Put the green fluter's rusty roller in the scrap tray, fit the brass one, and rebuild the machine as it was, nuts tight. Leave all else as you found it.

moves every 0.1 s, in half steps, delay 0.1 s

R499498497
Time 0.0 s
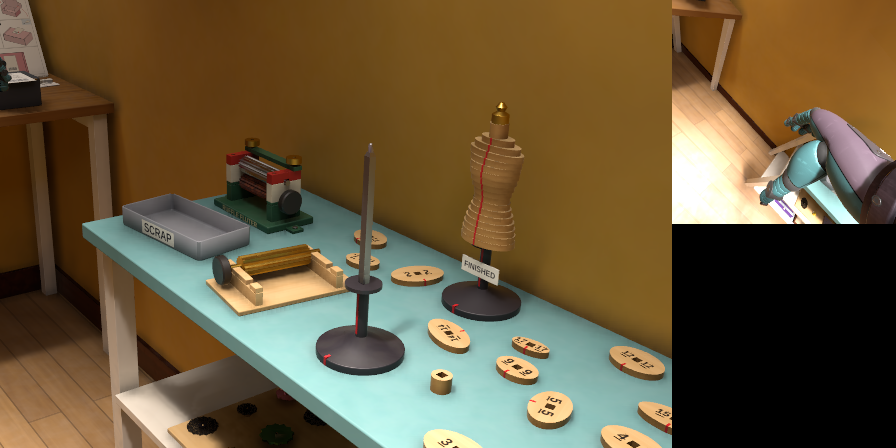C521 R342587633500600500559500581096t515488623i521606624m504606625r487607622l472604602e314499529

R502498497
R509498497
R519500496499502502500
R535504494
R553506492496504502500
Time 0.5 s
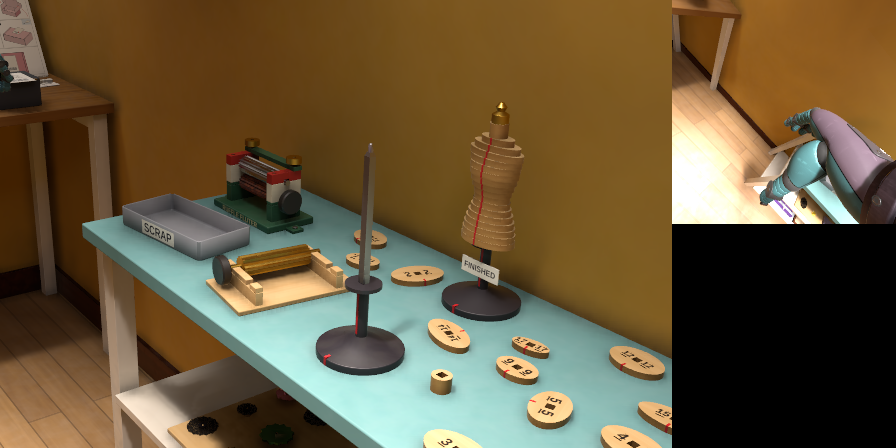C521 R344588633500600499559501581096t515488623i521606624m504606625r487607622l472604602e316499529

R570508489496504502500
R584510486495506504500e553486521
R597512481494506506500e563482521
R609512477494508506500e573480520
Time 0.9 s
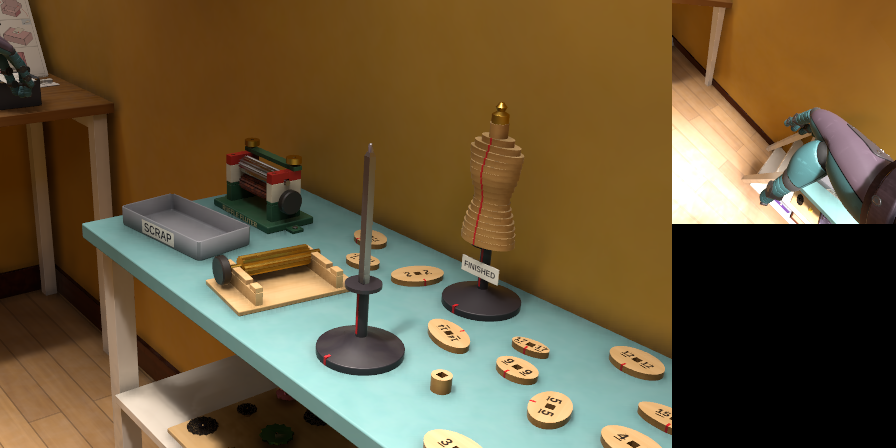C521 R358590631497600496562505579096t515488623i521606624m504606625r487607622l472604602e323497533

R621510470494508506500e580480517
R628510463494508506500e587478514
R634508457496508507500e593476509
R639506451496508507500e599476503
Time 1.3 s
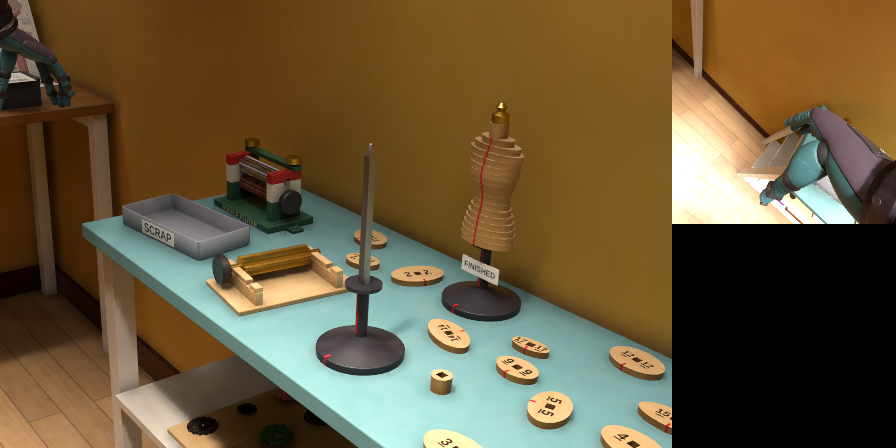C521 R376591627494600493565509576096t515488623i521606624m504606625r487607622l472604602e336493535

R641504443497508508500e603476494
R641500436497508508500e605474486
R642496429500508507500e605474476
R640492423501508506500e602472470
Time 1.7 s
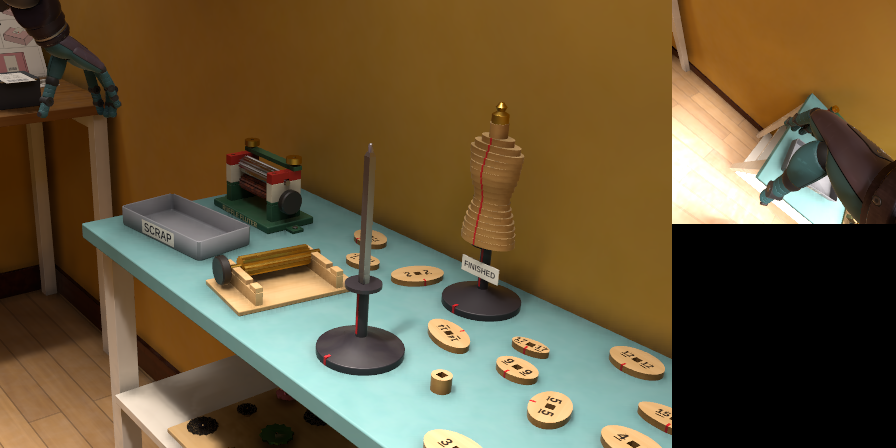C521 R398592618490599492567513573096t515488623i521606624m504606625r487607622l472604602e353489534

R635490417502506504500e599474460
R630486414503506502500e593474451
R625482410504506501500e585476444
R619478409506506499500e579476440
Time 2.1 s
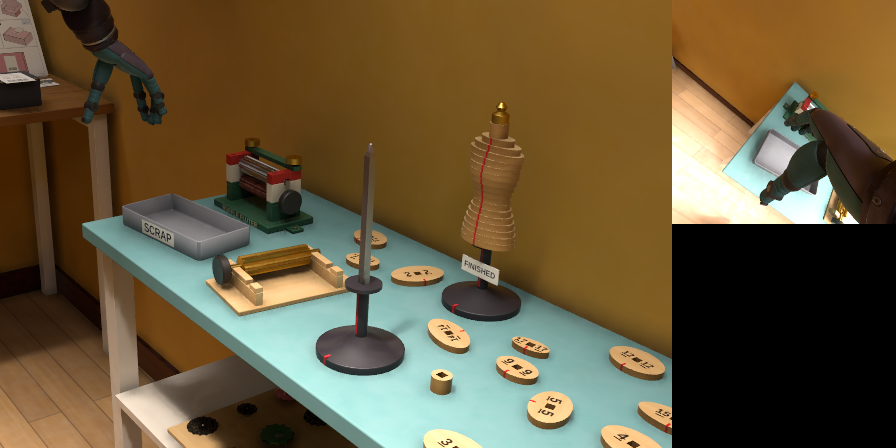C521 R420591606488599494570513570096t515488623i521606624m504606625r487607622l472604602e369485527

R611476406505504496500e569476436
R602476405505504496500e561478435
R595474407504504493500e552480433
R585474408504504493500e542482434
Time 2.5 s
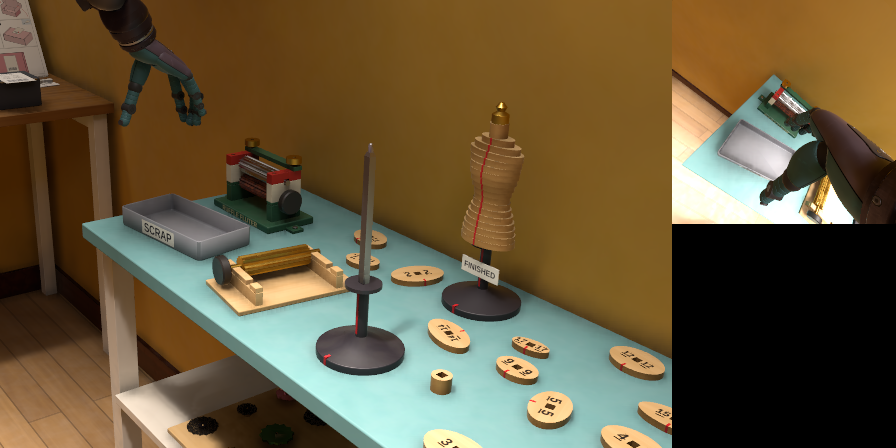C521 R439586590490599497572509569096t515488623i521606624m504606625r487607622l472604602e379481517

R578472412506504492500e533484436
R569474414503502492500e527484438
R562474421503502492500e521486444
R553476427501502491500e514488450
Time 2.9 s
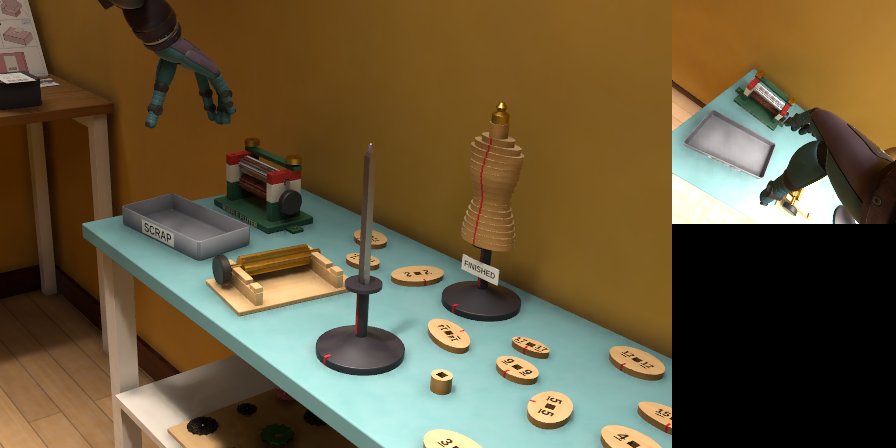C521 R449583578494600499573505568096t515488623i521606624m504606625r487607622l472604602e384478507

R545478436501502491500e510490456
R538482443501502491500
R529484452
R523488462501502496500
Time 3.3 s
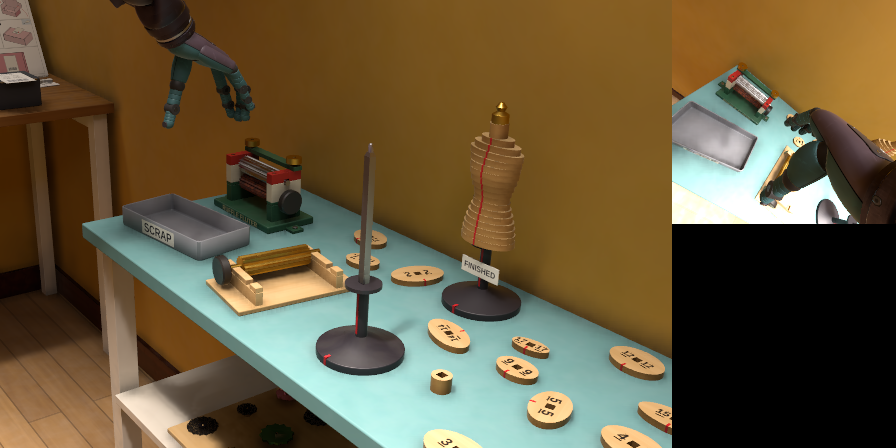C521 R456580569498600500574501567096t515488623i521606624m504606625r487607622l472604602e385477500

R516490472
R509492482
hold
hold
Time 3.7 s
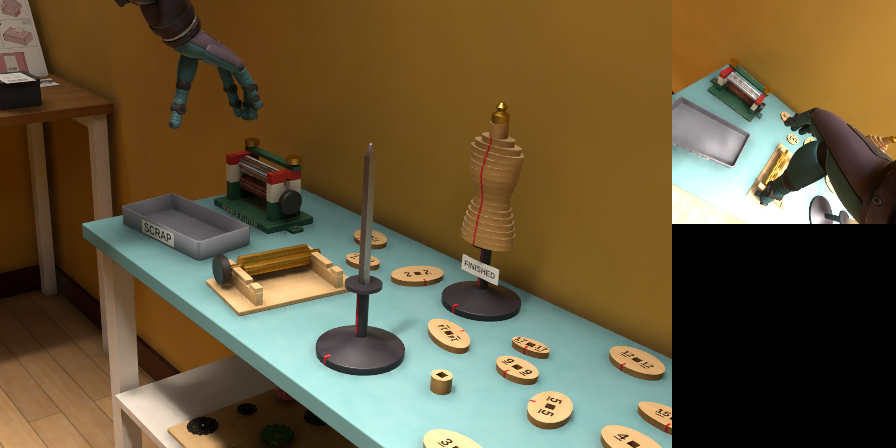C521 R459579566499600500574501567096t515488623i521606624m504606625r487607622l472604602e385476498

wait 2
R499500497501500498500
hold
B504503500
B515509500
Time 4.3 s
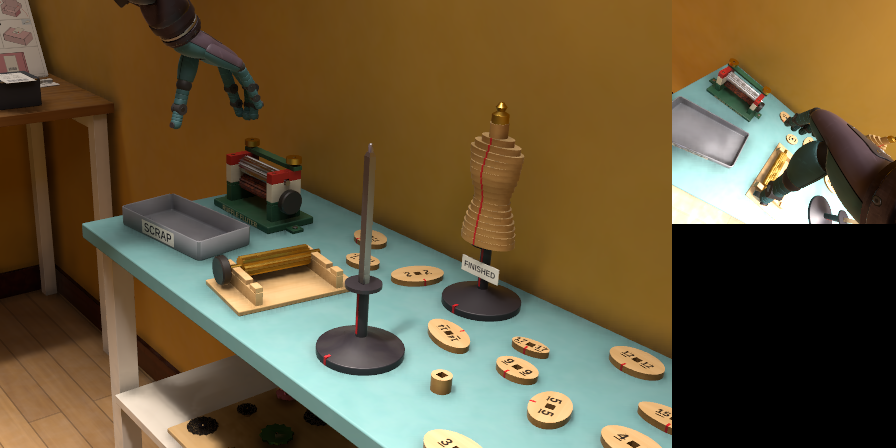C521 R459579566500600500574500567096t515488623i521606624m504606625r487607622l472604602e385476498

B528518500
B540525500
B547530500
R498500503 B550531501
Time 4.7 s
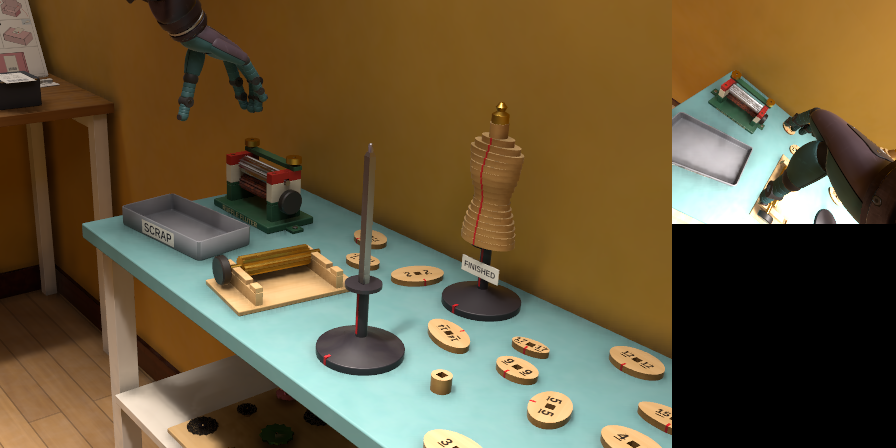C521 R460579584500600500574500567096t515488623i521606624m504606625r487607622l472604602e387476516

B547530501
B541526500
R499496494500500500500 B532520500
B520513500
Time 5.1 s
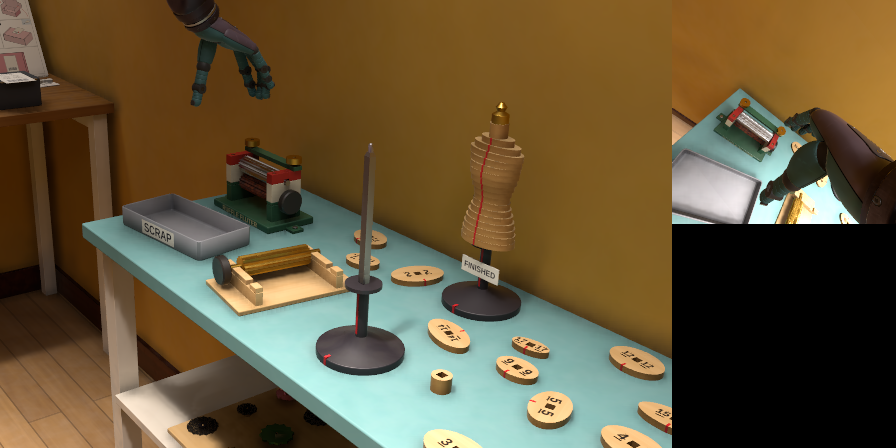C521 R461579607500600500574500567096t515488623i521606624m504606625r487607622l472604602e388476537

hold
hold
hold
hold
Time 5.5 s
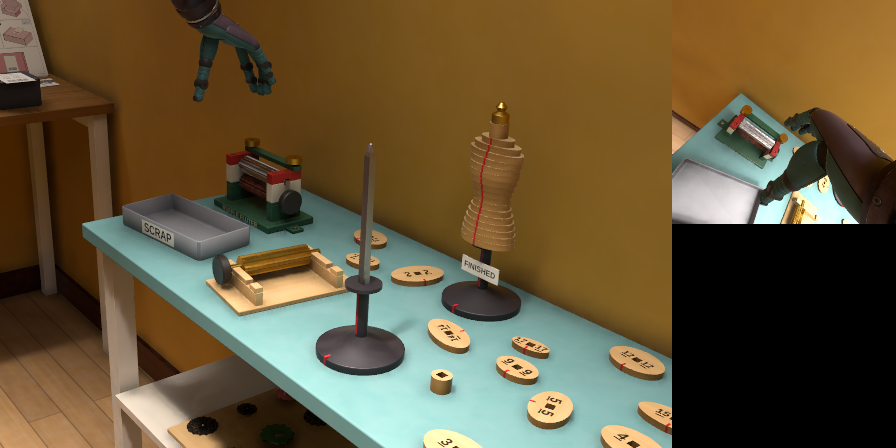C521 R461578607500600500574500567096t515488623i521606624m504606625r487607622l472604602e388476539

hold
hold
hold
hold
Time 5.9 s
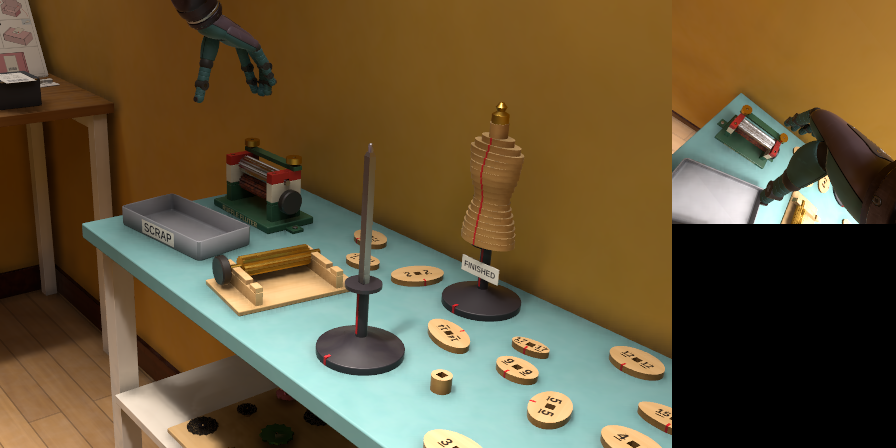C521 R461579608500600500574500567096t515488623i521606624m504606625r487607622l472604602e388476540

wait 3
Re495508497
Re493514496
Re490520493
Re488522492
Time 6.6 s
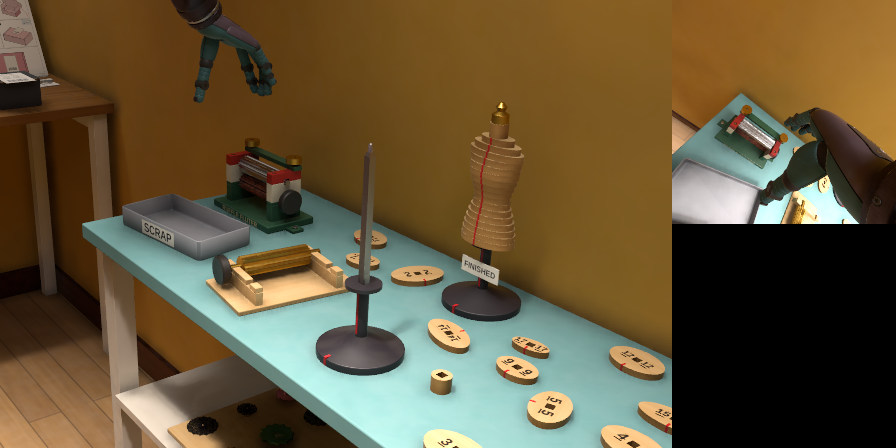C521 R461579608500600500574500567096t515488623i521606624m504606625r487607622l472604602e387478539

Re487524491
Re485528490
R498496499e485532490
Re483534489
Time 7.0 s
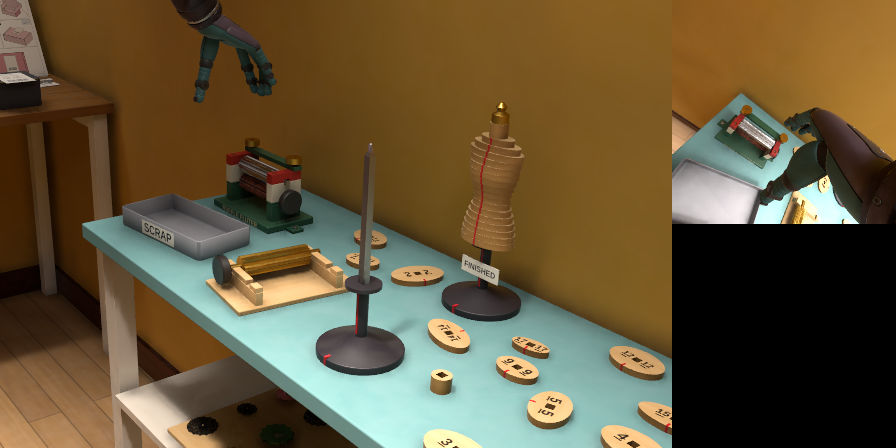C521 R461579608500600500574500567096t515488623i521606624m504606625r487607622l472604602e385482537

Re482538491
Re481542489
Re482546488
R499498497e482548488
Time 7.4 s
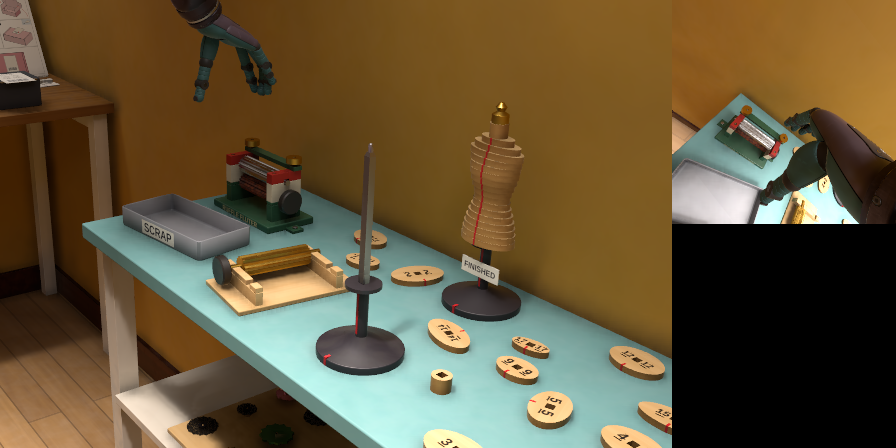C521 R461579608500600500574500567096t515488623i521606624m504606625r487607622l472604602e382488536

Re483550489
Re483550489
Re485552490
Re485552490
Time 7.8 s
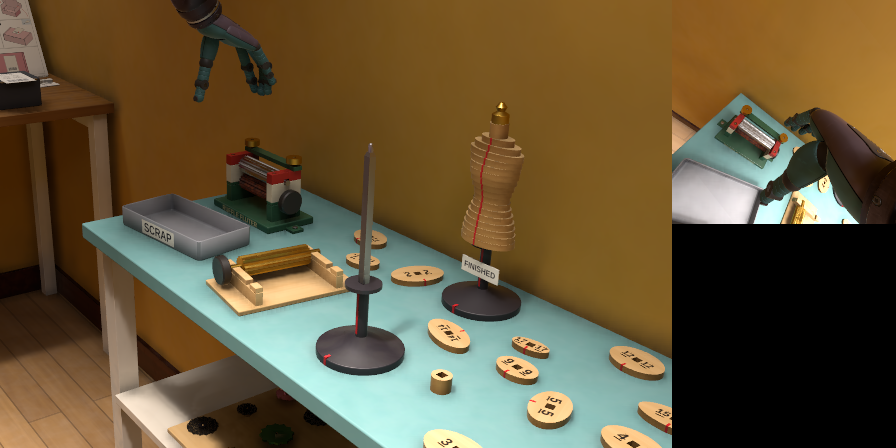C521 R461579608500600500574500567096t515488623i521606624m504606625r487607622l472604602e379496534

Re487552491
Re488552492
Re490552493
Re490552493
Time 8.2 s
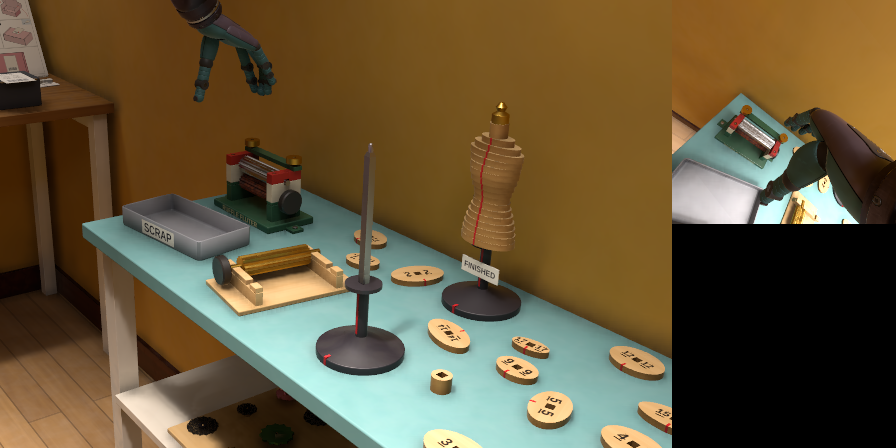C521 R461579608500600500574500567096t515488623i521606624m504606625r487607622l472604602e377505532

Re492552494
Re492552494
Re493554496
Re495556497
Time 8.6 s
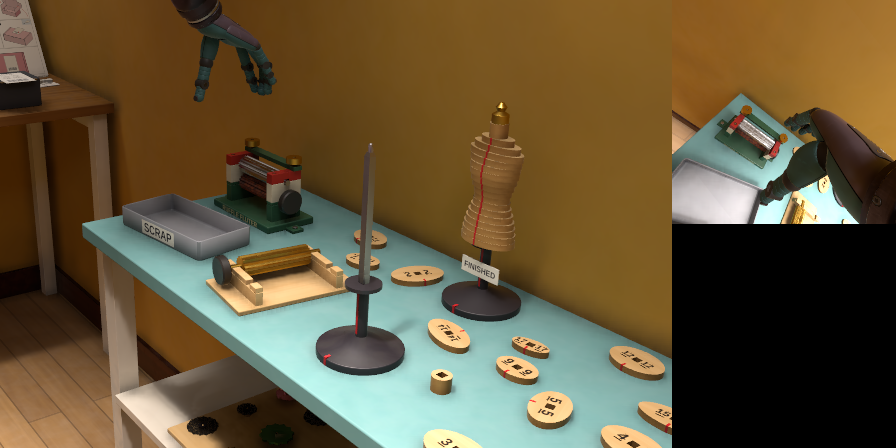C521 R461579608500600500574500567096t515488623i521606624m504606625r487607622l472604602e376513531

Re495556497
Re496556499
Re497556501
R498500499e498556499
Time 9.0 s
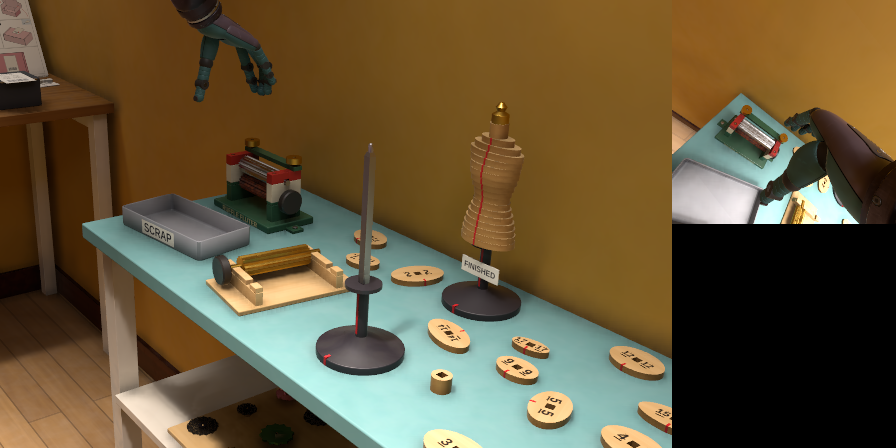C521 R461578608500600500574500567096t515488623i521606624m504606625r487607622l472604602e375522531

Re500554500
Re502548501
R499500497e502540501
Re502532501
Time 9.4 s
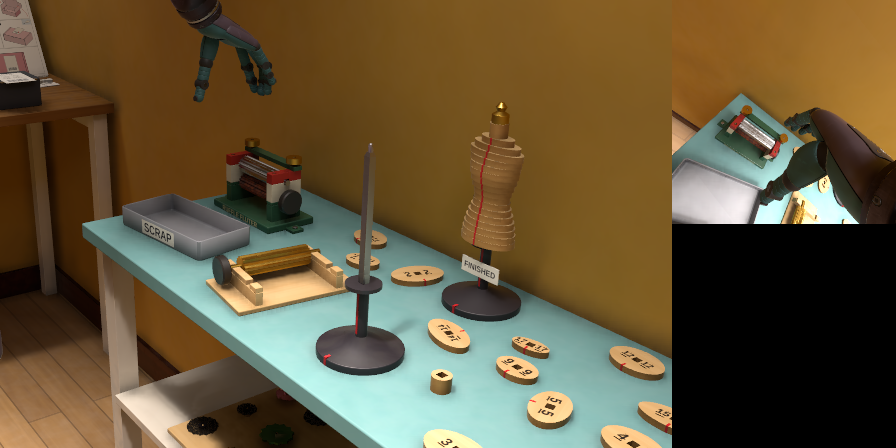C521 R461579608500600500574500567096t515488623i521606624m504606625r487607622l472604602e375530531

Re502528501
hold
Re502518501
hold
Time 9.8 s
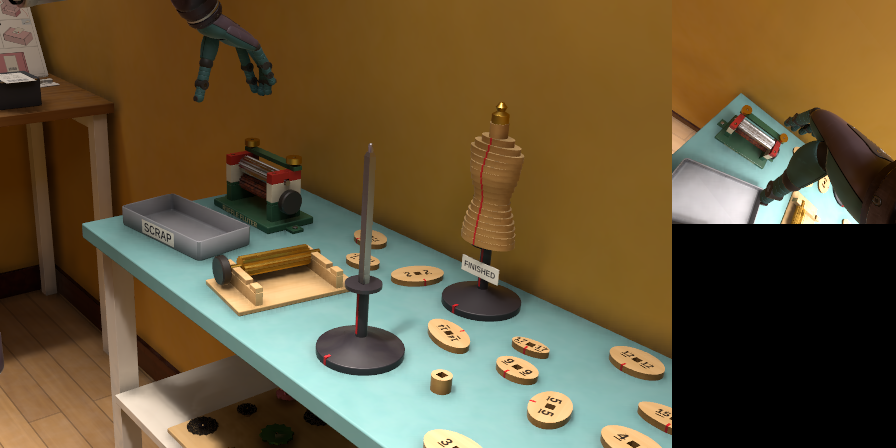C521 R461579608500600500574500567096t515488623i521606624m504606625r487607622l472604602e375533531

hold
hold
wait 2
Rr500498500
Ri501500500m501500500r500475500l501490505
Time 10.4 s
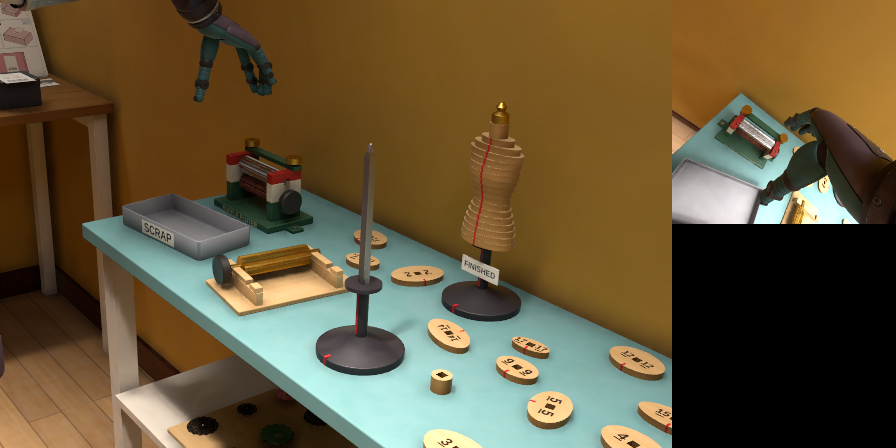C521 R461579608500600500574500567096t515488623i521606624m504606625r487607622l472604602e375534531

Ri502500500m502500500r501445484l504460505
Ri502500500r502442458l507438483
Rr502465448l506450456
Rr501489468l503478457
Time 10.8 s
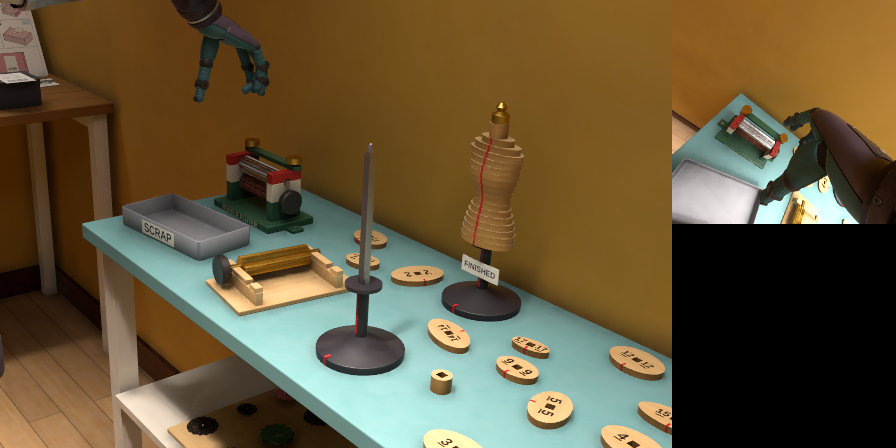C521 R461579608500600500574500567096t515488623i523605624m506606625r489544591l478548596e375534531

Rl500499478
Rr501500498l500501494
R501500498500502500500t500506501i500491501m500493500r500500495l500501496
R512500501500508500500t500512501i500485501m500488500
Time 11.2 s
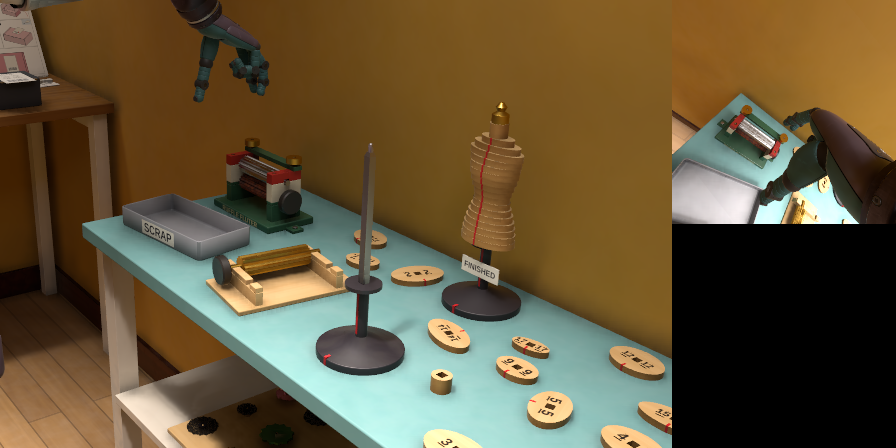C521 R461579608500600500574500567096t515489623i523603625m506604625r490540569l479539562e375534531

R524500504500516500500t500513501i501487500m500488500r500500497
R540502508500528500500t500506500i501496500m500490500
R553512511500538500500t500505500i500498500m500495500
R562538515500544500500t500505500i500497500m500499500
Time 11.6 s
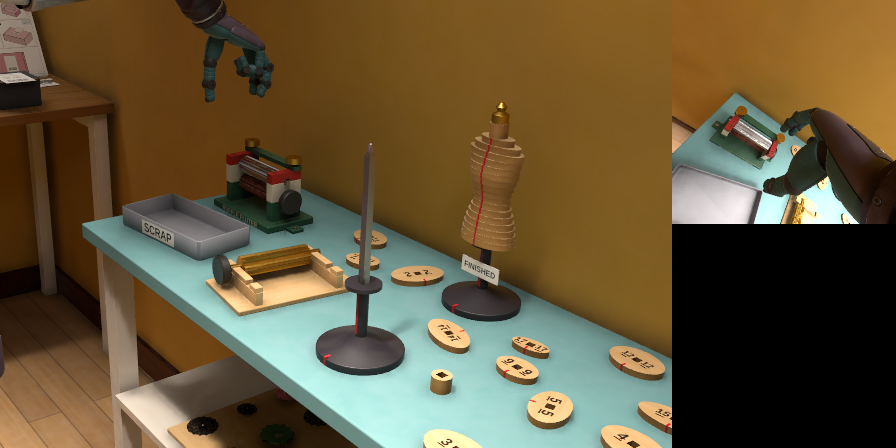C521 R465579609500600500580500559075t515501624i524591625m506591625r490540566l478539560e378535534

R567566516500548500500t500515500i499491500m500495499r500501498l501500498
R568594517501550498500t500507500i500497500m500496500r500500499l500500499
R568604517501550498500t500497500i500503500m501500500r500500501l500500501
R569598515501548498500l500500501
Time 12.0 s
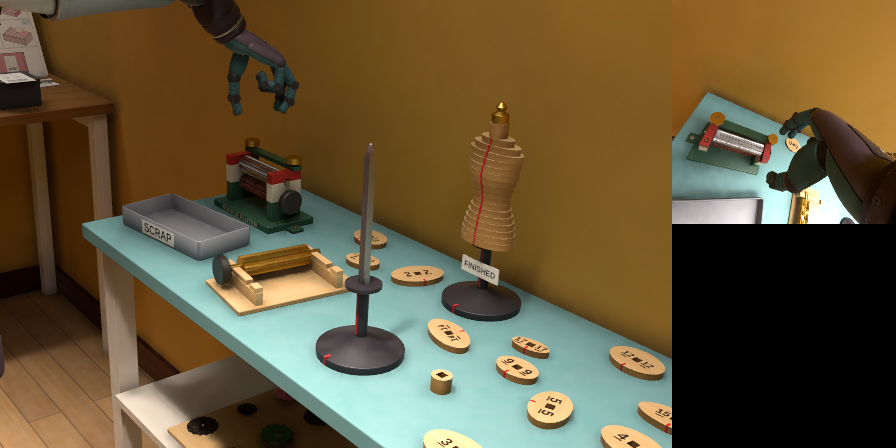C521 R476590612499600500593501536059t515511624i523585625m506587625r490540565l479539559e385539543

R565580515498546499500m500502500r500500501
R556552513499540497500
R542530509499532497500
hold
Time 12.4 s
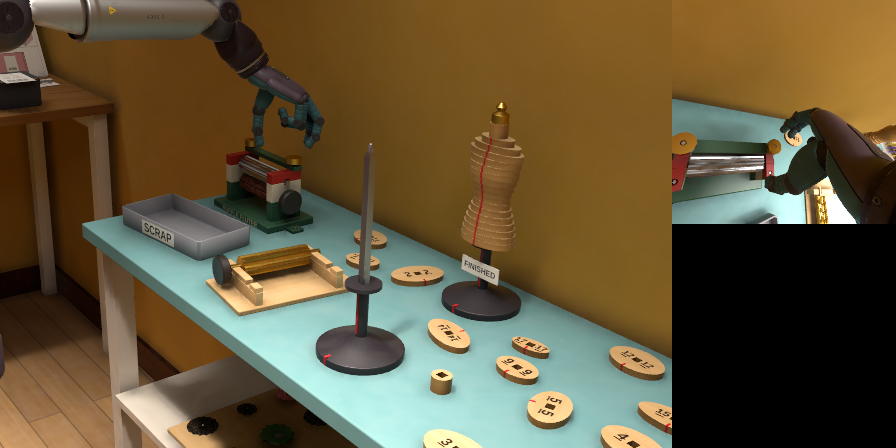C521 R486602615500600500599500513069t515505624i524589625m506589625r490540566l479539560e391545553

hold
R503500499
hold
hold
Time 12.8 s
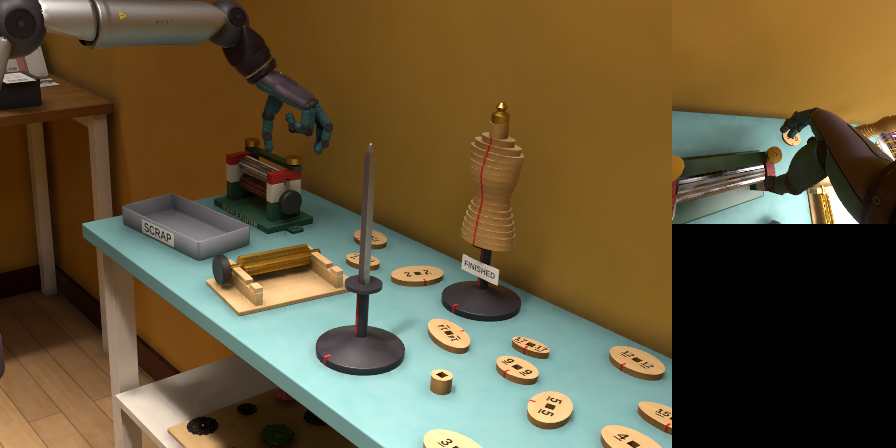C521 R488603615501600500600499507069t515505624i524589625m506589625r490540566l479539560e392546555

hold
hold
R501498496
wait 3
Rt500501500i500499500m500499500
R498510499501500503500t500512500i500488500m500488500
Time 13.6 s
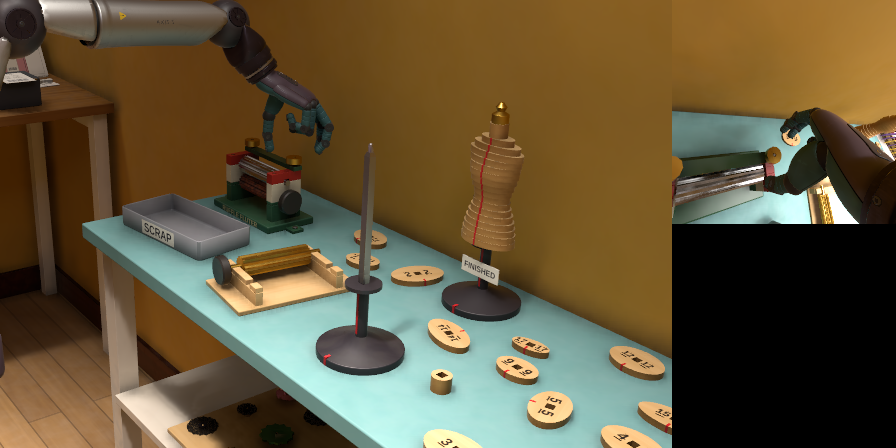C521 R489603615501600500600499507069t515505624i524589625m506589625r490540566l479539560e392546555

R498522499
R498528499t500511500i500488500m500488500
R498526499t500509500i500488500m500488500
Rt500509500i500488500m500488500
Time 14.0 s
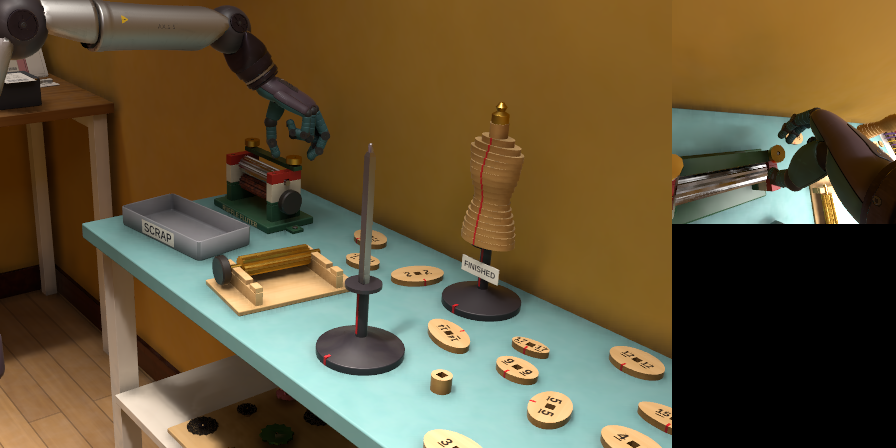C521 R489607615499600500600501507039t515519625i524573626m506573625r490540566l479539560e392546555

Rt500510500i500489500m500489500
Rt500510500i500494500m500495500
Rt500504500i500499500m500501500
Rt500505498i499495498m500496498
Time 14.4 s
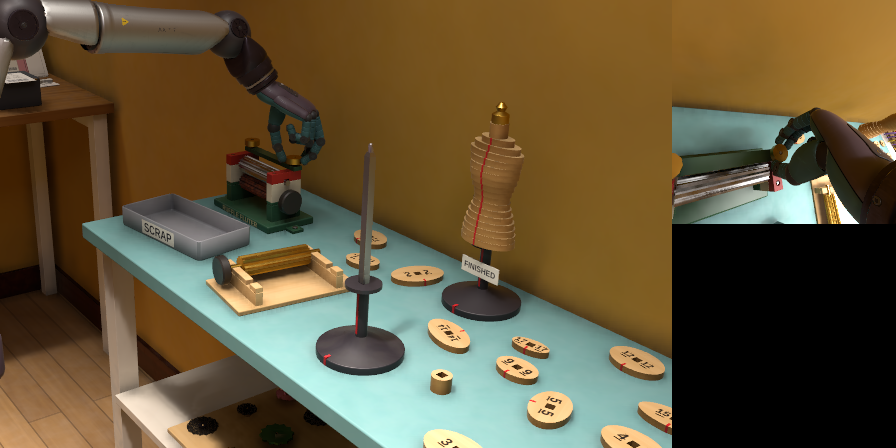C521 R488608615499600500600501507023t515528625i524565626m506566625r490540566l479539560e392546555

Rt502519494i498488497m500489496r500500497l500500498
Rt503529488i498482494m499483493l501500497
R498498499500498500500t503533486i497481493m499482492r500500497
R498498499500478500500m500484493r500500497l501501497
R498498499500454500500t503529488i497483494m500485494r500500497
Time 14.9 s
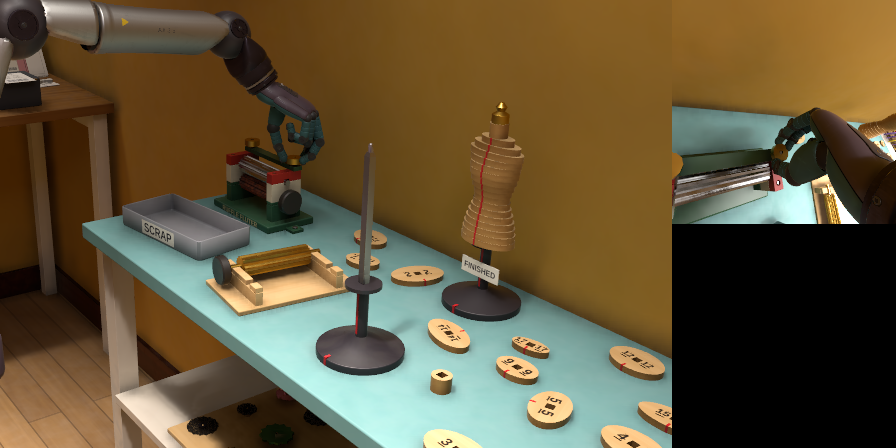C521 R489608615499600500600501509019t515530624i524563625m506563625r490540562l479540556e392546555

R498500499502420501500t502527490i498484495m500486495r500500497l500500498
R498500499502398501500t502522493i498487496m500489496r500500497l500500498
R498498499503412499500t501518494i498489496m500490496l500500498
R498498499502444497500t501514496i498491497m500492497r500501497l500501498
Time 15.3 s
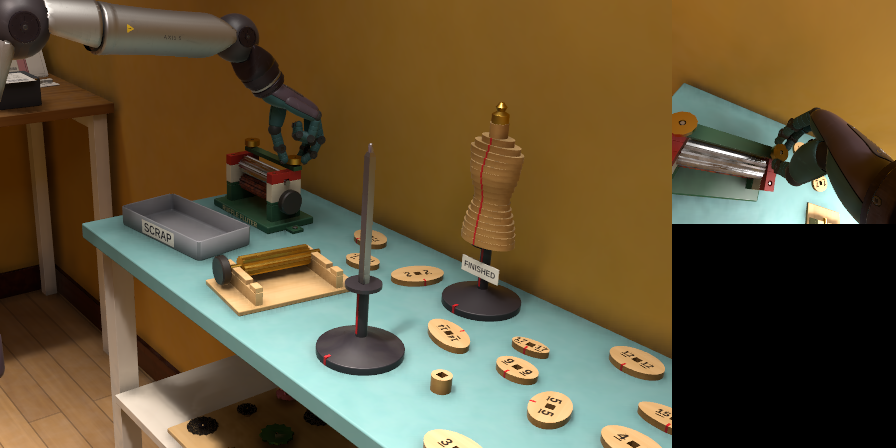C521 R489608615499600499585501552019t515529624i524563626m506564625r490540559l479540553e397545545

Rt501512497i498492498m500493498l500501498
Rt501513496
Rt502516495i498491497m500492497r499501499l500501499
hold
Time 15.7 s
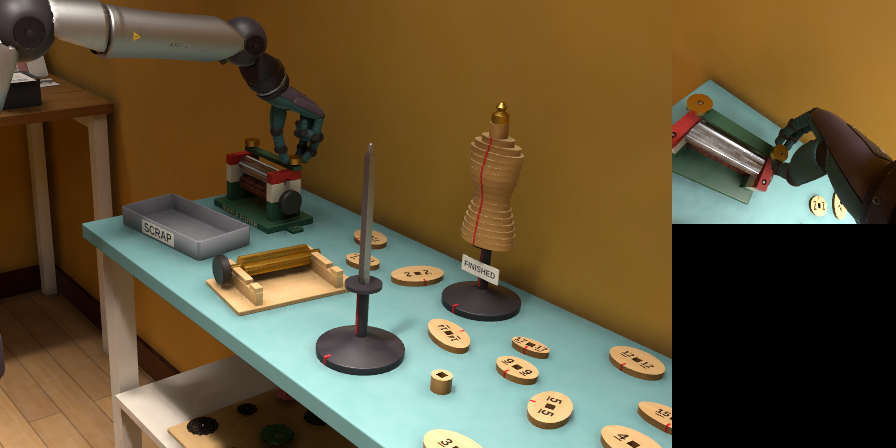C521 R489608615500600500579500561020t515528624i524563626m506564626r490541556l478542551e399544542

Ri499490497r500502499
Rt501510497i499494498m500495498r500501500
Rt500502500i500499500m500499500r500499500
Rt500498500i499502500m500502500
Rt500497500i500504500m500504500
Rm500503500
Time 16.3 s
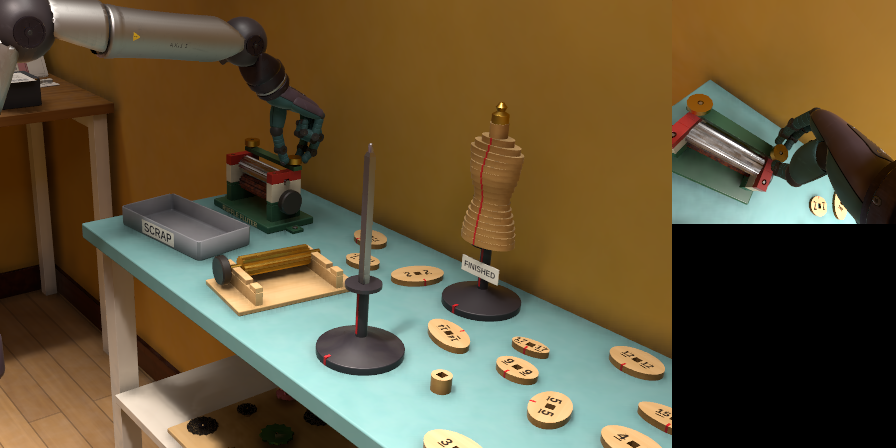C521 R489608615500600500579500561025t515526624i524566626m506566626r490541556l478542551e399544542

hold
R491498499t501500500i500501500m500501500r500500502l500499501
R467498499t500501500r500499506l501497503
R454498510l501498505
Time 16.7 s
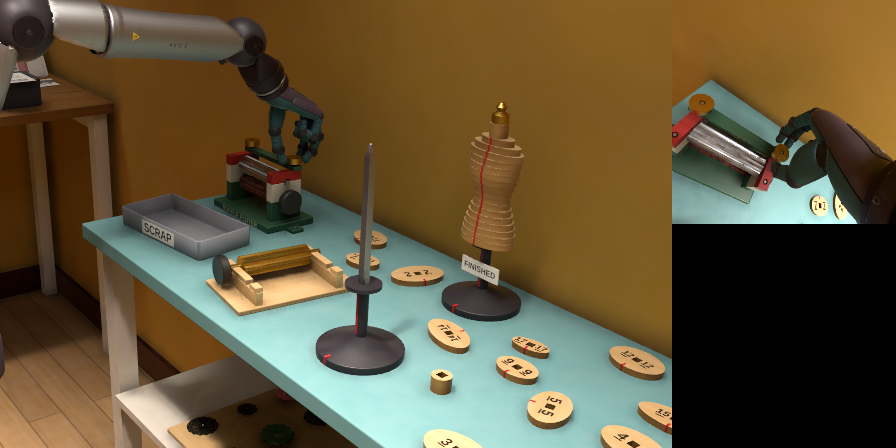C521 R487608615500600500579500561028t515525624i524568626m506570626r490540559l478540553e398544542

R464498532m500498499
R489500545501498503500m501492498r500500502l500500503
R527502535m501490497
R555500508m500497499r500500502
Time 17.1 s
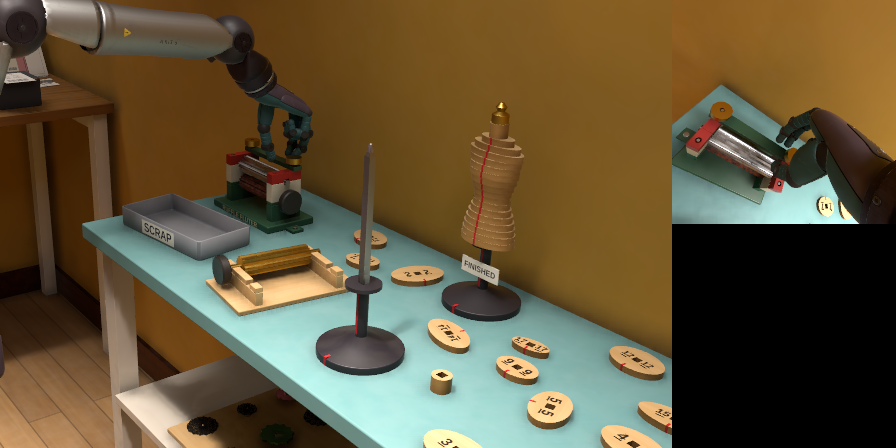C521 R484608620500600500579500562026t515526624i524568626m507567625r490540563l479539557e398544544

R566500470500500500500l500500502
R557498440m500501501r500500502
R536498421
R511498418t490504500
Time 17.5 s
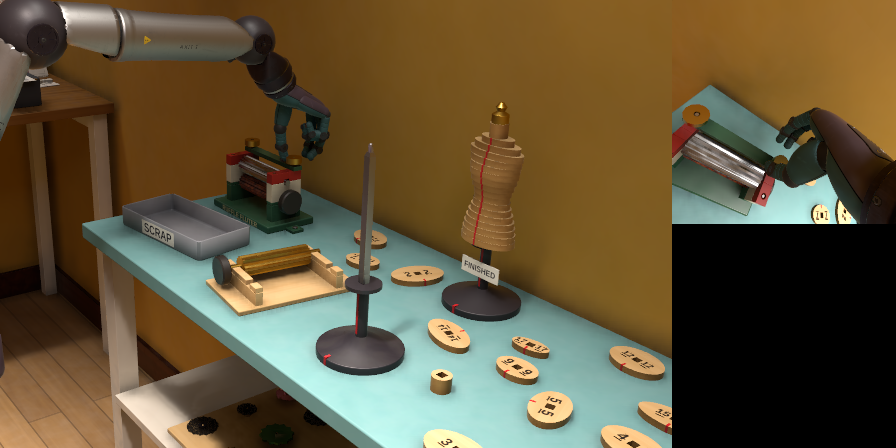C521 R492608616499600500579501562035t524517625i524568626m506567625r490540565l478539559e402547543

R479498442t488510499
R444498487t497504499
R431498528t501501500
R439498558t502499500
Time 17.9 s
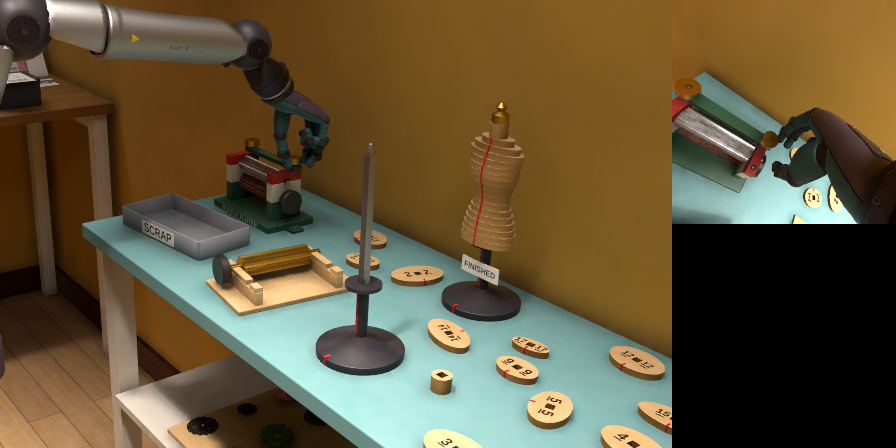C521 R488607609500600500580500561031t514526624i523578627m507568626r490540565l478539559e397543539

R454500583i501493499
R483500575i501485498
R516502552m501491497
R551498510i500499500r500500501
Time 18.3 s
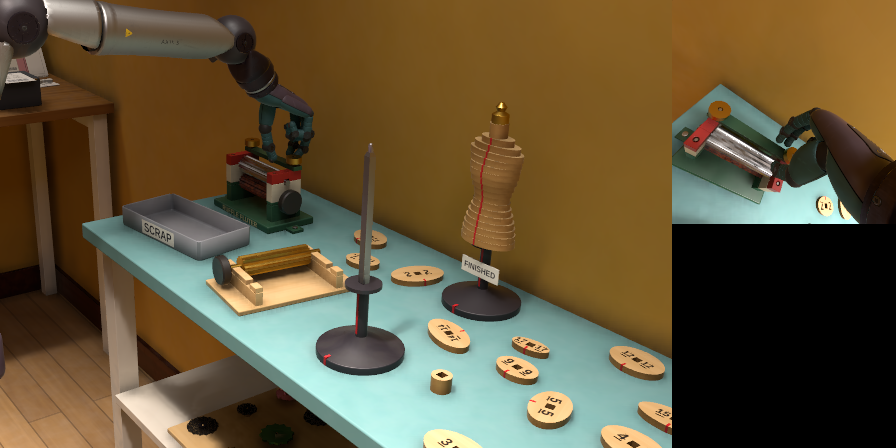C521 R484607621500600500579500562026t515526624i524566625m506568625r490540565l478539559e397544544

R566500470i500502500m500499500l501500501
R557500440
R535498422m500501500
R510500420t490505499
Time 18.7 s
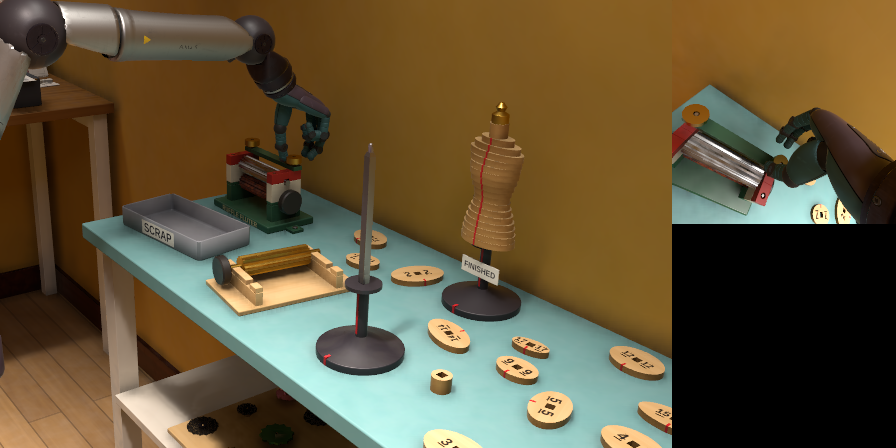C521 R492608616499600500579501562035t524517625i524568625m506568625r490540566l479539560e402547543

R479498445t488510498
R444498487t496504499
R431496528t500501500
R438498557
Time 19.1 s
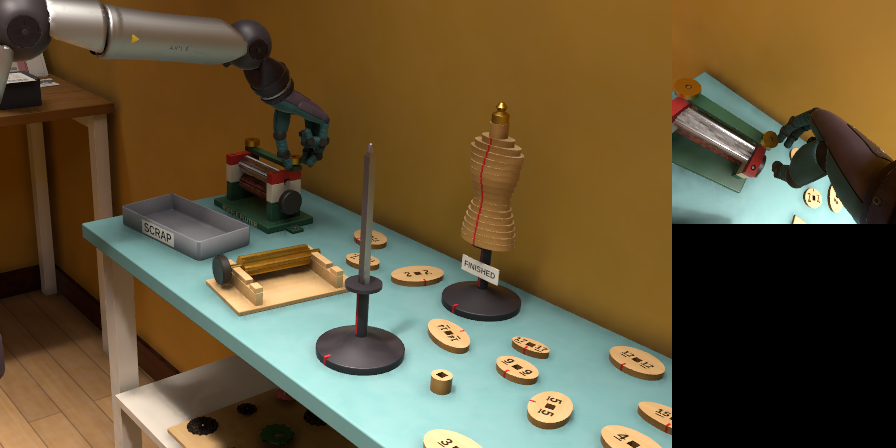C521 R489607609500600500579500561029t513526624i523574626m506568625r490540566l479539560e397543539

R453500582t502499500i501493499e499510531
R483500575t501499500i500485498
R518500553i499491499m501490498
R553498511i500499500
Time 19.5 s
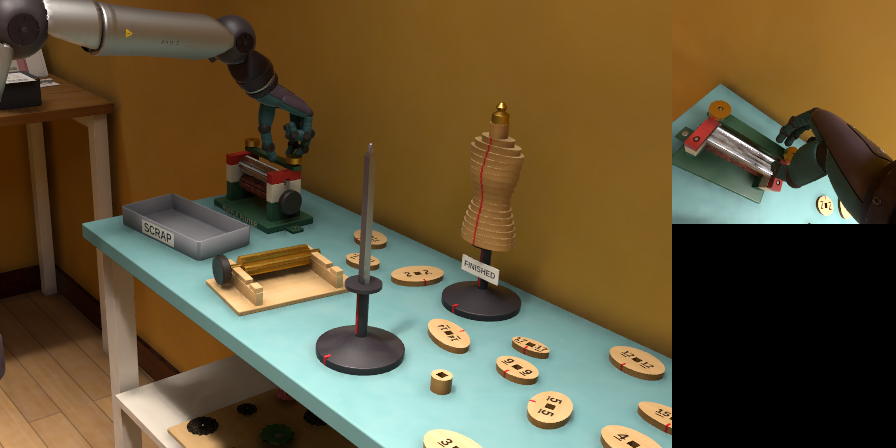C521 R484607621500600500579500562026t515526624i524566625m506569625r490540566l479539560e398545544

R566500470m500499500
R557500440i500502500
R535498422
R510500420t490505500
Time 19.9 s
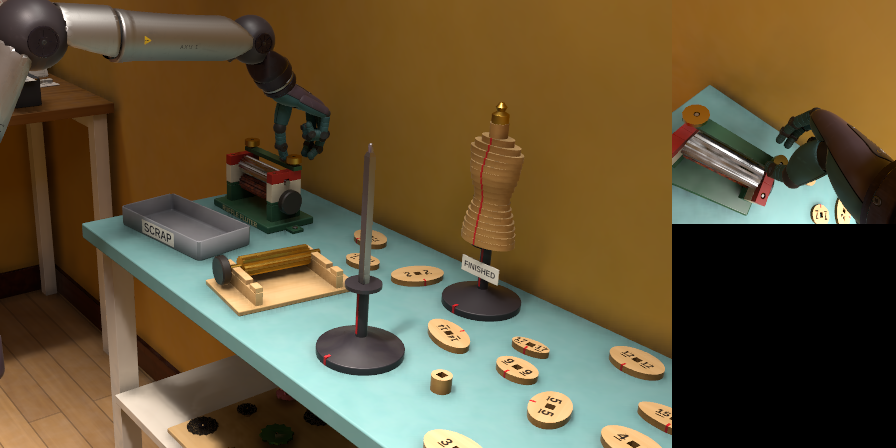C521 R493607613499600500579500562033t520519625i524567625m506568625r490540566l479539560e403547542

R478498444t489511499
R444500487t497504499
R431498528t501500500
R439498558
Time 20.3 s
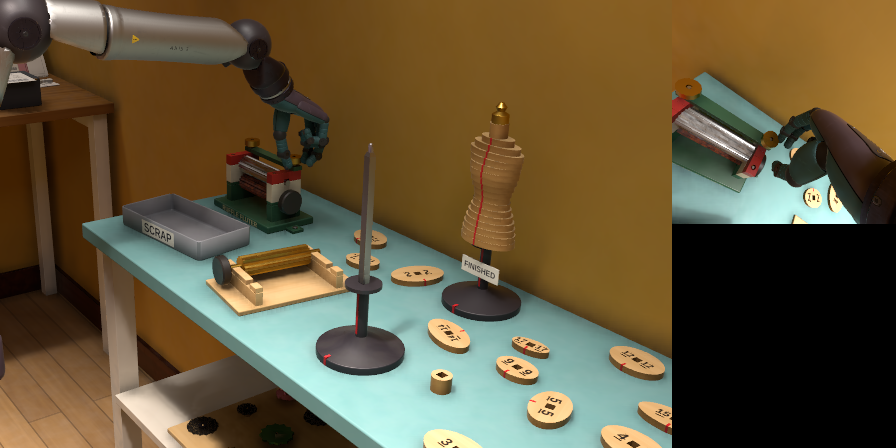C521 R489607609500600500579500561029t514527624i522573626m506568625r490540566l479539560e397543538

R454500583
R482500577i501485499
R515500553i500490499m501491498
R551498510i500498500
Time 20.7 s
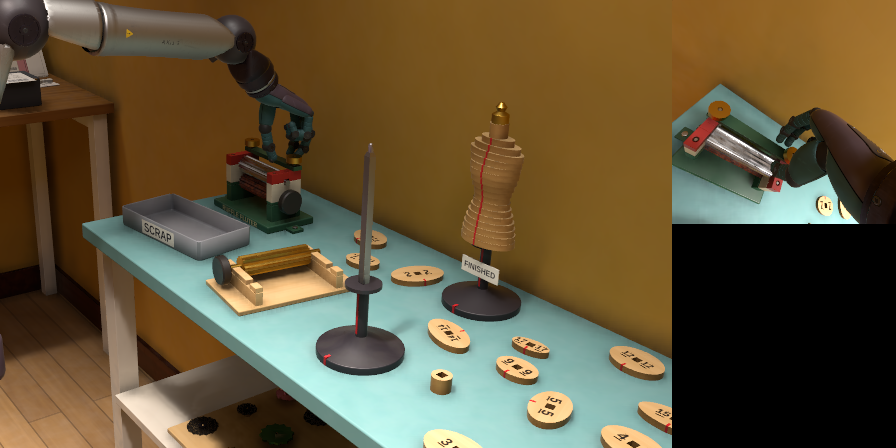C521 R485607621500600500579500562026t515526624i524565625m506568625r490540566l479539560e398545544

R566500470i500502500m500499500
R559500441
R534498424
R510500420t490504499
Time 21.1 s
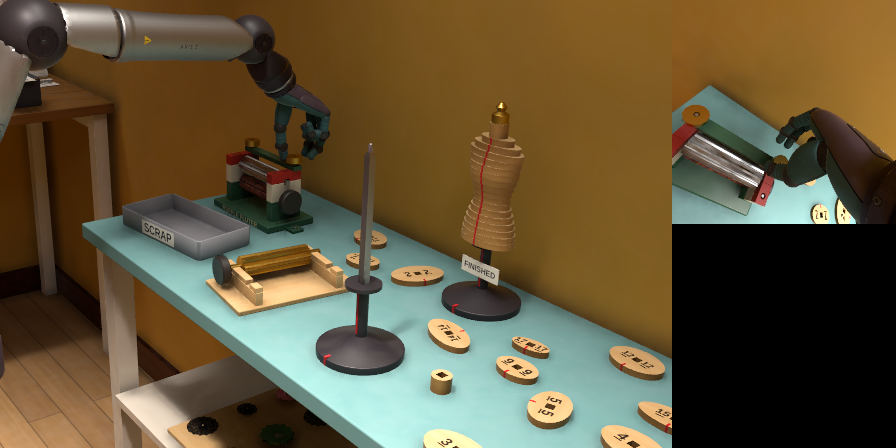C521 R493607614499600500579501562034t521519625i524568625m506568625r490540566l479539560e403547543

R479498442t489510498
R445500485t496505499
R431498528t500501500
R439498558
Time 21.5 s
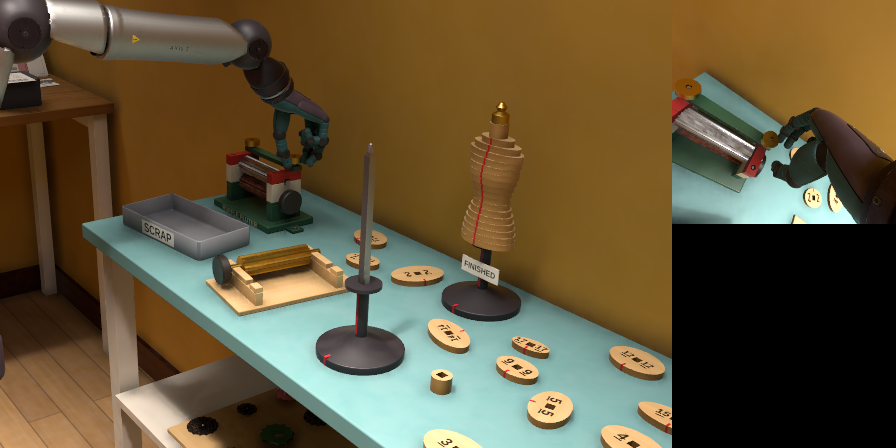C521 R489607609500600500579500561029t514527624i523573626m506568625r490540566l479539560e397543538

R454500583
R482500577i501485498
R515500553i500490499m501491498
R551498510i500499500
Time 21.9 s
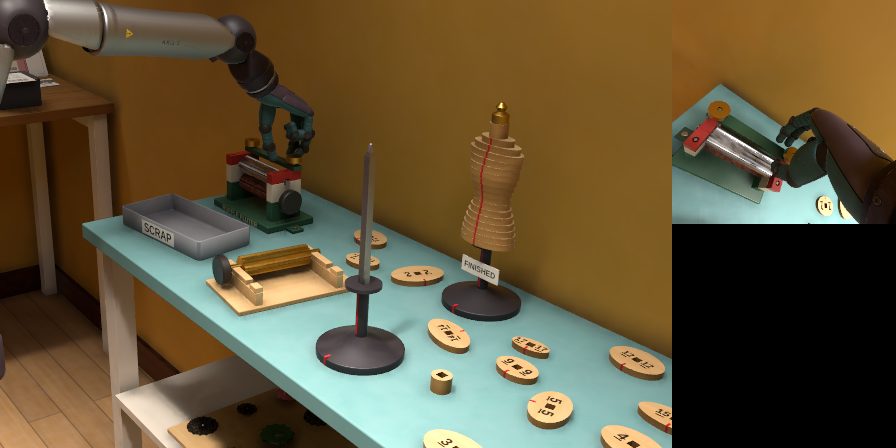C521 R484607621500600500579500562026t515526624i524566625m506568625r490540566l479539560e398545544

R566500470m500499500
R557500440
R535498422i500501500m500501500
R510500420t490504499
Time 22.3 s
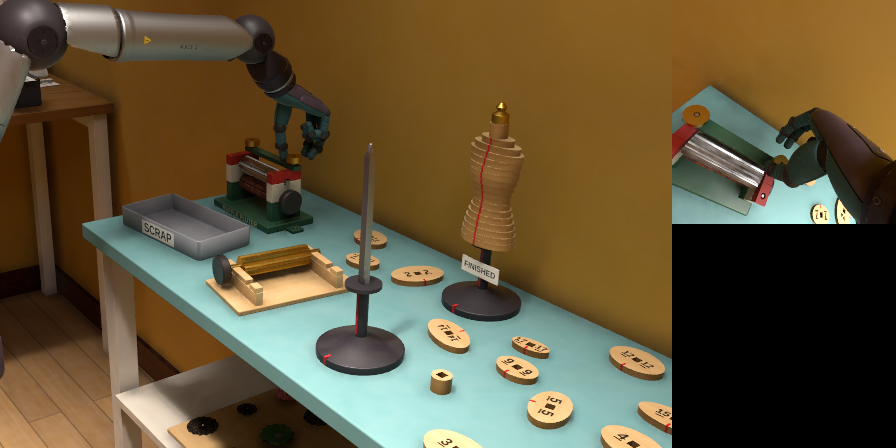C521 R492607616499600500579501562034t525518625i524567625m506567625r490540566l479539560e402547543

R479498442t489510499
R446498488t496504499
R431498528t500501500
R439498558t501499500
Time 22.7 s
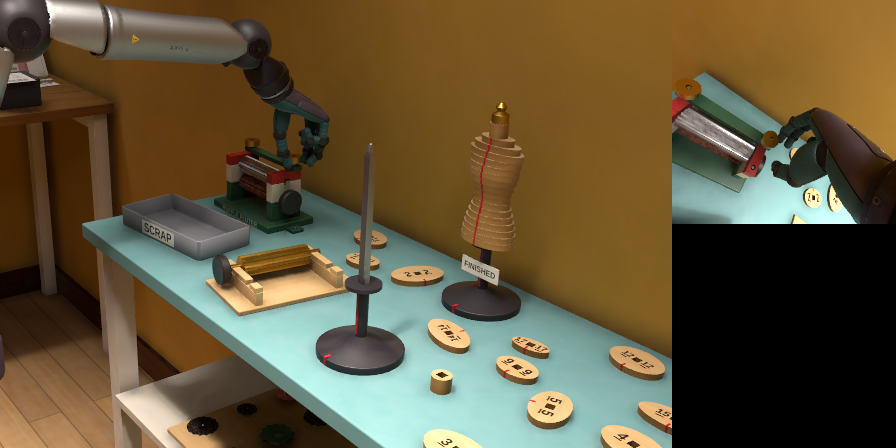C521 R488607609500600500580499560031t514527624i523577626m506568625r490540566l479539560e397543538

R453500582
R481500576i501486498
R516500552i499491499m501490498
R543498512i500499500
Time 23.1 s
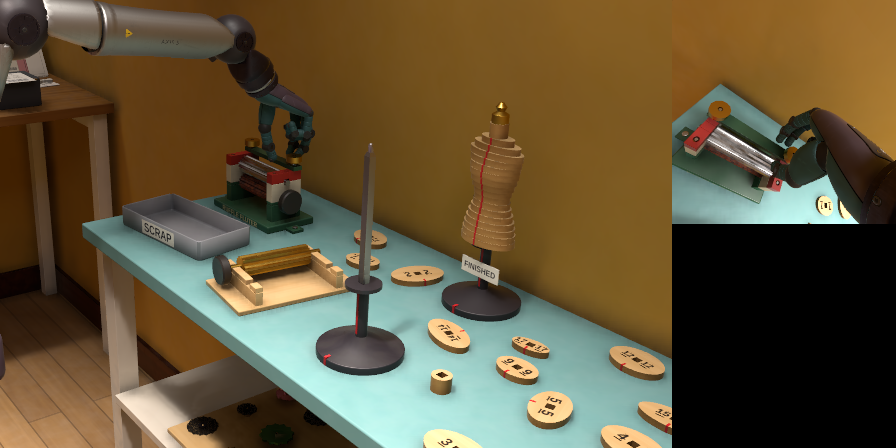C521 R484607621500600500579500562026t515526624i524566625m506569625r490540566l479539560e398545544

R535500473m500499500
R514500454
R501496460i500501500
R498498474
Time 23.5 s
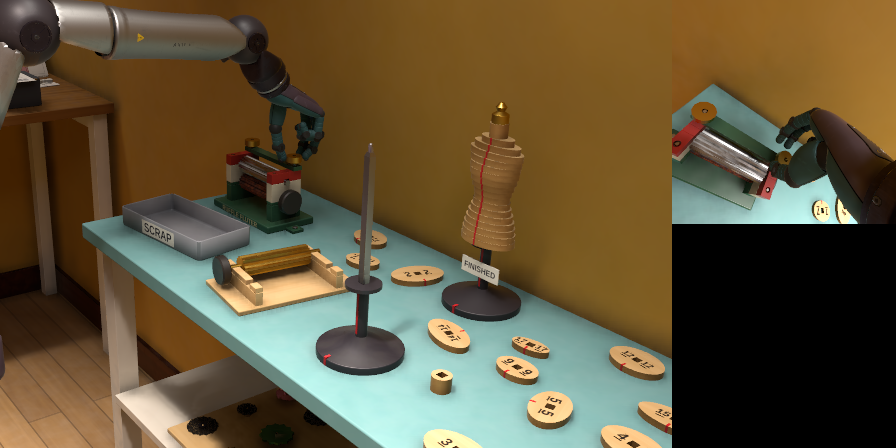C521 R488607616500600500579500562027t516525624i524567625m506567625r490540566l479539560e399545542

Rt498501500
Rt499501500
hold
R497498498
R478498500
R457498503
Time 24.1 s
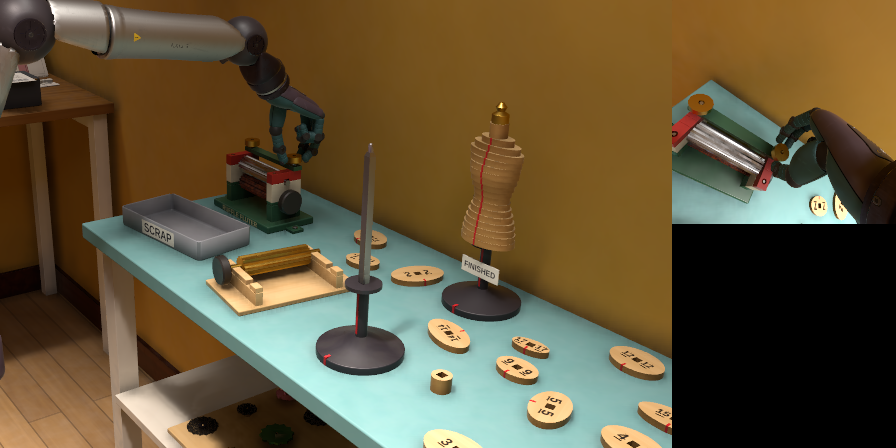C521 R488607615499600500579500562026t515526624i524568625m506567625r490540566l479539560e399545541

R457498522e481490499
R473500544
R507500543m501490497
R543500526m500491497
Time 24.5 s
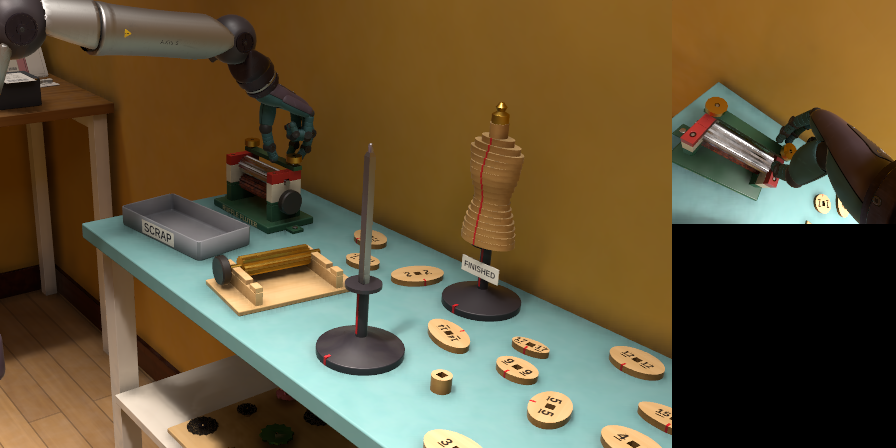C521 R483607619500600500579500562028t515526624i524568625m506570626r490540566l479539560e397544543

R563500489m500499499
R566500452m500501501
R545498429m500502501
R525498416
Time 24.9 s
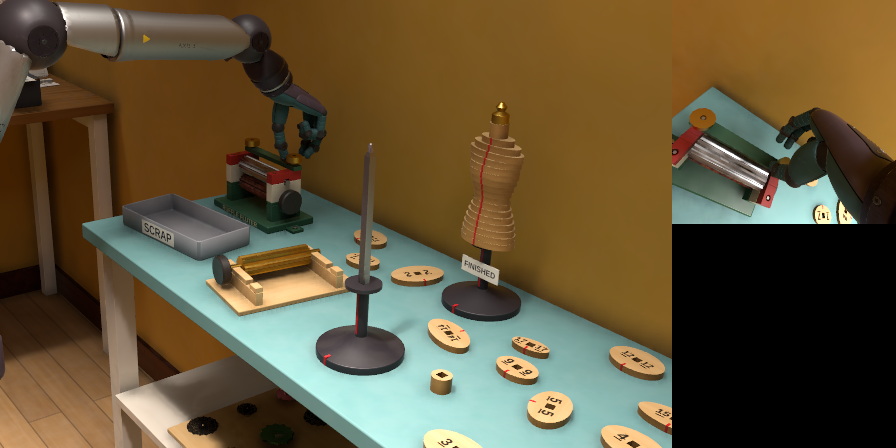C521 R491607619499600501579501562030t524522625i524568625m506567625r490540566l479539560e403547543

R495498429t489507499
R460500463t492508498
R434498509t499502500
R431498543
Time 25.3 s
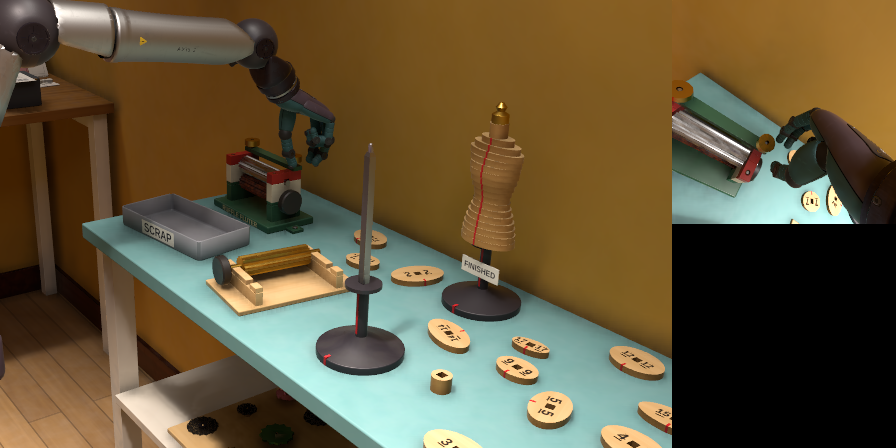C521 R490607609499600500579500562026t513527624i524568625m506568625r490540566l479539560e398544538

R446498570t502499501
R464500587t501499500i501489499
R498502568i500485498
R535500533i500495500m501490498
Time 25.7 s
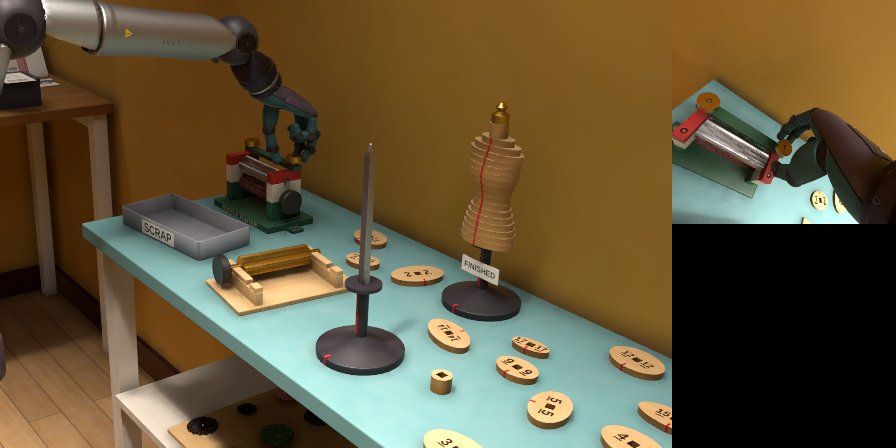C521 R484607620500600500579500562027t515526624i524567625m506570626r490540566l479539560e397544543

R563500489i500501500m500498499
R567500454
R547498430m500501500
R524498417
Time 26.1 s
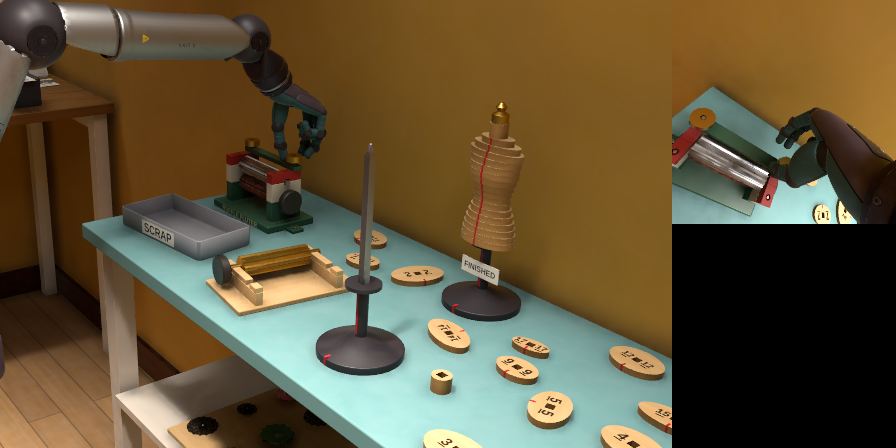C521 R491607617499600500578501562033t526519625i524568625m506568625r490540566l479539560e403548543

R493498428t490508499
R459498465t492509498
R436498510t498502500
R431498545
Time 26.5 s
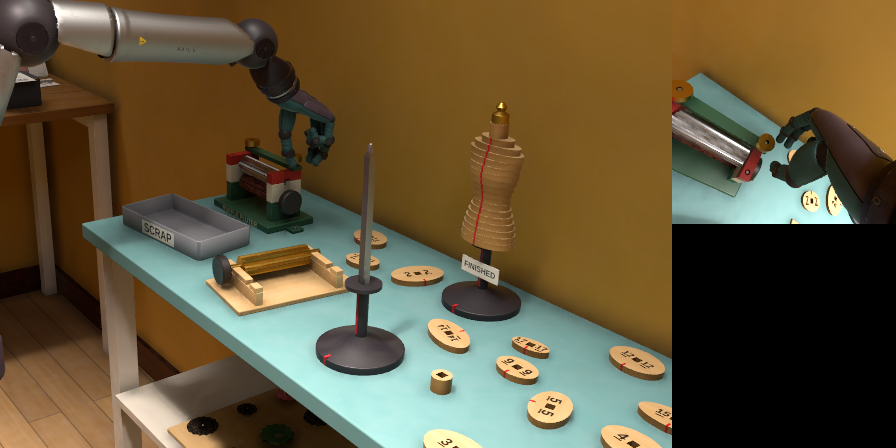C521 R490607609499600500579500562026t514527624i524568625m506568625r490540566l479539560e398544538

R446500570t501499501
R462500585i501490499
R496502567t501500500i500486498
R535500533i500496500m501490498
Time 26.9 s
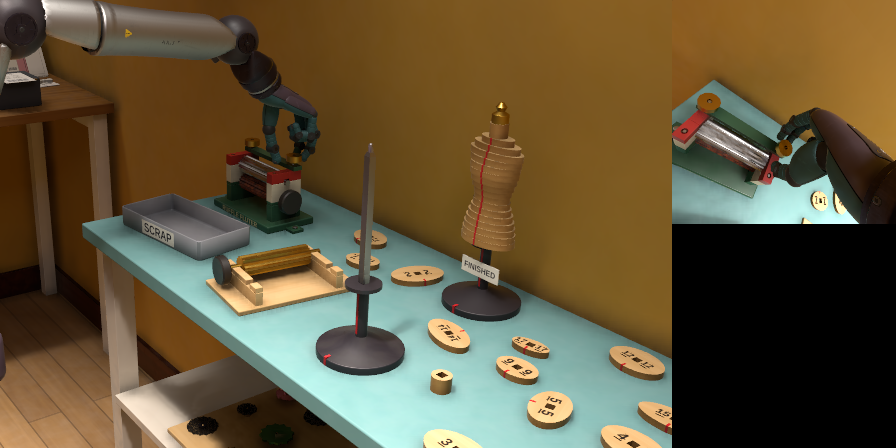C521 R483607620500600500579500562027t515526625i524567625m506570625r490540566l479539560e397544543

R563500489i500501500m500498500
R567500454
R547498430
R525498416t494503499
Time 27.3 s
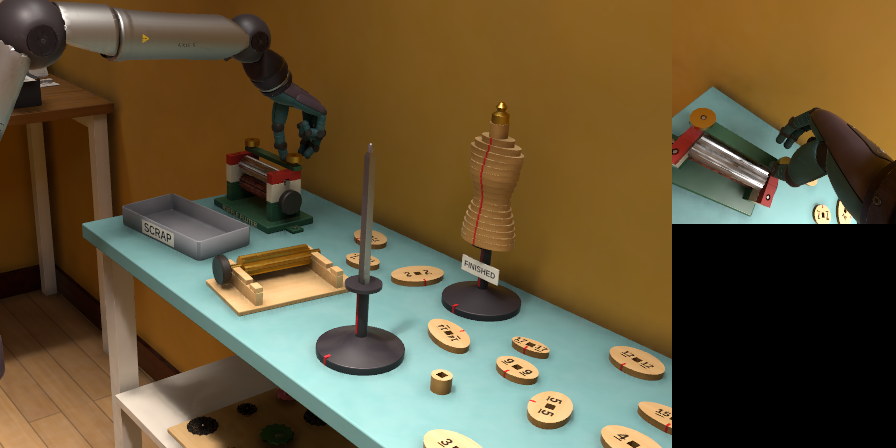C521 R491607619499600501579501562031t524522625i524568625m506567625r490540566l479539560e403547543

R495498429t489507499
R459498465t492508498
R435498512t498502500
R430498544t500500501
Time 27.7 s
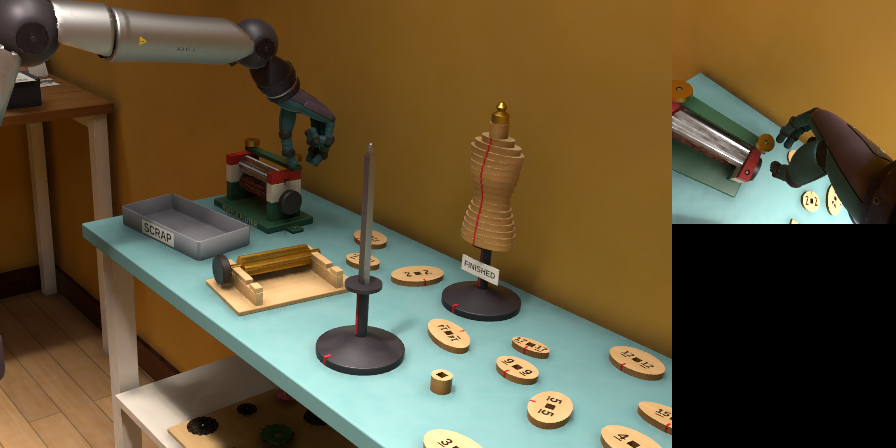C521 R489607609500600500579500561028t513527624i523571626m506568625r490540566l479539560e398544538

R446500570t501499501e490500522
R467502579i500487499
R501502563i499487498m501492498
R540502529i500497500m500491498
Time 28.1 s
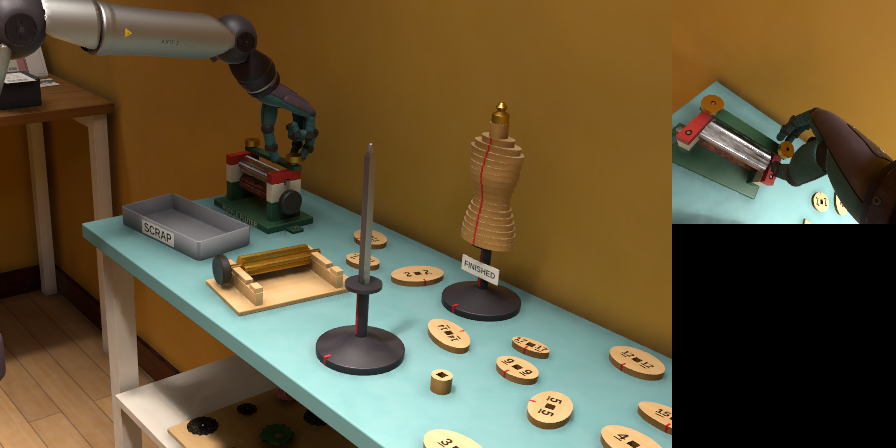C521 R483607618500600500579500562028t514526625i524568625m506571626r490540566l479539560e398544542

R563500489i500501500m500498499
R566500452
R547498430m500501500
R524498417t494503499i500501500
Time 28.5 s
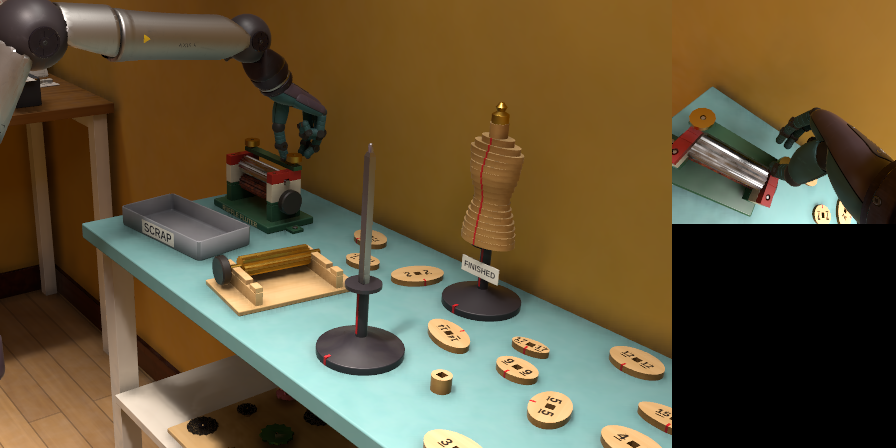C521 R491607618499600500579501562032t523520626i524567625m506567625r490540566l479539560e403548542

R494498433t491511498
R456500468
R454496508t500501499
R473498537t501499500
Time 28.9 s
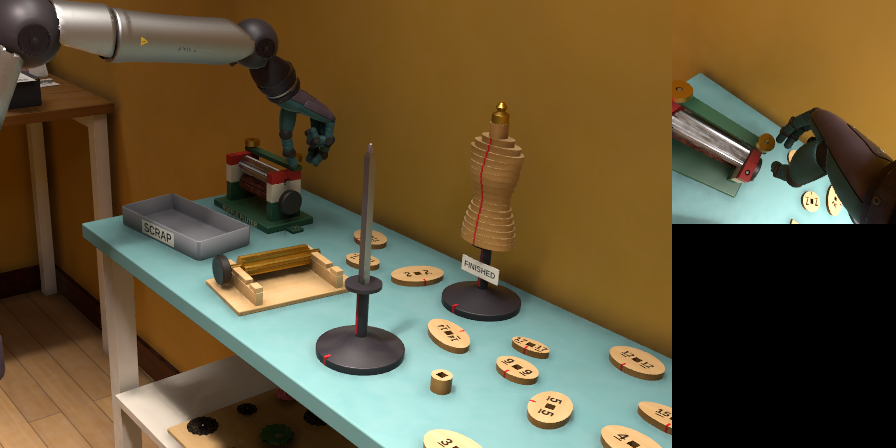C521 R490607609500600500579500561027t514527624i523570626m506567625r490540566l479539560e399544537

R489500545
R494500534i500493499
Ri500494499
Ri500498500
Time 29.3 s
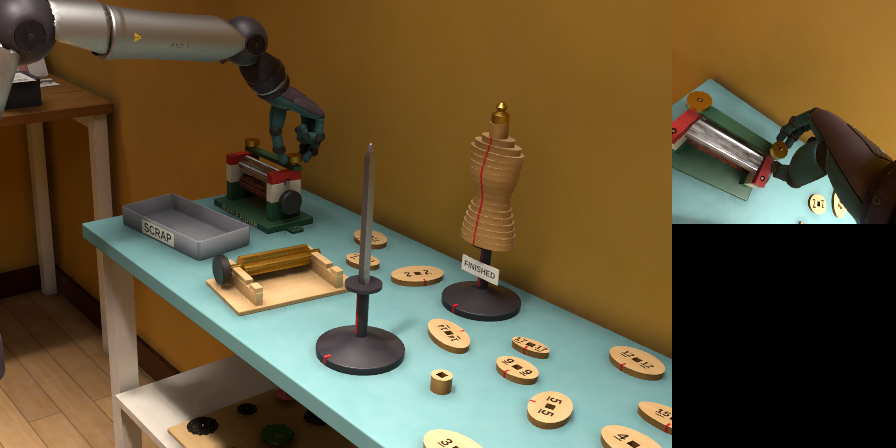C521 R488607615499600500579500562027t515525624i524568625m506568625r490540566l479539560e400545540

hold
Ri500501500
Rt500504500i500496500m500496500
hold
Rt500504500m500501500
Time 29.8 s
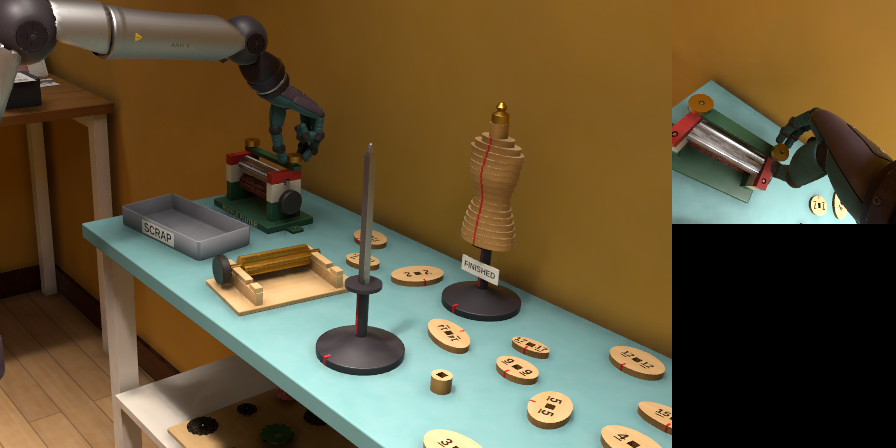C521 R488607615500600500579500562024t515527624i524566625m506566625r490540566l479539560e400545540

Rt501504499i499498499m500498499r500500499l500500499
Rt501511497i499495498m500495498r500500497l500500497
Rt501512497m500494498
Rt501510497r500500497l501500497
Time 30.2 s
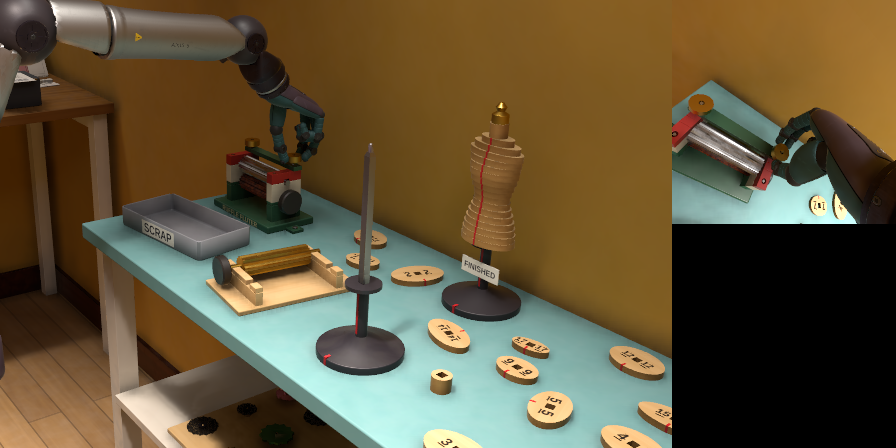C521 R488607615499600500579500562021t515529624i524565625m506566625r490540564l479539558e400545540

Rt501510497i499494498m500494498r500500497
R498498499500486500500r500500497l501500498
R498500499500448500500i499494499r500500497l500500498
R499496497500420500500
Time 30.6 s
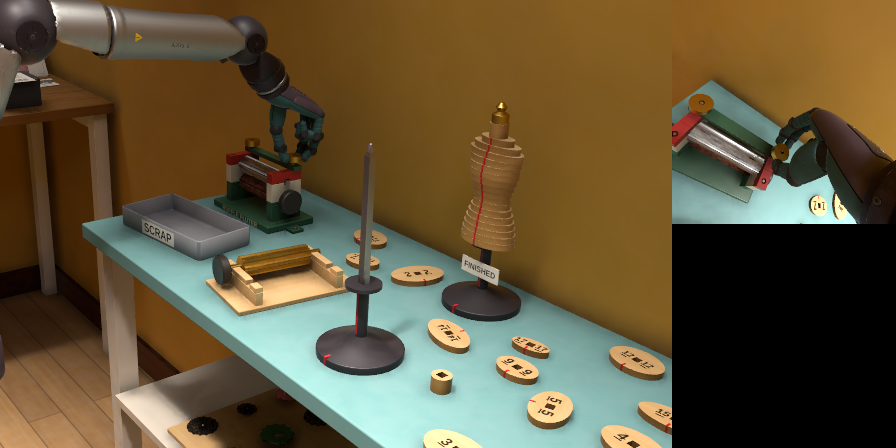C521 R488607615500600500576500564021t514529624i524564625m506565625r490540561l479539555e402546539

R499484497502428501500r500501497l500500498
R499470497503456499500t502512497i499493498m500493498l500501498
R499458497503480499500t502514497
R501458496501490498500r499501499l500501499
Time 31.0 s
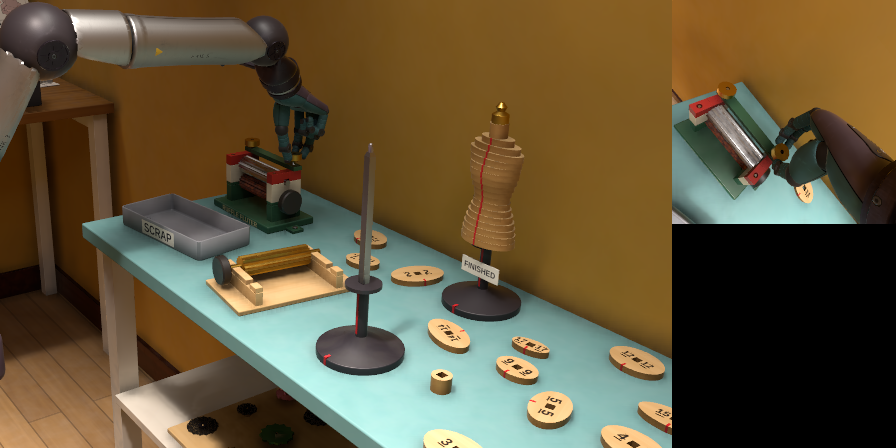C521 R488605615499600500550500587020t514529624i524564625m506565625r490540558l479540552e408549534

R507470486500486500500t502514496l500501499
R514484471500476500500r500501499
R523494455500464500500
R528496444502456501500
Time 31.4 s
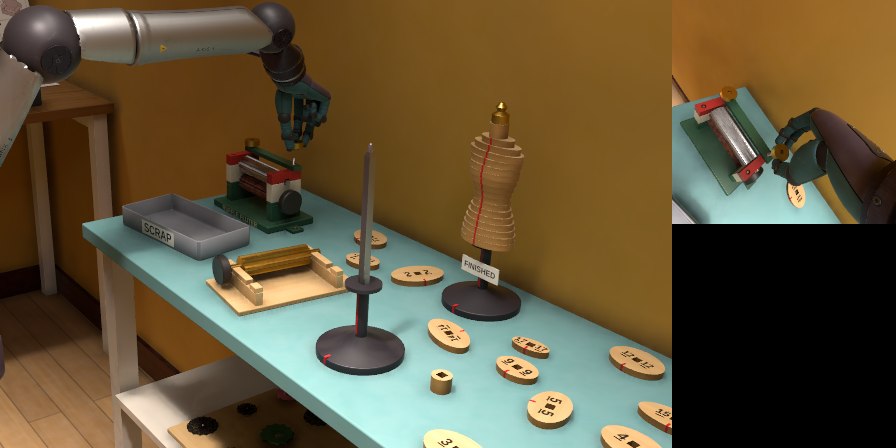C521 R490600612500600500542500591020t515529624i524564625m507565625r490541557l478541552e412551532

R530498441502450501500i499493498m499493497r500501499l500501499
R530500438502448501500
R530508438500448500500
R530522438500448500500
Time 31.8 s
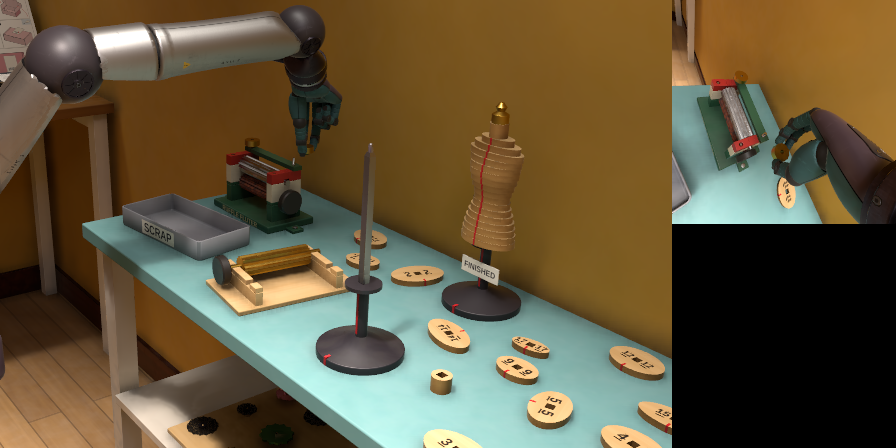C521 R495601603499600500516500599020t515529624i524564625m506565625r490542556l478542551e421558529

R530554438500448500500t502515495i498492497m500493497r499501500
R528588440500448500500
R526614443500452500500i499492498
R523626451500458500500m500493498
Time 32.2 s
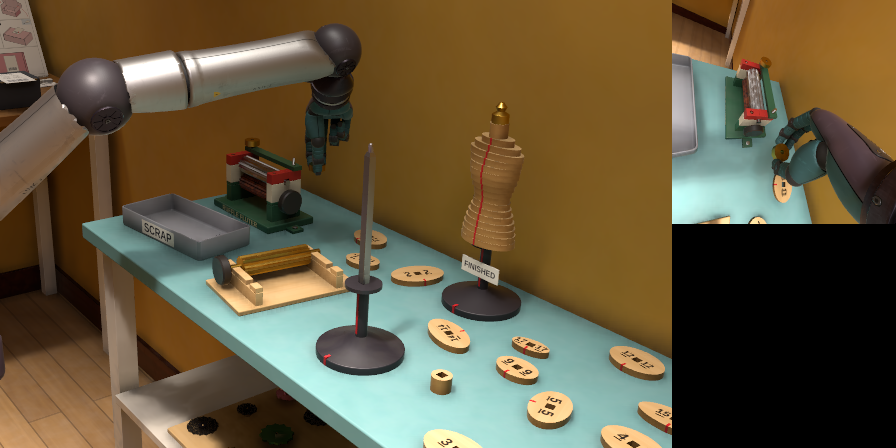C521 R500610594499600500487500599020t515529624i523564625m506565624r490543556l478542551e430569527

R513626466500470500500
R505616482
R498590492
R498562496500498500500
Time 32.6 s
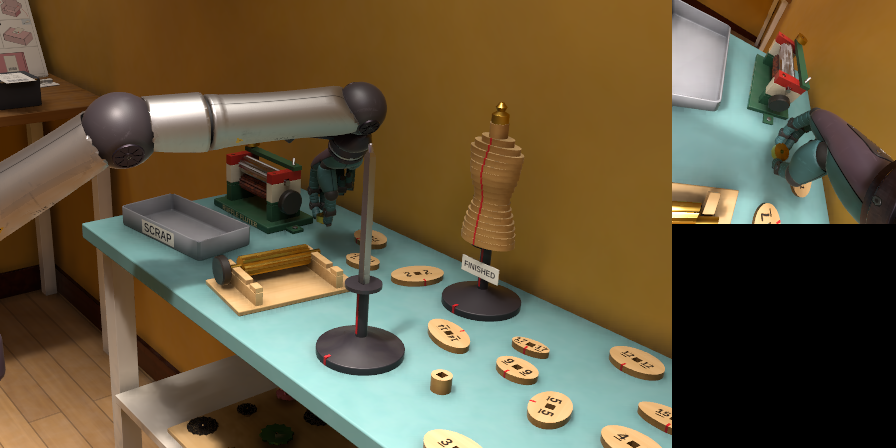C521 R503630588499600500472500596020t515530624i524564625m506565625r490543556l478542551e435576525

R498532499
hold
R497504501
hold
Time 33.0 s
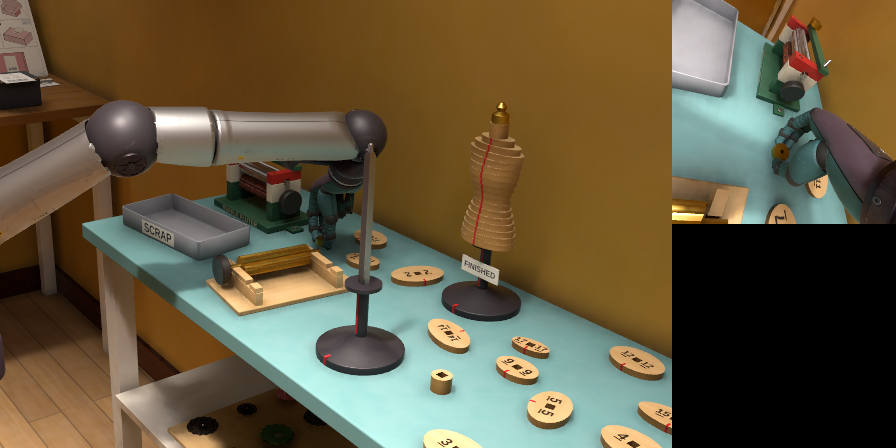C521 R503635588499600500471500596019t515530624i524564625m506565625r490543556l478542551e436577524

hold
Rt502514496
Rt501507499i499496499m500497499
Rt500499500i500501500m500501500
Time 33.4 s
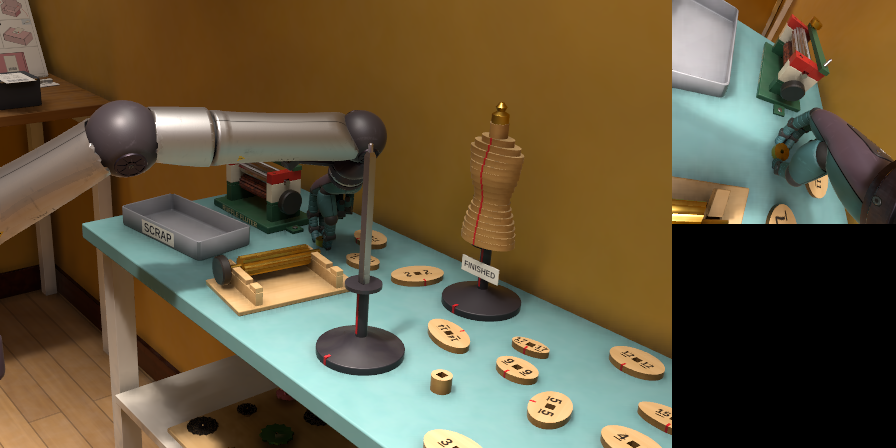C521 R503635588499600500471500596020t515530624i524564625m506565625r490543556l478542551e436577524

Rt500498500i500503500m500503500
Rt500496500i500505500m500505500
Rt500489500i500513500m500512500r500499502l500499502
Rt500477500i501523500m500522500r500499504l500499503
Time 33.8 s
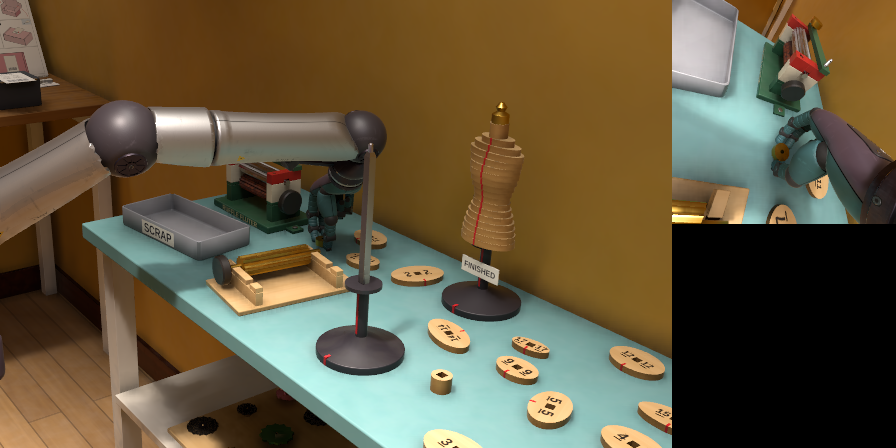C521 R503636588499600500471500596032t515524624i524571625m506571625r490543556l478542551e436577524

Ri500524499r501497505l501498506
Ri499517498m501511500r500499506l501499503
Ri499503500l501498503
Ri499496500r500501503l501499503
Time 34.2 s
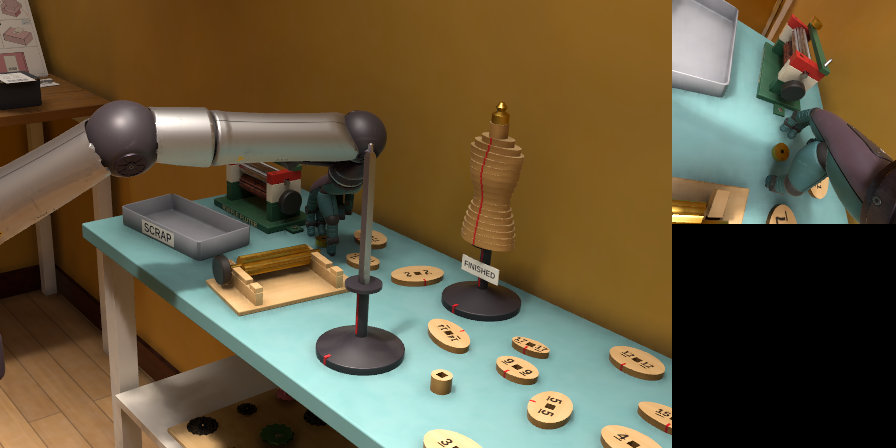C521 R503636588499600500471500596072t515505624i524595624m506589625r490540563l478540556e436577524

R498490499i500495501r500500502
R498476499r500500502l500500502
R497448501500502500500
R495418504500504500500
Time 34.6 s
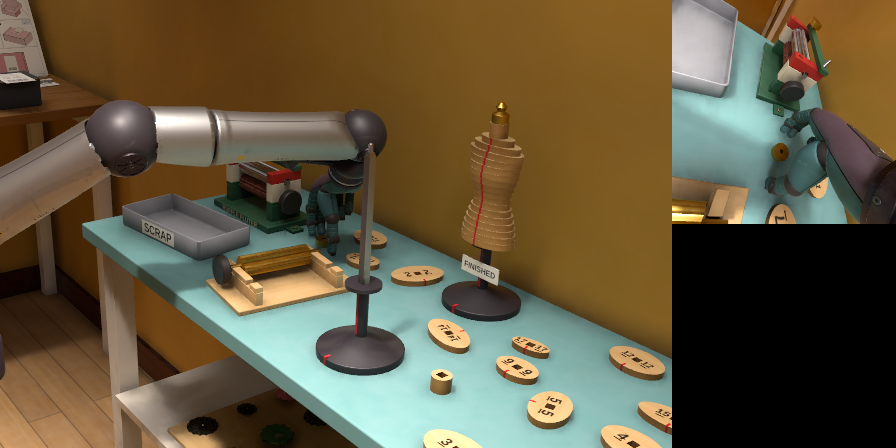C521 R503634588499600500471500596071t515504624i524590625m507590625r490541566l479539559e436577525

R488392514500514500500
R481374528500526500500
R473368540500538500500
R468370548500546500500
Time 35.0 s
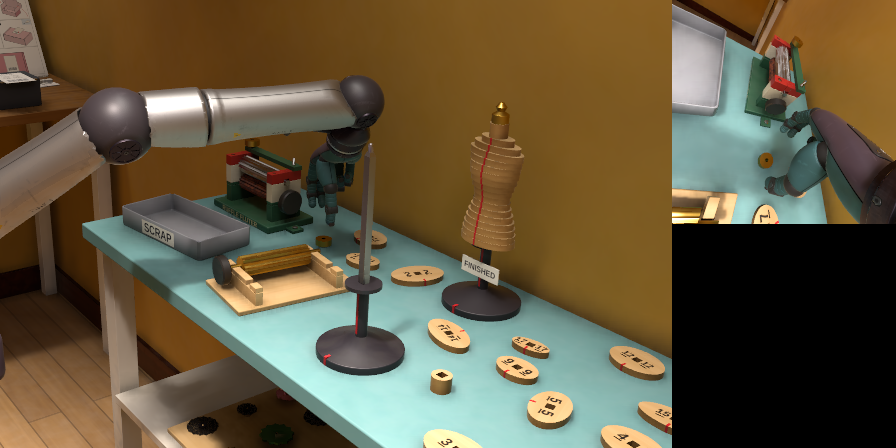C521 R501617591499600500480500598071t515504624i524589625m507590625r490541566l479539559e431569527

R464394550500550500500
R463426552501552498500
R464460550501552498500
R464480550500552500500
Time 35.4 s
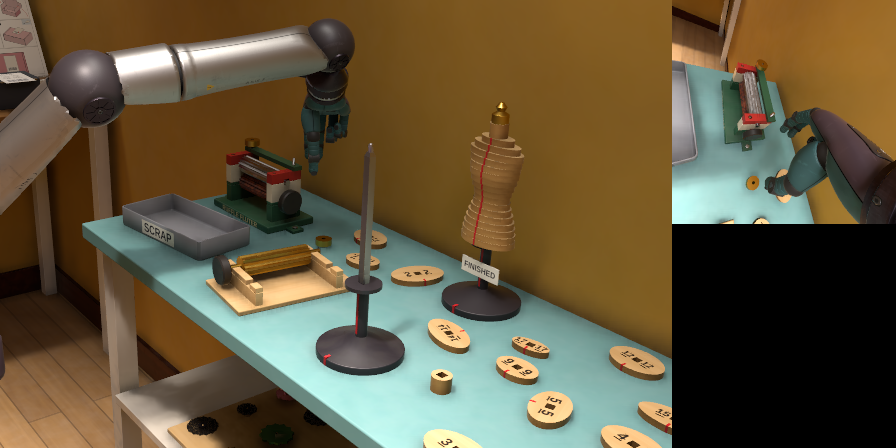C521 R496602599499600500507500600071t515504624i524589625m507590625r490541566l479539559e421558528

R464492550500552500500
R464496553500552500500
R464498553501552498500e442460522
R464498553501552498500e445464528
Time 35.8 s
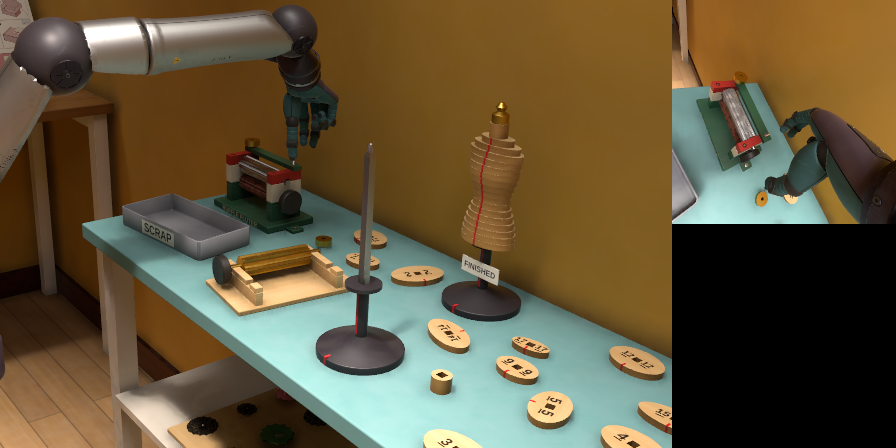C521 R490600608499600500538500592071t515504624i524589625m507590625r490541566l479539559e411550531

R464498550499552497500
R464496550498550499500
R464496550500552500500
R465496552500552500500
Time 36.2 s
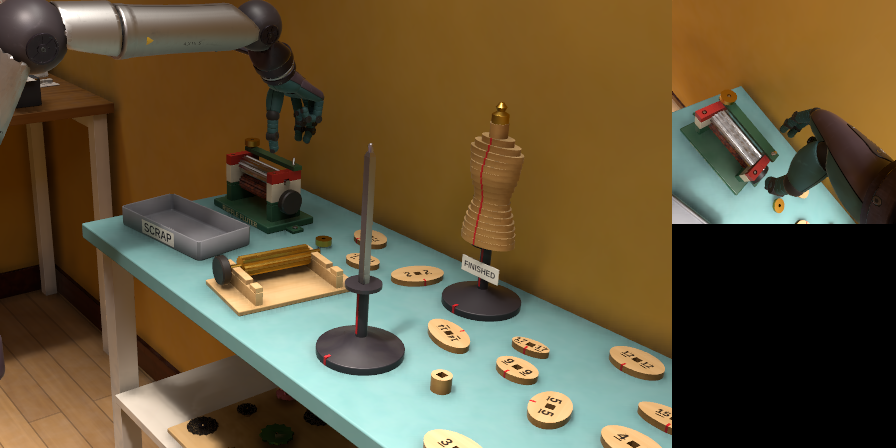C521 R485600616499600500560501580071t515504624i524589625m507590625r490541566l479539559e402545536

R465498552500552500500
R464498553500552500500
R464498553501552498500
R464498553501552498500
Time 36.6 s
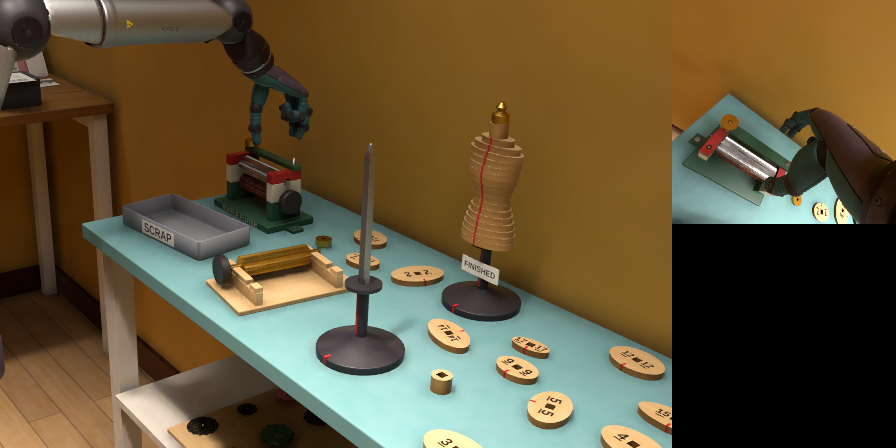C521 R479600624499600500580501560071t515504624i524589625m507590625r490541566l479539559e395544545

R465496552501552498500
R465498552500552500500
R465500552498552499500
R465504552498552499500
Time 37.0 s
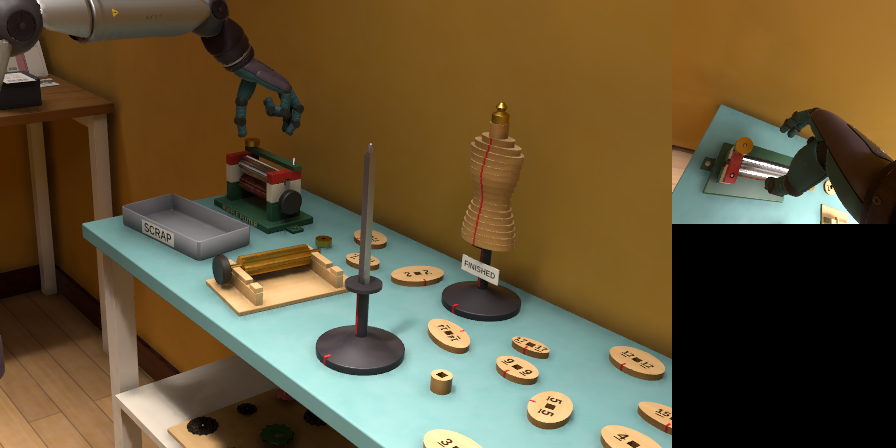C521 R473600633499600500595501532071t515504624i524589625m507590625r490541566l479539559e390545554

R467508545500546500500
R473514537500538500500
R481512525500526500500
hold
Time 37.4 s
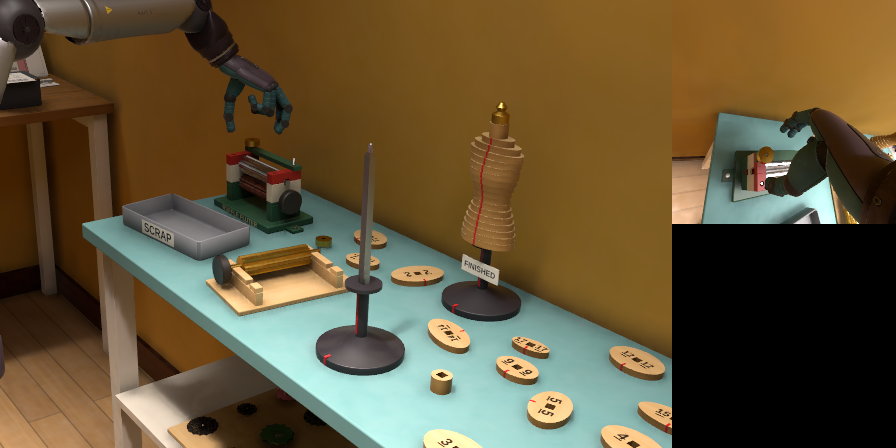C521 R469602640499600500599501511071t515504624i524589625m507590625r490541566l479539559e388549563

hold
R498500499500504500500
hold
hold
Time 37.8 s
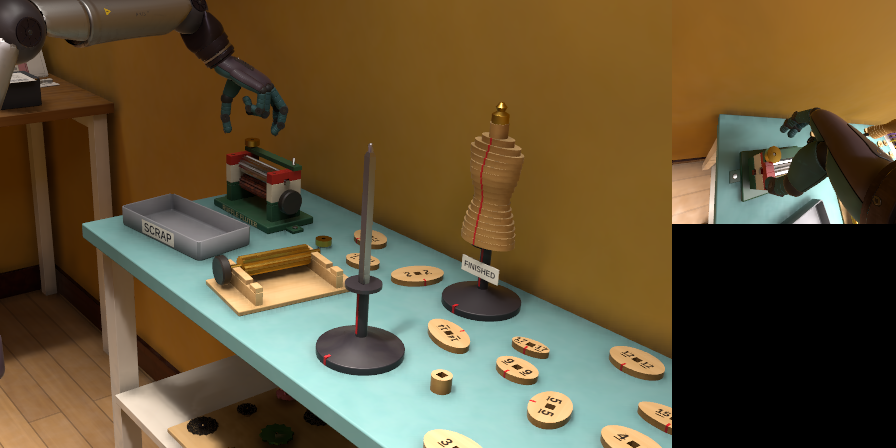C521 R468602641500600500600500506071t515504624i524589625m507590625r490541566l479539559e388550564

hold
R501514498500498500500t500509501i500493500m500493500
R503526499t500514500i500488500m500488500
R503532499i500488500m500488500
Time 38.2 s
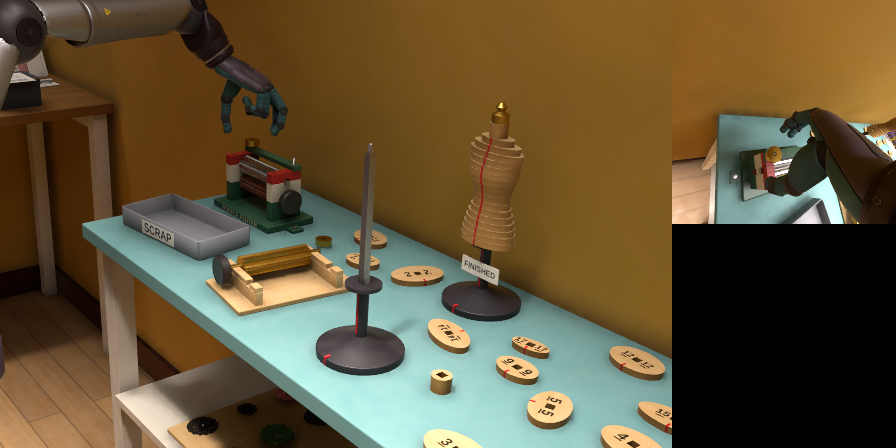C521 R468604641500600500600500507056t515511624i524583626m507583625r490541566l479539559e388550565

R501528498t500510500i500488500m500488500
R501516498t500509500i500488500m500488500
Rt500509500i500487500m500488500
Rt500509500i500494500m500495500
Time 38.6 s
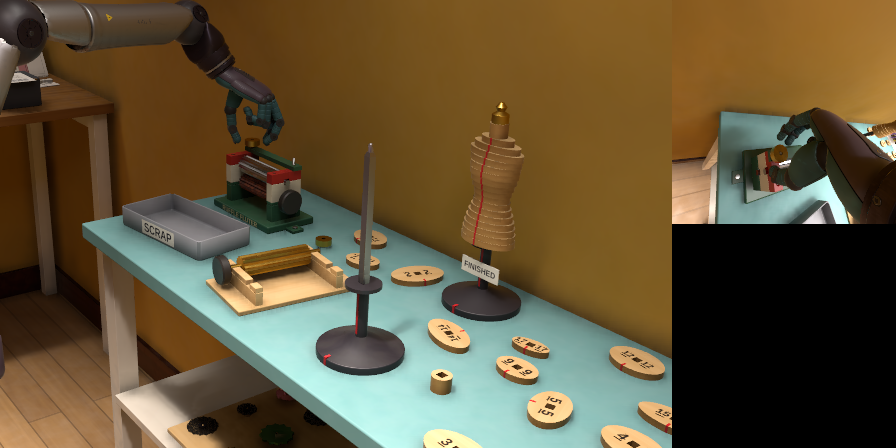C521 R468608641500600500600500507032t515522624i524569626m507569625r490541566l479539559e388550565

Rt500505500i500495500m500495500
Rt501508498i499495498m499495498r500500499
Rt503524491i498486495m499487494r500500497l500501498
Rt505538481i496479491m499480490l501500497
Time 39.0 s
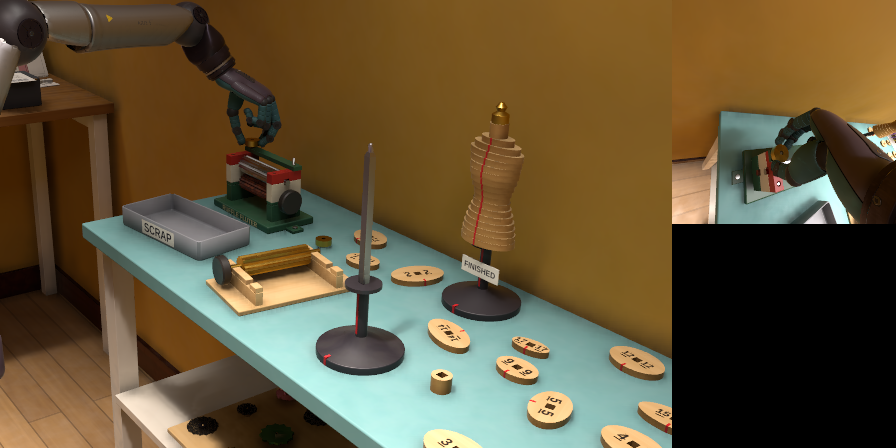C521 R468608641500600500600500507019t515529624i524563625m506564625r490541564l478540558e388550565

R499498497500496500500t504537482i497481492m499482491r500500497l501501497
R499498497501478498500t504538481i496478491m499479490r500500497l501501498
R501498496500454500500t504536483i497479492r500500497l500500498
R501498496502420501500t503533485i497482493m500480491r500500497l500500498
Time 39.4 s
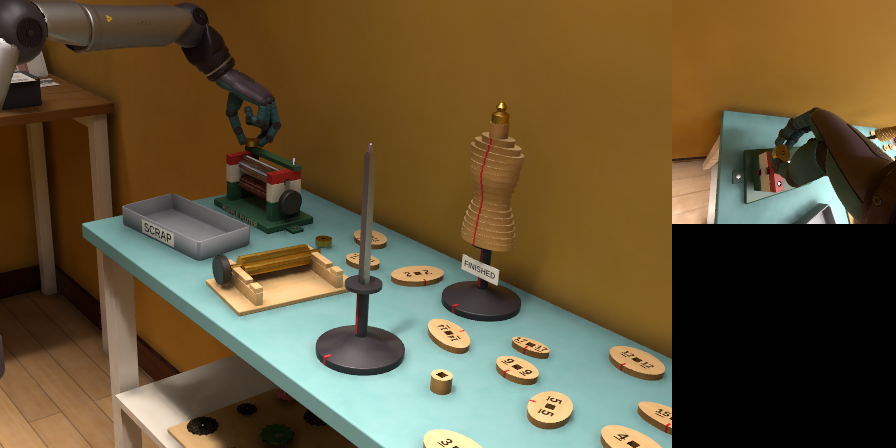C521 R468608642500600500599500516018t516530623i524562625m506564625r490541561l479540555e388549563

R501498496502396501500t502529488i497484494m500484493l500500498
R501496496503410499500t500524491i497488496m499486495r500501497l500501498
Rt500520493i497490497m499488496l500501498
Rt499518494i498491497m499490496r500501498l500501498
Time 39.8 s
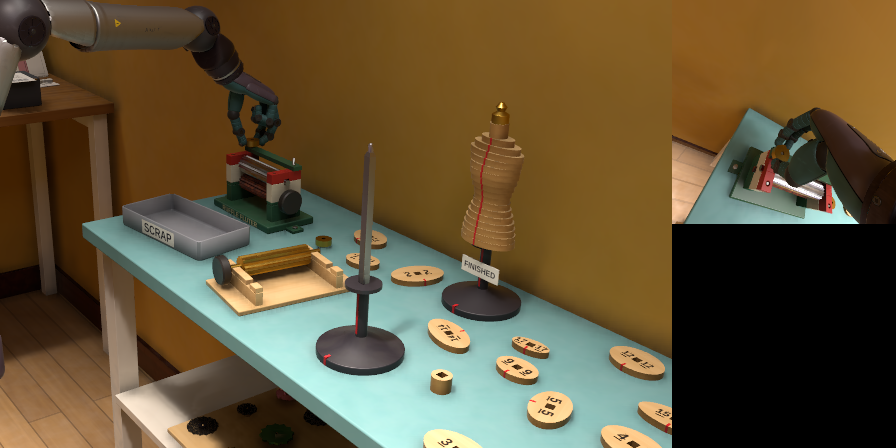C521 R468608641499600500581501559018t516529624i524561625m506564625r490541558l478541552e394546553

R502498497501492498500t499515495i498491497m500490496r500501498
Rt499515496i498492498l500501499
Rt499516495r499501499
Rt499509498i499495499m500495499
Rt500501500i500499500m500499500r500500501l500499500
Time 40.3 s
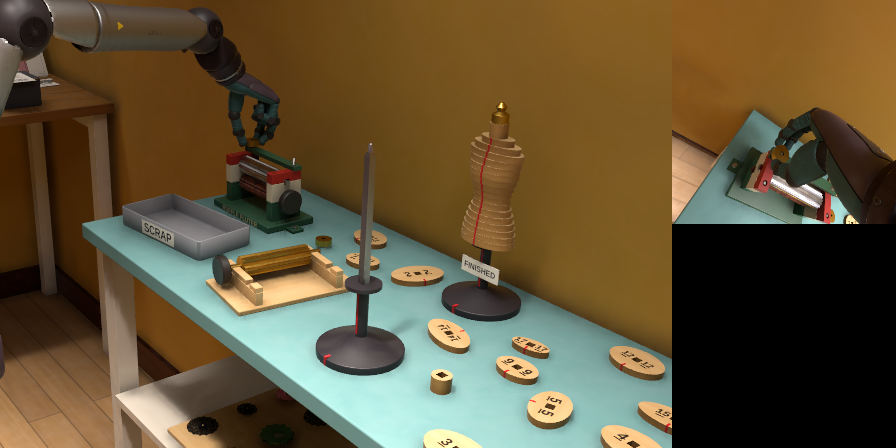C521 R468608641500600501579500562021t516527624i524562626m506564626r490543556l478542551e394546552

Rt500499500i500502500m500502500
Rt500498499i500503499m500504499
hold
Rm500501500
R488498499
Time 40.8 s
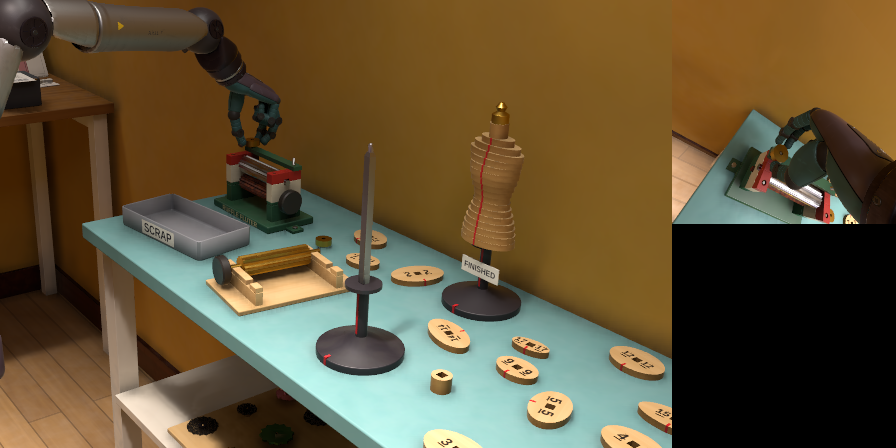C521 R469608641500600500579500562026t516525623i524565625m506568625r490542557l478541551e394546552

R464498500t499501500i499501500r500498509l501498509
R454498510t500508499i499497499m500497499r500498507l501498507
R465500534t500515497i499492498m500492497r500500502l501500503
R492502545499498502500t501520494i499489497m500484494r500500497l501501497e520522531
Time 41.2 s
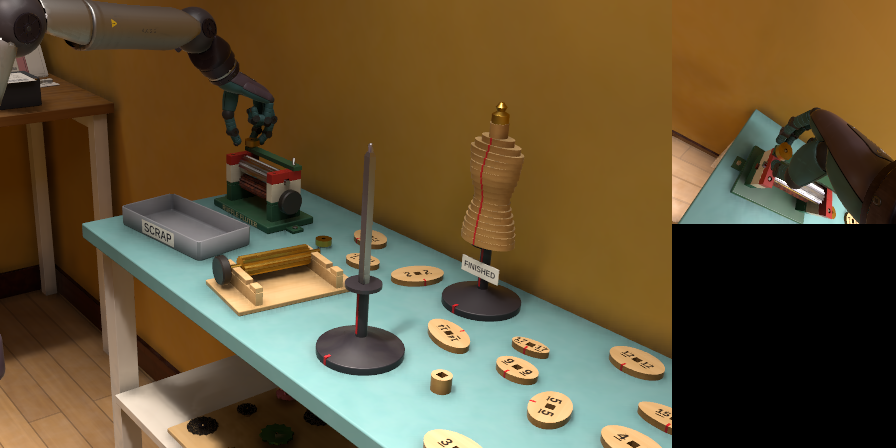C521 R464608643500600501579499562020t516532622i523562624m506573626r490541563l479539557e392545552

R527502535t501513496m500485495r500500497
R555498503t499487504i501509502m500503501r500499503l500499503
R567498465l500499505
R556498439m500507503r500499503
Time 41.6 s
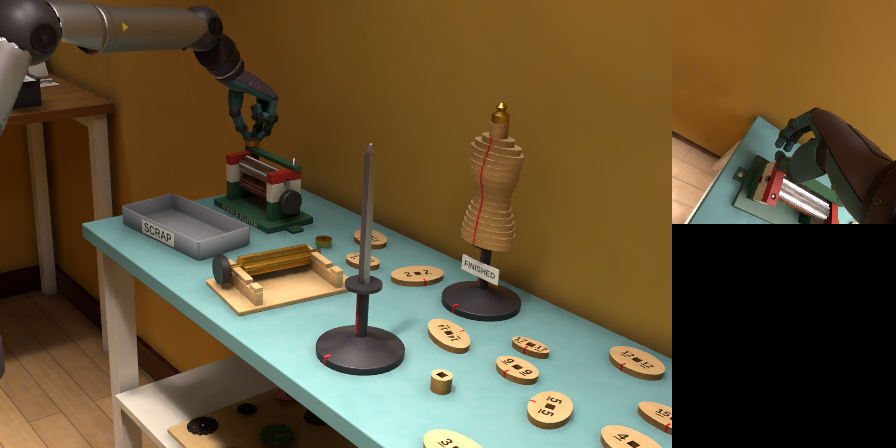C521 R469608646500600500578500562017t520533623i524565624m506566624r490540564l479539558e397549555

R534500417t495491502i500503501r500500502
R510502417t489492502
R481502434t481492502
R452500482t484502499
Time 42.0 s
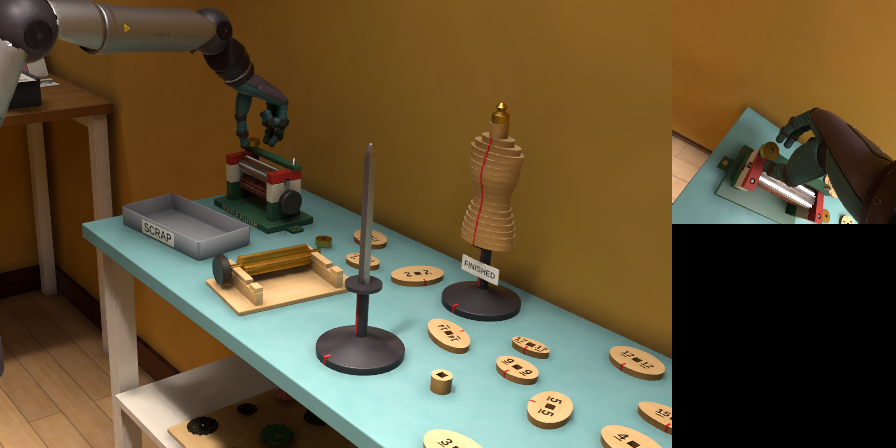C521 R472608634500600500579500562030t515522625i524568625m506568625r490540566l479539560e396545548

R431498531t496503499
R441498559t501503500
R456500581
R486500572t502501500i501487498
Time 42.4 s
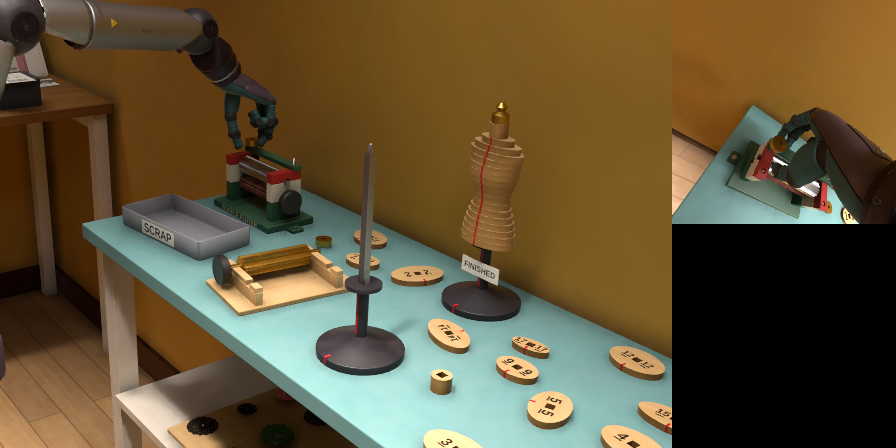C521 R464608643500600500579500562031t514525625i524570626m506574627r490540566l479539560e392545551

R521500548m501492498
R554498505i500499500
R568500466
R557498437i499502501
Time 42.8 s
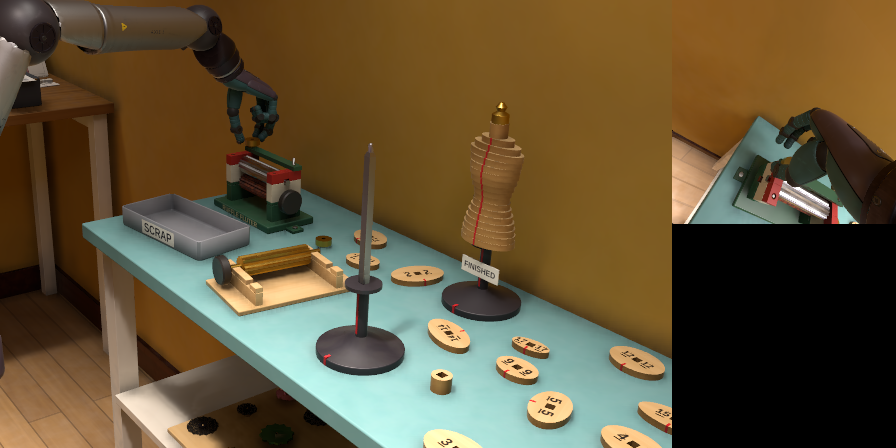C521 R470608645499600500578500562030t522522625i524567625m506567625r490540566l479539560e397549555

R535498420
R510500420t491505499m500501500
R477498448t489511498
R443500491t497504499
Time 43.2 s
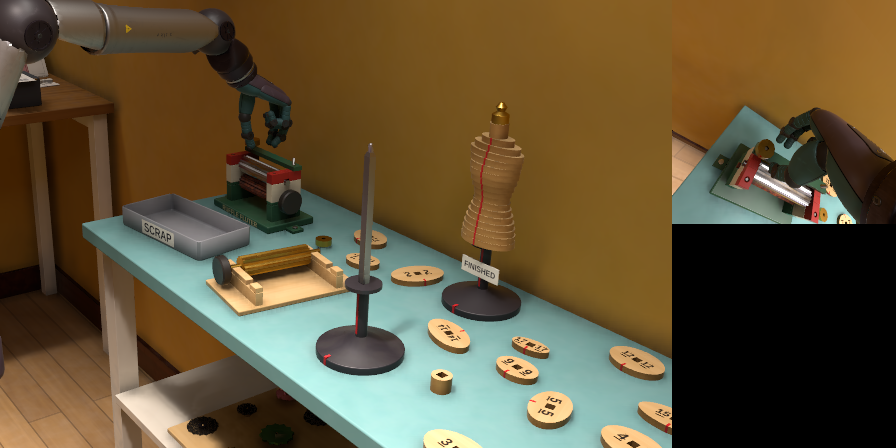C521 R472608635500600500578500562027t514527624i523568626m506568625r490540566l479539560e396545548

R431498531t499500500
R442498558t501499500
R456500581i501494498
R486500572i501487498
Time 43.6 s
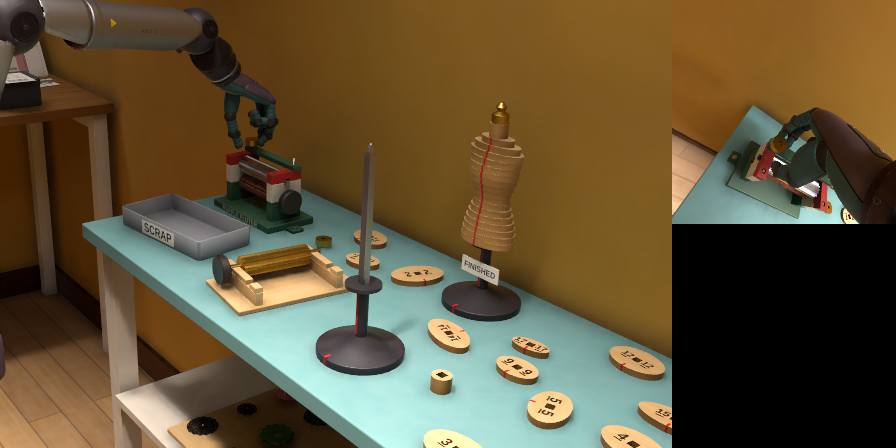C521 R465608641500600500579500561032t515526624i523572626m506575627r490540566l479539560e392545551

R521500548m501491498
R556498506i500499500m500496499e545530516
R568500466i500501500m500499500
R557498437i500502500
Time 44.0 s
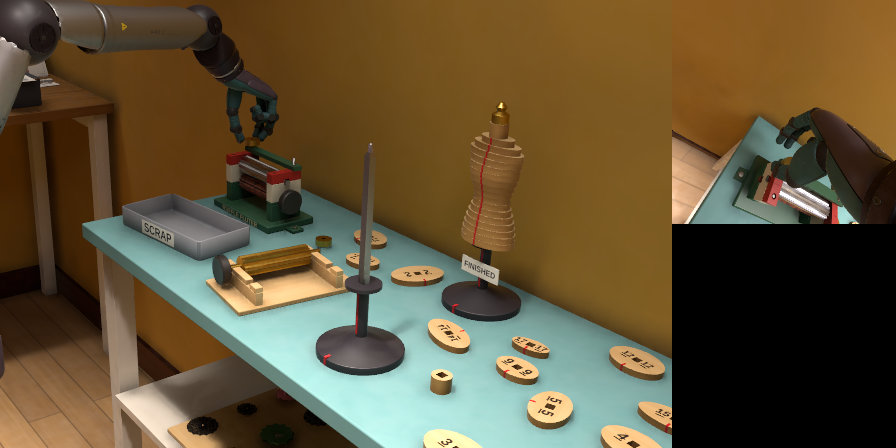C521 R470608645499600500578500563029t522523624i523567625m506567625r490540566l479539560e397549555

R535498420
R510500420t491504500
R478498447t489510499
R442500490
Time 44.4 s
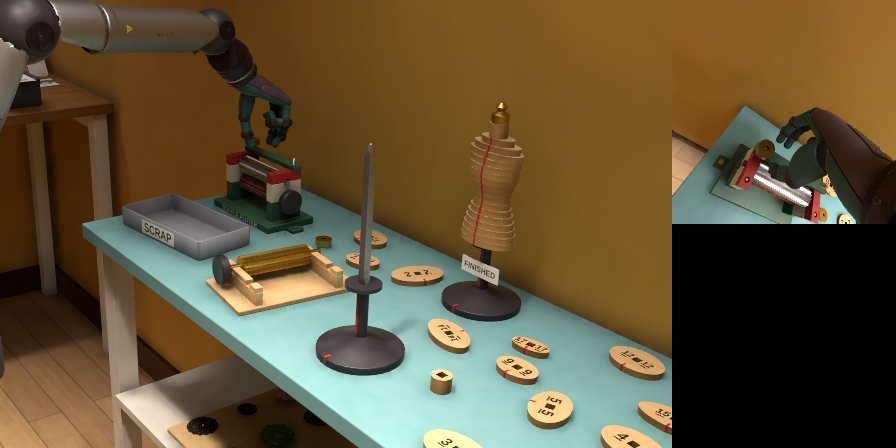C521 R473608635500600500578500562027t516525624i523568625m506568625r490540566l479539560e396546548

R430498530t499501500
R441498559
R456500581t501499500i501494499
R486500572i501487499
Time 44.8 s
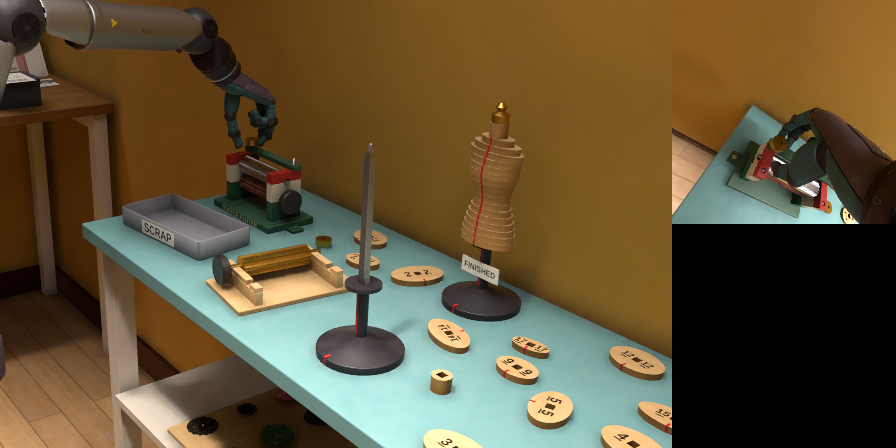C521 R465608641500600500579500561032t514526624i524572626m505575627r490540566l479539560e393545550

R521500548i500493499m501492498
R556498506i500499500m500496499
R568500466i500501500m500499500
R557500437
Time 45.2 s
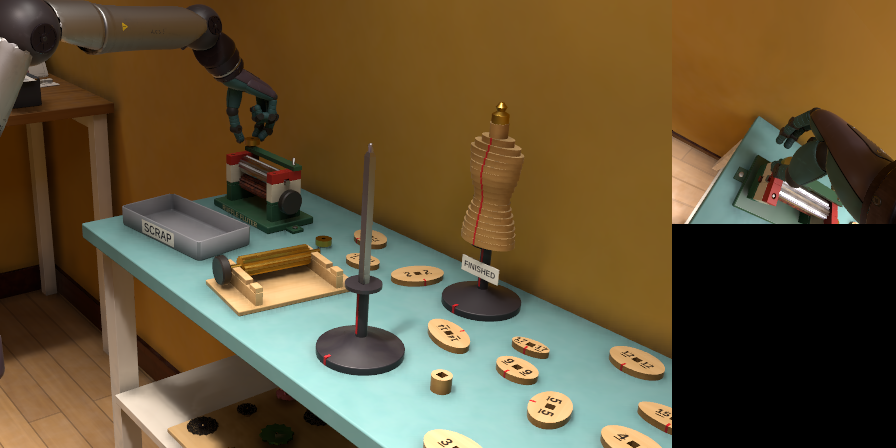C521 R469608646499600500578500562028t518524624i524567625m506567625r490540566l479539560e397549555

R535498420m500501500
R510500420
R477498448t489510499
R443500491
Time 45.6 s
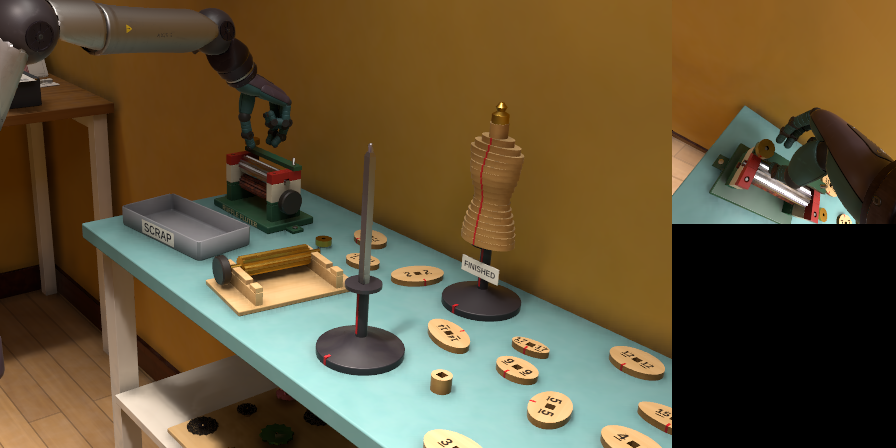C521 R473608635500600500579500562027t515525624i524567625m506568625r490540566l479539560e396545548

R430498533t500501500
R441498559
R456500581
R486500572i501487499
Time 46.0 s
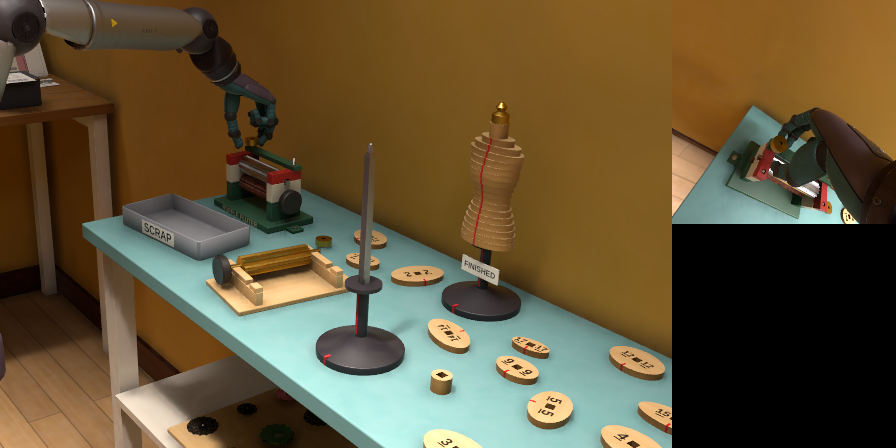C521 R464608643500600500579500562030t515526624i524569625m506574626r490540566l479539560e393545550

R522500546i500494499m501491498
R556498506i500499500m500496499
R568500466i500502500m500499500
R557498437
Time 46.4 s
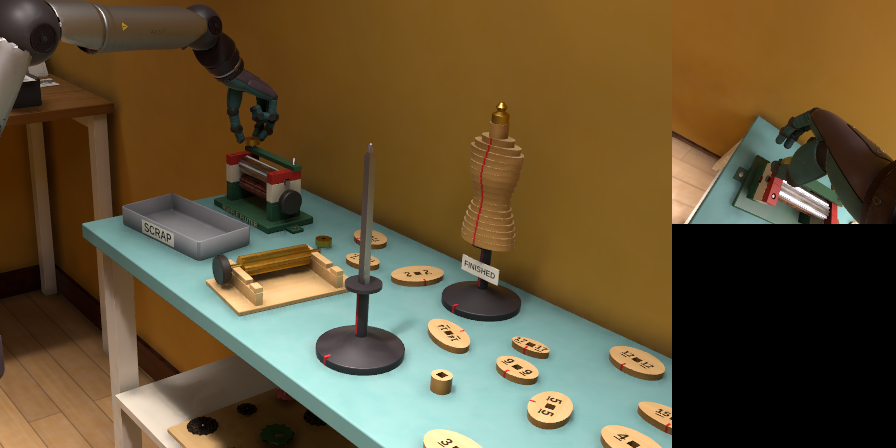C521 R469608646499600500578500562028t518524625i524567625m506567625r490540566l479539560e397549555

R535498420m500501500
R510500420e488472446
R478498447t489510499
R442500490t496504499
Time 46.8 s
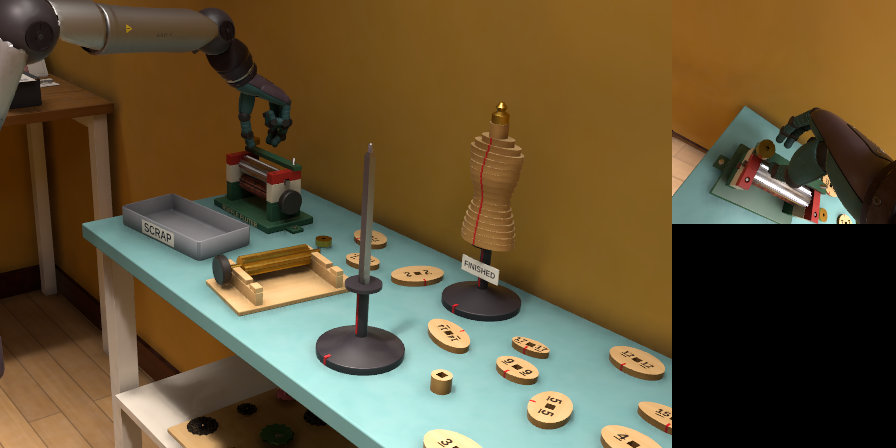C521 R473608635500600500578500562027t515525624i524568625m506568625r490540566l479539560e396546548

R431498531t500501500
R442498558t501499500
R456500581i501493499
R486500572i500487498
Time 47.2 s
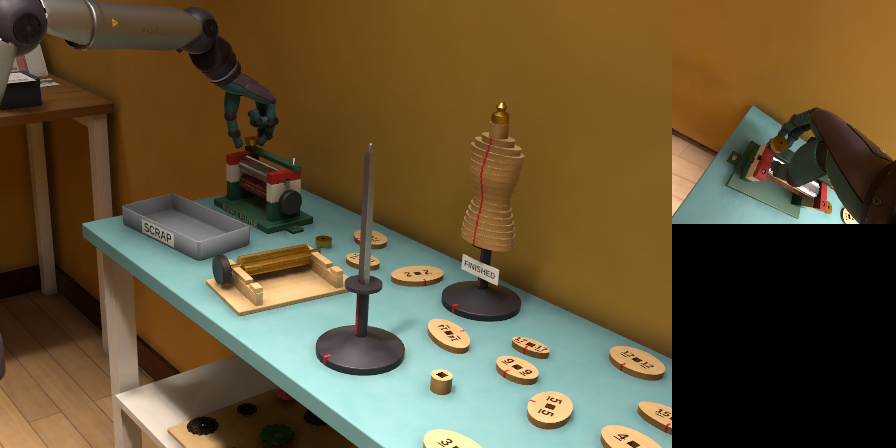C521 R465607641500600500579500561032t515526624i524572626m505575627r490540566l479539560e393545550

R521500548m501491498
R544498506i500499500
R534500467i500502501m500499500
R512498453
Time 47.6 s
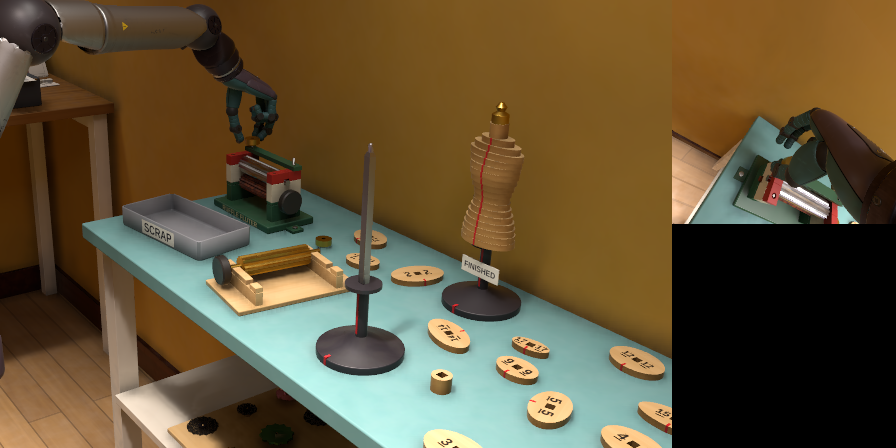C521 R468608646500600500578500562026t516526624i524567625m506567625r490540566l479539560e397548554

R500498461
R500498476t497501500
Rt497501500m500501500
Rt499501500
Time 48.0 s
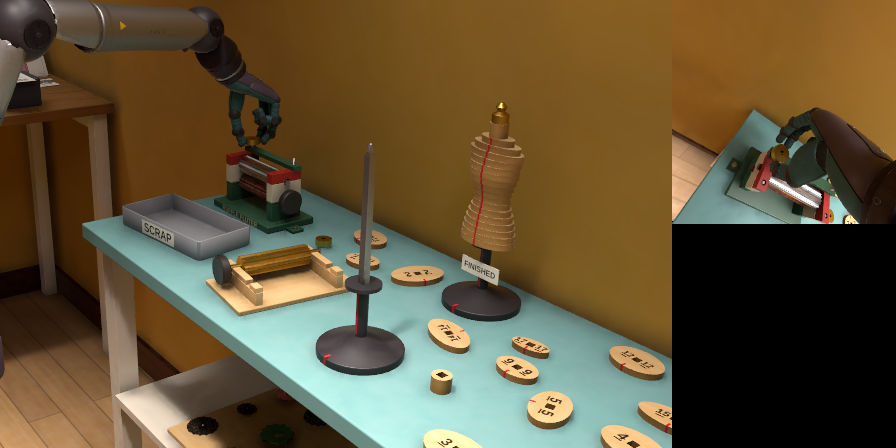C521 R468608641500600500578500562027t515526624i524568626m506567625r490540566l479539560e396546551

R499498497
R497498498
R477498499
R456498504
R458498523
R476498547
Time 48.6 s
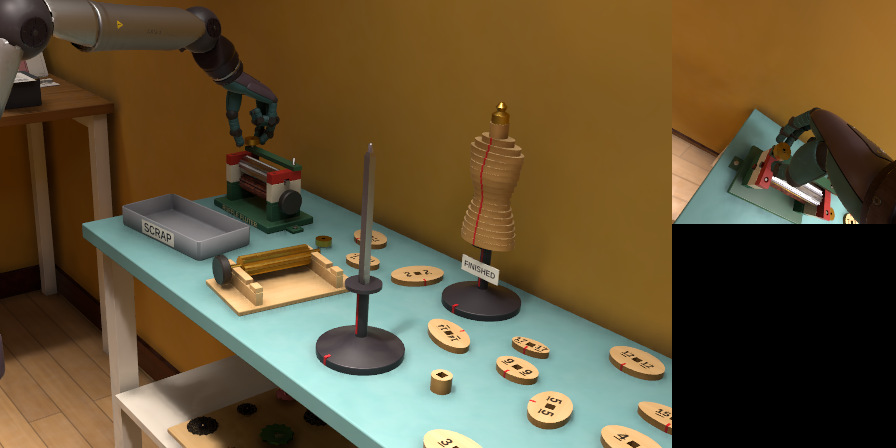C521 R465607642500600500578500562031t514526624i524568626m506575627r490540566l479539560e393545550

R510500543m500491499
R545500523m500493499
R564500483m500498500
R566500448m500501500
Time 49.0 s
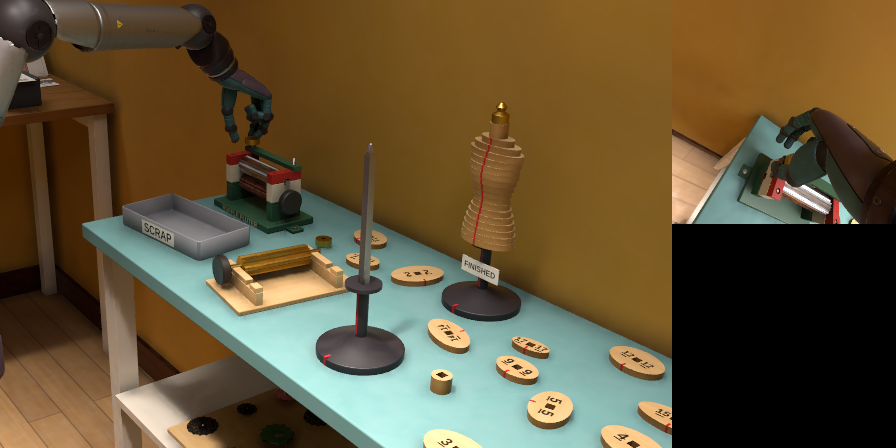C521 R468608647500600500578500562026t515526625i524568626m506566625r490540566l479539560e397549555

R545498426
R525498416
R495500432t490507499
R456500468t494507499
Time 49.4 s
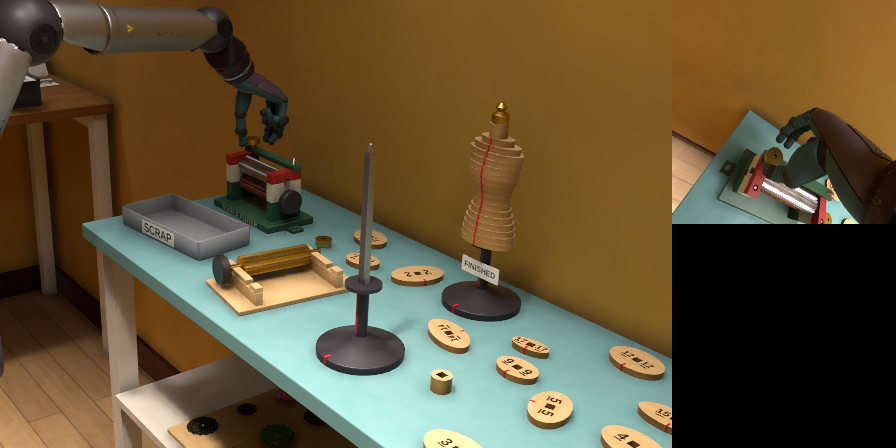C521 R474607637500600500578500562030t516523625i524568626m506568625r490540566l479539560e397546549

R433498513t499502500
R431498545
R448498571t501499500
R467500582i501489498
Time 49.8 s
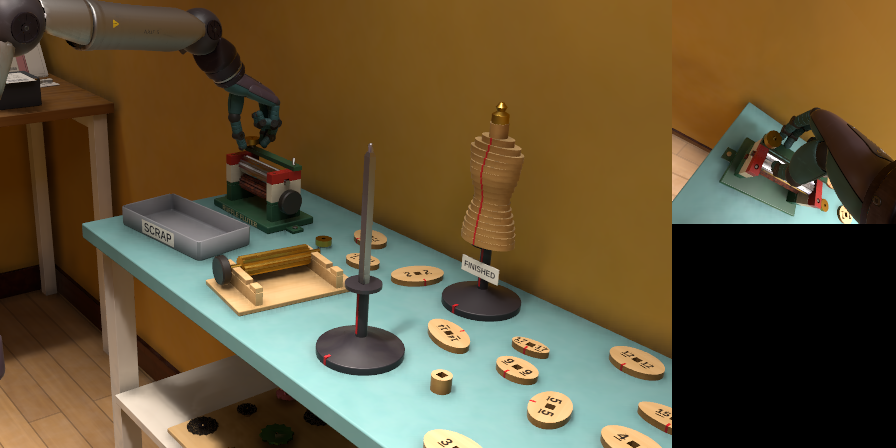C521 R467607638500600500579499561032t514526625i523579627m506569626r490540566l479539560e393544549

R501500563i500488498e532534543
R540500529i500497500m501491498
R566500484i500501500m500498499
R568500449
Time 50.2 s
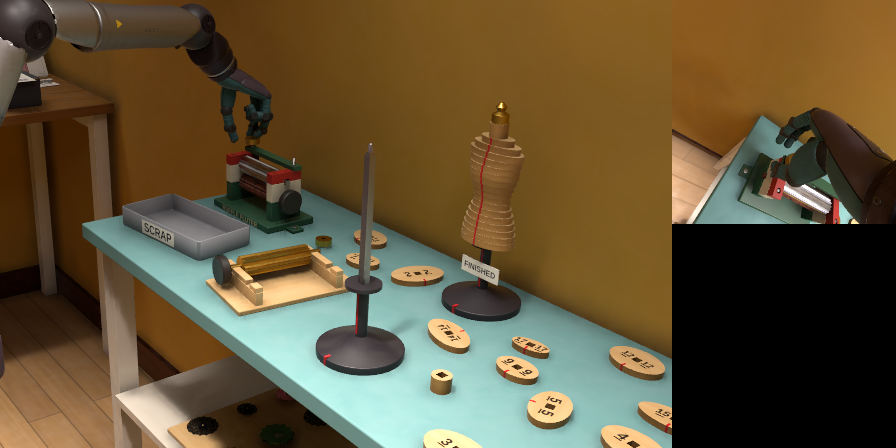C521 R468608647500600500578500562026t515525624i524566625m507567625r490540566l479539560e397549555

R543498428m500501500
R524498417t493503499
R494498431t490507499
R457498467t493508498
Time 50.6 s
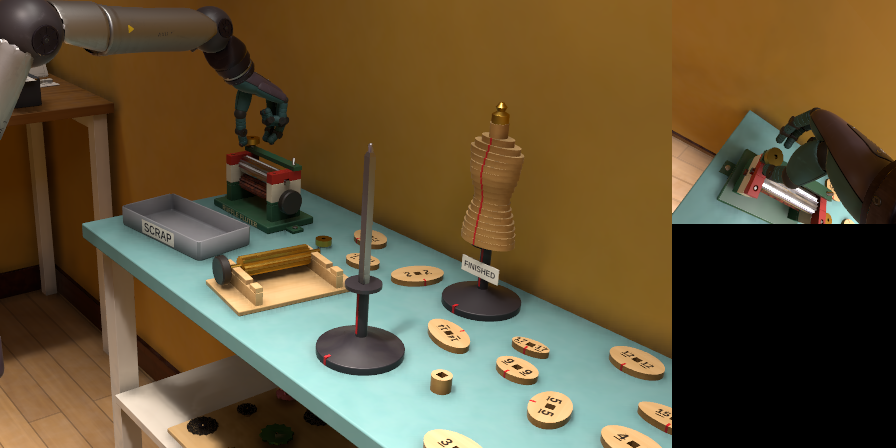C521 R474607637500600500579500562030t517523625i524568625m506568625r490540566l479539560e397546548

R433498513t498502500
R433498547
R448500571t501499501
R467502582i501490499
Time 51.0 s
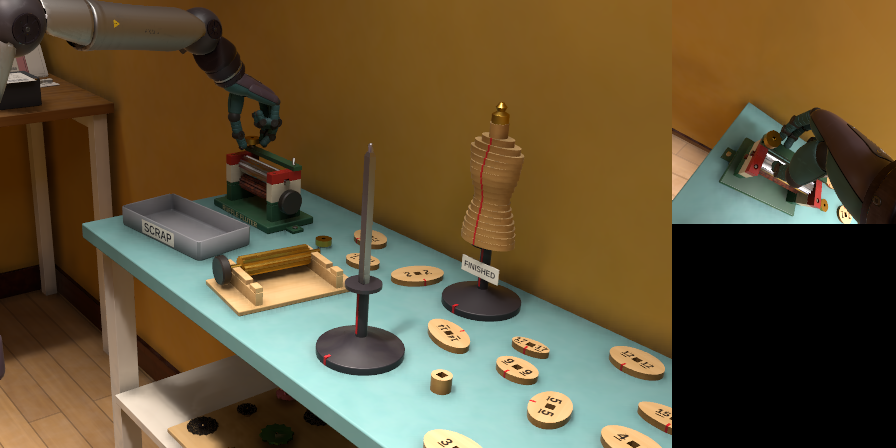C521 R467607638500600500579499561032t514526624i523578626m506569625r490540566l479539560e393544549

R501502563t501500500i500488499
R539500528i500497500m500492499
R563498485i500501500m500498500
R567500451
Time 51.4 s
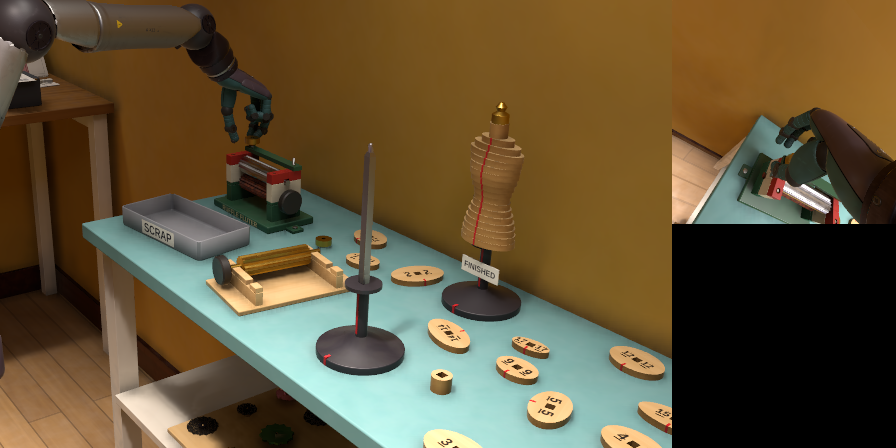C521 R467607647500600500578500562025t515526624i524566625m506567625r490540566l479539560e397549555

R545498429m500501500
R524500417t493503499
R494498431t490506499
R456500468t494507499
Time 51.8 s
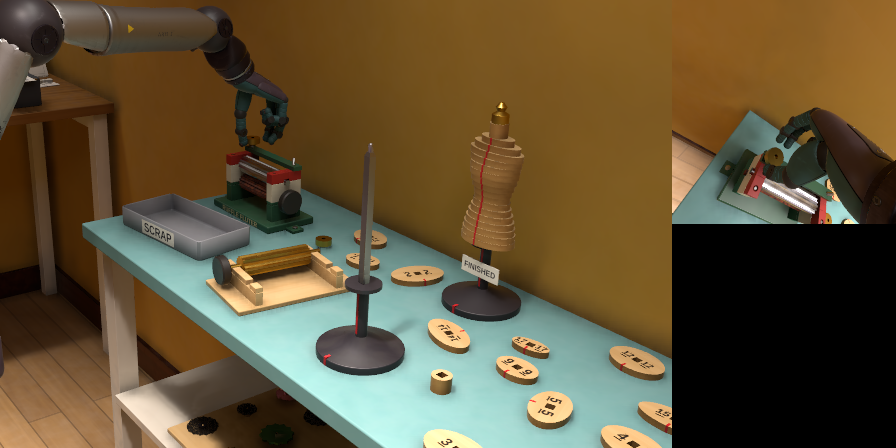C521 R473608636500600500578500562028t516524624i524568625m506568625r490540566l479539560e397546548

R433498513t498502500
R434498545t499500500
R448500571t501499500e498512535
R469500578i500488499
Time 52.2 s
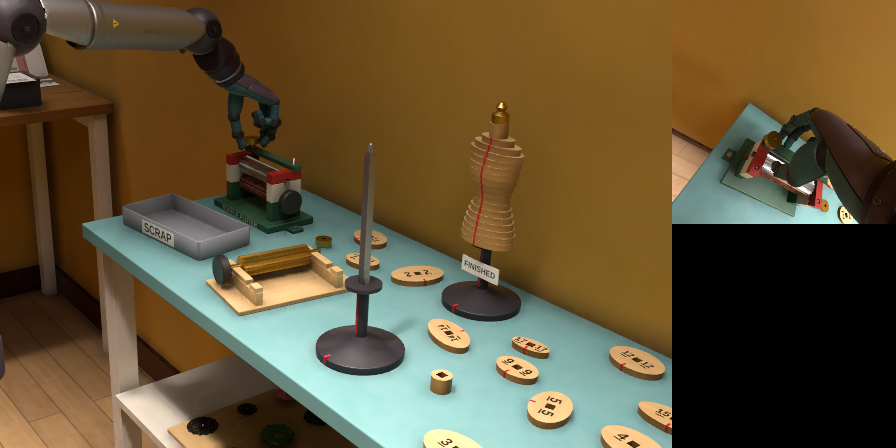C521 R466607638500600500579499562033t514526624i524578626m506571626r490540566l479539560e393544549

R504502558i499490498m501492498
R543500526i500498499m500493498
R565500486i500501500m500498499
R567500451m500500501
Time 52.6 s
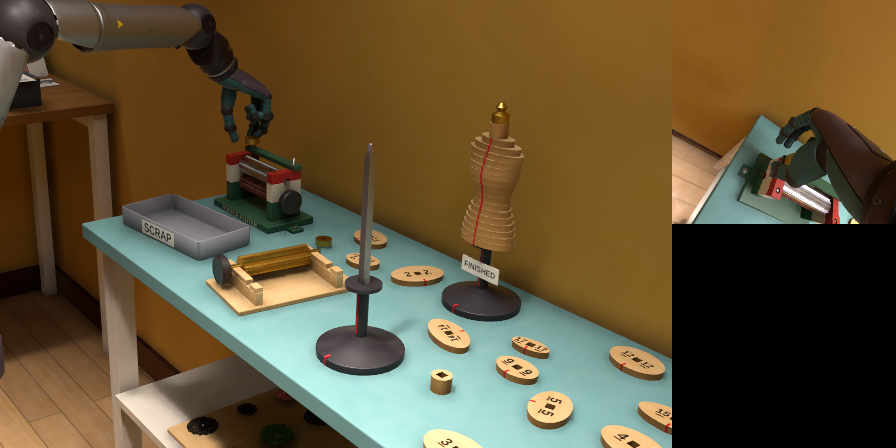C521 R467607647500600500578500562026t515526624i524566625m506567625r490540566l479539560e398549554

R546498427m500501501
R524498417
R490500436t490512499
R455500470t497506499
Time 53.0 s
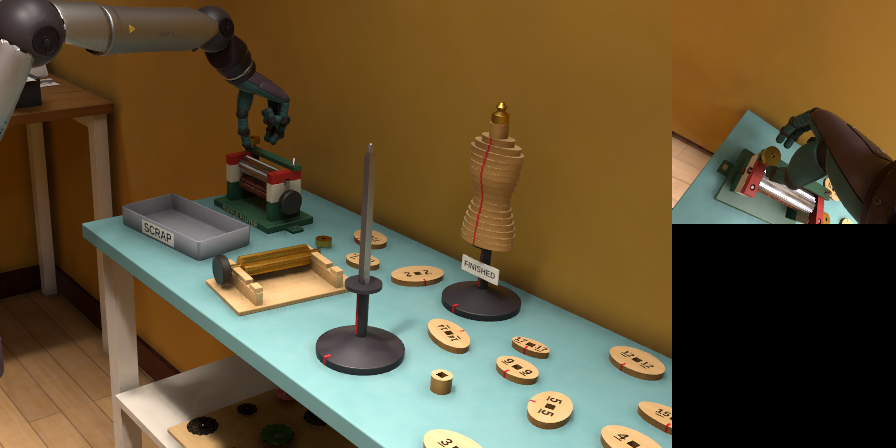C521 R474607637500600500578500562029t515523625i524568625m506568626r490540566l479539560e398546548

R456498509t500501500
R476498539
R492500545
Ri500494499
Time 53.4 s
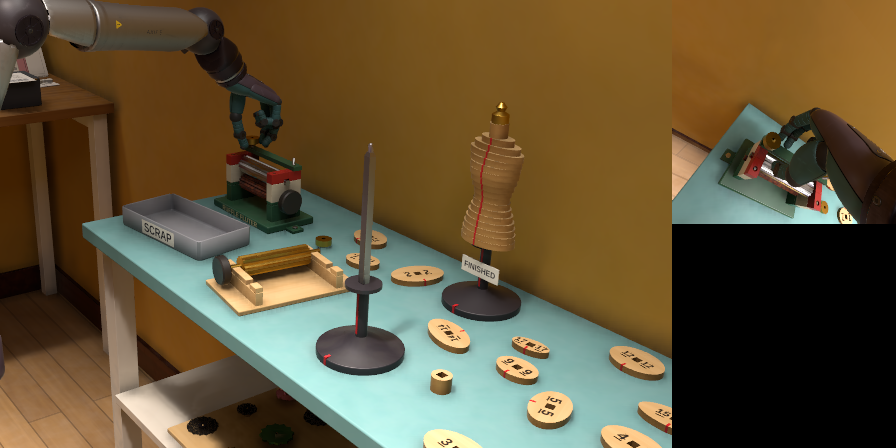C521 R469607638500600500579500562028t514526624i524572626m506568626r490540566l479539560e396546549

hold
R499498502i500499500
hold
hold
Rt501502499m500499499
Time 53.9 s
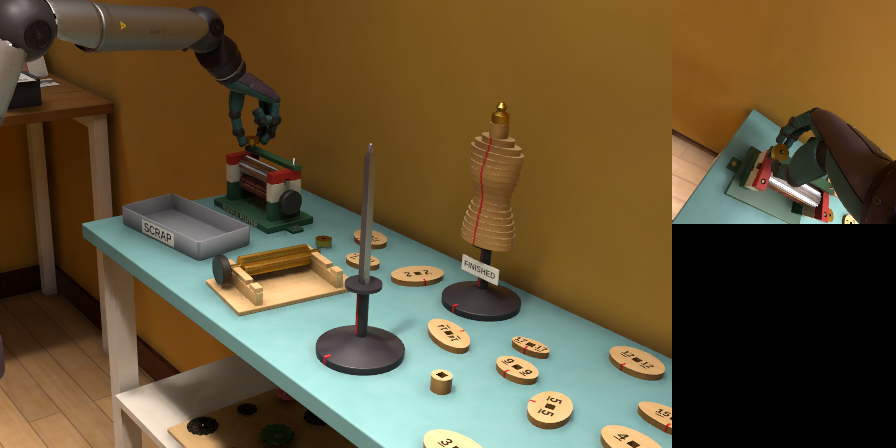C521 R468607641500600500578500562026t514526624i524567625m506568626r490540566l479539560e396546550

Rt501507499i500497500m500496499r500500499l500500499
Rt500501500i499500500m500499500r500500501
Rt501506499i499498499m500497499r500500499
Rt501512497i499495499m500495498r500500497l500500497
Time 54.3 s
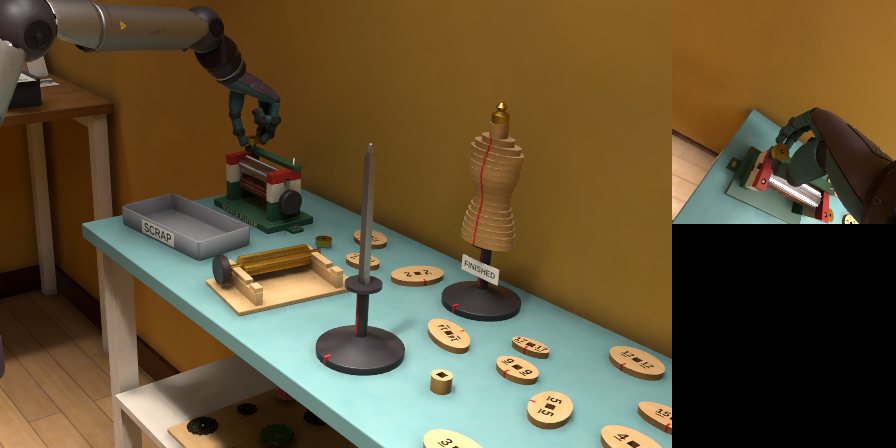C521 R468607641500600500578500562023t515528624i523567625m506566625r490540566l479539559e396546550

Rt501516495i500493498m500493497l501500497
Rr500500497
Rt501515496i499493498m499493498r500500497l501501498
R501498498500482500500l501501498
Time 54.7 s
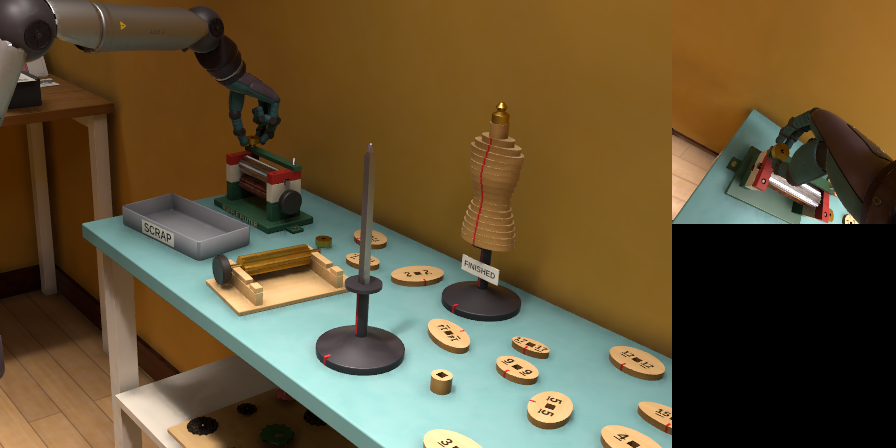C521 R468608641500600500578500562020t515530624i524565625m506565624r490540561l479539556e396546550

R501498498500442500500r500500497l500500498
R501494498500418500500l500500498
R501486498503432499500r500501497l500500498
R501474498503460499500
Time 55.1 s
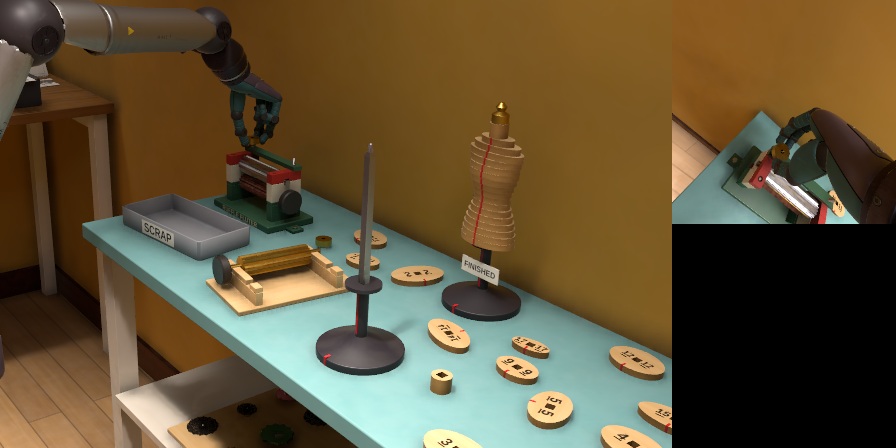C521 R468607641500600499558501582020t515530624i523565625m506564625r491540559l479540553e403548546

R499460497
R499458497t501516495r499501499l500501499
R498468492500496500500
R502480479500492500500
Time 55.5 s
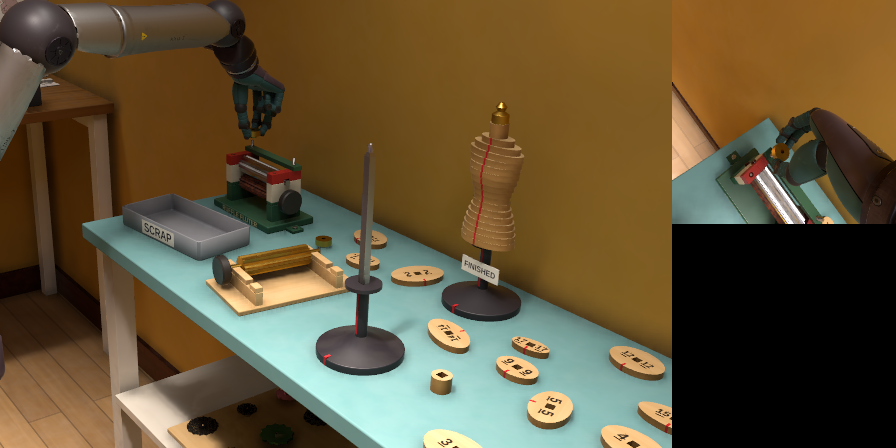C521 R469602641500600500548500588020t515530624i523565625m506565625r490541557l479540552e404549544

R507490457500484500500r500502499l500501499
R513496434500476500500
R516498415502468501500e523498433
R518498401502462501500
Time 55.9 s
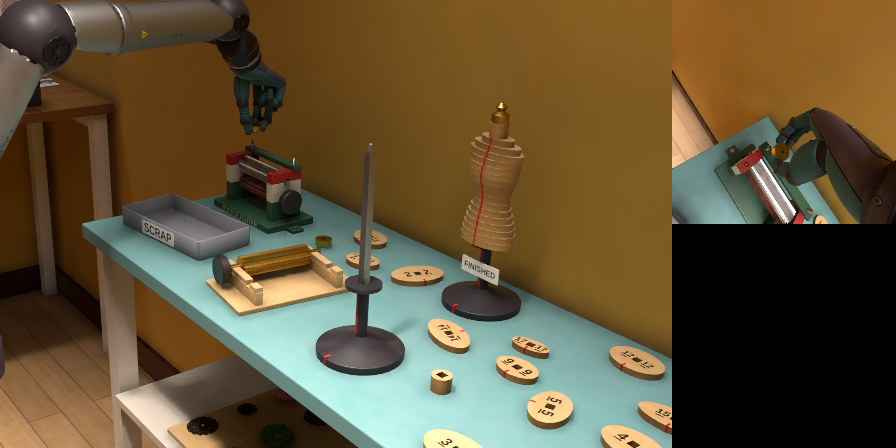C521 R470601634500600500540500592020t515530624i523565625m506565625r490543556l478541551e406548538

R521498394500460500500
R520498391500458500500
R522498392500458500500
R520502391500458500500
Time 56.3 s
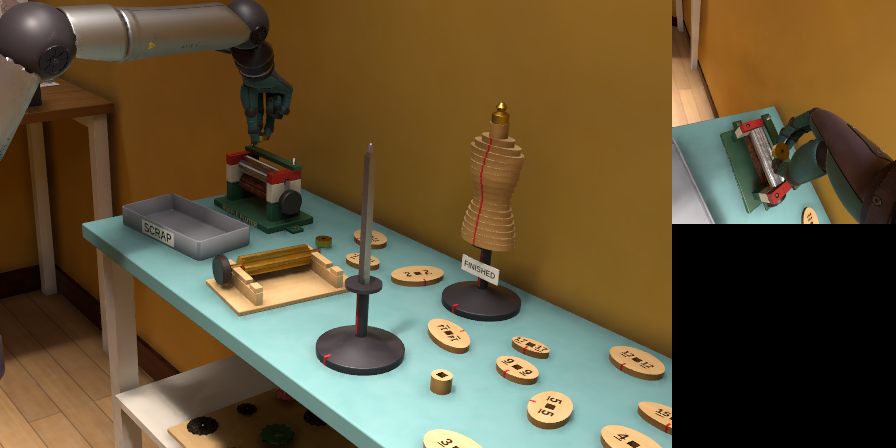C521 R474601618500600500519500598020t515530624i523565625m506565625r490543556l478542551e410548526

R520510391500458500500
R519526392500458500500
R519550392500458500500t500515495m500493497
R520574395501460503500
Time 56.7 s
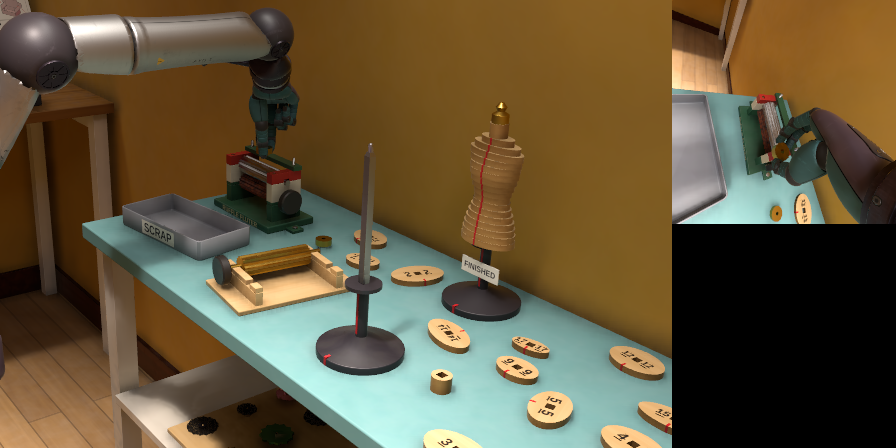C521 R477603601500600500496500600020t515530624i523565625m506565625r490543556l478542551e414551517

R518594401501462503500
R516604415500466500500
R510606435500474500500
R505602457500484500500
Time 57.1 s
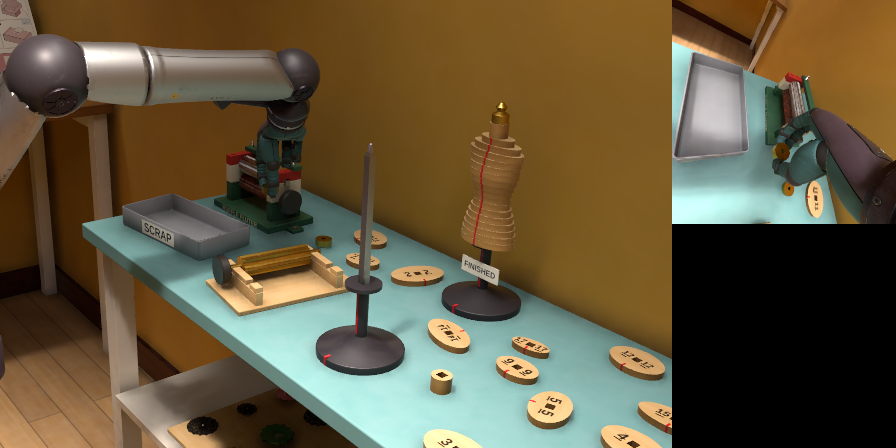C521 R481620584500600500474499597020t514530624i523565625m506565625r490543556l478542551e420557509

R501592477500492500500
R498576492
R499556497
R498536499
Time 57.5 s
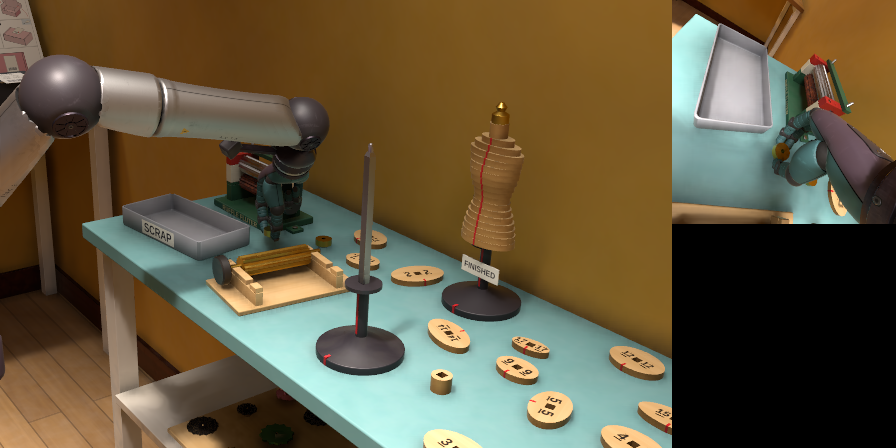C521 R481632582499600500471499596020t514530624i523565625m506565625r490543556l478542551e423561507

hold
hold
hold
hold
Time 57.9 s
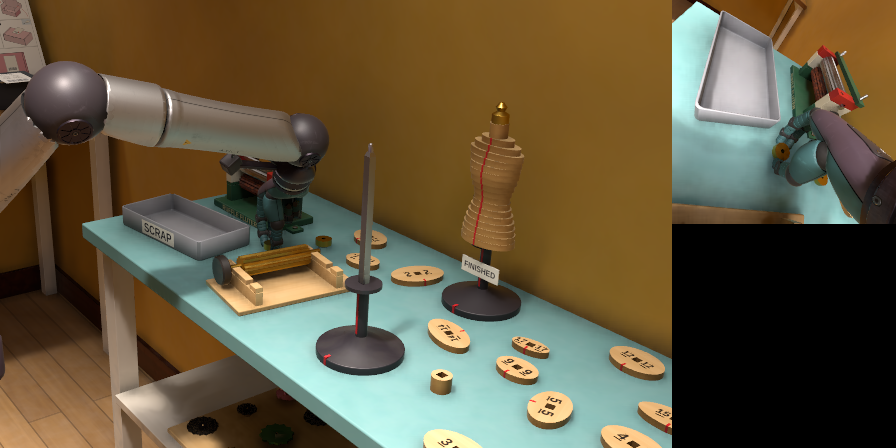C521 R482636582500600500471500596020t514530624i523565625m506565625r490543556l478542551e424562507

hold
Rt501509498i500496499m500495498
Rt500501500i500499500m500499500
Rt500498500i500502500m500502500
Rt500496500i500504500m500504500
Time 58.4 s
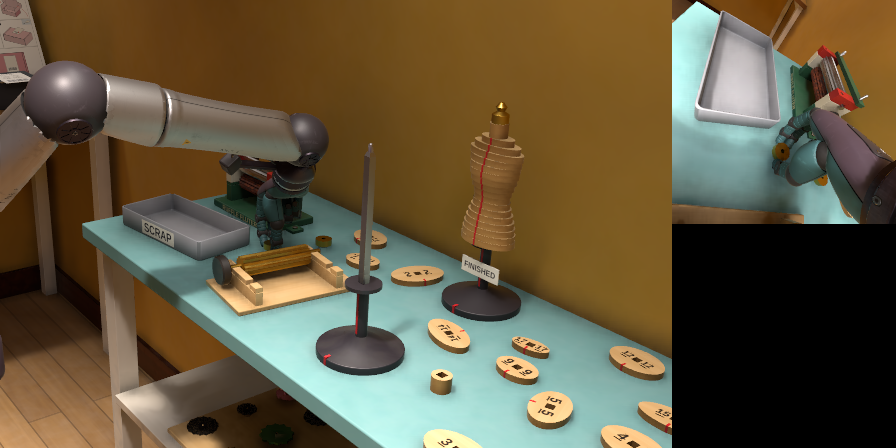C521 R481636582500600500471500596023t514529624i524567625m506567625r490543556l478542551e424562507

Rt500492500i500508500m500508500r500499501l500499501
Rt501479500i500517500m500518500r500499502l501497503
Rt501477500i500514500r500498506l501498505
Rt501480499m501512500r500499504
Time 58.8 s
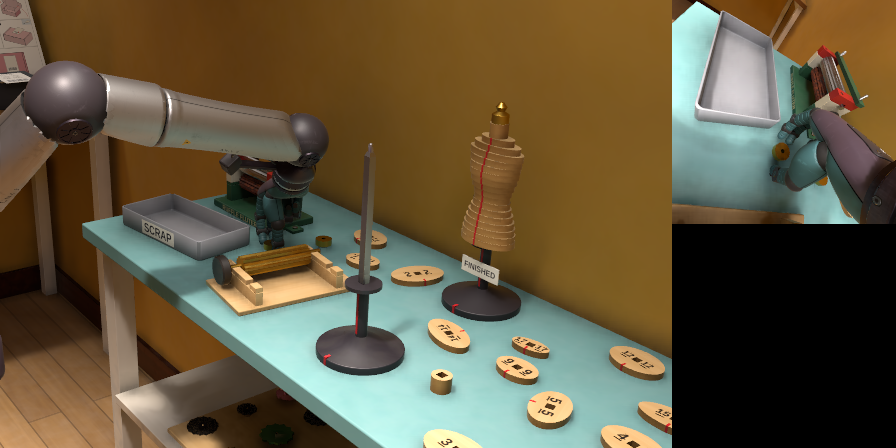C521 R482636582500600500471500596056t515511624i524582625m506582625r490541559l479539554e424562507

Rt500494500m501507500
Rt500503500r500498503l500500502
Rt500506501r500498503
Rm500501500r500499503l500500502
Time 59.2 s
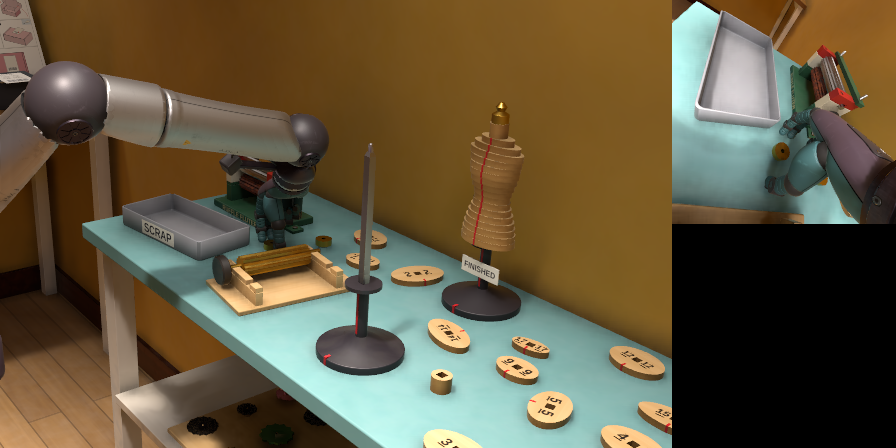C521 R482636582500600500471499596064t515507624i524584625m507588625r490539563l479539557e424562507

R498494499m500500501l500500502
R498482499t500505500i500498500m500499500r500501502
R497460501t501511500i500495500m500495500r500501499l501500499
R498430503500502500500t501517499i499492500m500491499r500500497l501501497
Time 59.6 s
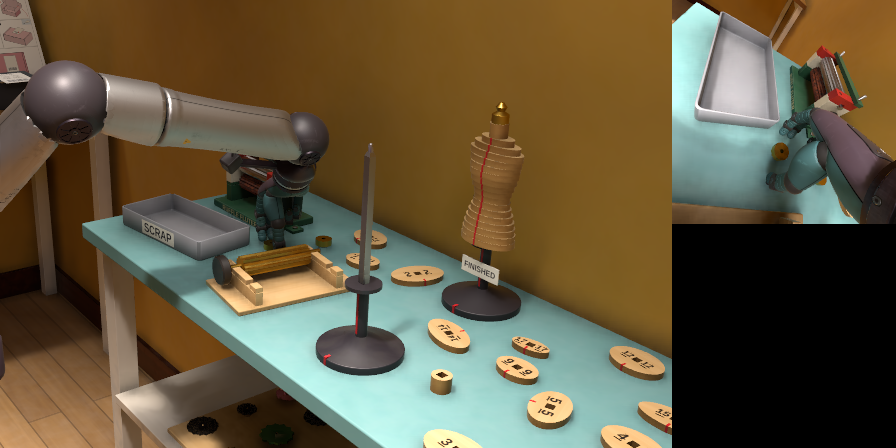C521 R482634582499600500471499596056t515513624i524582625m507586625r490540565l479539559e423561507

R498402513500510500500t500497500i500502500m500498500r500500501l500500501e476474510
R497380529500522500500t499491500l500500502e466464518
R496372545500534500500r500500502
R494370559500542500500r500501501
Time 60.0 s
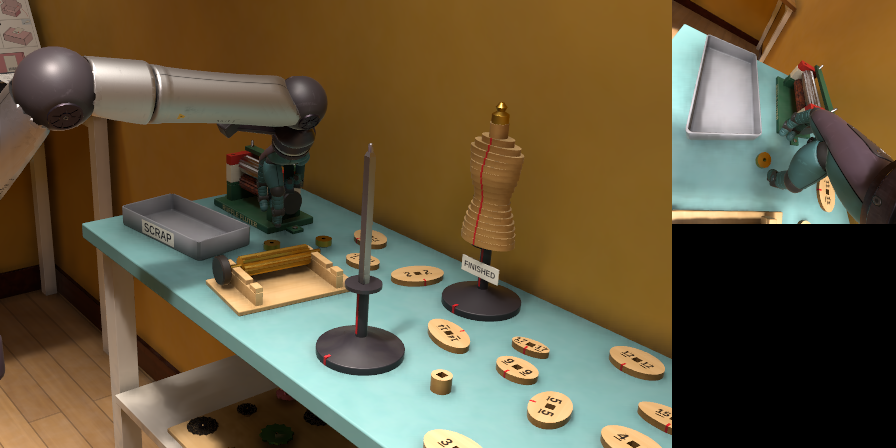C521 R481615587499600500483500598058t515510624i524584625m507584625r490540566l479539559e418556510

R495386564500548500500
R496416567500550500500
R496448567500552500500
R496474567500550500500
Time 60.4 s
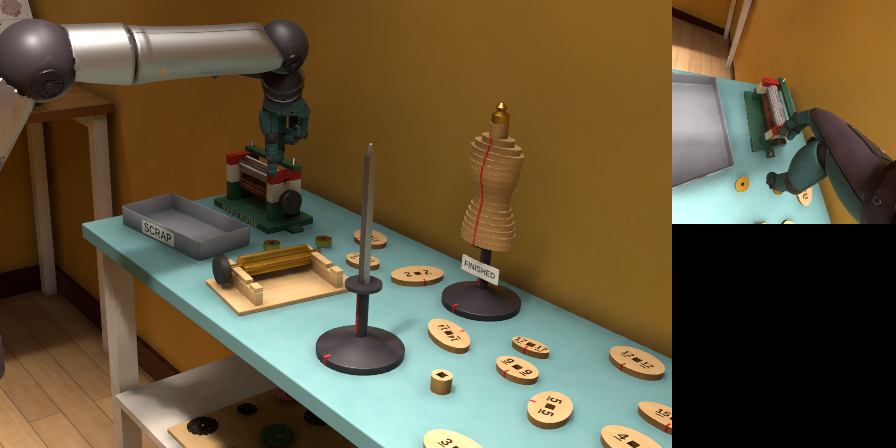C521 R481602596499600500507500600059t515510624i524584625m507584625r490540566l479539559e412550516

R494488566501550498500
R496494567501550498500
R496496567499552497500
R495498569500552500500
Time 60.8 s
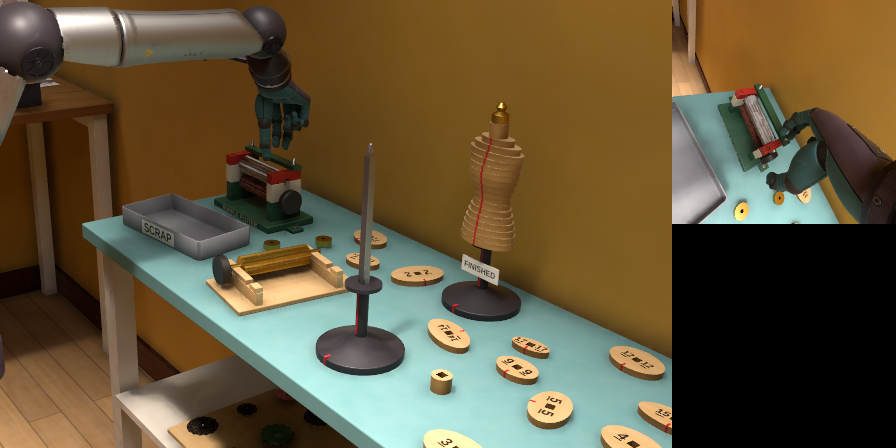C521 R480601608499600500537500593059t515510624i524584625m507584625r490540566l479539559e406546523

R496498567501552498500
R496500567501550498500
R496506567501550498500
R496520567500550500500
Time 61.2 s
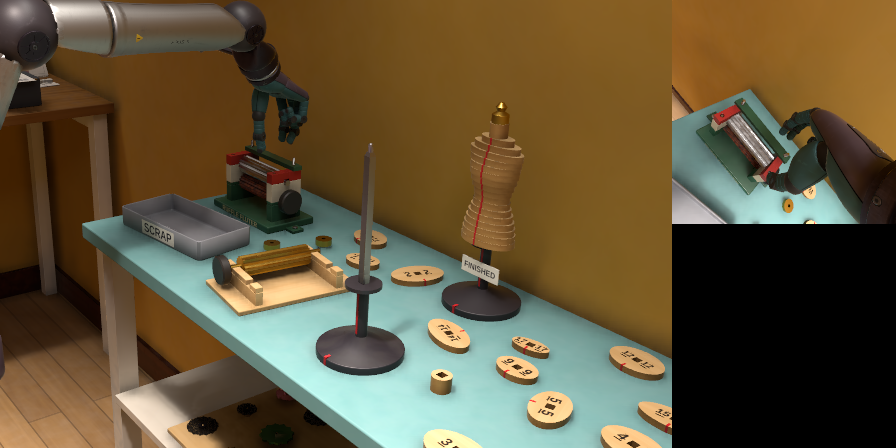C521 R480601618499600500559500581059t515510624i524584625m507584625r490540566l479539559e402545533

R497530563500548500500
R496530553500542500500
R496518538499530497500
R497508522501518498500
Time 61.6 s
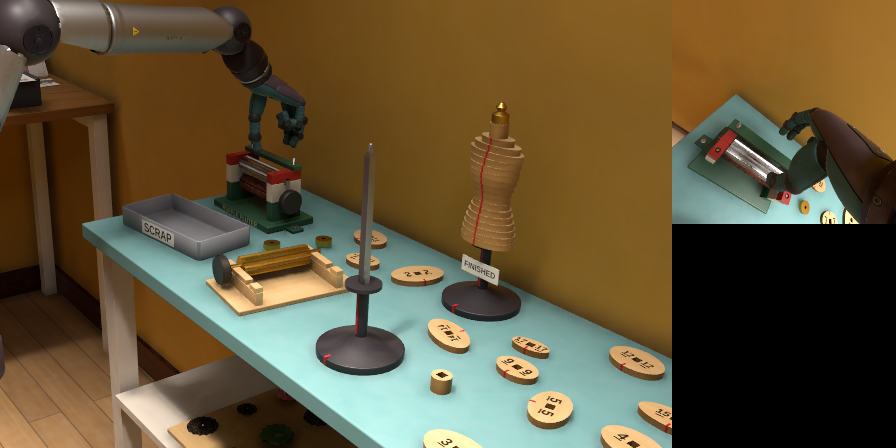C521 R479606627499600500576500565059t515510624i524584625m507584625r490540566l479539559e400545542

hold
hold
hold
hold
R496514499498500499500t500510500i500490500m500491500
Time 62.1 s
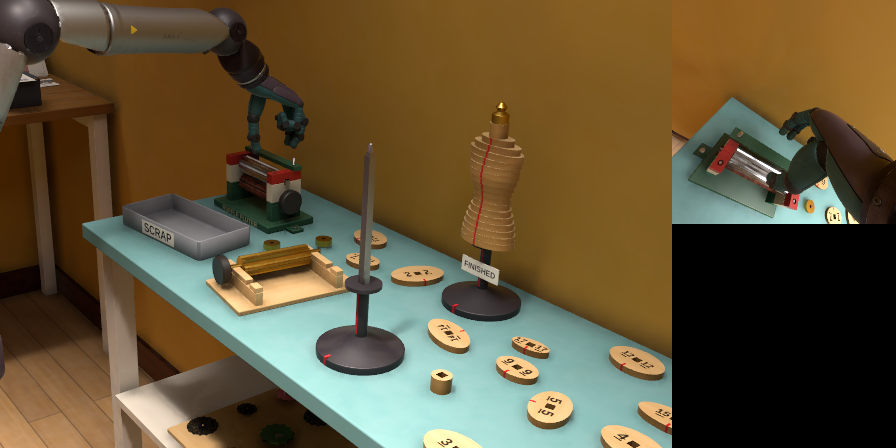C521 R479606628500600501578500562059t515510624i524583625m507584625r490540566l479539559e399546543

R496526499t500513500i500488500m500488500
R496532499498502499500t500512500i500488500m500488500
R498526499t500510500i500488500m500488500
R498516499t500510500i500489500m500488500
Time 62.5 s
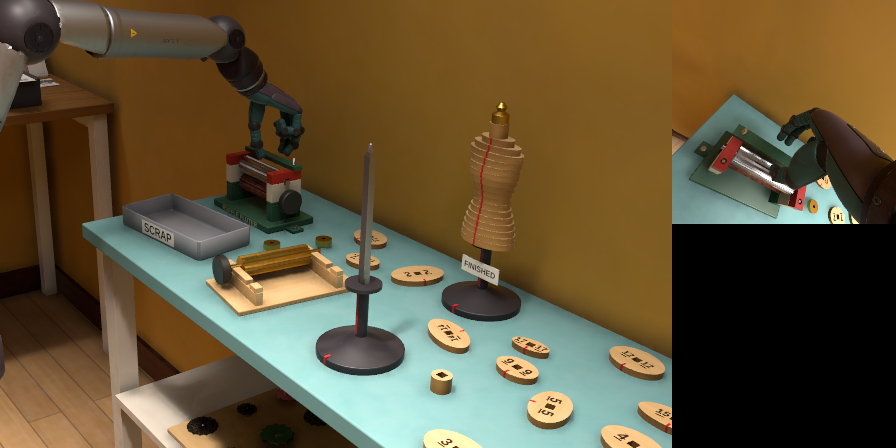C521 R479610628500600500579500562030t515524625i524569625m507569625r490540566l479539559e399546544

R499508497500500500500t500510500i500489500m500489500
Rt500506500i500495500m500495500
Rt500499500m500499500
Rt501503499i499498499m500498499r500500499
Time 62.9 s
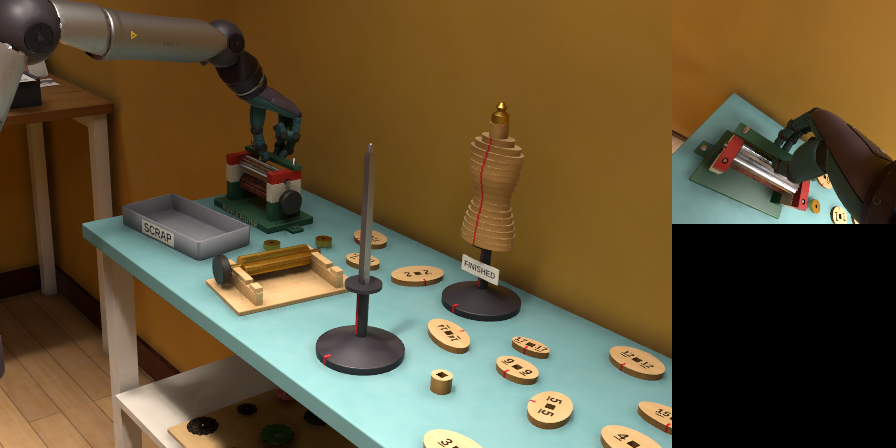C521 R479611628500600500579500561015t515530625i524561626m507561626r490540566l479539559e399546544

Rt501508497i499496498m499495497r500500497l500500498
Rt501512496i499494498m499494497
R499500497r500500497l501500497
R498488499m500494498r500500497
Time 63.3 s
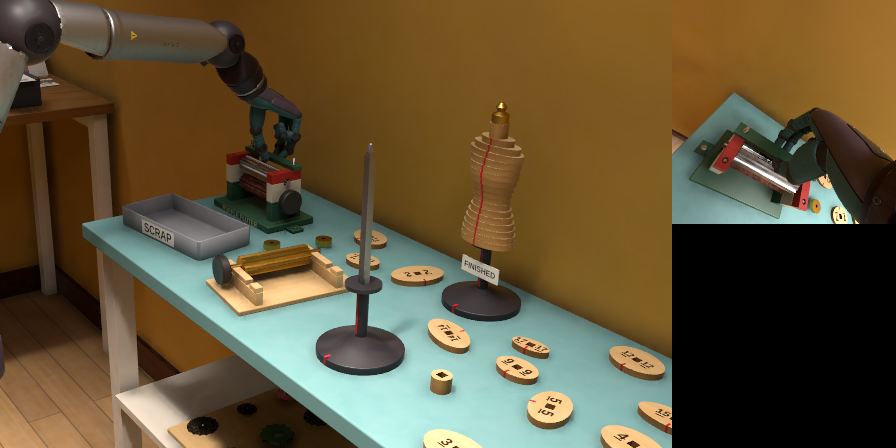C521 R479611628500600500579500561013t515532624i524560625m506560625r491540563l479539557e400546544

R498472499t501511497i499494498l501501498
R498444499r499500497l500500498
R499424497
R502432489500492500500r500500497l500500498
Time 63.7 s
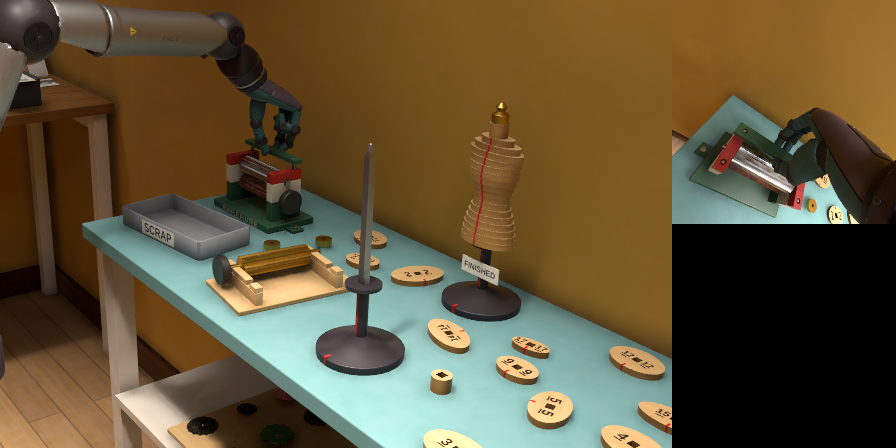C521 R479605628500600500579500562013t515531624i524560625m506560625r490540560l479540554e399545544

R504452479500484500500
R511476462500472500500r500501498l500501498
R513488448500462500500
R517494439500454500500
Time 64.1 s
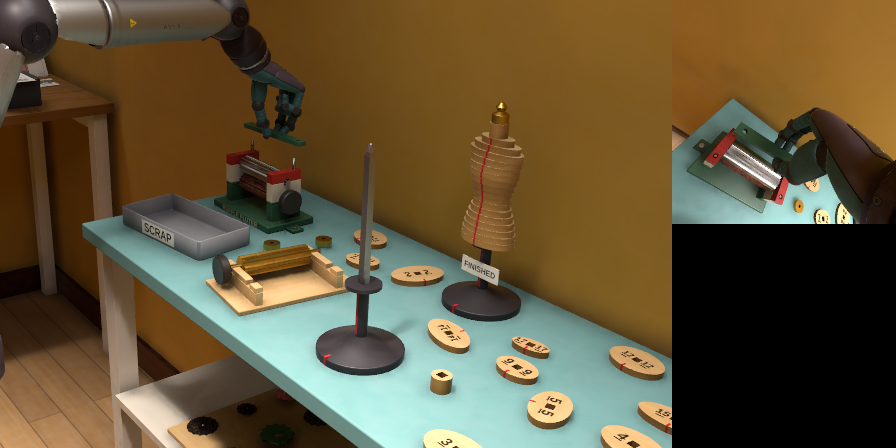C521 R480599623500600499568500573013t515531624i524560625m506560625r490541557l478541552e400545540

R517496435500450500500r500501499l500501499e538510436
R517498435502448501500e543516440
R517498435502448501500e543520442
R517498435502448501500r499501499
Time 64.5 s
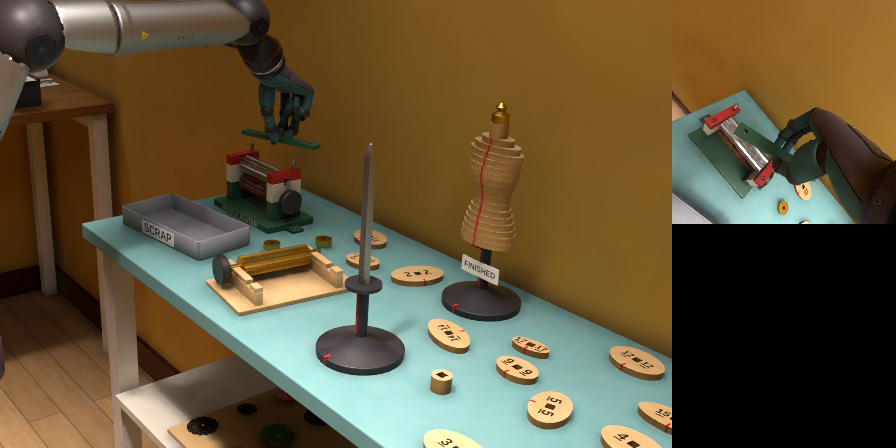C521 R483599614500600499549501587013t515531624i524560625m506560625r490542557l478542551e406547530

R517498435500448500500
R517498435500448500500
R517498435500448500500
R517506435500448500500
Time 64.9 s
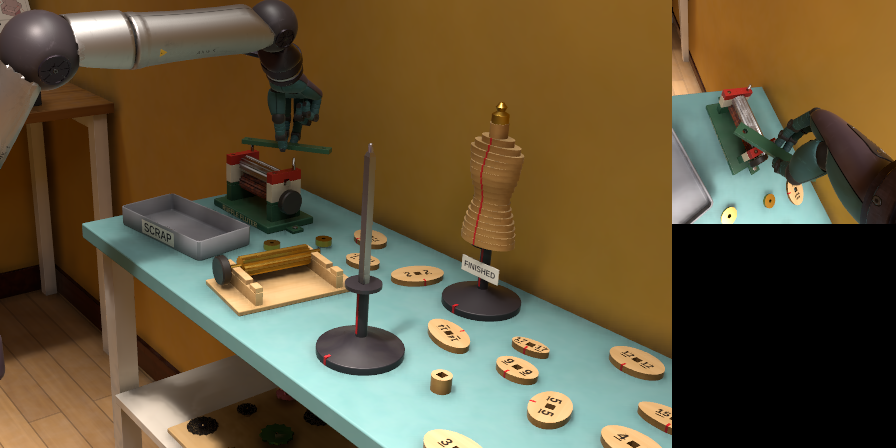C521 R486599604500600499522501598013t515531624i524560625m506560625r490542556l478542551e413551523

R517518435502448501500
R517550435500448500500
R517582435500450500500
R515610438499452502500
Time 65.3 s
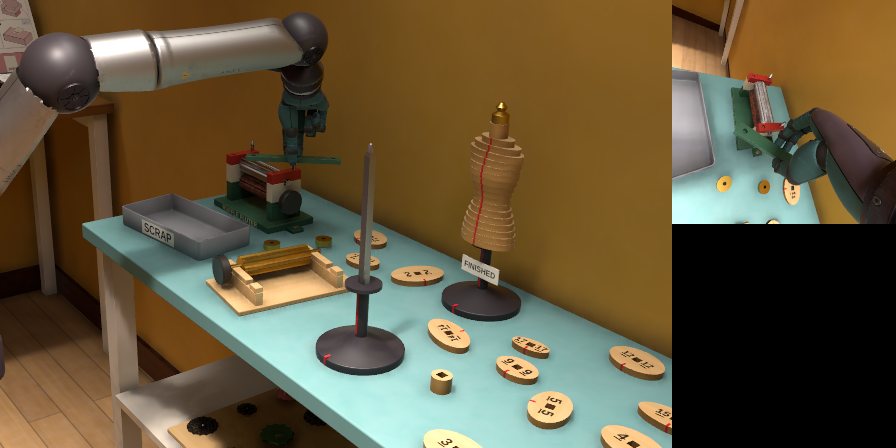C521 R490605594501600500494500600013t515531624i524560625m506560625r490542556l478542551e421557519

R515624442499456502500
R509624458500466500500
R506614473500478500500
R501588488
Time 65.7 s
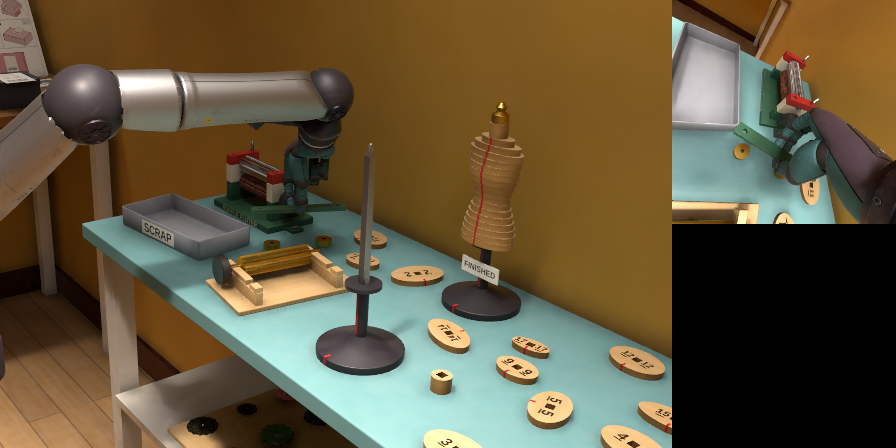C521 R492627586500600499472501596013t515531624i524560625m506560625r490542556l478542551e428566515

R499562494
R497534498
hold
Rt500511497r500501500
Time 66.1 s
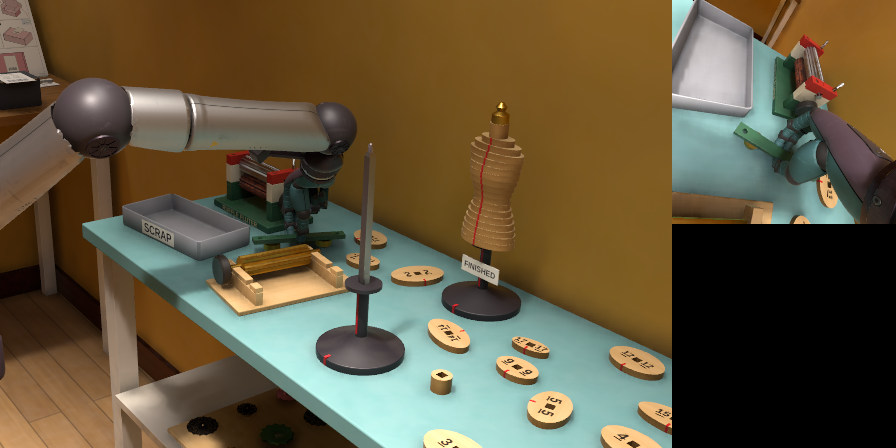C521 R492633585500600499472501596013t515531624i524560625m506560625r490542556l478542551e430568514

hold
hold
hold
hold
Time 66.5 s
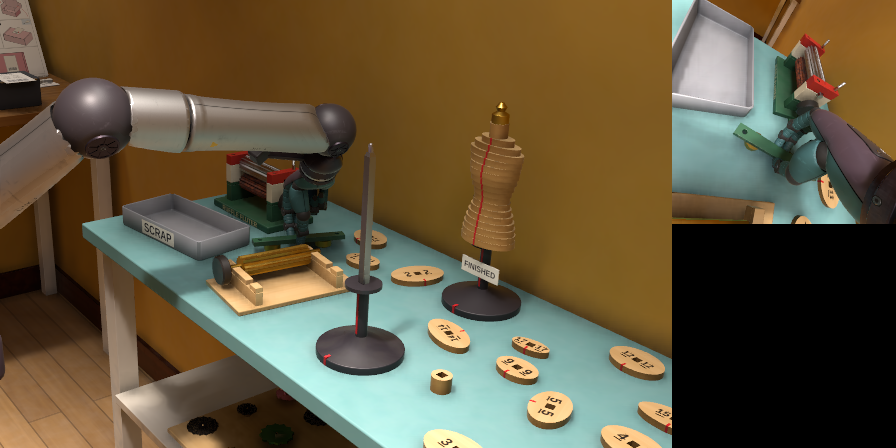C521 R492633585500600499472501596013t514531624i524560625m506560625r490543556l478542551e430568514

hold
hold
hold
hold
Rt500508498i499496499m500496498
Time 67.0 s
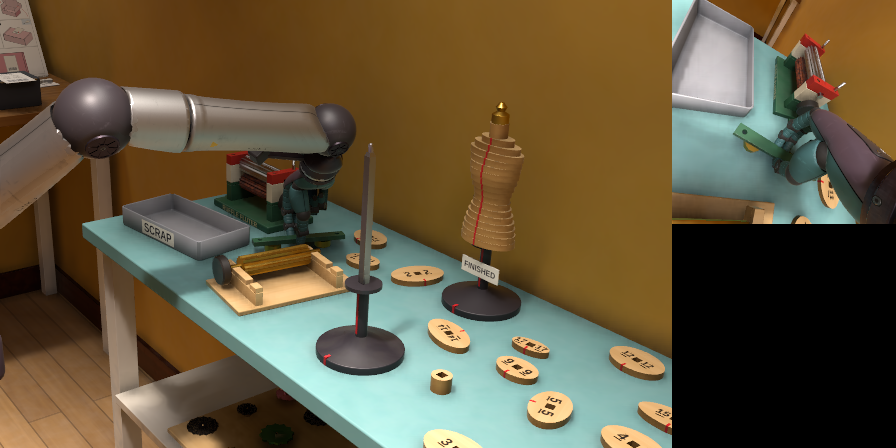C521 R492633585500600499472501596014t514531624i524560625m507560625r490543556l478542551e430568514

Rt500502500i500499500m500499500
Rt500499500i500501500m500501500
Rt500497500i500504500m500504500
Rt500495500i500507500m500507500
Rt501482500i500518500m500519500r500500503l500500503
Rt501473500i500528500m500528500r500498506l500499503
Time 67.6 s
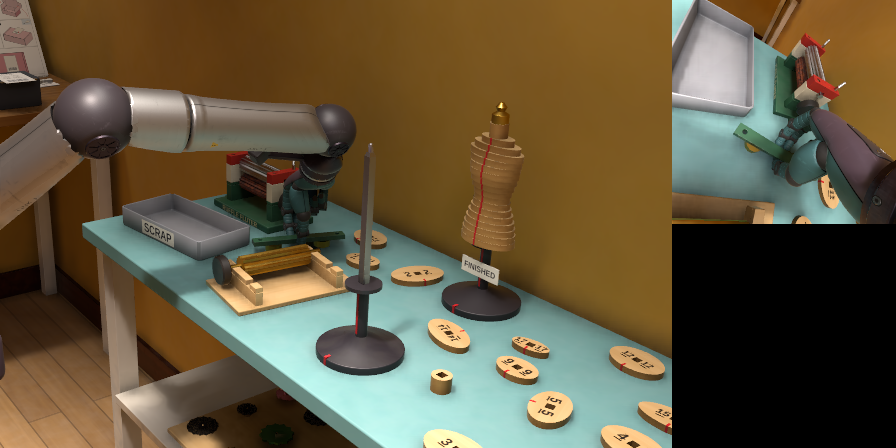C521 R492633585500600499472501596032t514523624i524569625m507570625r490543557l478542552e430568514

Rt501466499i500534500m500534500r500499504l501498506
Rt500475499m500526500r500498505l501499503
Ri500513498l500500503
Rr500499503l500500502
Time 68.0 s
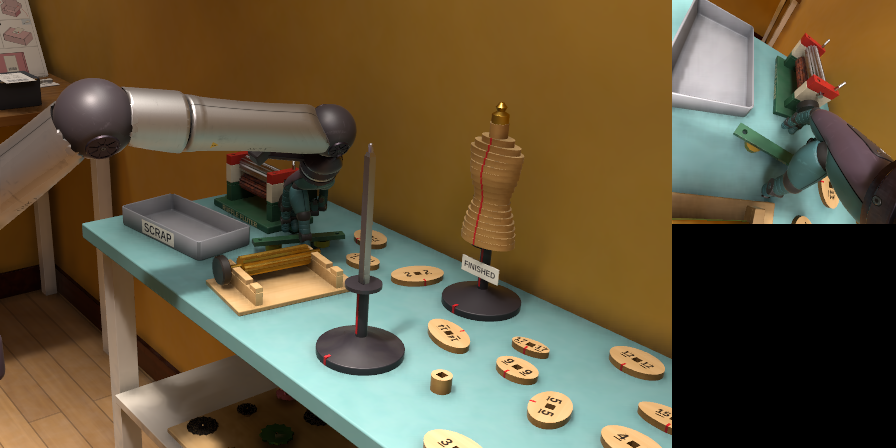C521 R492633585500600499472501596096t515490624i524603625m507604626r490541563l478540557e430568514

Rr500500502
Rt500499500r500500502
Rl501500501
hold
Rl500499501
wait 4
R498496499l501500500
R498486499
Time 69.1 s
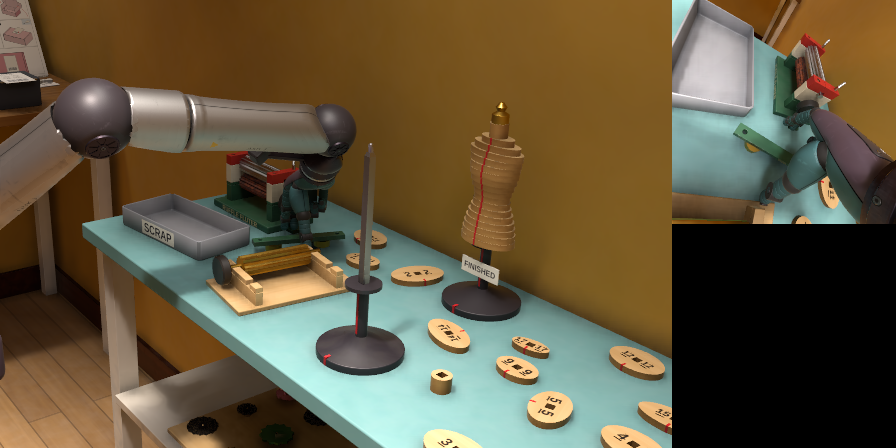C521 R492633585500600499472501596096t515488623i524605624m507606626r490540566l478539560e430568514

R500468500
R499438502
R498410503500504500500
R494388508500514500500
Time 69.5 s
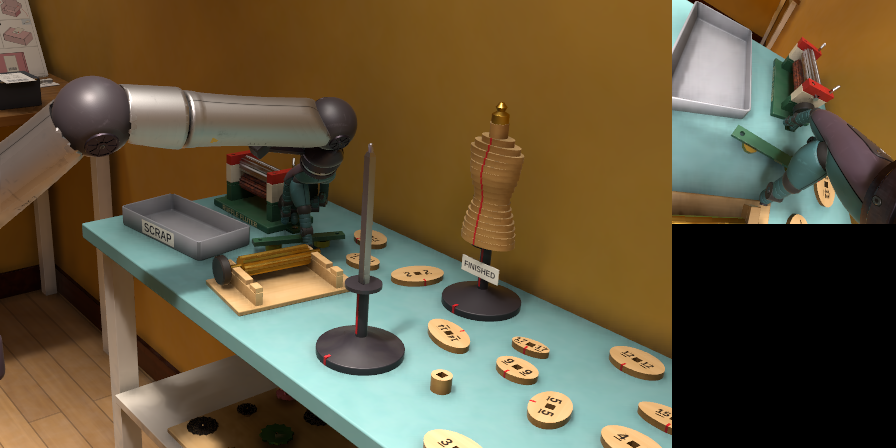C521 R492626586500600499472501596096t515488623i524605624m507606626r490540566l479539560e428566515

R492376516500524500500
R491370525500536500500
R490372529500542500500
R489386531500548500500
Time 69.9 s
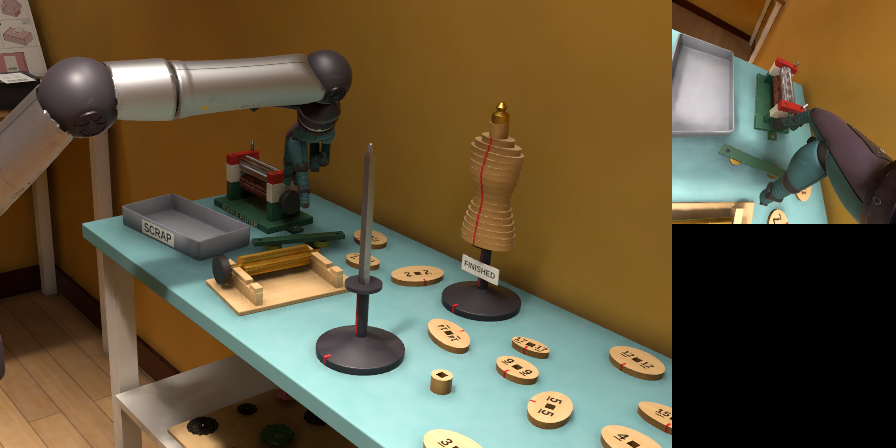C521 R491608588500600499485501599096t515488623i524605624m507606626r490540566l479539560e422559518

R489408531501548498500
R488440533501550498500
R489468531501550498500
R489488531500550500500e457466507
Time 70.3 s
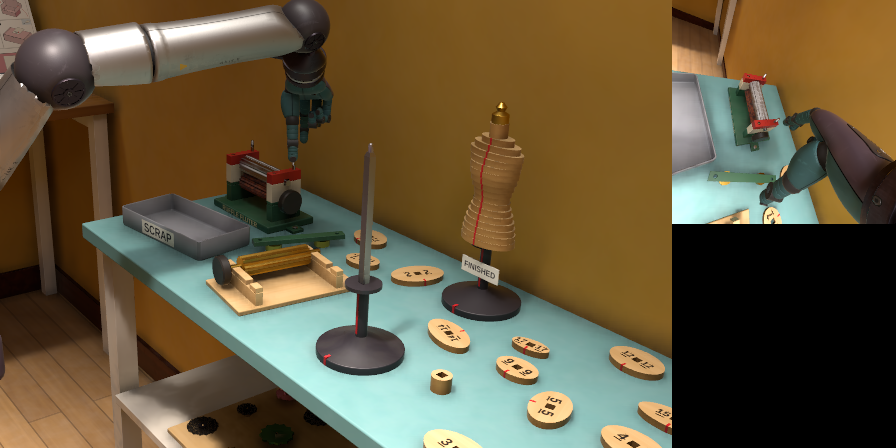C521 R490595593500600499512501599096t515488623i524606624m507606626r490540566l479539560e414552520

R490496532500548500500e459468511
R490498532501548498500e458470515
R491498532501548498500
R489498531501550498500
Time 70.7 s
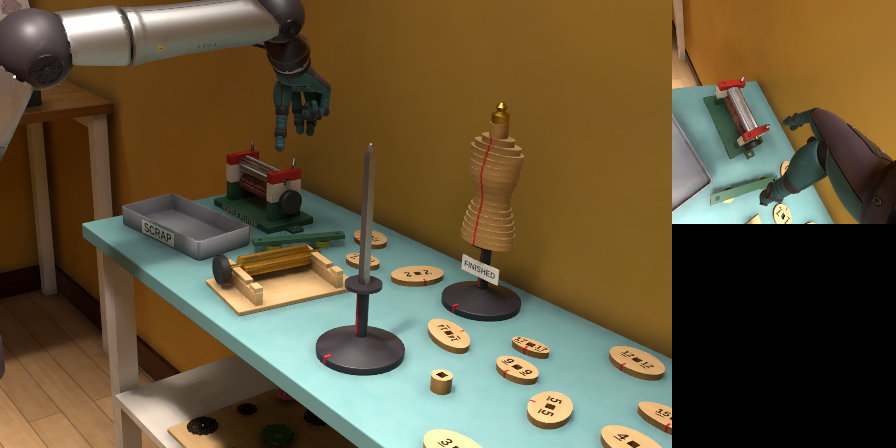C521 R488594599500600500541501591096t515488623i524606624m507606626r490540566l479539560e408547522

R489496531501550498500
R488498533500550500500
R488498533500548500500
R488498533500548500500
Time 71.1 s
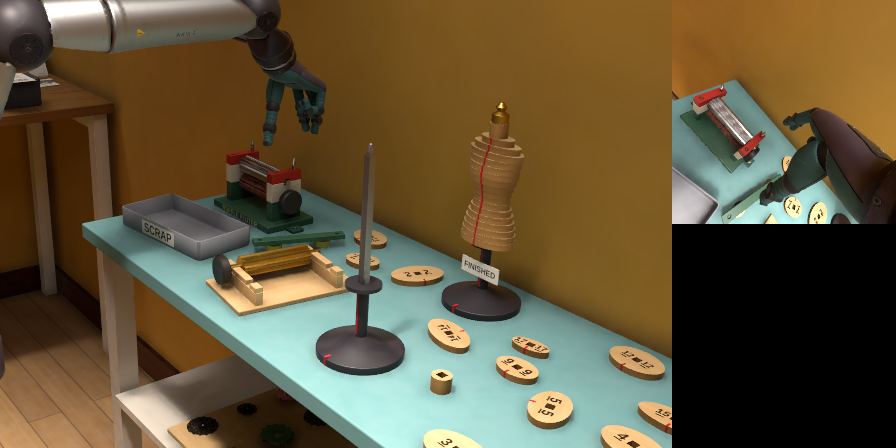C521 R487594604500600500562500579096t515488623i524606624m507606625r490540566l479539560e401543528

R489502531498548499500
R490514529499546497500
R492534526499542497500
R493558517501530498500
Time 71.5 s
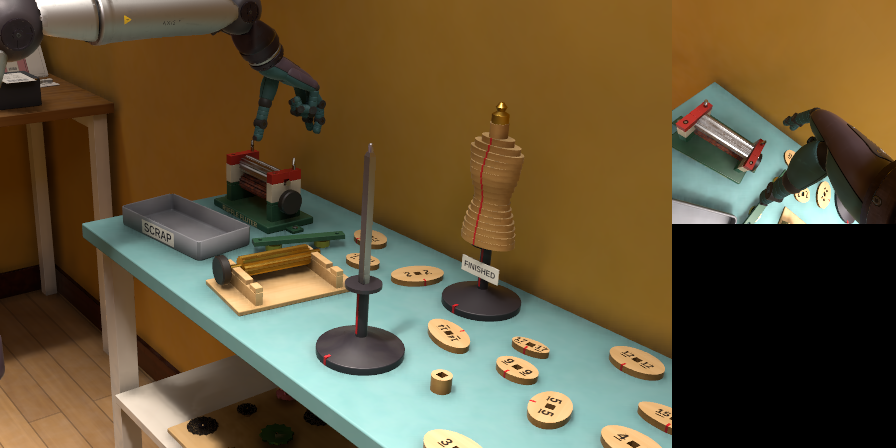C521 R485596609500600499582501558096t515488623i524606624m507606625r490540566l479539560e397542534

R496572509
R498568503
R498552499
R498530499
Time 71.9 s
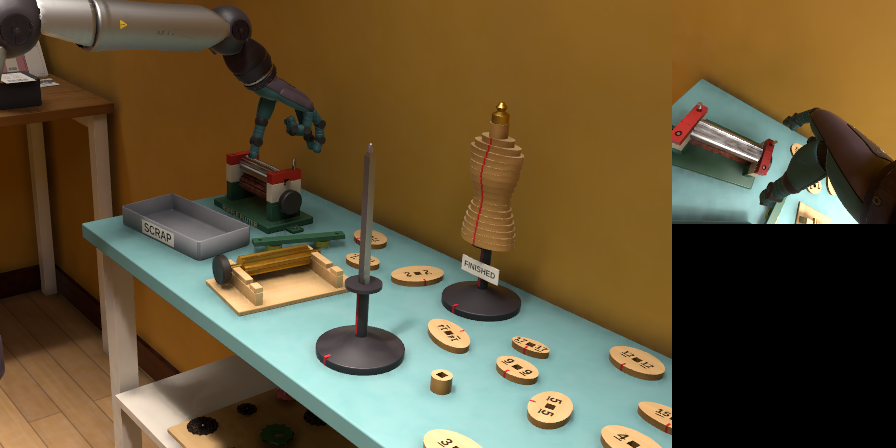C521 R485606611500600500586500552096t515488623i524606624m507606625r490540566l479539560e397542536

hold
hold
hold
hold
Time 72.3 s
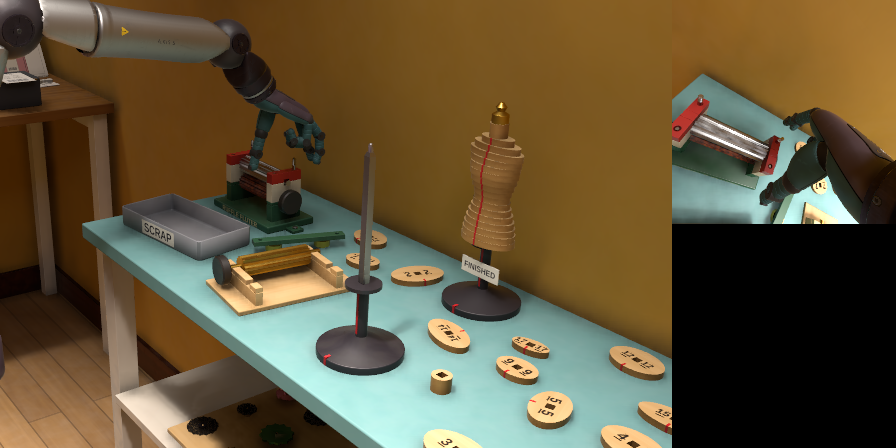C521 R485609611500600500586500552096t515488623i524606624m507606625r490540566l479539560e397542536

R498514499t500512502i500493501m500493500
R498526499t500517502i500488501m500488500
R499534497t500515501i500487500m500489500
R499528497t500510500i500489500m500488500
R499518497t500509500i500488500m500488500
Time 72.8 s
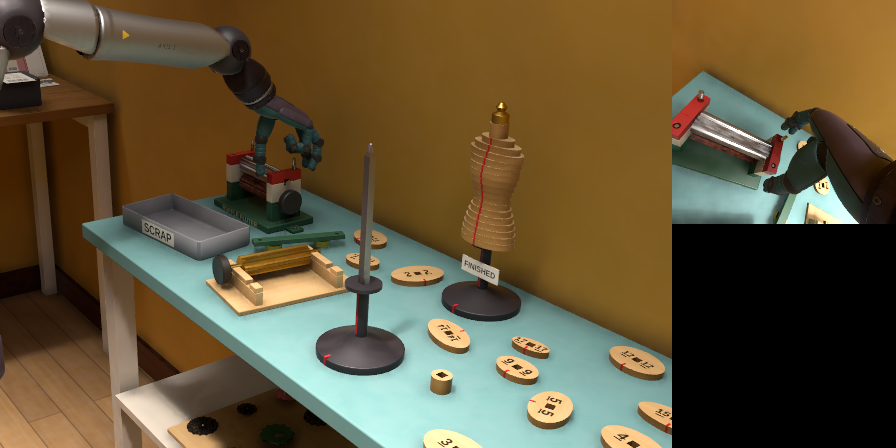C521 R485613611500600500586500552073t515504625i524591625m507594625r490540566l479539560e397543537

Rt500506500i500495500m500489500
Ri500496500m500495500
Ri500499500m500500499
Rt500507499i500496500m500499499r500500498l500500498
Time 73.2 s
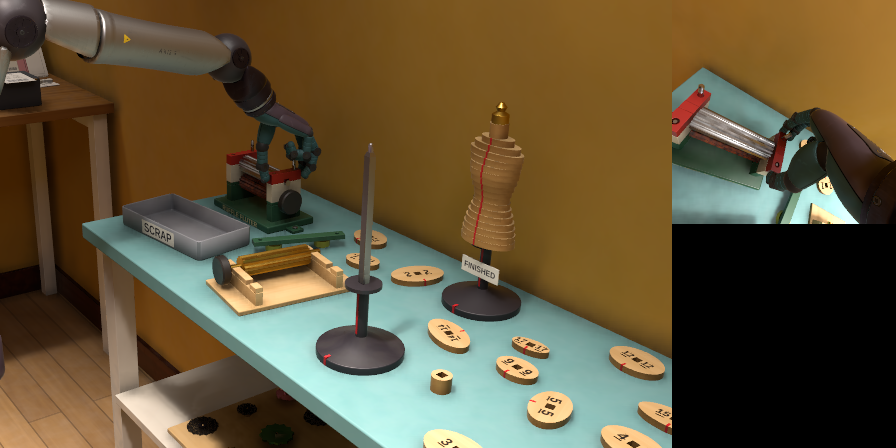C521 R485614611500600500586500552058t515510625i524585625m507583626r490540566l479539560e398543537

Rt501512499i499493500m500496499r500500497
Rt501513499i499492500r500500497l501500497
Rt501514498i499489499m500494499r500500497
R500492500r500500497l501501497
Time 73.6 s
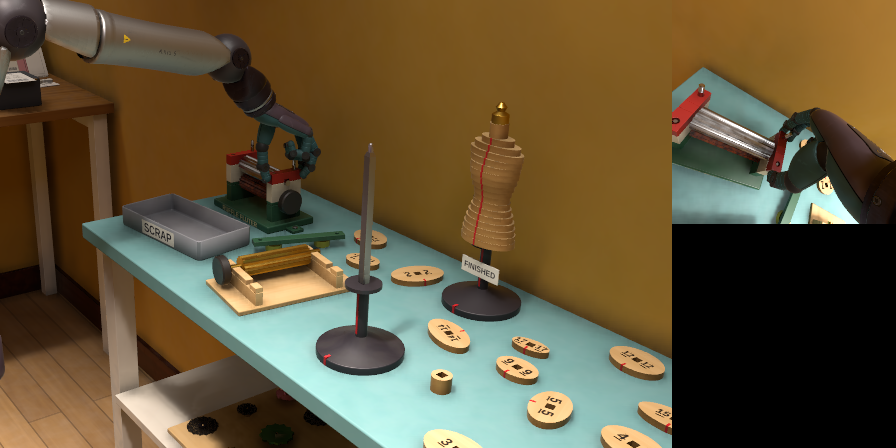C521 R485614611500600500586500552054t515513624i524585626m507579624r490540563l479539557e398543537

R500480500t501511499i499490499m500497500r500500497
R500460500t501508500i499492500m500501501r500500497l500500498
R498438499t502506500i499493500m500503501r500501497l500500498
R499418497t502504500i499494500m500503501
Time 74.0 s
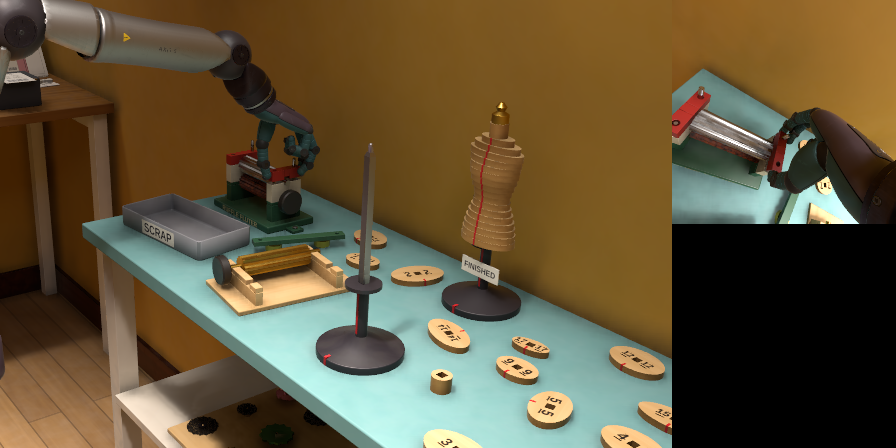C521 R485610611500600500586500552053t514512625i524584625m507577625r490540559l479540554e397543537

R499410497t502504500i500495500m500503501l500501499
R501422496500502500500t501503500m500502500r500501501l500501501
R506448492t500503500r500501502l500500502
R516496477500506500500t500506500i499494500m500499500
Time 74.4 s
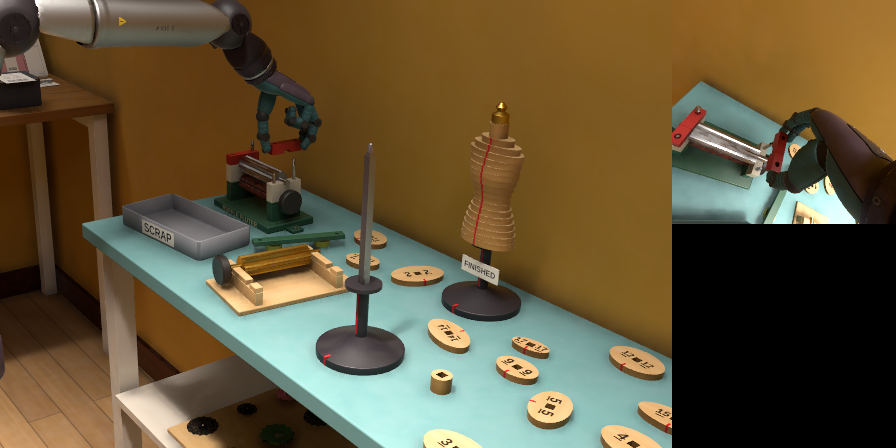C521 R485598611500600500586500551056t516511625i524584626m507580625r490541559l479541553e396542536

R528540461500508500500t500510499i499492499m500497499r499500500l501500500
R543576442500512500500t501515498i499490499m500496499r500501498l500501498
R550594432500512500500t501514498i499491499e530512484
R548602436500512500500t502509499i499492500m499500500r500501497l500501498
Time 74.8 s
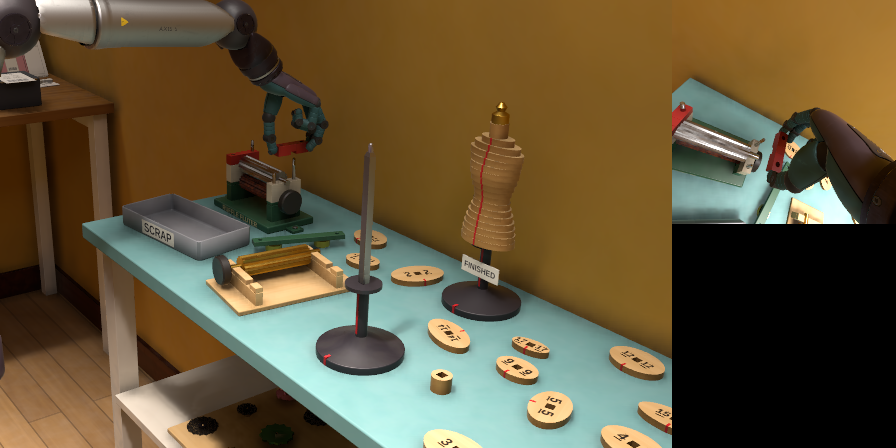C521 R491606603500600499588500547052t515514624i524585625m507576624r490542558l478541553e398543535

R537604448500510500500t502505500i499493500m500502501
R522604467t502503500i499493500m500503501r500500499
R512600482t501502500i499494500r500499501l501499501
R504592491m500502500r500499503l501499502
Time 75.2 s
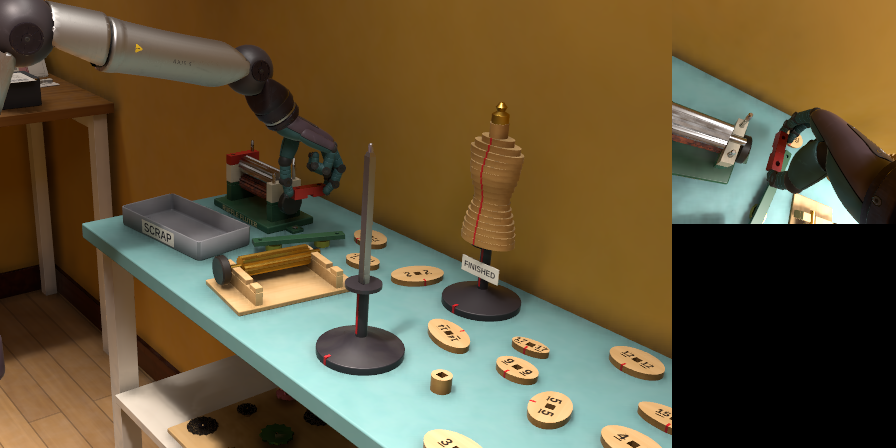C521 R496621597500600499590500543055t516512624i524585625m506579625r490543557l478542552e403545534

R501578496t500503500i500495500r500499503l500499503
R498558499t500506500i500494500
R498538499t500510500i500492500m500498500l501500500
R498520499t501512499i499492499m500496499r500501498l500501498
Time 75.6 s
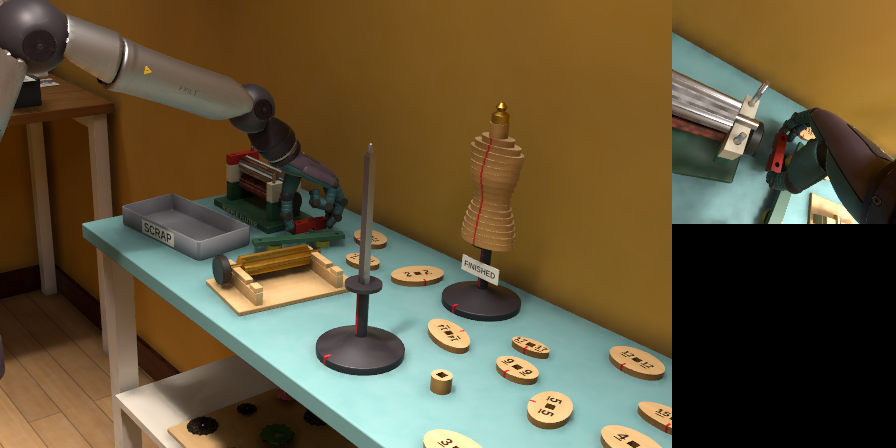C521 R497633597500600499590500543056t515511624i524584625m506580625r490541560l478540555e406547536

Ri499491499
Rt502509499i499492500m500499500r500501497l500501498
R498500499t501506500i499493500m500502501
Rt501504500r499500499
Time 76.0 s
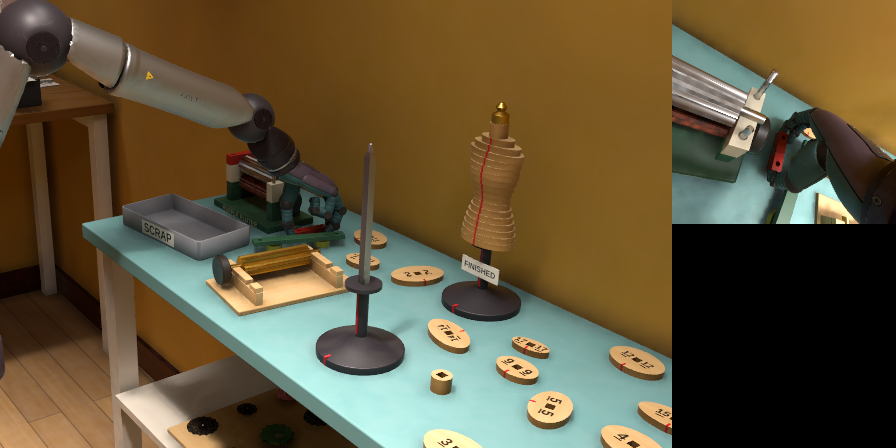C521 R497635596500600499590500543053t515513624i524585625m506577625r490542557l478542552e406547536

Rt501503500i499494500m500502500r500500501l501499501
Rt501503500m500502500r500499503l501499502
Rr500499503l500499503
Rt501507500i500493500m500499500
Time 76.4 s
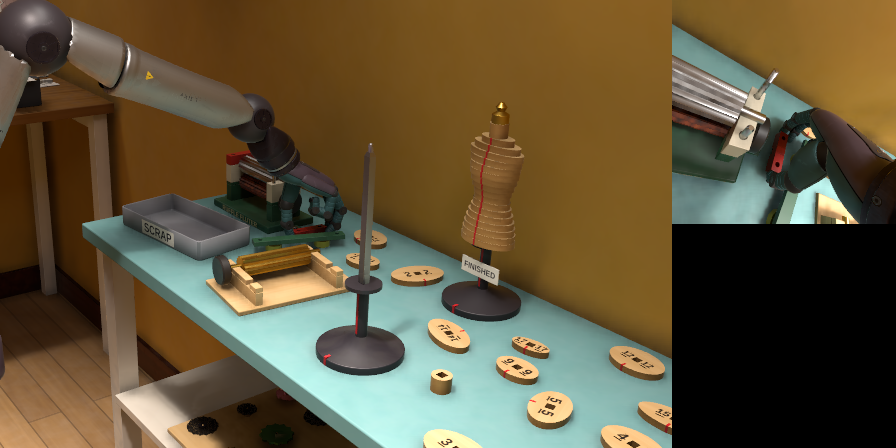C521 R497635596500600499590500543056t515511625i523584625m506580625r490542559l479540554e406547536

R497500501t501512499i500492500m500497500r500500499l500500499
Rt501516498i499490499m500495499r500501498
Rt501514498m500497499r500501497l501501498
R498500499t501509499i499492499m500501500l500501498
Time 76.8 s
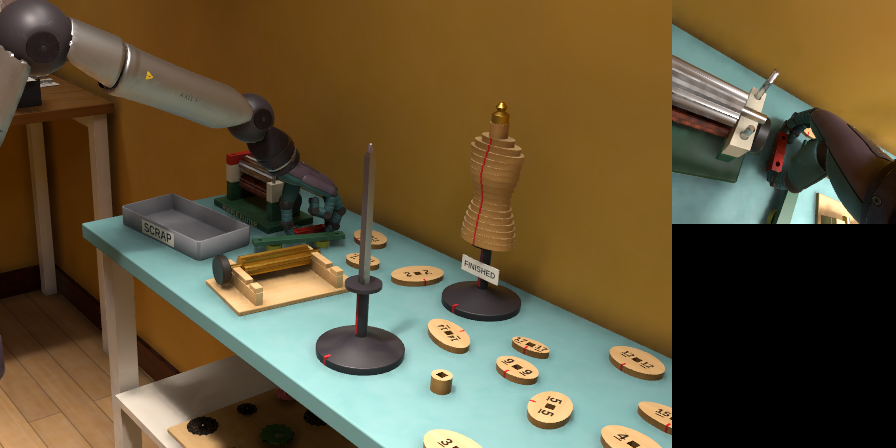C521 R496635597500600499590500543052t515513624i524585625m506576624r490542557l478541552e406547537

Rt502505500i499492500
Rt502503500i499493500m500503501
Rt501502500i500497500m500501500
Rt499501500i500501500m500498500l500500501
Rt499499500i500503500m500500499
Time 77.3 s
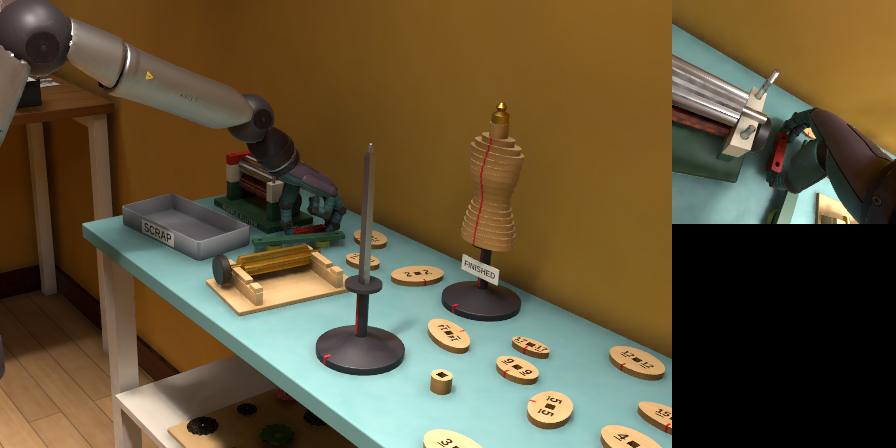C521 R496635597500600499590500543055t516512624i524585625m506578625r490542557l478541552e406547536

Rt499497500i500504500m500503500
Rt500490500i500510500m500513500r500500502l501500501
Rt500479499i500519499m500524501r500499504l500500503
Rt501480499i500515499m500524501r500499503l501498504
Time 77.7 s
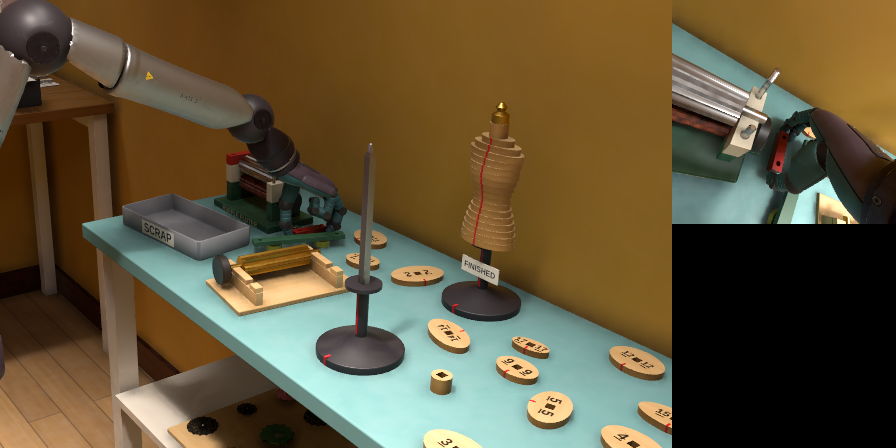C521 R496635597500600499590500543070t515505625i524594626m506586625r490542558l478541553e406548536

Rm500515500r500497504l500499503
Rt500496499r500498504
Rl500500502
Rr500500502
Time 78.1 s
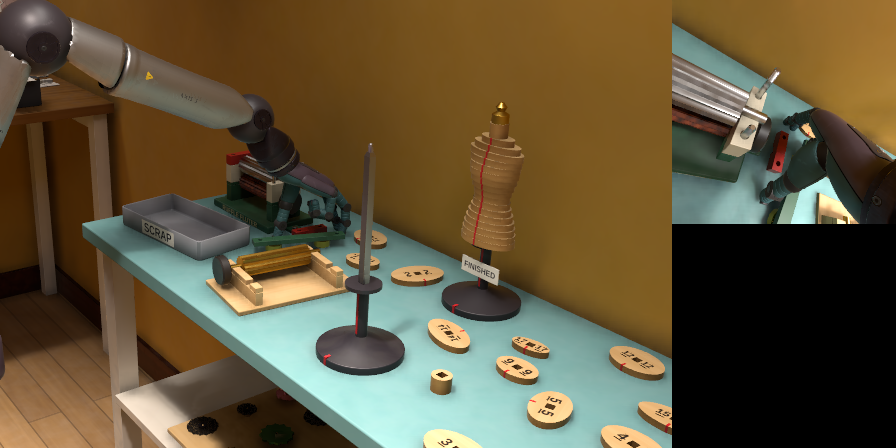C521 R496635597500600499590500543096t515488623i524606624m506606625r490539563l478540557e406547536

hold
R498494499r500501501l501500501
R498488499r500501501
R498472499
R498454499r500500501l500499501
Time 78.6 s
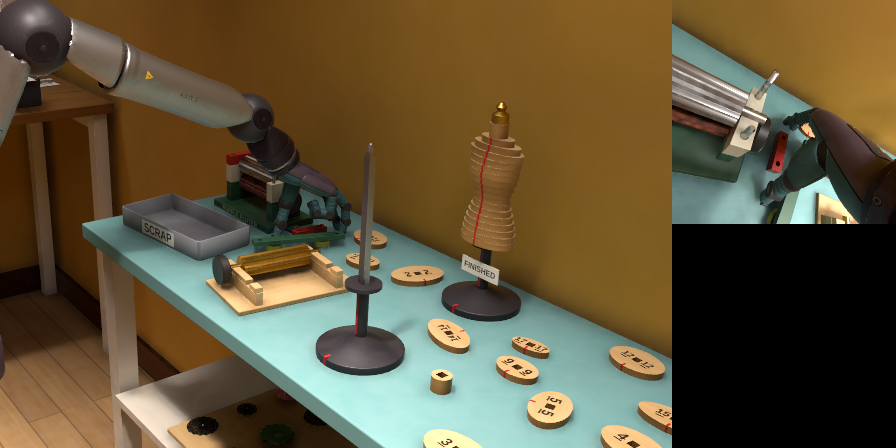C521 R496634597500600499590500543096t515488623i524606624m506606625r490540565l479540559e405547536

R498436499
R500418500
R494406506
R487400516
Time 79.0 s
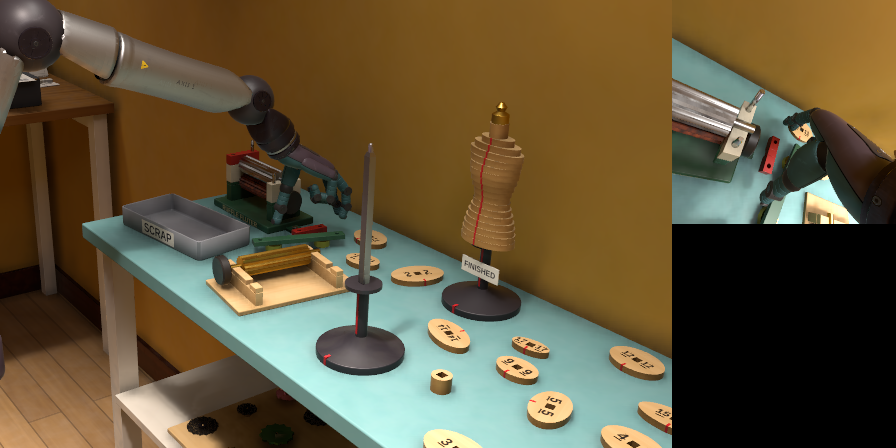C521 R496624597500600499590500543096t515488623i524606624m506606625r490540566l479539559e402545535

R474398531502498501500
R462396549502496501500
R449398565
R439402577500494500500
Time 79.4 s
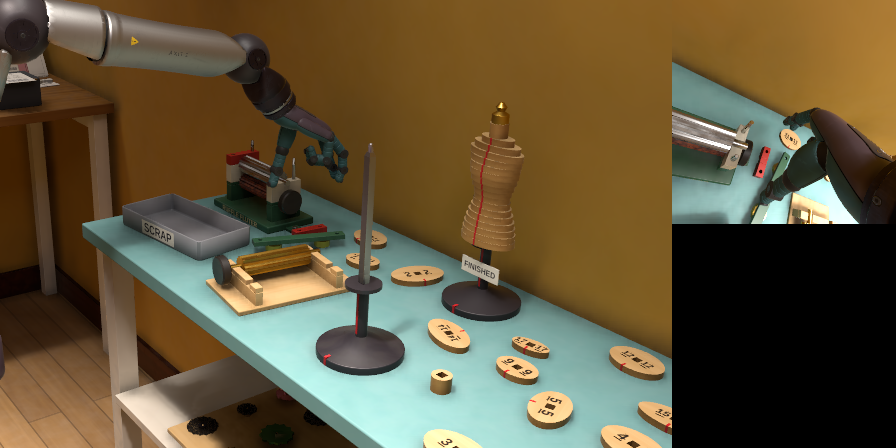C521 R491606603500600500590500544096t515488623i524606624m506606625r490540566l479539559e398543535

R434416581500494500500
R433436582500494500500
R433458582500494500500
R433478585500494500500e492502526
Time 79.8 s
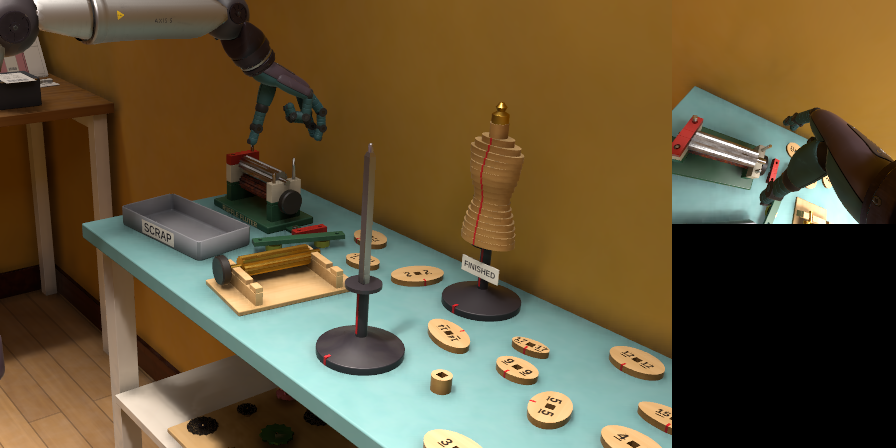C521 R481595616500600500588500547096t515488623i524606624m506606625r490540566l479539559e394542539

R433492585500494500500
R434498584500494500500
R439502577500494500500
R445508567
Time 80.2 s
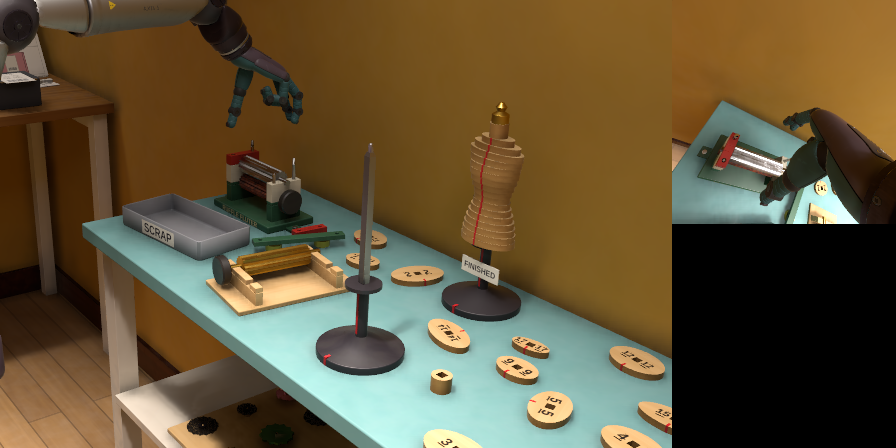C521 R471594628500600500587500549096t515488623i524606624m506606625r490540566l479539559e393542544

R458524551500496500500
R473546533
R484560516
R491566506
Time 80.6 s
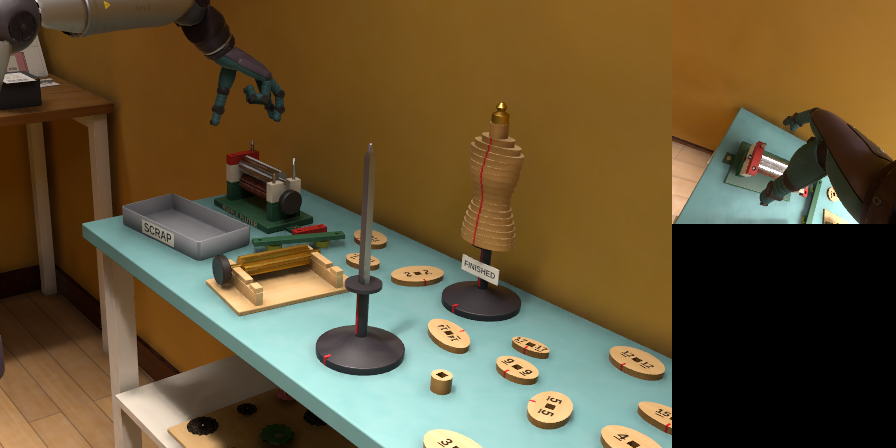C521 R465599636500600499586500551096t515488623i524606624m506606625r490540566l479539559e392543547

R497556501
R498542499
R501526498
hold
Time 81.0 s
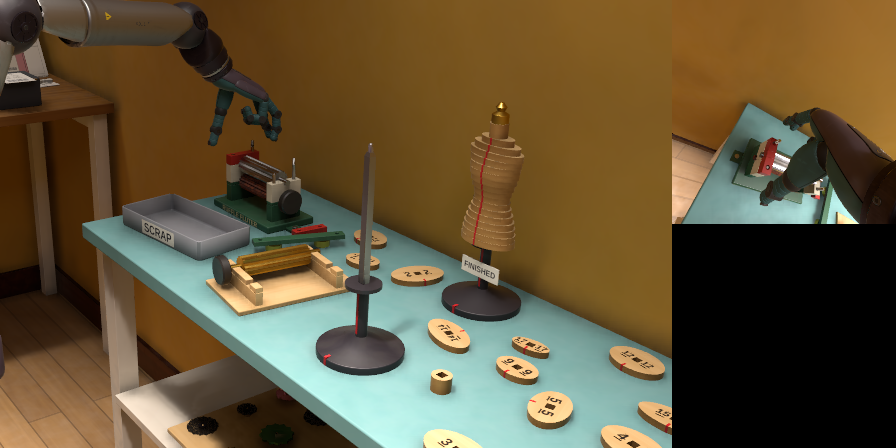C521 R464608637500600499586500551096t515488623i524606624m506606625r490540566l479539559e392544548

hold
hold
hold
R498514496t500505501i500495501m500494500
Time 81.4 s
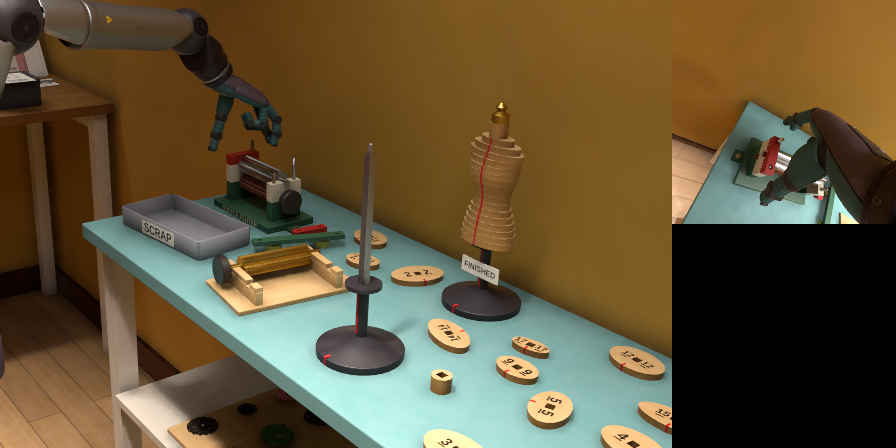C521 R465609637500600499586500551096t515488623i524606624m506606625r490540566l479539559e392544548

R499528494503498499500t500512501i500488501m500488500
R499534494t500512501i500486501m500488500
R501530496t500513500i500489500m500488500
R499518497500500500500t500512500i500489500m500488500
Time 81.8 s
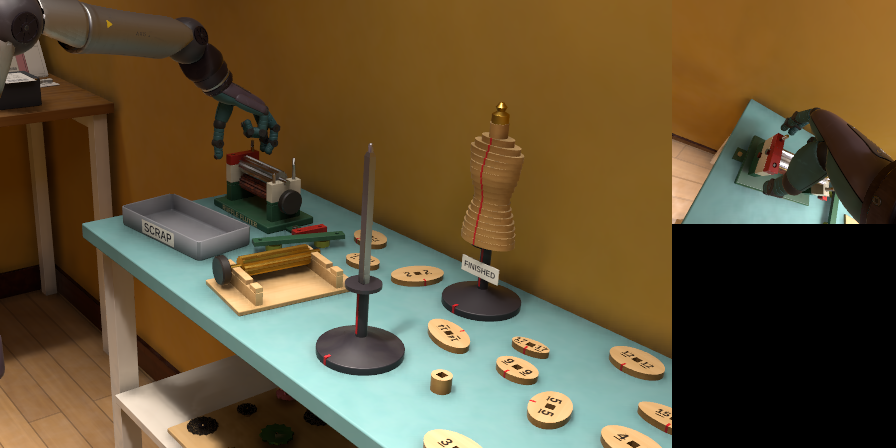C521 R464613637500600500585500552074t515502624i524590626m506592625r490540566l479539559e393544548

Rt500502500i500501500m500499500
Rt501506500i500497500m500497500r500500499l500500499
Rt500504500i500496500m500495500r499500500l501500500
Ri500497500m500495500
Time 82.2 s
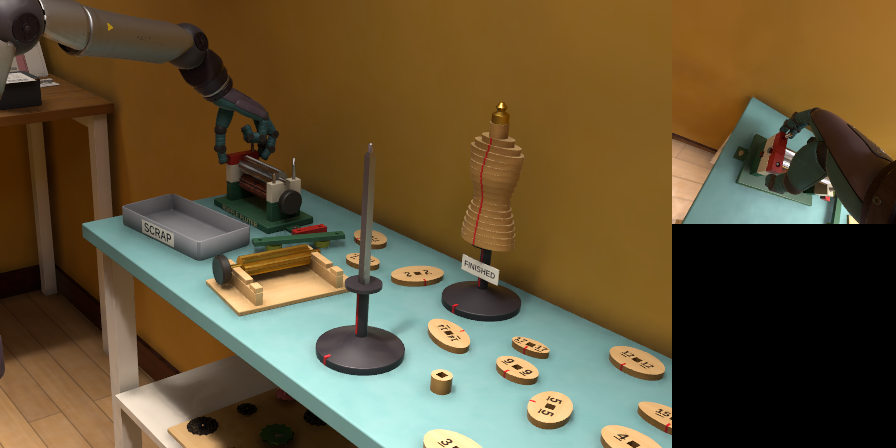C521 R464614637500600500586500552060t515510624i524585626m506585625r490540566l479539559e393544548

Rt499500500i500501500m500499500l500500501
Rt500505500i500498500m500499500r500500499l500500499
Rt501511499i499495499m500496499r501500497l500500498
R499486497t501515499i499493500m500494499l501500497
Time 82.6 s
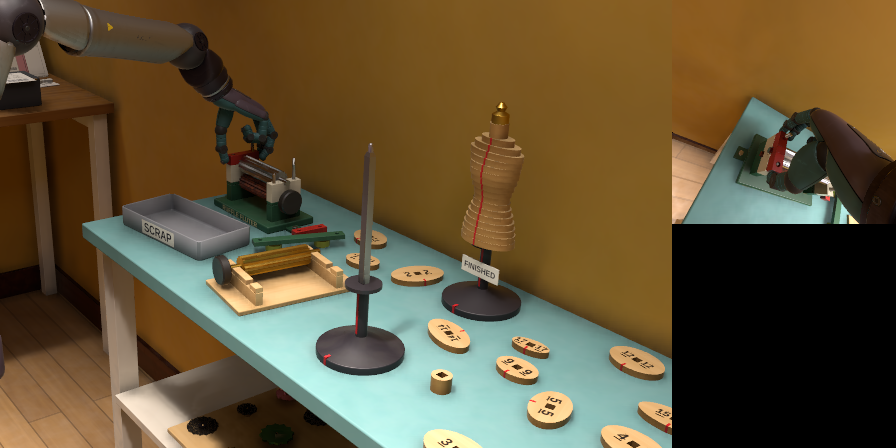C521 R464614637500600500586500552056t515512624i524585625m506582625r490540565l479539558e393544548

R499470497t501513499i499493500r500500497
R501442498t501513499i500489500m500495500r500500497l501501497
R501422498t501509499i500491500m500498500r500500497
R501426498t501507499i500493499m500501500r500500497l500500498
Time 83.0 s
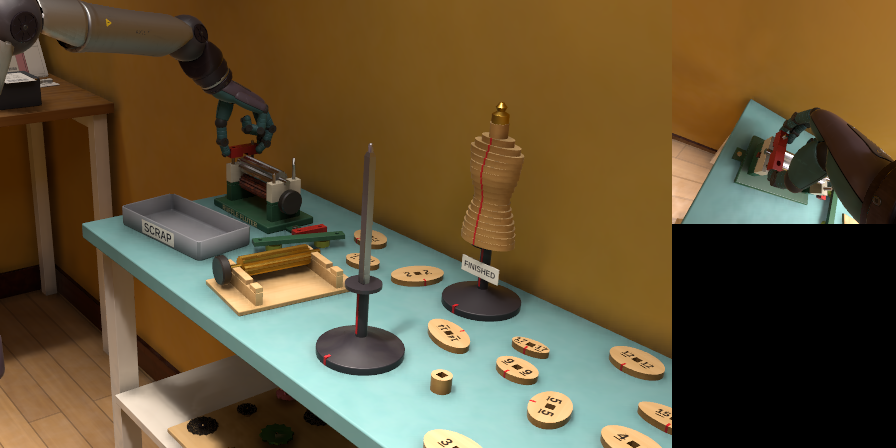C521 R464608637500600500586500552052t514514624i524585626m506576625r490540561l479540555e392543548

R499444497t501505499i499494499m500503500r500500497l500500498
R498468496500506500500t501504500i499495500m500503500r500501498l500501498
R493484493500512500500t501503500r499502500l500501500
R487492487500526500500t501502500i499496500m500502500l500500501
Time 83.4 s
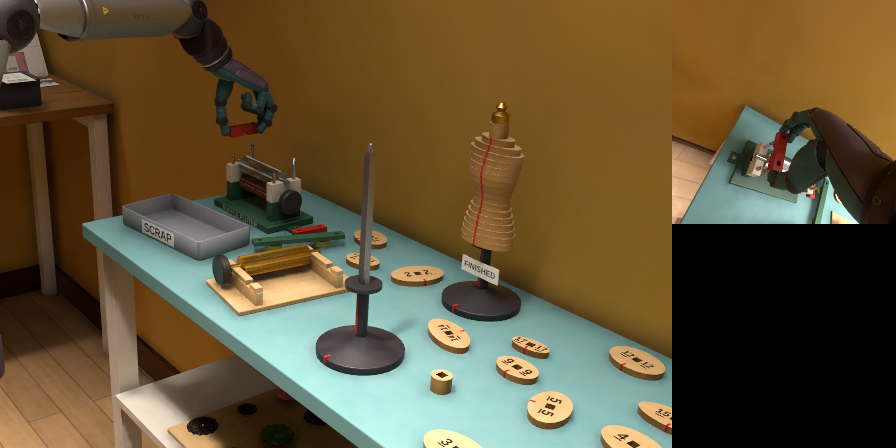C521 R464601636500600500587500550054t514512624i524585625m506579625r490541559l479541553e391543547

R481496482500536500500r500501502l500500502
R478498478500544500500t501506500i500495500m500499500
R477498477500548500500t501509500i500494500m500498500r500501500
R477498477500550500500t501510499i500493500r500501498l500500498
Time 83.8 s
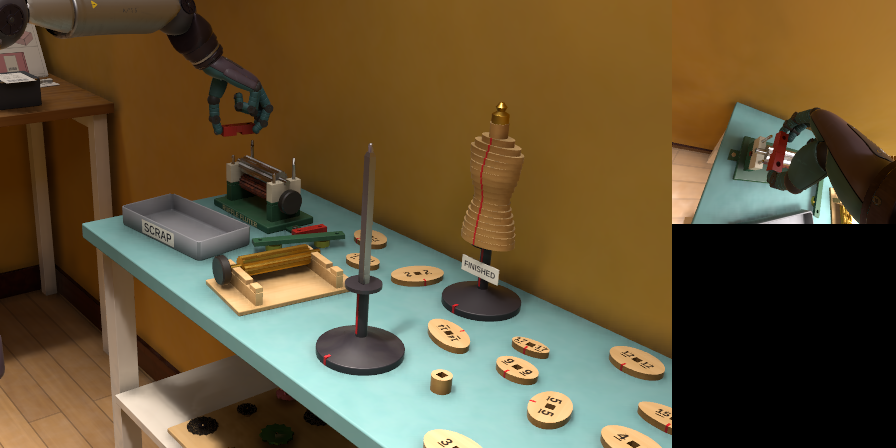C521 R461601634500600500595500530054t515513624i524585625m506579625r490542560l478541555e386542549

R477500477500550500500t501508499i499493500l500501498
R476498474500550500500t500506500i499494500r500500498e486502514
R476498474500550500500t500504500i499495500m500501500e490502515
R476498474500550500500t501503500r500499501l501499501
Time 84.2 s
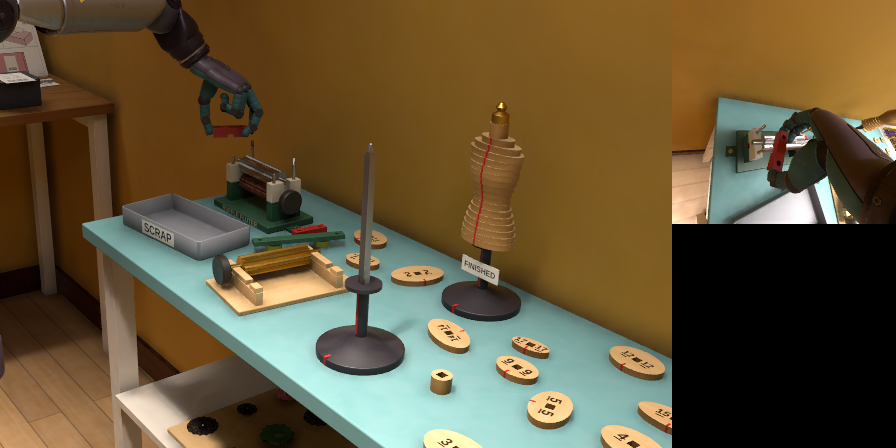C521 R457601629500600501600500499054t514513624i524586625m506579625r490542558l478541553e383541551

R477500477500550500500t501503500r500499502l501499502
R477512477498550499500r500499502
R477526477498550499500t501506500i499494500
R475558476499550502500t501509499i499493500m500499500r499501499l500500499
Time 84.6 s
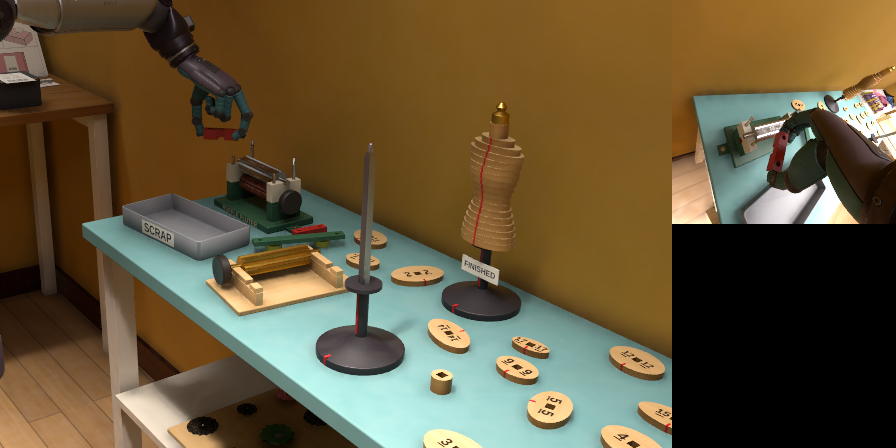C521 R454602627500600501597500475055t515512625i524585625m506579625r490541560l479540555e382542554

R476588474499550502500t501510499m500498500r499501498l500501498
R476614474499550502500i500492500r500501497
R478624476500548500500t501507500i500493500l500501498
R480620479500538500500t500504500i500494500m500501500
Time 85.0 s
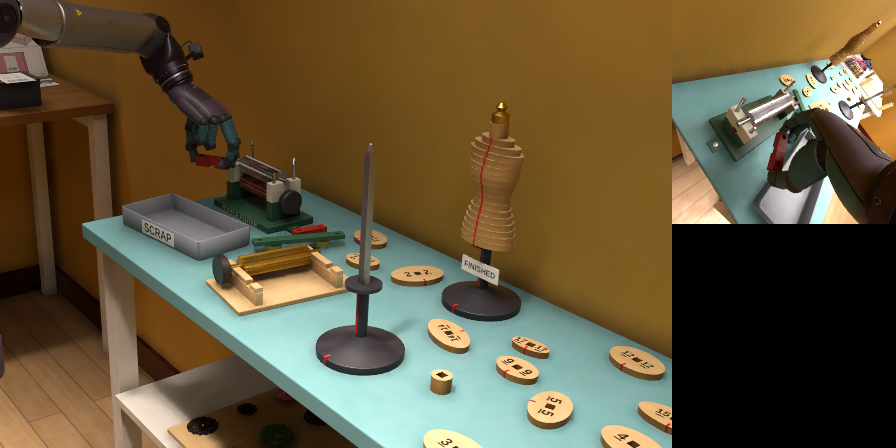C521 R450618623500600500586500450053t515514624i524586626m506577625r490542557l478541552e382545560

R487608484500528500500t500503500i499495500r500500501l500499500
R492584490500516500500m500502501r500500502l501499502
R496560495t501503500r500499503l501499503
R498534496t501505500i499494500m500501500
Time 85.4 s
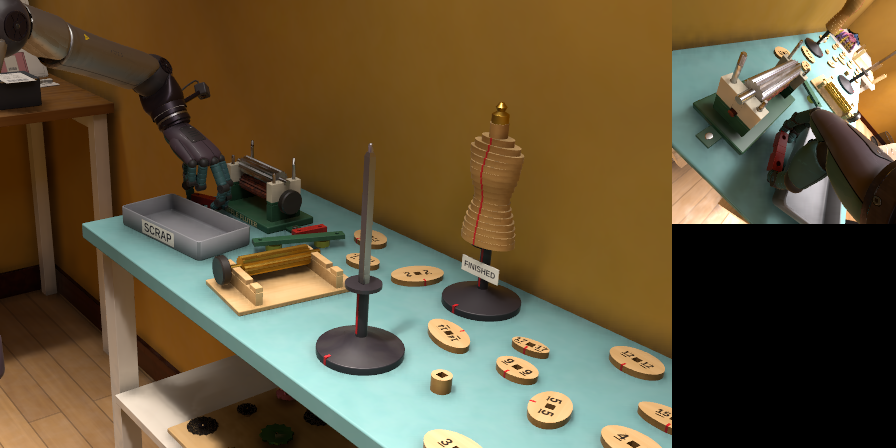C521 R449633621500600500580500439055t514512625i524585626m506579625r490542559l479540554e383548565

Rt501506499m500499499
Rt501508499i500493499r500501499l500500499
Rt501509499m500498500r500501498l500501498
Rm500499500r500501497
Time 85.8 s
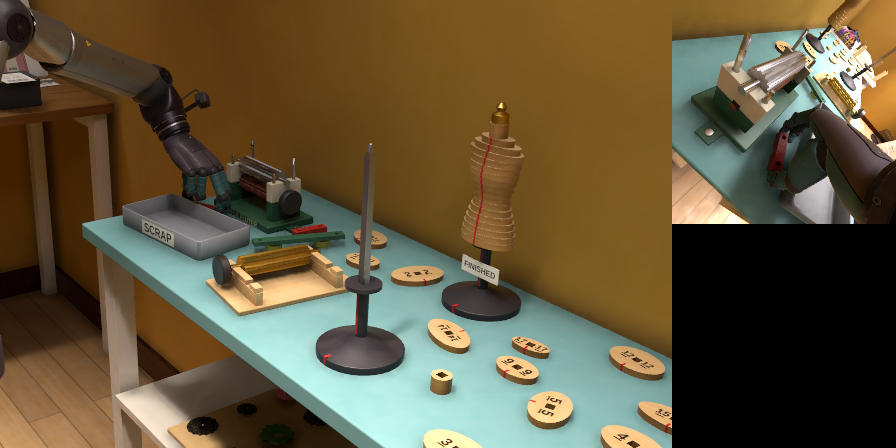C521 R448635621500600500579500439053t515513624i524585625m506578625r490542559l478541553e383549565

Rt501506500i499494500l500501498
Rt501504500i499495500m500502500r499500500l500500499
Rt501503500l500499501
R501498498t501503500i499496500r500499502l501499502
Rt501502500m500501500r500499503l501499503
Rt501504499i500495500
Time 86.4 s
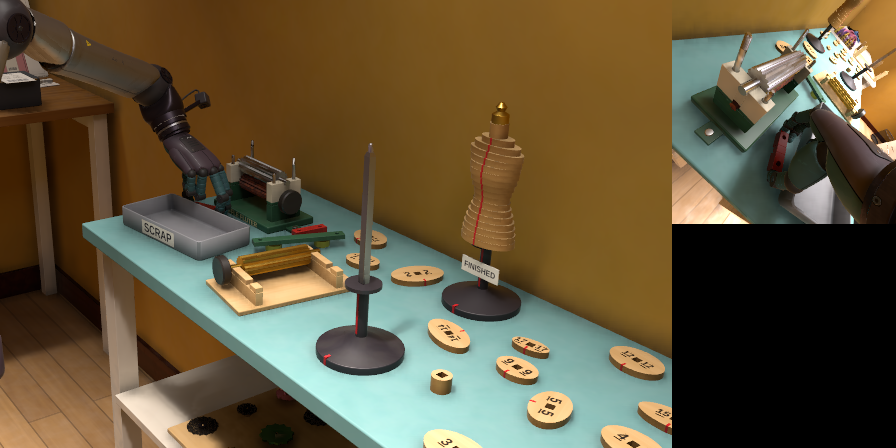C521 R448635621500600500579500439055t515512624i524585625m506579625r490541560l479540554e383549565

Rt500506499i500494500m500499500
Rt500509499i500493500m500498500r500500499l500500499
Rt500508500i499494500r500501498l500501498
Rt501506500i499495500m500500501r500501498
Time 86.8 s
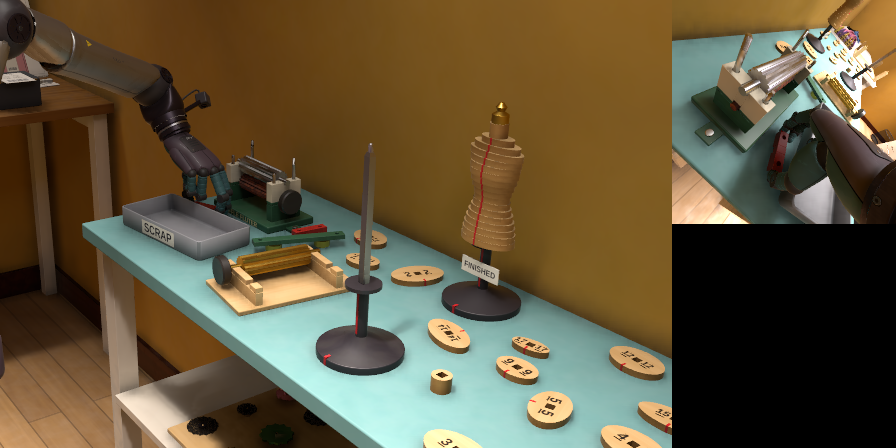C521 R449635621500600500579500439054t514513624i524585625m506578625r490541560l479540555e383549565

Rt501502500i500497500m500501500r500500499l501500500
Rt500499500i500499500r500499501l500499501
Rt500498500i500502500m500502500
Rt500496500i500504500m500505500r500500501l500500501
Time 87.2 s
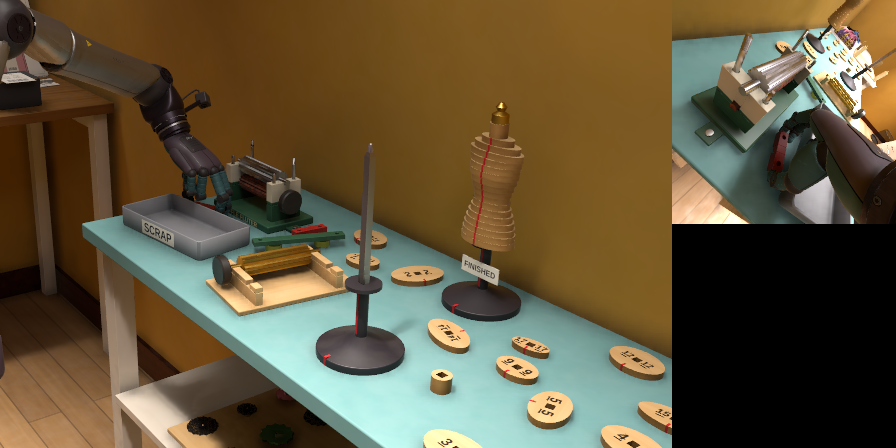C521 R449635621500600500579500439056t514511624i524586625m506579625r490541560l478540554e383549565

Rt500490500i500510500m500512500r500500502l501500502
Ri500506500
Rt501494500i500501500m500507500r500500502l500500502
Rr500500502l500500502
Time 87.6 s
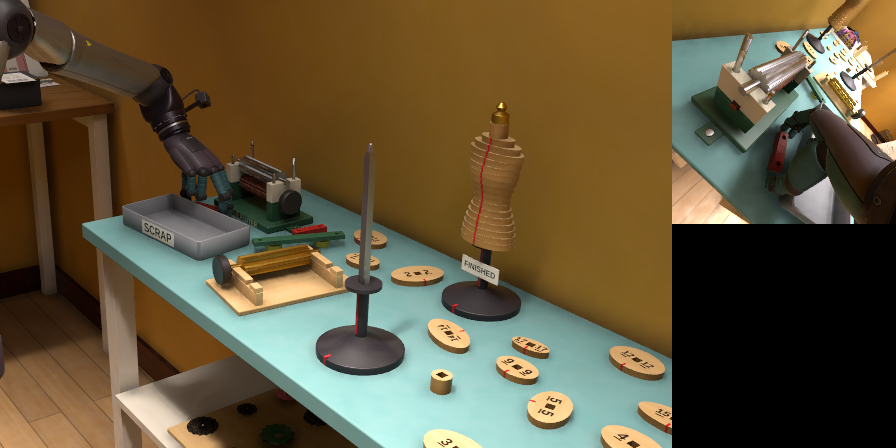C521 R449635621500600500579500439074t514502624i524594625m506590625r490541562l479540556e383549565

R501492498r500500502
R501480498r500500502l500500502
R502456497500498500500r500500502e501492484
R504426498500496500500
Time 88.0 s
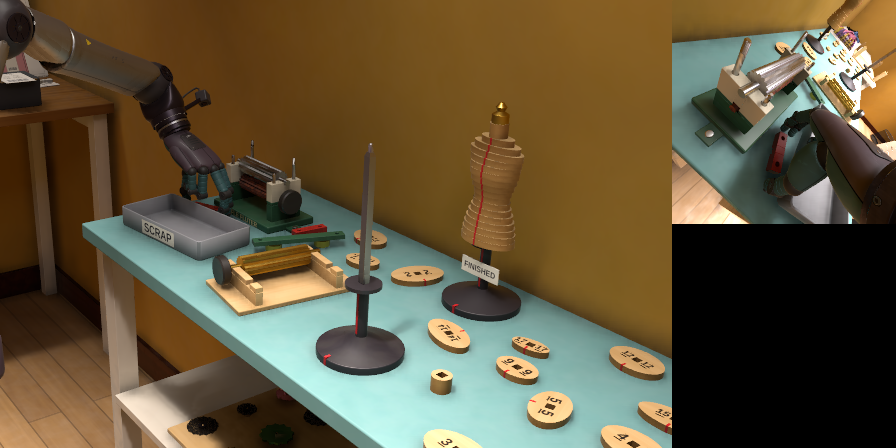C521 R449633621500600500580500439075t515501624i524592625m506592625r490541565l478540559e383548565

R511400498500486500500r500499501l501499501
R519382501500474500500r500499501
R526384501500462500500
R531396501500454500500
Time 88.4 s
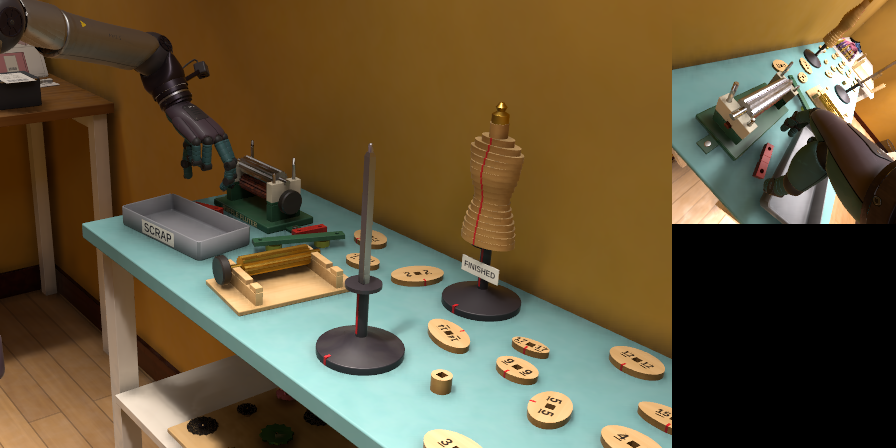C521 R451616622500600500586500449075t515501624i524592625m506592625r490540566l479539560e382545559

R533422501500452500500
R533454501500450500500
R533478501501450498500
R532492502501450498500
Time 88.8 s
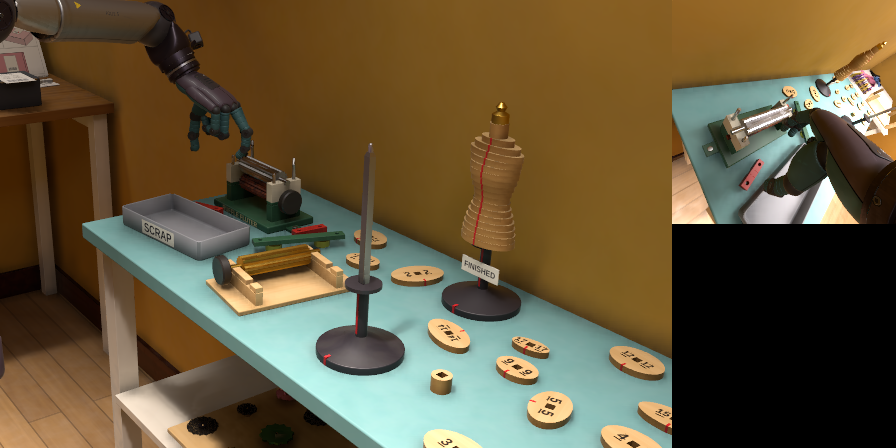C521 R457607622500600500597500477075t515501624i524592625m506592625r490540566l479539560e382542553

R533496501501450498500
R532498502501450498500
R533498501501452498500
R533498501502452501500
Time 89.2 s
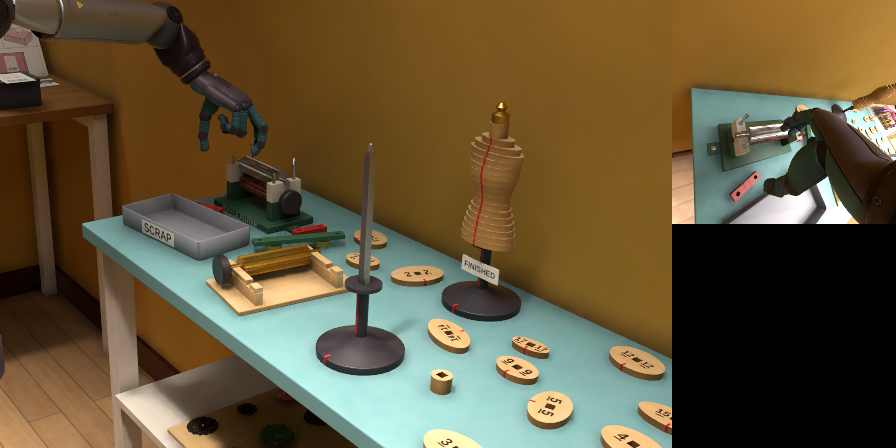C521 R462606623500600500600500501075t515501624i524592625m506592625r490540566l479539560e383541548

R534498503502452501500
R535498502500450500500
R532500502501450498500
R533500501501450498500
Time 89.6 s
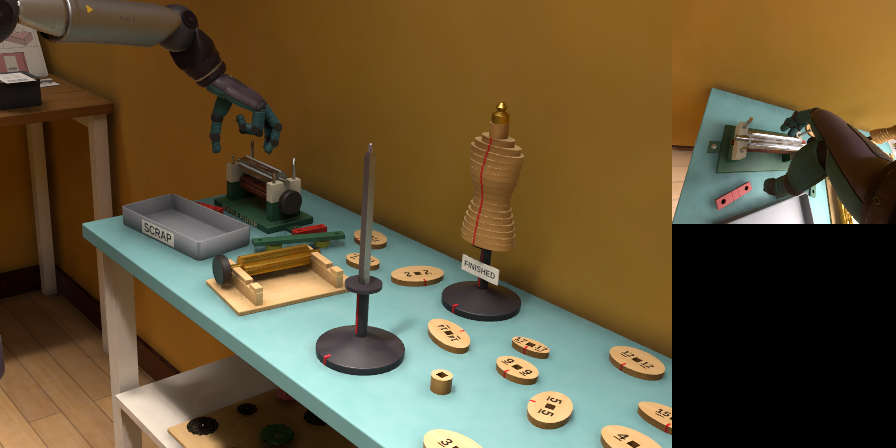C521 R468607624500600500595500531075t515501624i524592625m506592625r490540566l479539560e386540545

R532504502500452500500
R534512503500452500500
R531516501502456501500
R526516501503462499500
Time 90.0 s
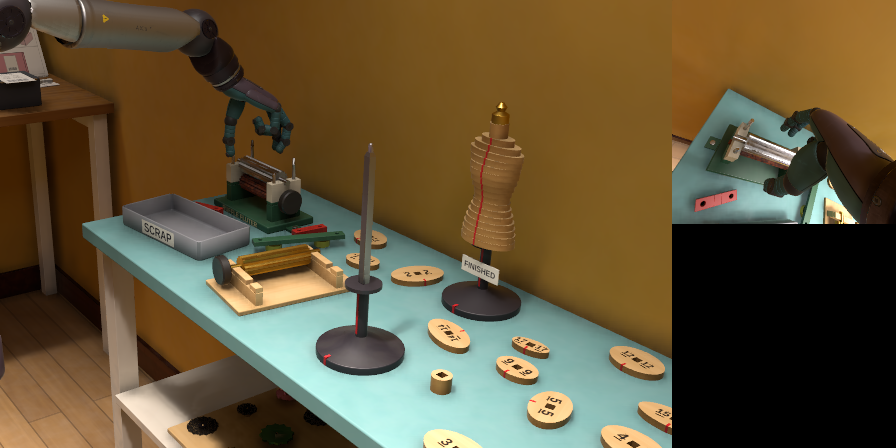C521 R472608624500600499585501552075t515501624i524592625m506592625r490540566l479539560e392542542

R517510499503474499500
hold
hold
R501498498500498500500
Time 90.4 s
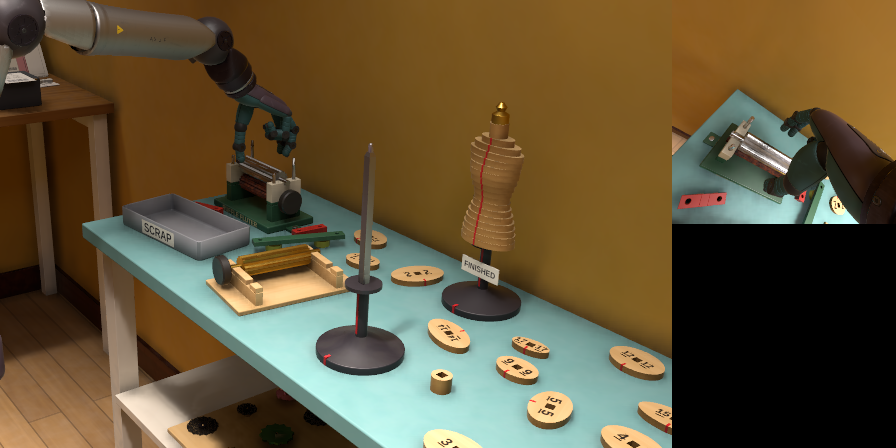C521 R475609625500600500579500562075t515501624i524592625m506592625r490540566l479539560e396543540

hold
hold
R497522498t500507500i500494500m500494500e508502496
R497542498t500513500i500488500m500488500
R497550498t500513500i500488500m500488500
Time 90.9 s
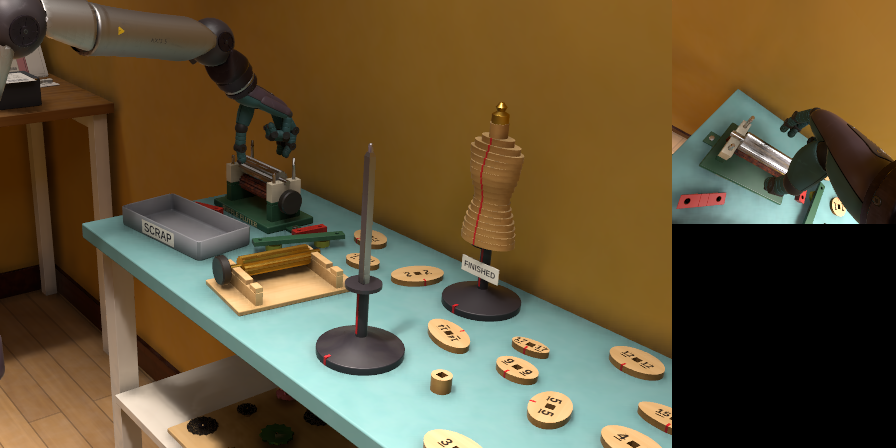C521 R474612625500600500579500562063t515508624i524586625m506585625r490540566l479539560e397543540

R497544498t500511500i500488500m500488500
Rt500510500i500488500m500488500
Rt500509500i500488500m500488500
Rt500509500i500488500m500488500
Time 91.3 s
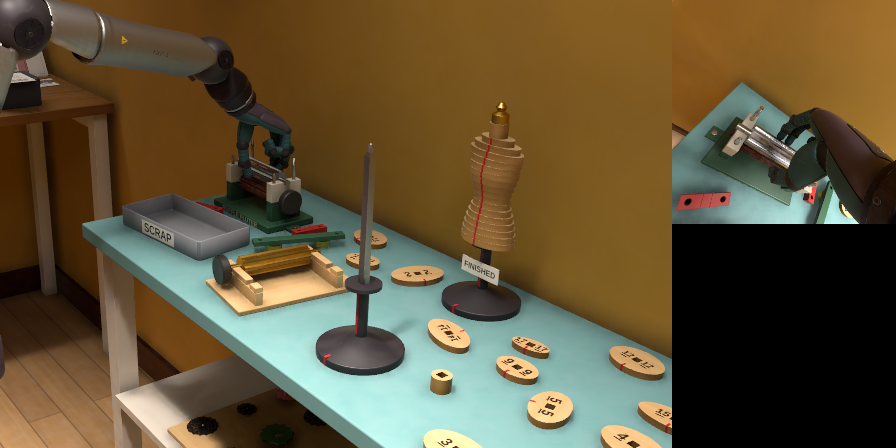C521 R474618625500600500579500562034t515521624i524570626m506570625r490540566l479539560e398544540

Rt500510500i500499500m500501500
Rt500499500i499498499m500499499
Rt500506498i499494498m500495498r500500498l500501499
Rt501512496i498489497m499490497r500500497l500500497
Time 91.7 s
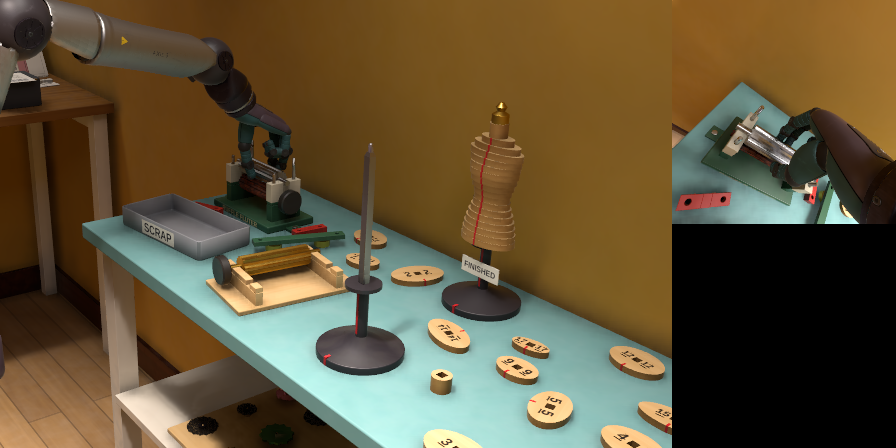C521 R474618625500600500579500562029t515525624i524568625m507568625r490540566l479539560e398544540

Rt502517495i498488497m499489496r500500497l501500497
R499488497r500500497l501500497
R499474497t502518495i499488497m500489496r500500497
R499448497r500500497l500500498
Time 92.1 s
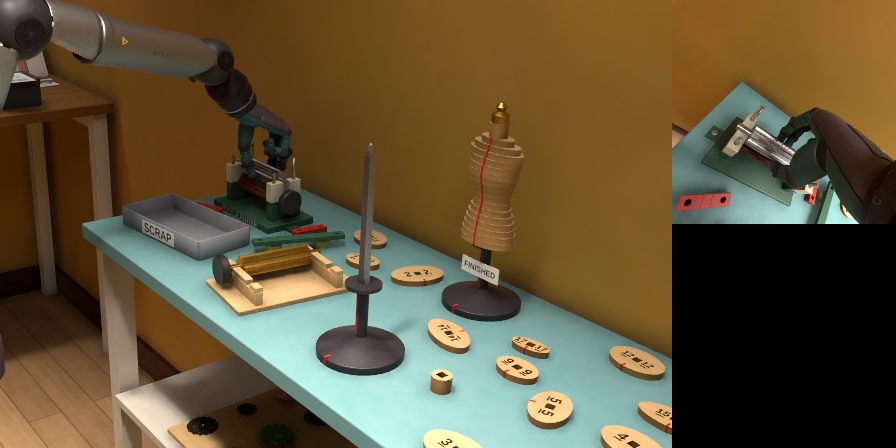C521 R474617625499600500579500562026t515526624i524567625m506567625r490540562l479539556e398544540

R497422498r500500497l500500498
R499406497501498498500m499490497l500501498
R501402491500496500500i498490497r500501497l500501498
R505422472500486500500
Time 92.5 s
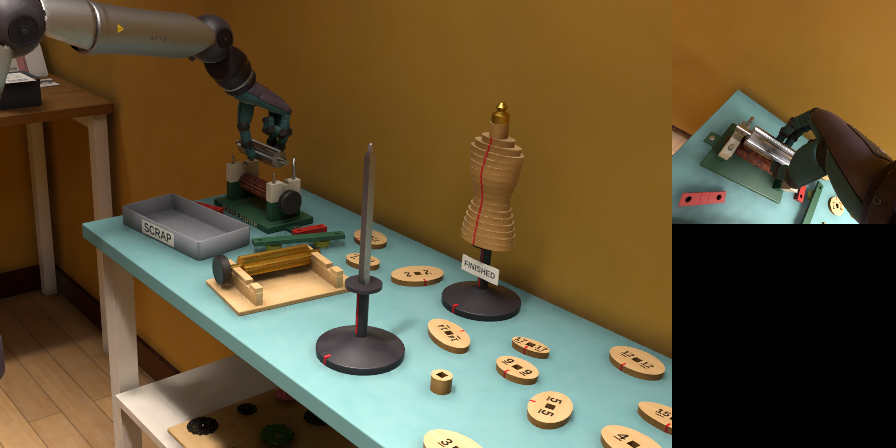C521 R474605624500600500578500562026t515525624i524566625m506566625r490540558l479540553e396542539

R509446451500476500500t501519495l500501498
R511472430500466500500r499501499
R515486416500460500500
R517494410500458500500
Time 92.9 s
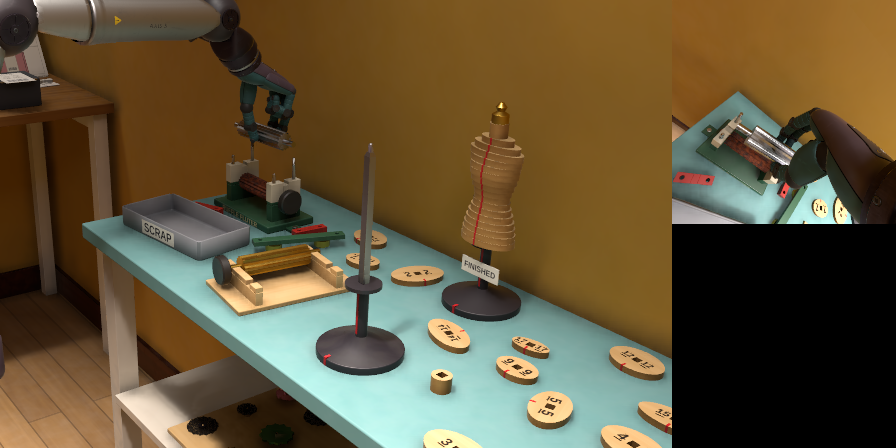C521 R476598615500600500568500574026t515525624i523566625m506566625r490541557l478541551e396541532

R516496407500456500500r500502499l500501499
R516496407501454498500
R516496407501454498500
R516496407500454500500
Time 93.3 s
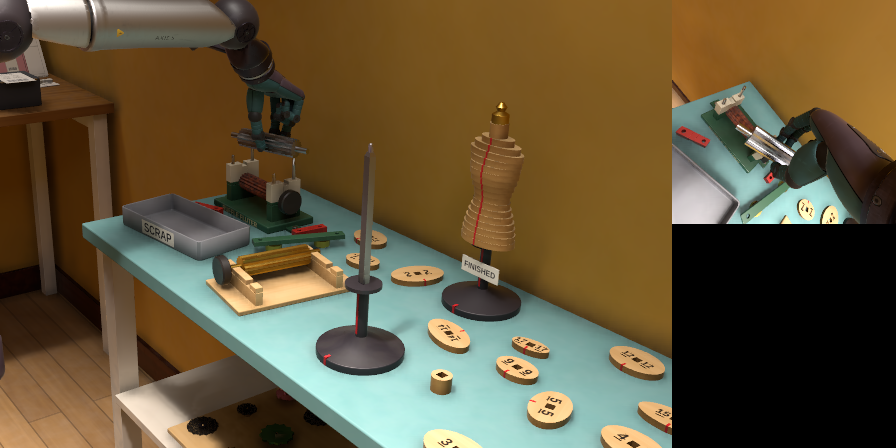C521 R479598601500600500548500588026t515525624i523566625m506566625r490543556l478542550e398542522

R516496407500454500500
R517496406500454500500
R516496405500454500500e537526445
R515498406500454500500e539530449
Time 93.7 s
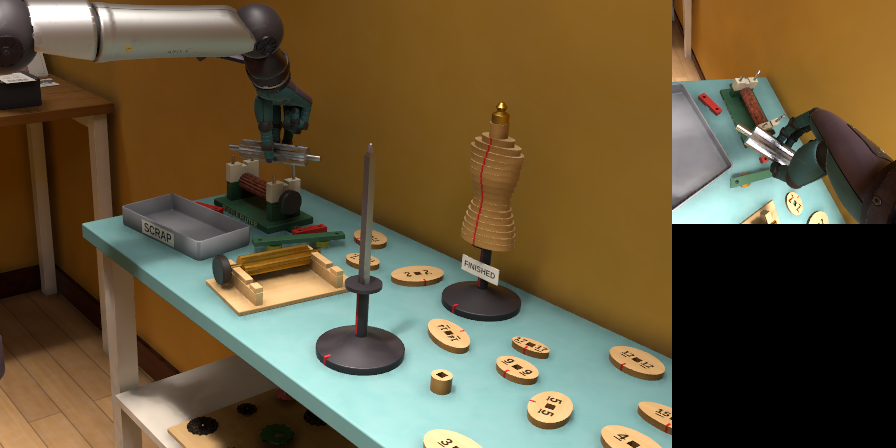C521 R482598586501600500524500597026t515525624i523566625m506566625r490543556l478542550e403544514

R515498406502454501500
R516496407500456500500
R516496407500456500500
R516498407500456500500
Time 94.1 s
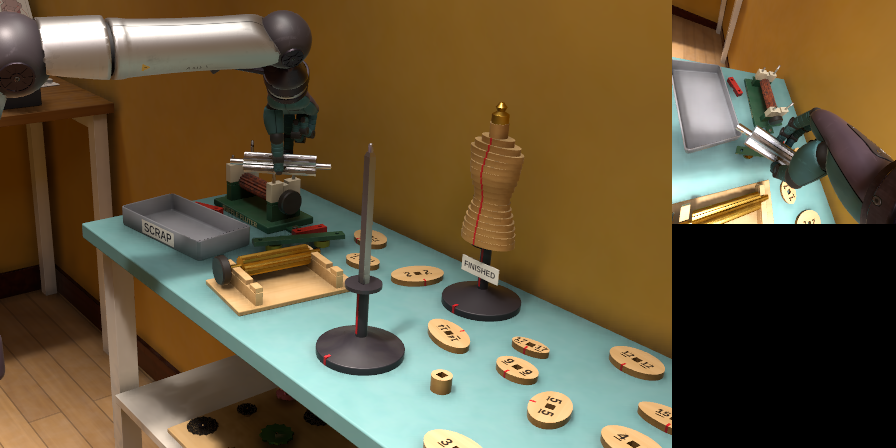C521 R486598571501600500500500600026t515525624i523566625m506566625r490543556l478542550e409549507

R515506406499454502500
R515528406499454502500
R515556406499454502500
R516584407500454500500
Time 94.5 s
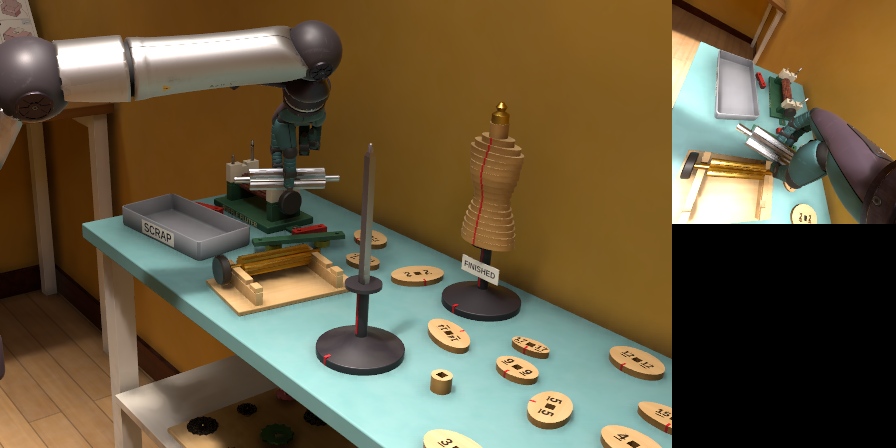C521 R489604555500600500472500596026t515525624i523566625m506566625r490543556l478542550e416556502

R514600411500456500500
R512600421500462500500
R508590433500468500500
R505568457500478500500
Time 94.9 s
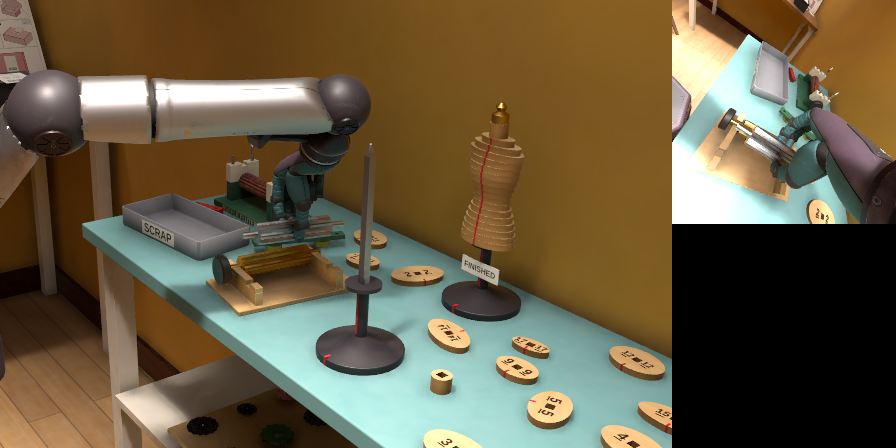C521 R491618544500600500454500589026t515525624i523566625m506566625r490543556l478542550e423564497

R500546478
R498524492t500519495i499490498
hold
hold
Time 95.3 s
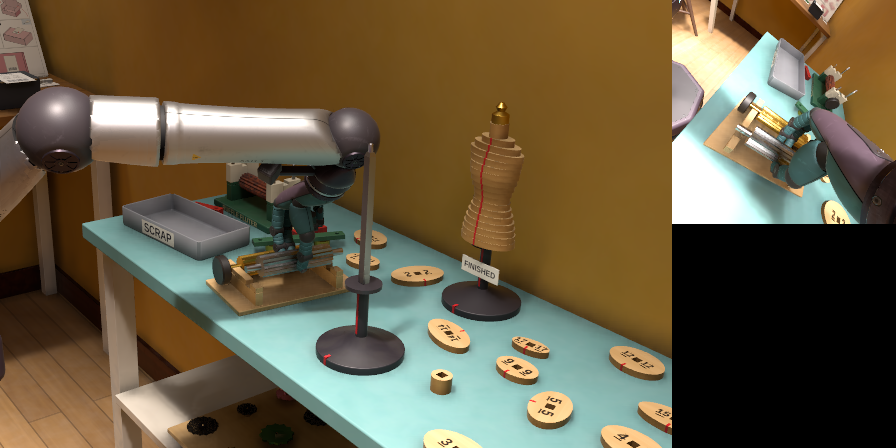C521 R492625541500600500449500586026t514525624i524566626m506566625r490543556l478542550e425567496

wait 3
R497496501
R496496502
hold
hold
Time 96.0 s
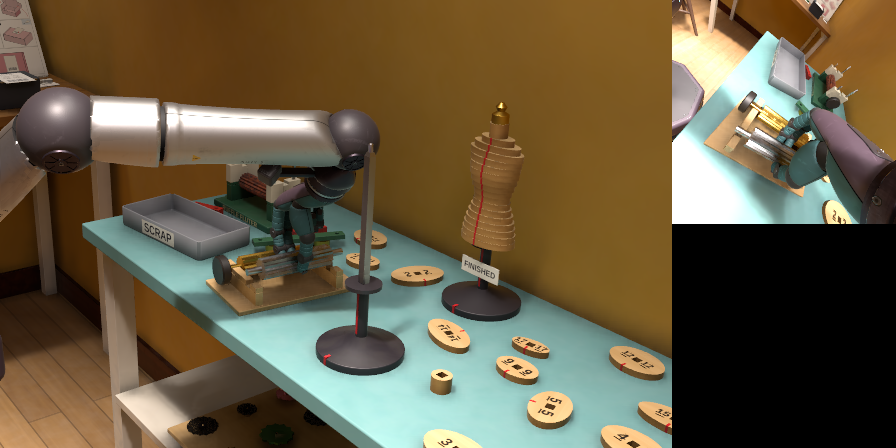C521 R492625541500600500449500586026t514525624i524566626m506566625r490543556l478542550e425567496

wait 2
R493502500498502503500
R491508499497504505500
R491518499497504505500
R494522501
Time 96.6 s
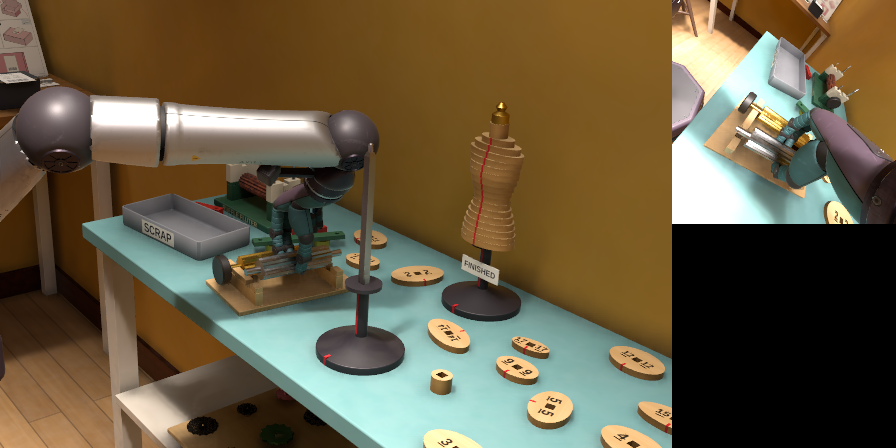C521 R491626541498600499450500587026t514525624i524566626m506566625r490543556l478542550e425567496

R496522499
R497516501
hold
Rt502519494
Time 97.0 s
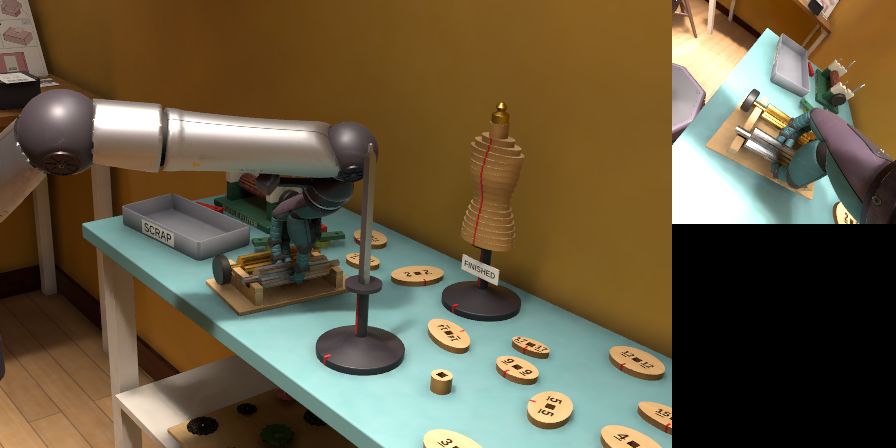C521 R491630541497600499451500587026t514525624i524566626m506566625r490543556l478542550e425568495

hold
hold
R497498501t502515497i499493498m500493498
Rt501505499i500498499m500497499
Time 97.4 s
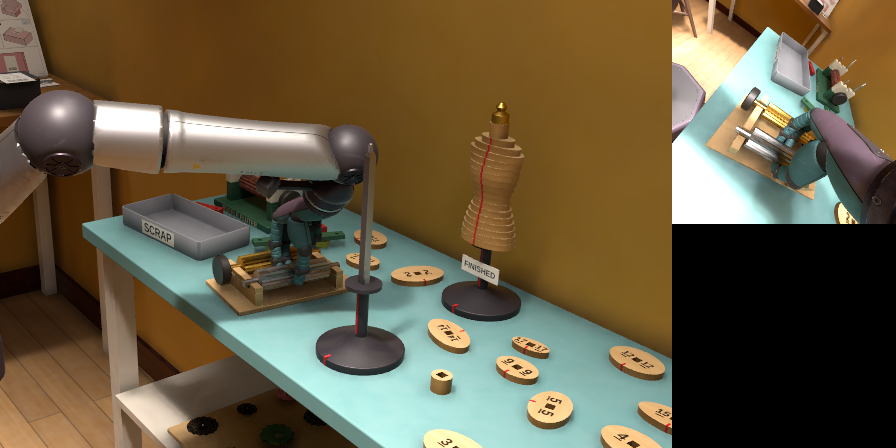C521 R491630541497600499451500587026t514525624i524566626m506566626r490543556l478542550e425568495

Rt500499500i500501500m500501500
Rt500497500i500503500m500503500
Rt500496500i500505500m500505500
Rt500494500i500508500m500508500r500498504l500498504
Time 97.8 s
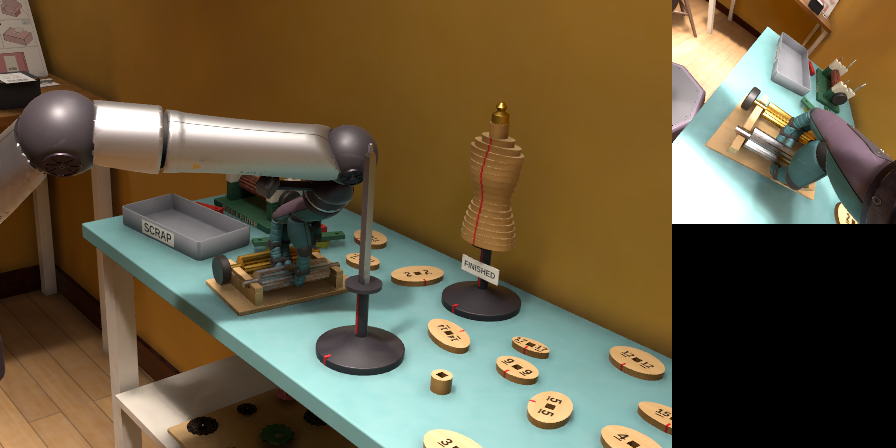C521 R491630541497600499451500587033t514521624i524569626m506569626r490543556l478542550e425568495

Rt501498500i500506499m500508499r500499503l501497504
Rm500508499r500498506l500499504
R497498501i500500499r500499504l500500502
R497486501i500499500m501507501r500500504
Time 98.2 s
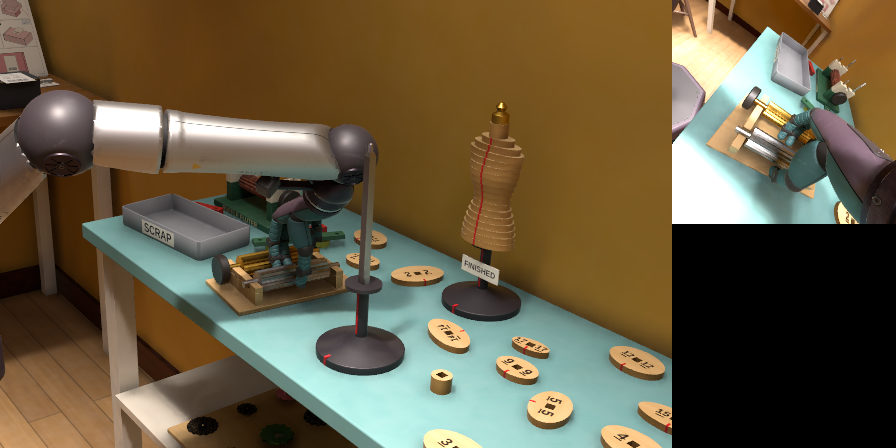C521 R491630541497600499451500587040t515519624i524575625m506573624r490541561l478540555e425568495

R496470502r500500502l501500502
R496442502m501506502r500500502
R497414505500502500500m500502501r500500502
R497390519500512500500m500497500r500500502l500500502
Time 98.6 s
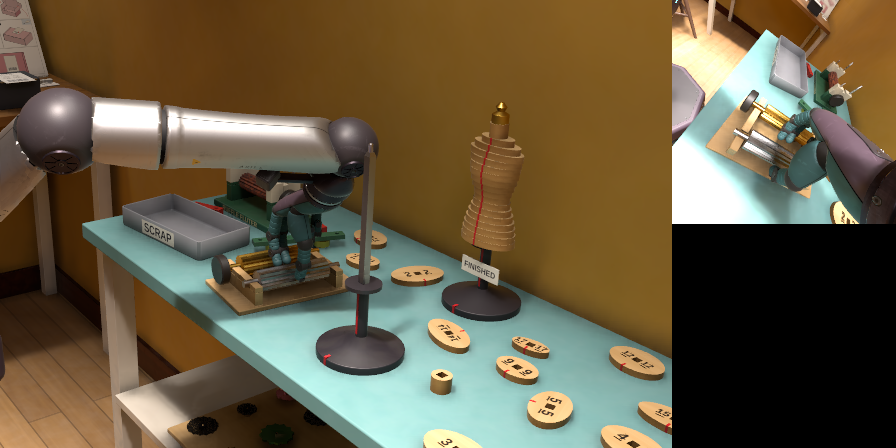C521 R491623541497600499451500587042t515519624i524574625m507579626r490541565l479540557e424566496

R494380537498524499500m499495499
R494388556498536499500r500499501
R492406567498542499500m500498500
R491436574501546498500l500499501
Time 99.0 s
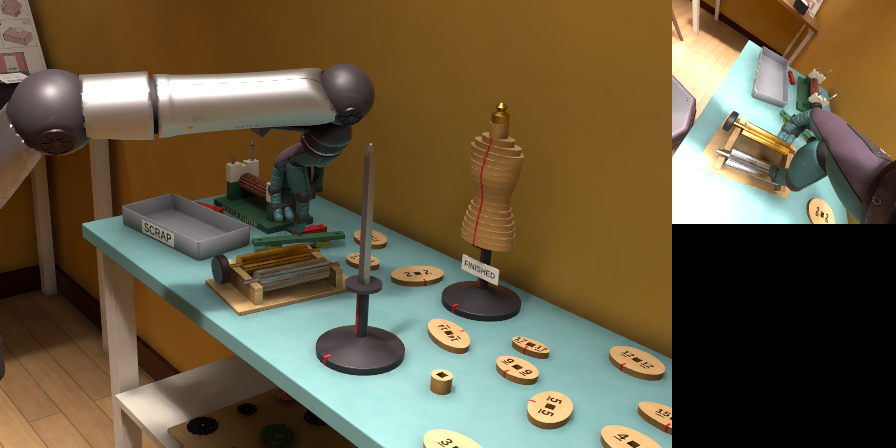C521 R490607547498600498463501593040t515519624i524574625m506575625r490540566l478540559e420560501

R492466577501548498500
R492486577501550498500
R492494577501550498500l501500500
R492496577501550498500
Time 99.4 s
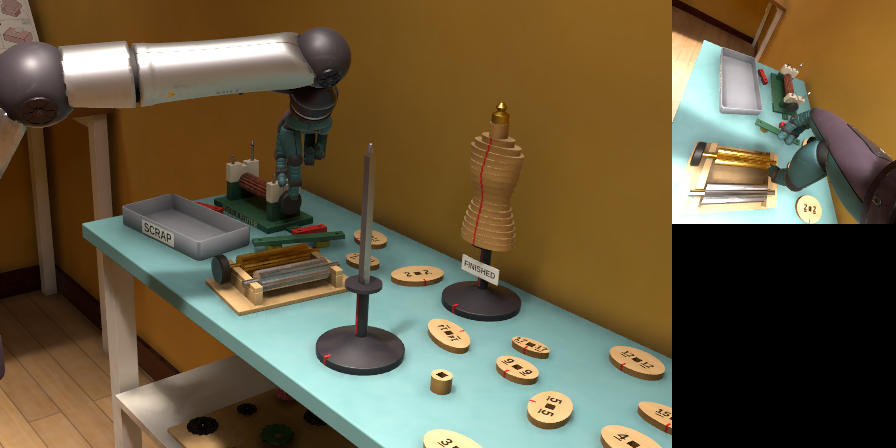C521 R489601559498600499489501599040t515519624i524574625m507574625r490540566l478539560e414553504

R491498578501550498500
R491498578501550498500
R492498577499550497500
R492498577499550497500
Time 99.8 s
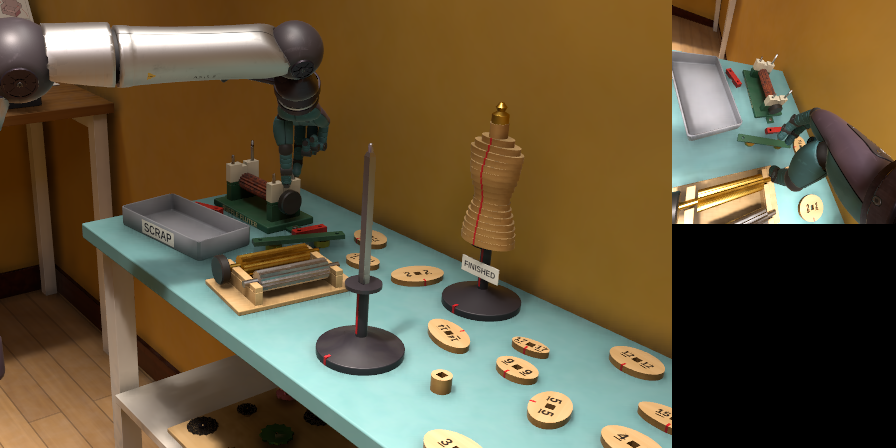C521 R488601572498600500516501599040t515519624i524574625m507574625r490540566l479539559e407547509

R492498577499550497500
R492498577499548497500
R494498578499548497500
R492498577499548497500
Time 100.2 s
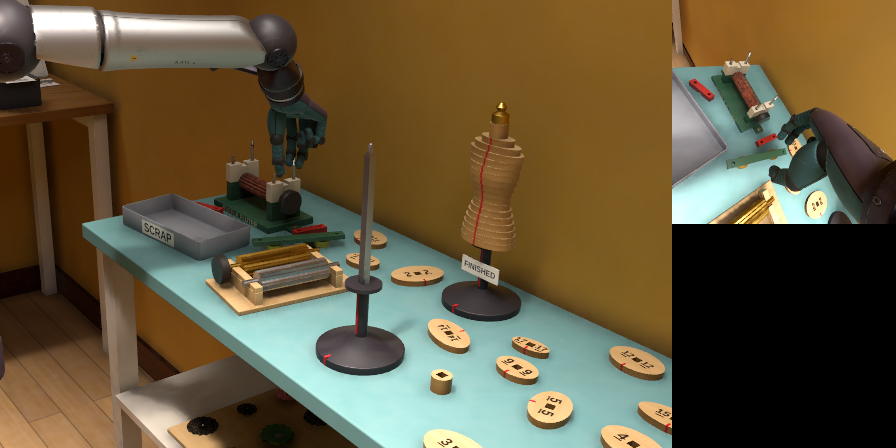C521 R487601584498600499542501591040t515519624i524574625m507574625r490540566l479539559e402544517

R494498578501550498500
R492498577501550498500
R492498577501550498500
R492498577499550497500
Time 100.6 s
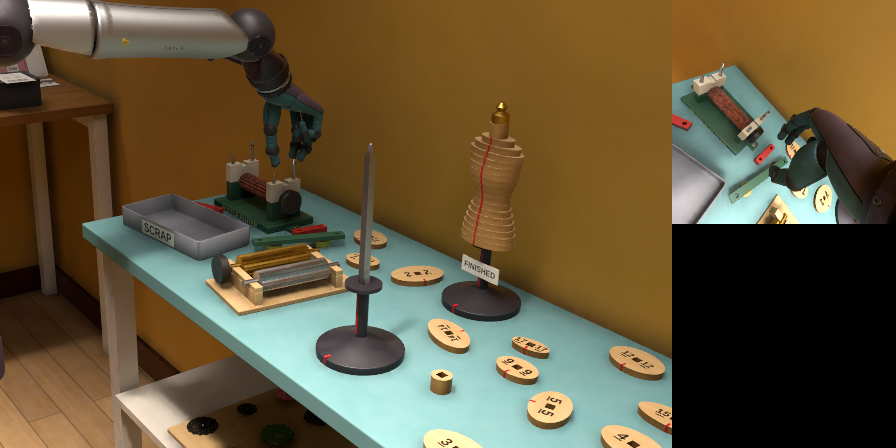C521 R486601597499600499565501576040t515519624i524574625m507574625r490540566l479539559e398542525

R493500575499548497500
R494506566499542497500
R494512552501532498500
R496512531501520498500
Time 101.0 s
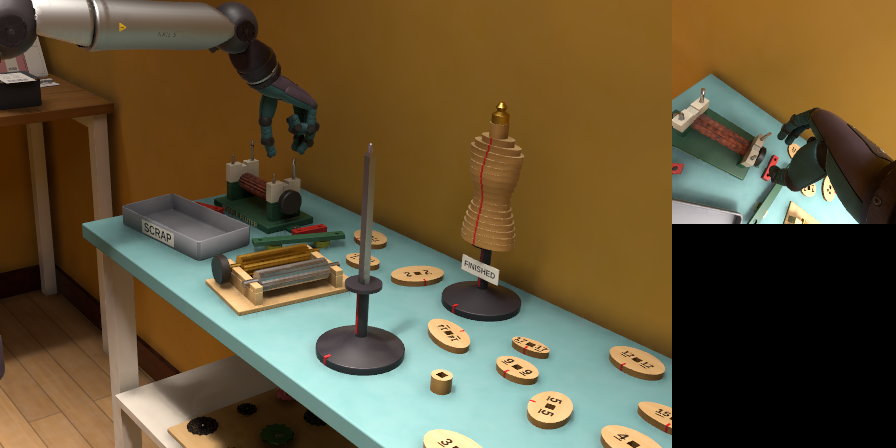C521 R485602608500600499582501557040t515519624i524574625m507574625r490540566l479539559e396542535

hold
hold
R498500499
hold
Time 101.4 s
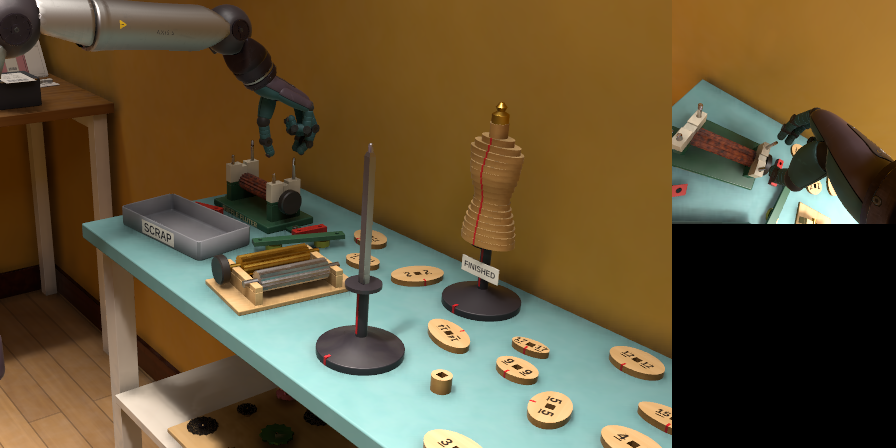C521 R485603611500600500585500552040t515519624i524574625m507574625r490540566l479539559e396542537

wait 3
R499500497
hold
hold
R499498497t500488500i500513500m500513500
R499498497t500483500i500518500m500518500
hold
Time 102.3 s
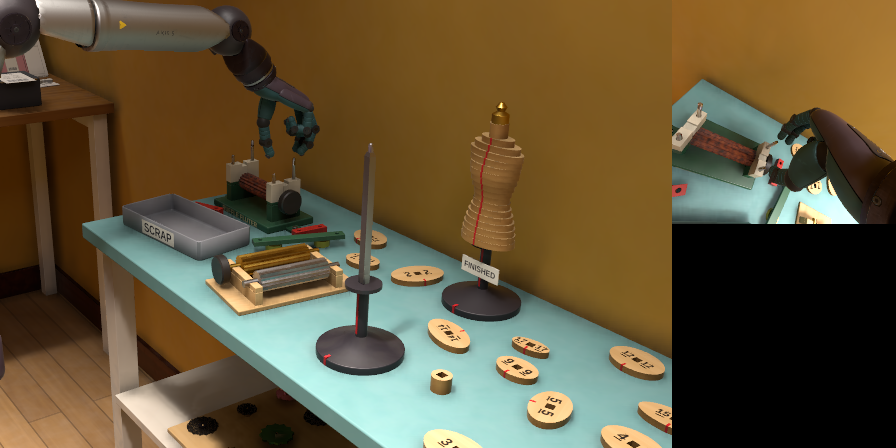C521 R485603611500600500585500552054t515513624i524582625m507582625r490540566l479539559e396542536

hold
hold
hold
hold
hold
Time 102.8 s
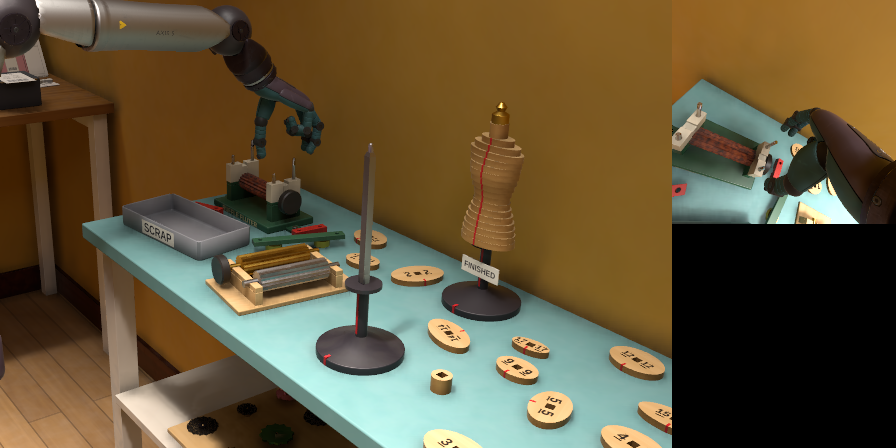C521 R485603611500600500585500552075t515502624i524592625m507592625r490540566l479539559e396542536

R499506497
R498516496500502500500
R499534494e509502497
R498554496
R499566497
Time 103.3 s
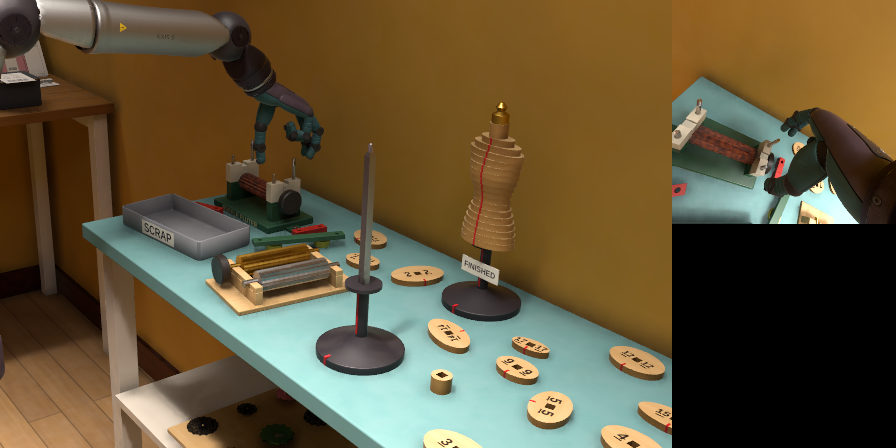C521 R485609610500600500586500551075t515502624i524592625m507592625r490540566l479539559e397542536

R498570499
R498560499
R498544499
R498526499
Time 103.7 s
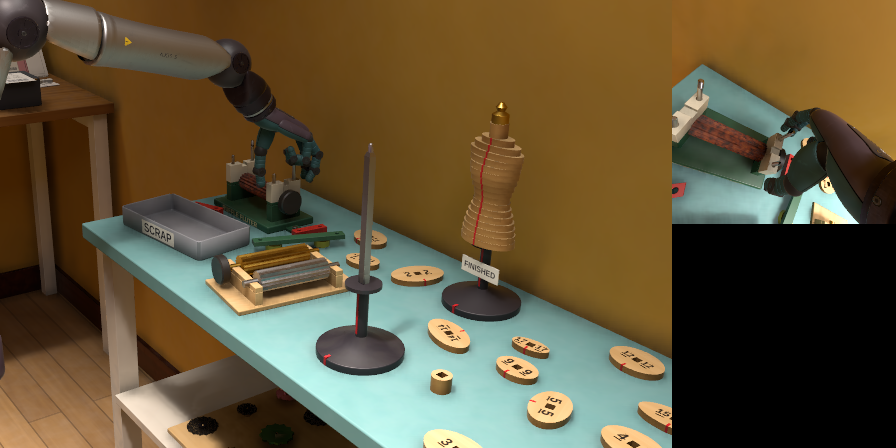C521 R485618610500600500586500551075t515502624i524592625m507592625r490540566l479539559e398543537

hold
R498504499
hold
hold
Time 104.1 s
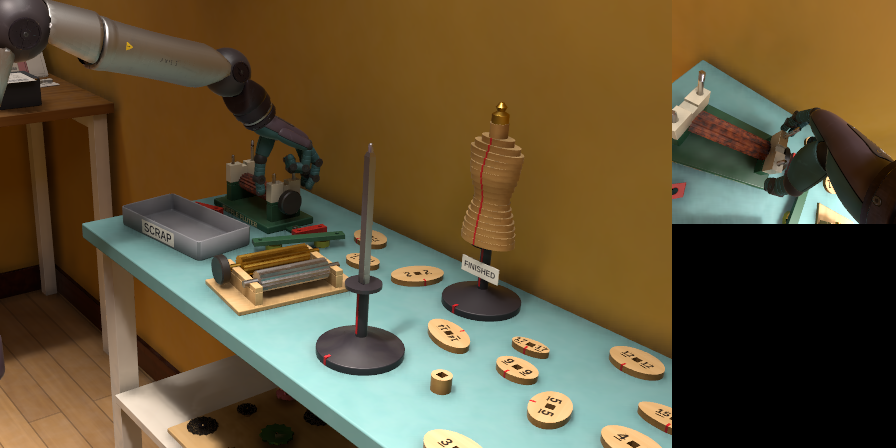C521 R485620610500600500586500551075t515502624i524592625m507592625r490540566l479539559e399544537

hold
Rt500507500i500493500m500489500
hold
Rt500506500i500493500m500495500
Rt500501500i500499500m499500500
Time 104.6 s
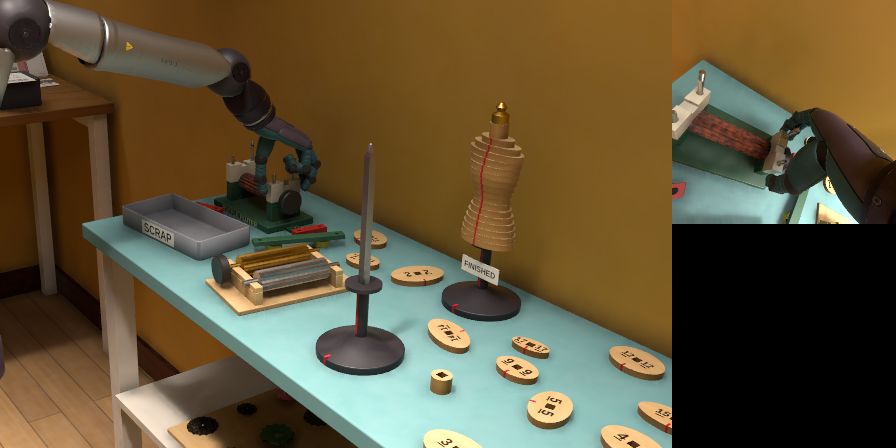C521 R485620610500600500586500551060t515509624i524585625m507583625r490540566l479539559e399544537

Rt500504501i500497501m500499500r500500499
Rt500509500i500495500m500495499r500500497l500500498
Rt501514499i499492500m500493499l500500497
Rr500500497l501500497
Rt501514498i499489499m500495499r500500497l501501497
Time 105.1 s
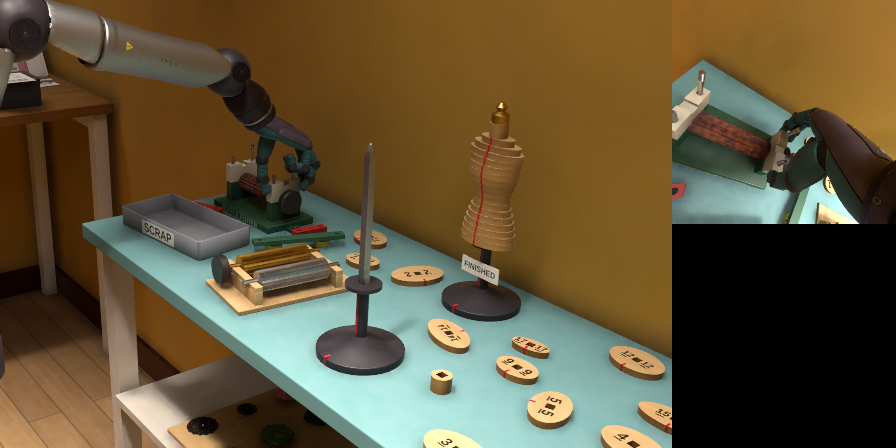C521 R485620610500600500586500551053t515513624i524585625m506578624r490540564l479539557e399544537

Rt501510499i500490500m500497500r500500497
Rt501506500i500491500m500500501r500500497l500500498
Rt501504500i499493500m500502501r500500497l500500498
Rt501503500m500503501r500501498l500501498
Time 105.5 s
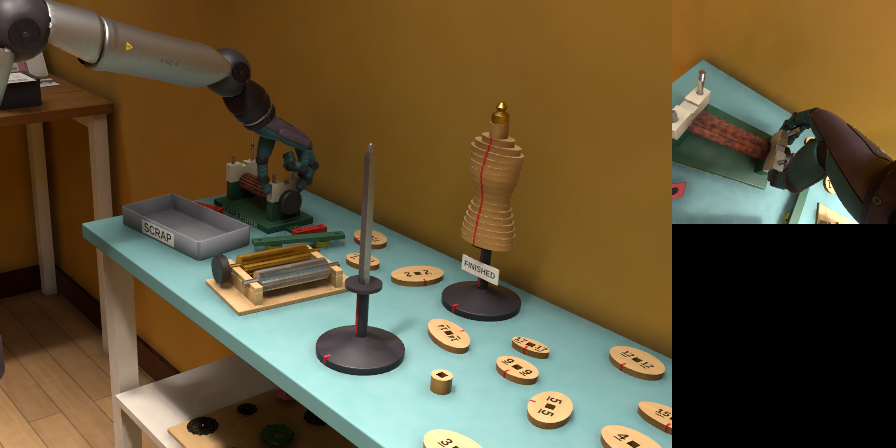C521 R485620610500600500586500551052t514513624i525585626m506575625r490540560l479540554e399544537

Rt501503500i499494500l500501500
R499494497t501502500i499495500m500502500r500502501l500500501
R499486497r500501502l500499502
R499470497r500500503l500499502
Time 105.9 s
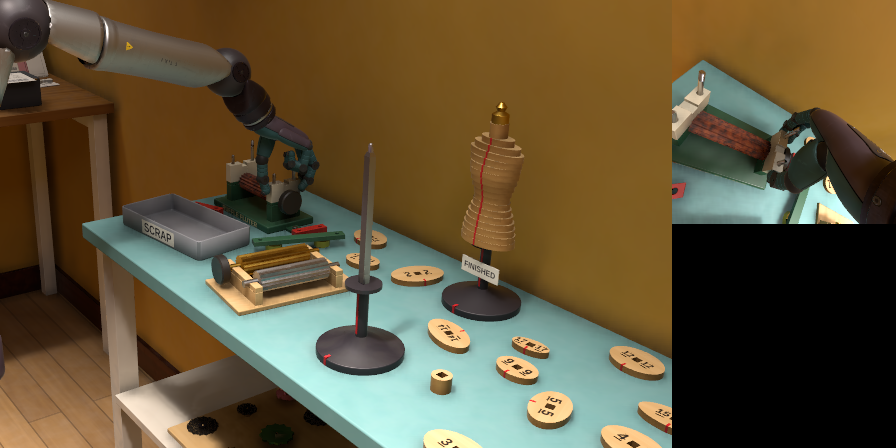C521 R485620610500600500586500551055t515511625i524585626m506578625r490541559l479540554e399543537

R498448499t501504500
R498426499t501506500i500494500m500499500r499500500
R498410499t501508500i500493500m500498500r499501498l500501499
R498404499l501501498
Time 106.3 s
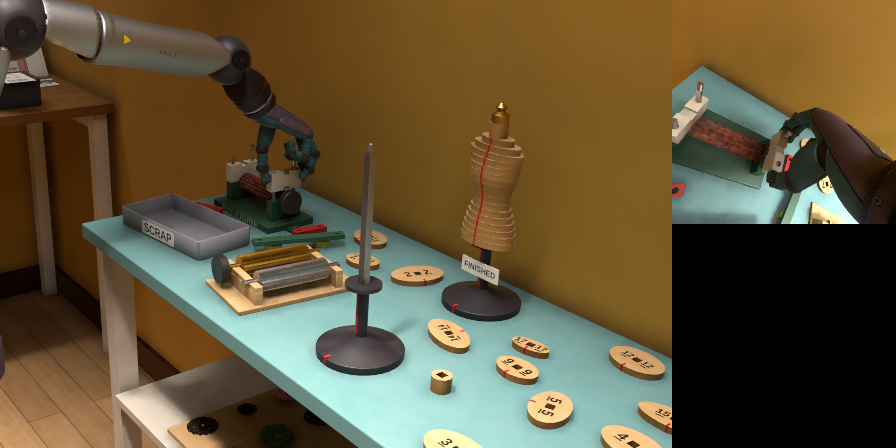C521 R485611610500600500586500551054t515512625i524584626m506578625r490541561l478540555e397542536

R498410499t500507499r500501498
R498428499t500505500i499494500m500501500l500500499
R498454496t500503500
R497474486t501503500i499495500r500499501l500500501
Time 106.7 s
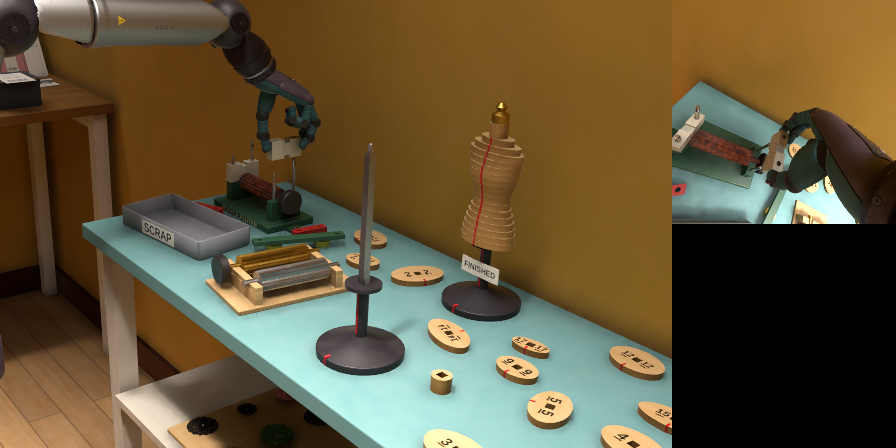C521 R485598610500600500586500551054t515511625i524584626m506577625r490542559l478541553e395542536

R496488471m500501500r500499502
R494494448t501509499i500494499m500499499
R491498424t501513498i500492499m500497499r500501499l501500499
R488506403i499491499m500496499r500501497l500501498
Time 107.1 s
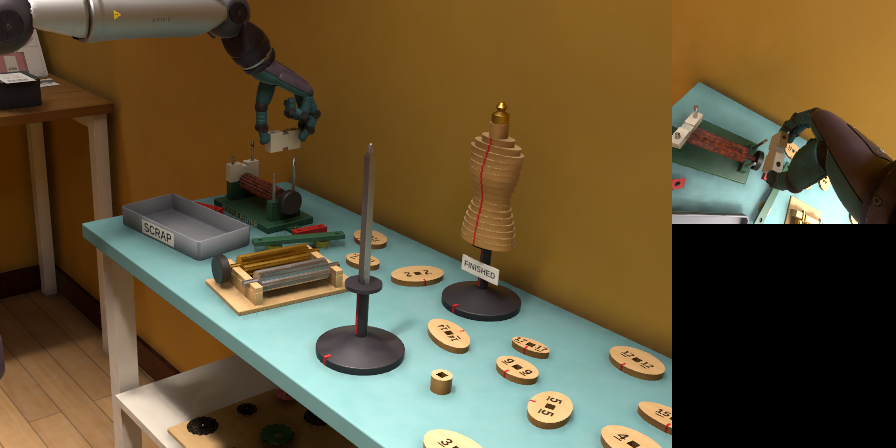C521 R484596604500600500586500551053t515513624i524585625m506576624r490541560l478541554e392540532

R486520392t501508499i499492499m500499500
R485542386t501505500i499493500m500501501r500501498l500501498
R486566385t501503500m500503501r500500499l501500500
R485586386t501503500i499494500r500500501l501499501
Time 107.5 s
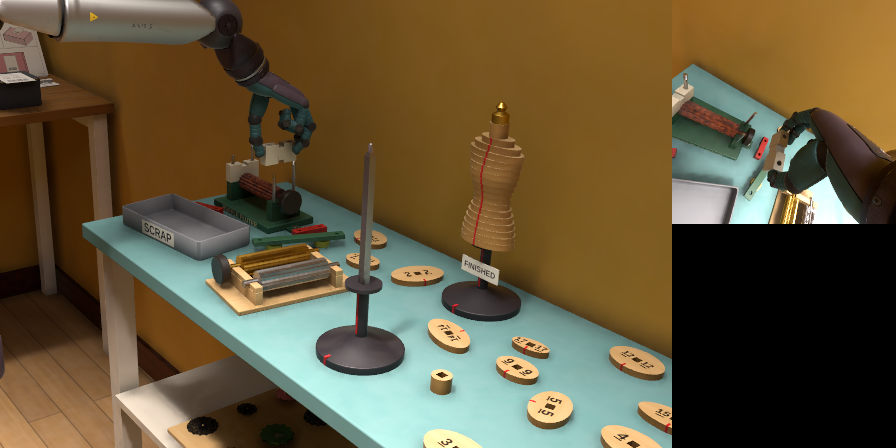C521 R482602587500600500586500551053t515512624i524584625m506576625r490542557l478542552e385537525

R486600392t501503500i499495500m500502500r500499502l501499502
R486604409t501503500r500499503l500499503
R489604430t501503500i500496500m500501500r500499503
R492598454t501503500l500499502
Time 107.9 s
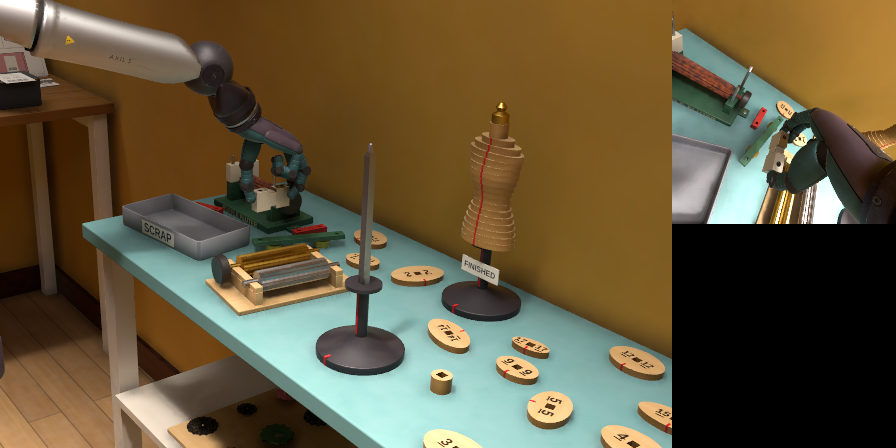C521 R481618572500600500586500551055t515511624i524584625m506578625r490541561l478540555e383536521

R493588474t501504500
R496570488t501506500i499495500m500499500
R498550496t500507500r500500499l501500499
R498530499
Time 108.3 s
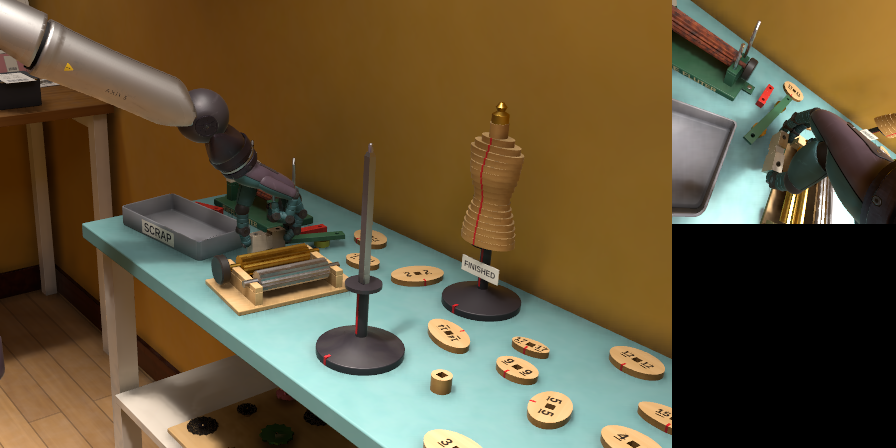C521 R480629568500600500586500551055t515511624i524584625m506578625r490541562l478539556e387537520

R498514499t500505500r500501498l500501499
Rt501504500
Ri500495500m500501500r499500500
Rt501504500
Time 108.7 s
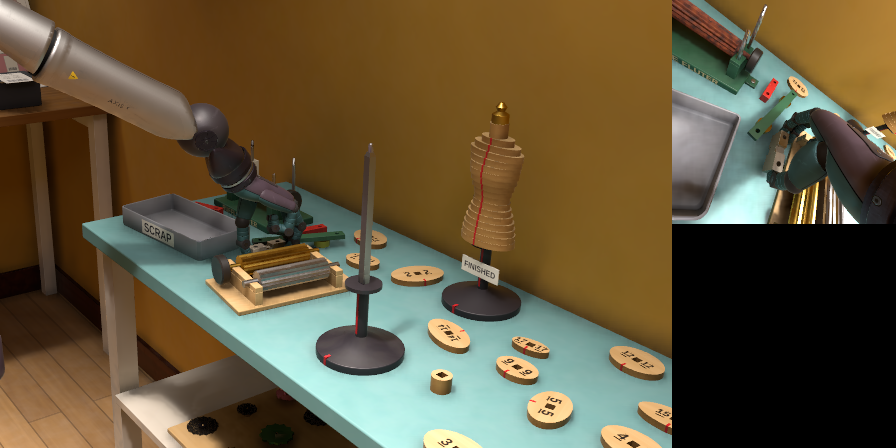C521 R480632568500600500586500551055t515511625i524584625m506578625r490541560l478540555e388537521

Rr500500501l501500501
Rt500503500i500496500
Rt500501500i500499500l500499500
Rt500499500i500501500m500501500r500500499l500500499
Rt500497500i500504500m500503500
Rt500495500i500505500m500505500
Rt500485500i500515500m500519500r500500502l500500502
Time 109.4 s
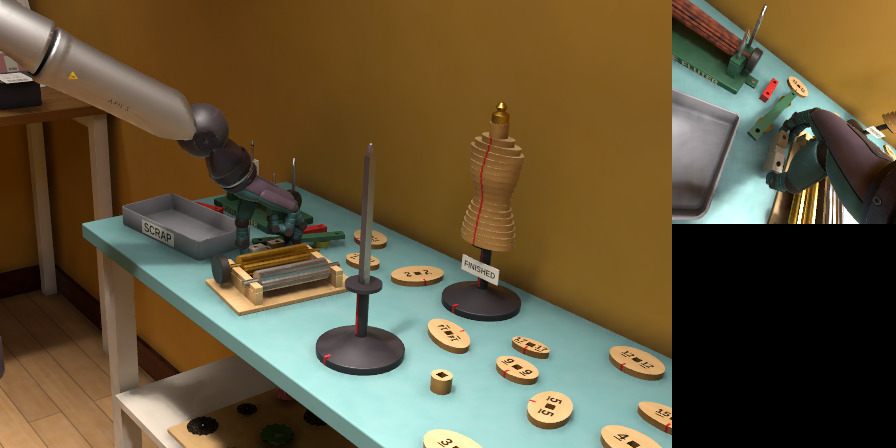C521 R480632568500600500586500551061t515508625i524588626m506581625r490541560l478540554e388537521

Rt500480498i499515499m500525500r500500503
Ri499511499l500500503
Ri500506499r500500502
Rr500500502
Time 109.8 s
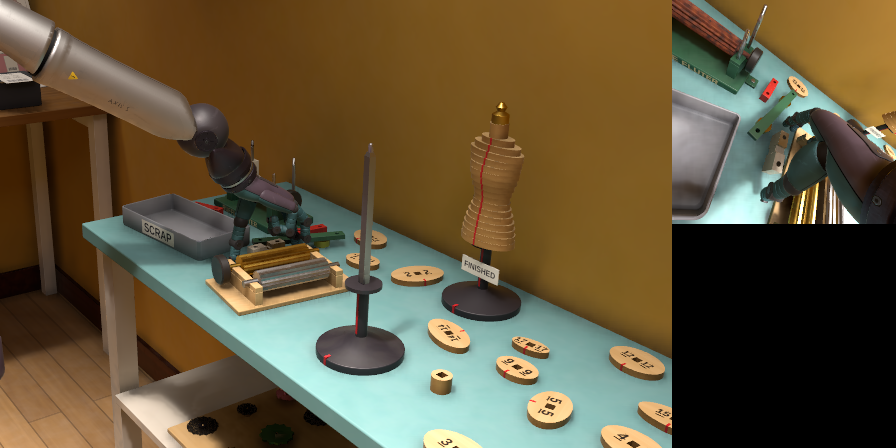C521 R480632568500600500586500551096t515489623i523605625m506605625r490541563l478540557e388537521

Rt500499500l500500501
Rr500499501
Rr500499501
Rr500499501l501499501
hold
Rr500500501
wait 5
R498490499
R498480499
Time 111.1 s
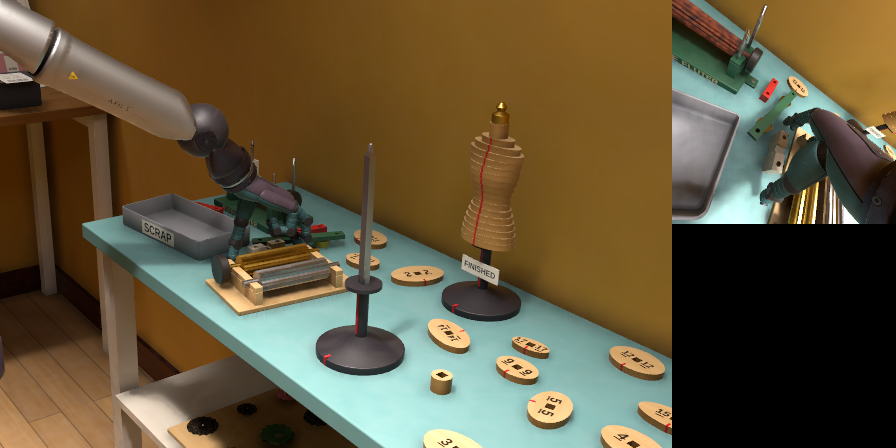C521 R480632568500600500586500551096t515488623i524606624m506606625r490540566l479539559e388537521

R500458500
R499436502
R497414515e469492496
R492402530
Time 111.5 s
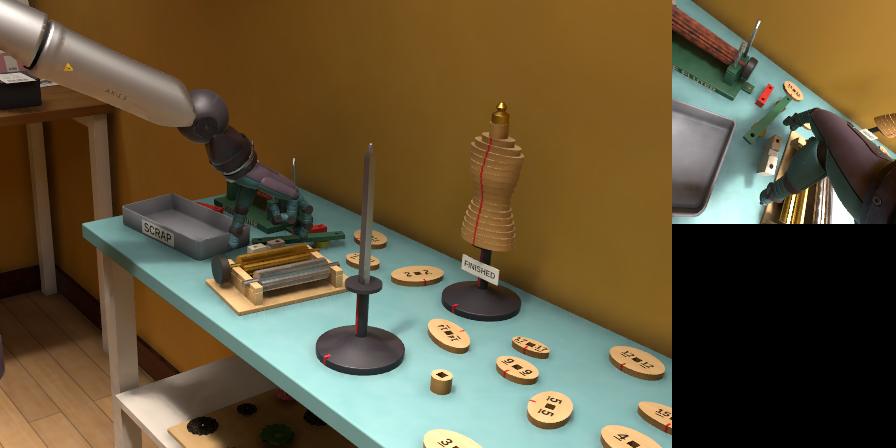C521 R480622570500600500586500551096t515488623i524606624m506606625r490540566l479539559e384536520

R487394556
R481392579
R478400598
R476414607
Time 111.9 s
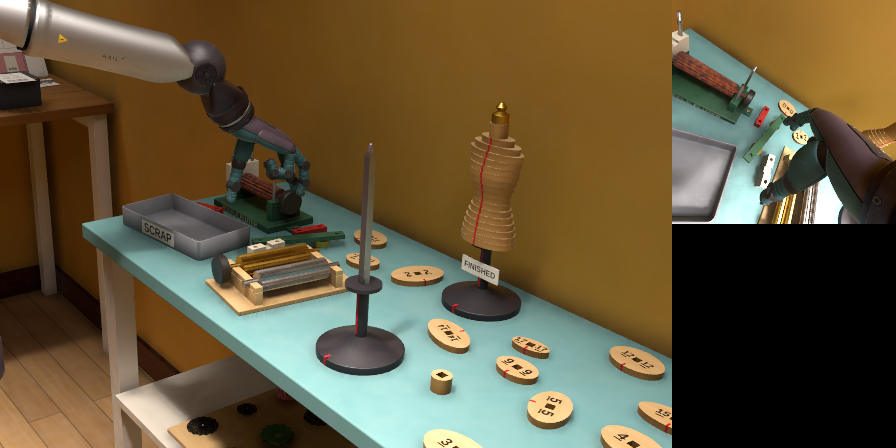C521 R478607580500600500586500551096t515488623i524606624m506606625r490540566l479539559e380535522

R474440610
R475464613
R475484613
R475494613
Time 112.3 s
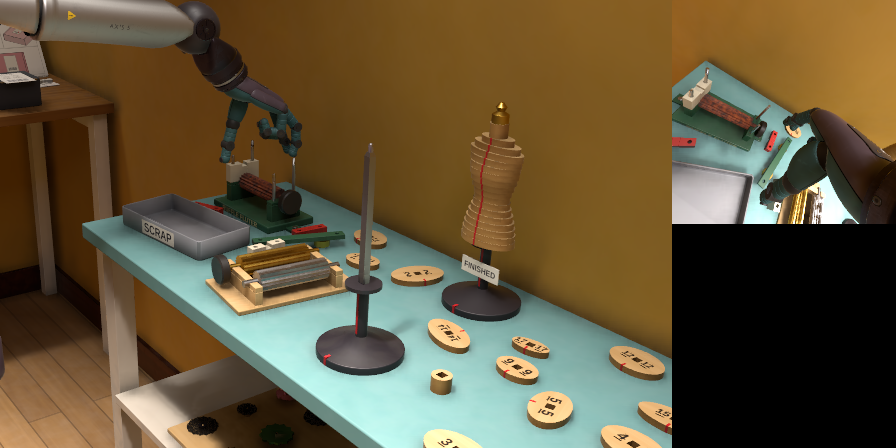C521 R473600600500600499586500551096t515488623i524606624m506606625r490540566l479539559e383536527

R475498613
R473498612
R473498612
R473498612
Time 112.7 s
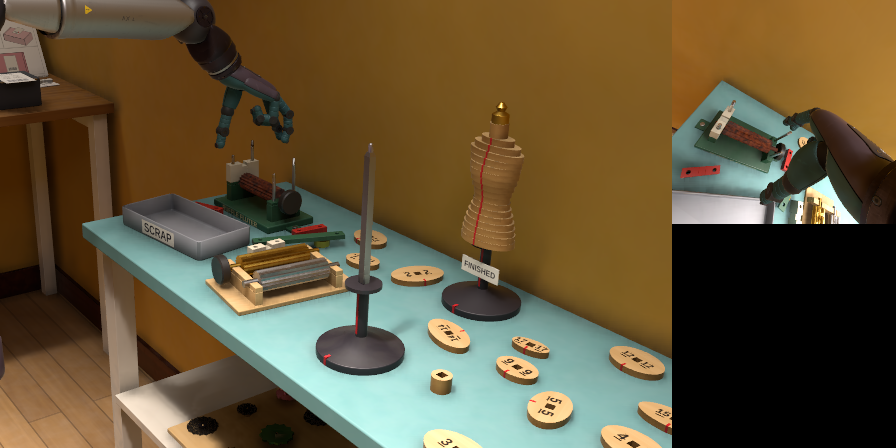C521 R470600616500600499586500551096t515488623i524606624m506606625r490540566l479539559e387538534

R475498609
R478500601
R483502580
R485506558
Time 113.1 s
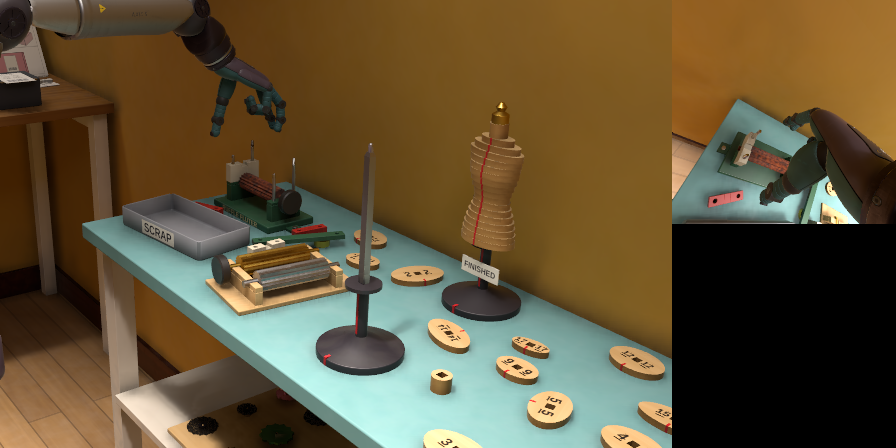C521 R466600632500600499586500551096t515488623i524606624m506606625r490540566l479539559e392542544

R490524532
R496542514
R498560503
R498564499
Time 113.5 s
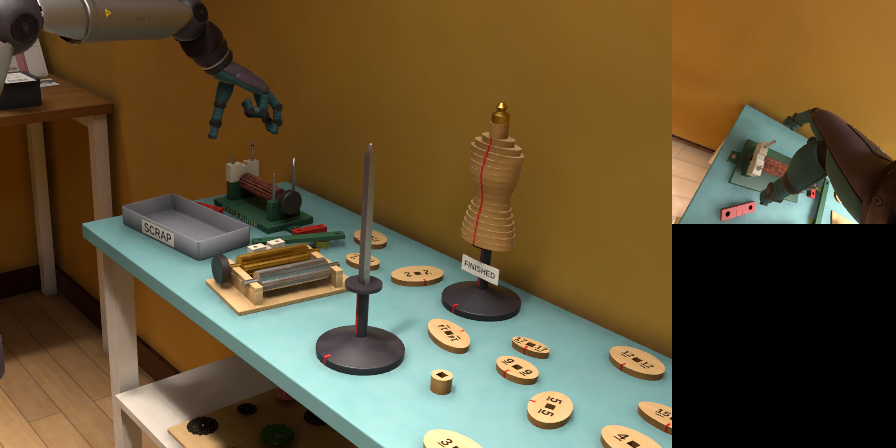C521 R465605637500600499586500551096t515488623i524606624m506606625r490540566l479539559e393544547

R498554499
R499540497
hold
R499510497
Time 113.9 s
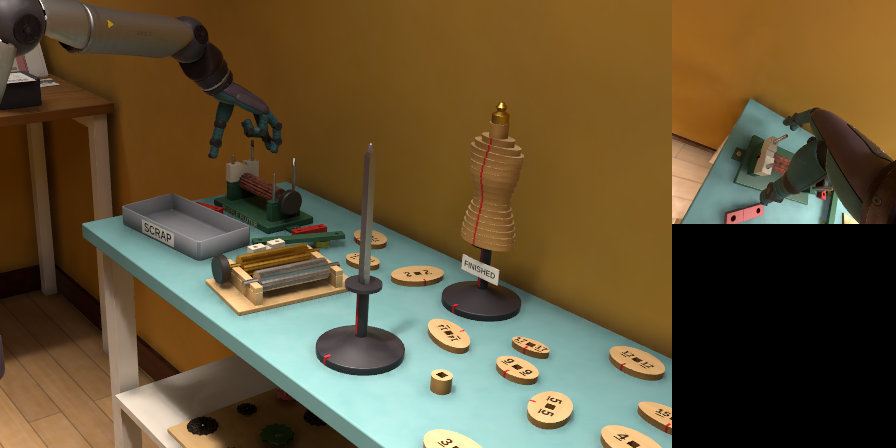C521 R465613637500600500586500551096t515488623i524606624m506606625r490540566l479539559e393544548

hold
hold
hold
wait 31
R498516499t500516501i500489501m500488500
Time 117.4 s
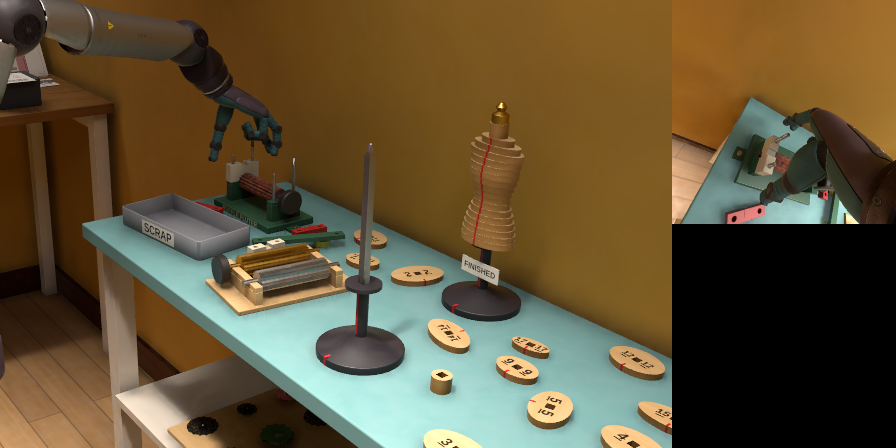C521 R465613636500600500586500551096t515489623i524605625m506605625r490540566l479539559e393544548

R497532501502500501500t500517501i500488501m500487500e513506502
R497540501t500514501i500488500m500487500e513506502
R498534499t500512500i500489500m500488500
R498520499t500508500i500489500m500488500
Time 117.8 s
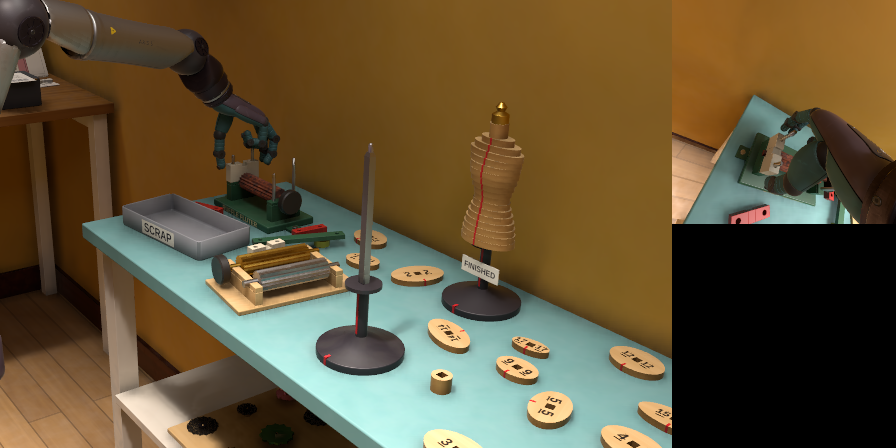C521 R464619637500600500586500551067t515507625i524589626m506589625r490540566l479539559e395545548

Ri500495500m500495500
Rt500499500i500501500
Rt500505500i500499500m500499500r500500499
Rt501511500i500495500m500496500r500500497l500500498
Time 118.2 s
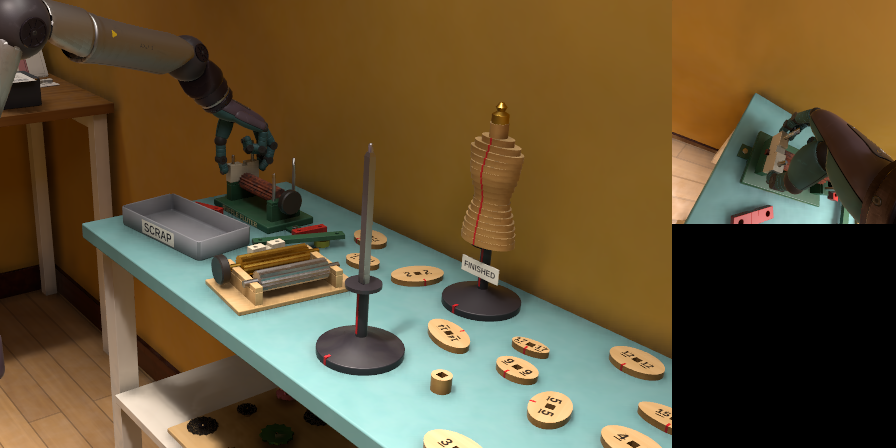C521 R464620637500600500586500551059t515511624i524586626m506583625r490540566l479539559e395545548

Rt501515499i499493500m500494500l501500497
Ri499492500m500496499r500500497
R501496498t501514498i499490499m500495499r500500497l501501497
R501486498t501511499i499491500m500498500r500500497
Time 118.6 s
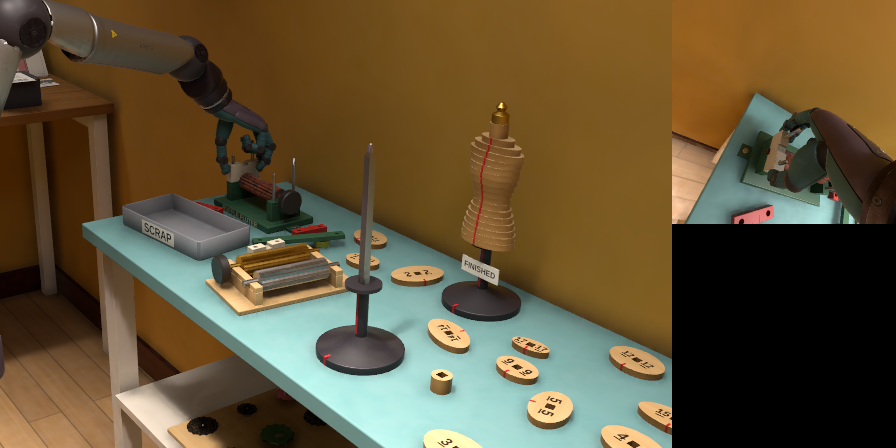C521 R464620637500600500586500551052t515514624i524586625m506577624r490540562l479540556e395545548

R501468498t501509499i500492500r500500497l500500498
R501436498t501506500i500494500m500502501r500500497l500500498
R501406498t501505500m500503501r500501498
R501392498t501504500i499495500m500503500l500501499
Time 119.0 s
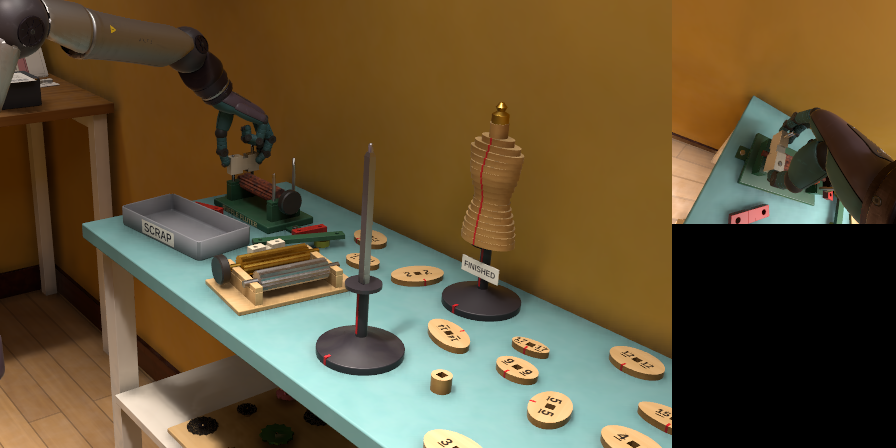C521 R464612637500600500586500551054t515513625i524585626m506578625r491540559l479540553e394544547

R499396497t501504500i499496500r499501501l500501501
R499424497m500502500l500500502
R498454496t501507499i499495500m500499500r500500502
R498478489500510500500t501511499i499493500m500497500r500501500l500500499
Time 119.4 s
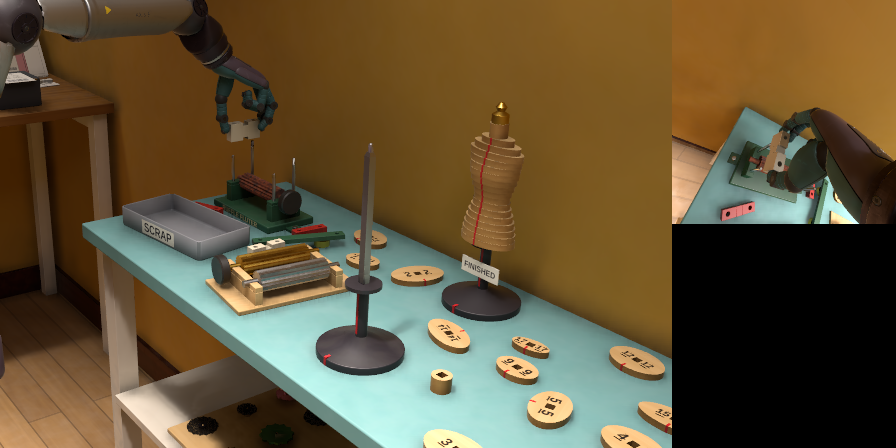C521 R464599637500600500586500551055t515512625i524585626m506580625r490541560l478540555e393543546

R496490481500520500500t501512498i499492499m500496499r500501498
R492496468500534500500t501510499m500498499l500501498
R491498460500544500500t501507500i500493500m500501500r500501497l500501498
R491498456500550500500t501504500i500494500r500501498
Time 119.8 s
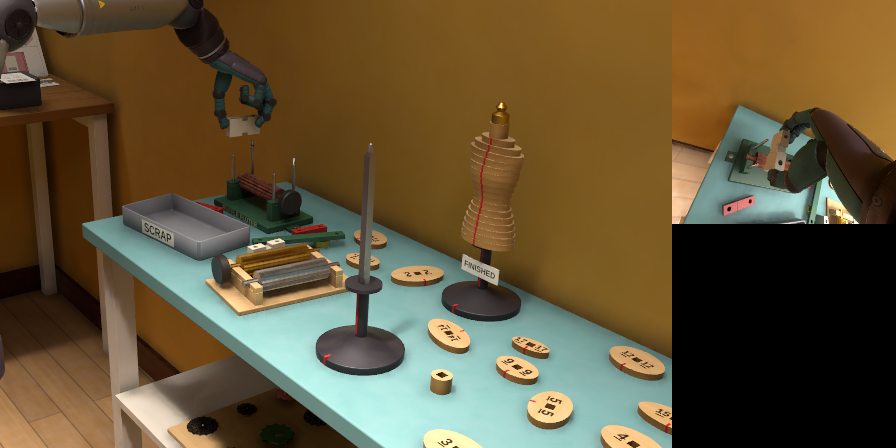C521 R464598633499600500593500538052t515514624i524586625m506577624r490542558l478541552e389542546

R491498453500552500500t501503500m500503501r500500501l501500500
R491500453500552500500t501503500i499495500r500499502l501499502
R491498453498552499500t501502500i499496500m500502500r500499503l501499503
R491498453498552499500r500499503l500499503
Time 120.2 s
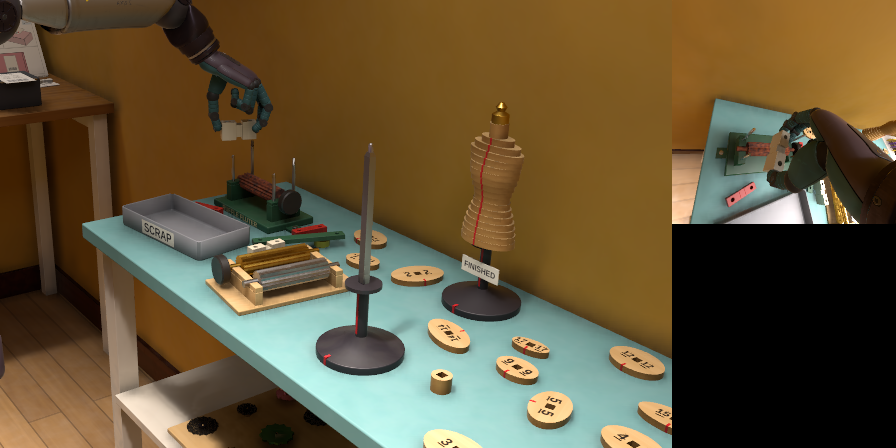C521 R462598625500600501600500506055t515512625i524586625m506580625r490542560l479541554e385541546

R491500453498552499500t500506500i500494500m500499500
R491506453500550500500t500510499i500492500m500497500r500500499l500500499
R491518453499550502500t501512499i499492500r500501497
R491550453499552502500t501510499m500498499l501501498
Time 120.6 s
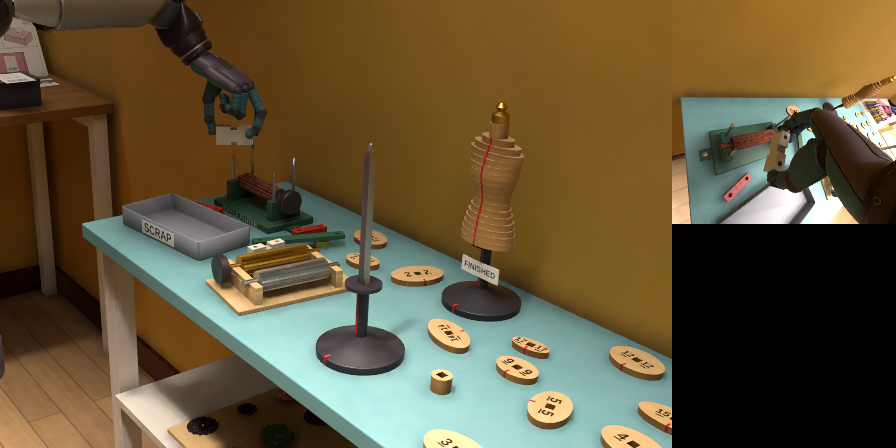C521 R461599618500600501598500482053t515514625i524586625m506578625r490542559l478540554e383540548

R491584453499552502500t501507500i499494500m500500499r500501498l500501498
R491612456500550500500t501504500m500502500e514512522
R492624458500546500500t501503500i500495500l500499500
R492624468500534500500m500502501r500499502l501499502
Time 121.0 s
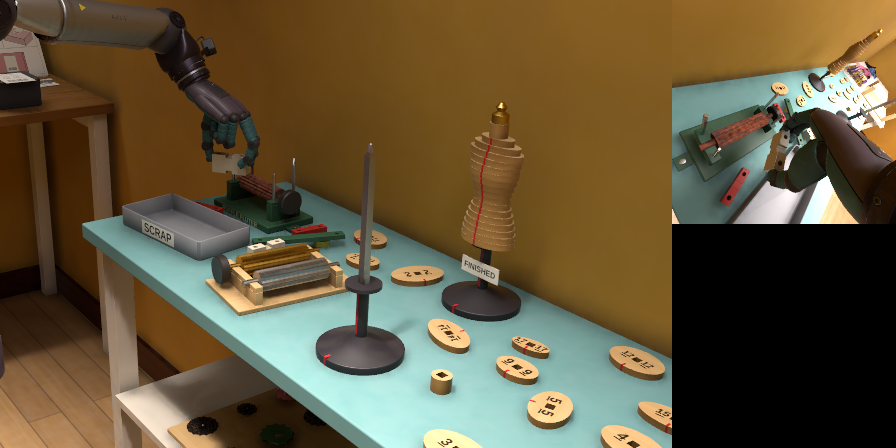C521 R460617611500600501588501453054t515513625i524586625m506579625r490542558l478541553e384542551

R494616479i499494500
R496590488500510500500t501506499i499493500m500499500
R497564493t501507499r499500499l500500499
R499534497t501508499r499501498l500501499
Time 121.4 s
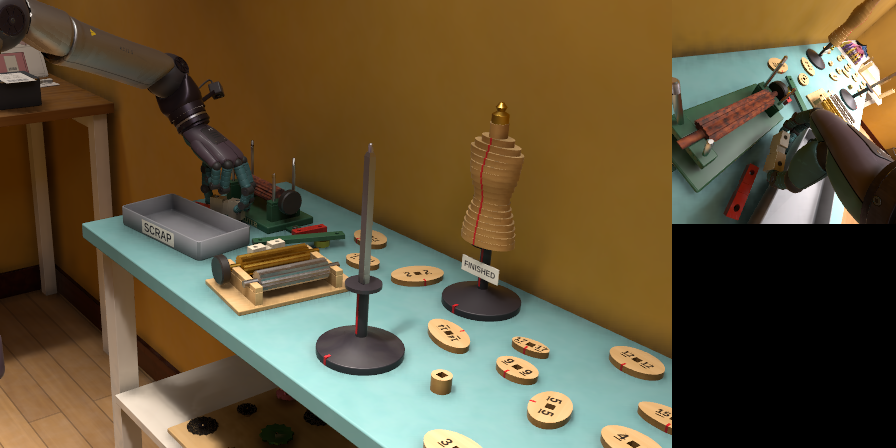C521 R459630609500600500585501447054t515513624i524585626m506579625r490541559l479540554e386544555

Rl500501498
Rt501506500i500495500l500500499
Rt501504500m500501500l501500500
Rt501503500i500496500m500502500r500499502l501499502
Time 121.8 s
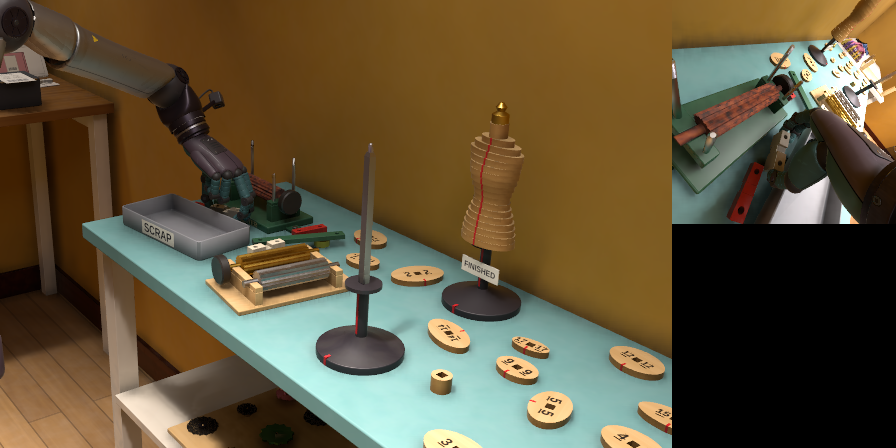C521 R459632609500600500585501447054t515513624i524585626m506579625r490542558l478541552e387545556

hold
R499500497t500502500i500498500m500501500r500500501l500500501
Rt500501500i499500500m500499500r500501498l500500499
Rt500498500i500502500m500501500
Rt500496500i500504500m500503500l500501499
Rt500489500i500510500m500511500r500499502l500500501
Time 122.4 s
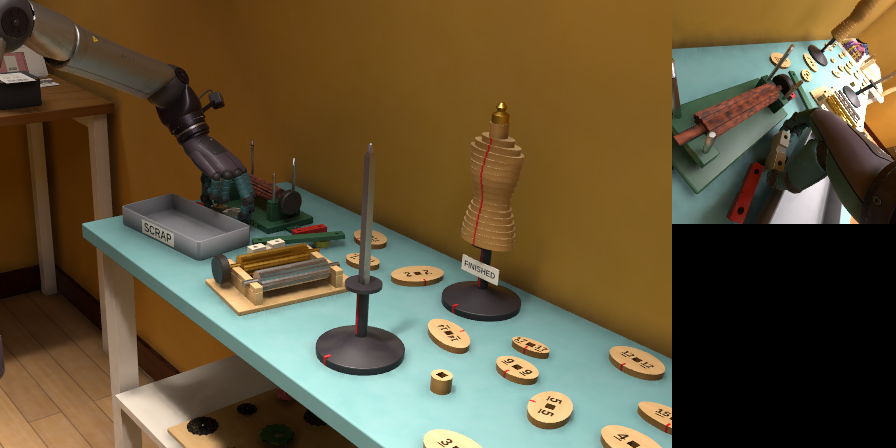C521 R459632609500600500585501447061t515509625i524589626m506582625r490542558l478541553e387545555

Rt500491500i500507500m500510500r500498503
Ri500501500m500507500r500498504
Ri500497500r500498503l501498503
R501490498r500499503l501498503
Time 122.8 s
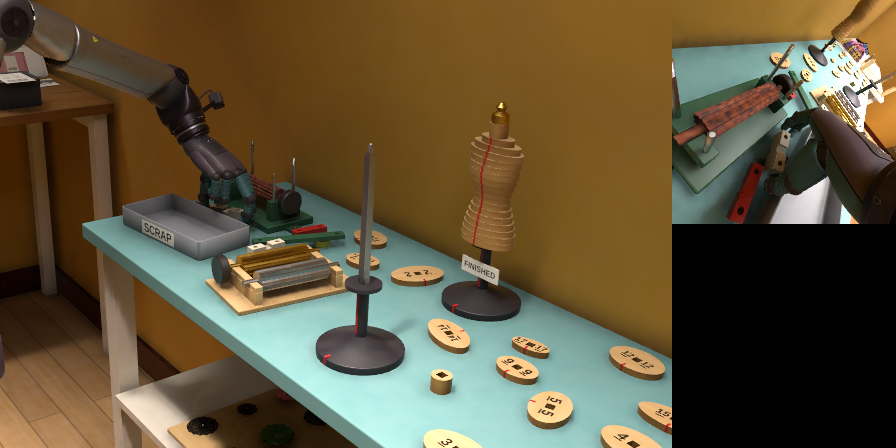C521 R459632609500600500585501447075t515502625i524593626m506591625r490540562l478540555e387545555

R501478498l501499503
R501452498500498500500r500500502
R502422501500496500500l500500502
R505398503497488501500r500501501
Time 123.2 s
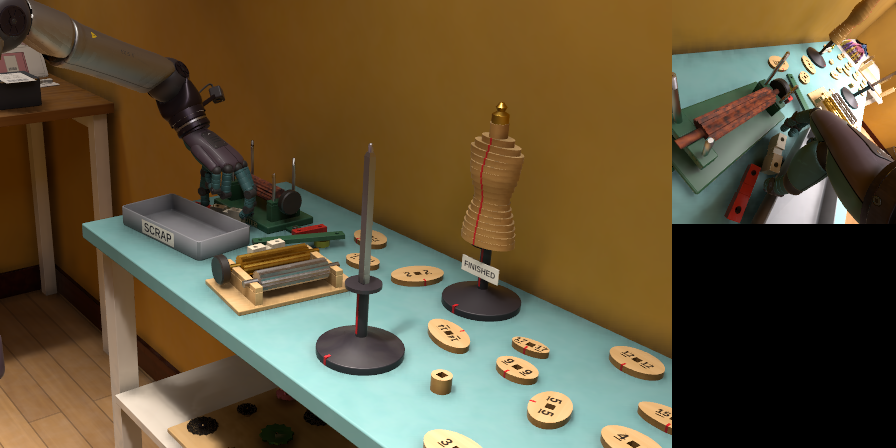C521 R460627609500600500585500448075t515501625i524592626m506591625r490539565l479538558e386544554

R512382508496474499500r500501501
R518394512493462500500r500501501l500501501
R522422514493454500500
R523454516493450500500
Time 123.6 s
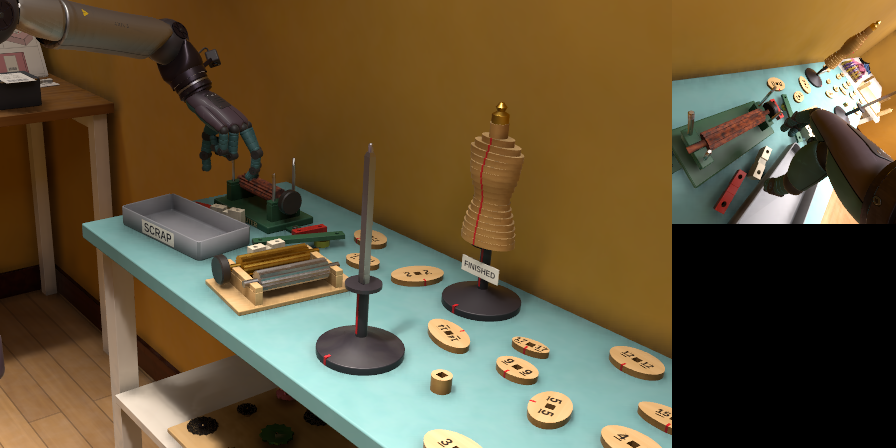C521 R462610611500600497593499463075t515501625i524592626m506591625r490540566l478539559e384541550

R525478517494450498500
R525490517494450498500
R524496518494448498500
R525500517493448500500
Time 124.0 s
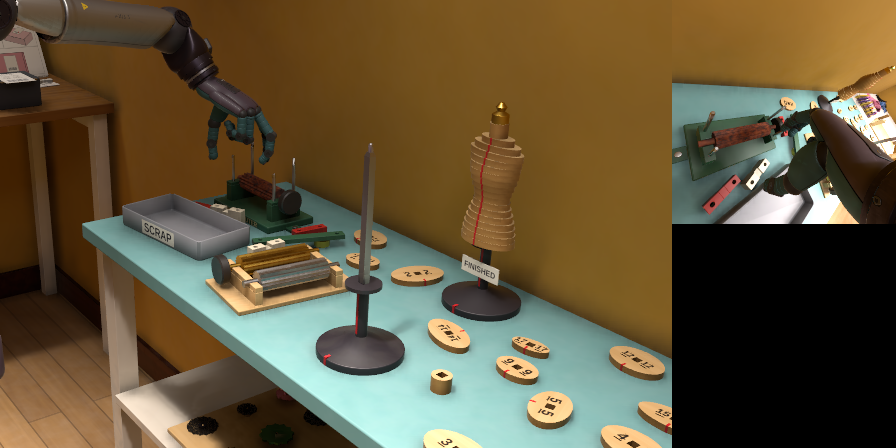C521 R466607615502600493600498494075t515501625i524592626m506591625r490540566l478539560e384541547

R525500517493448500500
R525500517494450498500e521502483
R525498517494450498500
R525506517494448498500
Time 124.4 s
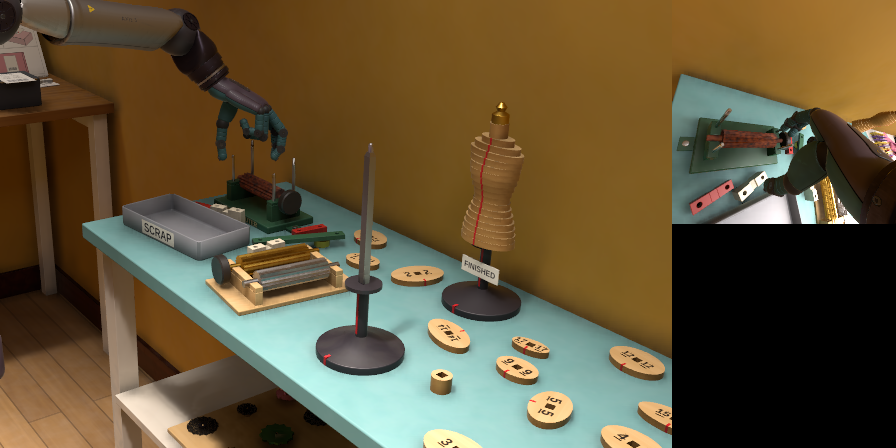C521 R470607617505599489597498522075t515501625i524592626m506591625r490540566l478539560e387541545

R525518517493448500500
R522534517494448501500
R523552516493450500500
R522554514496454499500
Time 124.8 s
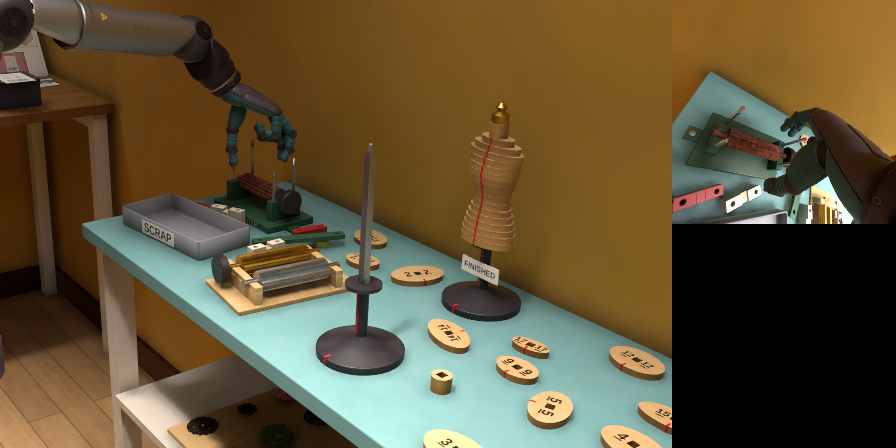C521 R474612620507599487589500546075t515501625i524592626m506591625r490540566l478539560e392542544

R518540512497462498500
R512522508498472499500
hold
R503502499
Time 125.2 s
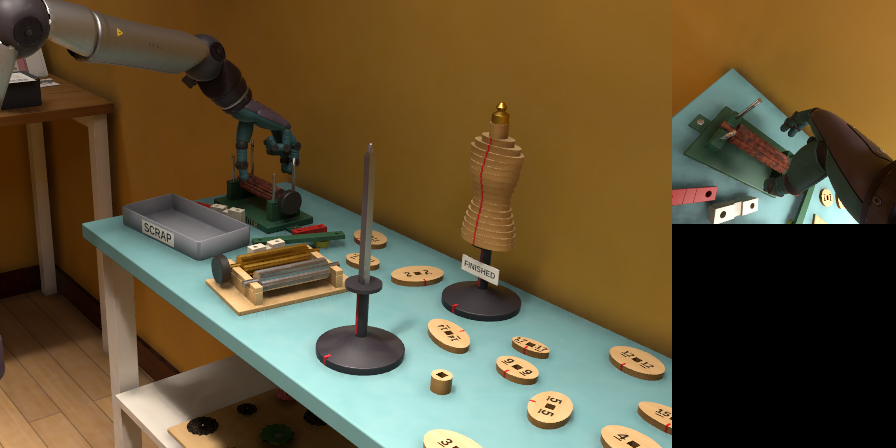C521 R476617622510599487579500561075t515501625i524592626m506591625r490540566l478539560e396544543

hold
hold
hold
R498520499t500505500i500495500m500494500
R497542498t500511500i500489500m500488500
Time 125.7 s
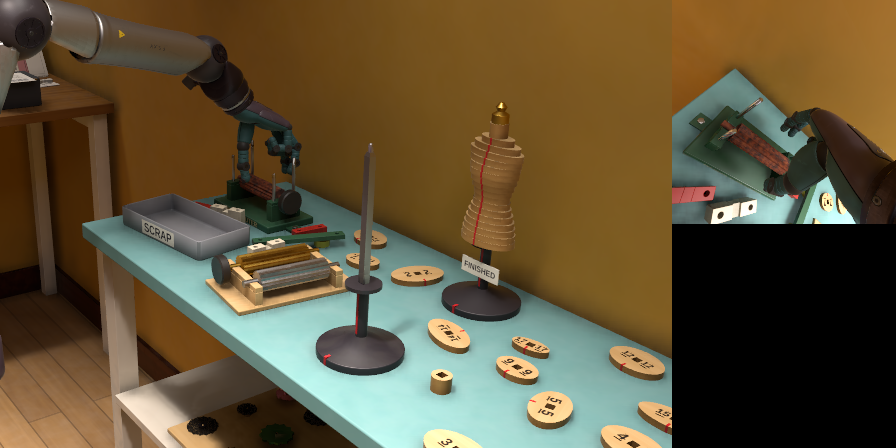C521 R477617622510599487579500562075t515502625i524592626m506591625r490540566l478539560e397544543

R497552498t500511500i500489500m500488500
R497544498t500511500i500489500m500488500
R498526499t500510500i500488500m500488500
R498512499498502499500t500509500i500488500m500488500
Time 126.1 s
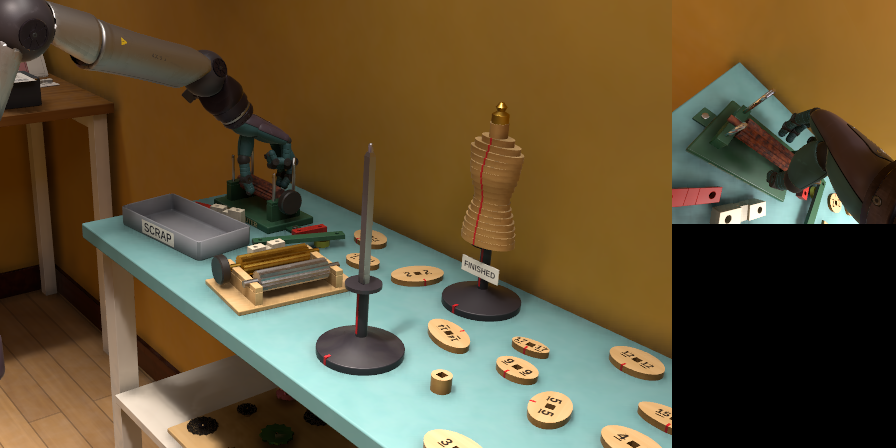C521 R476625622510599487579500562046t515515625i524577626m506576625r490540566l478539560e398545544

Rt500510500i500487500m500488500
Rt500510500i500494500m500500499
R499500497500500500500t500505500i499497499m500498499
Rt500505498i499494498m500494498r500500499l501500499
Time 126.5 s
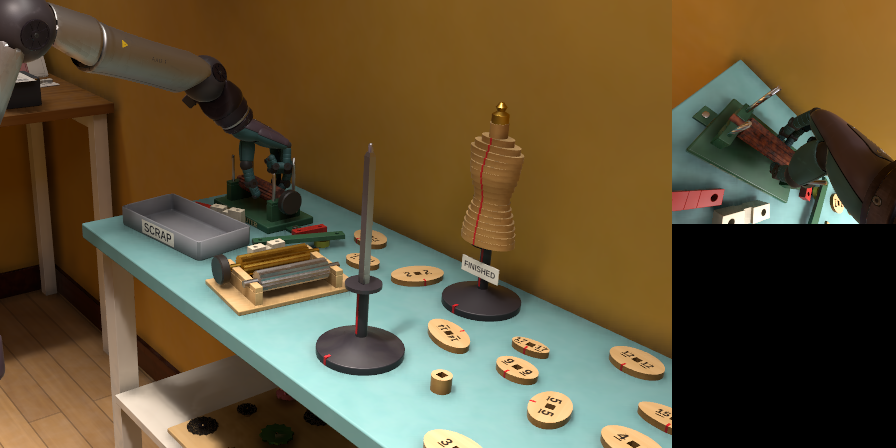C521 R477626622511598486579500561028t515525625i524568626m506569625r490540566l478539560e398545545

Rt501512496i498490497m500489497r500500497l501500497
R499498497t502518494i498487496m499488496
R498490496r500500497l501500497
R498478496t502520495i499487497m499488496r500500497
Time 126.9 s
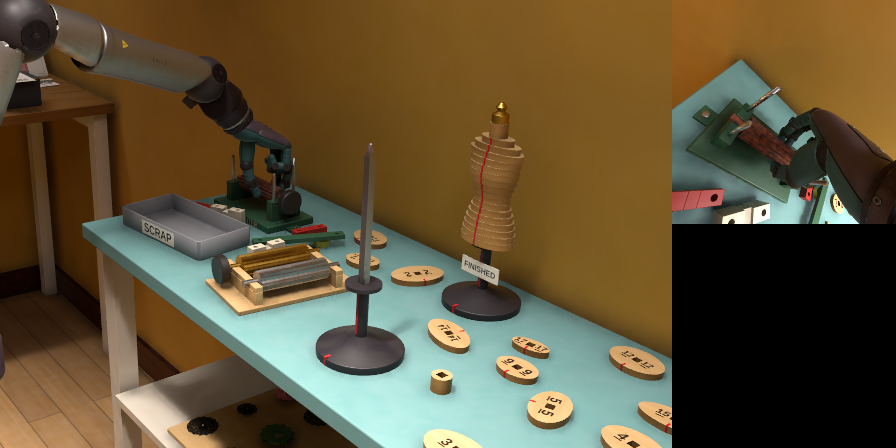C521 R477626622511599486579500561026t515525624i523566625m506567625r490540563l479539557e398545545

R498456496m500487496l500500498
R497432498r500500497l500500498
R498410499t502520494l500500498
R500400500t501522494i498489497m499490496r500501497l500501498
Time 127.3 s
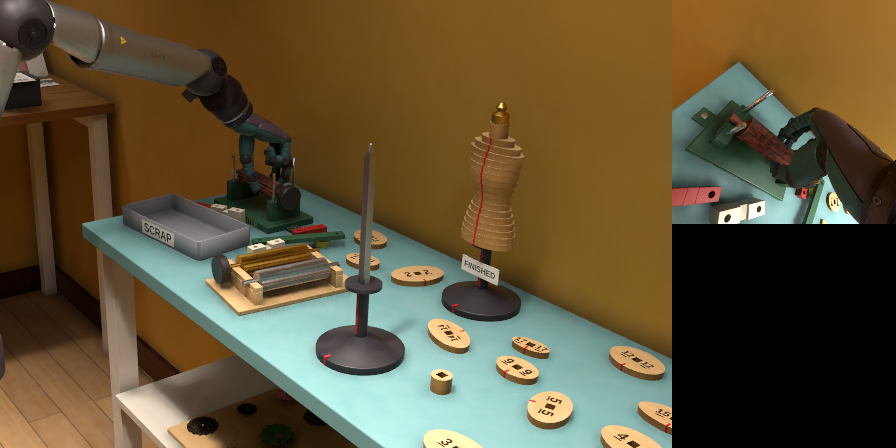C521 R476620622511599486579500561026t515524625i524565626m507565626r490540560l479539554e396544543

R498404499
R495414497
R483440486500498500500r500501498l500501499
R469466474500496500500
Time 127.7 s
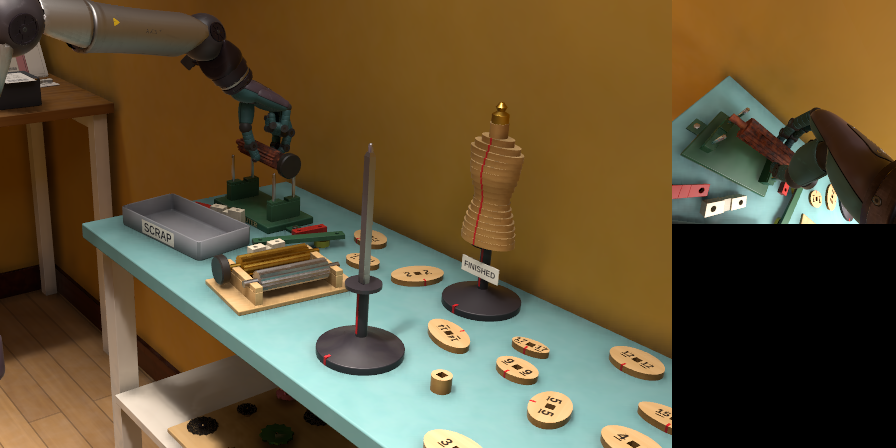C521 R476606622511599487579500561026t515524625i524565626m506566626r490541558l479540552e394542541

R449490458500494500500
R431510444500492500500r499501499l500501499
R419536434500490500500
R413562429500490500500
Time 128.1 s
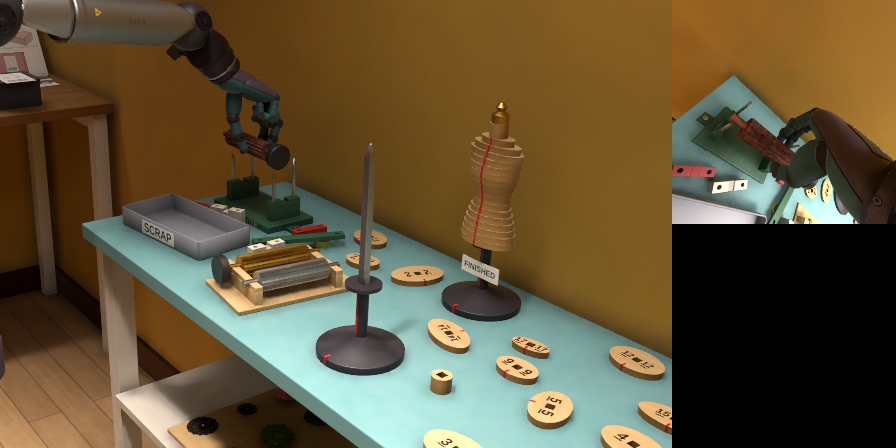C521 R468605615511599487577500564026t515524625i524565626m506566626r490542556l478542551e385538534

R409578427499488502500
R409582427499488502500
R414568430499490502500
R424552437502492501500
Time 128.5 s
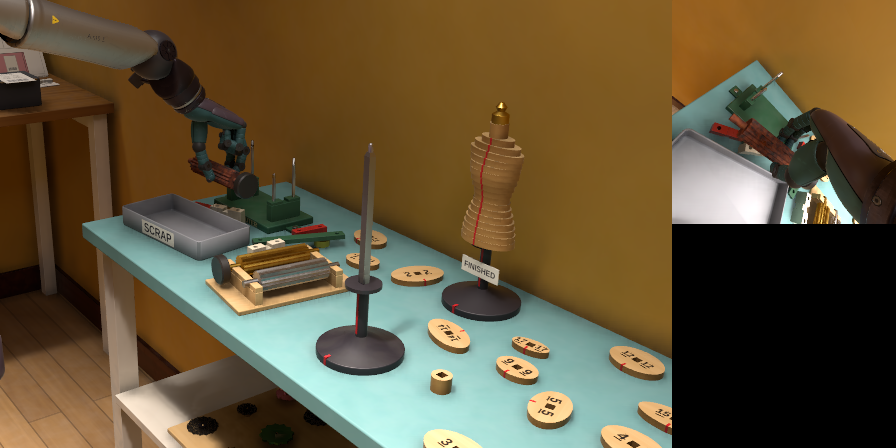C521 R454617604512598487573500569026t515524625i524565626m506566626r490542556l478542551e373534527

R441530451502494501500
R458516465
R476504479500498500500
hold
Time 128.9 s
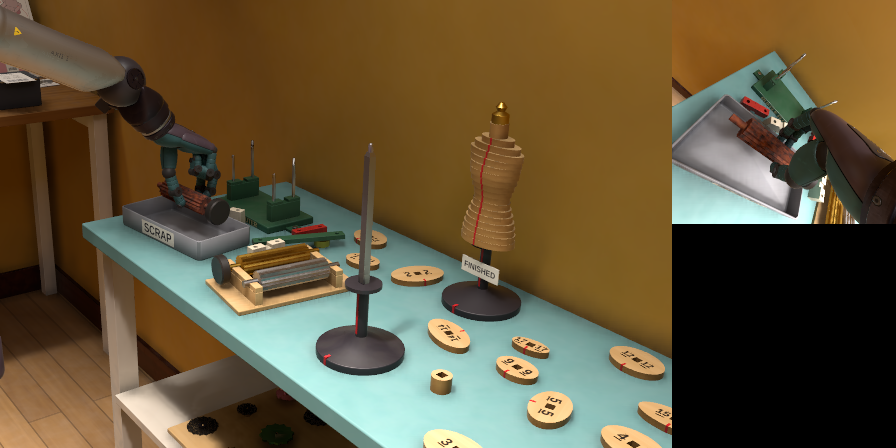C521 R445622596512599488570500571026t515524625i524565626m506566626r490542556l478542551e366533523

hold
hold
hold
R499508502495498497500
R499522504493496493500
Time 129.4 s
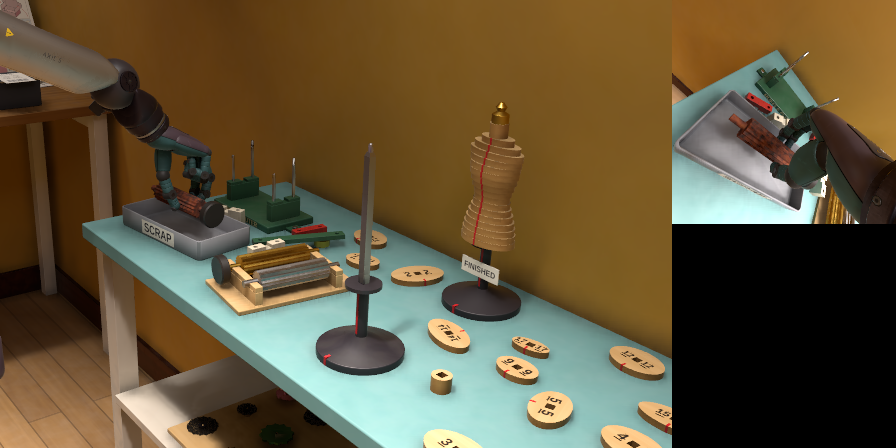C521 R445623595512599488570500571026t515524625i524565626m506566626r490542556l478542551e365533523

R498538506
R498546503
R497542501
R498532499
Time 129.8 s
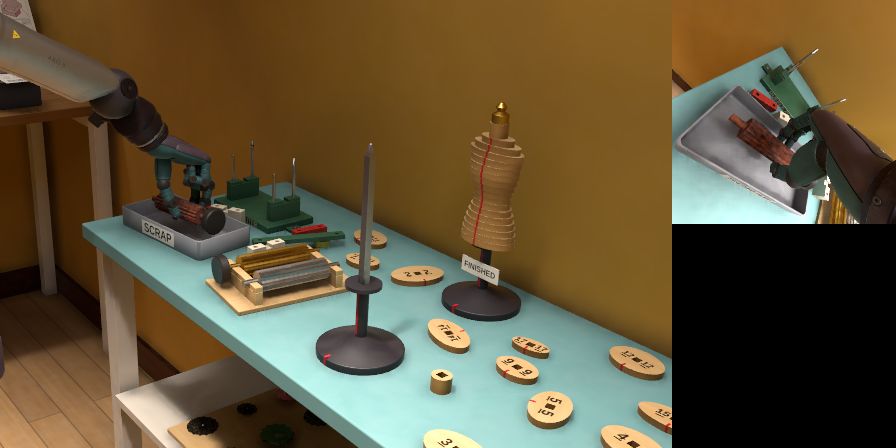C521 R445629596515598485569500572026t515524625i524565626m506566626r490542556l478542551e369533525

hold
R499506497
R499500497
hold
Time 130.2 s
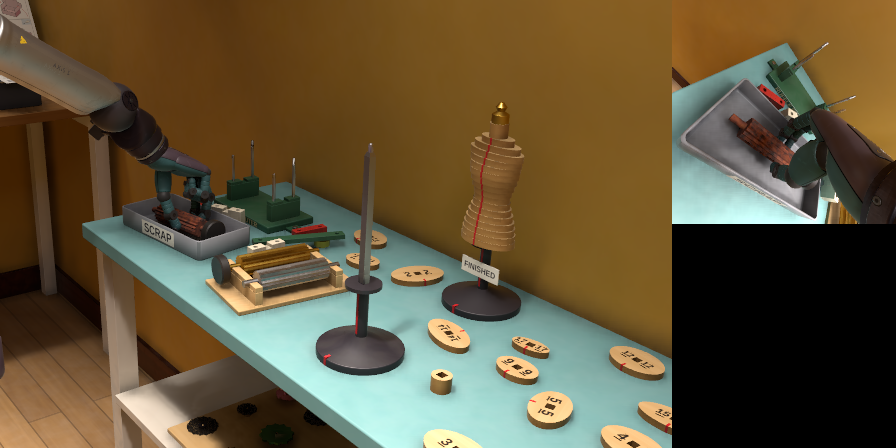C521 R445632596515598485569500573026t515524625i524565626m506566626r490542556l478542551e370534526

hold
R498498499t500517495i499492497m500493497
Rt500506499i500497499m500497499
Rt500499500i500501500m500501500
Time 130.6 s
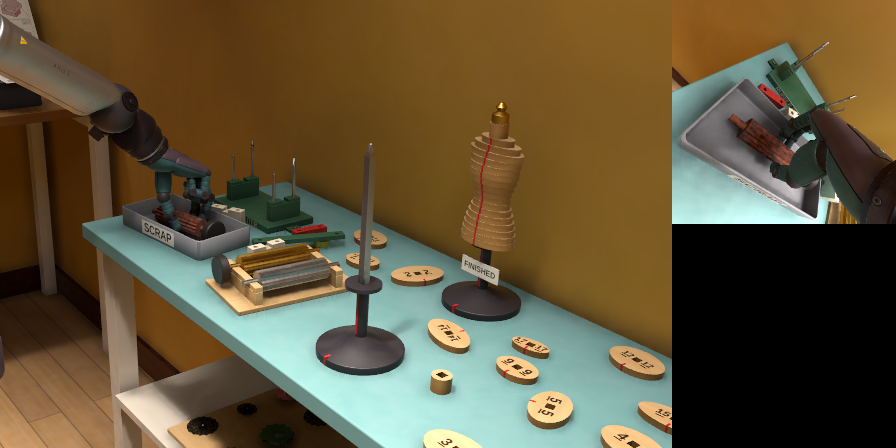C521 R444632596516598485569500573027t515524624i524566626m506566626r489542556l478542551e370534526

Rt500497500i500503500m500503500
Rt500495500i500505500m500505500
Rt500493500i499509500m500508500r500500503l501498502
Rt500498500i500507500m500506500r500499503l500499503
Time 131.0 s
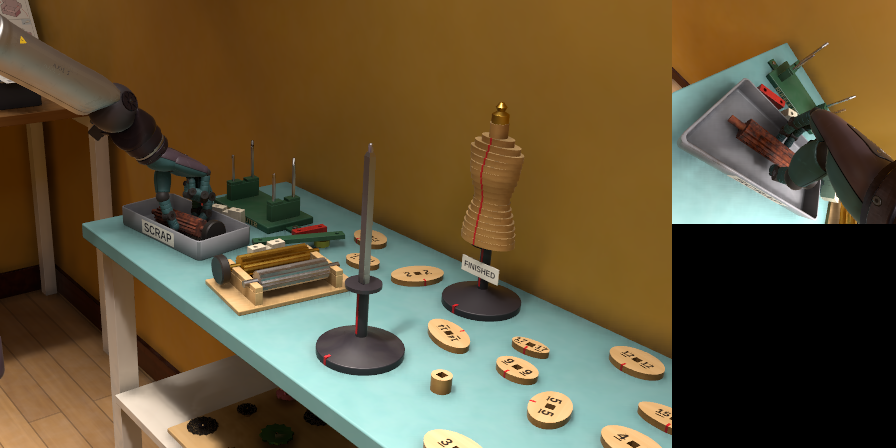C521 R444632596516598485569500573038t515518625i524572626m506572626r490542556l478541551e370533526

Ri500503500m500503500r500498507l501498506
Rt500502500r500500504l500499503
R501488498r500500503l501498503
R501472498r500500502l501499503
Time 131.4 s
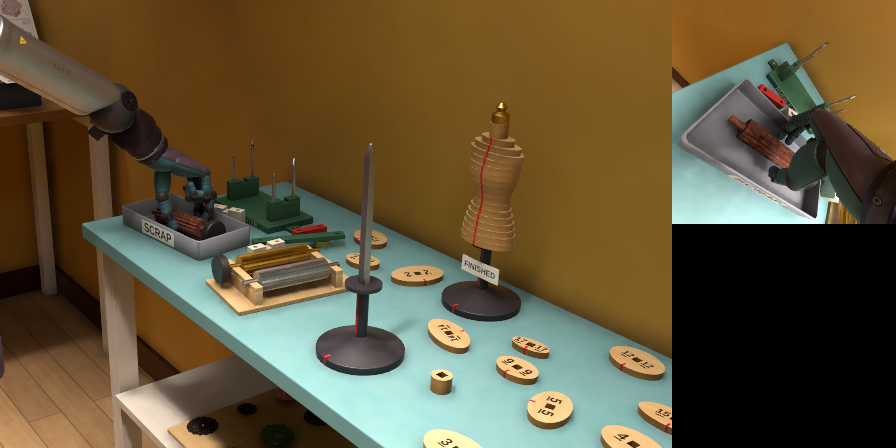C521 R444631596515598485569500573041t515519625i524575626m506575626r490541563l478539557e370533526

R501444498500502500500
R501424496500504500500r500500502
R508426488500514500500r500500502
R517444478500524500500
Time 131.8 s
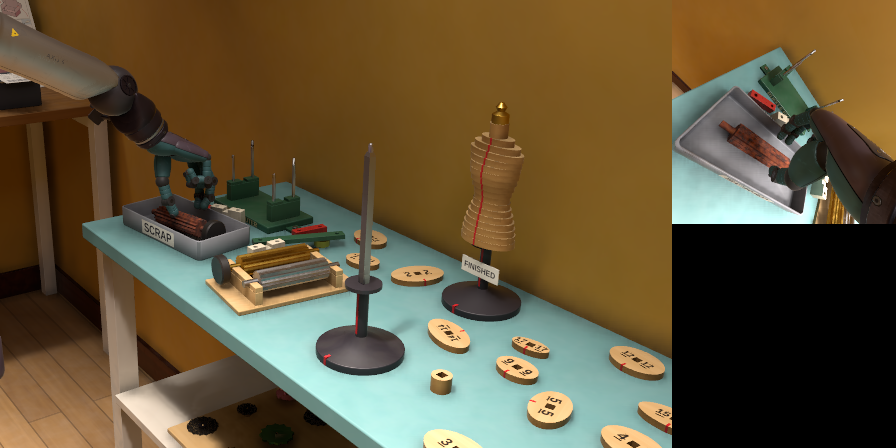C521 R445622596515598485571500571041t515519625i524575626m506575626r490541565l479539559e366533523

R526470469500536500500r500499501
R531486461501544498500
R533494457501548498500
R534498456501550498500
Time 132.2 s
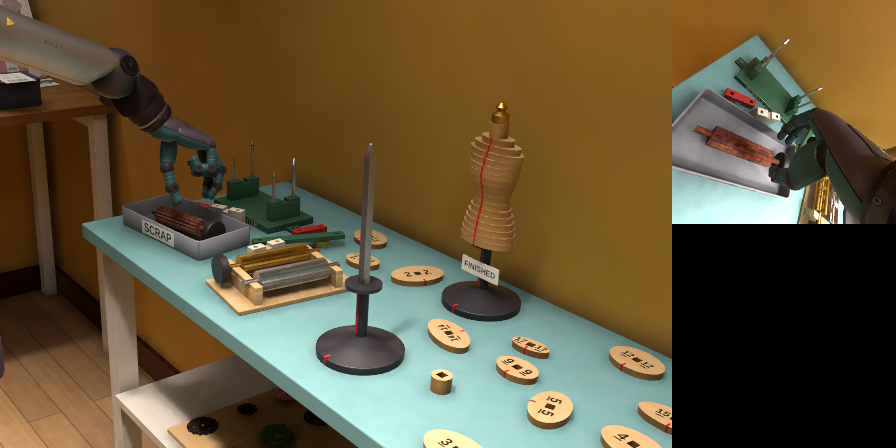C521 R450619590511598482586499551041t515519625i524575626m506575626r490540566l479539559e365533523

R535498458503550499500
R536498457502550501500
R534498456500550500500
R534498456500550500500e530504508
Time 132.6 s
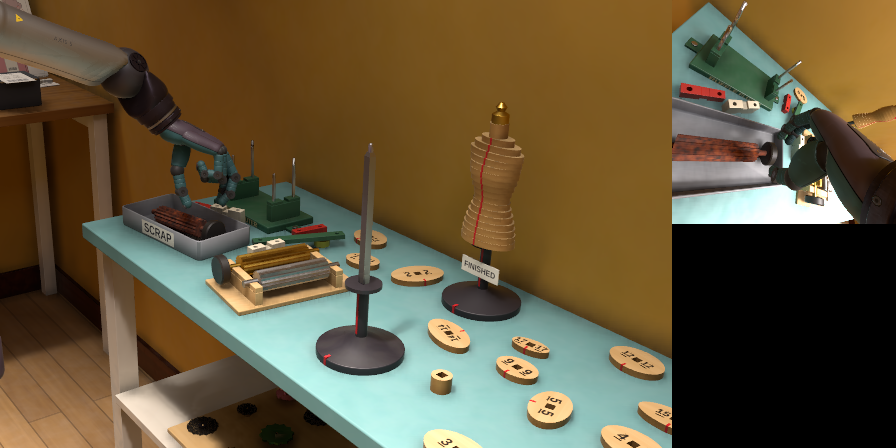C521 R455618584506598481596499529041t515519625i524575626m506575626r490540566l479539559e368533525

R534500456501550498500
R534500456501552498500
R534498456501550498500
R533500457500550500500
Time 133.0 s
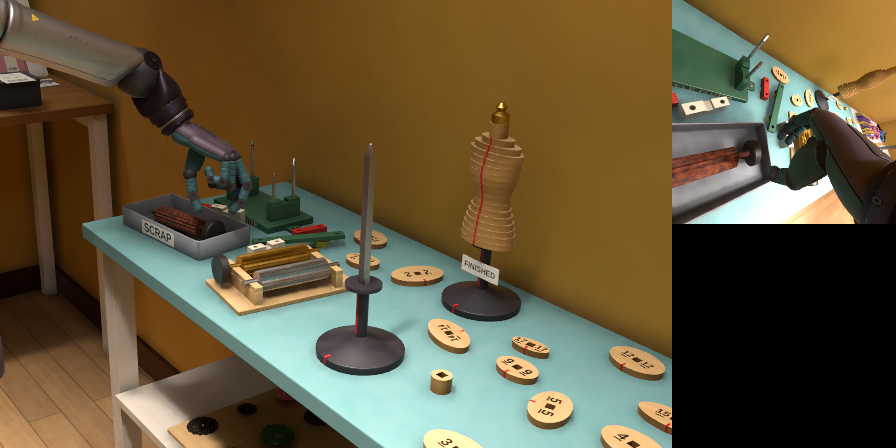C521 R460618577501598480600499501041t515519625i524575626m506575626r490540566l479539559e373534527

R534498456500550500500
R534500456500550500500
R534498456501550498500
R534498456501550498500
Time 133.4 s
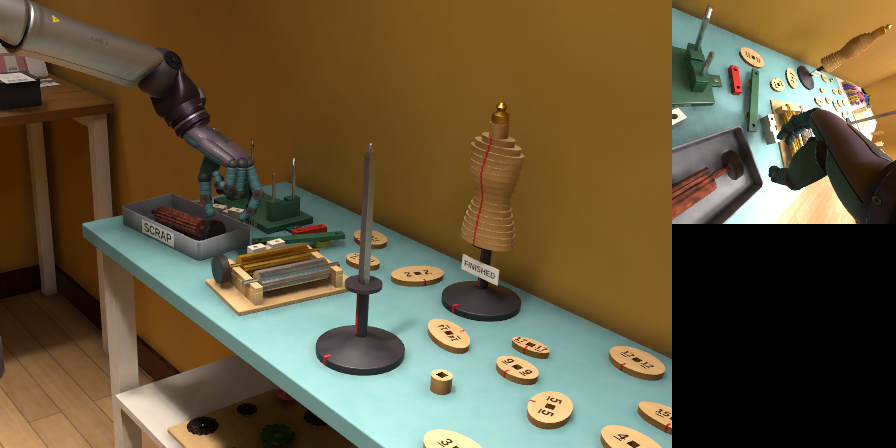C521 R466618571496598481597499474041t515519625i524575626m506575626r490540566l479539559e379535529

R534500456501550498500
R533500455500550500500
R533500455502550501500
R533498455502550501500
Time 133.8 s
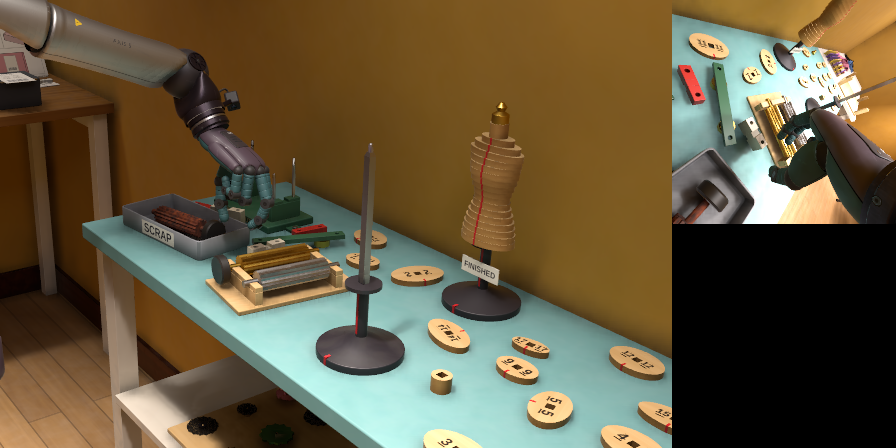C521 R472618563491598484584499446041t515519625i524575626m506575626r490540566l479539559e385537533

R533498455503550499500
R533500455501550498500
R534502453500550500500
R533506455500550500500
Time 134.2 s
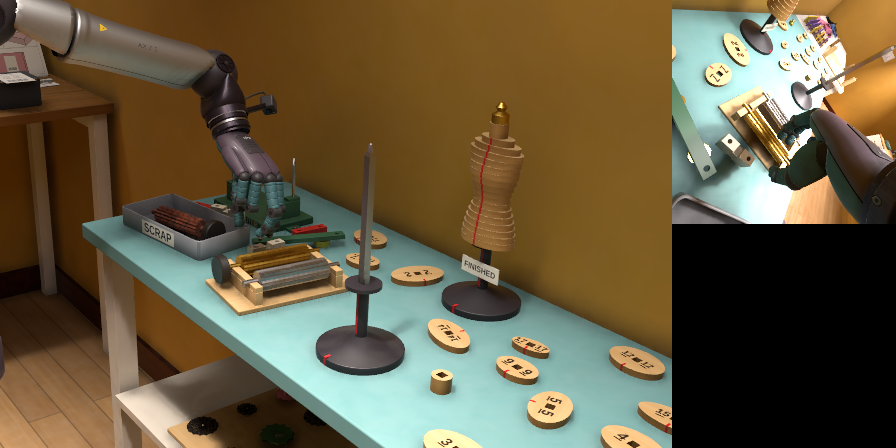C521 R477619556487598488566500425041t515519625i524575626m506575626r490540566l479539559e391540535

R528512461500542500500
R520518470501534498500
R512516482
R507508490500510500500e517508497
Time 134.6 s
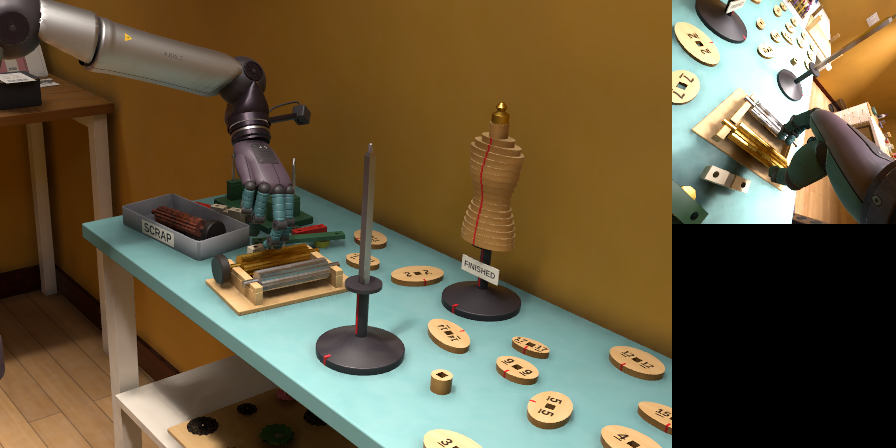C521 R481621552485599491552500415041t515519625i524575626m506575626r490540566l479539559e397543538

hold
hold
hold
hold
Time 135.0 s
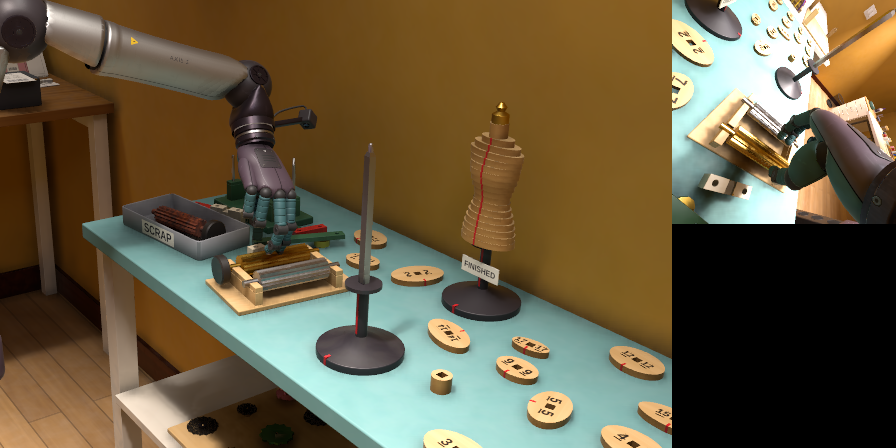C521 R481621552485598491551500414041t515519625i524575626m506575626r490540566l479539559e399544537

R495510504
R493522507501500498500
R493536507
R495542504
R497540501
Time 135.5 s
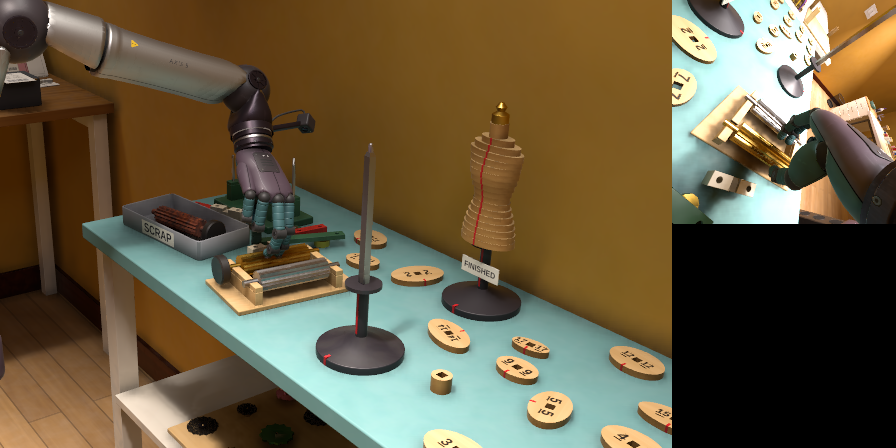C521 R480625553485599491551500414041t515519625i524575626m506575626r490540566l479539559e399544538

R498530499
R498518499
hold
hold
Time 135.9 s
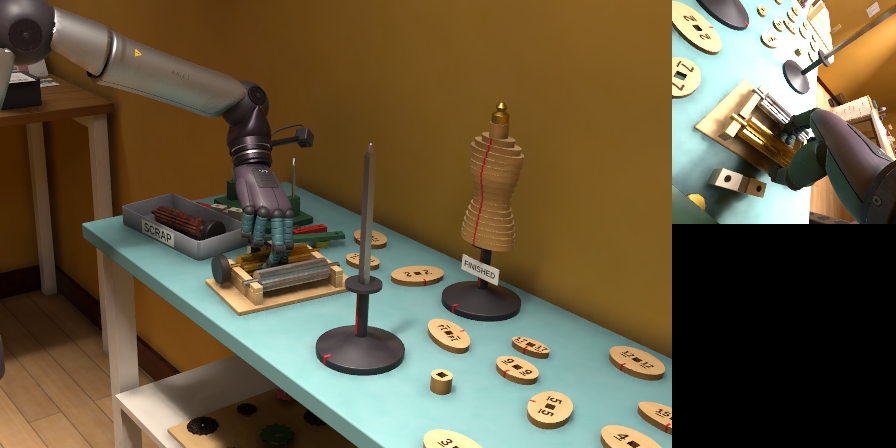C521 R480630553485599491551500414041t515519625i524575626m506575626r490540566l479539559e400545538

hold
Rt500507500i500492500m500493500
Rt500513500i500487500m500487500
Rt500504499i500496499m500496499
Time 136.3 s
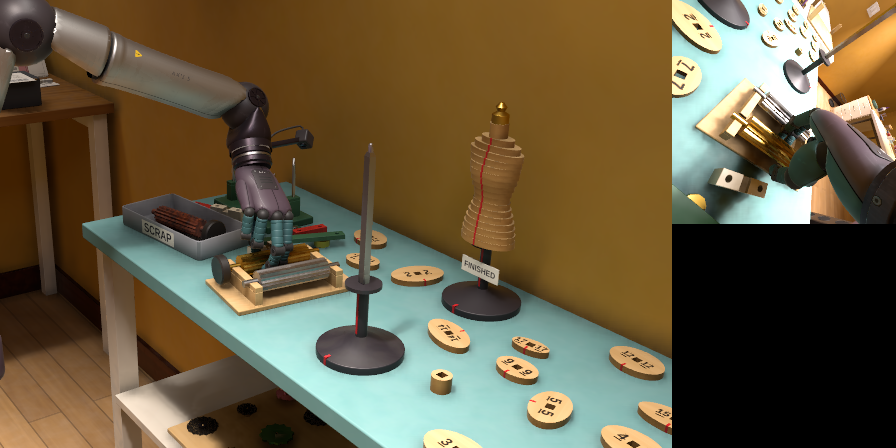C521 R480630553486599491551500414029t515525625i524569626m506569626r490540566l479539559e400545538

Rt500504498i499498498m500498498r500500499l500501500
Rt501512496i499495498m500496497r500500497l500501498
Rt502520494i499490497m499491496l501500497
Rt502518495r500500497l501501497
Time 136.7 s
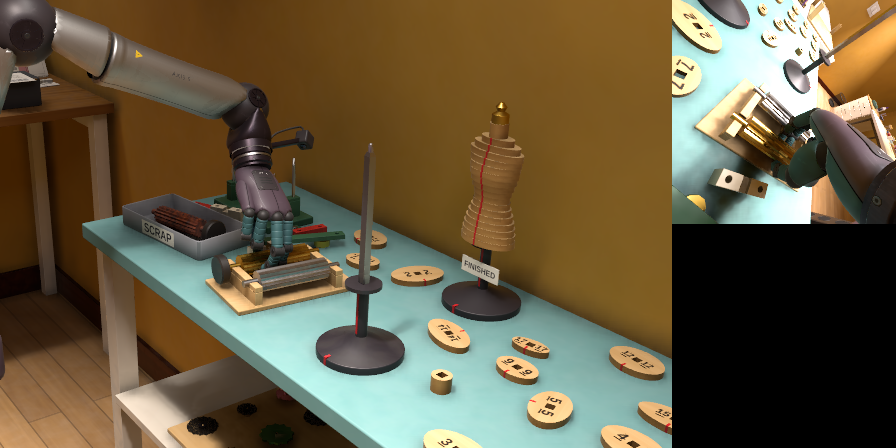C521 R480630553485599491551500414027t515527623i524569625m506569625r490540564l479539557e401545538

Rt502518495i498489497m499490497r500500497l501501498
Rm500490497r500500497l500500498
Rr500500497l500500498
Rr500501497l500500498
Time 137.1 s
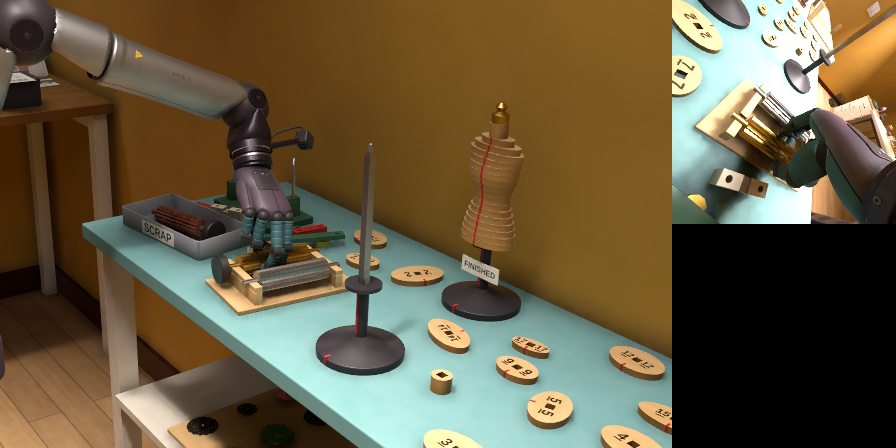C521 R480630553485599491551500414026t515527624i523568625m506569625r490540560l479540554e401545538

hold
R498494499t501518495r500501498l500501498
R498482499
R500466500
R500434500r500501499l500501499
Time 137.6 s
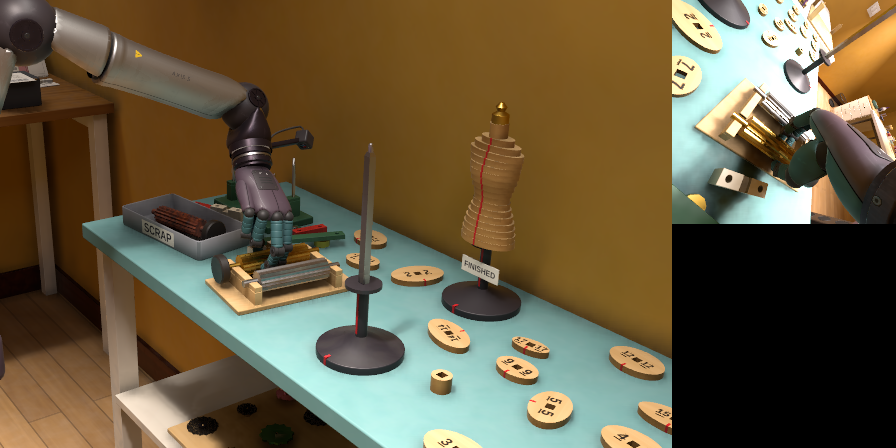C521 R480629553486599491551500414026t515527624i523568625m506569625r490541557l478541552e400545538

R499406504500496500500
R497378519500486500500
R496370538500472500500i499490498r499501499
R494386556500460500500
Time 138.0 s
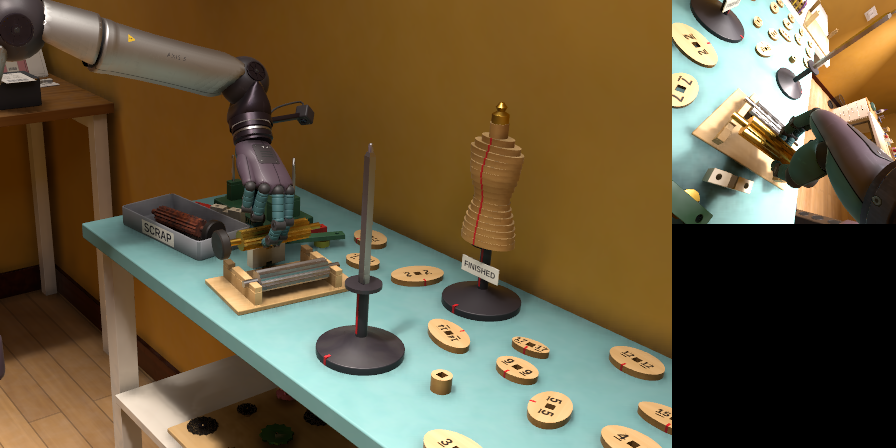C521 R480615555486599491554500416026t515527624i523568625m506568625r490542557l478542551e395542537

R494416566500454500500
R495450569500450500500
R495474572500448500500
R494488573500448500500e491494496
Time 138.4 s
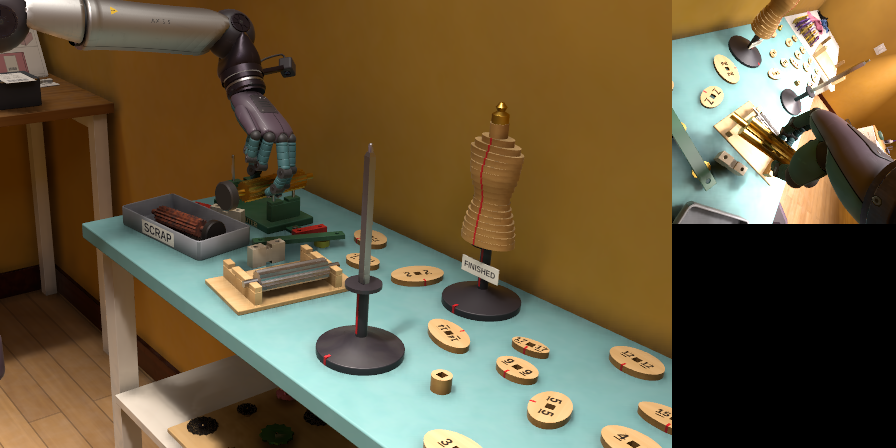C521 R480602565488599488573500432026t515527624i524568625m506568625r489542556l478542551e391540537

R494494573500448500500e493496496
R494496573501448498500
R495496572501448498500
R494496573501448498500
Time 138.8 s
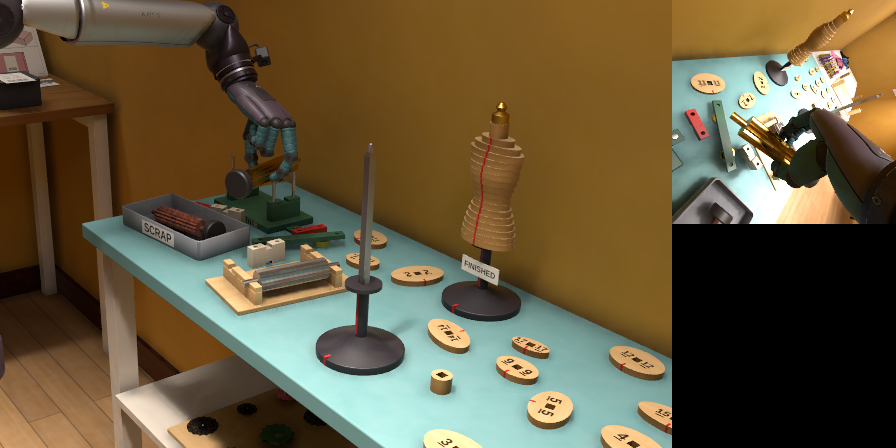C521 R479602576492599485589500455026t515527624i524568625m506568625r489542556l478542551e390540536

R495496572500448500500
R494496573500448500500
R495496572500448500500
R494496573501448498500
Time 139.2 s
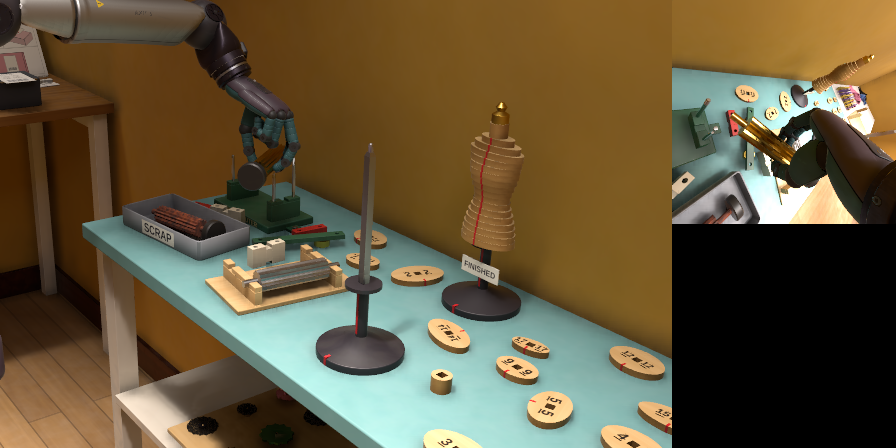C521 R478602588497598483598500483026t515527624i524568625m506568625r489542556l478542551e390540536

R494496570503448499500
R493496572503448499500
R494496570502448501500
R495496572500448500500
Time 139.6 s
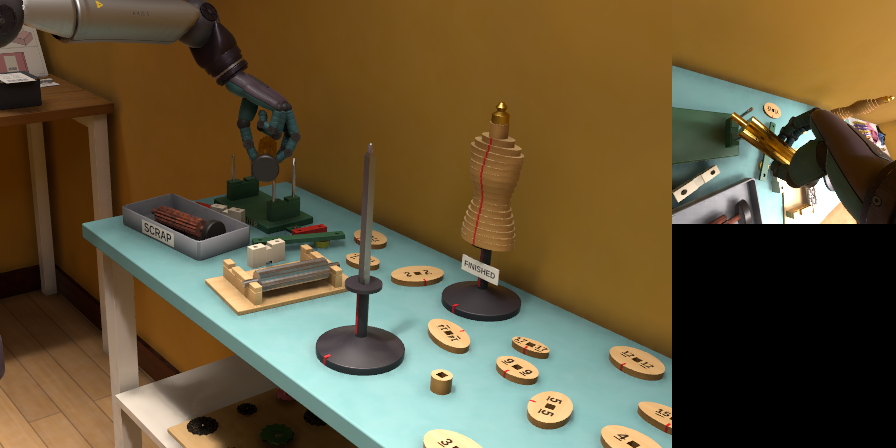C521 R478602600502599483599500511026t515527624i524568625m506568625r489542556l478542551e391540537

R497496570500448500500
R494496570501448498500e527512499
R495496569501450498500e532514500
R493494568503450499500
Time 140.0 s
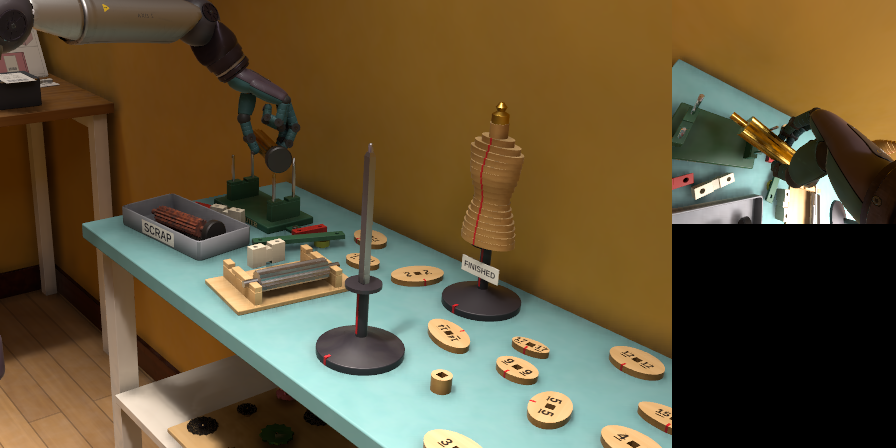C521 R477602611507598484592500539026t515527624i524568625m506568625r489542556l478542551e395542537

R495500562502456501500
R496520545502466501500
R498544528500478500500
R498572511
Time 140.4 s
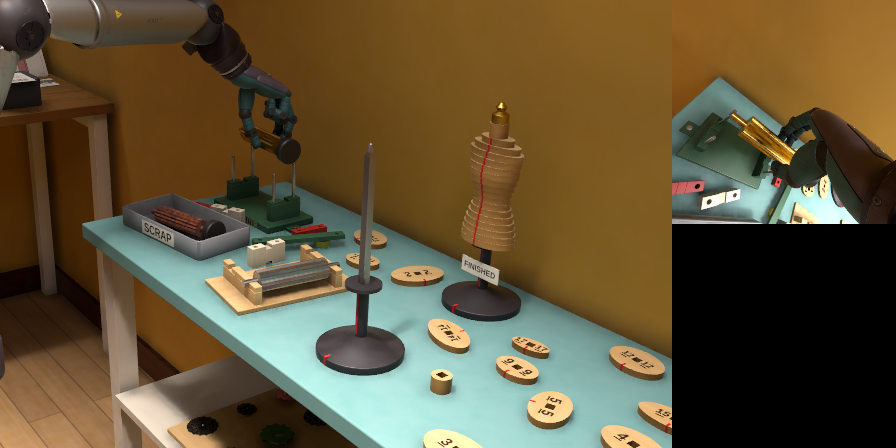C521 R476605621510599486580500560026t515527624i524568625m506568625r489542556l478542551e399544538

R498586503
R497578501
R498558499
R498532499
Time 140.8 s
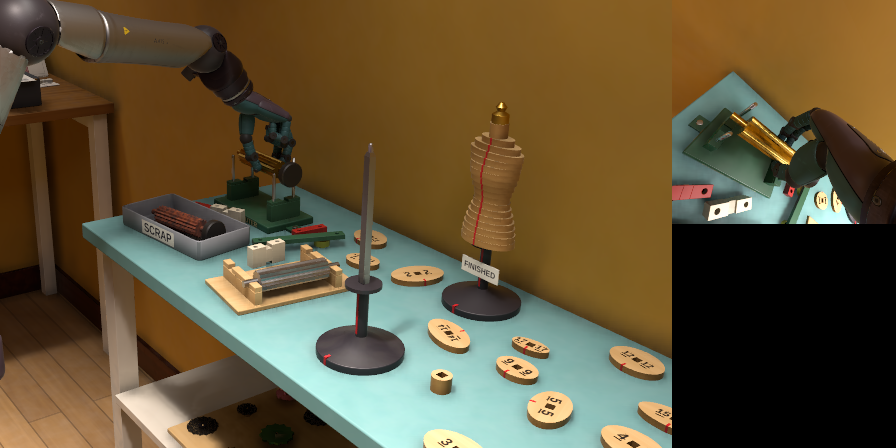C521 R476617622510599486579501562026t515527624i524568625m506568625r489542556l478542551e401545539

hold
hold
hold
hold
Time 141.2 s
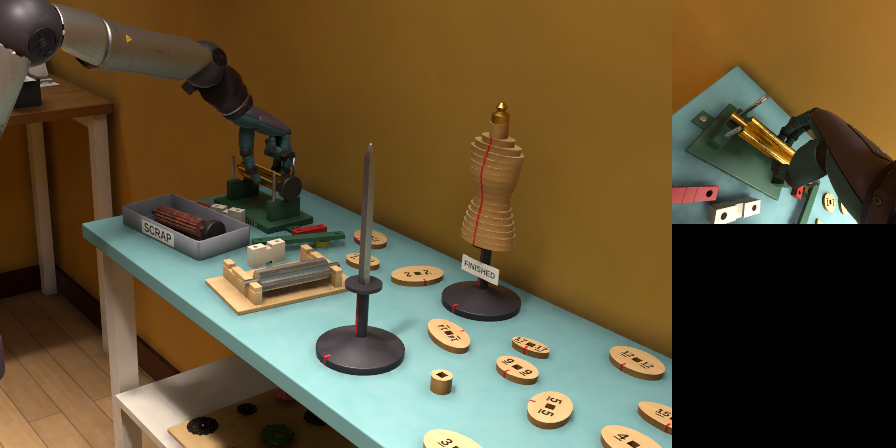C521 R476620622510599486579500562026t515527624i524568625m506568625r489542556l478542551e401546540

R499504497
R501512498
R501524498
R501530498t500519494i499490497m499492497r500501500
R499528497
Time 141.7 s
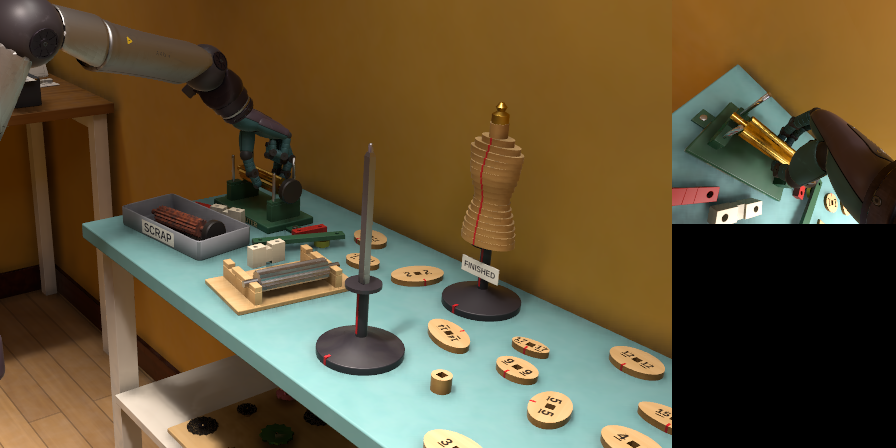C521 R477623622510599486579500562026t515527624i524568625m506568625r489543556l478542551e402546540

R499518497
R498508499
hold
hold
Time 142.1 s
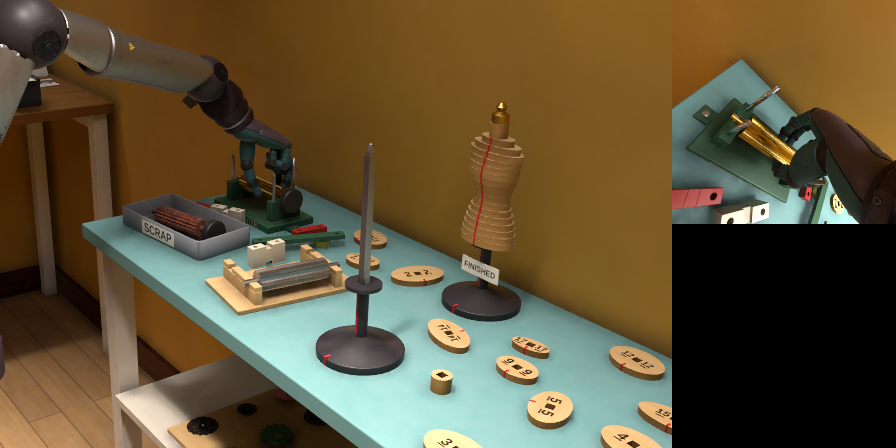C521 R477626622510599486579500562026t514527624i524568625m506568625r490543556l478542551e402547541

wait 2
R499500497t501510498i500495499m500496499
Rt500501500i500499500m500499500
Rt500498500i500502500m500502500
Rt500496500i500504500m500504500
Rt500490500i500511500m500511500r500499502l500499501
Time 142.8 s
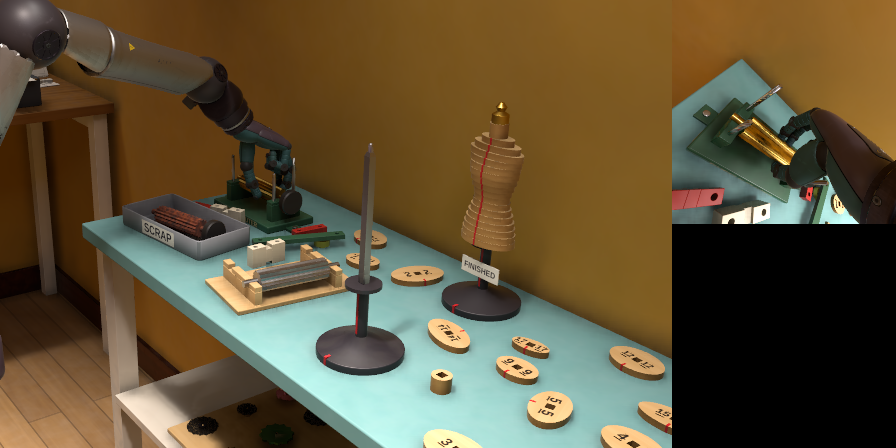C521 R477626622510599486579500562030t514524624i524569625m506570625r490543556l478542551e402547541

Rt500478500i500522500m500522500r500500504l500500503
Rt501469500i500529500m500530500r500499504l500499503
Rt501474499m500525500r500499503l501498506
Ri500513498r501497504
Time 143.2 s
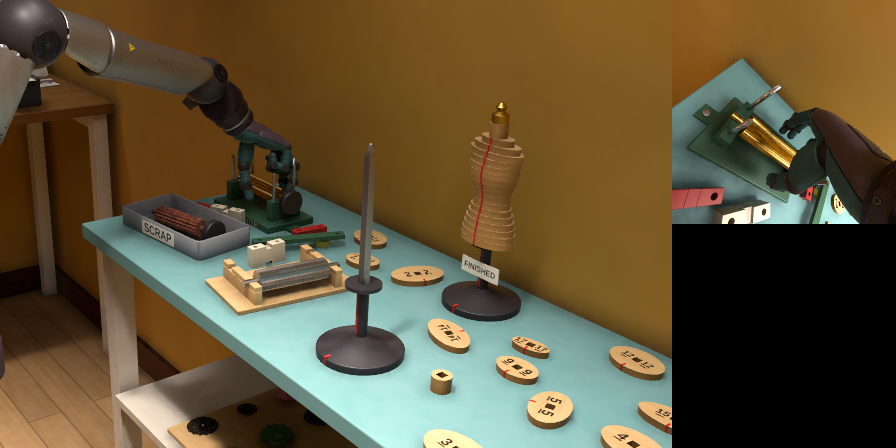C521 R477626622510599486579500562087t515496625i524598626m506598626r490542560l478541554e402547541

Rr500498504l500500503
Rl501500502
Rr500500502
Rt500499500r500500502
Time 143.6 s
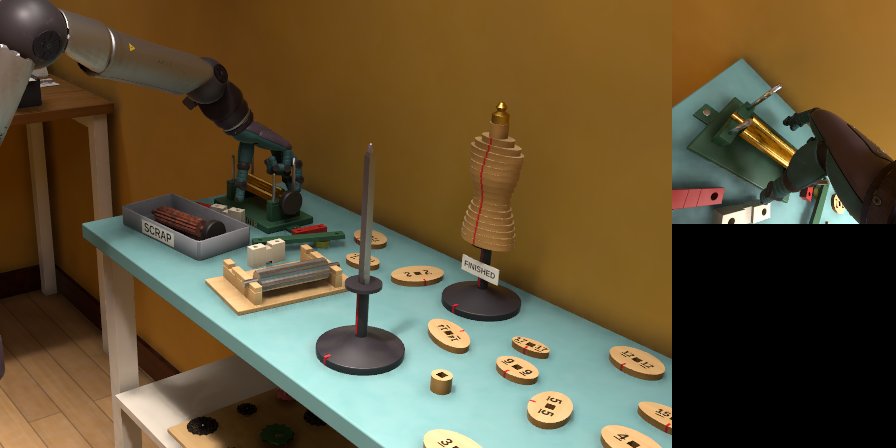C521 R477626622510599486579500562096t515488623i524606624m506607626r490540566l479539559e402547541

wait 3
R498492499
R498480499
R498456499
R498428496501504498500
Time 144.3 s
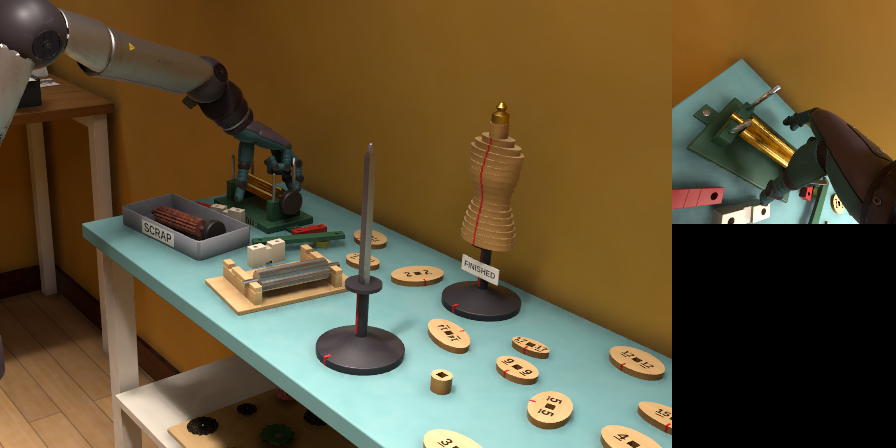C521 R477625622510599486579500562096t515488623i524606624m506607626r490540566l479539559e402546540

R494402494503510499500e481486485
R489388491504522501500e473482489
R483396486504534501500e469482496
R477422484507542500500
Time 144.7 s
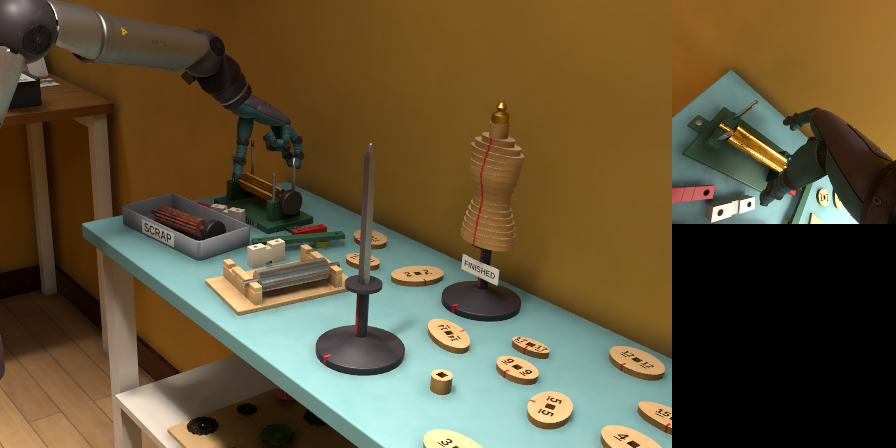C521 R476610621510599487583499556096t515488623i524606624m506607626r490540566l479539559e398543538

R476450482507546500500
R477474480507548500500
R477488480507548500500
R476496482507548500500
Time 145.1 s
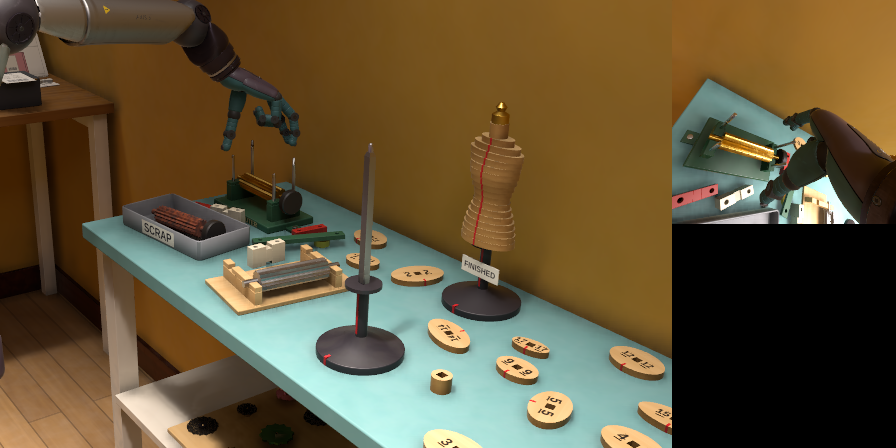C521 R472602618506599489594498534096t515488623i524606624m506607626r490540566l479539559e392541540

R476498482507548500500
R477498480507548500500
R476498479507548500500
R476500479506548502500
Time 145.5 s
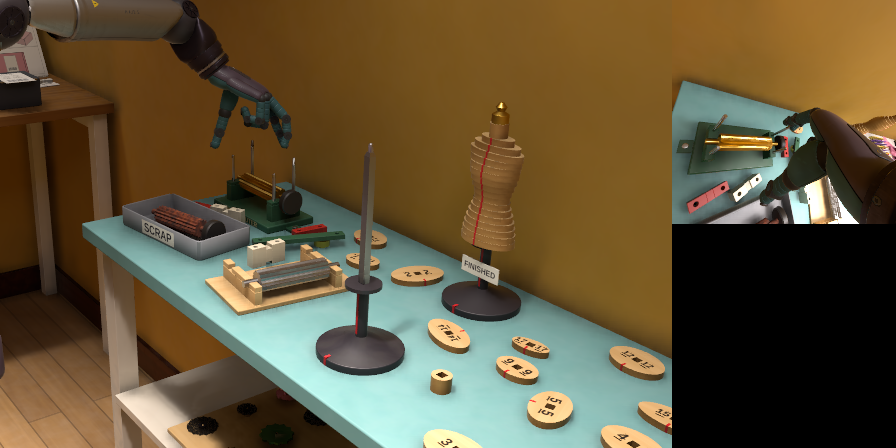C521 R468602615503600493600497504096t515488623i524606624m506607626r490540566l479539559e389540542

R475500481506548502500
R476500482506548502500
R476506482507548500500
R476516479507548500500
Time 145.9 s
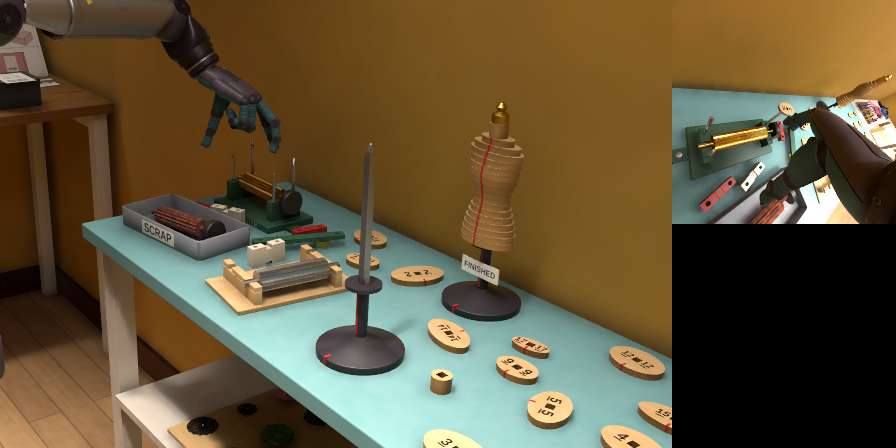C521 R465602613501600495598498481096t515488623i524606624m506607626r490540566l479539559e388541544

R476540479507548500500
R476572482506546502500
R480596484504540501500
R486604488504528501500e522516522
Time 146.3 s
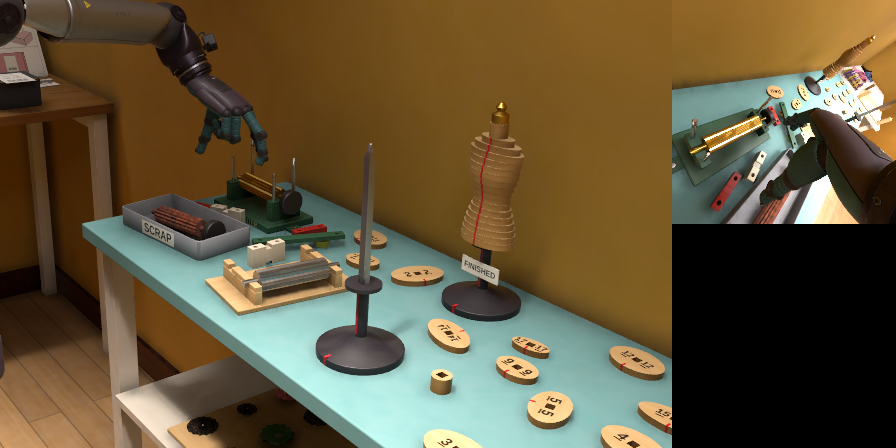C521 R460612610500600499589500454096t515488623i524606624m506607626r490540566l479539559e388542547

R491592492503516499500
R497570493
R498544496
R499522497
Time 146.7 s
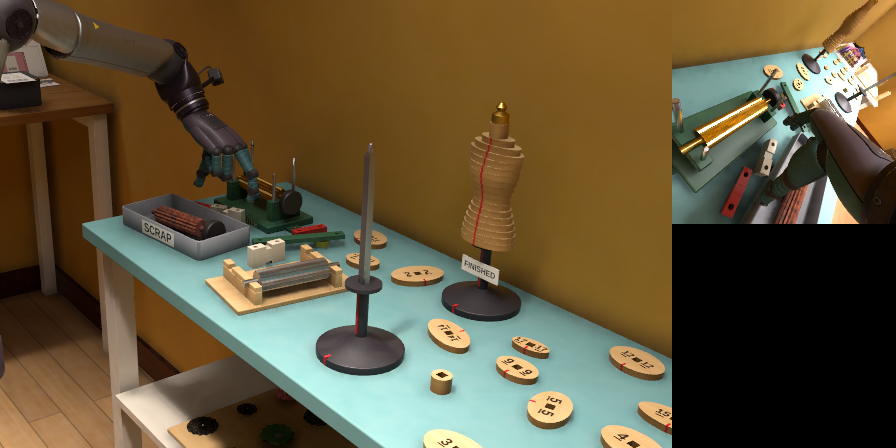C521 R460624609500600500585500448096t515488623i524606624m506607626r490540566l479539559e391544549

hold
hold
hold
R499516497499502502500t500507502i500495501m501494500
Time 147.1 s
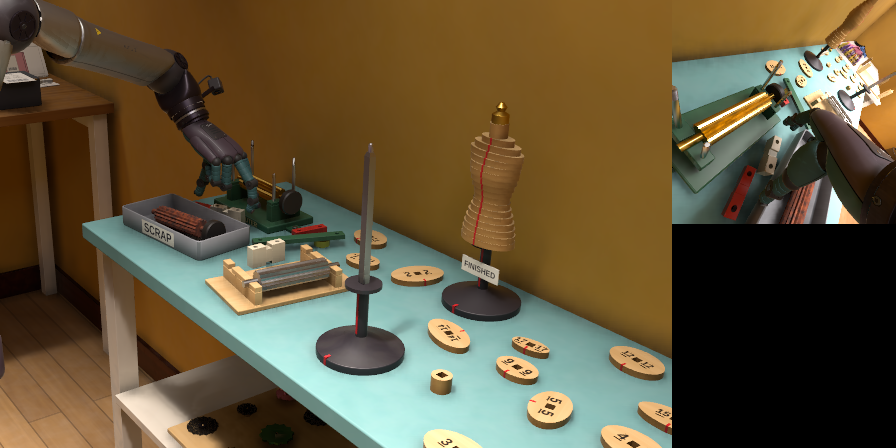C521 R460626609500600500585500448096t515488623i524606624m506607626r490540566l479539559e391544550

R498532499t500514502i500488501m501488500
R498538499t500513501i500489500m500489500
R498534499t500510500i500492499m500489500
R499520497i500491500m500489500
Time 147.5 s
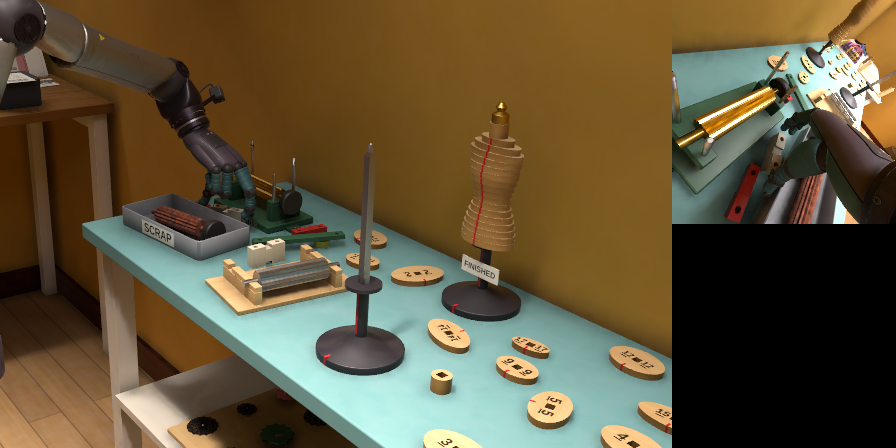C521 R459631609500600500585500447075t515502626i524592625m506593626r490540566l479539559e392545551

Rt500501498i500489500m500488500
Rt500502498i500496500m500495500
Rt500508500i500497500m500496500
Rt500502500m500497499
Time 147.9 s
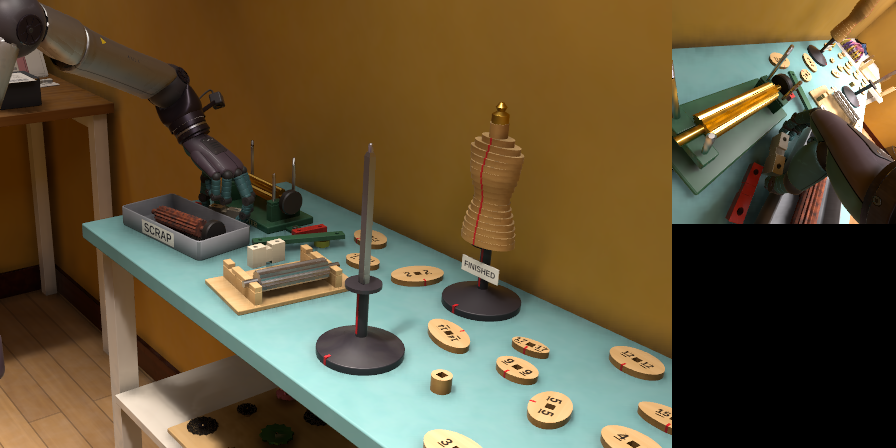C521 R459632609500600500585500447061t515507625i524584626m506583626r490540566l479539559e392545552

Rt500506500i499494499m500494499r500501498l500500498
Rt501510499i499492499m500493498r500500497
R501496498t501513499m500494499r500500497l501500497
R501484498t501514499i500490499m500494499r500500497
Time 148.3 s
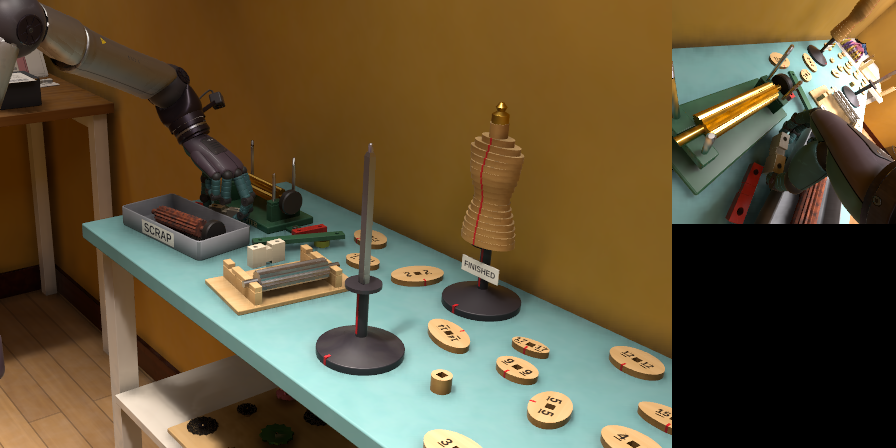C521 R459632609500600500585500447053t515511624i524583625m506575624r490540563l479539557e392545552

R501466498t501512499r500500497l501500498
R499434502500498500500t501508500i499490500m500499501r500500497l500500498
R501404506500492500500t501505500i499492500m500501501r500500497l500500498
R503380517500480500500t502503500m500502501r500501498l500501498
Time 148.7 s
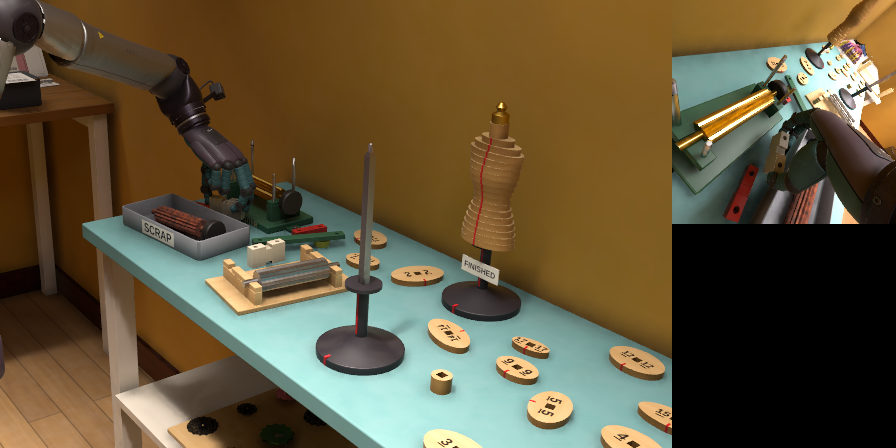C521 R460622610500600500586500449052t514510624i524582626m506573624r490540559l479540554e390544550

R505368528500466500500t502503500i499494500m500502501
R507368536500456500500t501503500r500502500l500501500
R508376542500450500500t500503500i499496500m500502500r500501502l500500502e496490478
R509406544500448500500t500503500e502496482
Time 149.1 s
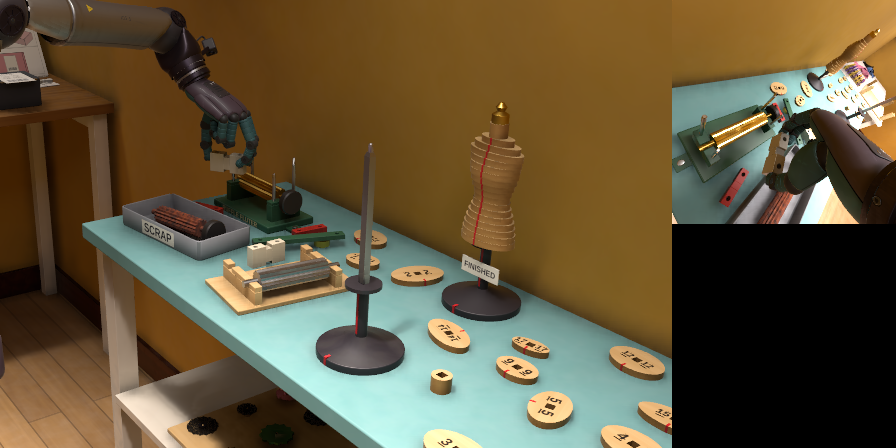C521 R460604615499600500594500467055t515508624i524581626m506575625r490541560l479541554e388541546

R509440544501448498500t500503500r500500503l500499502e507498486
R510472543501448498500t500502500
R509488544501446498500t500503500r500499502l501499502
R509496544500446500500t501507500i500495499m500499500r499500500l501500501
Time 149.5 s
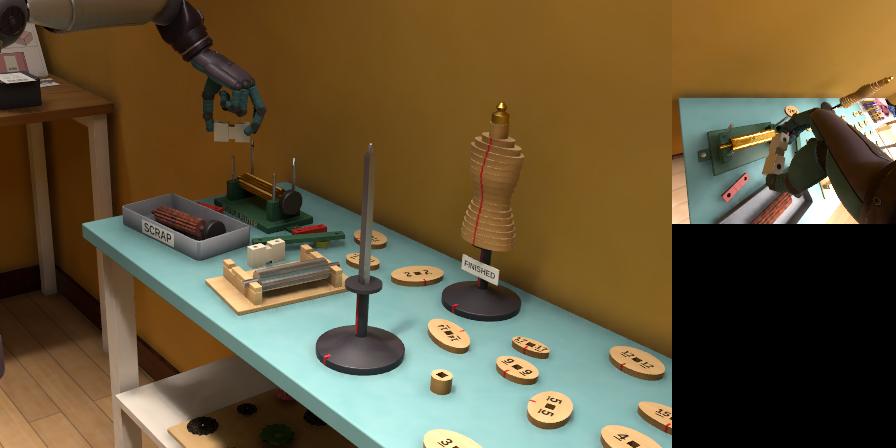C521 R462596622500600499600500495056t515508624i524581626m506576625r491541563l479539556e389541544

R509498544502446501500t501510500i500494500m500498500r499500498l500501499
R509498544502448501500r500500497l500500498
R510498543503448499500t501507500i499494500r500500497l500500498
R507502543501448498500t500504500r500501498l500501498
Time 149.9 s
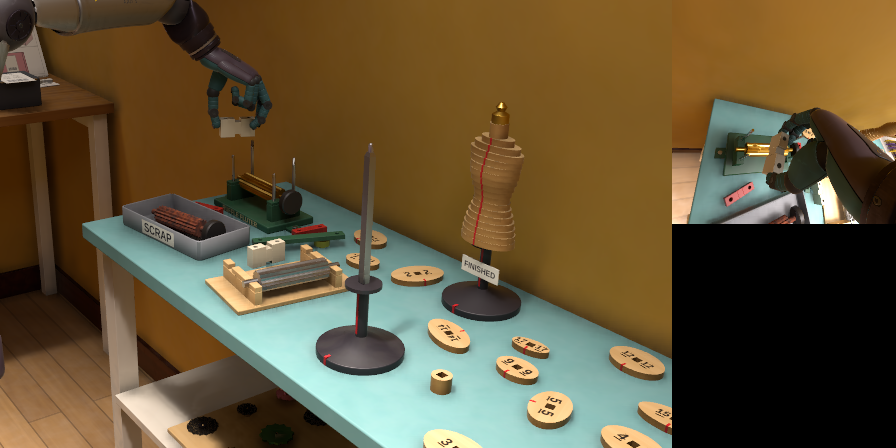C521 R463596630499600499597501524053t515510625i524582626m506574625r490541560l478540555e392542544

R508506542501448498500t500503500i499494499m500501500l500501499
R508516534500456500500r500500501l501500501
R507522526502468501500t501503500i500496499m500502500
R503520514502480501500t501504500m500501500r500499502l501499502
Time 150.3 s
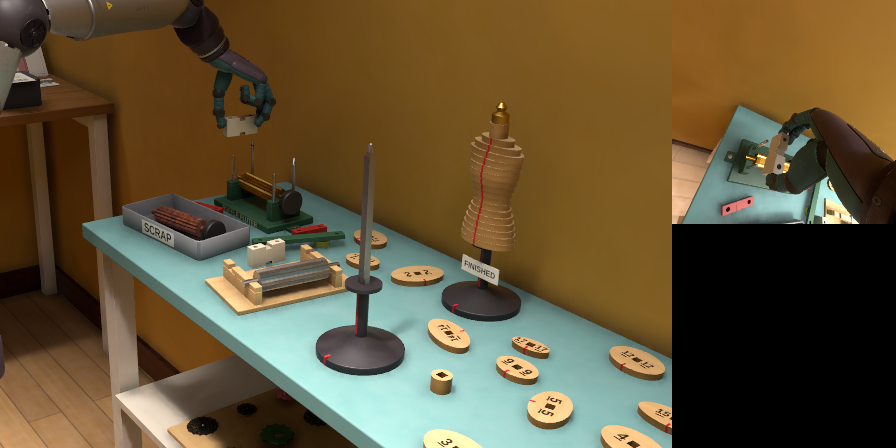C521 R465599636500600499587500549055t515508625i524581625m506575625r490541560l479540555e397544544

Rt501507500i500495500m500499500r500500501l500500501
Rt501509500i499494500m500498500r500501499l500500499
Rt501510500r500501498l500501498
Rt501507500r500500497l500501498
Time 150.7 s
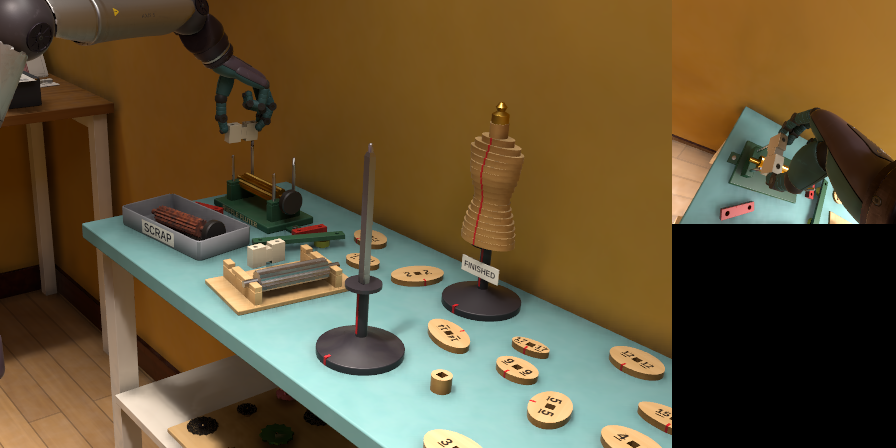C521 R465600637500600500585501552053t515510625i524582626m506574625r490542560l478540554e398545543

Rt500505500r500500498
R501498498499502494500t500503500i500494500m500501500r499500500
R502498501498500489500i500495500m500502500r500500502l501499501
R502498501496500488500l501499502
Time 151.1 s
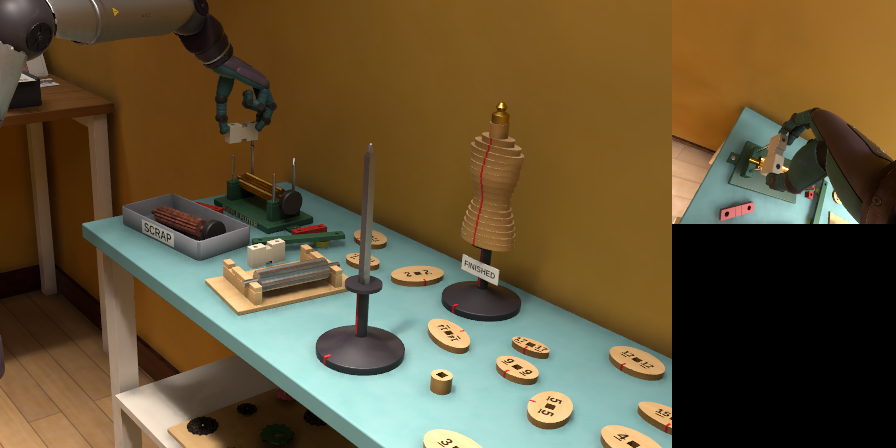C521 R465600637502600499586499552054t515509625i524581626m506575625r490541559l478541554e397544544

R502500501497500491500t501507500i499495500m500499500
R500504500t501510499i499493499m500497499r500500499l500500499
R499510497t501511499i499492499r500501498
R499512497t501509499r500501497l500501498
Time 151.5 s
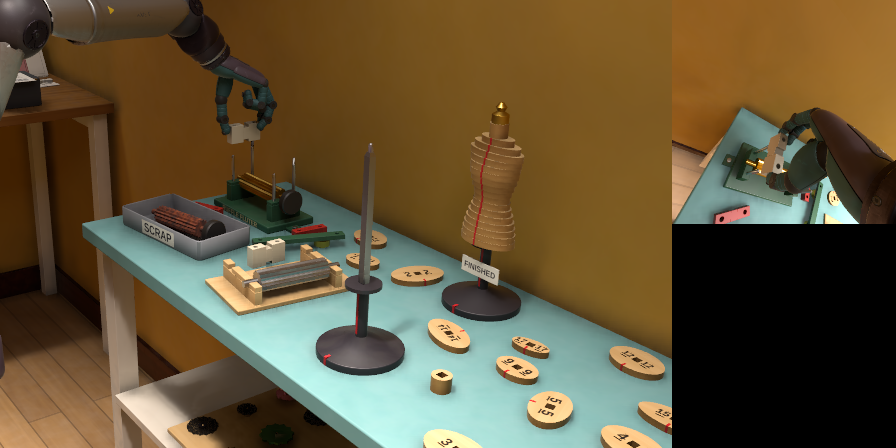C521 R465601637506600498586496552052t515510624i524582626m506573624r490542559l479540554e396544544

R499514497t501506500i499493500m500501501l500501498
R499516497t501504500l500501499
Rt501504500i500494500m500502501r500500501l500500501
Rt501504500i500496499r500499502l501499502
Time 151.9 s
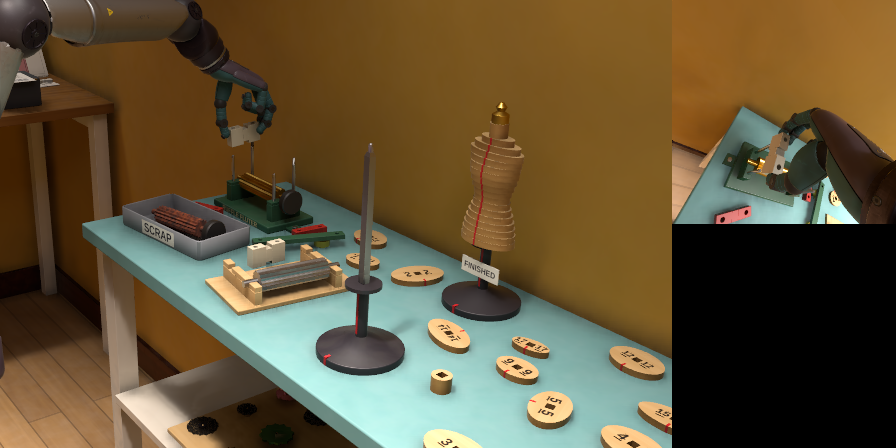C521 R465603637506600498586496552055t515508624i524581626m506575625r490542558l478541553e396544544

Rt501504500r500499503l501499503
Rt501504500m500501500r500499503
Rt501503500l500500502
R501502498m500501500r500500502
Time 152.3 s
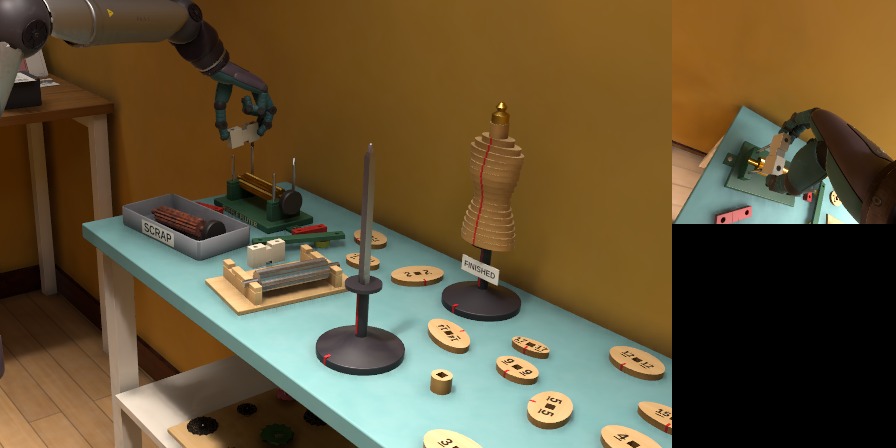C521 R465603637506600498586496552056t515507624i524581625m506576625r490541561l479540556e396544544

R503498499497500505500l500499502
R504492501493500510500r500500502
R506488502488500514500t501505500r500500501
R506488502488498514500t501507500m500499499l500500499
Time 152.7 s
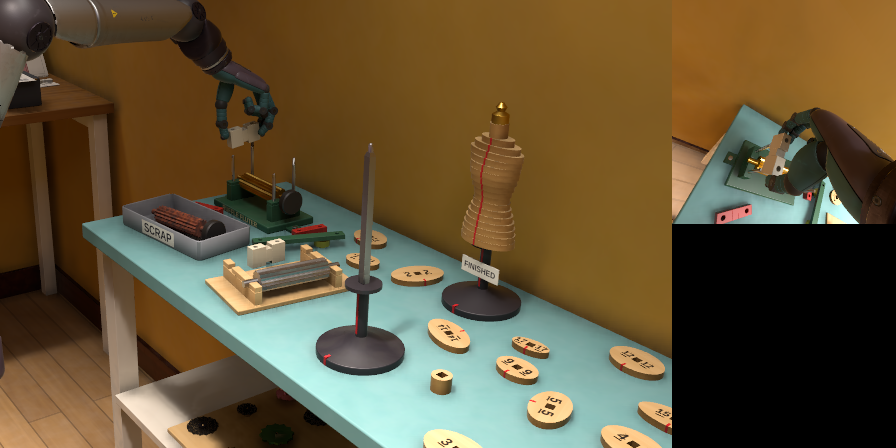C521 R466602637501600494586502552056t515507624i524581625m506576625r490541563l479539558e398546546

R503490502r499500499
R500492500496498507500t500505500r499500498
hold
Rt500504500
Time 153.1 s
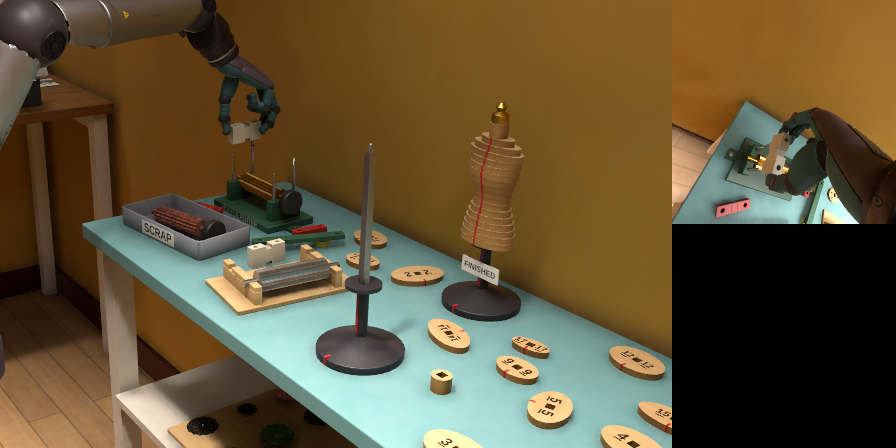C521 R466601637498600491585507552055t515508624i524581625m506575624r490541562l478539556e401548548

Rt501503500m500501500r500500501
Rm500501501
R499500497l501500501
R498502496t500504500
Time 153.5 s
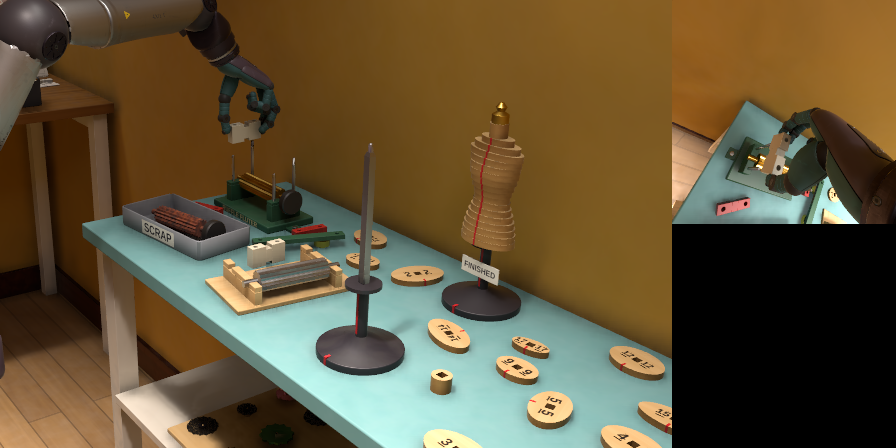C521 R466601637497600491585507552056t515507624i524581625m506576625r490541563l478539557e401548548

R498504496
R498504496
R499506497t501503500
R499508497
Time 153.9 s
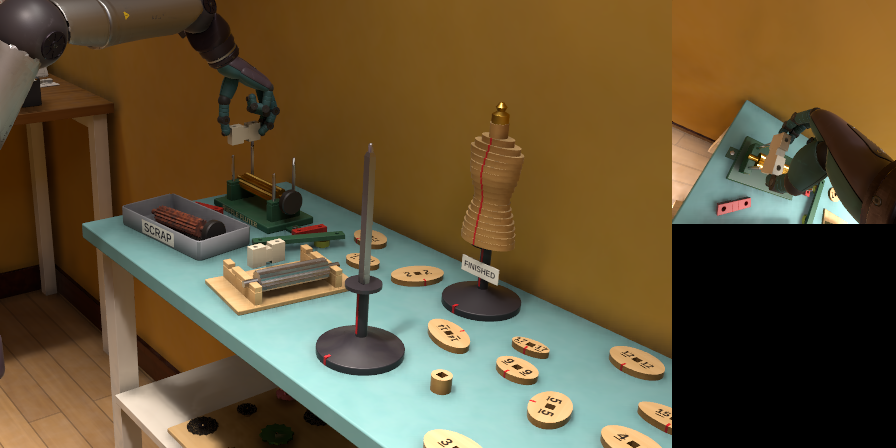C521 R466602637497600491585507552056t515507624i524581625m506576625r490541563l479539557e401548548

R499512497
R499516497r500500501
R499516497
hold
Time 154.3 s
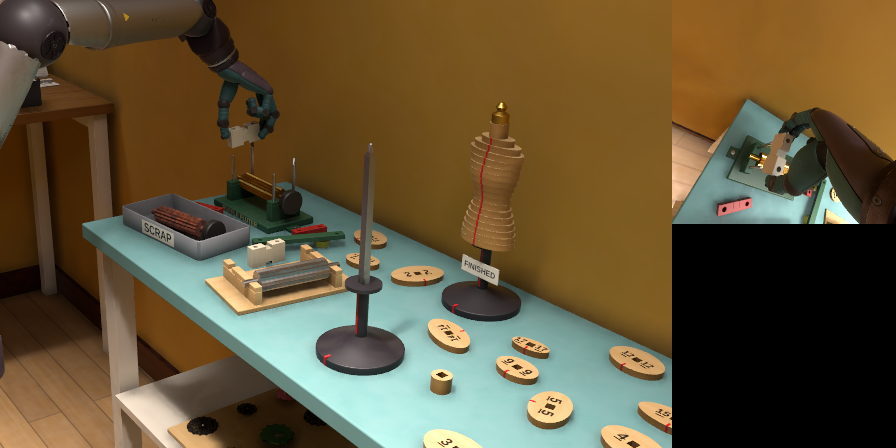C521 R466604637497600491585507552057t515506624i524581625m506576625r490541564l479539557e401548548

Rt500507500r500500499
Rm500499499l500501499
Rr500500498
Rt501505500
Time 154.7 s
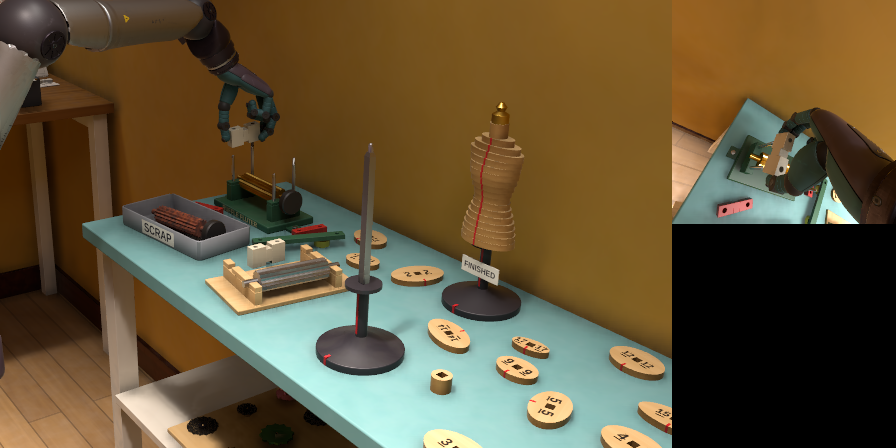C521 R466605637497600491585507552056t515507624i524581625m506575624r490541562l478540556e401548548

Rm500501500
R500498500496500502500m500501501
R502494501489500505500r500500501
R501490503486502507500e523524527
R501488503486502507500
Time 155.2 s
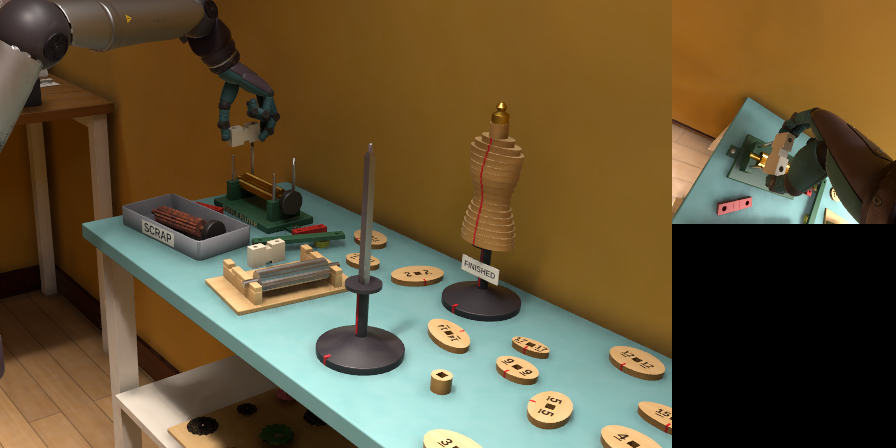C521 R466604637495599486585512551056t515507624i524581625m506576625r490541563l478540556e402549550

R500490500489500505500
R500494500493500503500t501504501
hold
Rl501499501
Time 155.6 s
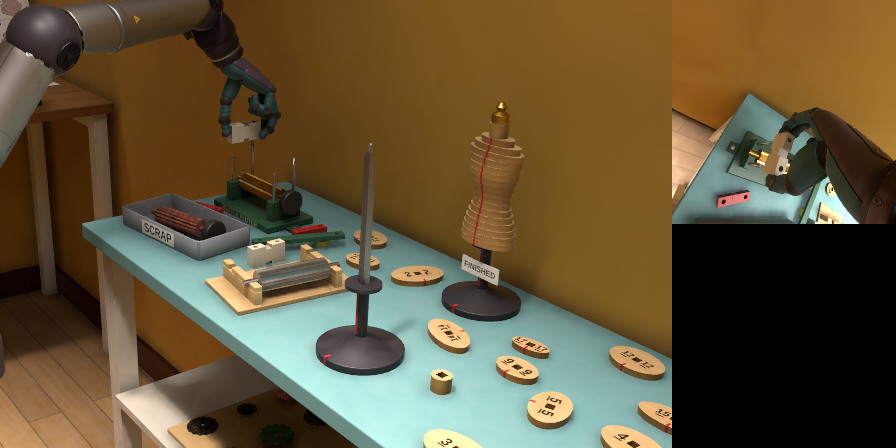C521 R466603637493598482585515551057t515507625i524581625m506576625r490541563l478540556e404552553

R499498497t501508500m500499500
Rt501513499i499493500m500496499r500500499l500500499
Rt501518498i499490499m500494498r500500497l500500498
Rt501513499m500497499l501500498
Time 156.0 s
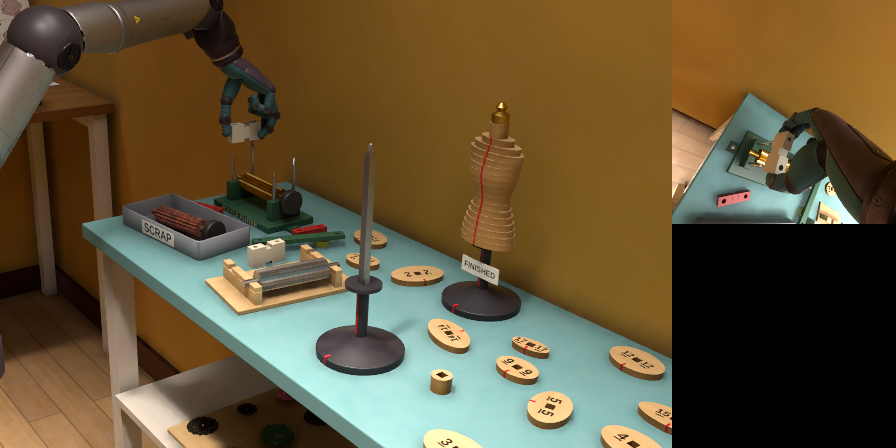C521 R466603637493598482585515551052t515510624i524583625m506572624r490541562l478540556e404552553

Rt501508500i499491500m500501500r500500497l501501498
R499500497t501504500i499491500m500503501r500501497l501501498
R499506497t501503500i499492500m500503501r500501498l500501498
R501510498t501503500r500501500
R498510499i499494499m500502500r500500501l500500501
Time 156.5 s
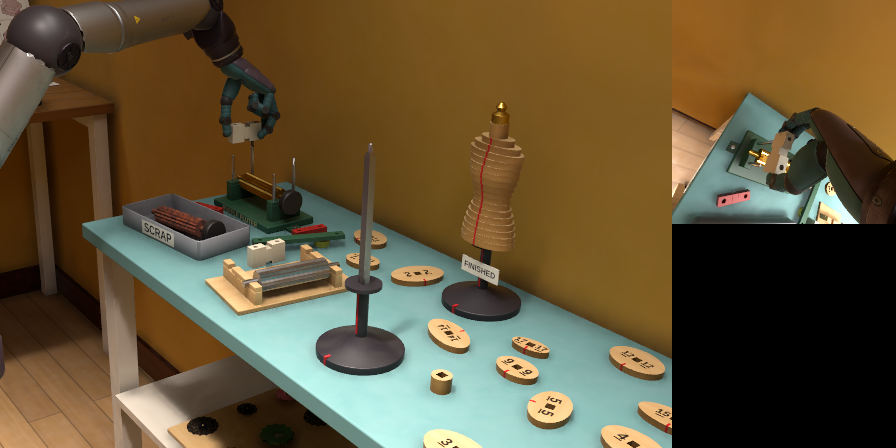C521 R466604637493598482585515551054t515509624i524582626m506574625r490542558l479541553e404552553

Rt501503500i499495500r500500502l500499502
R496506495r500499503l500499503
Rt501505500
R500504493t502509500i500494500m500498500r500500501l501500500
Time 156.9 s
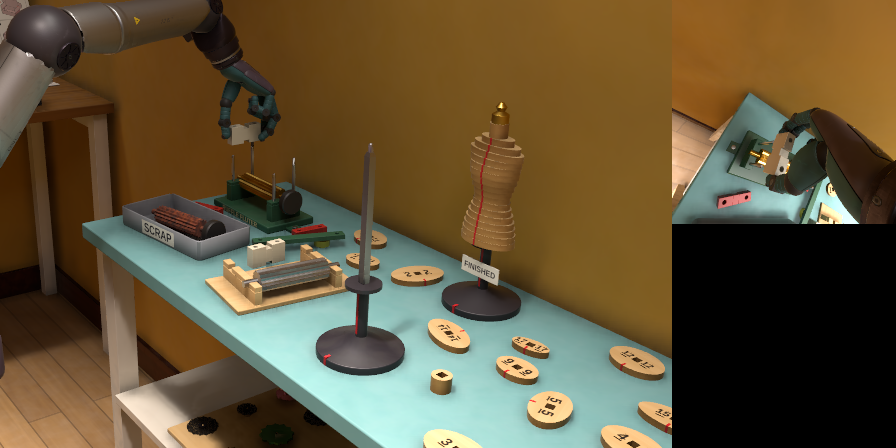C521 R466605637493598482585515551056t515507624i523582626m506576625r490541561l478540556e404551552

R502502497t501511500i500493499r500501498l500501498
R503502499t501510500
R501504503t501507500i499494499r500501497l500501498
R499508502t502506500i499495500m500501500r500500499
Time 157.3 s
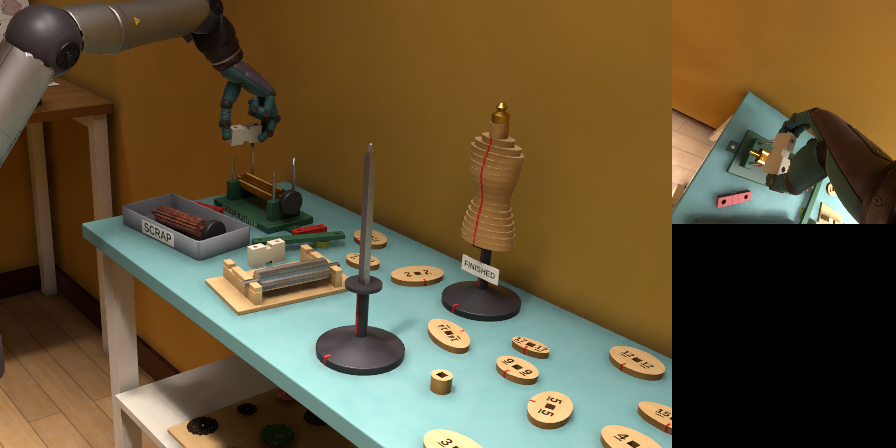C521 R466605637493598482585515551054t515508624i524581625m506574625r490542560l478541554e404552552

R498512499t502505500i499496500l501500501
Rt502505500i500497500r500499502l501499502
R498508496t501505500
Rt501507500i500496500r500500502
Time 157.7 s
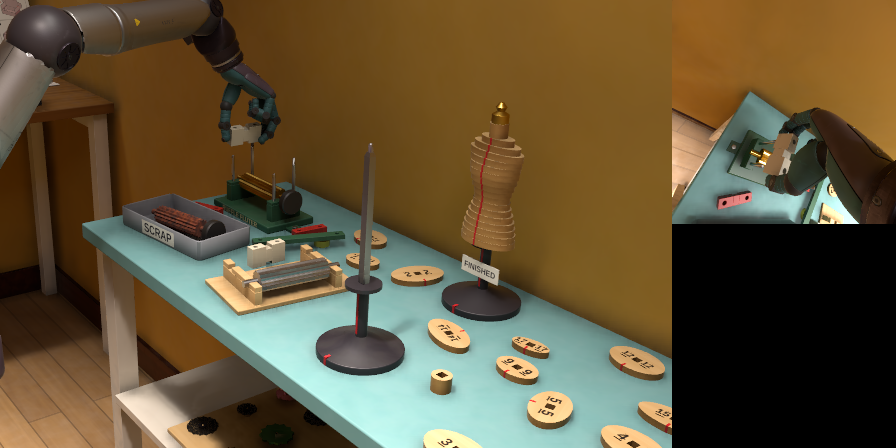C521 R466606637493598482585515551057t515506624i524581625m506575625r490541560l479540555e404552552

Rt501509500i500495500m500499500r499500500
Rl500500499
Rt501507500r500500499
R500498500497500501500t501505500m500501500
R499496502491498499500i499497499r500500501l500500501
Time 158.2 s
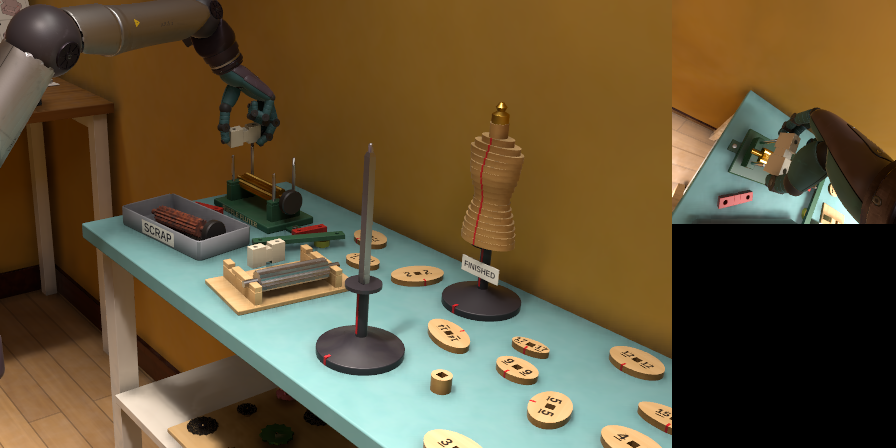C521 R466606637493598481585516551056t515507624i524581626m506575625r490541560l479540554e404552552

R498494503487496498500t500504500m500502500
R496492502483496496500i499497500r500500502l500500502
R496490502483496496500r500500502
R496490502482496498500i500496500
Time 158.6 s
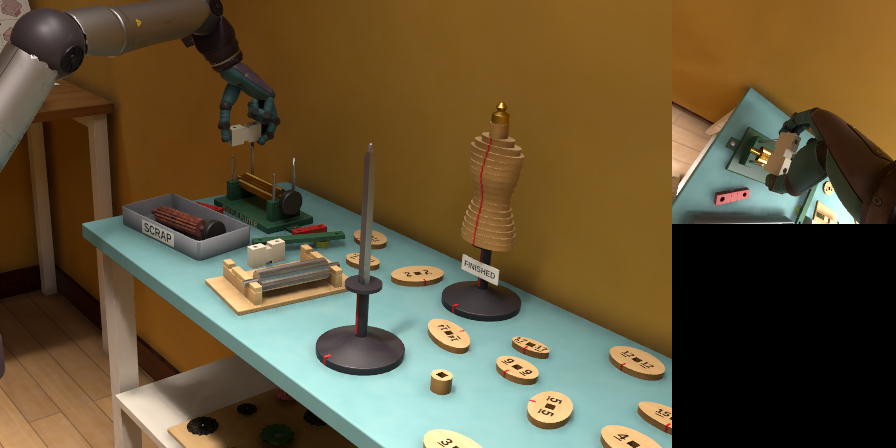C521 R466606637495596474584518551056t515507624i524582625m506576625r490541562l478540556e404554556

R497490501482496498500t500505501m500499500
R496490502481496497500t500506501i500495500l501500500
R497492501485496497500r500500499
R497494501489496498500t501509500i499493500m500498500r500500498l501500499
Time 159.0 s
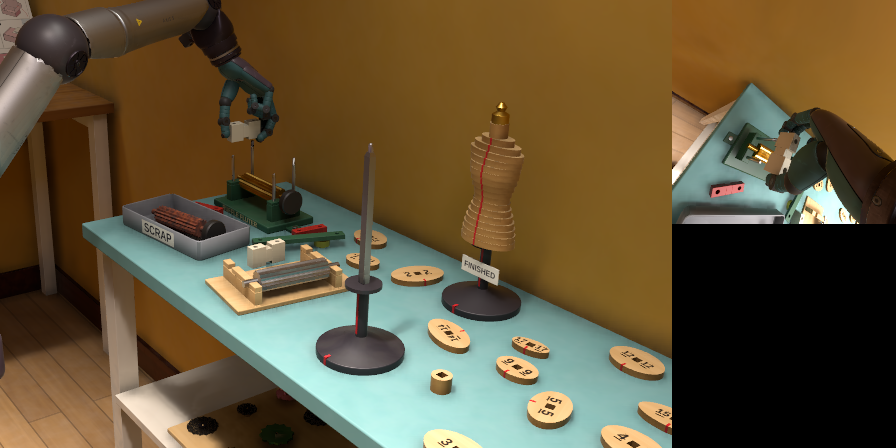C521 R465604638498593464583522551055t515508625i524582626m506575625r490541562l479540556e404556561

Rt501513499i499490499m500496499r500500497l500500498
Rt501515499i499489499m500496499l500500498
Rt501511499i499490499r500500497l500501498
Rt501507500i499491500m500501501l500501498
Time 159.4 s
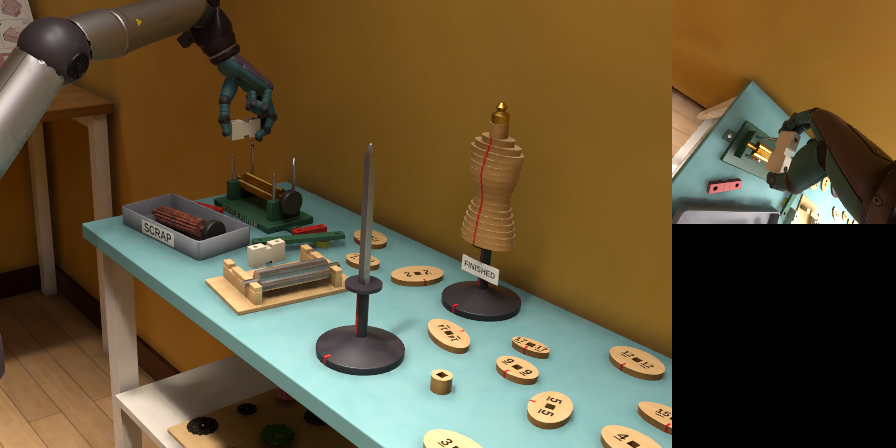C521 R465604638498593462583522551051t515511624i524583626m506572624r490541559l478541554e404557562

Rt501504500i499492499m500503501r500501498l500501498
R498502496500504500500t501503500i499493499
R496504495500506500500t502502500m500502500r500500501l501499501
R496506495500506500500i499494500m500502500r500500503l501499502
R498506496t501503500i499495500l500499503
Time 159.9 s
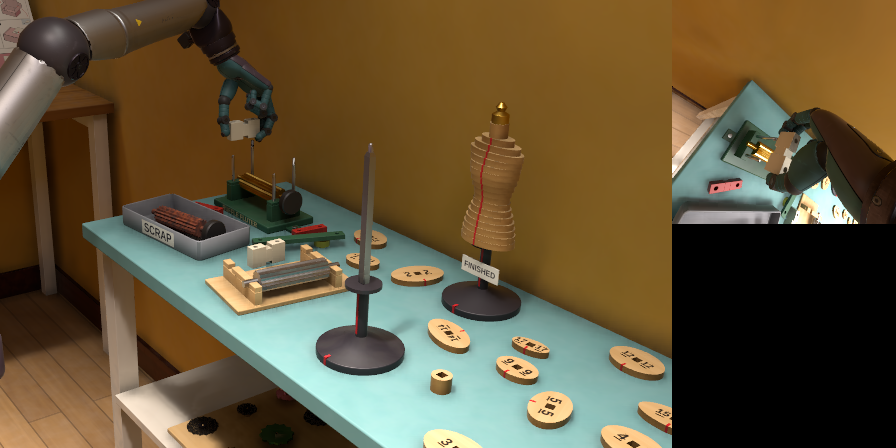C521 R465604637497593462584523550055t515508624i524582625m506575625r490541559l479540553e404557562

R499506497t500503500r500500503
R500506500l500500502
R500506500r500499502
R497504498
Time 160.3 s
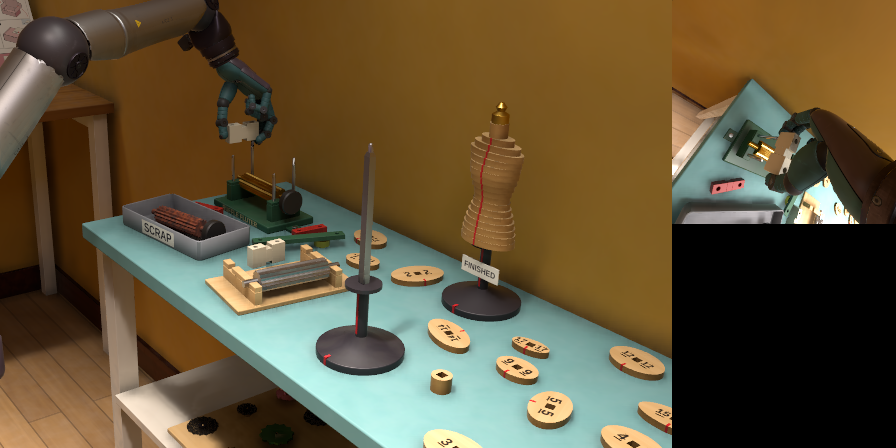C521 R465606637497593462584523549056t516508624i524582625m506576625r490541562l478540556e404557562

Rt500504500
R497500493t500505500m500499500r500500499
R502500494
hold
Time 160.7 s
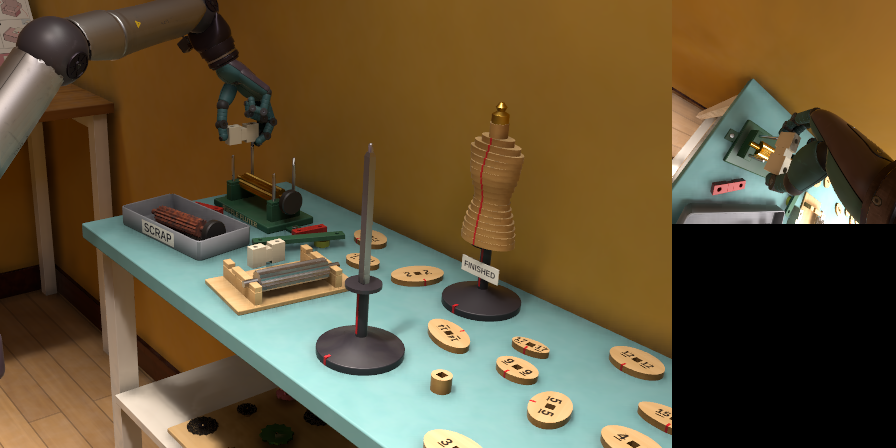C521 R465606637497593462584522549055t515509624i524582625m506575625r490540562l478540556e403557562

R503498499t500503500
R502500501m500501500
R500504500t500503500r500500501
R497510498t500502500
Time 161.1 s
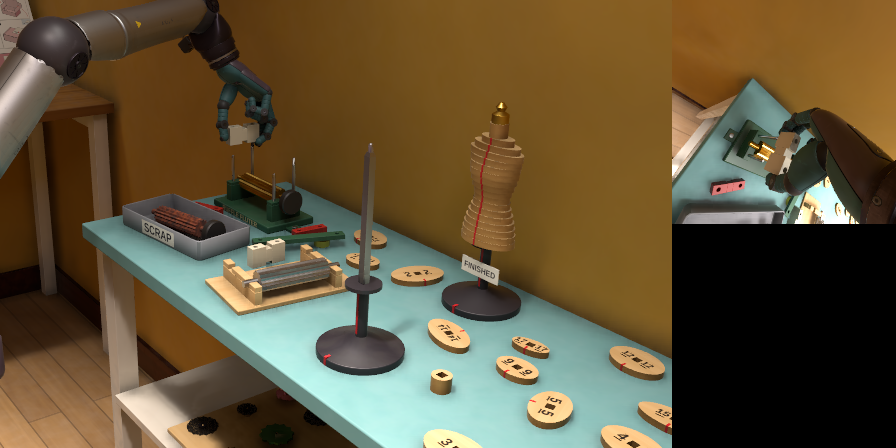C521 R465606637497593462584523549055t515508624i524582625m506575625r490540562l478540556e404557562

Rl501499501
Ri500496500
R499500497t500504500
hold
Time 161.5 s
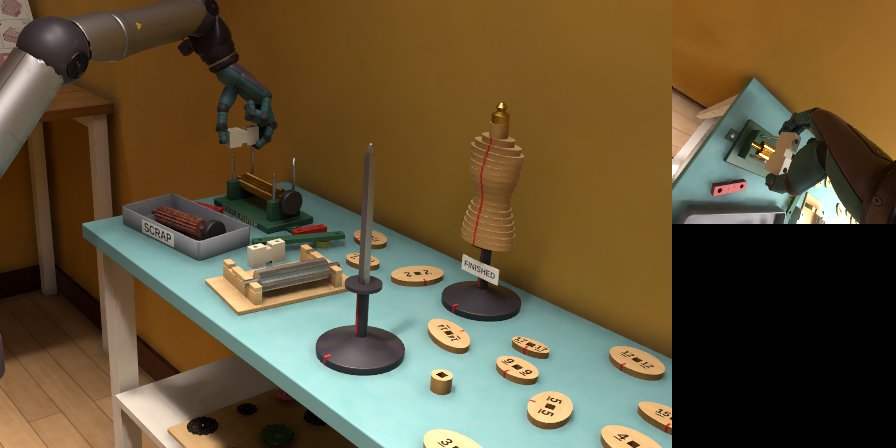C521 R465608637497593462584523549056t515508624i524582625m506576625r491540563l479539557e404557562

hold
R499500497500498500500t500503500
R498504499500496500500
R498512499
R498520499t500502500
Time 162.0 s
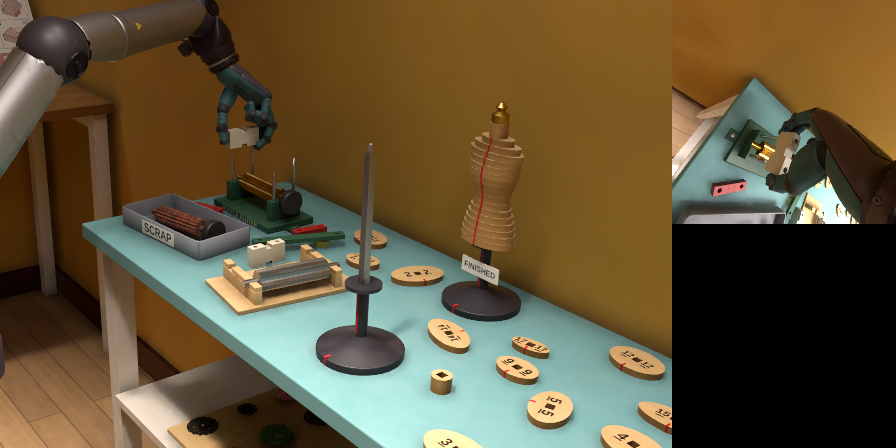C521 R465608637497593462584523550056t515508624i524582626m506576625r491540563l479539557e404557562

R499518497r500500501
hold
R499504497
hold
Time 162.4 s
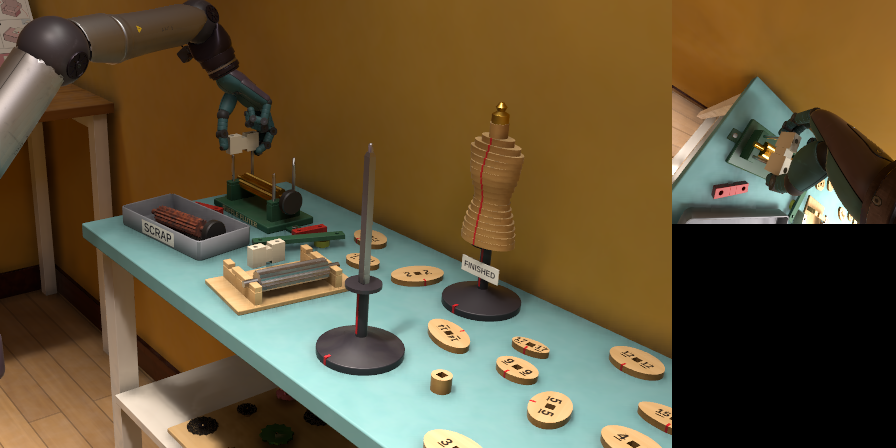C521 R465611637498593462583523550056t515508624i524582626m506576625r491540564l479539557e404556561

Rl500500501
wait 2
R498500499498500503500
R499508502
R499524502498500503500
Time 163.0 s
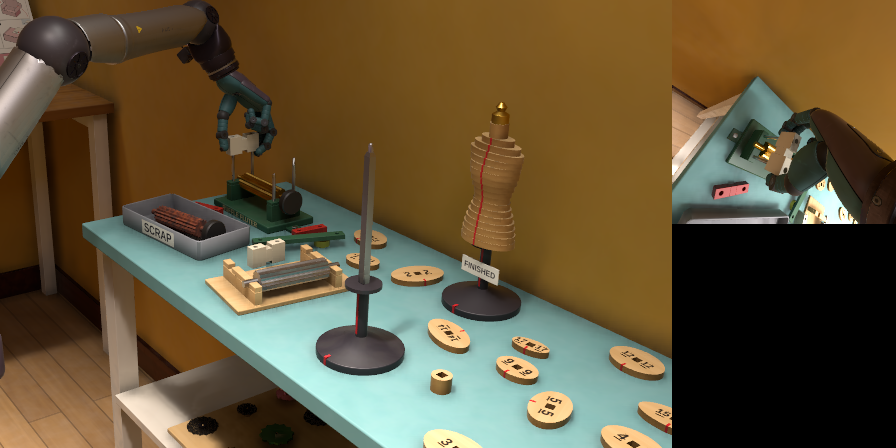C521 R465611637497592462583524550056t515508624i524582626m506576625r491540564l479539558e404557562

R498542499
R498560499
R498562499
R498552499
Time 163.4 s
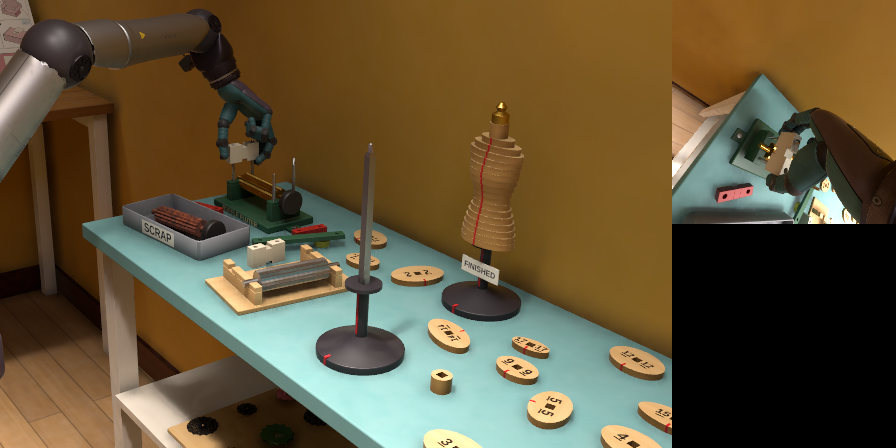C521 R465618638496592461583525550056t514508624i524581626m506576625r491540564l479539558e405558563

R499534497
R498522496
hold
hold
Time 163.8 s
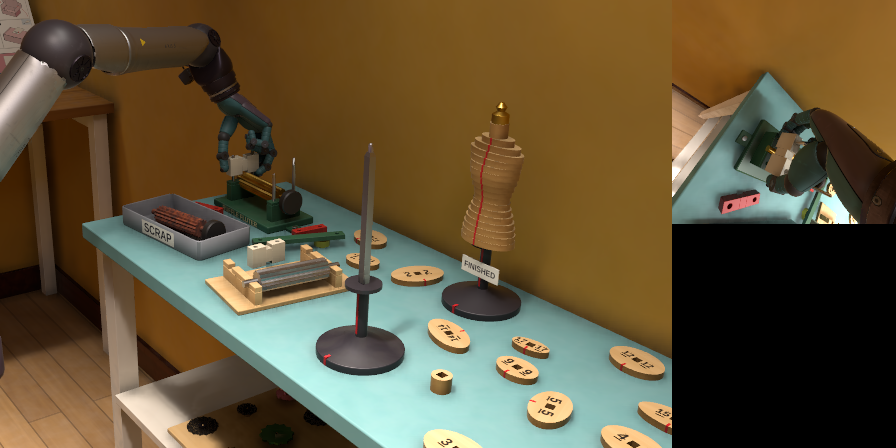C521 R465621638498593463583522550056t514507624i523579625m506576625r491540564l479539558e405558562

hold
R498508496t501503500
R498500499t500501500i501500500
R498498499t500499500i500501500m500501500
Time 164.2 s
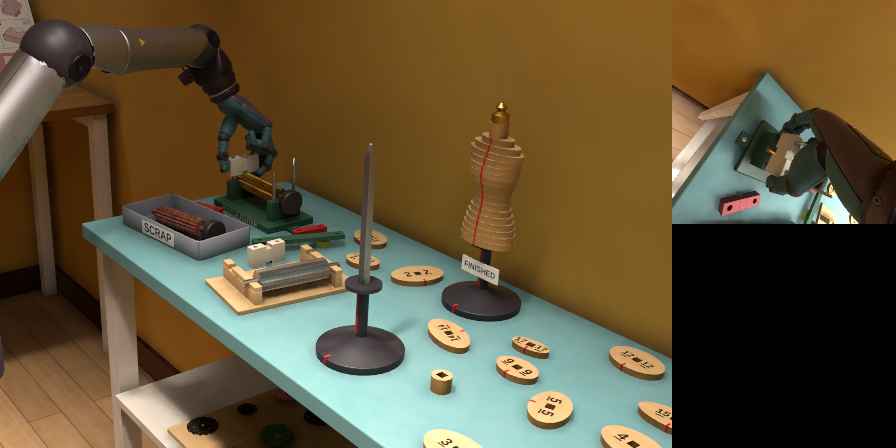C521 R465621638497593462583523550056t514506624i523579625m506576625r491540564l479539558e405558562

Rt500497500i500504500m500504500
Rt500495500i500506500m500506500
Rt501488500i500517500m500521500r500500501
Rt501493500i501518500m500518500l500500501
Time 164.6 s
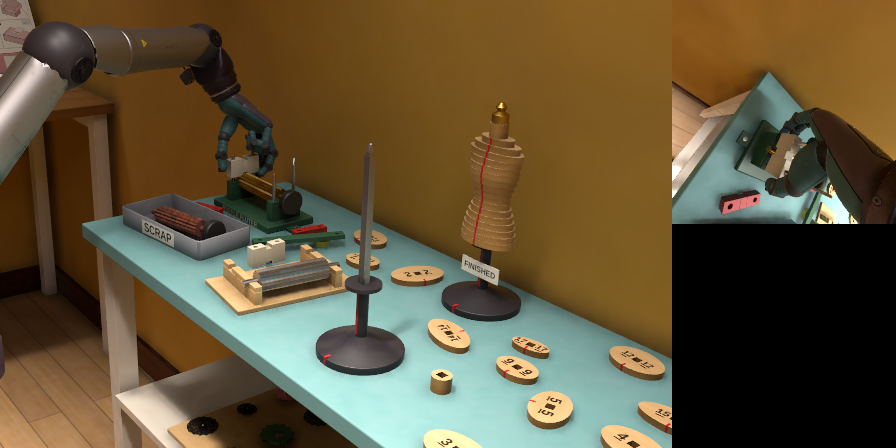C521 R465622638496592461583524550073t514499624i523588625m506586625r491540564l479539558e405559563

Rt501499501i501509501m500510500r500500501
Ri501500501r500500501
Ri500497500
hold
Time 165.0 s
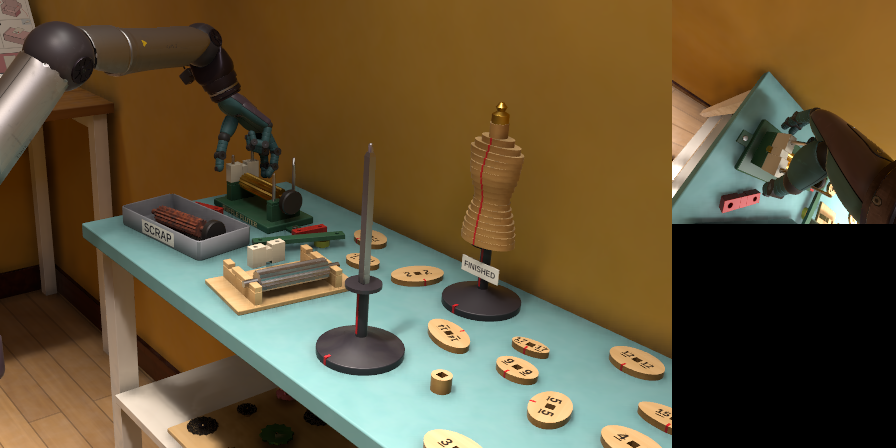C521 R465621638496592461583525550083t515498625i524595625m506596625r491540566l479539559e405559563

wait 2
R501490498t500494499i500506500m500507500
R501480498t500490498i500510499m500511500
R499460497e504502498
R499442497
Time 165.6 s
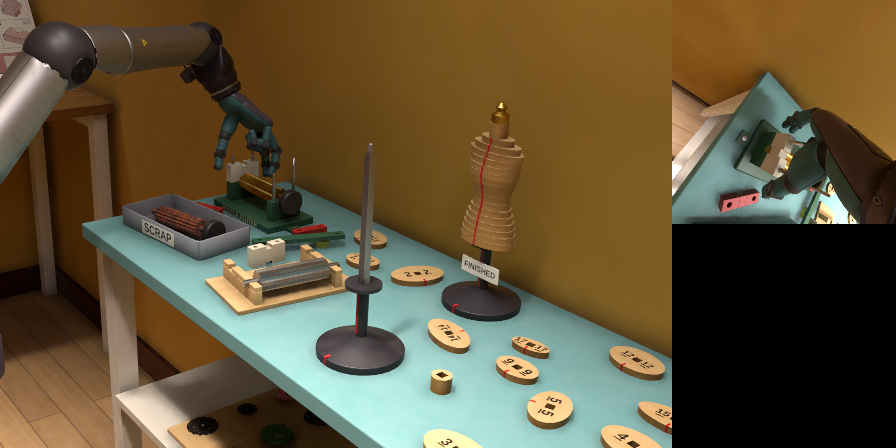C521 R465620638496592461583525550096t515491623i524604625m506604626r491540566l479539559e405559563

R502422489502500501500
R503408481503500499500
R508406460507500500500
R510414439510502499500
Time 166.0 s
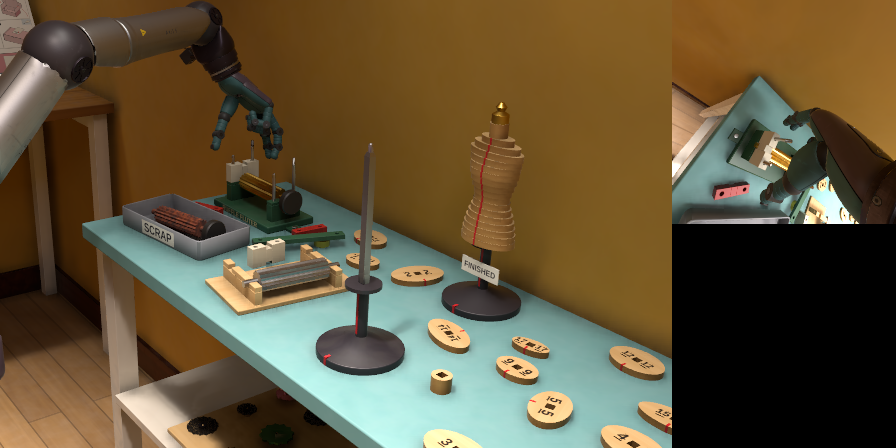C521 R465608637496592462583524550096t515488623i524605624m506606625r491540566l479539559e404556561

R516438415513502499500
R517462399516502498500
R519482390517502497500
R519492385518502498500
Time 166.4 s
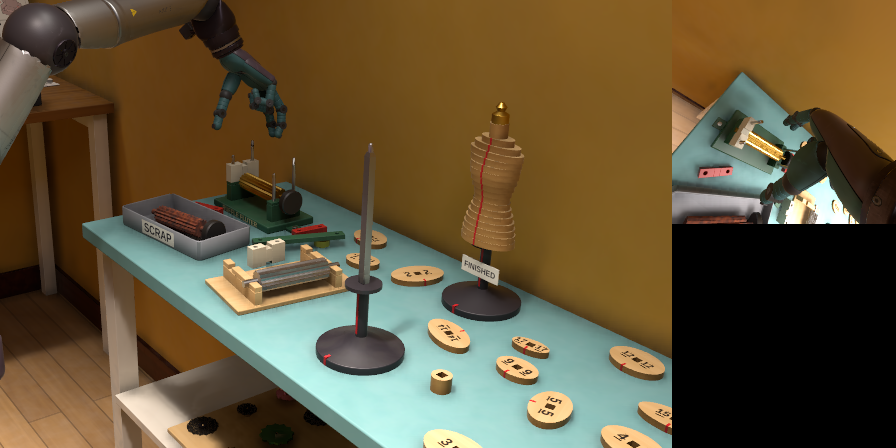C521 R469598622497595470584519551096t515488623i524605624m506607625r491540566l479539559e401547546

R519502385518502498500
R521510386518502498500
R521532386518502498500
R521554386518502498500
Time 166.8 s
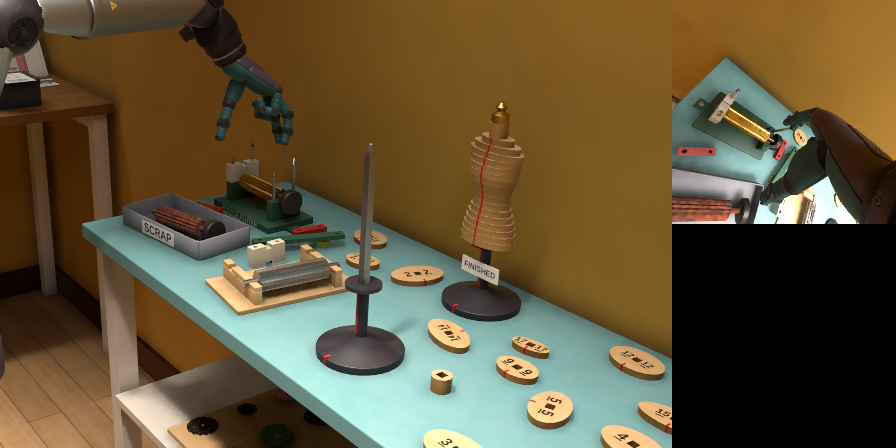C521 R472599607497598478584514552096t515488623i524605624m506607625r491540566l479539559e393540532

R522578385518502498500e463480437
R522592385518504498500e471486442
R519596385519504496500
R518592387519504496500
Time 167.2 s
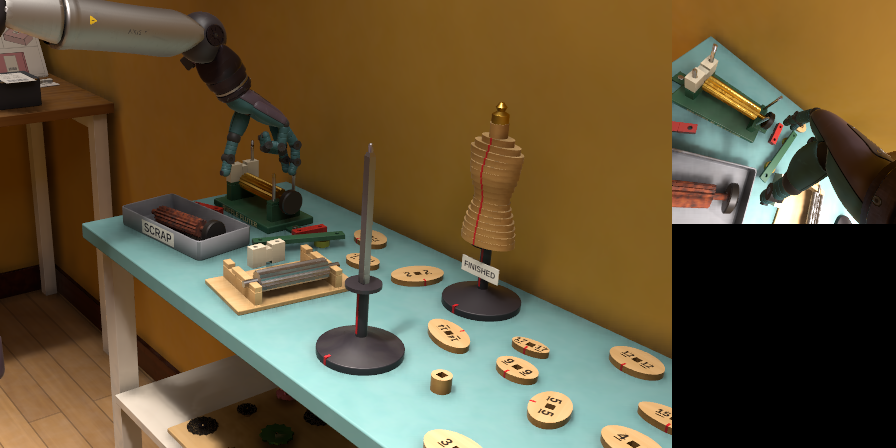C521 R476613587498599490585507552096t515488623i524605624m506607625r491540566l479539559e388537522

R518578394517502497500
R517562403514502497500
R514540425511502498500
R508524448508502498500
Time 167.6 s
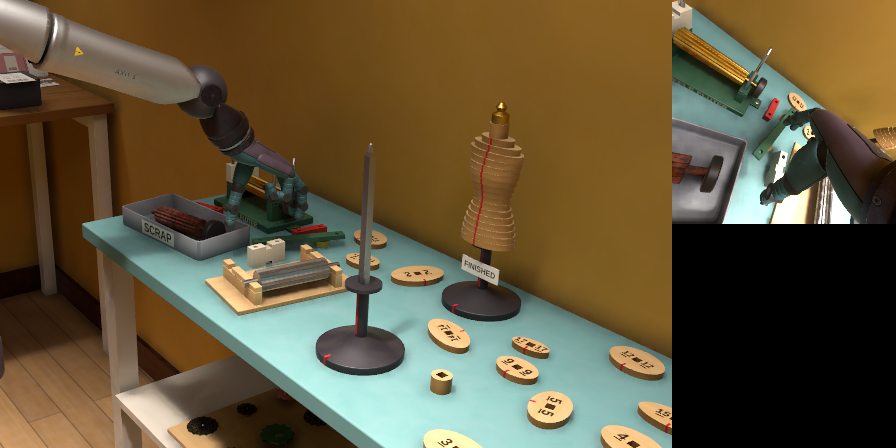C521 R479624573499600497586502551096t515488623i524605624m506607625r491540566l479539559e387537516

R504510469
R500504486503500499500
hold
hold
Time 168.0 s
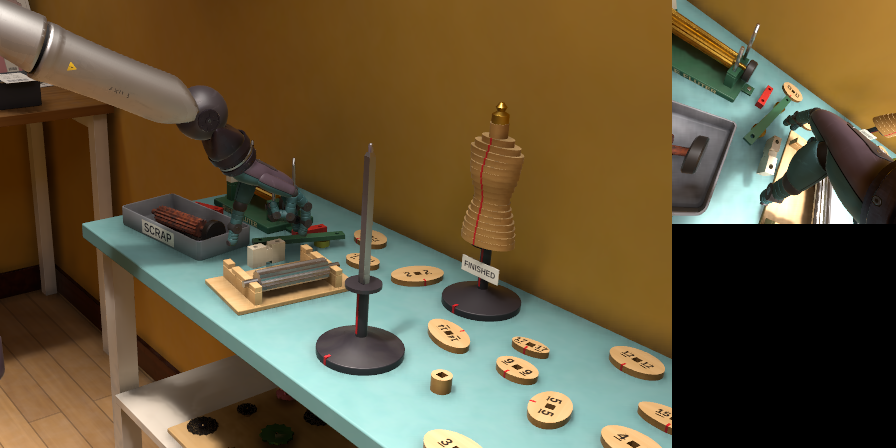C521 R480626569500600501586500551096t515488623i524605624m506607625r491540566l479539559e387537514

hold
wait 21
R498514499t500514502i500488501m500492500
R500530500498498499500t500517502i500484501m500488500
R500538500t500515501i500486501m500488500
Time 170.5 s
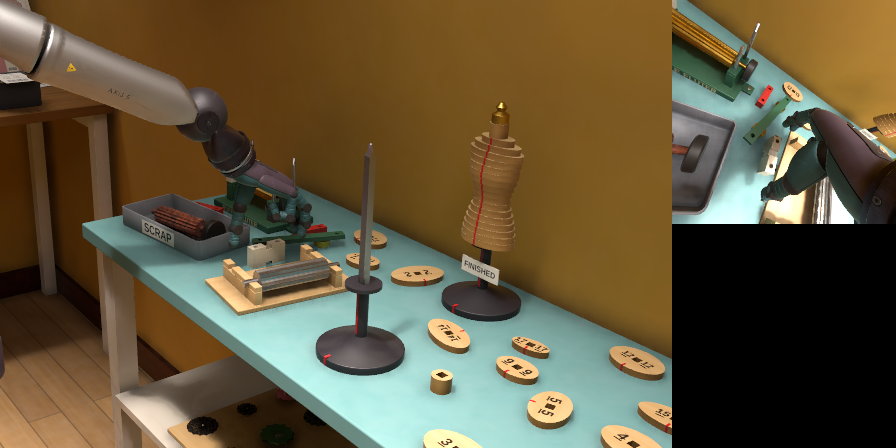C521 R480629568500600500586500551077t515502625i524592625m506597625r491540566l479539559e388538514

R498532499t500511500i500488500m500488500
R498520499500500500500t500504500i500495500m500488500
Rt500506500i500496500m500490500
Ri500497500m500495500
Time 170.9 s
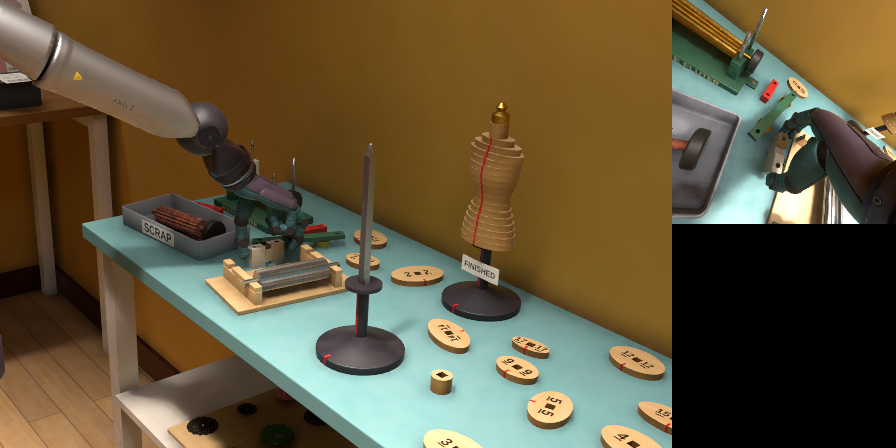C521 R480632568500600500586500552060t515509625i524584625m506584625r491540566l479539559e390538514

Rt500503500m500497500
Ri500498500
Rt501508500i500495500m500496499r499500498l500500498
Rt501513499i499493500m500495499r499500497l501500497
R498498499
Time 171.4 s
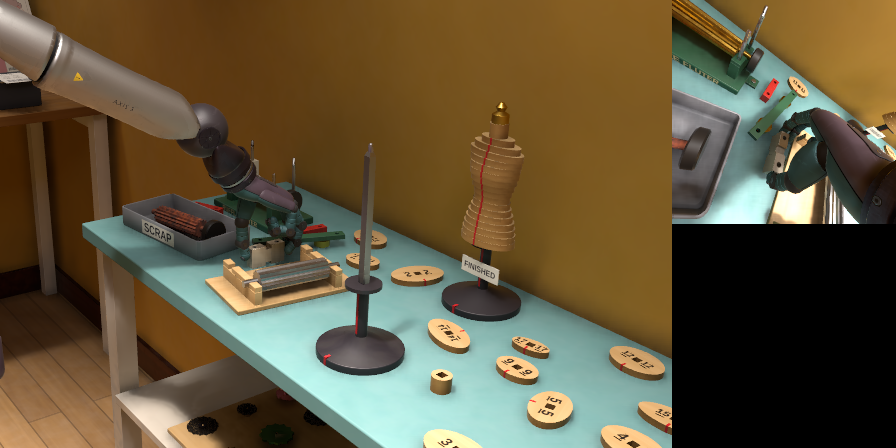C521 R480632568500600500586500552055t515511625i524584625m506580625r490540564l479539558e390538514

R500492500t501513498i499489499m500495499r500500497l501501497
R500484500t502510499i499489499r500500497
R500466500t502507499i500491499m500499500l500500498
R499448502t502505500i499492500m500502501r500501497l500500498
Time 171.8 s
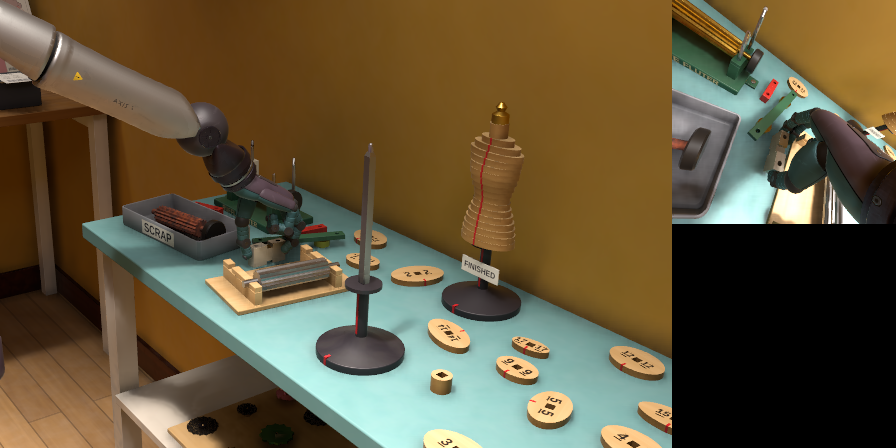C521 R480630568500600500586500552052t515512624i524584625m506574624r490540560l479540555e389538514

R501428513t501504500i499494500m500503501
R501414527t501503500l500501499
R504406551i500495500m500502500r500501501l500501501
R507402569t500503500r500500502l500500502
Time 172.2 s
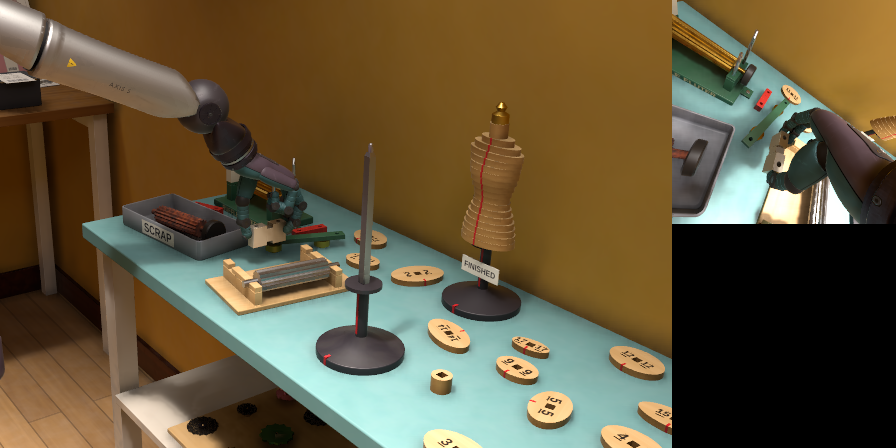C521 R481620571500600500586500552054t515511624i524584626m506577625r490541558l478540553e385537515

R510402586t500503500i500496500r500500503l501499502
R512404597l501499502e529508524
R513416600t501507500i499494500m500499500
R511432602t501510500i499493500m500498500r500501498l500501499
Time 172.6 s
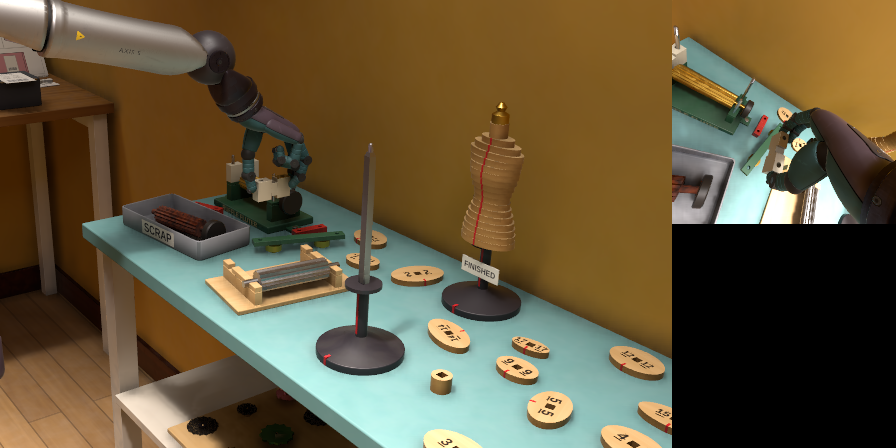C521 R482605585500600500586500552055t515510624i524583626m506578625r490541561l479540556e389538519

R511456602t501510499i499493499l500501498
R511476602t501508499r500500497
R511492592t501506499i499493499r500501497l500501498
R510502579t501504500i500494500m500501500r500500499
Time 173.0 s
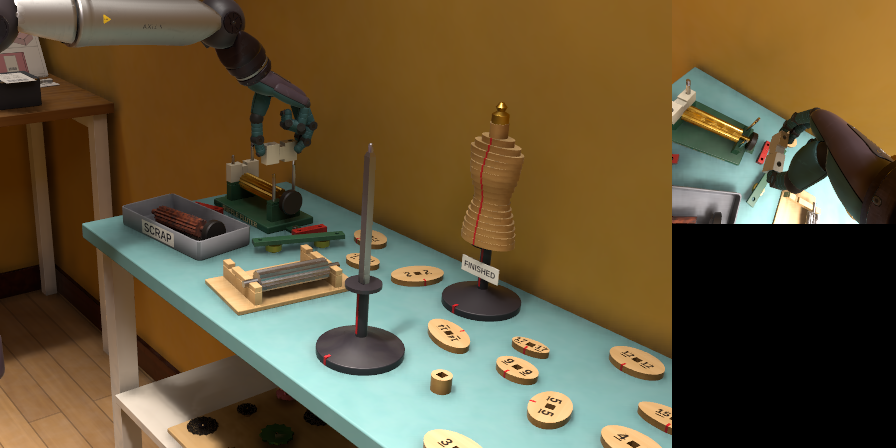C521 R484598601500600500586500552053t515512624i524584625m506576625r490542559l478541554e397541527

R505508557t501504500i500495500m500502500l501500500
R503512536t501503500r500499502l501499502
R499510519i499496500r500499503
Rt500503500l500499502
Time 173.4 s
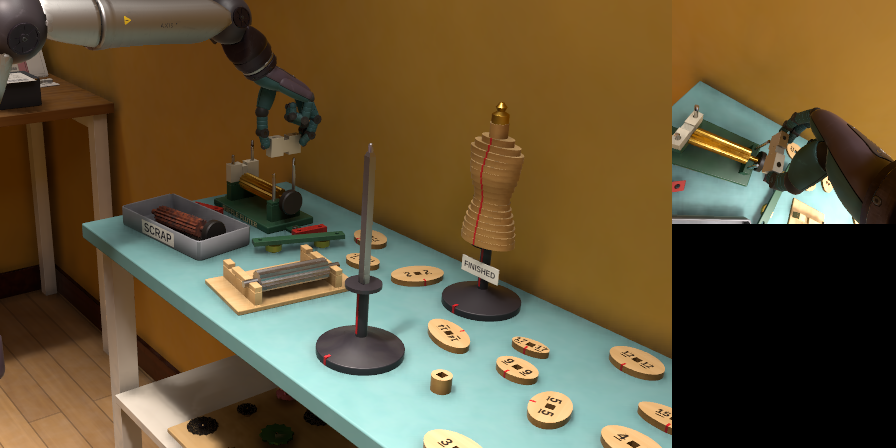C521 R485600610500600500586500552055t515510624i524583625m506578625r490541560l479540554e400543531

Rr500500502l500499502
Rt500505500i500495500
Rt500507500i500494500m500499500r499500500l500500499
Rt501508500m500498500r499501498l500501498
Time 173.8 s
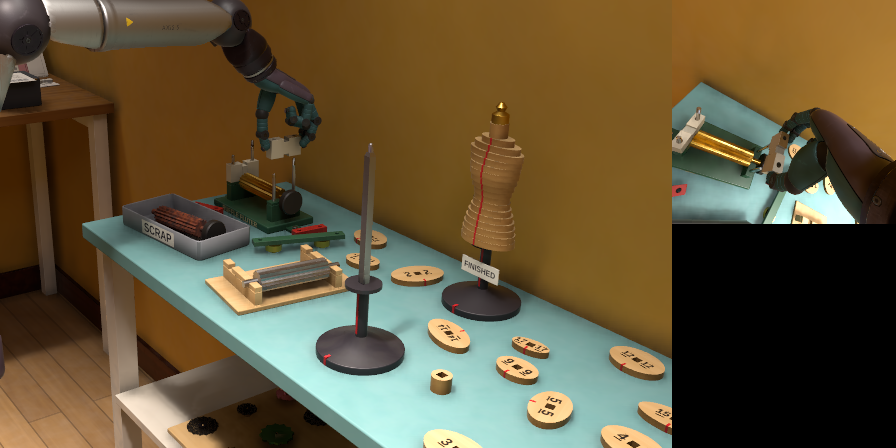C521 R485600611500600500586500552055t515510624i524583625m506578625r490541562l479540556e400543531

R501498498
Rt501506500m501500500r500501498
R501504498t501504500i499495500m500501500r500500499
R501510498t501503500m500502500r500499500
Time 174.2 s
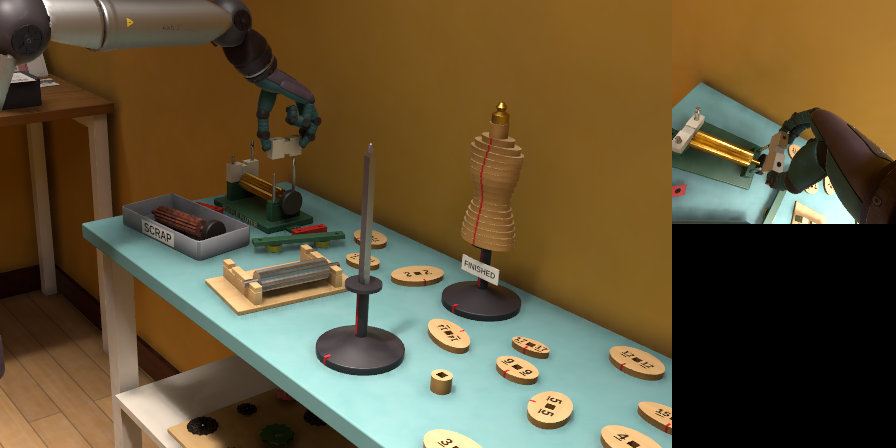C521 R485600611500600500586500552054t515511625i524584626m506577625r490542559l478540554e400543531

R498516499r500499501l501500501
R498516499t501505500r500500502
R498514499t501509500i500493500m500498500r500500501
Rt501511499i500492499m500497499r500501498l500500498
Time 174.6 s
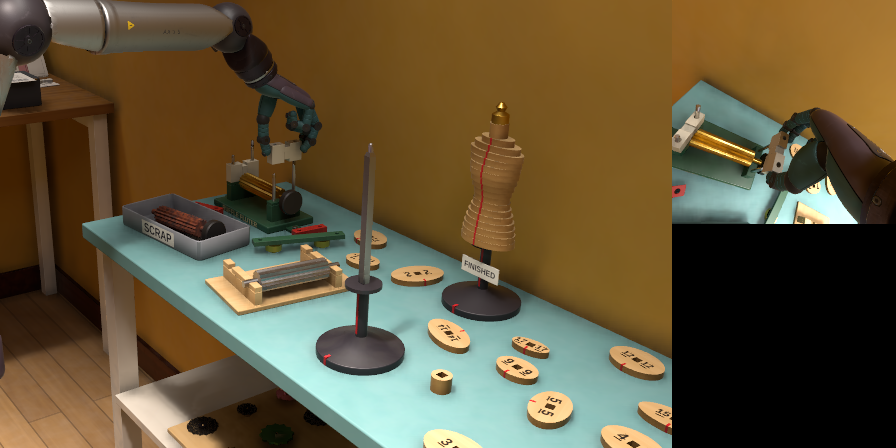C521 R485603611500600500586500552054t515511625i524583626m506577625r490541561l479540555e401543531

hold
Rt501508499i499493499m500499500r500501497
Rt501506500i499494500m500501501l500501499
Rt501504500i499495500m500502501
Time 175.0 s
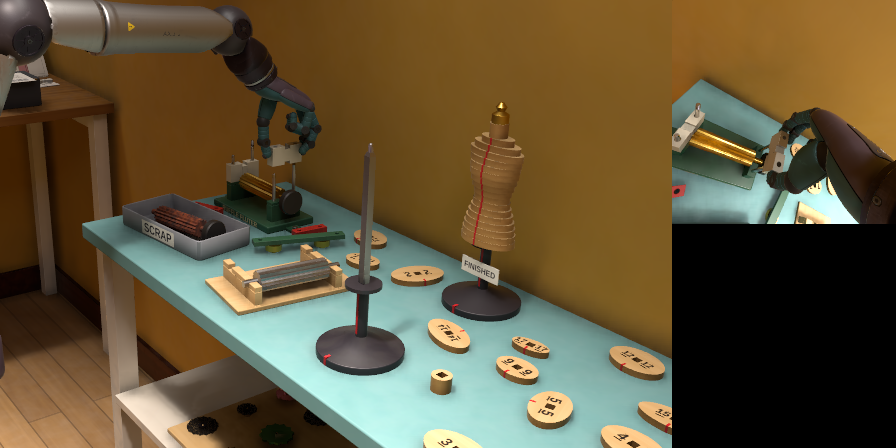C521 R485603611500600500586500552053t515511624i524583625m506576625r490542558l478541553e401543531

Rt501503500r500500501l501500501
R497500498i499496500m500502500r500499503l501499502
R495502497t500503500r500499503l501499503
R496512495t500503500r500499503
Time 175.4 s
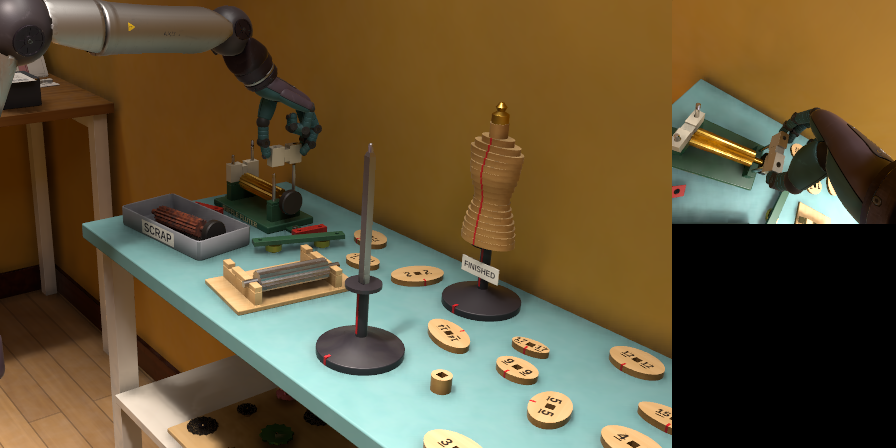C521 R485604611500600500586500552055t515510624i524583625m506578625r490541560l479540554e401543531

R498520496t500505500i500495500m500499500
R498518496t501509500i500493500m500498500r500500499
Rt501510499i500492499m500497499r500500497l500500498
Rt501509499
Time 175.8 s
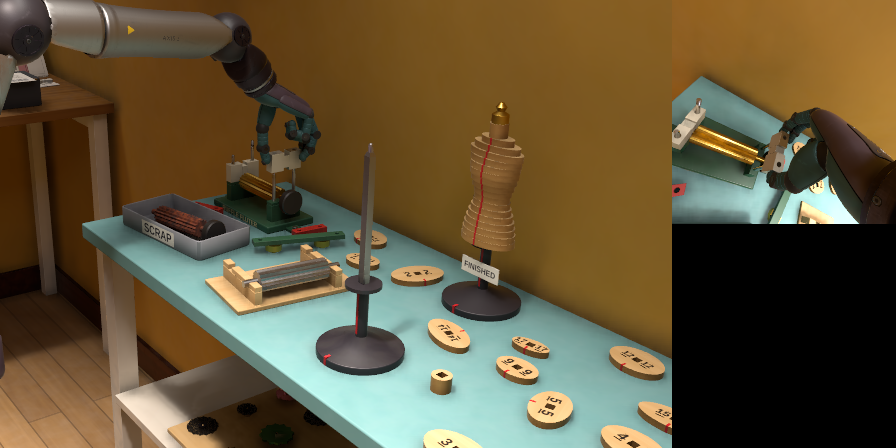C521 R485606610500600500586500552053t515512625i524584626m506576625r490541560l479540555e401543531

Rt500506500i499493500m500501500r500501497l500501498
Rt500504500i499494500r500501499
Rt501503500m500502501r500501500
R498508499t501502500i499495500r500500502l500499502
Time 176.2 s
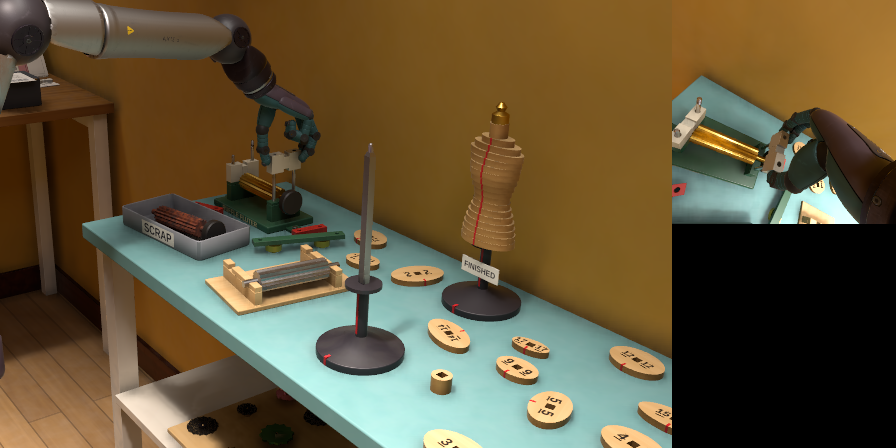C521 R485607610500600500586500552054t515511625i524584625m506577625r490542558l478541553e401543531

R499524502m500501500r500499503
R499544502t500502500m500501500r500499503l501499503
R500560500t500503500
R498564499t500508500i500493500m500498500l501500500
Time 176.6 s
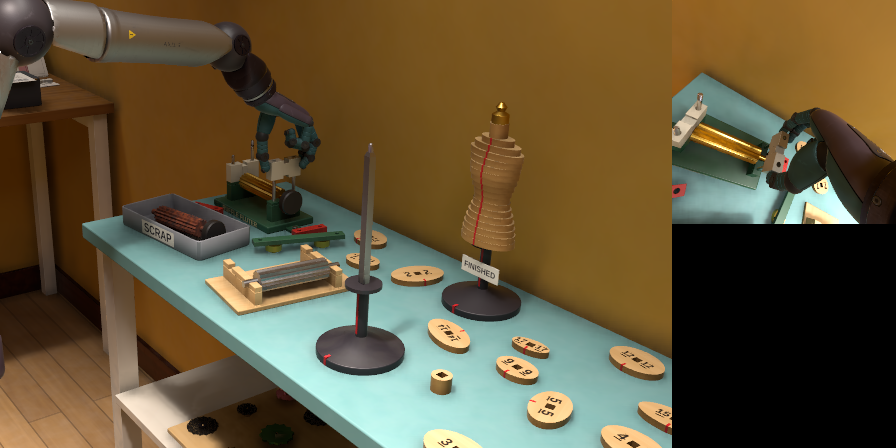C521 R485612611500600500586500552056t515510625i524583626m506578625r490541562l479540556e401544532

R498554499t501512499i499492499m500496499r500501497l500501498
R497538498t501512499i499491499
Rt501510499i499492499l500500498
Rt501506500i500493500m500501501r499501497l500501498
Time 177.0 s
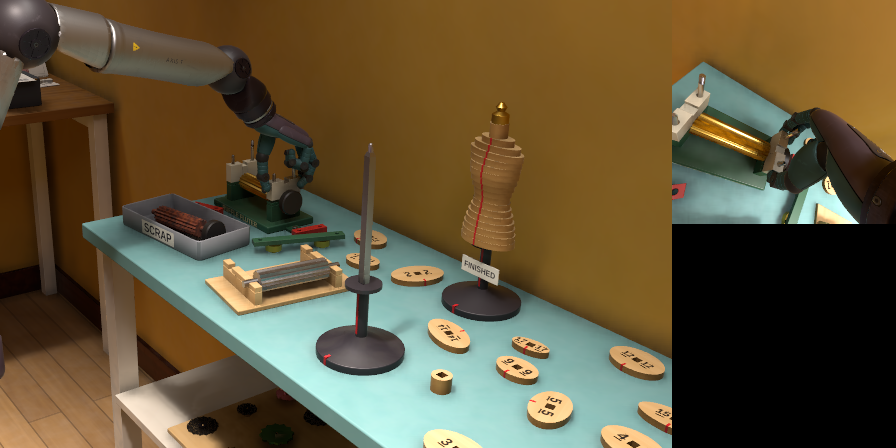C521 R485620611500600500586500552052t515512624i524584625m506575624r490542559l479540554e403545533

Rt501504500i500494500m500502501r499501498
Rt501502500m500503501r499500500
Ri499494500r500499502l500499502
Rt501502500i499496500m500501500l500499501
Rt500501500i500499500m500499500r500500499
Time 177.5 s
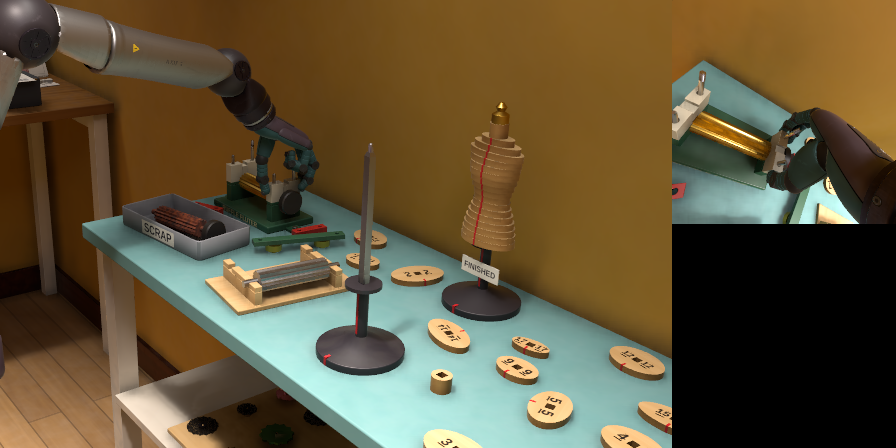C521 R485620611500600500586500552055t515511625i524584625m506578625r490542559l478541554e403545533

Rt500499500i500501500m500500499l500501499
Rt500497500i500503500m500502500
Rt500495500i500505500m500505500r500501499
Rt500492500i500510500m500514501r500500502l501499502
Ri500505500m500512500l501499503
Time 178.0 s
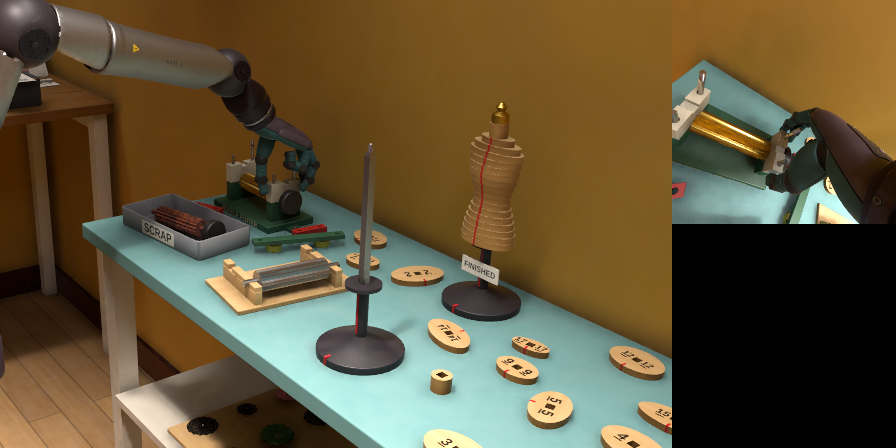C521 R485620611500600500586500552067t515506625i524591626m506584625r490542558l478541553e403545533

Ri500501500r500498506l500500503
R500496500l501499504
R500486500r500499505e504502493
R500468500r500500502l501499503
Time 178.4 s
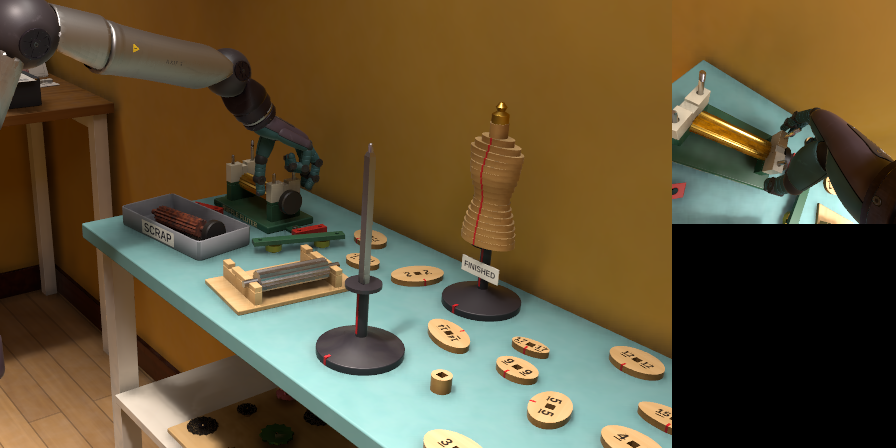C521 R485619611500600500586500552075t515502625i524592626m506592625r490540565l479540558e403545533

R498438499r500500502
R498412499r500500501
R498398499
R499404494500498500500
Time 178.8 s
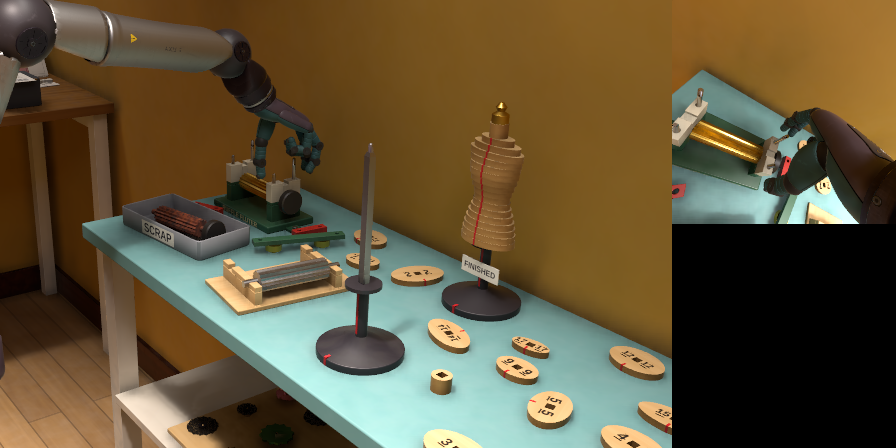C521 R485608611500600500586500551075t515502625i524592626m506592625r490540566l479539560e401544531

R499430483500490500500
R502458468500480500500
R503482449500468500500
R506492434500458500500
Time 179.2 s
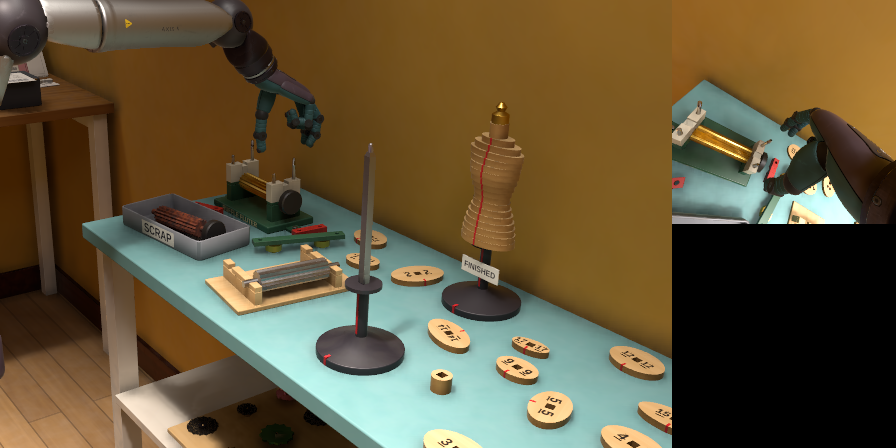C521 R485599607500600500581500559075t515502625i524592626m506592625r490540566l479539560e400543527

R505498424502452501500
R505498421502450501500
R506500420502450501500
R505498421500450500500e526522429
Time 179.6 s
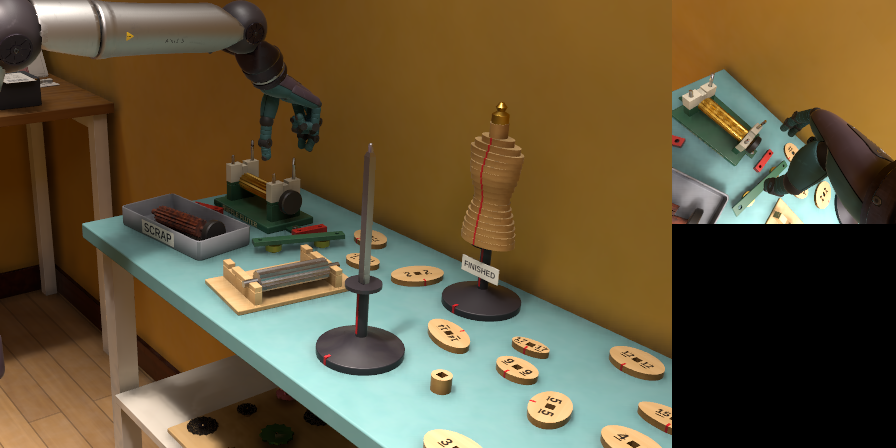C521 R487599594500600500560500580075t515502625i524592626m506592625r490540566l479539560e402544517

R506498420500448500500
R506498420500448500500
R504498418500448500500
R503498420500448500500
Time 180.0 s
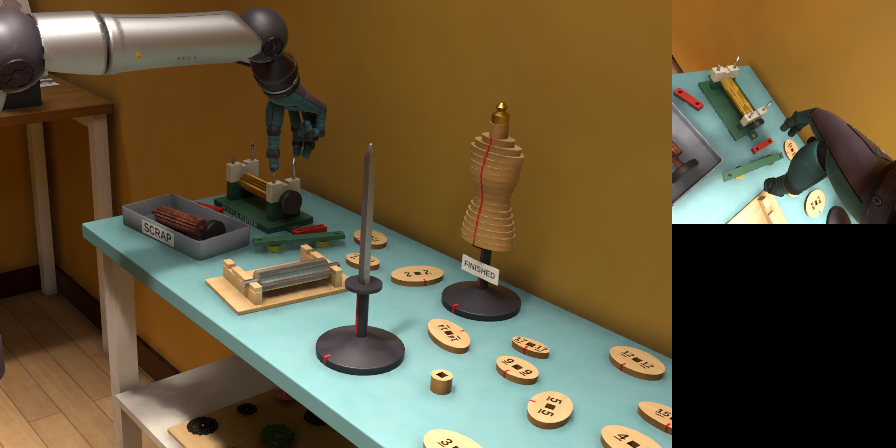C521 R488599583500600500538500592075t515502625i524592626m506592625r490540566l479539560e407548506

R503498420500448500500
R505498421502450501500
R506498420502450501500
R506504420500450500500
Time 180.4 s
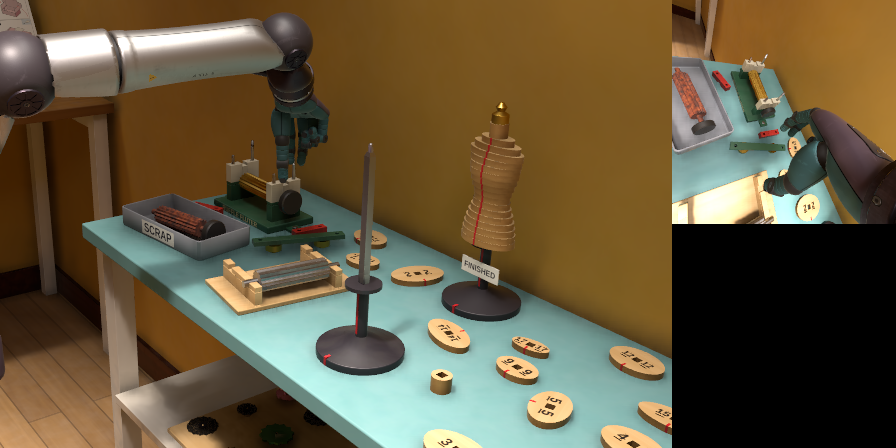C521 R489599570500600500511500599075t515502625i524592626m506592625r490540566l479539560e413554499

R503522420500448500500
R503548420500448500500
R503580420499450502500
R505602421499450502500
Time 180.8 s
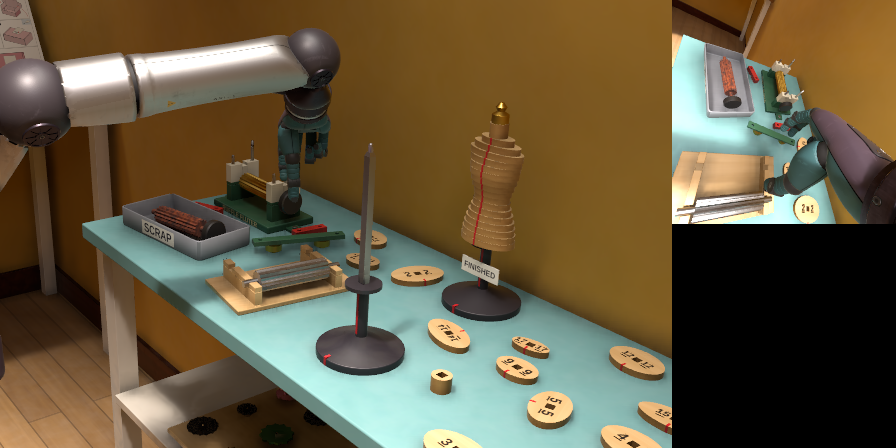C521 R490605557500600500483500599075t515502625i524592626m506592625r490540566l479539560e419561494

R505600421500450500500
R503586423500450500500
R503558435500456500500
R500534450500466500500
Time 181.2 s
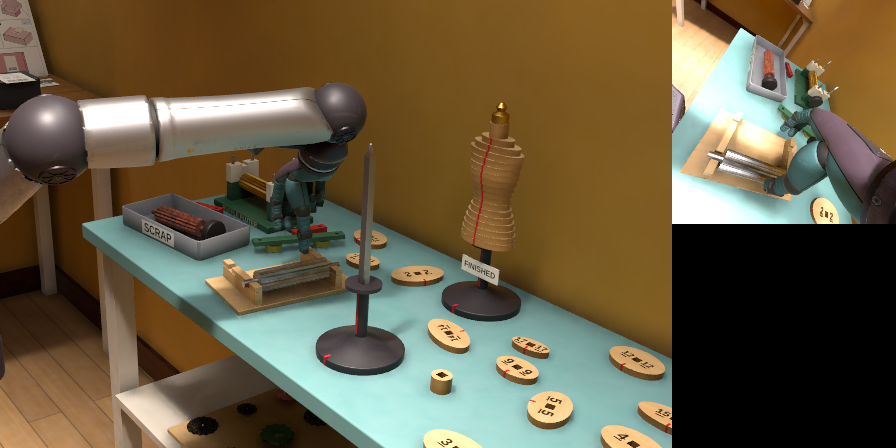C521 R491620545500600500457500590075t515502625i524592626m506592625r490540566l479539560e425570490

R500514468
R498504484500490500500
hold
hold
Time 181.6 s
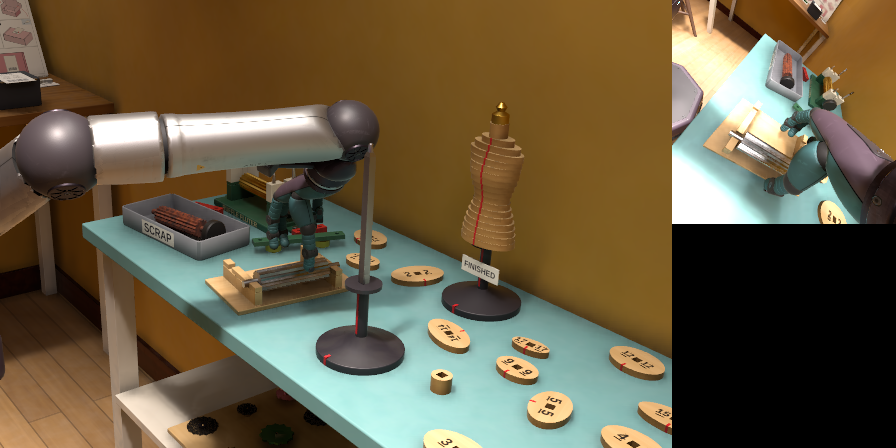C521 R492622541500600500449500586075t515502625i524592626m506592625r490540566l479539560e426573489

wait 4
R497498501
hold
hold
R497518498t500511500i500489500m500488500
R495538497
R494548494t500510500i499489500m500488500
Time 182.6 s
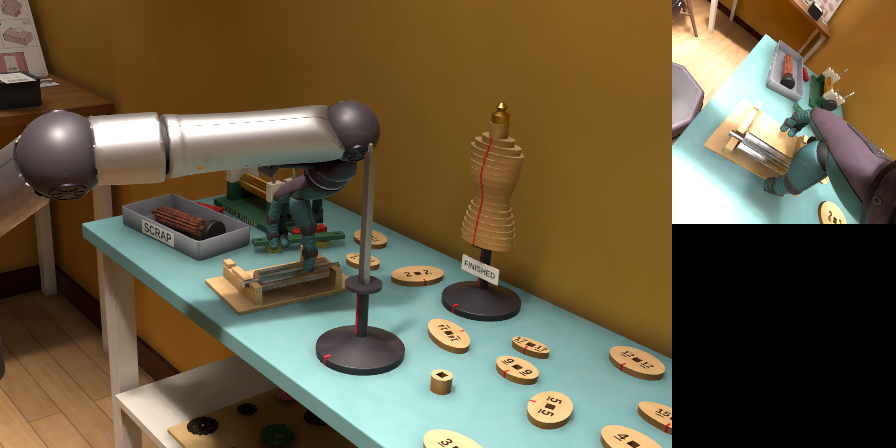C521 R492623541500600500449500586063t515507625i524586626m506585625r490540566l479539560e427573489

R495542497t500510500i500488500m500488500
R497526498t500510500i500488500m500488500
Rt500509500i500487500m500488500
Rt500510500i500491500m500493500e502506494
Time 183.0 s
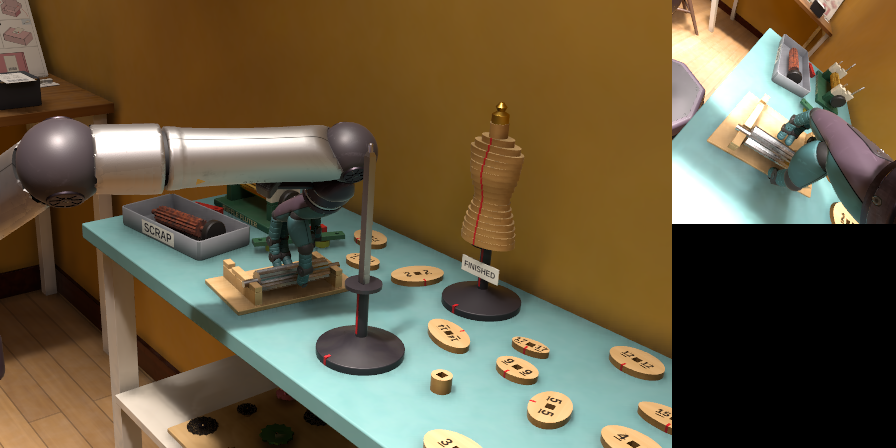C521 R491630541500600500449500586035t515520625i524571626m506570625r490540566l479539560e427574488

Rt500511500i500498500m500501500
Rt500502499i499497499m500498499
Rt501508497i499492497m499493497r500500497l500500498
Rt502515495i498487496m499488496
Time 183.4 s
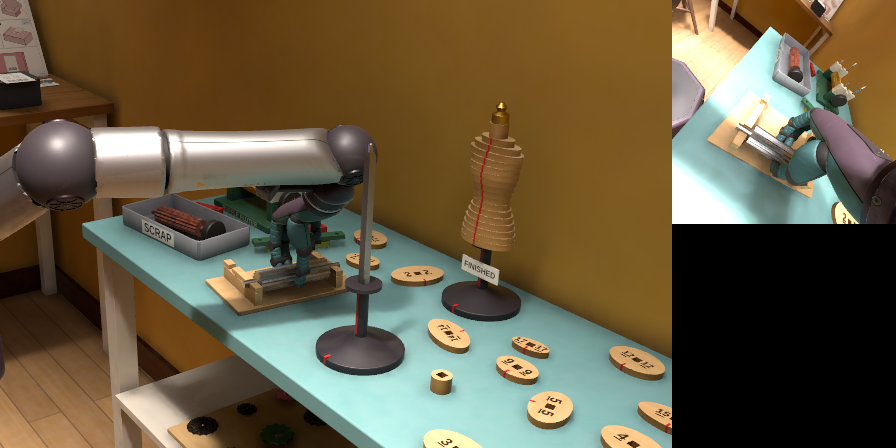C521 R491630541500600500449500586029t515525625i524568626m507568626r490540566l479539559e427575487

R498496499t502517495r500500497l501500497
R498486499t502519495i498488497m500489497r500500497
R497470501r500500497l501501498
R498438503498502499500r500500497l500500498
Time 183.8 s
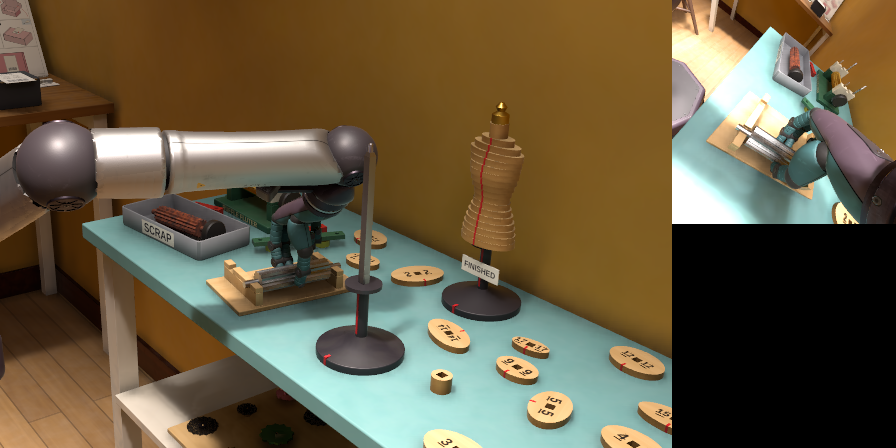C521 R491629541500600500449500586026t515524624i523566625m506566625r490540562l479540556e427575487

R494408508498504499500i499489497r500500497l500500498
R492384526500512500500
R488372547500522500500r500501497l500501498
R484374571500534500500
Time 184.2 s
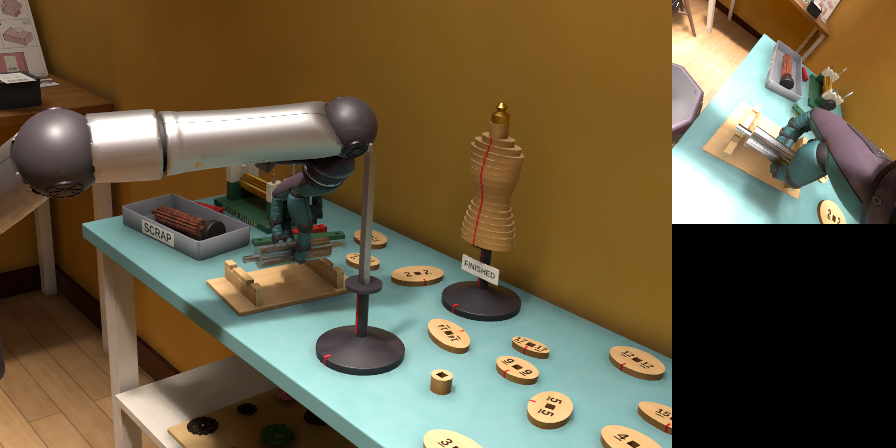C521 R491614544500600500454500589026t515524624i524566625m507566626r490540558l479540553e425569491

R480386588500542500500
R478418598501548498500r500501499l500501498
R478450601501550498500e459452521
R478476601501550498500e459456518
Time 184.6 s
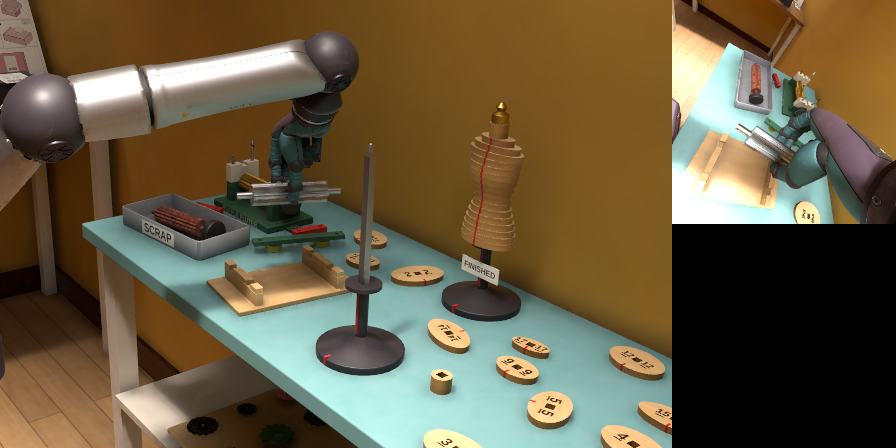C521 R488600556500600500474500596026t515524624i524566625m507566626r490541557l478541551e419560496

R478490601500550500500t501520495r499502499
R478494601500550500500
R476496600501550498500
R476496600501550498500
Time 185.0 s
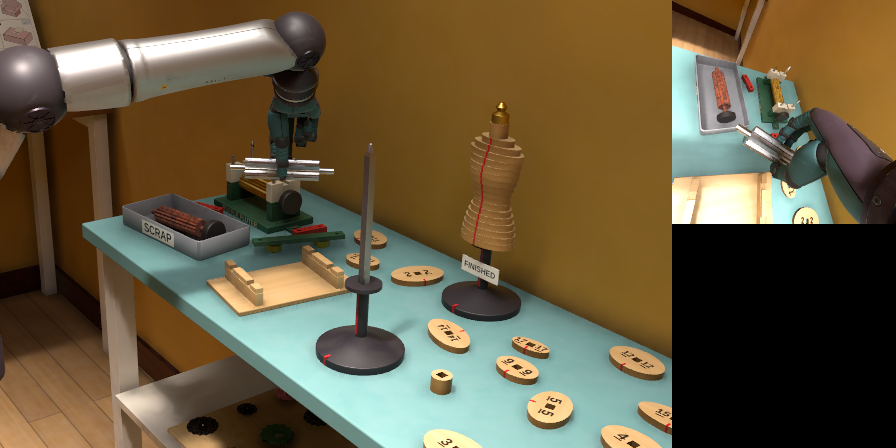C521 R485598572499600499501501600026t515524624i524565625m507565626r490543556l478542551e412553501

R476496600501550498500
R478496601501550498500
R478496601501550498500
R479496599501550498500
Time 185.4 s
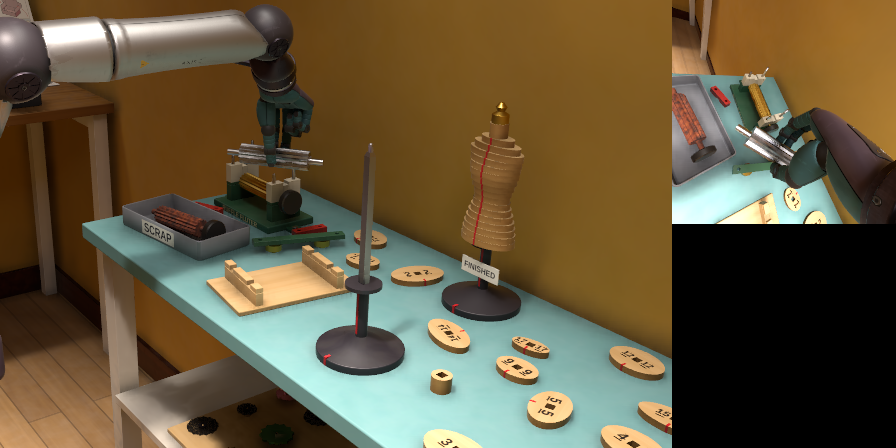C521 R481598589500600499528501596026t515524624i524565625m507565626r489543556l478542551e406547509

R479496599501550498500
R478496601501550498500
R478494601501550498500
R478494601501550498500
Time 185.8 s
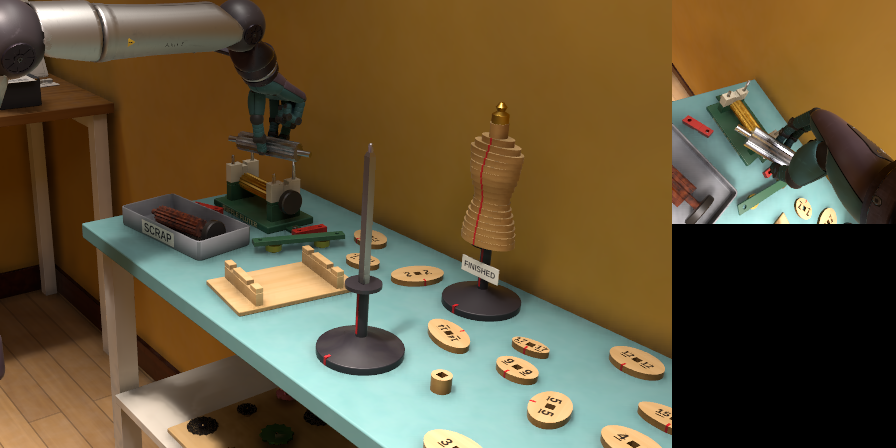C521 R478599605500600499553501585026t515524624i524565625m507565626r489543556l478542551e402544520

R479496599501548498500
R482506589501544498500
R483520575501538498500
R489546548
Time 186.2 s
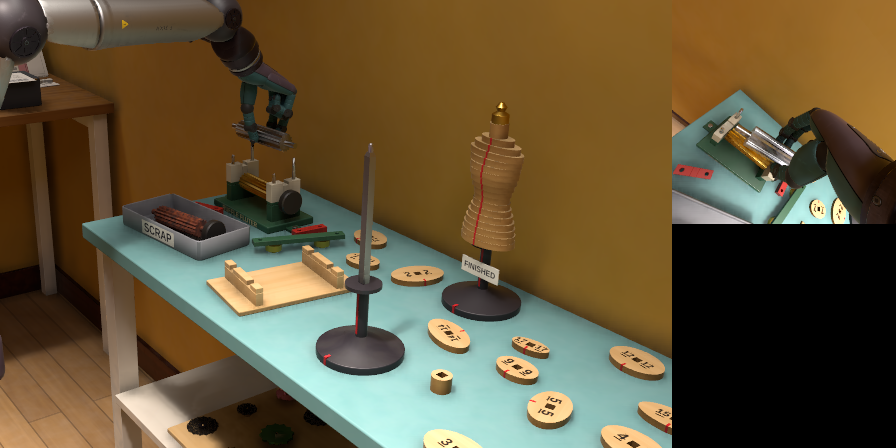C521 R475599620500600500573500568026t515524624i524565625m507565626r489543556l478542551e400543533

R494564527500514500500
R497566508500506500500
R497552501
R498530499
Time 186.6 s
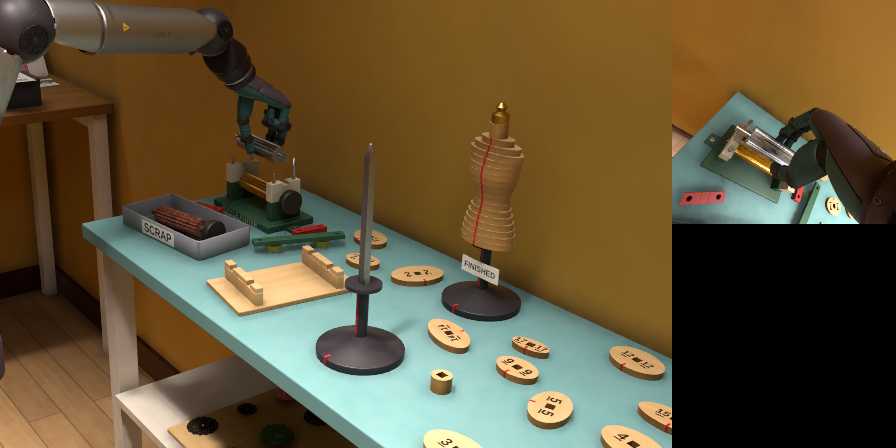C521 R474609625500600500579500562026t515524624i524565625m507565626r489543556l478542551e400544536

hold
R498502499
hold
hold
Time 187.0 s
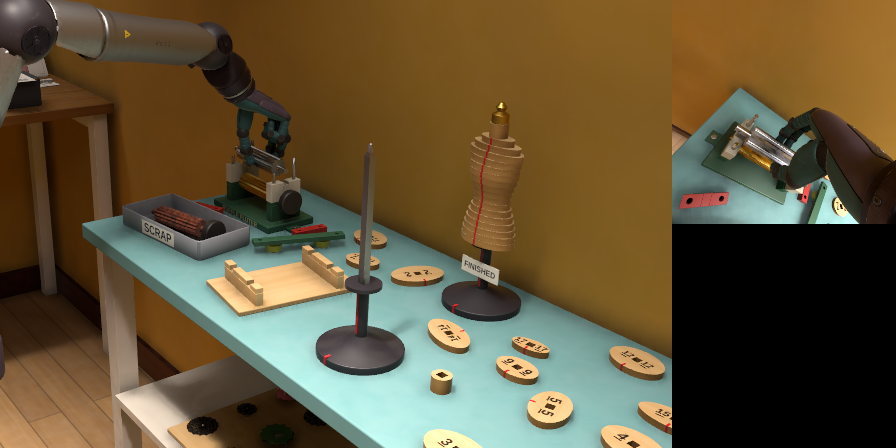C521 R474612625500600500579500562026t515524624i524565625m507565626r489543556l478542551e400544536

hold
hold
R499496497
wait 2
R503504499
R507512500
R509522501e518508502
R506528499
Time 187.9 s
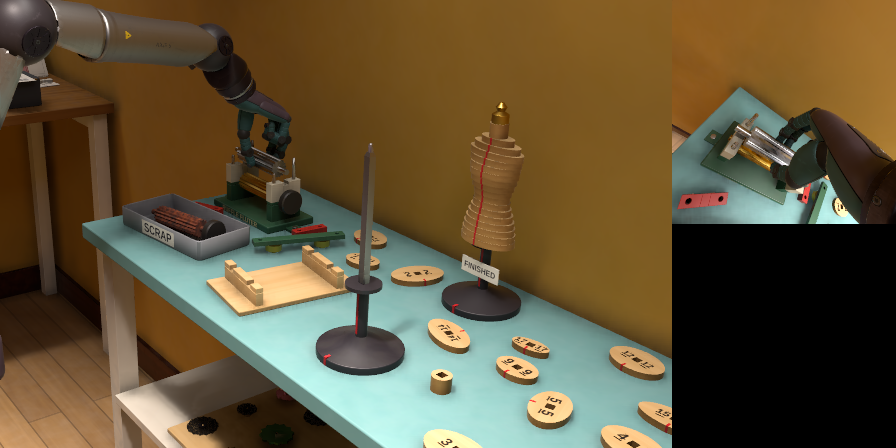C521 R475613625500600500579500562026t515524624i524565625m507565626r489543556l478542551e401545537

R501524498
R498518499
hold
R498504499
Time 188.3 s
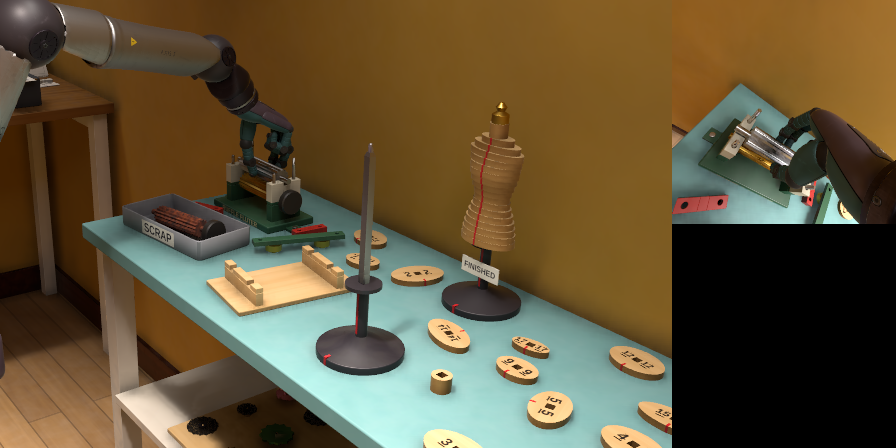C521 R475617625500600500579500562026t515524624i524565625m507565626r489543556l478542551e403546537

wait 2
R499500497t502515496i499493498m499493497
Rt501505499i500498499m500497499
Rt500499500i500501500m500501500
Rt500497500i500503500m500503500
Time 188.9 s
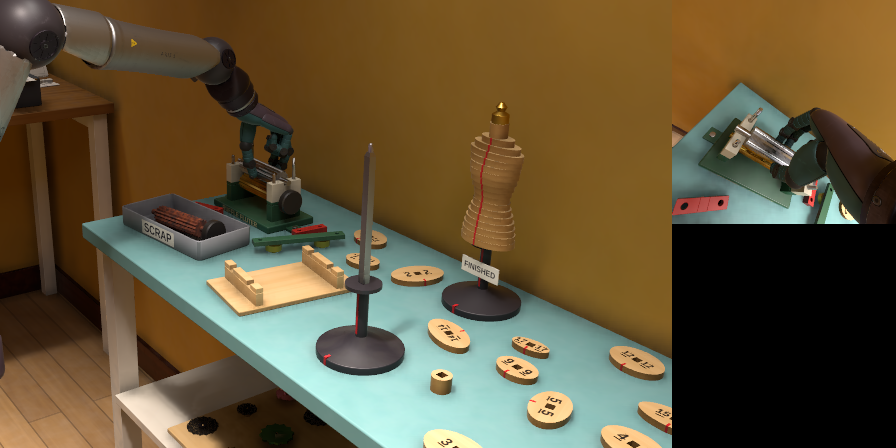C521 R475618625500600500579500562028t515523624i524566625m506566625r489543556l478542551e403546537

Rt500495500i500505500m500505500
Rt500484500i500517500m500518500r500498504l500499504
Rt500475500i500527500m500527500r500499503l500499503
Rt500472498i500532498m500533499r500498506l501498505
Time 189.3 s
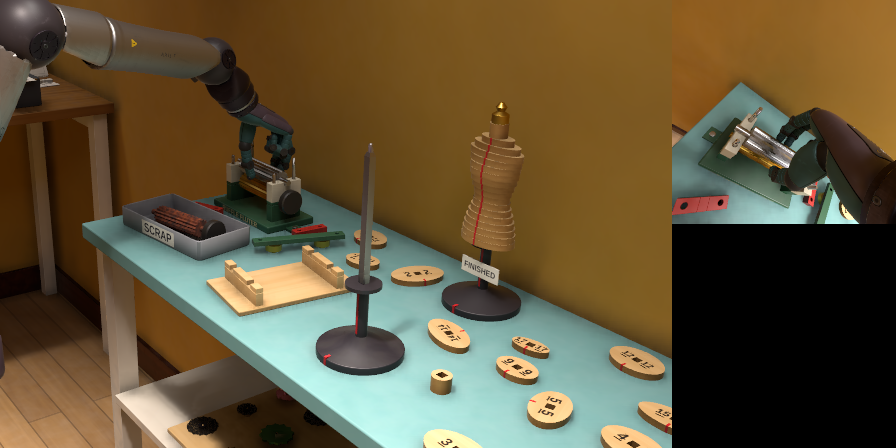C521 R475618625500600500579500562052t515511625i524579626m507579626r490542558l478541553e403546537

Ri500522498m500522499r500500504l500500503
Rr500500504l500501503
Rr500500502l501500502
Rr500500502l501500502
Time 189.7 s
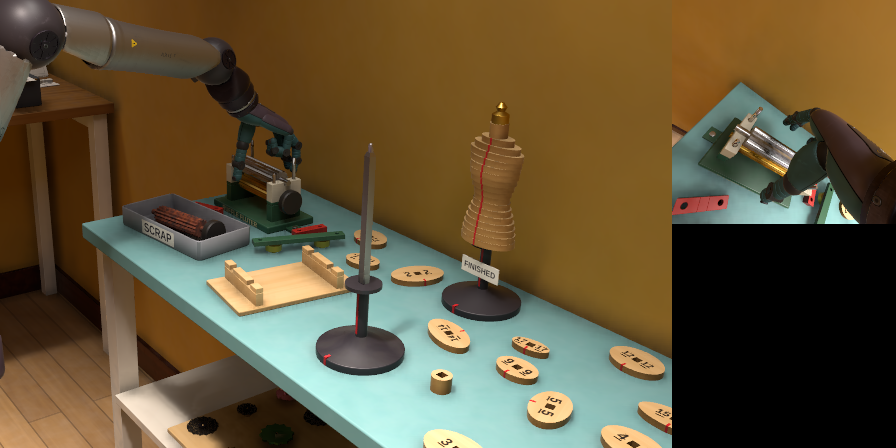C521 R475618625500600500579500562096t515488623i524606624m507606625r490541564l478540557e403546537

hold
Rr500500501l500499501
Rr500499501l500499501
hold
Rr500499501l501500501
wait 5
R498496499
R498486499
R498468499
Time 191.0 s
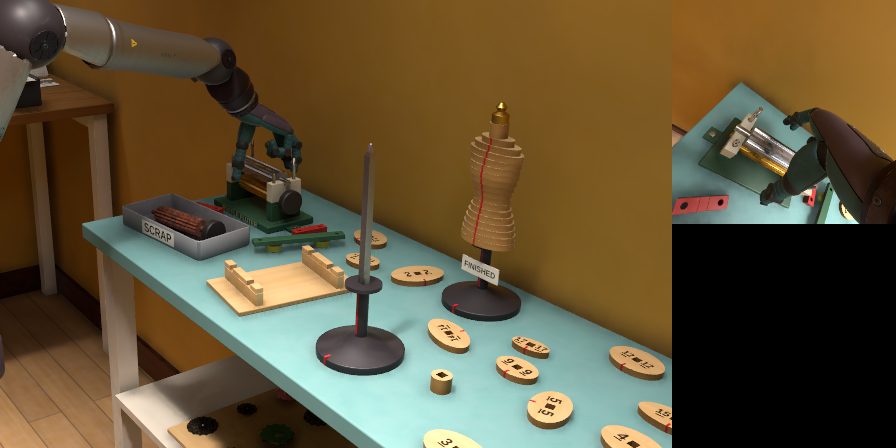C521 R475617625500600500579500562096t515488623i524606624m507606625r490540566l479539560e403546537

R498442499500502500500
R497424498500504500500
R488432497500516500500
R479452496500528500500
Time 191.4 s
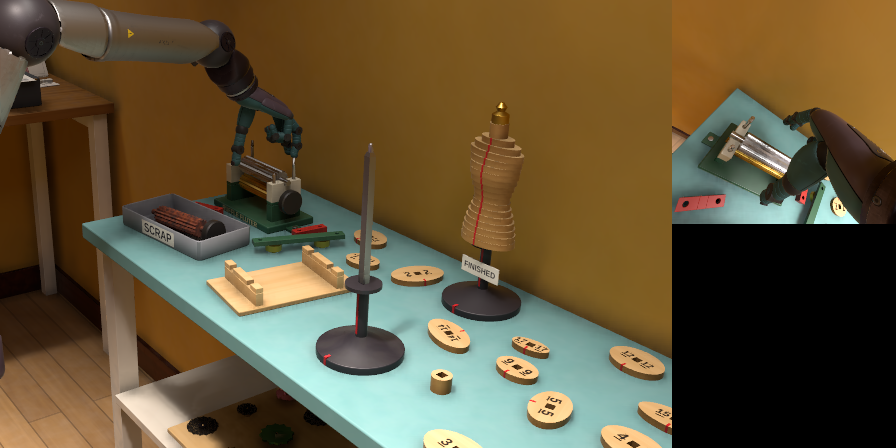C521 R475608625500600500580500560096t515488623i524606624m507606625r490540566l479539560e400544537

R470476494500540500500
R466488494500548500500
R463494494501552498500
R463498494500552500500
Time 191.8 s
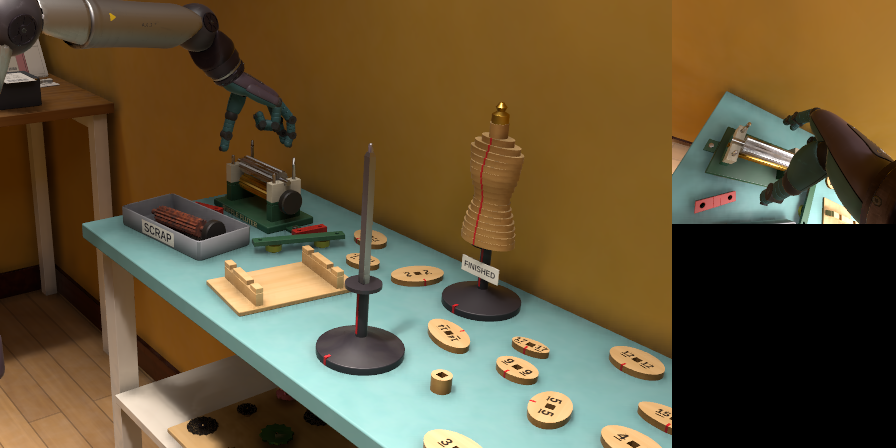C521 R469605624500600500593500536096t515488623i524606624m507606625r490540566l479539560e393542540

R463498494500552500500
R464500493500552500500
R462498492500554500500
R462498492500554500500e486504524
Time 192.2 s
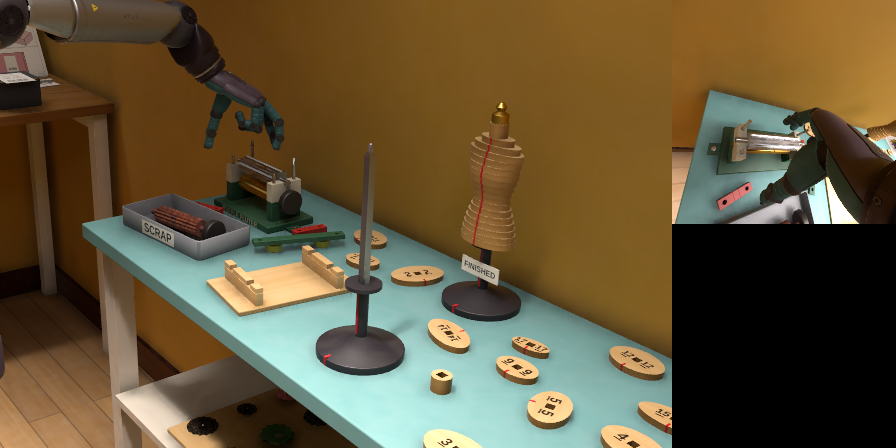C521 R464605623500600500599500511096t515488623i524606624m507606625r490540566l479539560e388541544

R461498493498554499500e492506526
R463500494498552499500
R463506494500552500500
R463518494500552500500
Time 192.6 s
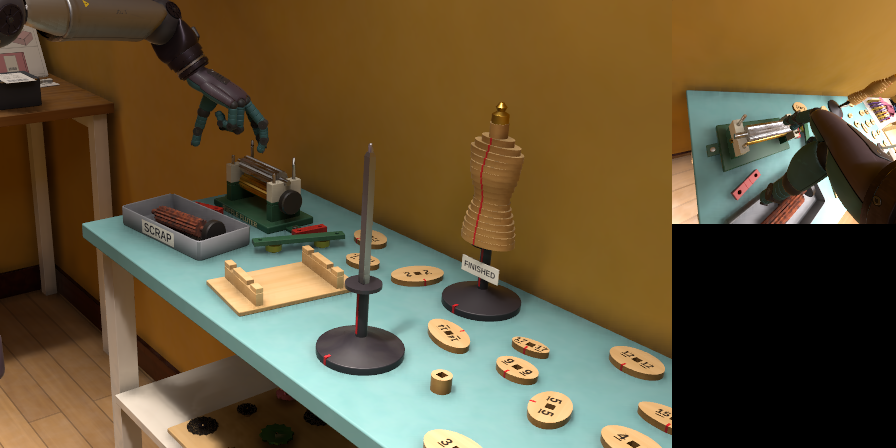C521 R458605623500600500598500482096t515488623i524606624m507606625r490540566l479539560e387542548

R462552492500552500500
R464586493500552500500
R464608493500550500500
R468610493500548500500
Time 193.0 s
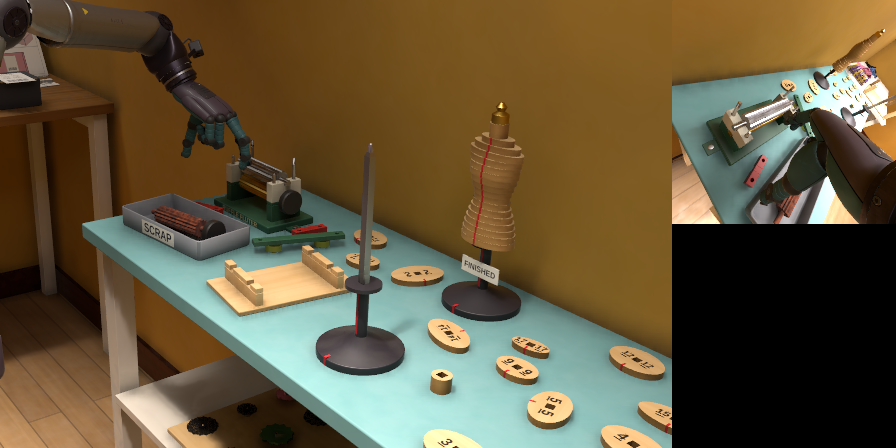C521 R451618622500600501588500452096t515488623i524606624m507606625r490540566l479539560e387544554

R474590495500536500500
R483564496500522500500
R491536496
hold
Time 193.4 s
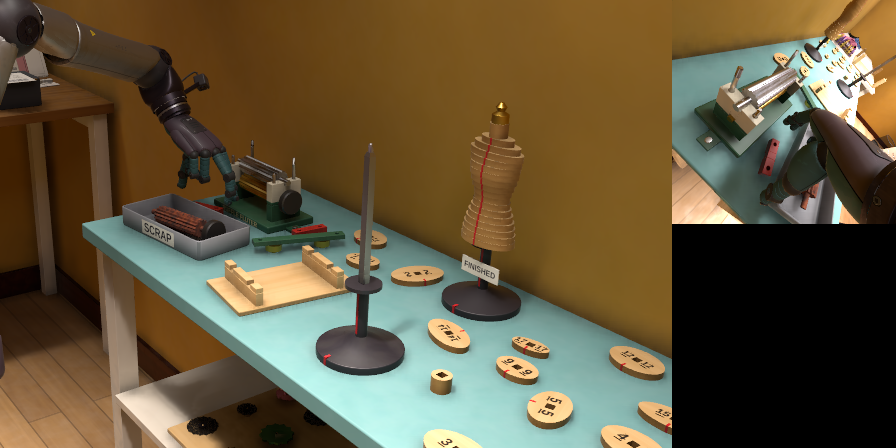C521 R449628621500600500581500441096t515488623i524606624m507606625r490540566l479539560e388547560

R499506497
hold
hold
hold
hold
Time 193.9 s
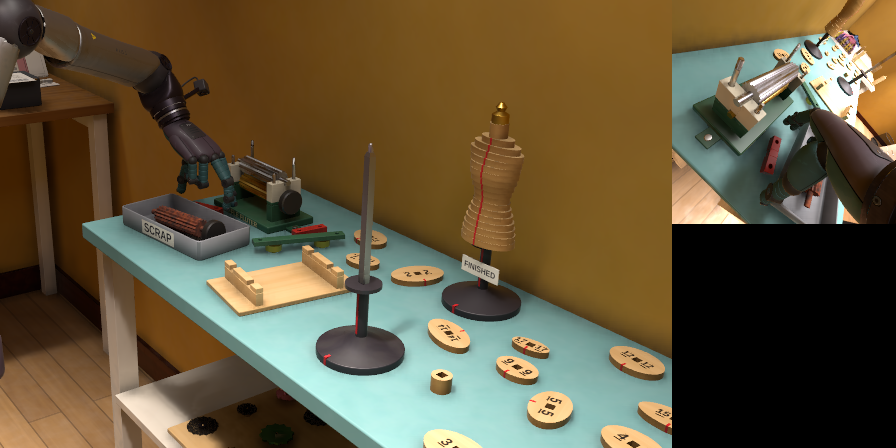C521 R449629621500600500581500441096t515488623i524606624m507606625r490540566l479539560e388547560

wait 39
R499514497500502500500t500506501i499495501m500496500
R498528499t500518501i499484501m500488500
R498534499t500517501i500485501m500487500
R498528499t500514500i500488500m500488500
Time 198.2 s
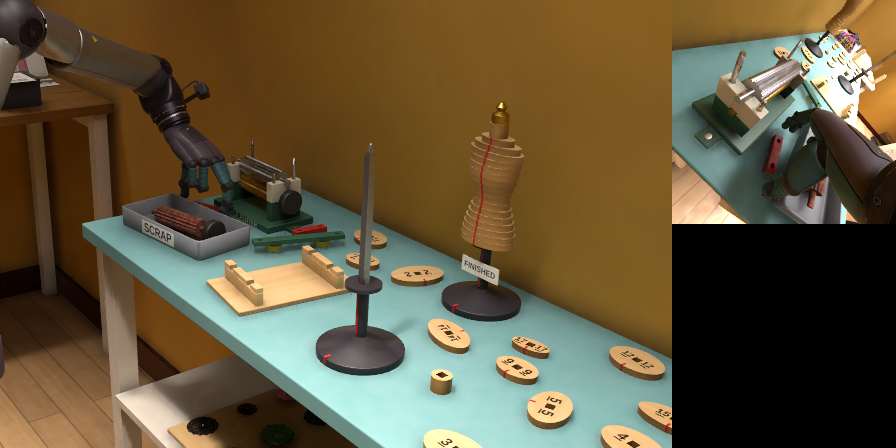C521 R449633621500600500580500440076t515503624i523592625m506596625r490540566l479539560e389548561

R499518497t500508500i500489500m500488500
Rt500506500i500495500m500489500
Ri500495500m500495500
Rt500503500i500499500m500501500
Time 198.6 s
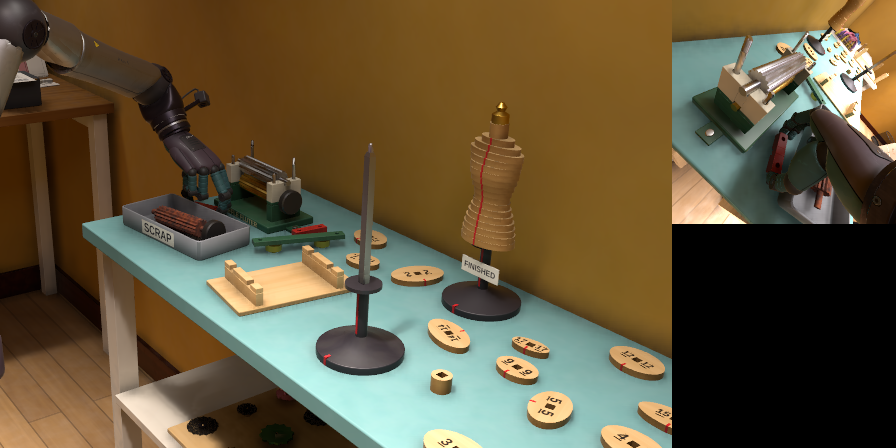C521 R449635621500600500580500440059t515510624i524584625m506584625r490540566l479539560e389549562

Rt501508500i500496500m500499500r500500498l500500499
Rt501514499i500493499m500496499r500500497l500500497
Rt501515499i499492500m500494499l501500497
R501498498t501514499i499489500m500495500r500500497
R501486498t502512499i499490500m500497500r500500497l501501498
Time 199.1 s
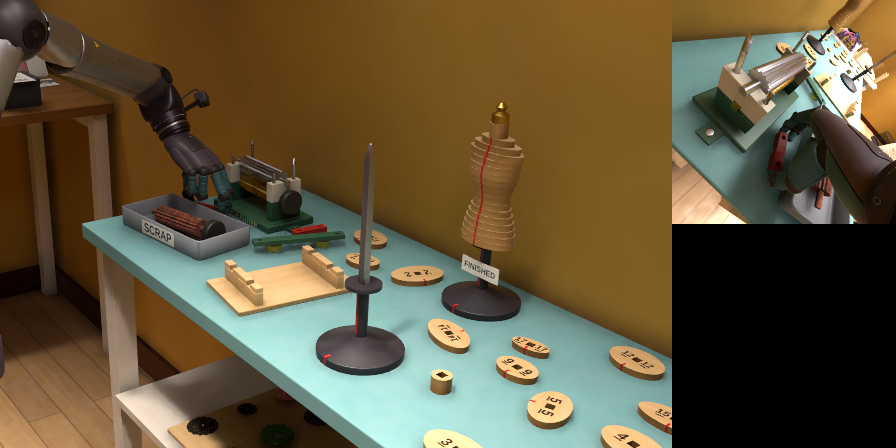C521 R449635621500600500580500440053t514514624i524586625m506578624r490540563l479539557e389549562

R501472498t502509499i499490499m500499500l500500498
R503442499500498500500t502506499i499492499m500502500r500500497l500500498e498490484
R503414502500492500500t502504500i499493500m500503501l500500498e494486477
R510390507500480500500t501504500i499494500m500503500r500501498e491480467
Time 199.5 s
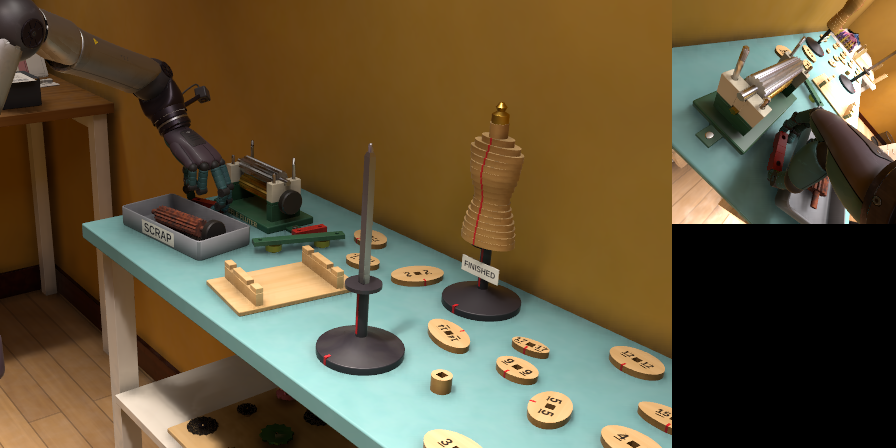C521 R449628622500600500581500441054t515513624i524585625m506579625r490540560l479540554e389547560

R516376513500466500500t501504500m500503500r500502499l500501499
R520374516500458500500t501504500r500502501l500500501
R522380517500452500500t501507500i499492500m500499500r500501501
R523406520500452500500t501512499i499491500m500497500r500501499l501500500
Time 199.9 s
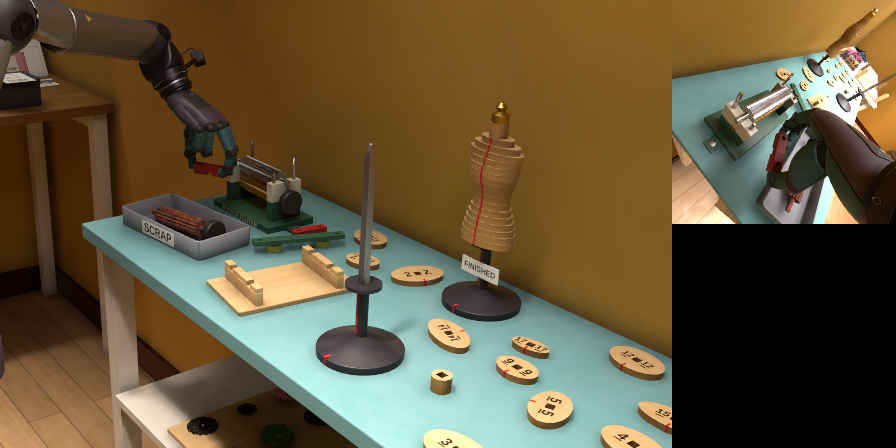C521 R452609624500600500591500459056t515512624i524584625m506582625r490542560l478540554e387544554

R523434520500450500500t501515498i499489499m500495499r500501498l501501498
R523464520500450500500r500501497
R523482520500450500500t501511499i500491500m500499500l500501498
R523494520500450500500t501507500i500492500m500502501
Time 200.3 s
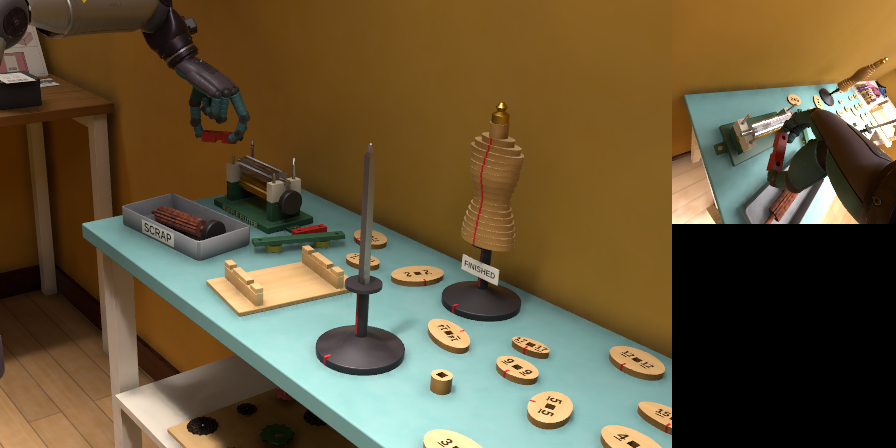C521 R455601627500600500598500482052t515514624i524585625m506577624r490543557l479541552e387543550

R523498520501452498500t501505500i499493500m500503501
R523498520501452498500t501504500m500503501r500500501l500500501
R524498518503452499500t502503500i499494500m500503500r500499502l500499502
R524498518502450501500r500499503l500499503
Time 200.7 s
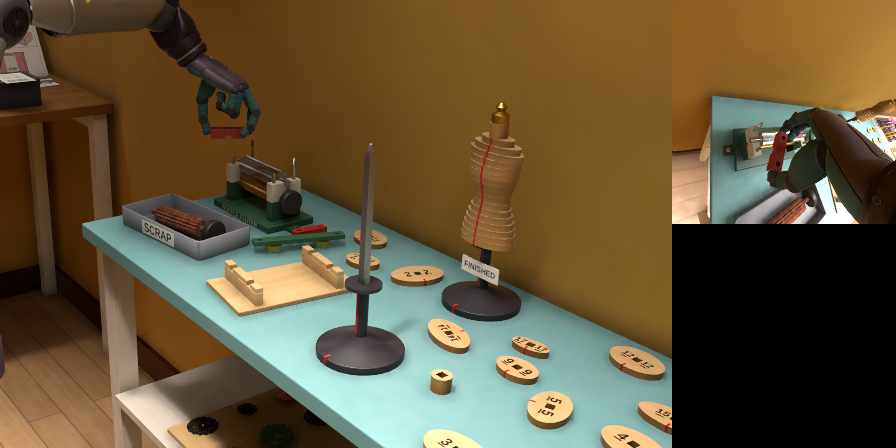C521 R459600631500600499600500508055t515513625i524585625m506580625r490542557l478541552e389542548

R524500518502450501500t501507500i499492500m500499500
R523500520501450498500t500511499i499490500m500497500r499500500l501500500
R523502520501452498500t500515498i499489499m500495499r499501498l500501498e536510483
R519508518501460498500t501515498
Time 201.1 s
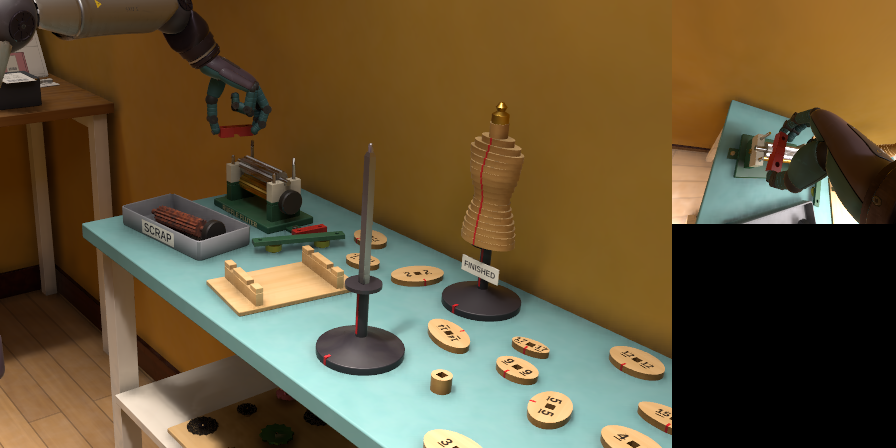C521 R462601634500600499594500535054t515513625i524584626m506579625r490542559l479541554e393543545

R516512513502468501500t502512499i499491500m500499500r500501498l500501498
R508512506502480501500t502508499i499492499m500502500r500501498
R503506502t502505500i499493500m500503501
Rt501504500i500493500m500503501r500500501l501499500
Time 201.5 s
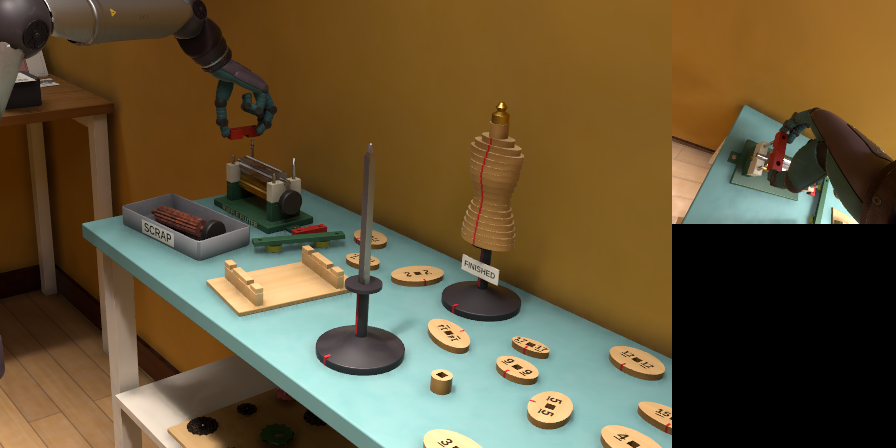C521 R465602637500600500586500551053t515514624i523586625m506578624r490543557l478542552e397544544

Rt501504500i500494500m500503501r500499502l501499502
Rm500502500r500499503
Rt501507500i499492500m500500499
R499500497t501510499i499491499m500498499r500500499
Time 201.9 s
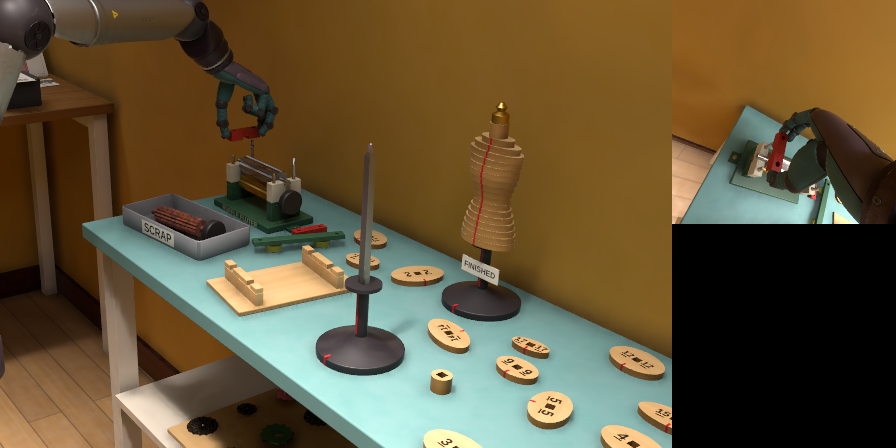C521 R465603637500600500586500551055t515512625i524585626m506581625r490542559l479541553e397545544

R499502497t501513498i499490499m500496499l500500499
R498508496t501514498i499490499r500501498l500501498
R497512498t501511499i499491500m500499500r500501498
R498516499t501507500i499492500m500502501
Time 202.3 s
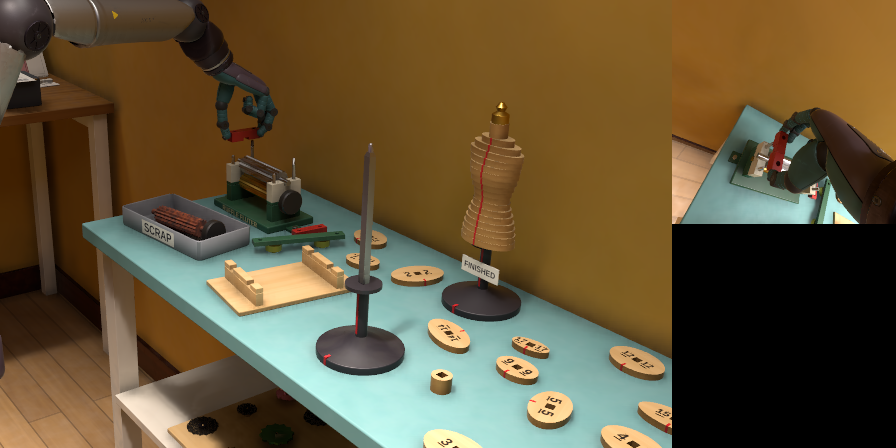C521 R465604637500600500586500551053t515514624i524586625m506578624r490543557l478542552e397544544

R498518499t501505500i499493500m500503501
R499516497t501504500r500499501l501499501
Rt501504500i500495500m500502500r500499502l501499502
Rt501505500i500494500r500499502
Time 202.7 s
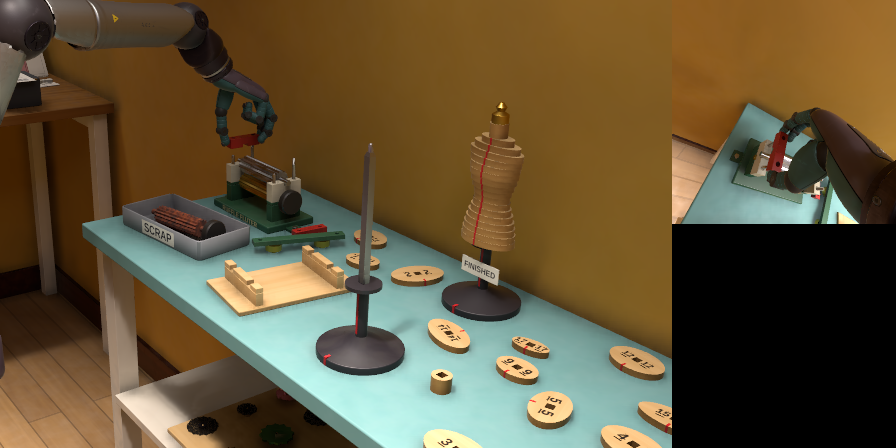C521 R464607637500600500586500551056t515512625i524585625m507581625r490542558l479541553e397545544

Rt501508500i499492500m500499500
Rt501512499i499490500m500497500r500500499l500500499
Rt501514498i499489499m500496499r500501498
Rt501513498l500501498
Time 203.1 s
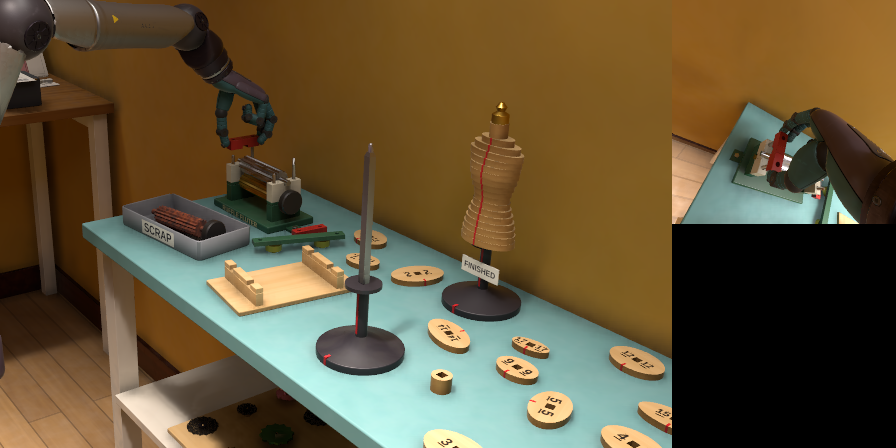C521 R464607637500600500586500551053t515514624i524585625m507578624r490542557l478541552e397545544

Rt502510499i499491500m499500500r500501498
R498502499t502507500i499493500m500502501
R498510499t502505500m500503501r499500500
R498518499t501504500i499494500m500503500r500499502l501499502
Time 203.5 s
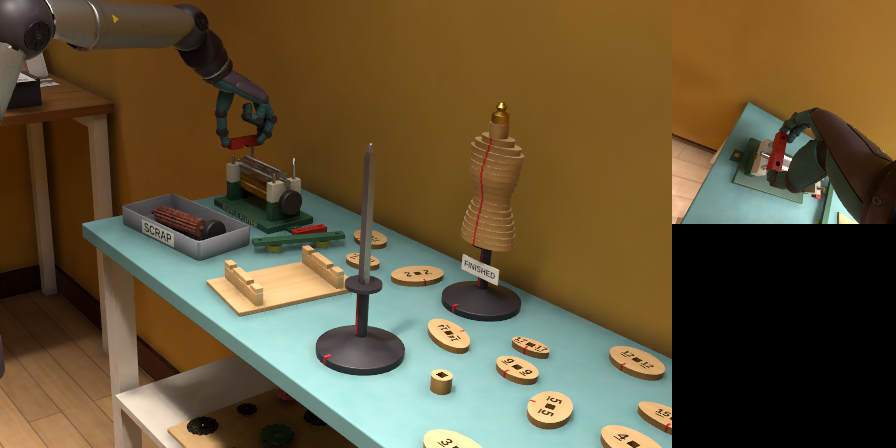C521 R464607637500600500586500551055t516513625i524585626m506580625r490543556l478542551e397545544

R499516497t501504500r500499503
R499510497t500506500i499492500l500499502
Rt501510499i499490500m500498500
Rt501515498i499489499m500495499r500501499l500501499
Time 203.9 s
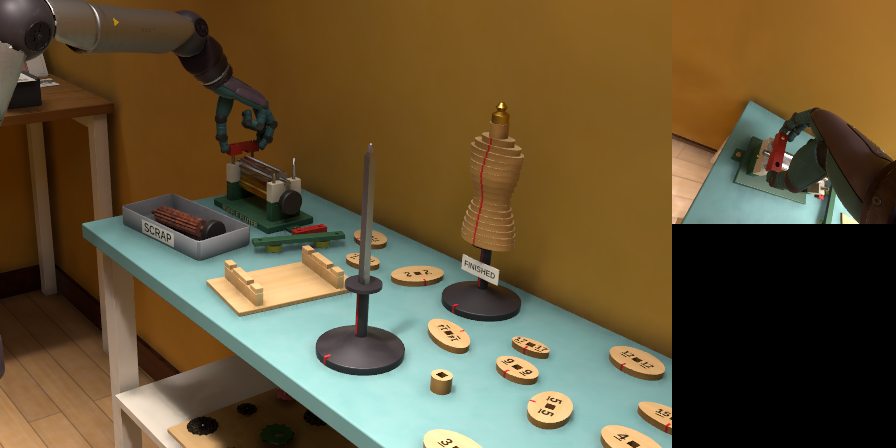C521 R464609637500600500586500551055t515512625i523584626m506581625r490542559l478540553e397545544

Rt501516498r500501498
Rt501514498i500490499r500501498l500501498
R501498498t501509499i500491499m500502500r500500498
R503500499t501506500i499492500m500503501
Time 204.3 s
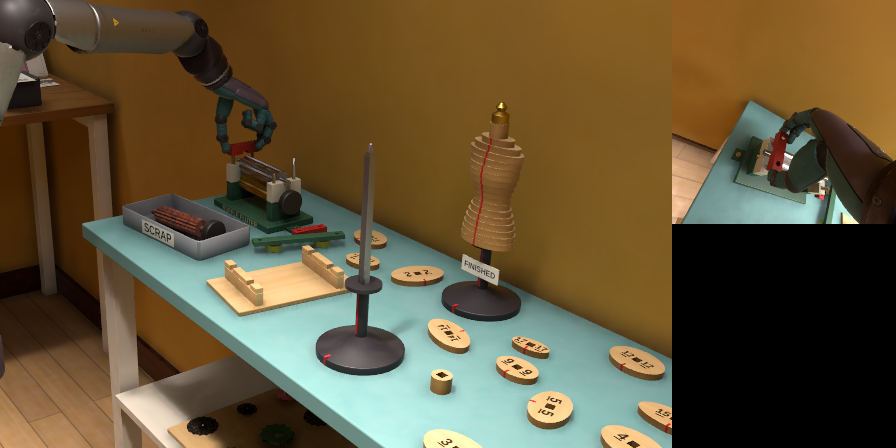C521 R464609637500600500586500551053t515514624i524585625m506578624r490543557l478542551e397545544

R502506501t501504500i499493500m500504501r499500500l501500500
R500516500t502504500i499494500m500503501r500499502l501499502
R501524498i499495500r500499503
R501526498t501508499i499493500m500499500
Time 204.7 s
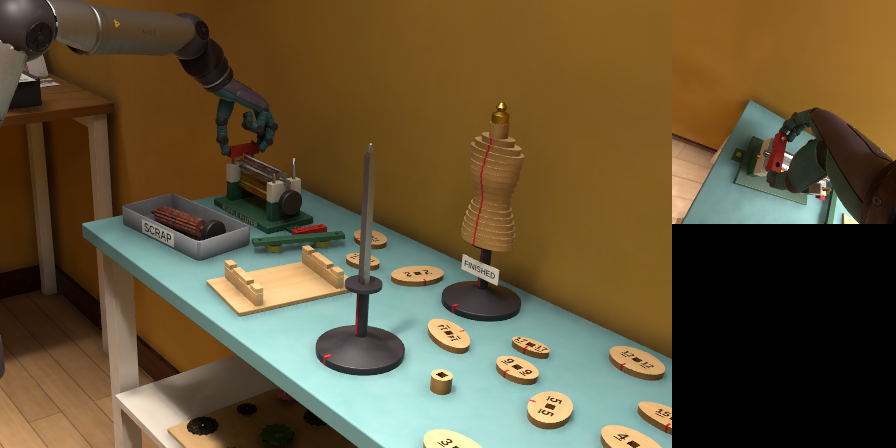C521 R465611637500600500586500551056t516512625i524584625m506581625r490542558l479541553e398545545

R501522498t501512499i499491500m500497500r500501500
Rt501514498m500497499r500501498l500501499
Rl500501498
Rt501511499i499493500r500501498
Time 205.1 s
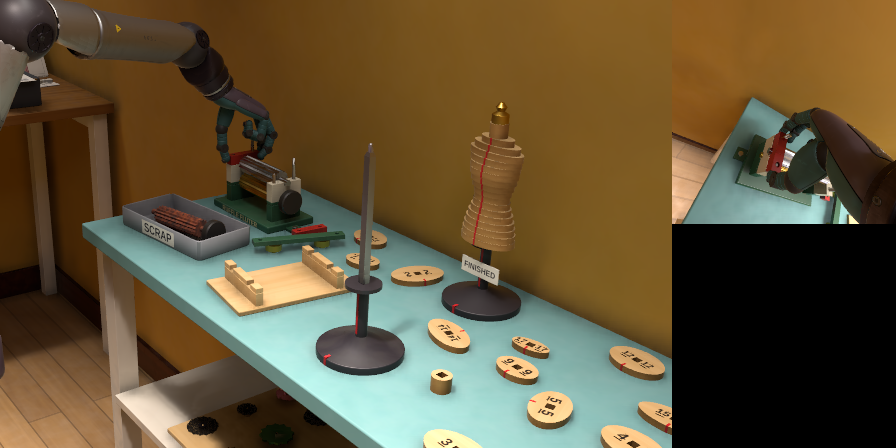C521 R465614637500600500586500551053t515512624i524584626m506578624r490543557l478541552e398545545

Rt501509499m500502500
Rt500507500i500494500
Rt500505500i500496500r500499500
Rt500502500i500499500m500499500r500499500
Rt500499500i500501500m500499500r500500501
Rt500498500i500503500m500502500r500501500
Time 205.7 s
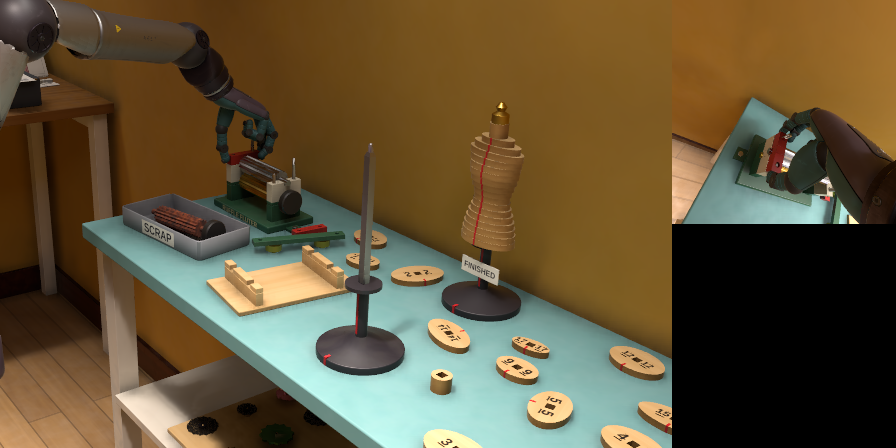C521 R465614637500600500586500551056t515511624i524585626m506579624r490542557l478542551e398545545

Rt500496500i500505500m500505500
Rt500483500i500516500m500518501r500498503l500499501
Rt500478499i500518499m500524501r500499503l500498505
Rm500519500r500497504l500499504
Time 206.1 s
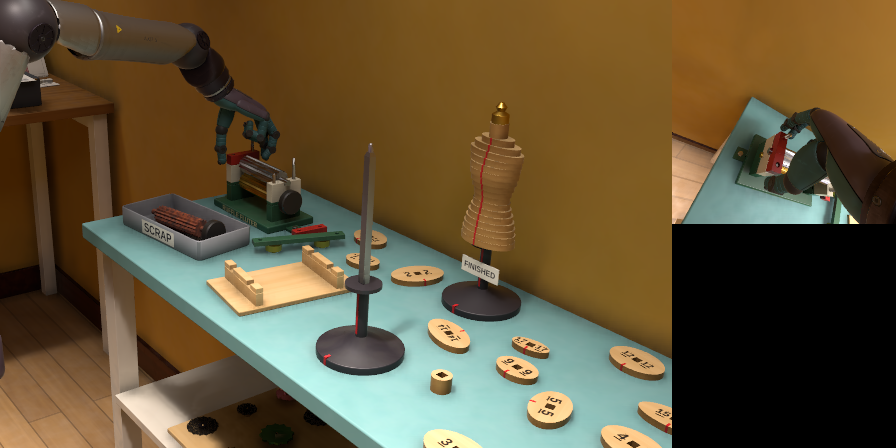C521 R465615637500600500586500551090t515494625i524601626m506597626r490542559l478540553e398545545

Rr500497504
Rt500499500m500503500r500498504l500500502
Ri500502499r500500502
Rr500501503l501499504
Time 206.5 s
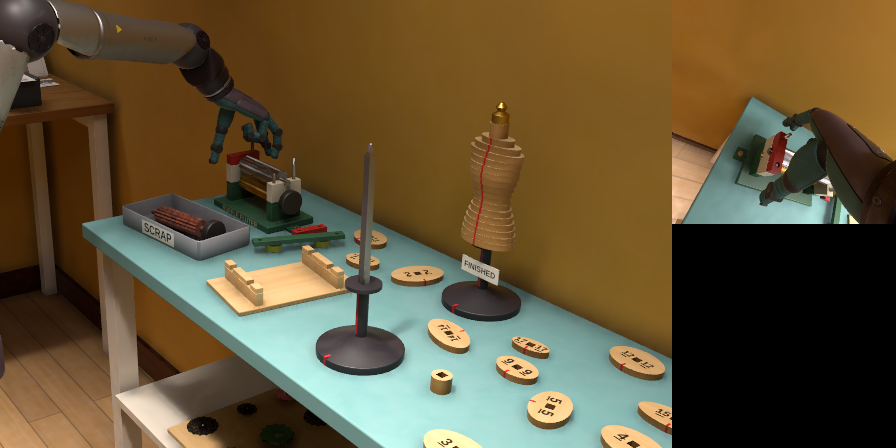C521 R465614637500600500586500551096t515488623i524603625m506606625r490539564l478540557e398545545

Rl501499503
R498490499
R498478499
R498456499
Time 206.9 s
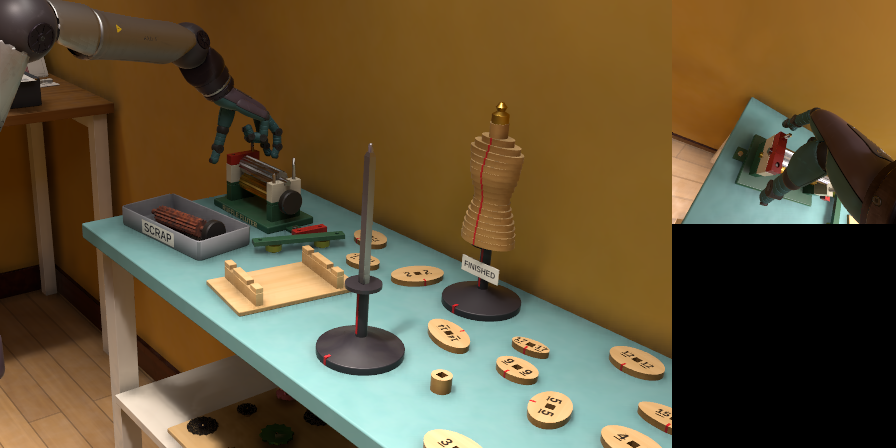C521 R465613637500600500586500551096t515488623i524602626m506606625r490540566l479539560e398545545

R499438497
R501418496
R503408492
R513416480
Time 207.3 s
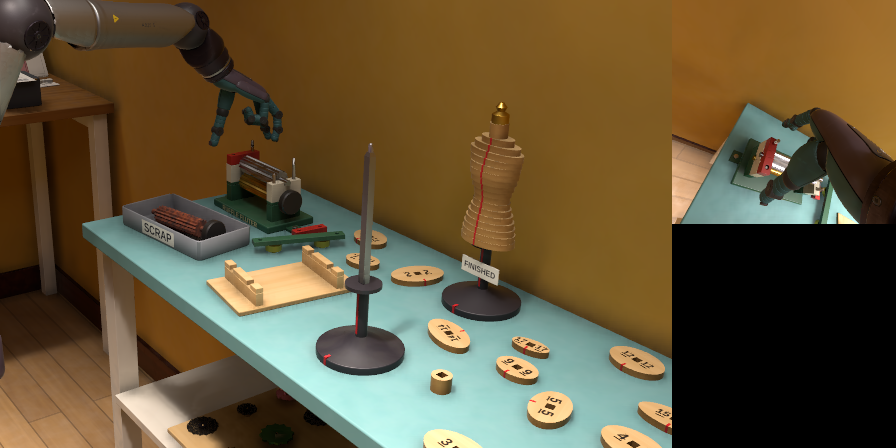C521 R465600636500600500586500551096t515488623i524602626m506606625r490540566l479539560e397544544

R524436463500502500500
R542462441500504500500
R555480426500506500500
R565490414e512496460
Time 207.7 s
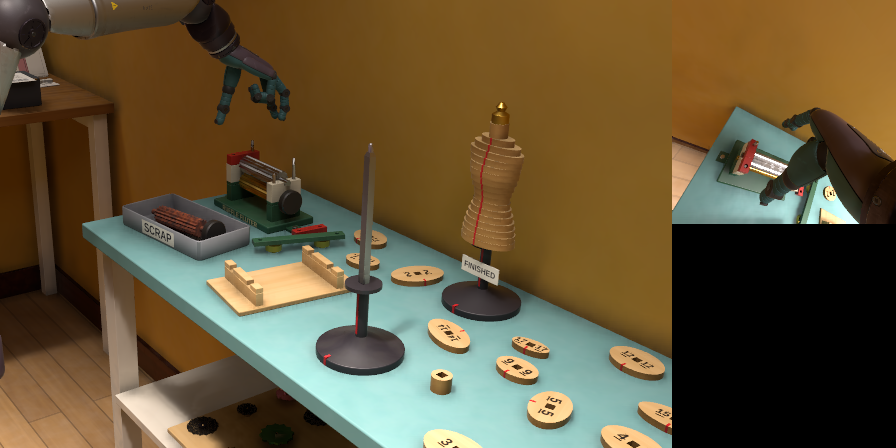C521 R471594630500600500587500550096t515488623i524602626m506606625r490540566l479539560e396543541

R568498409500506500500e515498460
R570508407500506500500e515500460
R571520405501506498500e516502462
R571546405501506498500
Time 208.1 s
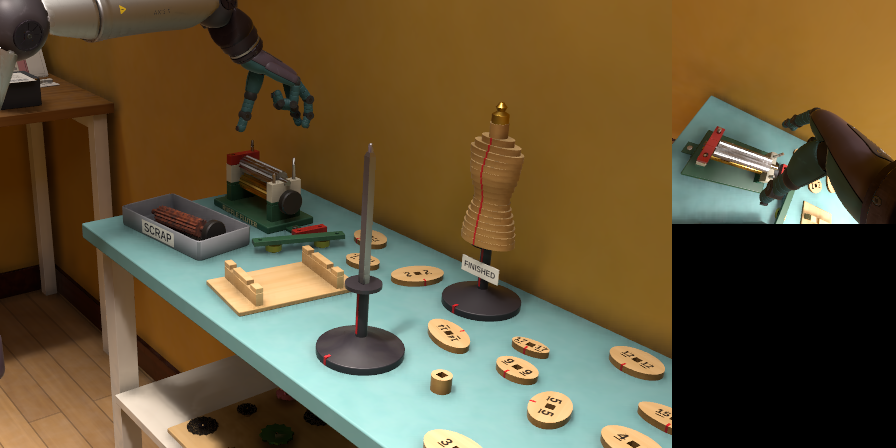C521 R482595615500600500588500547096t515488623i524602626m506606625r490540566l479539560e399543534

R571570405500506500500
R565592414498506499500
R557602422
R542606441500504500500
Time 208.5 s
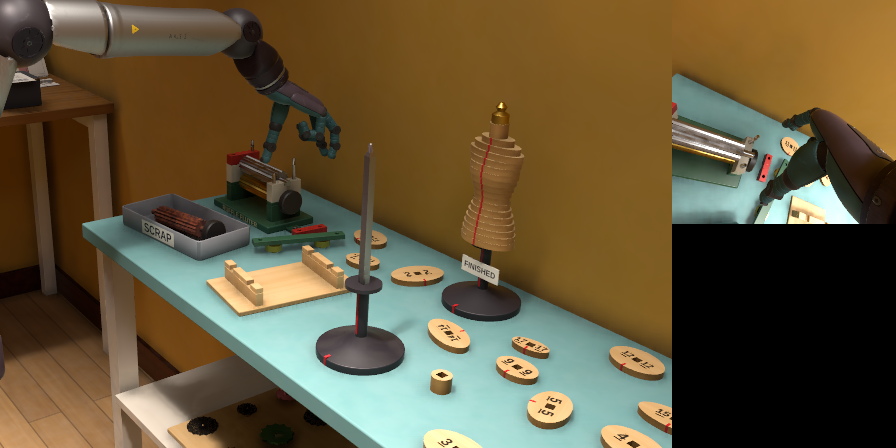C521 R493608602500600500590500545096t515488623i524602626m506606625r490540566l479539560e403544530

R528604458
R513594477
R505582489
R499560497
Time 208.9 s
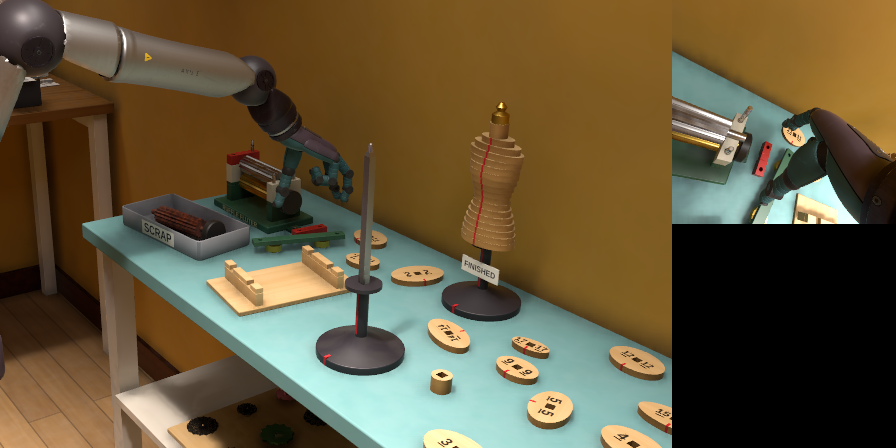C521 R497624597500600500590500544096t515488623i524601626m506606625r490540566l479539560e406547529

R498540499
R498522499
hold
hold
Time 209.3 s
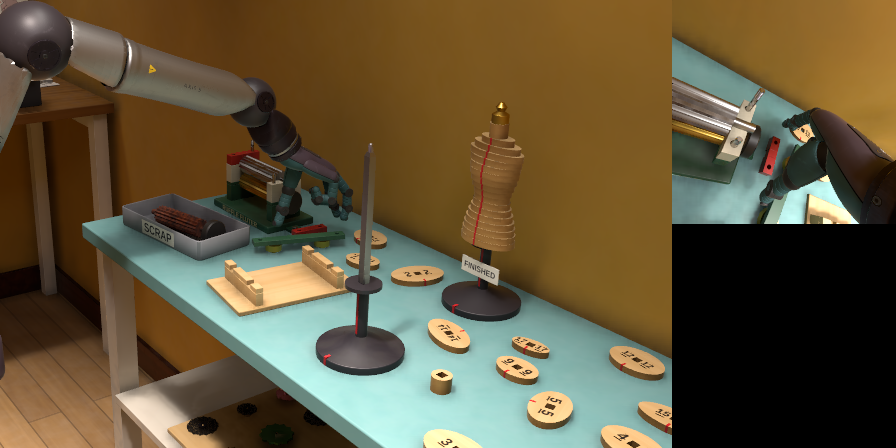C521 R497629597500600500590500544096t515488623i524601626m506606625r490540566l479539560e408548530

hold
hold
R497514501t500513502i500491500m500488500
R496528499501502498500
R496536499t500513501i500491499m500489500
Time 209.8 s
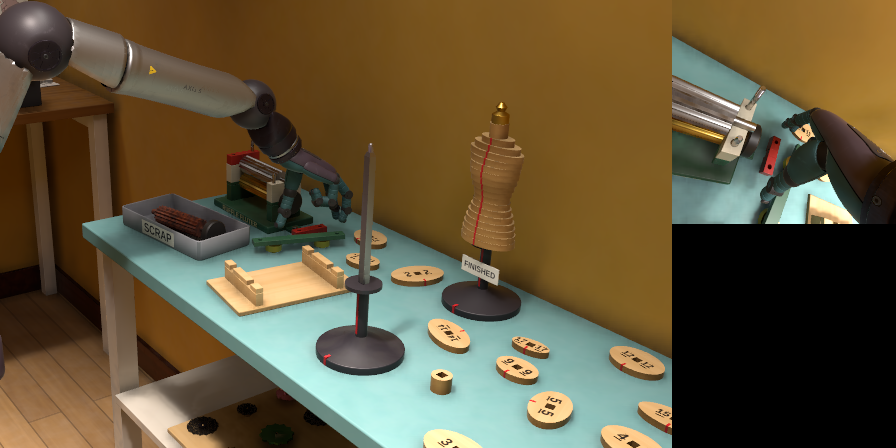C521 R497631597500600500590500543083t515497625i523594626m506597625r490540566l479539560e408548531

R497530498i500492499m500488500
R498518499i500489500m500488500
Rt500503498i500495500m500494500
Rt500508499i500496500m500496500
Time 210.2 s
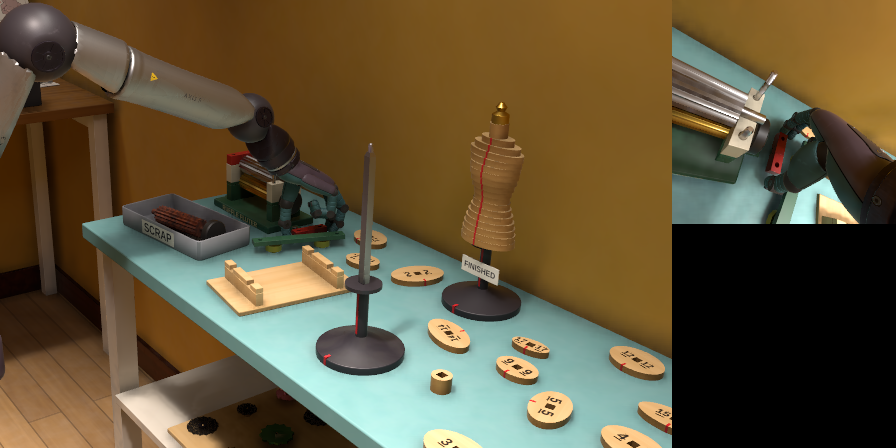C521 R497635597501600500590499543064t515505625i523583626m506584626r490540566l479539560e409548532

Rt500501500
Rt500505500i500494500m500493499r500501498l500500498
Rt500510500i500491500m500492499r500500497
Rt501513499i500492499m500493498l501500497
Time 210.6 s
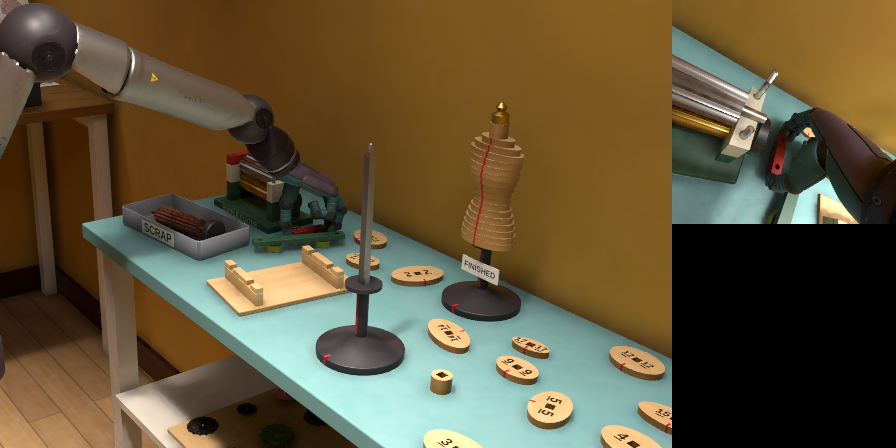C521 R497635597501600500590499543056t515509625i524581626m506577625r490540564l479539558e409548532

Rt501515499i499490499m500494499r500500497
R498488499t501513499i499489499r500500497l501501497
R498476499t501508499i499490499m500499500r500500497
R498448499t502505500i499491500m500501501r499500497l500500498e492492487
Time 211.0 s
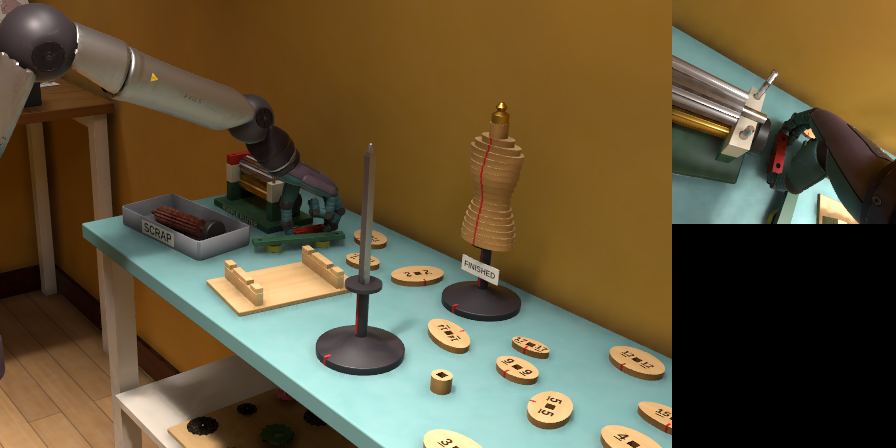C521 R497633597500600500590499543052t514510624i524582626m506572624r491540560l479540555e408548531

R498426499t502503500i499492499m500502501l500500498e487488484
R498402499i499493500m500503501r500501499l500501499e482486483
R496388502t501503500i499494499r500502500l500501500
R486382514500498500500i499495500r500501501l500500501
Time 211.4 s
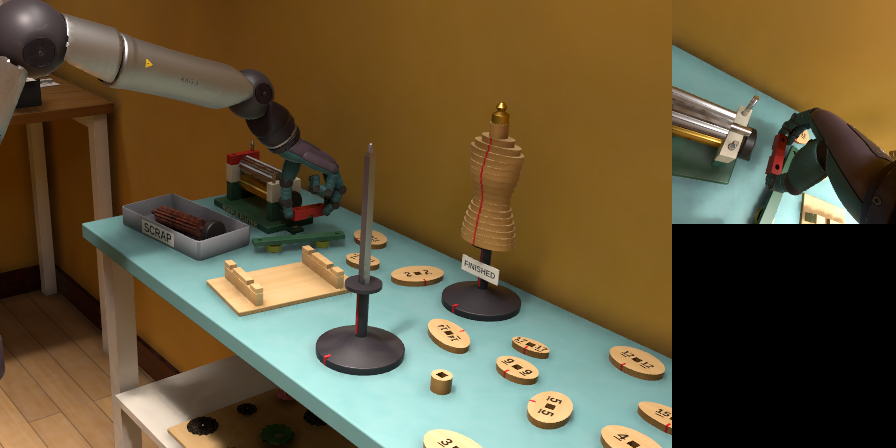C521 R497621597501600500590499543055t515508624i524581626m506575625r490541559l479540553e405546529

R473380530500494500500t501503500i499496500m500501500r500500502l500500502
R456392552499488502500r500500503l500499502
R444410566499486502500t501503500m500501500l501499502
R444446566500486500500r500500502
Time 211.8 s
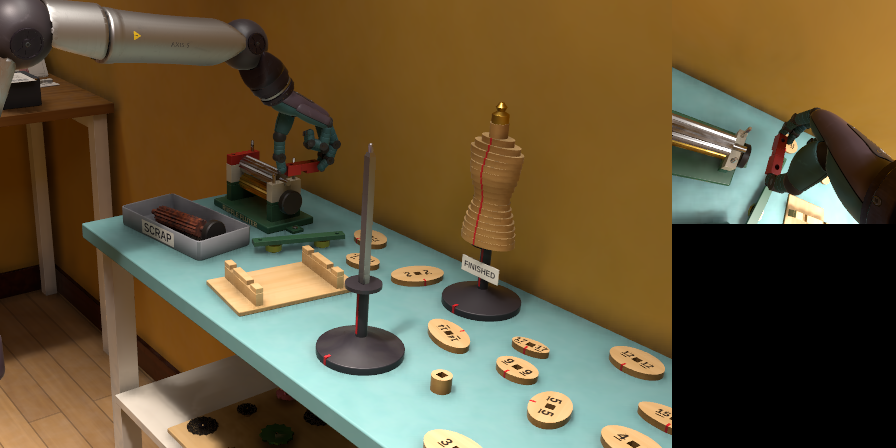C521 R490602605500600500588500548056t516507624i523581626m506576625r490541562l479539556e401544530

R452476557500488500500t500503500l500500501
R469502535t500505500
R482516519t500506500i500495499m500499500r500500499
R493516507500498500500l500501499
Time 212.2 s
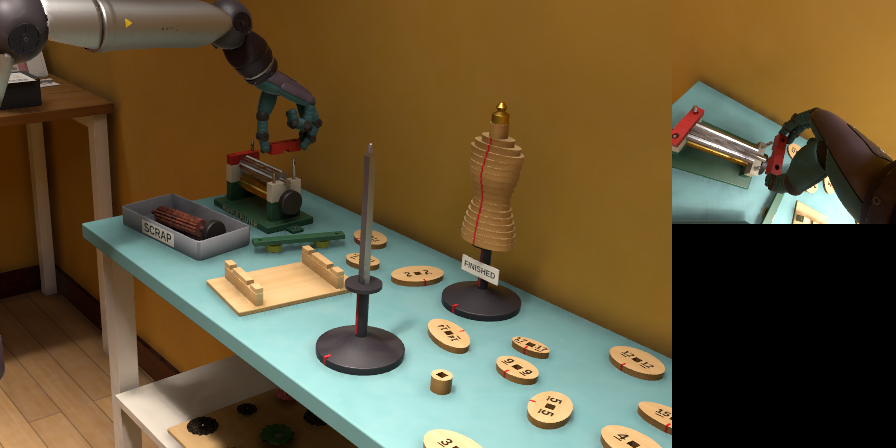C521 R485602611500600500586500551056t515507624i523580626m506576625r490541563l478539557e400543532

R497510501
Rt500505500i500496500
Rt500504500
Rm500501500
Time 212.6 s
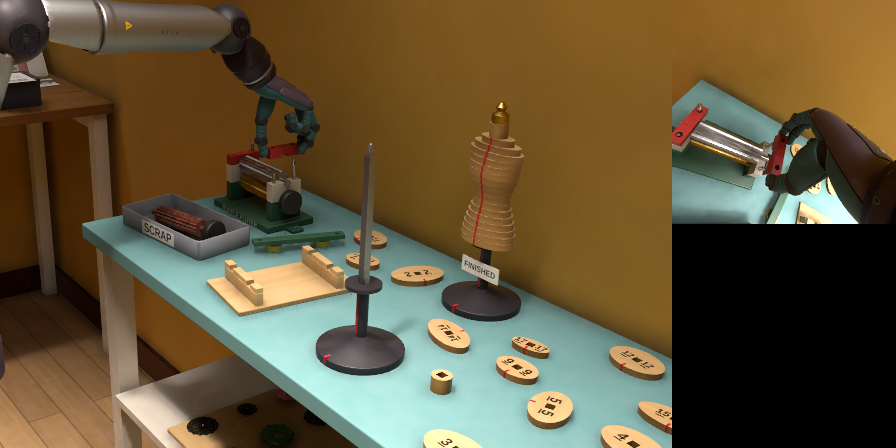C521 R485603611500600500586500552055t515507624i524580626m506575625r490541562l478540556e400543532

Rt501503500r500500501l501499501
R500498500500502500500
R503498502500504500500
Rr500500501l500500501
R503500502500504500500
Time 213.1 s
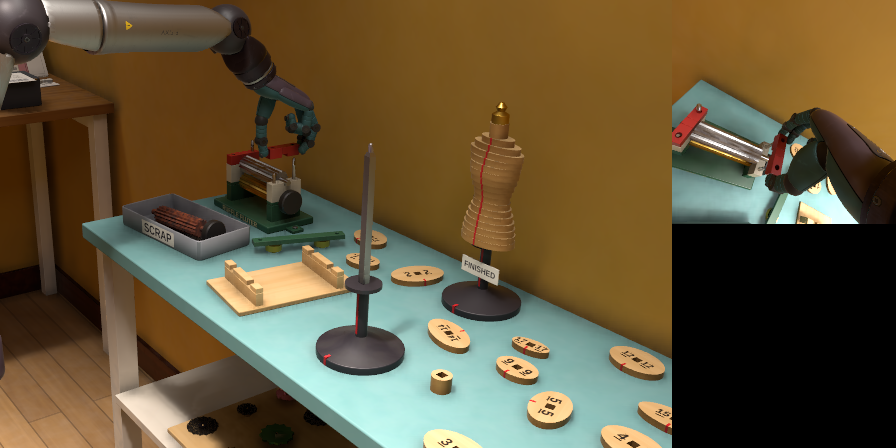C521 R485603611500600500586500551056t515507624i524580626m506576625r490541563l479539557e400543532

hold
hold
hold
hold
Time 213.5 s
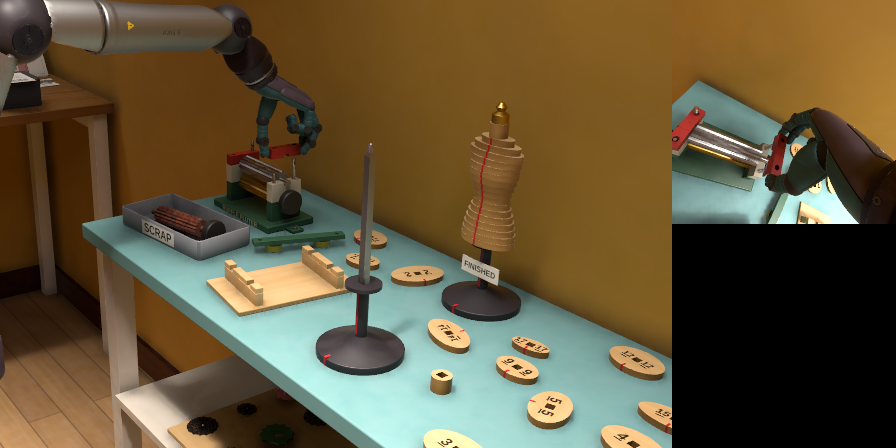C521 R486603611500600500587500550056t515507624i524580626m506576625r490541564l479539558e400544533

R499498497
hold
R499504497
R499512497
R499516497
R499518497
hold
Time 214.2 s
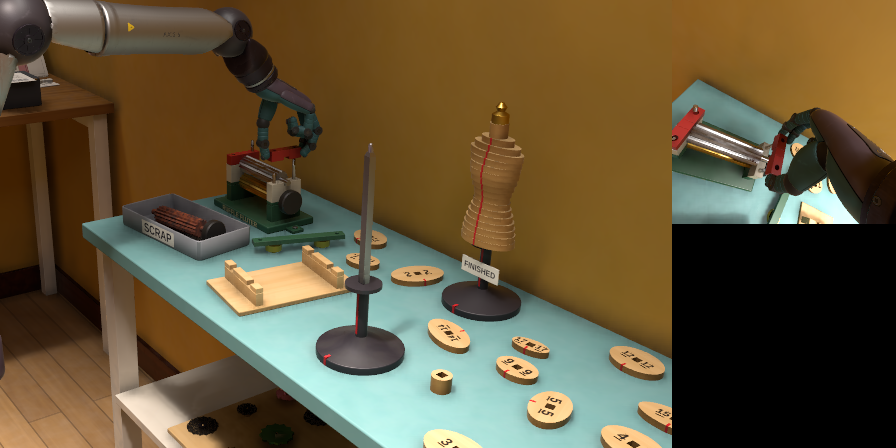C521 R486605611500600500587500550056t515507624i524580626m506576625r490541564l479539558e400544533

hold
hold
hold
R498500499
R497504501
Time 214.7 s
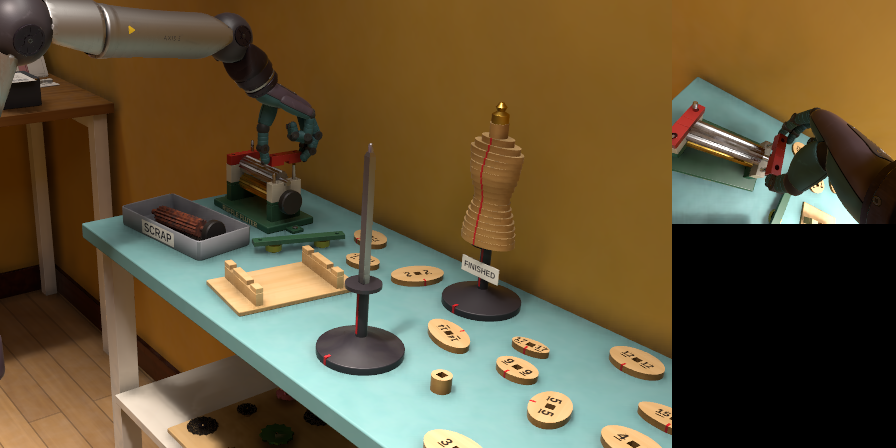C521 R486606611500600500587500550056t515507624i524580626m506576625r490541564l479539558e400544533

R497512501
R498520499
R498518499
hold
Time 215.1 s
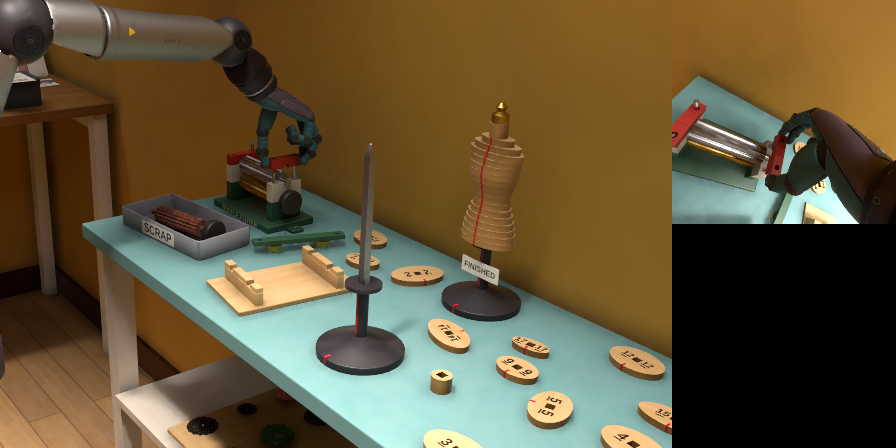C521 R486609611500600500587500550056t515507624i524580626m506576625r490541564l479539558e401544533

R498504499
hold
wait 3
R501502498
R501512498
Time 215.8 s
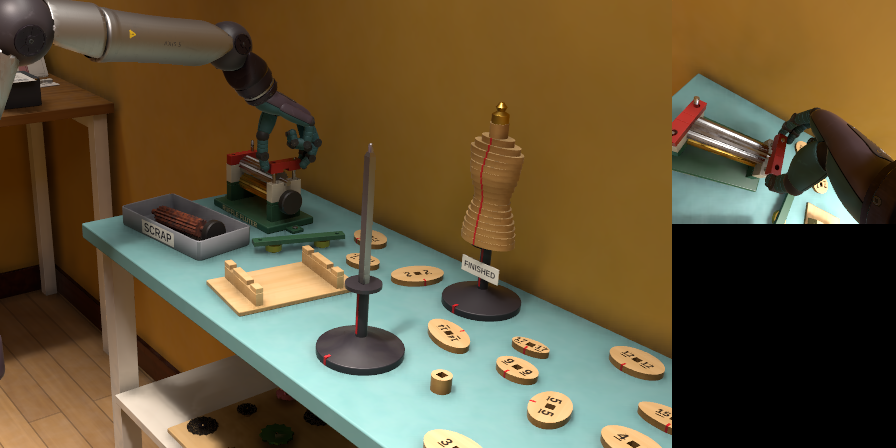C521 R486610611500600500587500550056t515507624i524580626m506576625r490541564l479539558e401544533

R501522498
R498526499
R498524499e509504497
R498516499
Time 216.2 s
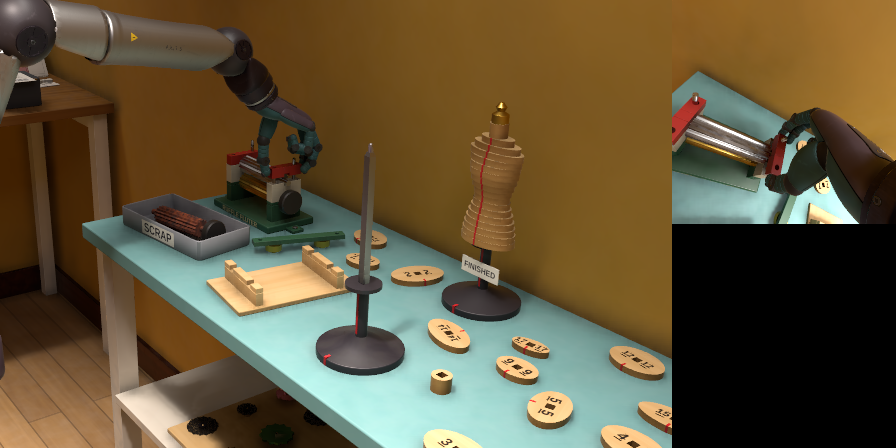C521 R486613611500600500587500549056t515507624i524580626m506576625r490541564l479539558e402544533

hold
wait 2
Rt500503500i500497500
Rt500501500i500499500
Rt500499500i500501500m500501500
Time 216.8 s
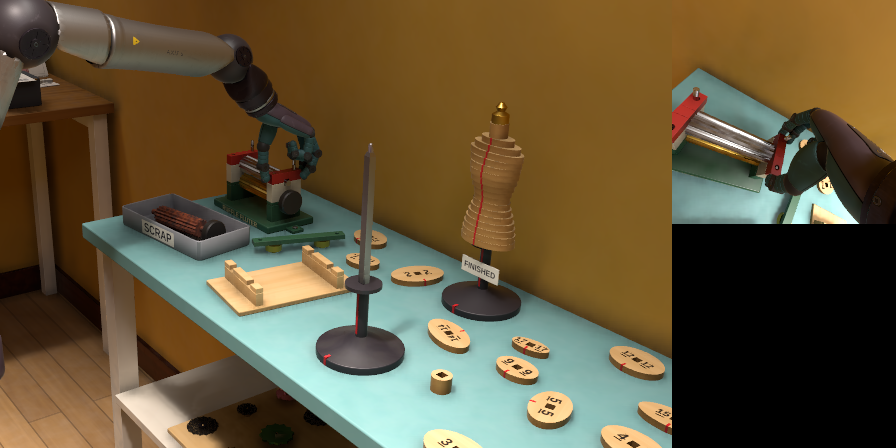C521 R486614611500600500587500550057t515506624i524581626m506576625r490541564l479539558e402545533

Rt500497500i500503500m500504500
Rt500495500i500505500m500506500
Rt500492500i500511500m500514500r500500501l500500501
Rt500497500i500509500r500500502
Rl500500501
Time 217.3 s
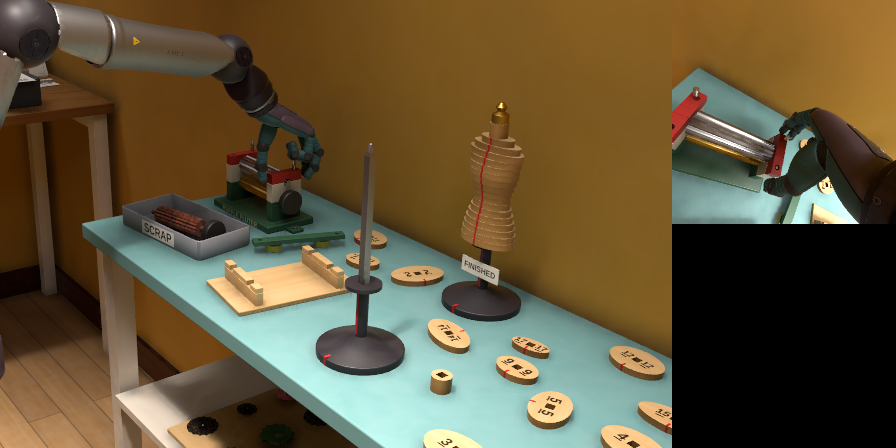C521 R486615611500600500587500550076t515499624i524591626m506589625r490541565l478539558e402545533

R498496499t500502500l500500501
R498486499i499500500
R498470499
R498442499r500499501
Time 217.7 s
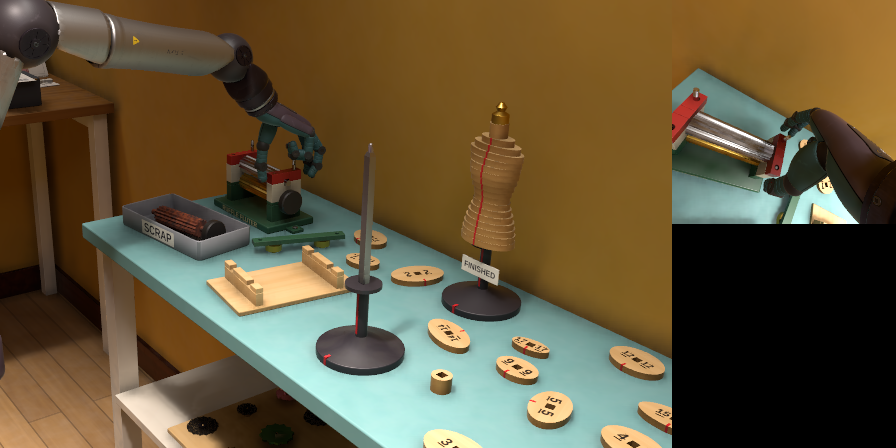C521 R486613611500600500587500549075t515501624i524592626m506591625r490541565l478539559e402545533

R499422497
R499426494500494500500
R500446493500490500500
R502470482500478500500
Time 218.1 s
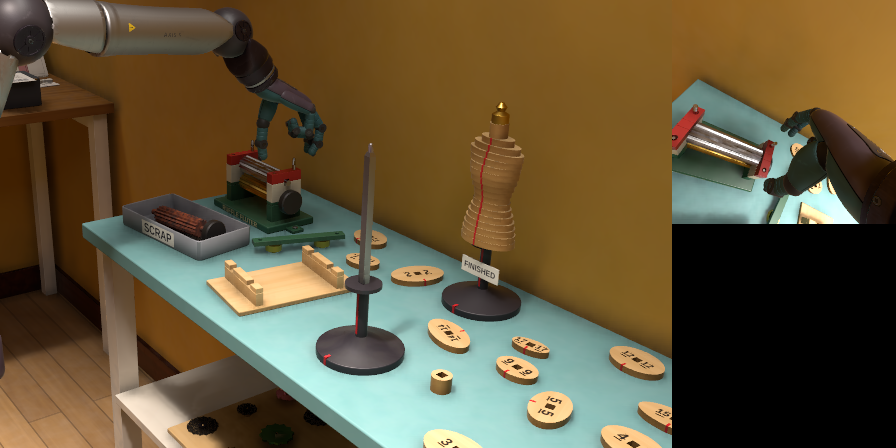C521 R486602611500600500586500551075t515501624i523592626m506591625r490540566l478539559e401544532

R504484476500466500500
R507494468500456500500
R508496467500452500500
R507498464500450500500
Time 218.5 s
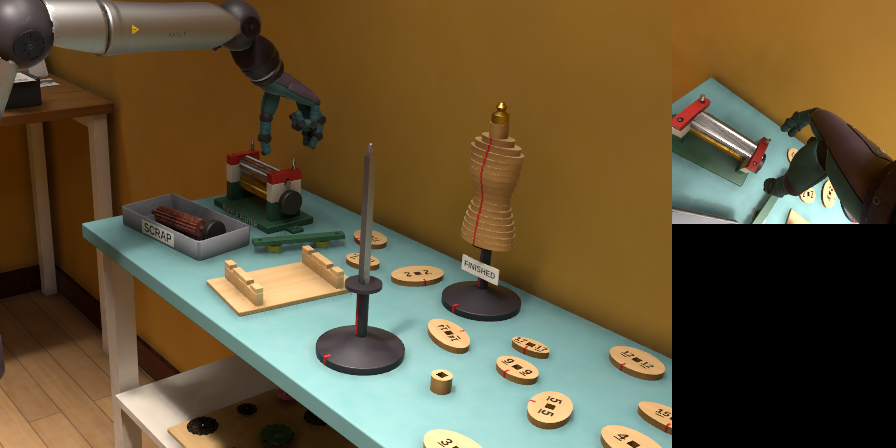C521 R487601607500600499573500568075t515501624i523592626m506591625r490540566l478539559e404545526

R507498464502448501500
R507498464503448499500
R507498464503448499500
R507498464501450498500e546536456
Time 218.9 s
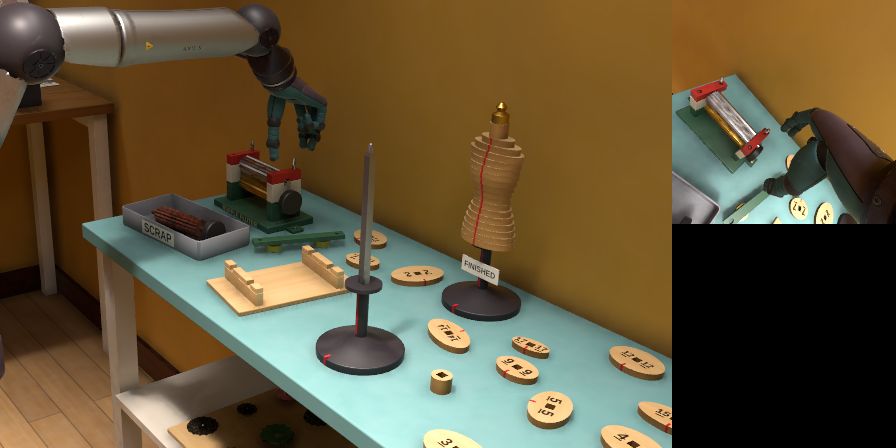C521 R488601602500600500551500586075t515501624i523592626m506591625r490540566l478539559e409548519

R507498464500450500500e547540462
R507500464500450500500
R507502464500448500500
R507518464500448500500
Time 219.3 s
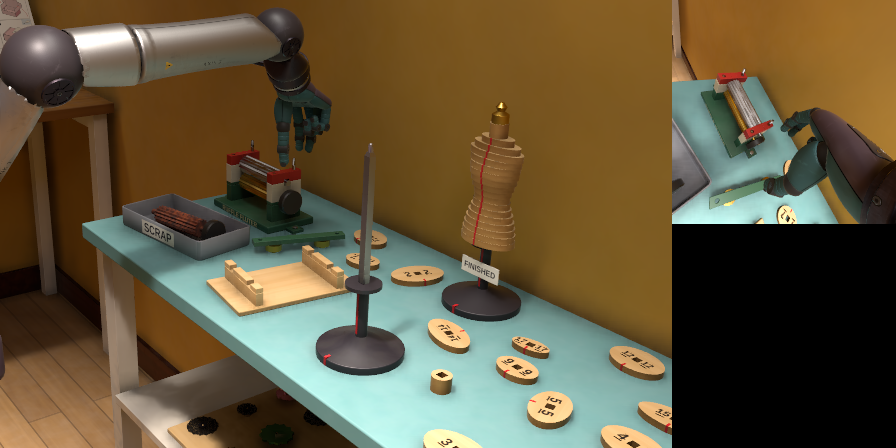C521 R490601596501600500526500597075t515501624i523592626m506591625r490540566l478539559e417554513

R507542464500448500500
R506574466500450500500
R506602466500450500500
R506614466500450500500
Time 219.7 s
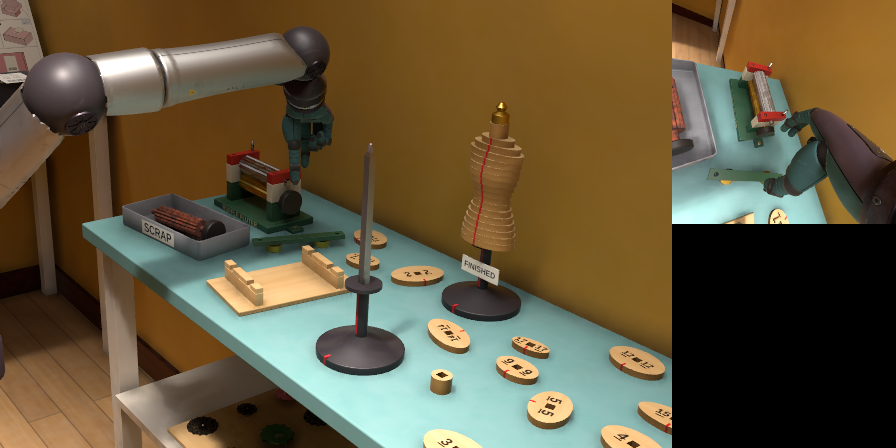C521 R491610591501600500498500600075t515501624i523592626m506591625r490540566l478539559e425562510

R505610467500452500500
R504588472500460500500
R502562479500470500500
R499534487500482500500
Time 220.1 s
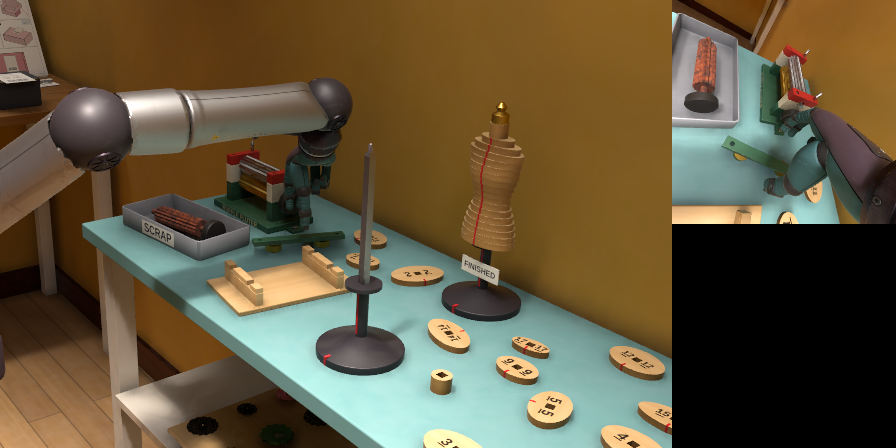C521 R493627586501600500473500596075t515501624i523592626m506591625r490540566l478539559e431572508

R499514494500490500500
hold
hold
hold
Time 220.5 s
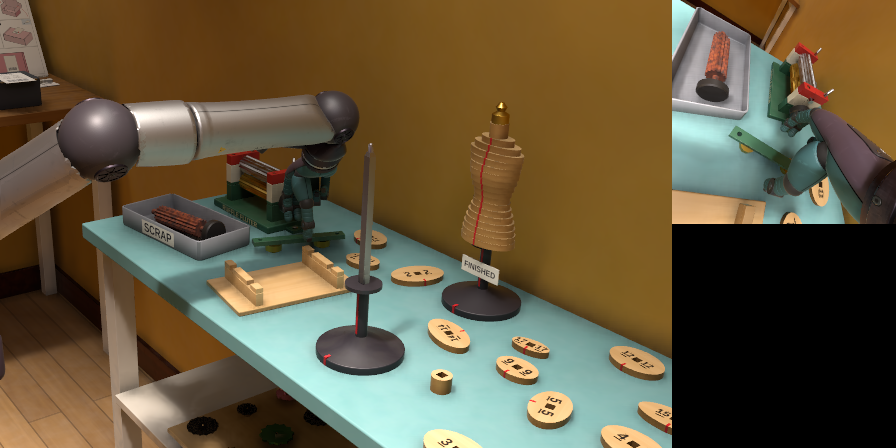C521 R493628585500600501470500596075t515501624i523592626m506591625r490540566l478539559e433573508

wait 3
R496498499
hold
hold
R497498501
hold
hold
R497512501499500502500t500513500i500489500m500488500
R497524501
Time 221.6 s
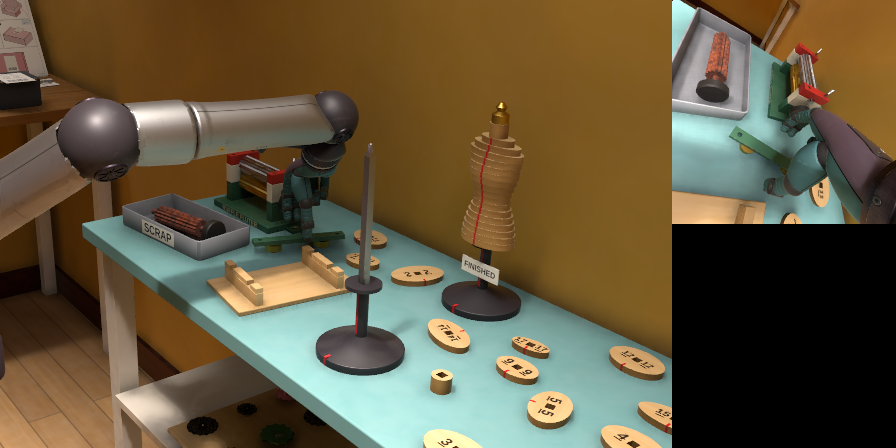C521 R493628585501600500470500596074t515502624i523591626m506591625r490540566l478539559e433573508

R497532501t500512500i500490500m500488500
R497528501t500510500i500489500m500488500
Rt500510500i500488500m500488500
R498508499t500509500i500487499m500488500
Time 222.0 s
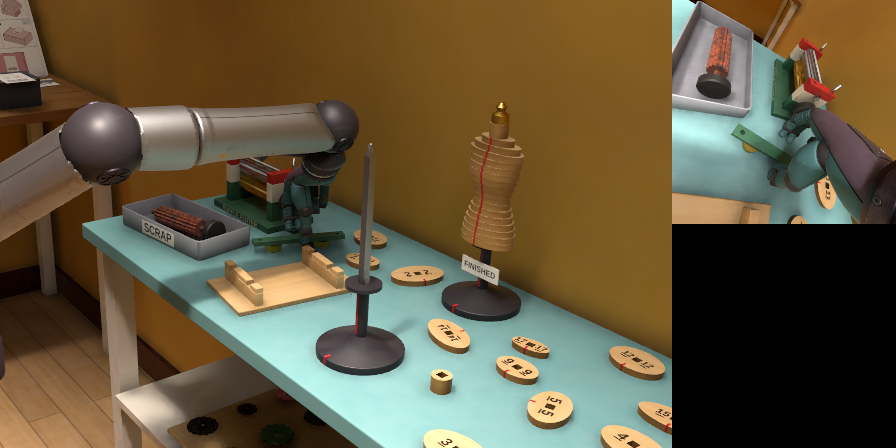C521 R492632586500600500470500596041t515518624i523575626m506573625r490540566l478539559e433575508

Rt500509500i500486500m500488500
Rt500510500i500489500m500495500
Rt500510500i500494500m500495500
Rt500502499i500497499m500497499r500500499
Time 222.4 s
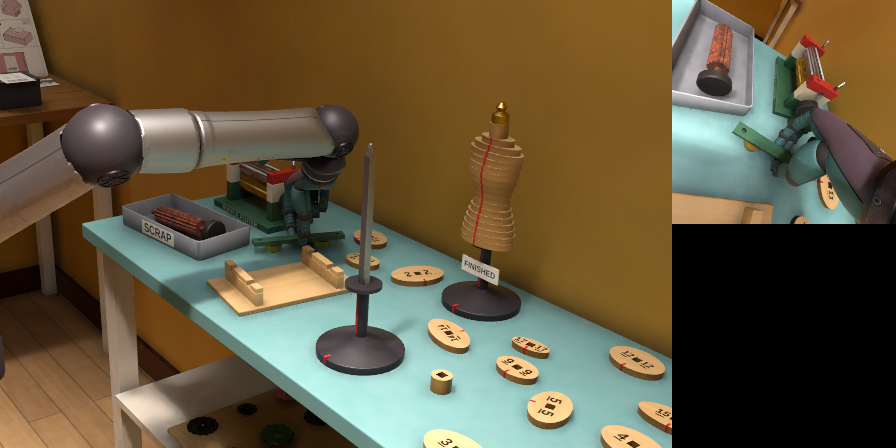C521 R492633585500600500470500596016t515530625i524560626m506561625r490540566l478539559e434575508

Rt500504498i499495498m500495498r500501498l501500499
Rt501509496i499493497m500494497r500500497l501500497
Rt501512497r500500497
R497496501t501512497m500495499r500500497l501500497
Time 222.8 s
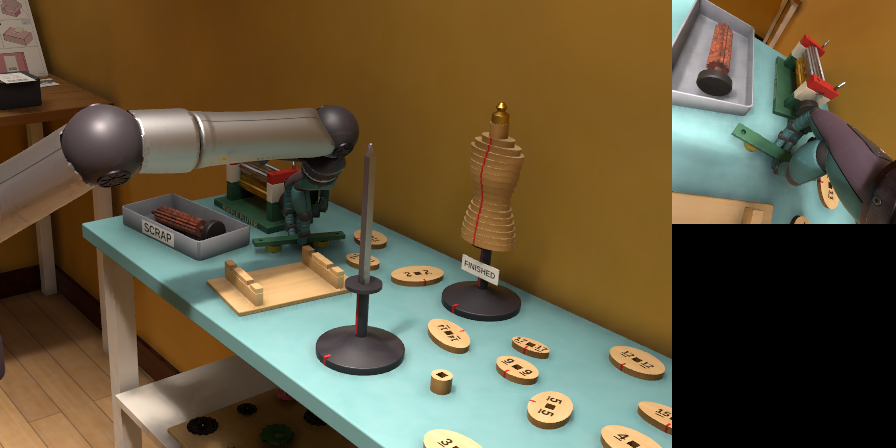C521 R492633585500600500470500596014t515530624i524558625m507559624r491540563l479539557e434575508

R497486501r500500497
R497470501m499494498r499500497l500500498
R496440507500506500500r499500497l500500498
R493412517500514500500
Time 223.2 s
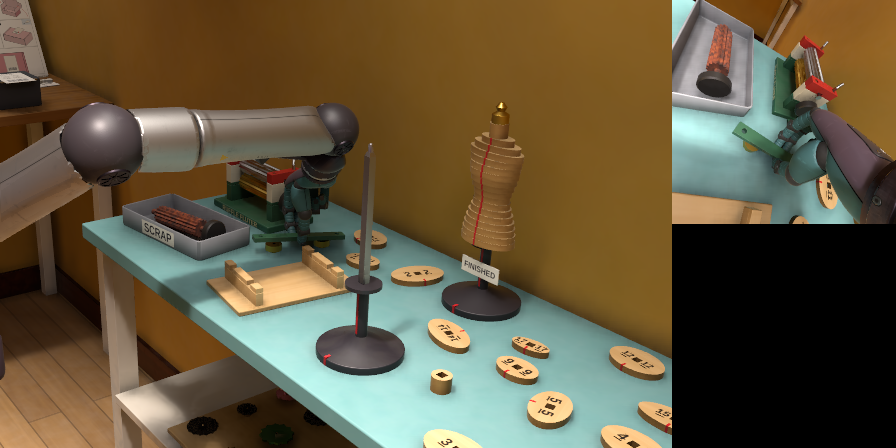C521 R492630586500600500471500596013t515530624i524559625m506559625r490540560l479540554e433574509

R488388533500526500500r500501497l500501498e471454519
R483376547500536500500e463444523
R480376554500544500500e458440527
R480384559500548500500i499494499r500501499l500501499
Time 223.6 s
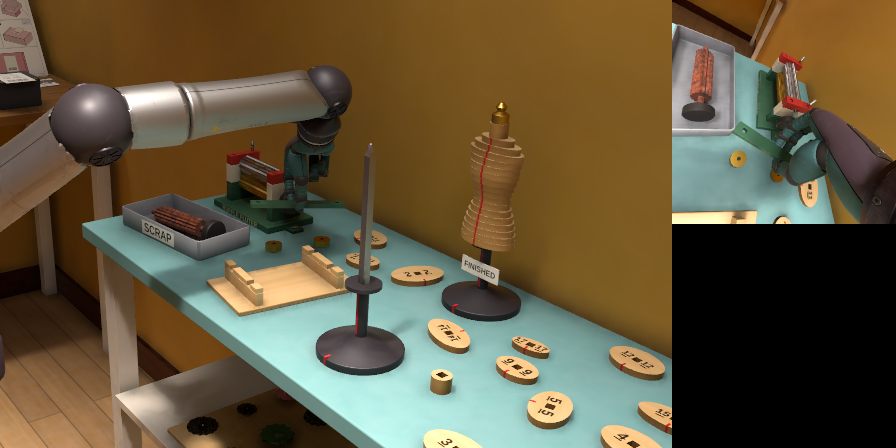C521 R491614591499600500484500599013t515530624i524559625m506559625r490541557l479541552e428565512

R479414560501548498500
R479446560501550498500
R479474560500550500500i499494498r500502499
R480488559500550500500
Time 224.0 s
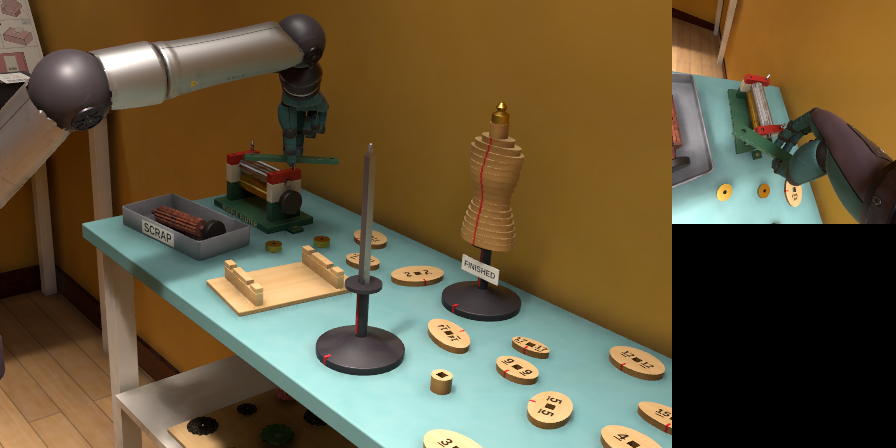C521 R487601602499600500515500599013t515530624i524559626m506559625r490542556l478541551e420557517

R480494559500548500500
R480496559501548498500
R479498560501550498500
R479498560498550499500
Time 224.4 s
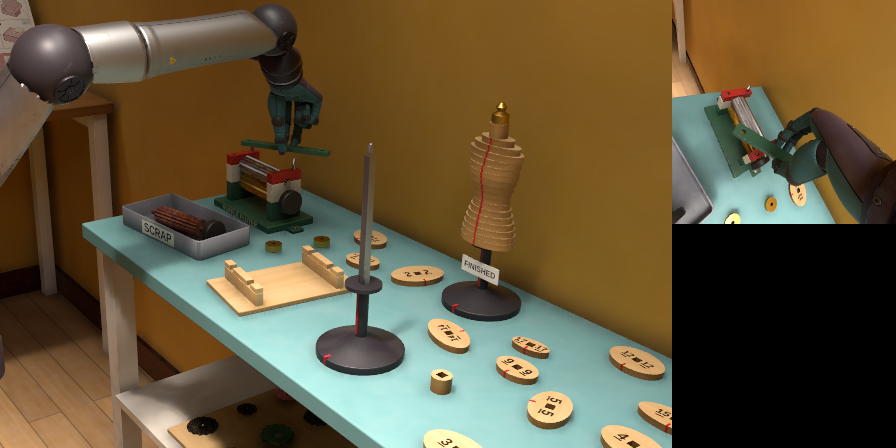C521 R485601610499600500537500593013t515530624i524558625m506559625r490543556l478541551e413551522

R480498562498550499500
R480498562500550500500
R479506560501548498500
R481516557501548498500
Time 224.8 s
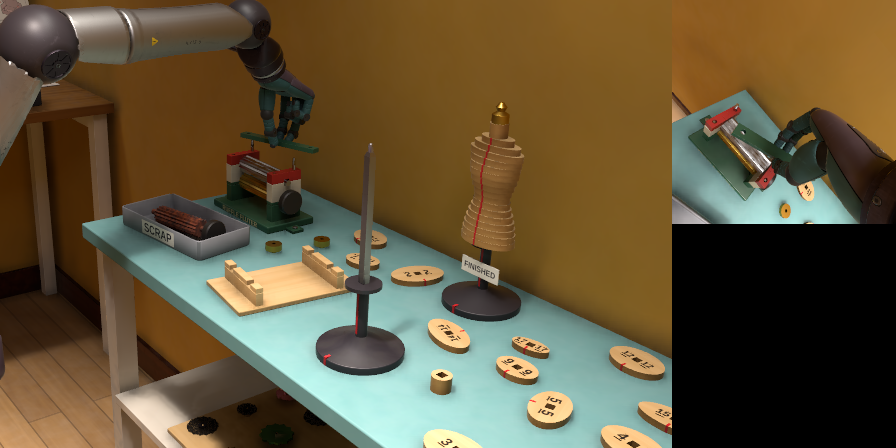C521 R482601620499600499561501579013t515530624i524558625m506559625r490543556l478541551e407548532

R484520549501540498500
R487518537501532498500
R492512523501520498500
hold
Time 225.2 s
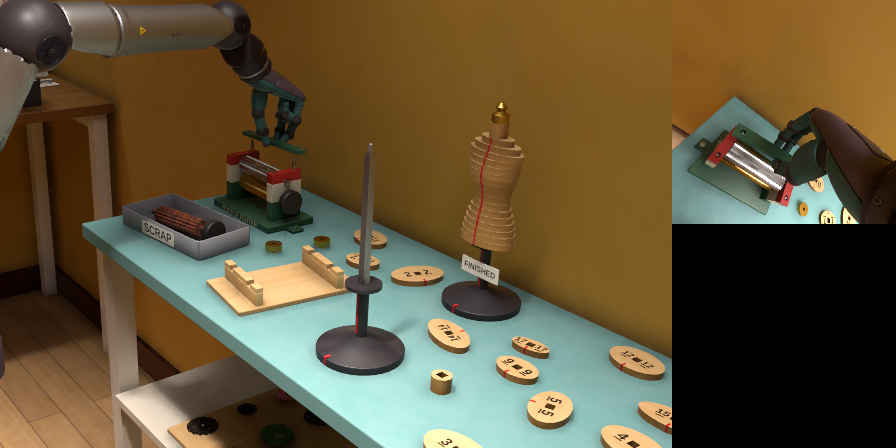C521 R479604628499600500577500564013t515530624i524558625m506559625r490543556l478541551e404547539

hold
R498498499
hold
hold
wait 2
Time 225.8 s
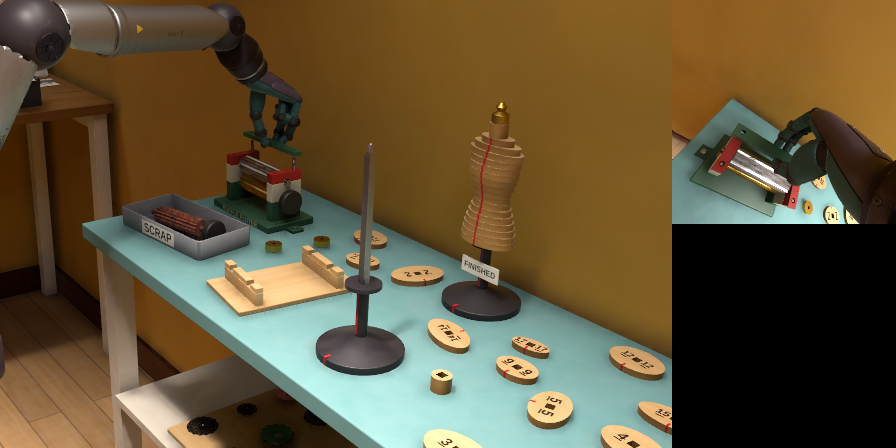C521 R479604629500600500579500562013t515530624i524558625m506559625r490543556l478541551e403547540

R501498496
hold
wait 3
R498500499502502497500
R499502497504504493500
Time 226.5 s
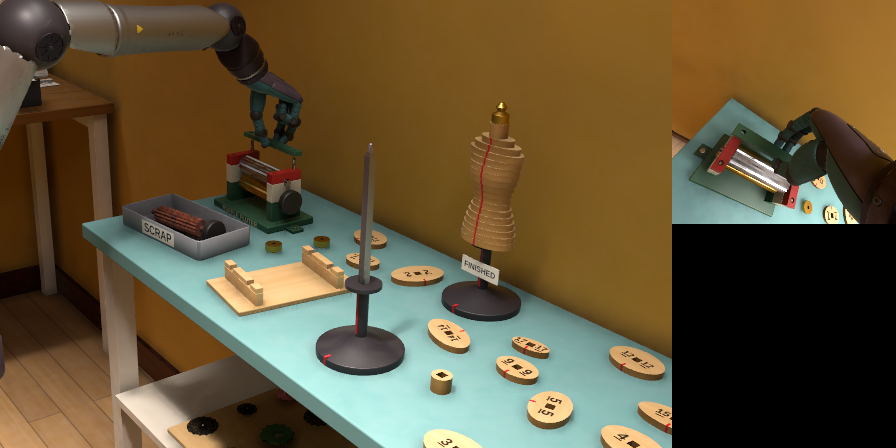C521 R479604628500600500579500562013t515530624i524558625m506559625r490543556l478541551e403547540

R499504497504504493500
R501504498
R500508500
R498510499
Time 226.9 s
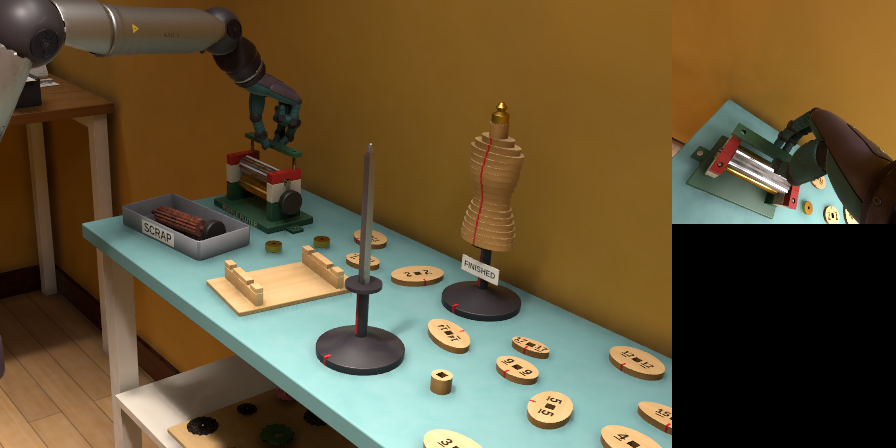C521 R479605628503600502580496560013t515530624i524558625m506559625r490543556l478541551e402546539

R498514499
R498514499
hold
hold
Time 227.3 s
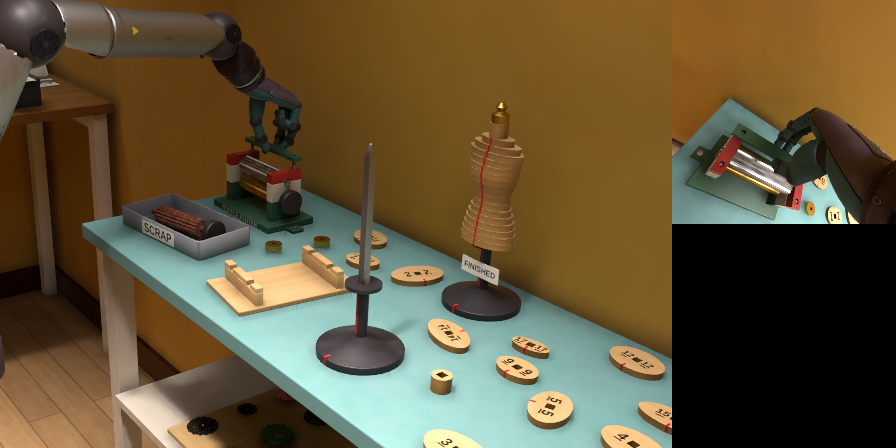C521 R479608628503600502580496560013t515530624i524558625m506559625r490543556l478541551e402546539

hold
hold
R499500497
R499502497
R499506497
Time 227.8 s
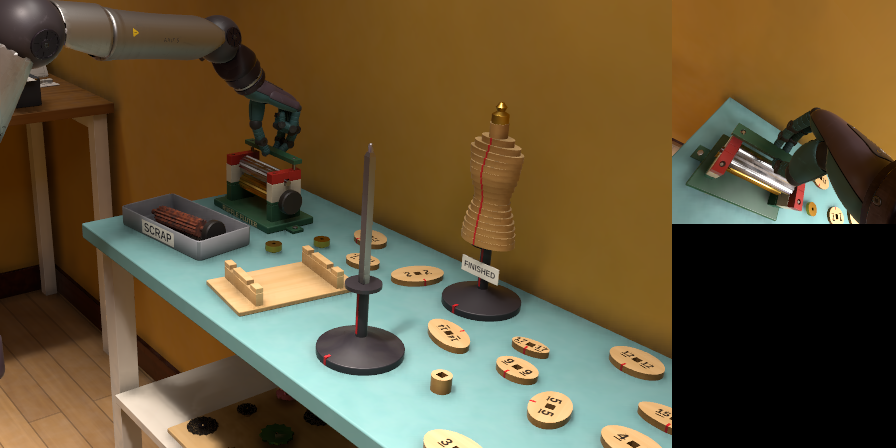C521 R479608628503600502580496560013t515530624i524558625m506559625r490543556l478541551e402546539

R499512497
R499514497
R499514497
Rt502511497m500494497
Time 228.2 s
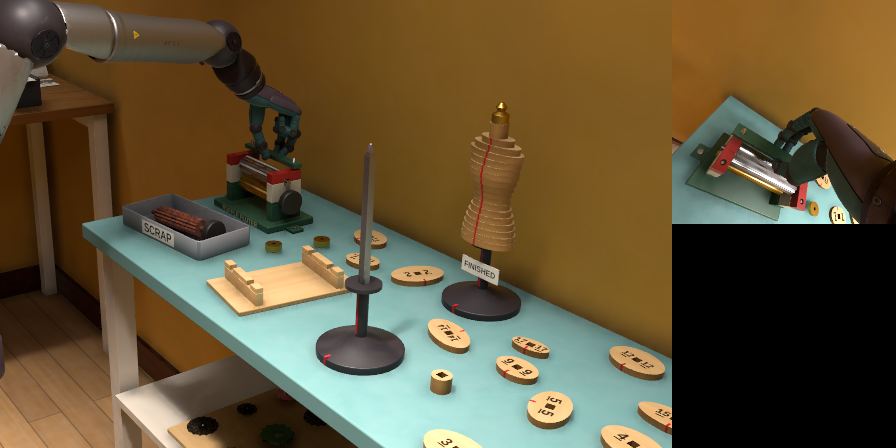C521 R479611628503600502580496560013t515530624i524558625m506559625r490543556l478541551e402546539

hold
R498500499
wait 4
R498500499
hold
hold
Rt501506499i499497499m500497499
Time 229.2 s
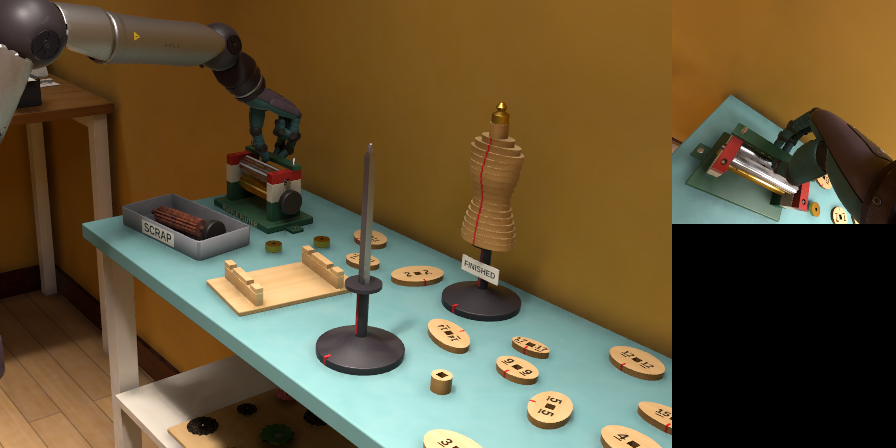C521 R479611628503600502580496560013t515530624i524558625m506559625r490543556l478541551e403546540

Rt501500500i500499500m500499500
Rt500498500i500502500m500502500
Rt500496500i500504500m500504500
Rt500489500i500514499m500513499r500499502l500499501
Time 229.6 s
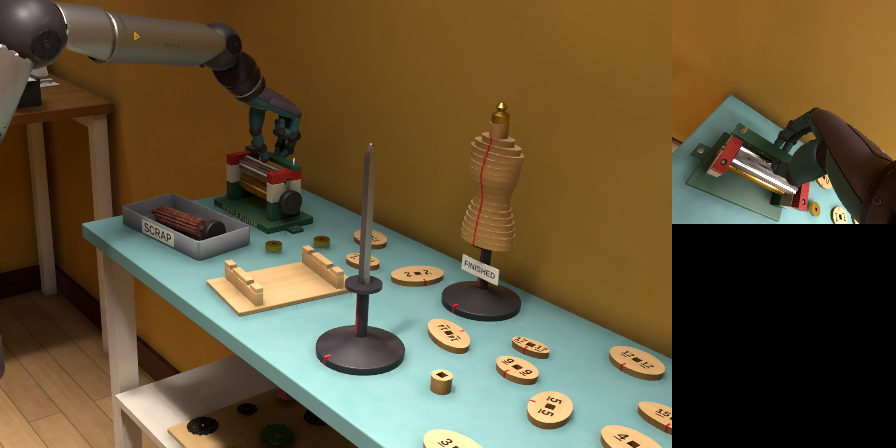C521 R479611628503600502580496560019t515528624i524562626m506562625r490543556l478541551e403546540

Rt500474500i500524500m500524500r500497503l500499504
Rt500466499i500525500m500525500r500498506l500499503
Rt500479499m500516500r500499504l501499505
Rt500498500l501499504
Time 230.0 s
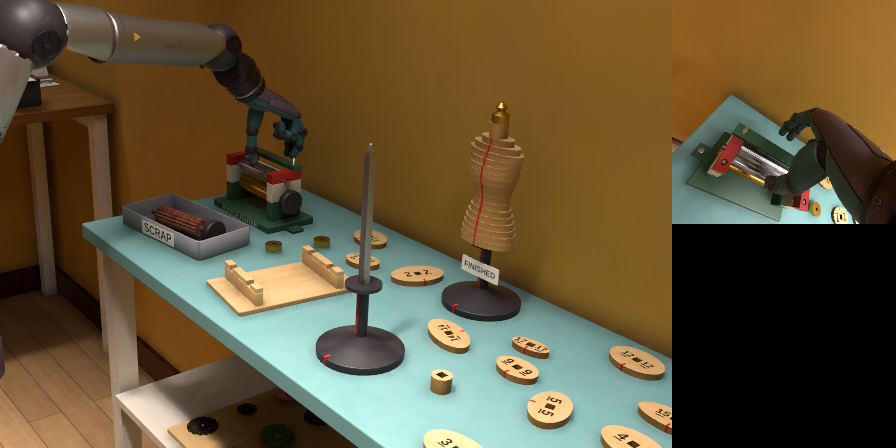C521 R479611628503600502580496560075t515497624i524588626m506588625r490540561l478540555e403546540

Rt500506501i500501500r500500502l501499504
Rt500506501l500500502
Rt500503500r500500502
R498492499r500500502l500500501
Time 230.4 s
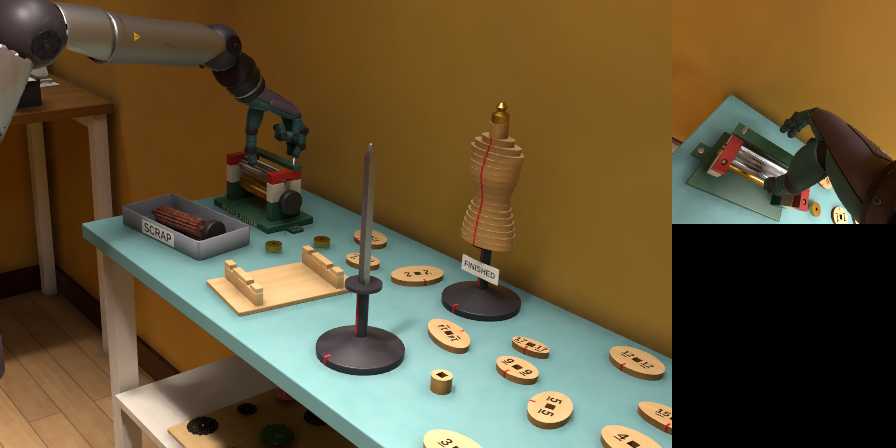C521 R479611628503600502580496560070t515504625i524589626m507589625r490540564l479539559e402546540

R498480499r500500502
R499456497500498500500
R499430490500494500500e501498484
R500422478500484500500
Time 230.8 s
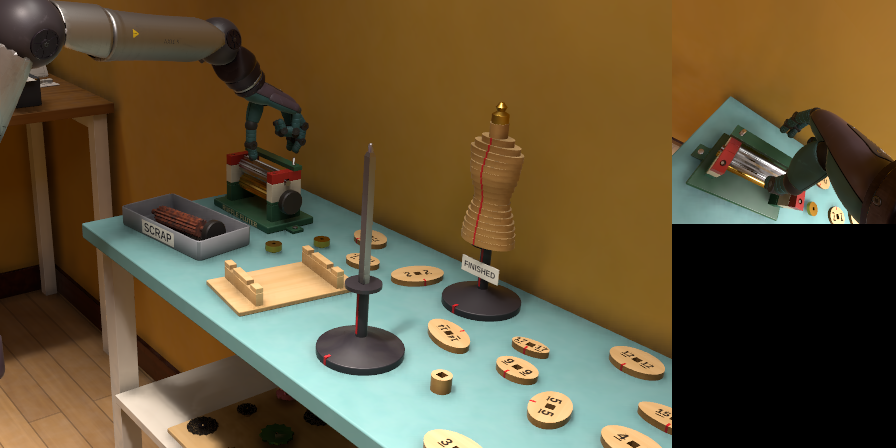C521 R479606628503600502579496561070t515504624i524589626m507589625r490540565l479539560e402546539

R501436460500472500500r500500501
R502458446500462500500
R502478436499454502500
R501490433499450502500
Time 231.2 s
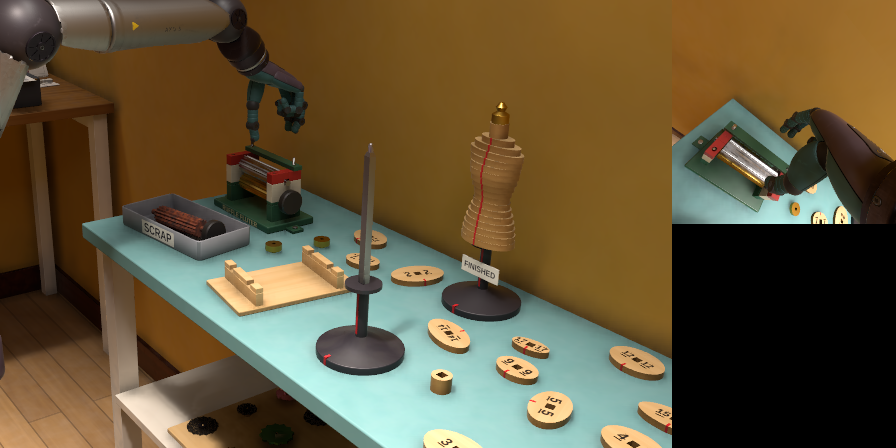C521 R480598620502600502565497576070t515504624i524589626m507589625r490540566l479539560e403545531

R501496433499450502500
R501498433500450500500
R501498433500450500500
R502498432498450499500
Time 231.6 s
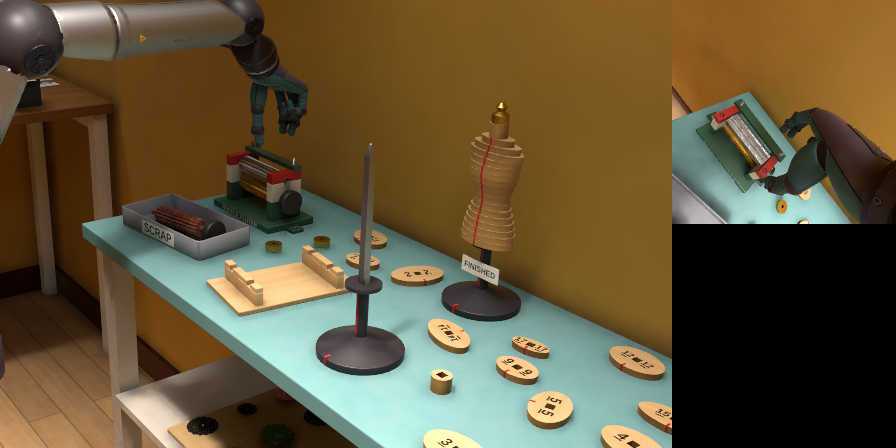C521 R480598611502600502544497590070t515504624i524589626m506589625r490540566l479539560e407547521

R502498432497448501500
R502502432499448502500
R501508433499450502500
R500530432499450502500
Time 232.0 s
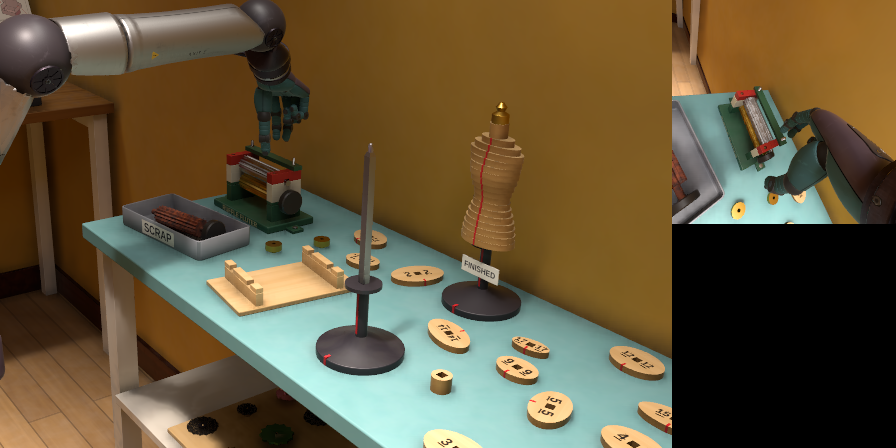C521 R481598600501600501518499598070t515504624i524589626m506589625r490540566l479539560e413551513

R500562432499450502500e543544450
R501594431499450502500
R502616432499450502500
R501620438500454500500
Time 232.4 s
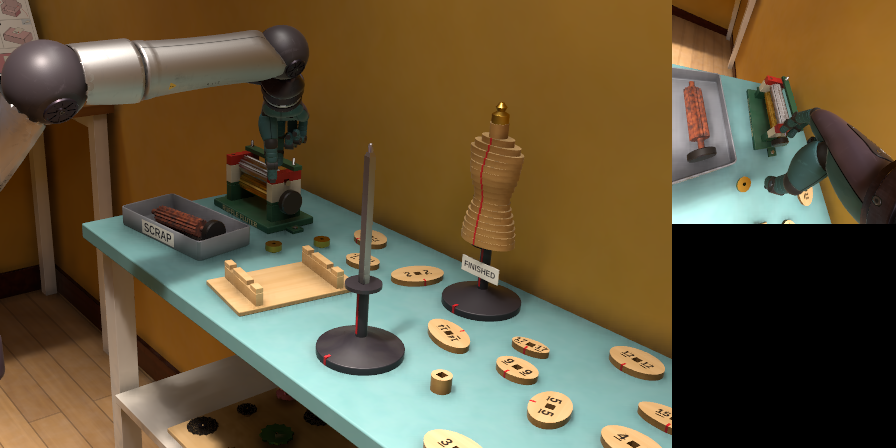C521 R481610589500600501490499600070t515504624i524589626m506589625r490540566l479539560e420558505

R498618448498460499500
R498598463498470499500
R497574479
R497546491
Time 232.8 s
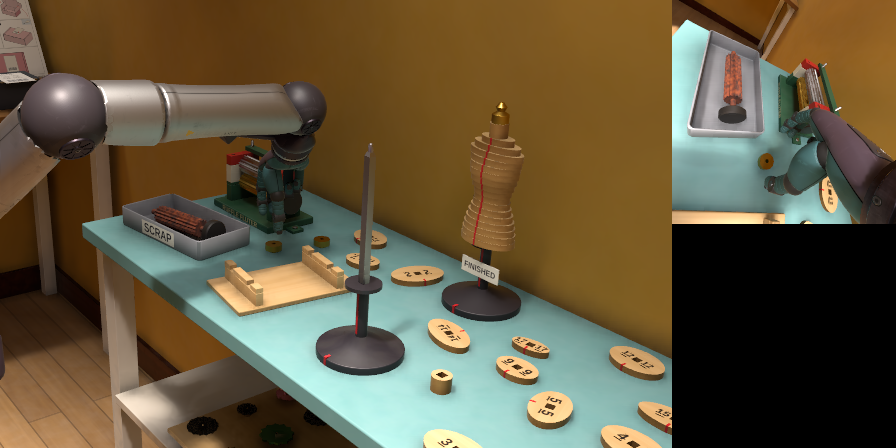C521 R482628582500600500471500596070t515504624i524589626m506589625r490540566l479539560e425566501

hold
R498508499
hold
hold
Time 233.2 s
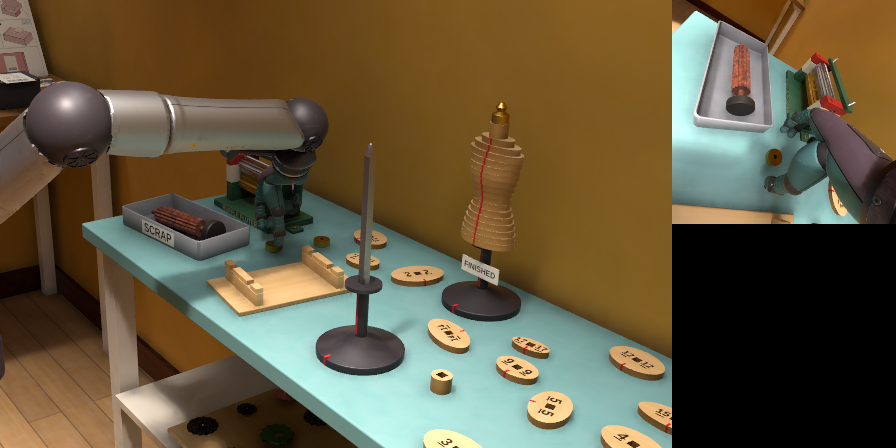C521 R482630582500600500471500596070t515504624i524589626m506589625r490540566l479539560e426567501

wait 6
R499510497t500512500i500489500m500488500
R502522494
R502528494t500511500i500489500m500488500
R501526496t500510500i500488500m500488500
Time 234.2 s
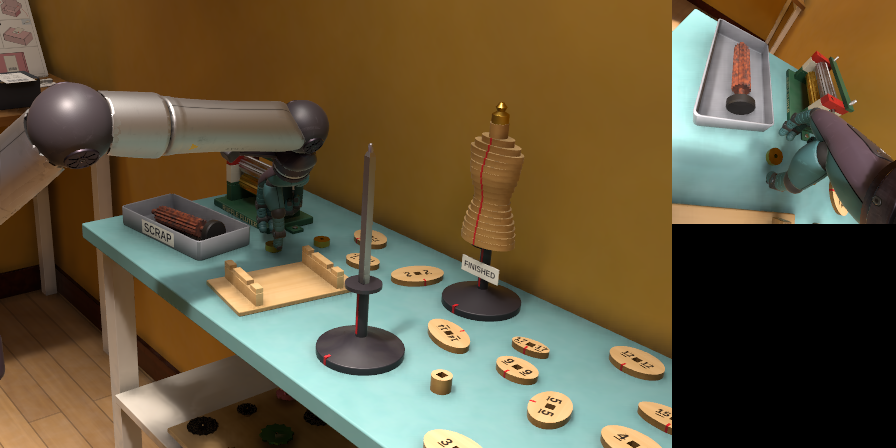C521 R482633581500600500471500596047t515516624i524578626m506577625r490540566l479539560e427568500

Rt500509500i500487500m500488500
Rt500510500i500488500m500489500
Rt500509500m500495500
Rt500501499i500497499
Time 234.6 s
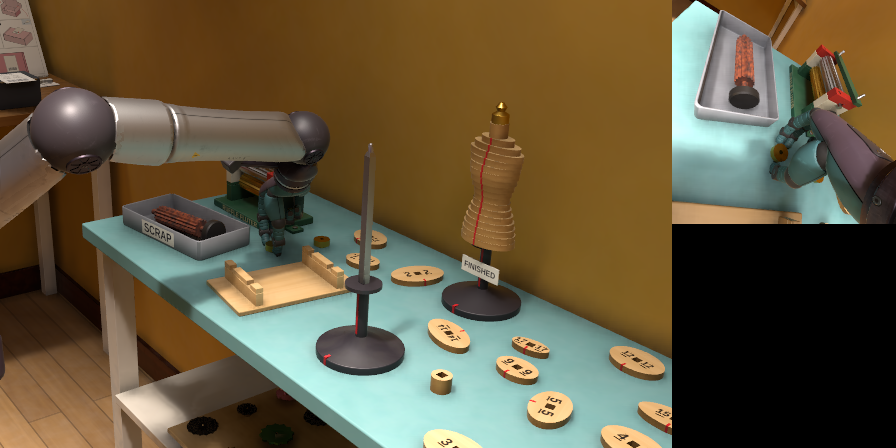C521 R482635581500600500471500596024t515526625i524565626m506565625r490540566l479539560e427568500

Rt500505498i499495498m500497498r500500498l500500498
Rt501512496i499493497m499494497r500500497
Rt501516496i499492498m499493497l501500497
Rr500500497
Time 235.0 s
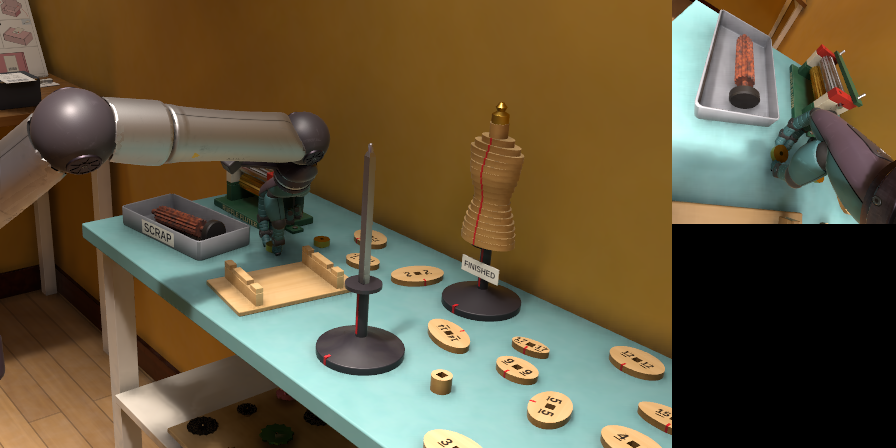C521 R482635581500600500471500596021t515527624i524563625m506563624r490540564l479539558e427568500

R498490499i498492498m500493498r500500497l501501497
R498480499i498491497
R497462501r500500497l500500498
R496444502l500500498
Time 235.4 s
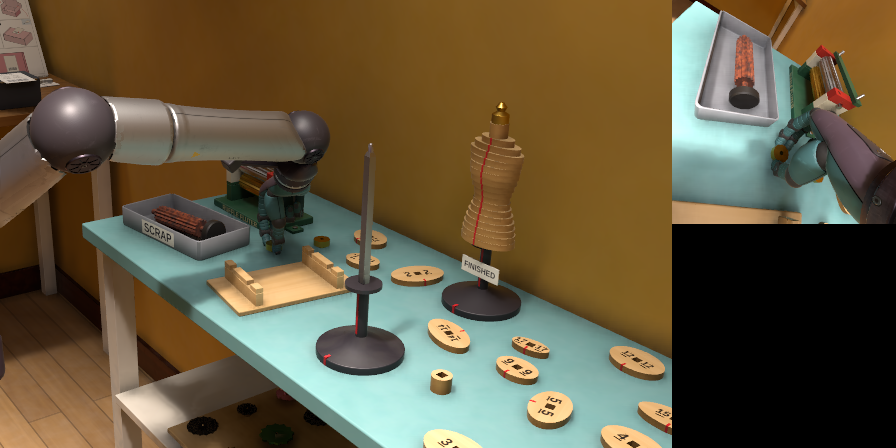C521 R482634581500600500471500596020t515527624i523562625m506563625r491540561l479540555e427567500

R495424511502502501500t501515496r499500497l500500498
R493408522500506500500
R489400545500514500500r500501498l500501498
R484396567500520500500e479466542
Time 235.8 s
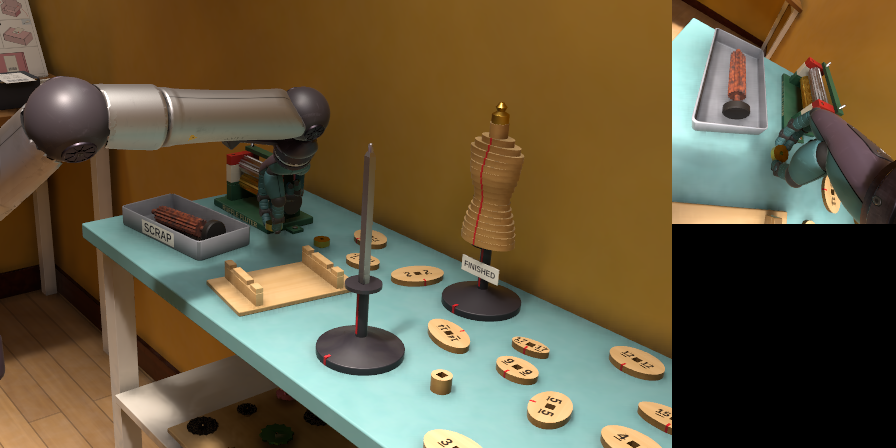C521 R482622583500600500473500596020t515527624i523562625m506563625r490540558l479540553e424563503

R479396585500524500500
R476398597500528500500r499501499l500501499
R474412603500530500500
R475430606500530500500
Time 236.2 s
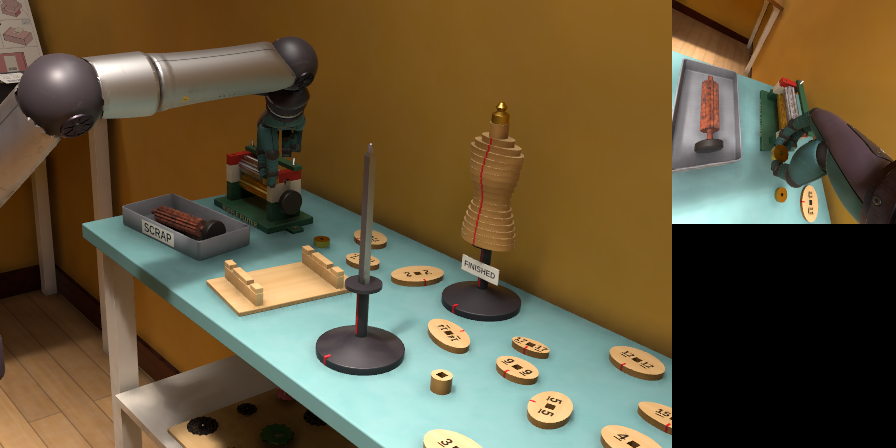C521 R478604598500600500488500599020t515527624i523562625m506563625r490542556l478542551e420558512

R475454606501530498500r500502499
R475474606501532498500
R475488606501532498500
R475494606501532498500
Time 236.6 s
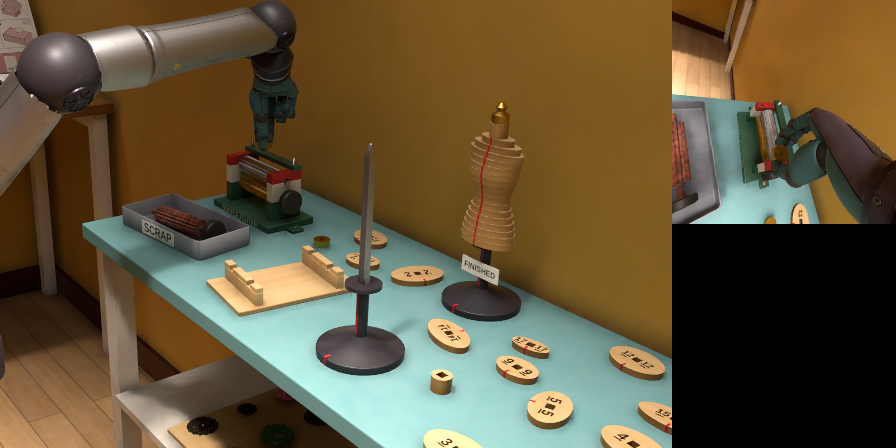C521 R474599615500600500505500600020t515527624i523562625m506563625r490543555l478542551e417554523

R475496606501530498500
R475498606501530498500
R476508597500528500500
R480516583500524500500
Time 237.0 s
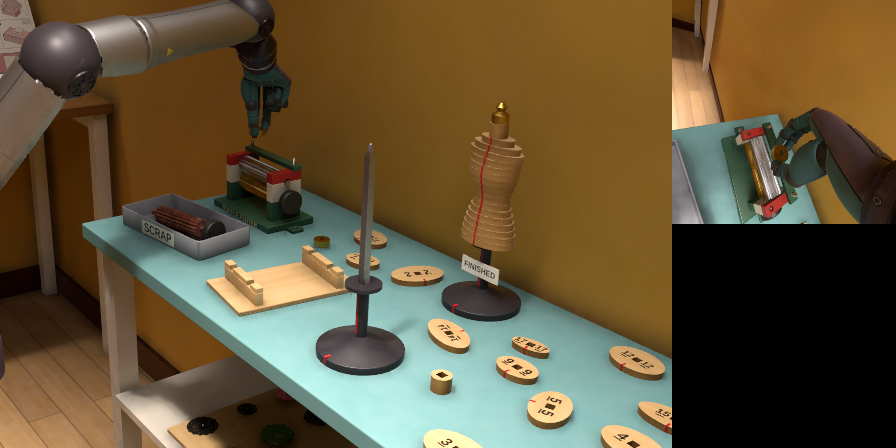C521 R471599630500600500520500598020t515527624i523562625m506563625r490543555l478542551e415554534

R483522561500518500500
R490520539501512498500
R494512520
R497506508
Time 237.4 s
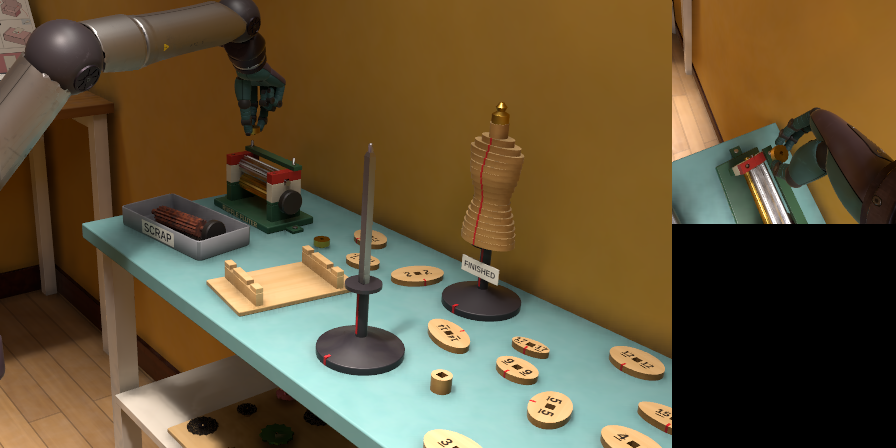C521 R468602640500600500529500596020t515527624i523562625m506563625r490543555l478542551e414554540

hold
hold
hold
hold
hold
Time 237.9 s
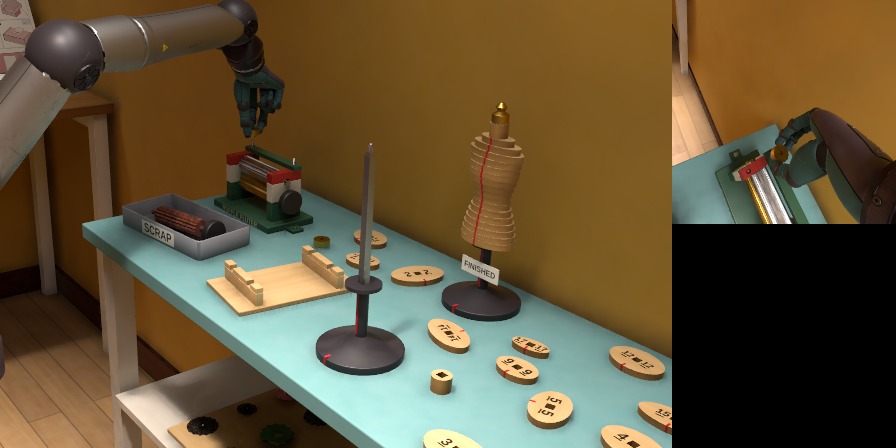C521 R468603641500600500530500595020t515527624i523562625m506563625r490543555l478542551e414554540

R499498497
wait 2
R501500498
R501502498
R502504501
R500504500
R498506499
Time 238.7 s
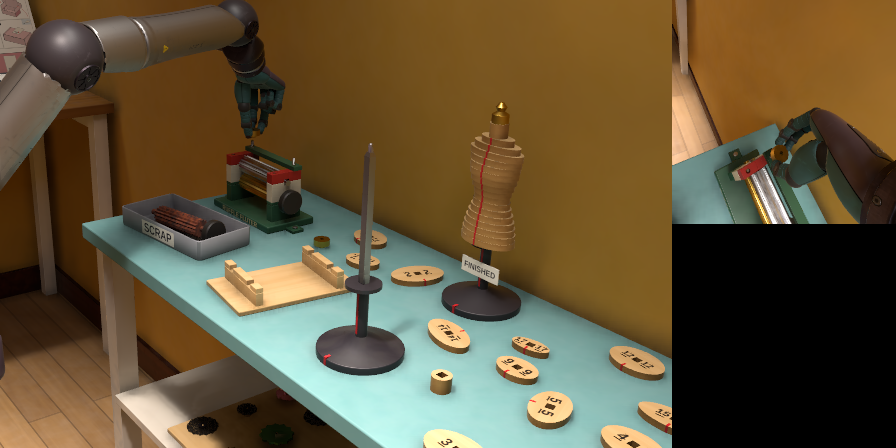C521 R469603641500600500530500595020t515527624i523562625m506563625r490543555l478542551e414555540

R498508499
R499510497
R498512499
hold
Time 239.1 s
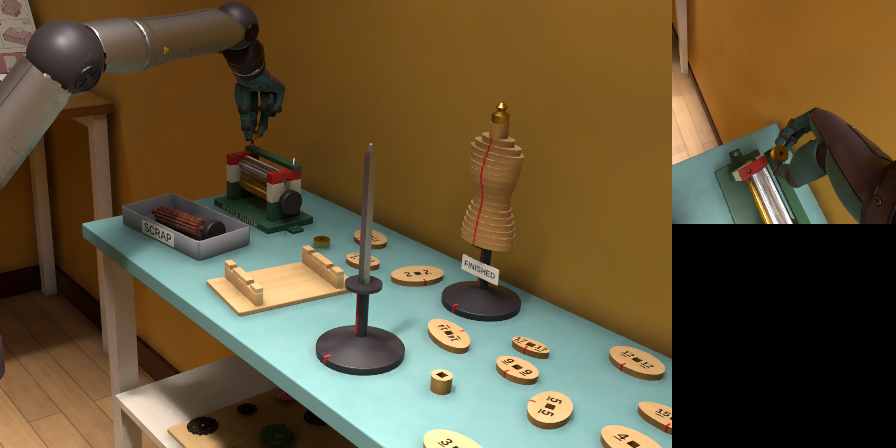C521 R469605641500600500530500595020t515527624i523562625m506563625r490543555l478542551e414555540

hold
R499500497
hold
hold
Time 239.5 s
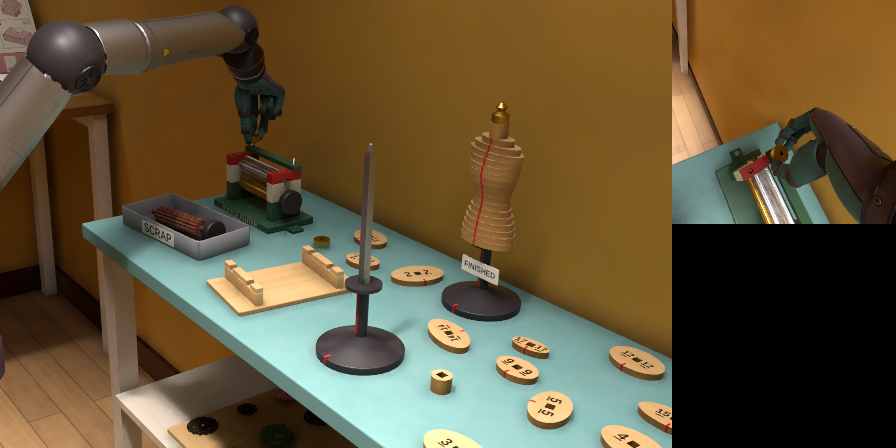C521 R469606641500600500530500595020t515527624i523562625m506563625r490543555l478542551e415555540

hold
R498504499
R498508499500506500500
R498508499500534500500
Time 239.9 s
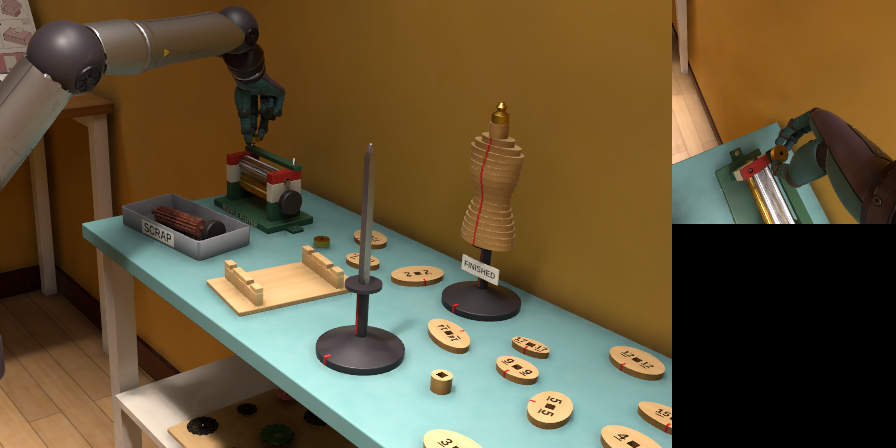C521 R469607641500600500530500595020t515528624i524562625m506563625r490543555l478542551e415555540

R498504499500566500500e448464520
R499500497500592500500
R499500497500598500500
R499500497501574498500
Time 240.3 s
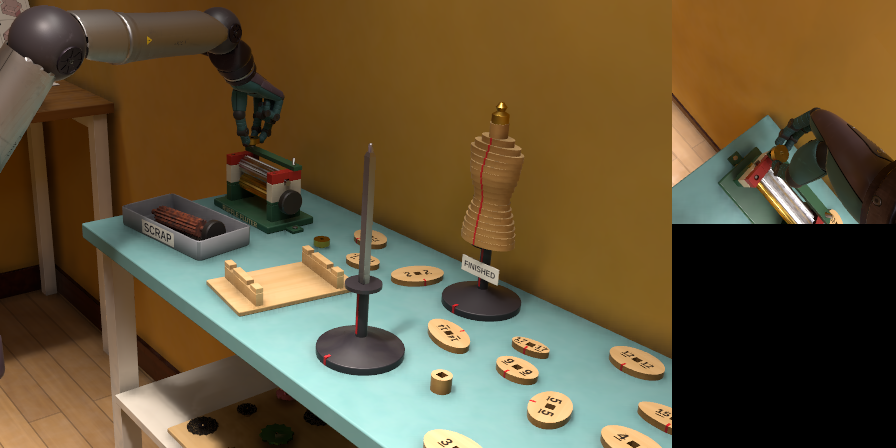C521 R468607641499600500570501571020t514528624i524562625m506563625r490543555l478542551e405549544

R499500497501544498500
hold
hold
hold
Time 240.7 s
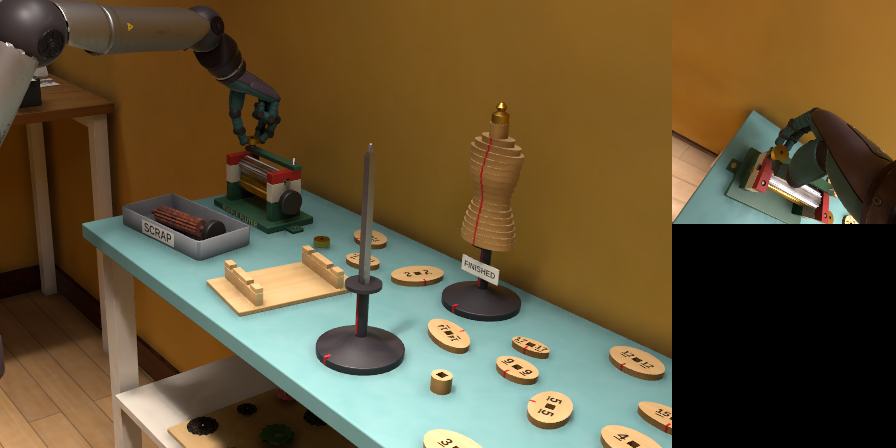C521 R469607641500600500579500562020t514528624i524562625m506563625r490543555l478542551e401547547

hold
Rt501508498i499496499m500496499
Rt500499500i500499500m500499500
Rt500498500i500502500m500502500
Rt500498500i500502500m500502500
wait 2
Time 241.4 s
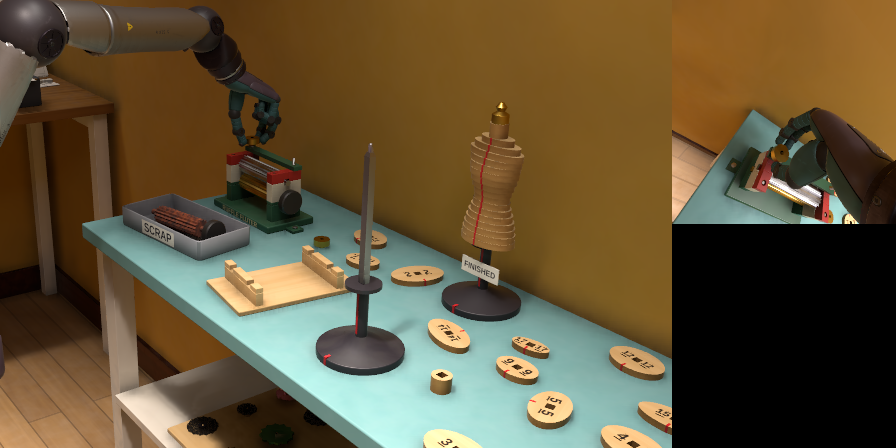C521 R469607641500600500579500561025t514525624i524565625m506565625r490543555l478542551e401547547

R496498485t500501500
R491498460
R501498448
R528498454i499496499
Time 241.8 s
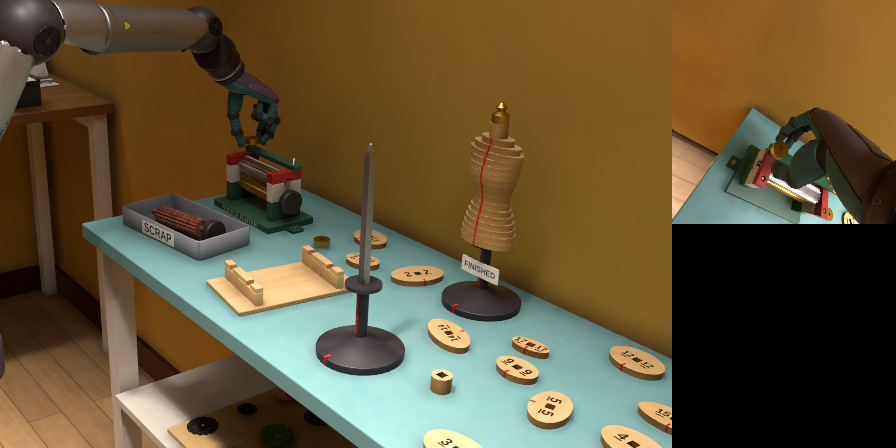C521 R468607638500600501579499562029t514526624i525574627m506566625r490543555l478542551e399545544

R543500483i498489498m500499499
R540500522i498487497
R517500554i499498499m500502500r500499502l500499501
R483500573t501500500i500503500r500498506l501498505
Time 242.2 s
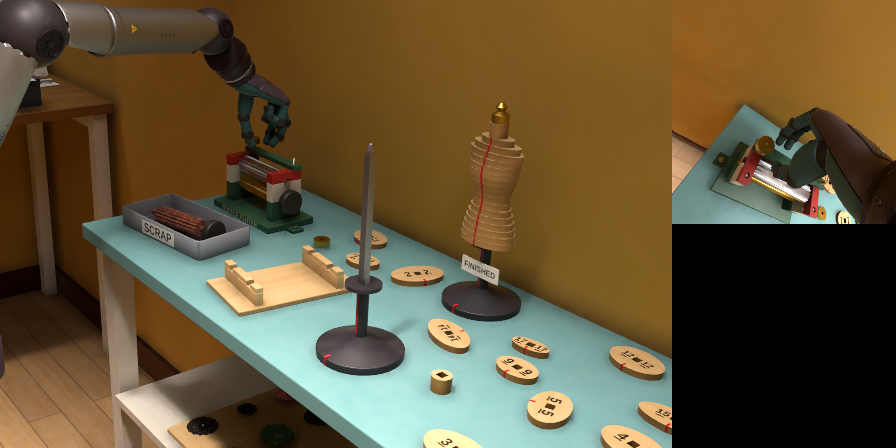C521 R474607640500600500579500562024t514526624i523563624m506566625r490542557l478541551e403548547

R453498567i501505501r500499504l500499504
R431498550l500499502
R427498523t513507501r500500502l500500502
R445498482t513513500
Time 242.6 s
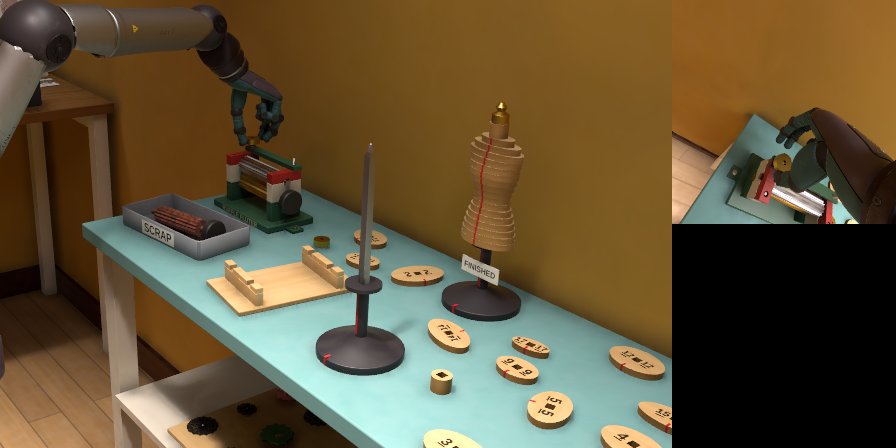C521 R466608647500600500579500562029t513523624i524567625m506567625r490542560l478540555e400549551

R481498442t503504500l500500503
R515498421t499500500r500500502
R546500425m500499500r500500502
R571502437m498491498r500500502l501500501e531510475
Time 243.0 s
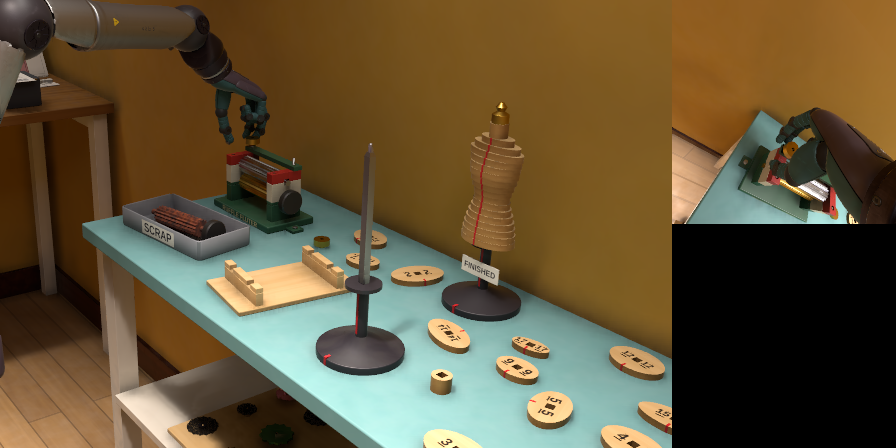C521 R464607640500600501578499563034t516527624i525571626m508581628r490541563l478540558e397544545

R569502469t499499500m498483497
R553500511i496489499m499491498r500499501
R519500554m500499500r500499501l500499501
R484500574i500499500m500502500
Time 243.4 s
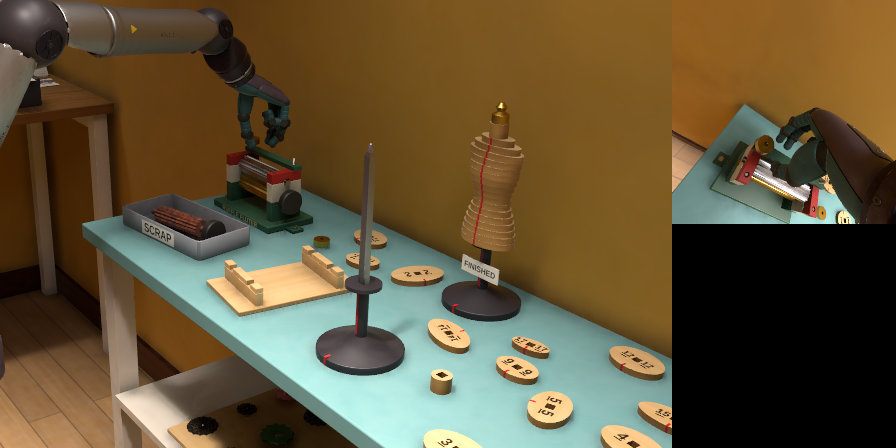C521 R474607638500600500579500562025t515526624i523567625m506565625r490541565l479539559e403549546

R454500568r500499501
R432498551i500501500m500502500r500500501
R428498522t513507500i500501500
R445498482t513513500
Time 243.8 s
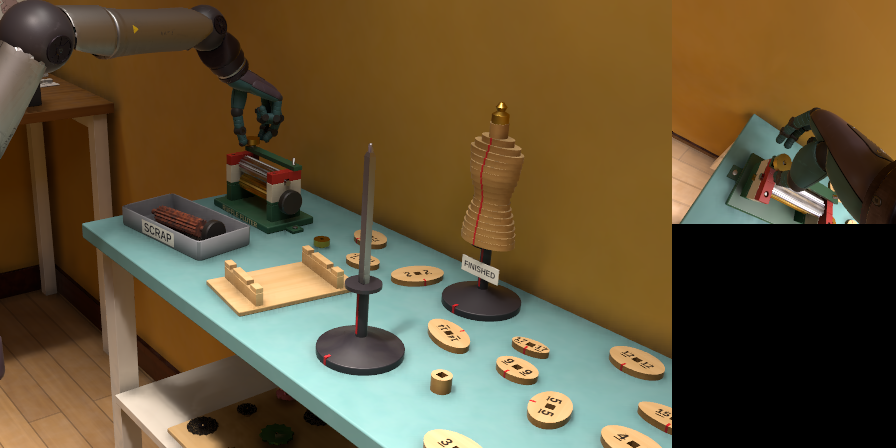C521 R464608647500600500579500562028t515525624i524568625m506568625r490540566l478539559e400549551

R481498442t503504500
R515498421t499500500
R545500426m500498500
R571502437m498490498
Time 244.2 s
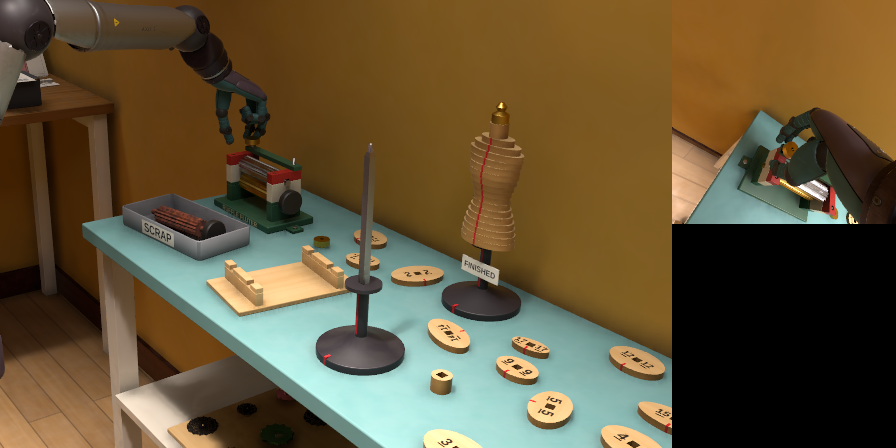C521 R465607640500600501578499563035t516526624i525572626m508581628r490540566l478539559e397545545

R569502469t499499500m498483497
R552500513i497488498m499492498
R519500554i499495499m500499500
R483500575i500499500m500502500
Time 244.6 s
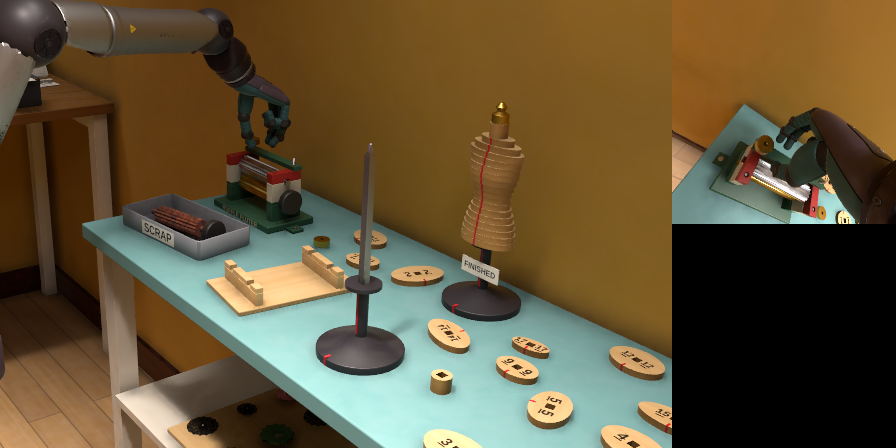C521 R474607638500600500579500562025t515526624i524567625m506565625r490540566l478539559e402548547

R454500568i500501500
R431498550t504503500m500502500
R428498522t513507500i500501500e472480496
R446498481t513513499
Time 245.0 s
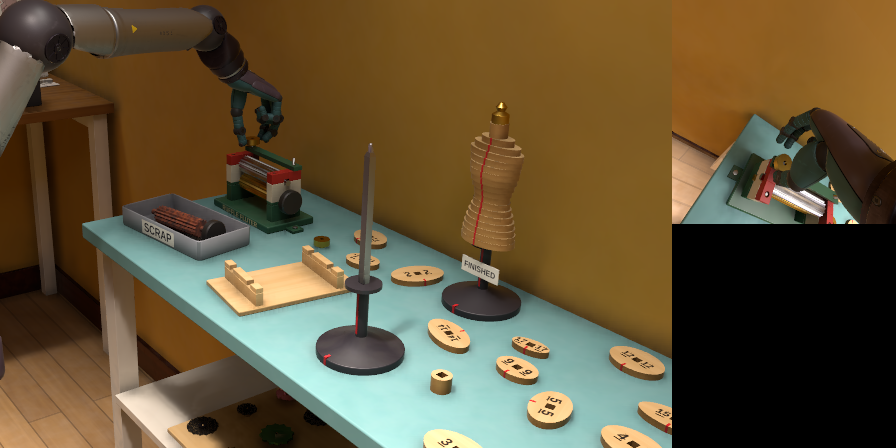C521 R464608647500600500579500562028t515525624i524568625m506568625r490540566l478539559e400549551

R481498442t503504499
R515498421t499500500
R545500426
R571502437m498490498
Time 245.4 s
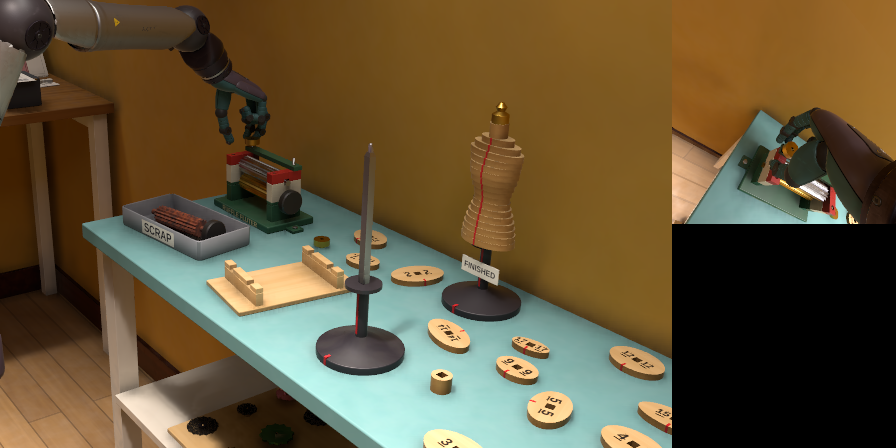C521 R465607640500600501578499563035t516527624i525572626m508581628r490540566l478539559e397545545

R569502469m498483497
R552500513i497488498
R519500554i499495500m500499500
R483500575t499500500i500499500m500502500
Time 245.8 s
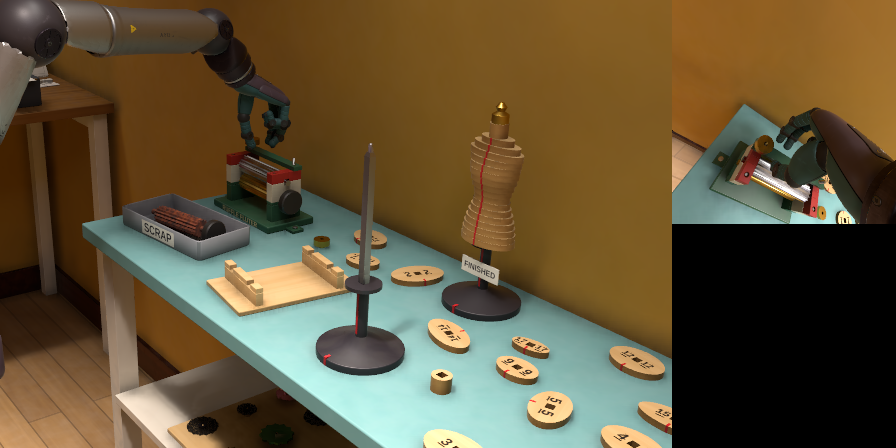C521 R474608638500600500579500562025t516526624i523567625m506565625r490540566l478539559e402548547

R454498568i500501500
R432498551t504503500i500501500m500502500
R428498522t513507500
R446498481t513513500
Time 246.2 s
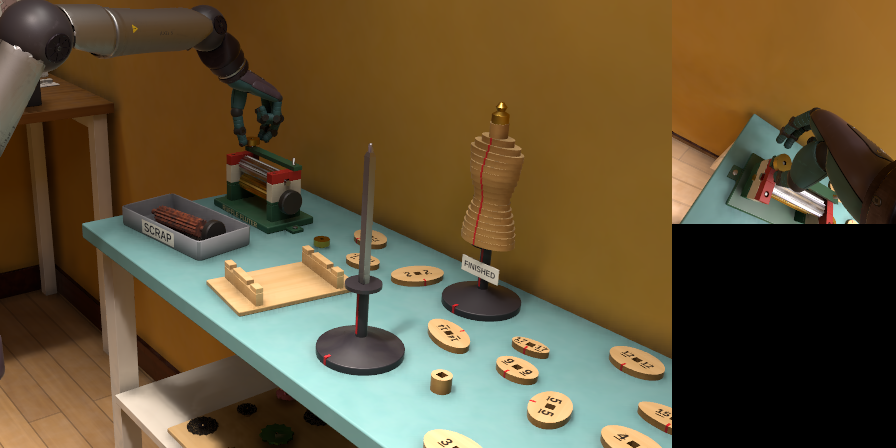C521 R464608647500600500579500562028t515525624i523568625m506568625r490540566l478539559e400549552

R480498441t503504500
R515498421t499500500
R545500426
R571502437m498490498
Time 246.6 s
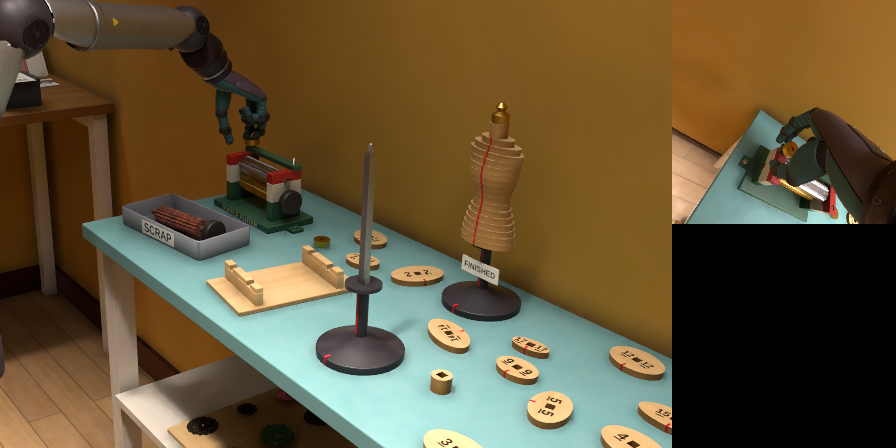C521 R464607640500600501578499563035t516527624i525571626m508581627r490540566l478539559e396544545

R569502469t499499500m497483497
R553502511i497488498e547534524
R519500554i499496499m500499500
R484500574m501502500
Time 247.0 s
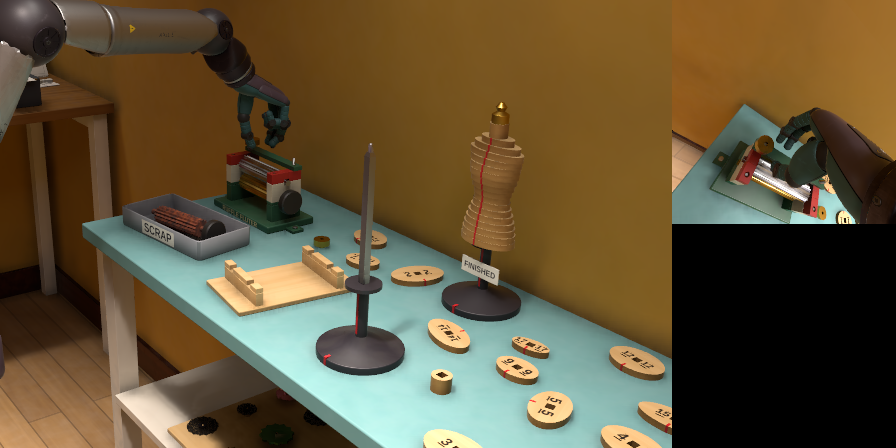C521 R474608638500600500579500562025t515526624i523567625m506565625r490540566l478539559e402548547

R454498568i500501500
R432498551t504503500
R427498523t512507501
R445498482t513513500m500501501
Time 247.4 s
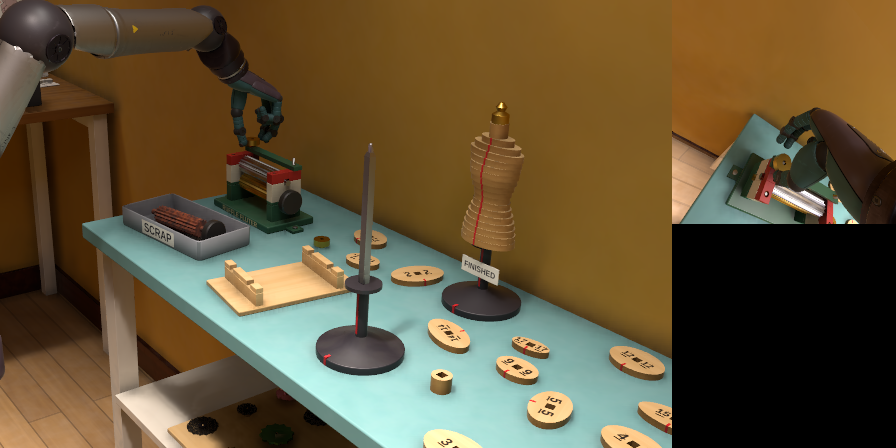C521 R464608647500600500579500562027t515525625i523568625m507567625r490540566l478539559e400549551

R480498441t503504500
R515498421t499500499
R546498427t498498500
R571502437m497490497
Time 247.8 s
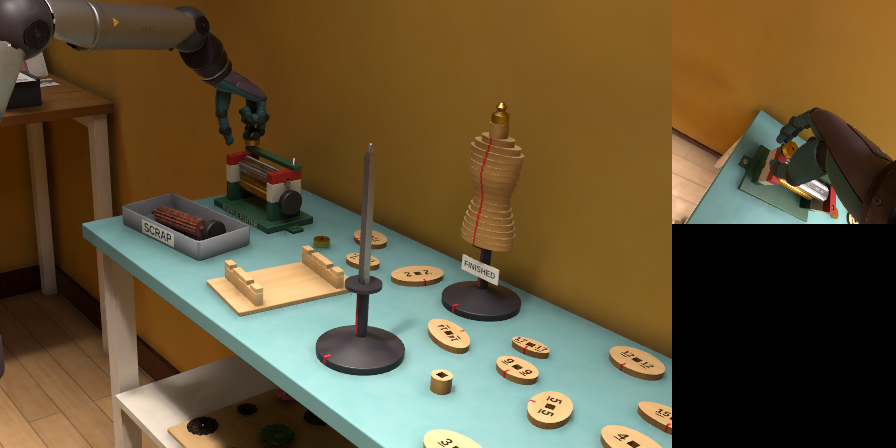C521 R464607640500600501578499563035t516526624i525571625m509581628r490540566l478539559e397544545

R570502468i499497500m497483496
R553502511i497489499
R517500540m500499500
R476500539i500499500m500502501
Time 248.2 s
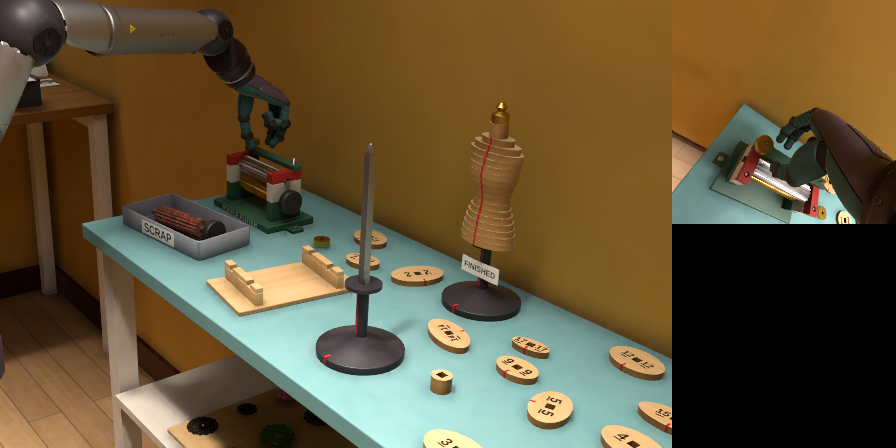C521 R474608638500600500579500562026t516525625i523567625m506565624r490540566l478539559e402548547

R459498521m500503501
R464496507
Rt502502500i500501500
hold
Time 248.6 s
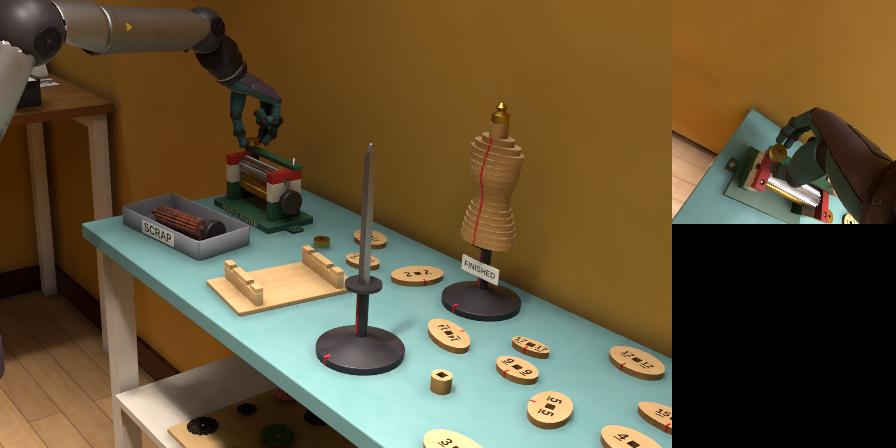C521 R468608641500600500579500562027t515525625i524567625m506568625r490540566l478539559e399547548

hold
hold
R493500474
R493500452
R515498450
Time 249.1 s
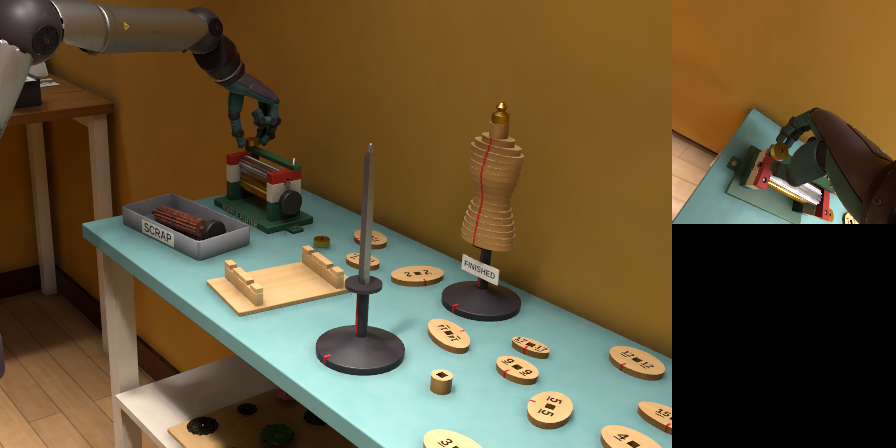C521 R468608639500600501579500562029t515526625i524573626m506569626r490540566l478539559e398546546

R539500466
R544500503i499489499
R531500540
R499498567i500499500e527534547
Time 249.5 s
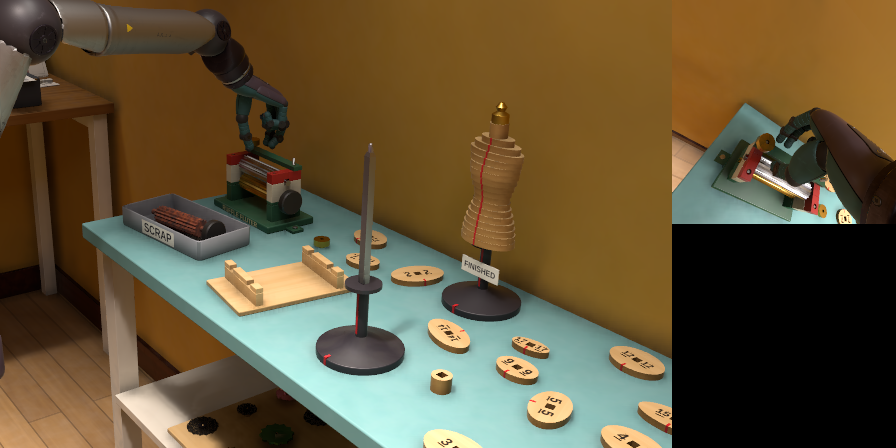C521 R474608637500600500579500561026t515526625i524566625m506568626r490540566l478539559e401547546

R467498574i500501500
R441498559
R426498539i500501500
R435498504t514511500
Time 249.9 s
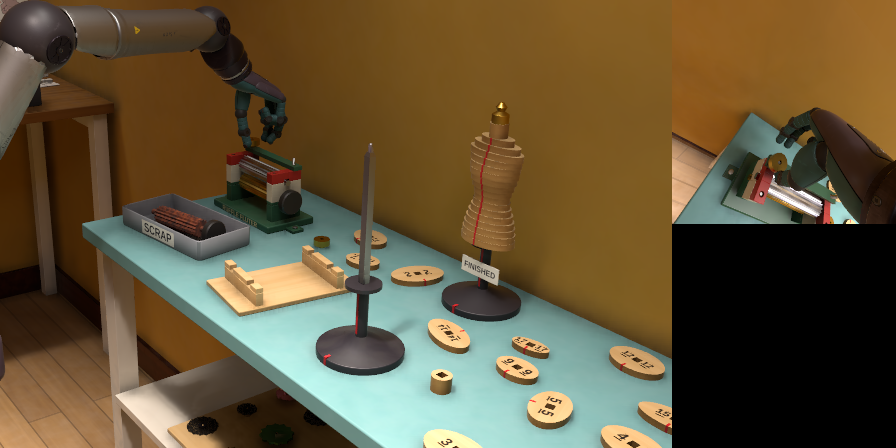C521 R465608647500600500579500562029t513523625i524568625m506568626r490540566l478539559e401549551

R463498458t506507499
R499496430t501501500
R530498419t498499500
R560500432m499494498
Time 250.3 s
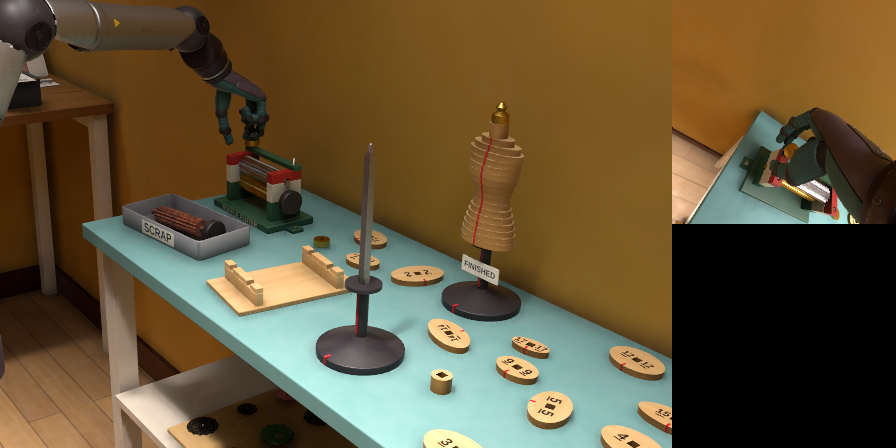C521 R464607641500600501578499562033t516526625i524568625m509581628r490540566l478539559e396545546

R571502451m497485497
R562502491i497490499m499485496
R537500534i498490498m500497499
R502500566i499498500m500501501
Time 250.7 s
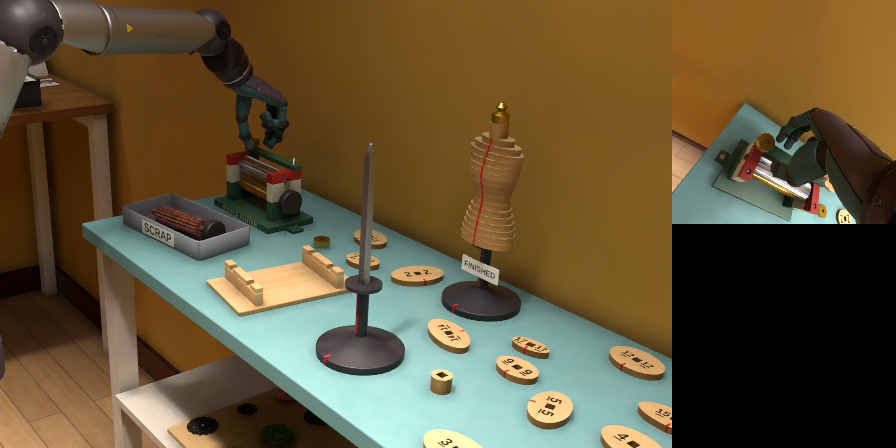C521 R474608637500600500579500562025t515526625i524567625m506565624r490540566l478539559e401548546

R469500575i500501500m500503501
R441498559
R426498539t509504500
R433498503t515511500
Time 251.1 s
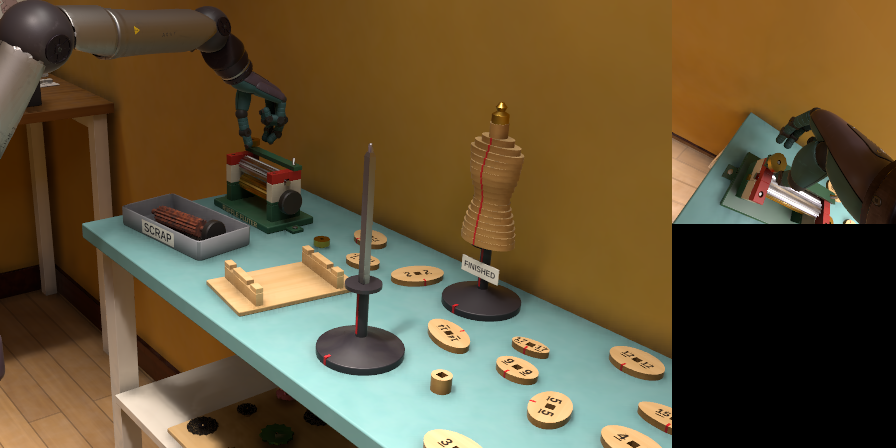C521 R465608647500600500579500562030t514523625i524568625m506568625r490540566l478539559e400549552

R462498460
R500498428t501502500
R532498420t498499500
R560500429e523500465
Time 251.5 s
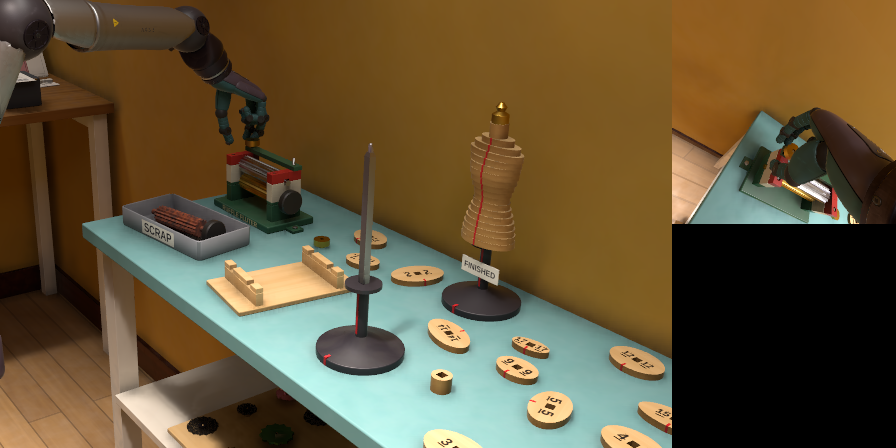C521 R463607641500600501578499562032t516527624i524568625m509580628r490540566l478539559e396545546

R571502451m497485497e539514485
R563502489i497491499m499486497
R536500536i498491498m500497499
R500500568i500498499m500501500
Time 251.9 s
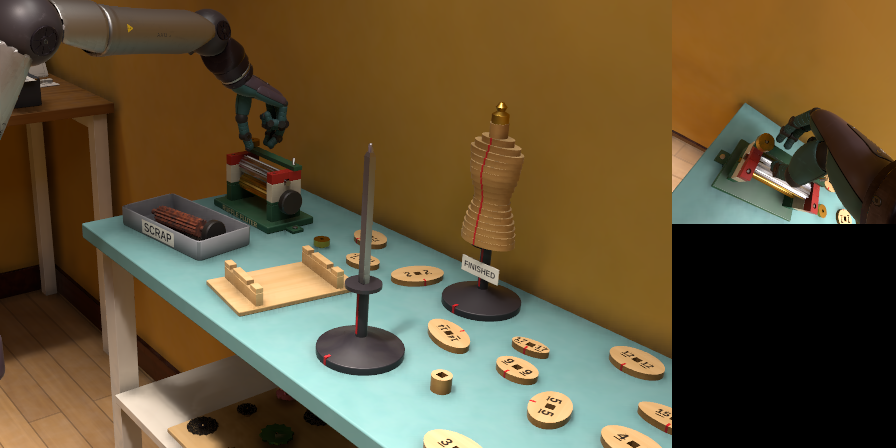C521 R474608637500600500579500562025t515526624i524567625m506565625r490540566l478539559e402548546

R469500575m500503501
R442498558i500501501
R426498539t509505500i500501501
R433498503t515511500
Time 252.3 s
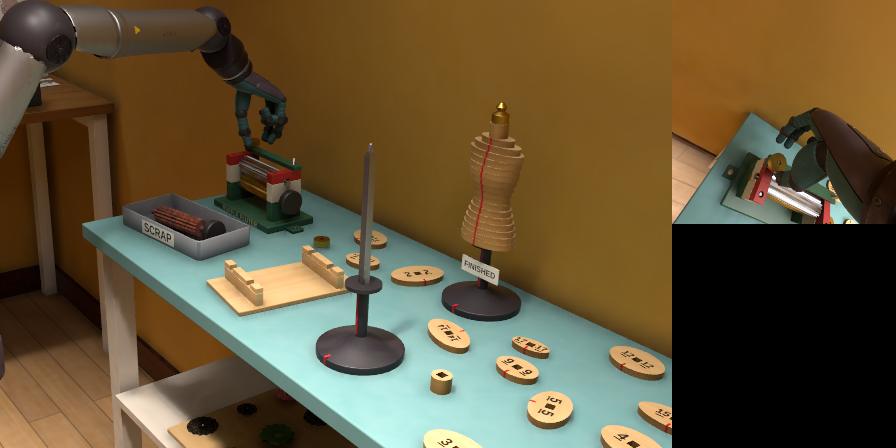C521 R466608647500600500579500562029t514523624i524568626m506568626r490540566l478539559e400549552

R462498460
R500498428t500501500
R532498420
R558502431m499494498
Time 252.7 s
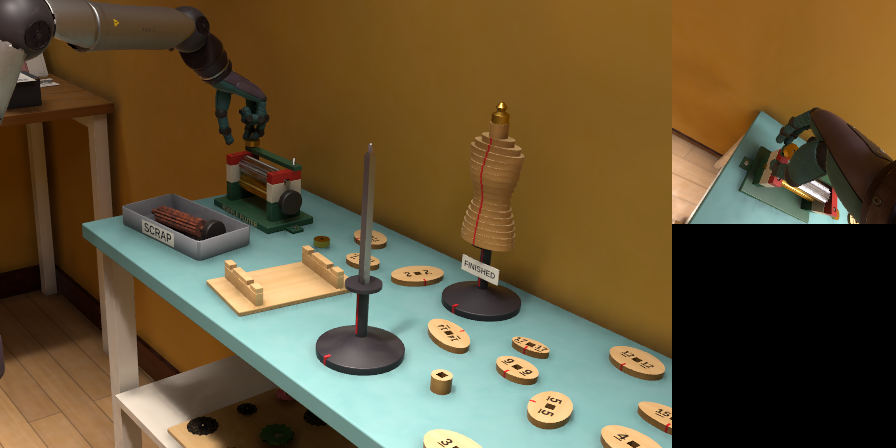C521 R463608641500600501578499562032t516527624i524568626m509581628r490540566l478539559e396545546

R571502451t499499500m497485496
R565502486m498483496
R540500530i497490498m500495499
R502500566i499497499m500501500
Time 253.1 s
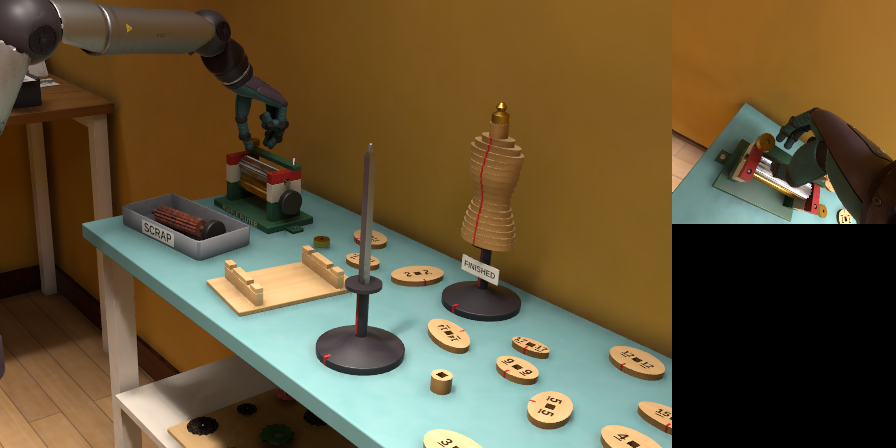C521 R474608637500600501579500562025t515526624i524568625m506565624r490540566l478539559e401547546

R469500575i500499500m500503501
R444498559i500501500
R426498539t508505500
R433496503t516510500i500501500
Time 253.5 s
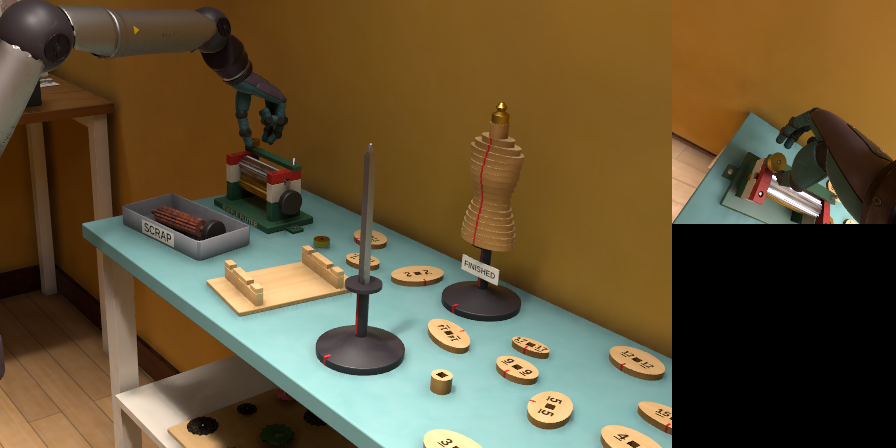C521 R467608646500600500579500562033t510519625i523567625m506567625r490540566l478539559e400549552

R460498466
R504498455t501502500
R535498466t498499500e519504482
R544500477
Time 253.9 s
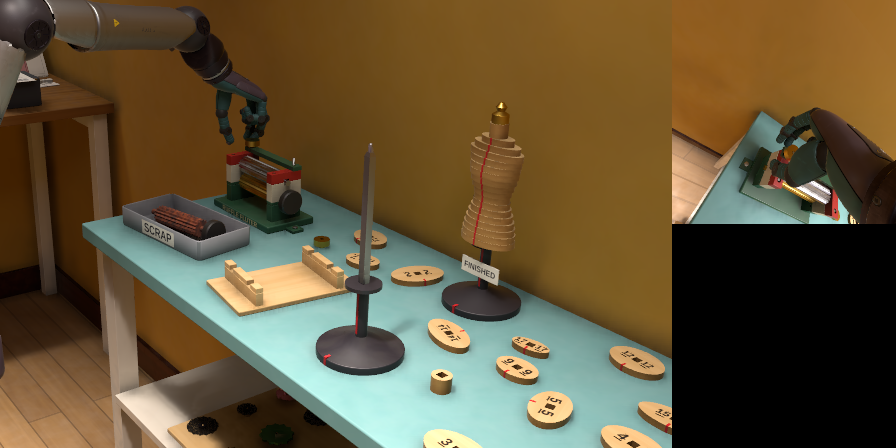C521 R465608642500600501578499562028t516526624i523568625m507572626r490540566l478539559e397546548

Rt499499500
Rm499495498
Rm500498499
Rm501500500
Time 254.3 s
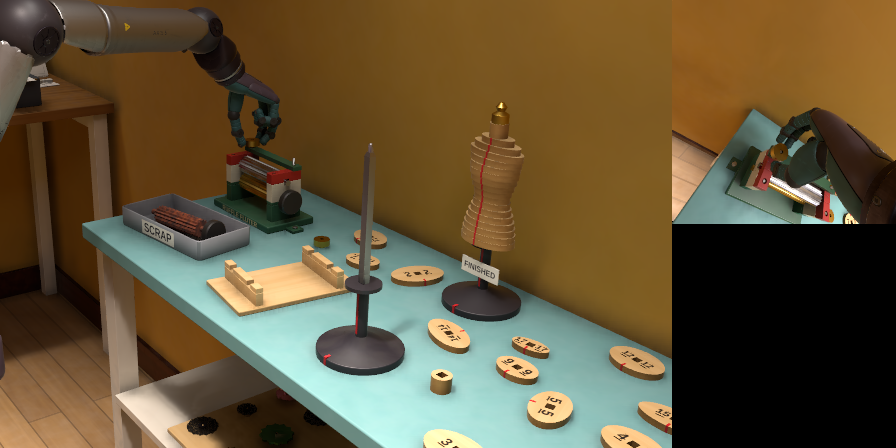C521 R468608641500600500579500562027t515526624i523568625m507567625r490540566l478539559e399547548

hold
Rt500504500i500496500m500496500
hold
Ri500496500m500499500
Rt500507498i500496499m500497499
Rt502525491i498488496m499488495r500500497l501501498
Rt504539482i497481493m499481491
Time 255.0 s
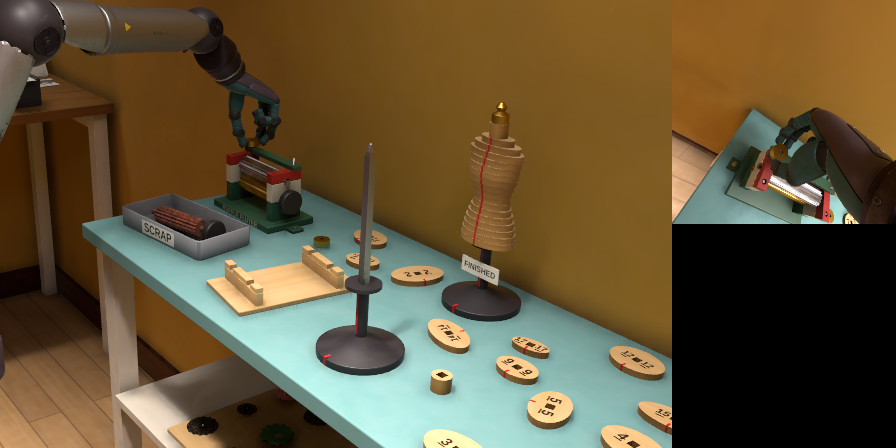C521 R468608641500600500579500561021t515529624i524565625m507565625r490540566l478539559e399547548

Rt504538481i497480492m499481491r500500497l501501497
Rt504537482i497480492r500500497
Rt503535484i497481493m499482492r500500497l500500498
Rt503532486i498483494m499484493r500500497l500500498
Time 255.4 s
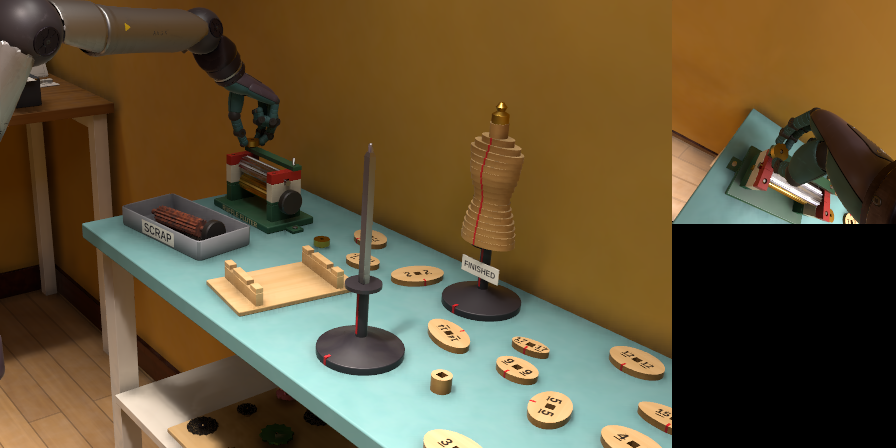C521 R468608641500600500579500561019t516530624i523564625m506564624r490540561l479540556e399547548

R501498498500516500500t502528489i498485495m500486495r500500497l500500498
R501498498500546500500t502524491i498487496m500489496l500501498
R500498500500578500500t501521493i498489497m500490496r500501497l500501498
R499498497500604500500t502518494i499491497m500491496l500501498
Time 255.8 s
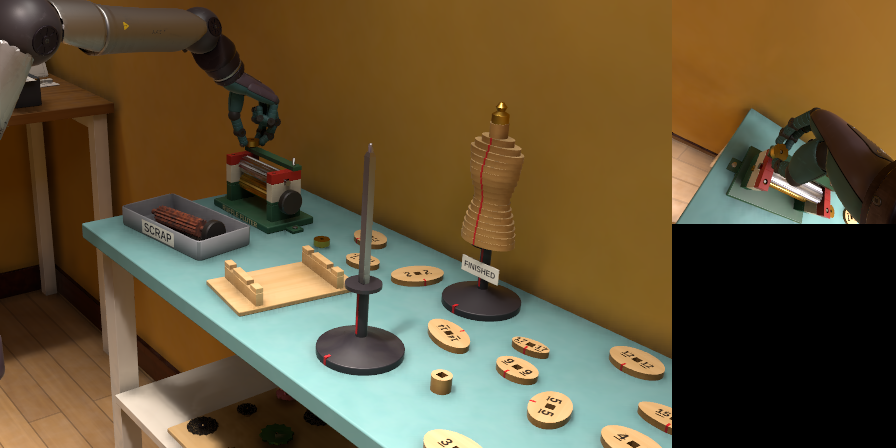C521 R468608641500600500586500551019t514530624i524564625m506564625r490540559l478540553e396547552

R499498497500618500500t504516495i499492498m500492497l500501498
R501498496500626500500t507515496i499494498r499501499
R499498497498608499500t508516496i498493498m499490497
R498498496499570497500t509518494i498492497m499490496r500502499
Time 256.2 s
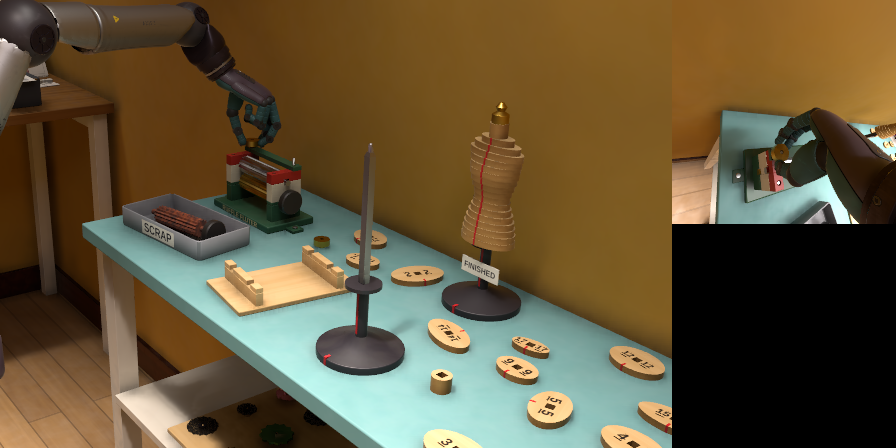C521 R468608641499600501600501491019t510529624i525564625m507564625r490542556l478542551e393554567

R497498501499534497500t510520494i498491497m500493497
Rt511518495m500495498
Rt512518494m500494497
Rt513518494
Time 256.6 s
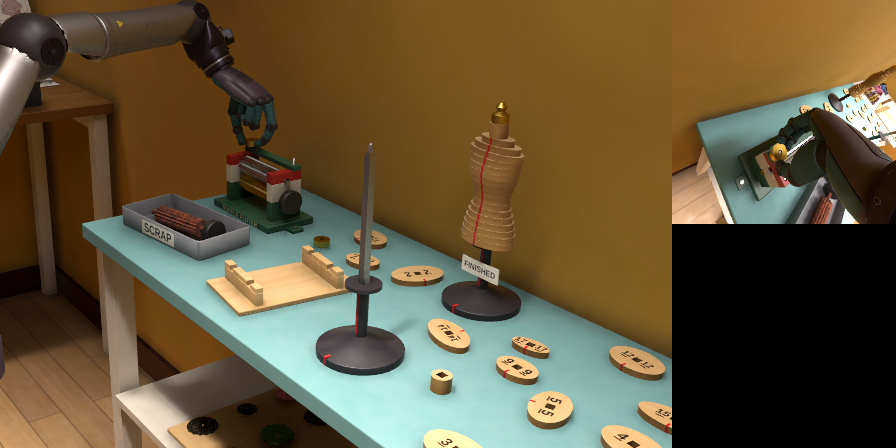C521 R468608640500600500595500469018t509530623i525564625m507562625r490543556l478542551e393557571

Rt510514496i498493498m499495498
Rt503505499i499497499m500498499
Rt500499500i500501500m500501500
Rt500497500i500503500m500503500
Rt501495500i500505500m500505500
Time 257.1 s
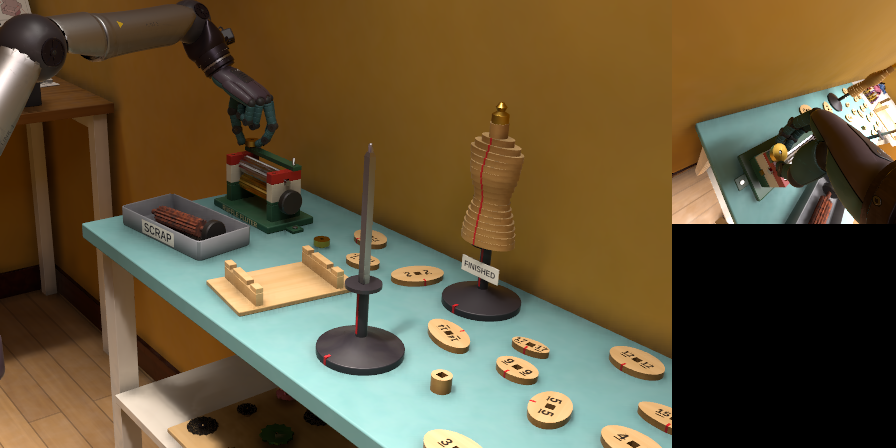C521 R468608641500600500595500469022t508528623i525566625m506565625r490543556l478542551e393557571

Rt504482501i500517500m500518500r500498504l500498504
Rt505476501i500522500m500524500l500499503
Rt505482500i499517500m500518500r500498506l501498506
R499498497t503492500m500508500
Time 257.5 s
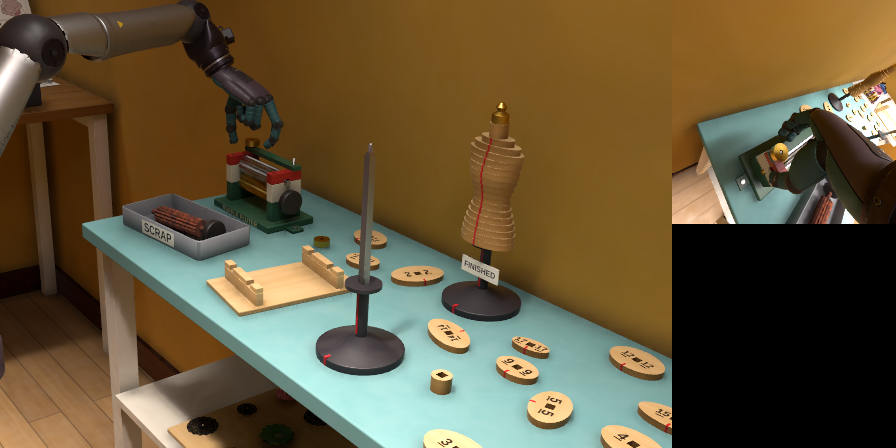C521 R468608641500600500595500469066t513506624i524587625m506587625r490541560l478540555e393557572

Rr500500504l500500503
Rr500500502l500500502
Rr500500502
R499496497r500500502
R499486497l501500501
R502472497
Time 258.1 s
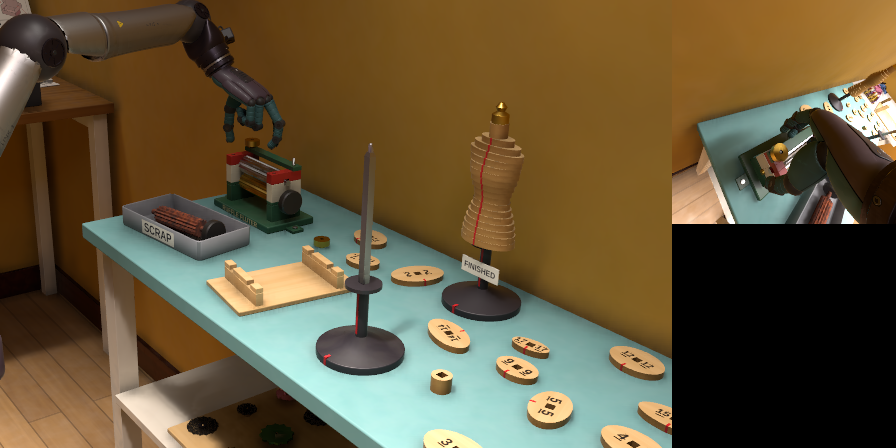C521 R468608641500600500595500469069t515505624i524589625m506589625r490541565l478539559e393557571

R503454495500496500500
R505444489500490500500
R512454479502478501500
R519472467502466501500
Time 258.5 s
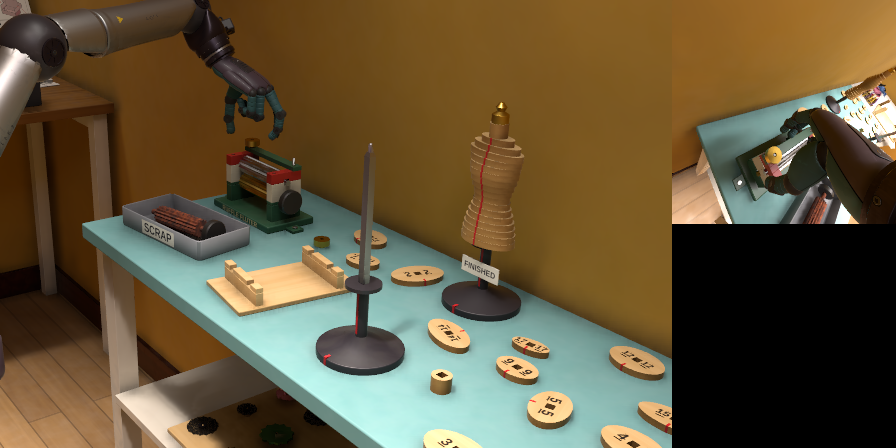C521 R469600640500600500596500474069t515505624i524589625m506589625r490541566l479539559e393556570

R525488459502458501500
R525496456500452500500
R525496456500450500500e504460426
R525498456501450498500
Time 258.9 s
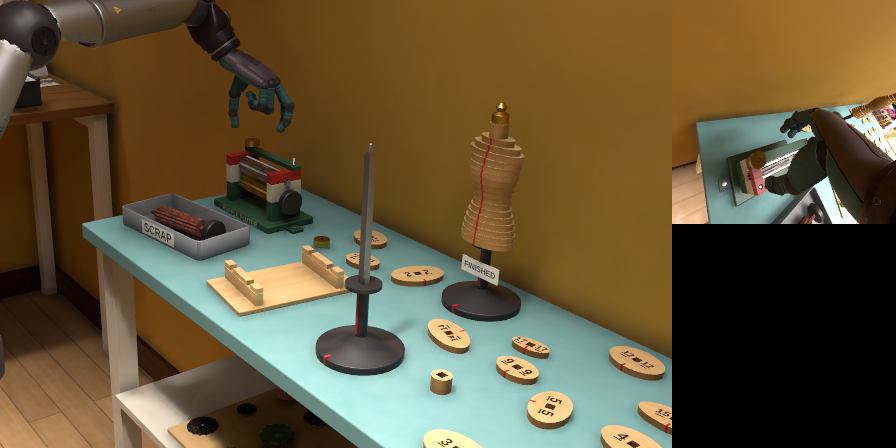C521 R473599634499600500600501494069t515505624i524589625m506589625r490541566l479539559e393549559

R526498455501450498500
R526498455501450498500
R526498455500450500500
R526498455500450500500
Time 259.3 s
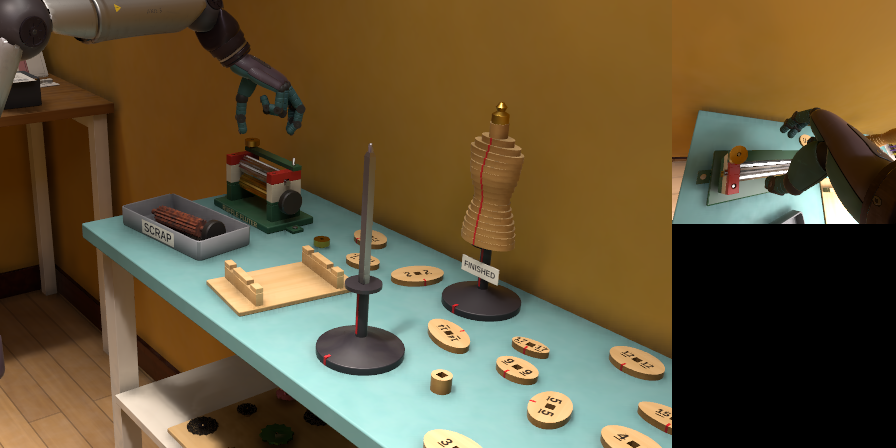C521 R477599628500600500598500522069t515505624i524589625m506589625r490541566l479539559e394545549

R527498456500450500500
R527498456500450500500
R527500456500450500500
R526498455503450499500
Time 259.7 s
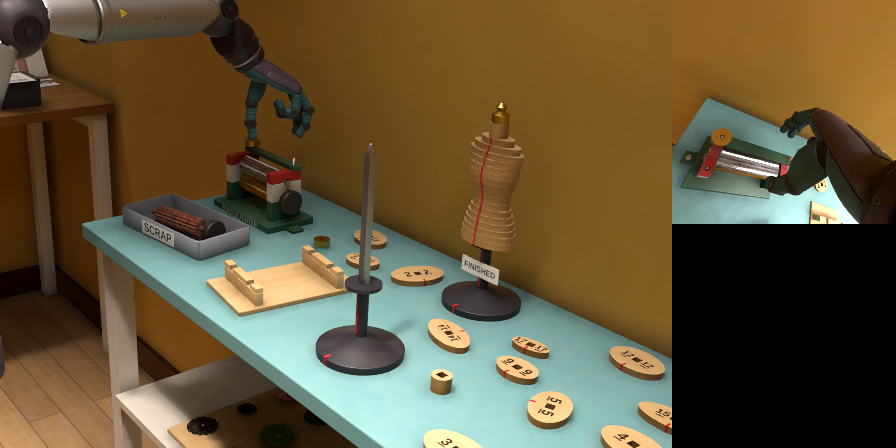C521 R482599620499600499586501551069t515505624i524589625m506589625r490541566l479539559e398544540

R526498455503450499500
R526498455503450499500
R527500456500450500500
R527498456500450500500
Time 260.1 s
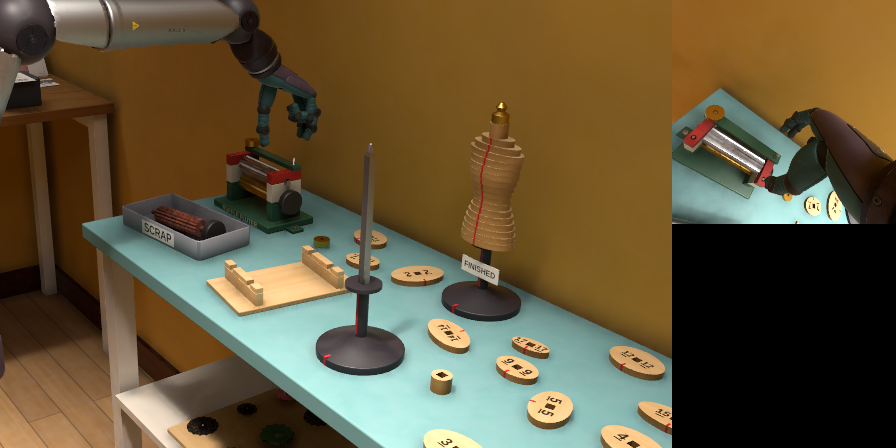C521 R486599614500600500571500570069t515505624i524589625m506589625r490541566l479539559e403545532

R526498455500450500500
R525498456501450498500
R525498456501450498500
R525500456503450499500
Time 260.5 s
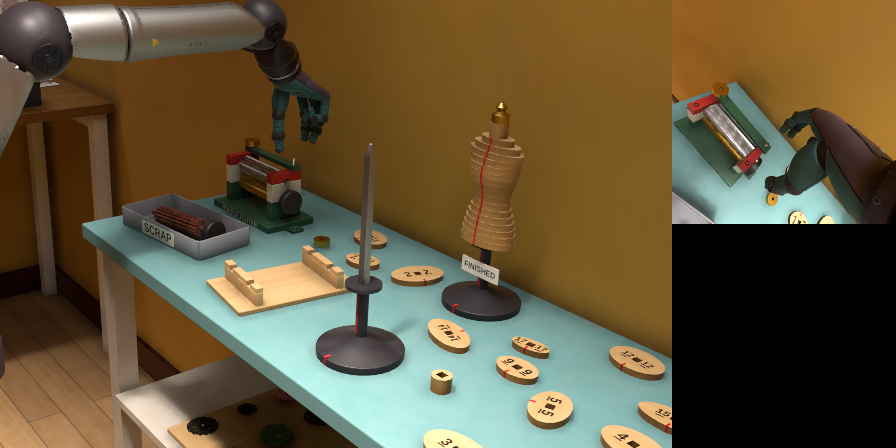C521 R490599608500600500550500587069t515505624i524589625m506589625r490541566l479539559e411549526

R526510455502450501500
R527524456500450500500
R527556456500450500500e566562474
R526588457500450500500
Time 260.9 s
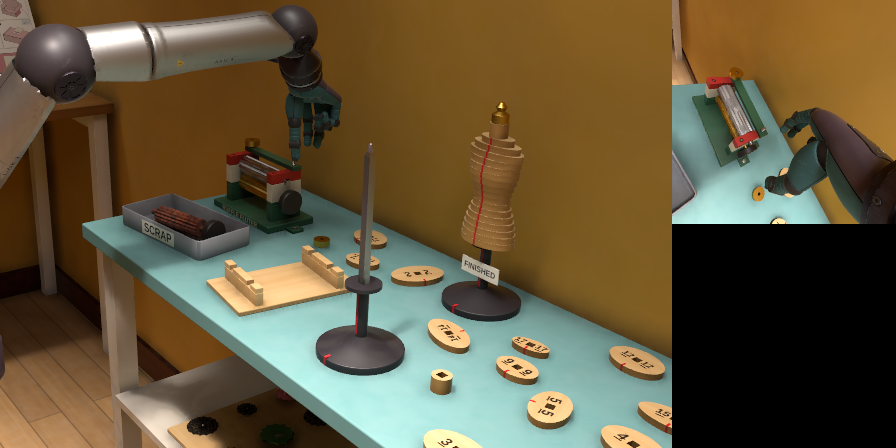C521 R495601601500600500524500597069t515505624i524589625m506589625r490541566l479539559e420557522

R525614456500450500500
R525622456500450500500
R523614458500448500500
R523598458500450500500
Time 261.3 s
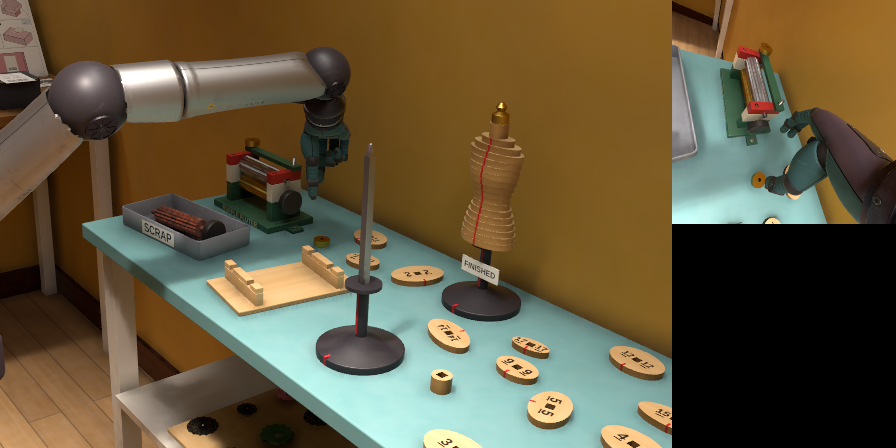C521 R499619594500600500497500600069t515505624i524589625m506589625r490541566l479539559e431569519

R519568465500458500500
R514542471500468500500
R507520483500480500500
hold
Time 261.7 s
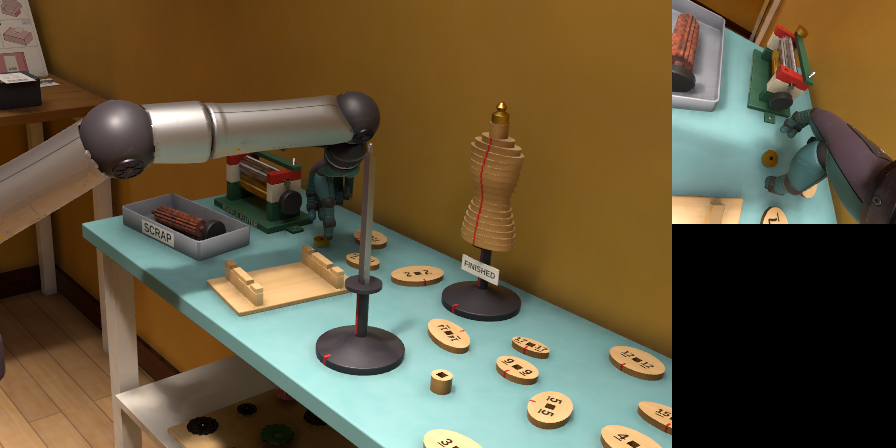C521 R503630588500600500473500596069t515505624i524589625m506589625r490541566l479539559e437578520

hold
hold
R498498499
hold
R497506498t500512500i500488500m500488500
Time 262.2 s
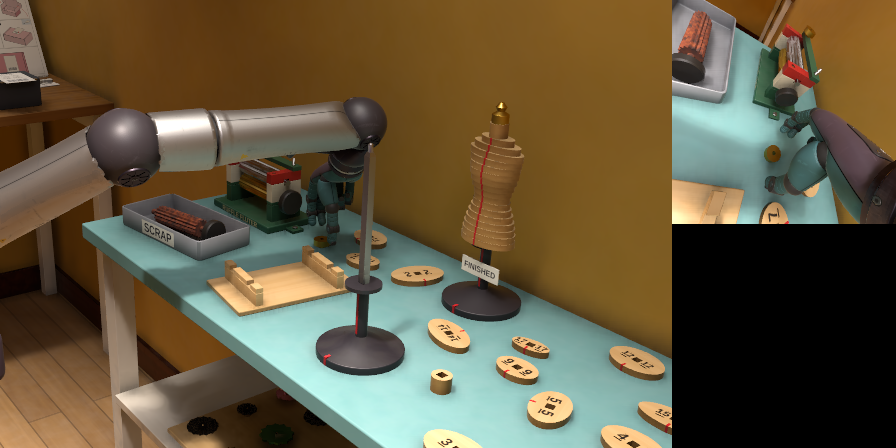C521 R503630588499600500471500596069t515505624i524589625m506589625r490541566l479539559e437579521

R494518498501500498500
R492526497t500511500i500488500m500488500
R494526498t500510500i500488500m500488500
R496518499t500509500i500488500m500488500
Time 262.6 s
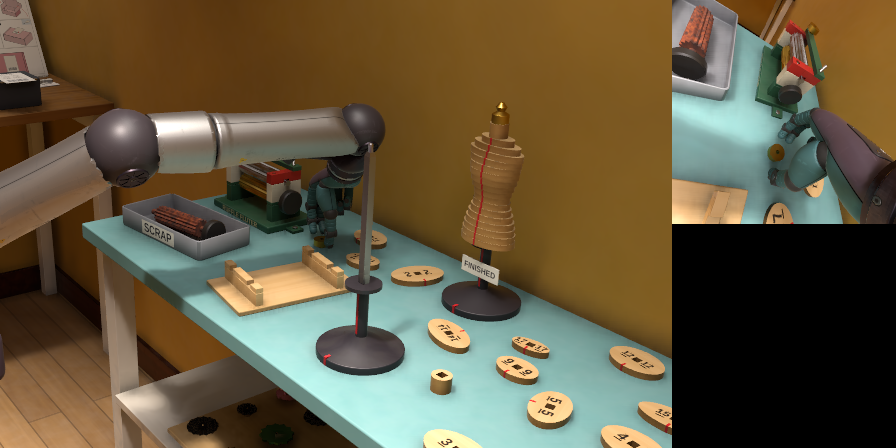C521 R502634588500600501471499596040t515518625i524573625m506573625r490541566l479539559e437579519

Rt500510500i500489500m500489500
Rt500509500i500495500m500495500
R498500499498500499500t500504500i500497500m500497500
Rt501502499i499498499m500498499
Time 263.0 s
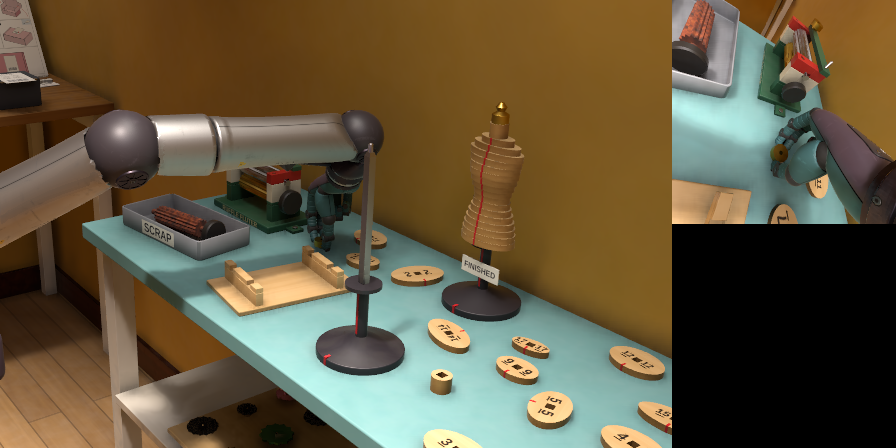C521 R502635588500600501471500596022t515527625i524565626m506564625r490541566l479539559e437579519

Rt501508497i499494498m500495498r500500498l500500498
Rt502515495i499492497m499493497r500500497
Rt502517495i499492498m499493497l500500497
R497492501t501516496i499492498r500500497
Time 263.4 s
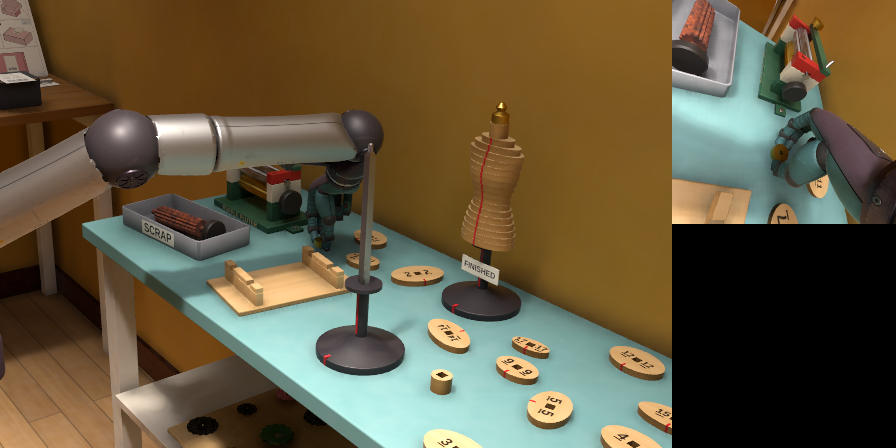C521 R502635588500600500471500596020t515528624i524563625m506563625r490541563l479539557e437579519

R497484501i499491498m500493498l501501498
R497466501r499500497l501501498
R497442501l500501498
R493420507500504500500r500500497l500500498
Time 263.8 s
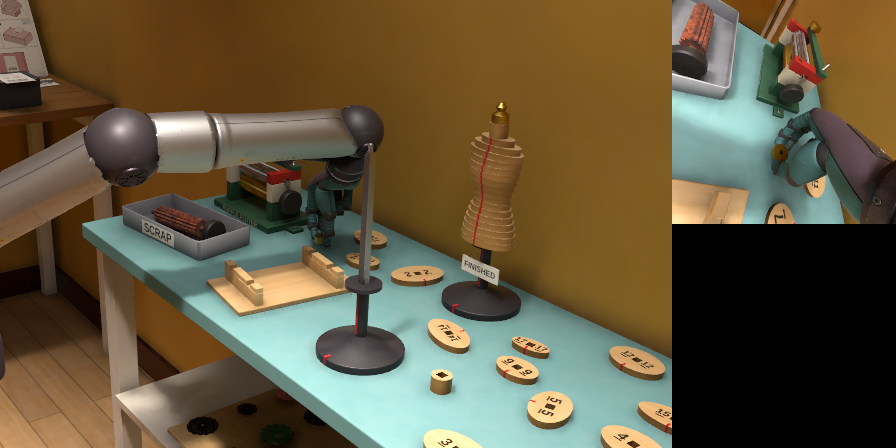C521 R502632588500600500471500596020t514528624i524563625m506563625r490541560l479540554e436578520

R486400522500512500500
R477390538500522500500r500501497l500501498
R473386552500532500500
R469386561500538500500
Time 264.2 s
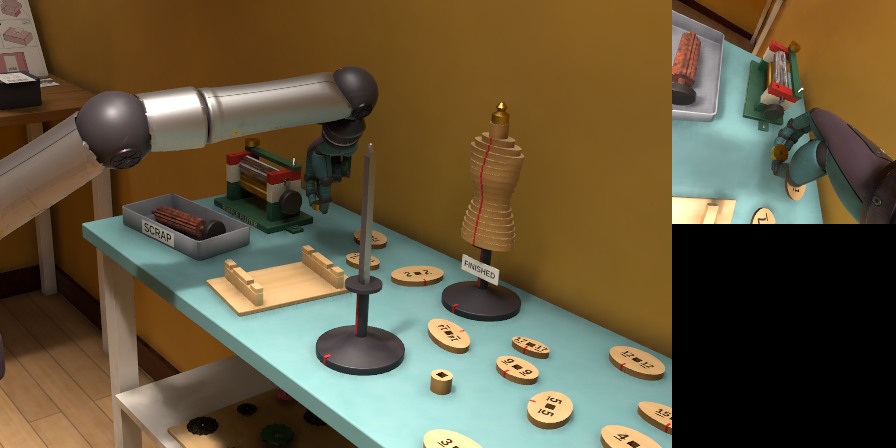C521 R500615592500600500481500598020t514528624i524563625m506563625r490541557l478541552e432571523

R465390566500542500500
R465404566501544498500t502515496i498492497m500493497r500501499l500501499
R465428566501544498500
R465464566503542499500
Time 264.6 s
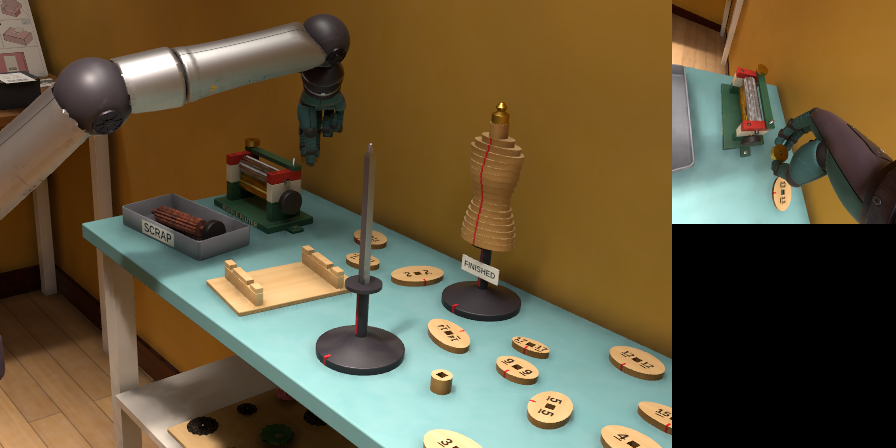C521 R495600603500600500504500600020t515528624i524563625m506563625r490542556l478542551e425562527

R465502566502542501500
R470524559500538500500
R474530545501530498500
R483522529501520498500e483484503
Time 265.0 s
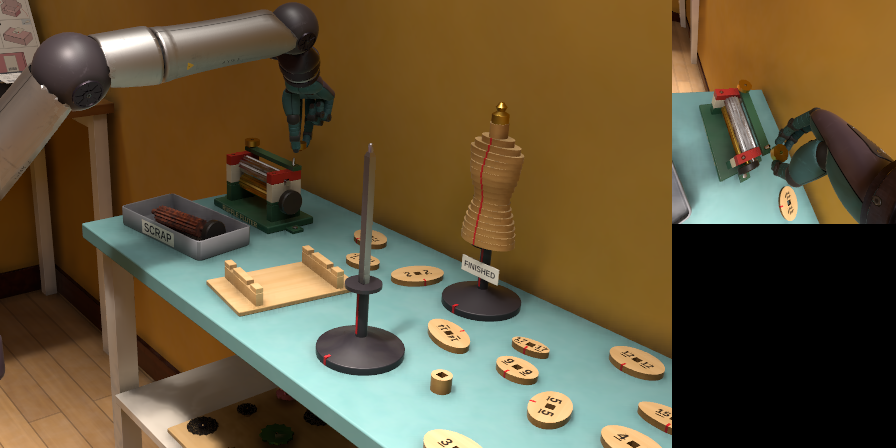C521 R490602613500600500525500597020t515528624i524563625m506563625r490542556l478542551e418556529

Re494494498
hold
hold
R497498501
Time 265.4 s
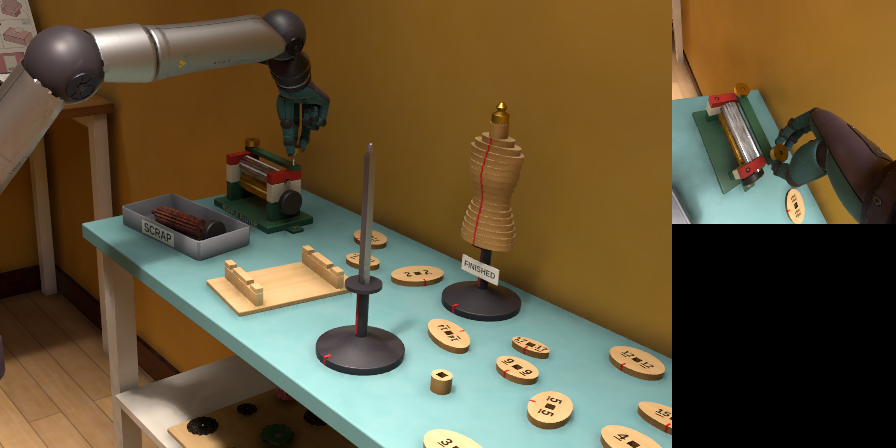C521 R489603615500600500530500596020t515528624i524563625m506563625r490542556l478542551e417555529

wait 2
R499500502
R501502503
R501504503
R499504502
R497504501
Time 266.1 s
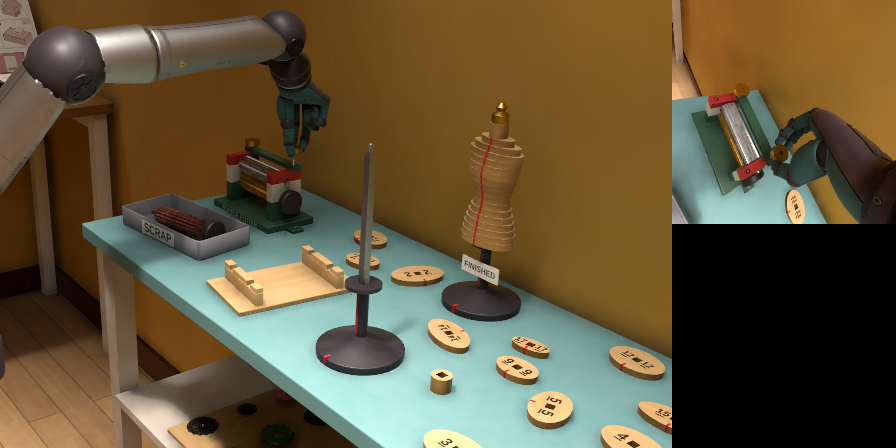C521 R489604615500600500530500596020t515528624i524563625m506563625r490542556l478542551e418555529

R497506501
R498508499
R498510499500502500500
R498508499
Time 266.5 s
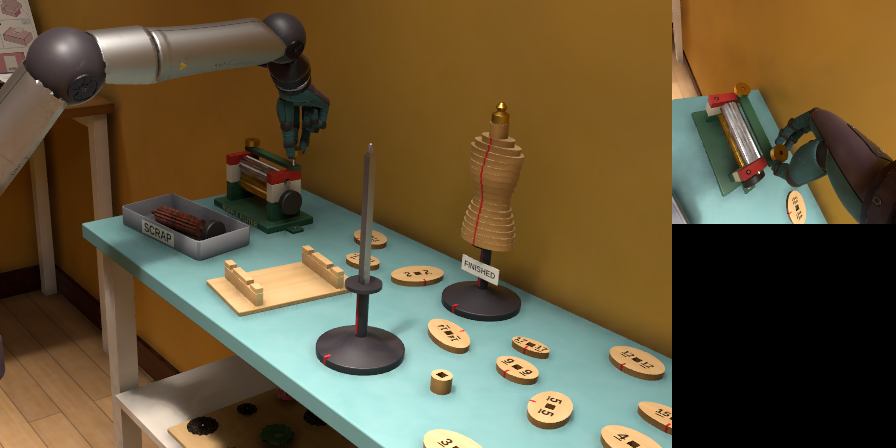C521 R489605615500600500529500596020t515528624i524563625m506563625r490542556l478542551e418555529

hold
hold
hold
R499498497
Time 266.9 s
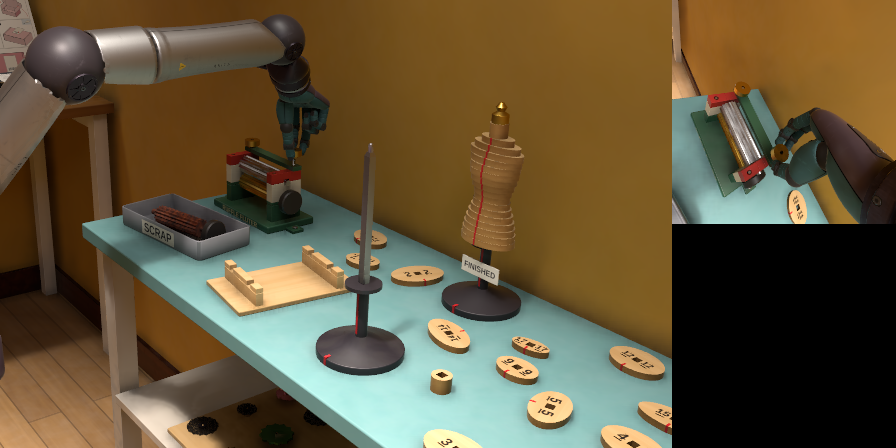C521 R489605616501600500530499595020t515528624i524563625m506562625r490542556l478542551e418555529

R499492497
hold
R498492496
R498494496
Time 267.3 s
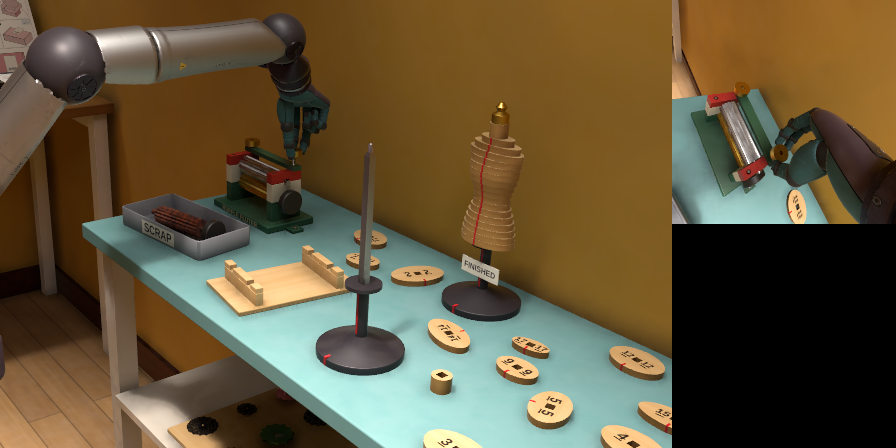C521 R489604615500600500530500595020t515528624i524563625m506562625r490542556l478542551e418555529

R498498496
R499506497
R498510499
hold
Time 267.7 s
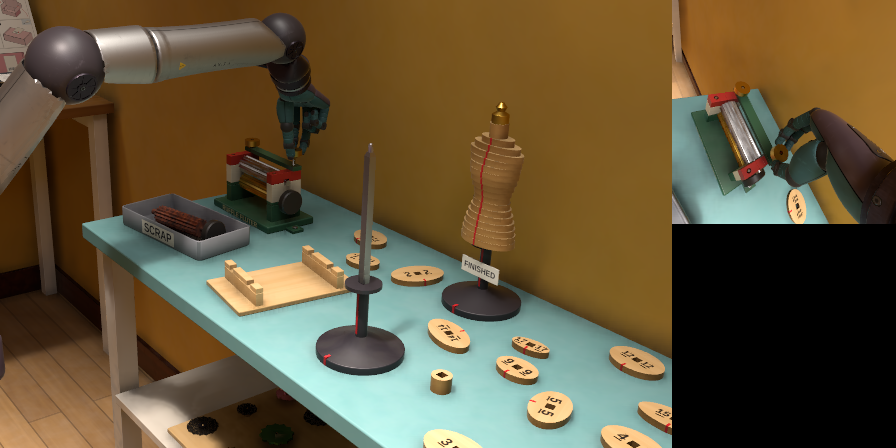C521 R489605615500600500530500595020t515528624i524563625m506562625r490542556l478542551e418555529

R498504499
hold
hold
R498504499
R498508499500504500500
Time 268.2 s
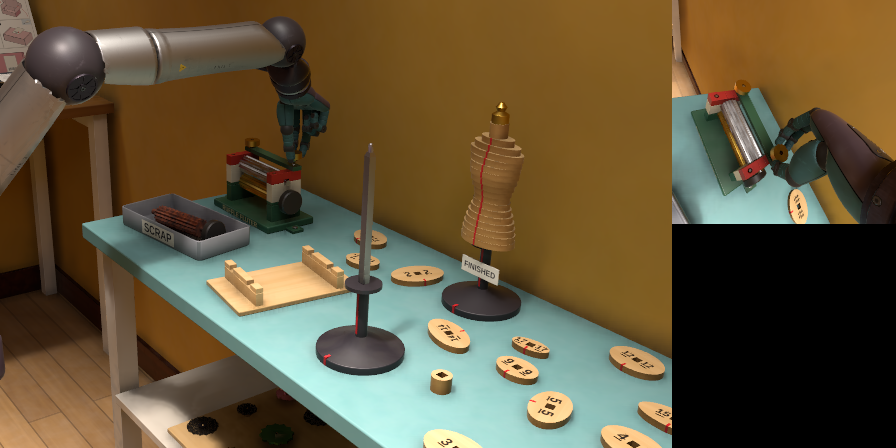C521 R489606615500600500530500595020t515528624i524563625m506562625r490542556l478542551e418555529

R498508499500532500500
R498504499500566500500
R498500499498592499500
R498500499501598498500
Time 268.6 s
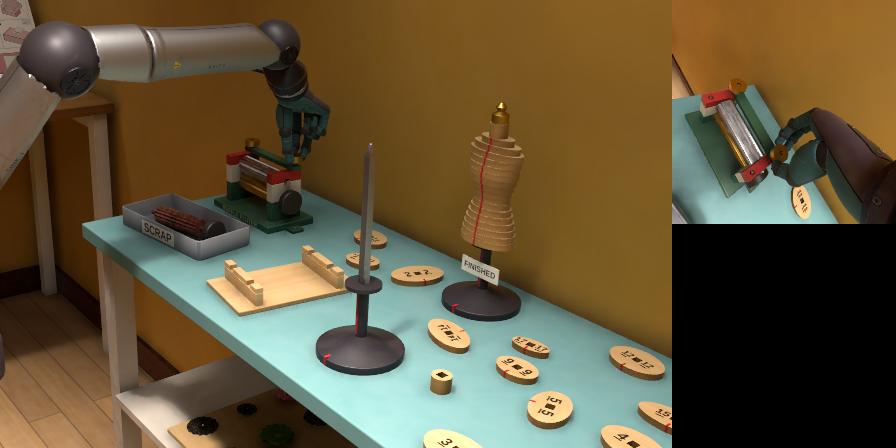C521 R489607615500600500549500587020t514528624i524562625m506562625r490542556l478542551e411550531

R498498499501574498500
hold
hold
hold
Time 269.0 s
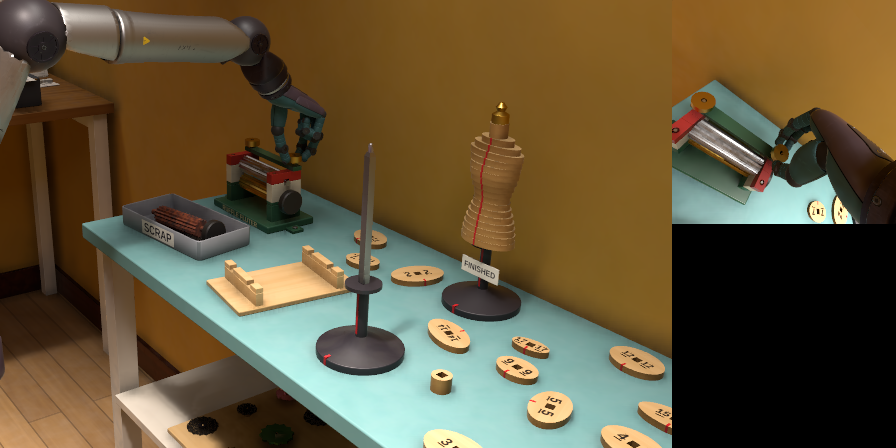C521 R489607615500600500578500563020t514528624i524562625m506563625r490542556l478542551e403546537

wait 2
Rt502508498i499496499m500496499
Rt500499500i500499500m500499500
Rt500498500i500502500m500502500
Rt500498500i500503500m500503500
hold
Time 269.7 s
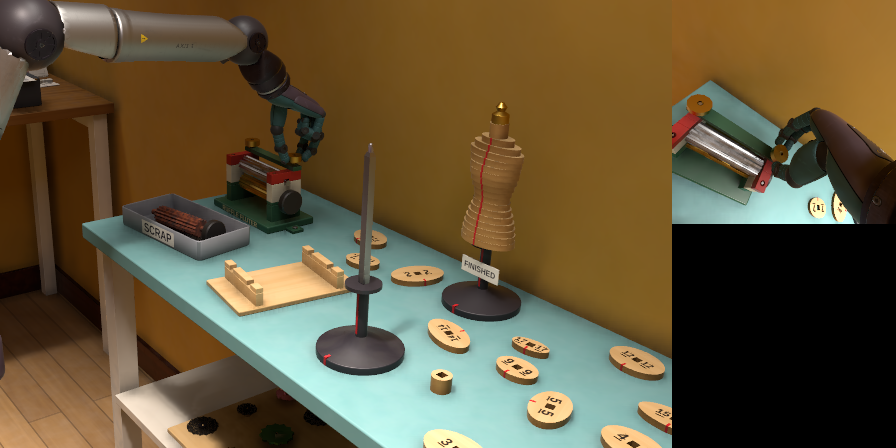C521 R489607615500600500578500562024t513525624i524564625m506565625r490542556l478542551e403546537

hold
R496498485500502500500t501501500i500501500m500502500r500499502l500499502
R490498462i500502500r500499504l500499503
R501498452l501498505
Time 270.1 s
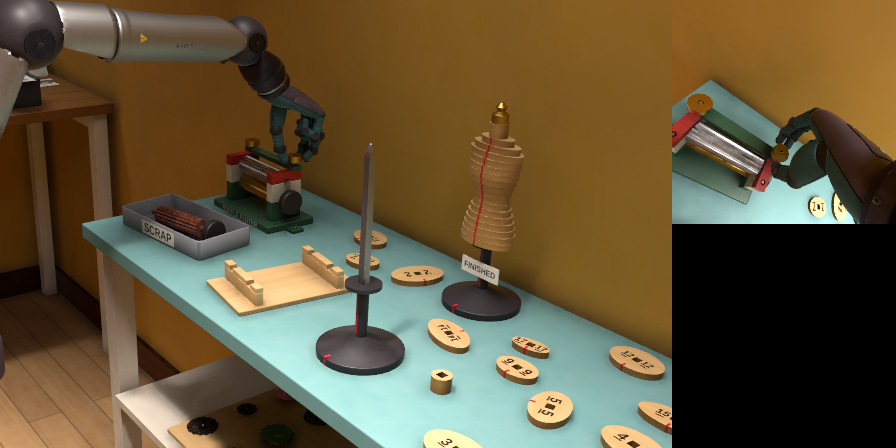C521 R488607614500600500579500562028t514525624i524569626m506567625r490541558l478541553e402545536

R526500457
R542502485i498492499r500500502l501498503
R542502521i498490499l500500502
R515498556i499497499r500500502l500500502
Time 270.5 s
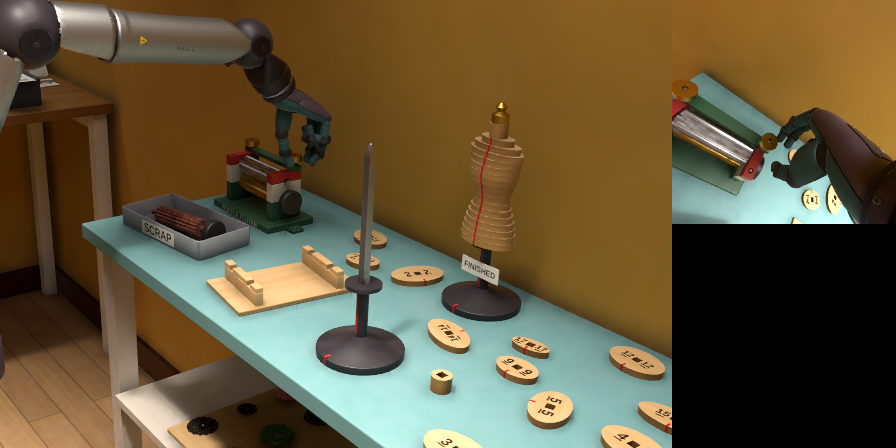C521 R493607610500600500579500561026t514526624i524567625m506568625r490541561l479539557e405547535

R483498575i500501500r500500502l500500502
R454498568t501500500r500500502
R431498553r500500502
R426498525t514508501
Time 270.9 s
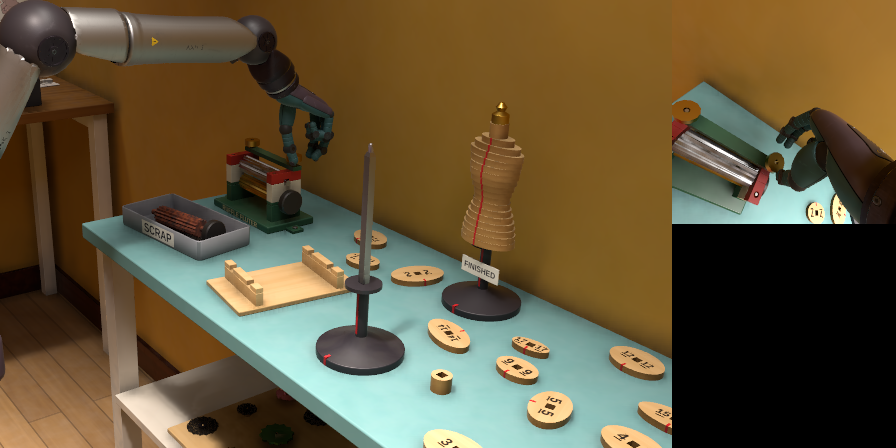C521 R487607621500600500579500562033t511520625i523568625m506568625r490541564l478539559e405548540

R445498482t513513500r500499502
R479498442t503504500
R515498421t499500500e494486455
R543498428t497499500
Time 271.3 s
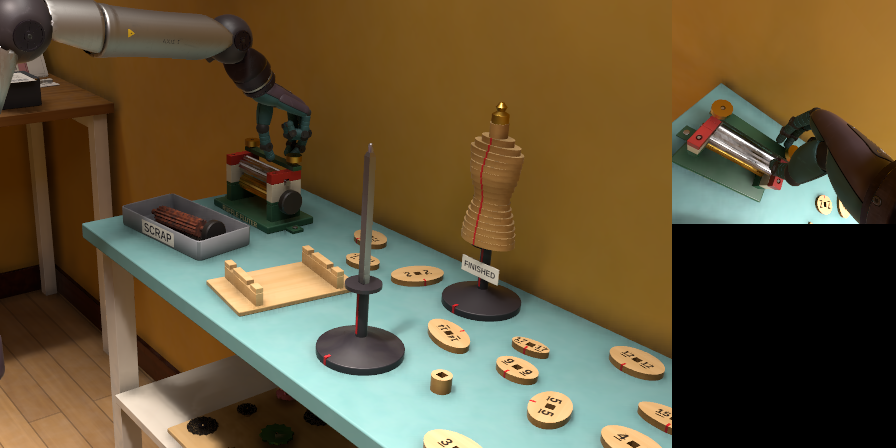C521 R483607616501600501578499562029t517527625i524568625m508574627r490540566l478539559e399543536

R571502437t498499500
R568502471m497485497
R553502511i498490499
R518498553m500499500
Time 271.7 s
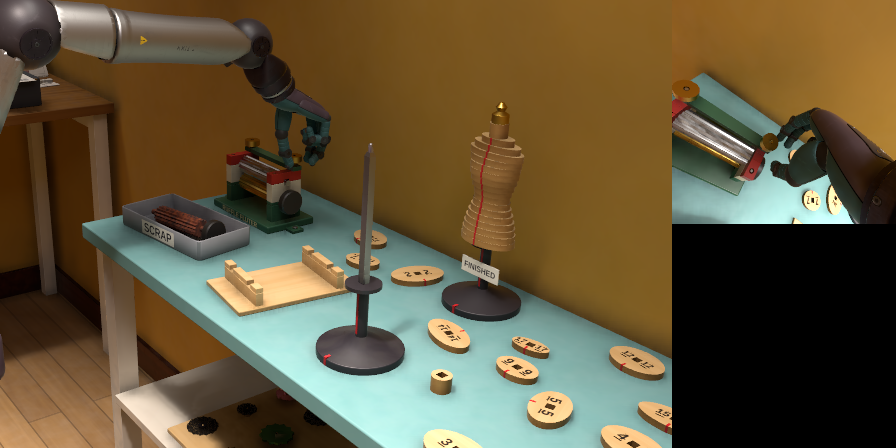C521 R493607610500600500579500562026t515526625i524568625m506566625r490540566l478539559e405547535

R483500575i500499500m501502500l500500501
R454498568i500501500
R431498553m500501500
R427498523t513507500
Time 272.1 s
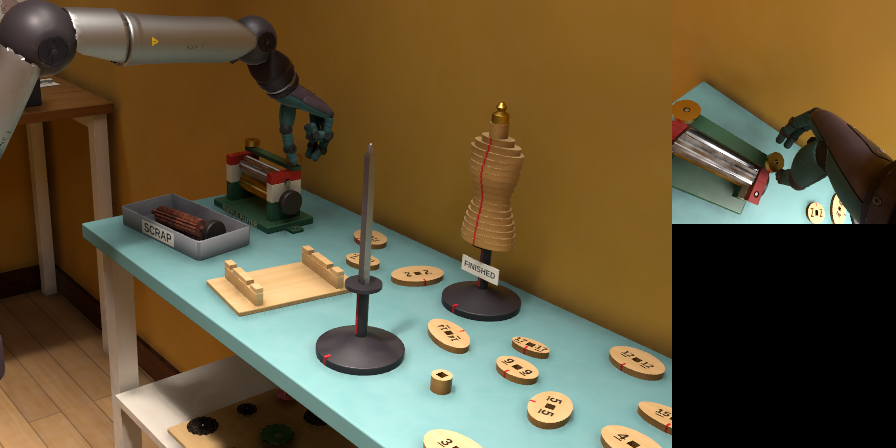C521 R489608619500600500579500561037t506516625i524567625m507568625r490540566l478539560e405548540

R443498484t513513499
R478498442t503504499
R514498422t499500500
R546498427
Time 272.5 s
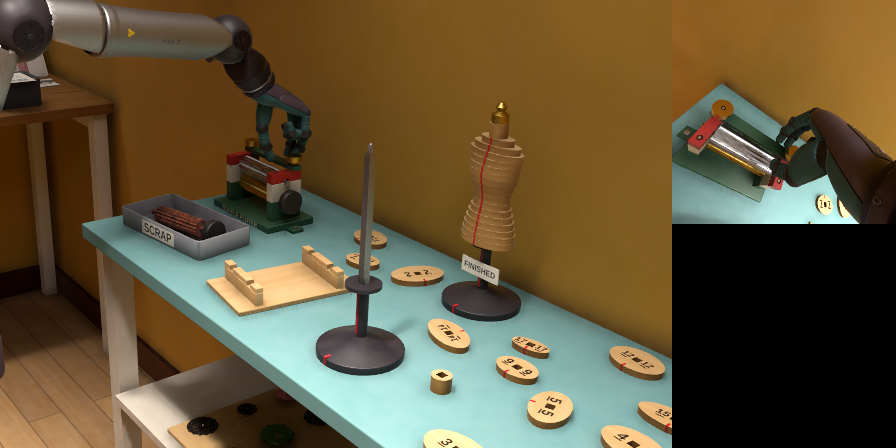C521 R483607615501600501578499562031t516527624i524568625m509578627r490540566l478539560e399543536

R571502437
R568502471m497485497
R550502512i497491498
R519500554i499496499m500499500
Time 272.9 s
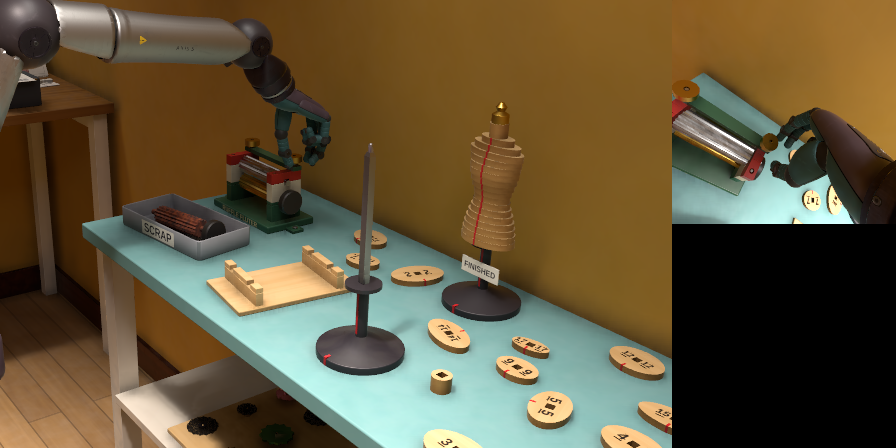C521 R494607611500600500579500562026t515526624i523567625m505566625r490540566l478539560e405546535

R483500575i500499500m501502500
R454498568
R431498553i500501500
R426498525t513508500
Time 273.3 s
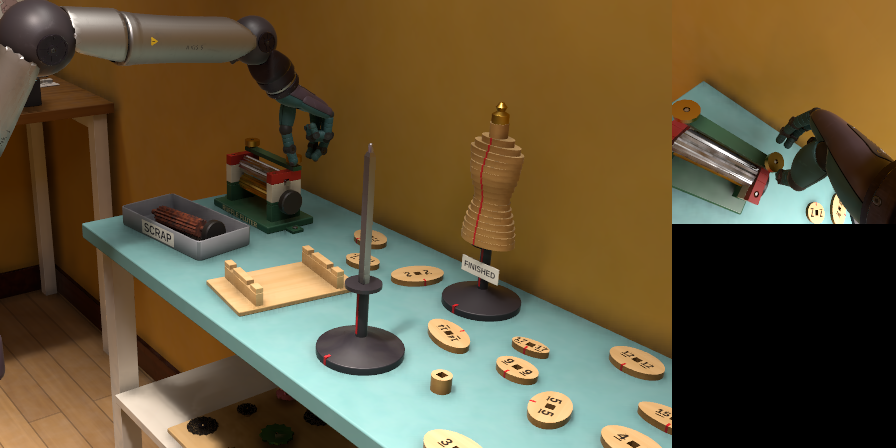C521 R489608619500600500579500561037t507516625i524567625m506568625r490540566l478539560e404547540

R446498483t512513499
R480498441t503504500
R515498421t499500500e494488455
R543498428
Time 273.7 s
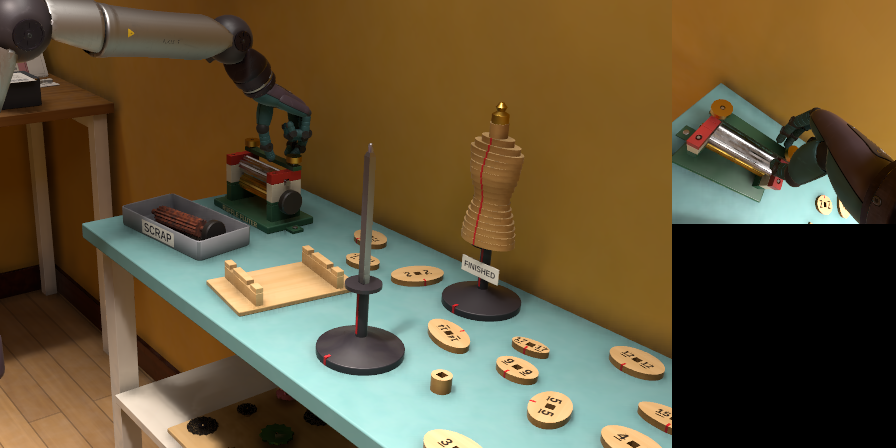C521 R483607616501600501578499562029t517527624i524568625m508575626r490540566l478539560e398543537

R570502439t498499500m498492498
R568502471m497485497
R550502512499502502500i498490499
R517498554m500499500
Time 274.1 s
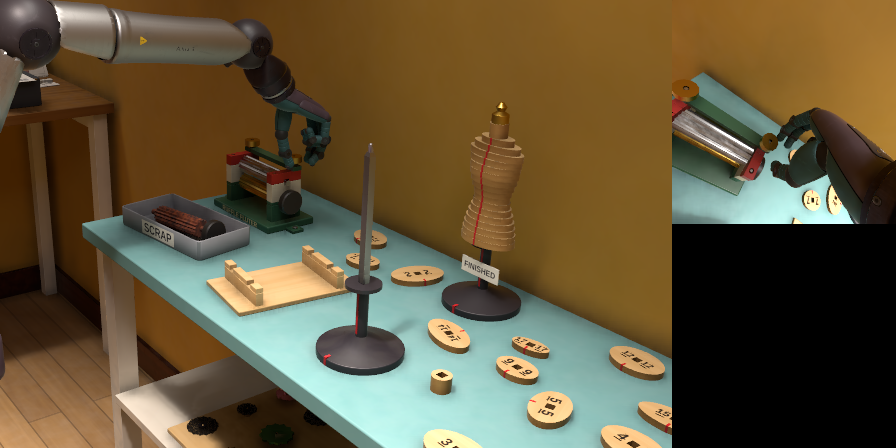C521 R493607610500600500579500561026t515526624i524568625m506566624r490540566l478539560e405547535

R483500575i500499500m500502501
R453498570
R431498553t505503500i500501500
R427498526t514507500
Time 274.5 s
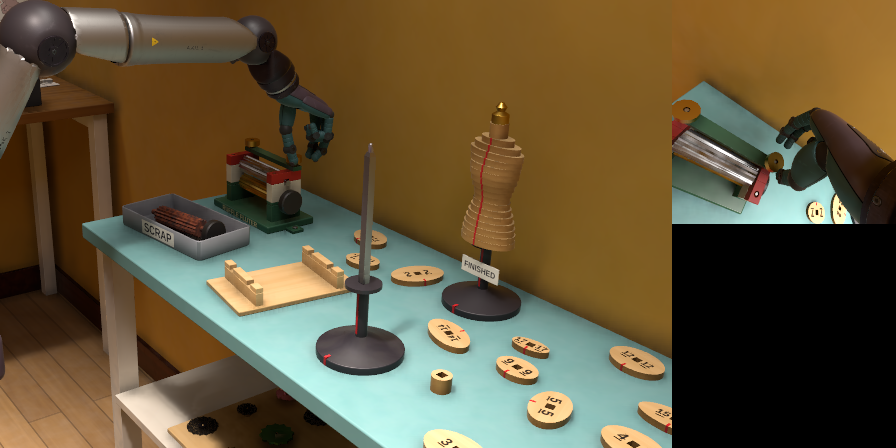C521 R489608619500600499579501561036t506516624i524567625m506568625r490540566l478539560e405548540

R446498483t514513500
R481498442t503504500
R515498421t498500500
R543498428
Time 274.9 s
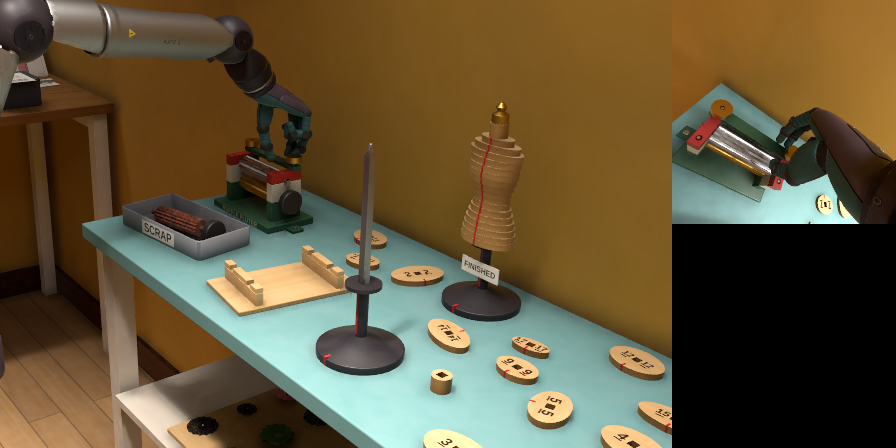C521 R484607615500600501578499562031t516527624i524568625m508579628r490540566l478539560e399544537

R568502438m499492498
R566502470m498486496
R550502512i497490499
R519500554i499496500m500499500
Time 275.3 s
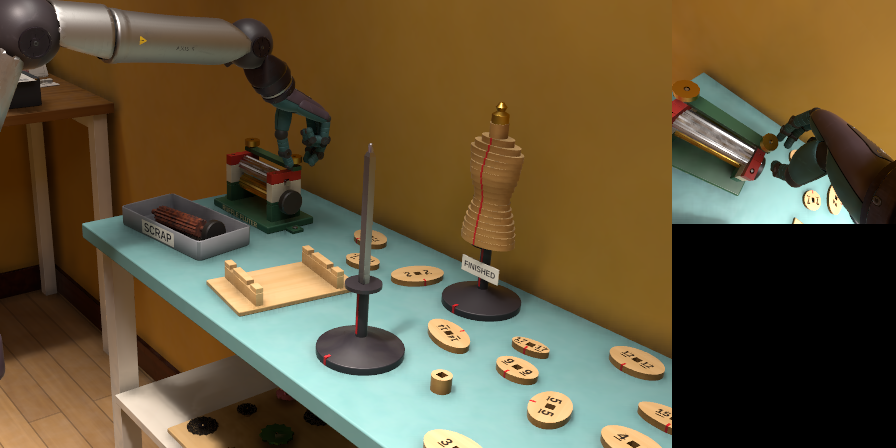C521 R493607610500600500579500561026t515526624i524568625m506566624r490540566l478539560e404546536

R483500575m500502501
R453500570i500501500
R431498553t505503500m500501500
R426498525t514507501
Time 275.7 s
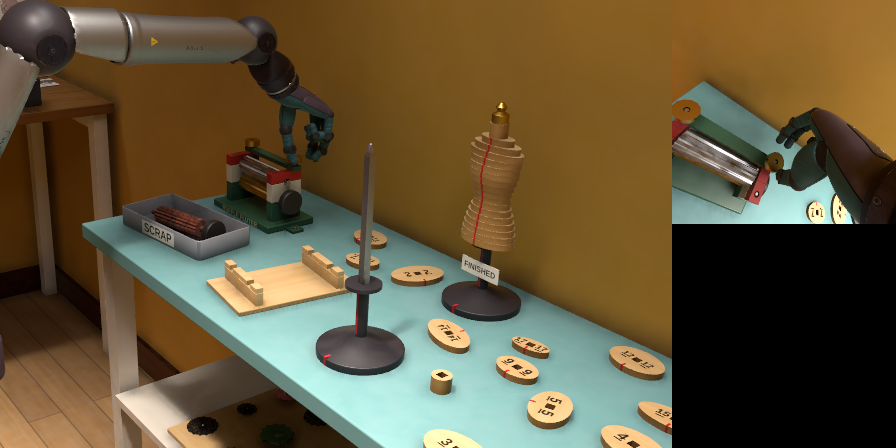C521 R489608619500600499579501561037t506516624i523568625m506568625r490540566l478539560e404548541

R446496483t513513500
R478498442t503504499
R515498421t499500500
R543500428t497498500e519502465
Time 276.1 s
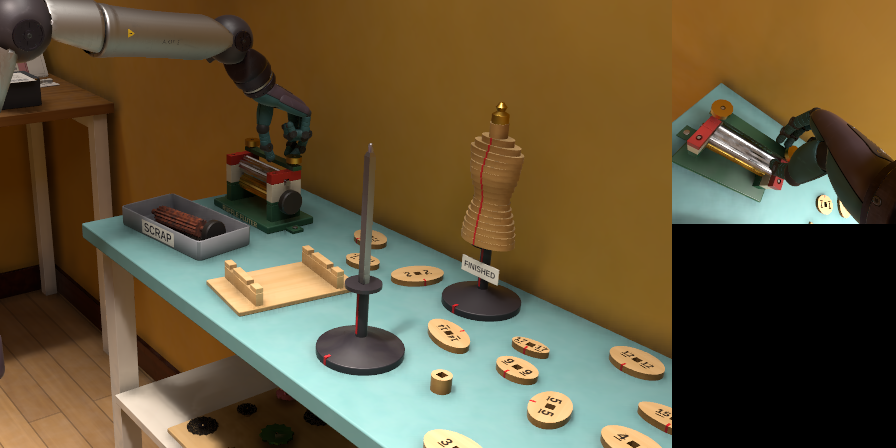C521 R483607617500600501578499562029t517527624i523568625m508574627r490540566l478539560e398543537

R571502437m498493499
R568502471m498485497
R551502510i498490499
R515498542i500496499m500499500
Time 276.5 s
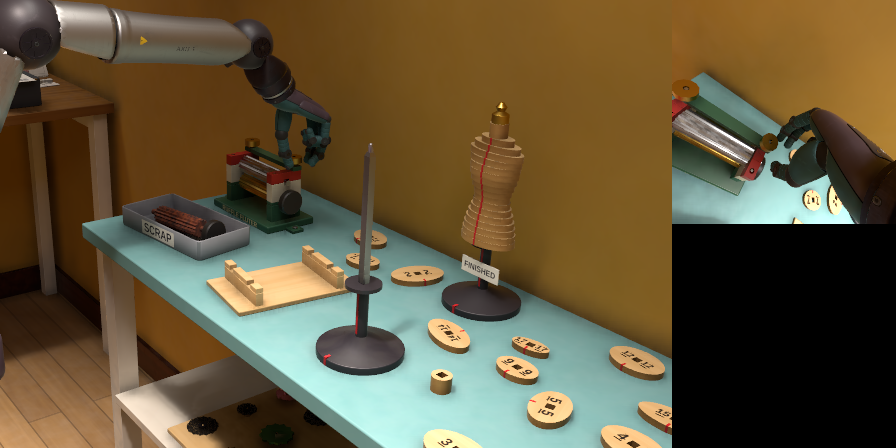C521 R493608610500600500579500561026t515526624i523568626m506566625r490540566l478539560e405547535

R476500539i500499500m500502501
R458498523i500501500
R463498509m500501500
R478498504t504502500
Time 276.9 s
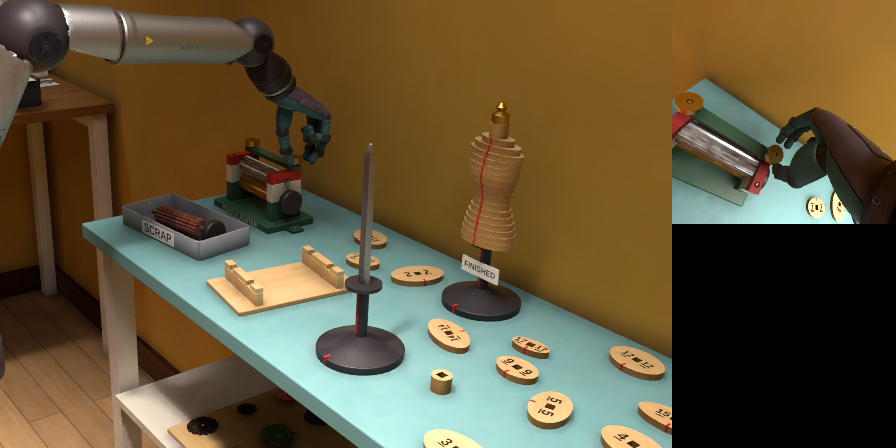C521 R489608615500600500579500561028t513524625i524568625m506568626r490540566l478539560e403546537

Rt503502500
Rt501501500
hold
R497498493
R493498474
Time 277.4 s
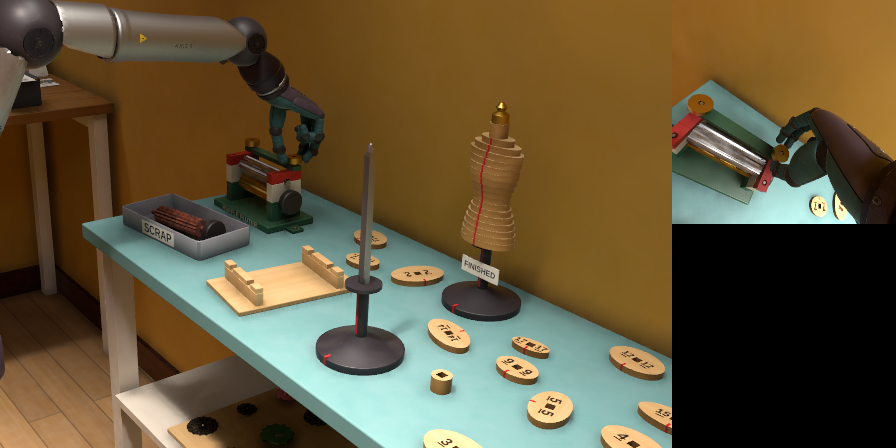C521 R488608615500600500579500561027t516526624i524568625m506568625r490540566l478539560e403546537

R494498455
R514498454
R538500468
R545500501i498490499
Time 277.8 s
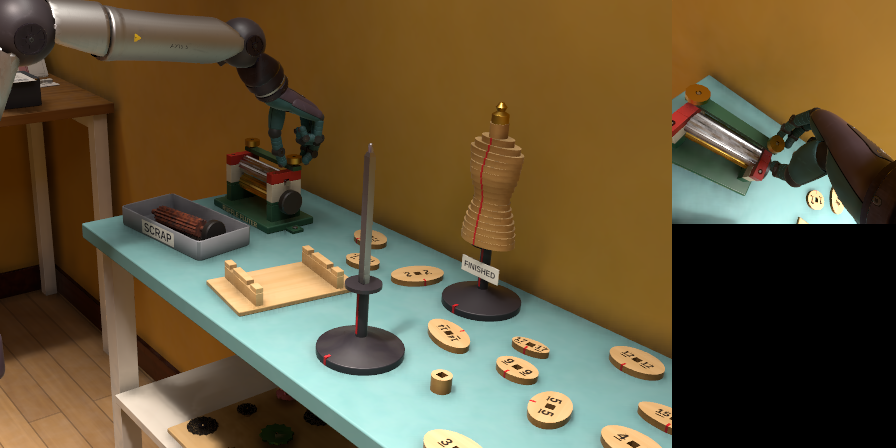C521 R490608610500600500579500561029t516526624i524573626m506568625r490540566l478539560e402545535

R532500538i499492499
R499500567i500499500
R467500574
R440498561
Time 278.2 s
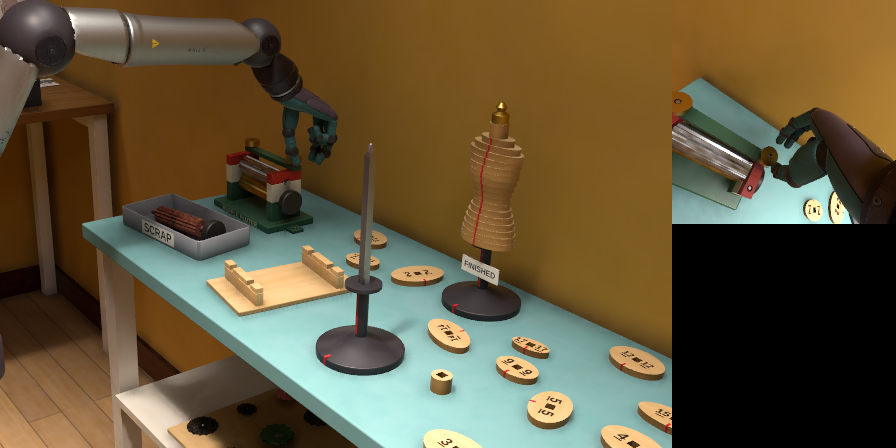C521 R493608616500600499579500561031t507521624i523567625m506568625r490540566l478539560e406548540

R426498542t509506500
R436496506t514512500
R462498460t505507499
R497498428t500501500
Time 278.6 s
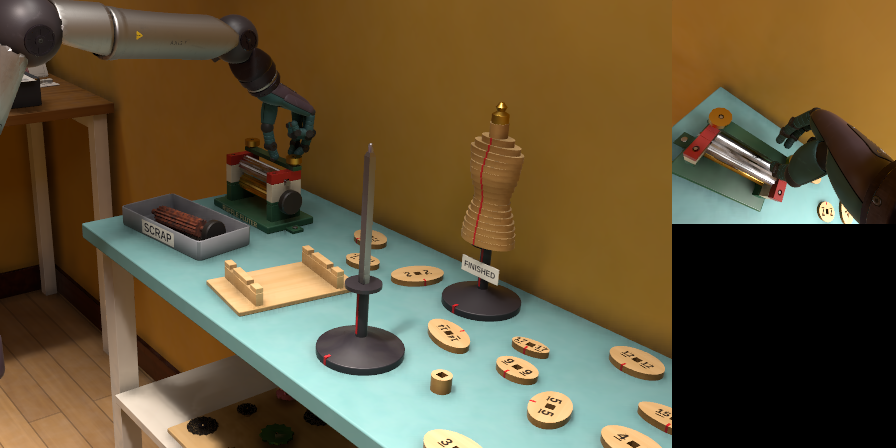C521 R483608619500600500579500561025t517527624i524567626m506568625r490540566l478539560e400544539

R529498421t498499500
R557500433
R571502451m498487497
R560502490m499486497
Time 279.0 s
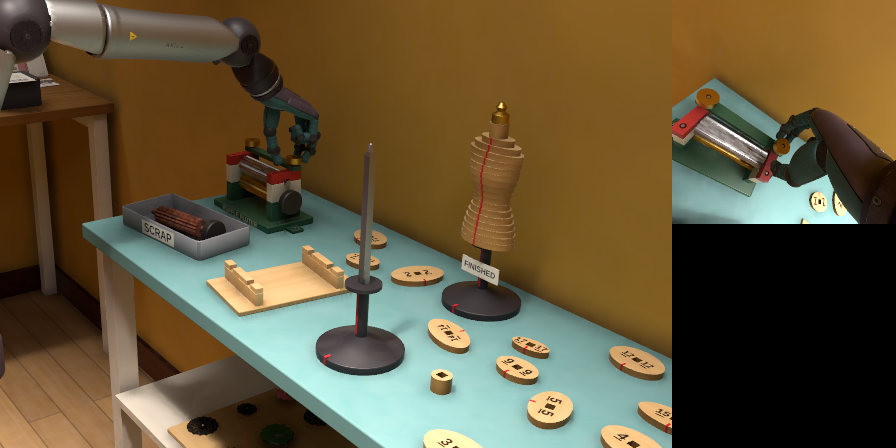C521 R491608609500600500579500562028t515526624i524571626m506568625r490540566l478539560e401544535

R537500535i498491498m500497499
R500500568i500498499m500501500
R469500575m500503501
R441498559i500501501
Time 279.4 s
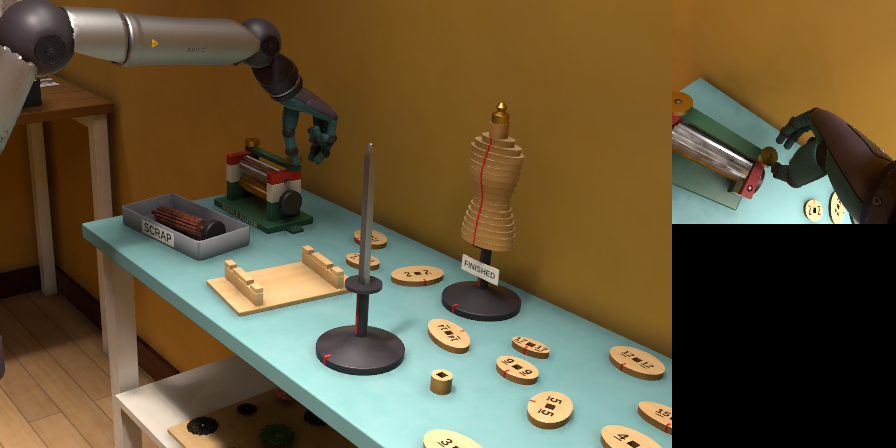C521 R493608616500600499579500561030t507521624i524567625m506567625r490540566l478539560e406548540

R426498542t509505500m500501500
R433496506t515511500
R462498460
R497498428t501501500e482480454
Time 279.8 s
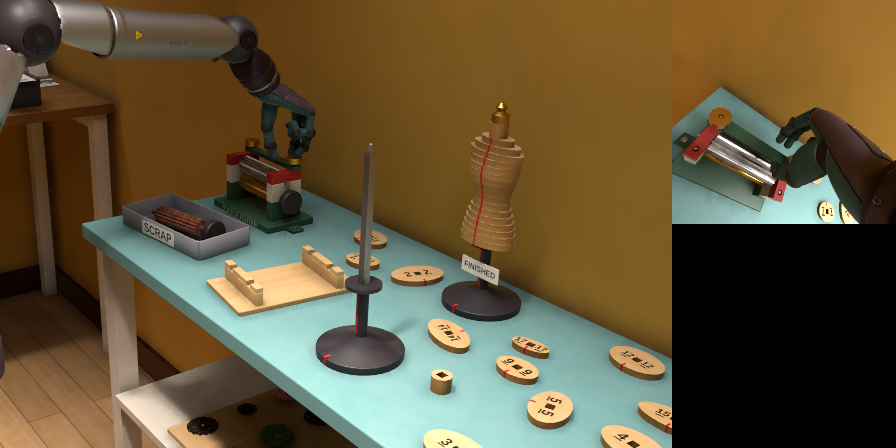C521 R483608619500600500579500562026t517527624i524567626m506568625r490540566l478539560e399544540

R529498421t498499500
R557500433
R572502450m497488497
R563502489i498493498m498486497
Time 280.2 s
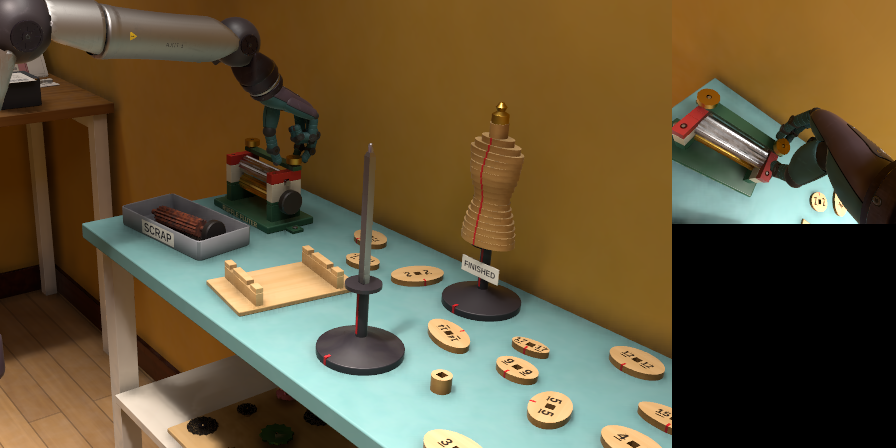C521 R491608610500600500579500562029t515526624i524571626m506568625r490540566l478539560e401544535

R538500533i498491498m500496499
R500500568i500498499m501501500
R466500576i500501500m501502501
R441498559m500502501
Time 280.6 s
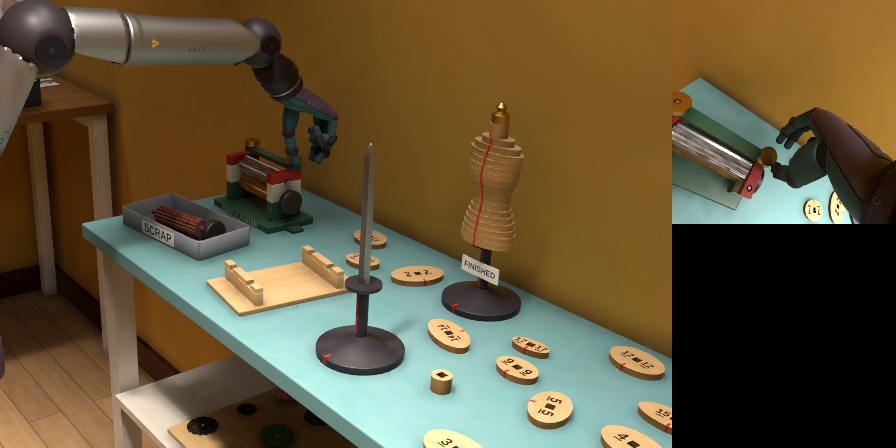C521 R493608616500600499579500561030t507521624i524567625m507567625r490540566l478539560e406548540

R426498542t509505500
R435498504t515512500
R462498460t506507500
R497498428t500501500
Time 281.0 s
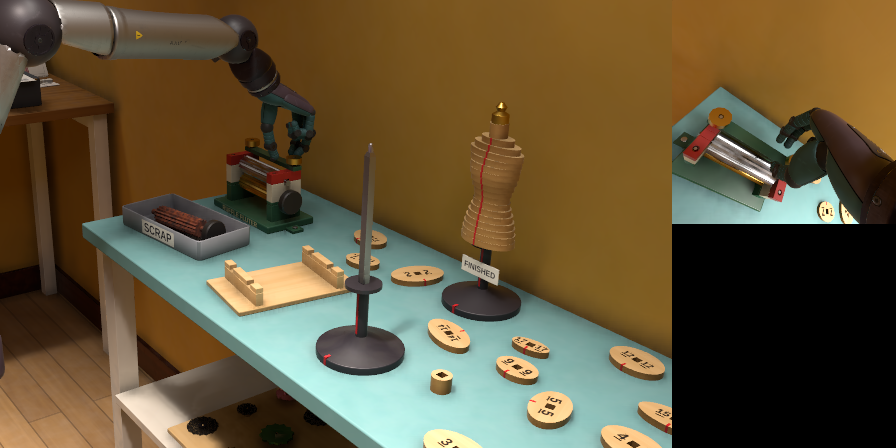C521 R483608619500600500579500562026t517527624i524568625m506568625r490540566l478539560e399544539

R531498422
R557500433m499496499
R572502450m497488497
R564502488m498485496
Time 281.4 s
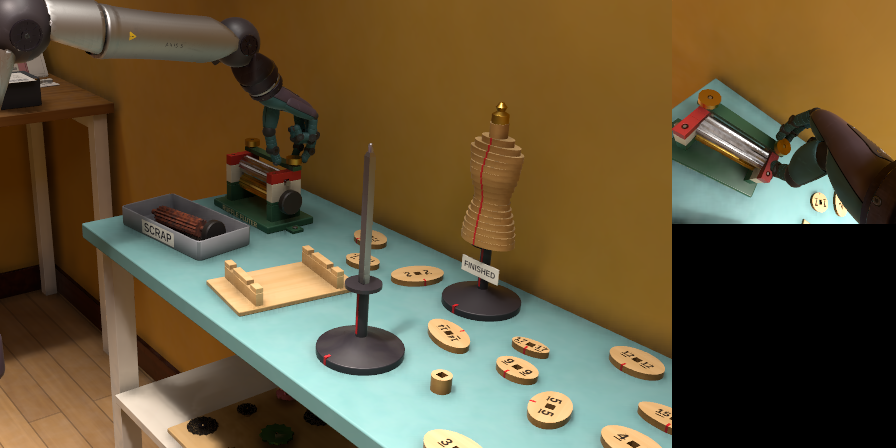C521 R489608611500600500578500562031t516526624i526575626m506570626r490540566l478539560e401544535

R538502526i497491499m500495499
R495500543i499497500m500501500
R463500530i500499500m500503501
R459496514i501501500
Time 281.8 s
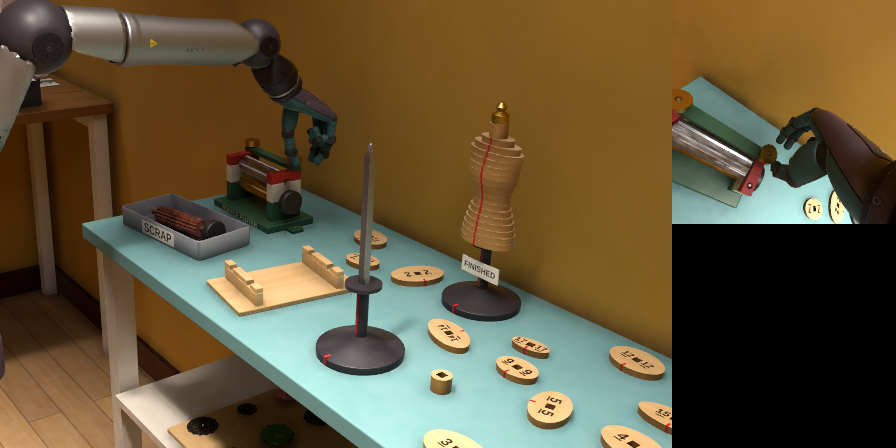C521 R492608614500600500579500561027t513525624i523567625m506567625r490540566l478539560e404547538

R469496506
R486498503
Rt501501500
hold
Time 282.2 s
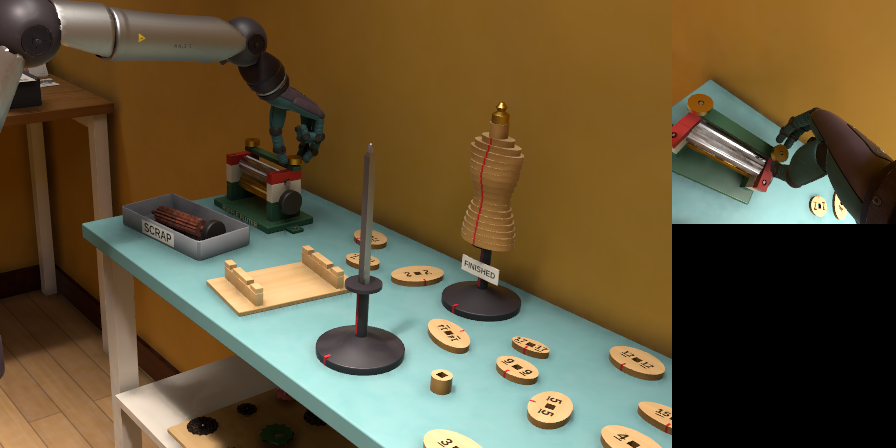C521 R488608615500600500579500561027t515526624i524568625m506568625r490540566l478539560e402545538

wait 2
Rt500505500i500496500m500495500
hold
Rt500501500i499500500m501500500
Rt501516495i499494498m500493497r500500499l501500499
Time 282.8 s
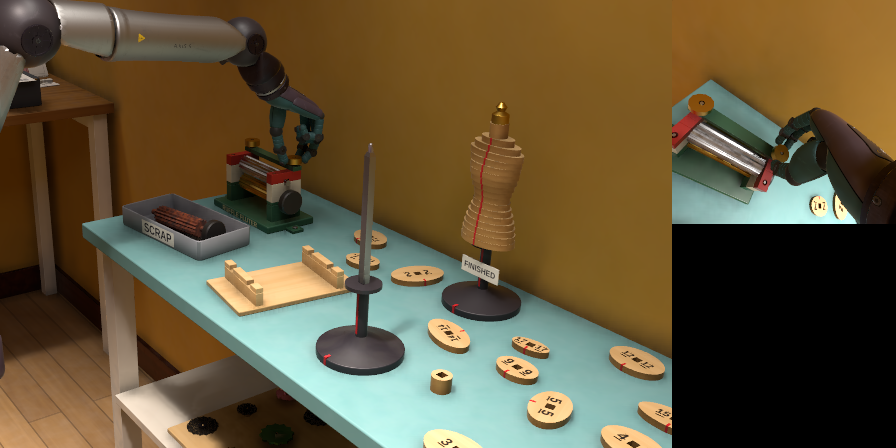C521 R488608615500600500579500561023t515527625i523565625m506566626r490540566l478539560e402545538

Rt503531487i498487495m499486493r500500497l501500497
Rt504536483i498483494m499482491
Rt503531487i498486495m499485493r500500497l501500497
Rt503535484i497484495m499481492r500500497
Rt503533485i497485495m499482492r500500497l500500498
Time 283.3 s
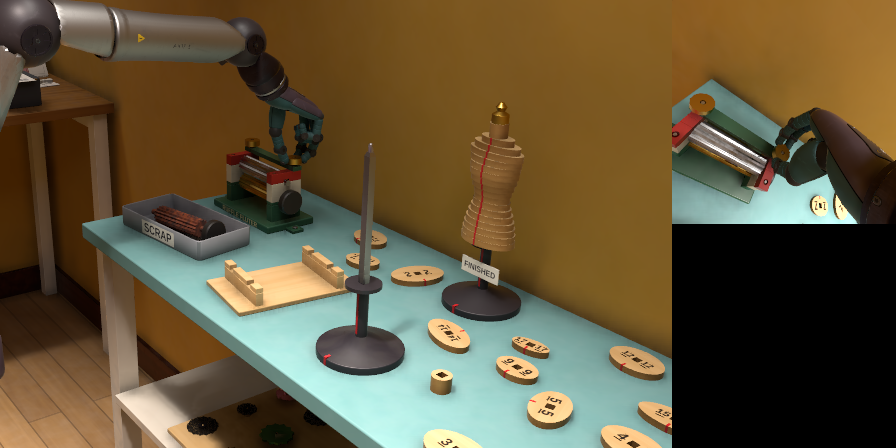C521 R488608615500600500579500562018t516531624i524563624m505565625r490540562l479539556e402545538

Rt503531487i498487496m500484493r500500497l500500498
R502498497500518500500t503527489i499489496m501486494r500500497l500500498
R502498497500546500500t502524491i499491497m501488495l500501498
R501498498500580500500t502521493i498493498m501489496r499501498l500501498
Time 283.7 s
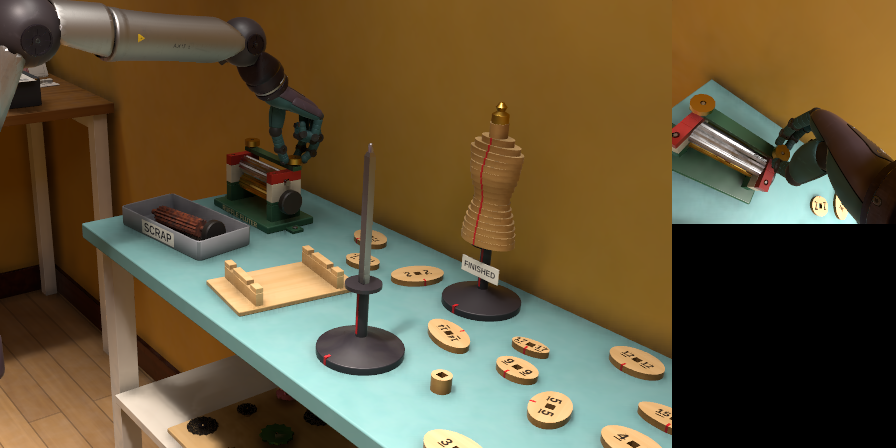C521 R488608615500600500581500558018t515530624i524562625m505565625r491540559l479539554e400545540

R499498497498604499500t502519494i498494498m500490497e465508578
R499498497498618499500t504518494r500501499l500501499
R501498496499626497500t507516495i499494498r500501499l500501499
R501498496499608497500m500489495r500502499
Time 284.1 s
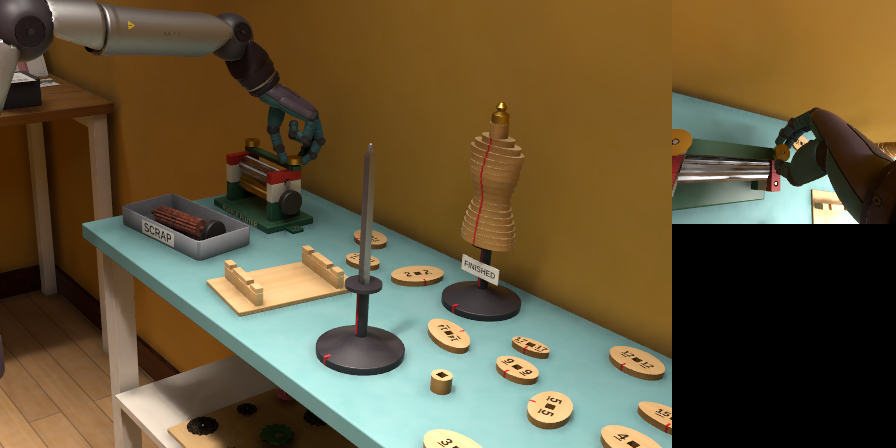C521 R488608615499600500600501508019t510531623i524563625m506566626r490541557l478541552e396547553

R499496497499572497500t509520494i498491498m500487495
R499496497499536497500t510522493i497490497m499487494
Rt511523492m499486494
Rt511522493
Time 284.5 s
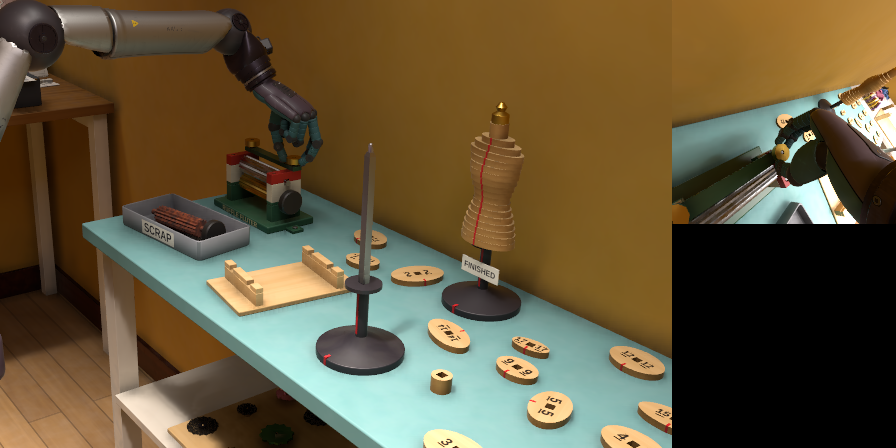C521 R488608616500600500595500470019t510530623i524563625m506566625r490542556l478541551e396551560

Rt512521493i498491497m499487495
Rt509516495i498493497m499490496
Rt503506499i499498499m500497499
Rt500499500i500501500m501501500
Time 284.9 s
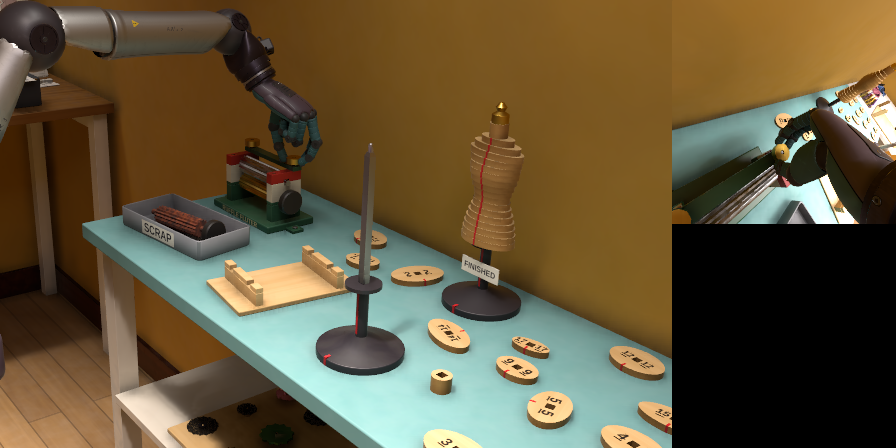C521 R488608615500600500595499469019t511530624i524564625m506566625r490542556l478541551e396551560

Rt500497500i500503500m500503500
hold
Rm500501500
R498500499500492500500
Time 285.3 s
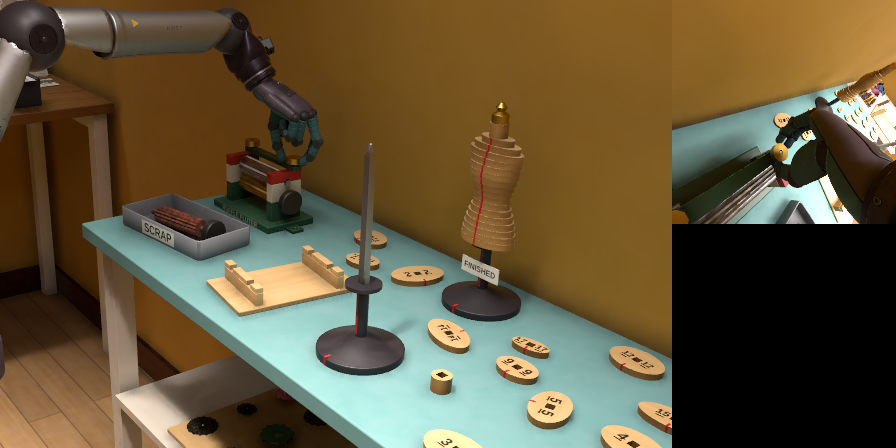C521 R488608615500600500595500469025t510527624i524567625m506569625r490542556l478541551e396551560

R498500499502458501500t502499500r500498503l500499503
R498500499502418501500t503499501r500498506
R499498497502384501500t503499501r500500504
R499498497500370500500r500500503l501498503
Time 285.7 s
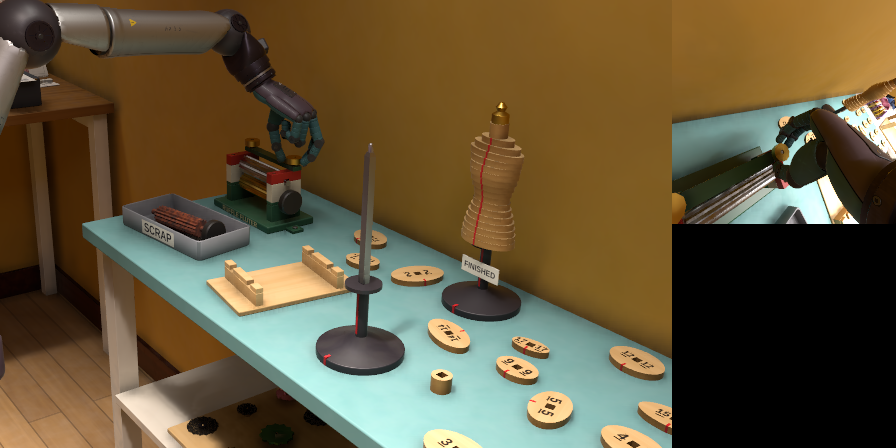C521 R488608615499600500600501494026t513526624i524567625m506568625r490540560l478540554e396547552

R499496497501382498500t502500500i499501501r500500502l501498503
R499494497502402497500l501499503
R496494478502436497500r500500502
R493496457501464498500r500500502l500500502
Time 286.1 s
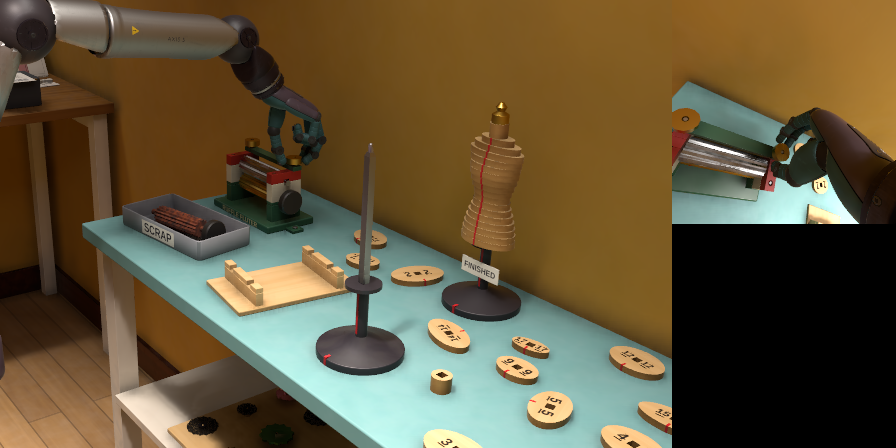C521 R488608615500600499583501556027t515526624i523568626m506568625r490541563l479539558e400545540

R512498453r500500502
R536498464i500496499m500499500r500500502
R545500497i498490498
R534500535502500501500i499492498
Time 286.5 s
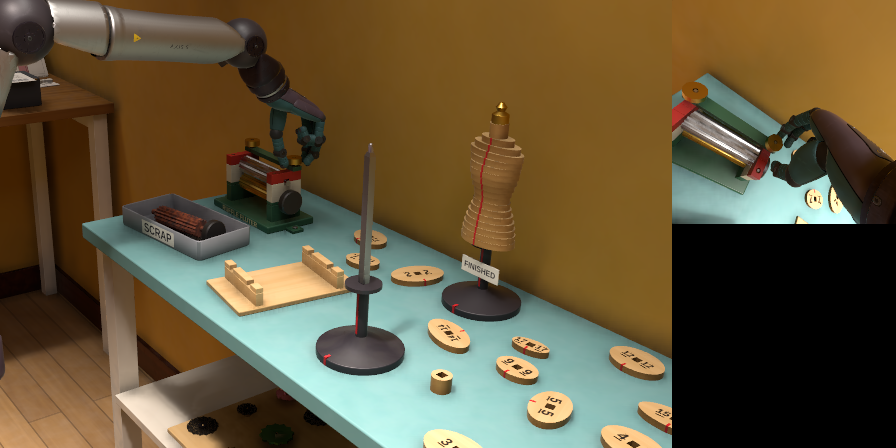C521 R491608609500600499579500562028t515526624i524570626m506568626r490541566l479538559e403546536

R503500564i500499500
R472500575
R442498562e481492521
R425498544t509505500i500501500
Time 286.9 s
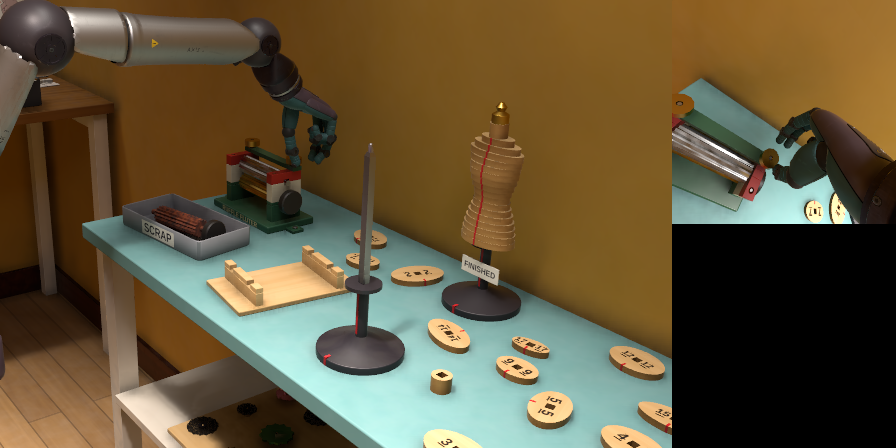C521 R493608617500600499579501561033t504520624i524567625m506568626r490541566l479539559e405548541

R430496511t516509501
R455498467t511510499
R495498432t501502500
R527498420t498499500
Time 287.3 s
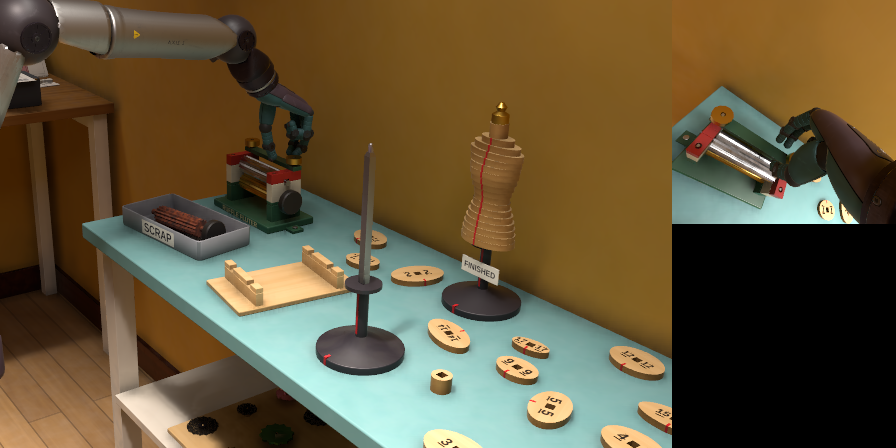C521 R483608617500600500579500562027t518527624i524568625m507571626r490541566l479539559e398543538

R556500431m499497499
R576500445t498499500m497490497
R568500481m497484496
R543500522i497491499m499494498
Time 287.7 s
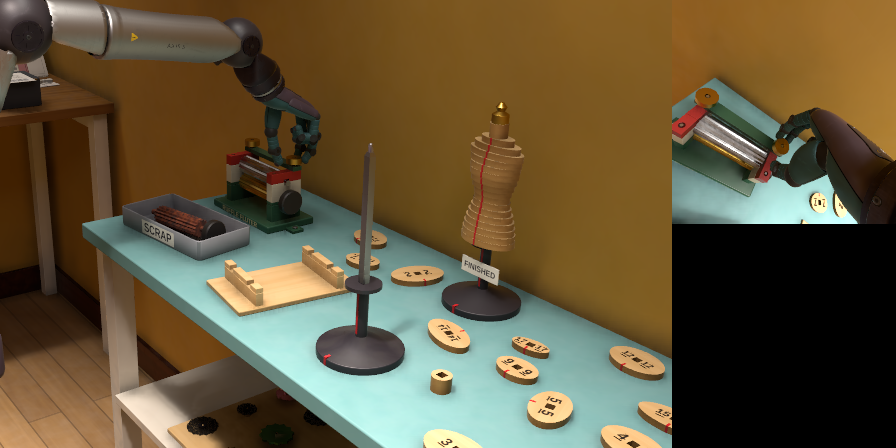C521 R491608610500600500578500562029t515526624i525572626m506569625r490541566l479539559e403545535

R498500542i499497500m500500501
R465500534i500499500
R458498515i500501500m500502501
R468498508t503501500m500501500
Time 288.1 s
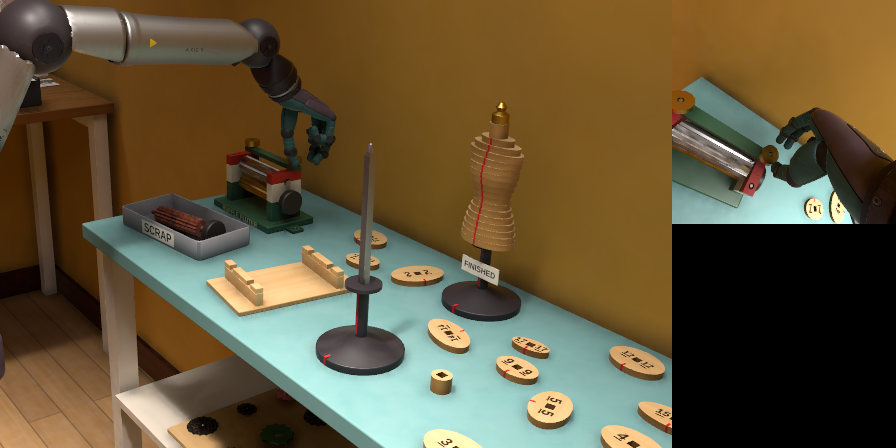C521 R491608614500600500579501561027t512525624i523567626m506567626r490541566l479539559e403546538

hold
hold
hold
hold
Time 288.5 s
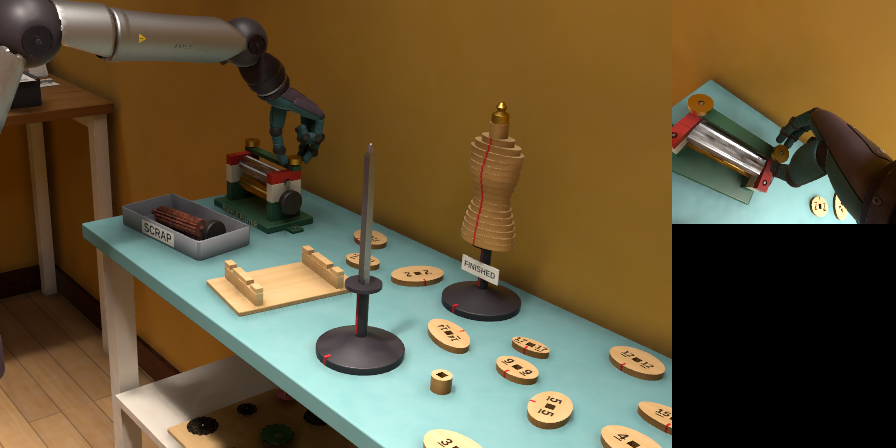C521 R488608615500600500579500561027t515526624i523568625m506568626r490541566l479539559e402546538

Rt500504499i500498499m500498499
R498498499t501518495i499491498m500491497r500500498l500501499
Rt500503500i500499500m500498500r500499500l500501501
Rt502519494i499493498m500491497r500500499l500501499
Rt504536484i498484494m499483492r500500497l501500497
Rt505543477i498480492m499479489l501500497
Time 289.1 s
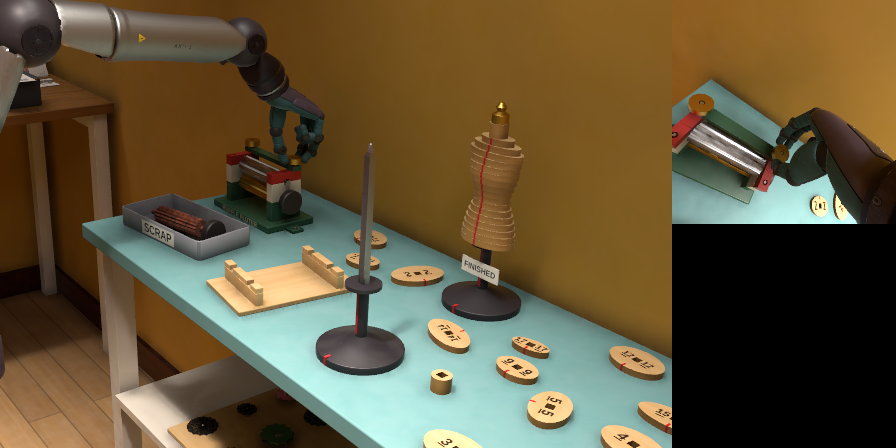C521 R488608615500600500579500561019t516530624i523564624m506565625r490540564l479540558e402545538

Rt505540479i498482493m499480490r500500497l501501498
Rt504540480i497482493r500500497l500500498
Rt504536483i497483494m500482492l500500498
Rt503532485i498485495m501484493r500500497l500500498
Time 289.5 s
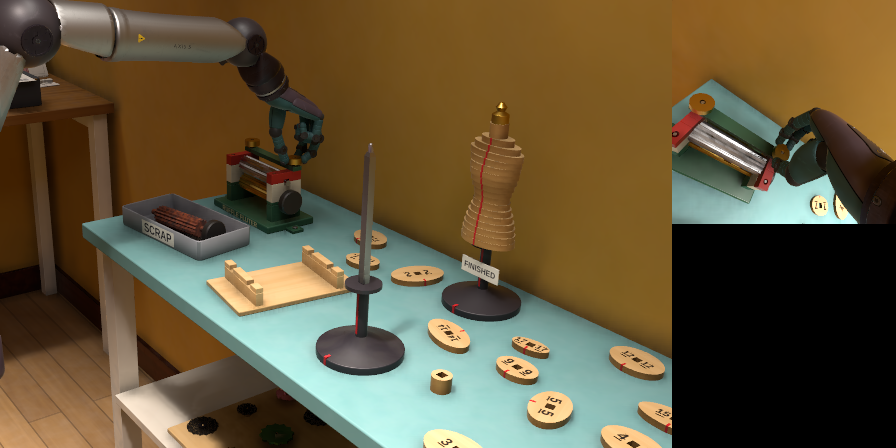C521 R488608615500600500579500561018t516530624i524563624m504564624r490540560l479540554e402545538

R500498500500514500500t502529488i498487496m502487495l500501498
R500498500500544500500t501525491i498490497m502489496r500501497l500501498
R500498500500576500500t501522492i498491497m501490496l500501498
R500498500498602499500t501519494i498493498m500491497
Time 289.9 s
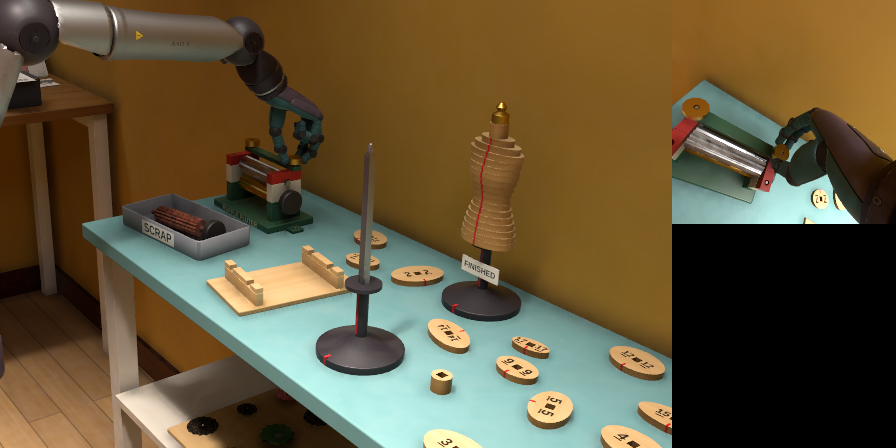C521 R488608615499600500591501541019t512530624i524563624m506566625r491541557l478541552e399545542

R501498498499618497500t504517495i499495499m500492497r499501499l500501499
R502498497499626497500t507517495m499490496
R501496496499610497500t511517495m499489496r499502499e501544588
R498496496499574497500t512519495i498493498m499488496
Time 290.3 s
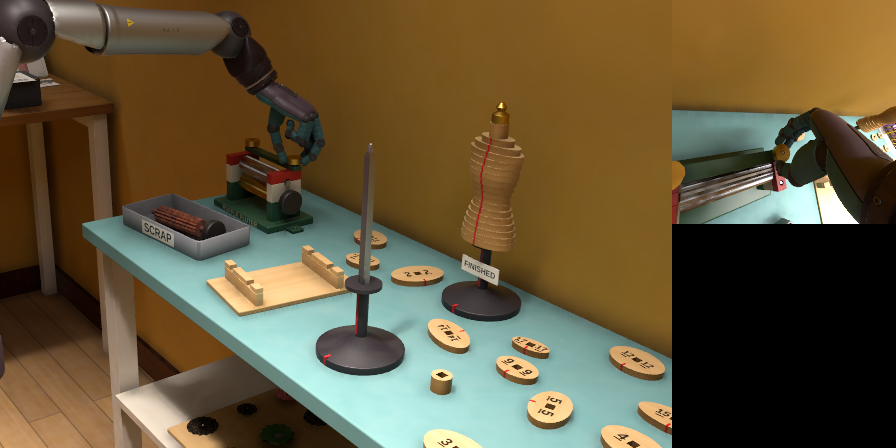C521 R488608615499600500598501479019t511530624i524563625m506565625r490543556l478542551e395549557

R498496499t511520493i498492497
R498496496498516499500t510522493i498491497m500488495
Rt510521493m499488495
Rt511521493
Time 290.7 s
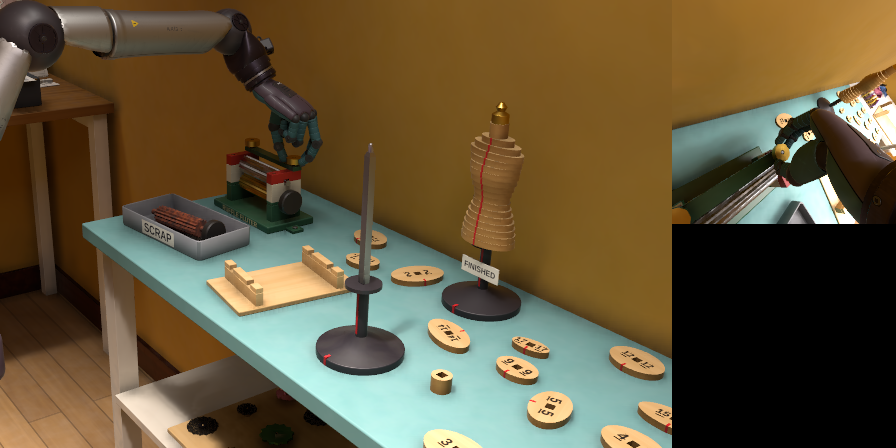C521 R488608615500600500595500469019t511530624i524563625m507566626r490543556l478542551e396551561

hold
Rt509517495i498493498m500490496
Rt504506499i499497500m500496499
Rt500499500i500501500m500501500
Rt500497500i500503500m500503500
Rt500495500i500504500m500505500
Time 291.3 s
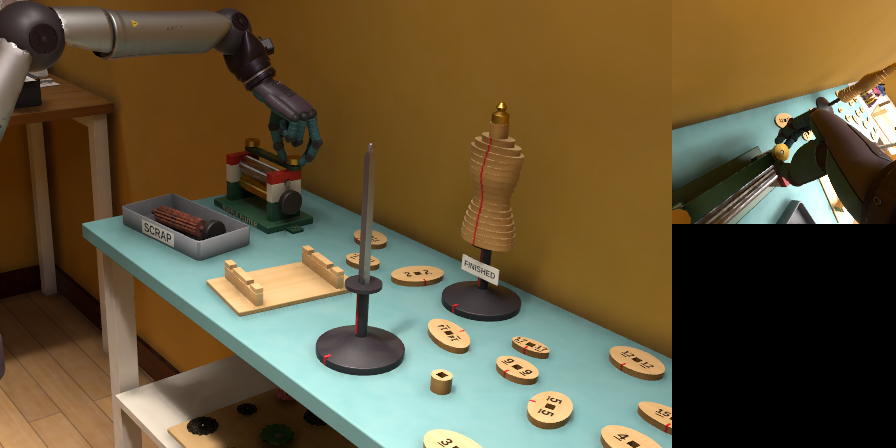C521 R488608615500600499595500469023t511529624i525565626m506567626r490543556l478542551e396551561

Rt502484500i500515500m500514500r500499502l500500502
Rt503474500i499526499m500524499r500498506l501498505
Rt503467499i499532499m500531499r500499504l501497505
Rt502475498m500524499l501498504
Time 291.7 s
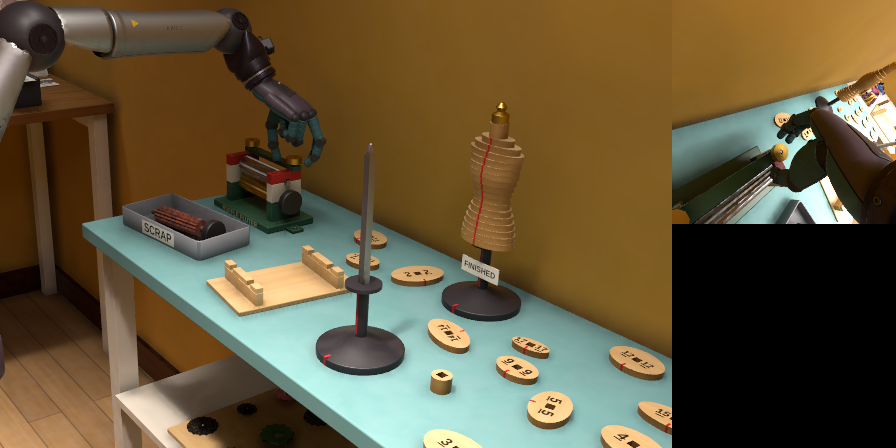C521 R488608615500600500595500468065t513508624i525587626m506588626r490541560l478541554e396551561

Rt501486499r500498503l500500503
Ri500505499r500498504l500500502
Rl500500502
Rr500500502
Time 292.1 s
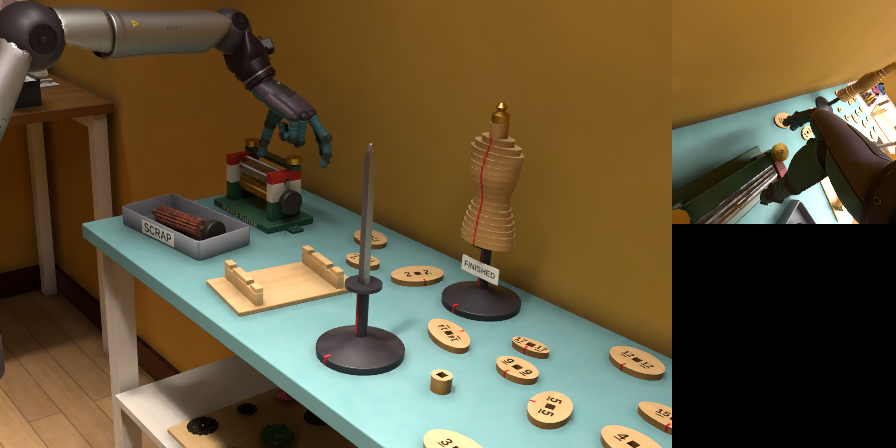C521 R488608615500600500595500469096t515488623i524605624m506606625r490539564l478539558e396552561

Rl501500501
Rr500501501
Rr500501501
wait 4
R500496500
R501482498
R499462497
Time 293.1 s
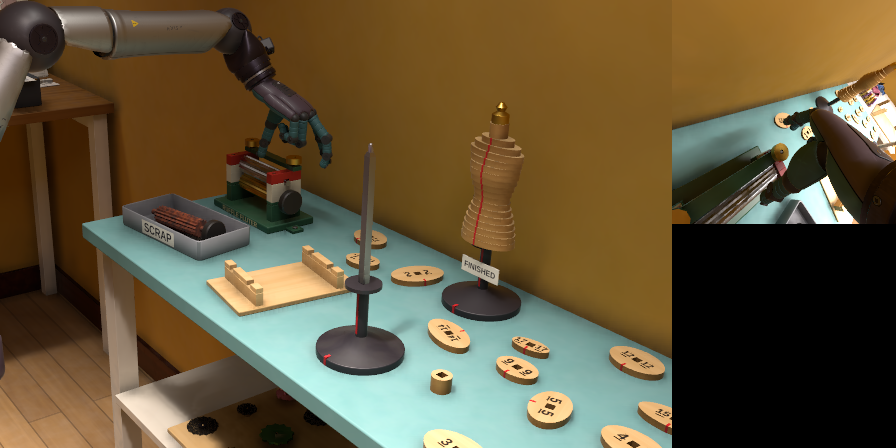C521 R488607615500600500595500469096t515488623i524606624m506606625r490540566l479539559e396552561

R493440493500492500500
R486424488500482500500
R478430483500470500500
R471446478500460500500
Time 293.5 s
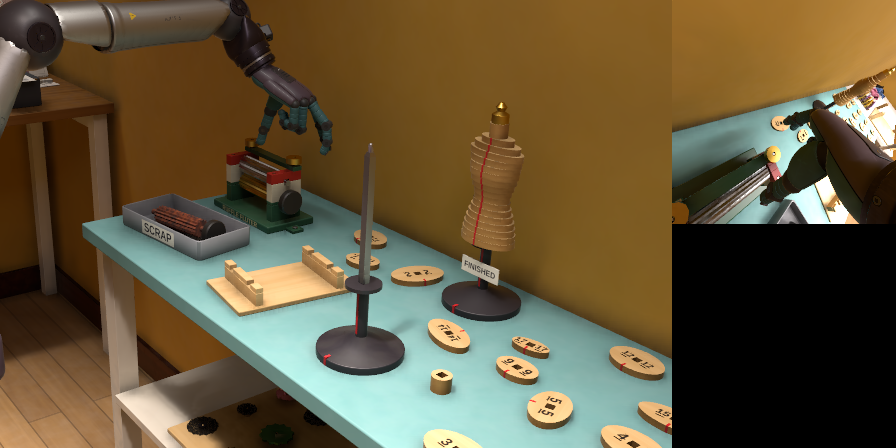C521 R487597614500600500597500476096t515488623i524606624m506606625r490540566l479539559e394549558

R467464473500456500500
R466474472500452500500
R466480472500452500500
R465484474502452501500
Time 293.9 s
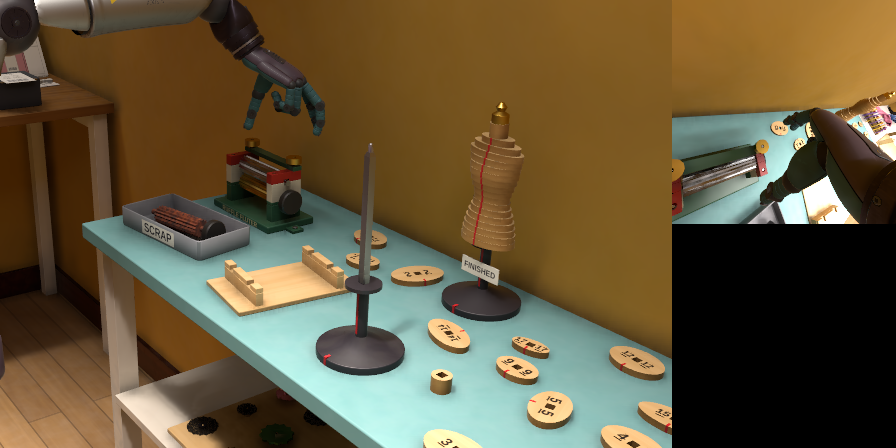C521 R482592610500600499600500501096t515488623i524606624m506606625r490540566l479539559e388542547

R466484472502454501500
R465484474500452500500
R466482472501452498500
R466484472501452498500
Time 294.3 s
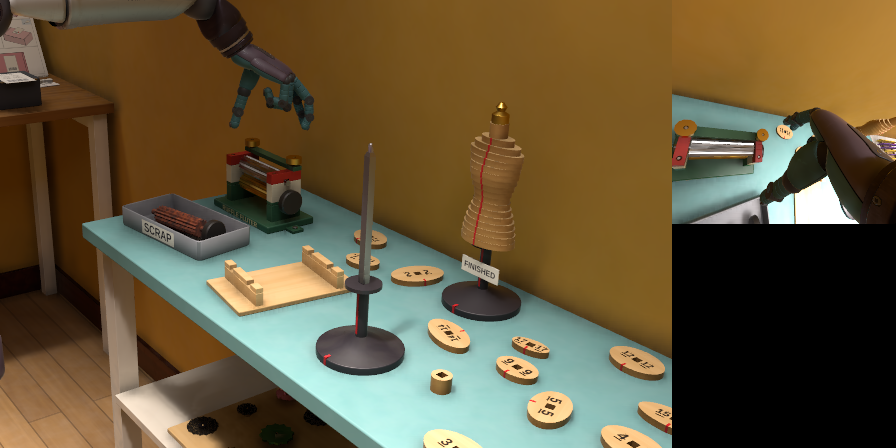C521 R477590607500600499597500524096t515488623i524606624m506606625r490540566l479539559e383538538

R466484472500452500500
R466484472500452500500
R467484473500456500500
R470484477502460501500
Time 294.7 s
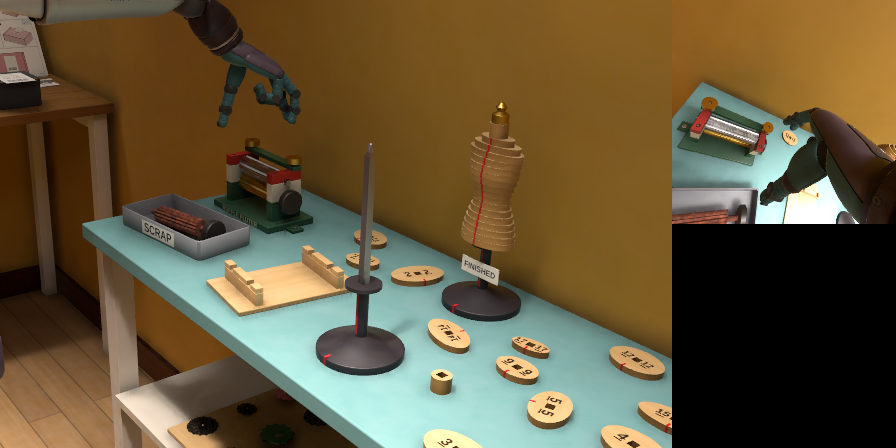C521 R471588602500600500586500551096t515488623i524606624m506606625r490540566l479539559e379535531

R478490483502472501500
hold
hold
R498498499500498500500
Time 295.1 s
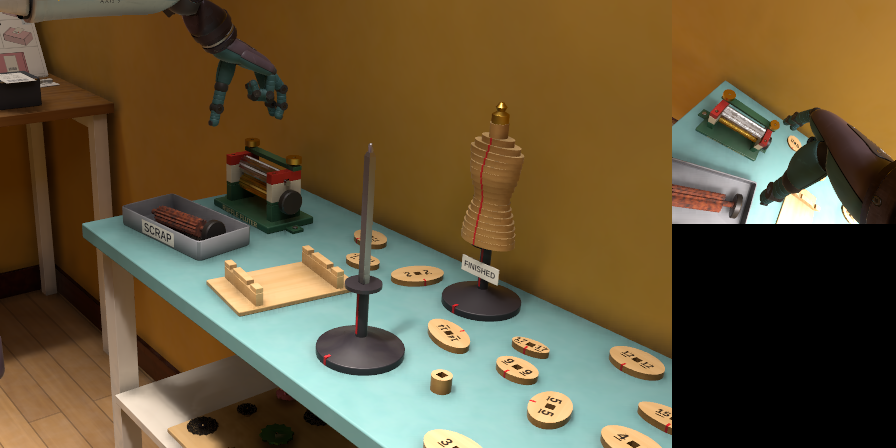C521 R469587600500600500579500561096t515488623i524606624m506606625r490540566l479539559e377535529

R498498499
hold
hold
hold
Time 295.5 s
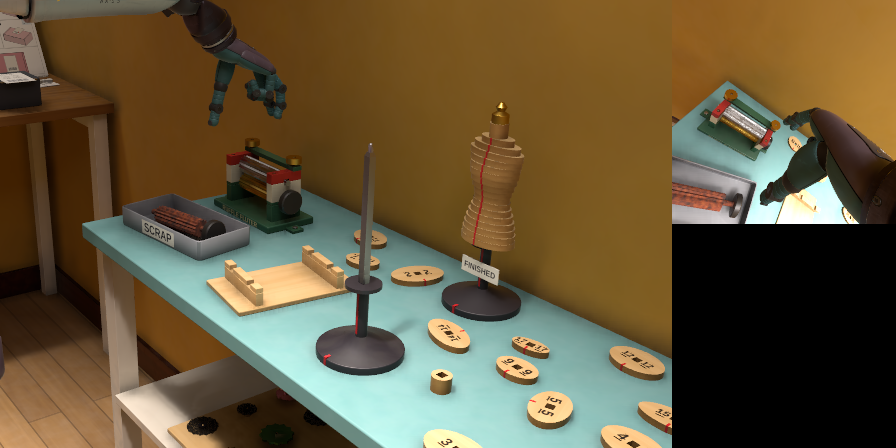C521 R469587600500600500579500561096t515488623i524606624m506606625r490540566l479539559e377535529

hold
hold
hold
hold
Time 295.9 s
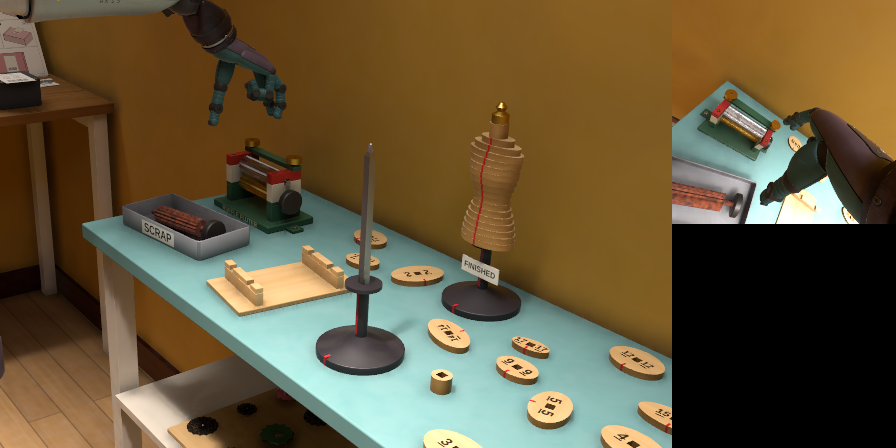C521 R469587600500600500579500561096t515488623i524606624m506606625r490540566l479539559e377535529

hold
hold
hold
hold
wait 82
done
